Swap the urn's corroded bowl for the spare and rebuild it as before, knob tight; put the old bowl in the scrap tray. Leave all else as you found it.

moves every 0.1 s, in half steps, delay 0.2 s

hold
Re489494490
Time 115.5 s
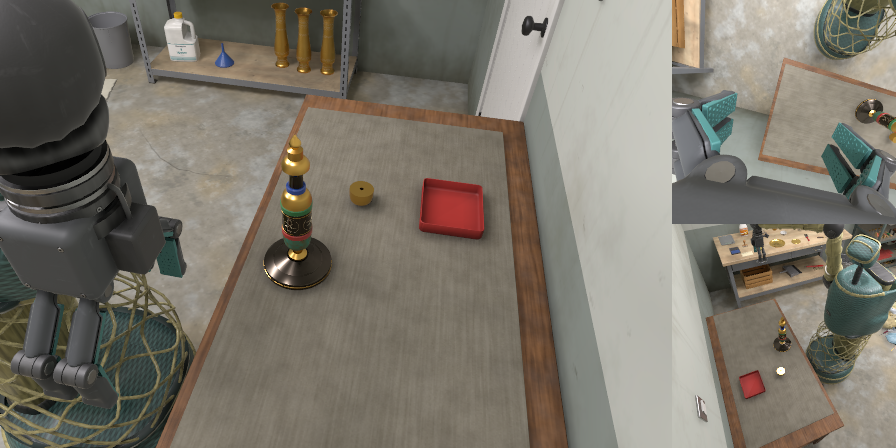C544 R462593310500600500521500598112e392521408

Re470486476
Re460482467
Re464484471
hold
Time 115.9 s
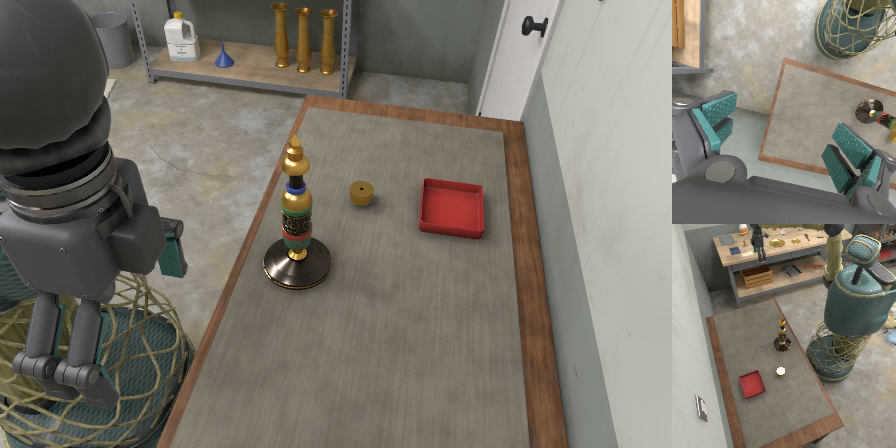C544 R462593310499600500521500598112e387518403

hold
hold
hold
hold
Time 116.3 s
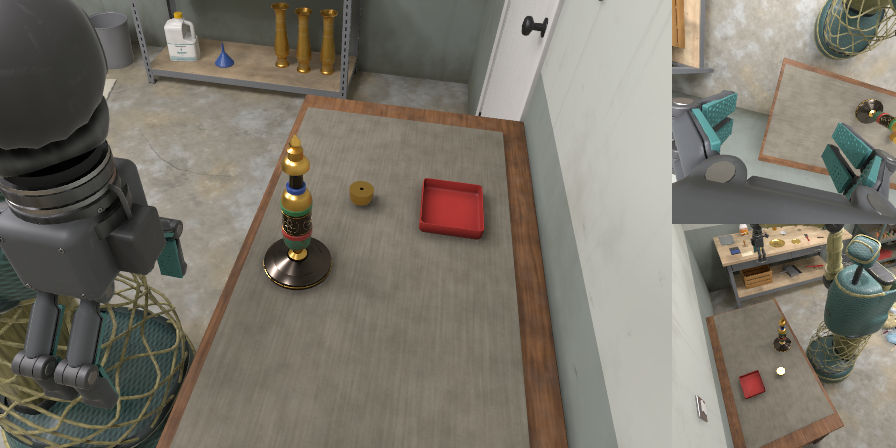C544 R463593310499600500521500598112e385517402

B492500500
B478500500
B466500500
B461500500
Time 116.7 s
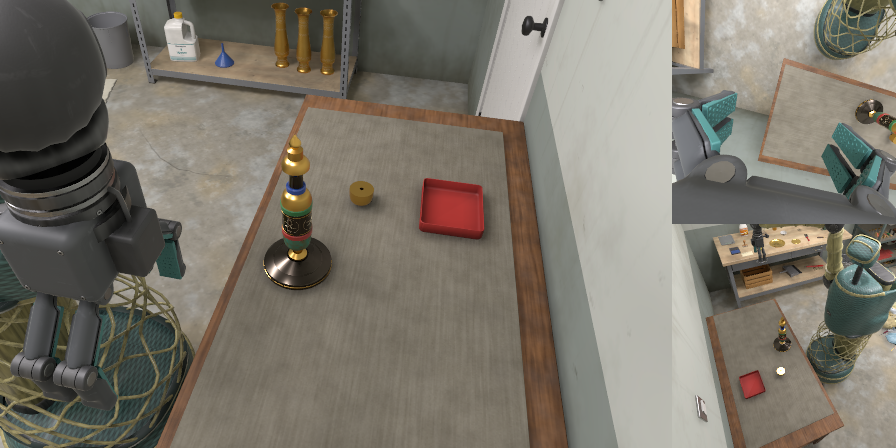C544 R460594311499600500521500598112e381517402

B466500500
B481500500
hold
hold
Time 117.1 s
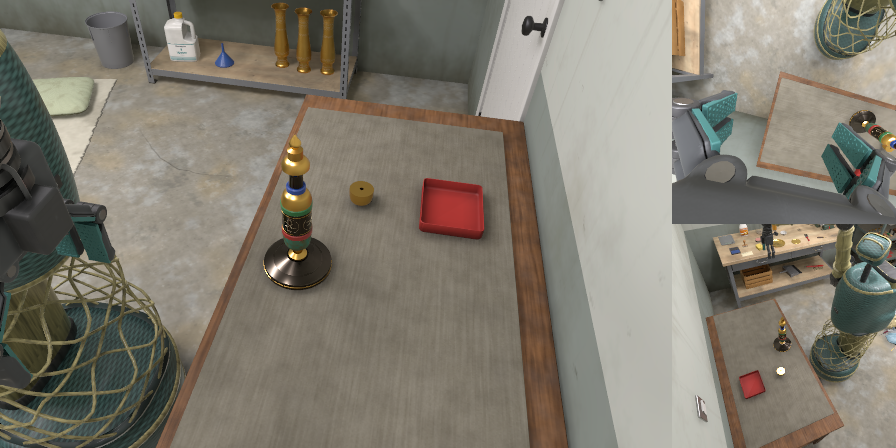C544 R444592314500600500521500598112e368517405

hold
hold
hold
hold
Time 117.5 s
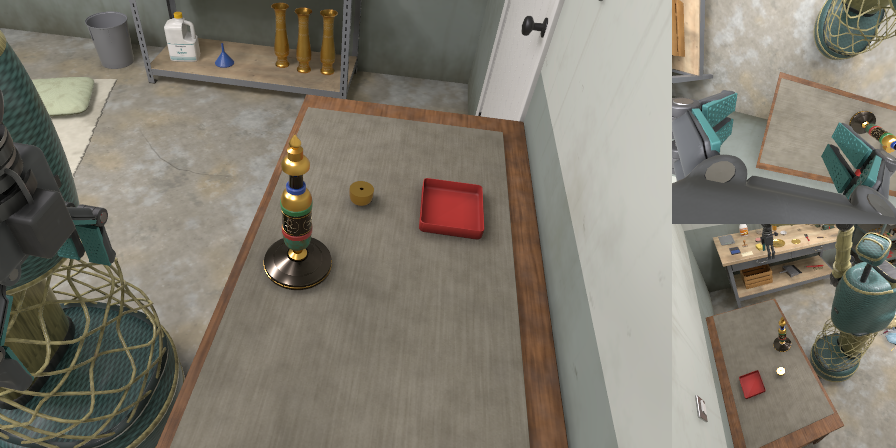C544 R445593314500600500521500598112e368517405

hold
hold
hold
R501502502
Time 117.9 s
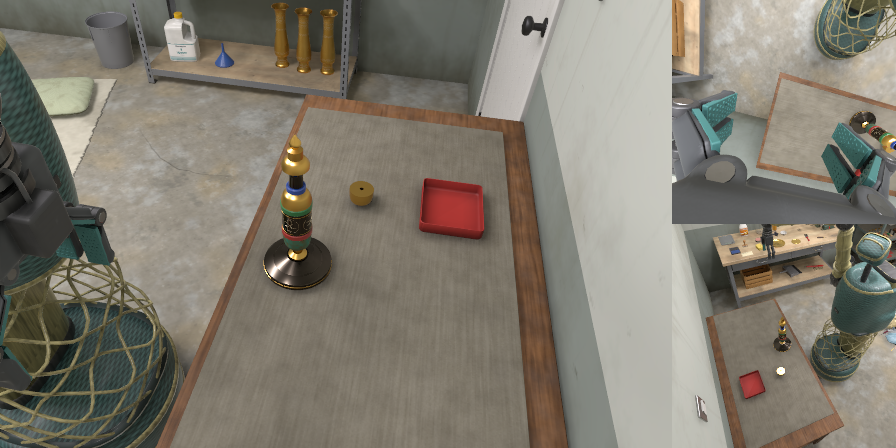C544 R445593314500600500521500598112e368517405

R506506506501500502500
R512514511502500503500e501500490
R519522519502500506500e498498482
R523532525503498508500e499498477
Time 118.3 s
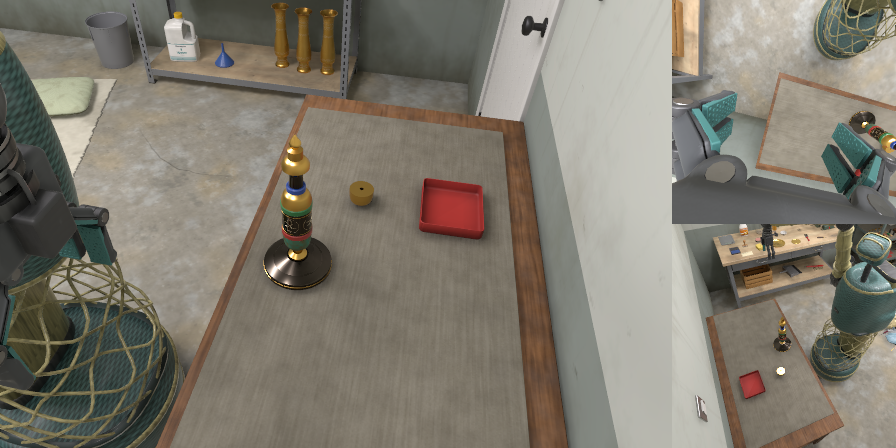C544 R447595315498600501521500598112e369517404

R531538533503498508500e502498473
R536542541504498509500e500498467
R540544551504498509500e500498462
R542546558504496509500e499498458
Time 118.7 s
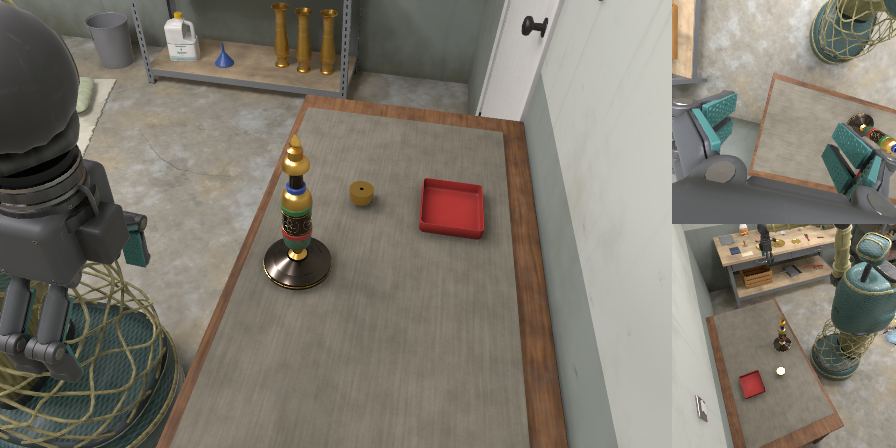C544 R453602322492600502520499598112e369517399

R543546567501496509500e499500453
R543544575500496507500e496500450
R543538582502494506500e497502447
R542530584500492504500e496502446
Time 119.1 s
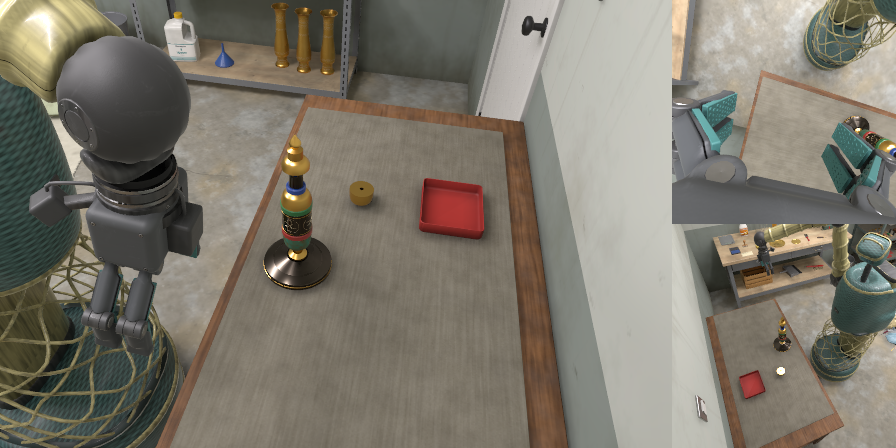C544 R462612336485599502517500599112e369517390

R541524590500494500500e495502444
R536516593499494498500e492502443
R533506595500494496500e492504443
R530498595500494493500e491506446
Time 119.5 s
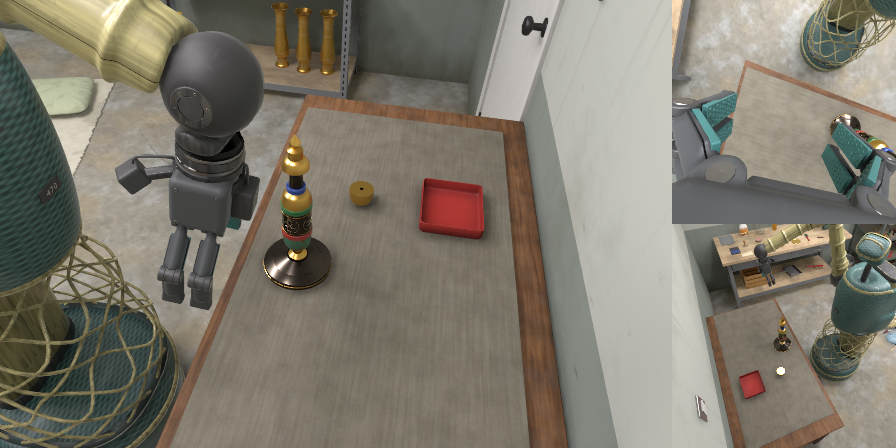C544 R470618355483598500512502599112e369518379

R525490591500494493500e490506447
R520484587501494490500e491506449
R516478580501496490500e490506452
R512476573502496489500e491508456
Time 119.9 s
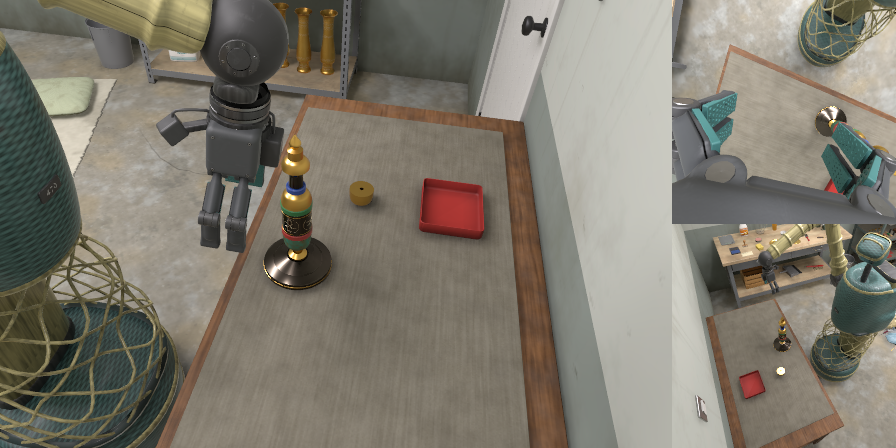C544 R475616375488599499507502600112e368519369

R511474565502498489500e490508462
R507476555502498489500e493506467
R503478546502498492500e494504473
R501482535503498493500e495504477
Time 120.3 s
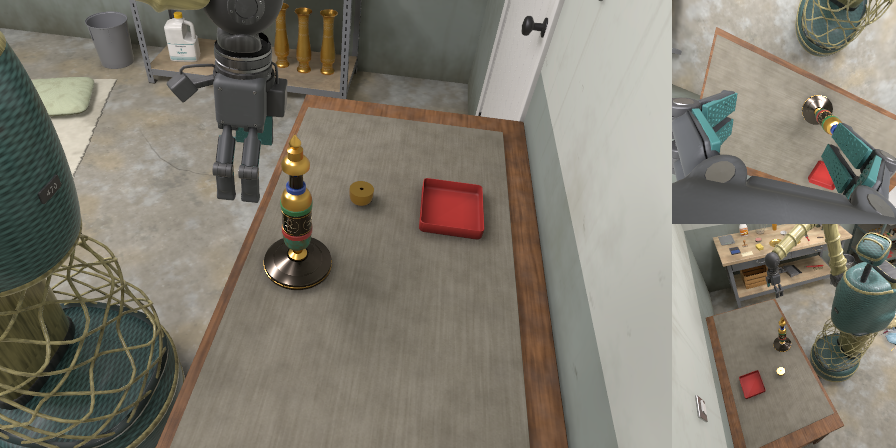C544 R477611389496600499506501600112e367520361

R501486523501500494500e496504483
R501492513
hold
hold
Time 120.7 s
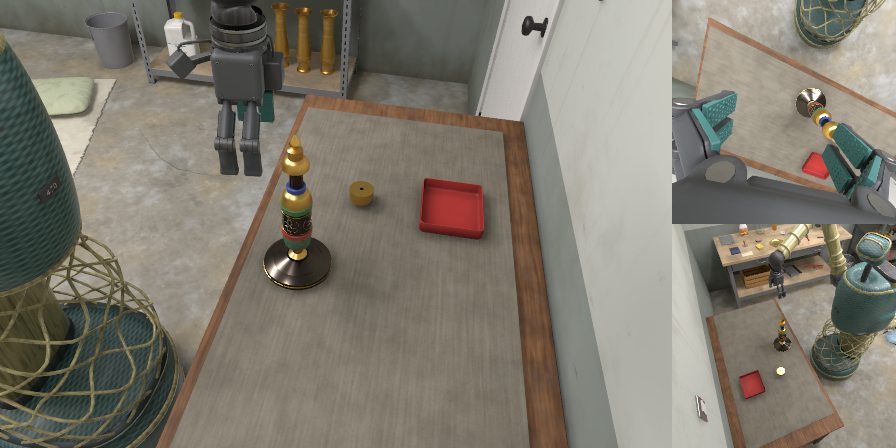C544 R477608395500600500505500600112e366521358

hold
hold
hold
R500500504
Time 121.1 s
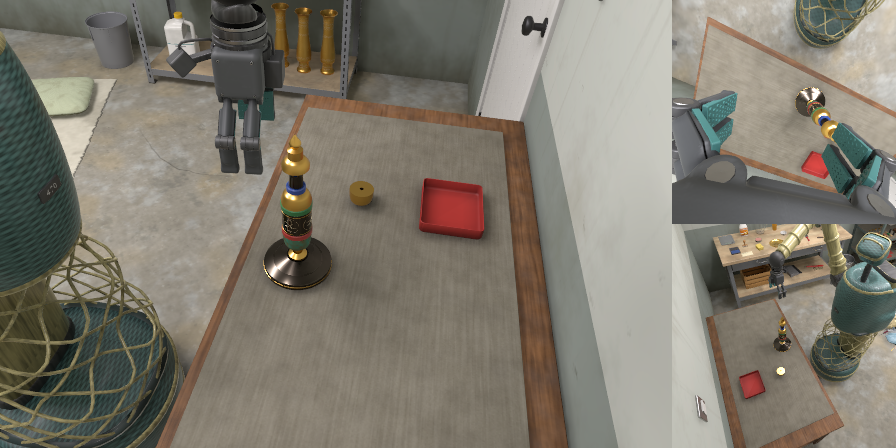C544 R477608395500600500505500600112e366521358

R502502511e507506493
R505506518498500501500e519510488
R509510525498500504500e529514486
R511512536498502504500e539516487
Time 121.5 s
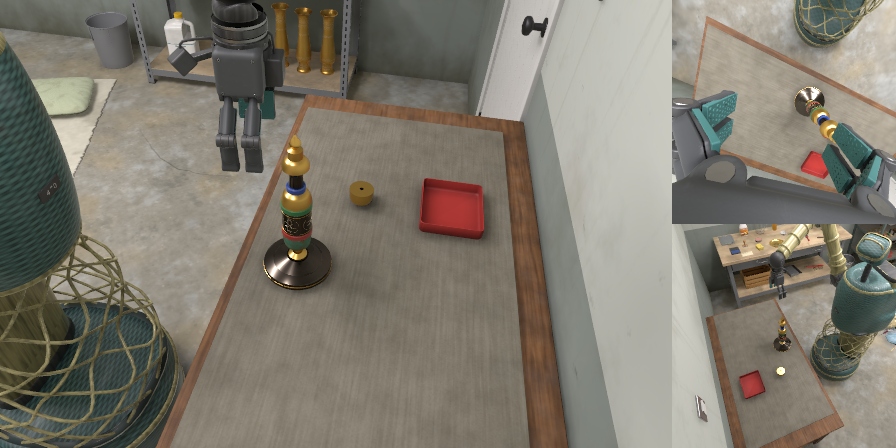C544 R478608397499600499505501600112e368522357

R512512545498502504500e544522484
R512512549498504504500e551528479
R514510551498504504500e557532478
R516510551498506504500e560536476
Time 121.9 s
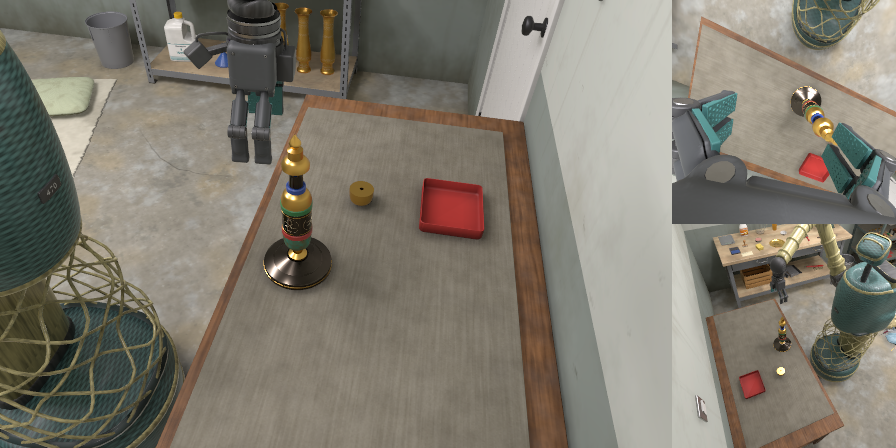C544 R480611406496600497507503600112e377526354

R516508554497508502500e563542472
R516504551497508499500e562546470
R517498549499510498500e562548470
R516496544502512499500e560550471
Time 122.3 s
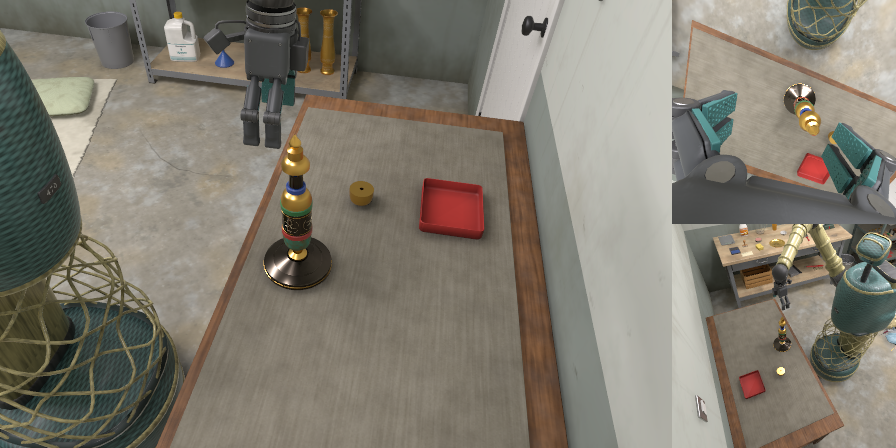C544 R483612417495600495512506599112e390534349

R516494540503512498500e555550472
R514492534502512496500e551552472
R516488528502514496500e546550475
R516488521504514495500e541548476
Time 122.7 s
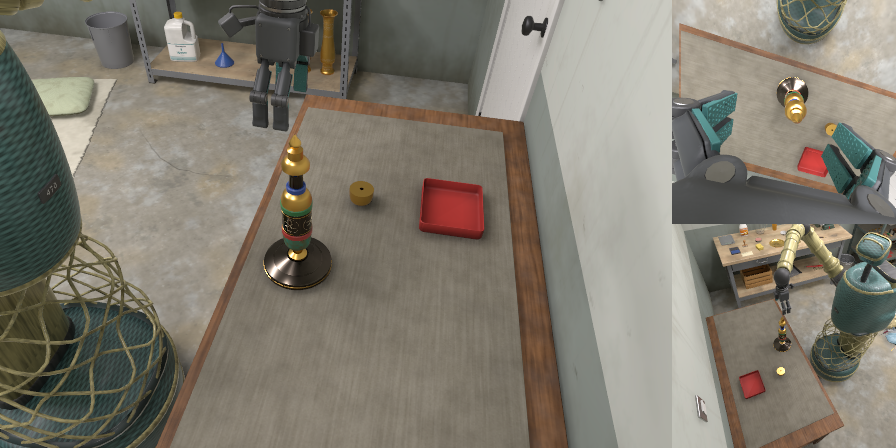C544 R486611425496600496521505598112e402545344

R514488515504512495500e535542477
R512488511503512498500e529538482
R510490508503510498500e525530487
R509494506503508498500e517524489
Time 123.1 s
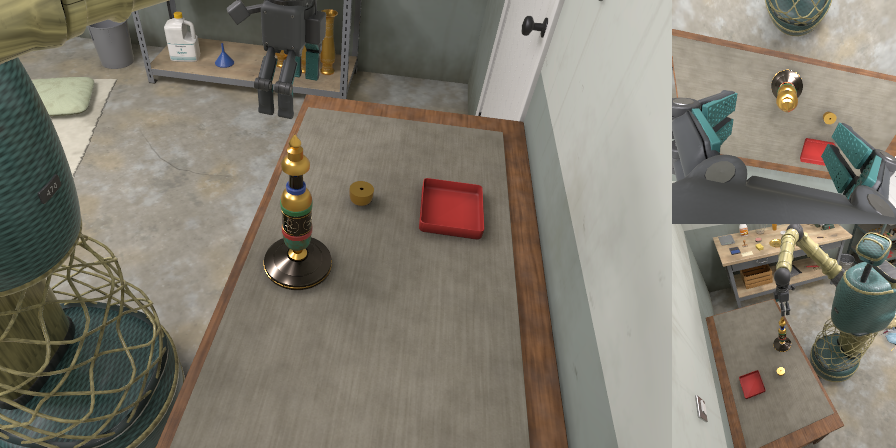C544 R489608429499600499531502595112e410554340

R504494502502506499500e510516494
R501498502e505508497
Re502502499
hold
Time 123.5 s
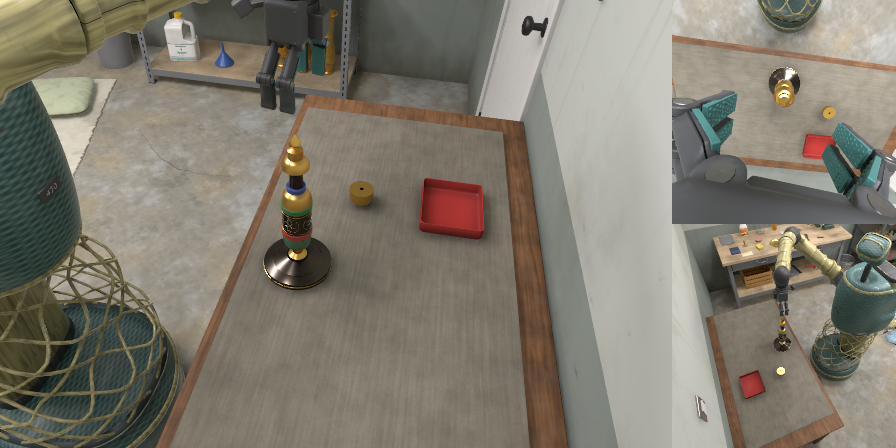C544 R491607429500600500535500594112e413558338

hold
hold
R498534501500500500460
R497570502500500500460e509520485
R497594502500500500460e516530480
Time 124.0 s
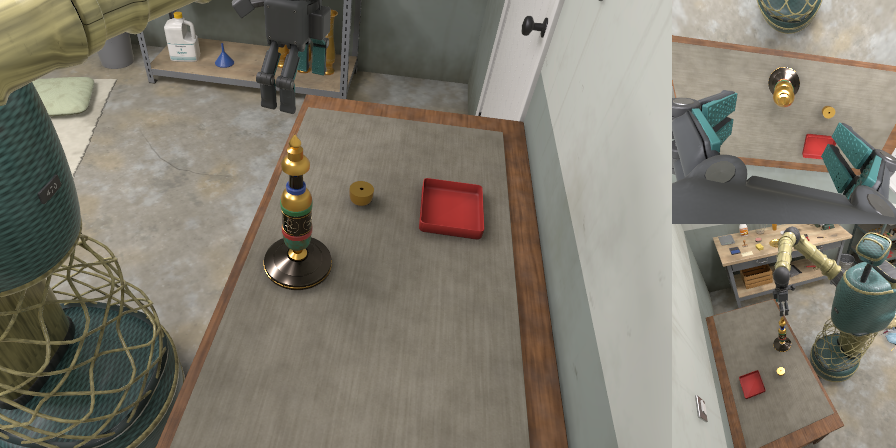C544 R491607430500600500535500594112e413558338

R500598500500500500460e519532481
R500582500500500500476e515528486
R498560501e511522491
R498538501e506514494
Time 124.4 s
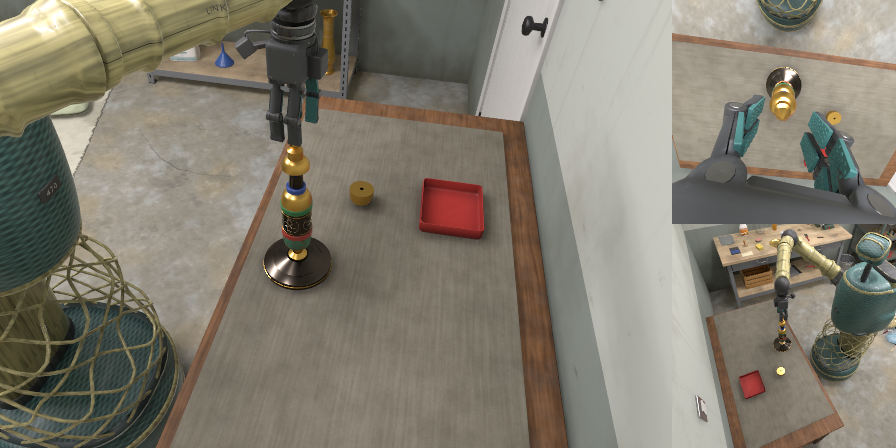C544 R490627430500600500535500594057e417564335

R500522500500500500463e505506497
Re503502498
hold
hold
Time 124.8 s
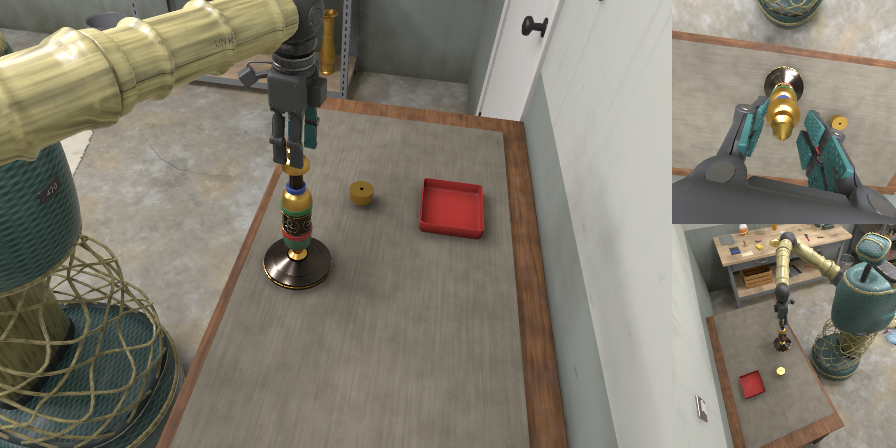C544 R490634430500600500535500594024e418566334

hold
hold
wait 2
R500500504500484500500
R500500504500466500500
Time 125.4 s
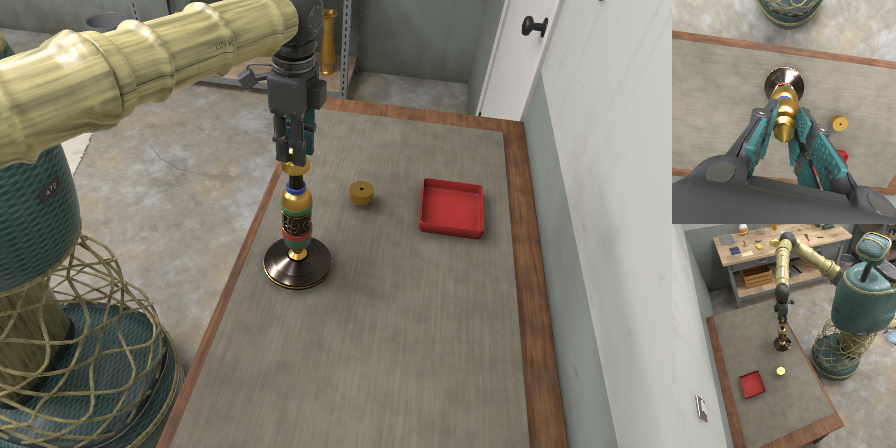C544 R490634429500600500535500594024e418566334

R500500504500446500500e512526490
R500500504500430500500
R500500504500412500500e519538485
R500500504500402500500
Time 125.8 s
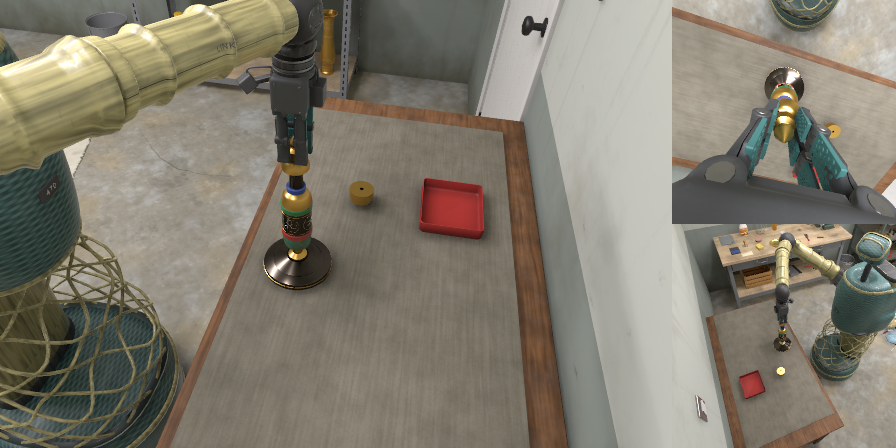C544 R490634430500600500507500600024e420571332

R502500503500396500500e520544487
R499500503500396500500
R500500504501396502500e520542490
R500500504500396500500e522544490
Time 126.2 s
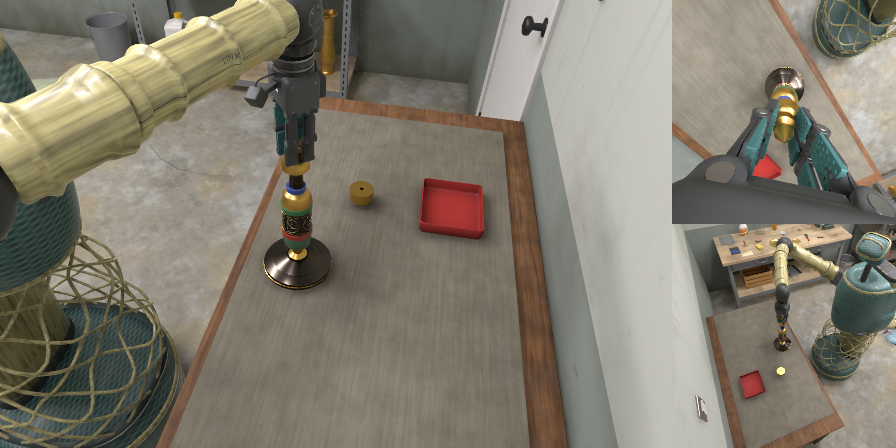C544 R490634430500600500440500580024e424579329

R500500504500394500500
R500500504501396502500e517538494
R500500504501396502500e518540495
R502500503501396502500e517538496
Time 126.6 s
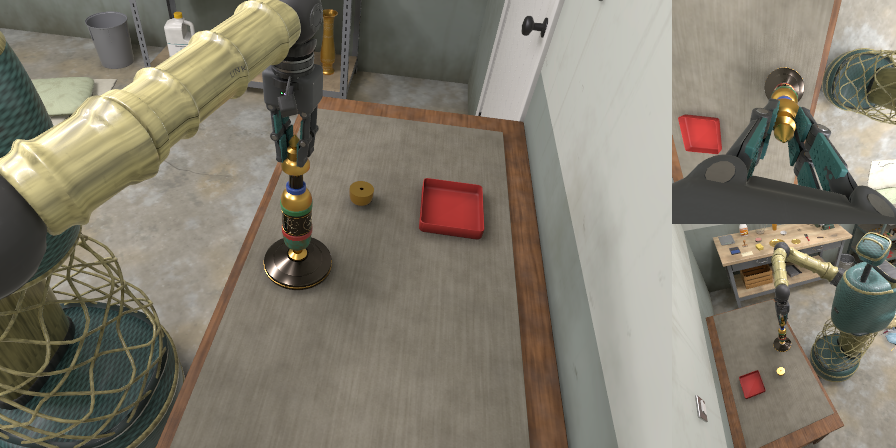C544 R490634430500600500401500516024e427587327

R500500504501396502500e518538498
R500500504500396500500
R500500504499396503500e516536499
R500500504499396503500
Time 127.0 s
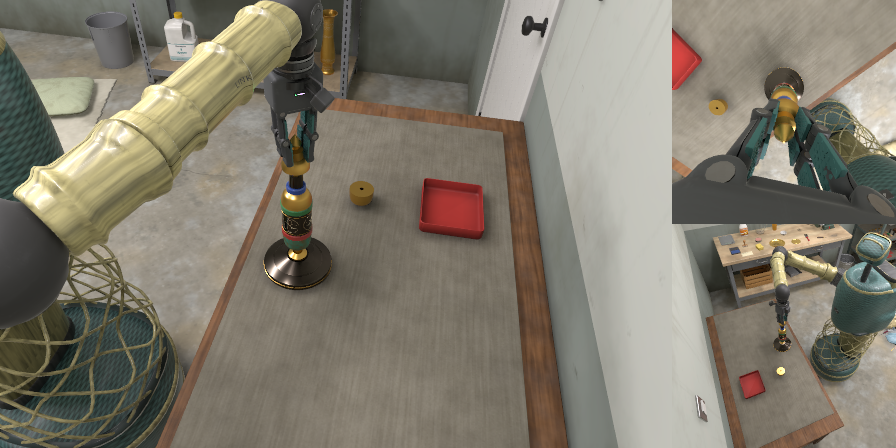C544 R490634430500600500418500443024e430594326

R502500503499396503500e516534502
R499500503500396500500
R500500504500396500500e514532503
R500500504498396501500
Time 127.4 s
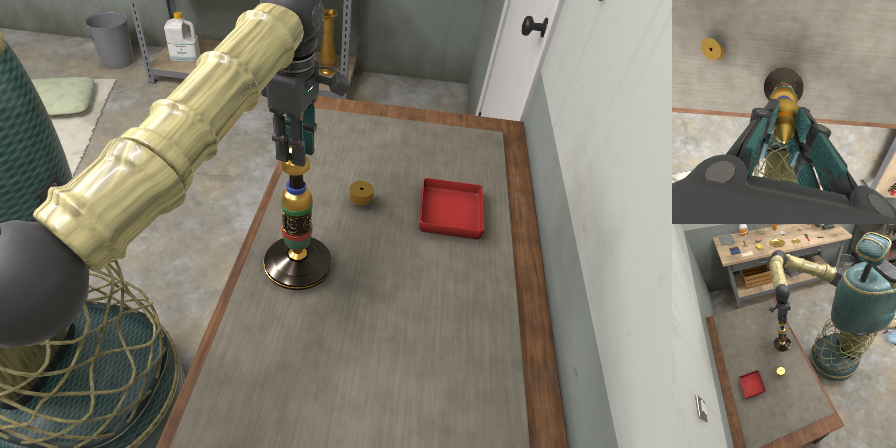C544 R490634429500600500488500401024e433600326

R500500504500396500500e512528504
R500500504500402500500e512530504
R500500504500438500500
hold
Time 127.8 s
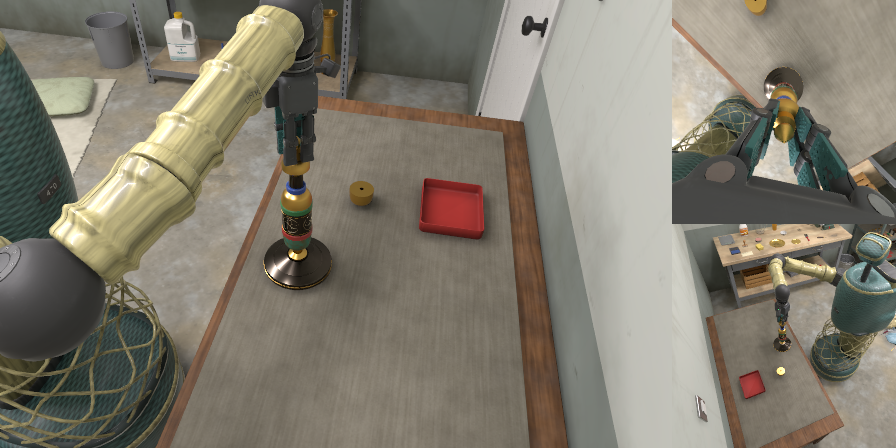C544 R490634429500600500552500415024e436607327

R500500504500496500500
hold
R500500504500500500511
R501500502e497490499
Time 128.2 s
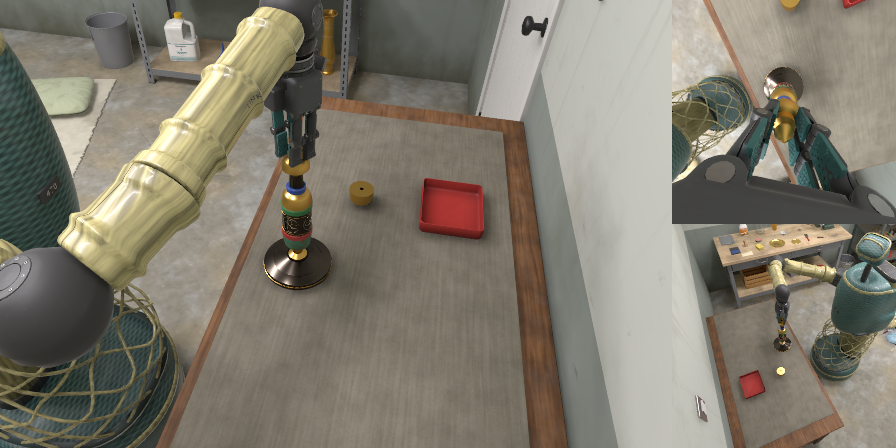C544 R490634429500600500567500426024e436607327

R500500500500508500500e491476497
R498498497500538500500e483458496
R499498498500570500500
R500498500500592500500e486466500
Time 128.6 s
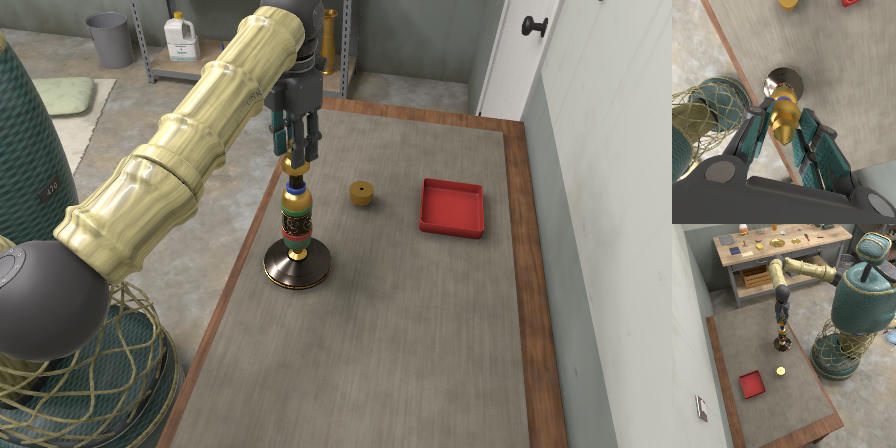C544 R490634430500600500558500419035e434603326

R501500502500602500500
R500500500500604500500e488470500
R498498501499606498500e488470500
R499498503499606498500
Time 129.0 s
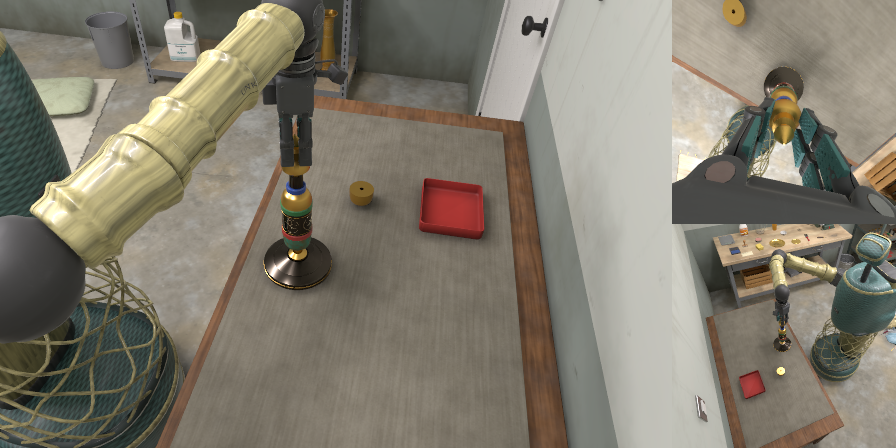C544 R490634429500600500490500401035e431595327

R501500502502608499500e485466503
R500498500502608499500e485470503
R500500500500606500500e484468505
R498498501500606500500e484464508
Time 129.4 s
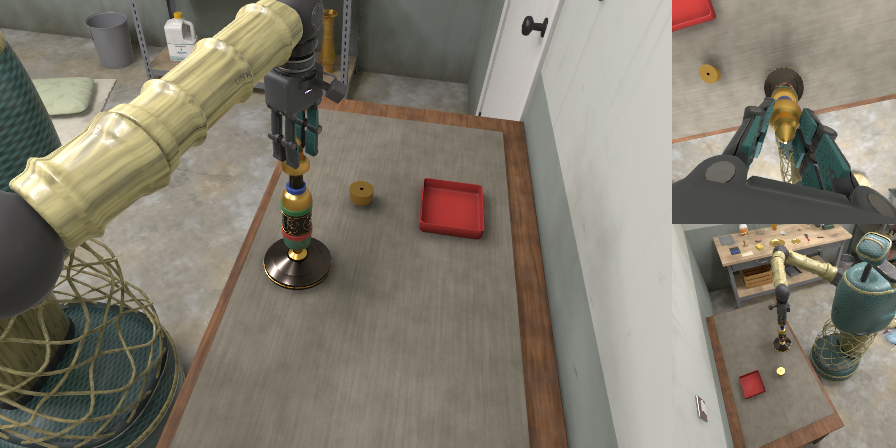C544 R490634430500600500422500437035e428588327

R499498503499606498500
R498500501499606498500e482460509
R500498500500606500500
R501500502502608499500e483462511
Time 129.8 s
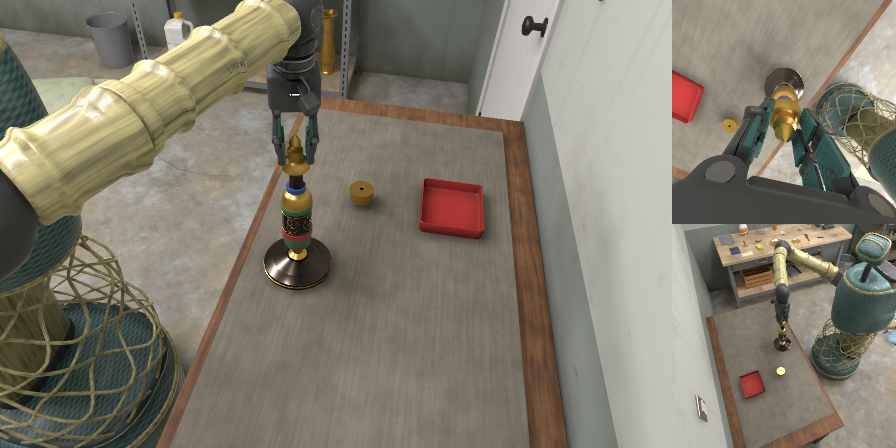C544 R490634430500600500401500511035e424579329

R501498502500606500500e481462512
R498498501500606500500e481460515
R500498500500608500500e478458517
R500500500499606498500
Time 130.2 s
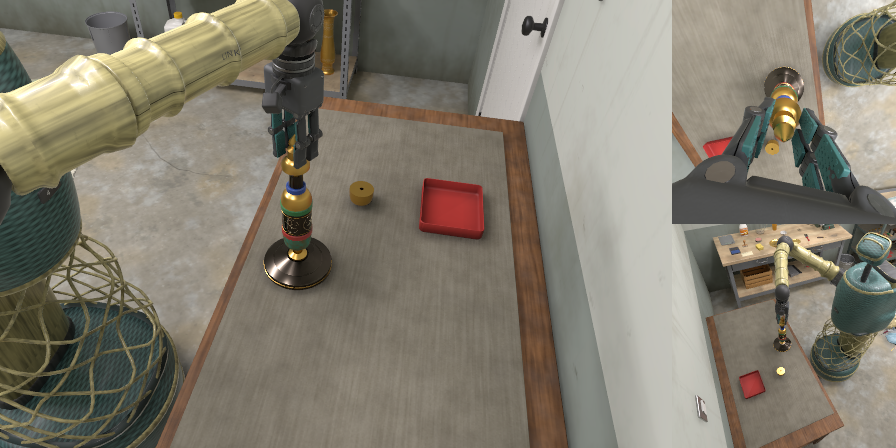C544 R490634430500600500438500579035e420571332

R500500500499606498500e476454522
R499498503500606500500
R498498501502606499500e476456525
R500498500501606497500e475456528
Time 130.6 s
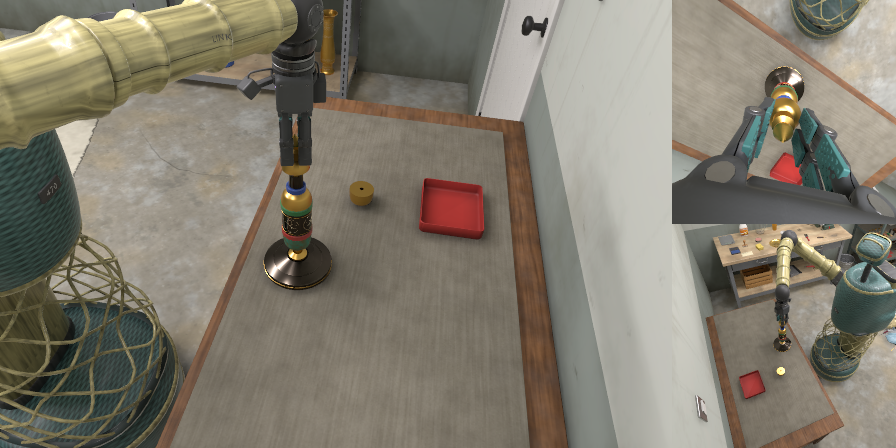C544 R490634430500600500513500599035e415561337

R499498503500608500500
R499498503500608500500e474452541
R499498503500606500500
R500500500500606500500e472452544
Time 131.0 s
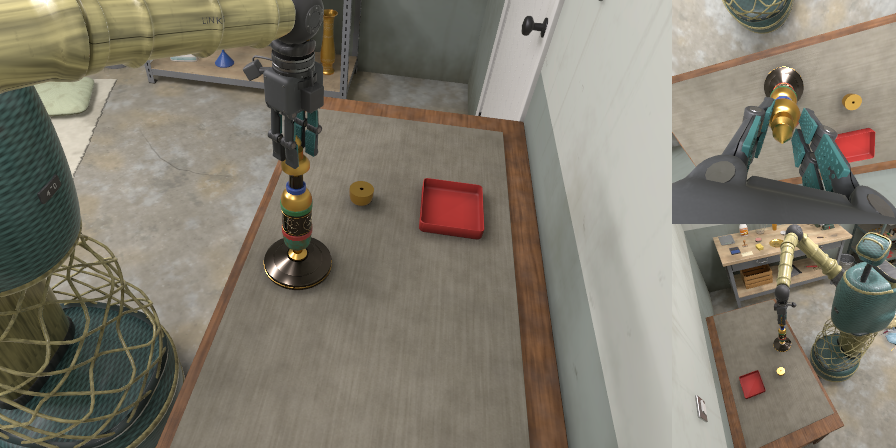C544 R490634430500600500580500560035e409551344

R500498500499606498465e472452549
R500500500499578498500
hold
R500500500500480500500
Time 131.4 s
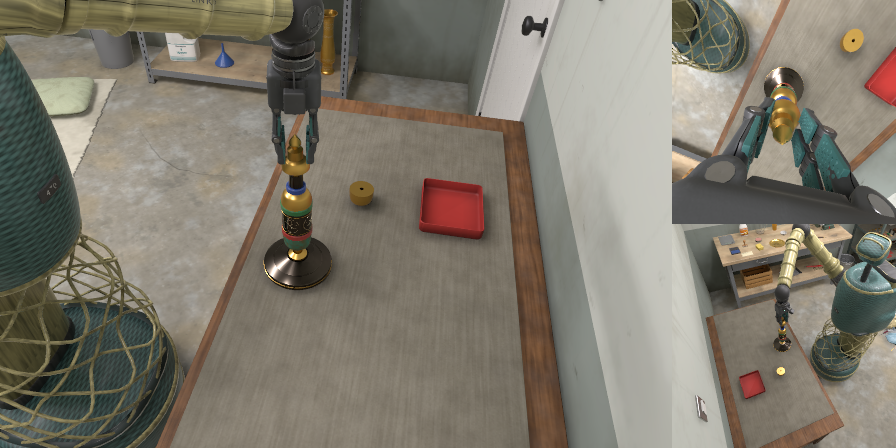C544 R490634430500600500600500491025e404541354

R500500500500432500500e518532462
R500500500500402500500
R502500499501392502500e532554446
R502500499501392502500
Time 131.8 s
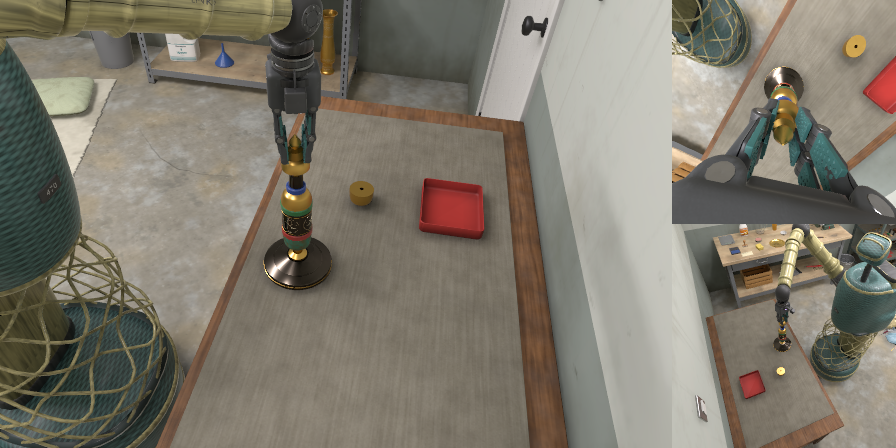C544 R490634430500600499595500532025e406546349

R503500501501392502500e530554454
R503500501500392500500e531556459
R503500501500390500500
R504500502500392500500e527552468
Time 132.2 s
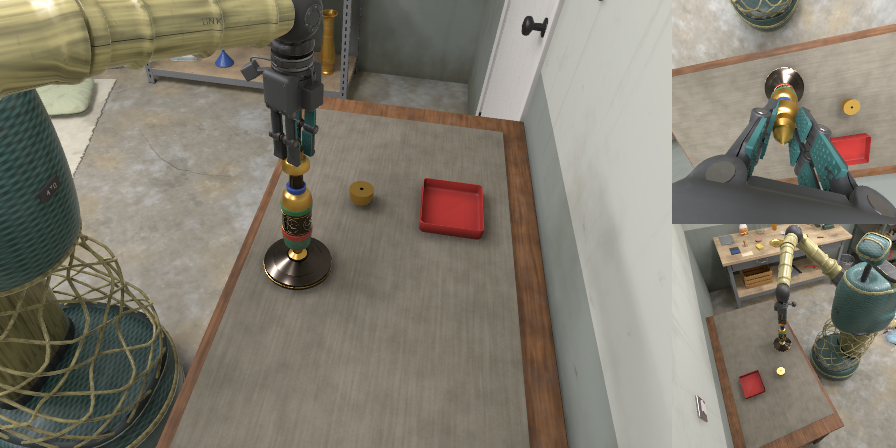C544 R489634430500600499535501594024e413557339

R504500502500392500500
R504500502503390501500e525550472
R502500503501390502500e524550475
R501500502501392502500
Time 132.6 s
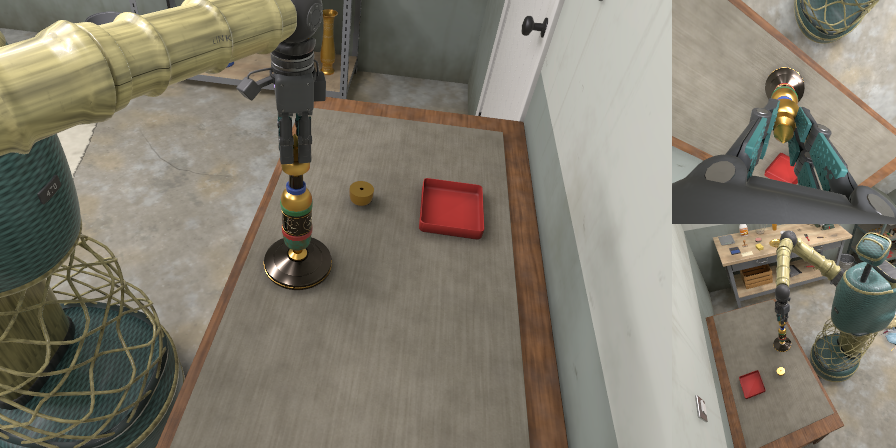C544 R490634429500600499467500594024e418567334

R502502503503392501500e523548480
R502502503502392499500e523550480
R501502502503392501500
R501502502501392502500e520546487
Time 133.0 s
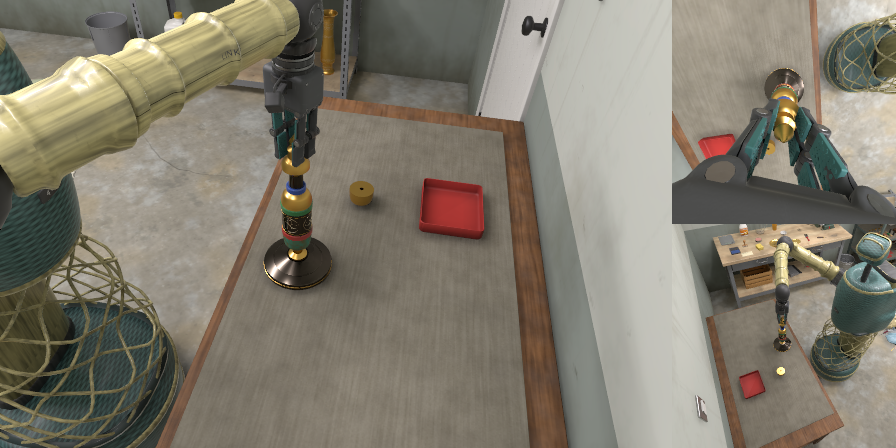C544 R490634429500600499410500543024e423576330

R499502503501392502500
R499502503501392502500e520544490
R499502503501392502500
R499502503501390502500e519544493
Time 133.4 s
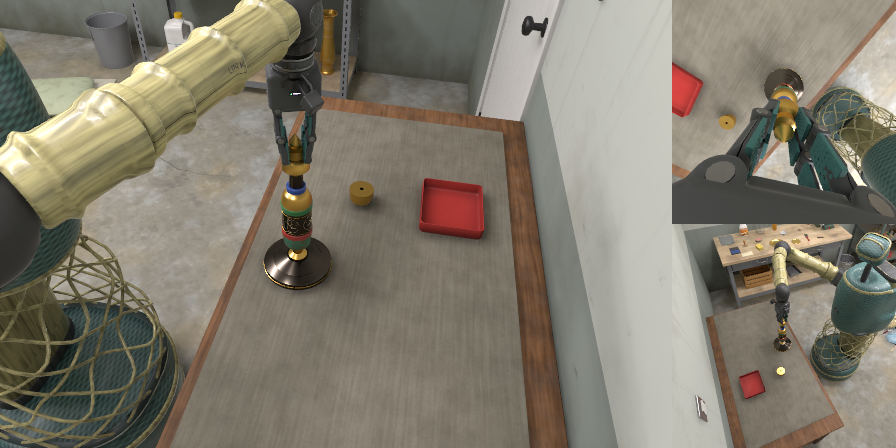C544 R490634429500600500406500466024e426585328

R499502503501390502500
R499502503499392503500e517540496
R498502501499392503500e518540498
R498502501499392503500e516538499
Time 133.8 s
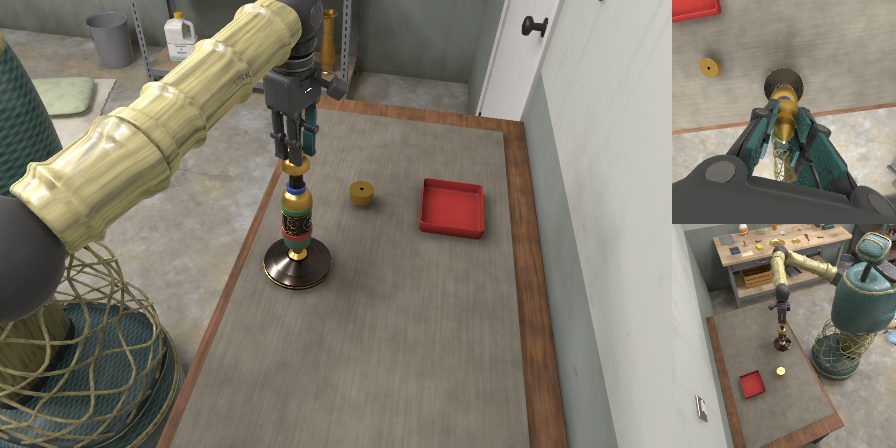C544 R490634429501600500459500409024e430592326

R498502501499392503500e514534500
R500502500498392501500e514534500
R500502500498392501500e514534500
R500502500498420501500
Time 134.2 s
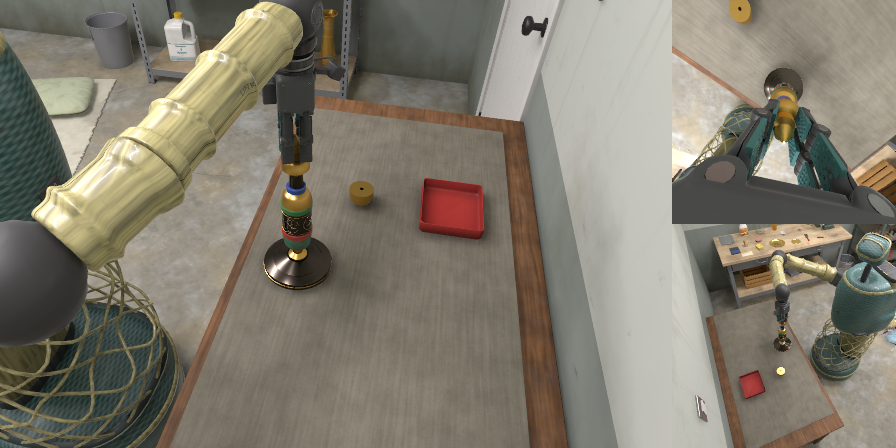C544 R490634430500600500536500407024e433600326

R500502500498462501500
hold
hold
R500502500498502501511
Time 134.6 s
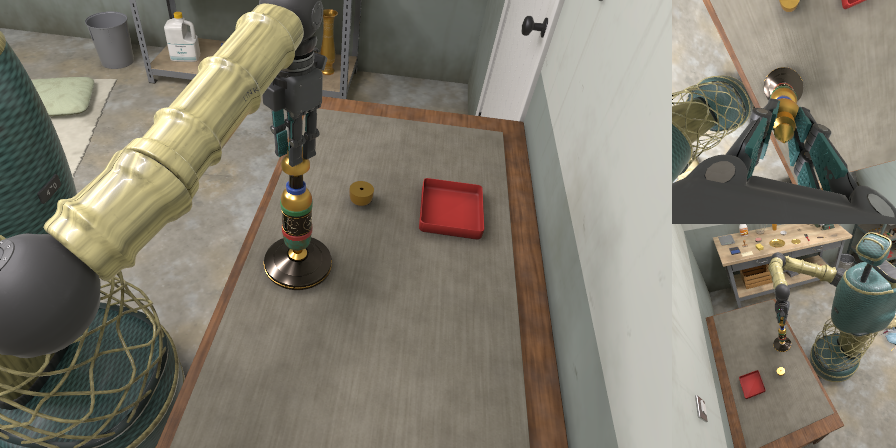C544 R490634430500600500567500426024e434602326

R500502500498510501500
R500500500500544500500e496488500
R498498501500584500500e493480500
R498500501500604500500
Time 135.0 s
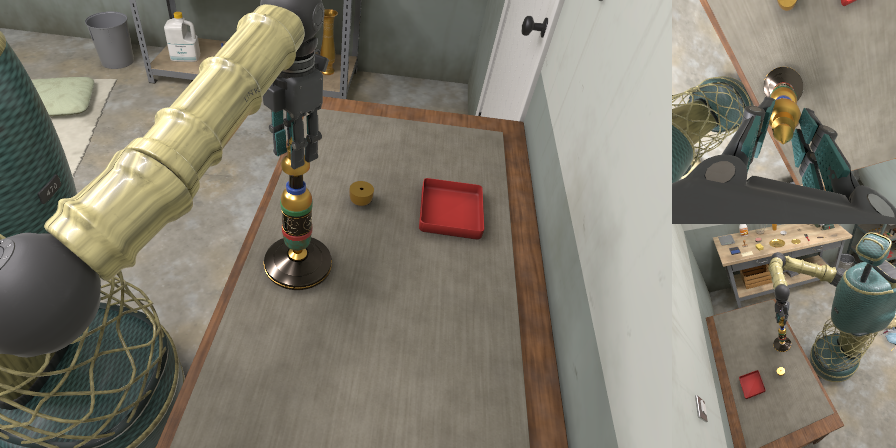C544 R490634429500600500556500417035e433601326

R501500502500606500500e487466501
R500498500500606500500e488474500
R500498500499606498500
R500498500499606498500e485466503
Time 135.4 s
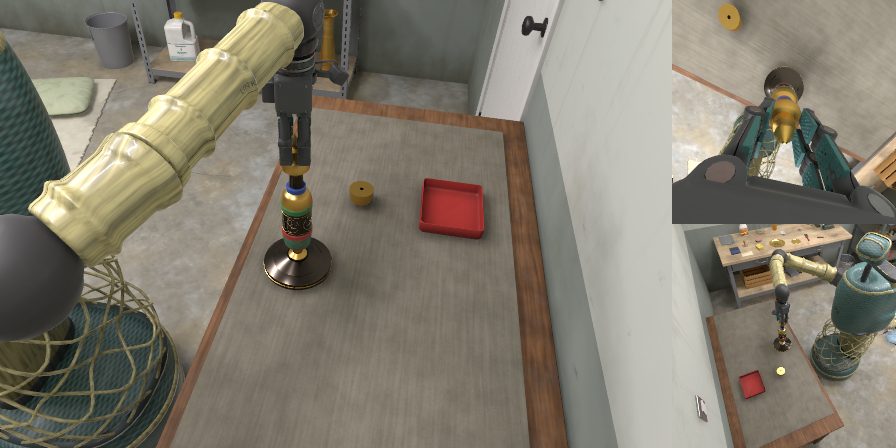C544 R490634430500600500482500402035e431595327

R499498503500608500500
R499500503500606500500e486468504
R498498501501606497500e486468504
R498500501499606498500
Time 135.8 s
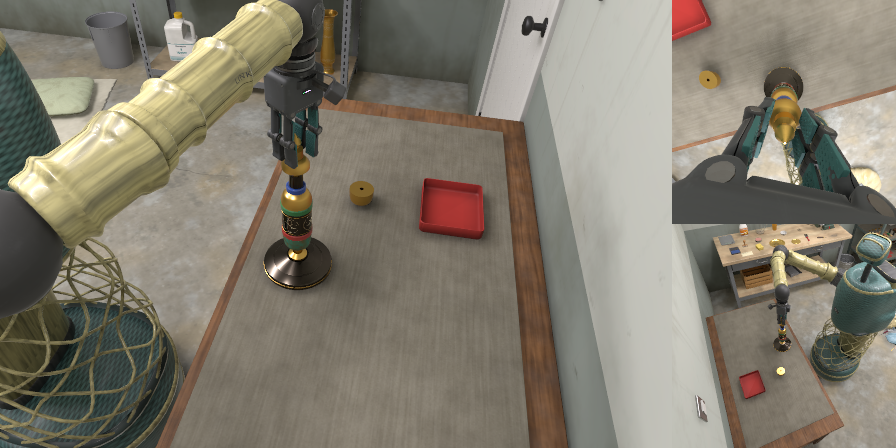C544 R490634430500600500412500452035e428587328

R500498500500608500500e484462508
R501498502502608499500
R500500500502606499500e482462509
R500498500500606500500e481462512
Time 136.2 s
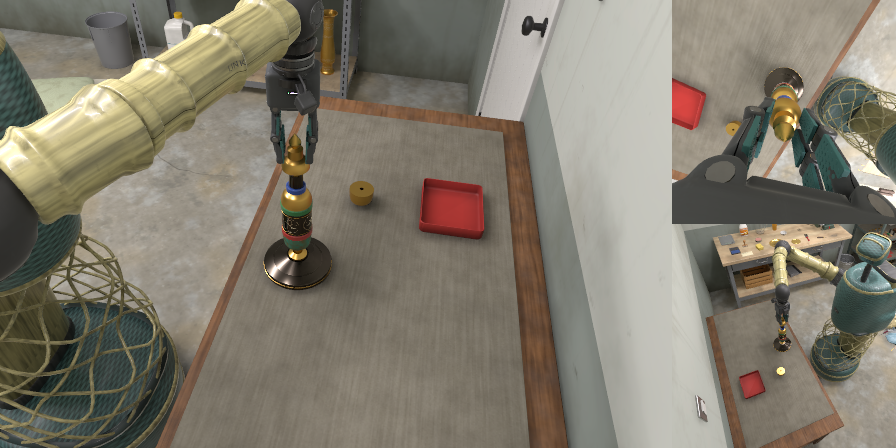C544 R490634430500600500402500520035e424579329

R499500503500606500500e482460516
R501500502500606500500e480458517
R498498501500606500500e479456518
R500498500499608498500e477456520
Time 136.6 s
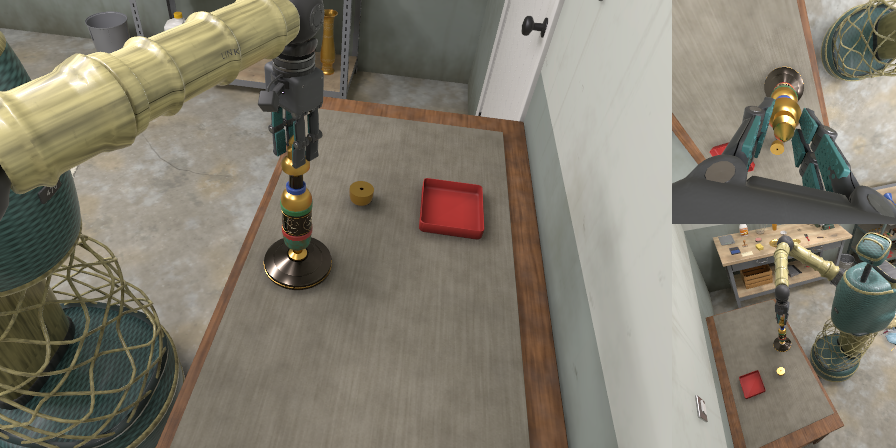C544 R490634430500600500445500583035e420571332

R500500500499608498500
R499500503500606500500e476454525
R498498501500606500500e477456527
R500498500500606500500
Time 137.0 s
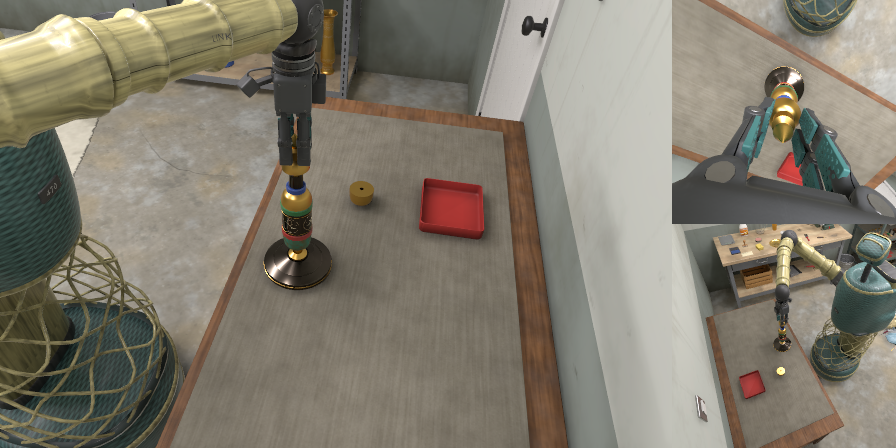C544 R490634430500600500530500595035e415561337

R501498502501606497500e472452534
R499498503501606497500
R498500501500606500500e472452542
R500498500500606500500e474454545
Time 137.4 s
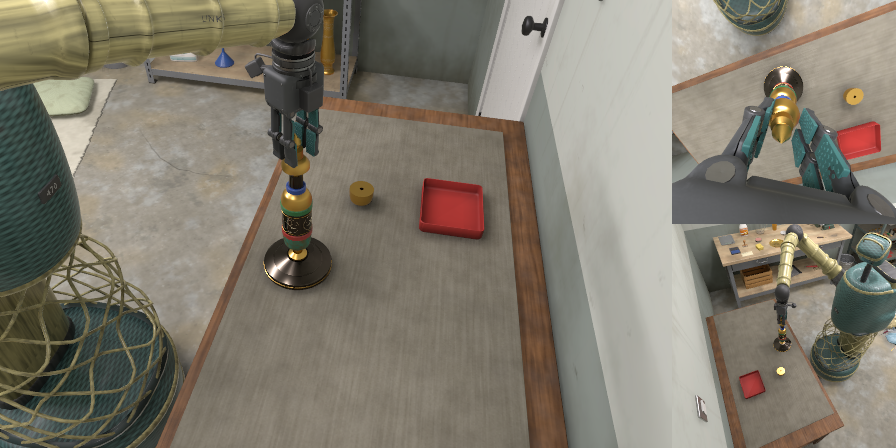C544 R490634430500600500584500554035e409550345

R501498502500600500465
R500498500500562500500
R498498501500514500500e496496505
R500500500500458500500
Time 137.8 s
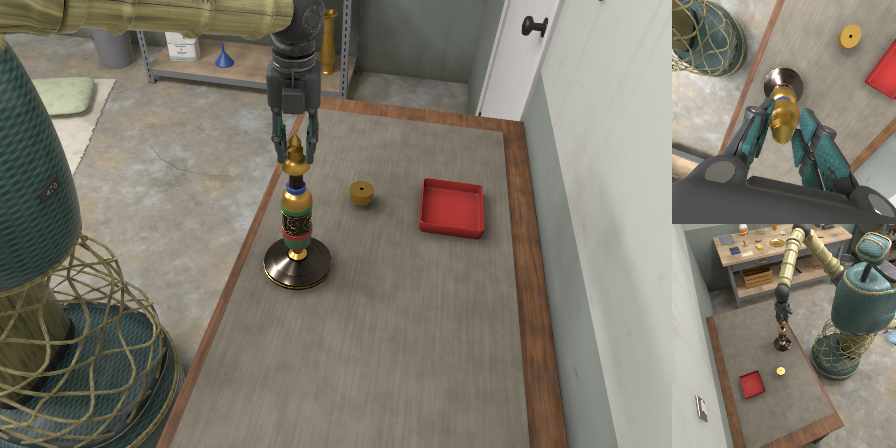C544 R490634430500600500600500491025e404541354

R500500500500416500500e526540455
R502500499500396500500
R502500499500392500500e531554449
R503500501500392500500
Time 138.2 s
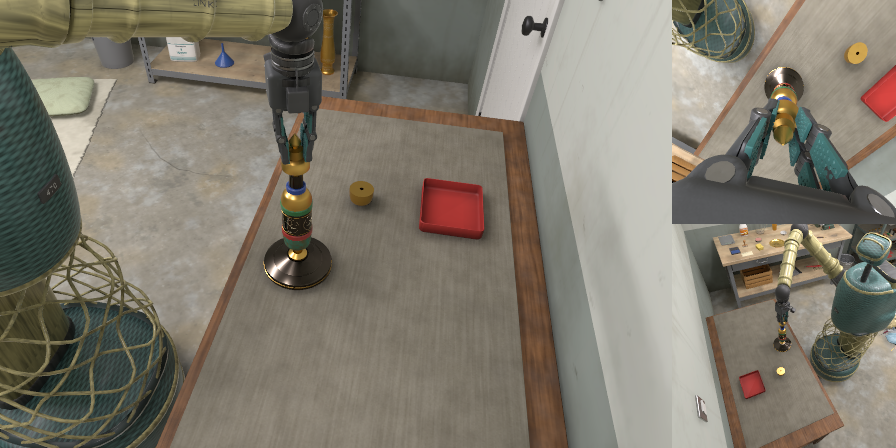C544 R490634430500600500592500539025e408548347

R503500501501392502500e531554459
R503500501501392502500
R504500500500390500500e528554466
R504500502500392500500
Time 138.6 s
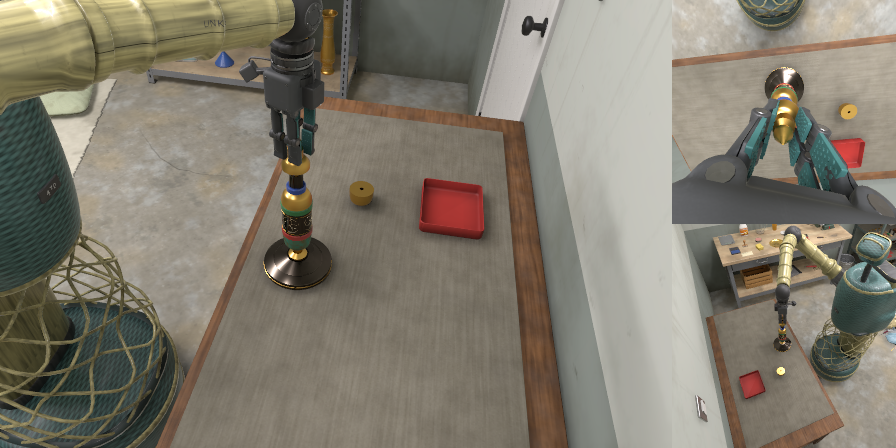C544 R489634430499600500528500596025e414558338

R504502502502392499500e525550472
R504502502502390499500e526552474
R503502501500390500500e525550477
R502502503500392500500
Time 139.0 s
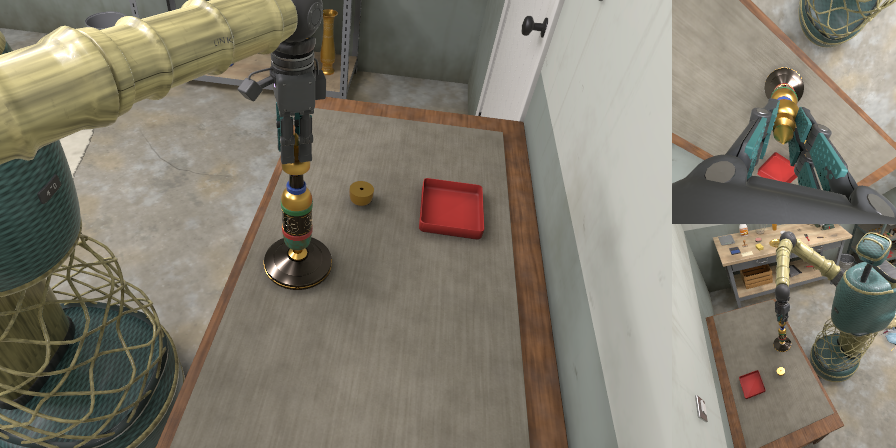C544 R490634429500600500460500591024e419569333

R502500503500392500500e521546484
R502502503501390502500
R502502503501390502500e522546486
R499502503501392502500e520544487
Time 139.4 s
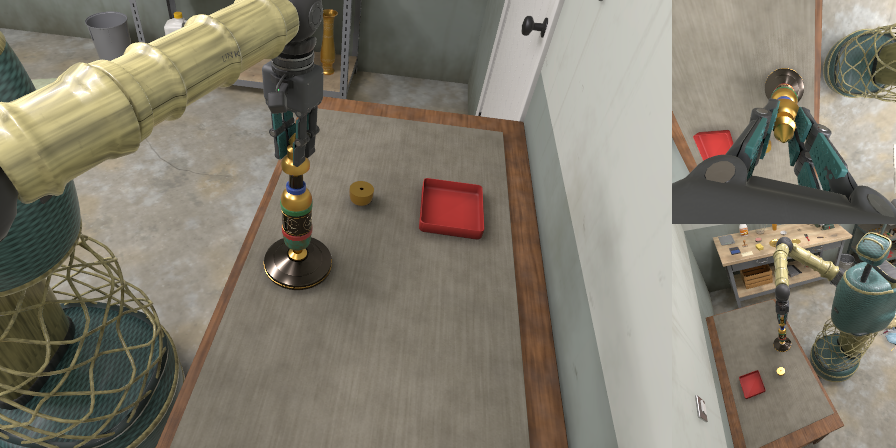C544 R490634429500600499403500526024e423578330

R499502503501392502500e519544488
R499502503501390502500e518544491
R499502503501392502500e519542493
R499502503501390502500e518542495
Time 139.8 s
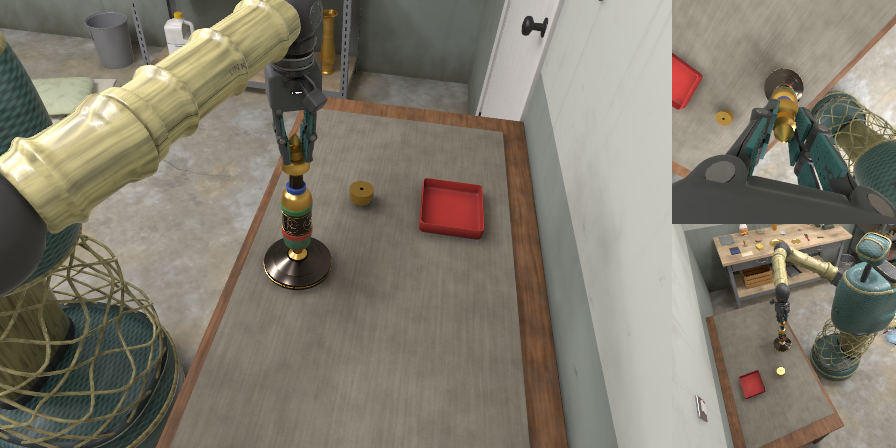C544 R490634429501600500414500450024e427586327

R499502503499390503500
R499502503499392503500e518538498
R498502501499392503500
R500502500499390503500e516538499
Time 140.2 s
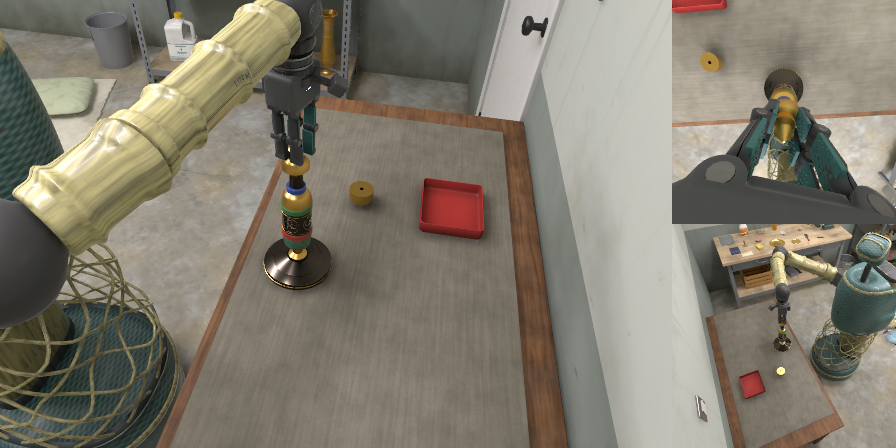C544 R490633429501600500475500403024e430594326

R498502501499392503500e517540501
R500502500499392503500
R500502500498398501500e514530503
R500502500498436501500
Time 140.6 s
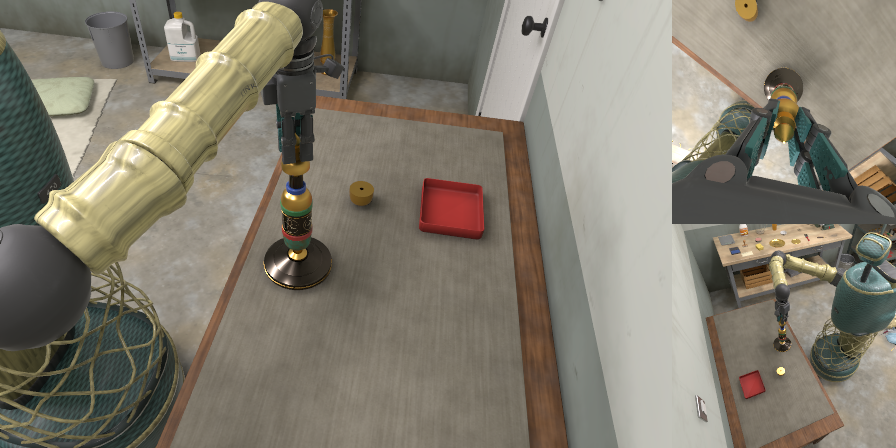C544 R490633430500600501543500410024e433600326

R500502500498476501500
hold
hold
R500502500498500501511
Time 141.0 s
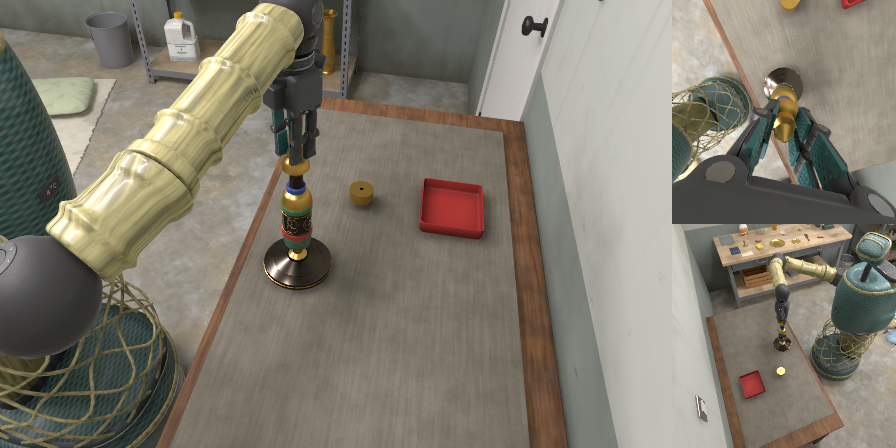C544 R490633430500600500567500425024e434603326

R500502500498508501500
R500500500500544500500e496488500
R498498501500584500500e490478499
R498498501500604500500e488472500
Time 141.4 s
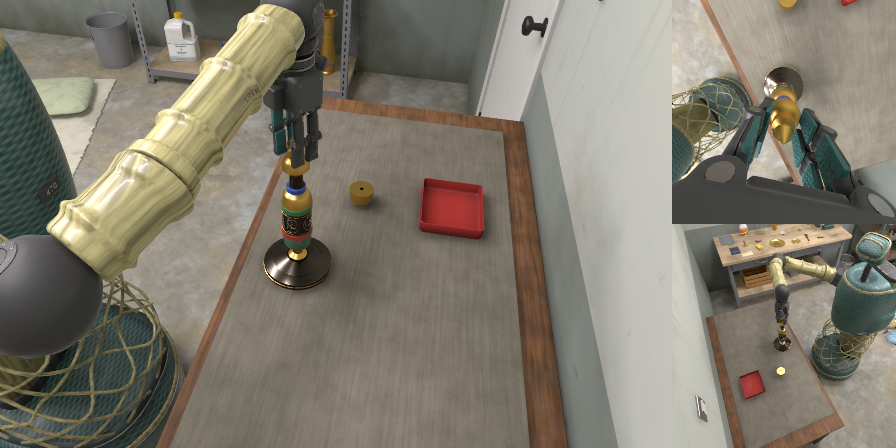C544 R490634429500600500556500417035e434602326

R500500500500606500500
R500500500500606500500e488468500
R498498501499606498500e489470502
R501498502499606498500
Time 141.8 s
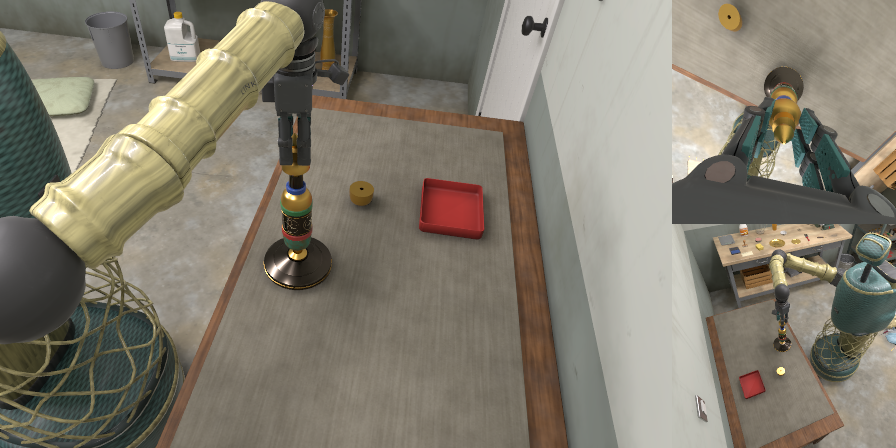C544 R490634429500600500472500404035e431595326

R501500502500608500500e486466504
R498498501500608500500e486470504
R498500501502606499500
R500500500499606498500e483462506
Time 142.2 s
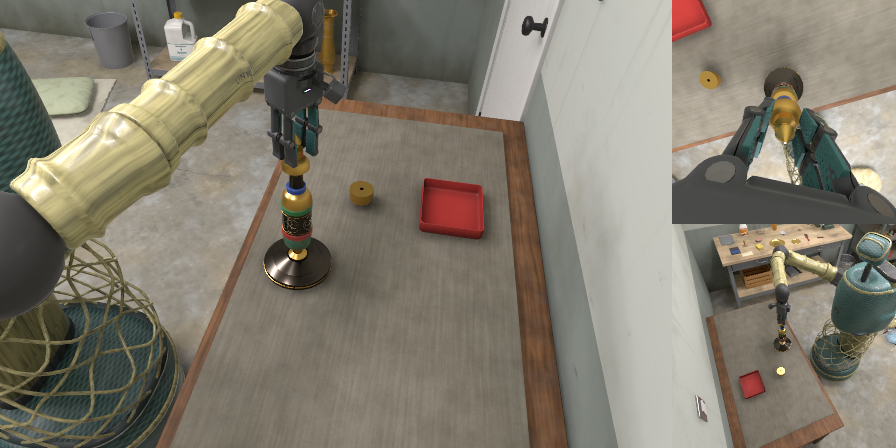C544 R490634430500600500417500444035e428588327

R498498501499606498500e485466507
R501500502500606500500
R501498502502606499500e483460511
R498498501500606500500
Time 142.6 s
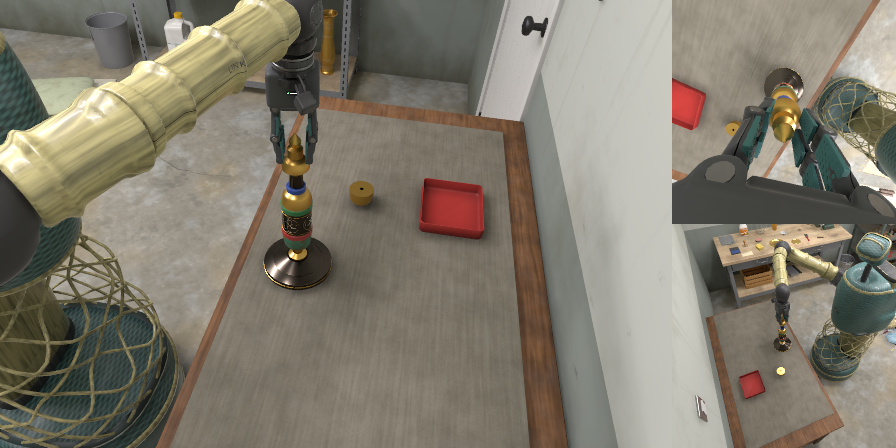C544 R490634430500600500402500519035e425580329

R498500501500606500500e481460515
R501498502499608498500e481462515
R500498500500606500500
R500498500500606500500e477456520
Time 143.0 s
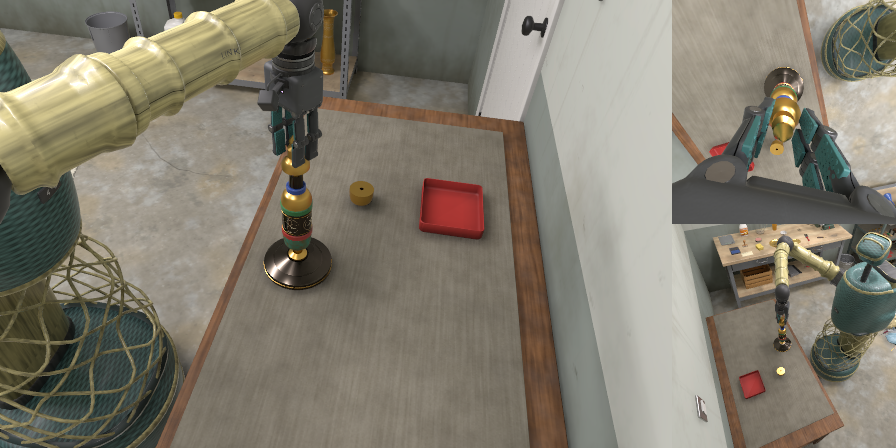C544 R490634430500600500445500583035e420571332

R499498503499606498500e478456521
R501500502499606498500
R500500500502608499500e474452526
R500498500502608499500e474456526
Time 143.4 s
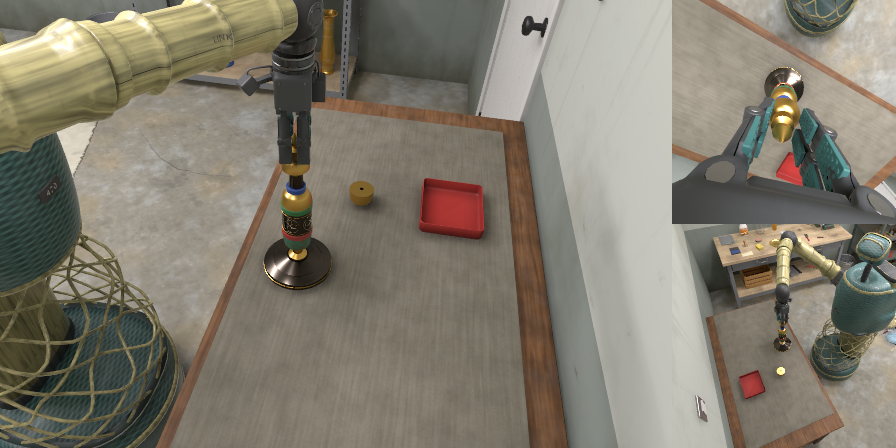C544 R490634430500600500520500598035e416561337

R500498500500606500500
R499498503500606500500e473452539
R499498503499606498500e473454539
R500500500499606498500
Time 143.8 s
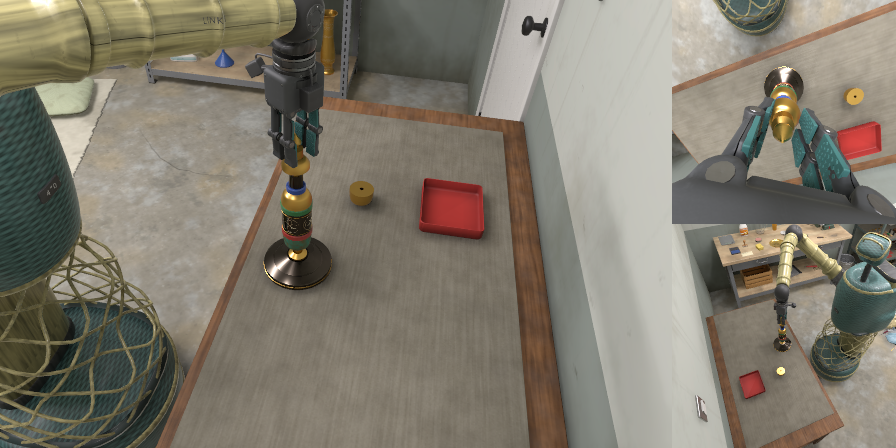C544 R490634430500600500584500554035e410551344

R500498500500600500465e471454547
R499498503500560500500
R500500500500514500500
R500500500500458500500e511520476
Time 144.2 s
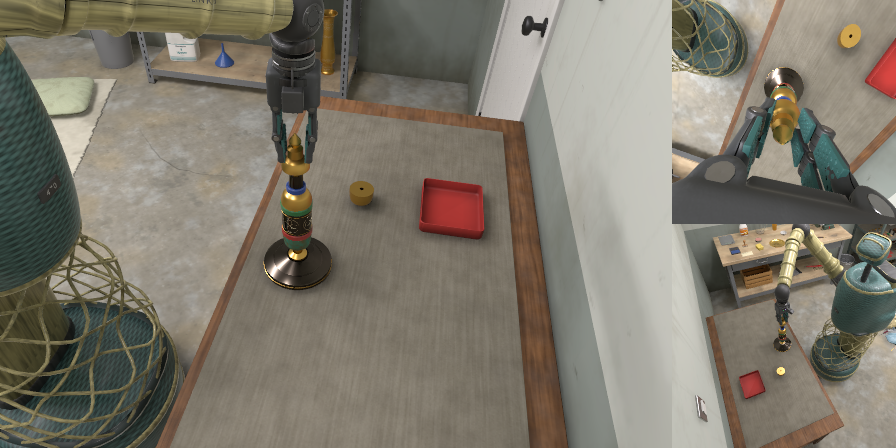C544 R490634430500600500600500491025e404543352

R500500500500416500500
R502500499500396500500e530548450
R502500499500392500500
R503500501500392500500e530554454
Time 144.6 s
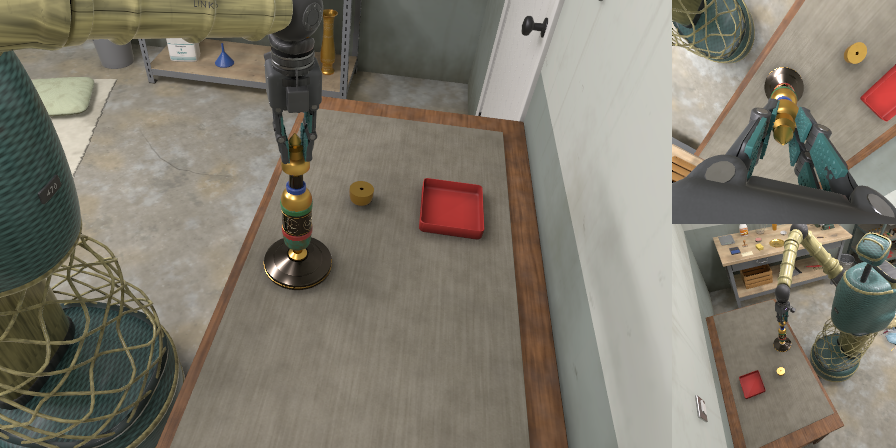C544 R490634430500600500588500548025e408549346

R503500501500392500500
R503500501501390502500e530554462
R503500501501390502500
R504502502500390500500e528554470
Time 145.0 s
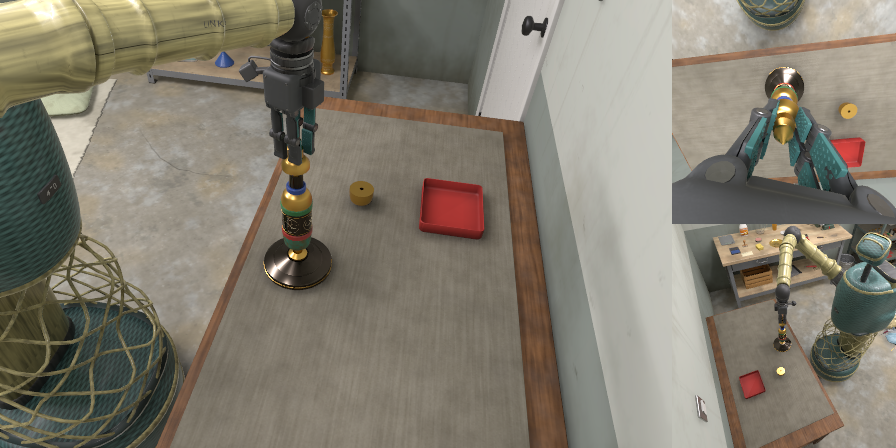C544 R489633430500600500538500593024e414559338

R504502502502390499500
R502502503502390499500e524552475
R502502503500392500500
R502502503500390500500e524548482
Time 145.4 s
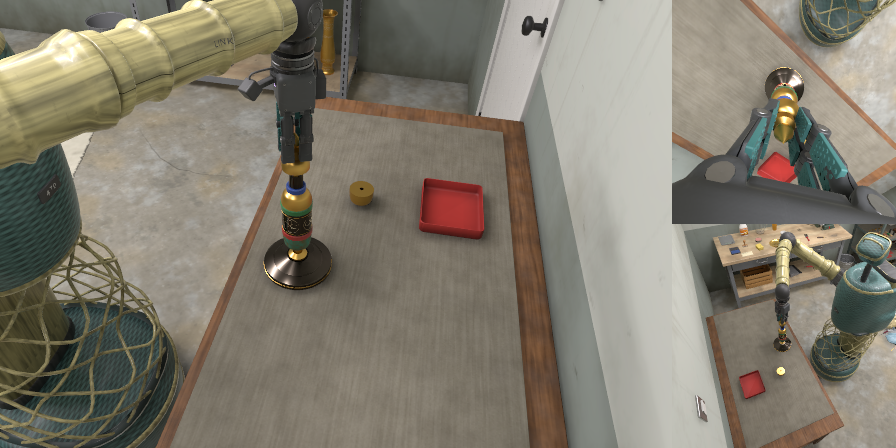C544 R490633429500600500460500592024e419569332

R502502503500390500500
R501502502501390502500e521548484
R501502502501392502500e522548486
R501502502501392502500e521546489
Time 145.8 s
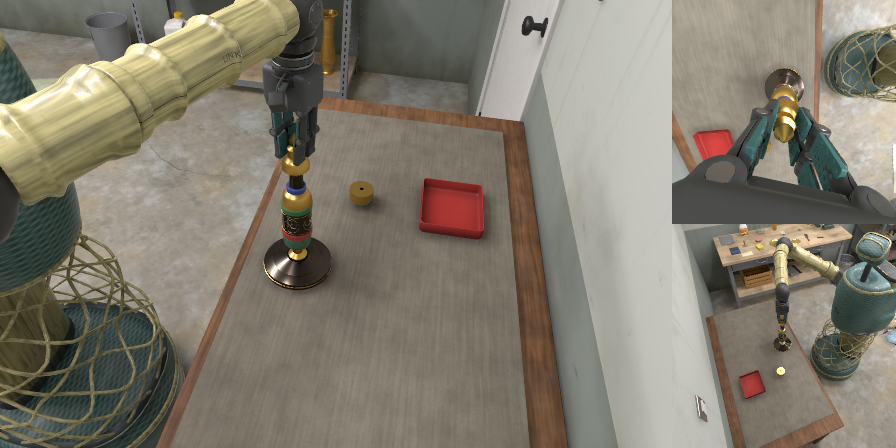C544 R490633429500600499406500535024e424578329

R499502503501390502500e520544490
R499502503501390502500
R499502503501390502500e517540494
R499502503501392502500e518542495
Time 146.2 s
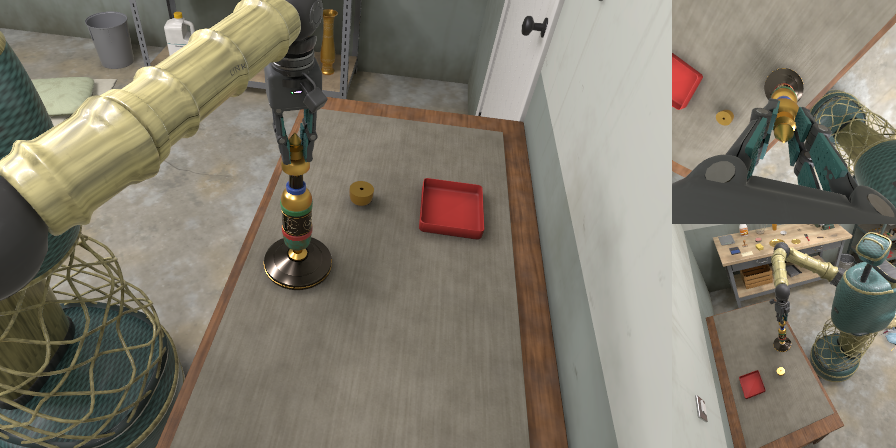C544 R490633429500600500409500458024e427586327

R499502503499392503500e519542497
R499502503499390503500
R498502501499392503500e516536499
R498502501498392501500e516540499
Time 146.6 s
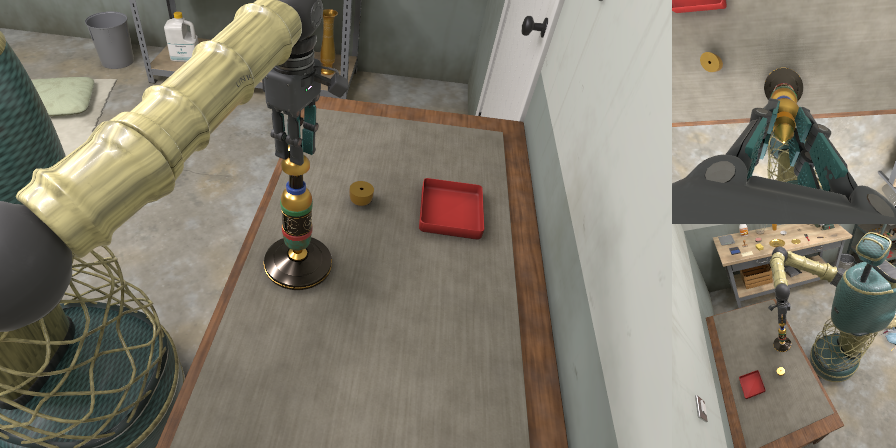C544 R490633429500600500466500406024e431594326

R498502501498390501500
R498502501499390503500e513532501
R500502500498398501500e513532501
R500502500498434501500
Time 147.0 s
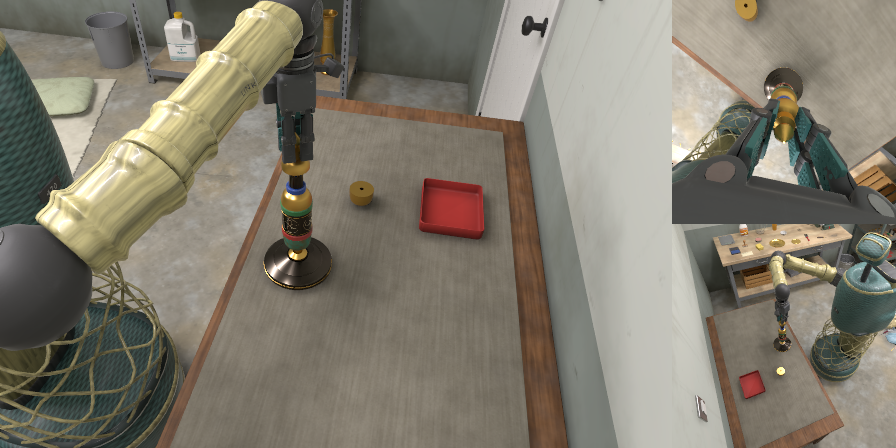C544 R490633430500600500551500414024e433601326

hold
hold
hold
R500502500498500501511e497494499
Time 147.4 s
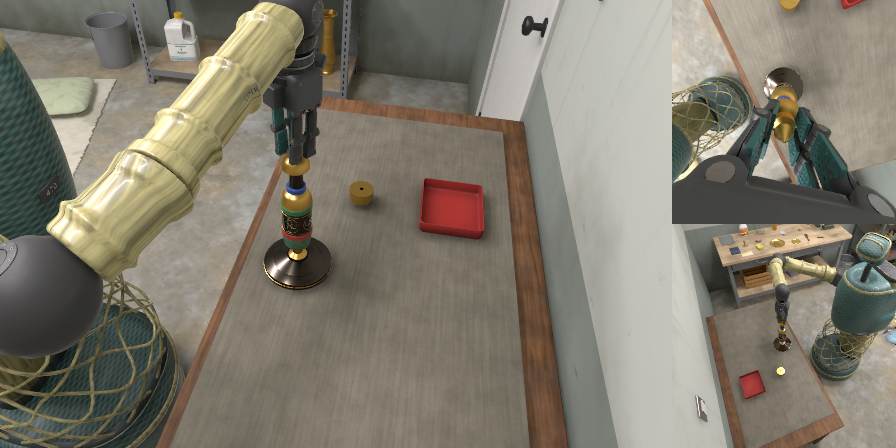C544 R490633430500600500566500425024e434603327

R500502500498506501500e490476499
R500502500500534500500e483458499
R500498500500566500500
R497498499500588500500e487466501
R500500500499600498500e488472500
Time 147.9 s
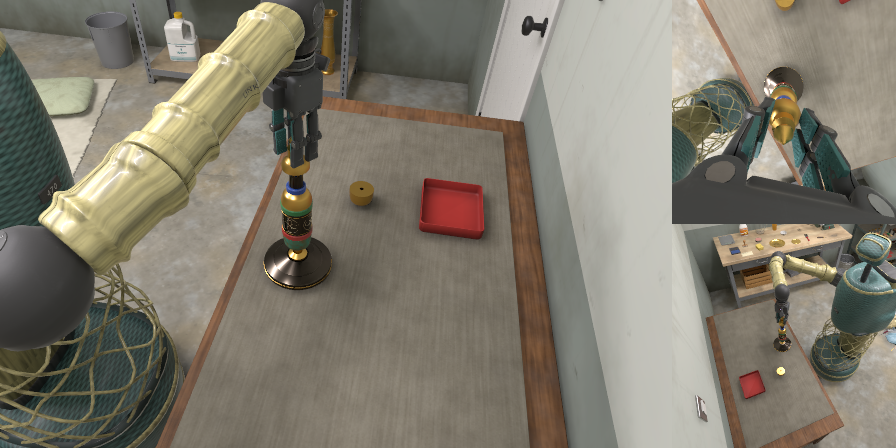C544 R490634429500600500553500415035e431596326

R500500500500604500500
R499498503500606500500e486466504
R498498501499608498500
R501498502499608498500e484464505
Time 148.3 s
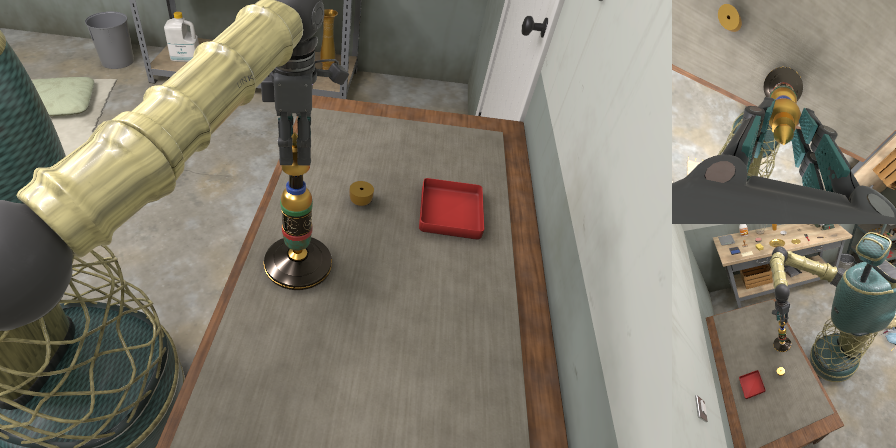C544 R490633429500600500472500404035e429589327

R500498500502606499500
R500500500502606499500e483466506
R500500500500606500500
R499498503500606500500e484462512
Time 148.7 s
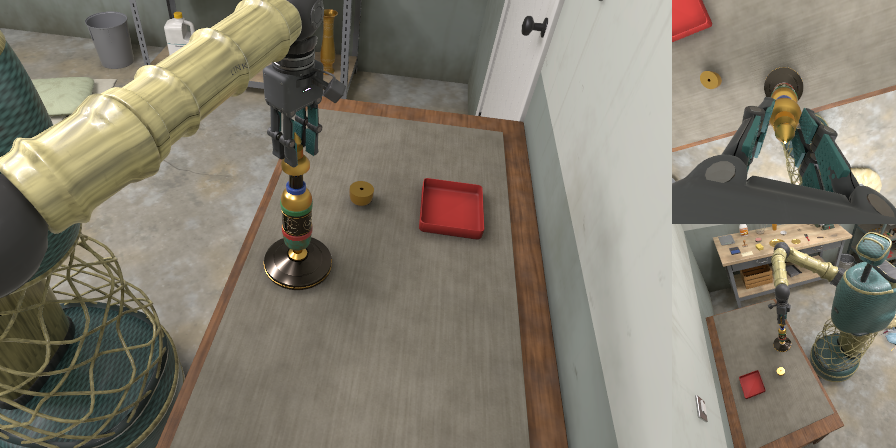C544 R490634429500600500417500444035e425581328

R499496503499608498500
R498500501500606500500e481460515
R500500500500606500500e481462515
R503500501500606500500e480460517
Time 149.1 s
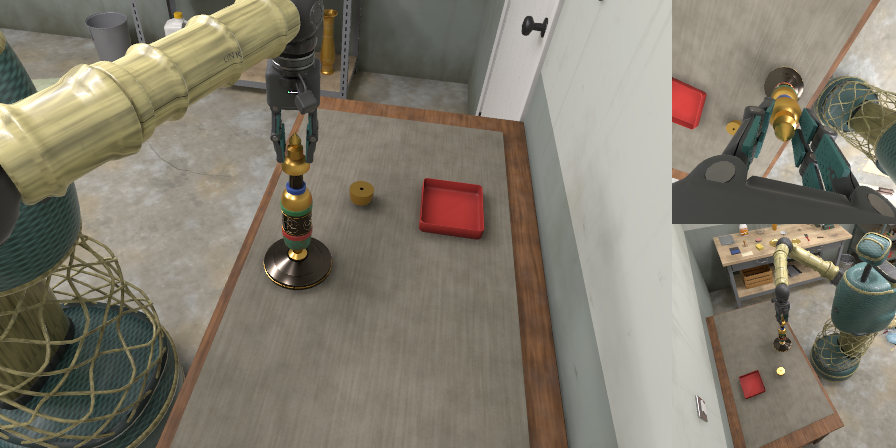C544 R490633430500600500404500529035e421572331

R501498502499606498500e477454520
R498498501499608498500
R498498501500606500500e476454525
R498498501502606499500
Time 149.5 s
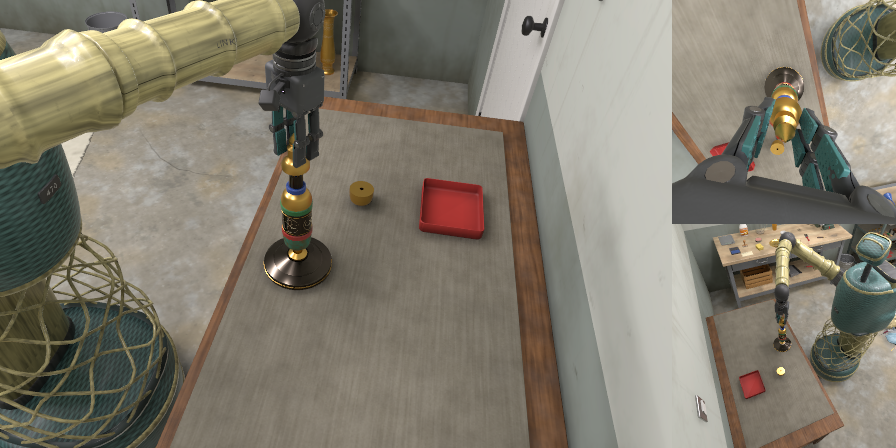C544 R490634430500600500454500589035e416562336

R501500502502606499500e475456531
R499498503500606500500e475456535
R500498500500606500500e474454538
R500498500499606498500e470450543
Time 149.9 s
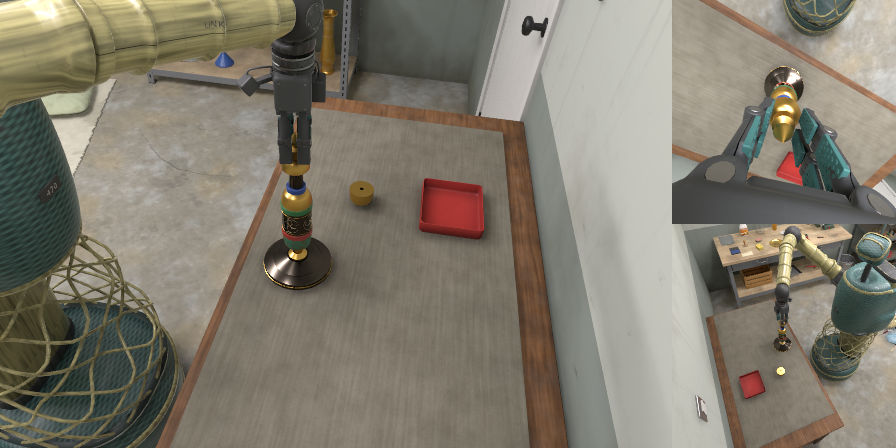C544 R490634430500600500521500598035e410553342

R498498501499608498500
R499500503500608500500e470452553
R501498502500606500500
R500500500500606500500e470456560
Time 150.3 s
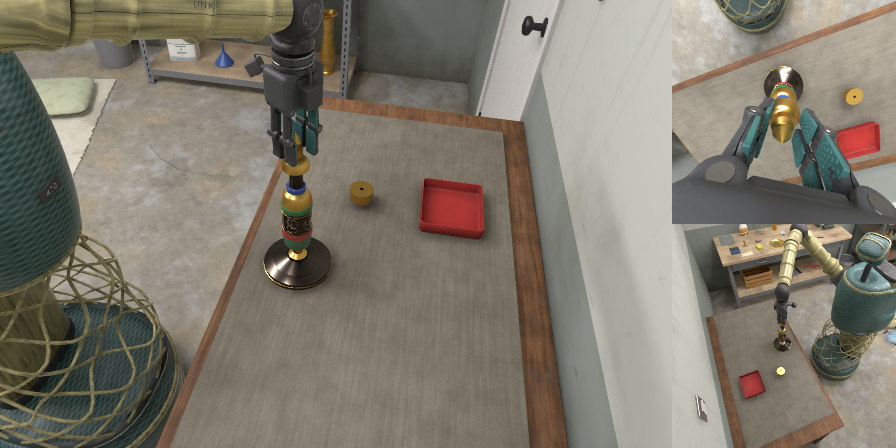C544 R490633430500600500589500545035e404542353

R500498500499582498465
R498498501500540500500
R500500500500486500500e506508487
R500500500500434500500
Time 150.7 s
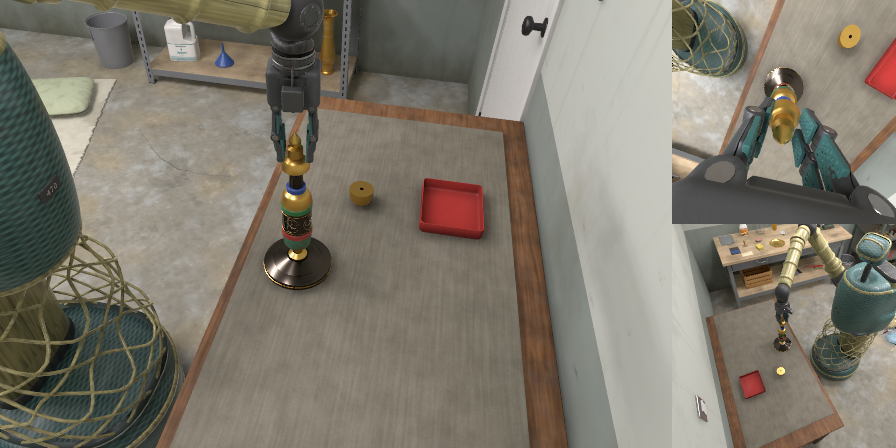C544 R490633430500600500600500491025e399535362

R500500500500404500500e529542438
R502500499500394500500
R502500499501390502500e535552440
R503500501501390502500e534556442
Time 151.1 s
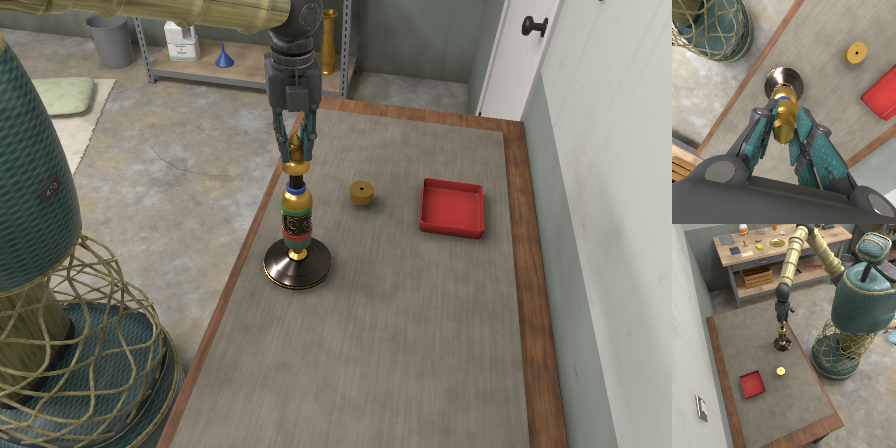C544 R490633430500600499592500538025e404542352

R503500501500390500500
R503500501500392500500e531554456
R503500501500392500500
R504500502501392502500e531554463
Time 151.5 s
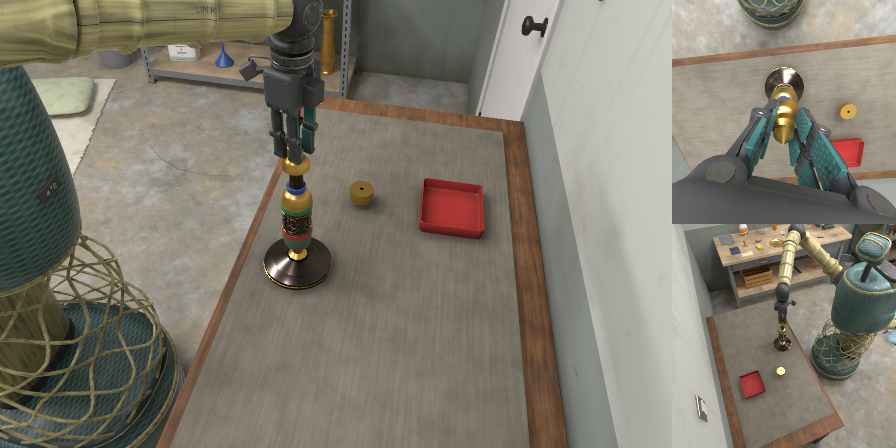C544 R489633430500600500537500593025e410553342

R504502502500392500500
R504502502500390500500e528552470
R502502503500390500500
R502502503501390502500e524552475
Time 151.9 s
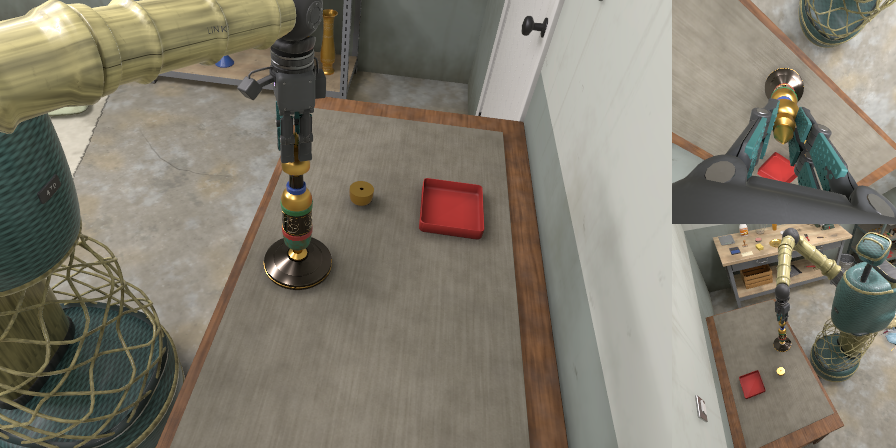C544 R489633429500600499460500592024e416563335

R502502503501392502500
R502502503500392500500e523548480
R500502504502392499500
R499502503501392502500e522548483
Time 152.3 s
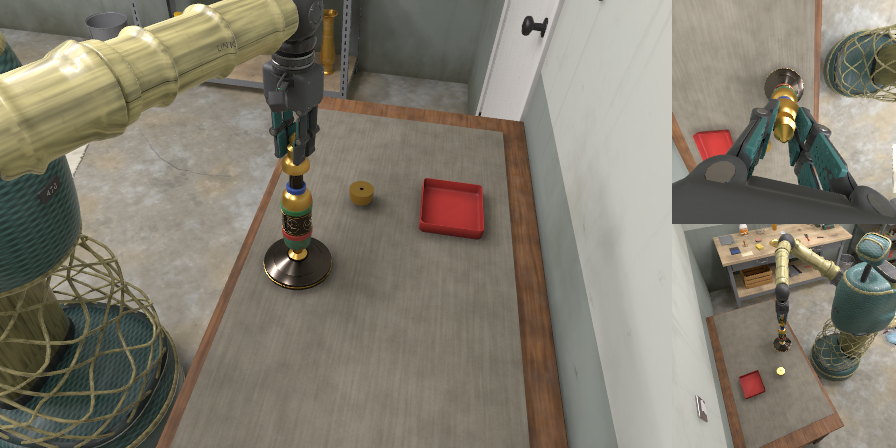C544 R490633429500600499403500526024e421573331

R499502503501390502500
R499502503501390502500e520546487
R499502503501392502500
R499502503501390502500e521544491
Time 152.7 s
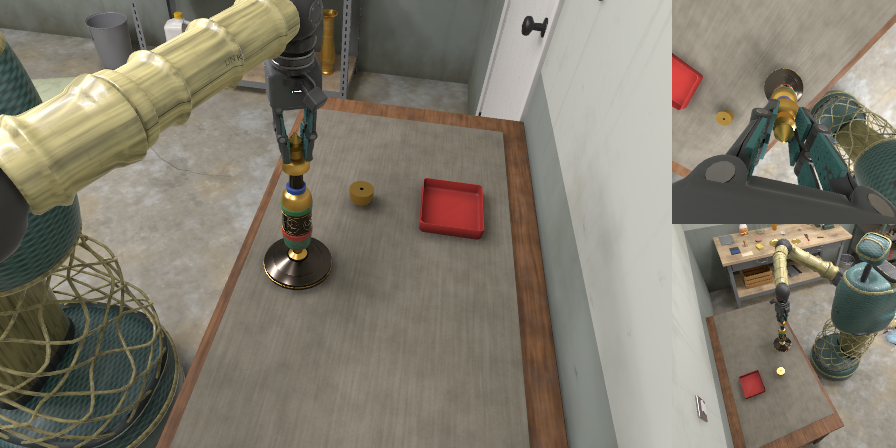C544 R490633429501600499409500459024e425581328

R499502503499390503500e522546493
R498502501499392503500
R498502501499392503500e517538496
R498502501499392503500
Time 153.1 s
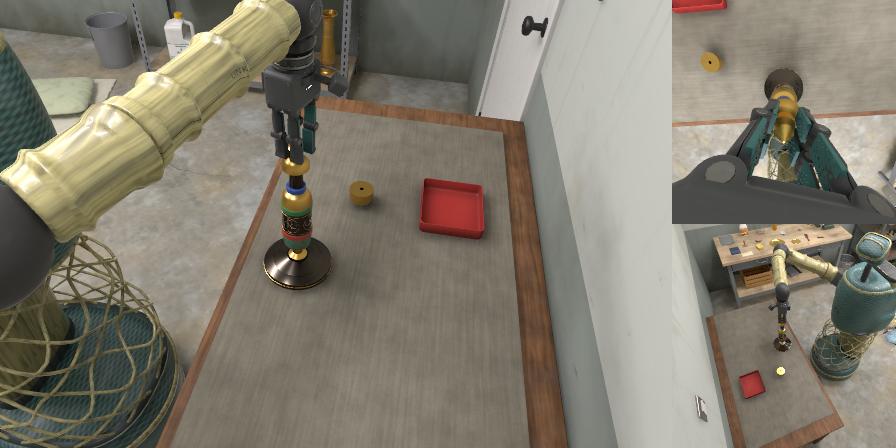C544 R490633429501600500466500406024e429590327

R500502500499390503500e516538499
R500502500500392500500e516540499
R500498500500416500500
R498492501500458500500
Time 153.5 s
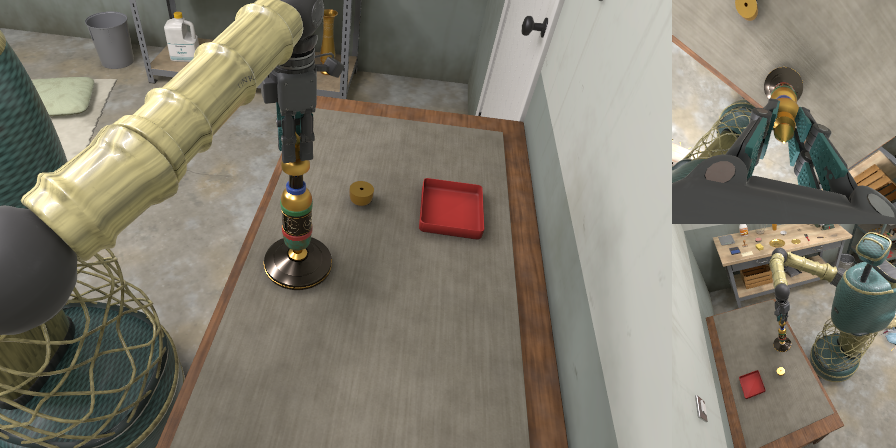C544 R490633430500600500543500410024e432597326

R498490501498488501500
hold
R500498500500500500500
hold
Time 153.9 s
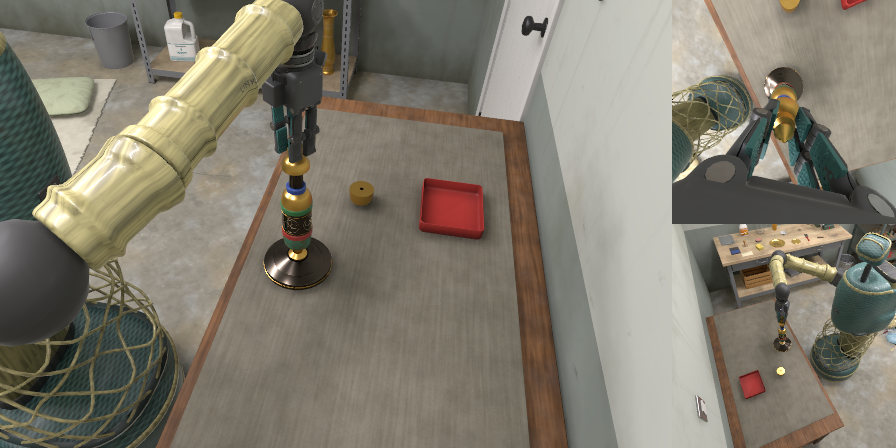C544 R490632430500600500567500426024e432598327

hold
hold
R500482500
R497466495500502500500e497488502
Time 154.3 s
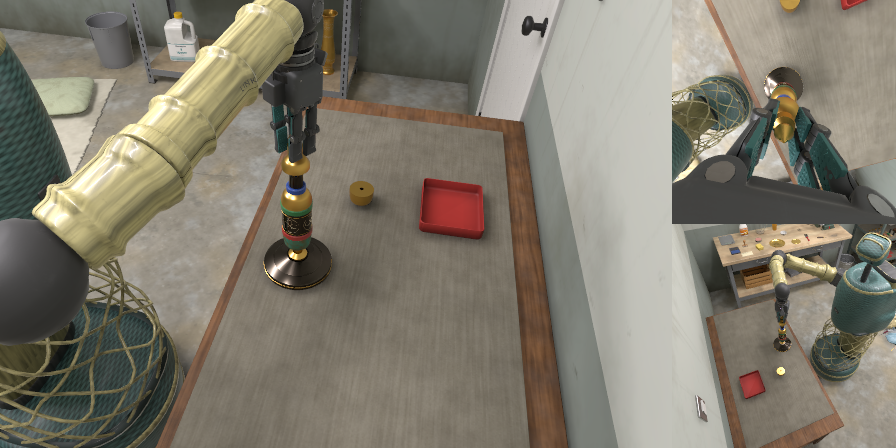C544 R490632429500600500567500426024e432598327

R486470478500508500500e485490484
R476488456500518500500e472498461
R465512430500528500500e456508435
R456532417500532500500e445518421
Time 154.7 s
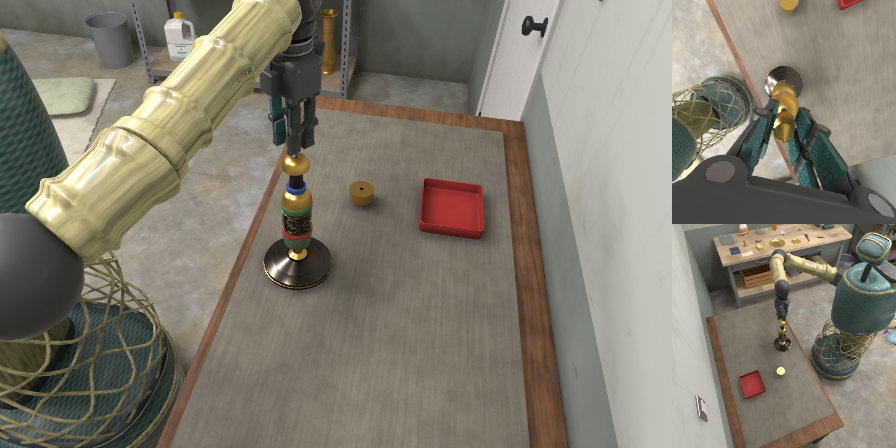C544 R488627426500600500564500423024e429596323

R454554418500532500500e441526419
R459570424500530500500e445536426
R464582433499528503500e453544435
R469588441499524503500e459546443
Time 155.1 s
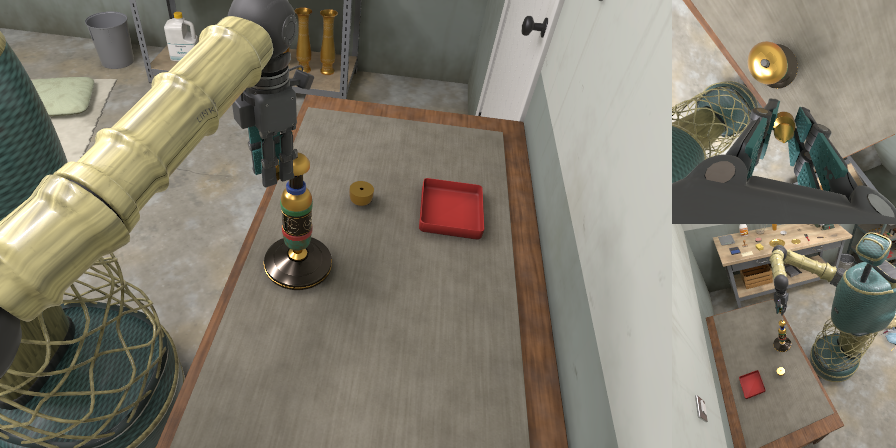C544 R480636409501600500544500410024e417602306

R479596459500516500500e470546457
R488604477500510500500e483548470
R496610491e496550483
R501612497e502552489
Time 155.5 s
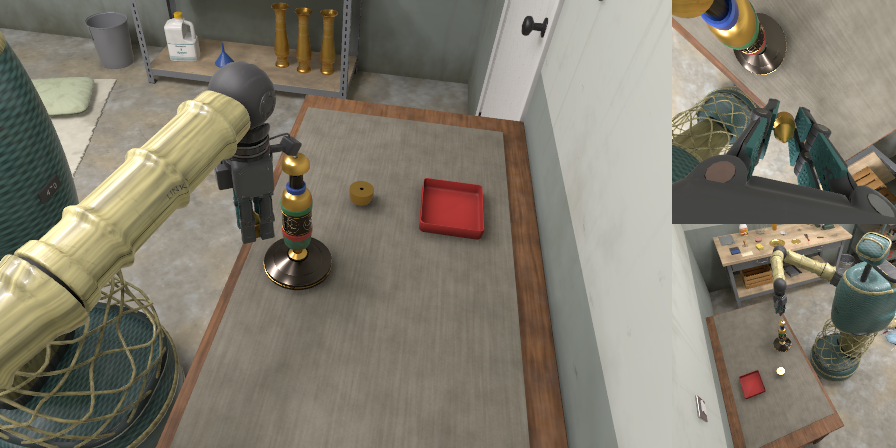C544 R474656398500600500530500405024e411612296

R500610500e505550492
R498610501e506552494
R499608503e507554496
R501606502e505550497
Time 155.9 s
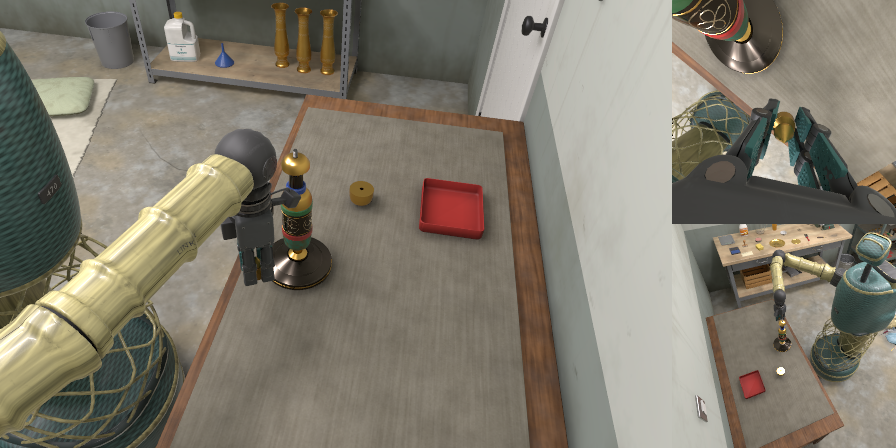C544 R474683397500600500529500404024e412623294

R500586500e503540498
R498562501e504534500
R498536501
R498524501500500500524
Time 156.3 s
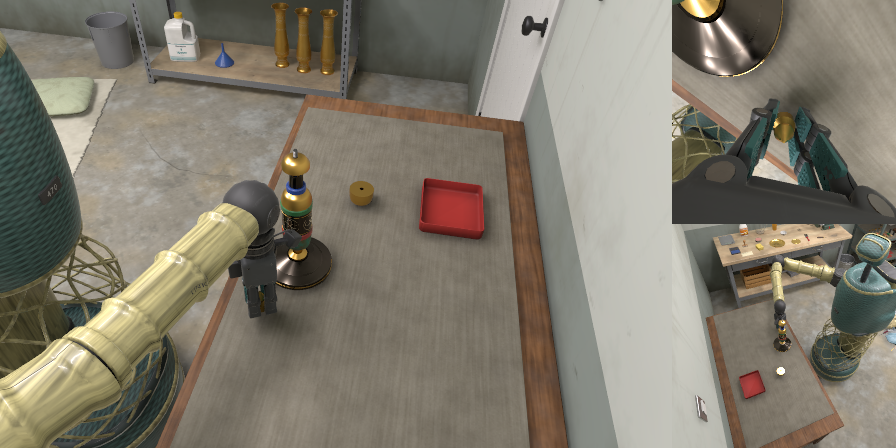C544 R474700397500600500529500404024e413632294

R500510500
hold
hold
hold
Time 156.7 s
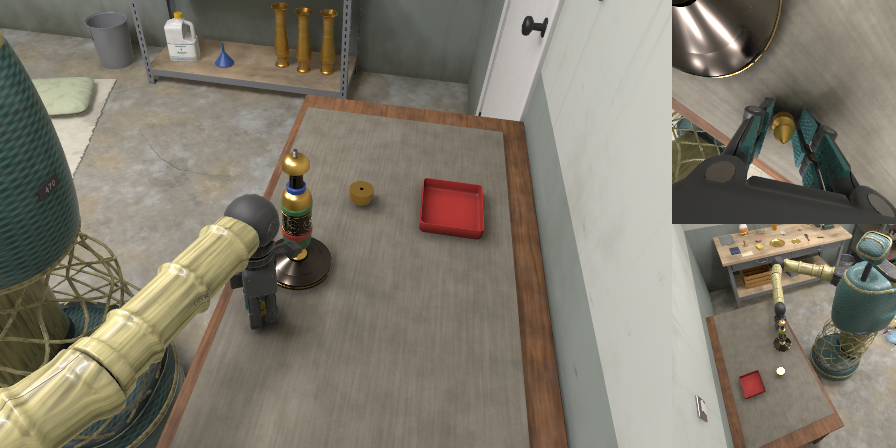C544 R474704397500600500529500404049e413633294

hold
R500478504501500497500
R500448507501500494500
R500416519504498483500e488468493
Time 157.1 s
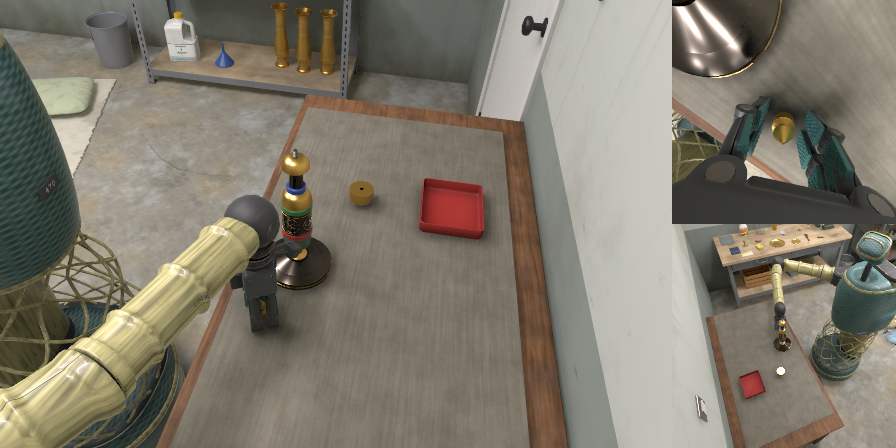C544 R474702398501600501529501404048e413633294

R501402528509496473500e481470489
R501396535512494466500e476468485
R503394538514494463500e474464486
R501398542514494463500e478470488
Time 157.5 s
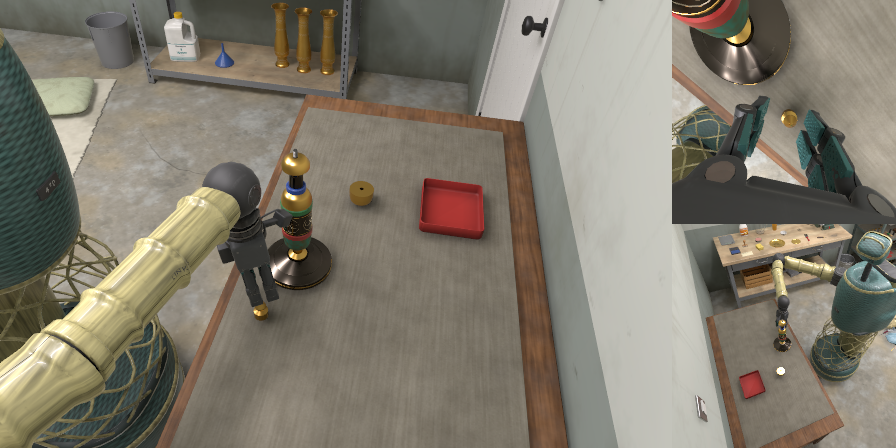C544 R474683403518598507532501405048e410625291

R504396543514494463524e479468490
R503396541514494463500e480468491
R503396541515492460500e481474493
R501396542515492460500e485476495
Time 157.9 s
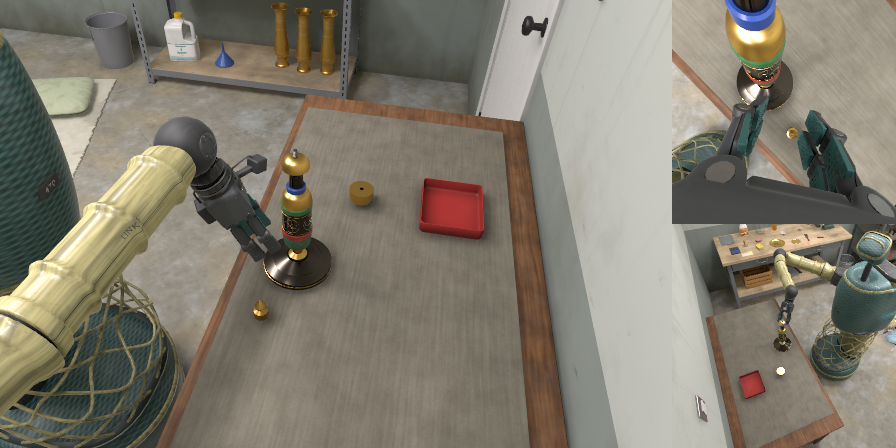C544 R474661411543588518536501407071e405618290

R504400543514494463500e493480500
R515410542513496468500e505484508
R526426540510496472500e515492512
R529454531507496481500
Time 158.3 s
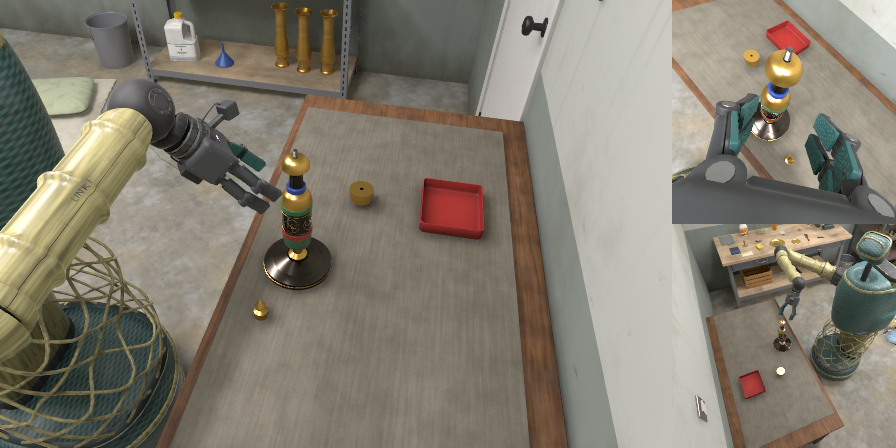C544 R475640420564571529540501409072e404613290

R525478520503498491500
R515492509
hold
hold
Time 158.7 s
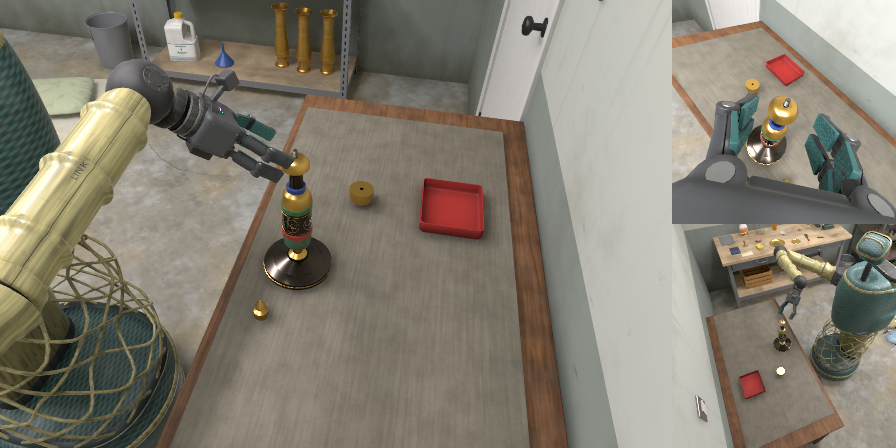C544 R480633425569565532542500409072e407612292

hold
R523508509
R543512520
R547514522e533512522
R537510517
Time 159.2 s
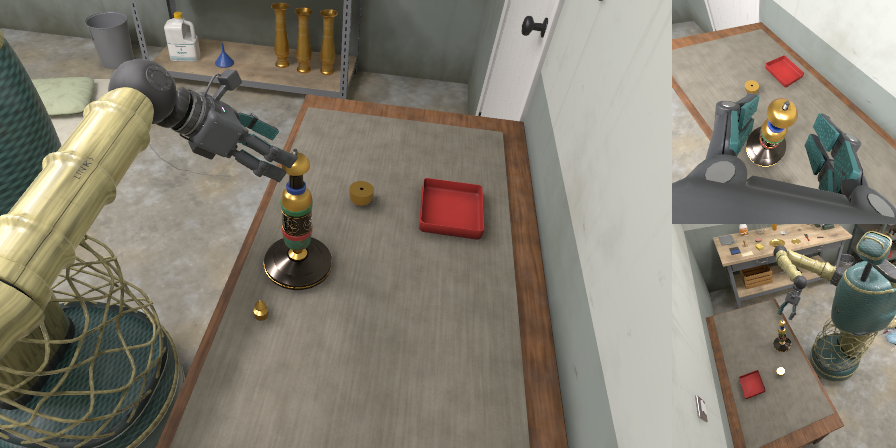C544 R483634426569565532542500409072e410612295

R524506511
R514502507502500499466
R506502506
R501500502499498498500
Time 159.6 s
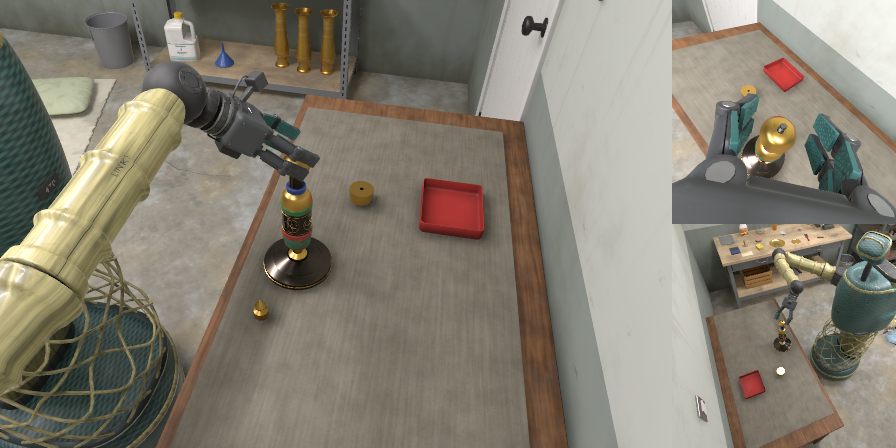C544 R490636429569565532542500409072e414614298

hold
R500500500500500500500
hold
hold
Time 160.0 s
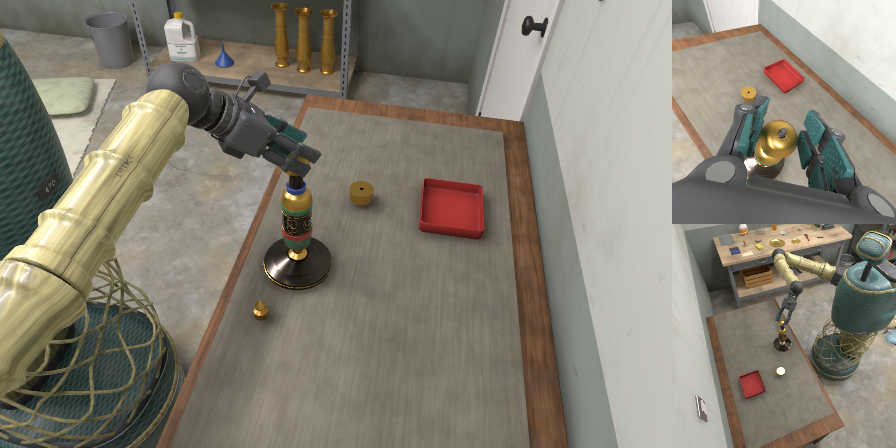C544 R491636430569564533543500410048e414614298

hold
R498478501
R498452501e498478504
R498430501e498468508
R500428504e500466512
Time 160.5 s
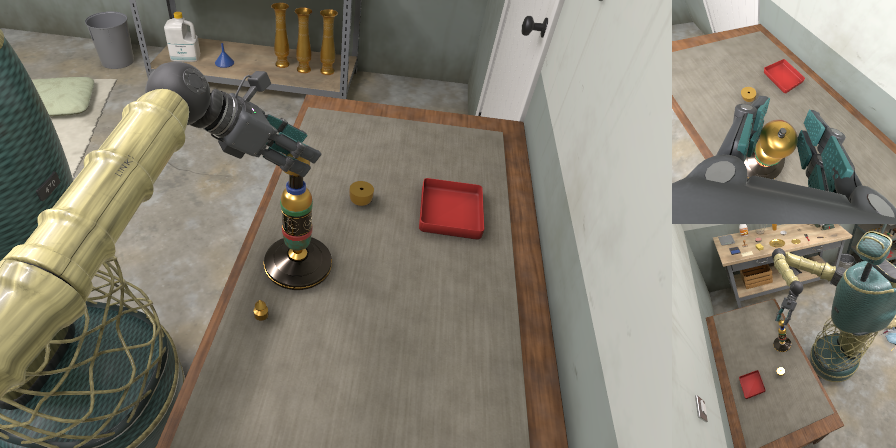C544 R491633430569564533543500410048e414612298

R499450524
R500480548
R499500577e550482556
R498510596e563482572
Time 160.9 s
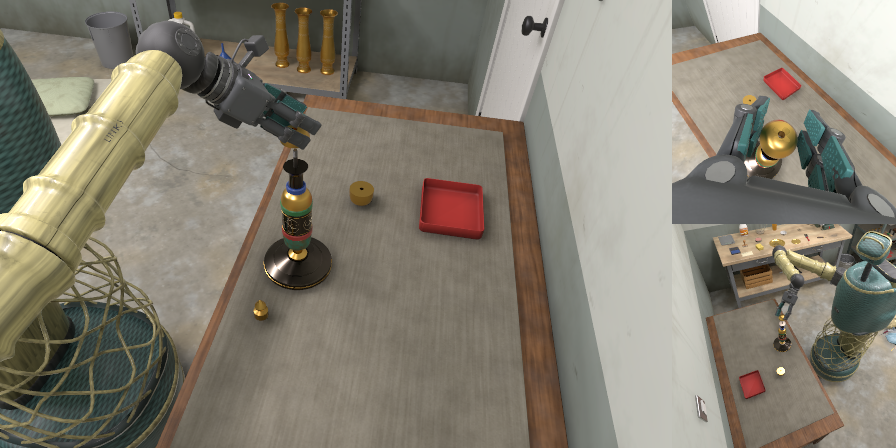C544 R490621433569564533542500409048e416605303

R496528600e564488578
R496546593e560502575
R497568580e555522564
R500580567e548532552
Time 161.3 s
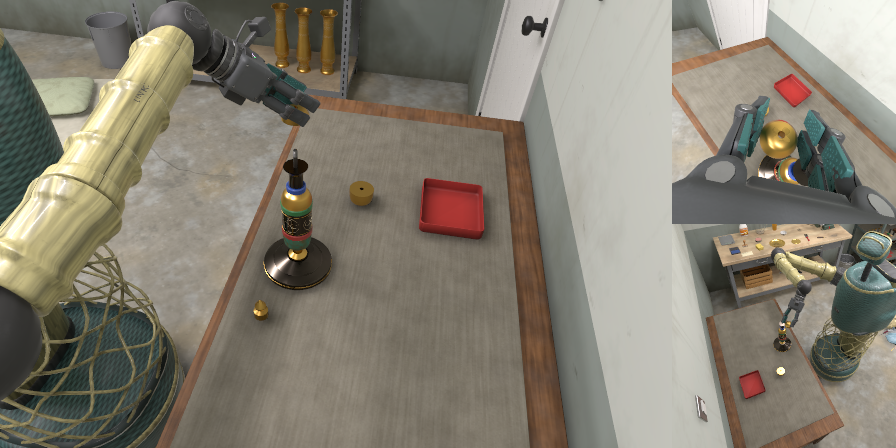C544 R489625453569565532542500409048e429603319

R497594547500502500500e539542539
R497598528e530550524
R499604513e522560512
R499606503e516566502
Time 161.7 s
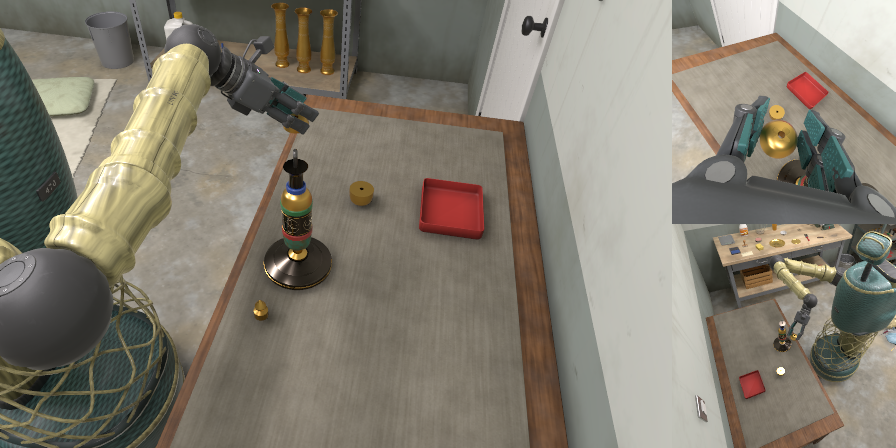C544 R489646466570564532541500409048e438611328

R500608500e511568495
R500608500e510566501
R500608500e508566502
R500608500e506570498
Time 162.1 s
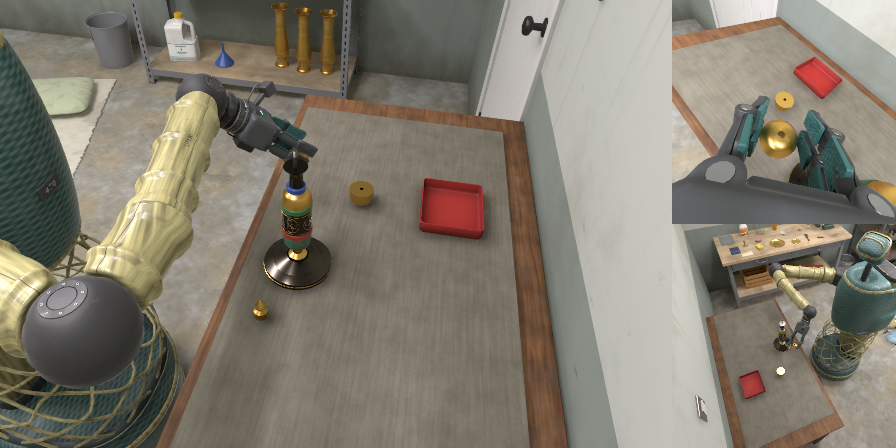C544 R489666466570564532541500409048e441625328

R500604500e504570500
R498598501
R498580501e501554502
R498558501e499546498
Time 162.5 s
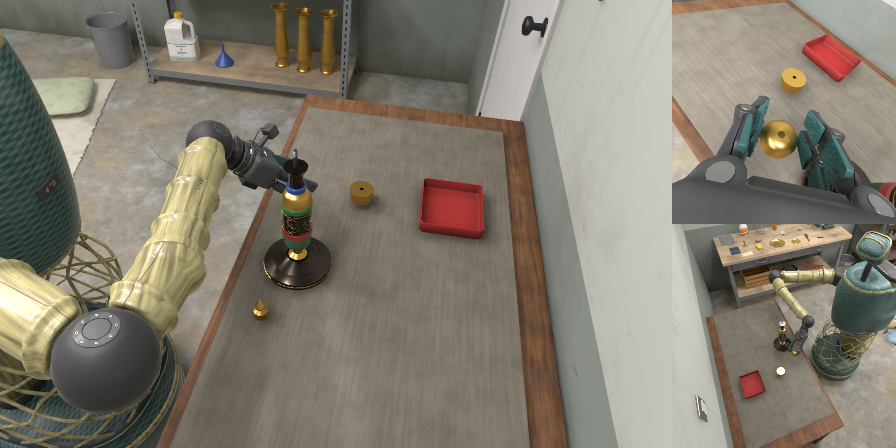C544 R489689466569564532542500409048e442640329

R499536498
R499520498500500500519
R500508500
hold
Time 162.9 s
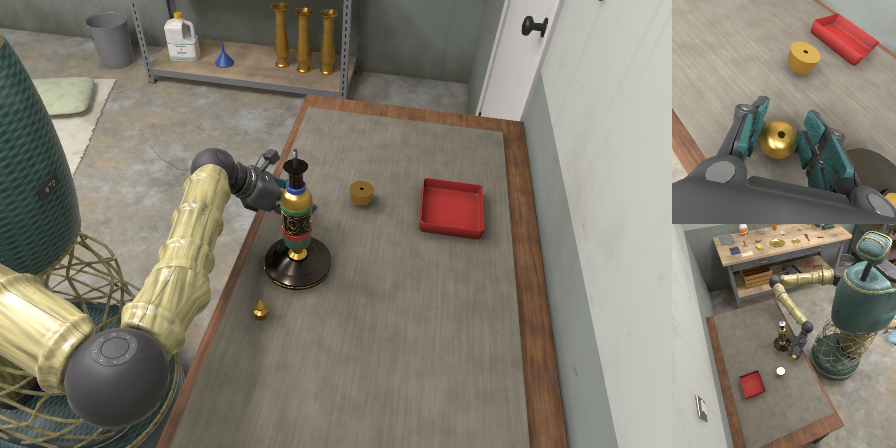C544 R489701466570564532542500409048e442646329

hold
hold
hold
hold
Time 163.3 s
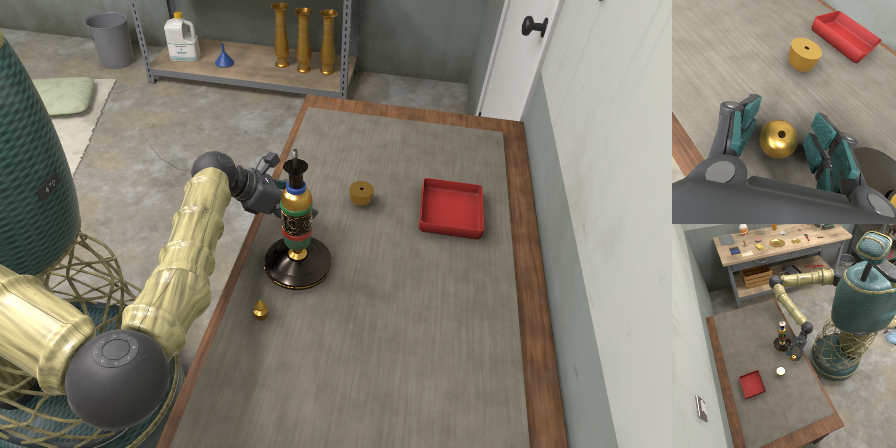C544 R489701466569564532542500409067e442646329

R488478496
R476454489e493470485
R465426479
R457412470
R455404460e469442456
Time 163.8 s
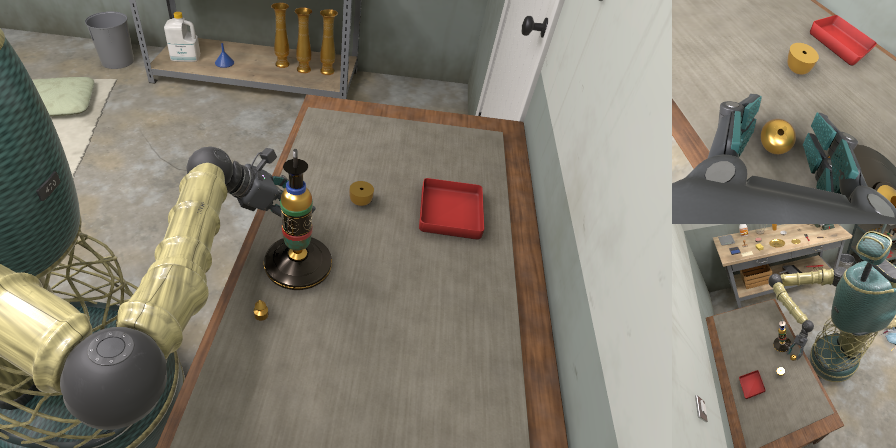C544 R484693464569564532542500409067e440640326

R455408455e463454450
R456408450e457444447
R459408448e451438446
R459410443e443438444
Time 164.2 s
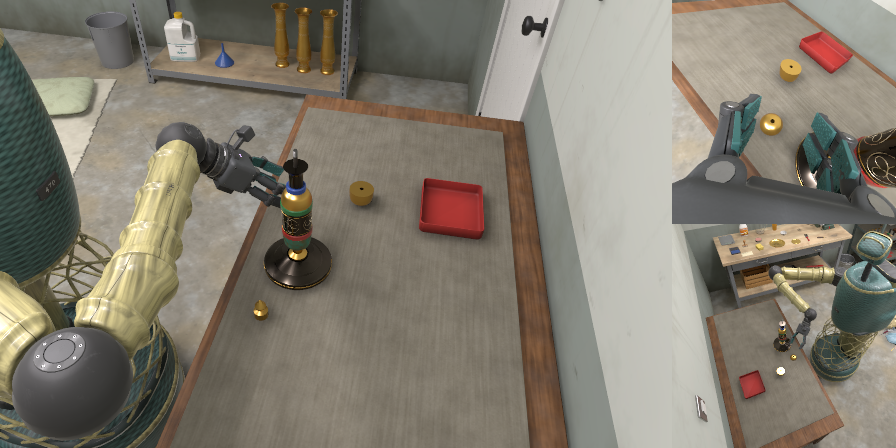C544 R476675456570564532542500409067e433628316

R462414437e433442436
R467418431e425450434
R478424429e421462432
R505436437e432472446
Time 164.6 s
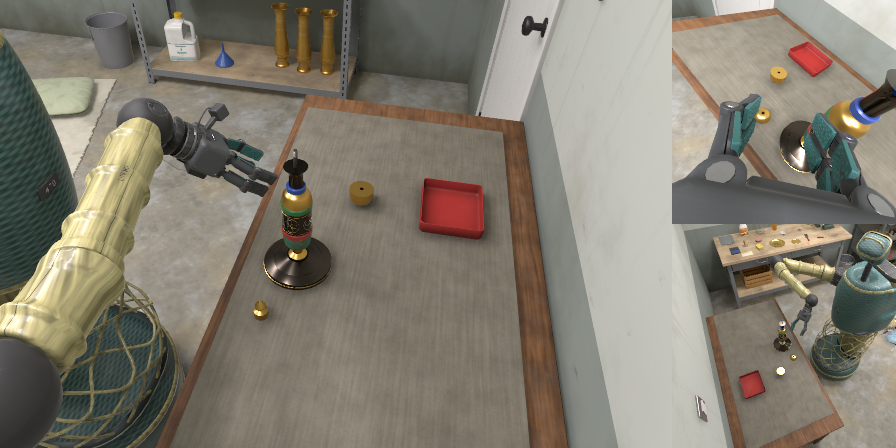C544 R468656443570564532542500409067e419616302

R535448447e448484460
R556456457e467494474
R558464465500498500500
R545474474
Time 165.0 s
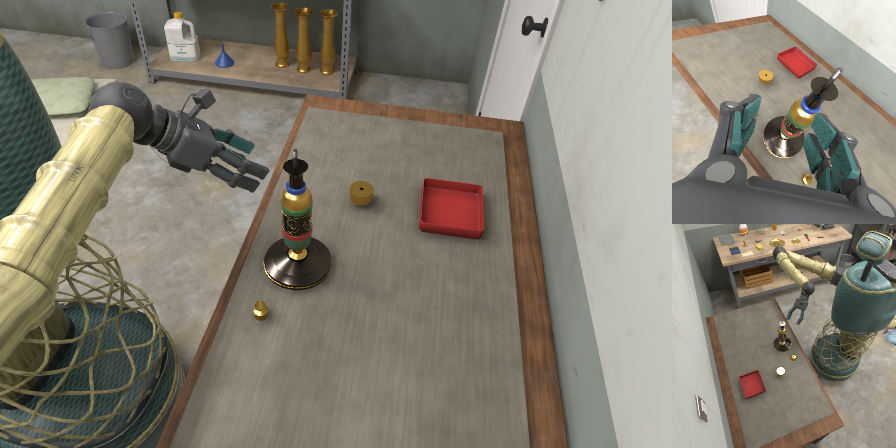C544 R473642429569564532542500409067e408612293

R530482483
R515490493
hold
hold
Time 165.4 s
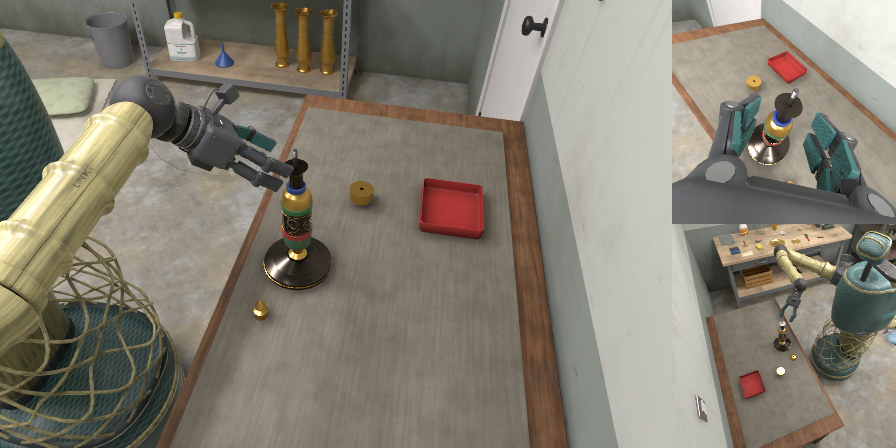C544 R480638425569564533543500410067e406611291

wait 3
R499500503
hold
R499500503
hold
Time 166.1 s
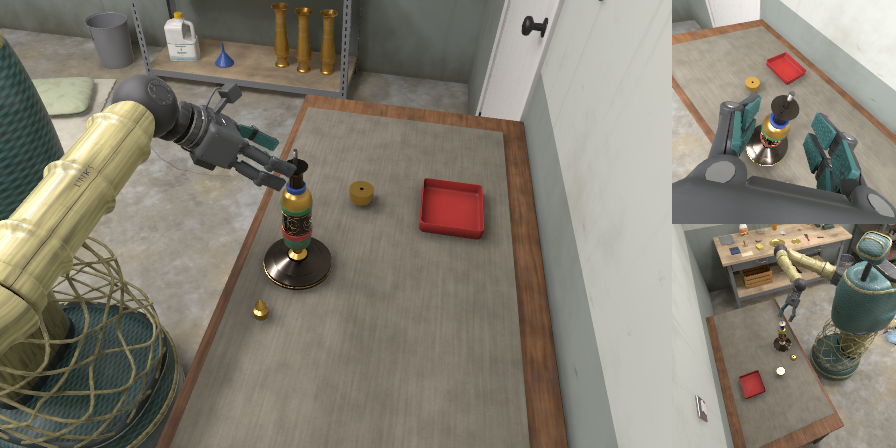C544 R480638425569564533542500409067e406611292

hold
R523506509e518508513
R543512520e533512522
R547514522e533506526
R535510518e525504520
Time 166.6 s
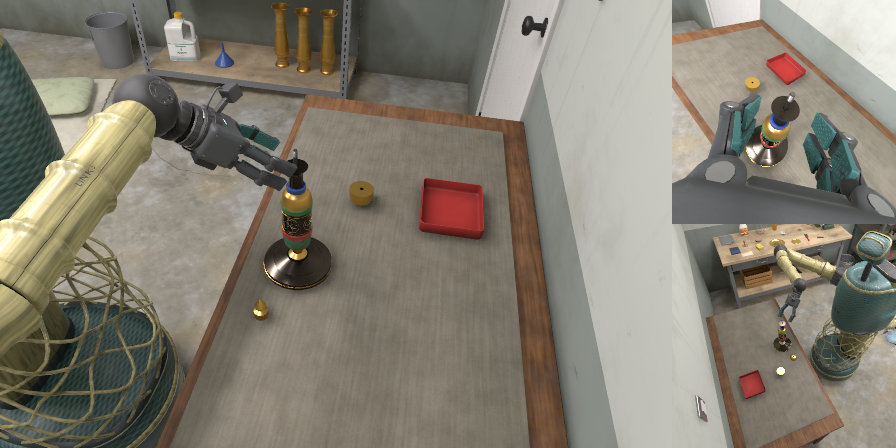C544 R483639426569564533542500409067e409612294

R521506510e516508511
R513506506500500500465
R509502503
hold
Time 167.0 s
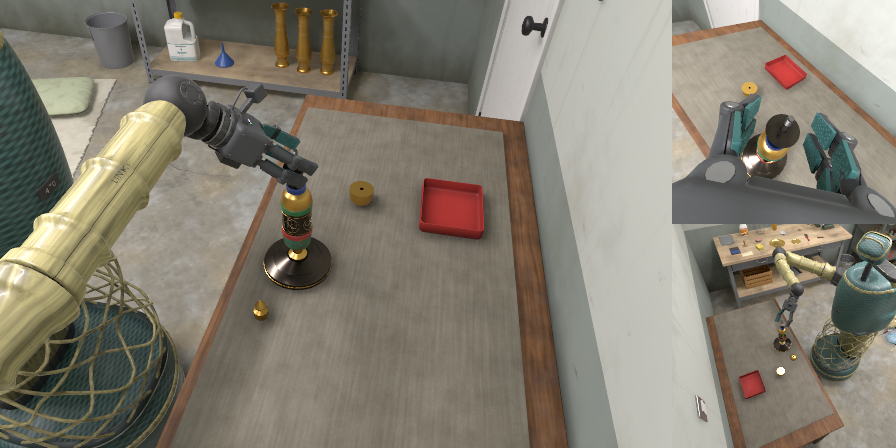C544 R490641430569564533542500409067e413613297

hold
hold
hold
hold
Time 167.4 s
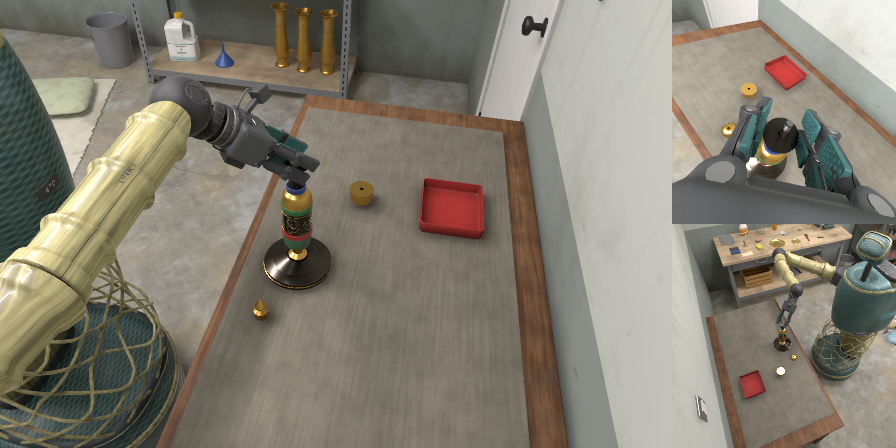C544 R490641430569564533542500409041e414613297

hold
R498476501
R498448501
R498416501e493458507
R498398501e492452510
R500390500e491448513
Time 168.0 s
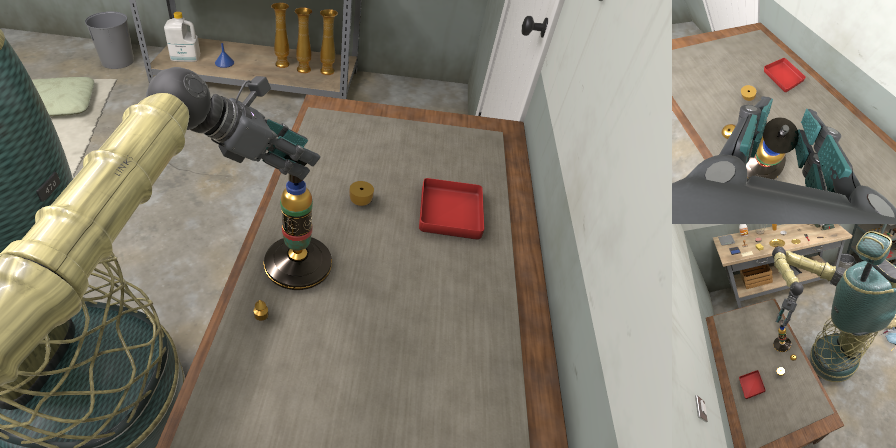C544 R490631430569564533543500409041e412607298

R500396504e495450515
R504440521e510466522
R510490541e527484530
R516540561500498500500e545506540
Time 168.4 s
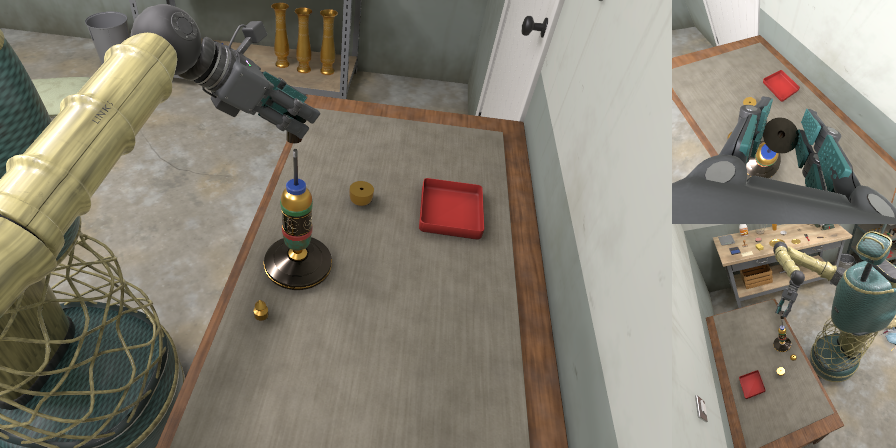C544 R490612431569564533542500409041e412597302

R520566572e556518547
R519580578499498498500e561526551
R519580578e561528554
R519580578502498499500e557530556
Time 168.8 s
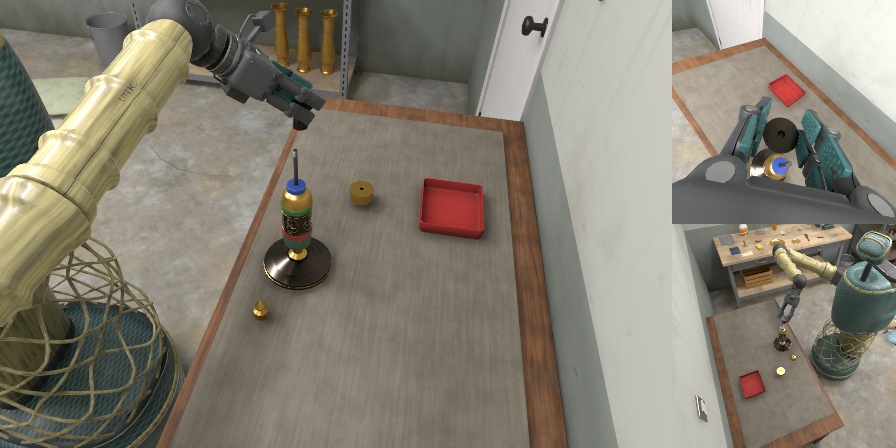C544 R494621444569565533543500410041e423600312

R518580576e557534559
R516578577500498500500e556536561
R516578577e554536565
R516578577500498500500e550538567
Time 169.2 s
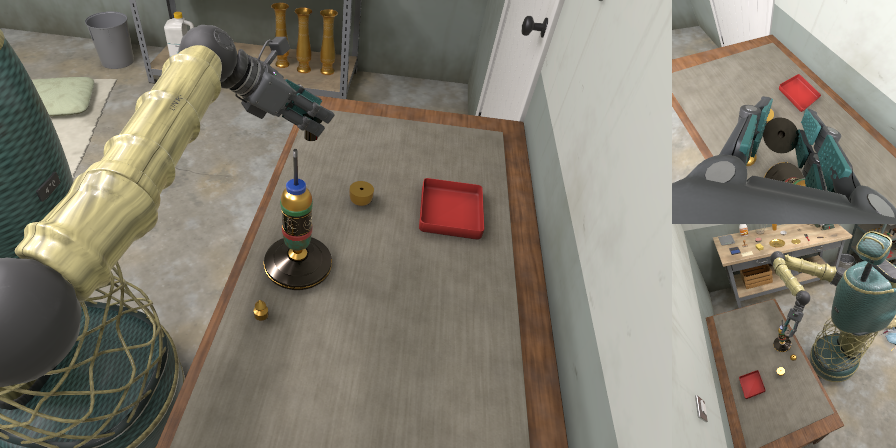C544 R497639461568564534544500410041e435607325

R517582575e548544567
R517586567502498499500e541550557
R513592558e535556551
R508600538499498498500e526562533
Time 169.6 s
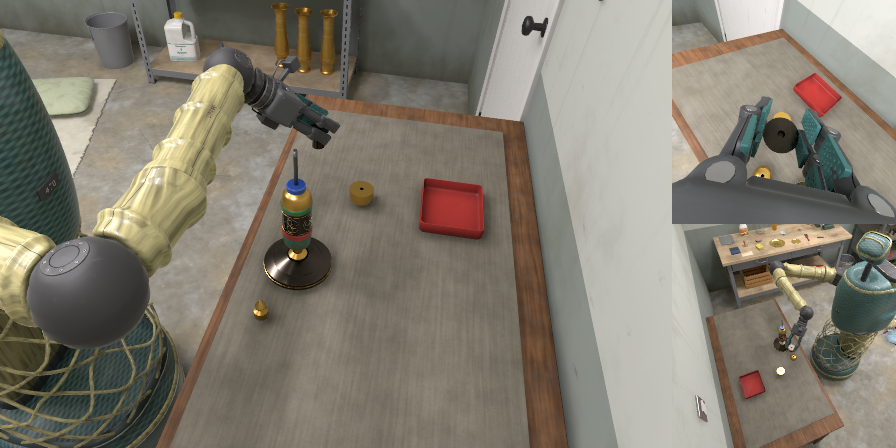C544 R501656477568565535545500411041e445616340

R505608518e517568515
R502610506e510572505
R500606500e507570503
R500586500
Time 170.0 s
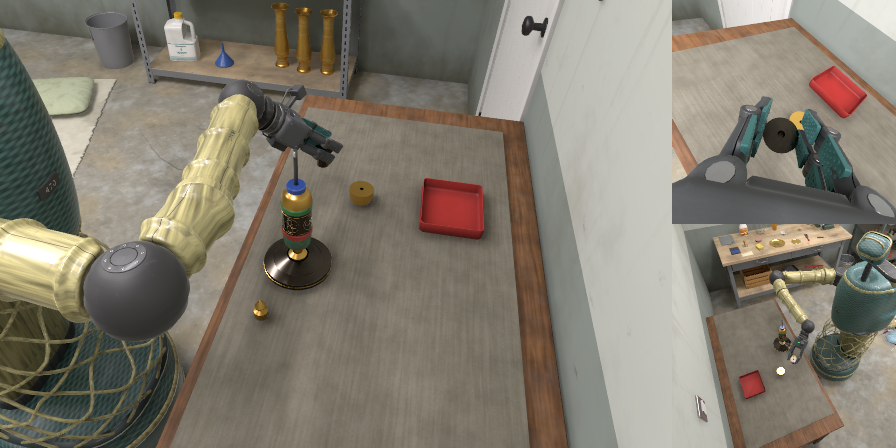C544 R502678484568564535546500411041e449630345

R500564500e502542499
R499540498
R499522498500500500520
hold
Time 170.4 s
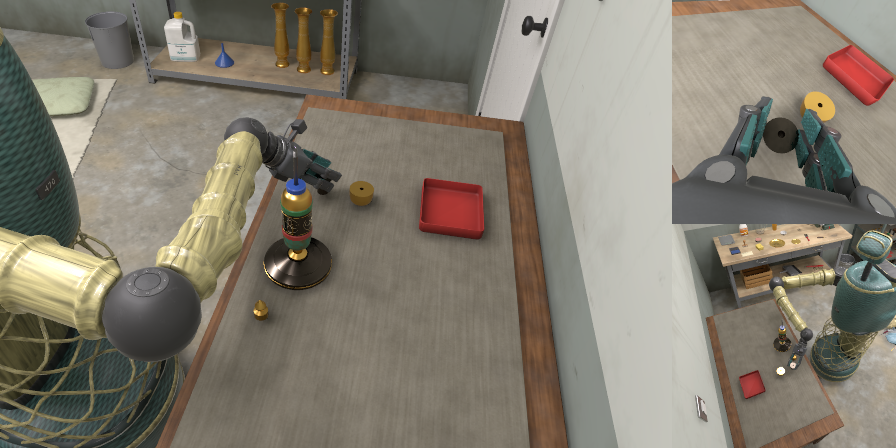C544 R502695484568564535546500411041e450640346

hold
hold
hold
R500500500
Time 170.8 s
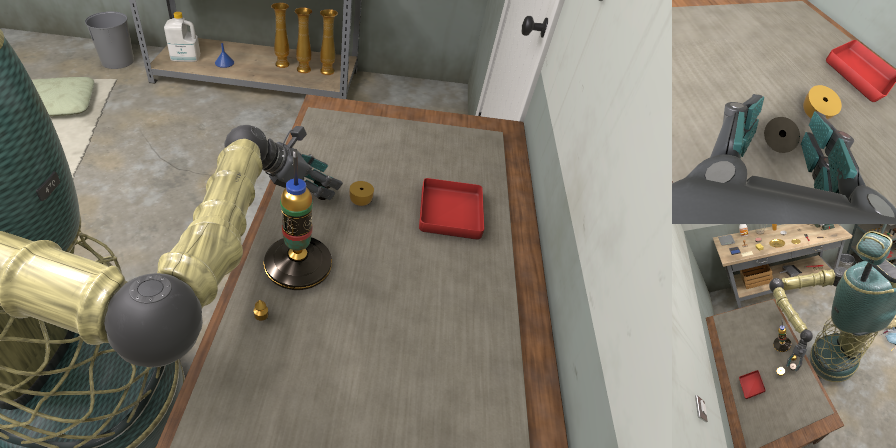C544 R502697484568564535547500411062e450640346

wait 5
R499498498
hold
hold
hold
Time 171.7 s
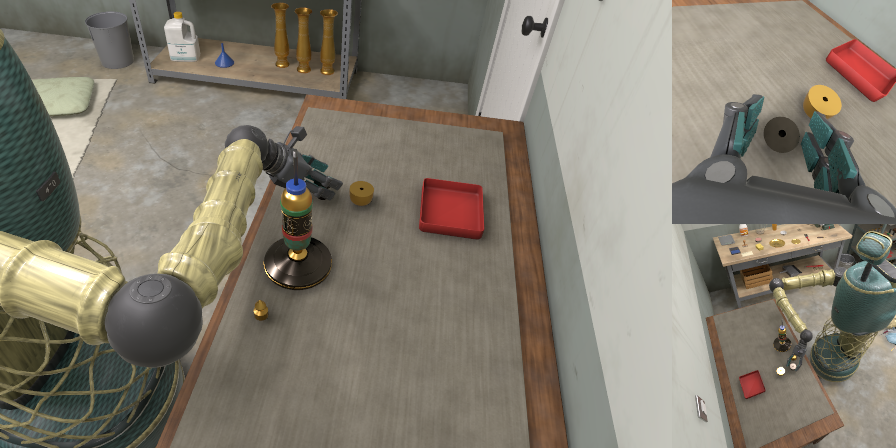C544 R502696484568564535546500411062e450640346

R492482495
R481460489
R464436478e487464473
R453422468e479458456
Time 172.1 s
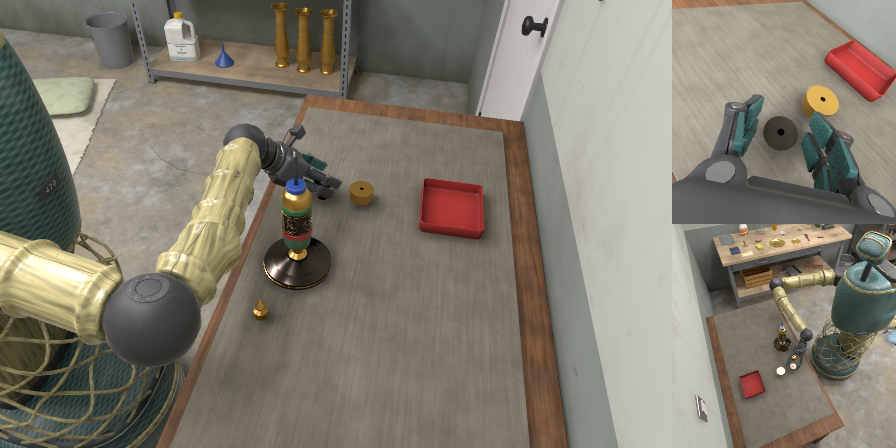C544 R500692483568564535546500411062e449636344

R450420456e473452451
R449424447e467450445
R448426441500502500500e462450441
R446434437e456452435
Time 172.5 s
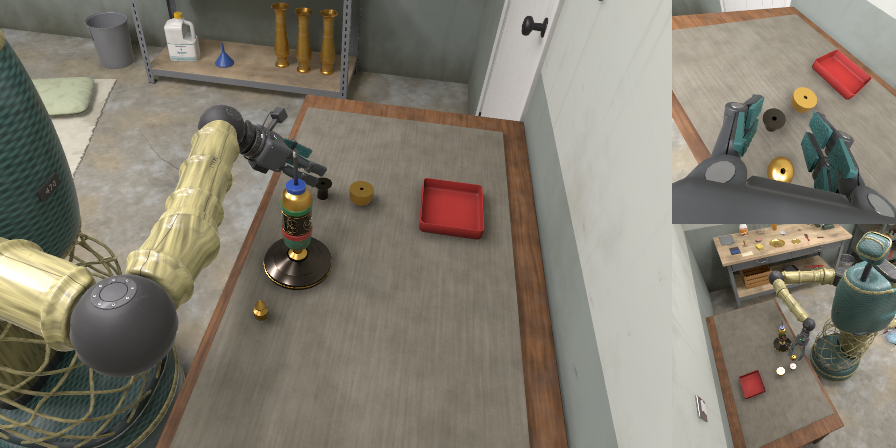C544 R490676473568564536546500411062e444627333

R447438432e450456433
R448446426499502503500e444462427
R449456421e437470424
R450462415500502500496e428478418
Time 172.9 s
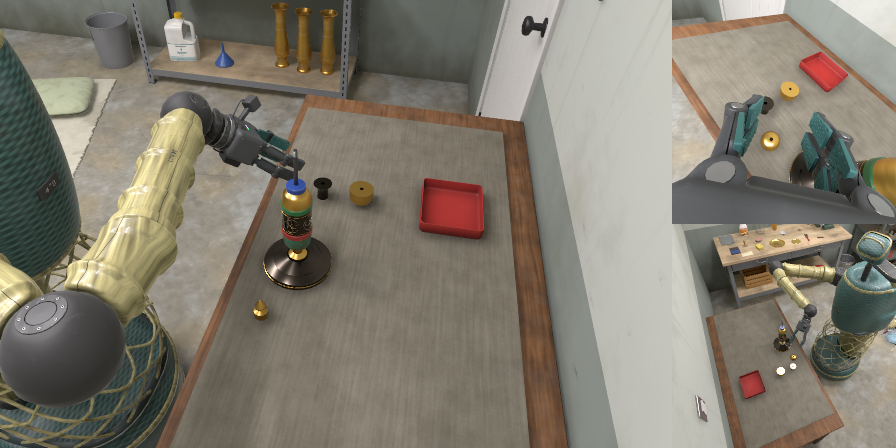C544 R479663459568564535545500411062e434618319

R455466412500502500500e422486415
R463466412e417488418
R491464423498502501500e427486435
R520464435e441488452
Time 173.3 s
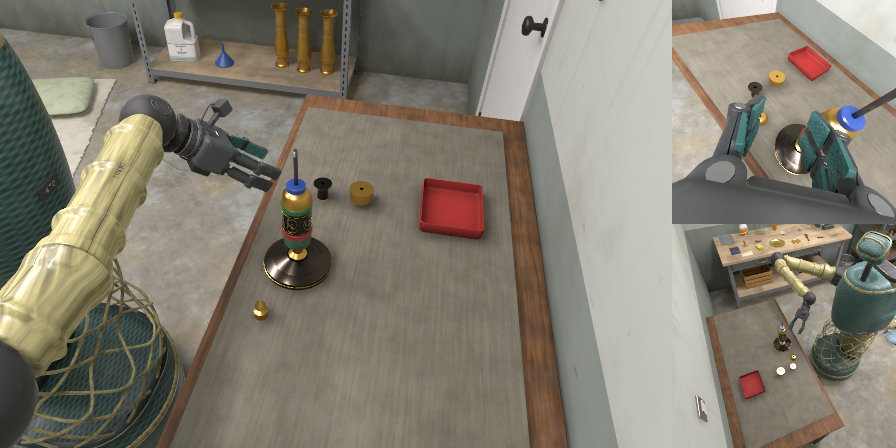C544 R470655440569564534544500410057e418614301

R539466446500504500500e455490467
R545468455e467492478
R535474466e476498482
R522484479
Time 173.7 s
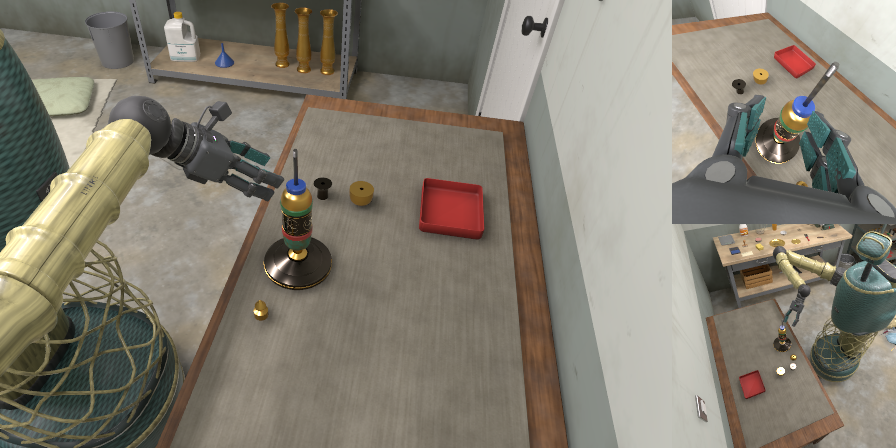C544 R477648428570564533542500409058e408612293

R509494492
hold
hold
R524504511
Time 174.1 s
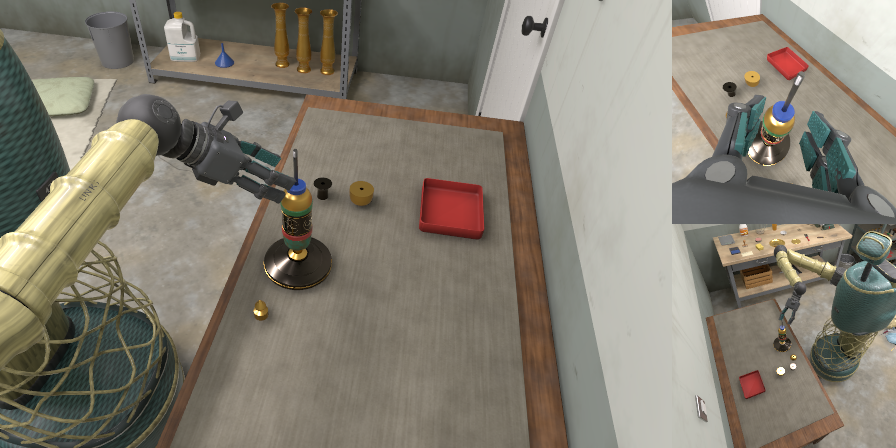C544 R480646425570564533542500409058e406612291

R543510520
R547514522
R535512518e527510520
R521506510
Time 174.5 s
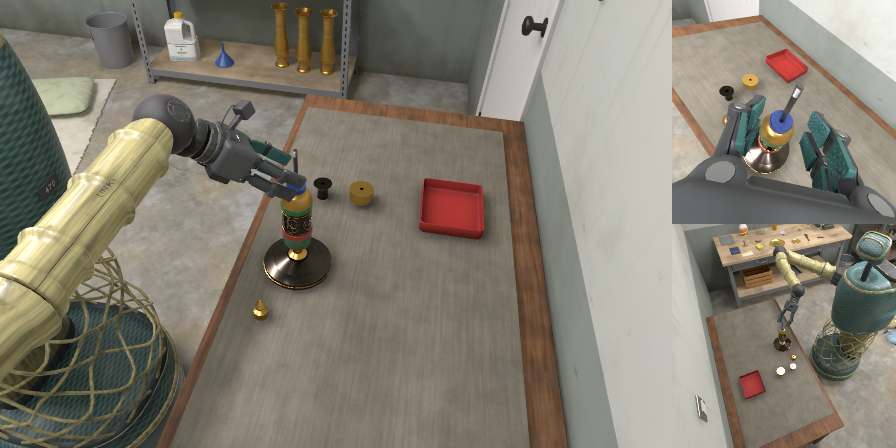C544 R487648428570564532542500409058e410612295

R516504506500500500466
hold
hold
hold
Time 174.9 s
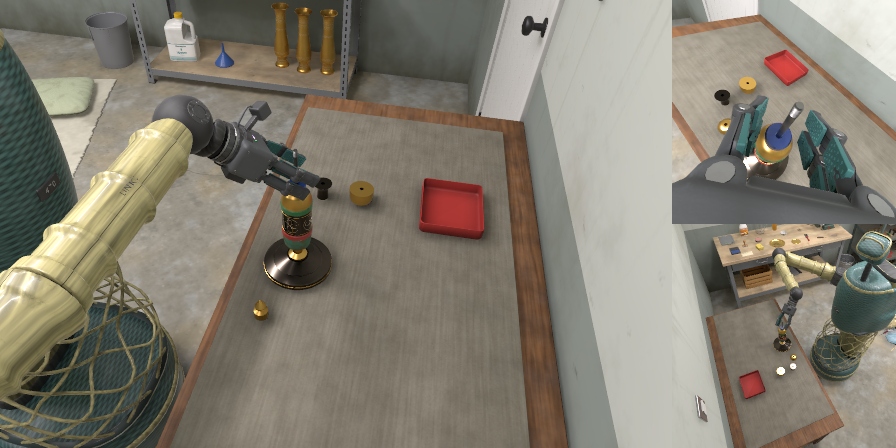C544 R490649430569564532542500409035e413613297

hold
hold
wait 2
R500476500
R498448501e495474503
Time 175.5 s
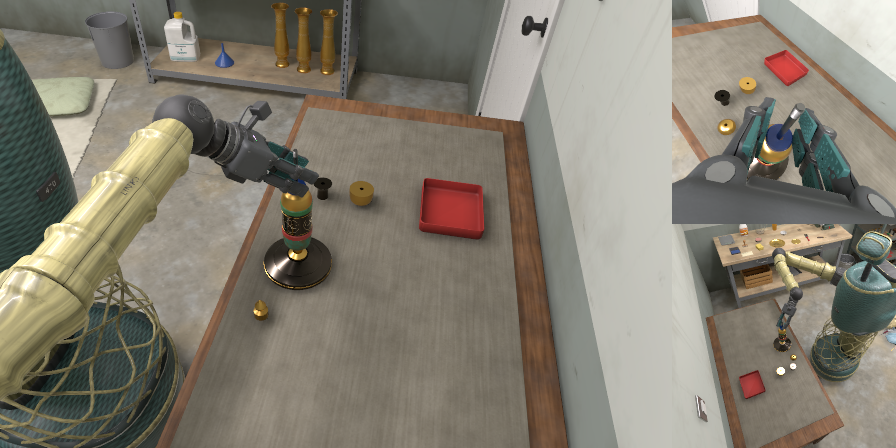C544 R490649430569564532542500409034e413613297

R498418501e492458505
R500400500e488446508
R498392501e487444509
R500398504e493454512
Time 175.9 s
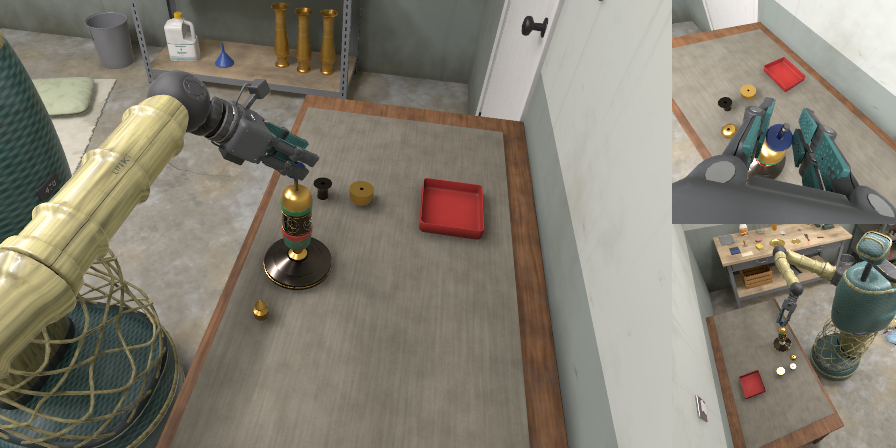C544 R490633430569564533542500409034e411605298

R512428516500506500500
R528464532500514500500
R547492555500526500500e560462575
R561506573500534500500e579464601
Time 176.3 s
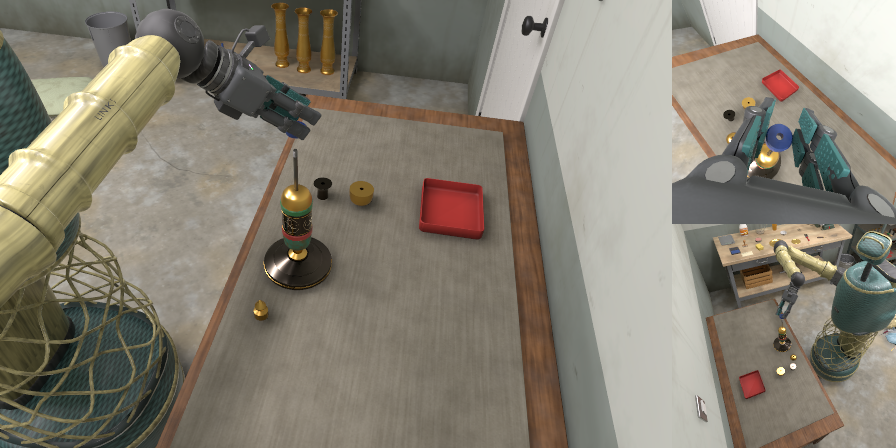C544 R494618434571565528536500407034e413596304

R564528578499536498500e582472613
R559552574499534498500e577488609
R551572560501528497500e568508594
R540586548501524497500e559524576
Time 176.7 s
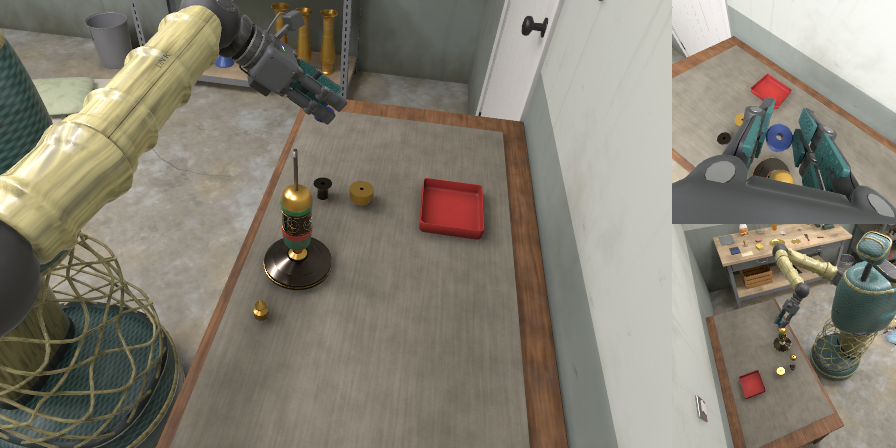C544 R506623449575565511515500401034e429590327

R527600530499516498500e547540551
R514608517500508500500e533548526
R506612506e524554508
R502610499e521558503
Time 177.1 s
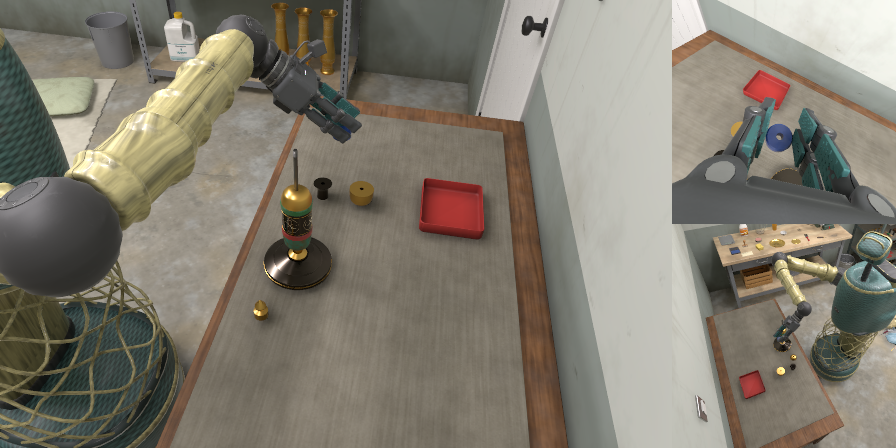C544 R512647456576565501502500400034e439597339

R500610500e519558500
R498610501e518560503
R498610501e518562505
R500612500e517566504
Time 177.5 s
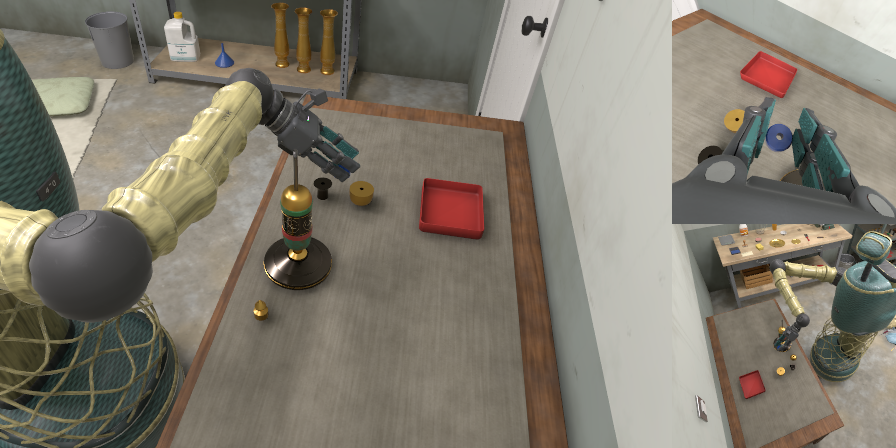C544 R512667456576564502502500400034e444610339

R500608500e515566505
R500602500e514560510
R500584500e510548508
R498560501e507538507
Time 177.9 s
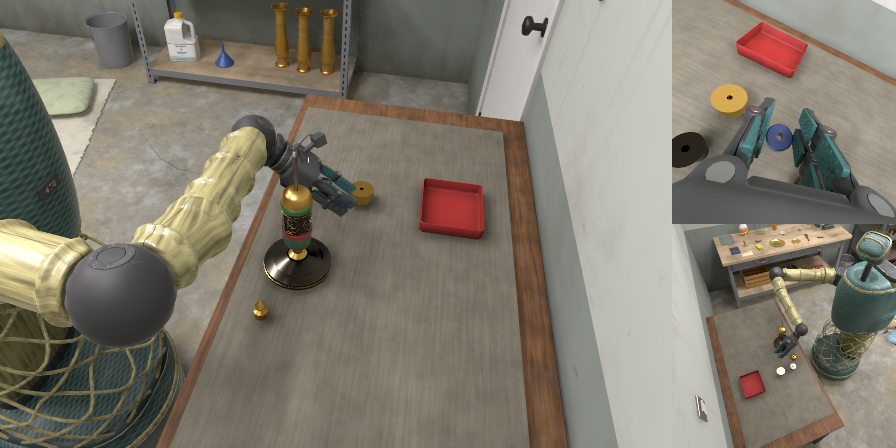C544 R512693456576565502502500400034e447623341

R497536499500500500500
R499520498499500498520
hold
hold
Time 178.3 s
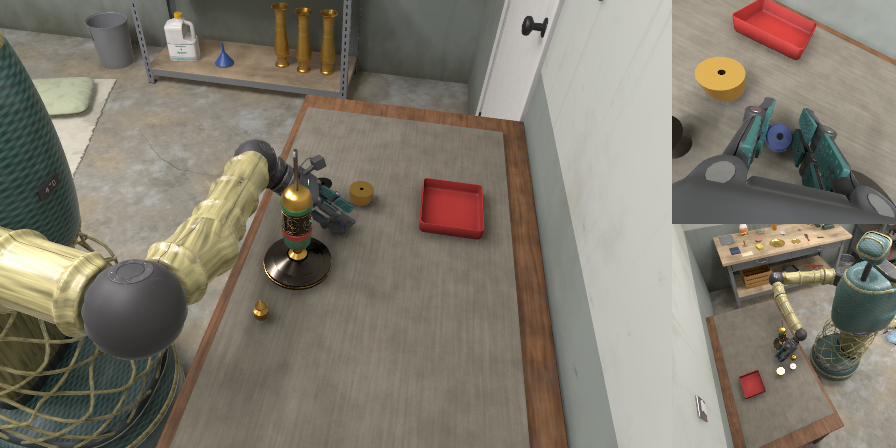C544 R512700456577564501502500400035e448629342

hold
hold
hold
R479486501
R456470502e495484492
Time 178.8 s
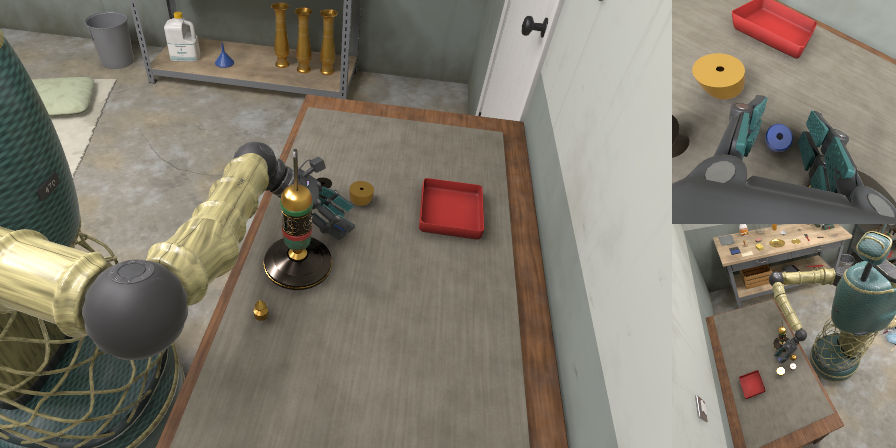C544 R512700456577564501502500400054e448629342

R430450502e490474485
R415440500e489464486
R406436501e489458486
R406434498e488454489
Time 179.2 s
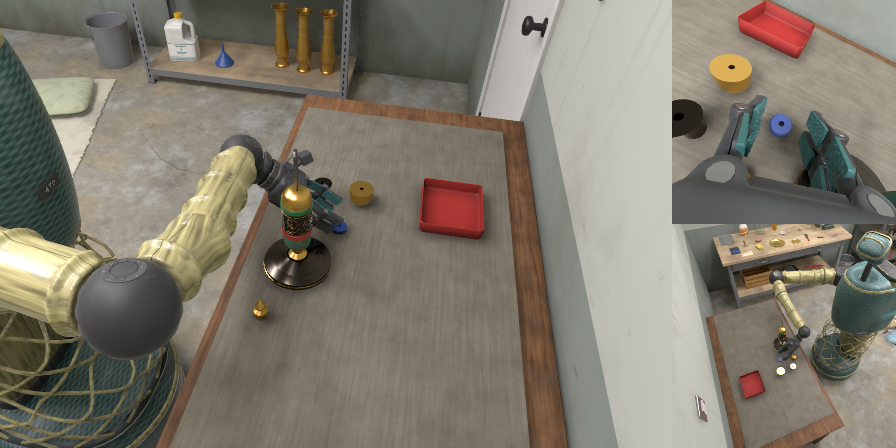C544 R501693456577564502502500400054e446623339

R410432489500498500500e480452477
R414430477501494502500e469450463
R421430463499488503500e455450441
R429426448498486501500e440452422
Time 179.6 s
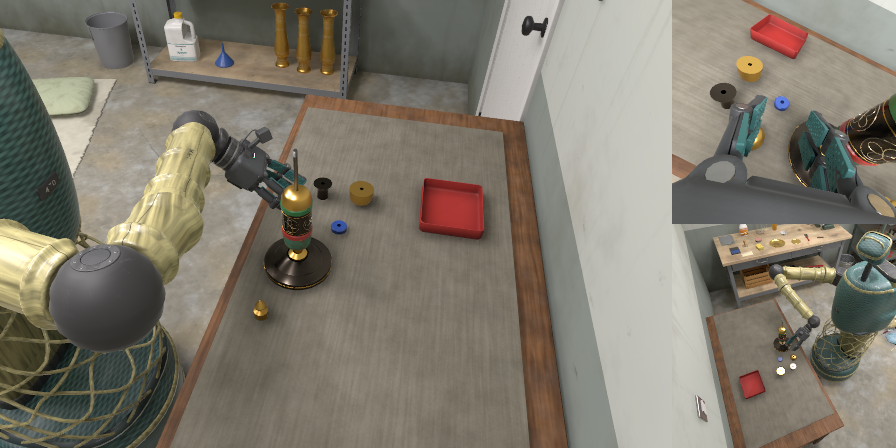C544 R479677453577564504505501400054e442614334

R442428435500482500500e421460403
R459434429498478501525e405468385
R497446428498474501500e399488387
R531460437501472502500e401508395
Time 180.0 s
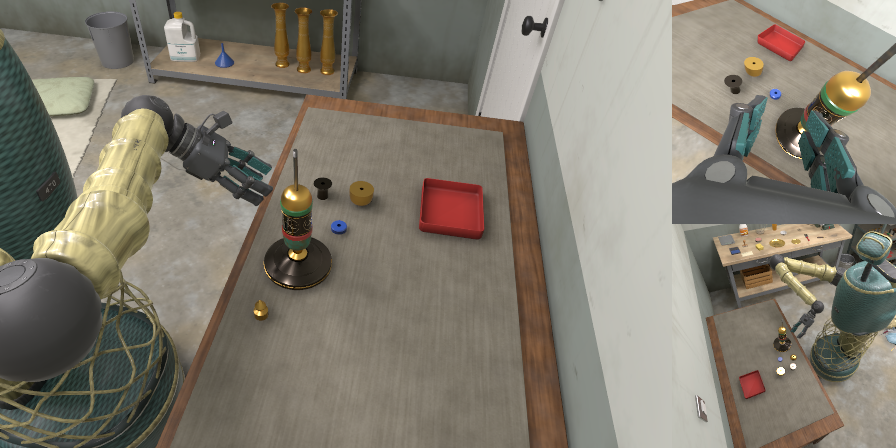C544 R468663442576564512516500401054e426605314

R555470445501472502500e415516416
R558476453500474500500e431516437
R547482465500482500500e452508459
R531490478500488500500e472506478
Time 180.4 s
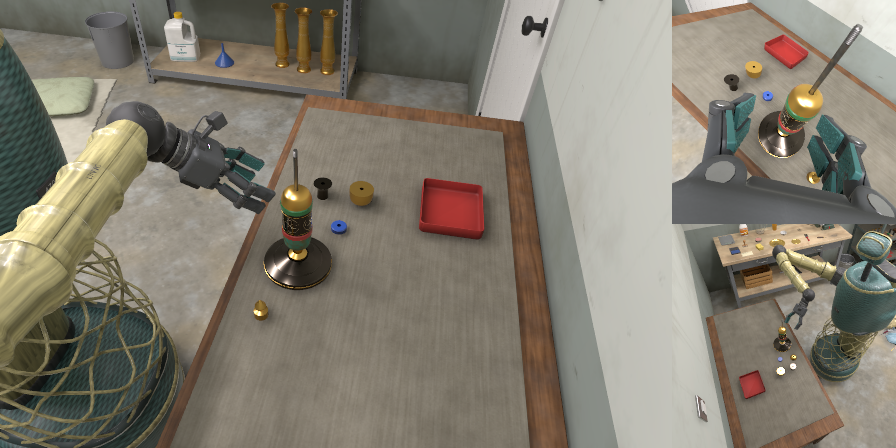C544 R475655429572564527535500406079e409607295

R515494490
hold
hold
hold
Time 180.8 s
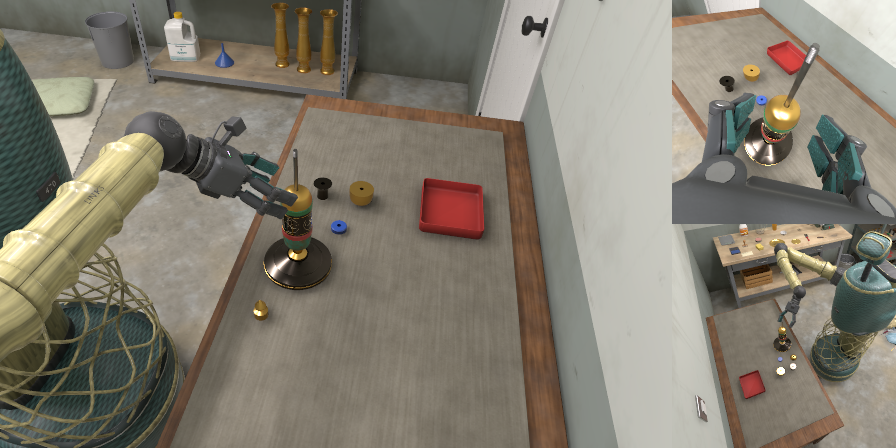C544 R480653425569564532542500409079e405608292

hold
R522508512
R542512521
R547514522e535508525
R537510517e527512516
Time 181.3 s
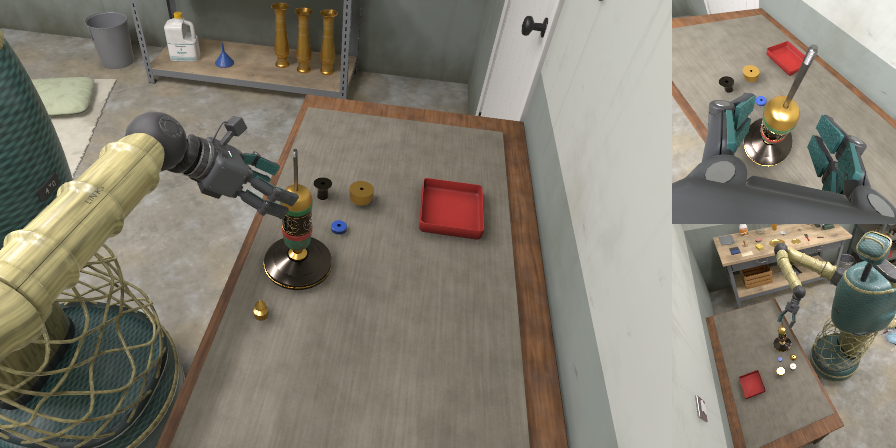C544 R483654427570564532542500409079e408608295

R523506509
R514504507500500500466
hold
R501500502500498500500
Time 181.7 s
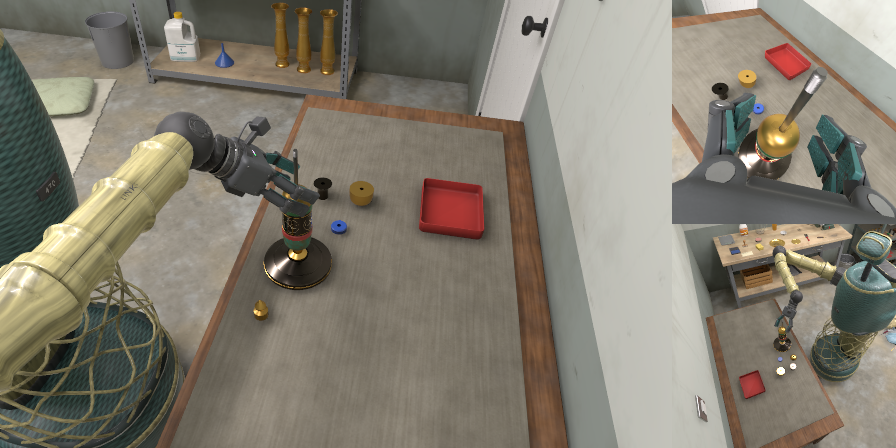C544 R490656430569564532542500409079e413609298

hold
hold
hold
hold
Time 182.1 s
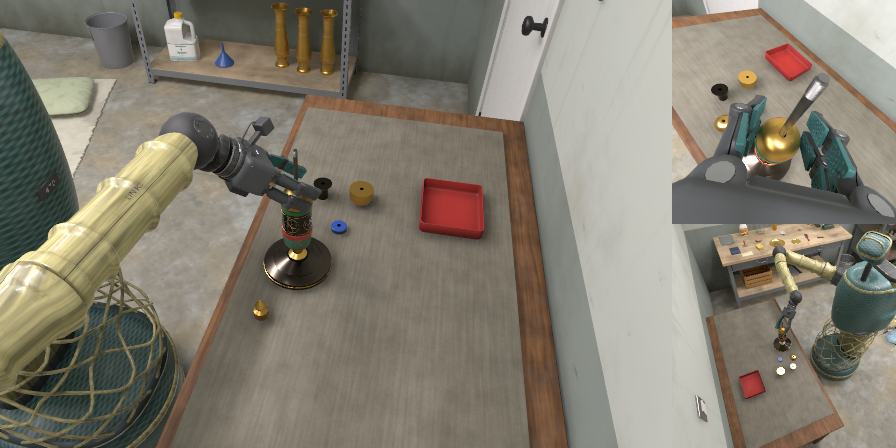C544 R491656430569565533543500410055e413609298

hold
R500476500
R500448500
R498416501e485456503
R498396501e483452504
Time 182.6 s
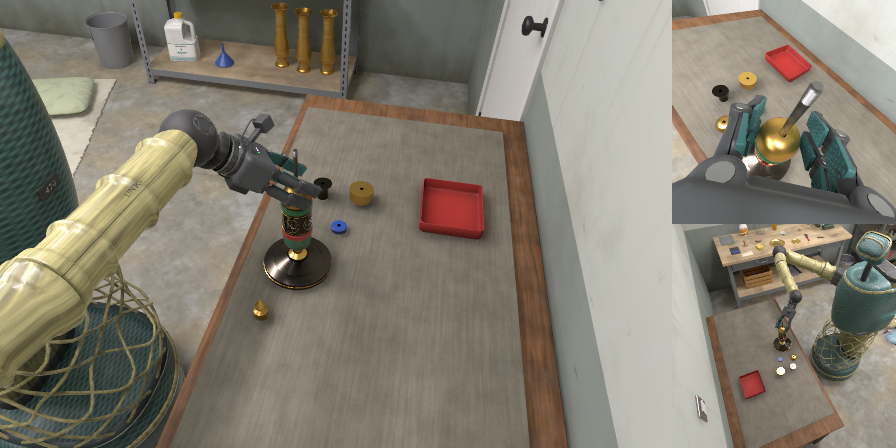C544 R491652430569565533543500410055e412606298

R500386500e480444506
R500388500e479442509
R500402500e484454508
R506420501e491466508
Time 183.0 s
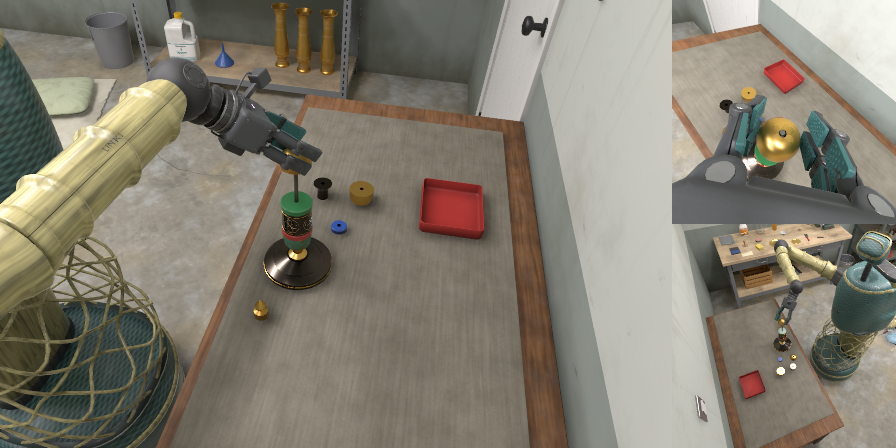C544 R491629430569565532543500410055e408595299

R529454500502496499500e504488509
R556486502502492499500e516508511
R584514501500490500500e530524514
R597530499500488500500e540536517
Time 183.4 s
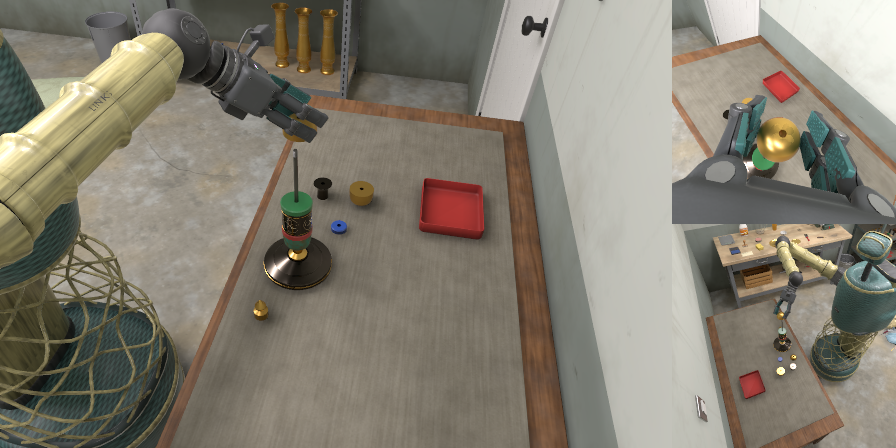C544 R499619430568565535546500411055e408591301

R594548502502488499500e541544516
R585564500501488497500e537546514
R581576500499490498500e539550516
R578580500500490500500e539556516
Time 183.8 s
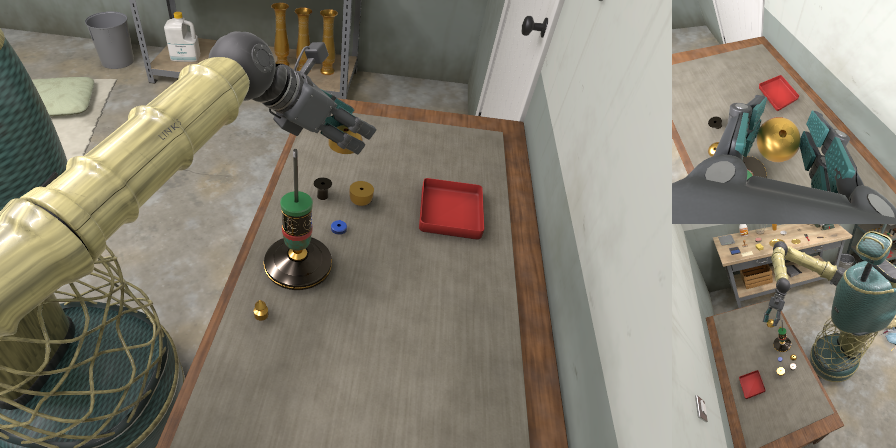C544 R516628431565565541553500415055e417599305

R577584501502490499500e537556517
R569586501501492497500e535556518
R552594500499494498500e526554512
R536602501499496498500e522558508
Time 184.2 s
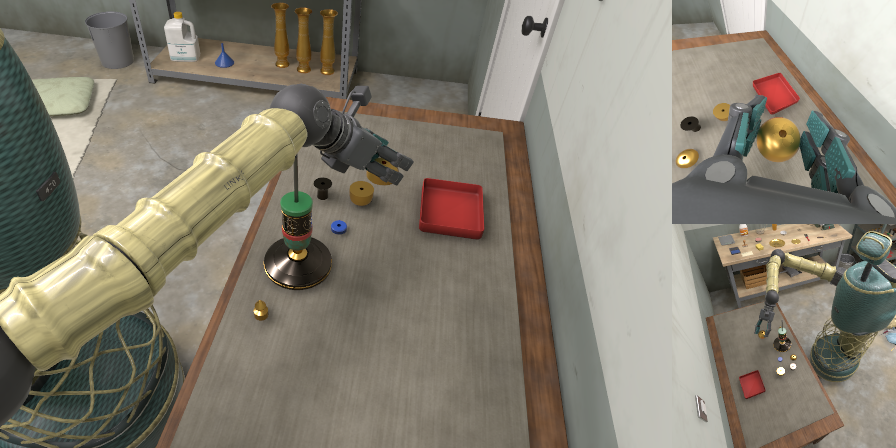C544 R533645431562565545559500419055e425611309

R517608501e512554500
R504612500e507554496
R499610498e508560497
R499610498e505558497
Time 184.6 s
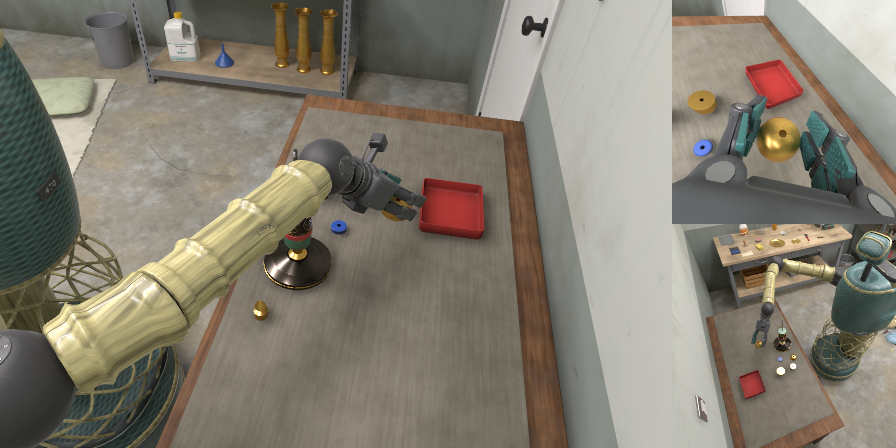C544 R538668431561564546560500420055e428622310

R500612500e504556500
R498604501e508560505
R498582501e503548501
R498558501e504534502
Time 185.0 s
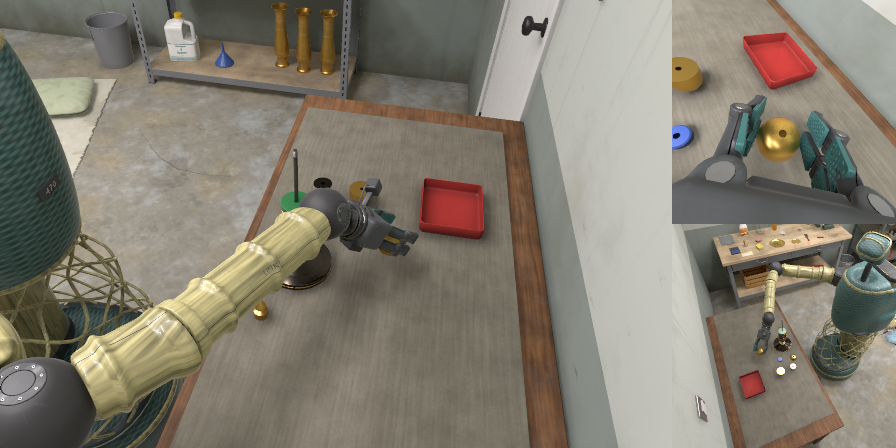C544 R538692431561564546560500420055e430635311

R498540501e502526503
R500518500500500500519
R498508501
hold
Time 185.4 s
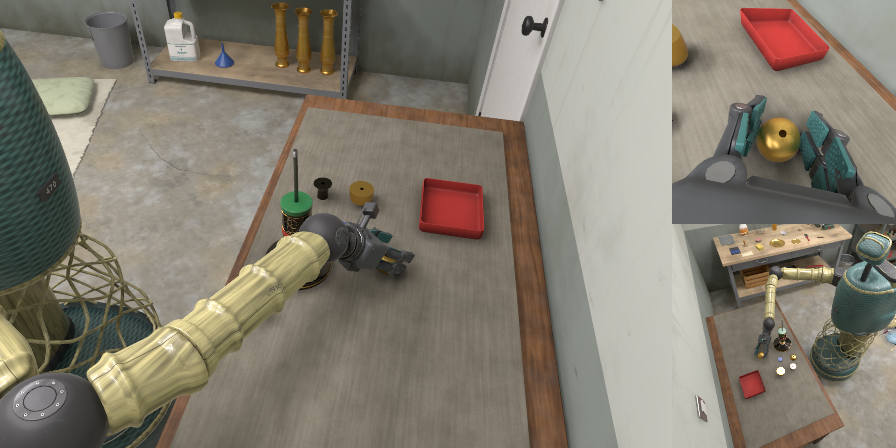C544 R538701431561564546560500420059e430641311

hold
hold
hold
R482494487
R461488473
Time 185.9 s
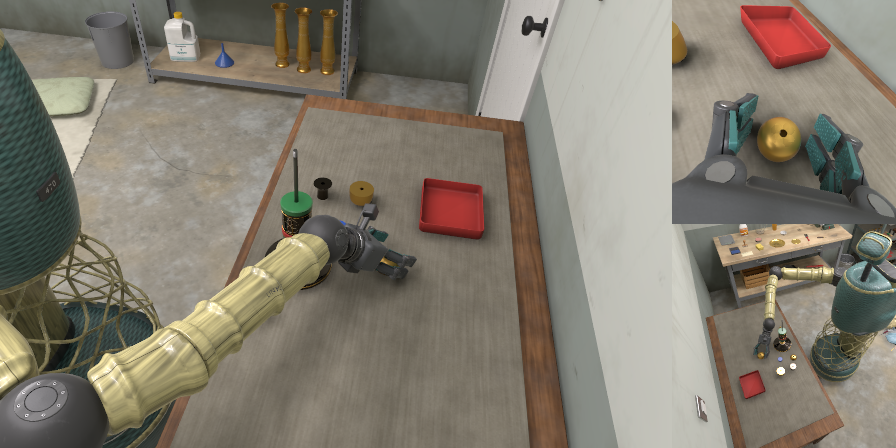C544 R537701431561564546560500420074e430641311

R438478455e450488444
R424474444e435492432
R418472439
R414470441e420484430
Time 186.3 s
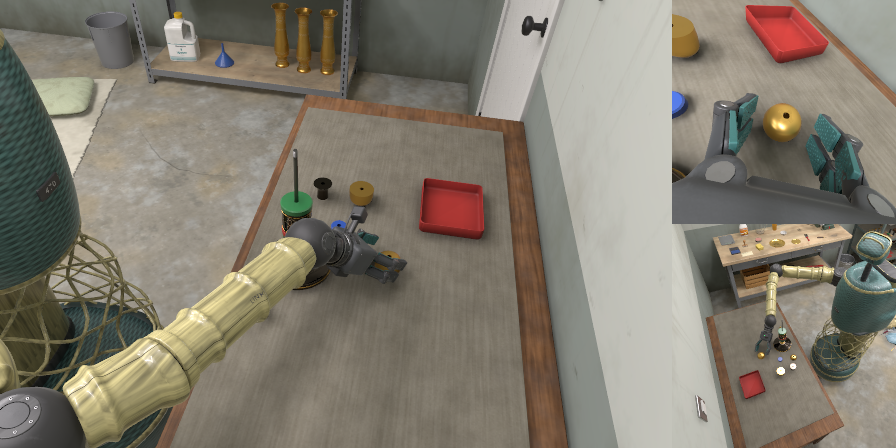C544 R528698424561564546560500420074e420639300

R414470444e417484434
R410472446e417486441
R409470451501502502500e414484444
R404470457e414488448
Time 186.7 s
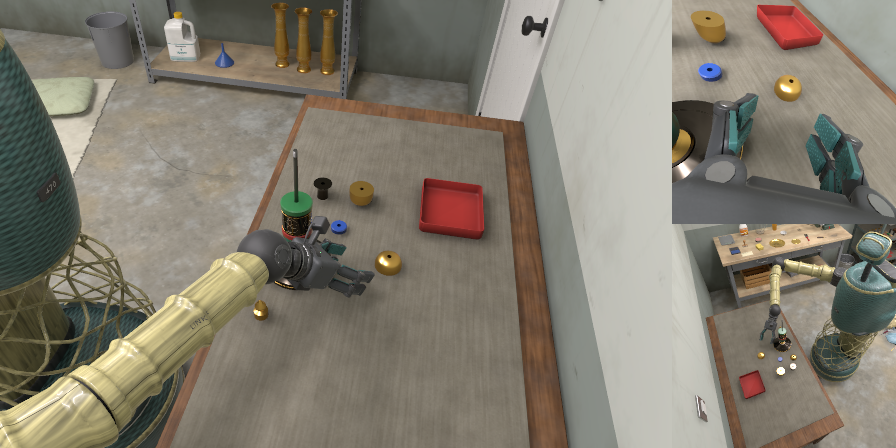C544 R510692411562564546560500420074e403636286

R404468465498502501500e415488453
R401464468498504501500e416484459
R401468476501506502500e417492463
R403458482500508500500e422486467
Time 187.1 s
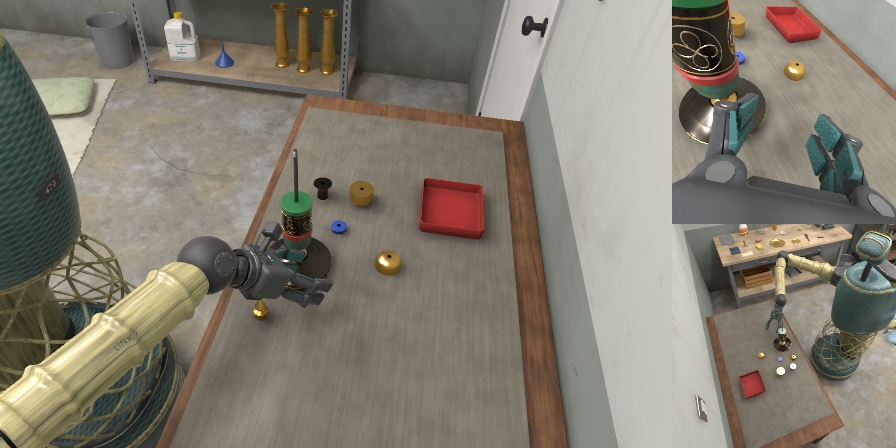C544 R490685401563564545558500419074e385634275

R407452496498508501500e441484478
R420440516498510501507e469476489
R453436545501512502500e525468513
R491434568501512502500e577458534
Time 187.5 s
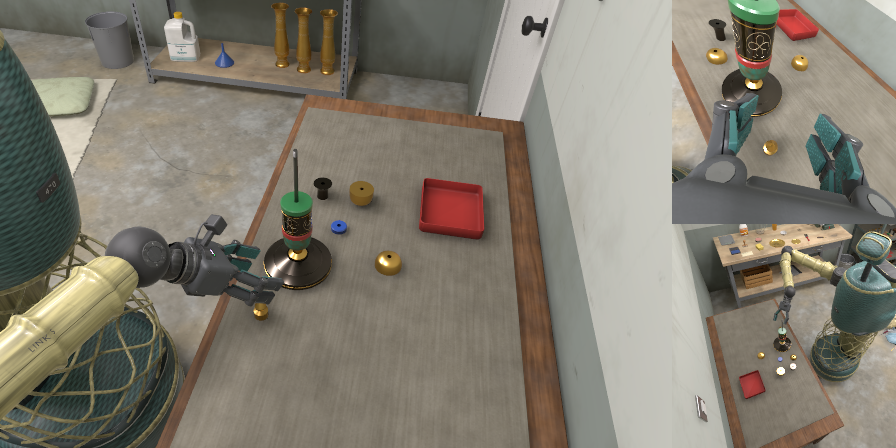C544 R469676398565564541553500415075e373631270

R529440581498512501500e615454552
R550450582498510501500e621462563
R559460576500508500500
R555470564
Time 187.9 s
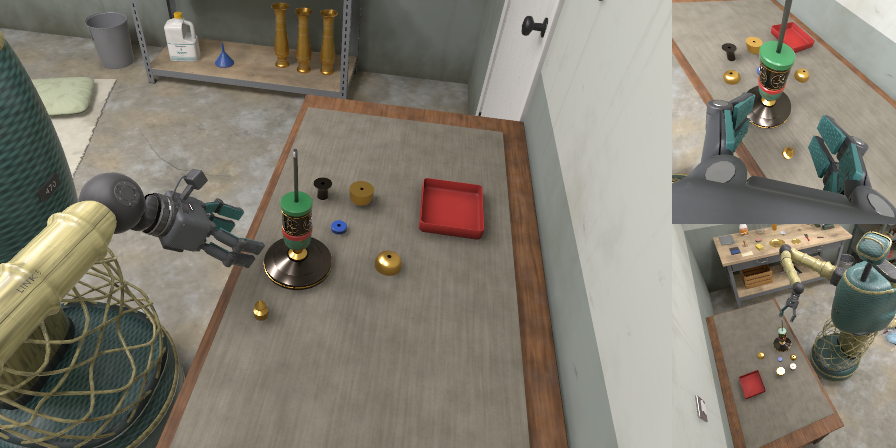C544 R471661414568565534545500411081e393622280

R542478547502504499500
R527486530e537494528
R513494513
R505498504
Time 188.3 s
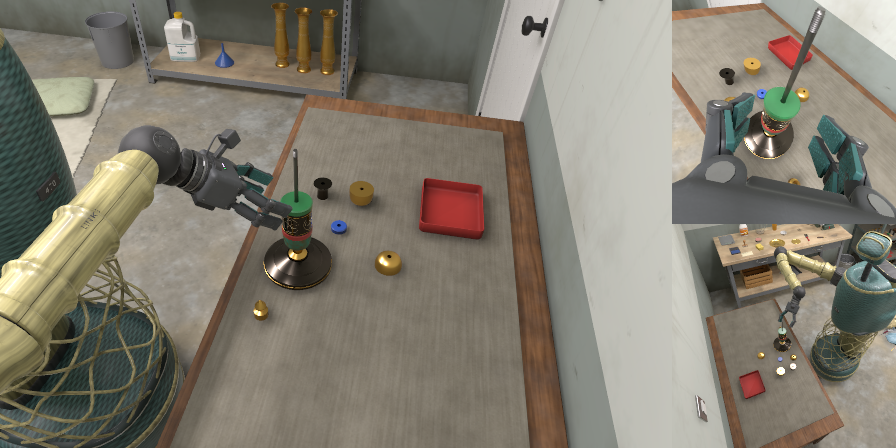C544 R479657424569565532542500409081e406617291

hold
hold
R523506509
R542512518
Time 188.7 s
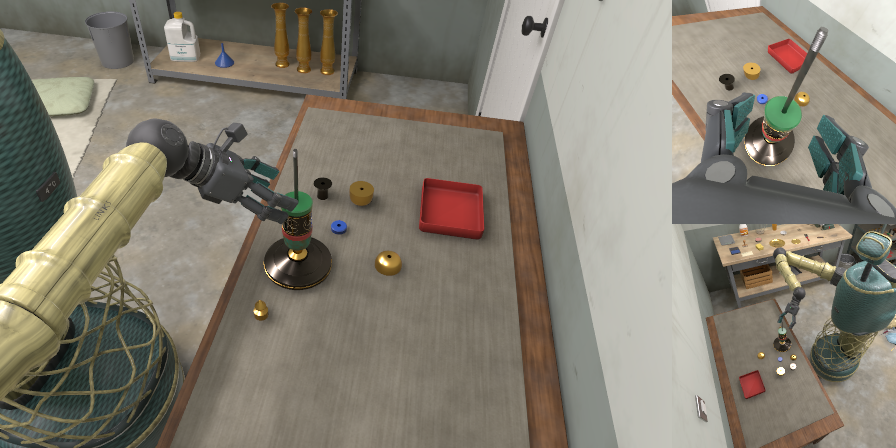C544 R480656425569564533542501409081e407617291

R545514521e533510526
R535510518e526512519
R524506511499500498500
R513504506499500498466
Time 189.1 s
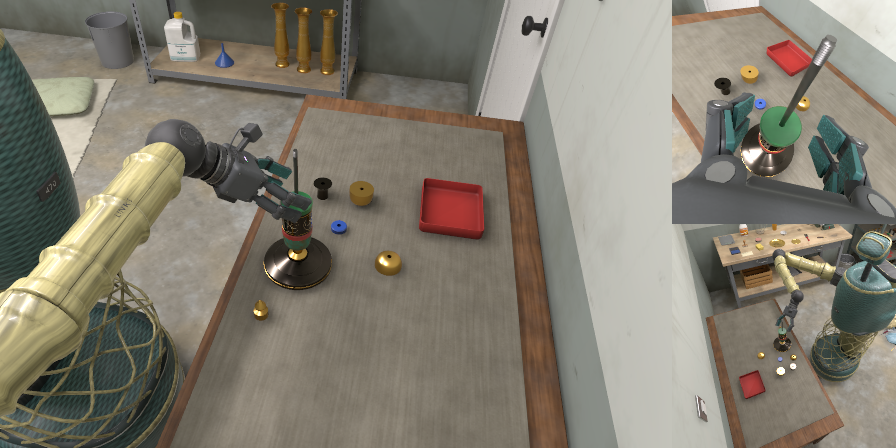C544 R489659429569564533542501409081e413619296

R507500503
hold
hold
R501500502
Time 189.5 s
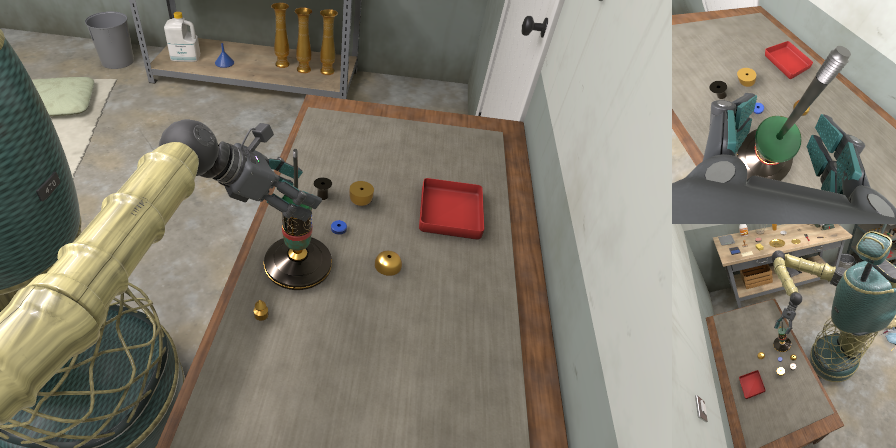C544 R491659430570564532542500409059e414619297

hold
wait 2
R498478501
R498450501e494470502
R498420501e491460501
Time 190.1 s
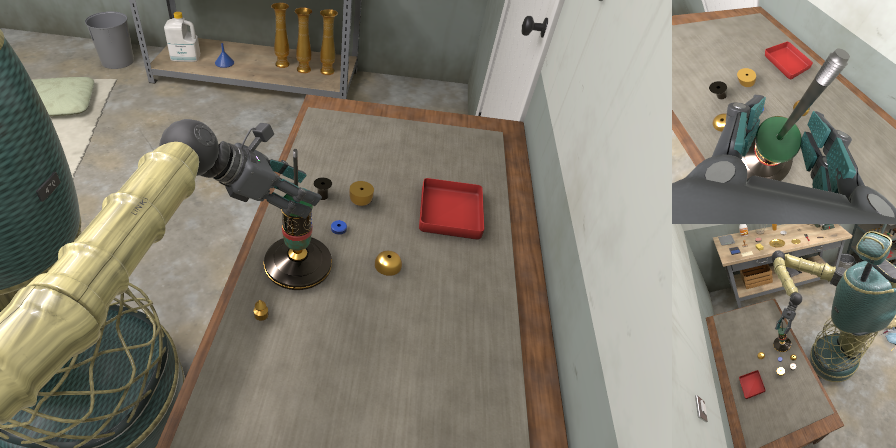C544 R491659430570564532542500409058e414618297

R498402501e489448505
R501392502e487442506
R501390502e487440509
R498390501e487444509
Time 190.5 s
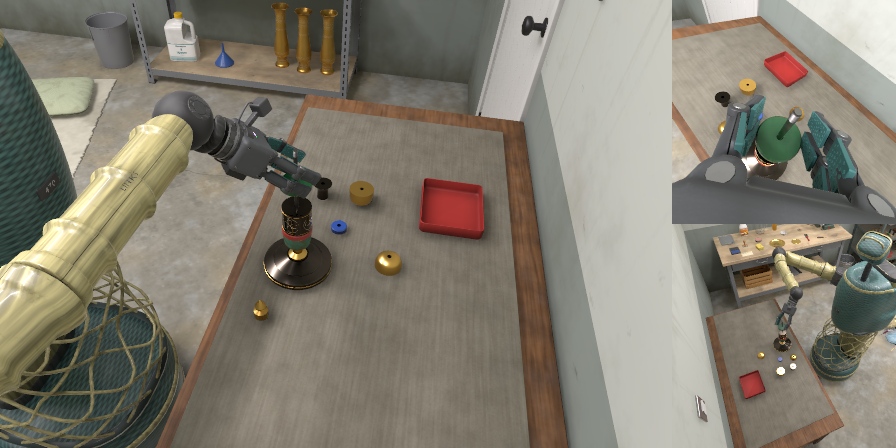C544 R491641430570564532542500409058e412607298

R500396500e487450509
R508422495e490466506
R522458486e494486502
R541510471e497514492
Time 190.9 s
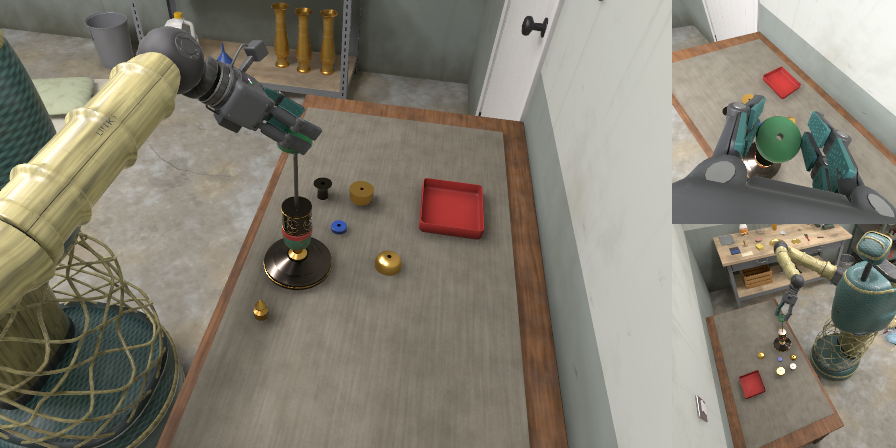C544 R491619430570564532542500409058e409597300

R555554460500502500500e502540484
R563576454e505556482
R563580454500504500500e505552485
R562578456e503548486
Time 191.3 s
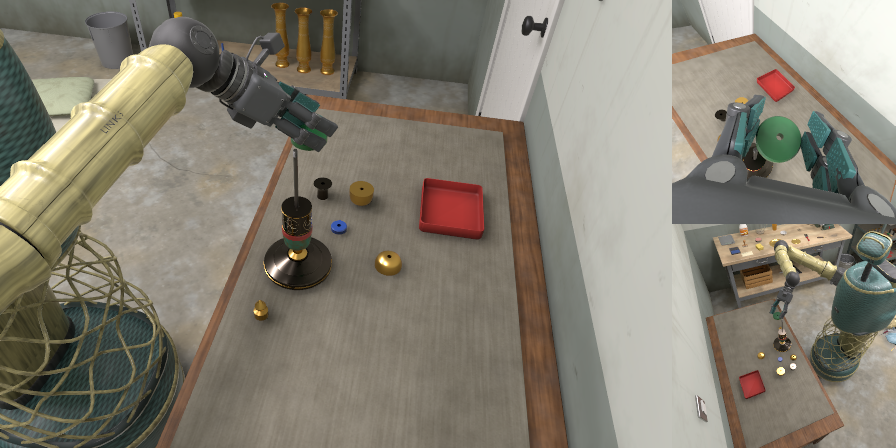C544 R500623424570564532542500409058e410603297

R560576457e502544489
R560578457500502500500e502546489
R555584460500504500500e507552493
R544590469e508554495
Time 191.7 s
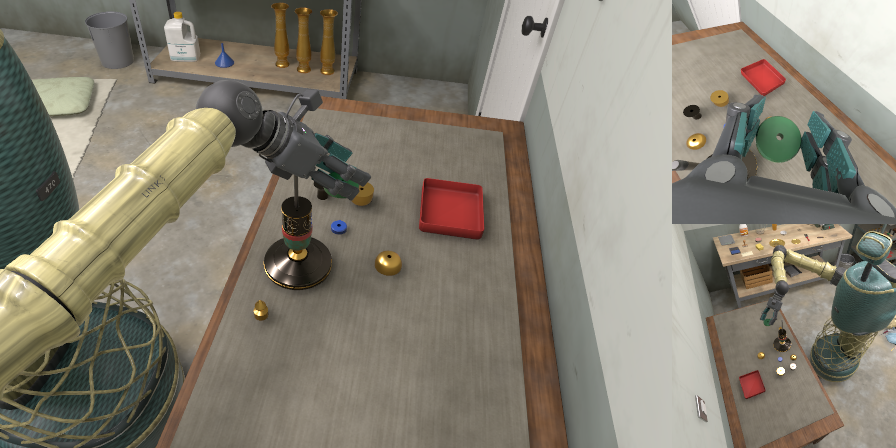C544 R515642413570565531540500408058e411613295

R530598481e506552494
R515602490e503550493
R503606498e505554497
R498608501e506560498
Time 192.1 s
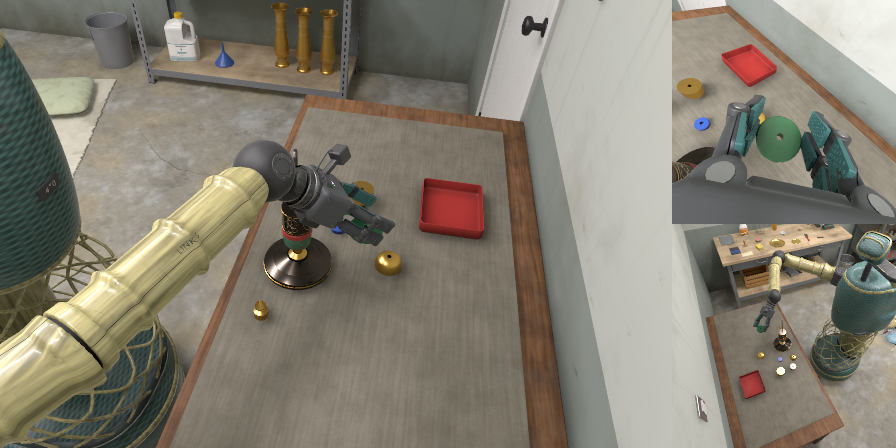C544 R523660408570565530539500408058e412624294

R500608500e503558498
R500606500
R498602501
R498576501
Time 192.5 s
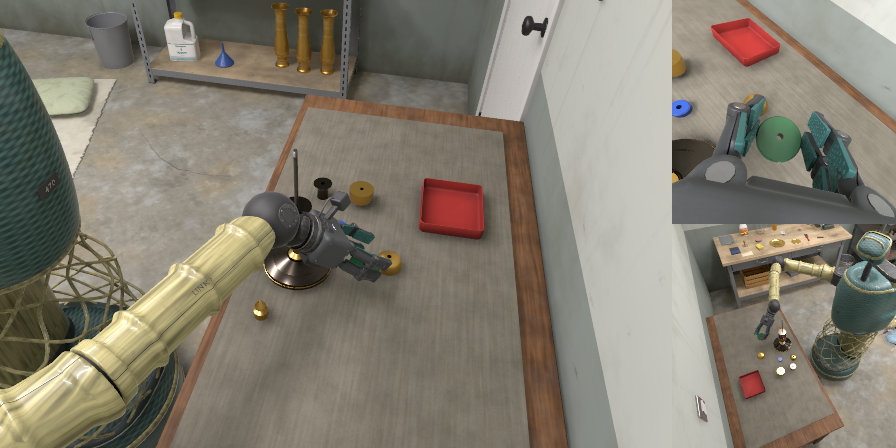C544 R523683408570565530539500408058e413636294

R498556501e502544503
R500534500
R500522500500500500520
hold
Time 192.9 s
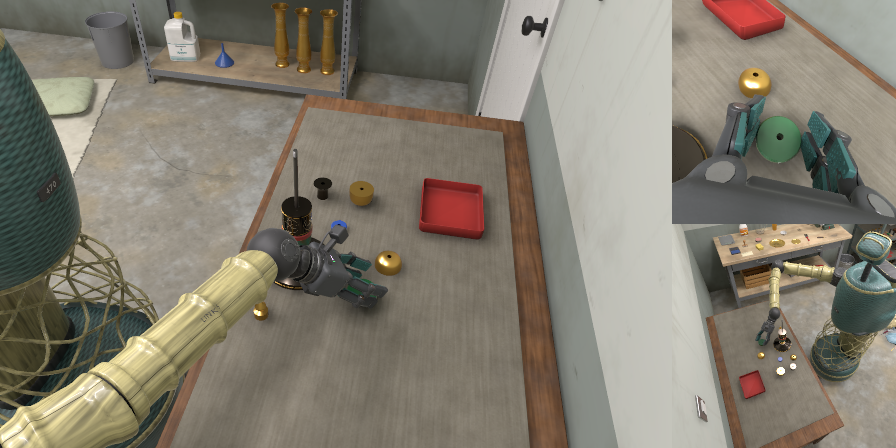C544 R523699408570565530539500408058e414645294

R499502503
hold
hold
hold
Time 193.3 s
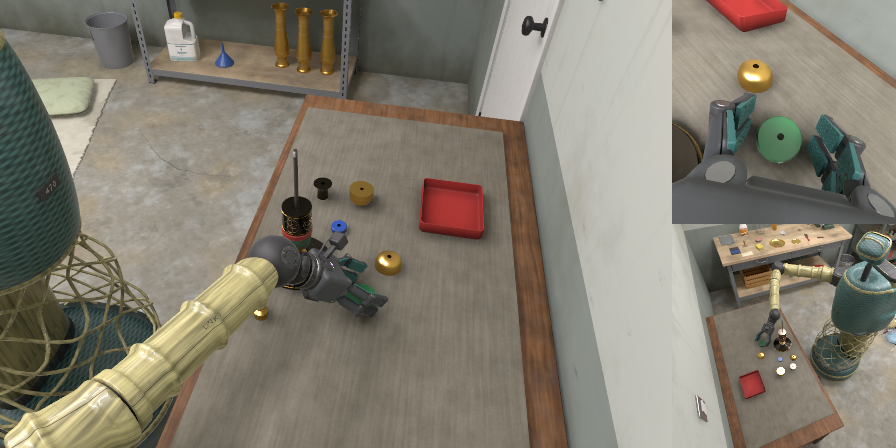C544 R523701408570565530539500408078e414645294

hold
R481492493
R459486484
R432478475e448494460
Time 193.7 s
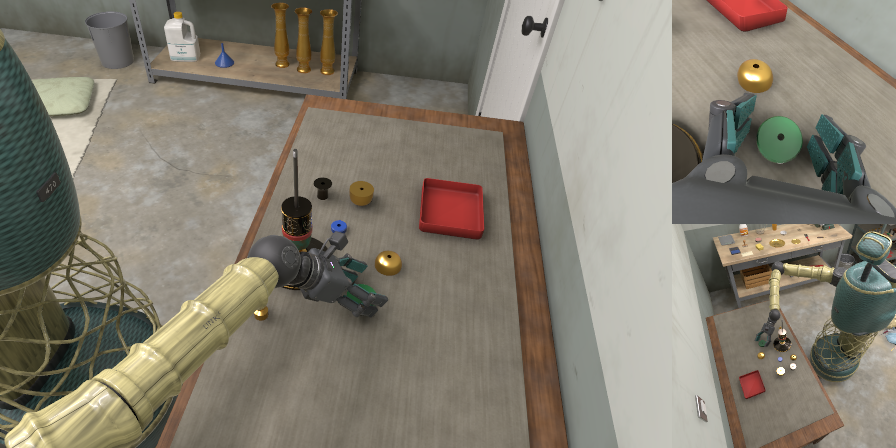C544 R521701408570565530539500408078e413645293

R414474470e433494451
R406472475e433490455
R403470482e434488459
R403466493e441486464
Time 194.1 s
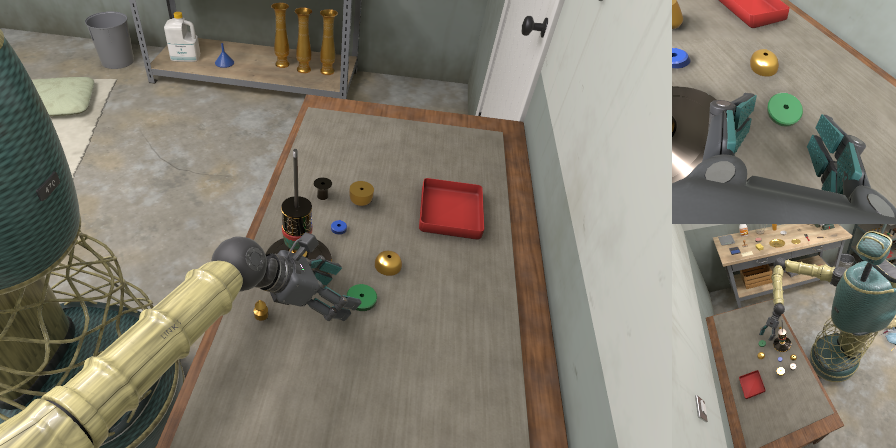C544 R502694401571564530539500408078e400643284

R403462501500498500500e444484469
R405462511e455484474
R409448518500498500500e466476484
R417446534
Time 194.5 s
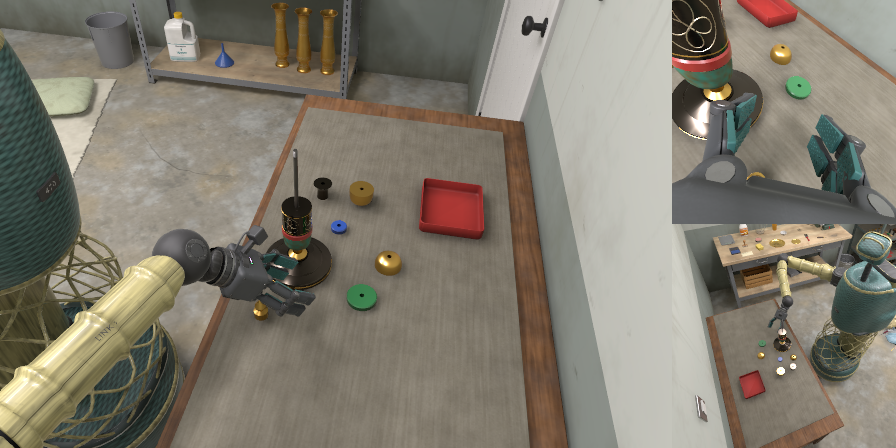C544 R484687401571564530539500408078e389640277

R435442547500498500500
R476444566500496500500
R515450578e584468549
R539462579499498503500e593476557
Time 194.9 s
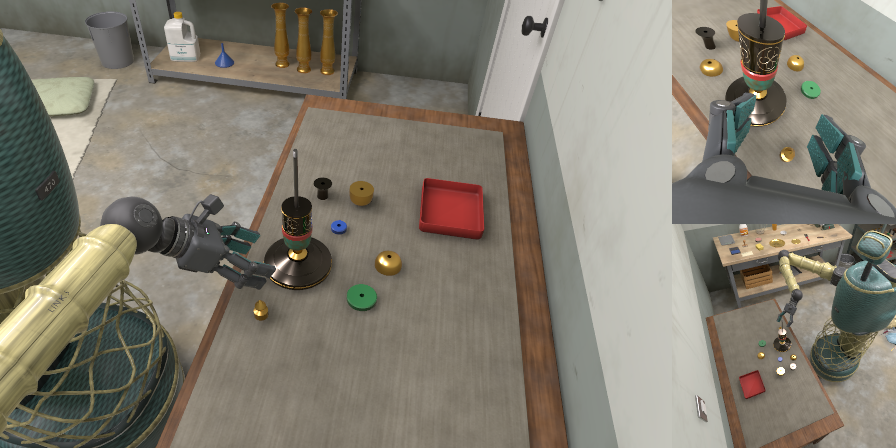C544 R471675409571564531541500409078e391633278

R546472568e582482554
R537478547500498500500
R523492528
R512496511
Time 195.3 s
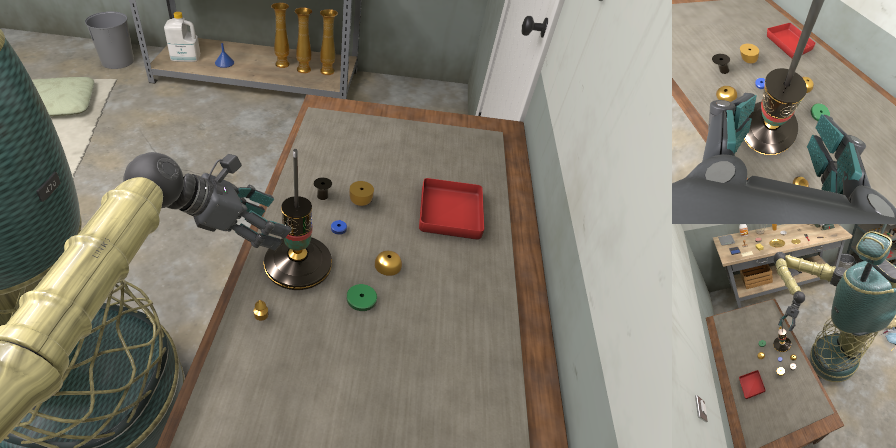C544 R479669424569565532542500409078e407629289

R505498504
hold
hold
R521506510
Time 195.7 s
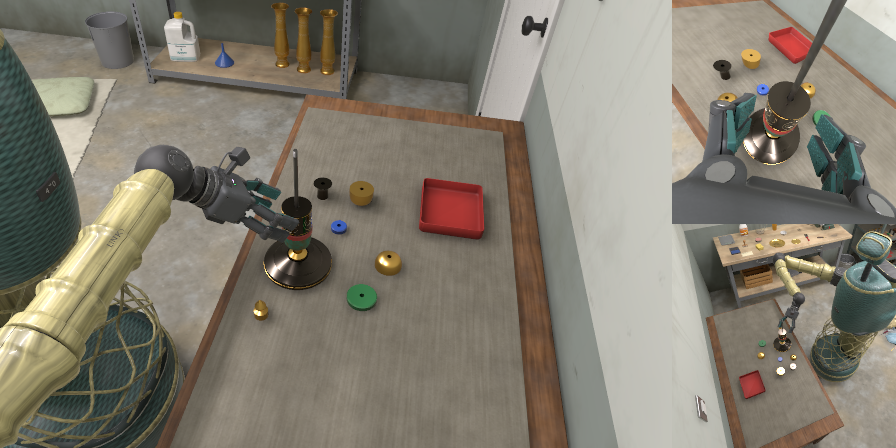C544 R480668425569565532542500409078e409628291

R542512518e530510524
R546514520e530516521
R536510515e522512516
R522506512e517502515
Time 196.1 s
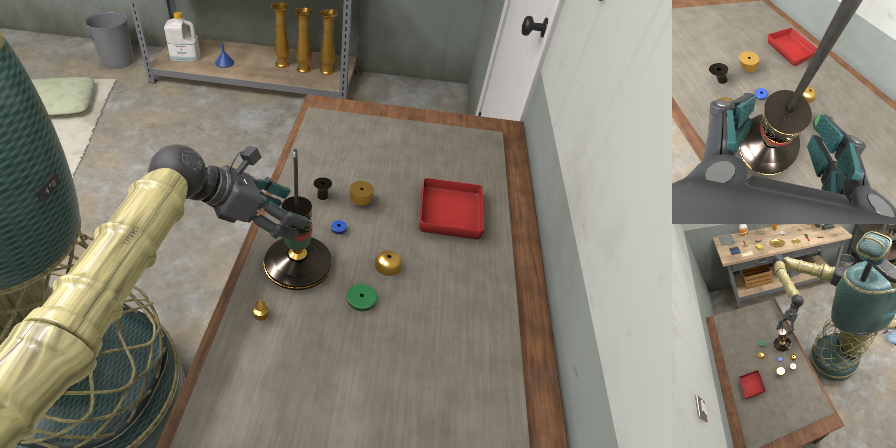C544 R487670429569565532542500409078e414630295

R514504507499500498467e509502506
R508500505
R501498502502498499500
hold
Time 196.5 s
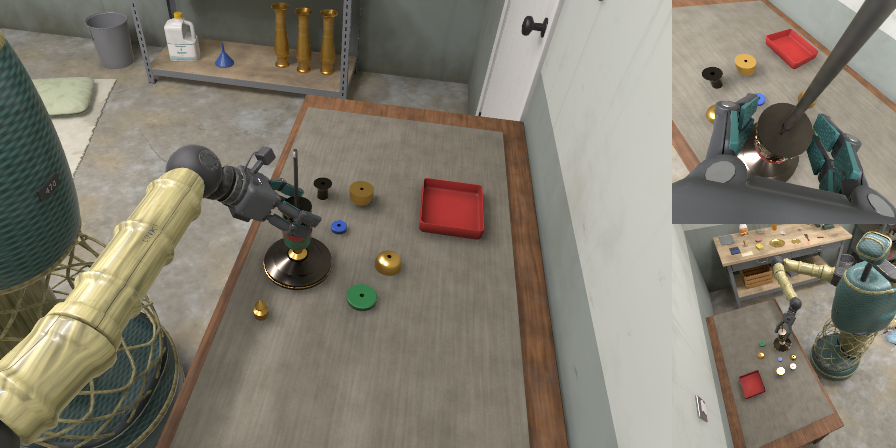C544 R491671430570564532542500409056e416630297

R500500500
hold
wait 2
R500476500
R500448500e497464502
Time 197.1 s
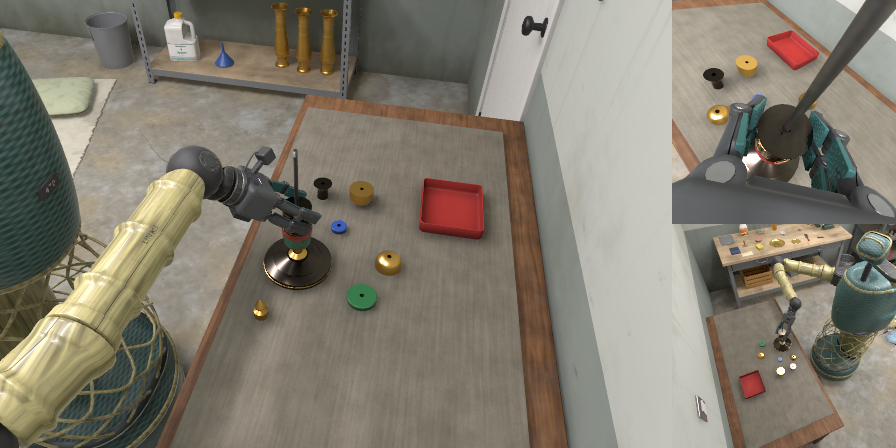C544 R491671430569564533543500410055e416630296

R498418501e495450503
R498398501e493442504
R498386501e492438505
R499388503e491434508
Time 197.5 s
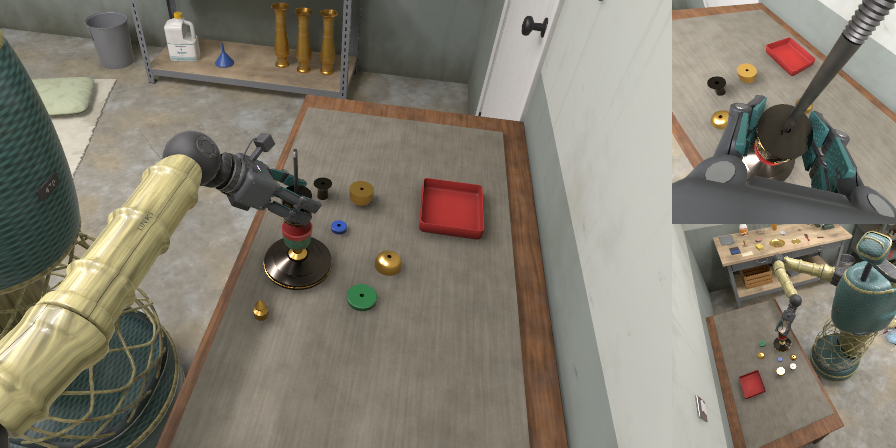C544 R491659430569564533543500410055e415621297

R499388503e490438506
R498386501e489440509
R498388501e490444511
R500392500e490448511
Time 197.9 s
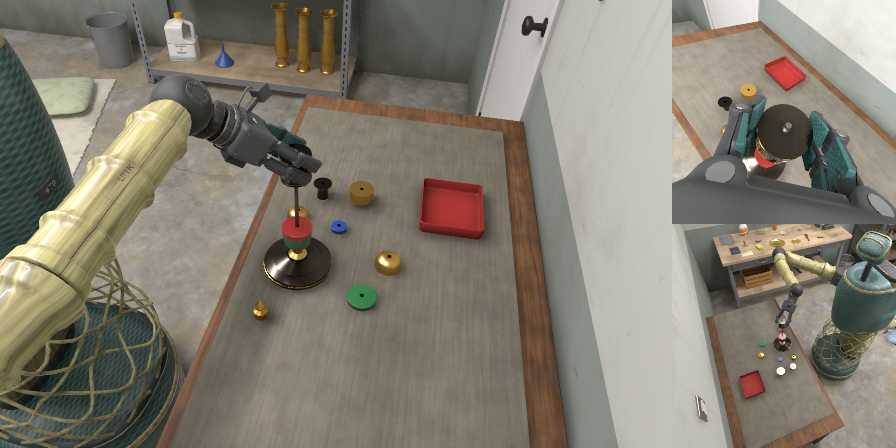C544 R491635430569564533543500410055e412607298

R504422488e488468503
R509462473
R518516450
R524556434e470548460
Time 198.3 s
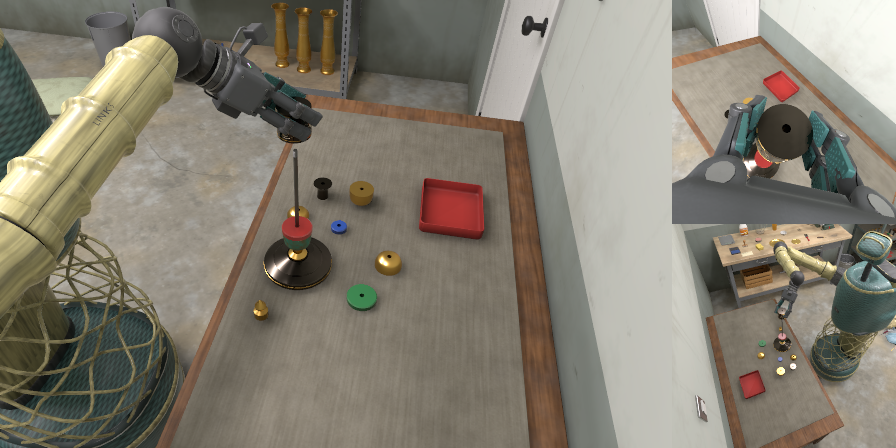C544 R491616429569564533543500410055e410600298

R529578427e466562455
R528582425e463558457
R526580426500502500500e461552461
R525578427e463556464
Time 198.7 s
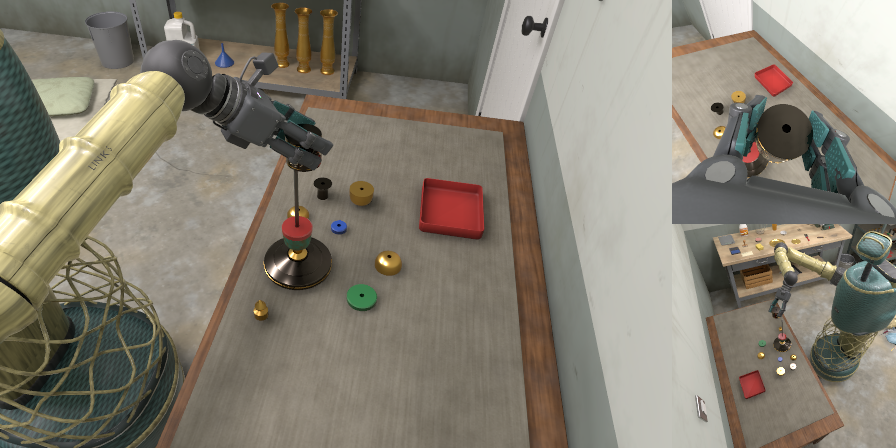C544 R497627415569564533543500410055e402611289

R527578428e462552467
R529578427e462546470
R524582430e465546475
R521584437e470548479
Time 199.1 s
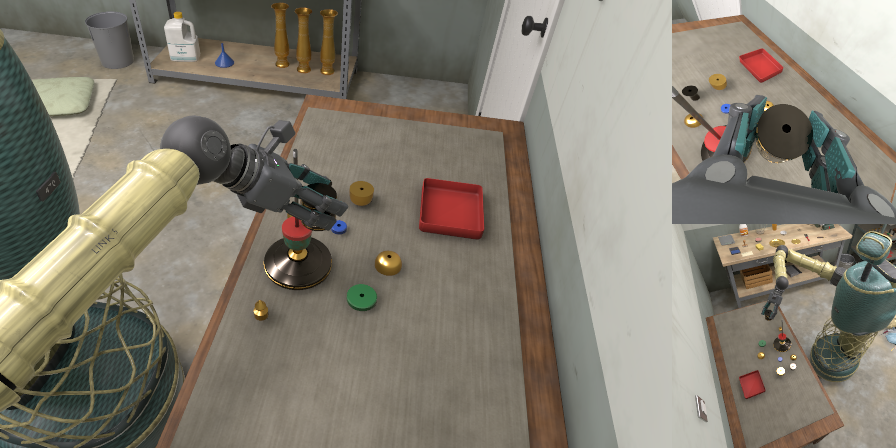C544 R504647397570564532542500409055e394622281

R517594453e479548485
R511602469e484546489
R504608488e495550496
R501608497e502550499
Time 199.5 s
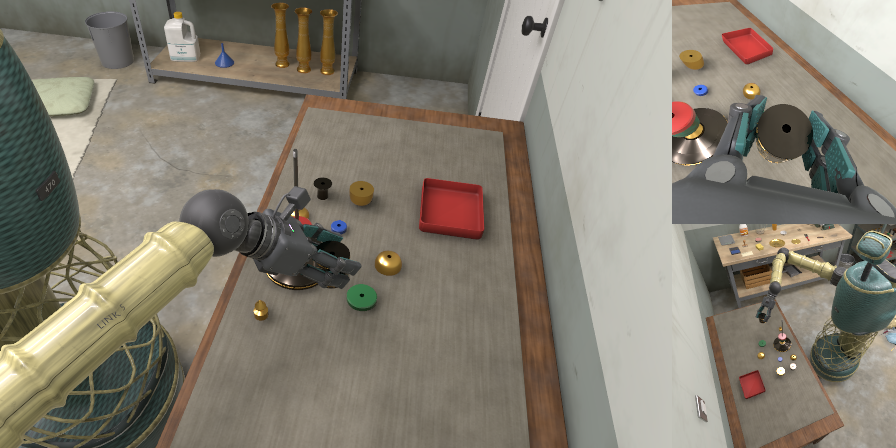C544 R508667387570564532542500409055e389633277

R498606501
R498606501e501550502
R500582500e501542502
R498562501e502534503
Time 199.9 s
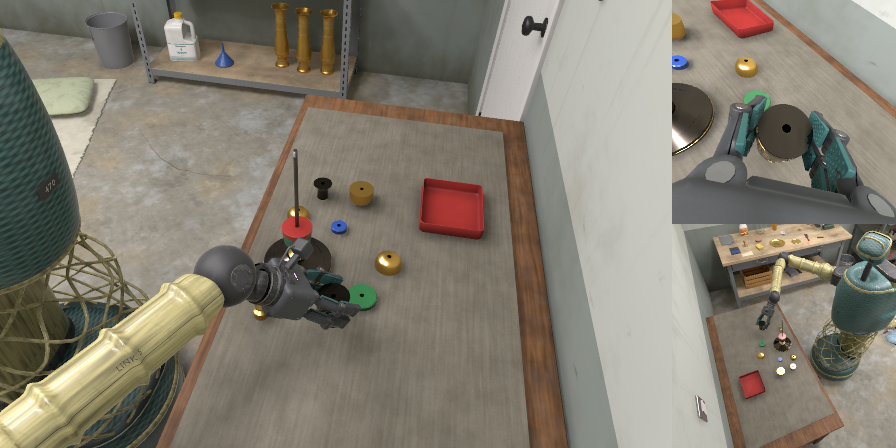C544 R508687386570564532542500409055e389643277

R499536503
R499520503498500501519
hold
R500502500
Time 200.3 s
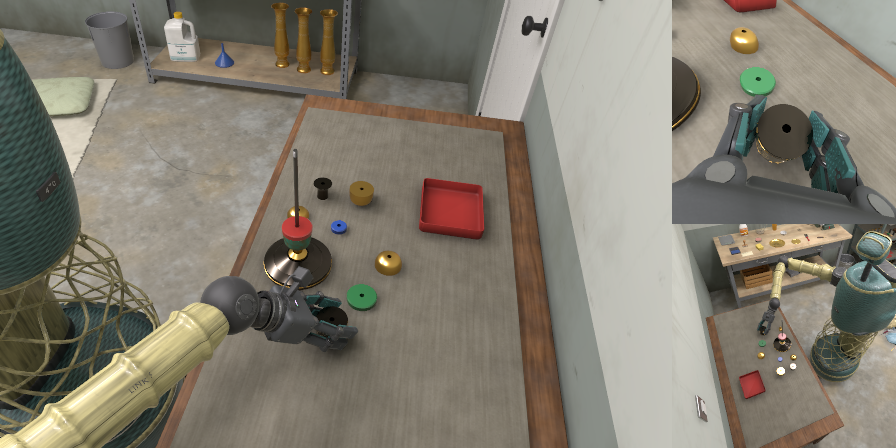C544 R508699386570564532542500409055e389648278

hold
hold
hold
R478490492
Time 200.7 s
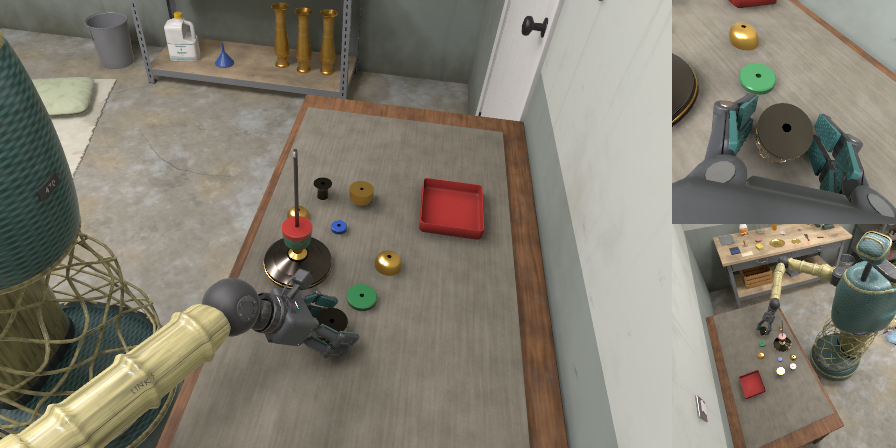C544 R508700386569564532542500409074e390648278

R455480486
R437468491e449492476
R433460510
R439456546
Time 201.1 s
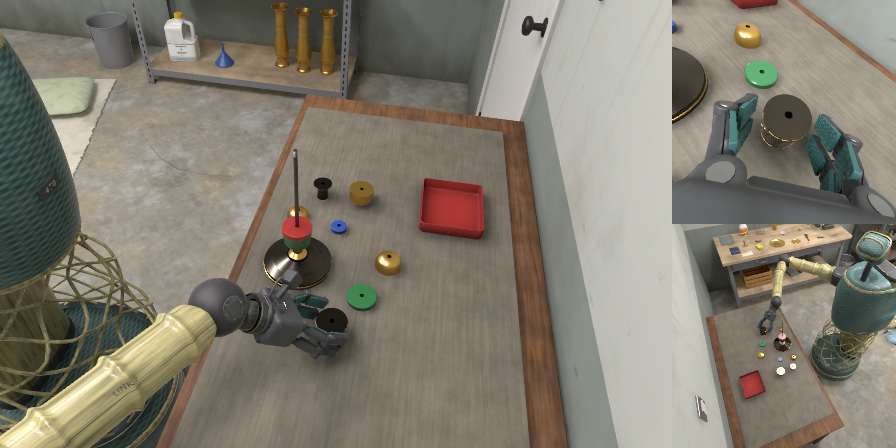C544 R500696384570564532542500409074e383646274

R450454577
R456452595e553490523
R456450597500500500507e562492529
R453452594e564488533
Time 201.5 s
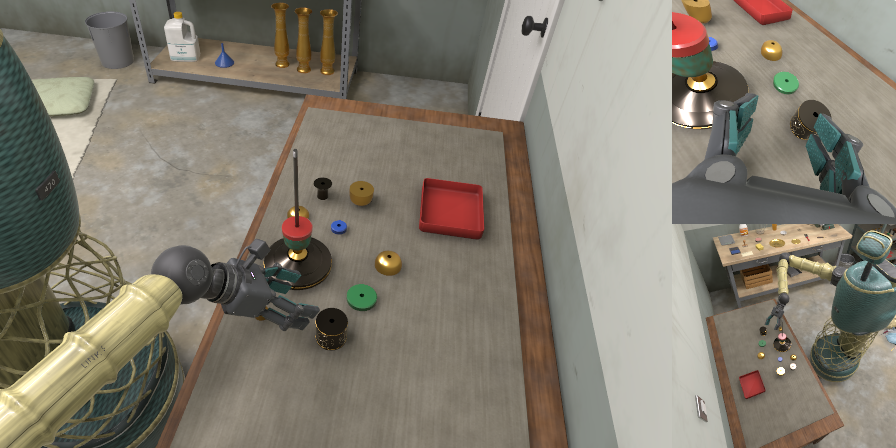C544 R488686397570564532542500409074e386643276

R457450592
R470458590
R486466582e575486547
R505474559
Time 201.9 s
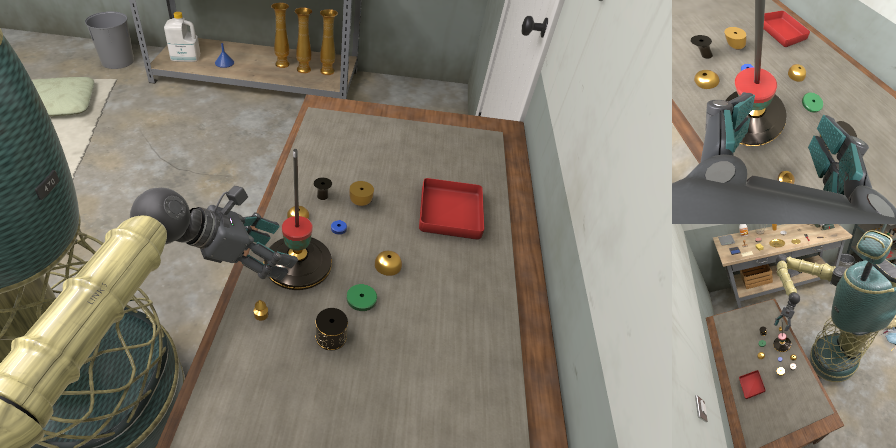C544 R479676416570564532542500409081e401639284

R514488536
R510496515
R503500505
hold
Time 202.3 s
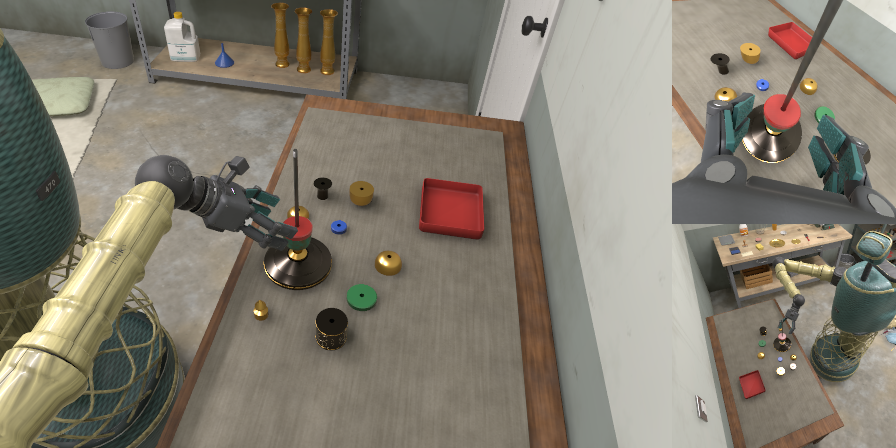C544 R480673425570564532542500409081e410637291

hold
R523506509
R543512520e530510524
R546512523e531512523
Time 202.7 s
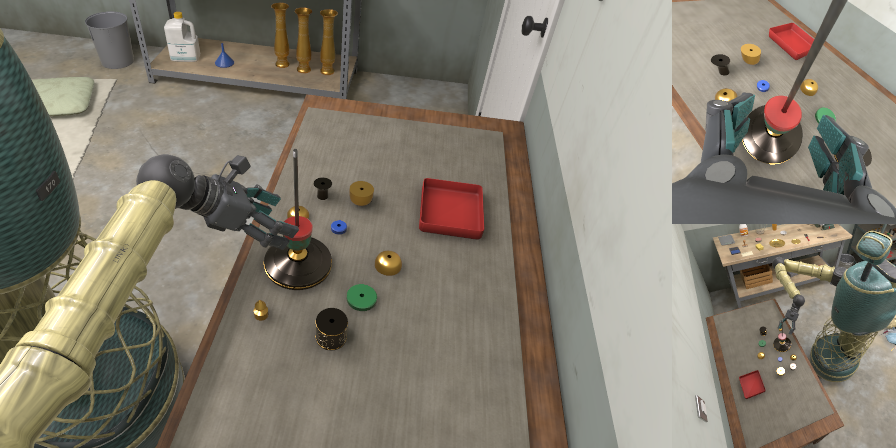C544 R483674427570564532542500409081e411637292

R534510516e522506516
R521504510e515502512
R516502506500500500466e508506505
R508502505e504504502
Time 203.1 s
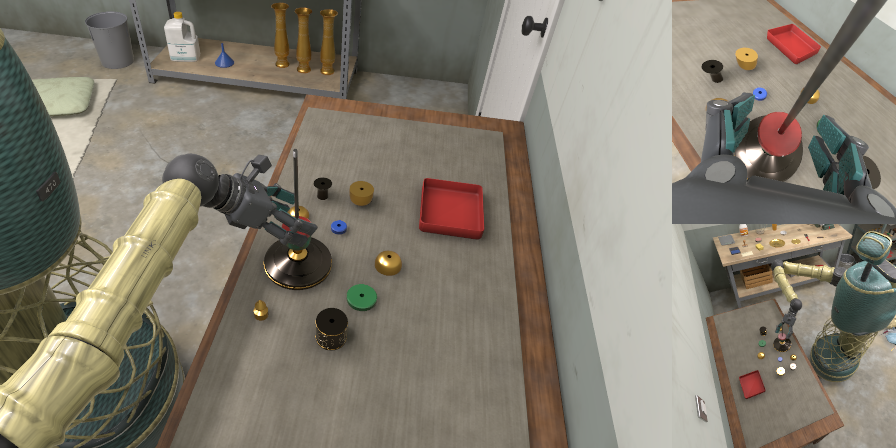C544 R490675430570564532542500409082e416639296

R501500502500498500500
hold
hold
hold
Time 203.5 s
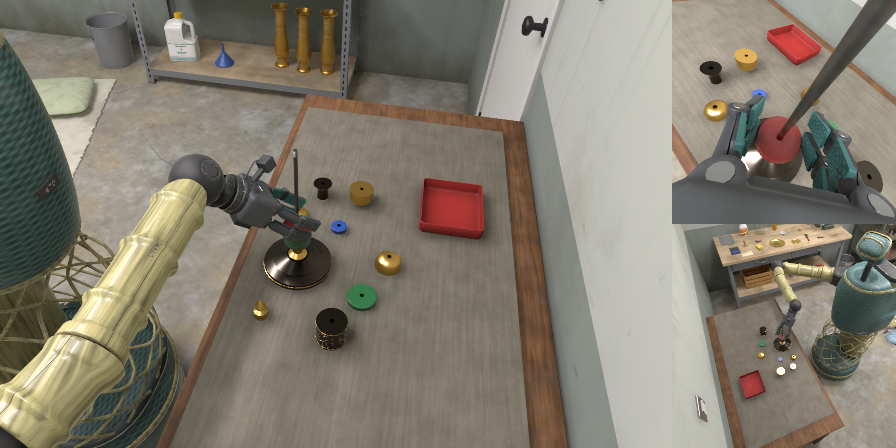C544 R491676430569565533543500410058e416639296

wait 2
R500476500
R500450500
R499418503e500454500
R499398503e500446504
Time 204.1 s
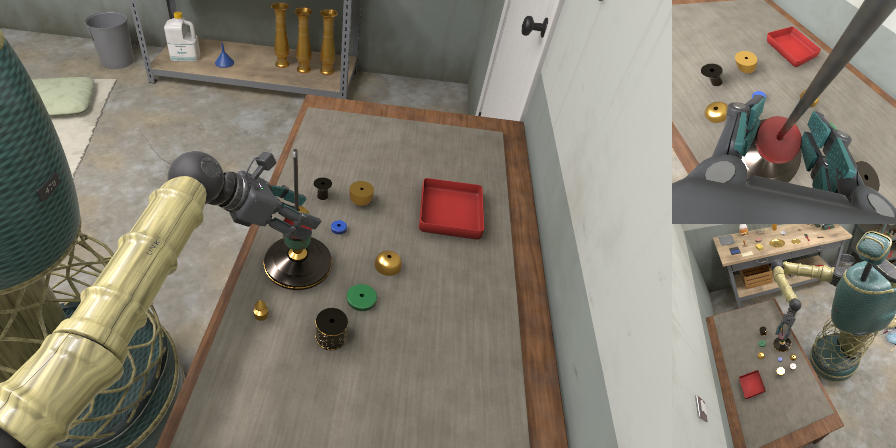C544 R491669430569564533543500410058e416635296

R500390500e497438502
R498390501e496436505
R499388503e497440507
R499390503e495438508
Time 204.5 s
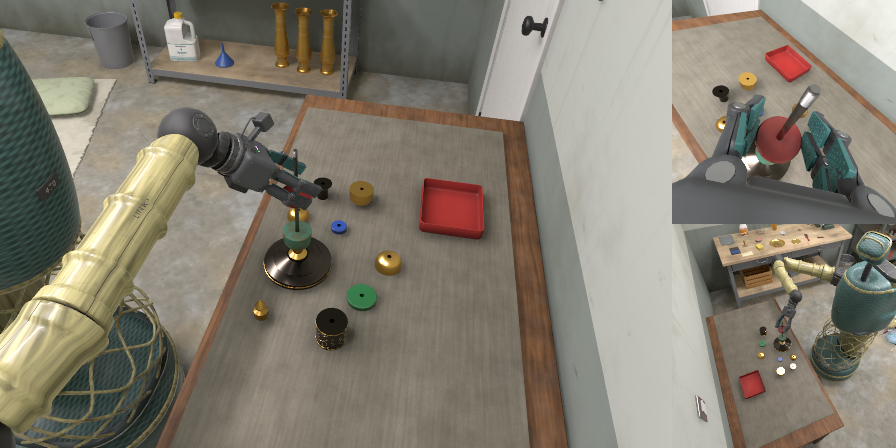C544 R491648430569565533543500410058e416623297

R498390501e494438509
R500392500e495444510
R499400498e495450510
R498416494e492460505
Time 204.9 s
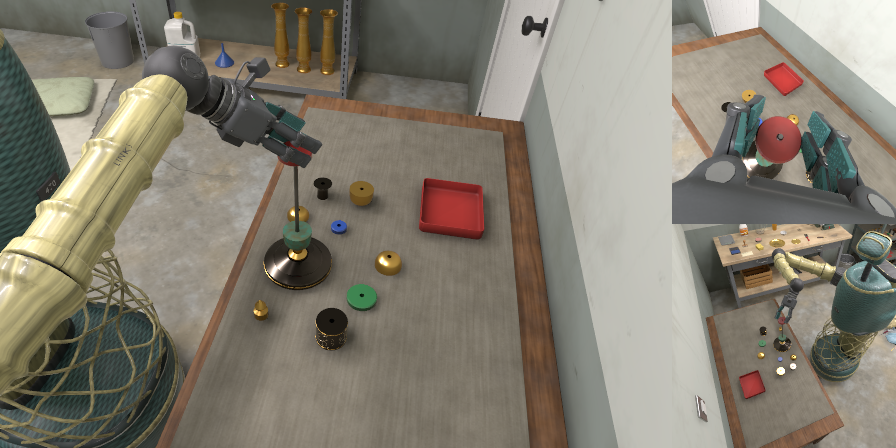C544 R491625430569565533543500410058e415610299

R495468474e479490485
R495526451502502499500e465524463
R494562432502504499500e452546448
R494576423500504500500e445554445
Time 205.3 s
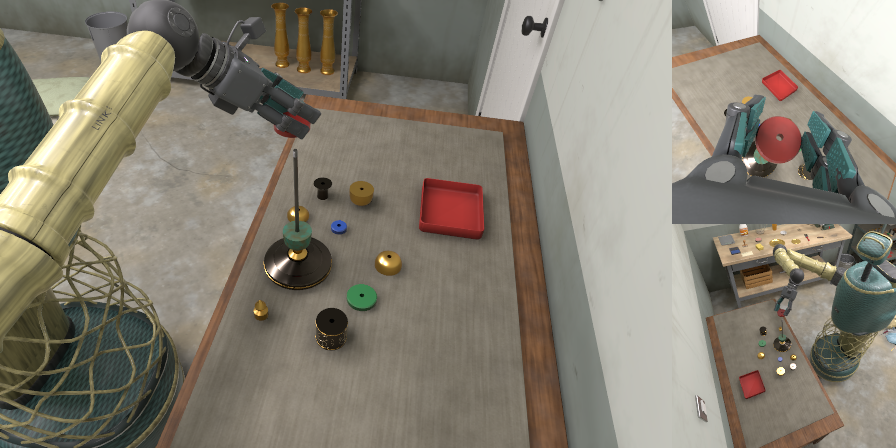C544 R490617425569564532542500409058e410608296

R491578423e438554445
R489578424498504501500e438554447
R489578424e435554451
R492578424500504500500e429548453
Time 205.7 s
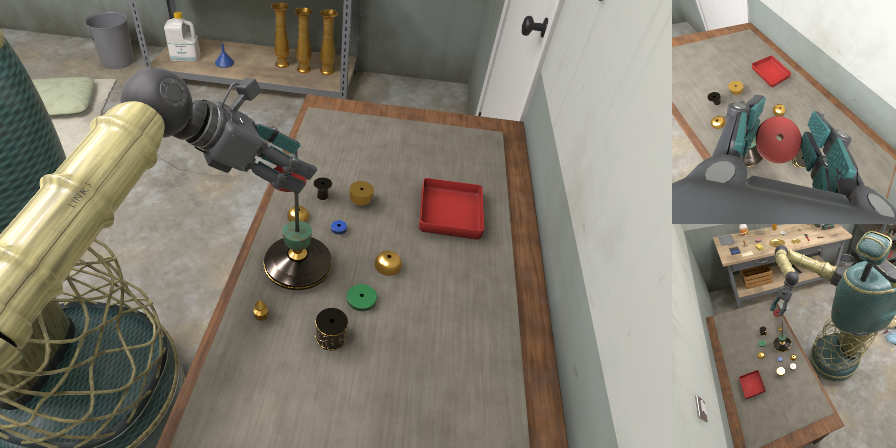C544 R488634408570564531540500408058e398619284

R491578423500504500500e427548457
R489578424500504500500e429548463
R490578425500504500500e424540463
R491578427e426536469
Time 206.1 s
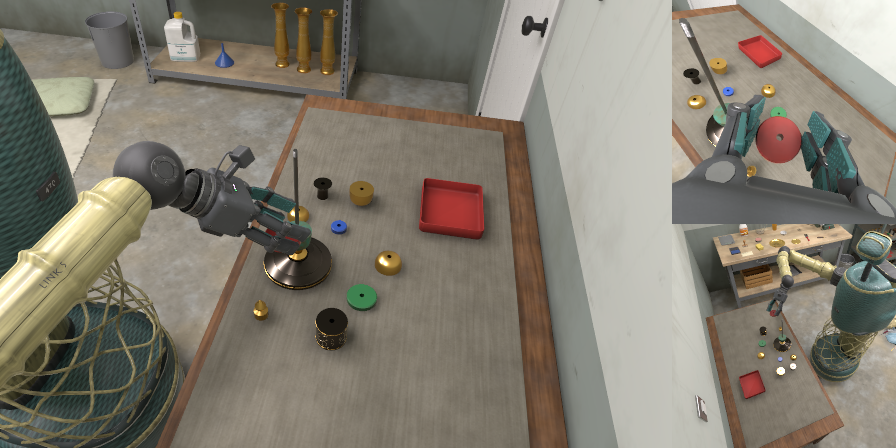C544 R487653390571564528537500407058e383630274

R493582433498502501500e433538474
R493592445499504503500
R497600466
R499606484
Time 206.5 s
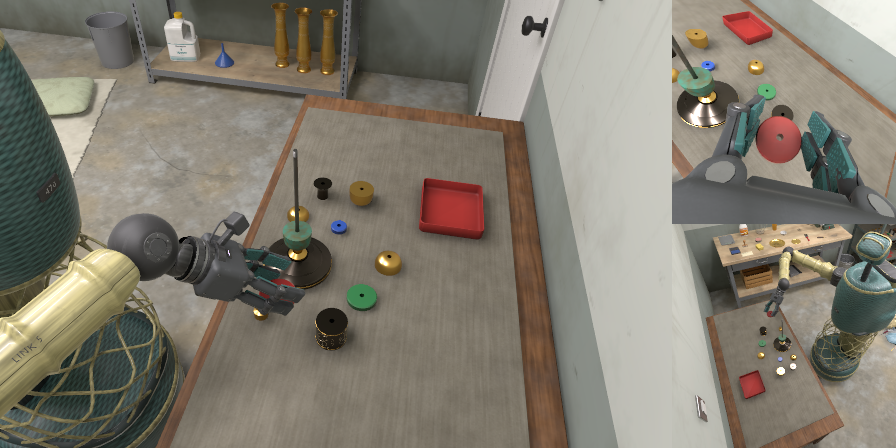C544 R486669377571564527536500407058e369638269

R500606496e491548497
R499600498e496554500
R498584501
R499560503
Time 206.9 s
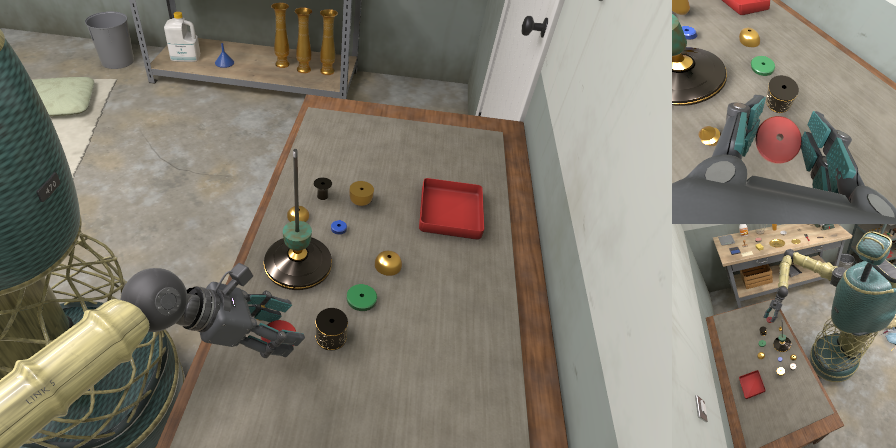C544 R485694375571565527535500406058e367647268

R499536503
R499520503499500498520
R500508500
hold
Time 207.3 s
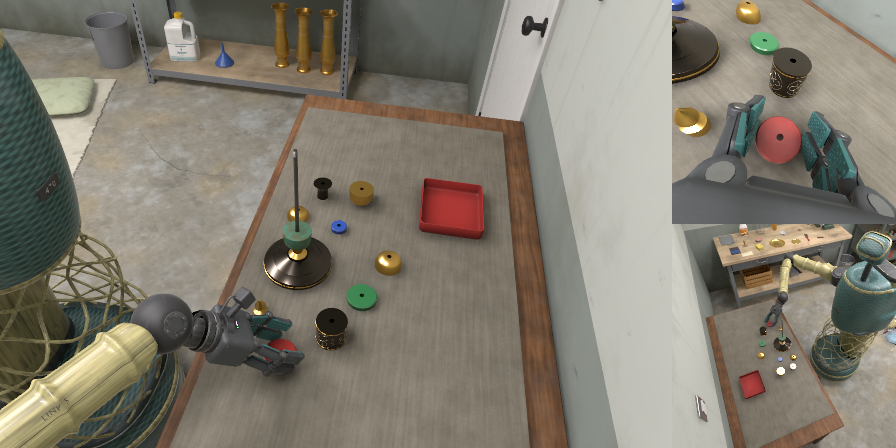C544 R485701375572564527535500406063e367651268

hold
R499500503
hold
hold
hold
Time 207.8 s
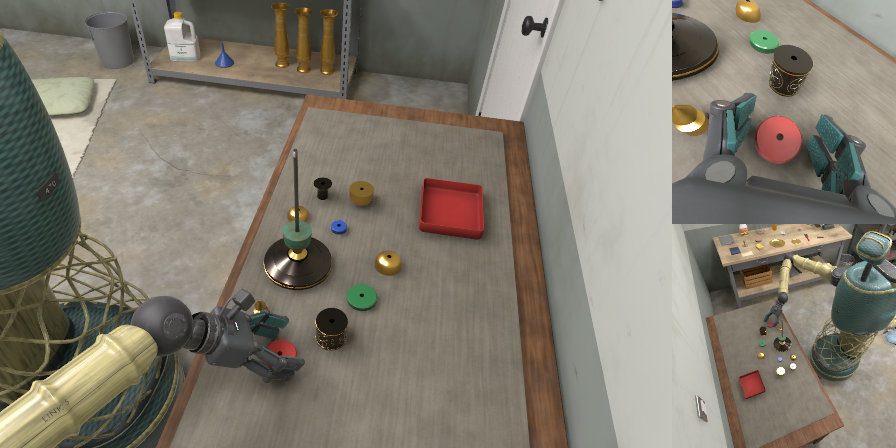C544 R485701375572564527535500406078e367651268

R499478503
R498456508
R498436530500498500500e520482506
R497432554e541484512
R496448579500496500500e560490519
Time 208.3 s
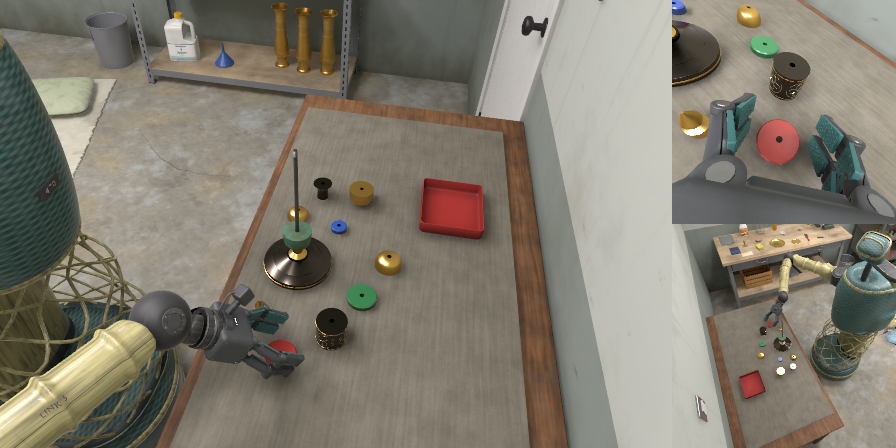C544 R485695376572564527535500406078e369648269

R494466594500496500500e578496529
R493476600500496500500e583502532
R493480600500496500500e588500541
R493478600500494500500e587494544
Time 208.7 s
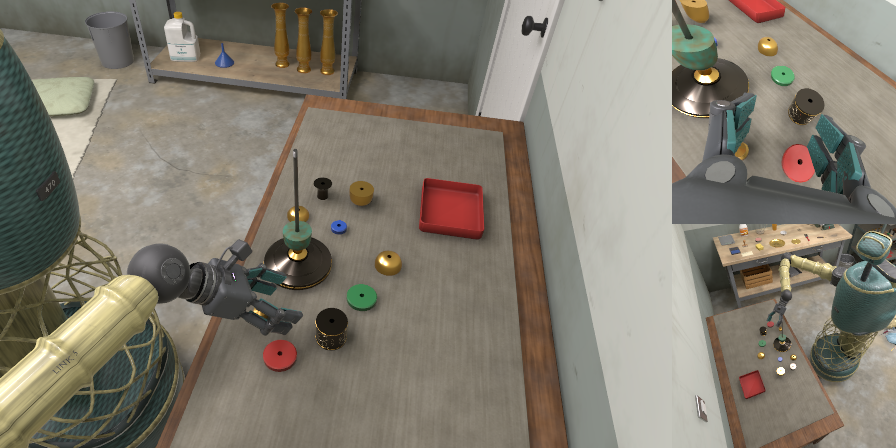C544 R483685396571564529538500407078e384647275

R491482601e589502550
R493482593500496500500e582500550
R494484580500496500500e570498546
R495490555
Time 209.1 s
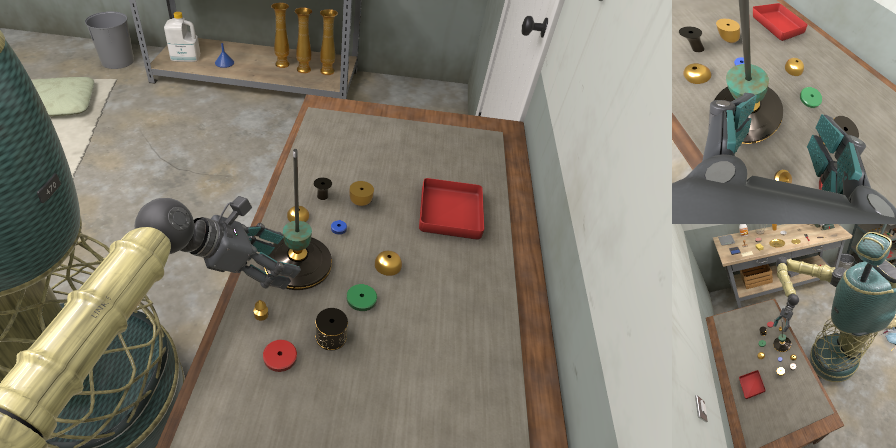C544 R481681415570564531540500408078e402646285

R498492534
R498498516
R499500506
hold
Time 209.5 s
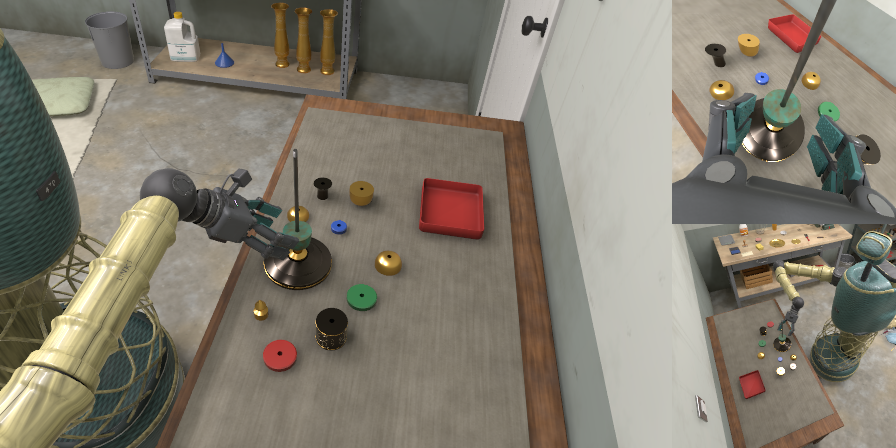C544 R480679425569565532542500409078e410646291

hold
R523506509
R543510520e526510519
R547512522500498500500e528514525
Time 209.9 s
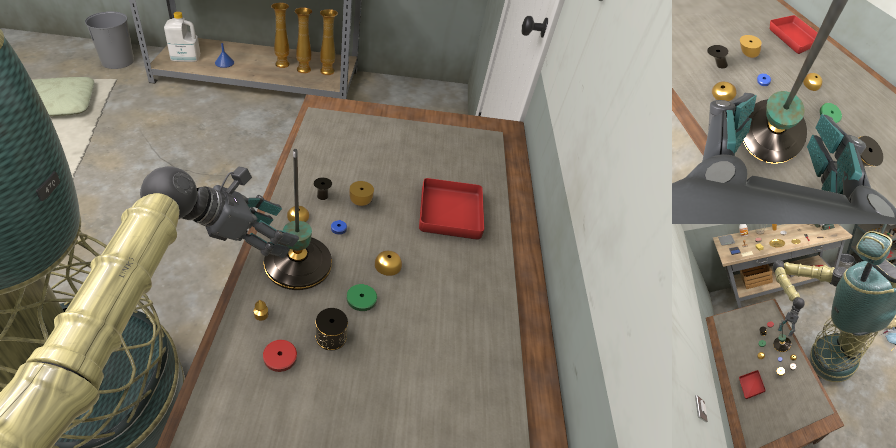C544 R482679426570564532542500409078e411646292

R535510518
R521506510
R513504506500500500467
hold
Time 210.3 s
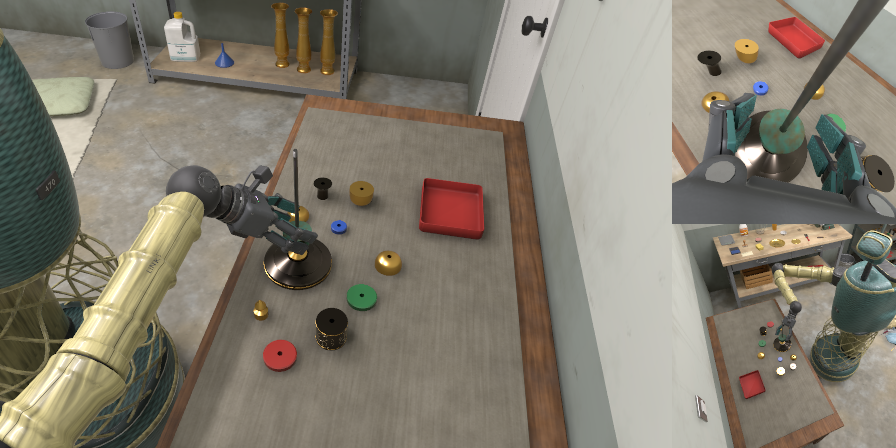C544 R490682430569565532542500409078e416648296

R503500501
hold
R501500502
hold
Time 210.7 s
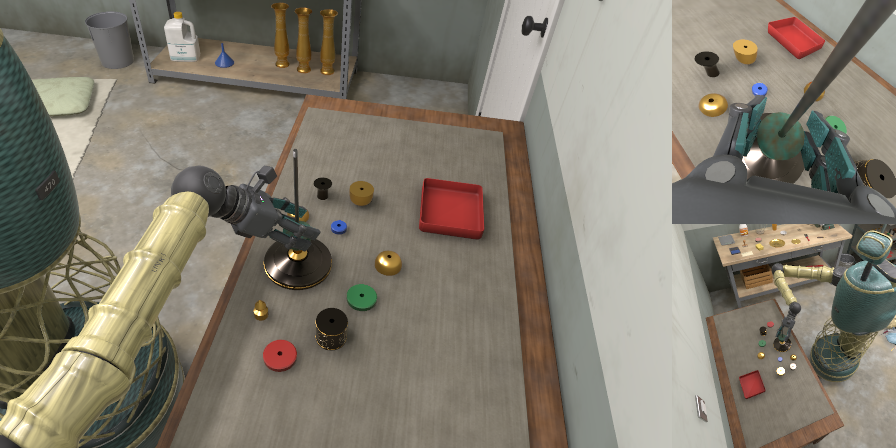C544 R491682430569565532542500409055e416648296

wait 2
R500474500
R500446500e503472501
R498412501
R499394503
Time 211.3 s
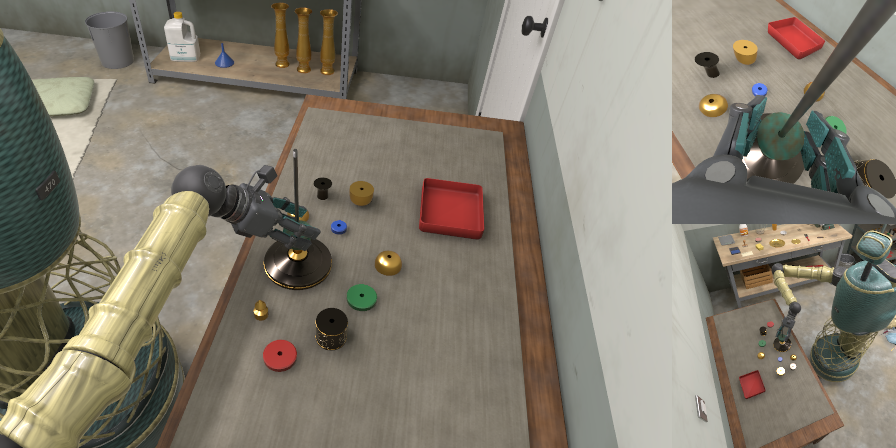C544 R491678430569565533542500409055e416644296

R499382503e503430505
R498384501e502440506
R500384500e499440503
R500382500e500436507
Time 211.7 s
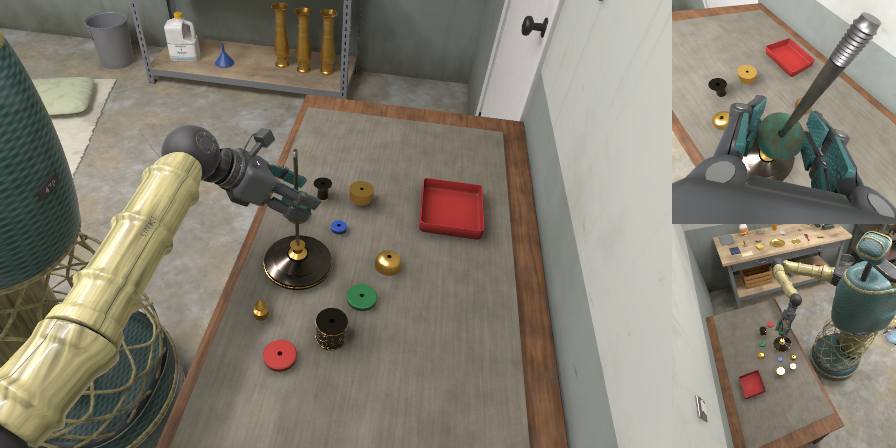C544 R490656430569565532542500409055e417631297

R499386503e499436510
R499386503e499440510
R501390502e499440513
R505404504e501450513
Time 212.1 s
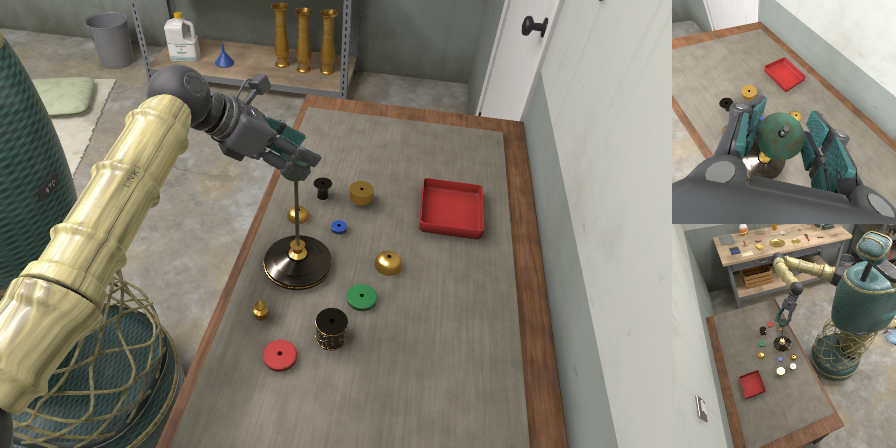C544 R491631430569565532542500409055e417617299

R525436513499498498500
R551472524502496499500
R580494536502496499500e543500544
R597500544500494500500e555508555
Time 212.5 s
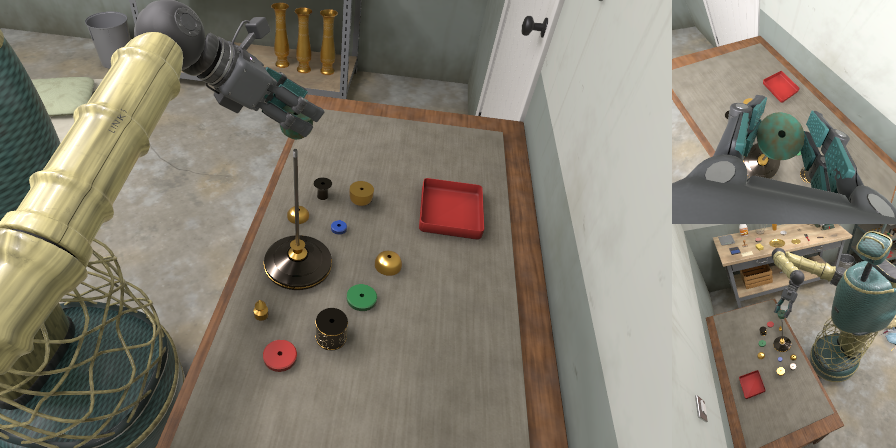C544 R494614432569565533543500410055e419609304

R602512548499494498500e557516559
R600524548501494497500e553522556
R591546541501496497500e547530551
R583564537501496497500e543542544
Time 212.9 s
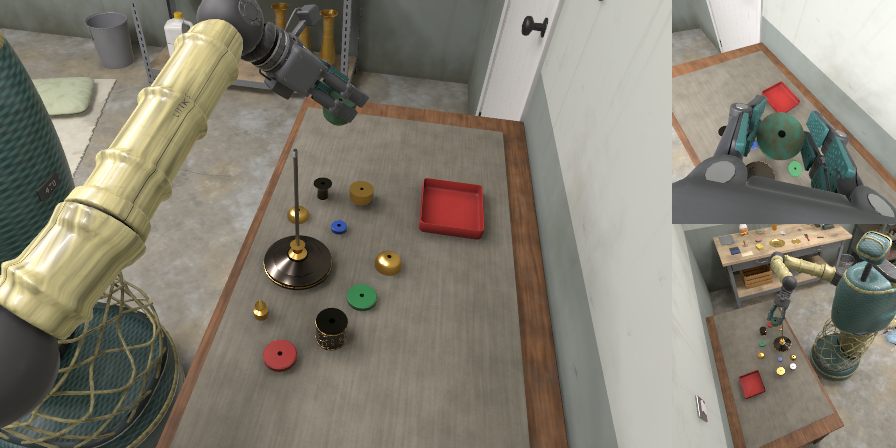C544 R514615442567565536547500412055e431611317

R579578537501496497500e539544542
R575582535500496500500e535546539
R574582533500496500500e534548542
R574584533501496497500e533548543
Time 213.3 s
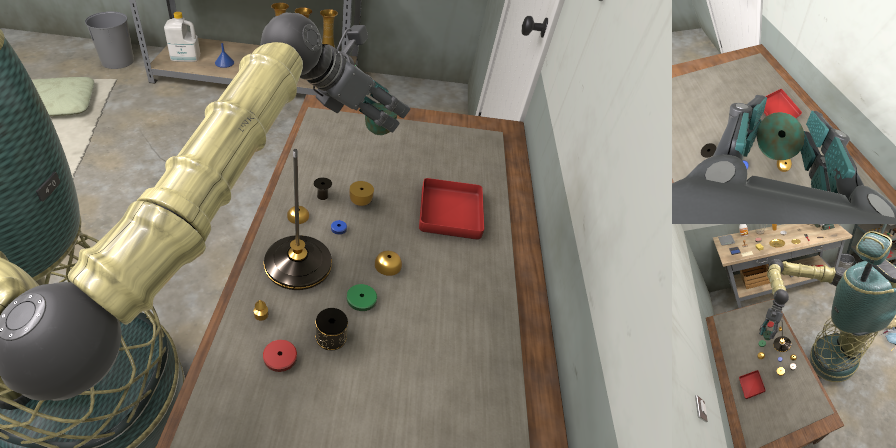C544 R532629450566565538550500413055e439620327

R574584533501496497500e531550544
R571582533500496500500e532552550
R572584535500496500500e528546551
R574586533501496497500e530546557
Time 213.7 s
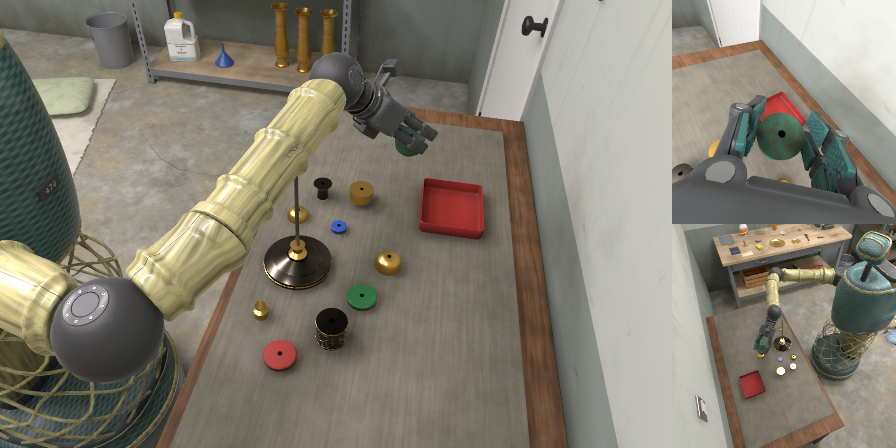C544 R547646458565565541553500415055e446630337

R574584533501496497500e528552558
R574582533499496498500e527544564
R572586535500496500500e523548569
R570584531500496500500e521548570
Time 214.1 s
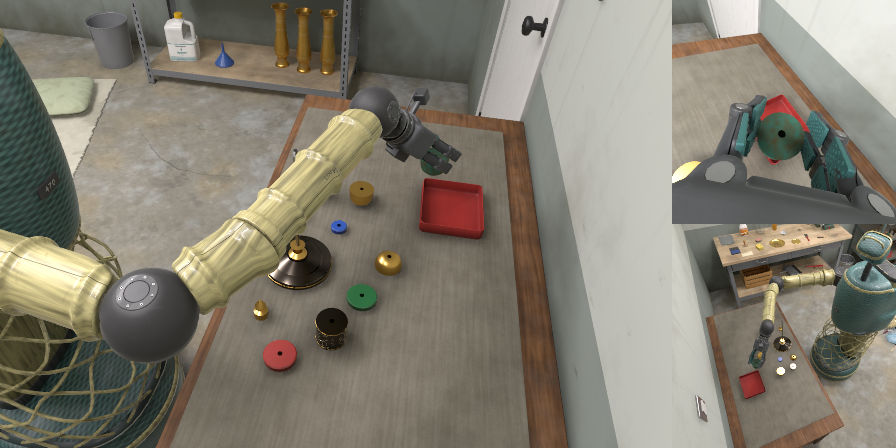C544 R563664465563565543556501417055e452639350

R557590525501496497500e517548560
R539602520e511558547
R523586509e503548527
R507566503e501534513
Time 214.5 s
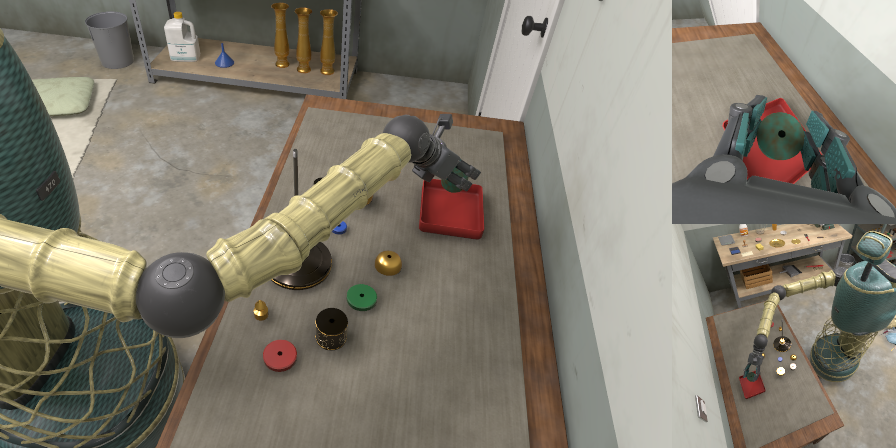C544 R577683472562564545558500419055e455650363

R497544499e499522503
R497526499500500500520e497516499
R500512500
hold
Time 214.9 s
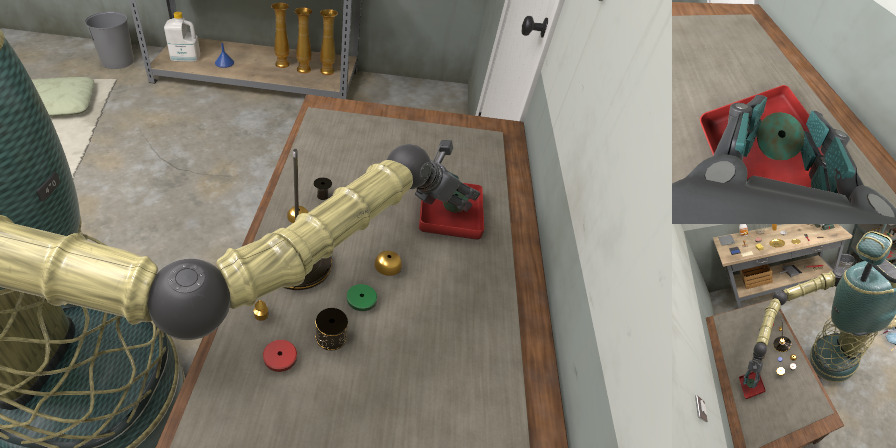C544 R578695473563564545558500419055e455656365

hold
hold
hold
R499476498
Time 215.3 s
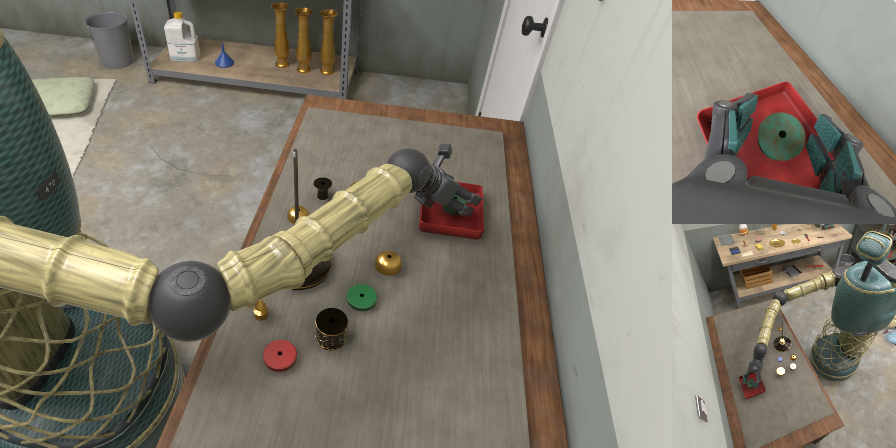C544 R578696473562564545558500419075e455656365

R499448498e505472497
R498416501e506458498
R499402503e506448501
R500388500e502444499
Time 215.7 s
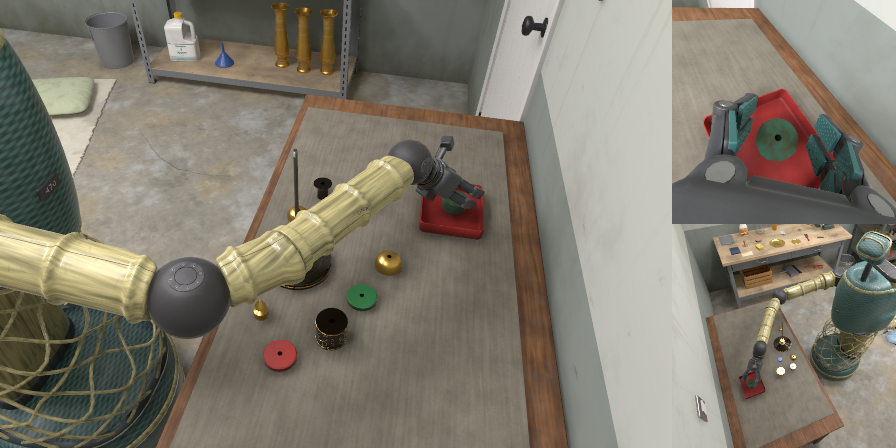C544 R578687473562564545558500419075e455651364

R498390501e504444502
R496392500e504444502
R488396500e498446497
R460404497500506500500e493440474
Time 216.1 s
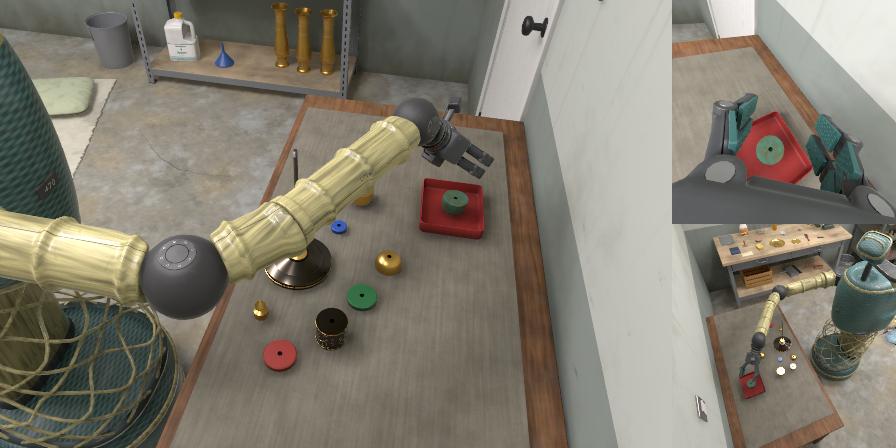C544 R578664473562564545558500419075e456639365

R425434494500510500500e483454447
R406450491500514500500e478458436
R396476493498516501500e477476439
R392484495500516500500e477476441
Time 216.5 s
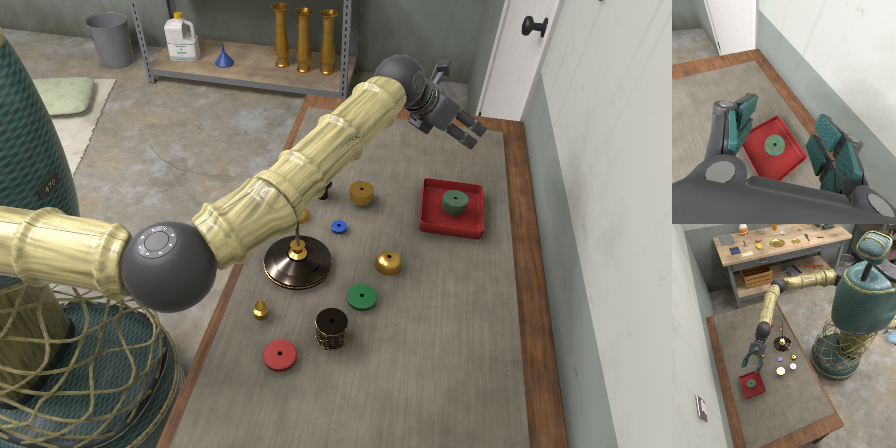C544 R565648471565564541553500415075e453628355

R391496496501518502500e480478454
R392508495499520503500e482488461
R392516498498522501500e487488473
R392522503500526500500e492492484
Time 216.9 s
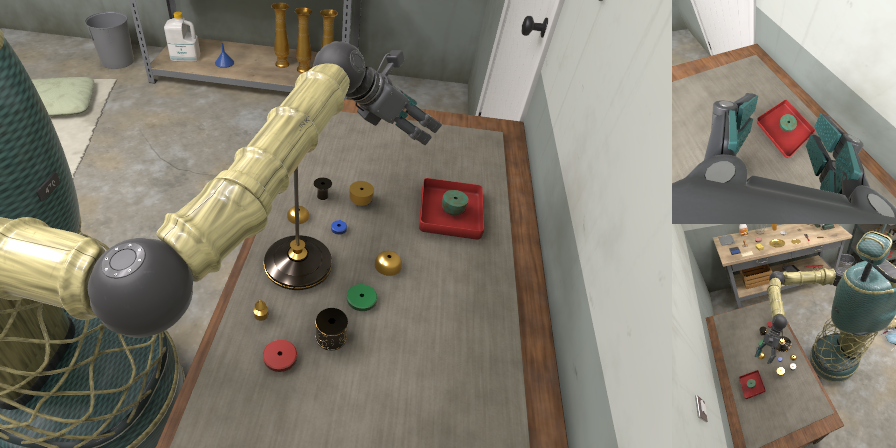C544 R542646469570564531541500409075e449624345

R394526509501530502504e499488503
R409530513499534503500e510490527
R428532520498536501500e519492547
R458534531498538501500e528498573
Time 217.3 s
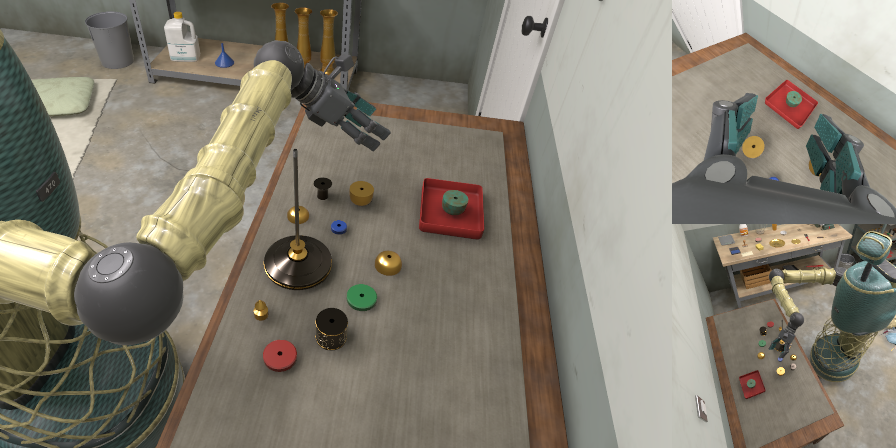C544 R520650470575564516521501402079e448622344

R490536537498540501500e532506587
R523544540498536501500e532516598
R540556541500532500500e528526591
R533578526500520500500e519538564
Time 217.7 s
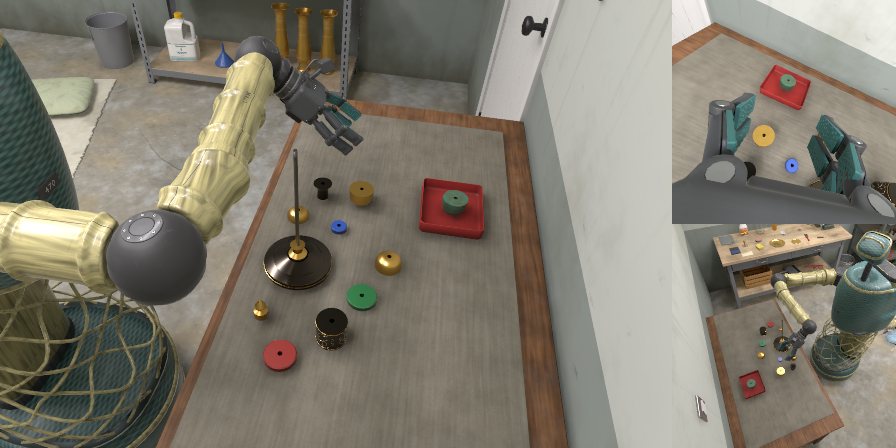C544 R517658477577564495494500400079e454623361

R515596512500508500500e510548527
R504602502e505552508
R502590499e503548501
R501566502e502538503
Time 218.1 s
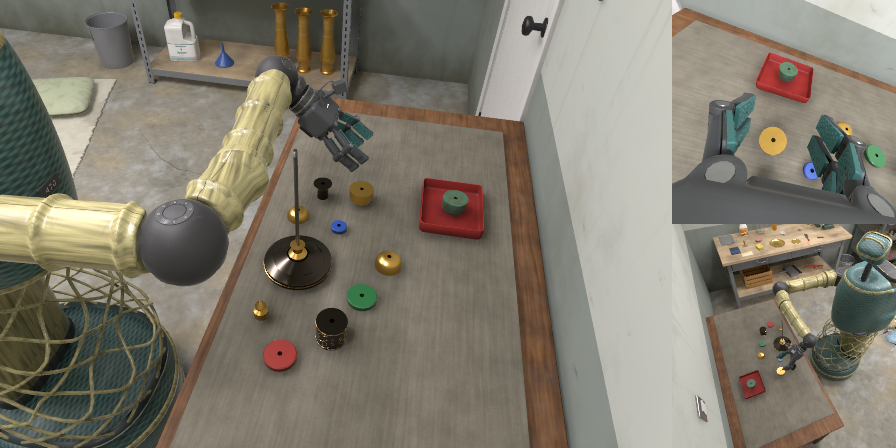C544 R521677480576564488484500401079e456632369

R498542501e503528501
R500518500e500512500
hold
hold
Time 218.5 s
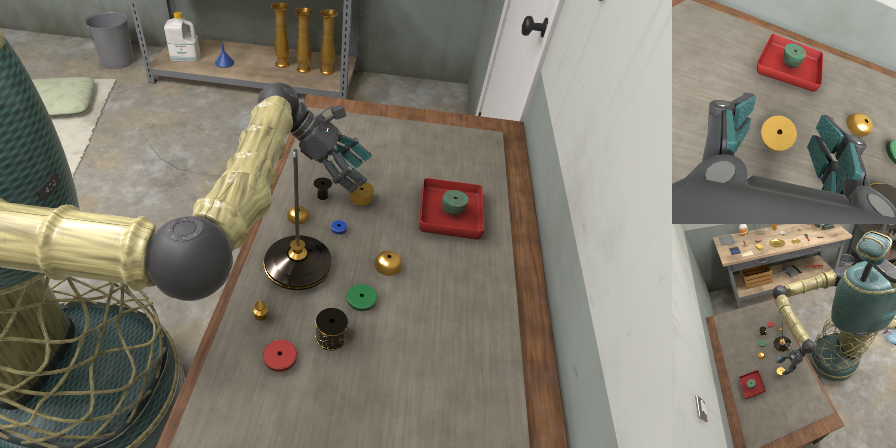C544 R521687481576564488484500401079e457638370

hold
hold
R508522497
R516542495
R517544496
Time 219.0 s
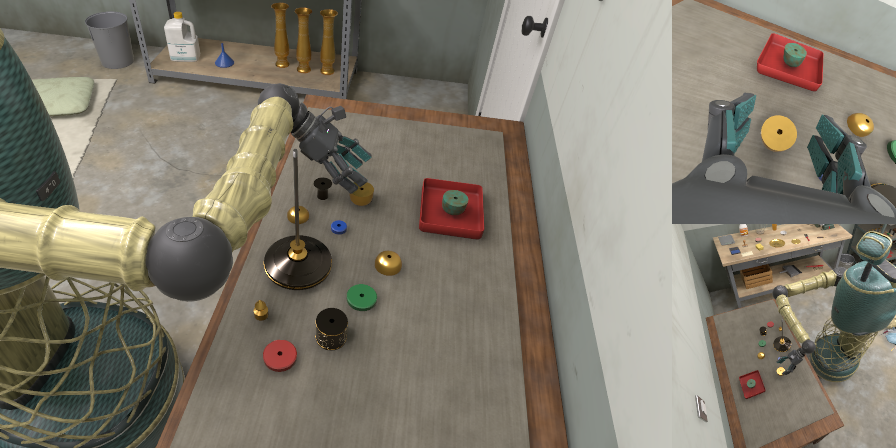C544 R522688480576564488484500401079e457638370

R513532499e503526501
R509522499e499526498
R508516497500500500466
hold
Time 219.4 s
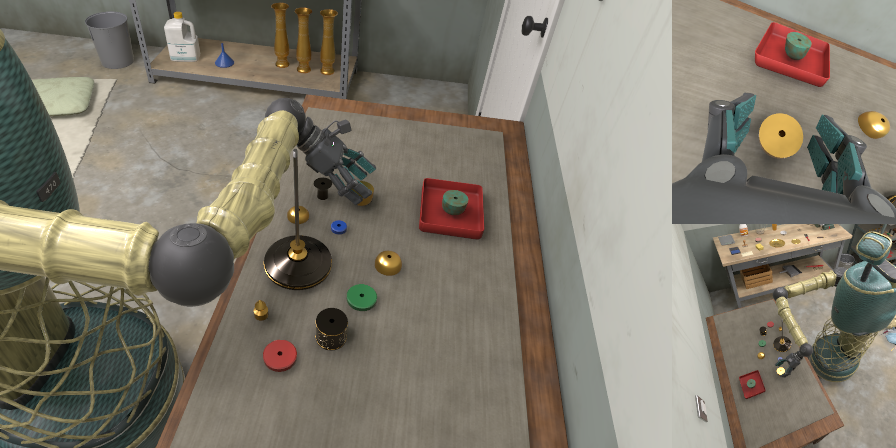C544 R525696480575565488484500401079e457643370

hold
hold
hold
hold
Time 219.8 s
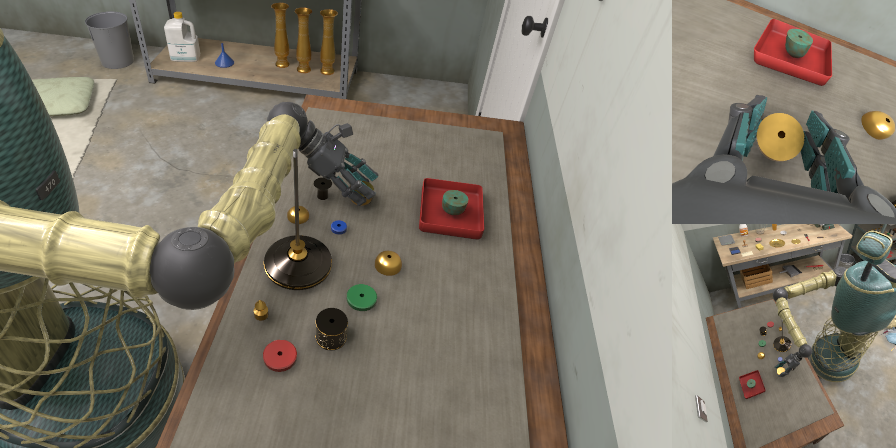C544 R525697480576564488484500401055e457643370

R498478501
R498452501e502476496
R498422501
R499402498e498450494
R496394493500498500500e495446484
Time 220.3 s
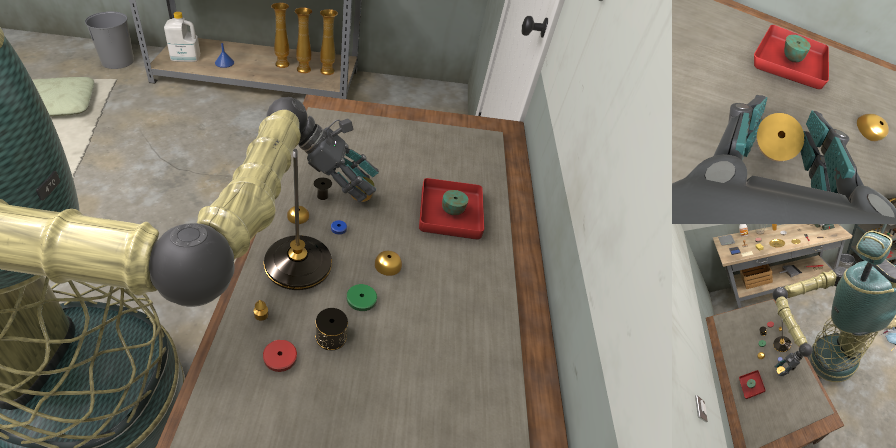C544 R525688480576564488485500401055e457638370

R490398485500494500500e491444475
R479404471500490500500e485450455
R469408458500486500500e477452431
R461418447500482500500e470458417
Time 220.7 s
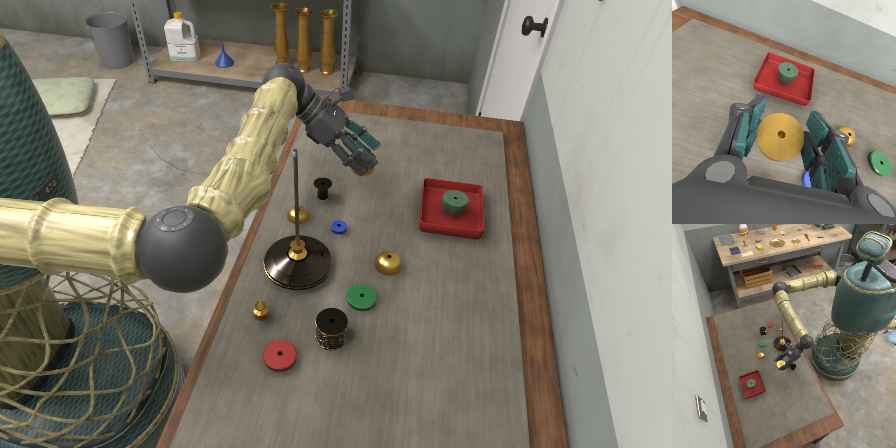C544 R524669477576564490487500401055e455627364

R458424442500480500500e464462411
R457426440500478500500e459470407
R458426442500478500500e456472409
R457426440498480501500e453470412
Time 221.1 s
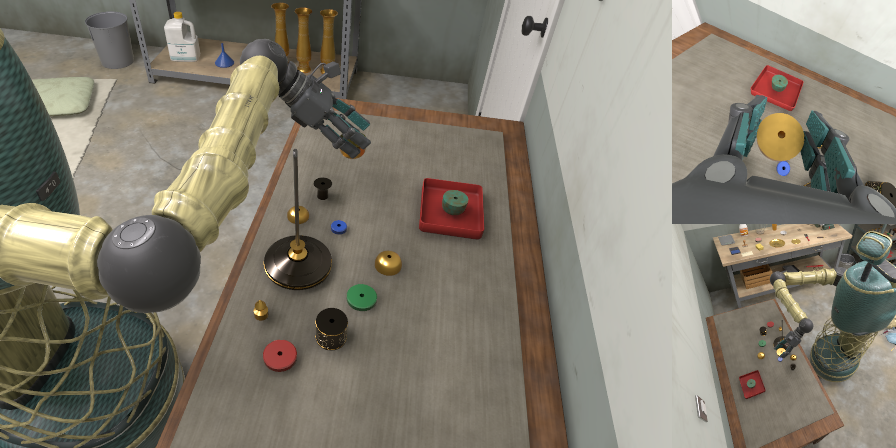C544 R516651466577564501501500400055e448618345

R457426440499480503500e451472420
R457424440501480502500e446478416
R457428440500478500500e444482420
R454432437500478500500e438484419
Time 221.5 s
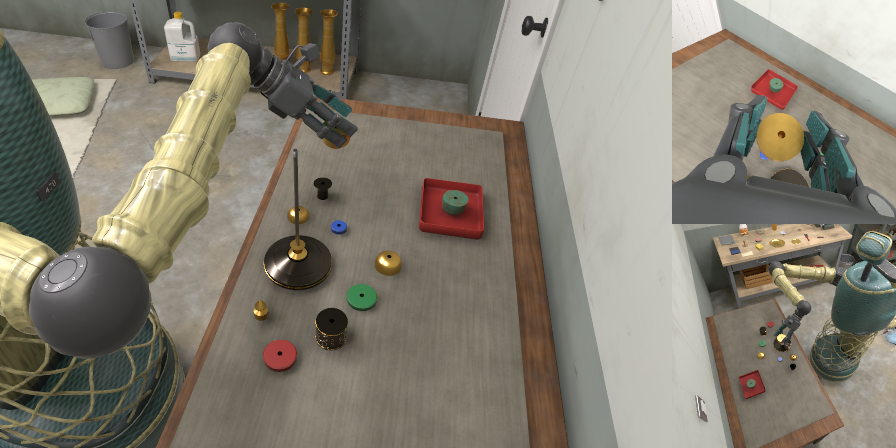C544 R507635453576564513516500401055e438613327

R453440435501478502500e435494418
R451460434501476502500e432508416
R454482437500478500500e435518425
R468502454500484500500
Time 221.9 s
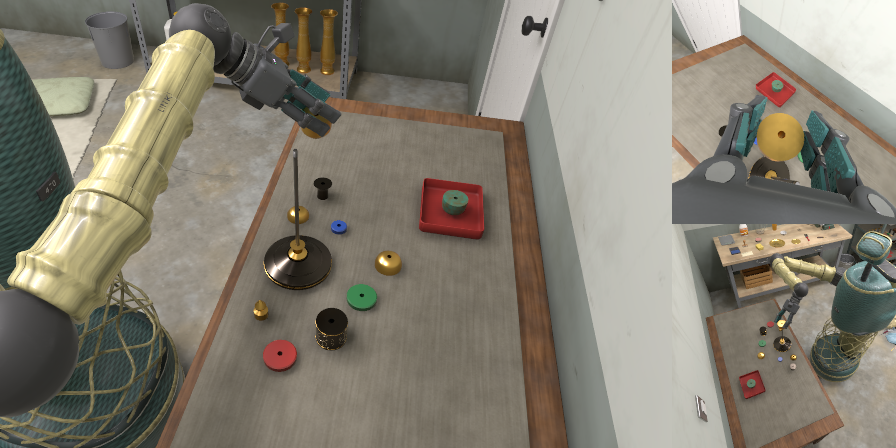C544 R495620437572564527534500406055e424611309

R482514476498490501500
R495512492
hold
hold
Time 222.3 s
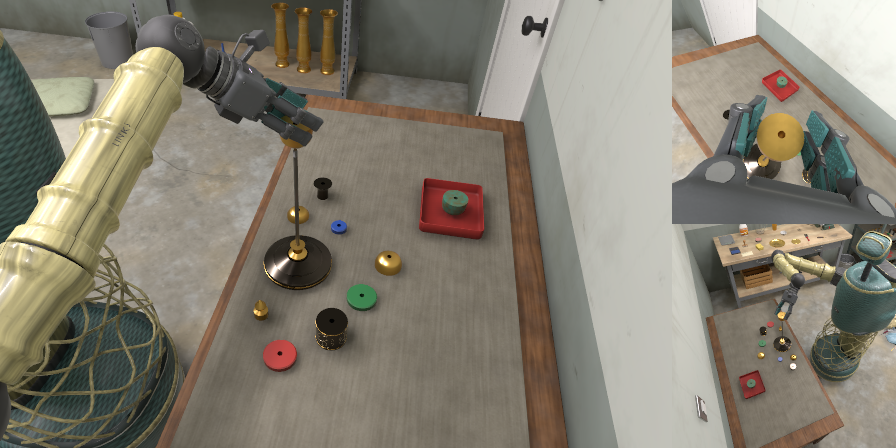C544 R491621430570564532542500409055e417614300

hold
R501512502
R501522502
R500518500
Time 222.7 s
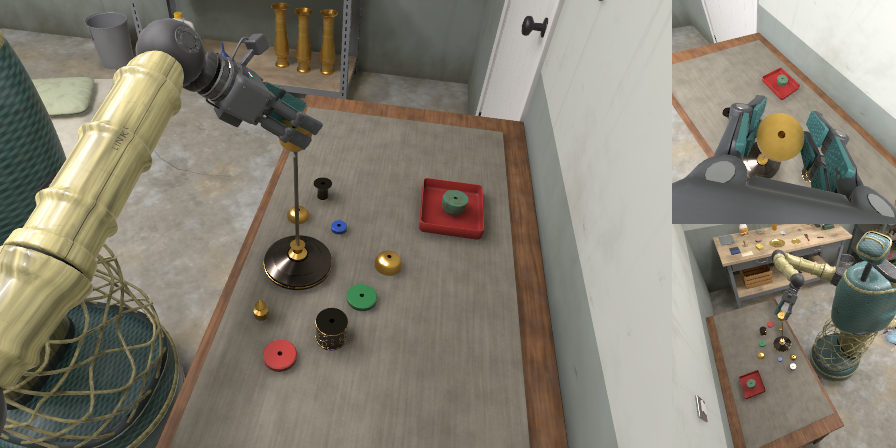C544 R491622430570564532542500409055e417614300

hold
R498500501
hold
R500504500
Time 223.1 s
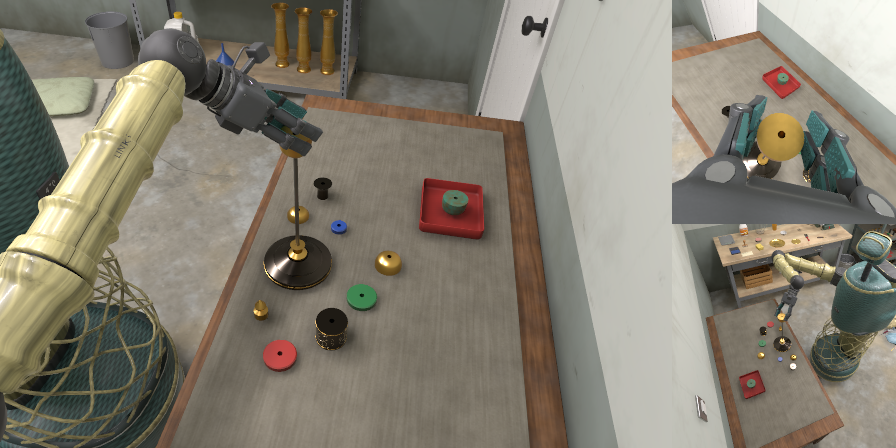C544 R491625430570564532542500409055e417615300

R500522500e502520496
R500544500e503530498
R501574502e502544492
R500594500e500552493
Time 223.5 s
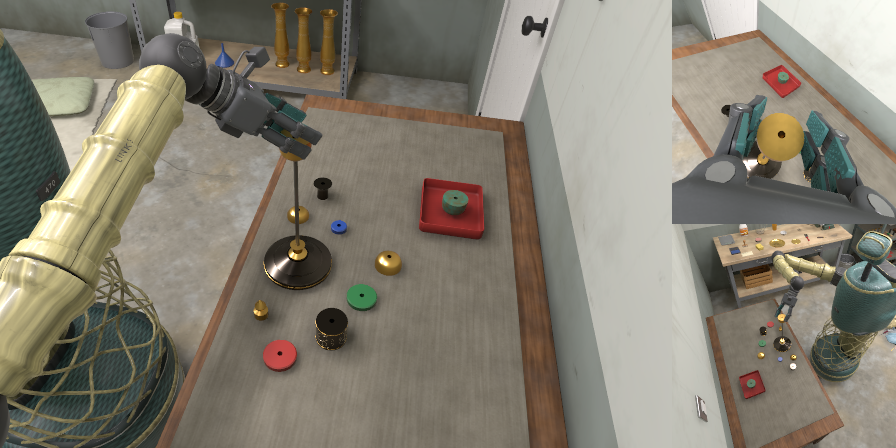C544 R491629430570564532542500409055e417619300

R500604500e499558491
R500608500e498564489
R500606500e498562494
R498606501e498564494
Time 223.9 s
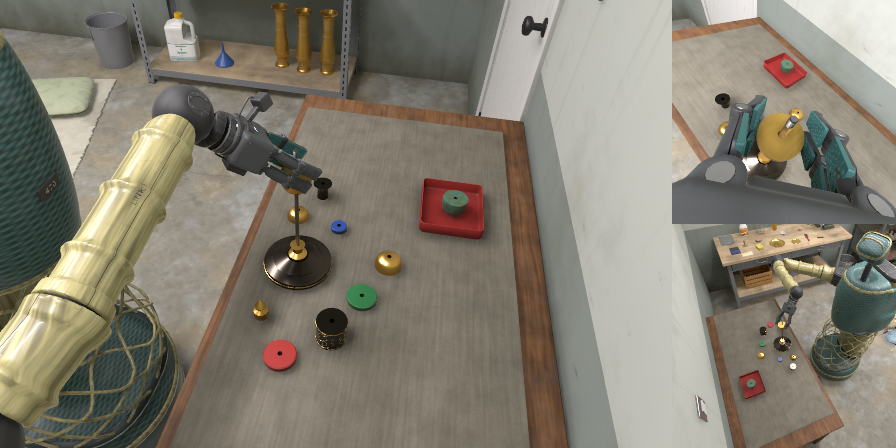C544 R491654430570564532542500409055e417631298

R498604501
R500598500e494556494
R500578500e496554500
R500556500
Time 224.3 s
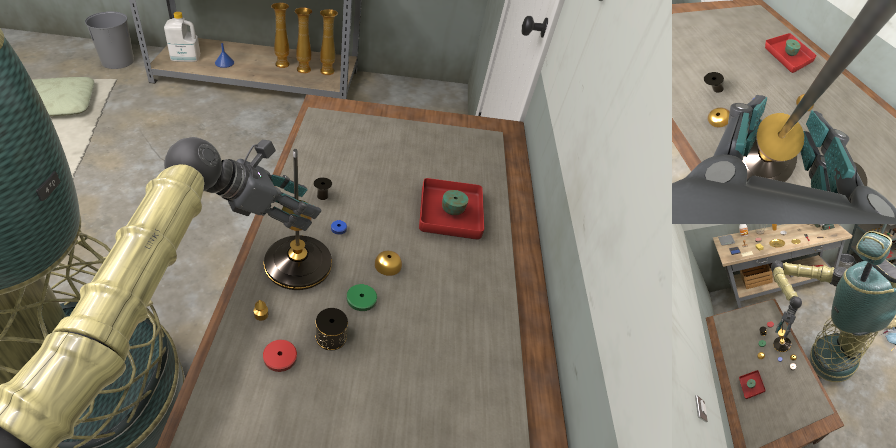C544 R491675430570564532542500409055e417644297

R498532501
R499522503500500500520
hold
R500504500
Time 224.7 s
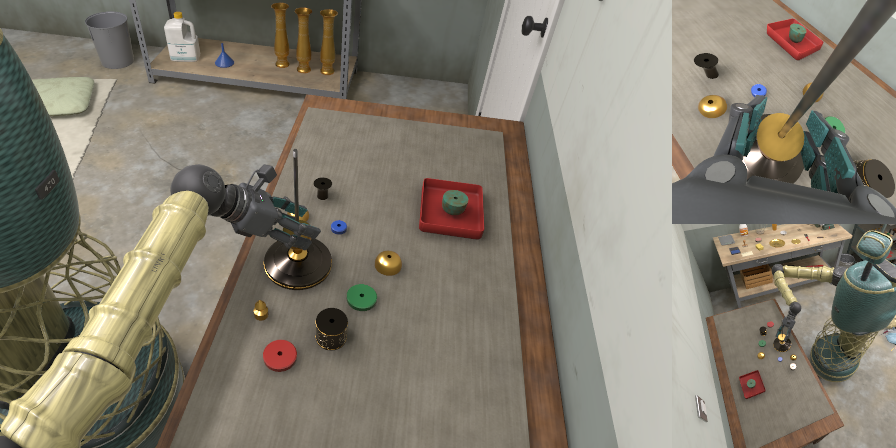C544 R491682430570564532542500409055e416649297

hold
hold
hold
R479500490
R457500473
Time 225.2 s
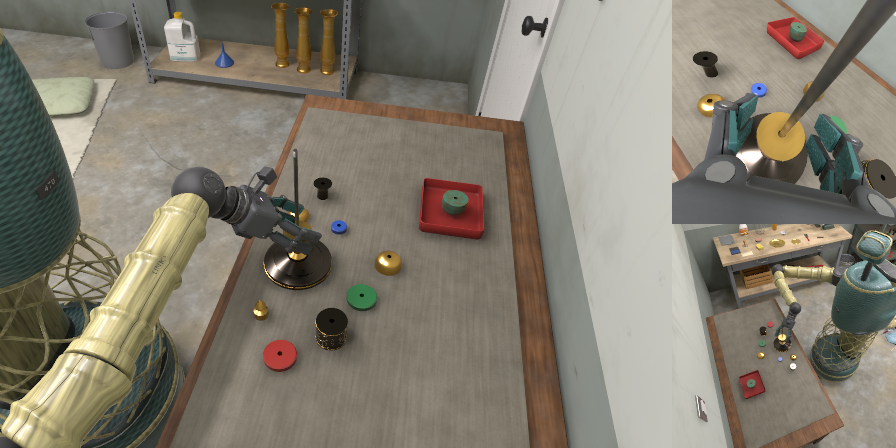C544 R491682430570564532542500409075e416649297

R444502446e435500447
R444508424500502500500e414502436
R458514406501504502500e397502433
R476516396501504502507e390498435
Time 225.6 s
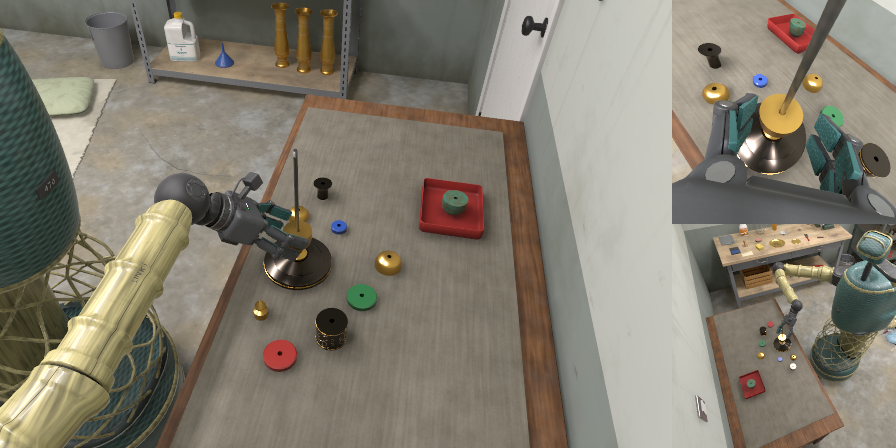C544 R482683422570564532542500409075e404649287

R486518393500504500500e387498442
R488518393500504500500e389496450
R487516392498504501500e391488456
R490516395498504501500e395490463
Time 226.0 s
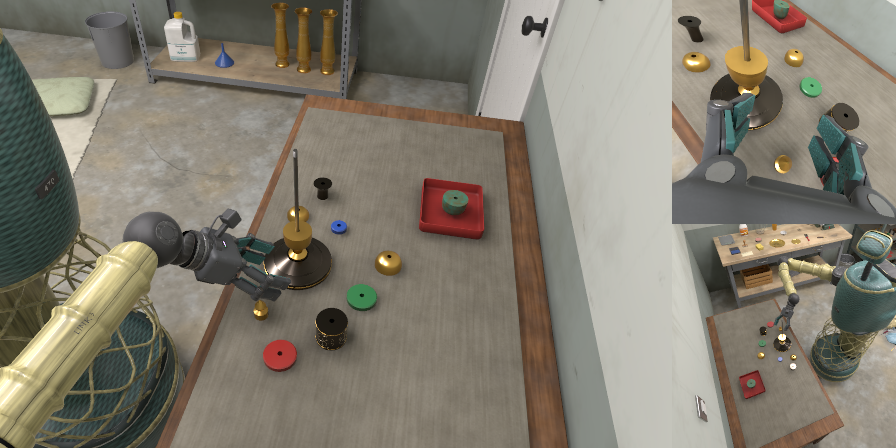C544 R477686400571564530539500408082e380649273

R499514403500504500500
R510516420500504500500
R521510451
R523504480500502500500
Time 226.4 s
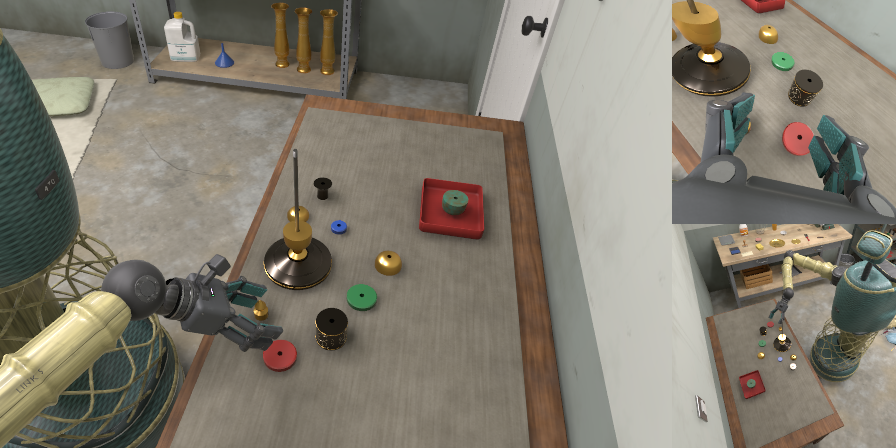C544 R477690378572564528536500407082e361646267

R517500496
hold
hold
hold
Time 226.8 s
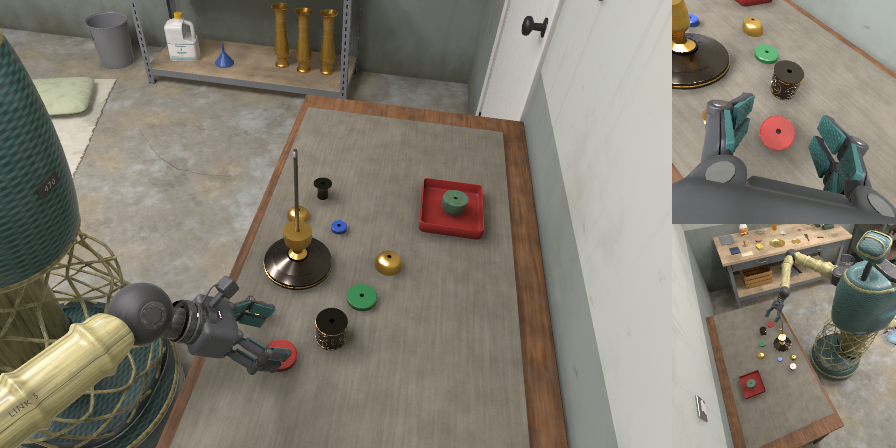C544 R480691373572564527535500406082e361646267

hold
hold
R510520505
R520540509e520524506
R522544508
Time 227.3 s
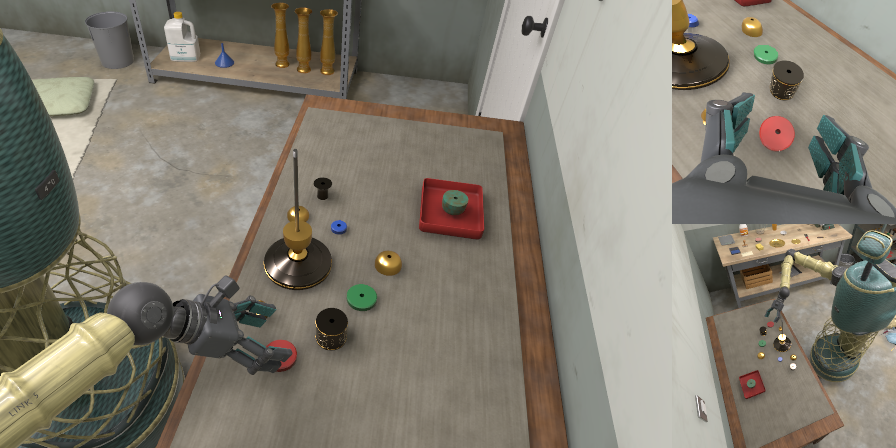C544 R481692374572564527535500406082e362646267

R516534506
R510522505
R506514506500500500466
R502506503
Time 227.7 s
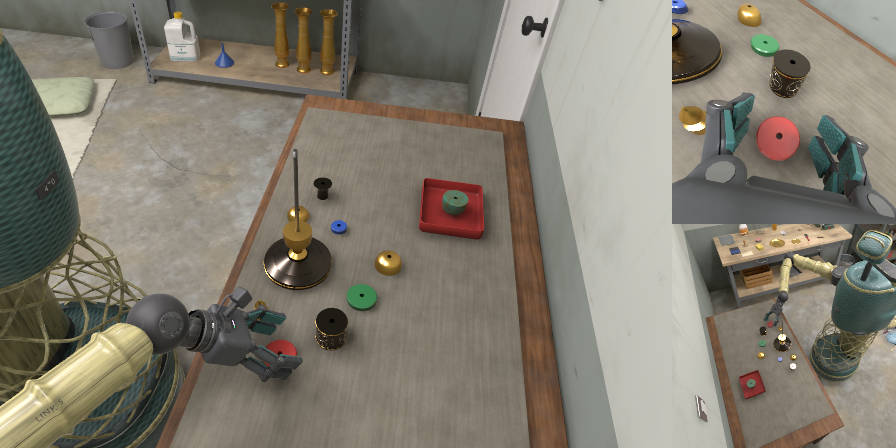C544 R485700375572564527535500406082e366651268

hold
hold
hold
hold
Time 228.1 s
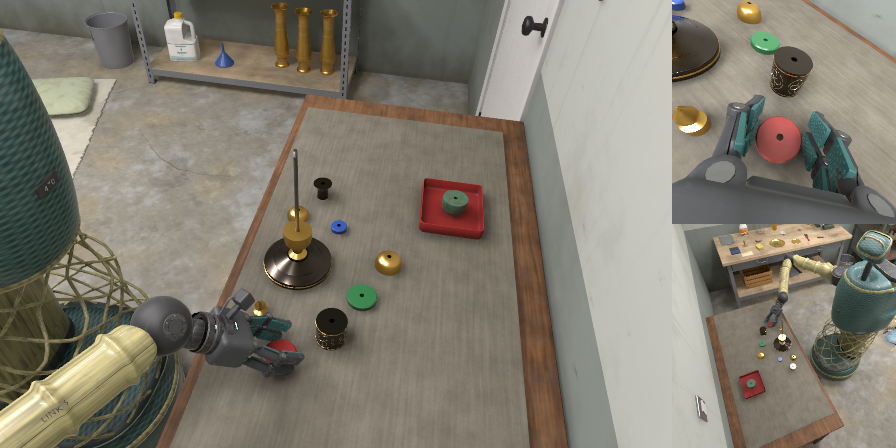C544 R485701375572564527535500406058e367651268

R500478500
R500454500
R499424503e498474497
R499404503e502464499
R500394500e502456499
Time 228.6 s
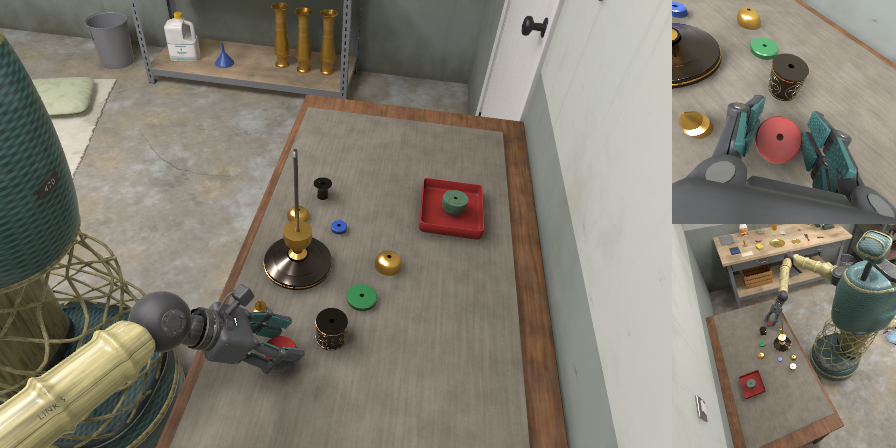C544 R485692375572564527535500406058e366647268

R499394503e502458499
R503396515500498500500e517462504
R503402531
R507408548
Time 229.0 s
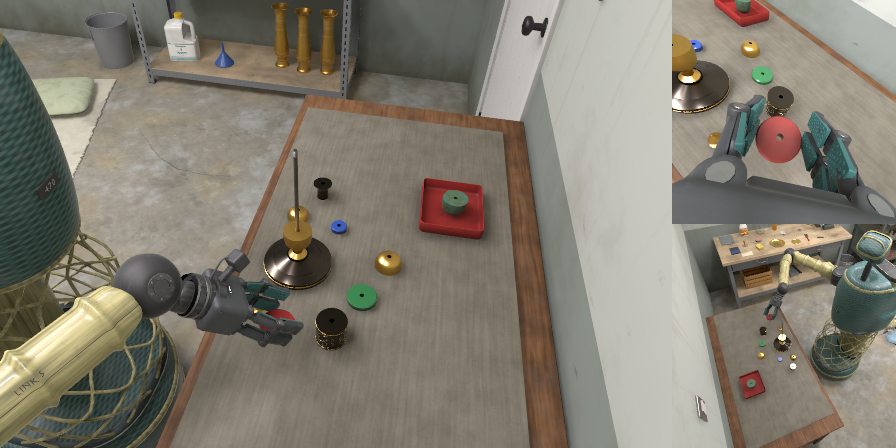C544 R485672376572564527535500406058e367638268

R508414561500498500500e562466522
R510422572500496500500
R510426575
R508424576499498498500e574458538
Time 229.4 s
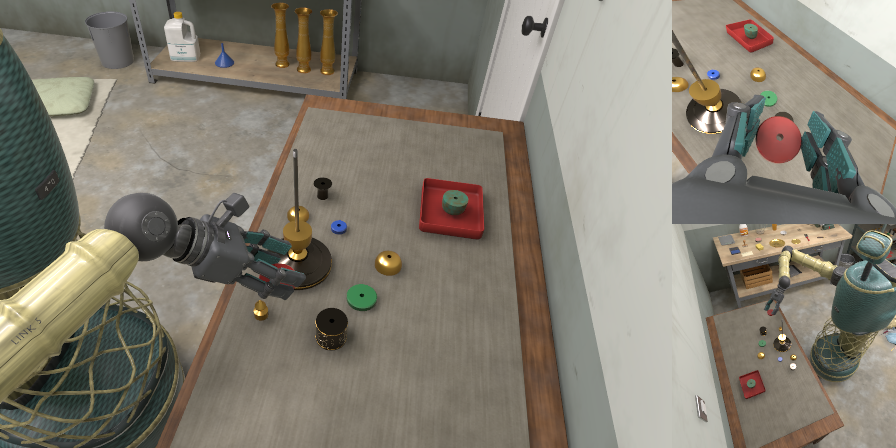C544 R486653386571564528537500407058e380630273

R508424576500496500500e571458540
R510426575e569454544
R511426576500498500500e567450545
R508434583499496498500e570454553
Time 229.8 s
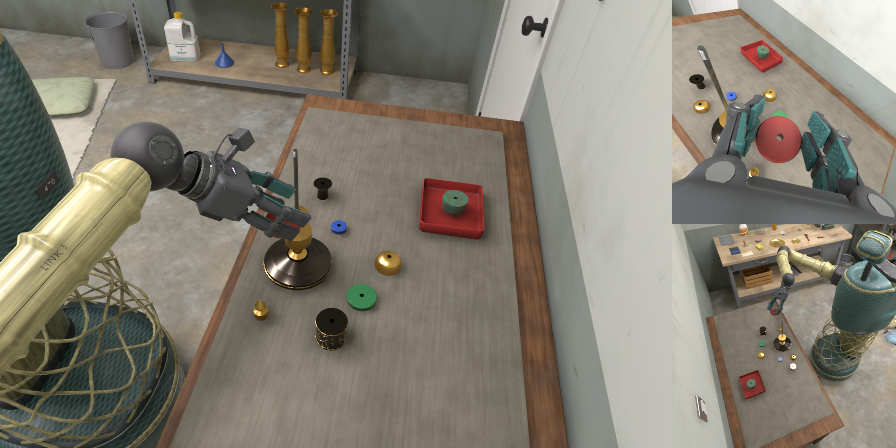C544 R488637402570564530539500408058e395621282

R511446588e571460554
R510468586502496499500e566466558
R510488579e557476551
R505504556e541492538
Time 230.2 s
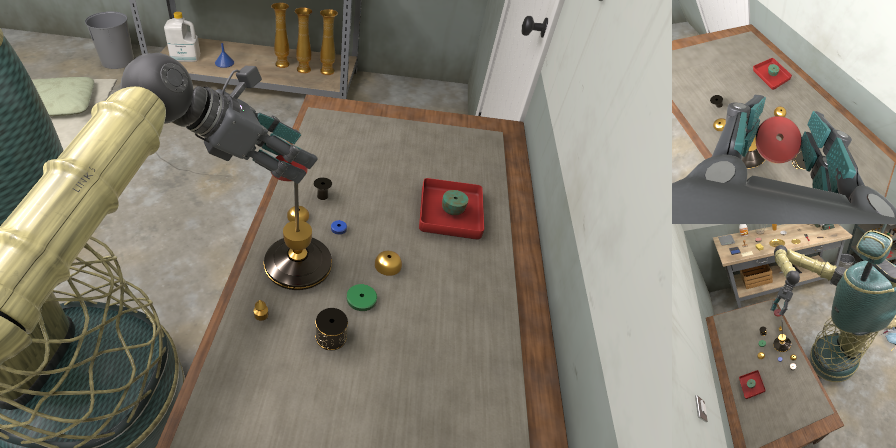C544 R490624422570565531541500409058e409611294

R503510531e525504520
R501508513500498500500
R499504503
hold
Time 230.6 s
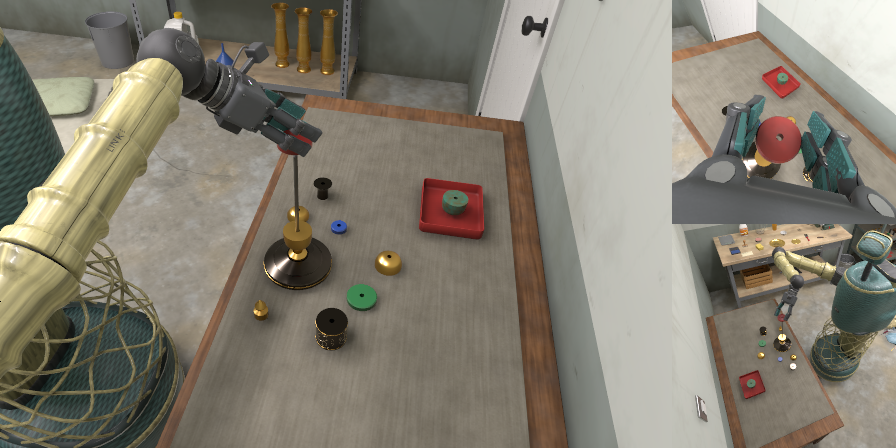C544 R491625430570564532542500409058e415611299

hold
R500502500
R500506500
R500512500
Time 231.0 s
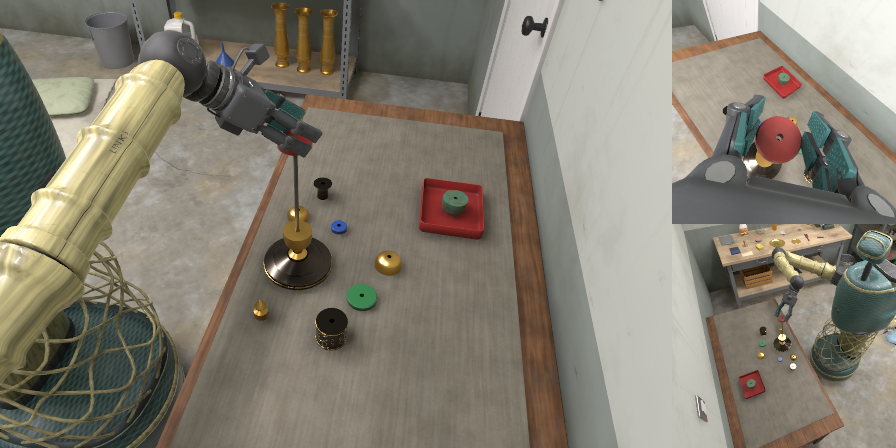C544 R491625430569564533542500409058e415611299

R500518500
R500514500
hold
hold
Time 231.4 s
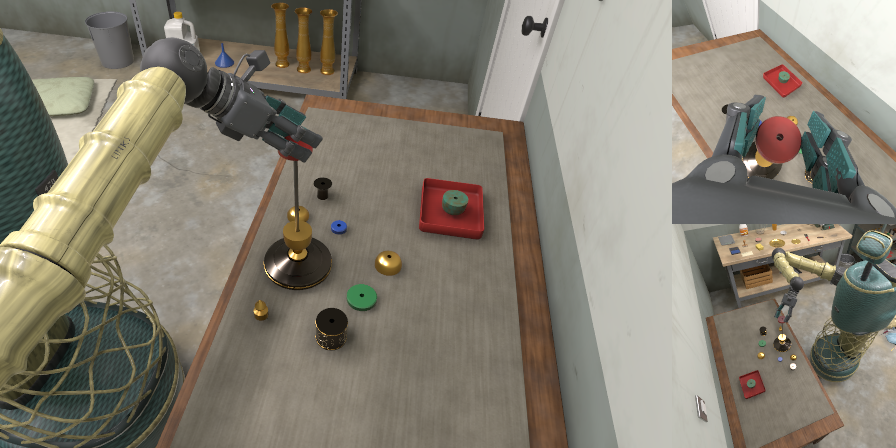C544 R491628430569564533542500409058e415612299

hold
R498522501
R498548501e503526498
R501578502e506548494
R502598499e506560494
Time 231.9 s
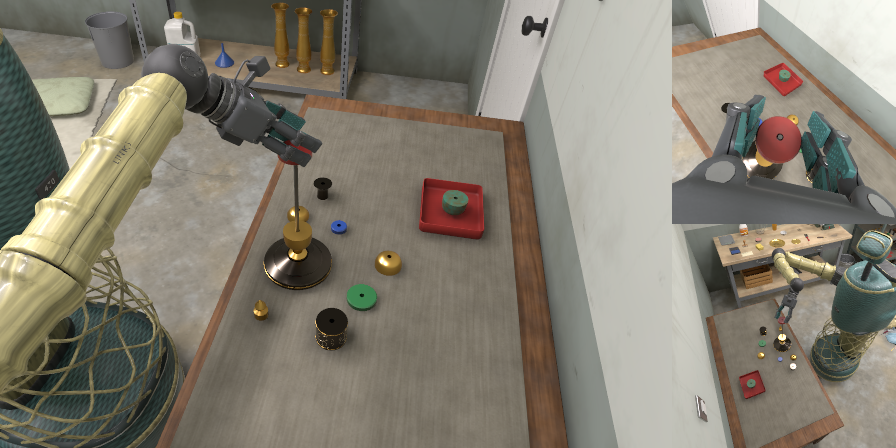C544 R491633430570564532542500409058e415614298

R500608500e503560493
R498608501e503562493
R498608501e503562498
R498602501e502558499
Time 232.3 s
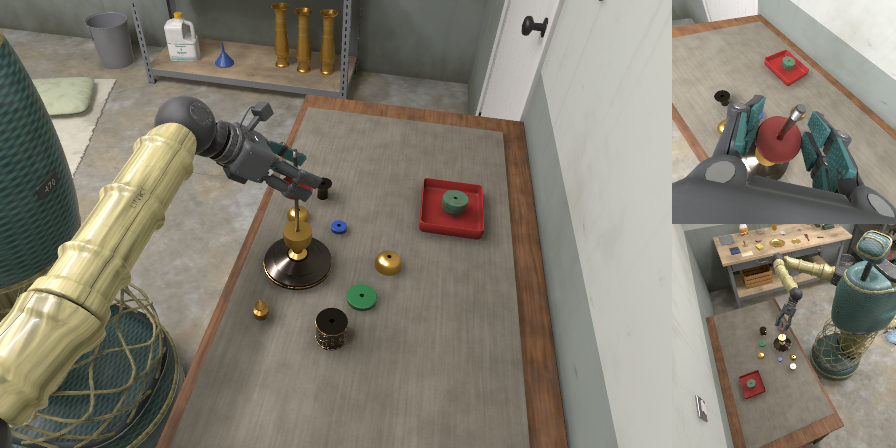C544 R491655430569564533542500409058e416627297

R498584501e502552499
R500556500e502534499
R500534500
R500522500500500500520
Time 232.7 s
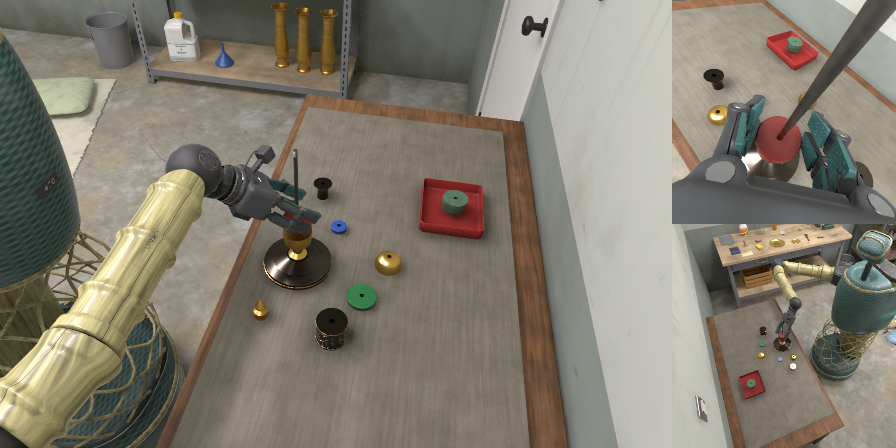C544 R491673430569564533542500409058e416638296

R500506500
hold
hold
R501500502
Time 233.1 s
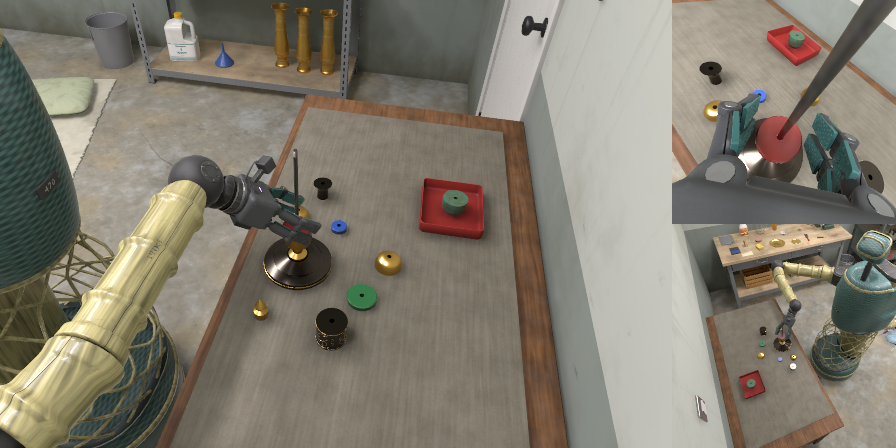C544 R490676430569564533542500409078e416639296

hold
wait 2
R484498489e487506491
R467498474e472502475
R467492445e443496456
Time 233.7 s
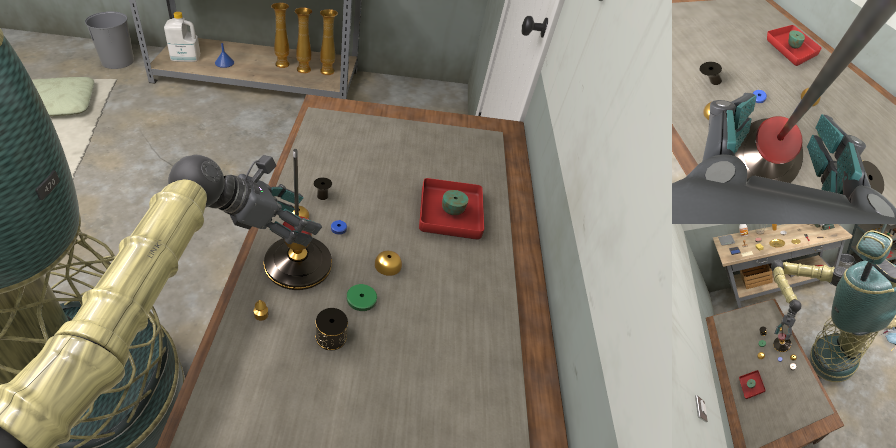C544 R490676430569564533542500409078e415640295

R480490420e423490443
R496486405e413488439
R507486403e415490445
R520494406e423494454
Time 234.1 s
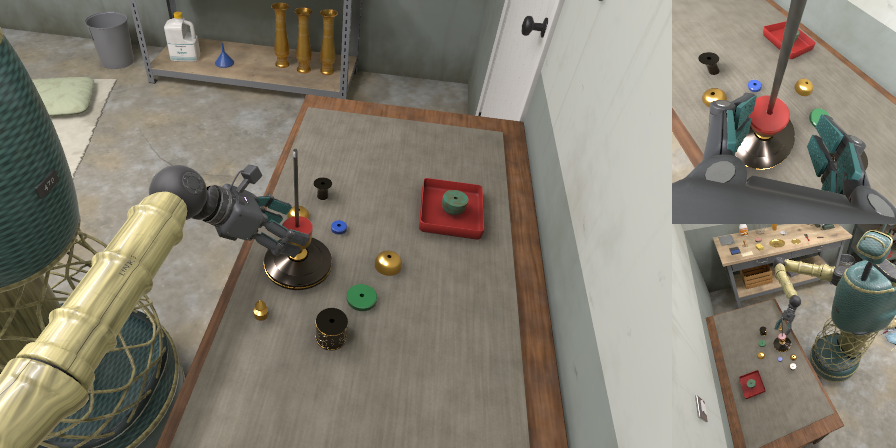C544 R485675417570564533542500409078e401638284

R531514411e435502466
R545532421e454510477
R554542432e472518487
R551544443e488516496
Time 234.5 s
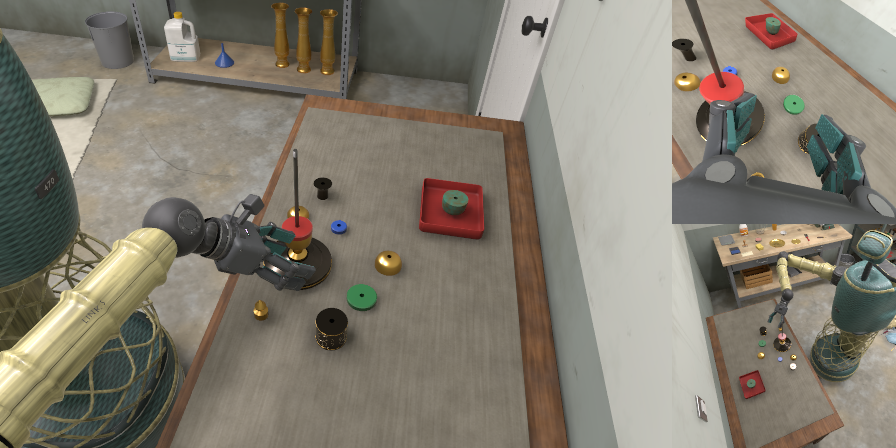C544 R491675397569564533542500409078e387638276

R547540451e492514498
R532526465
R520514480
R507510493
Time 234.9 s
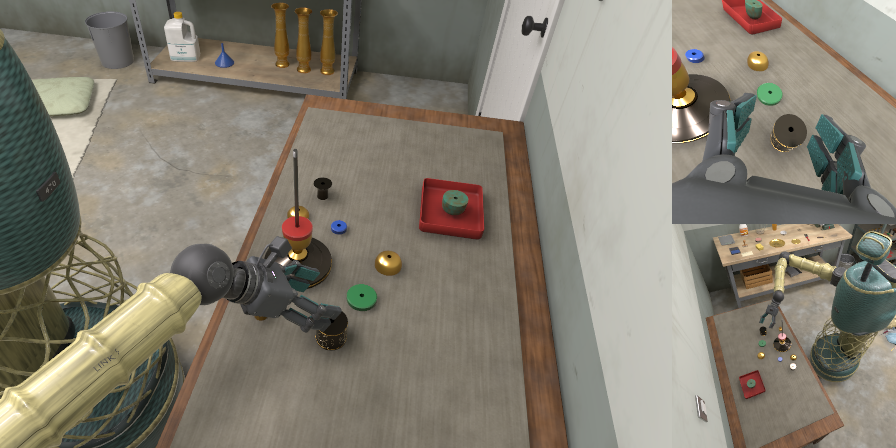C544 R502684385569564533542501409078e384641275

hold
hold
hold
hold
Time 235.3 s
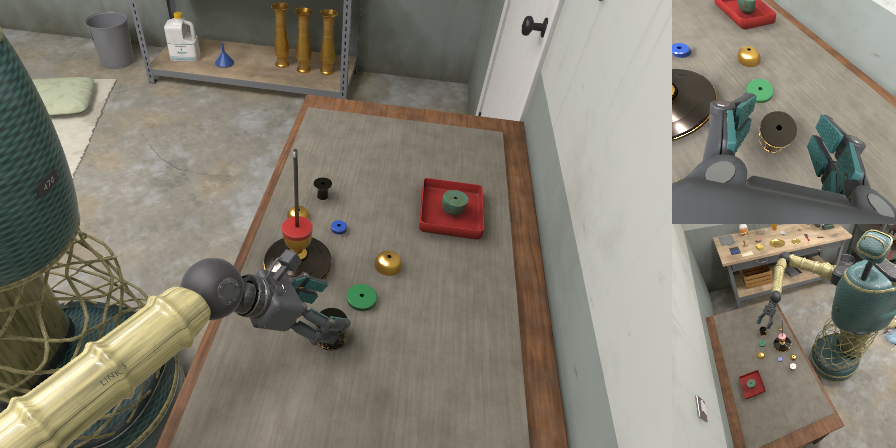C544 R503685384569564533542500409078e384641275

hold
hold
R501500502
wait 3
R509528506
R518558510
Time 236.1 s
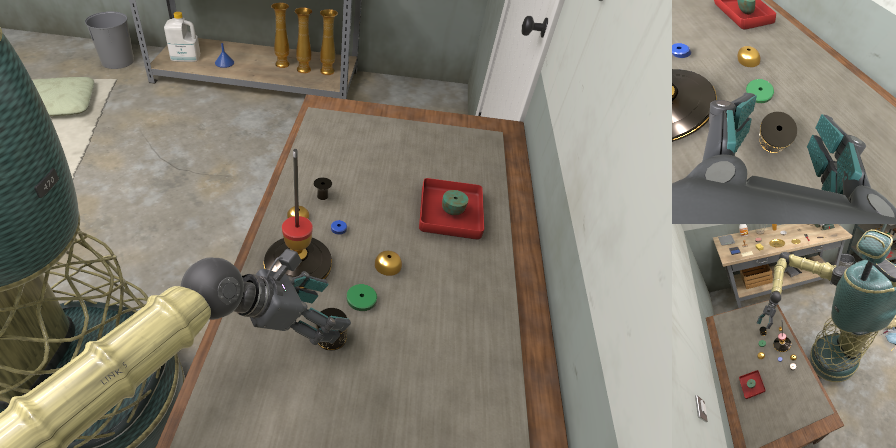C544 R503685384570564533542500409078e384642275

R521564510e523530514
R517548508e516532511
R509530506
R505518504500502500467
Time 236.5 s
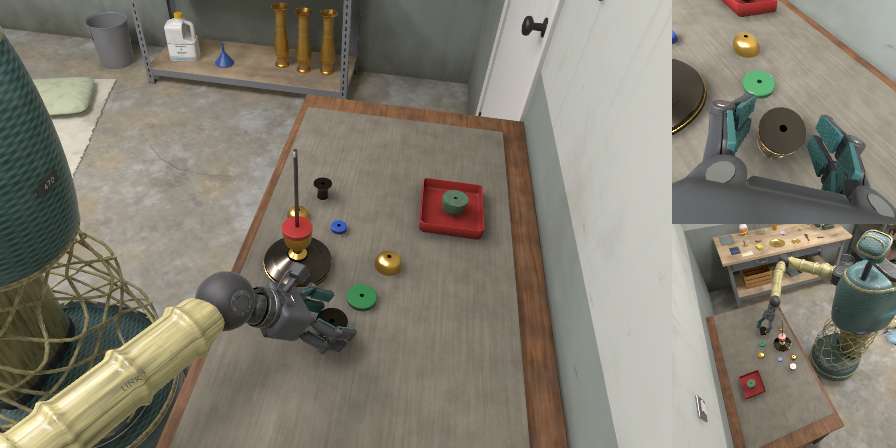C544 R507697386569564533542500409078e388647277

R503508501
R501502502500498500500
hold
hold
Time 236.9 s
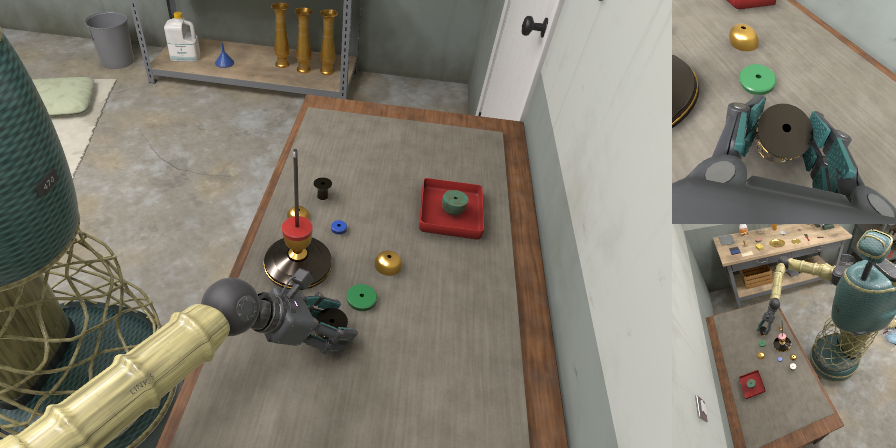C544 R508700386569564533542501409055e389648278

hold
R500474500
R500446500
R498414501e498460497
R499392503e498456497
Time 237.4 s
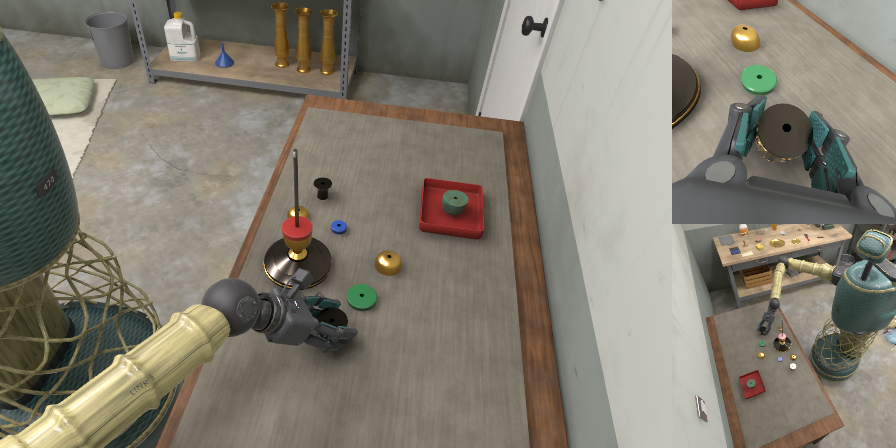C544 R508696386569564533543501410055e389645277

R498384501e501448497
R498384501e501446502
R499384503e501448502
R498384508e506448506
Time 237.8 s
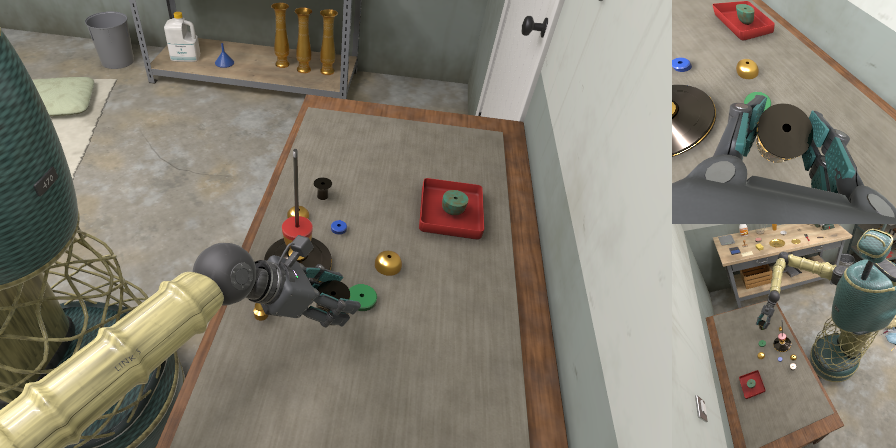C544 R508674386569564533543500410055e389635277

R491390527e515446512
R484398546e526452519
R479408563e535454525
R475414573e538448530
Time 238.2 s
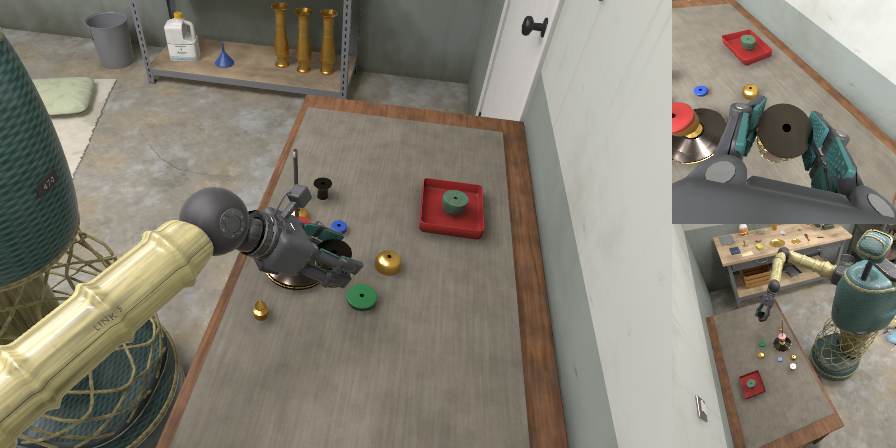C544 R506650389569564533543500410055e391624279

R473418577e539448532
R473418579e543446537
R471432585e550452544
R468446592e550452549
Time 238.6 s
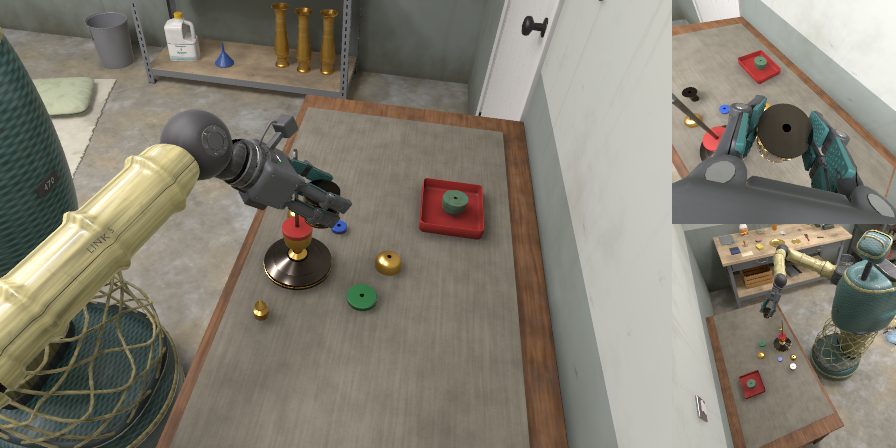C544 R501632405569564533542500409055e400613286

R468468594500500500500e551460550
R469488589e550470549
R479506563e536484534
R487514535e520494520
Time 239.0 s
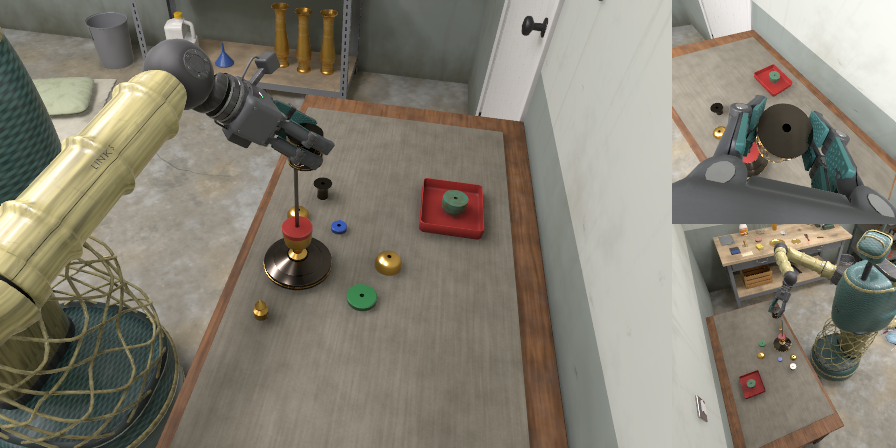C544 R494622424569565532542500409055e410604297

R493510514e510504508
hold
R500500500
hold
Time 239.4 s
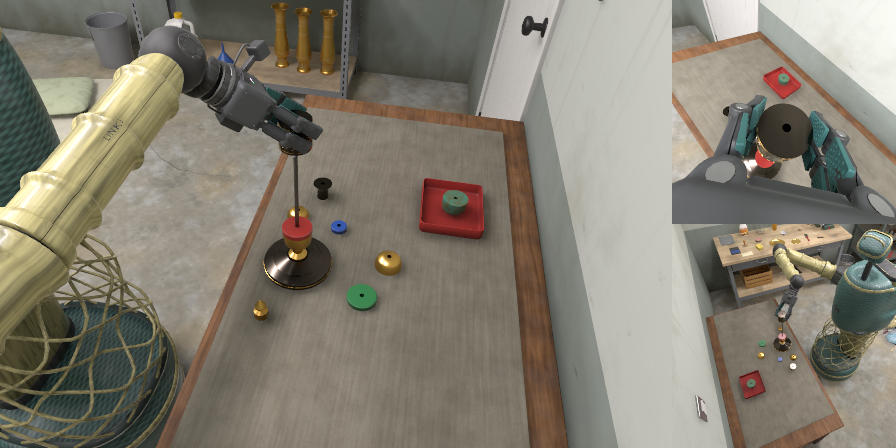C544 R491624431569564533542500409055e413604299

hold
hold
hold
hold
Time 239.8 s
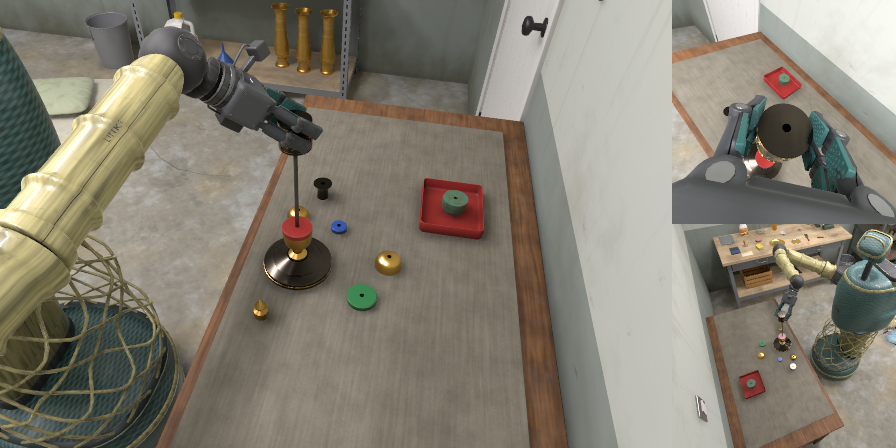C544 R491624430569564533543500410055e413604299

hold
R499502498
R499506498
R500514500
R500518500
R500512500
R498504501
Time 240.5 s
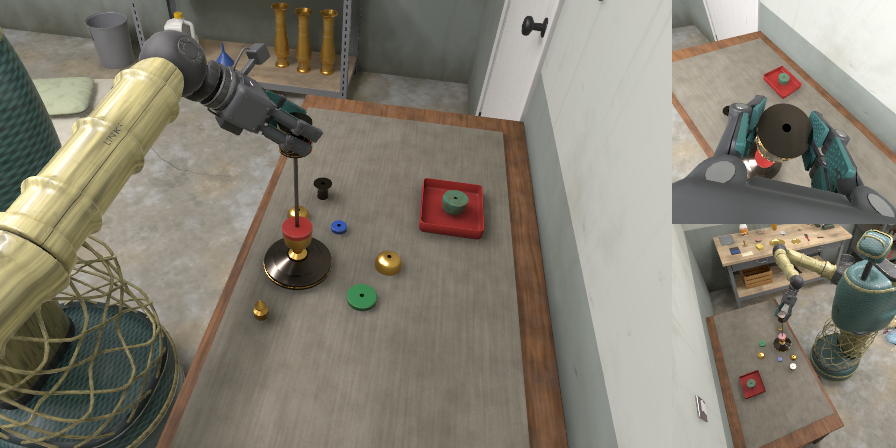C544 R491626430569564533543500409055e413605298

hold
hold
R501520502
R501544502e506526498
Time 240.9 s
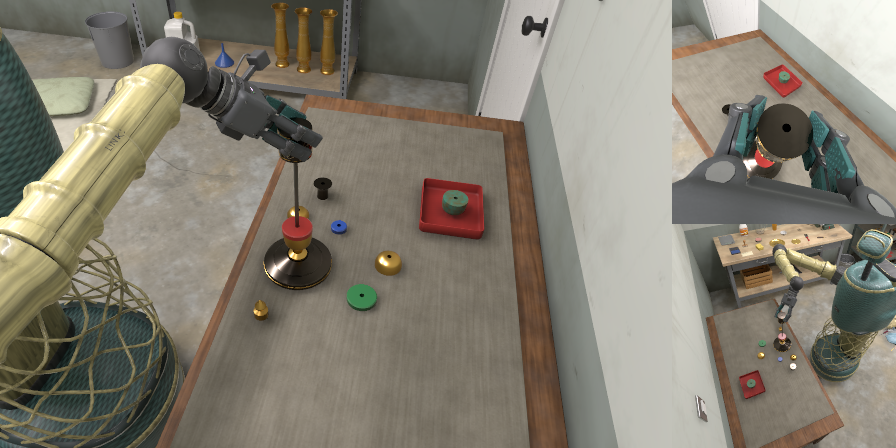C544 R491627430569564533543500409055e413605298

R501572502e508544495
R500592500e508550495
R500602500e508556495
R501604502e509560496
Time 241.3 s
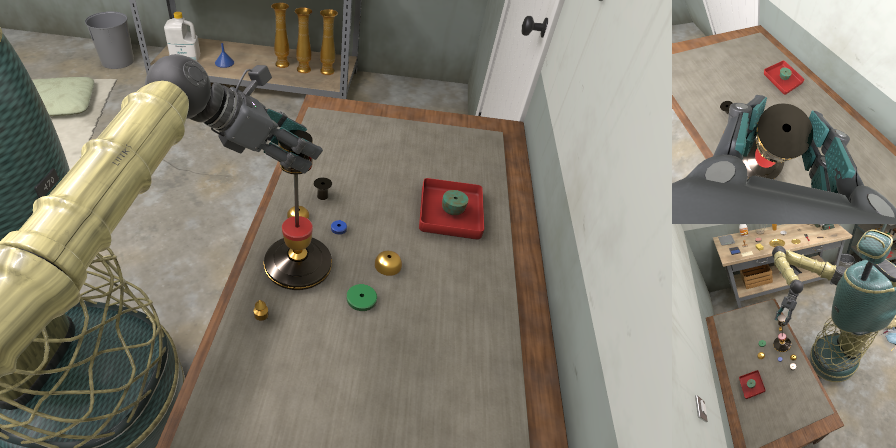C544 R491639430569564533543500410055e414613297

R501602502e509558499
R498594501e506556498
R498574501e503548498
R500552500e503534501
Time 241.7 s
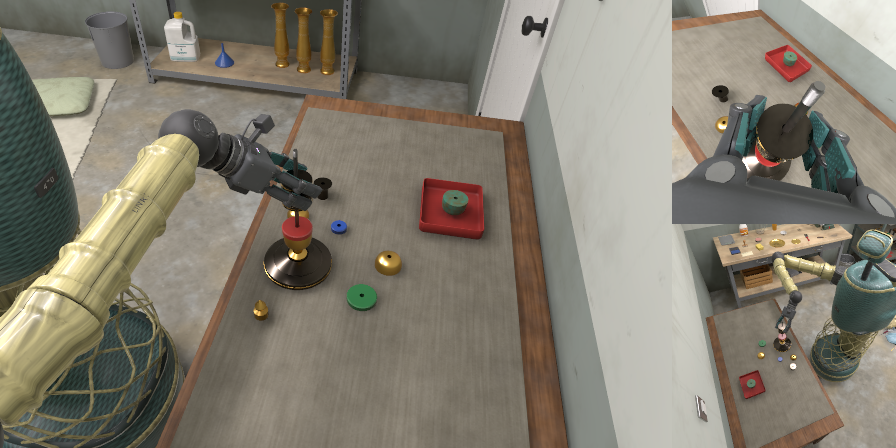C544 R491661430569564533542500409055e416625297

R500530500
R500518500499502498520
hold
R499502503500500500500
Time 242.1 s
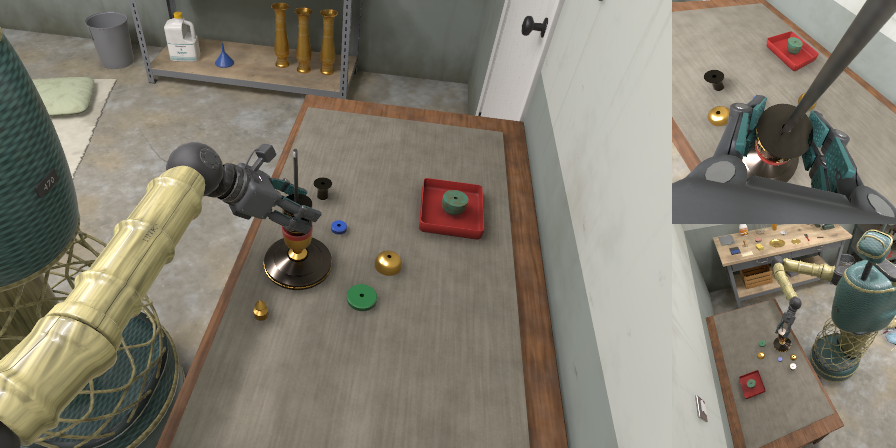C544 R491671430569564533542500409055e416631297

hold
hold
R500500500
hold
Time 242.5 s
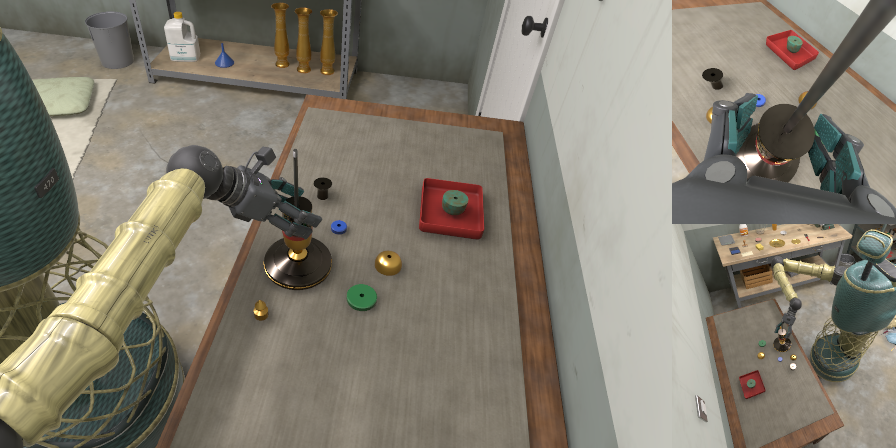C544 R491672430570564532542500409075e416631297

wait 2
R485486495
R467472486
R446462468e456482464
R434466452e436484453
R439490435e419494445
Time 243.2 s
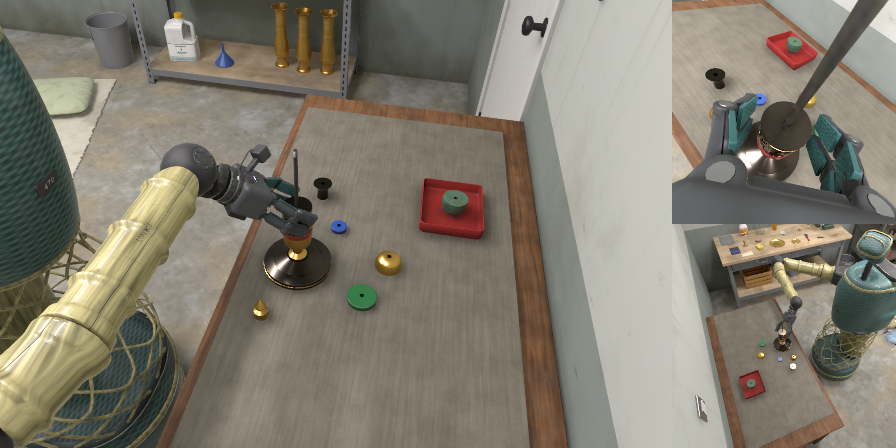C544 R486668428570564532542500409075e411628292

R455518422500502500500e410514441
R491544423e426532452
R524562434499502503507e449538469
R555564448499504503500e477532486
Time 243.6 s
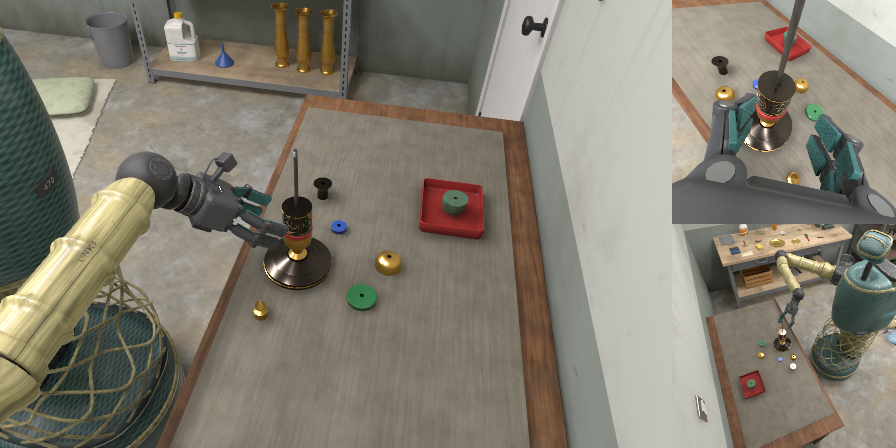C544 R475667413570564532541500409075e395630280

R571562462e502532499
R584546472499502498500e521522510
R590546485499502498500e535518518
R595544496500502500500e545522526
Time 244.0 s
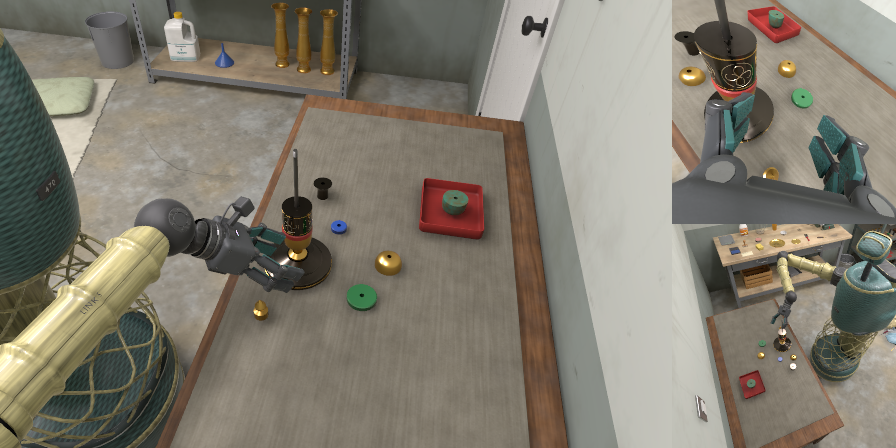C544 R488680403570565531540500408082e393636280

R596532505e555514534
R587522513e555512538
R575516521e550512534
R555504519
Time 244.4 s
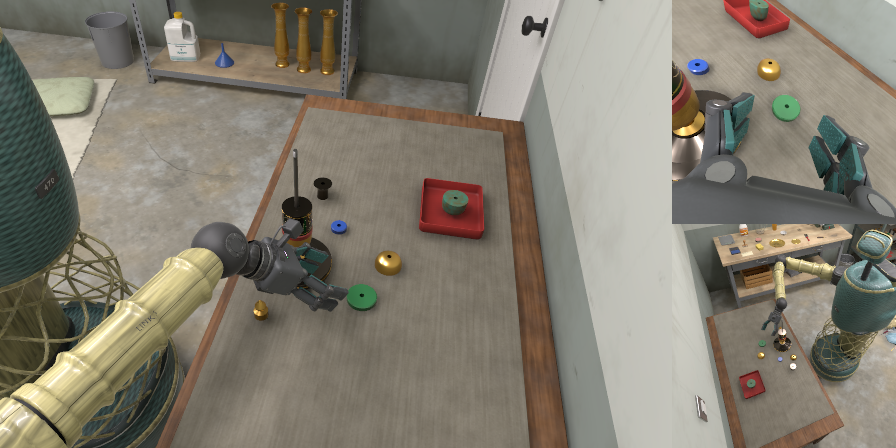C544 R508689403570565530539500408082e404640286

R533508514
R516500506
hold
R499498503
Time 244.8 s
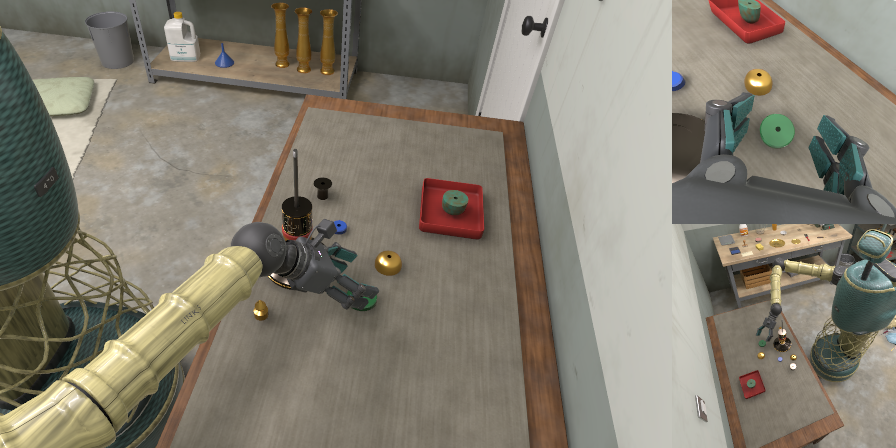C544 R518691406570565530539500408082e410640291

hold
hold
hold
R509520503
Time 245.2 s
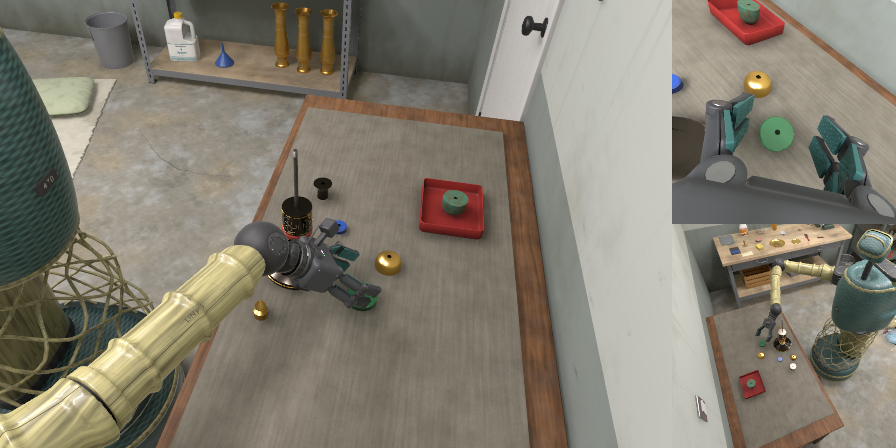C544 R518691406571564530539500408082e410640291

R520540509
R521544510e517530515
R514532507
R509522503
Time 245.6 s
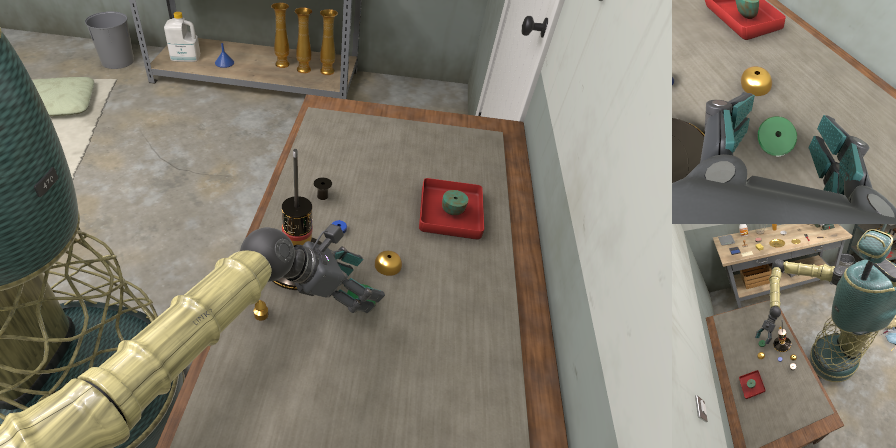C544 R522697408570564530539500408082e412644293

R507512503500500500466
R504506502
hold
hold
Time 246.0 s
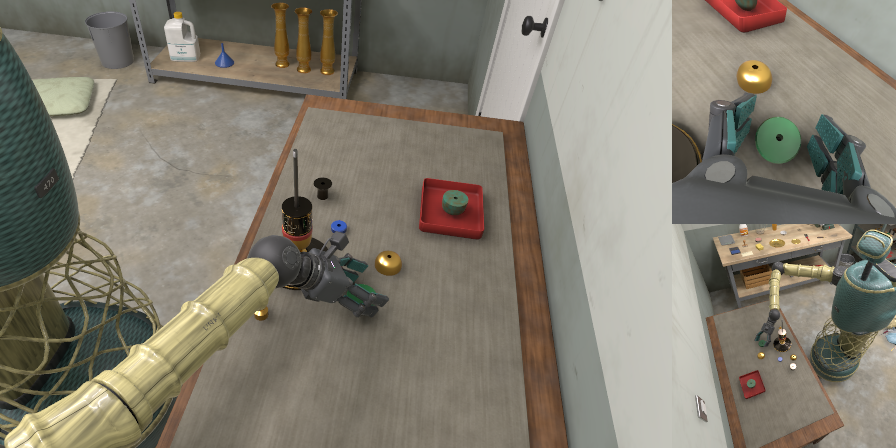C544 R523701408570565530539500408058e414646294

hold
hold
R499474503
R498446501e497472495
R498416501e497458495
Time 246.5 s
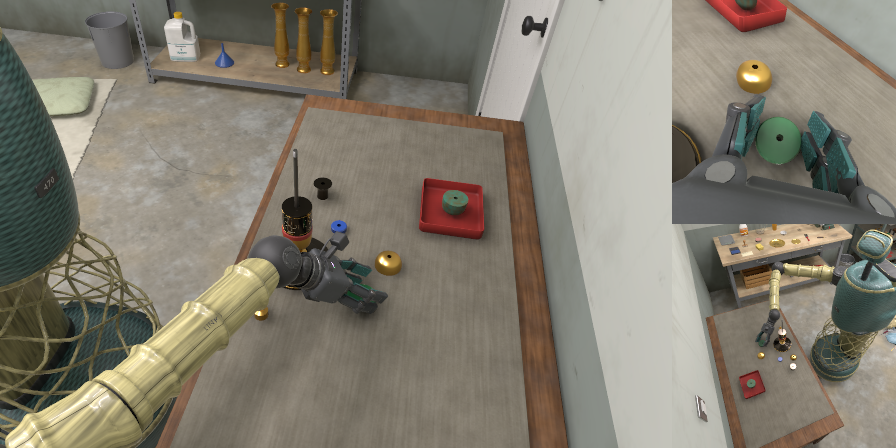C544 R523697408571564530539500408058e414644294

R498398501
R499388503
R499386503e498442501
R498386501e496448500
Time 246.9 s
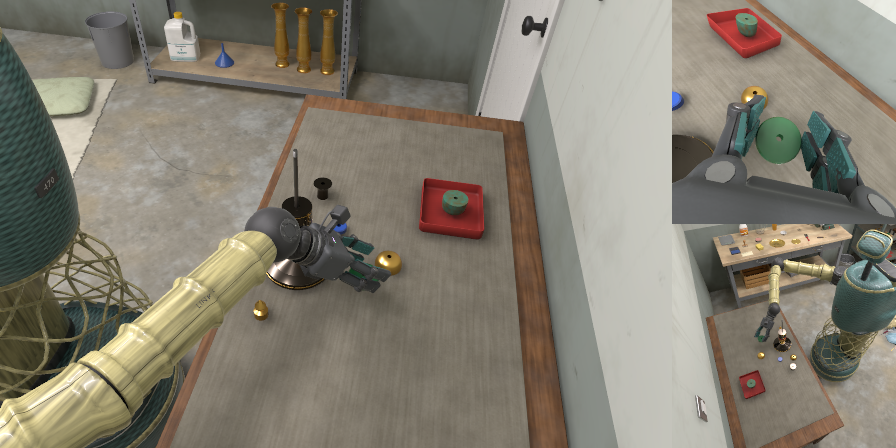C544 R523675408571564530539500408058e413632293

R498388501e493442500
R486390511e495444503
R470394524e496448505
R453404535500498500500e494446506
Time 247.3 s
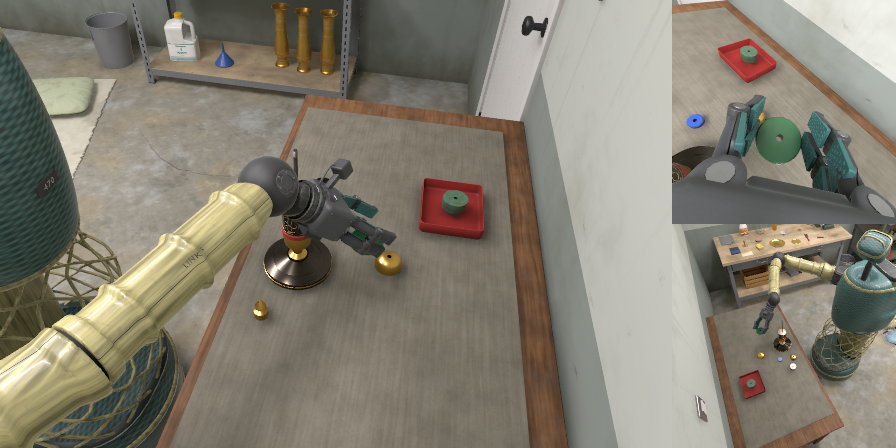C544 R521652410570564530539500408058e412621294

R444414543e494450506
R438420547500498500500e497452509
R436420548e498450511
R433424550500496500500e497448514
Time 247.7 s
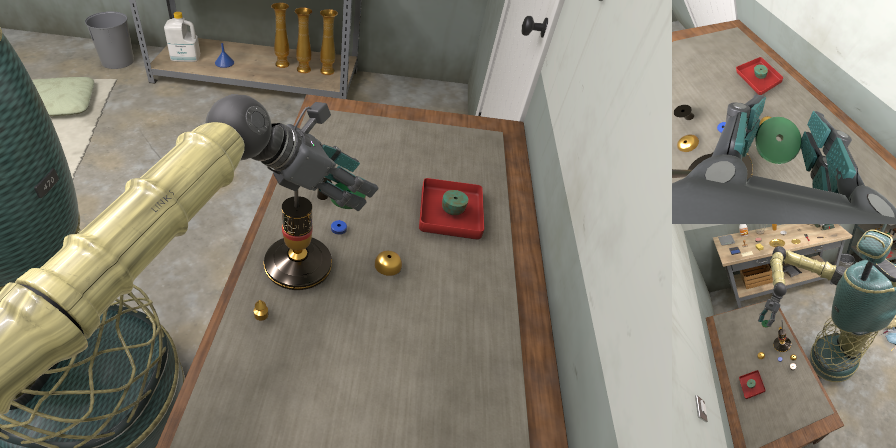C544 R510636417570564531540500408058e411610295

R431434552e500454514
R436458548e503464515
R445488540500498500500e504478514
R467512526e504496507
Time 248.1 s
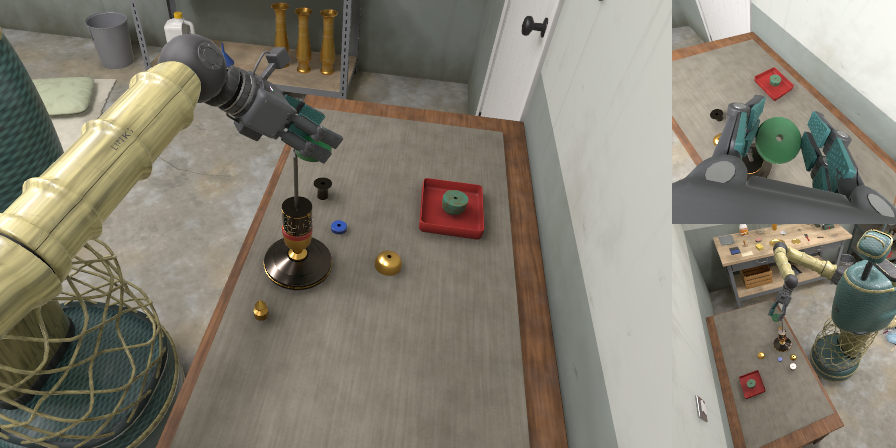C544 R496622427570564532541500409058e411600298

R488522510e506510501
R498518501e504512500
R500508500
hold
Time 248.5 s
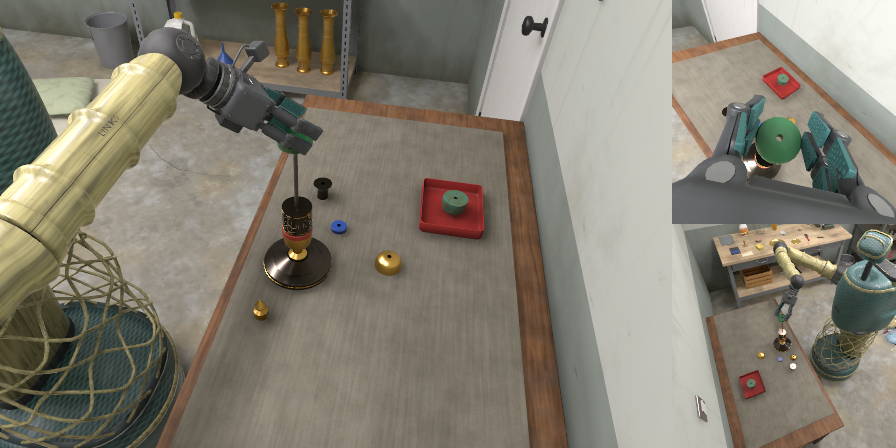C544 R491625430570564532542500409058e411601299

hold
R501512502
R501522502
R500518500
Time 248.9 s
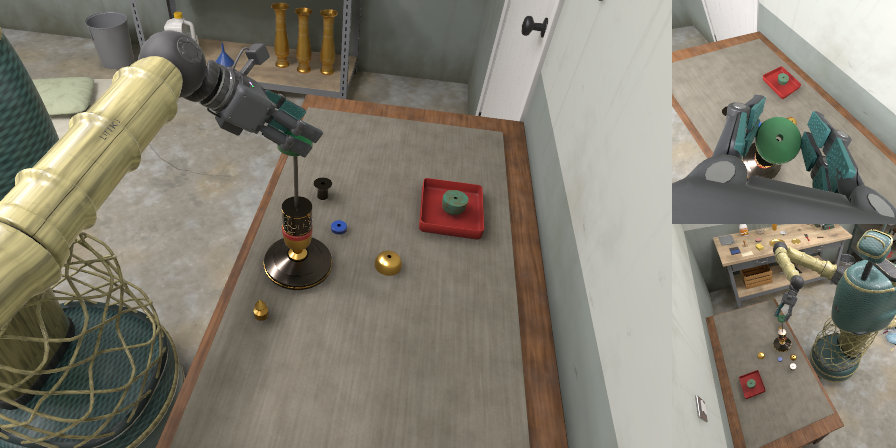C544 R491626430570564532542500409058e411601299

hold
R498500501
hold
hold
hold
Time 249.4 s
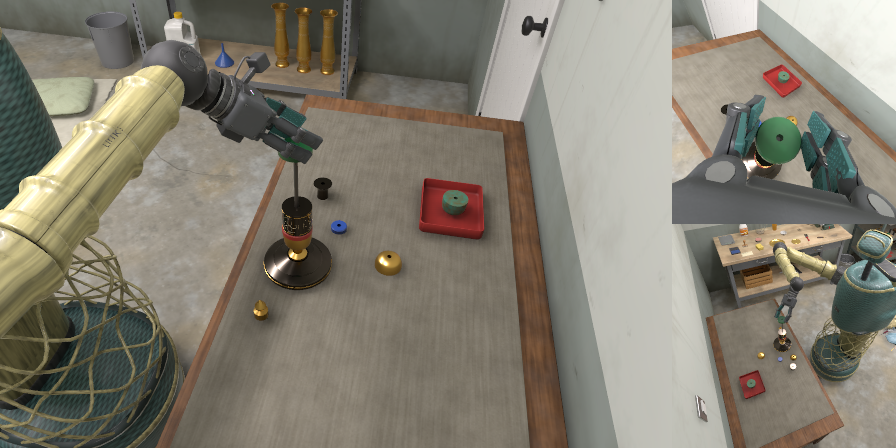C544 R491628430570564532542500409058e412602298

R500518500
R500542500e506524498
R501570502e510544494
R501588502e511548495
R500596500e510554494
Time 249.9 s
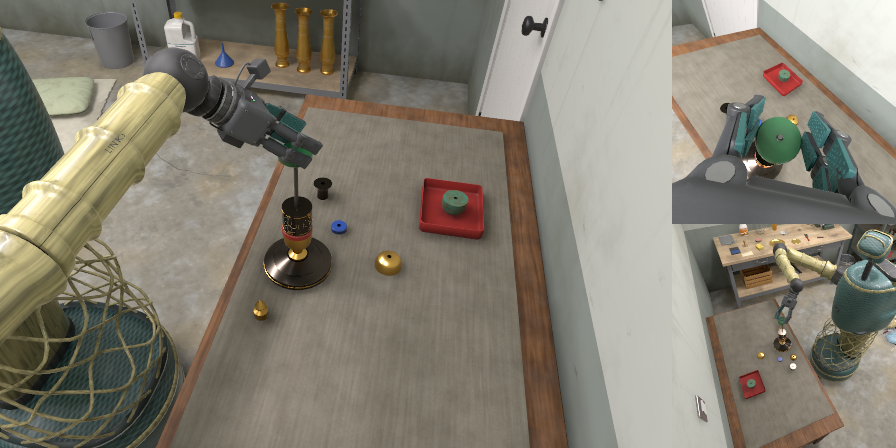C544 R491634430570564532542500409058e413607298

R500590500e509550496
R500570500e507542496
R498548501e504526500
R498530501e503516501
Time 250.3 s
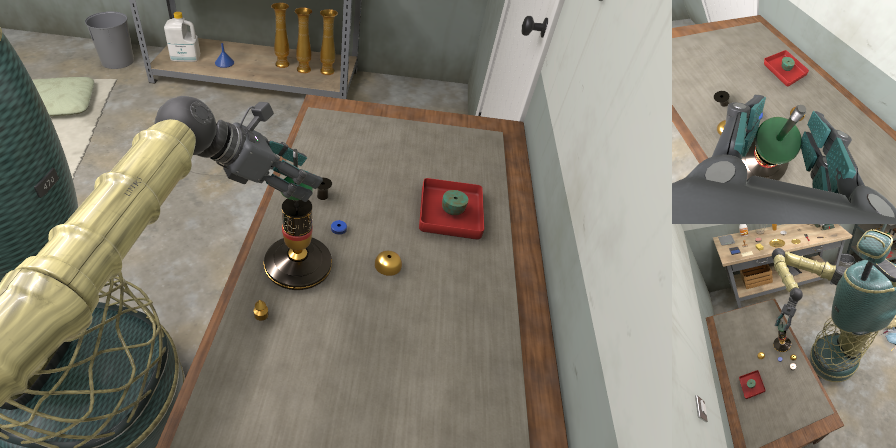C544 R491654430570564532542500409058e415617297

R500518500498500501520e503510501
hold
hold
R499500503
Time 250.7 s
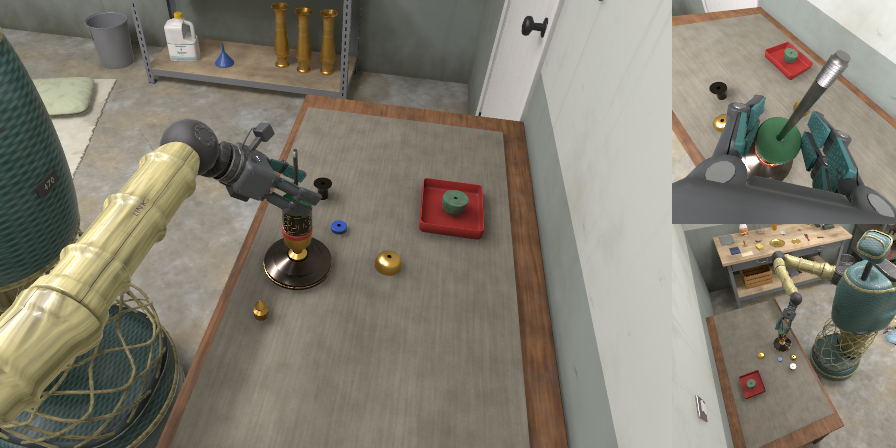C544 R491660430570564532542500409066e415619297

hold
hold
hold
R481484493
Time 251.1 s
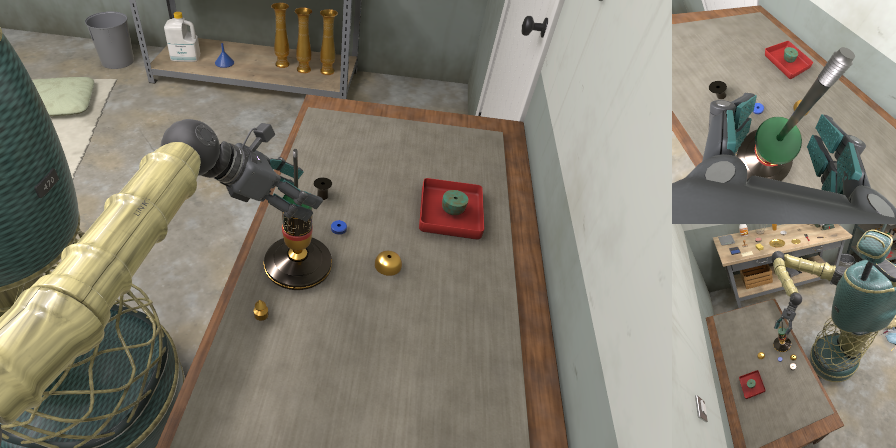C544 R491660430569564532542500409078e415619297

R462468482
R440458462500498500500e444484457
R431466444500496500500
R444500427500492500500
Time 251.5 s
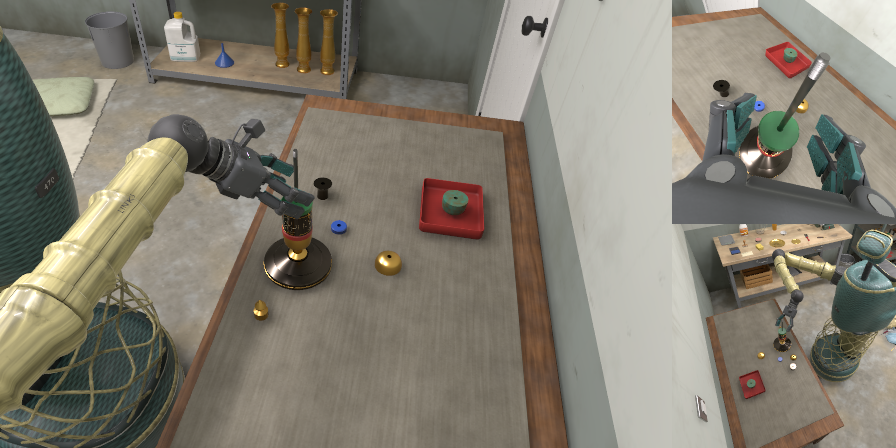C544 R484654426569564532543500410078e409616292

R463538417501490502500e396536431
R490568418501488502500e406558439
R513578428500486500500e423552454
R540582448500486500500e459544477
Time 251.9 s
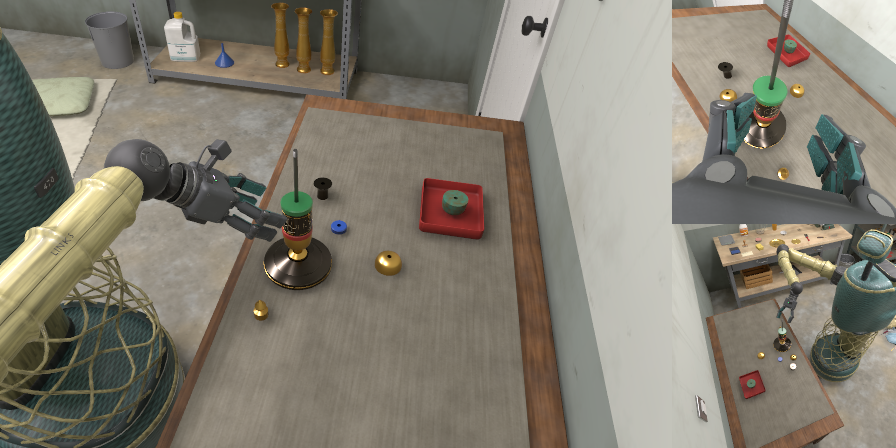C544 R476660409567564537549500413078e389623278

R562582470500488500500e497536495
R575582480498488501500e520532506
R580578487498488501500e535530513
R584562508500492500500e556524528
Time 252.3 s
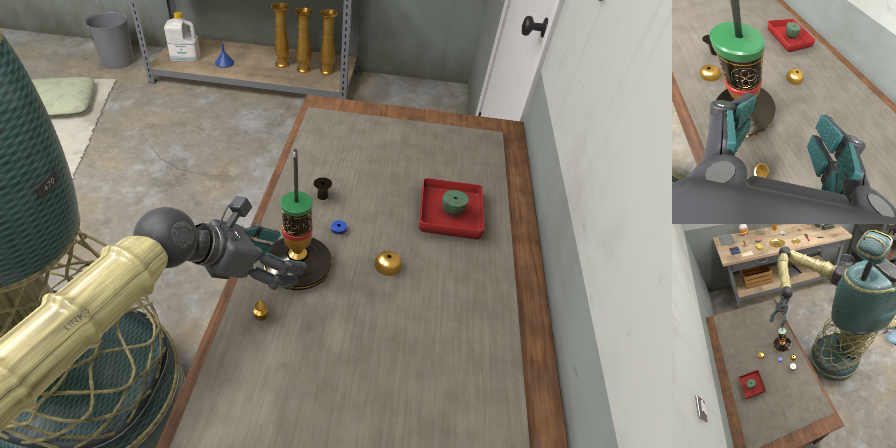C544 R490680401562564544558500419078e386631276

R591542534500496500500e580518544
R593528557
R594508565
R590508570
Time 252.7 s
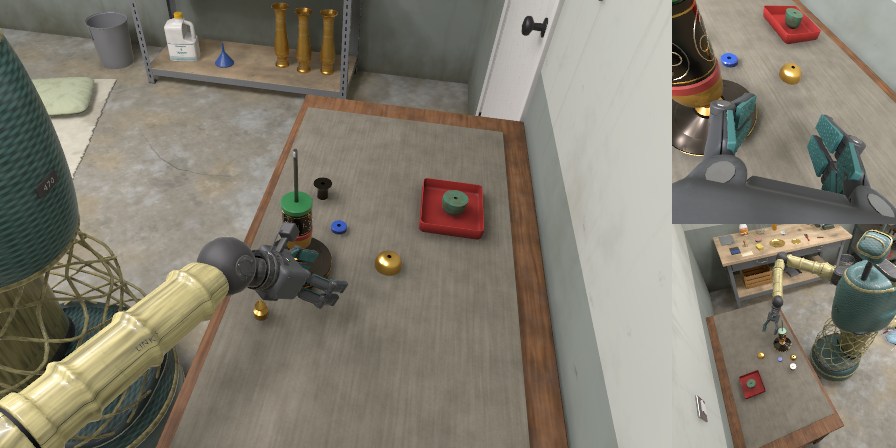C544 R507688407560565547561501421078e401635284

R590508570
R584508565e579516568
R576504558e566520562
R556502543
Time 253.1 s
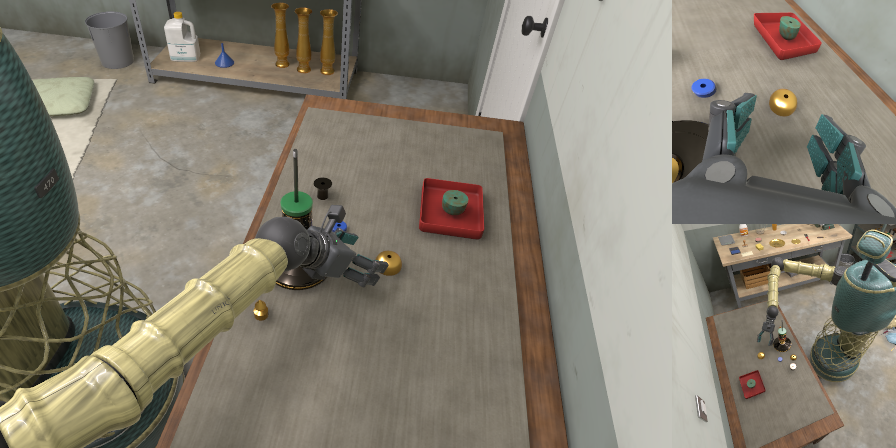C544 R525690421560565547561500421078e419635299

R534498528
R516496514
hold
hold
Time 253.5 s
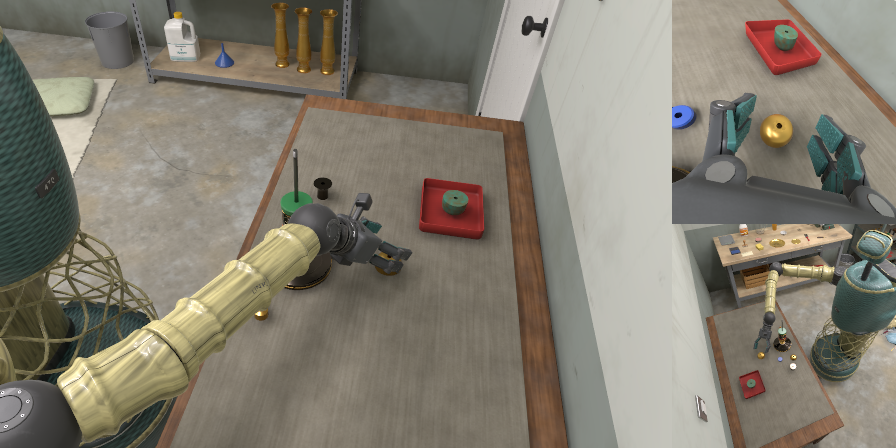C544 R533691428561565546561500420078e426636307

hold
R507518507
R516538514
R517544515
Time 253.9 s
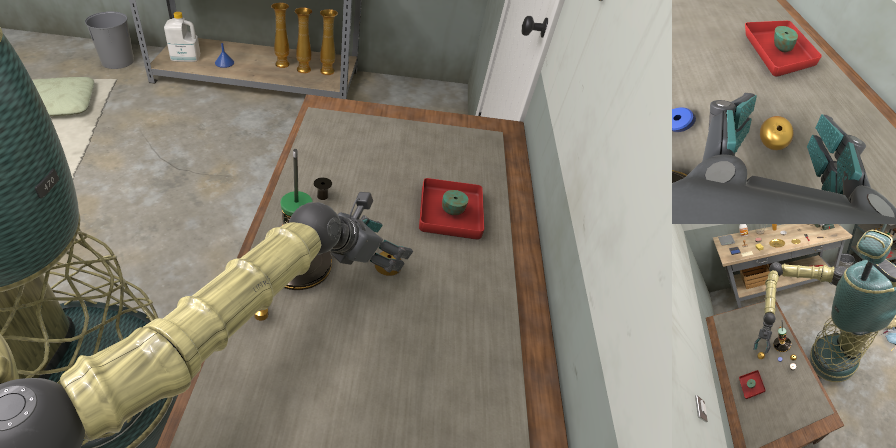C544 R534692428561564546560500420078e427637307

R513534513e511528514
R509522506e504528507
R505514504500500500467e502516503
R502508503e500504500
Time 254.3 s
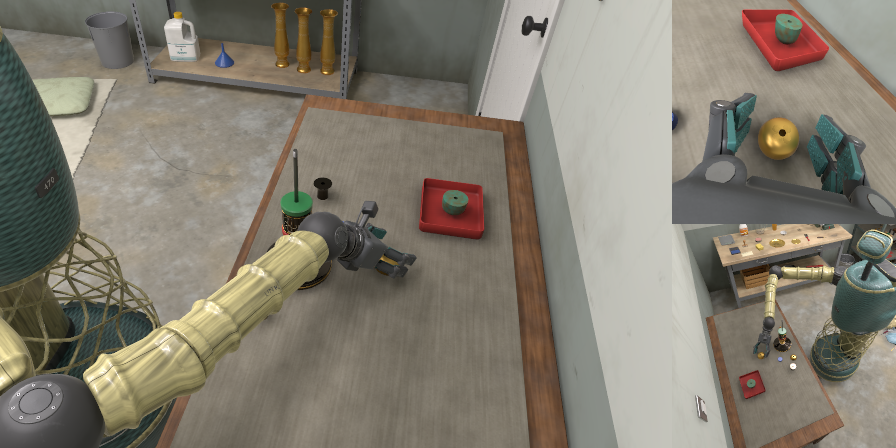C544 R537700431561565546561500420078e430642311

R501502502
R500496500499498498500
hold
R500500500
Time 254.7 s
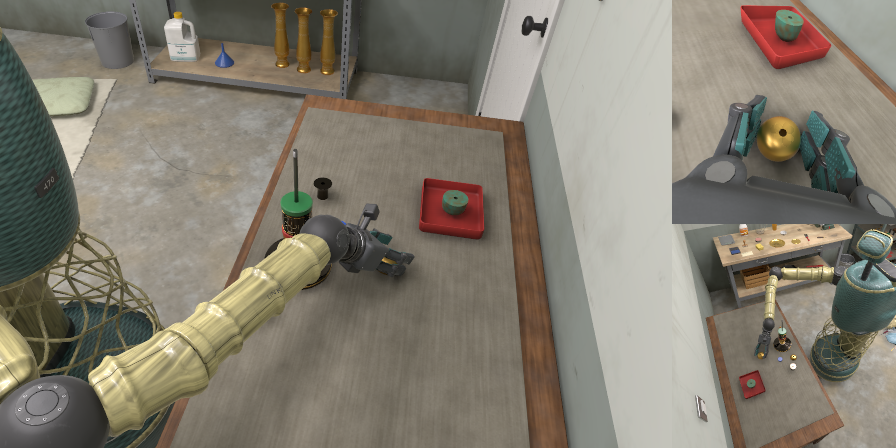C544 R537701431561564547561500421055e430642311

hold
hold
hold
R498474501
R498444501e497470495
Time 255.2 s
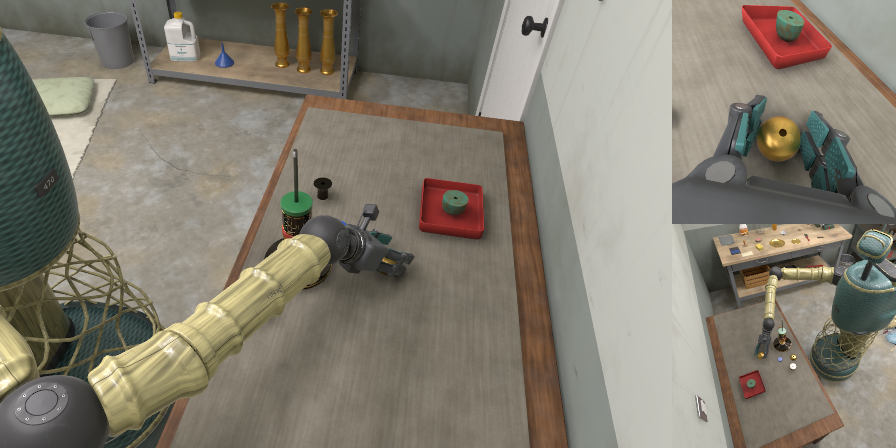C544 R537701431561564547561500421055e430642311

R498414501
R500396500e494438494
R500384500e492436495
R498384501e496442500
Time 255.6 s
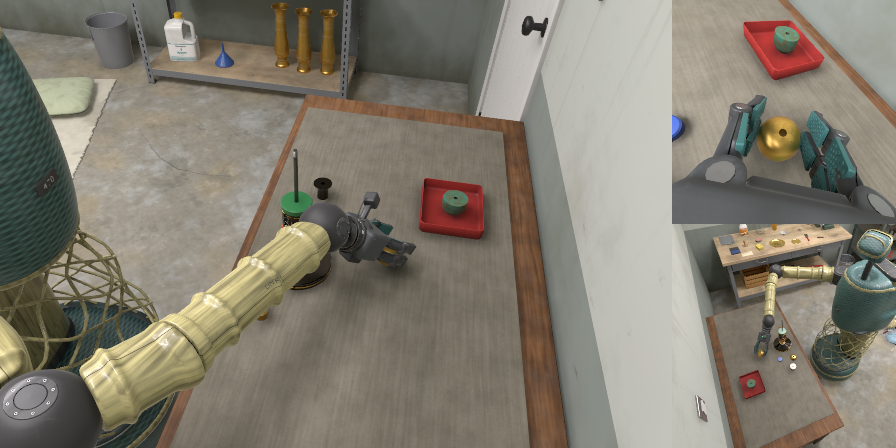C544 R537685431561564547561500421055e429632310

R497382502e492438498
R494386502500502500500e490438499
R477392501500504500500e484444494
R456398502500506500500e478448488
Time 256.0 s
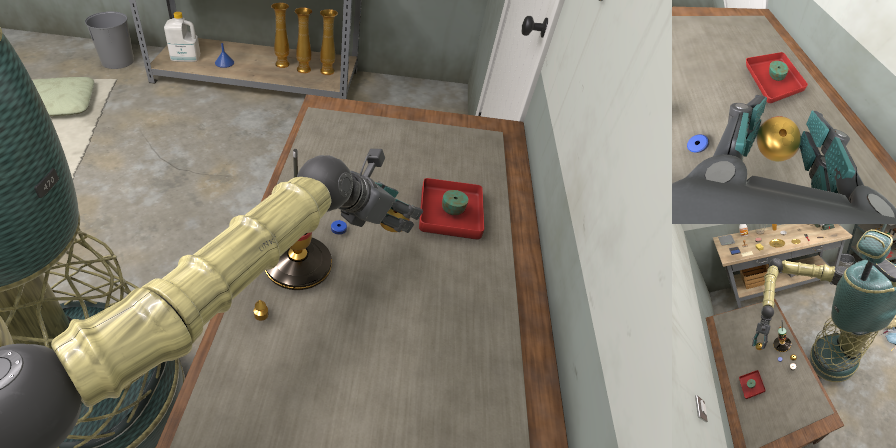C544 R537663431561564547561500421055e427619310

R437406502500508500500e468444480
R426414503500510500500e465446479
R420418501500510500500e464448481
R417422501501510502500e463448483
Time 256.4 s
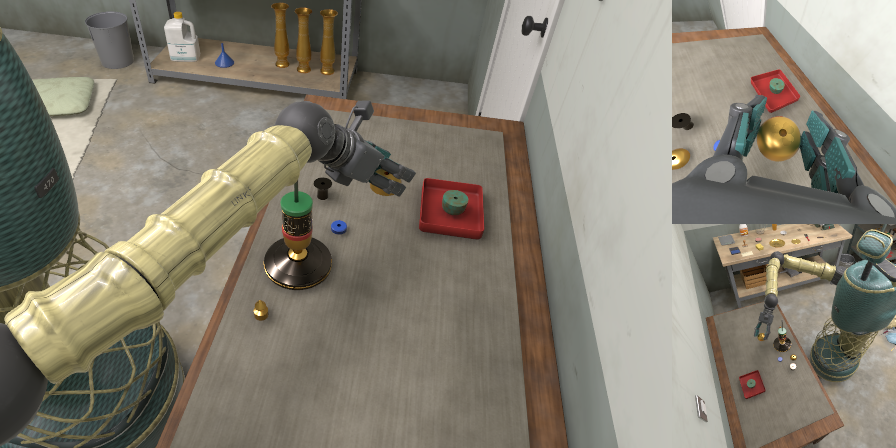C544 R527642431563564543557500418055e421608306

R413432501501512502500e463452483
R404446502500514500500e463456483
R402468503498514501500e466464484
R408490502498512501500e471478485
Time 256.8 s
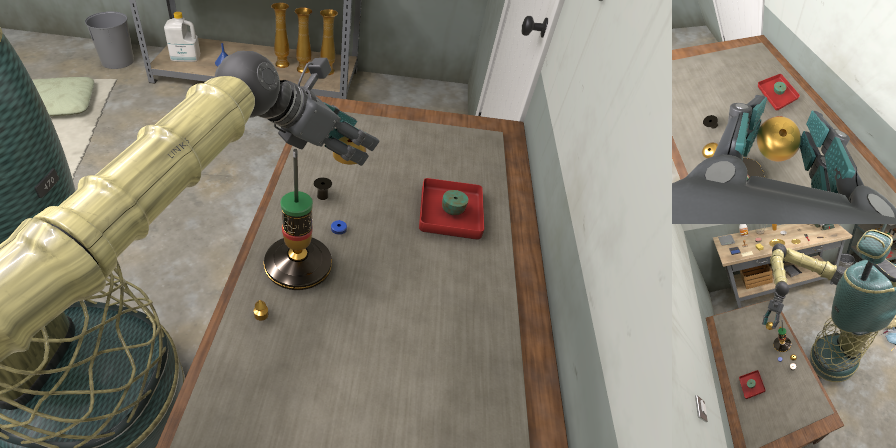C544 R508626430567564538549500413055e413597302

R435508502501508502500e479488490
R465514501501504502500e490494495
R487512501e499502498
R497506502
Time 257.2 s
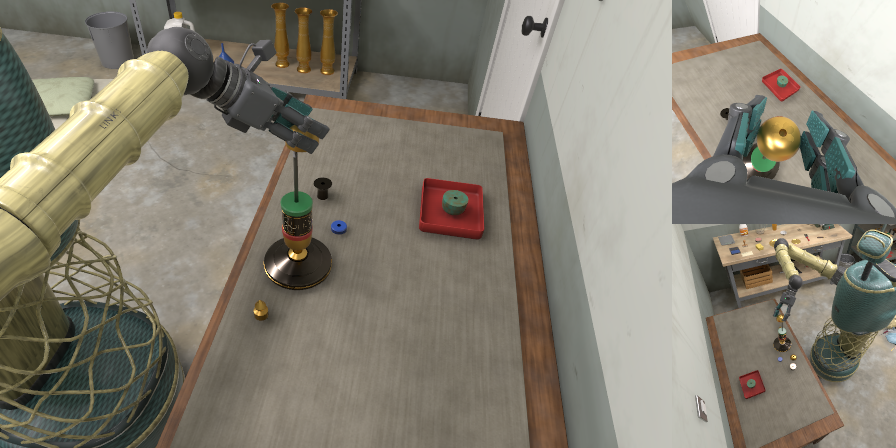C544 R492624430570564533543500410055e408594299

R498502501
hold
R500502500
R501514502
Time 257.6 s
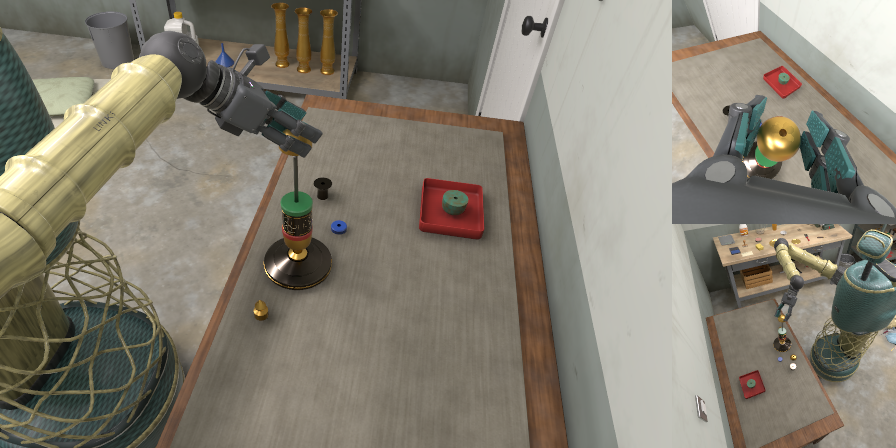C544 R491625430569564533543500409055e409595299

R499522503
R498516501
hold
hold
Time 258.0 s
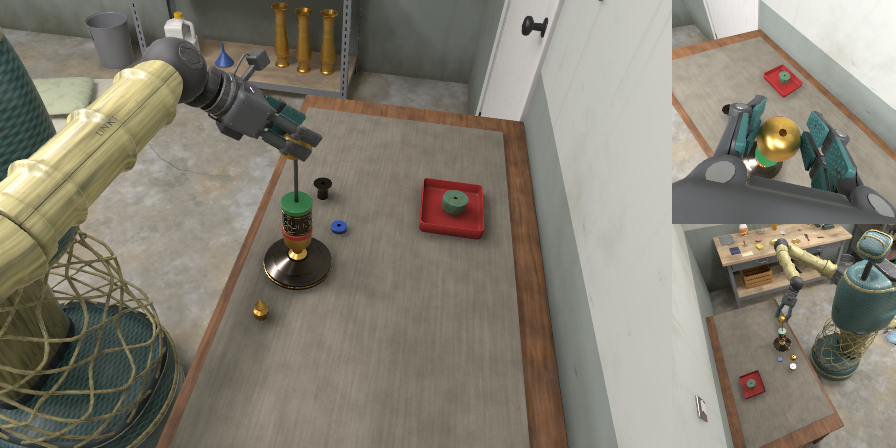C544 R491629430569564533543500409055e409596299

hold
R501518502
R501538502e509522499
R500562500e512536497
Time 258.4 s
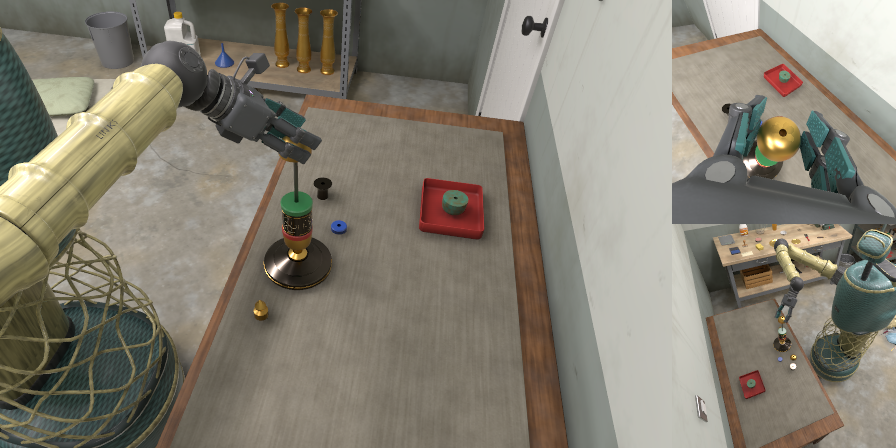C544 R491629430569564533543500409055e409596299

R500580500500502500500e515542497
R498588501e515546497
R499580503e514544496
R500560500e509536496
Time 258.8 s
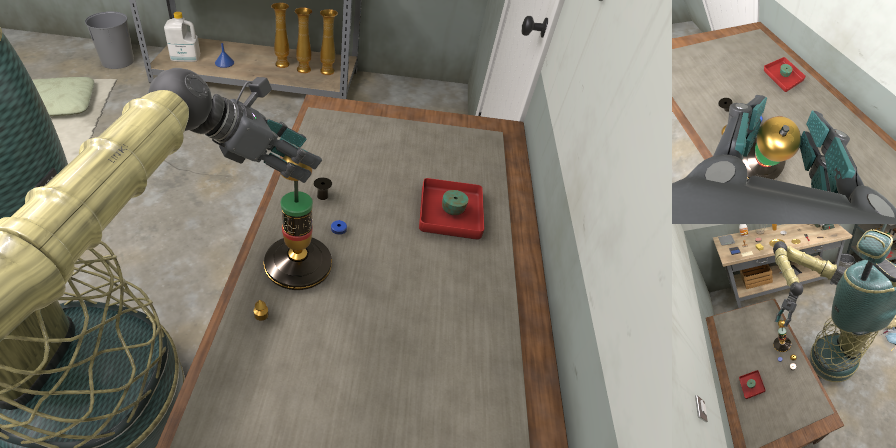C544 R491644430569564532542500409055e412605298

R498540501
R498528501
R500514500500500500519
R500506500
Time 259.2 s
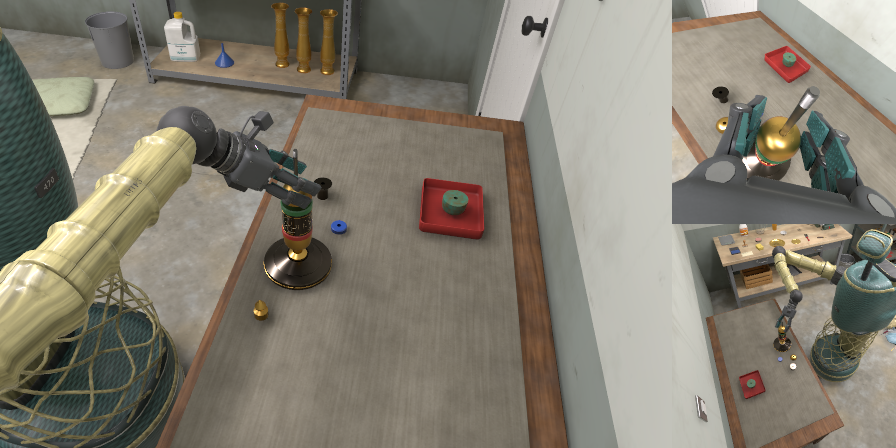C544 R490656430569564532542500409055e414610298

hold
hold
hold
hold
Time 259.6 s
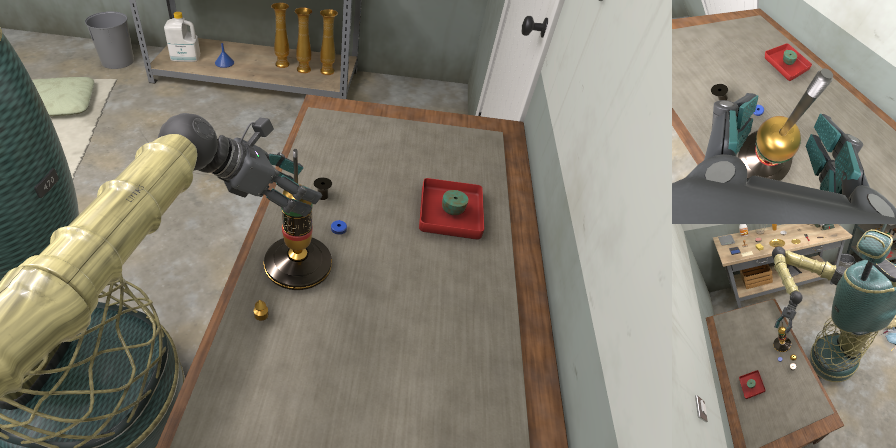C544 R490657430569564532542500409074e414611298

R484486494
R465470487
R441458486500502500500e466480477
R422462490500506500500e470480483
R420498516500512500500e504482509
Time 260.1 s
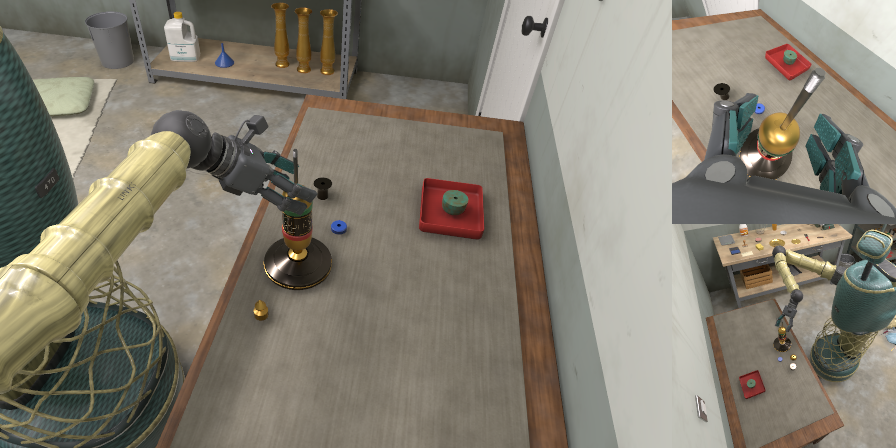C544 R486653428570564532542500409074e409608294

R428534539500518500500e546494542
R437560557498522501500e580506565
R446570561498522501483e593512583
R456576561500522500500e599520598
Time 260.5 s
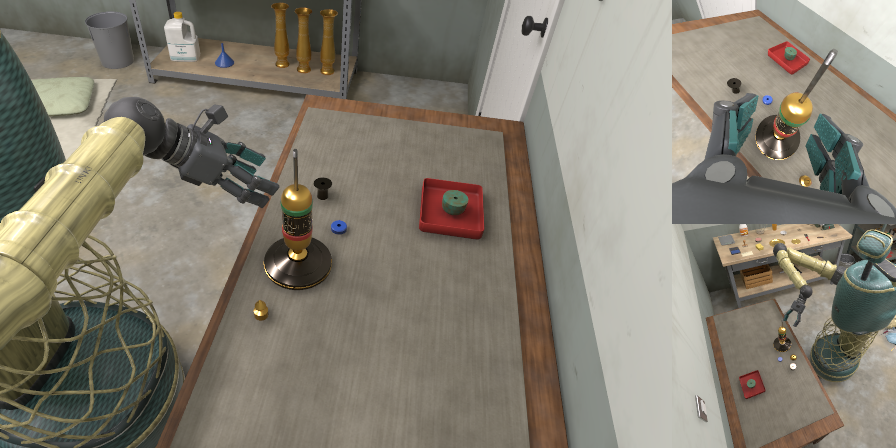C544 R469654432573564525532501405074e416606301

R471578562500524500500e602532610
R501580561500524500500e595542610
R530580557498522501500e580552603
R550574549498518501500e560550590
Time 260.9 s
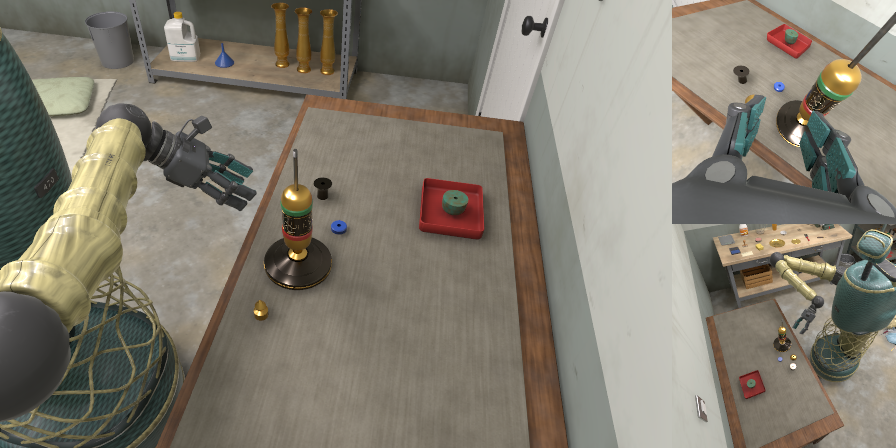C544 R461670445576564513516501401057e436613323

R565564542500516500500e544544569
R583544525e522530538
R599526510e505516508
R606514498500500500500e500510496
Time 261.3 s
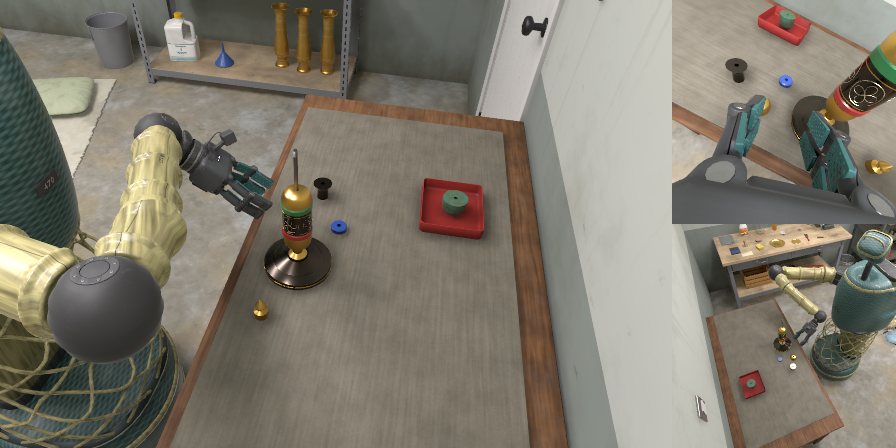C544 R473686455576565502502500400057e446622338

R605512497e501512497
R599510498e501508497
R586508497e501506502
R564502497e501506502
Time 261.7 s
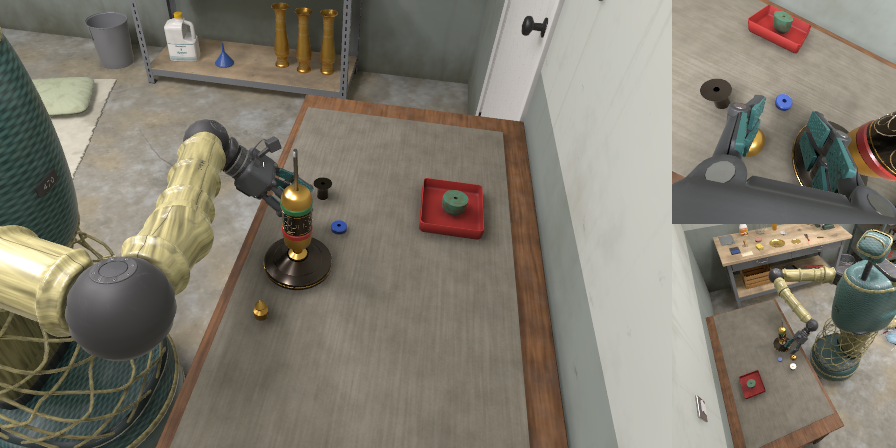C544 R497690456576565501502500400057e446624339

R541498497
R519498500
hold
hold
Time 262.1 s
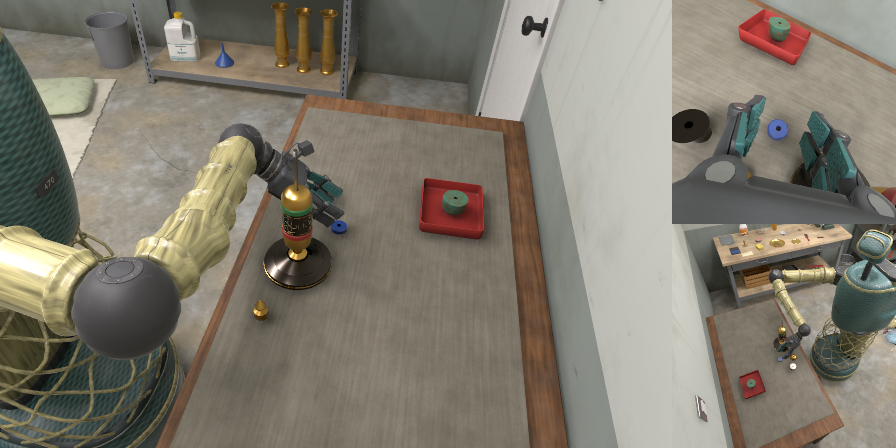C544 R507691456576565501502500400057e447625340

R509520499
R519540500e504524502
R522544500e505532504
R517534501
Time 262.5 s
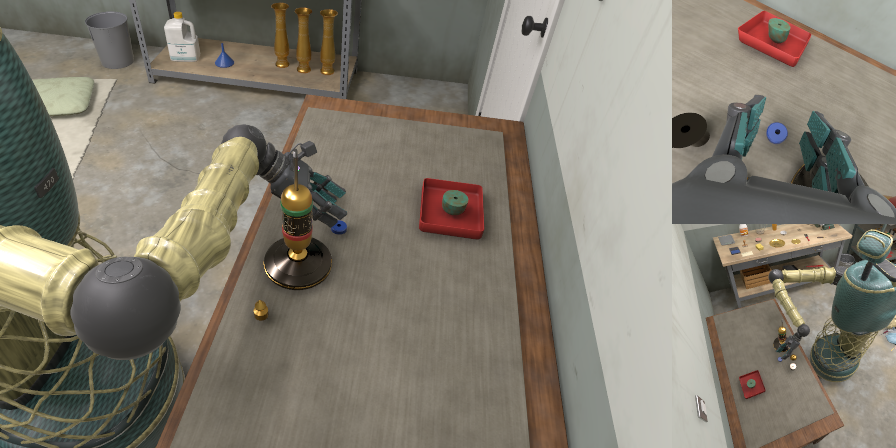C544 R509694456576564502502500400057e447627340

R512522500
R507514500500500500466
R503506501
hold
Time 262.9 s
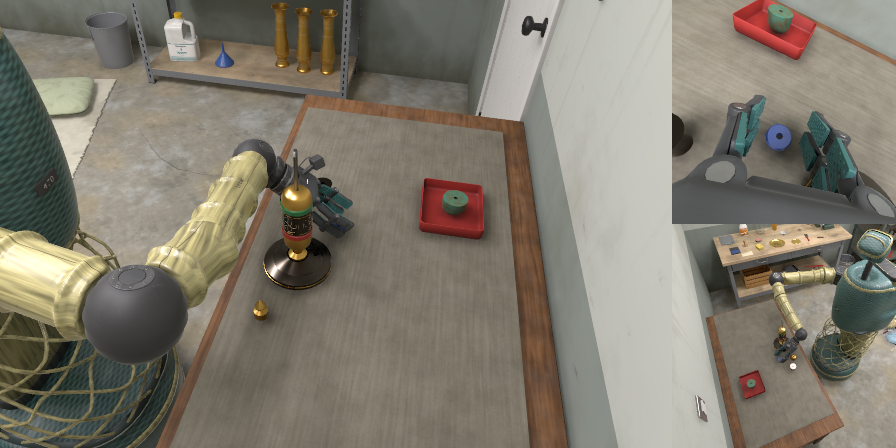C544 R512700456576564501502500400057e448631341

hold
R500500500
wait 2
R500478500e498492497
R500452500e495474492
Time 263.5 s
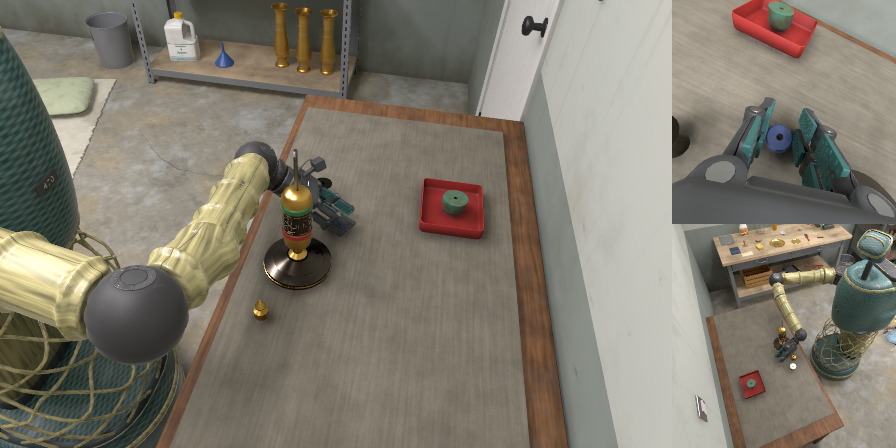C544 R512700456576565502502500400034e448631341

R498422501e493454493
R498402501e491444494
R499392503e490436495
R500392500e487434494
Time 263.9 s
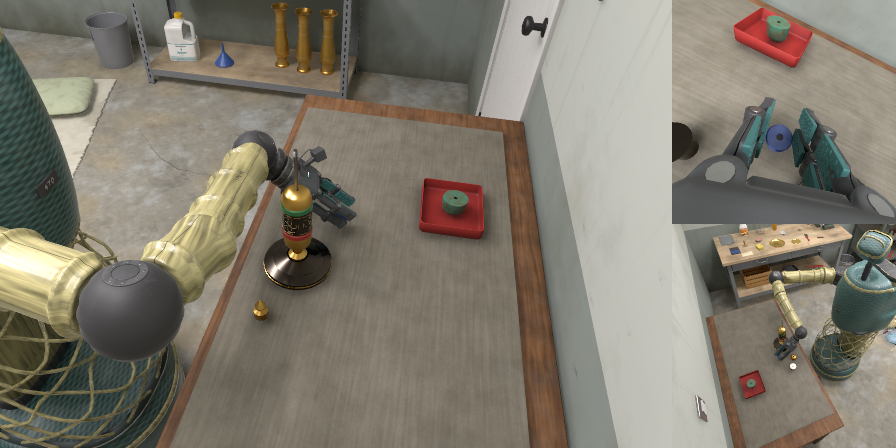C544 R512688456576565502502500400034e446622340

R500392500e485436491
R500394500e485442495
R500394500e484442498
R499394498500498500500e481444493
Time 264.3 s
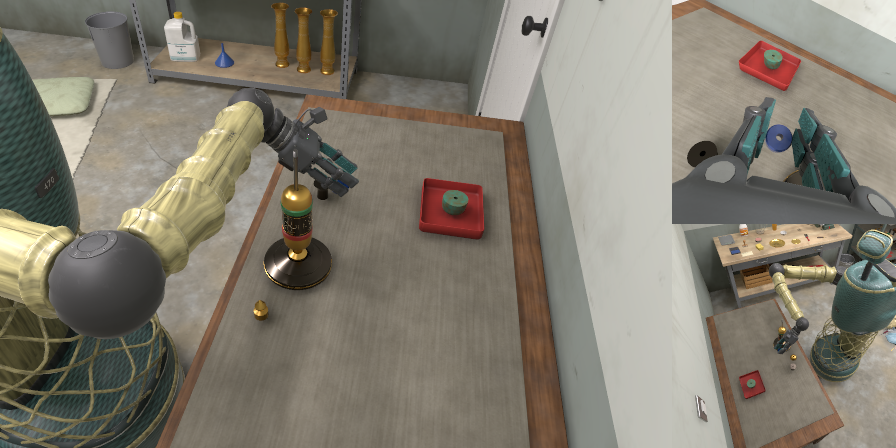C544 R512665456576565502502500400034e444609338

R490396488500494500500e473446480
R478400476500488500500e461454458
R466410462502482499500e450466437
R459420450502478499500e439474420
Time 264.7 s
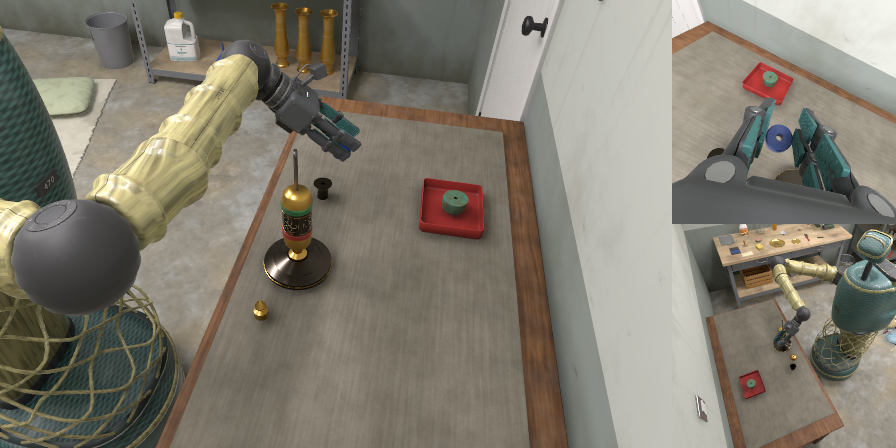C544 R510643454576565504505500400034e438598334

R448434438500472500500e428490403
R441450434498468501500e422506398
R442470432500468500500e419516400
R447490439501472502500e426526410
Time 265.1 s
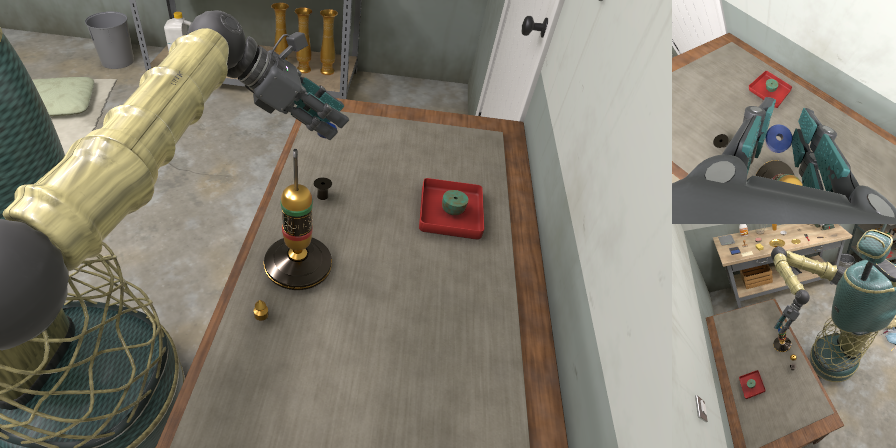C544 R501627443575564518523500403034e424595314

R460502457501478502500e443528434
R475506473500486500500e465522461
R491506489498494501500e485512481
Re497502495
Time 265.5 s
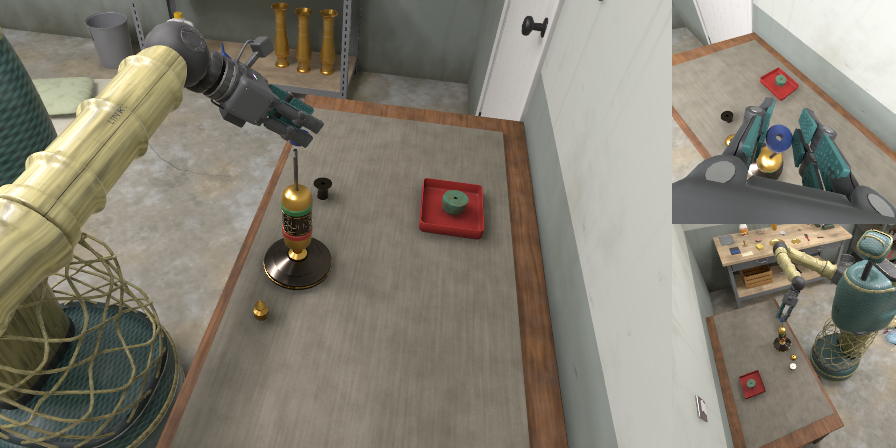C544 R491624431570564531541500409034e412600299

R501502502
R500500500500500500500
R500500500
R500504500
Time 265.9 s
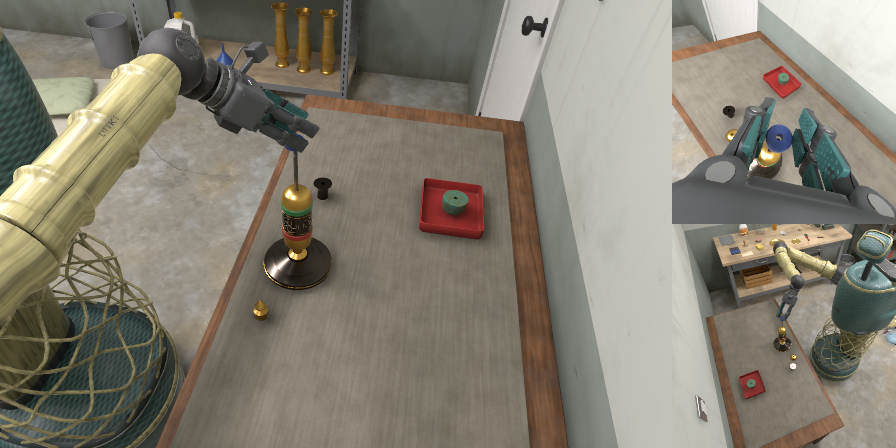C544 R490625430569564532542500409034e411600299

R500508500
R500514500
R500518500
R500514500
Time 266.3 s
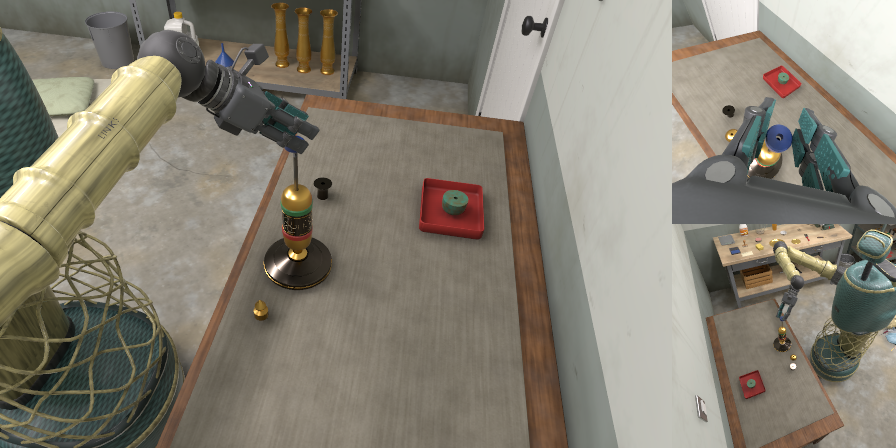C544 R490626430570564532542500409034e411601298

hold
hold
hold
hold
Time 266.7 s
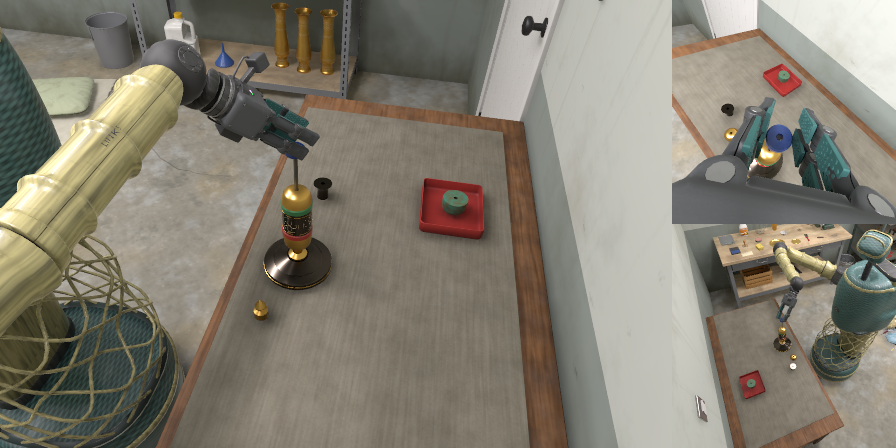C544 R490628430569564532542500409034e411601298

R499518503
R499542503e507524496
R501568502e510542494
R501596502e513550494
R500576500e507542493
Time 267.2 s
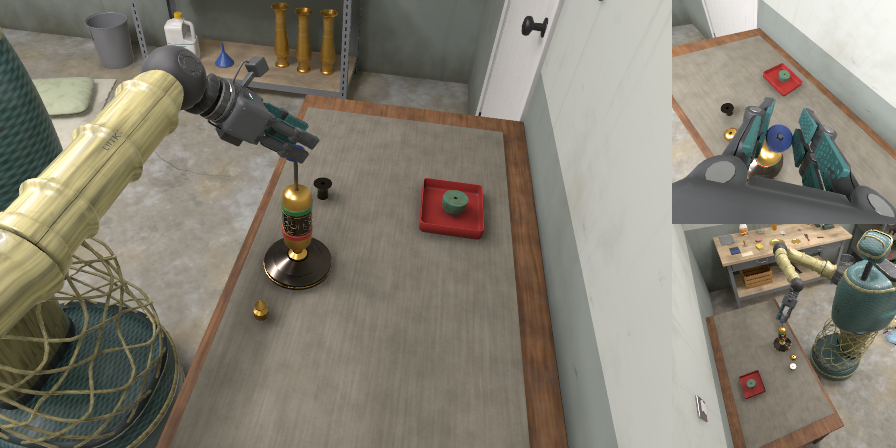C544 R490632430570564532542500409034e412606298

R497548499
R498530501
R501518502500500500520
R498508501
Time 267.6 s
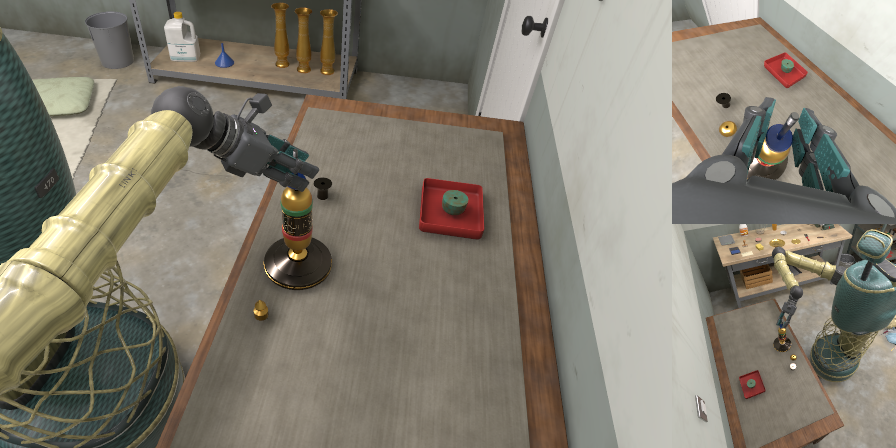C544 R490647430570564532542500409034e414612297

R498502501
hold
hold
hold
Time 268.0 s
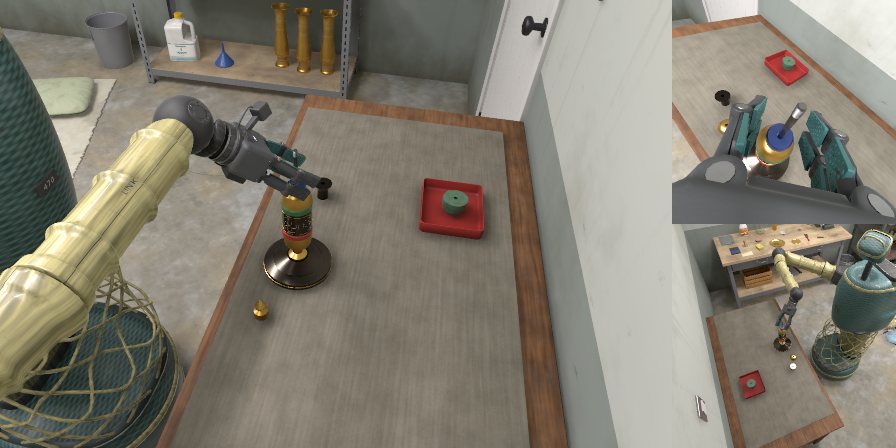C544 R490649430570564532542500409054e414613297

hold
R498476501
R498450501e495474503
R498420501e492460505
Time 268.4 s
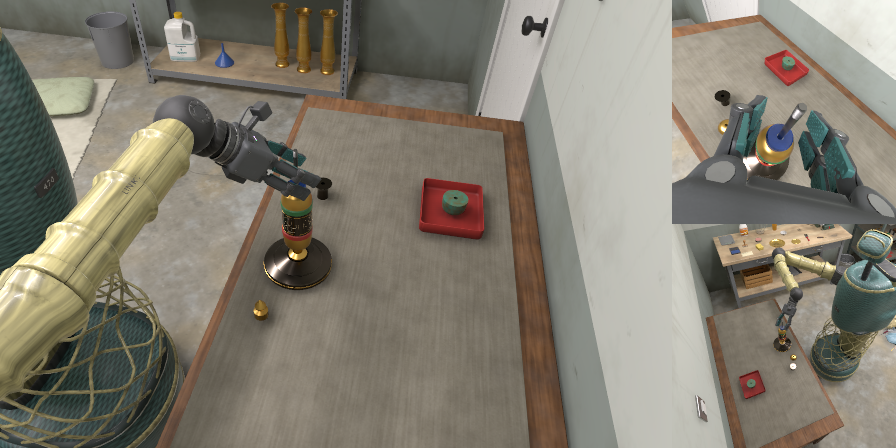C544 R490648430569564532542500409054e413611297

R500402500e489448509
R501390502e488440510
R499392503e489444512
R500402512e497452518
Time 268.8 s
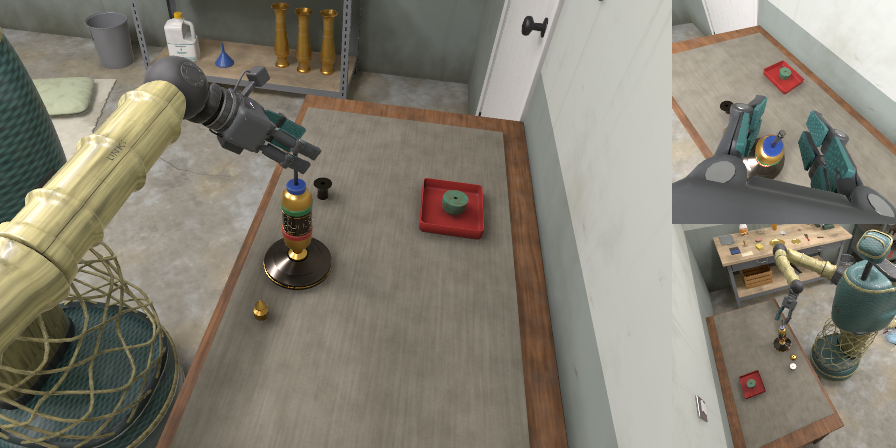C544 R490628430569564532542500409054e411601298

R502422522e507456526
R507466541500498500500e524474534
R511516555e539496539
R512560559e548516538
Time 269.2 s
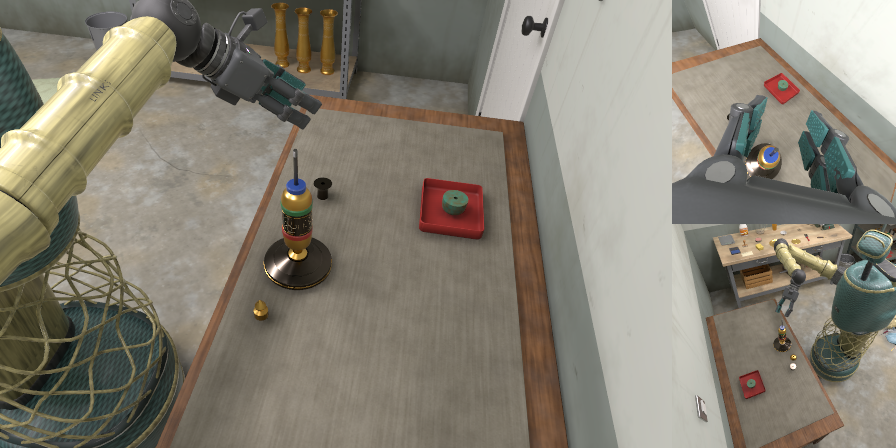C544 R491613436569564533543500410054e413592304

R511584557e550528537
R508594557500498500500e549536535
R510594556e550540537
R510592556500498500500e549542540
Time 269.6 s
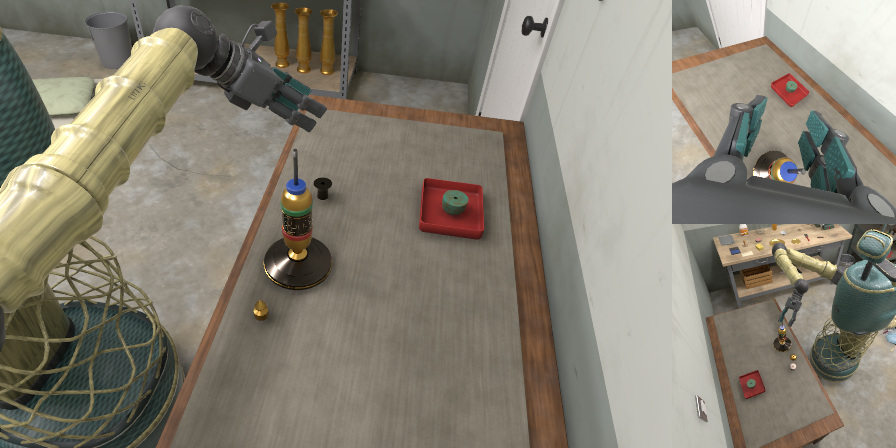C544 R493628447569565533543500410054e423597312

R510594556502498499512e548544541
R510594556e548548545
R509592554499498498500e547554544
R507594555e546554549
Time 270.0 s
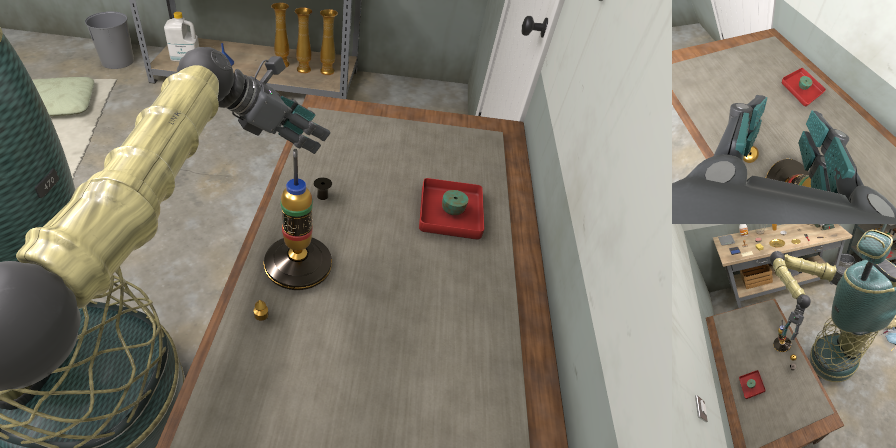C544 R495648459568564534544501410067e433607321

R509594554500498500500e542558547
R509592554e540556551
R509592554e537556550
R509584551500498500500e532558546
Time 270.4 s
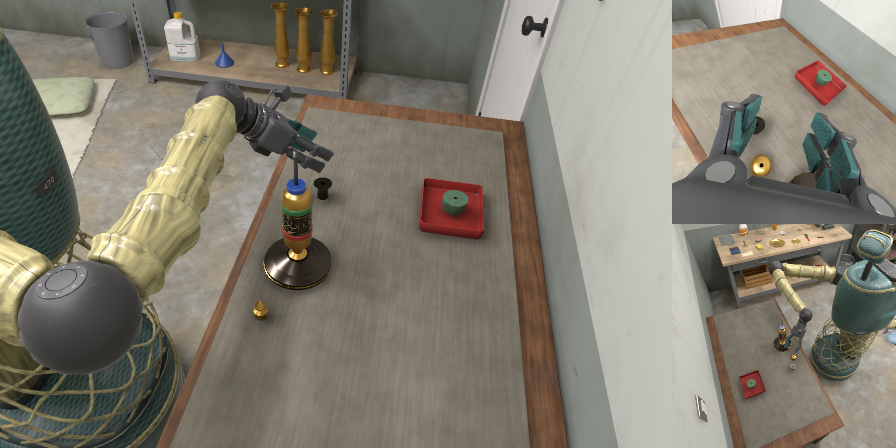C544 R496671472568564535545500411066e442619332

R506574546e526552540
R503554531e518538531
R500534519
R501512509
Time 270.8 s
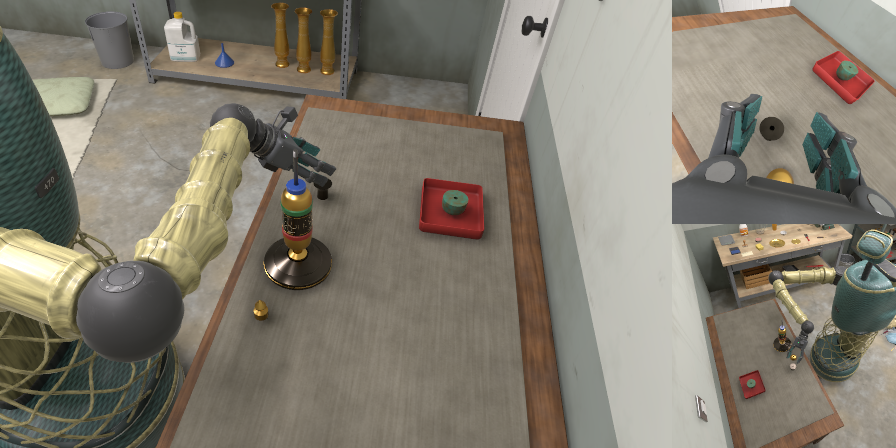C544 R497684480568565535546500411066e448629342

R501504502
R500500500
hold
R501502502
R509520506
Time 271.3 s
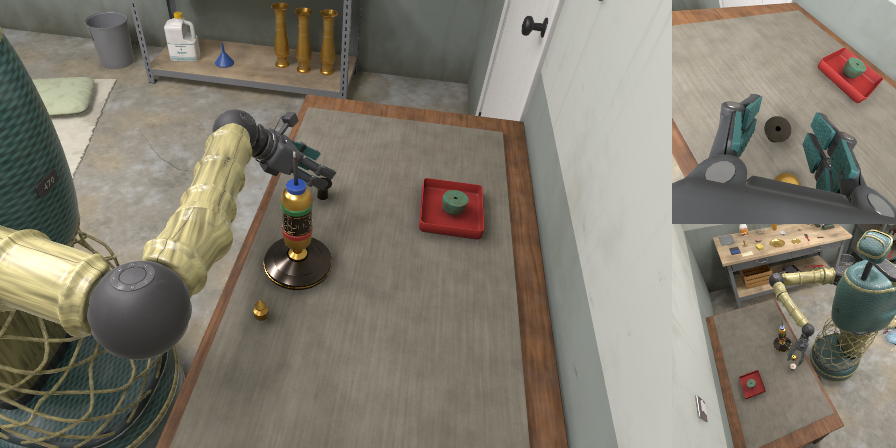C544 R498686481568564535546500411066e449630343

R517540508e505528508
R518542510
R514532507
R509522506e503518505
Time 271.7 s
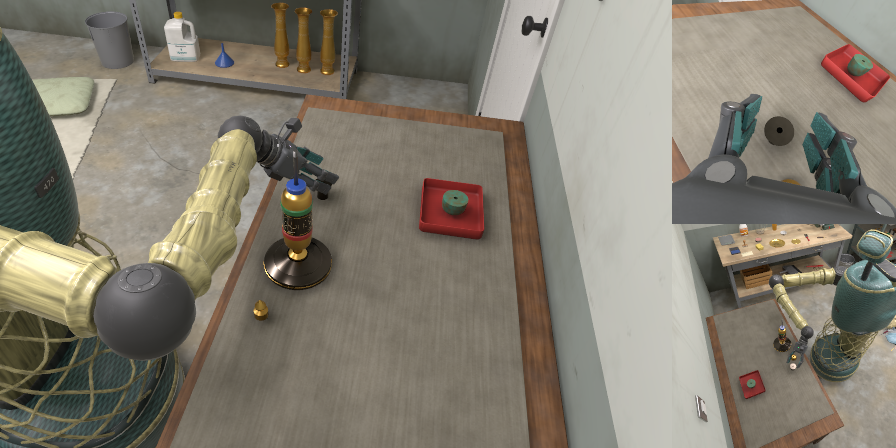C544 R501693483568565535546500411066e449635345

R507514503500500500466e501514502
Re500508500
R501500502500498500500
R498500501
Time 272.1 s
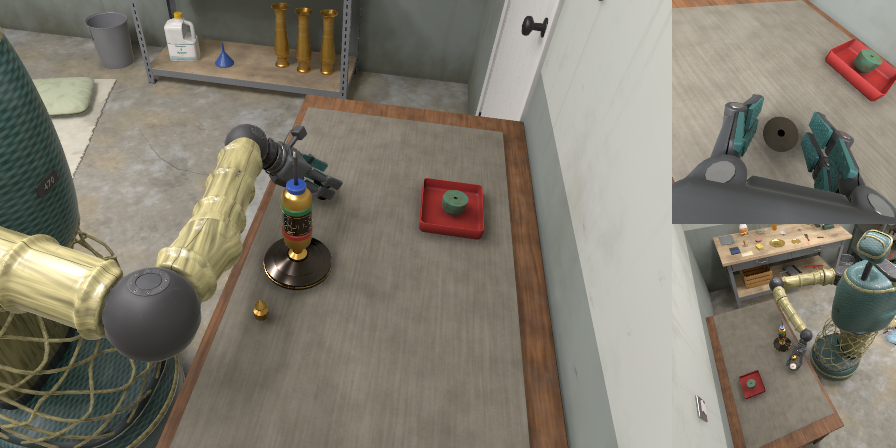C544 R502696484568565535546500411042e450637346

R500500500
hold
hold
R500478500
R500452500e502470499
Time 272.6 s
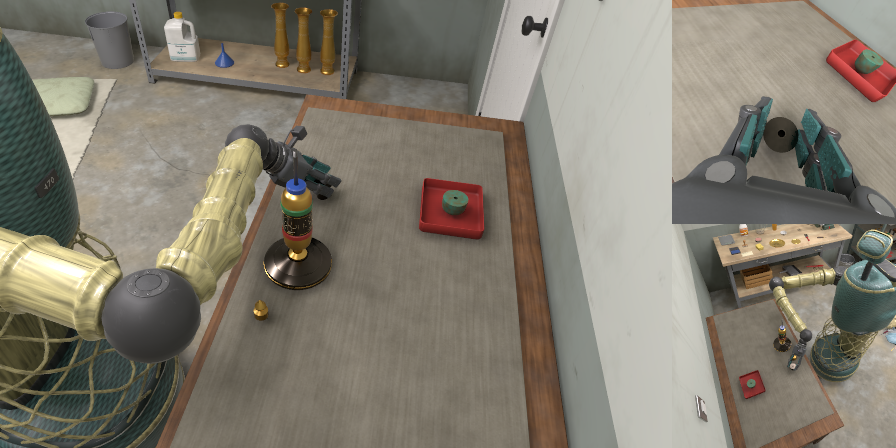C544 R502696484567565536547500412041e450637346

R498422501e497454495
R500404500e494436494
R498396494e490430492
R496394486e485430484
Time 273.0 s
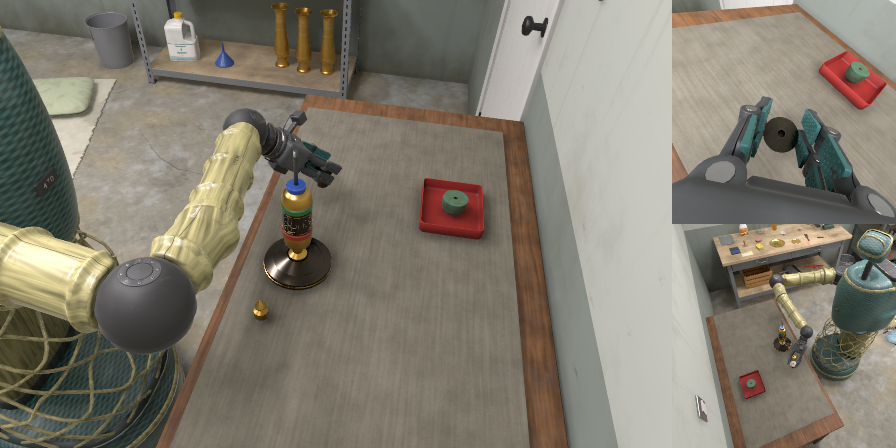C544 R502682484567564536547500412041e449628345

R489402469500502500500e477436467
R486412449e468444454
R485416436e460452442
R483422430500502500500e456456438
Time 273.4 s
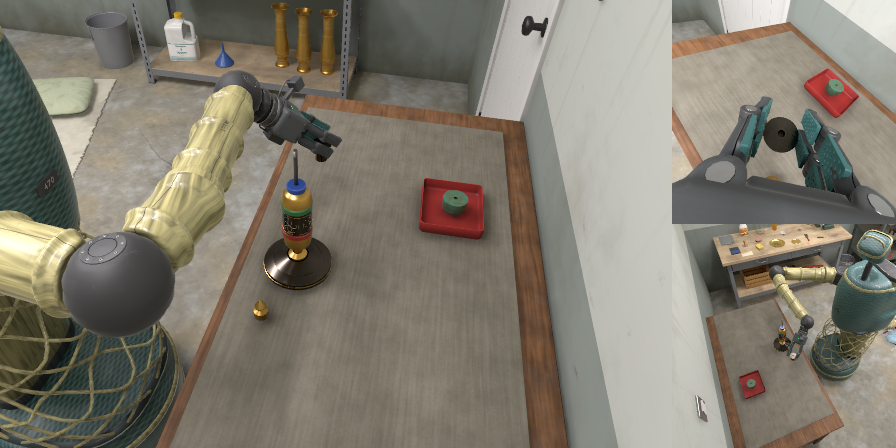C544 R500660477568564535546500411041e444614338

R482424428e451458434
R482426428500502500500e448462434
R484424427e447464439
R482426428500502500500e445468440
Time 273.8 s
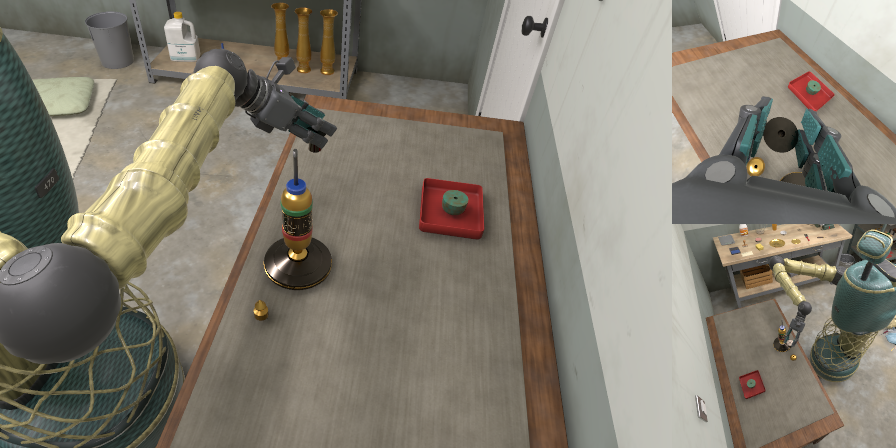C544 R497644462568564535545500411041e434605324

R482426428e443468444
R482426428498504501500e441468445
R483426425e440472448
R483432425e440480448
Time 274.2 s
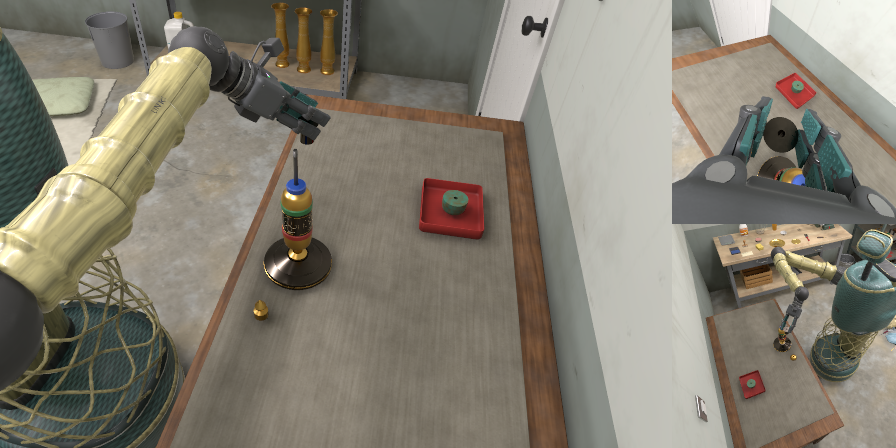C544 R493626444569564533543500410041e422598311

R486456433500502500500e447494451
R488480444e456502462
R494506468500502500500e477512475
R496518491
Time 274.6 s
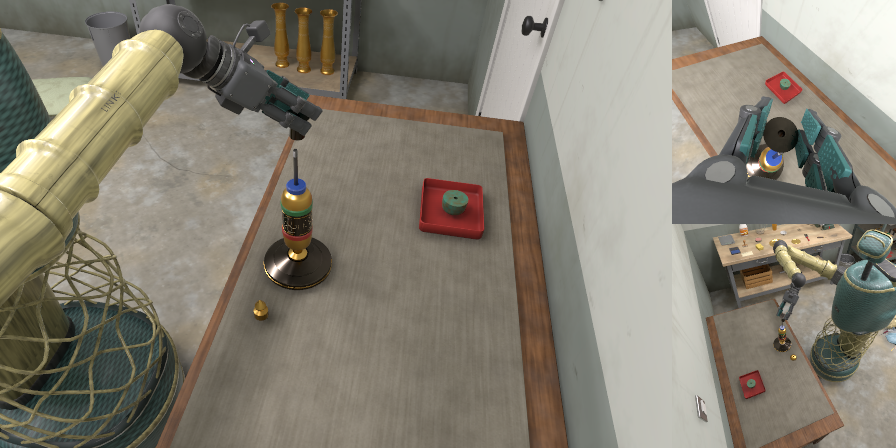C544 R491618431569564533543500409041e411596300

R500516500
R501506502
hold
hold
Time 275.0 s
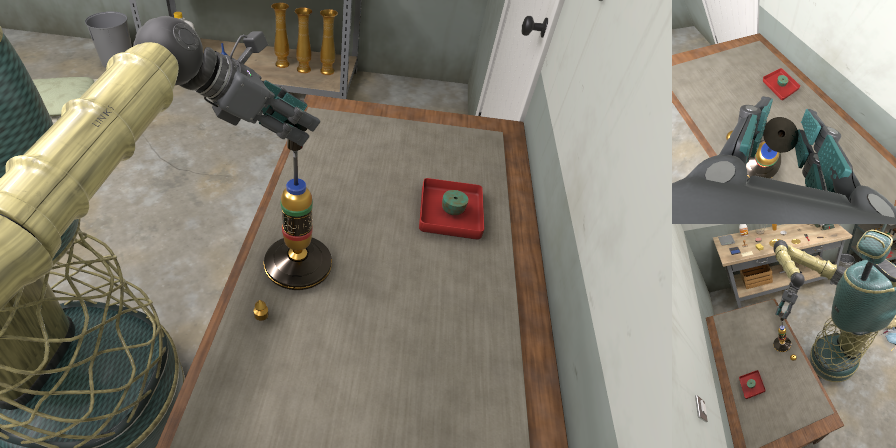C544 R490621430569564532542500409041e410598299

R501510502
R501522502
R500518500
hold
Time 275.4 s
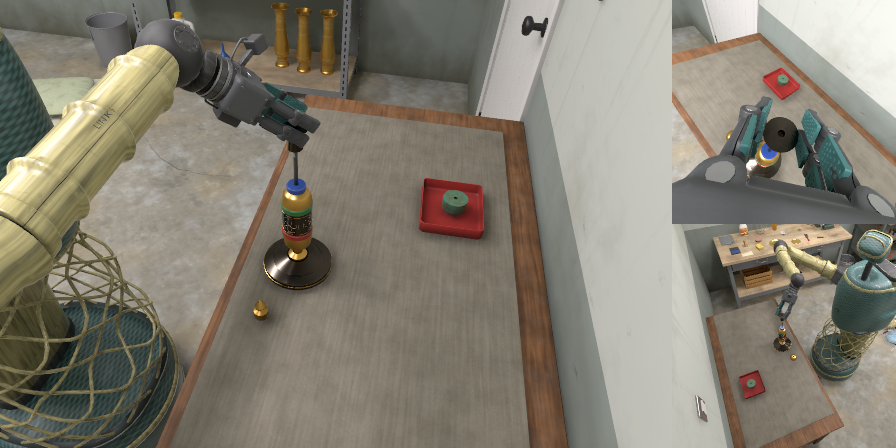C544 R491623430570564532542500409041e410599299

hold
hold
R499516503
R500536500e505520497
R500558500e508534495
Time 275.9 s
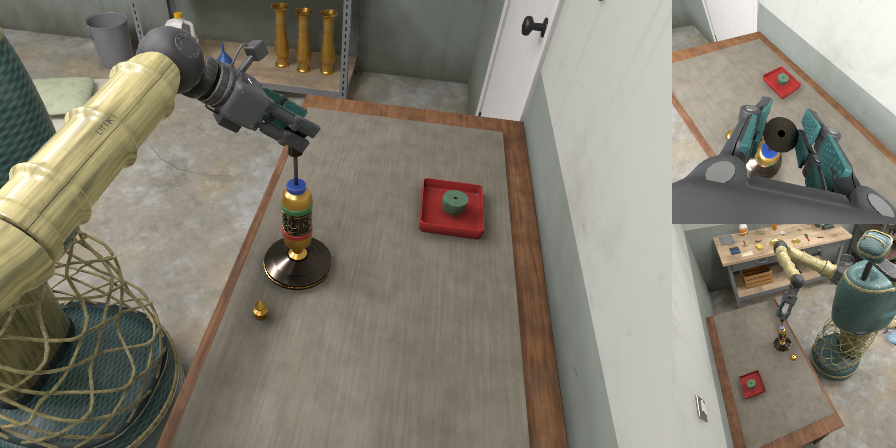C544 R490624430570564532542500409041e411599299

R500570500e508538495
R499560503e508530497
R498540501e505524497
R498524501
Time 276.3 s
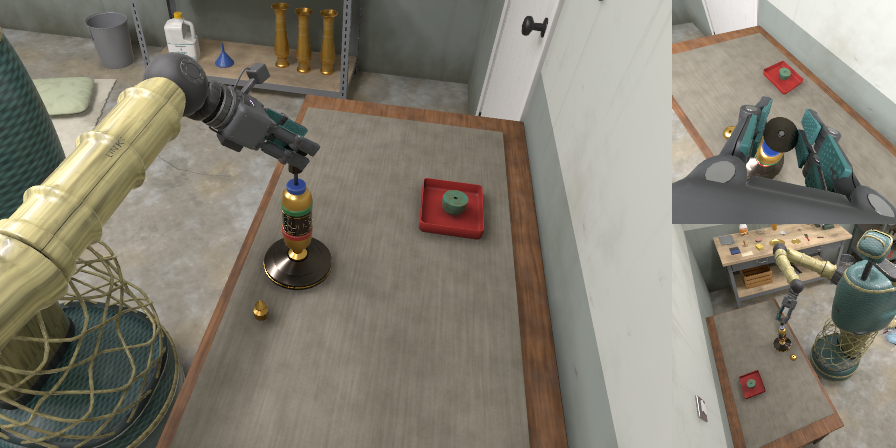C544 R490638430570564532542500409041e412606298

R500516500500500500520
hold
hold
hold
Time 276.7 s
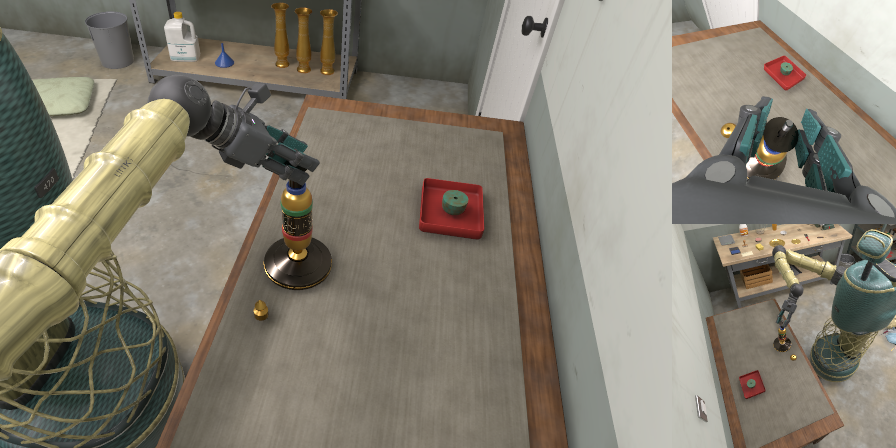C544 R490642430570564532542500409048e413609297

hold
hold
R489480498
R477458494
R457444492e474470488
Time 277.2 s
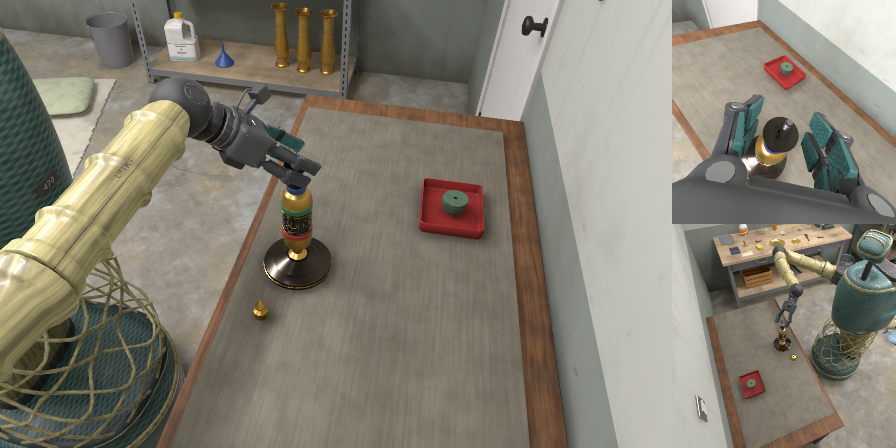C544 R490641430569564532542500409061e412607297

R441446497e474472488
R432472513e484474498
R432508527e500488504
R446550537e521508515
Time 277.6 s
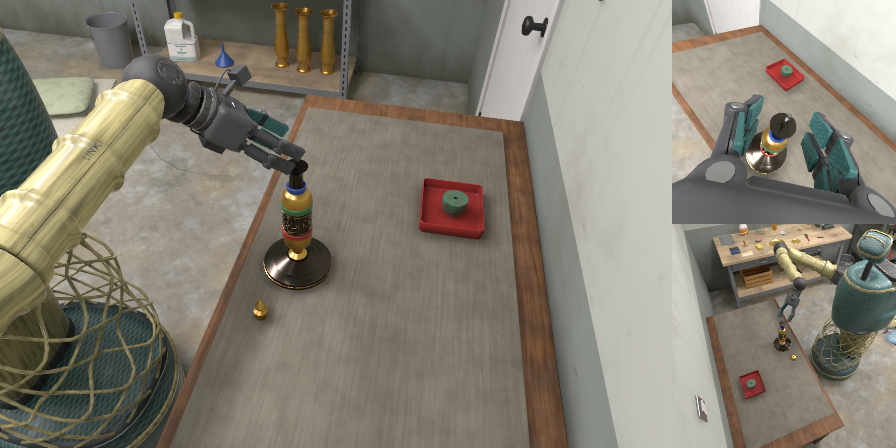C544 R480630428570564532542500409061e407601295

R462580541500500500510e540526525
R476594544e551538531
R485596547e557544537
R502594551e561548544
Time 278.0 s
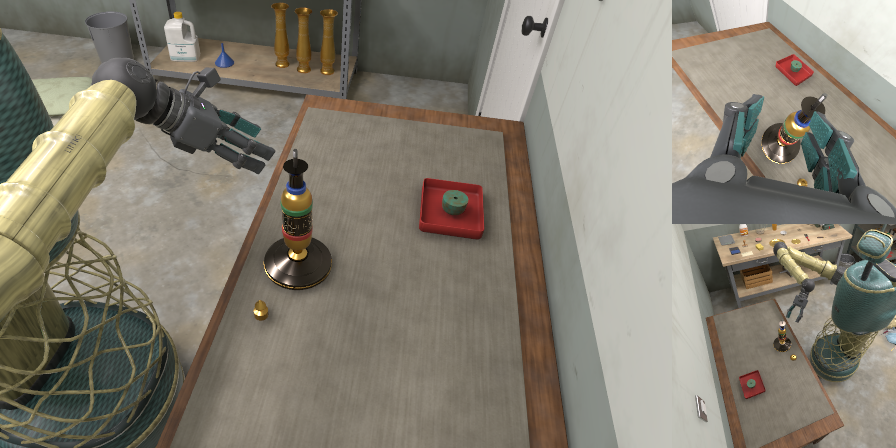C544 R469642436570564532542500409072e414606299

R519592552e563554550
R534590552e561560551
R540586551e556556554
R542586551e553558556
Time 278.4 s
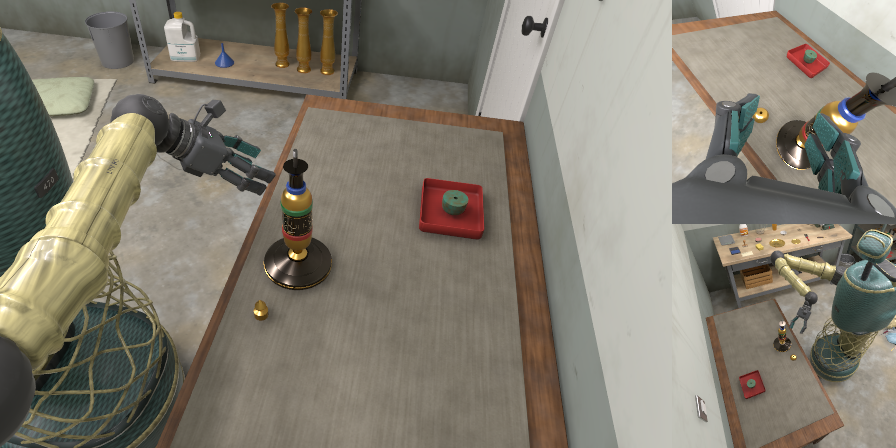C544 R471662447570564532542500409071e427617310

R541584552500500500500e549562554
R539578549e541558550
R534570542e534548545
R527552530e526536533
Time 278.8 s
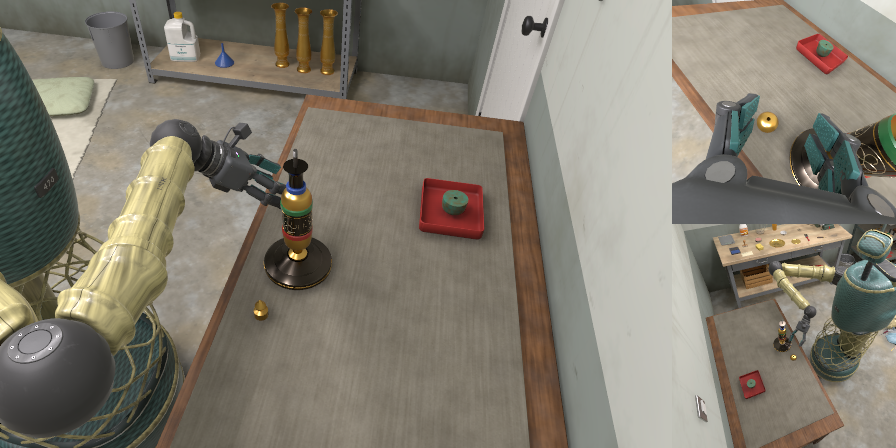C544 R479681458569564532542500409071e437629322

R516530518e516524521
R508514509
hold
hold
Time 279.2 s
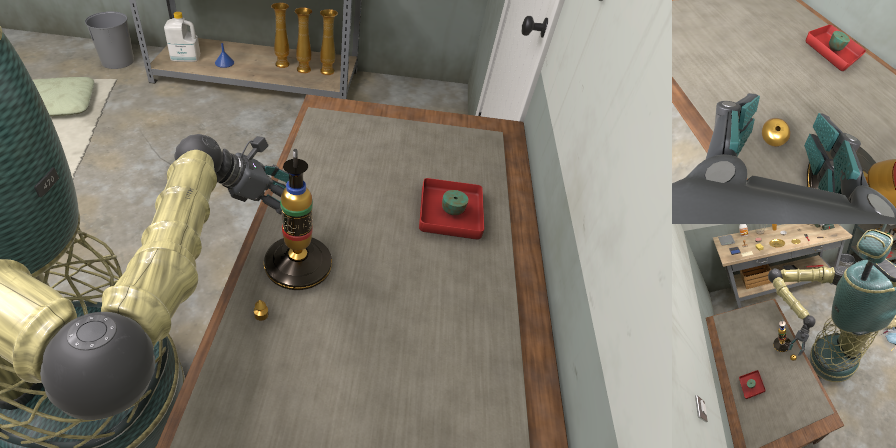C544 R484691464570564532542500409072e441635327

hold
R508520505
R517540508
R520544509e507530515
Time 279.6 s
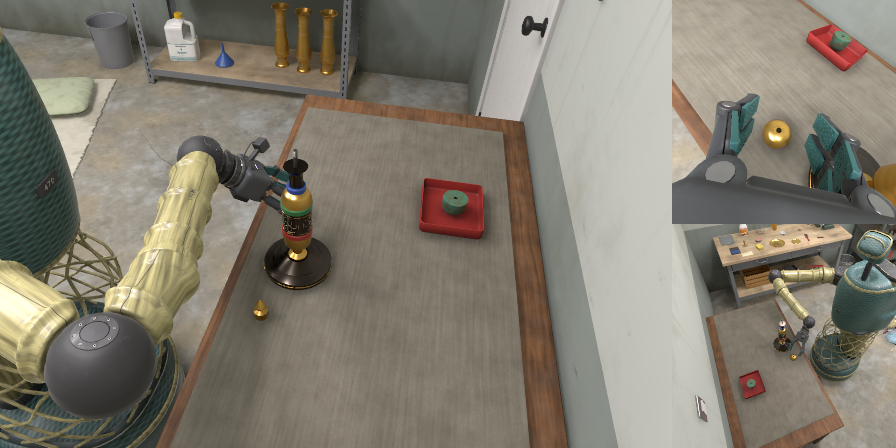C544 R484691464570564532542500409071e441636327

R516534506e508528509
R509522506e504520509
R507514503500500500466e501512502
R504506502
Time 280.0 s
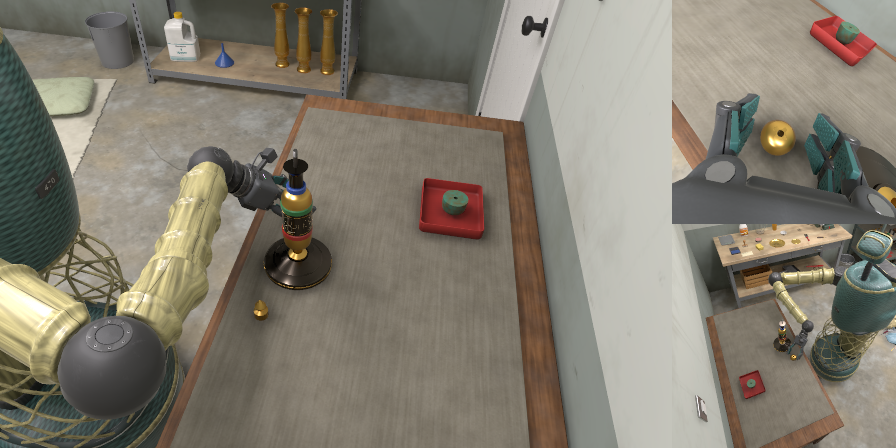C544 R488699466569564532542500409072e442641330

hold
hold
hold
hold
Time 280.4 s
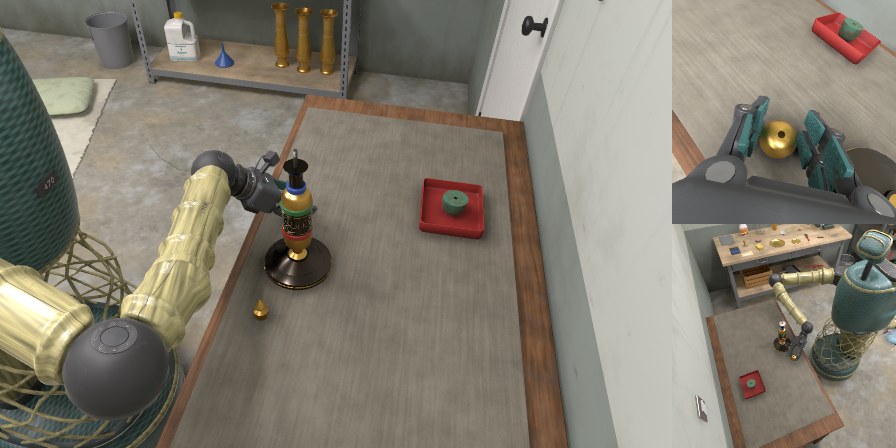C544 R488701466569564532542500409048e442642330

R500476500
R500450500e500464496
R498418501
R498400501e496432493
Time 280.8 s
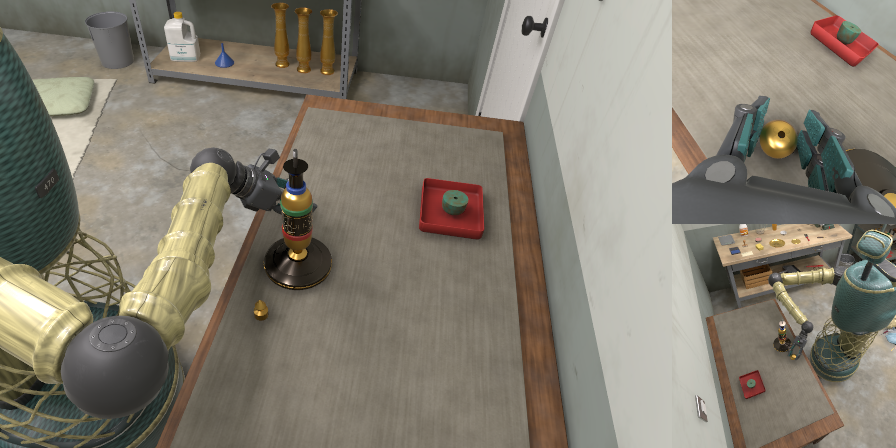C544 R489696466570564532542500409048e442638329

R500388500e492430491
R498390501e490430492
R498390501e489428498
R500388500e486426497
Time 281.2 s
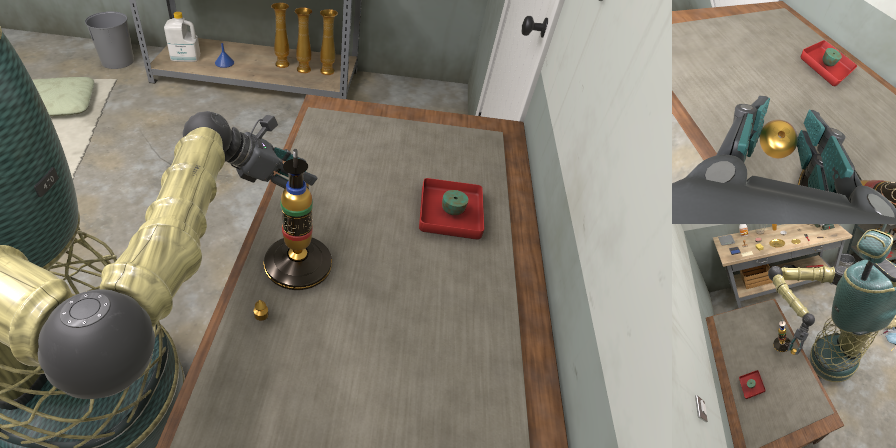C544 R488673466569564532542500409048e441623328

R500390500e484428498
R501392497e482436495
R501394480e472440482
R501400461e461448465
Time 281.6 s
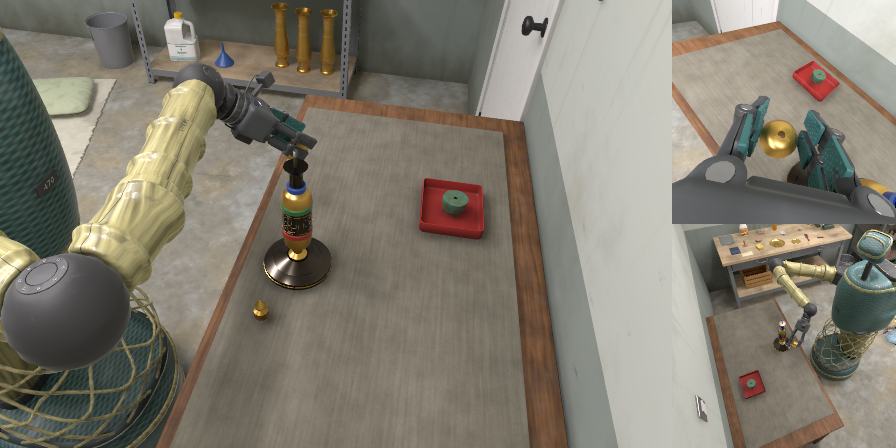C544 R488650466569564532542500409048e438608328

R501406442e451458450
R502418430e445468440
R504434417e438482430
R502454406e435498425
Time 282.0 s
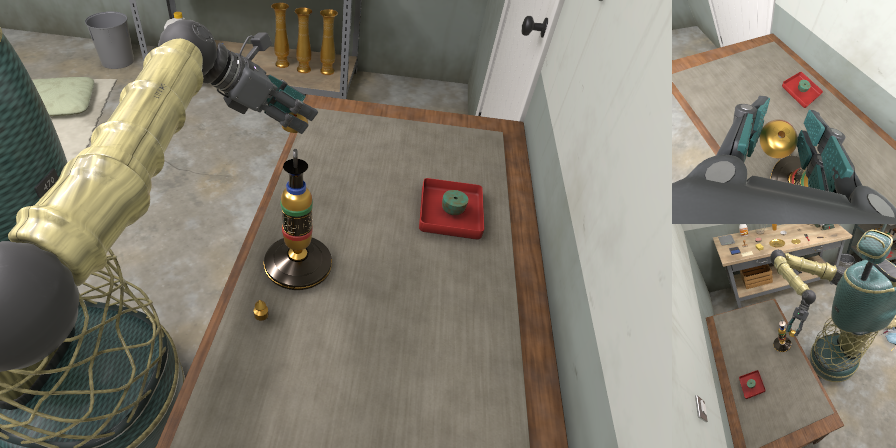C544 R489630455570564532542500409048e428598318

R503476405e436512427
R503492412e442520435
R504506440
R502514466
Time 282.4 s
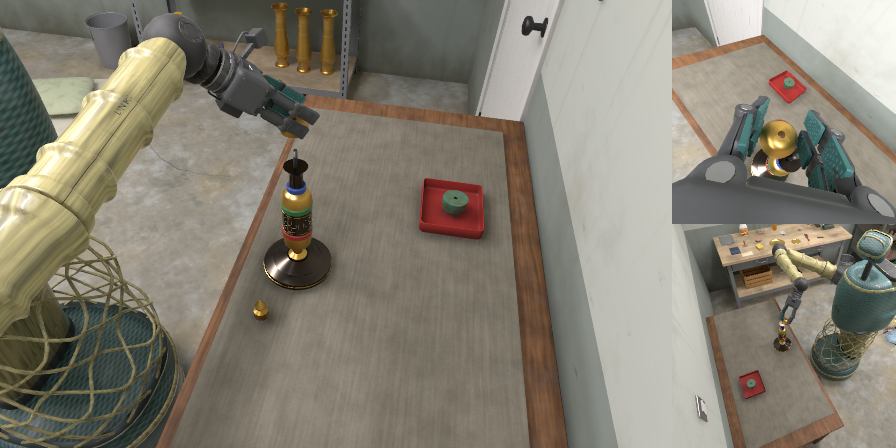C544 R490623435570564532542500409048e415600302

R501512487
hold
hold
hold
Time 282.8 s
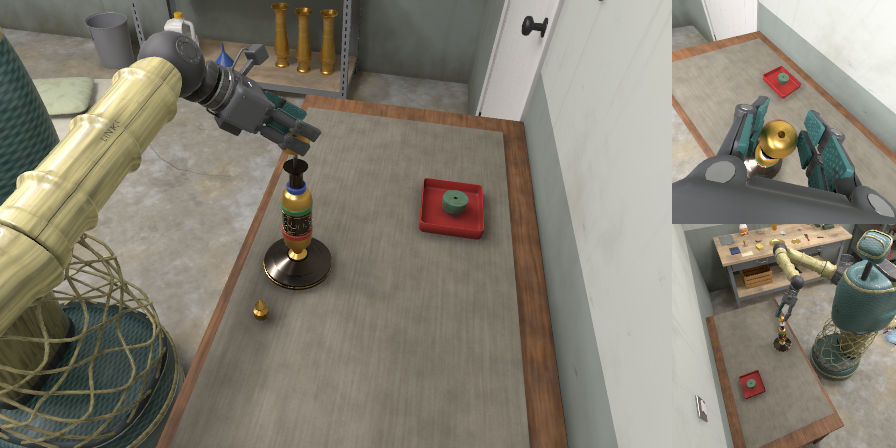C544 R491625430570564532542500409048e412602299

hold
R498512501
R500522500
R501518502
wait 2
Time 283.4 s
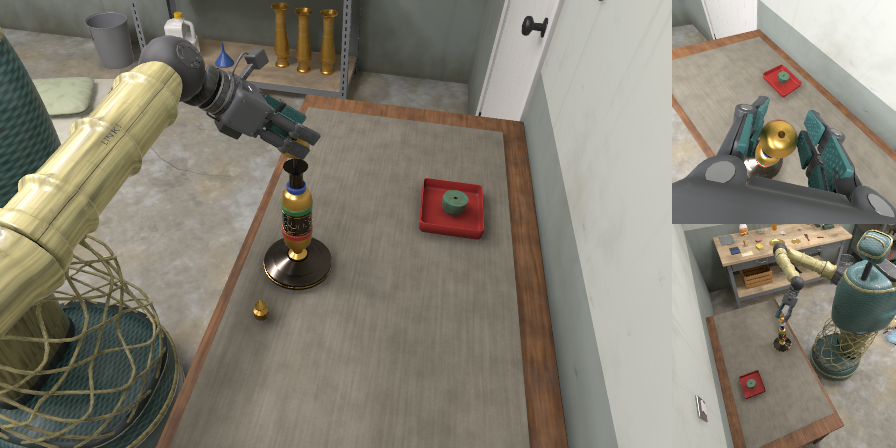C544 R491628430570564532542500409048e412603298

hold
R500512500e503514498
R500526500e504520495
R502532499e504522495
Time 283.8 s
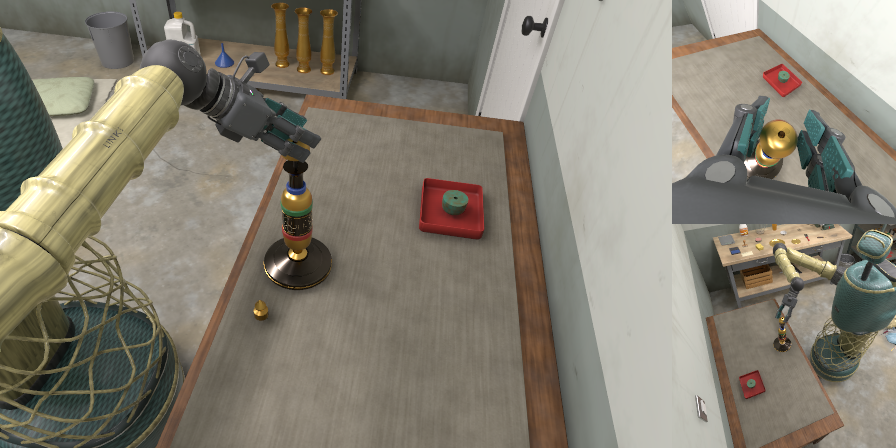C544 R491629430570564532542500409048e412604298

R500528500
R498522501
R500514500500500500519
hold
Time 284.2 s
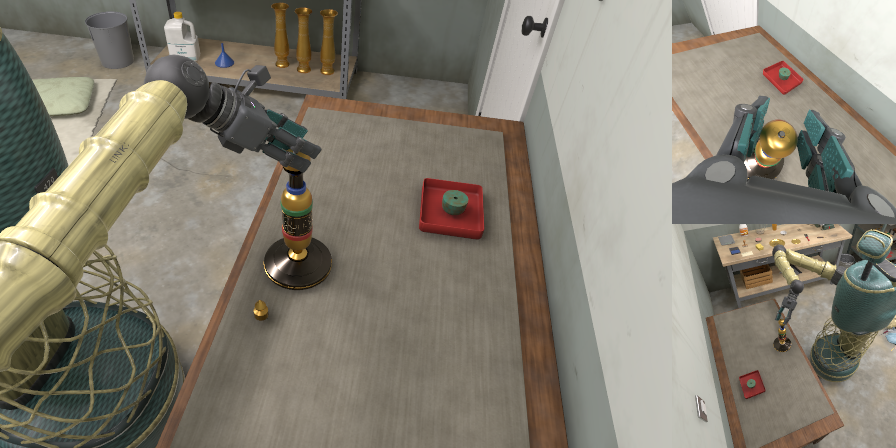C544 R491635430570564532542500409048e413608298

hold
hold
hold
hold
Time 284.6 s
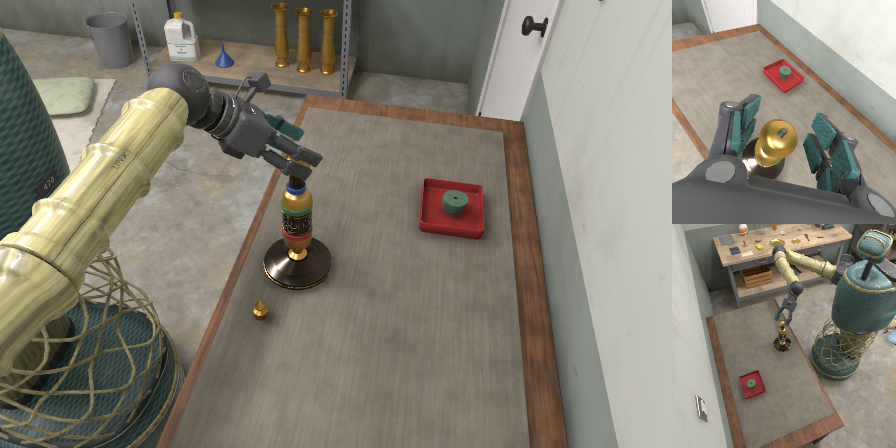C544 R491636430570564532542500409067e413608298

R477502491
R453508478498500504500
R434524459496502512500e457502466
R429546446492504522500e455512463
R447574444488504534500e468514473
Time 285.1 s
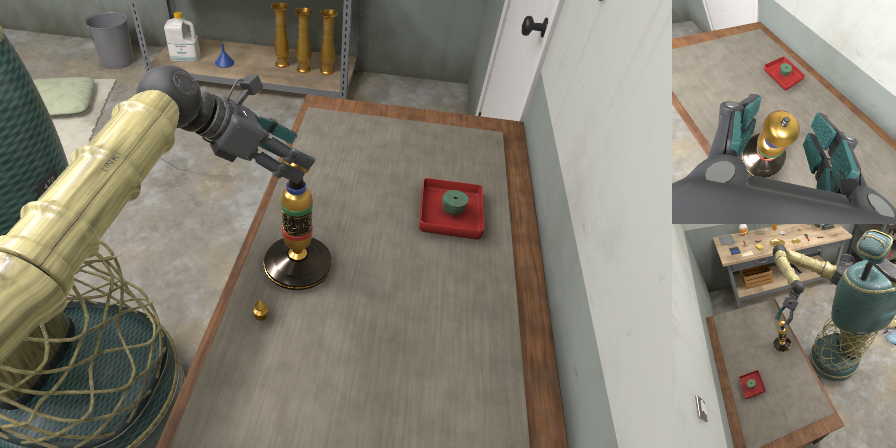C544 R484638427569566531542500409067e407608293

R469594444485506543500e488512489
R485604448484508549500e507518500
R494606449482508550484e520520509
R496606450482508550500e526518514
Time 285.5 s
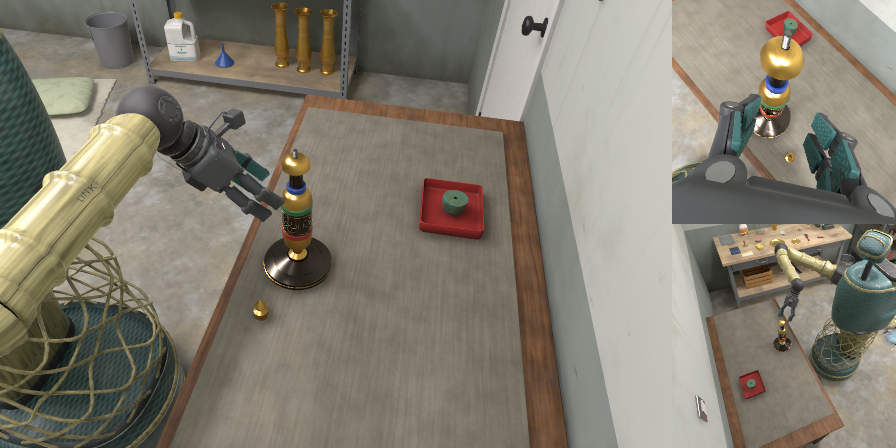C544 R474657413547586521537502407067e404611289

R497606452482508550500e530520517
R499596453484508546500e530524517
R497584459485506540500e531528518
R495562470488504529500
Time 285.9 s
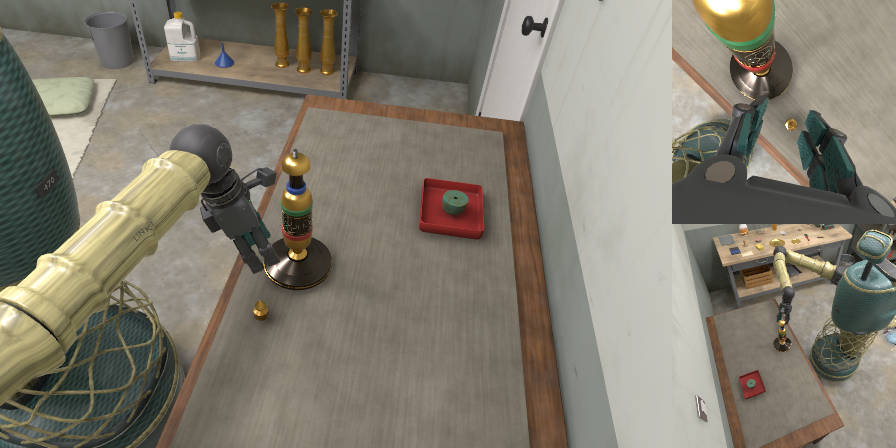C544 R474677404519598508532502405051e409616292

R498538482492502517500
R500516493495502508500
hold
hold
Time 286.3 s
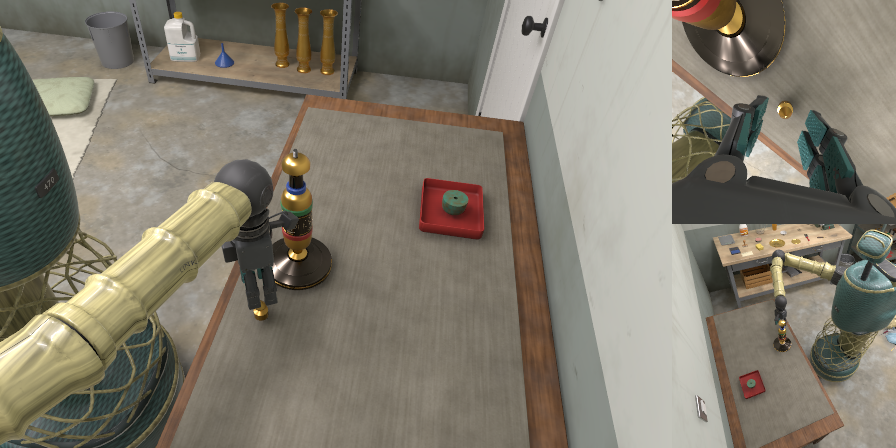C544 R474688398501600501529500404051e412619294

R498500501
hold
hold
R500530500
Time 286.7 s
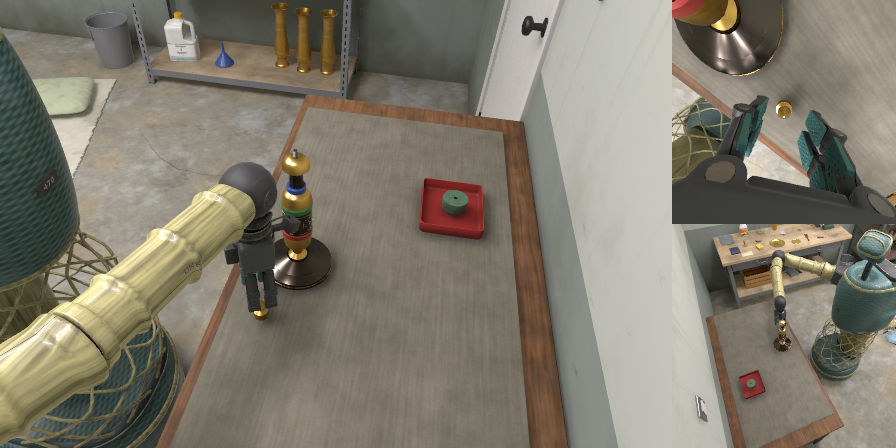C544 R473689397500600500529500404051e412619295

R501560502e508534502
R501566502
R500552500
R498532501
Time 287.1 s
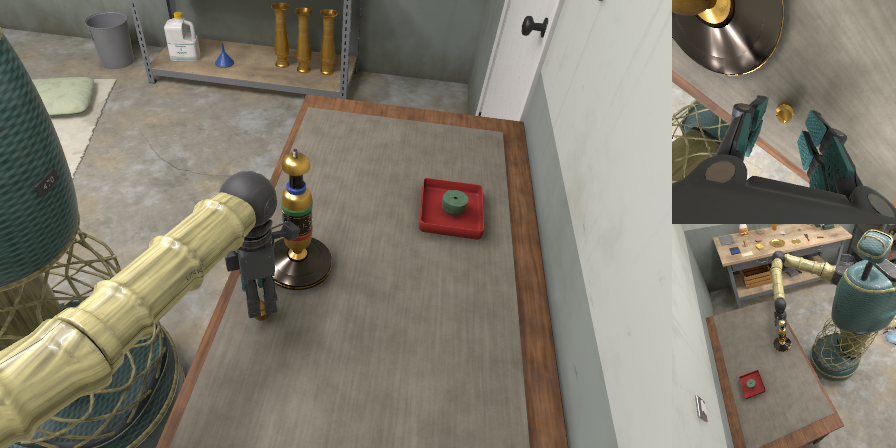C544 R474697398500600500529500404051e414624295

R498520501500500500463
hold
R500502500500498500500
hold
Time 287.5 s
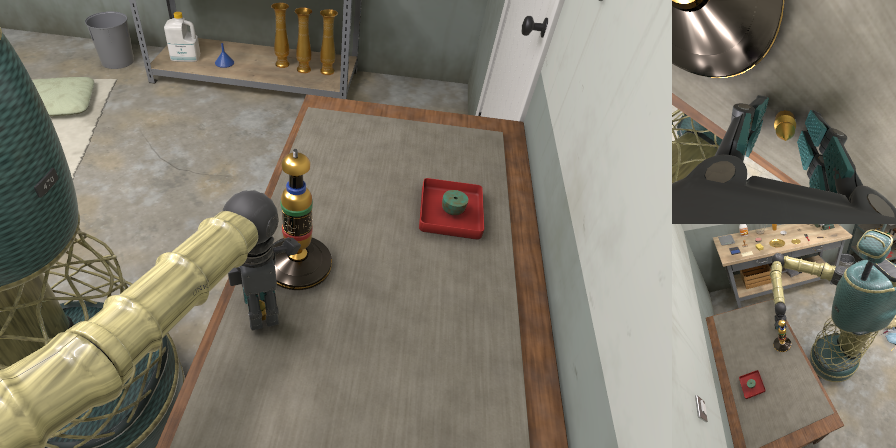C544 R473704398500600500529500404040e414626295

hold
hold
R500478500e496494498
R500452500e493482497
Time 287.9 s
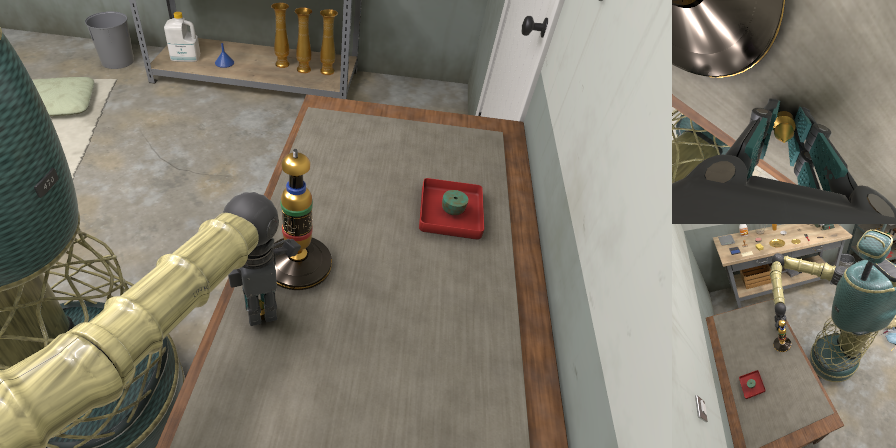C544 R473704398500600500530500405024e414626295

R499422503e491464497
R499400503e494456502
R499392503e490450499
R500392500e489448502
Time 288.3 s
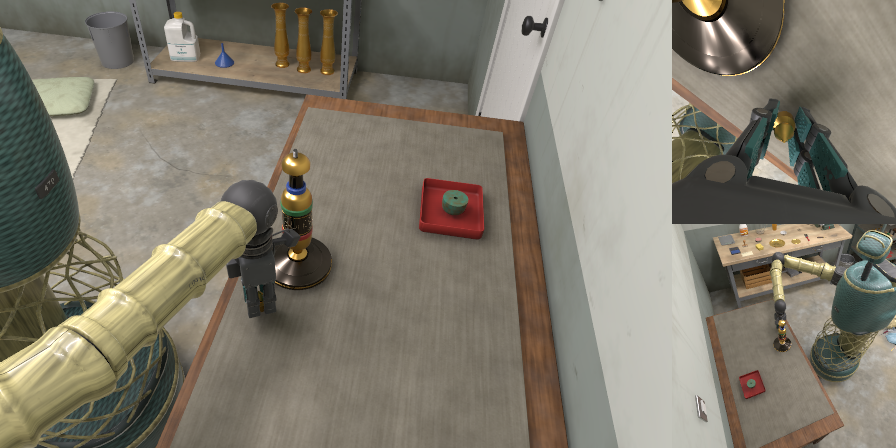C544 R473689398500600500530500405024e412619294

R500394500e491452504
R499392503e491450504
R499394503e493452507
R499394503e495452510
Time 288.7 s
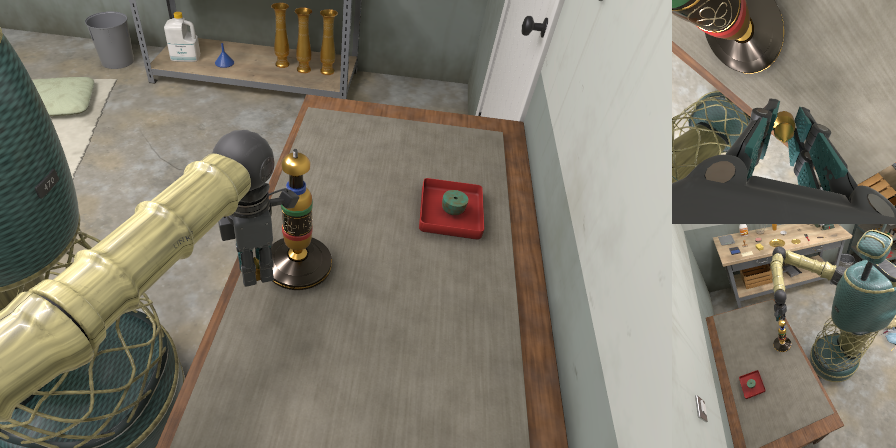C544 R473669397500600500530500405024e410609295

R504396509500498500500e499450517
R511398521500494500500e510452527
R519406537500486500500e526456540
R529414553498482501500e539458553
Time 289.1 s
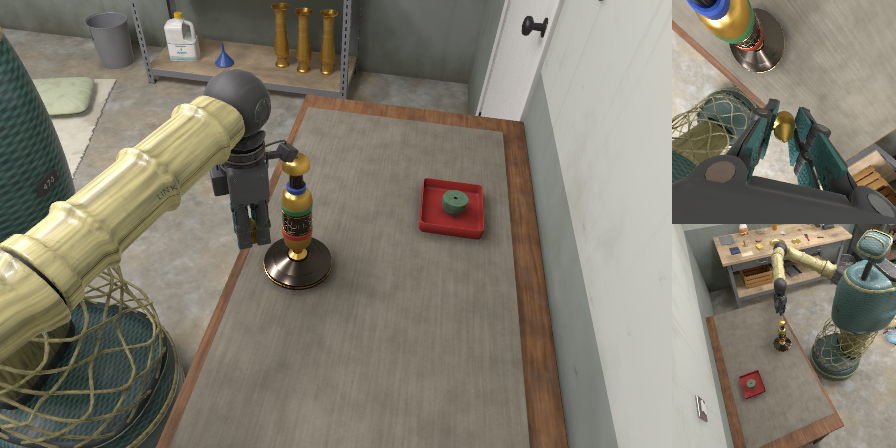C544 R474646399500600500531500405024e410598299

R535424566500478500500e548462564
R538434573500476500500e552468569
R542454580500472500500
R545474585500470500500
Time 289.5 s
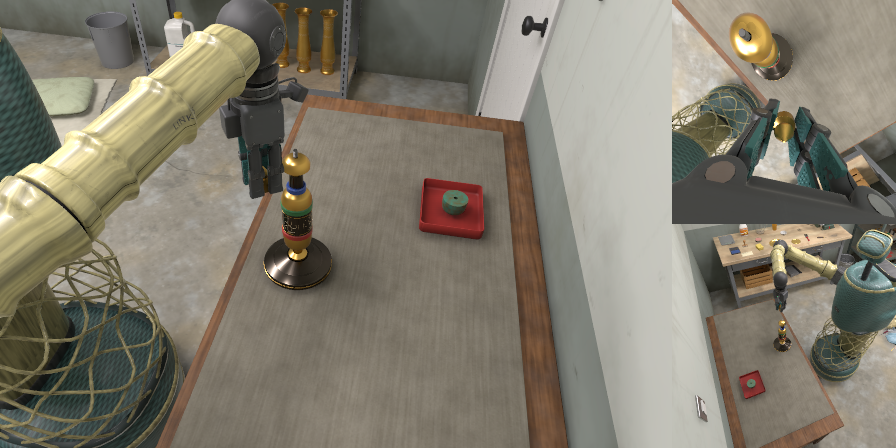C544 R480628411500600500544500410024e419590312

R540498577500474500500e549498566
R530514557501480497500e539510546
R517522530
R506522510502496499500
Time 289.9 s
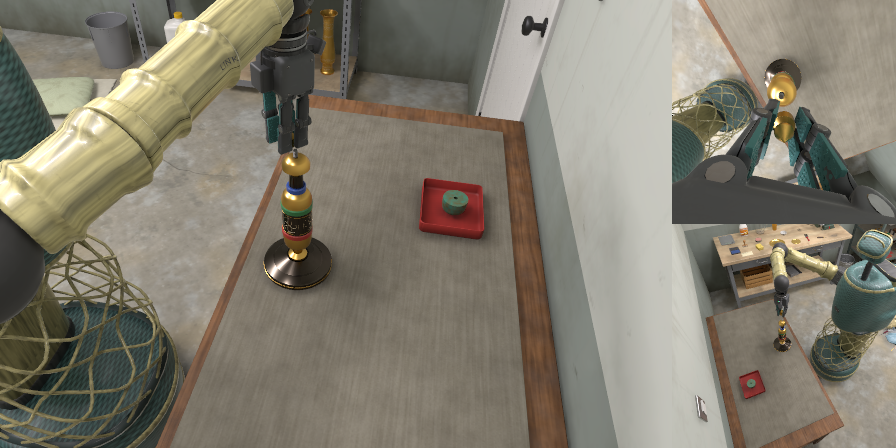C544 R489625429499600500562500422024e430589326

R499516503
hold
hold
hold
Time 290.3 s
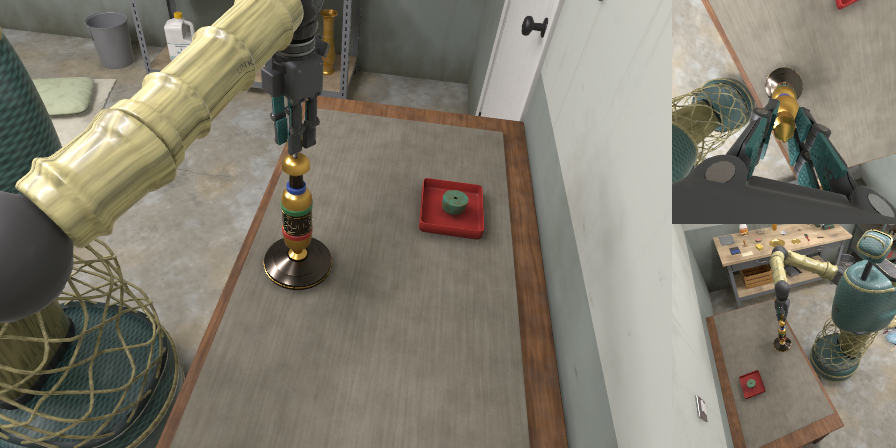C544 R490628430500600500564500423024e431590327

R499500498
R499504498
R499512498
R500518500
R500514500
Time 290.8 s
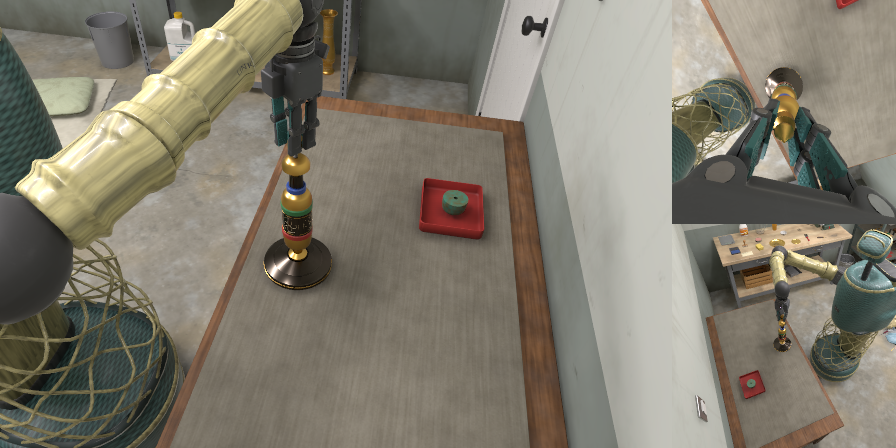C544 R490629430500600500564500423024e431591326

hold
hold
hold
R500504500
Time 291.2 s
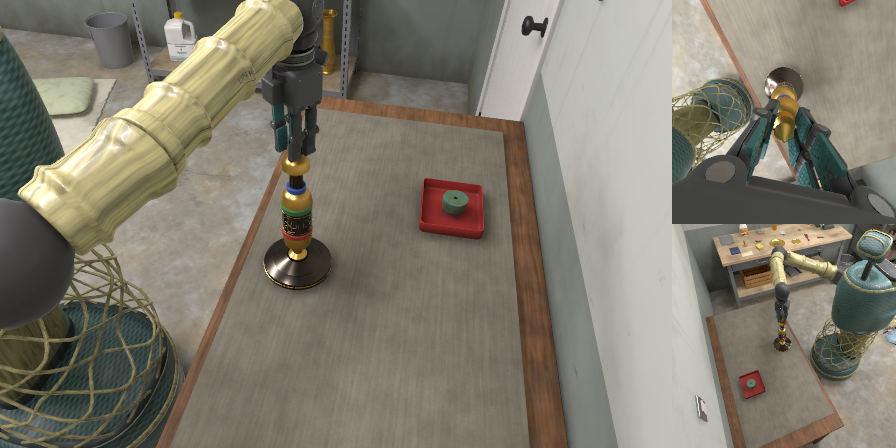C544 R490632430500600500564500423024e431591326

R500508500500508500500
R500506500500544500500e497496499
R500500500500584500500
R500500500500604500500e488470503
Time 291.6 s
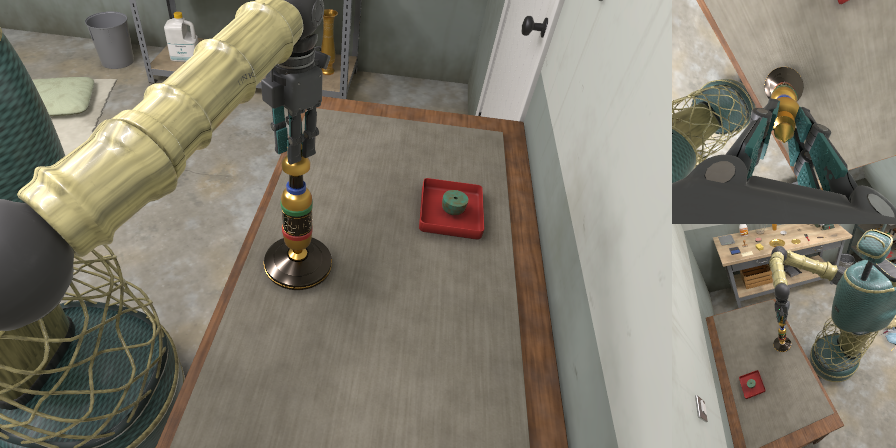C544 R490633429500600500545500411024e431591326

R498500501499608498500
R500500500500608500500e486468504
R500498500500606500500
R500498500499606498500e484464508
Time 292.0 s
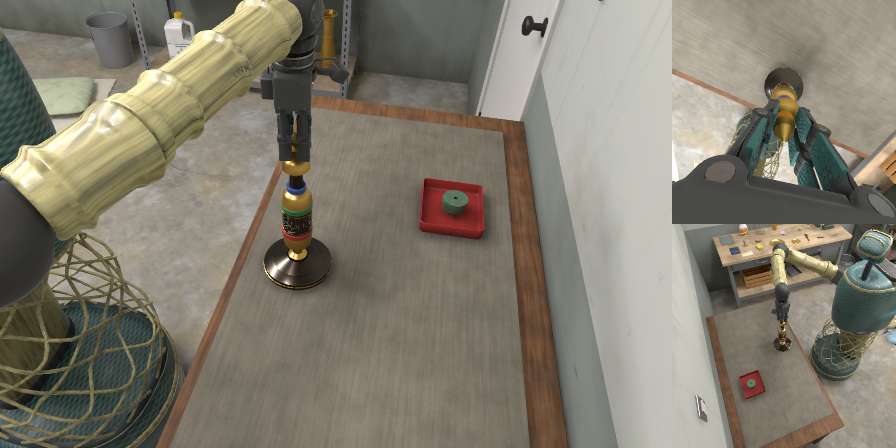C544 R490633429500600500468500405024e428584327

R498498501499608498500
R500498500500608500500e483460511
R498498501500608500500e483460511
R500498500500608500500e483460514
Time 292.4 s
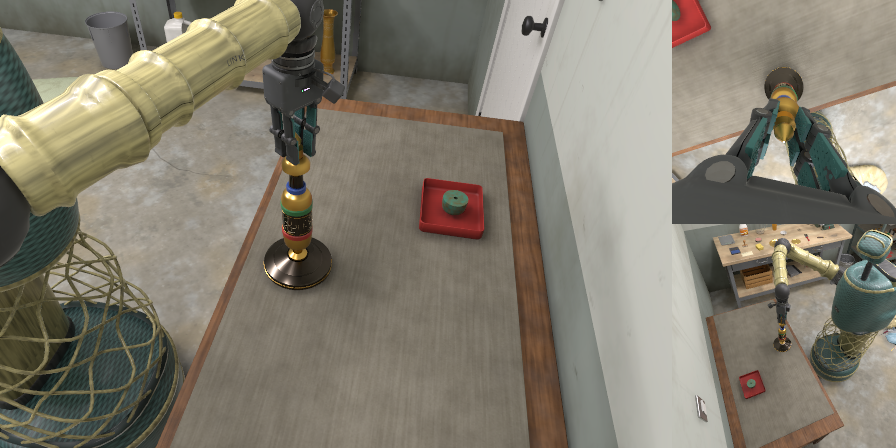C544 R490633429500600500415500448024e424576329

R500498500500608500500
R500498500499608498500e479456518
R500498500499608498500
R500498500500606500500e478456521
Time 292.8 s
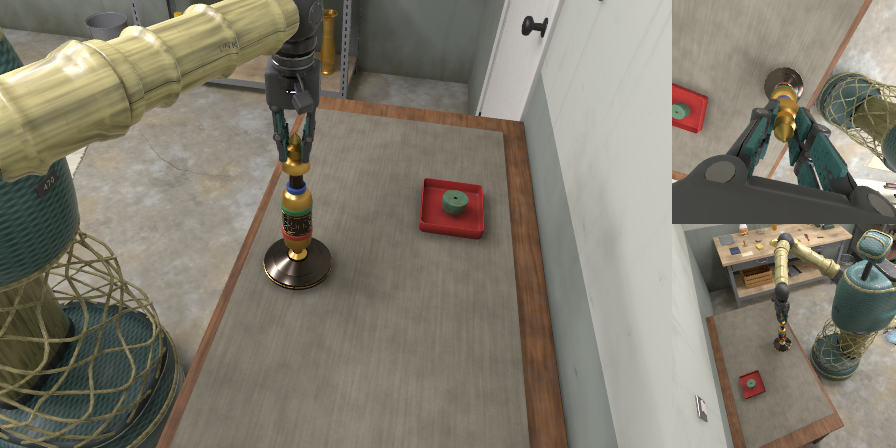C544 R490633429500600500403500525024e420567332

R500498500500606500500e477454524
R500498500499608498500e477452527
R500496500500608500500
R500496500500608500500e472450534
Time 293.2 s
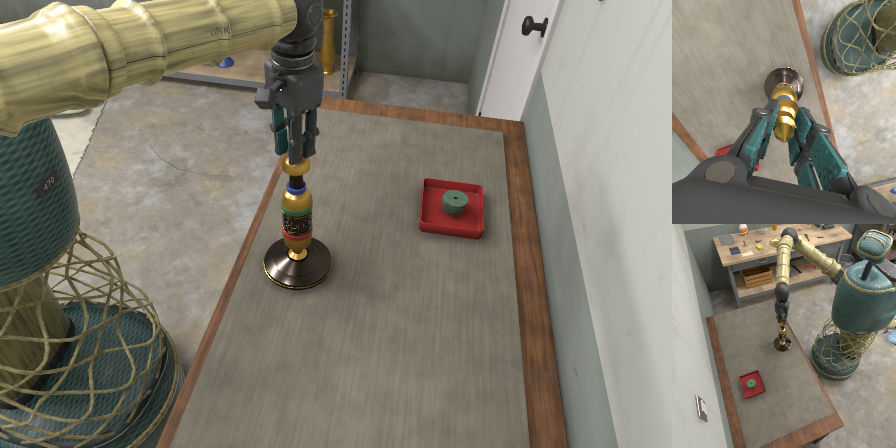C544 R490633429500600500450500586024e415557337

R500496500499608498500e473450539
R500496500500608500500
R500496500500608500500e471448547
R500496500499608498500e470450550
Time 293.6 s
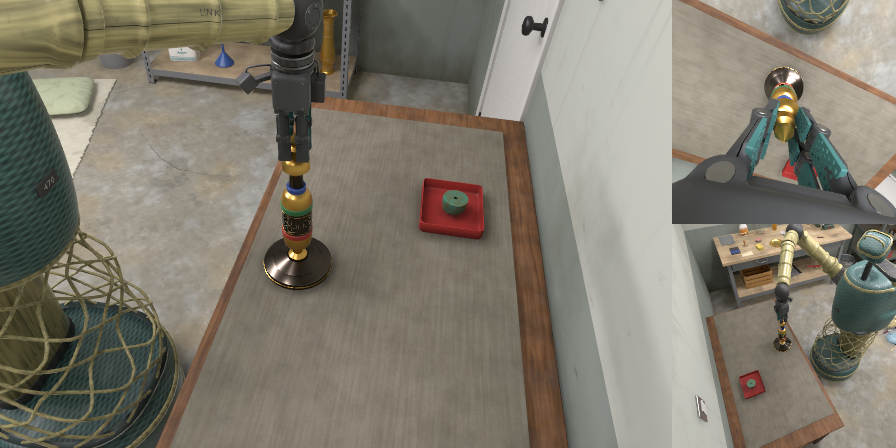C544 R490633429500600501527499596024e409546345

R500496500499606498500
R500496500500606500500e468452561
R500496500500608500500e468454565
R500496500497608499500e467456571
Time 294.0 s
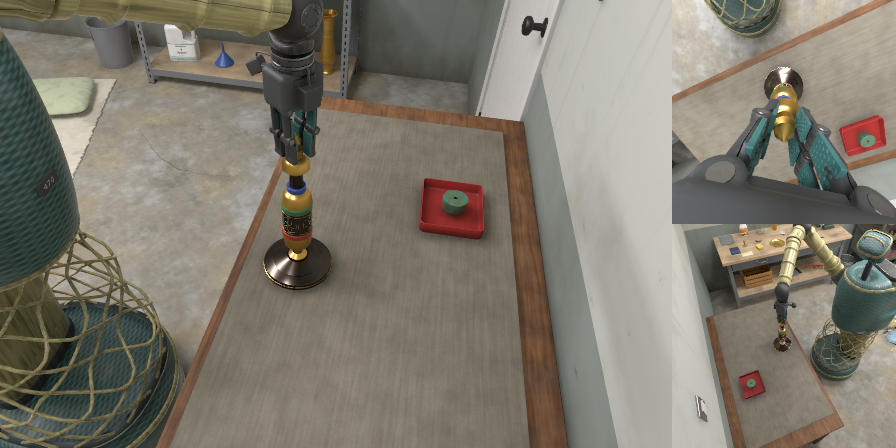C544 R490633429500600501592500539024e402536356

R500496500497600499500
R500494500500564500500
hold
hold
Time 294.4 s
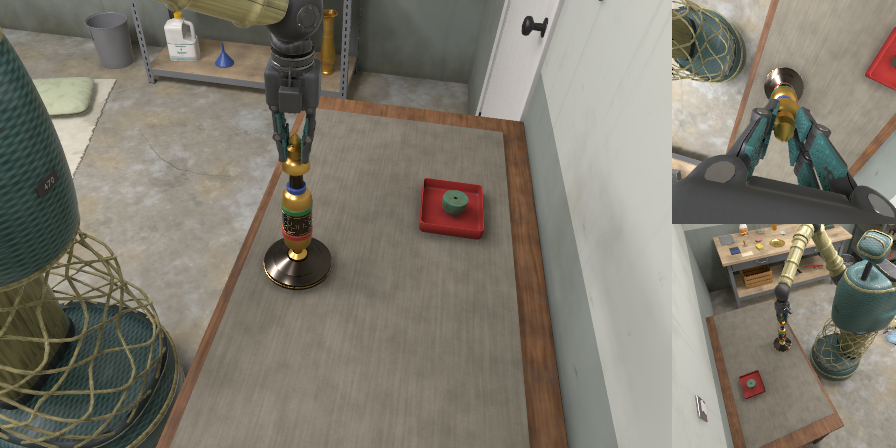C544 R490633429500600501599500483024e396528369

hold
R500496500500498500511
R500496500500490500500
R497498499498454501500e513516465
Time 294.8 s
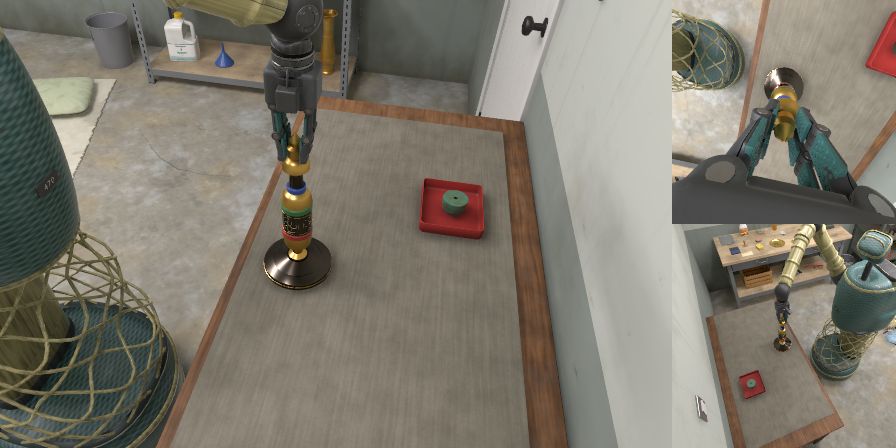C544 R490633429500600501598500482028e396528369

R498502501498414501500
R502502499500396500500e532544427
R502502499500392500500
R500500500500392500500e533550433
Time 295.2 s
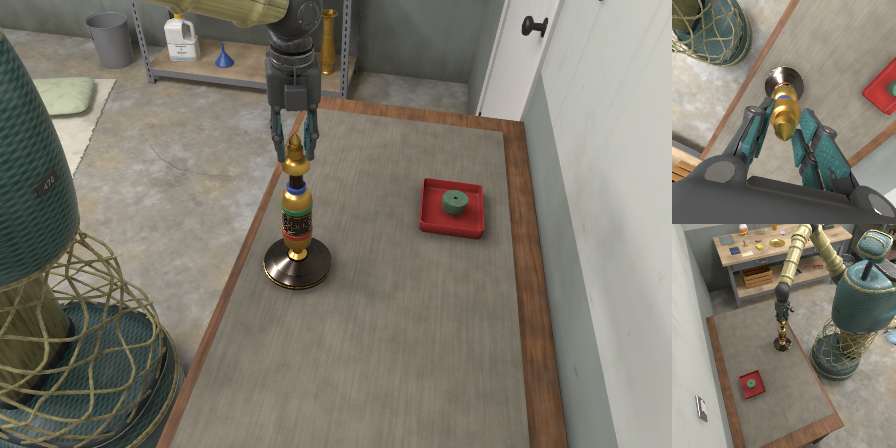C544 R490633429500600500590500543035e401534359

R498500501500392500500
R500500500500392500500e531552444
R498500501498392501500
R500500500498392501500e531554456
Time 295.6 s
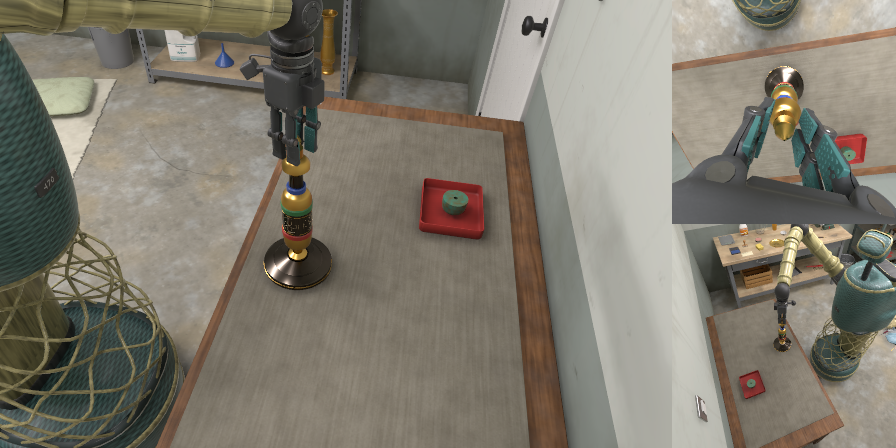C544 R490633429500600500541500591035e408544346

R501500502501392502500
R500502500501392502500e528552463
R500502500500392500500e527550468
R499500503500390500500
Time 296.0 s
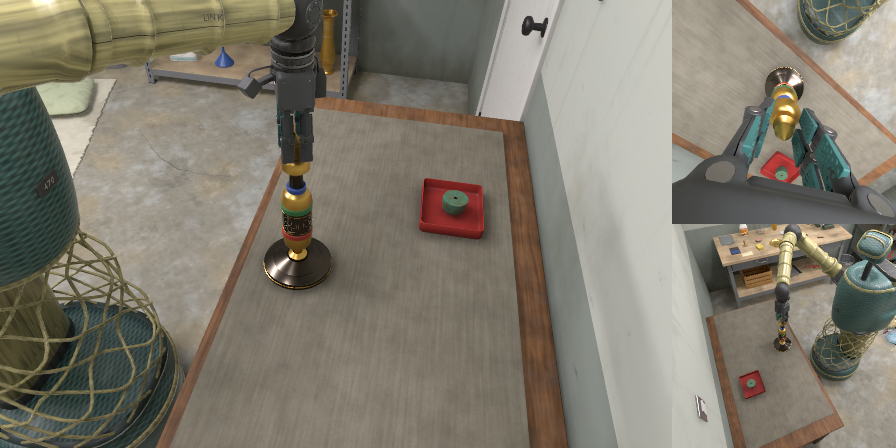C544 R490633429500600500463500593035e414555338

R499500503500390500500e524548475
R498500501498392501500e525550477
R500502500498392501500
R500500500500392500500e521544482
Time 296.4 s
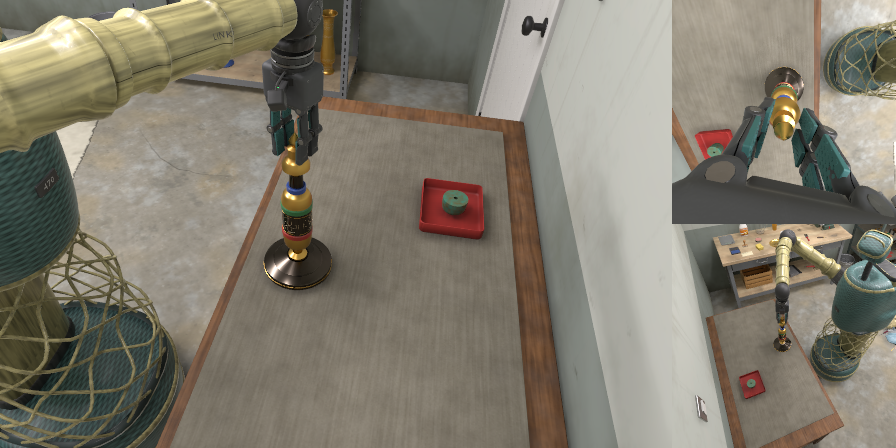C544 R490633429500600500407500537035e419566332

R498500501500392500500
R500502500500392500500e519544485
R501502502500392500500
R501500502498392501500e520542490
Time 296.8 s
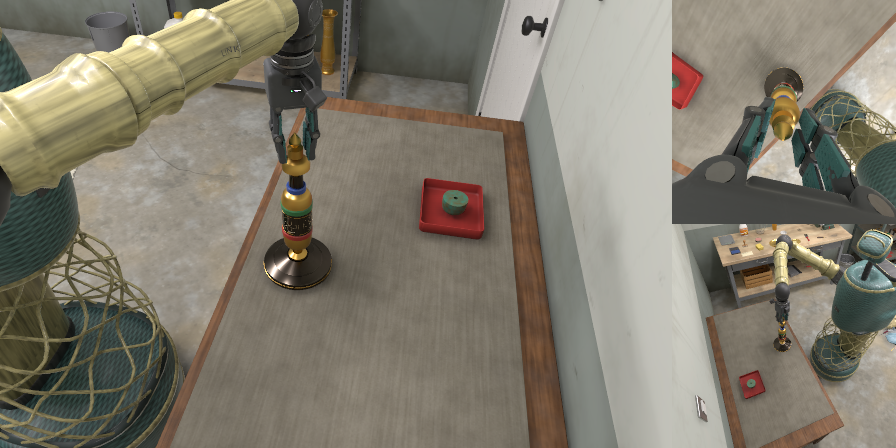C544 R490633429500600500409500458035e423575329

R498498501498392501500
R498500501501392502500e518542491
R498500501501392502500
R500502500500392500500e516540495
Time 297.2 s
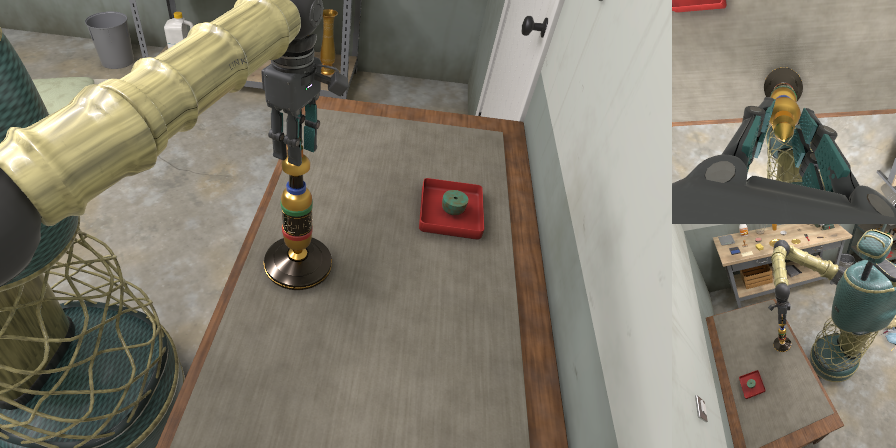C544 R490632429500600500466500406035e427583327

R501500502500400500465
R501500502500436500500
R500500500500484500500e504506500
R500500500500542500500
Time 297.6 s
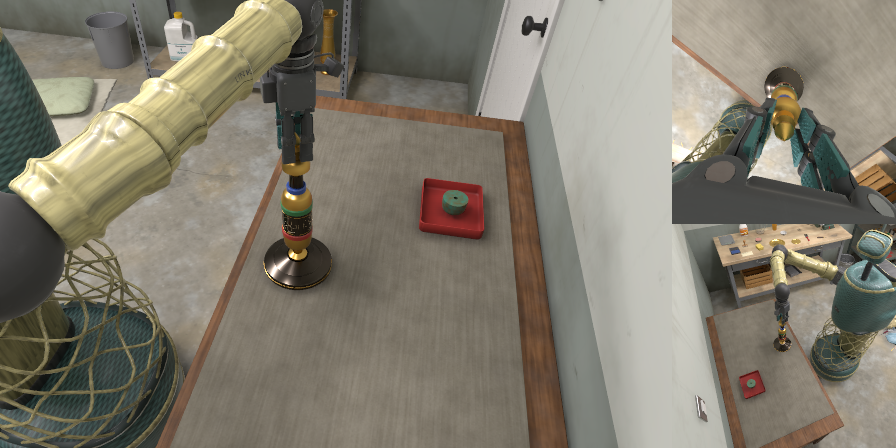C544 R490633429500600500532500405024e430589326

R500500500500584500500e491474504
R500500500500604500500e487470506
R500500500500610500500e485466507
R500500500500610500500
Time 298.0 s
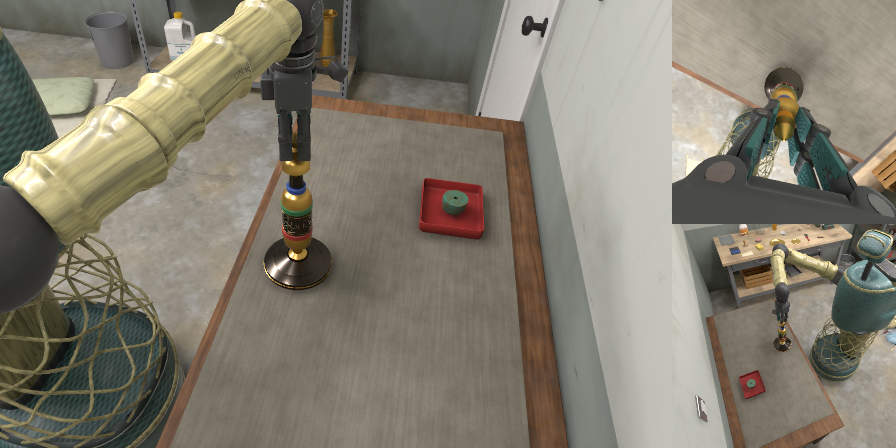C544 R490633429500600501483501401024e428585326

R500500500500610500500e484460508
R500500500499608498500e485462510
R500500500500608500500
R500500500500608500500e481458515
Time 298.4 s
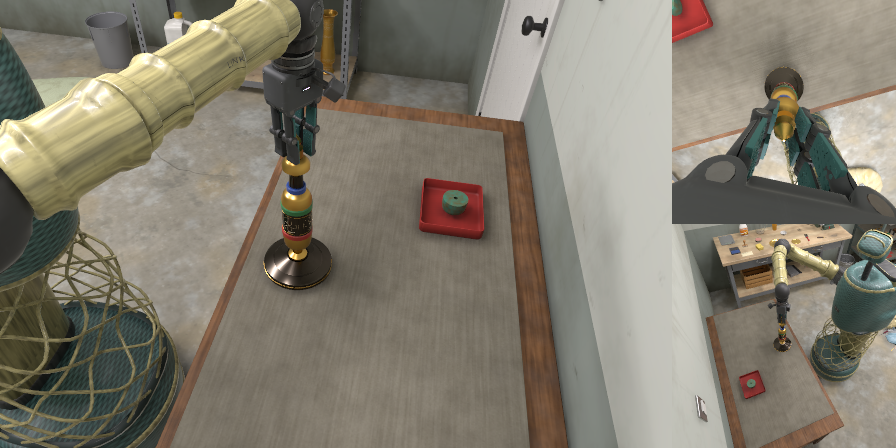C544 R490633429500600501417500444023e425577328

R500500500497610499500e482460516
R500500500500610500500
R500500500500610500500e479454518
R500500500498608501500
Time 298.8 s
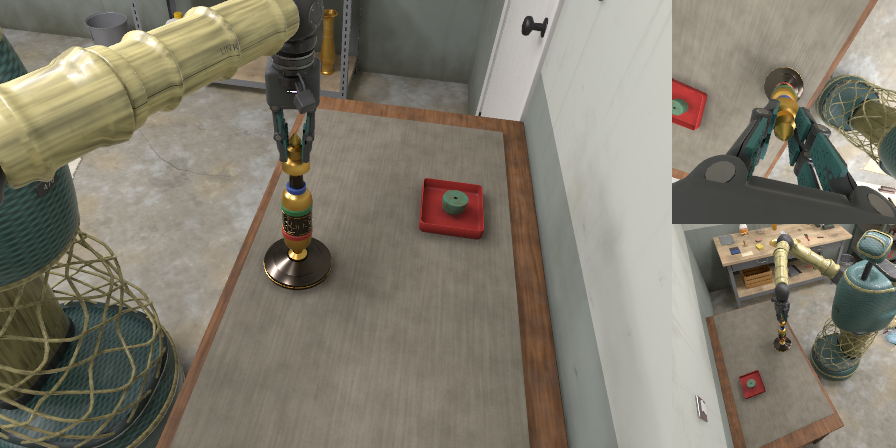C544 R490633429500600501402500521023e420568331

R500500500500608500500e477454524
R500500500500610500500e477454527
R500500500498608501500e476454530
R500500500500608500500
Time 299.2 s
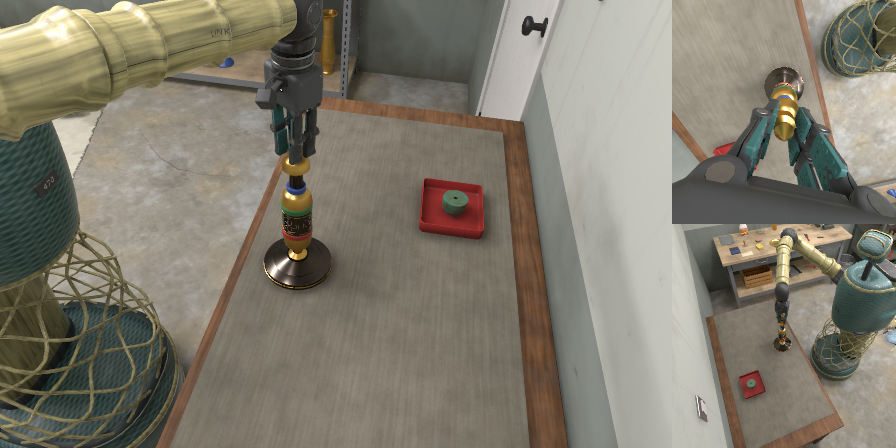C544 R490633429500600501448499586023e415558336

R500500500500608500500e473450536
R500500500498608501500e474452541
R500500500500610500500e473450543
R500500500498610501500e470450550
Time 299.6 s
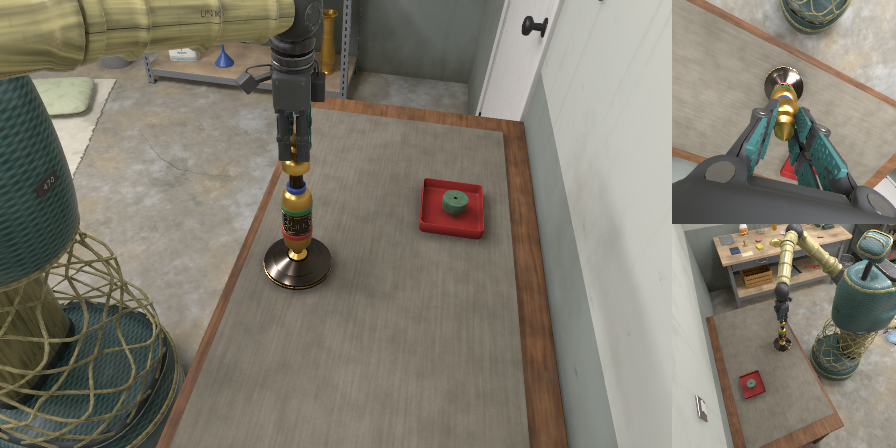C544 R490633429500600501525499597023e410547344

R500500500498608501500
R500498500497608499500e468450561
R500498500497608499500
R500498500498608501500e469454570
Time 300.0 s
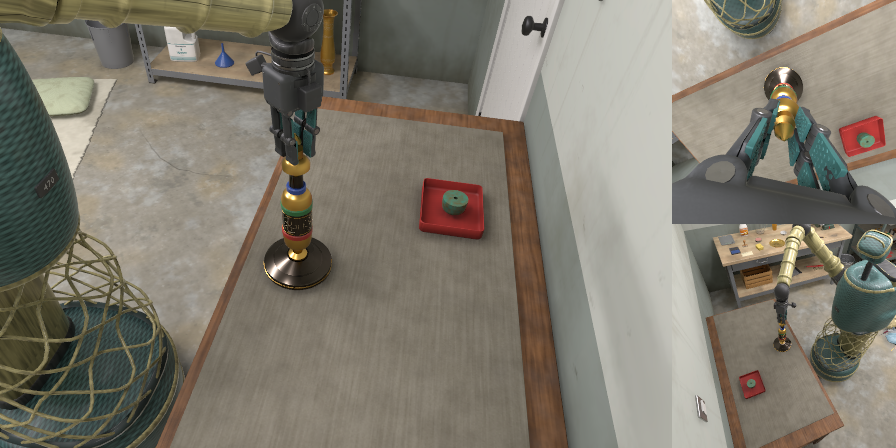C544 R490633429500600501588500548023e403537355

R500498500498602501500
R500498500497564499500e481474548
R500498500497524499500
hold
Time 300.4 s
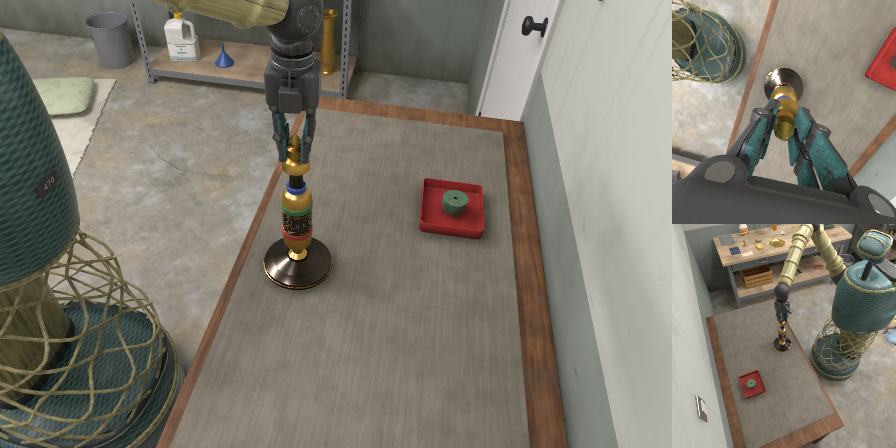C544 R490633429500600501599500483023e397529367

hold
R500498500500498500511
R500498500500490500500
R500500500500452500500
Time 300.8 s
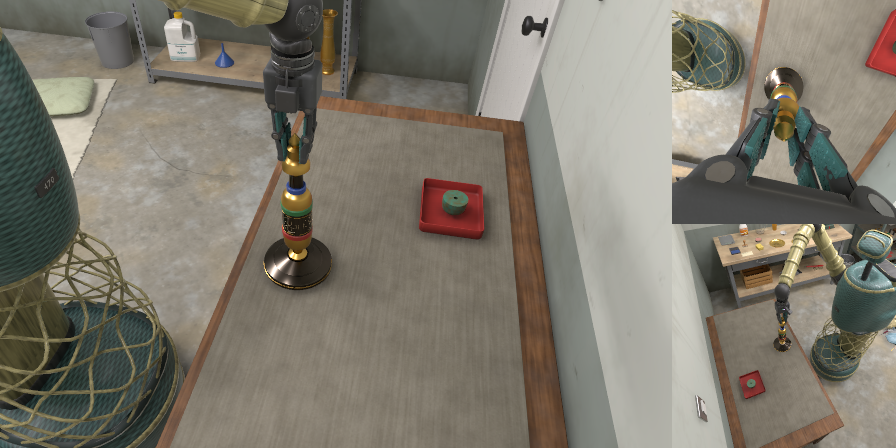C544 R490633429500600501598500481027e397529367

R498500501498414501500e525534443
R500500500498394501500
R501502497500392500500e532548432
R498500501500392500500
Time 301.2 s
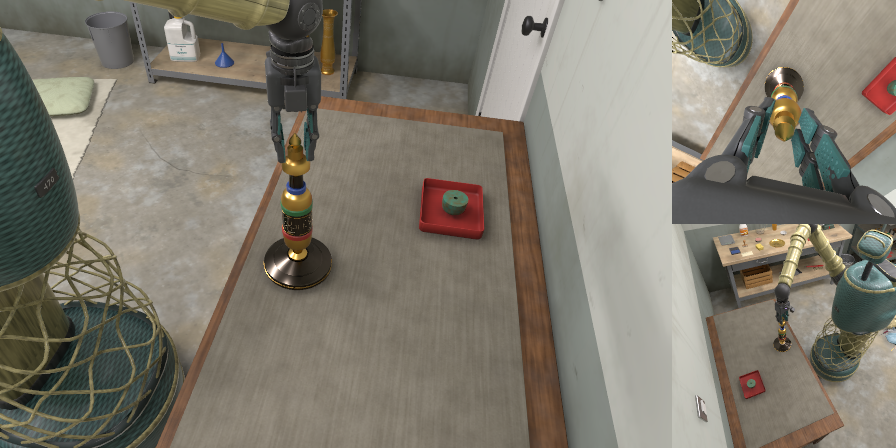C544 R490633429500600500594500534035e401535358

R498500501500392500500e533552441
R501500502500390500500
R502502499501392502500e531554452
R498502501499392503500e531554456
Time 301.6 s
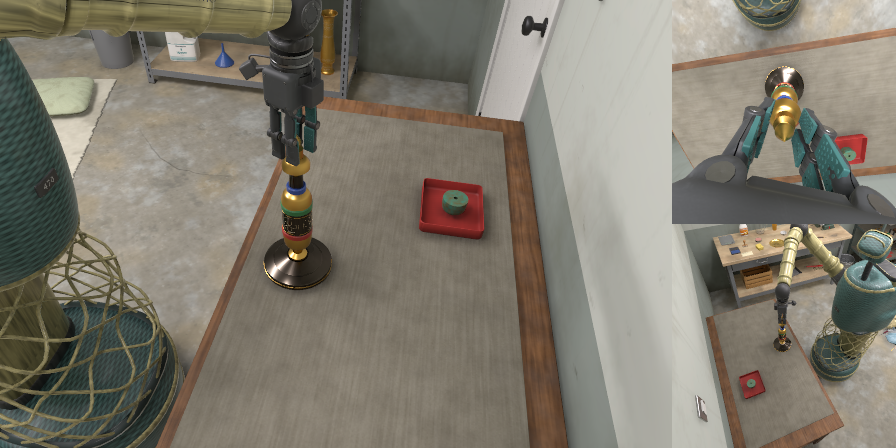C544 R490633429500600500541500591035e408545345

R499500503500392500500
R501500502500392500500e526550467
R500500500500392500500
R500502500500390500500e527550471
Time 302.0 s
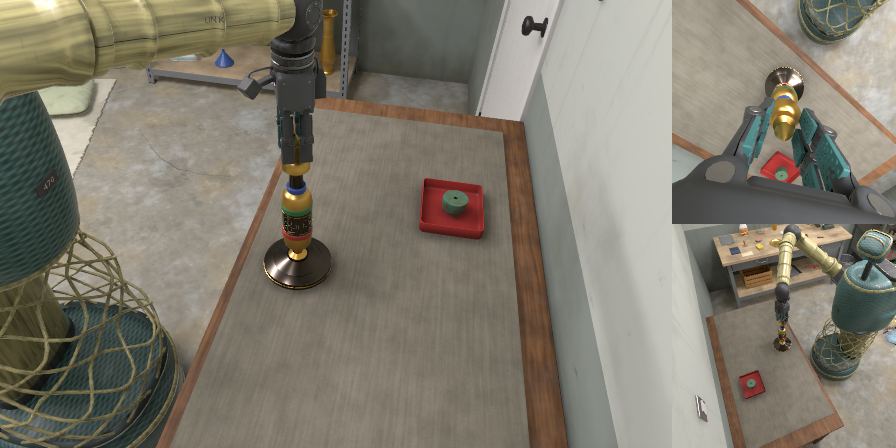C544 R490633429500600500463500593035e414556337

R500500500500392500500
R498502501498392501500e525548479
R499500503498392501500
R501500502501392502500e522546483
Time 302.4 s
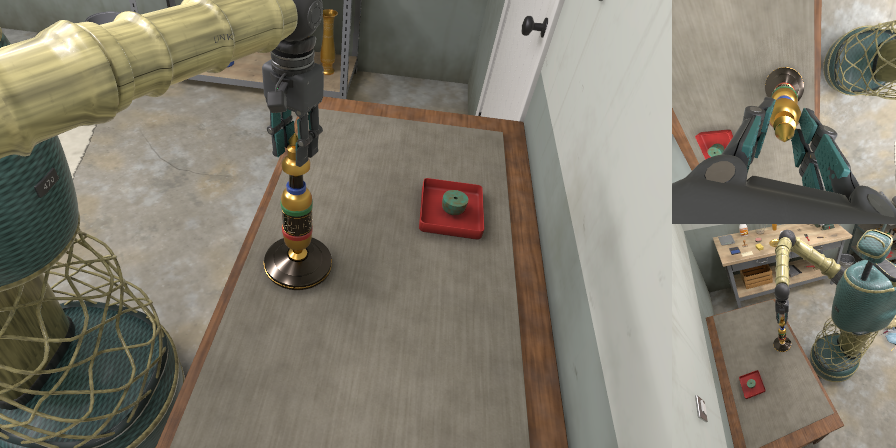C544 R490633429500600500407500537035e420566332

R500500500500392500500e521546482
R500502500500392500500
R499500503500392500500e518540491
R499500503500392500500e518542491
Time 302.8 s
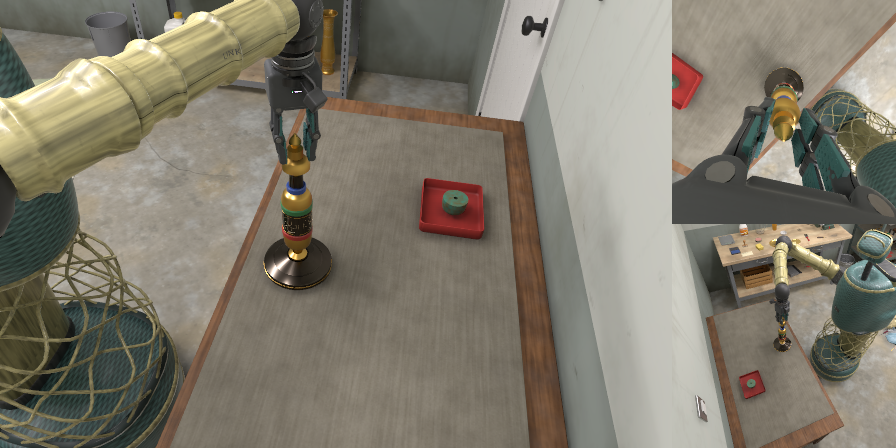C544 R490633429500600500409500459035e424575329

R498500501498392501500e518542491
R500500500498392501500
R500502500500392500500e516536495
R500500500500392500500e516538495
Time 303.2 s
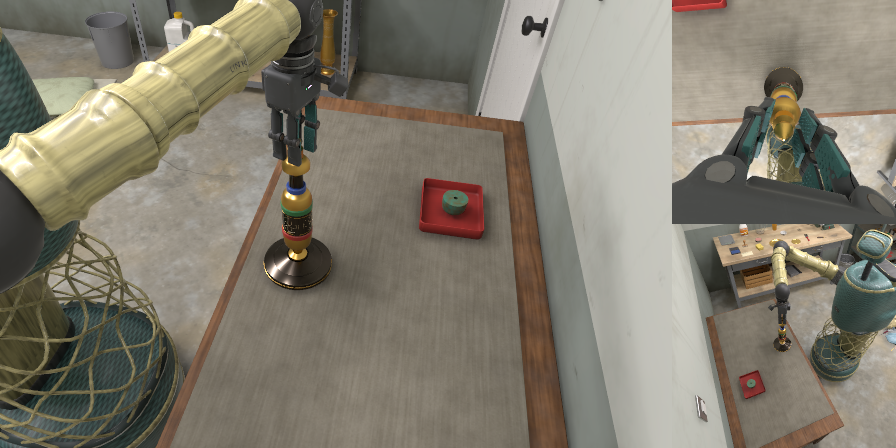C544 R490633429500600500466500406035e428584327

R500502500501398502465
R500500500500436500500e509520499
R499500503500486500500
R498498501500542500500
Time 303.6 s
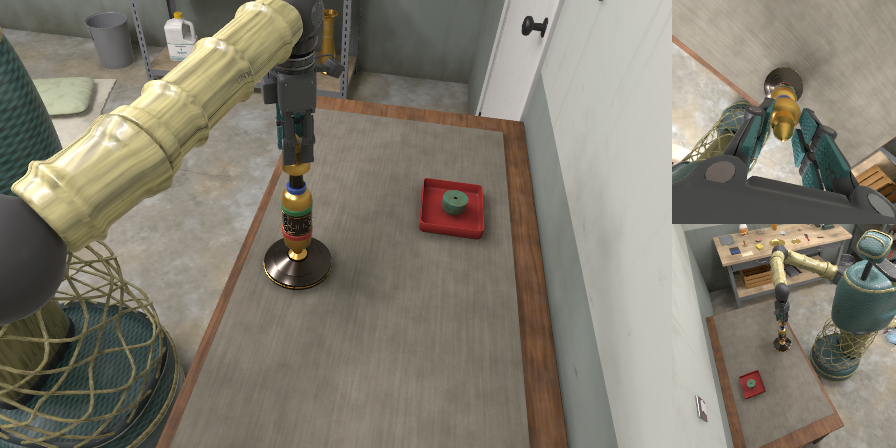C544 R490633429500600500533500405024e430590326

R498498501500584500500e491474504
R498498501500606500500
R500498500500610500500e485464507
R498498501500610500500e485464507
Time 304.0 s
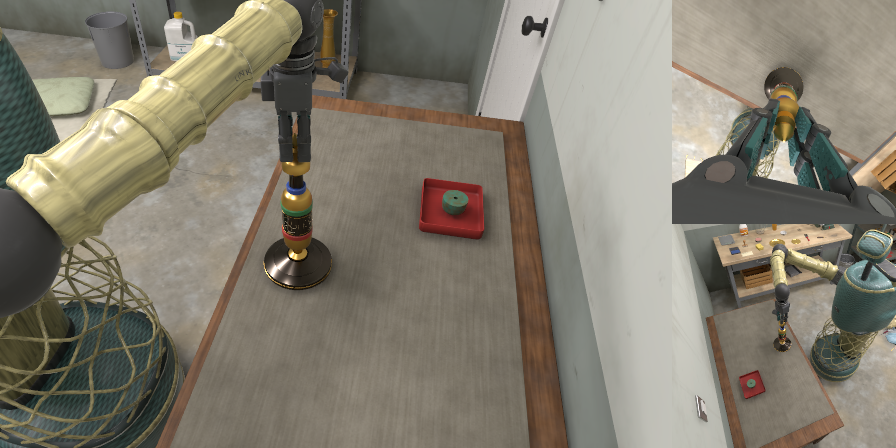C544 R490633429500600500483500401024e428586326

R500498500500610500500
R498498501500610500500e483458511
R498498501500608500500e483464511
R500498500500608500500e483460514
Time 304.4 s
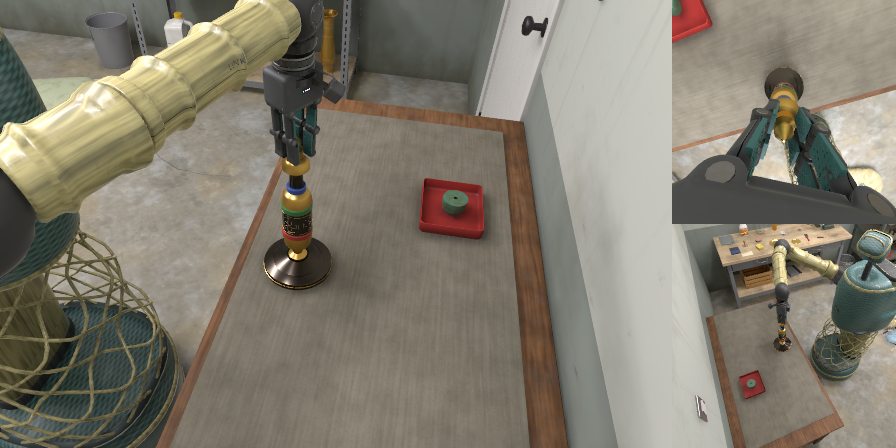C544 R490633429500600501417500445024e425578328

R500498500500608500500e482456516
R500498500498608501500e480456517
R500498500498608501500e480456520
R500498500498610501500e479454523
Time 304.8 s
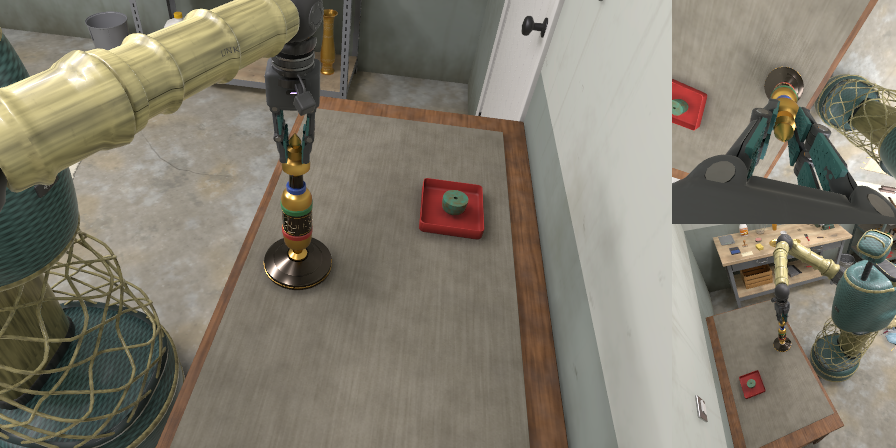C544 R490633429500600501402500521024e421569331

R500498500498610501500e477452524
R500498500500610500500e477452527
R500498500499608498500e476450530
R500498500497608499500
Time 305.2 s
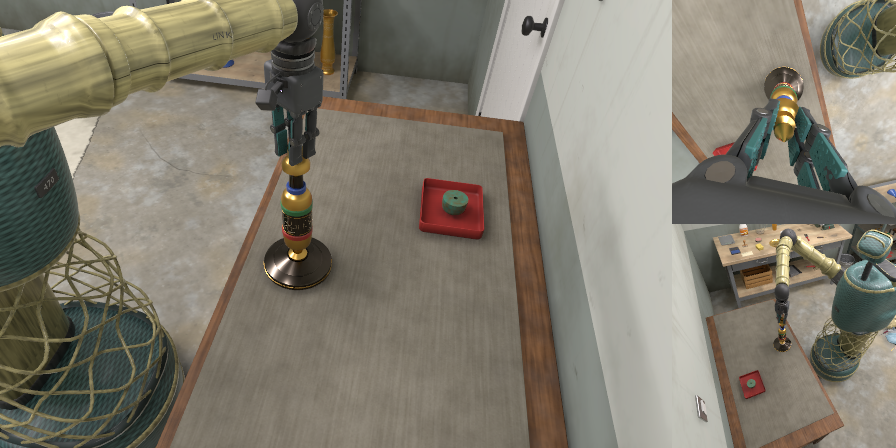C544 R490633429500600501448499586024e416559335

R500498500498610501500e474448538
R500498500500608500500
R500498500499608498500e472450544
R500498500497608499500
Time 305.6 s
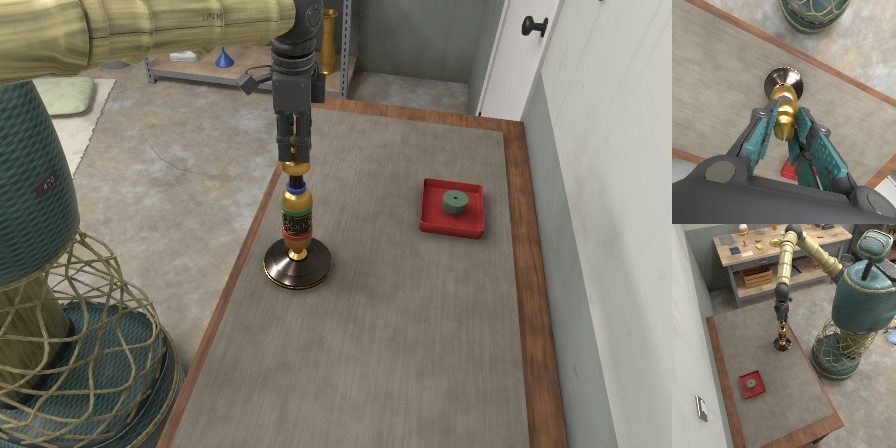C544 R490633429500600501535499594024e410548343

R500498500498610501500e470450553
R500498500498610501500
R500498500498608501500e468450565
R500498500497608499500e468454568
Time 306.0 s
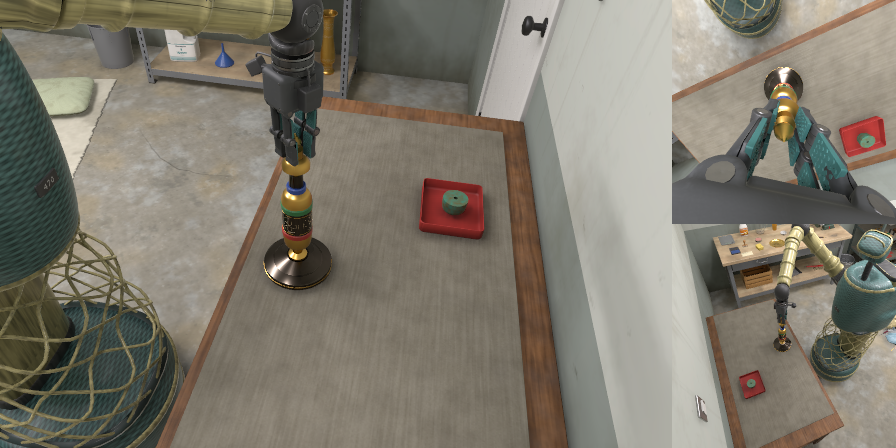C544 R490634429500600501588500548024e404538354

R500496500497600499500
R500496500497564499500
hold
hold
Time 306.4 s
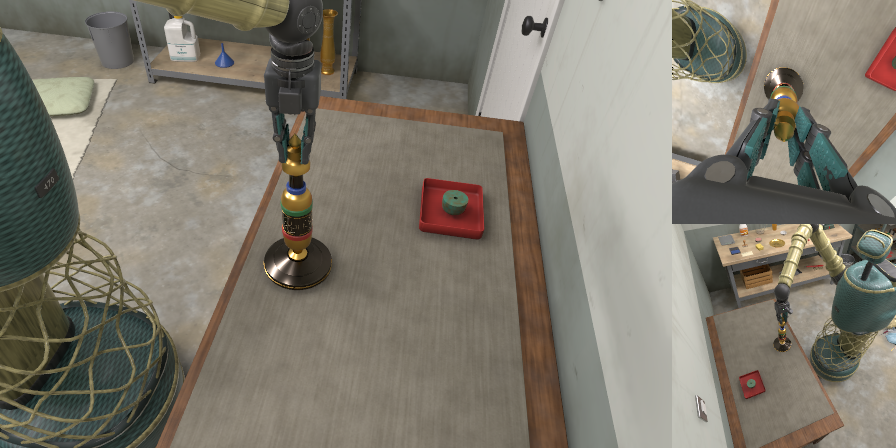C544 R490634429500600500599500483024e398530366

R499496498500500500500
R500496500500500500511
hold
R499498498500490500500
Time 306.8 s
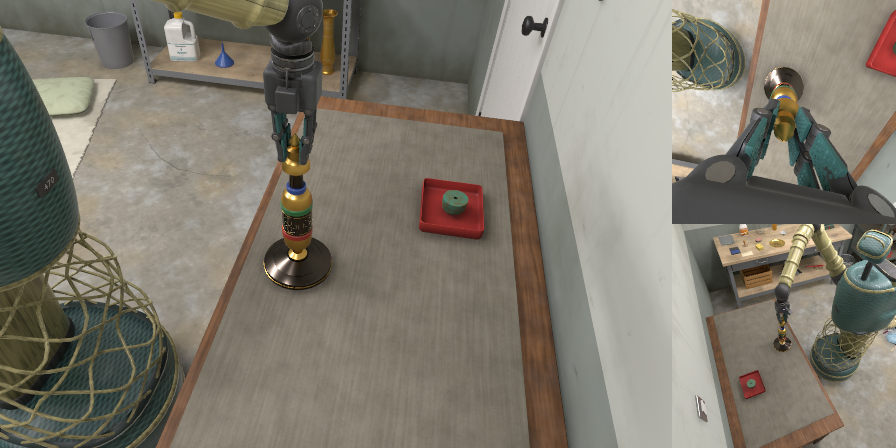C544 R490633429500600500598500481028e397529367

R498502501500452500500e516520461
R498502501500414500500e528538437
R502502499500396500500
R502500499498392501500e533550436
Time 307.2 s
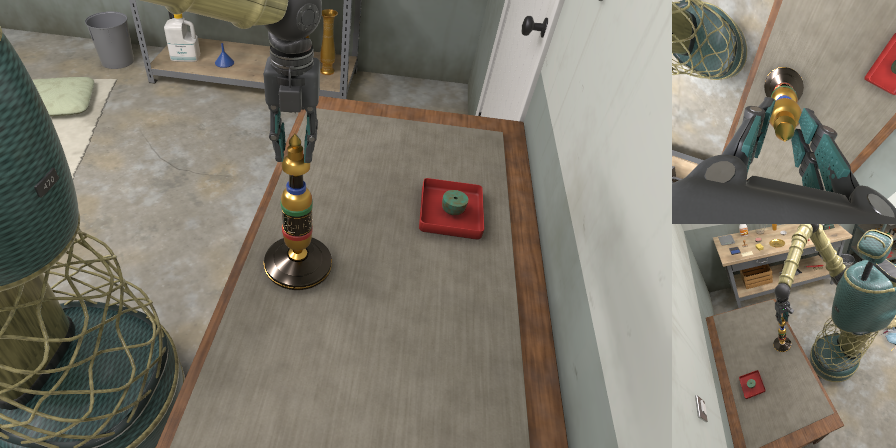C544 R490633430500600500599500515035e400533360

R499498503498392501500
R500500500500392500500e532552442
R500502500501392502500
R500502500501392502500e532554453
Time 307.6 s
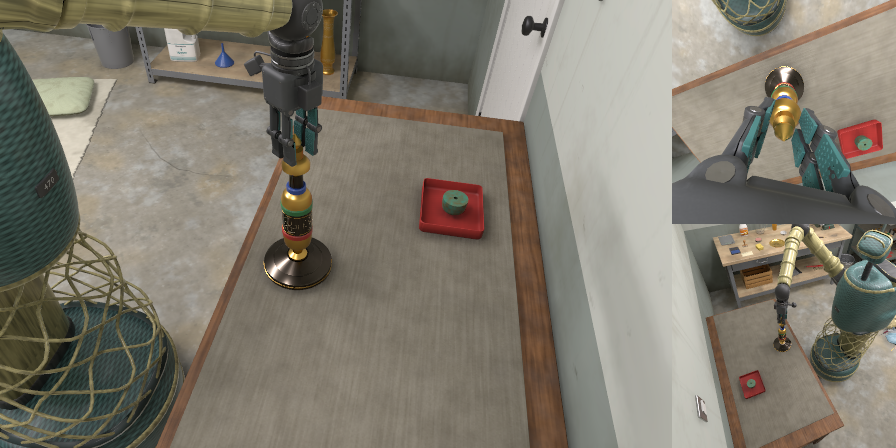C544 R490633429500600500558500581035e407544347

R499500503500392500500e530552457
R498500501500392500500
R500500500500392500500e526550467
R500502500498392501500
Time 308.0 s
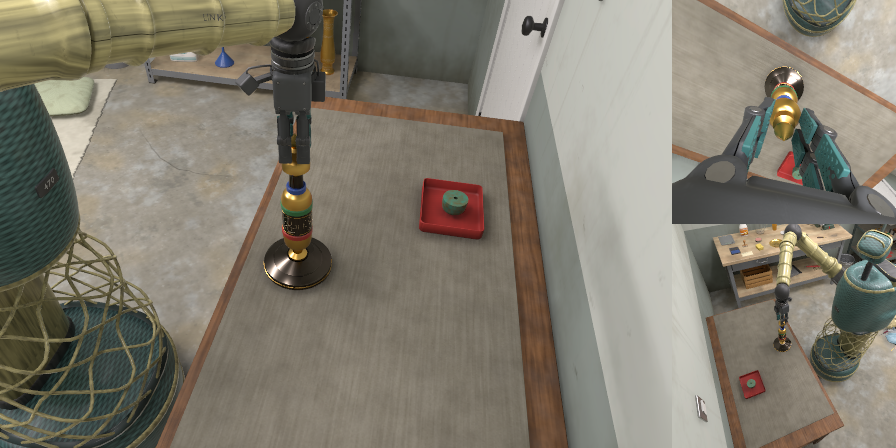C544 R490633429500600500482500598035e413554338

R500502500498392501500e526550474
R499500503500392500500
R498500501501392502500e524550478
R500500500500390500500
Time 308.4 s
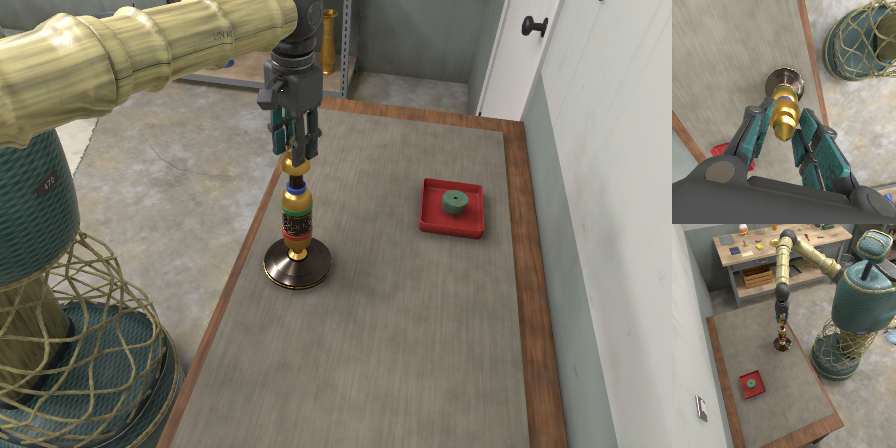C544 R490633429500600500417500555035e419564333

R501502502500390500500e522546483
R499500503500392500500
R498500501498392501500e520544487
R498500501498392501500
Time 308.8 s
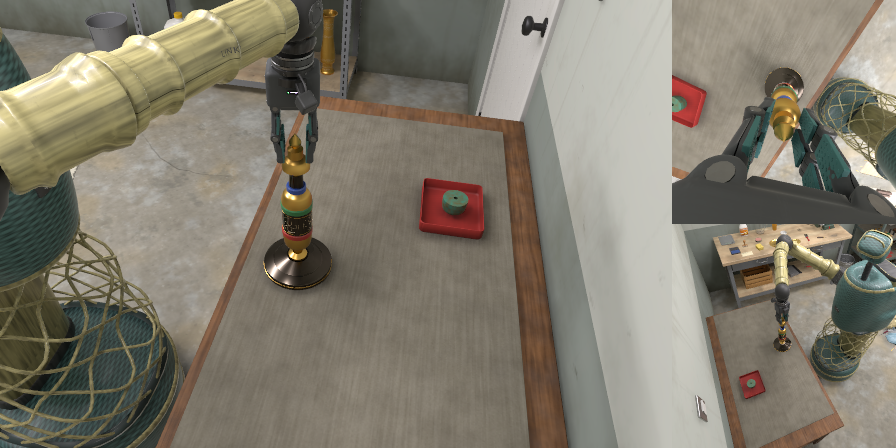C544 R490633429500600500402500478035e423574329

R501502502500392500500e520542490
R501500502501392502500
R500500500500392500500e517540494
R500500500500392500500
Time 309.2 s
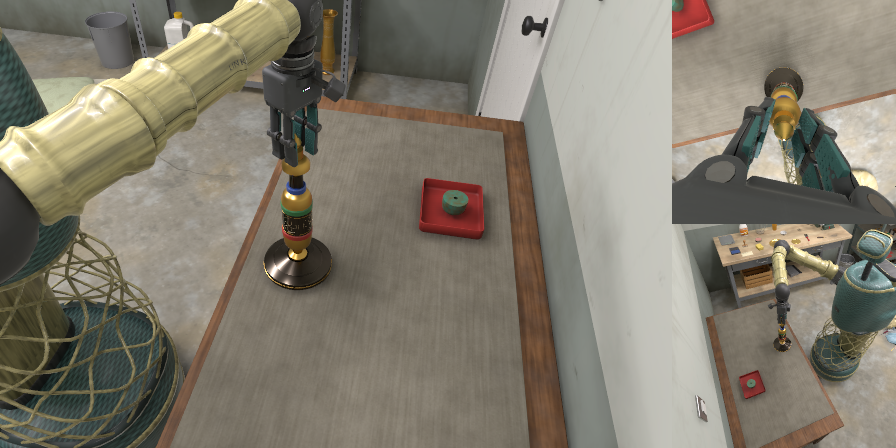C544 R490633429500600500448500414035e427582327

R500500500500390500500e516538495
R498500501500398500465
R498502501498438501500e509522499
R500500500498486501500
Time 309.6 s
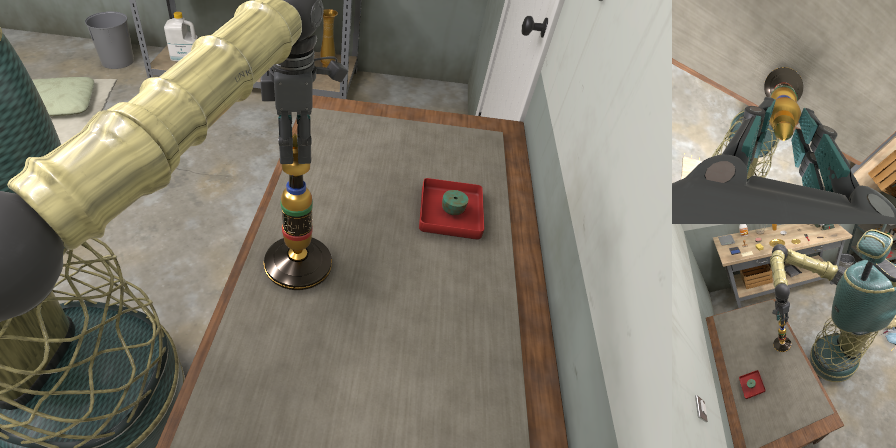C544 R490633429500600500524500403029e430590326

R500500500500542500500
R500500500500584500500e489474502
R500500500500604500500
R500500500500610500500e486466504
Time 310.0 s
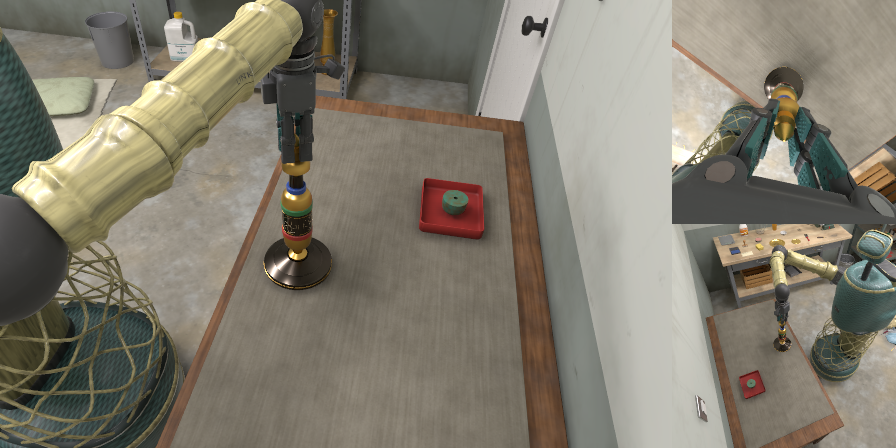C544 R490633429500600500503500400024e429588326

R500500500499610498500
R500500500499608498500e484462508
R500498500500608500500e485464510
R500498500500610500500e483462511
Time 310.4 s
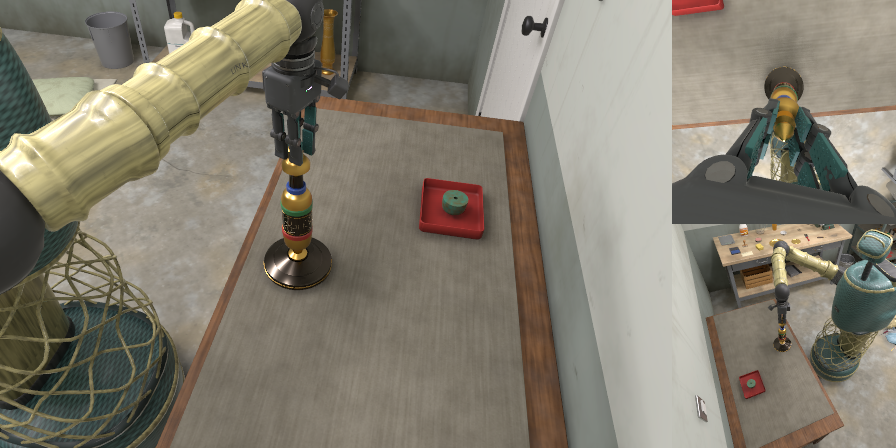C544 R490633429500600500423500436024e426580327

R500498500500610500500
R500498500499608498500e481456515
R500498500497608499500
R500498500498610501500e481456519
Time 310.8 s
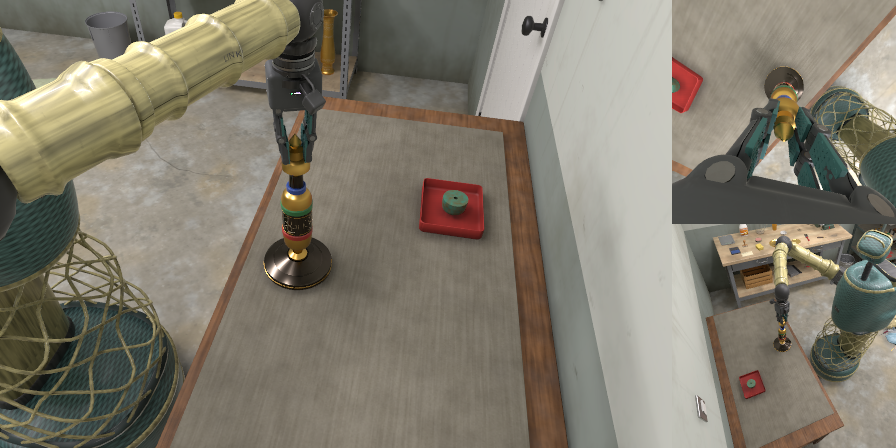C544 R490633429500600501400500501024e422572330

R500498500500610500500
R500498500500608500500e478454521
R500498500500608500500e478454526
R500498500498608501500e476452530
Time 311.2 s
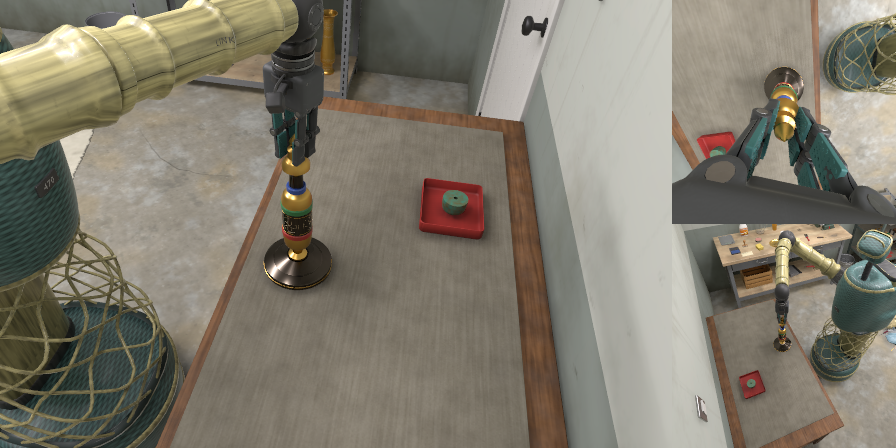C544 R490634429500600501432499573024e418562334

R500498500498610501500e476450532
R500498500497610499500e475450535
R500498500499608498500
R500498500499608498500e472448544
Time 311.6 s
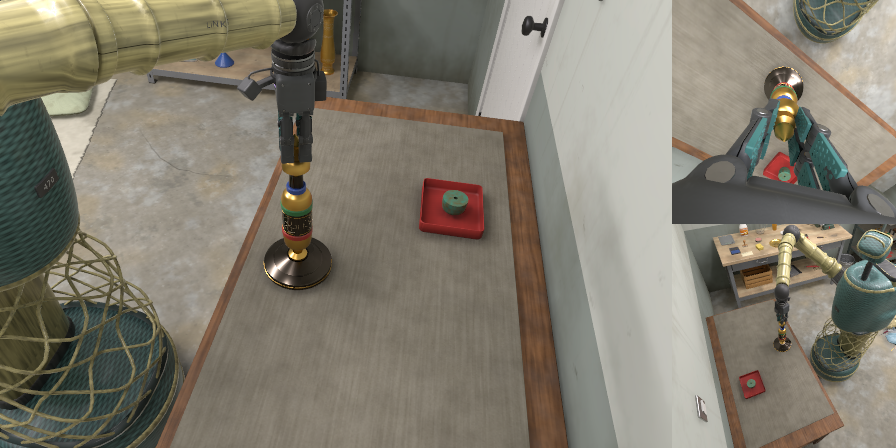C544 R490634429500600501506499600024e412552340

R500498500498610501500
R500498500498608501500e470448553
R500498500497608499500e470450557
R500498500497608499500
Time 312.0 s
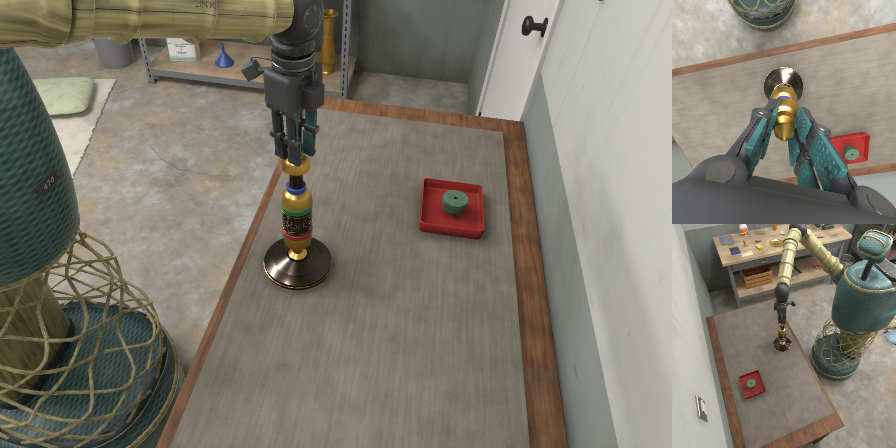C544 R490634429500600501576500565024e406541350

R500498500498608501500e466450569
R500498500498602501500e469458567
R500498500497564499500
R500498500497522499500
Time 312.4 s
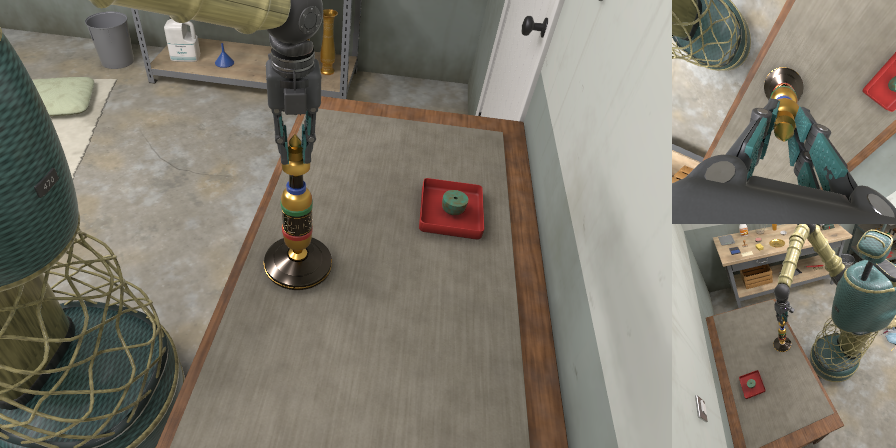C544 R490634429500600501600500491024e399532363

hold
R500498500500500500500
R500498500500500500511
hold
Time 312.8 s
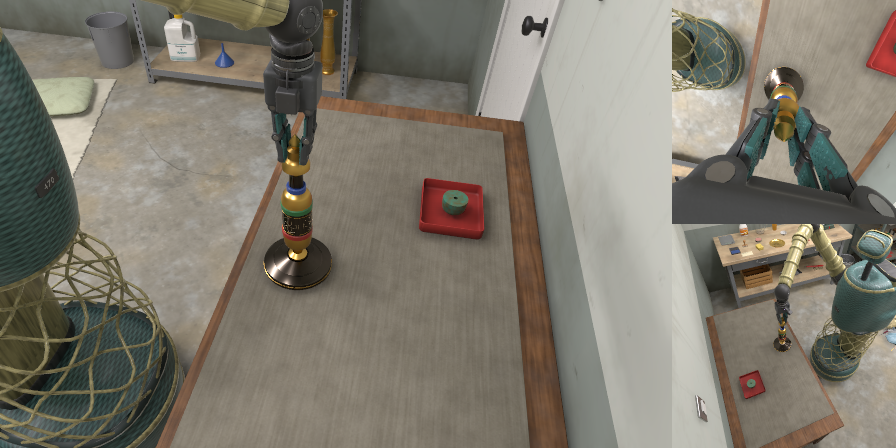C544 R490634429500600500598500482024e398530365

R500498500500490500500
R498500501500454500500e515520464
R498500501500414500500
R501502497500394500500e532546432
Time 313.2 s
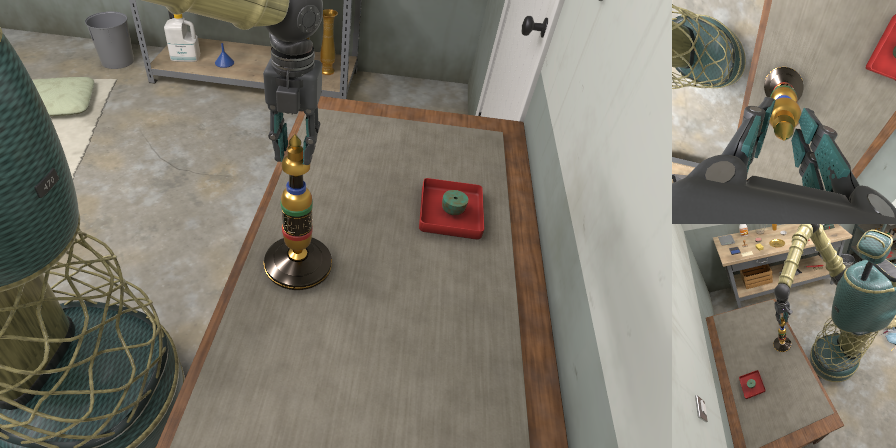C544 R490633430500600500600500495035e399532362

R500500500500392500500
R501500502500392500500e533552441
R499500503498392501500e534554445
R500502500498392501500
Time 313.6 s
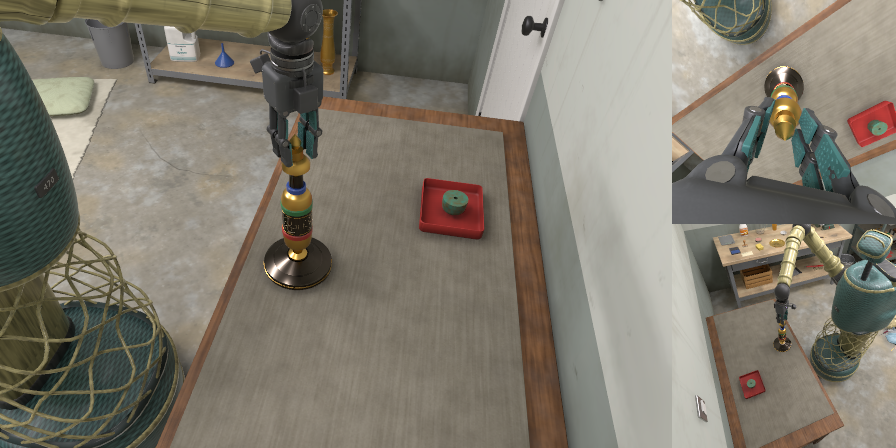C544 R490633429500600500573500568035e406542349

R500502500500392500500e528552456
R498500501501392502500
R500500500501392502500e528552463
R502500499500392500500e526550467
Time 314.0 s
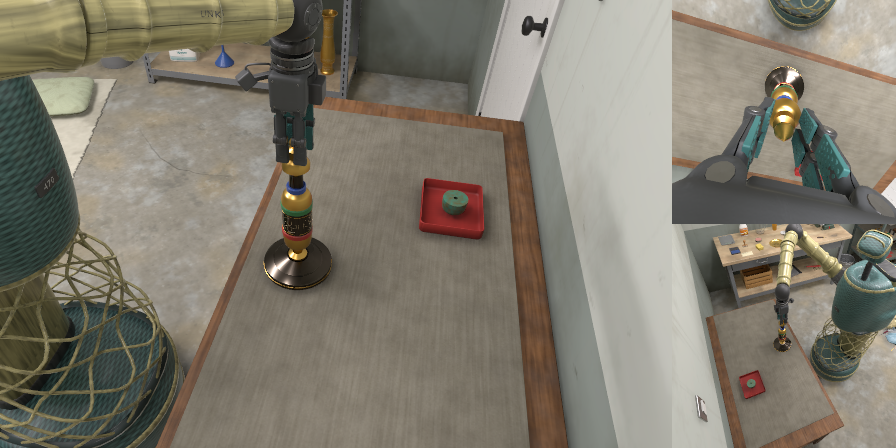C544 R490633429500600500502500600035e413553340

R501502502500392500500e527550471
R498500501500390500500e524548475
R498500501500392500500e524546478
R498502501498392501500
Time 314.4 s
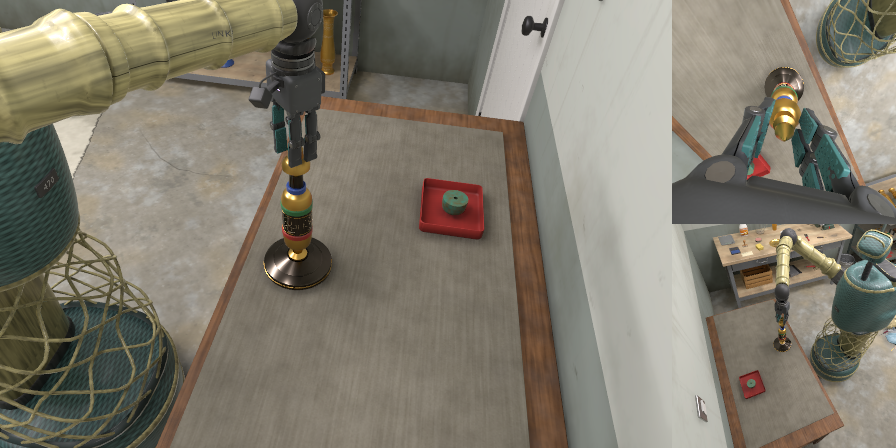C544 R490633429500600500429500571035e418563333

R501500502498392501500e521544484
R501500502500390500500
R500502500500392500500e520546483
R500500500500392500500
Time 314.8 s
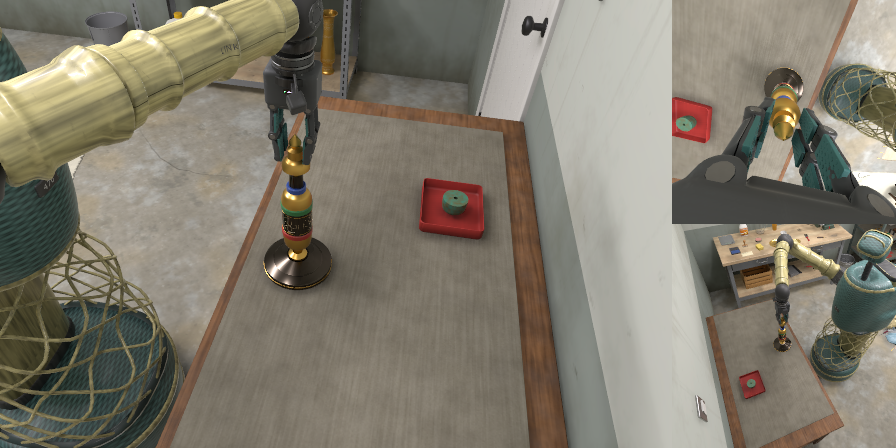C544 R490633430500600500400500498035e423573330

R499500503500392500500e520542490
R499500503500392500500
R500502500498392501500e517540494
R500500500498390501500
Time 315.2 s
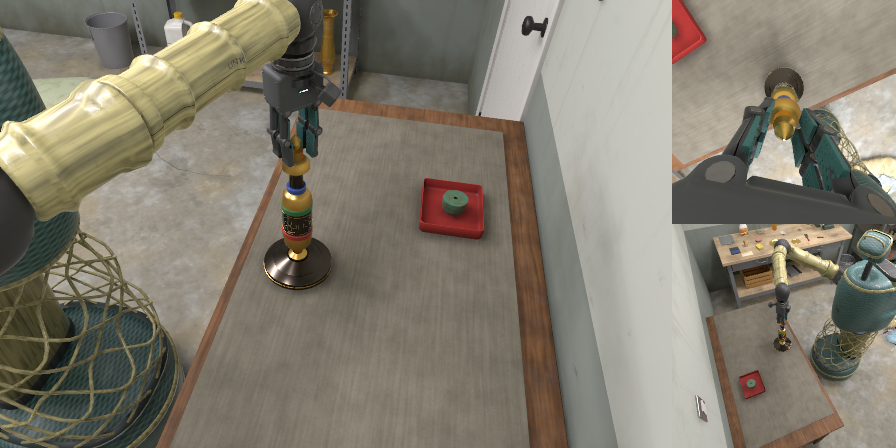C544 R490634430500600500432501427035e426581327

R500500500501390502500e516538495
R498500501501392502500e516538495
R498500501500400500465e515536497
R500500500500438500500
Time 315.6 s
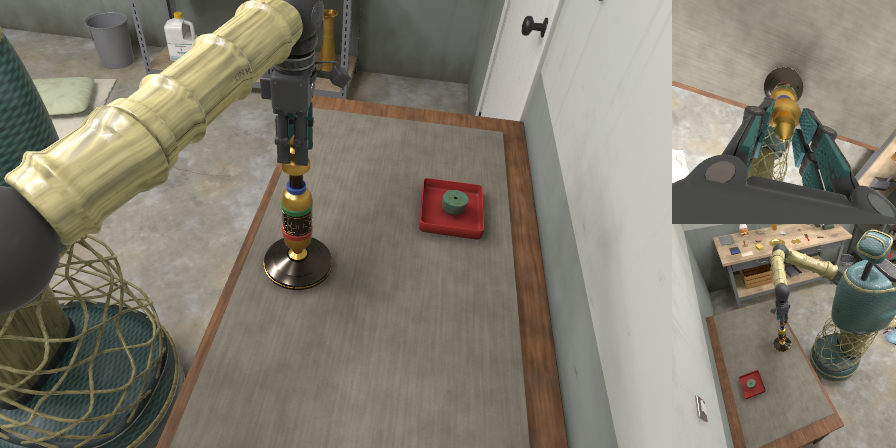C544 R490633429500600500516500401035e430589326

R501500502500484500500
R500500500500540500500e497486502
R500500500500584500500e491474504
R500500500500606500500e486466504
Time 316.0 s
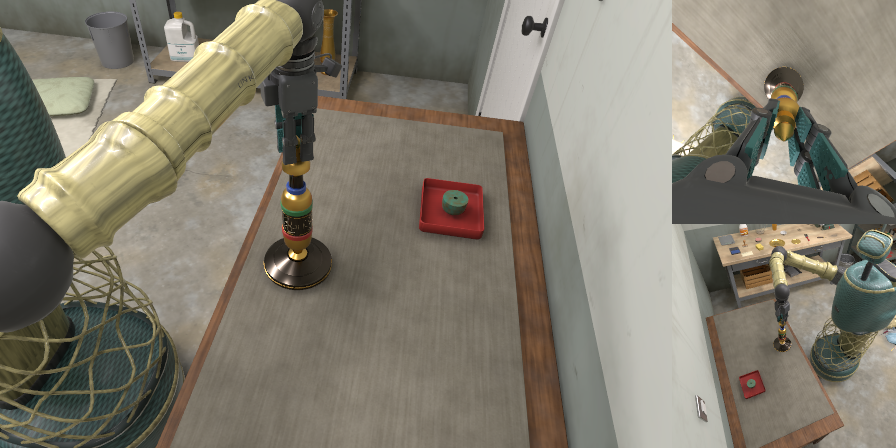C544 R490634429500600500522500402024e430591326

R500500500499610498500e485464507
R500500500499608498500
R500500500500608500500e484460508
R500500500500608500500e487464509
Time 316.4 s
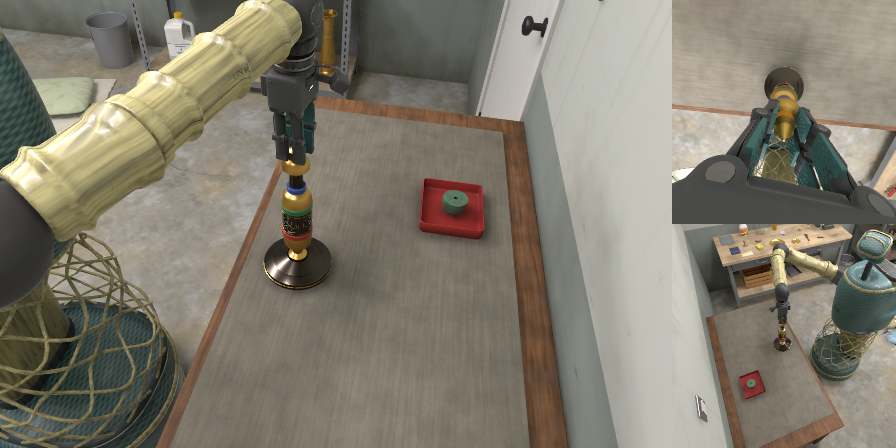C544 R490634429500600501446500416024e427583327

R500500500500608500500e485462510
R500500500500608500500e483460514
R500500500498610501500e481458515
R500500500498608501500e482458516
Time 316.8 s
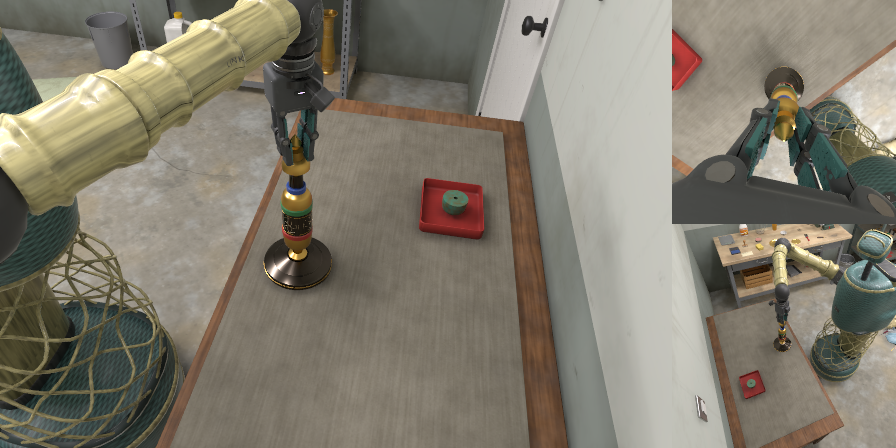C544 R490634429500600501400500491024e424575329

R500500500498608501500e480456517
R500500500498608501500e480454520
R500500500498610501500e479454523
R500498500498608501500
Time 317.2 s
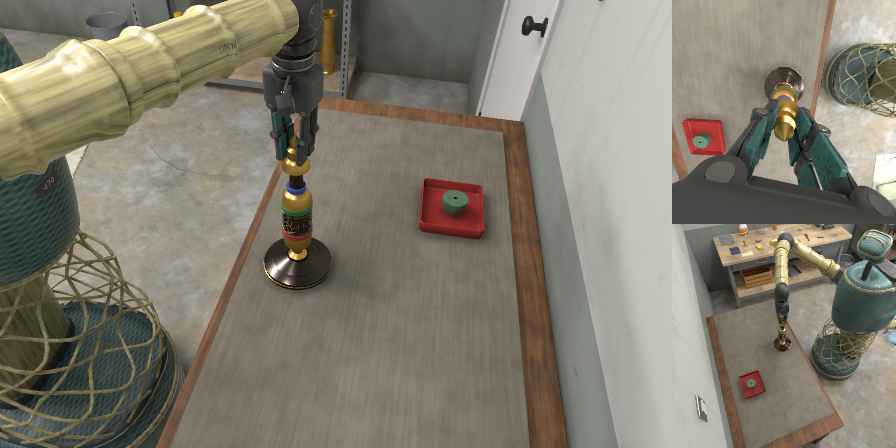C544 R490634429500600501424499565024e419566332

R500498500500608500500e477452527
R500498500499608498500e478454528
R500498500498608501500
R500498500498608501500e473448539
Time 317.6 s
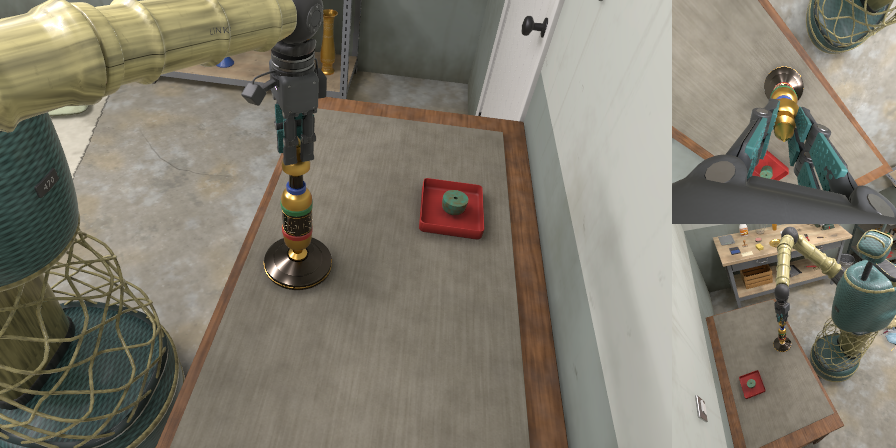C544 R490634429500600501484499599024e414556337

R500498500497610499500e472450542
R500498500497610499500
R500498500497610499500e470446553
R500498500497610499500
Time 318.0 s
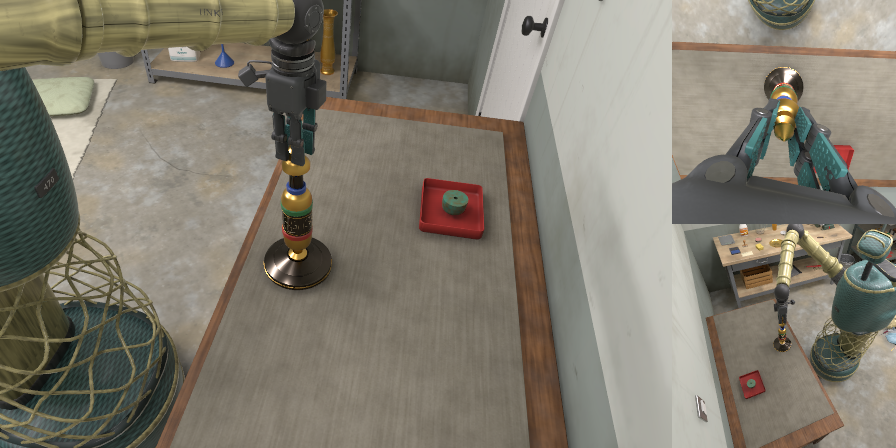C544 R490634429500600501560500580024e408545346

R500498500500606500500e468450558
R500498500500596500500e472458556
R500498500498582501500e476464551
R500498500497562499500
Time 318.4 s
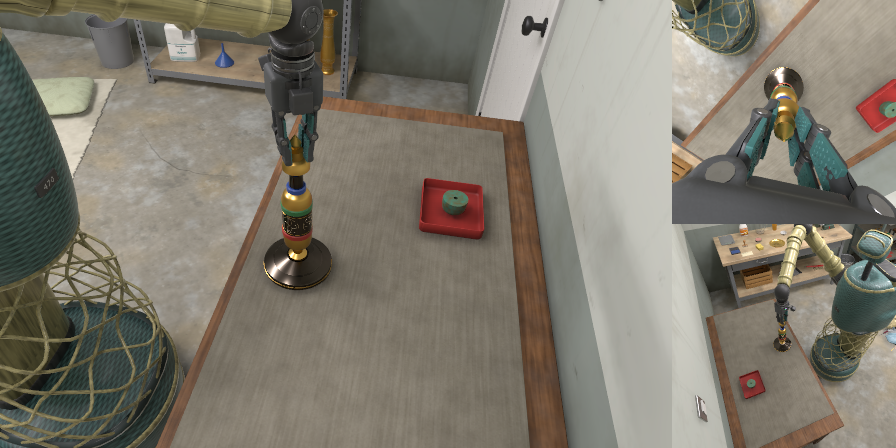C544 R490634429500600501599500517024e402535357

R500498500497546499500e486480530
R500498500500526500500
R500498500500510500500
hold
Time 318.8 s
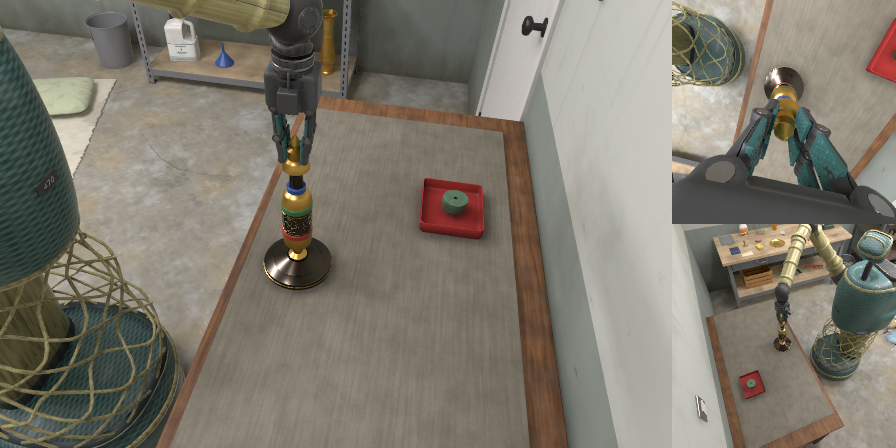C544 R490634429500600500599500483024e399532363

hold
R500498500500502500528
hold
hold
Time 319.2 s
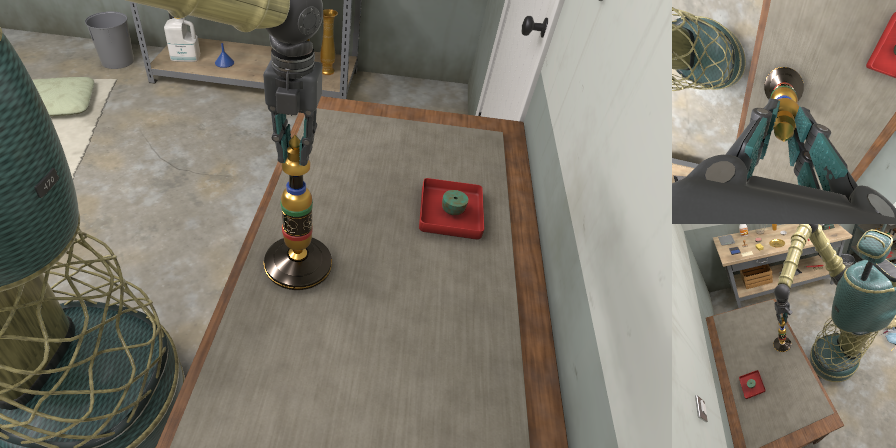C544 R490634429500600500598500482028e399531363

hold
R498490501
R498470501
R498444501
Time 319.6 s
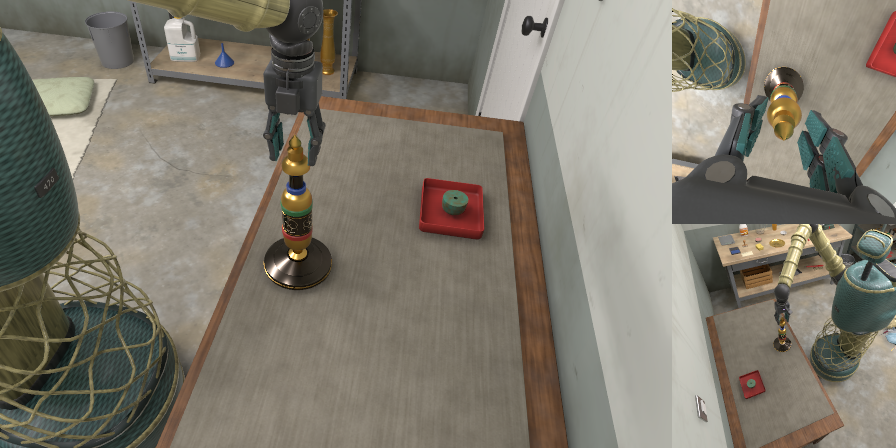C544 R490633429500600500598500482052e399531363

R498418501e474484500
R484414498500500500540e464480492
R461432492500500500540e451478484
R432458487500500500540e438474473
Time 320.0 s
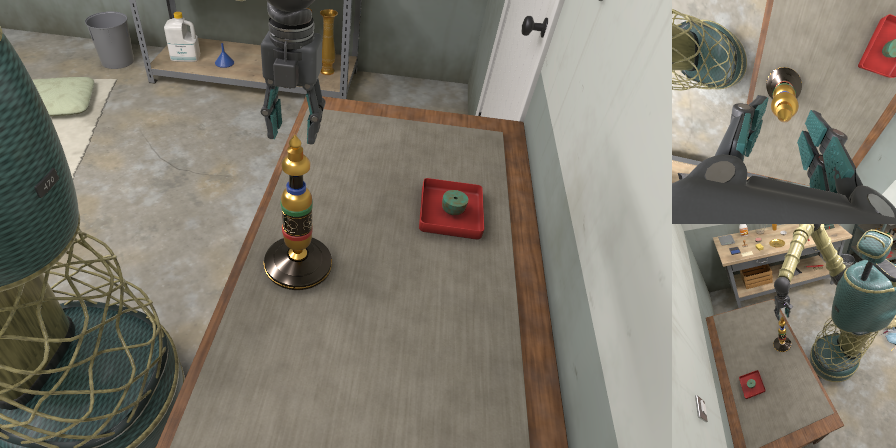C544 R488616429500600501598500482062e393528363

R407476481498500501540e425474465
R396486479e415474460
R392490479e412478459
R407490481e424484463
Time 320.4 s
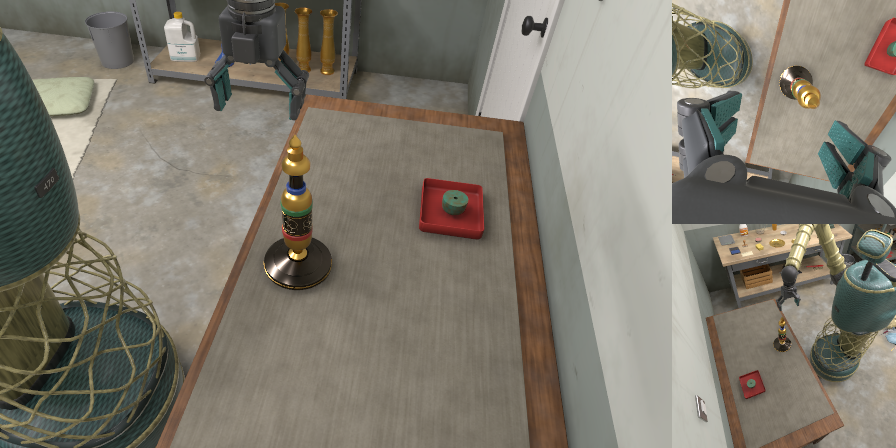C544 R471612425500600500598500482112e378522356

R432492487e445490474
R462498493
R484500498
hold
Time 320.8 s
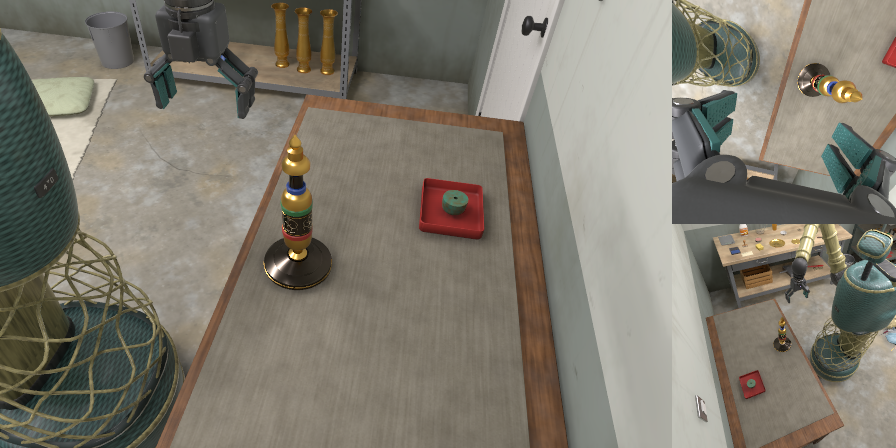C544 R456610421500600500598500482112e365519349

hold
hold
hold
R501500502
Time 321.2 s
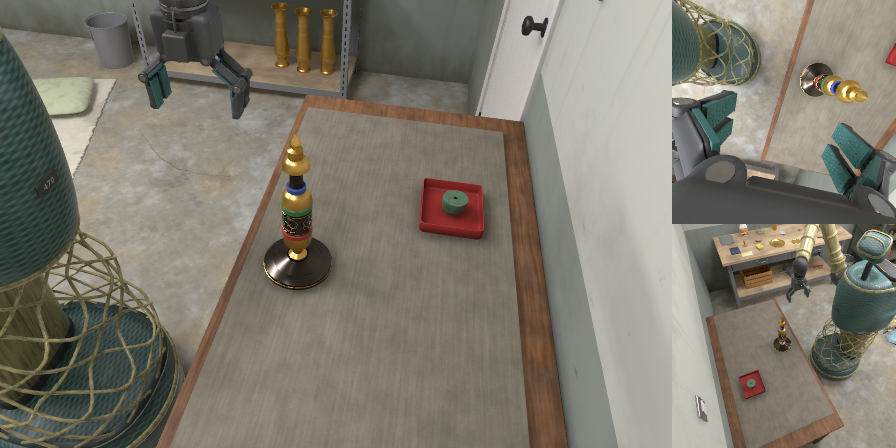C544 R455610421500600500598500482112e365519349

hold
hold
hold
hold
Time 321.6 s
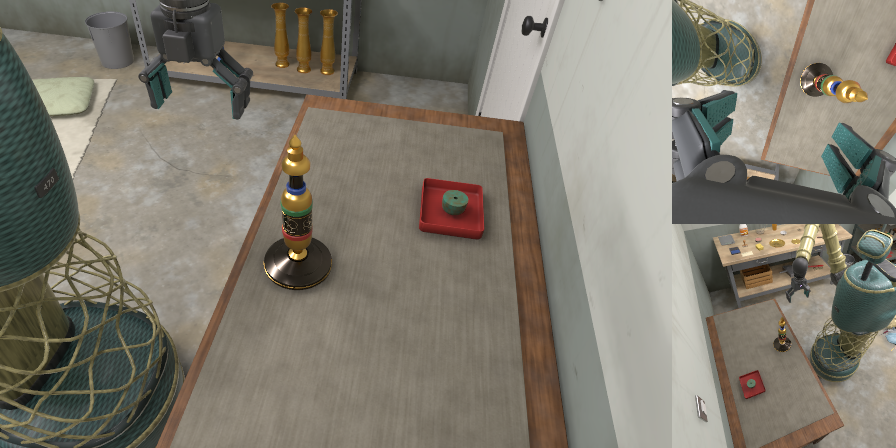C544 R456610421500600500598500482112e365519349

done
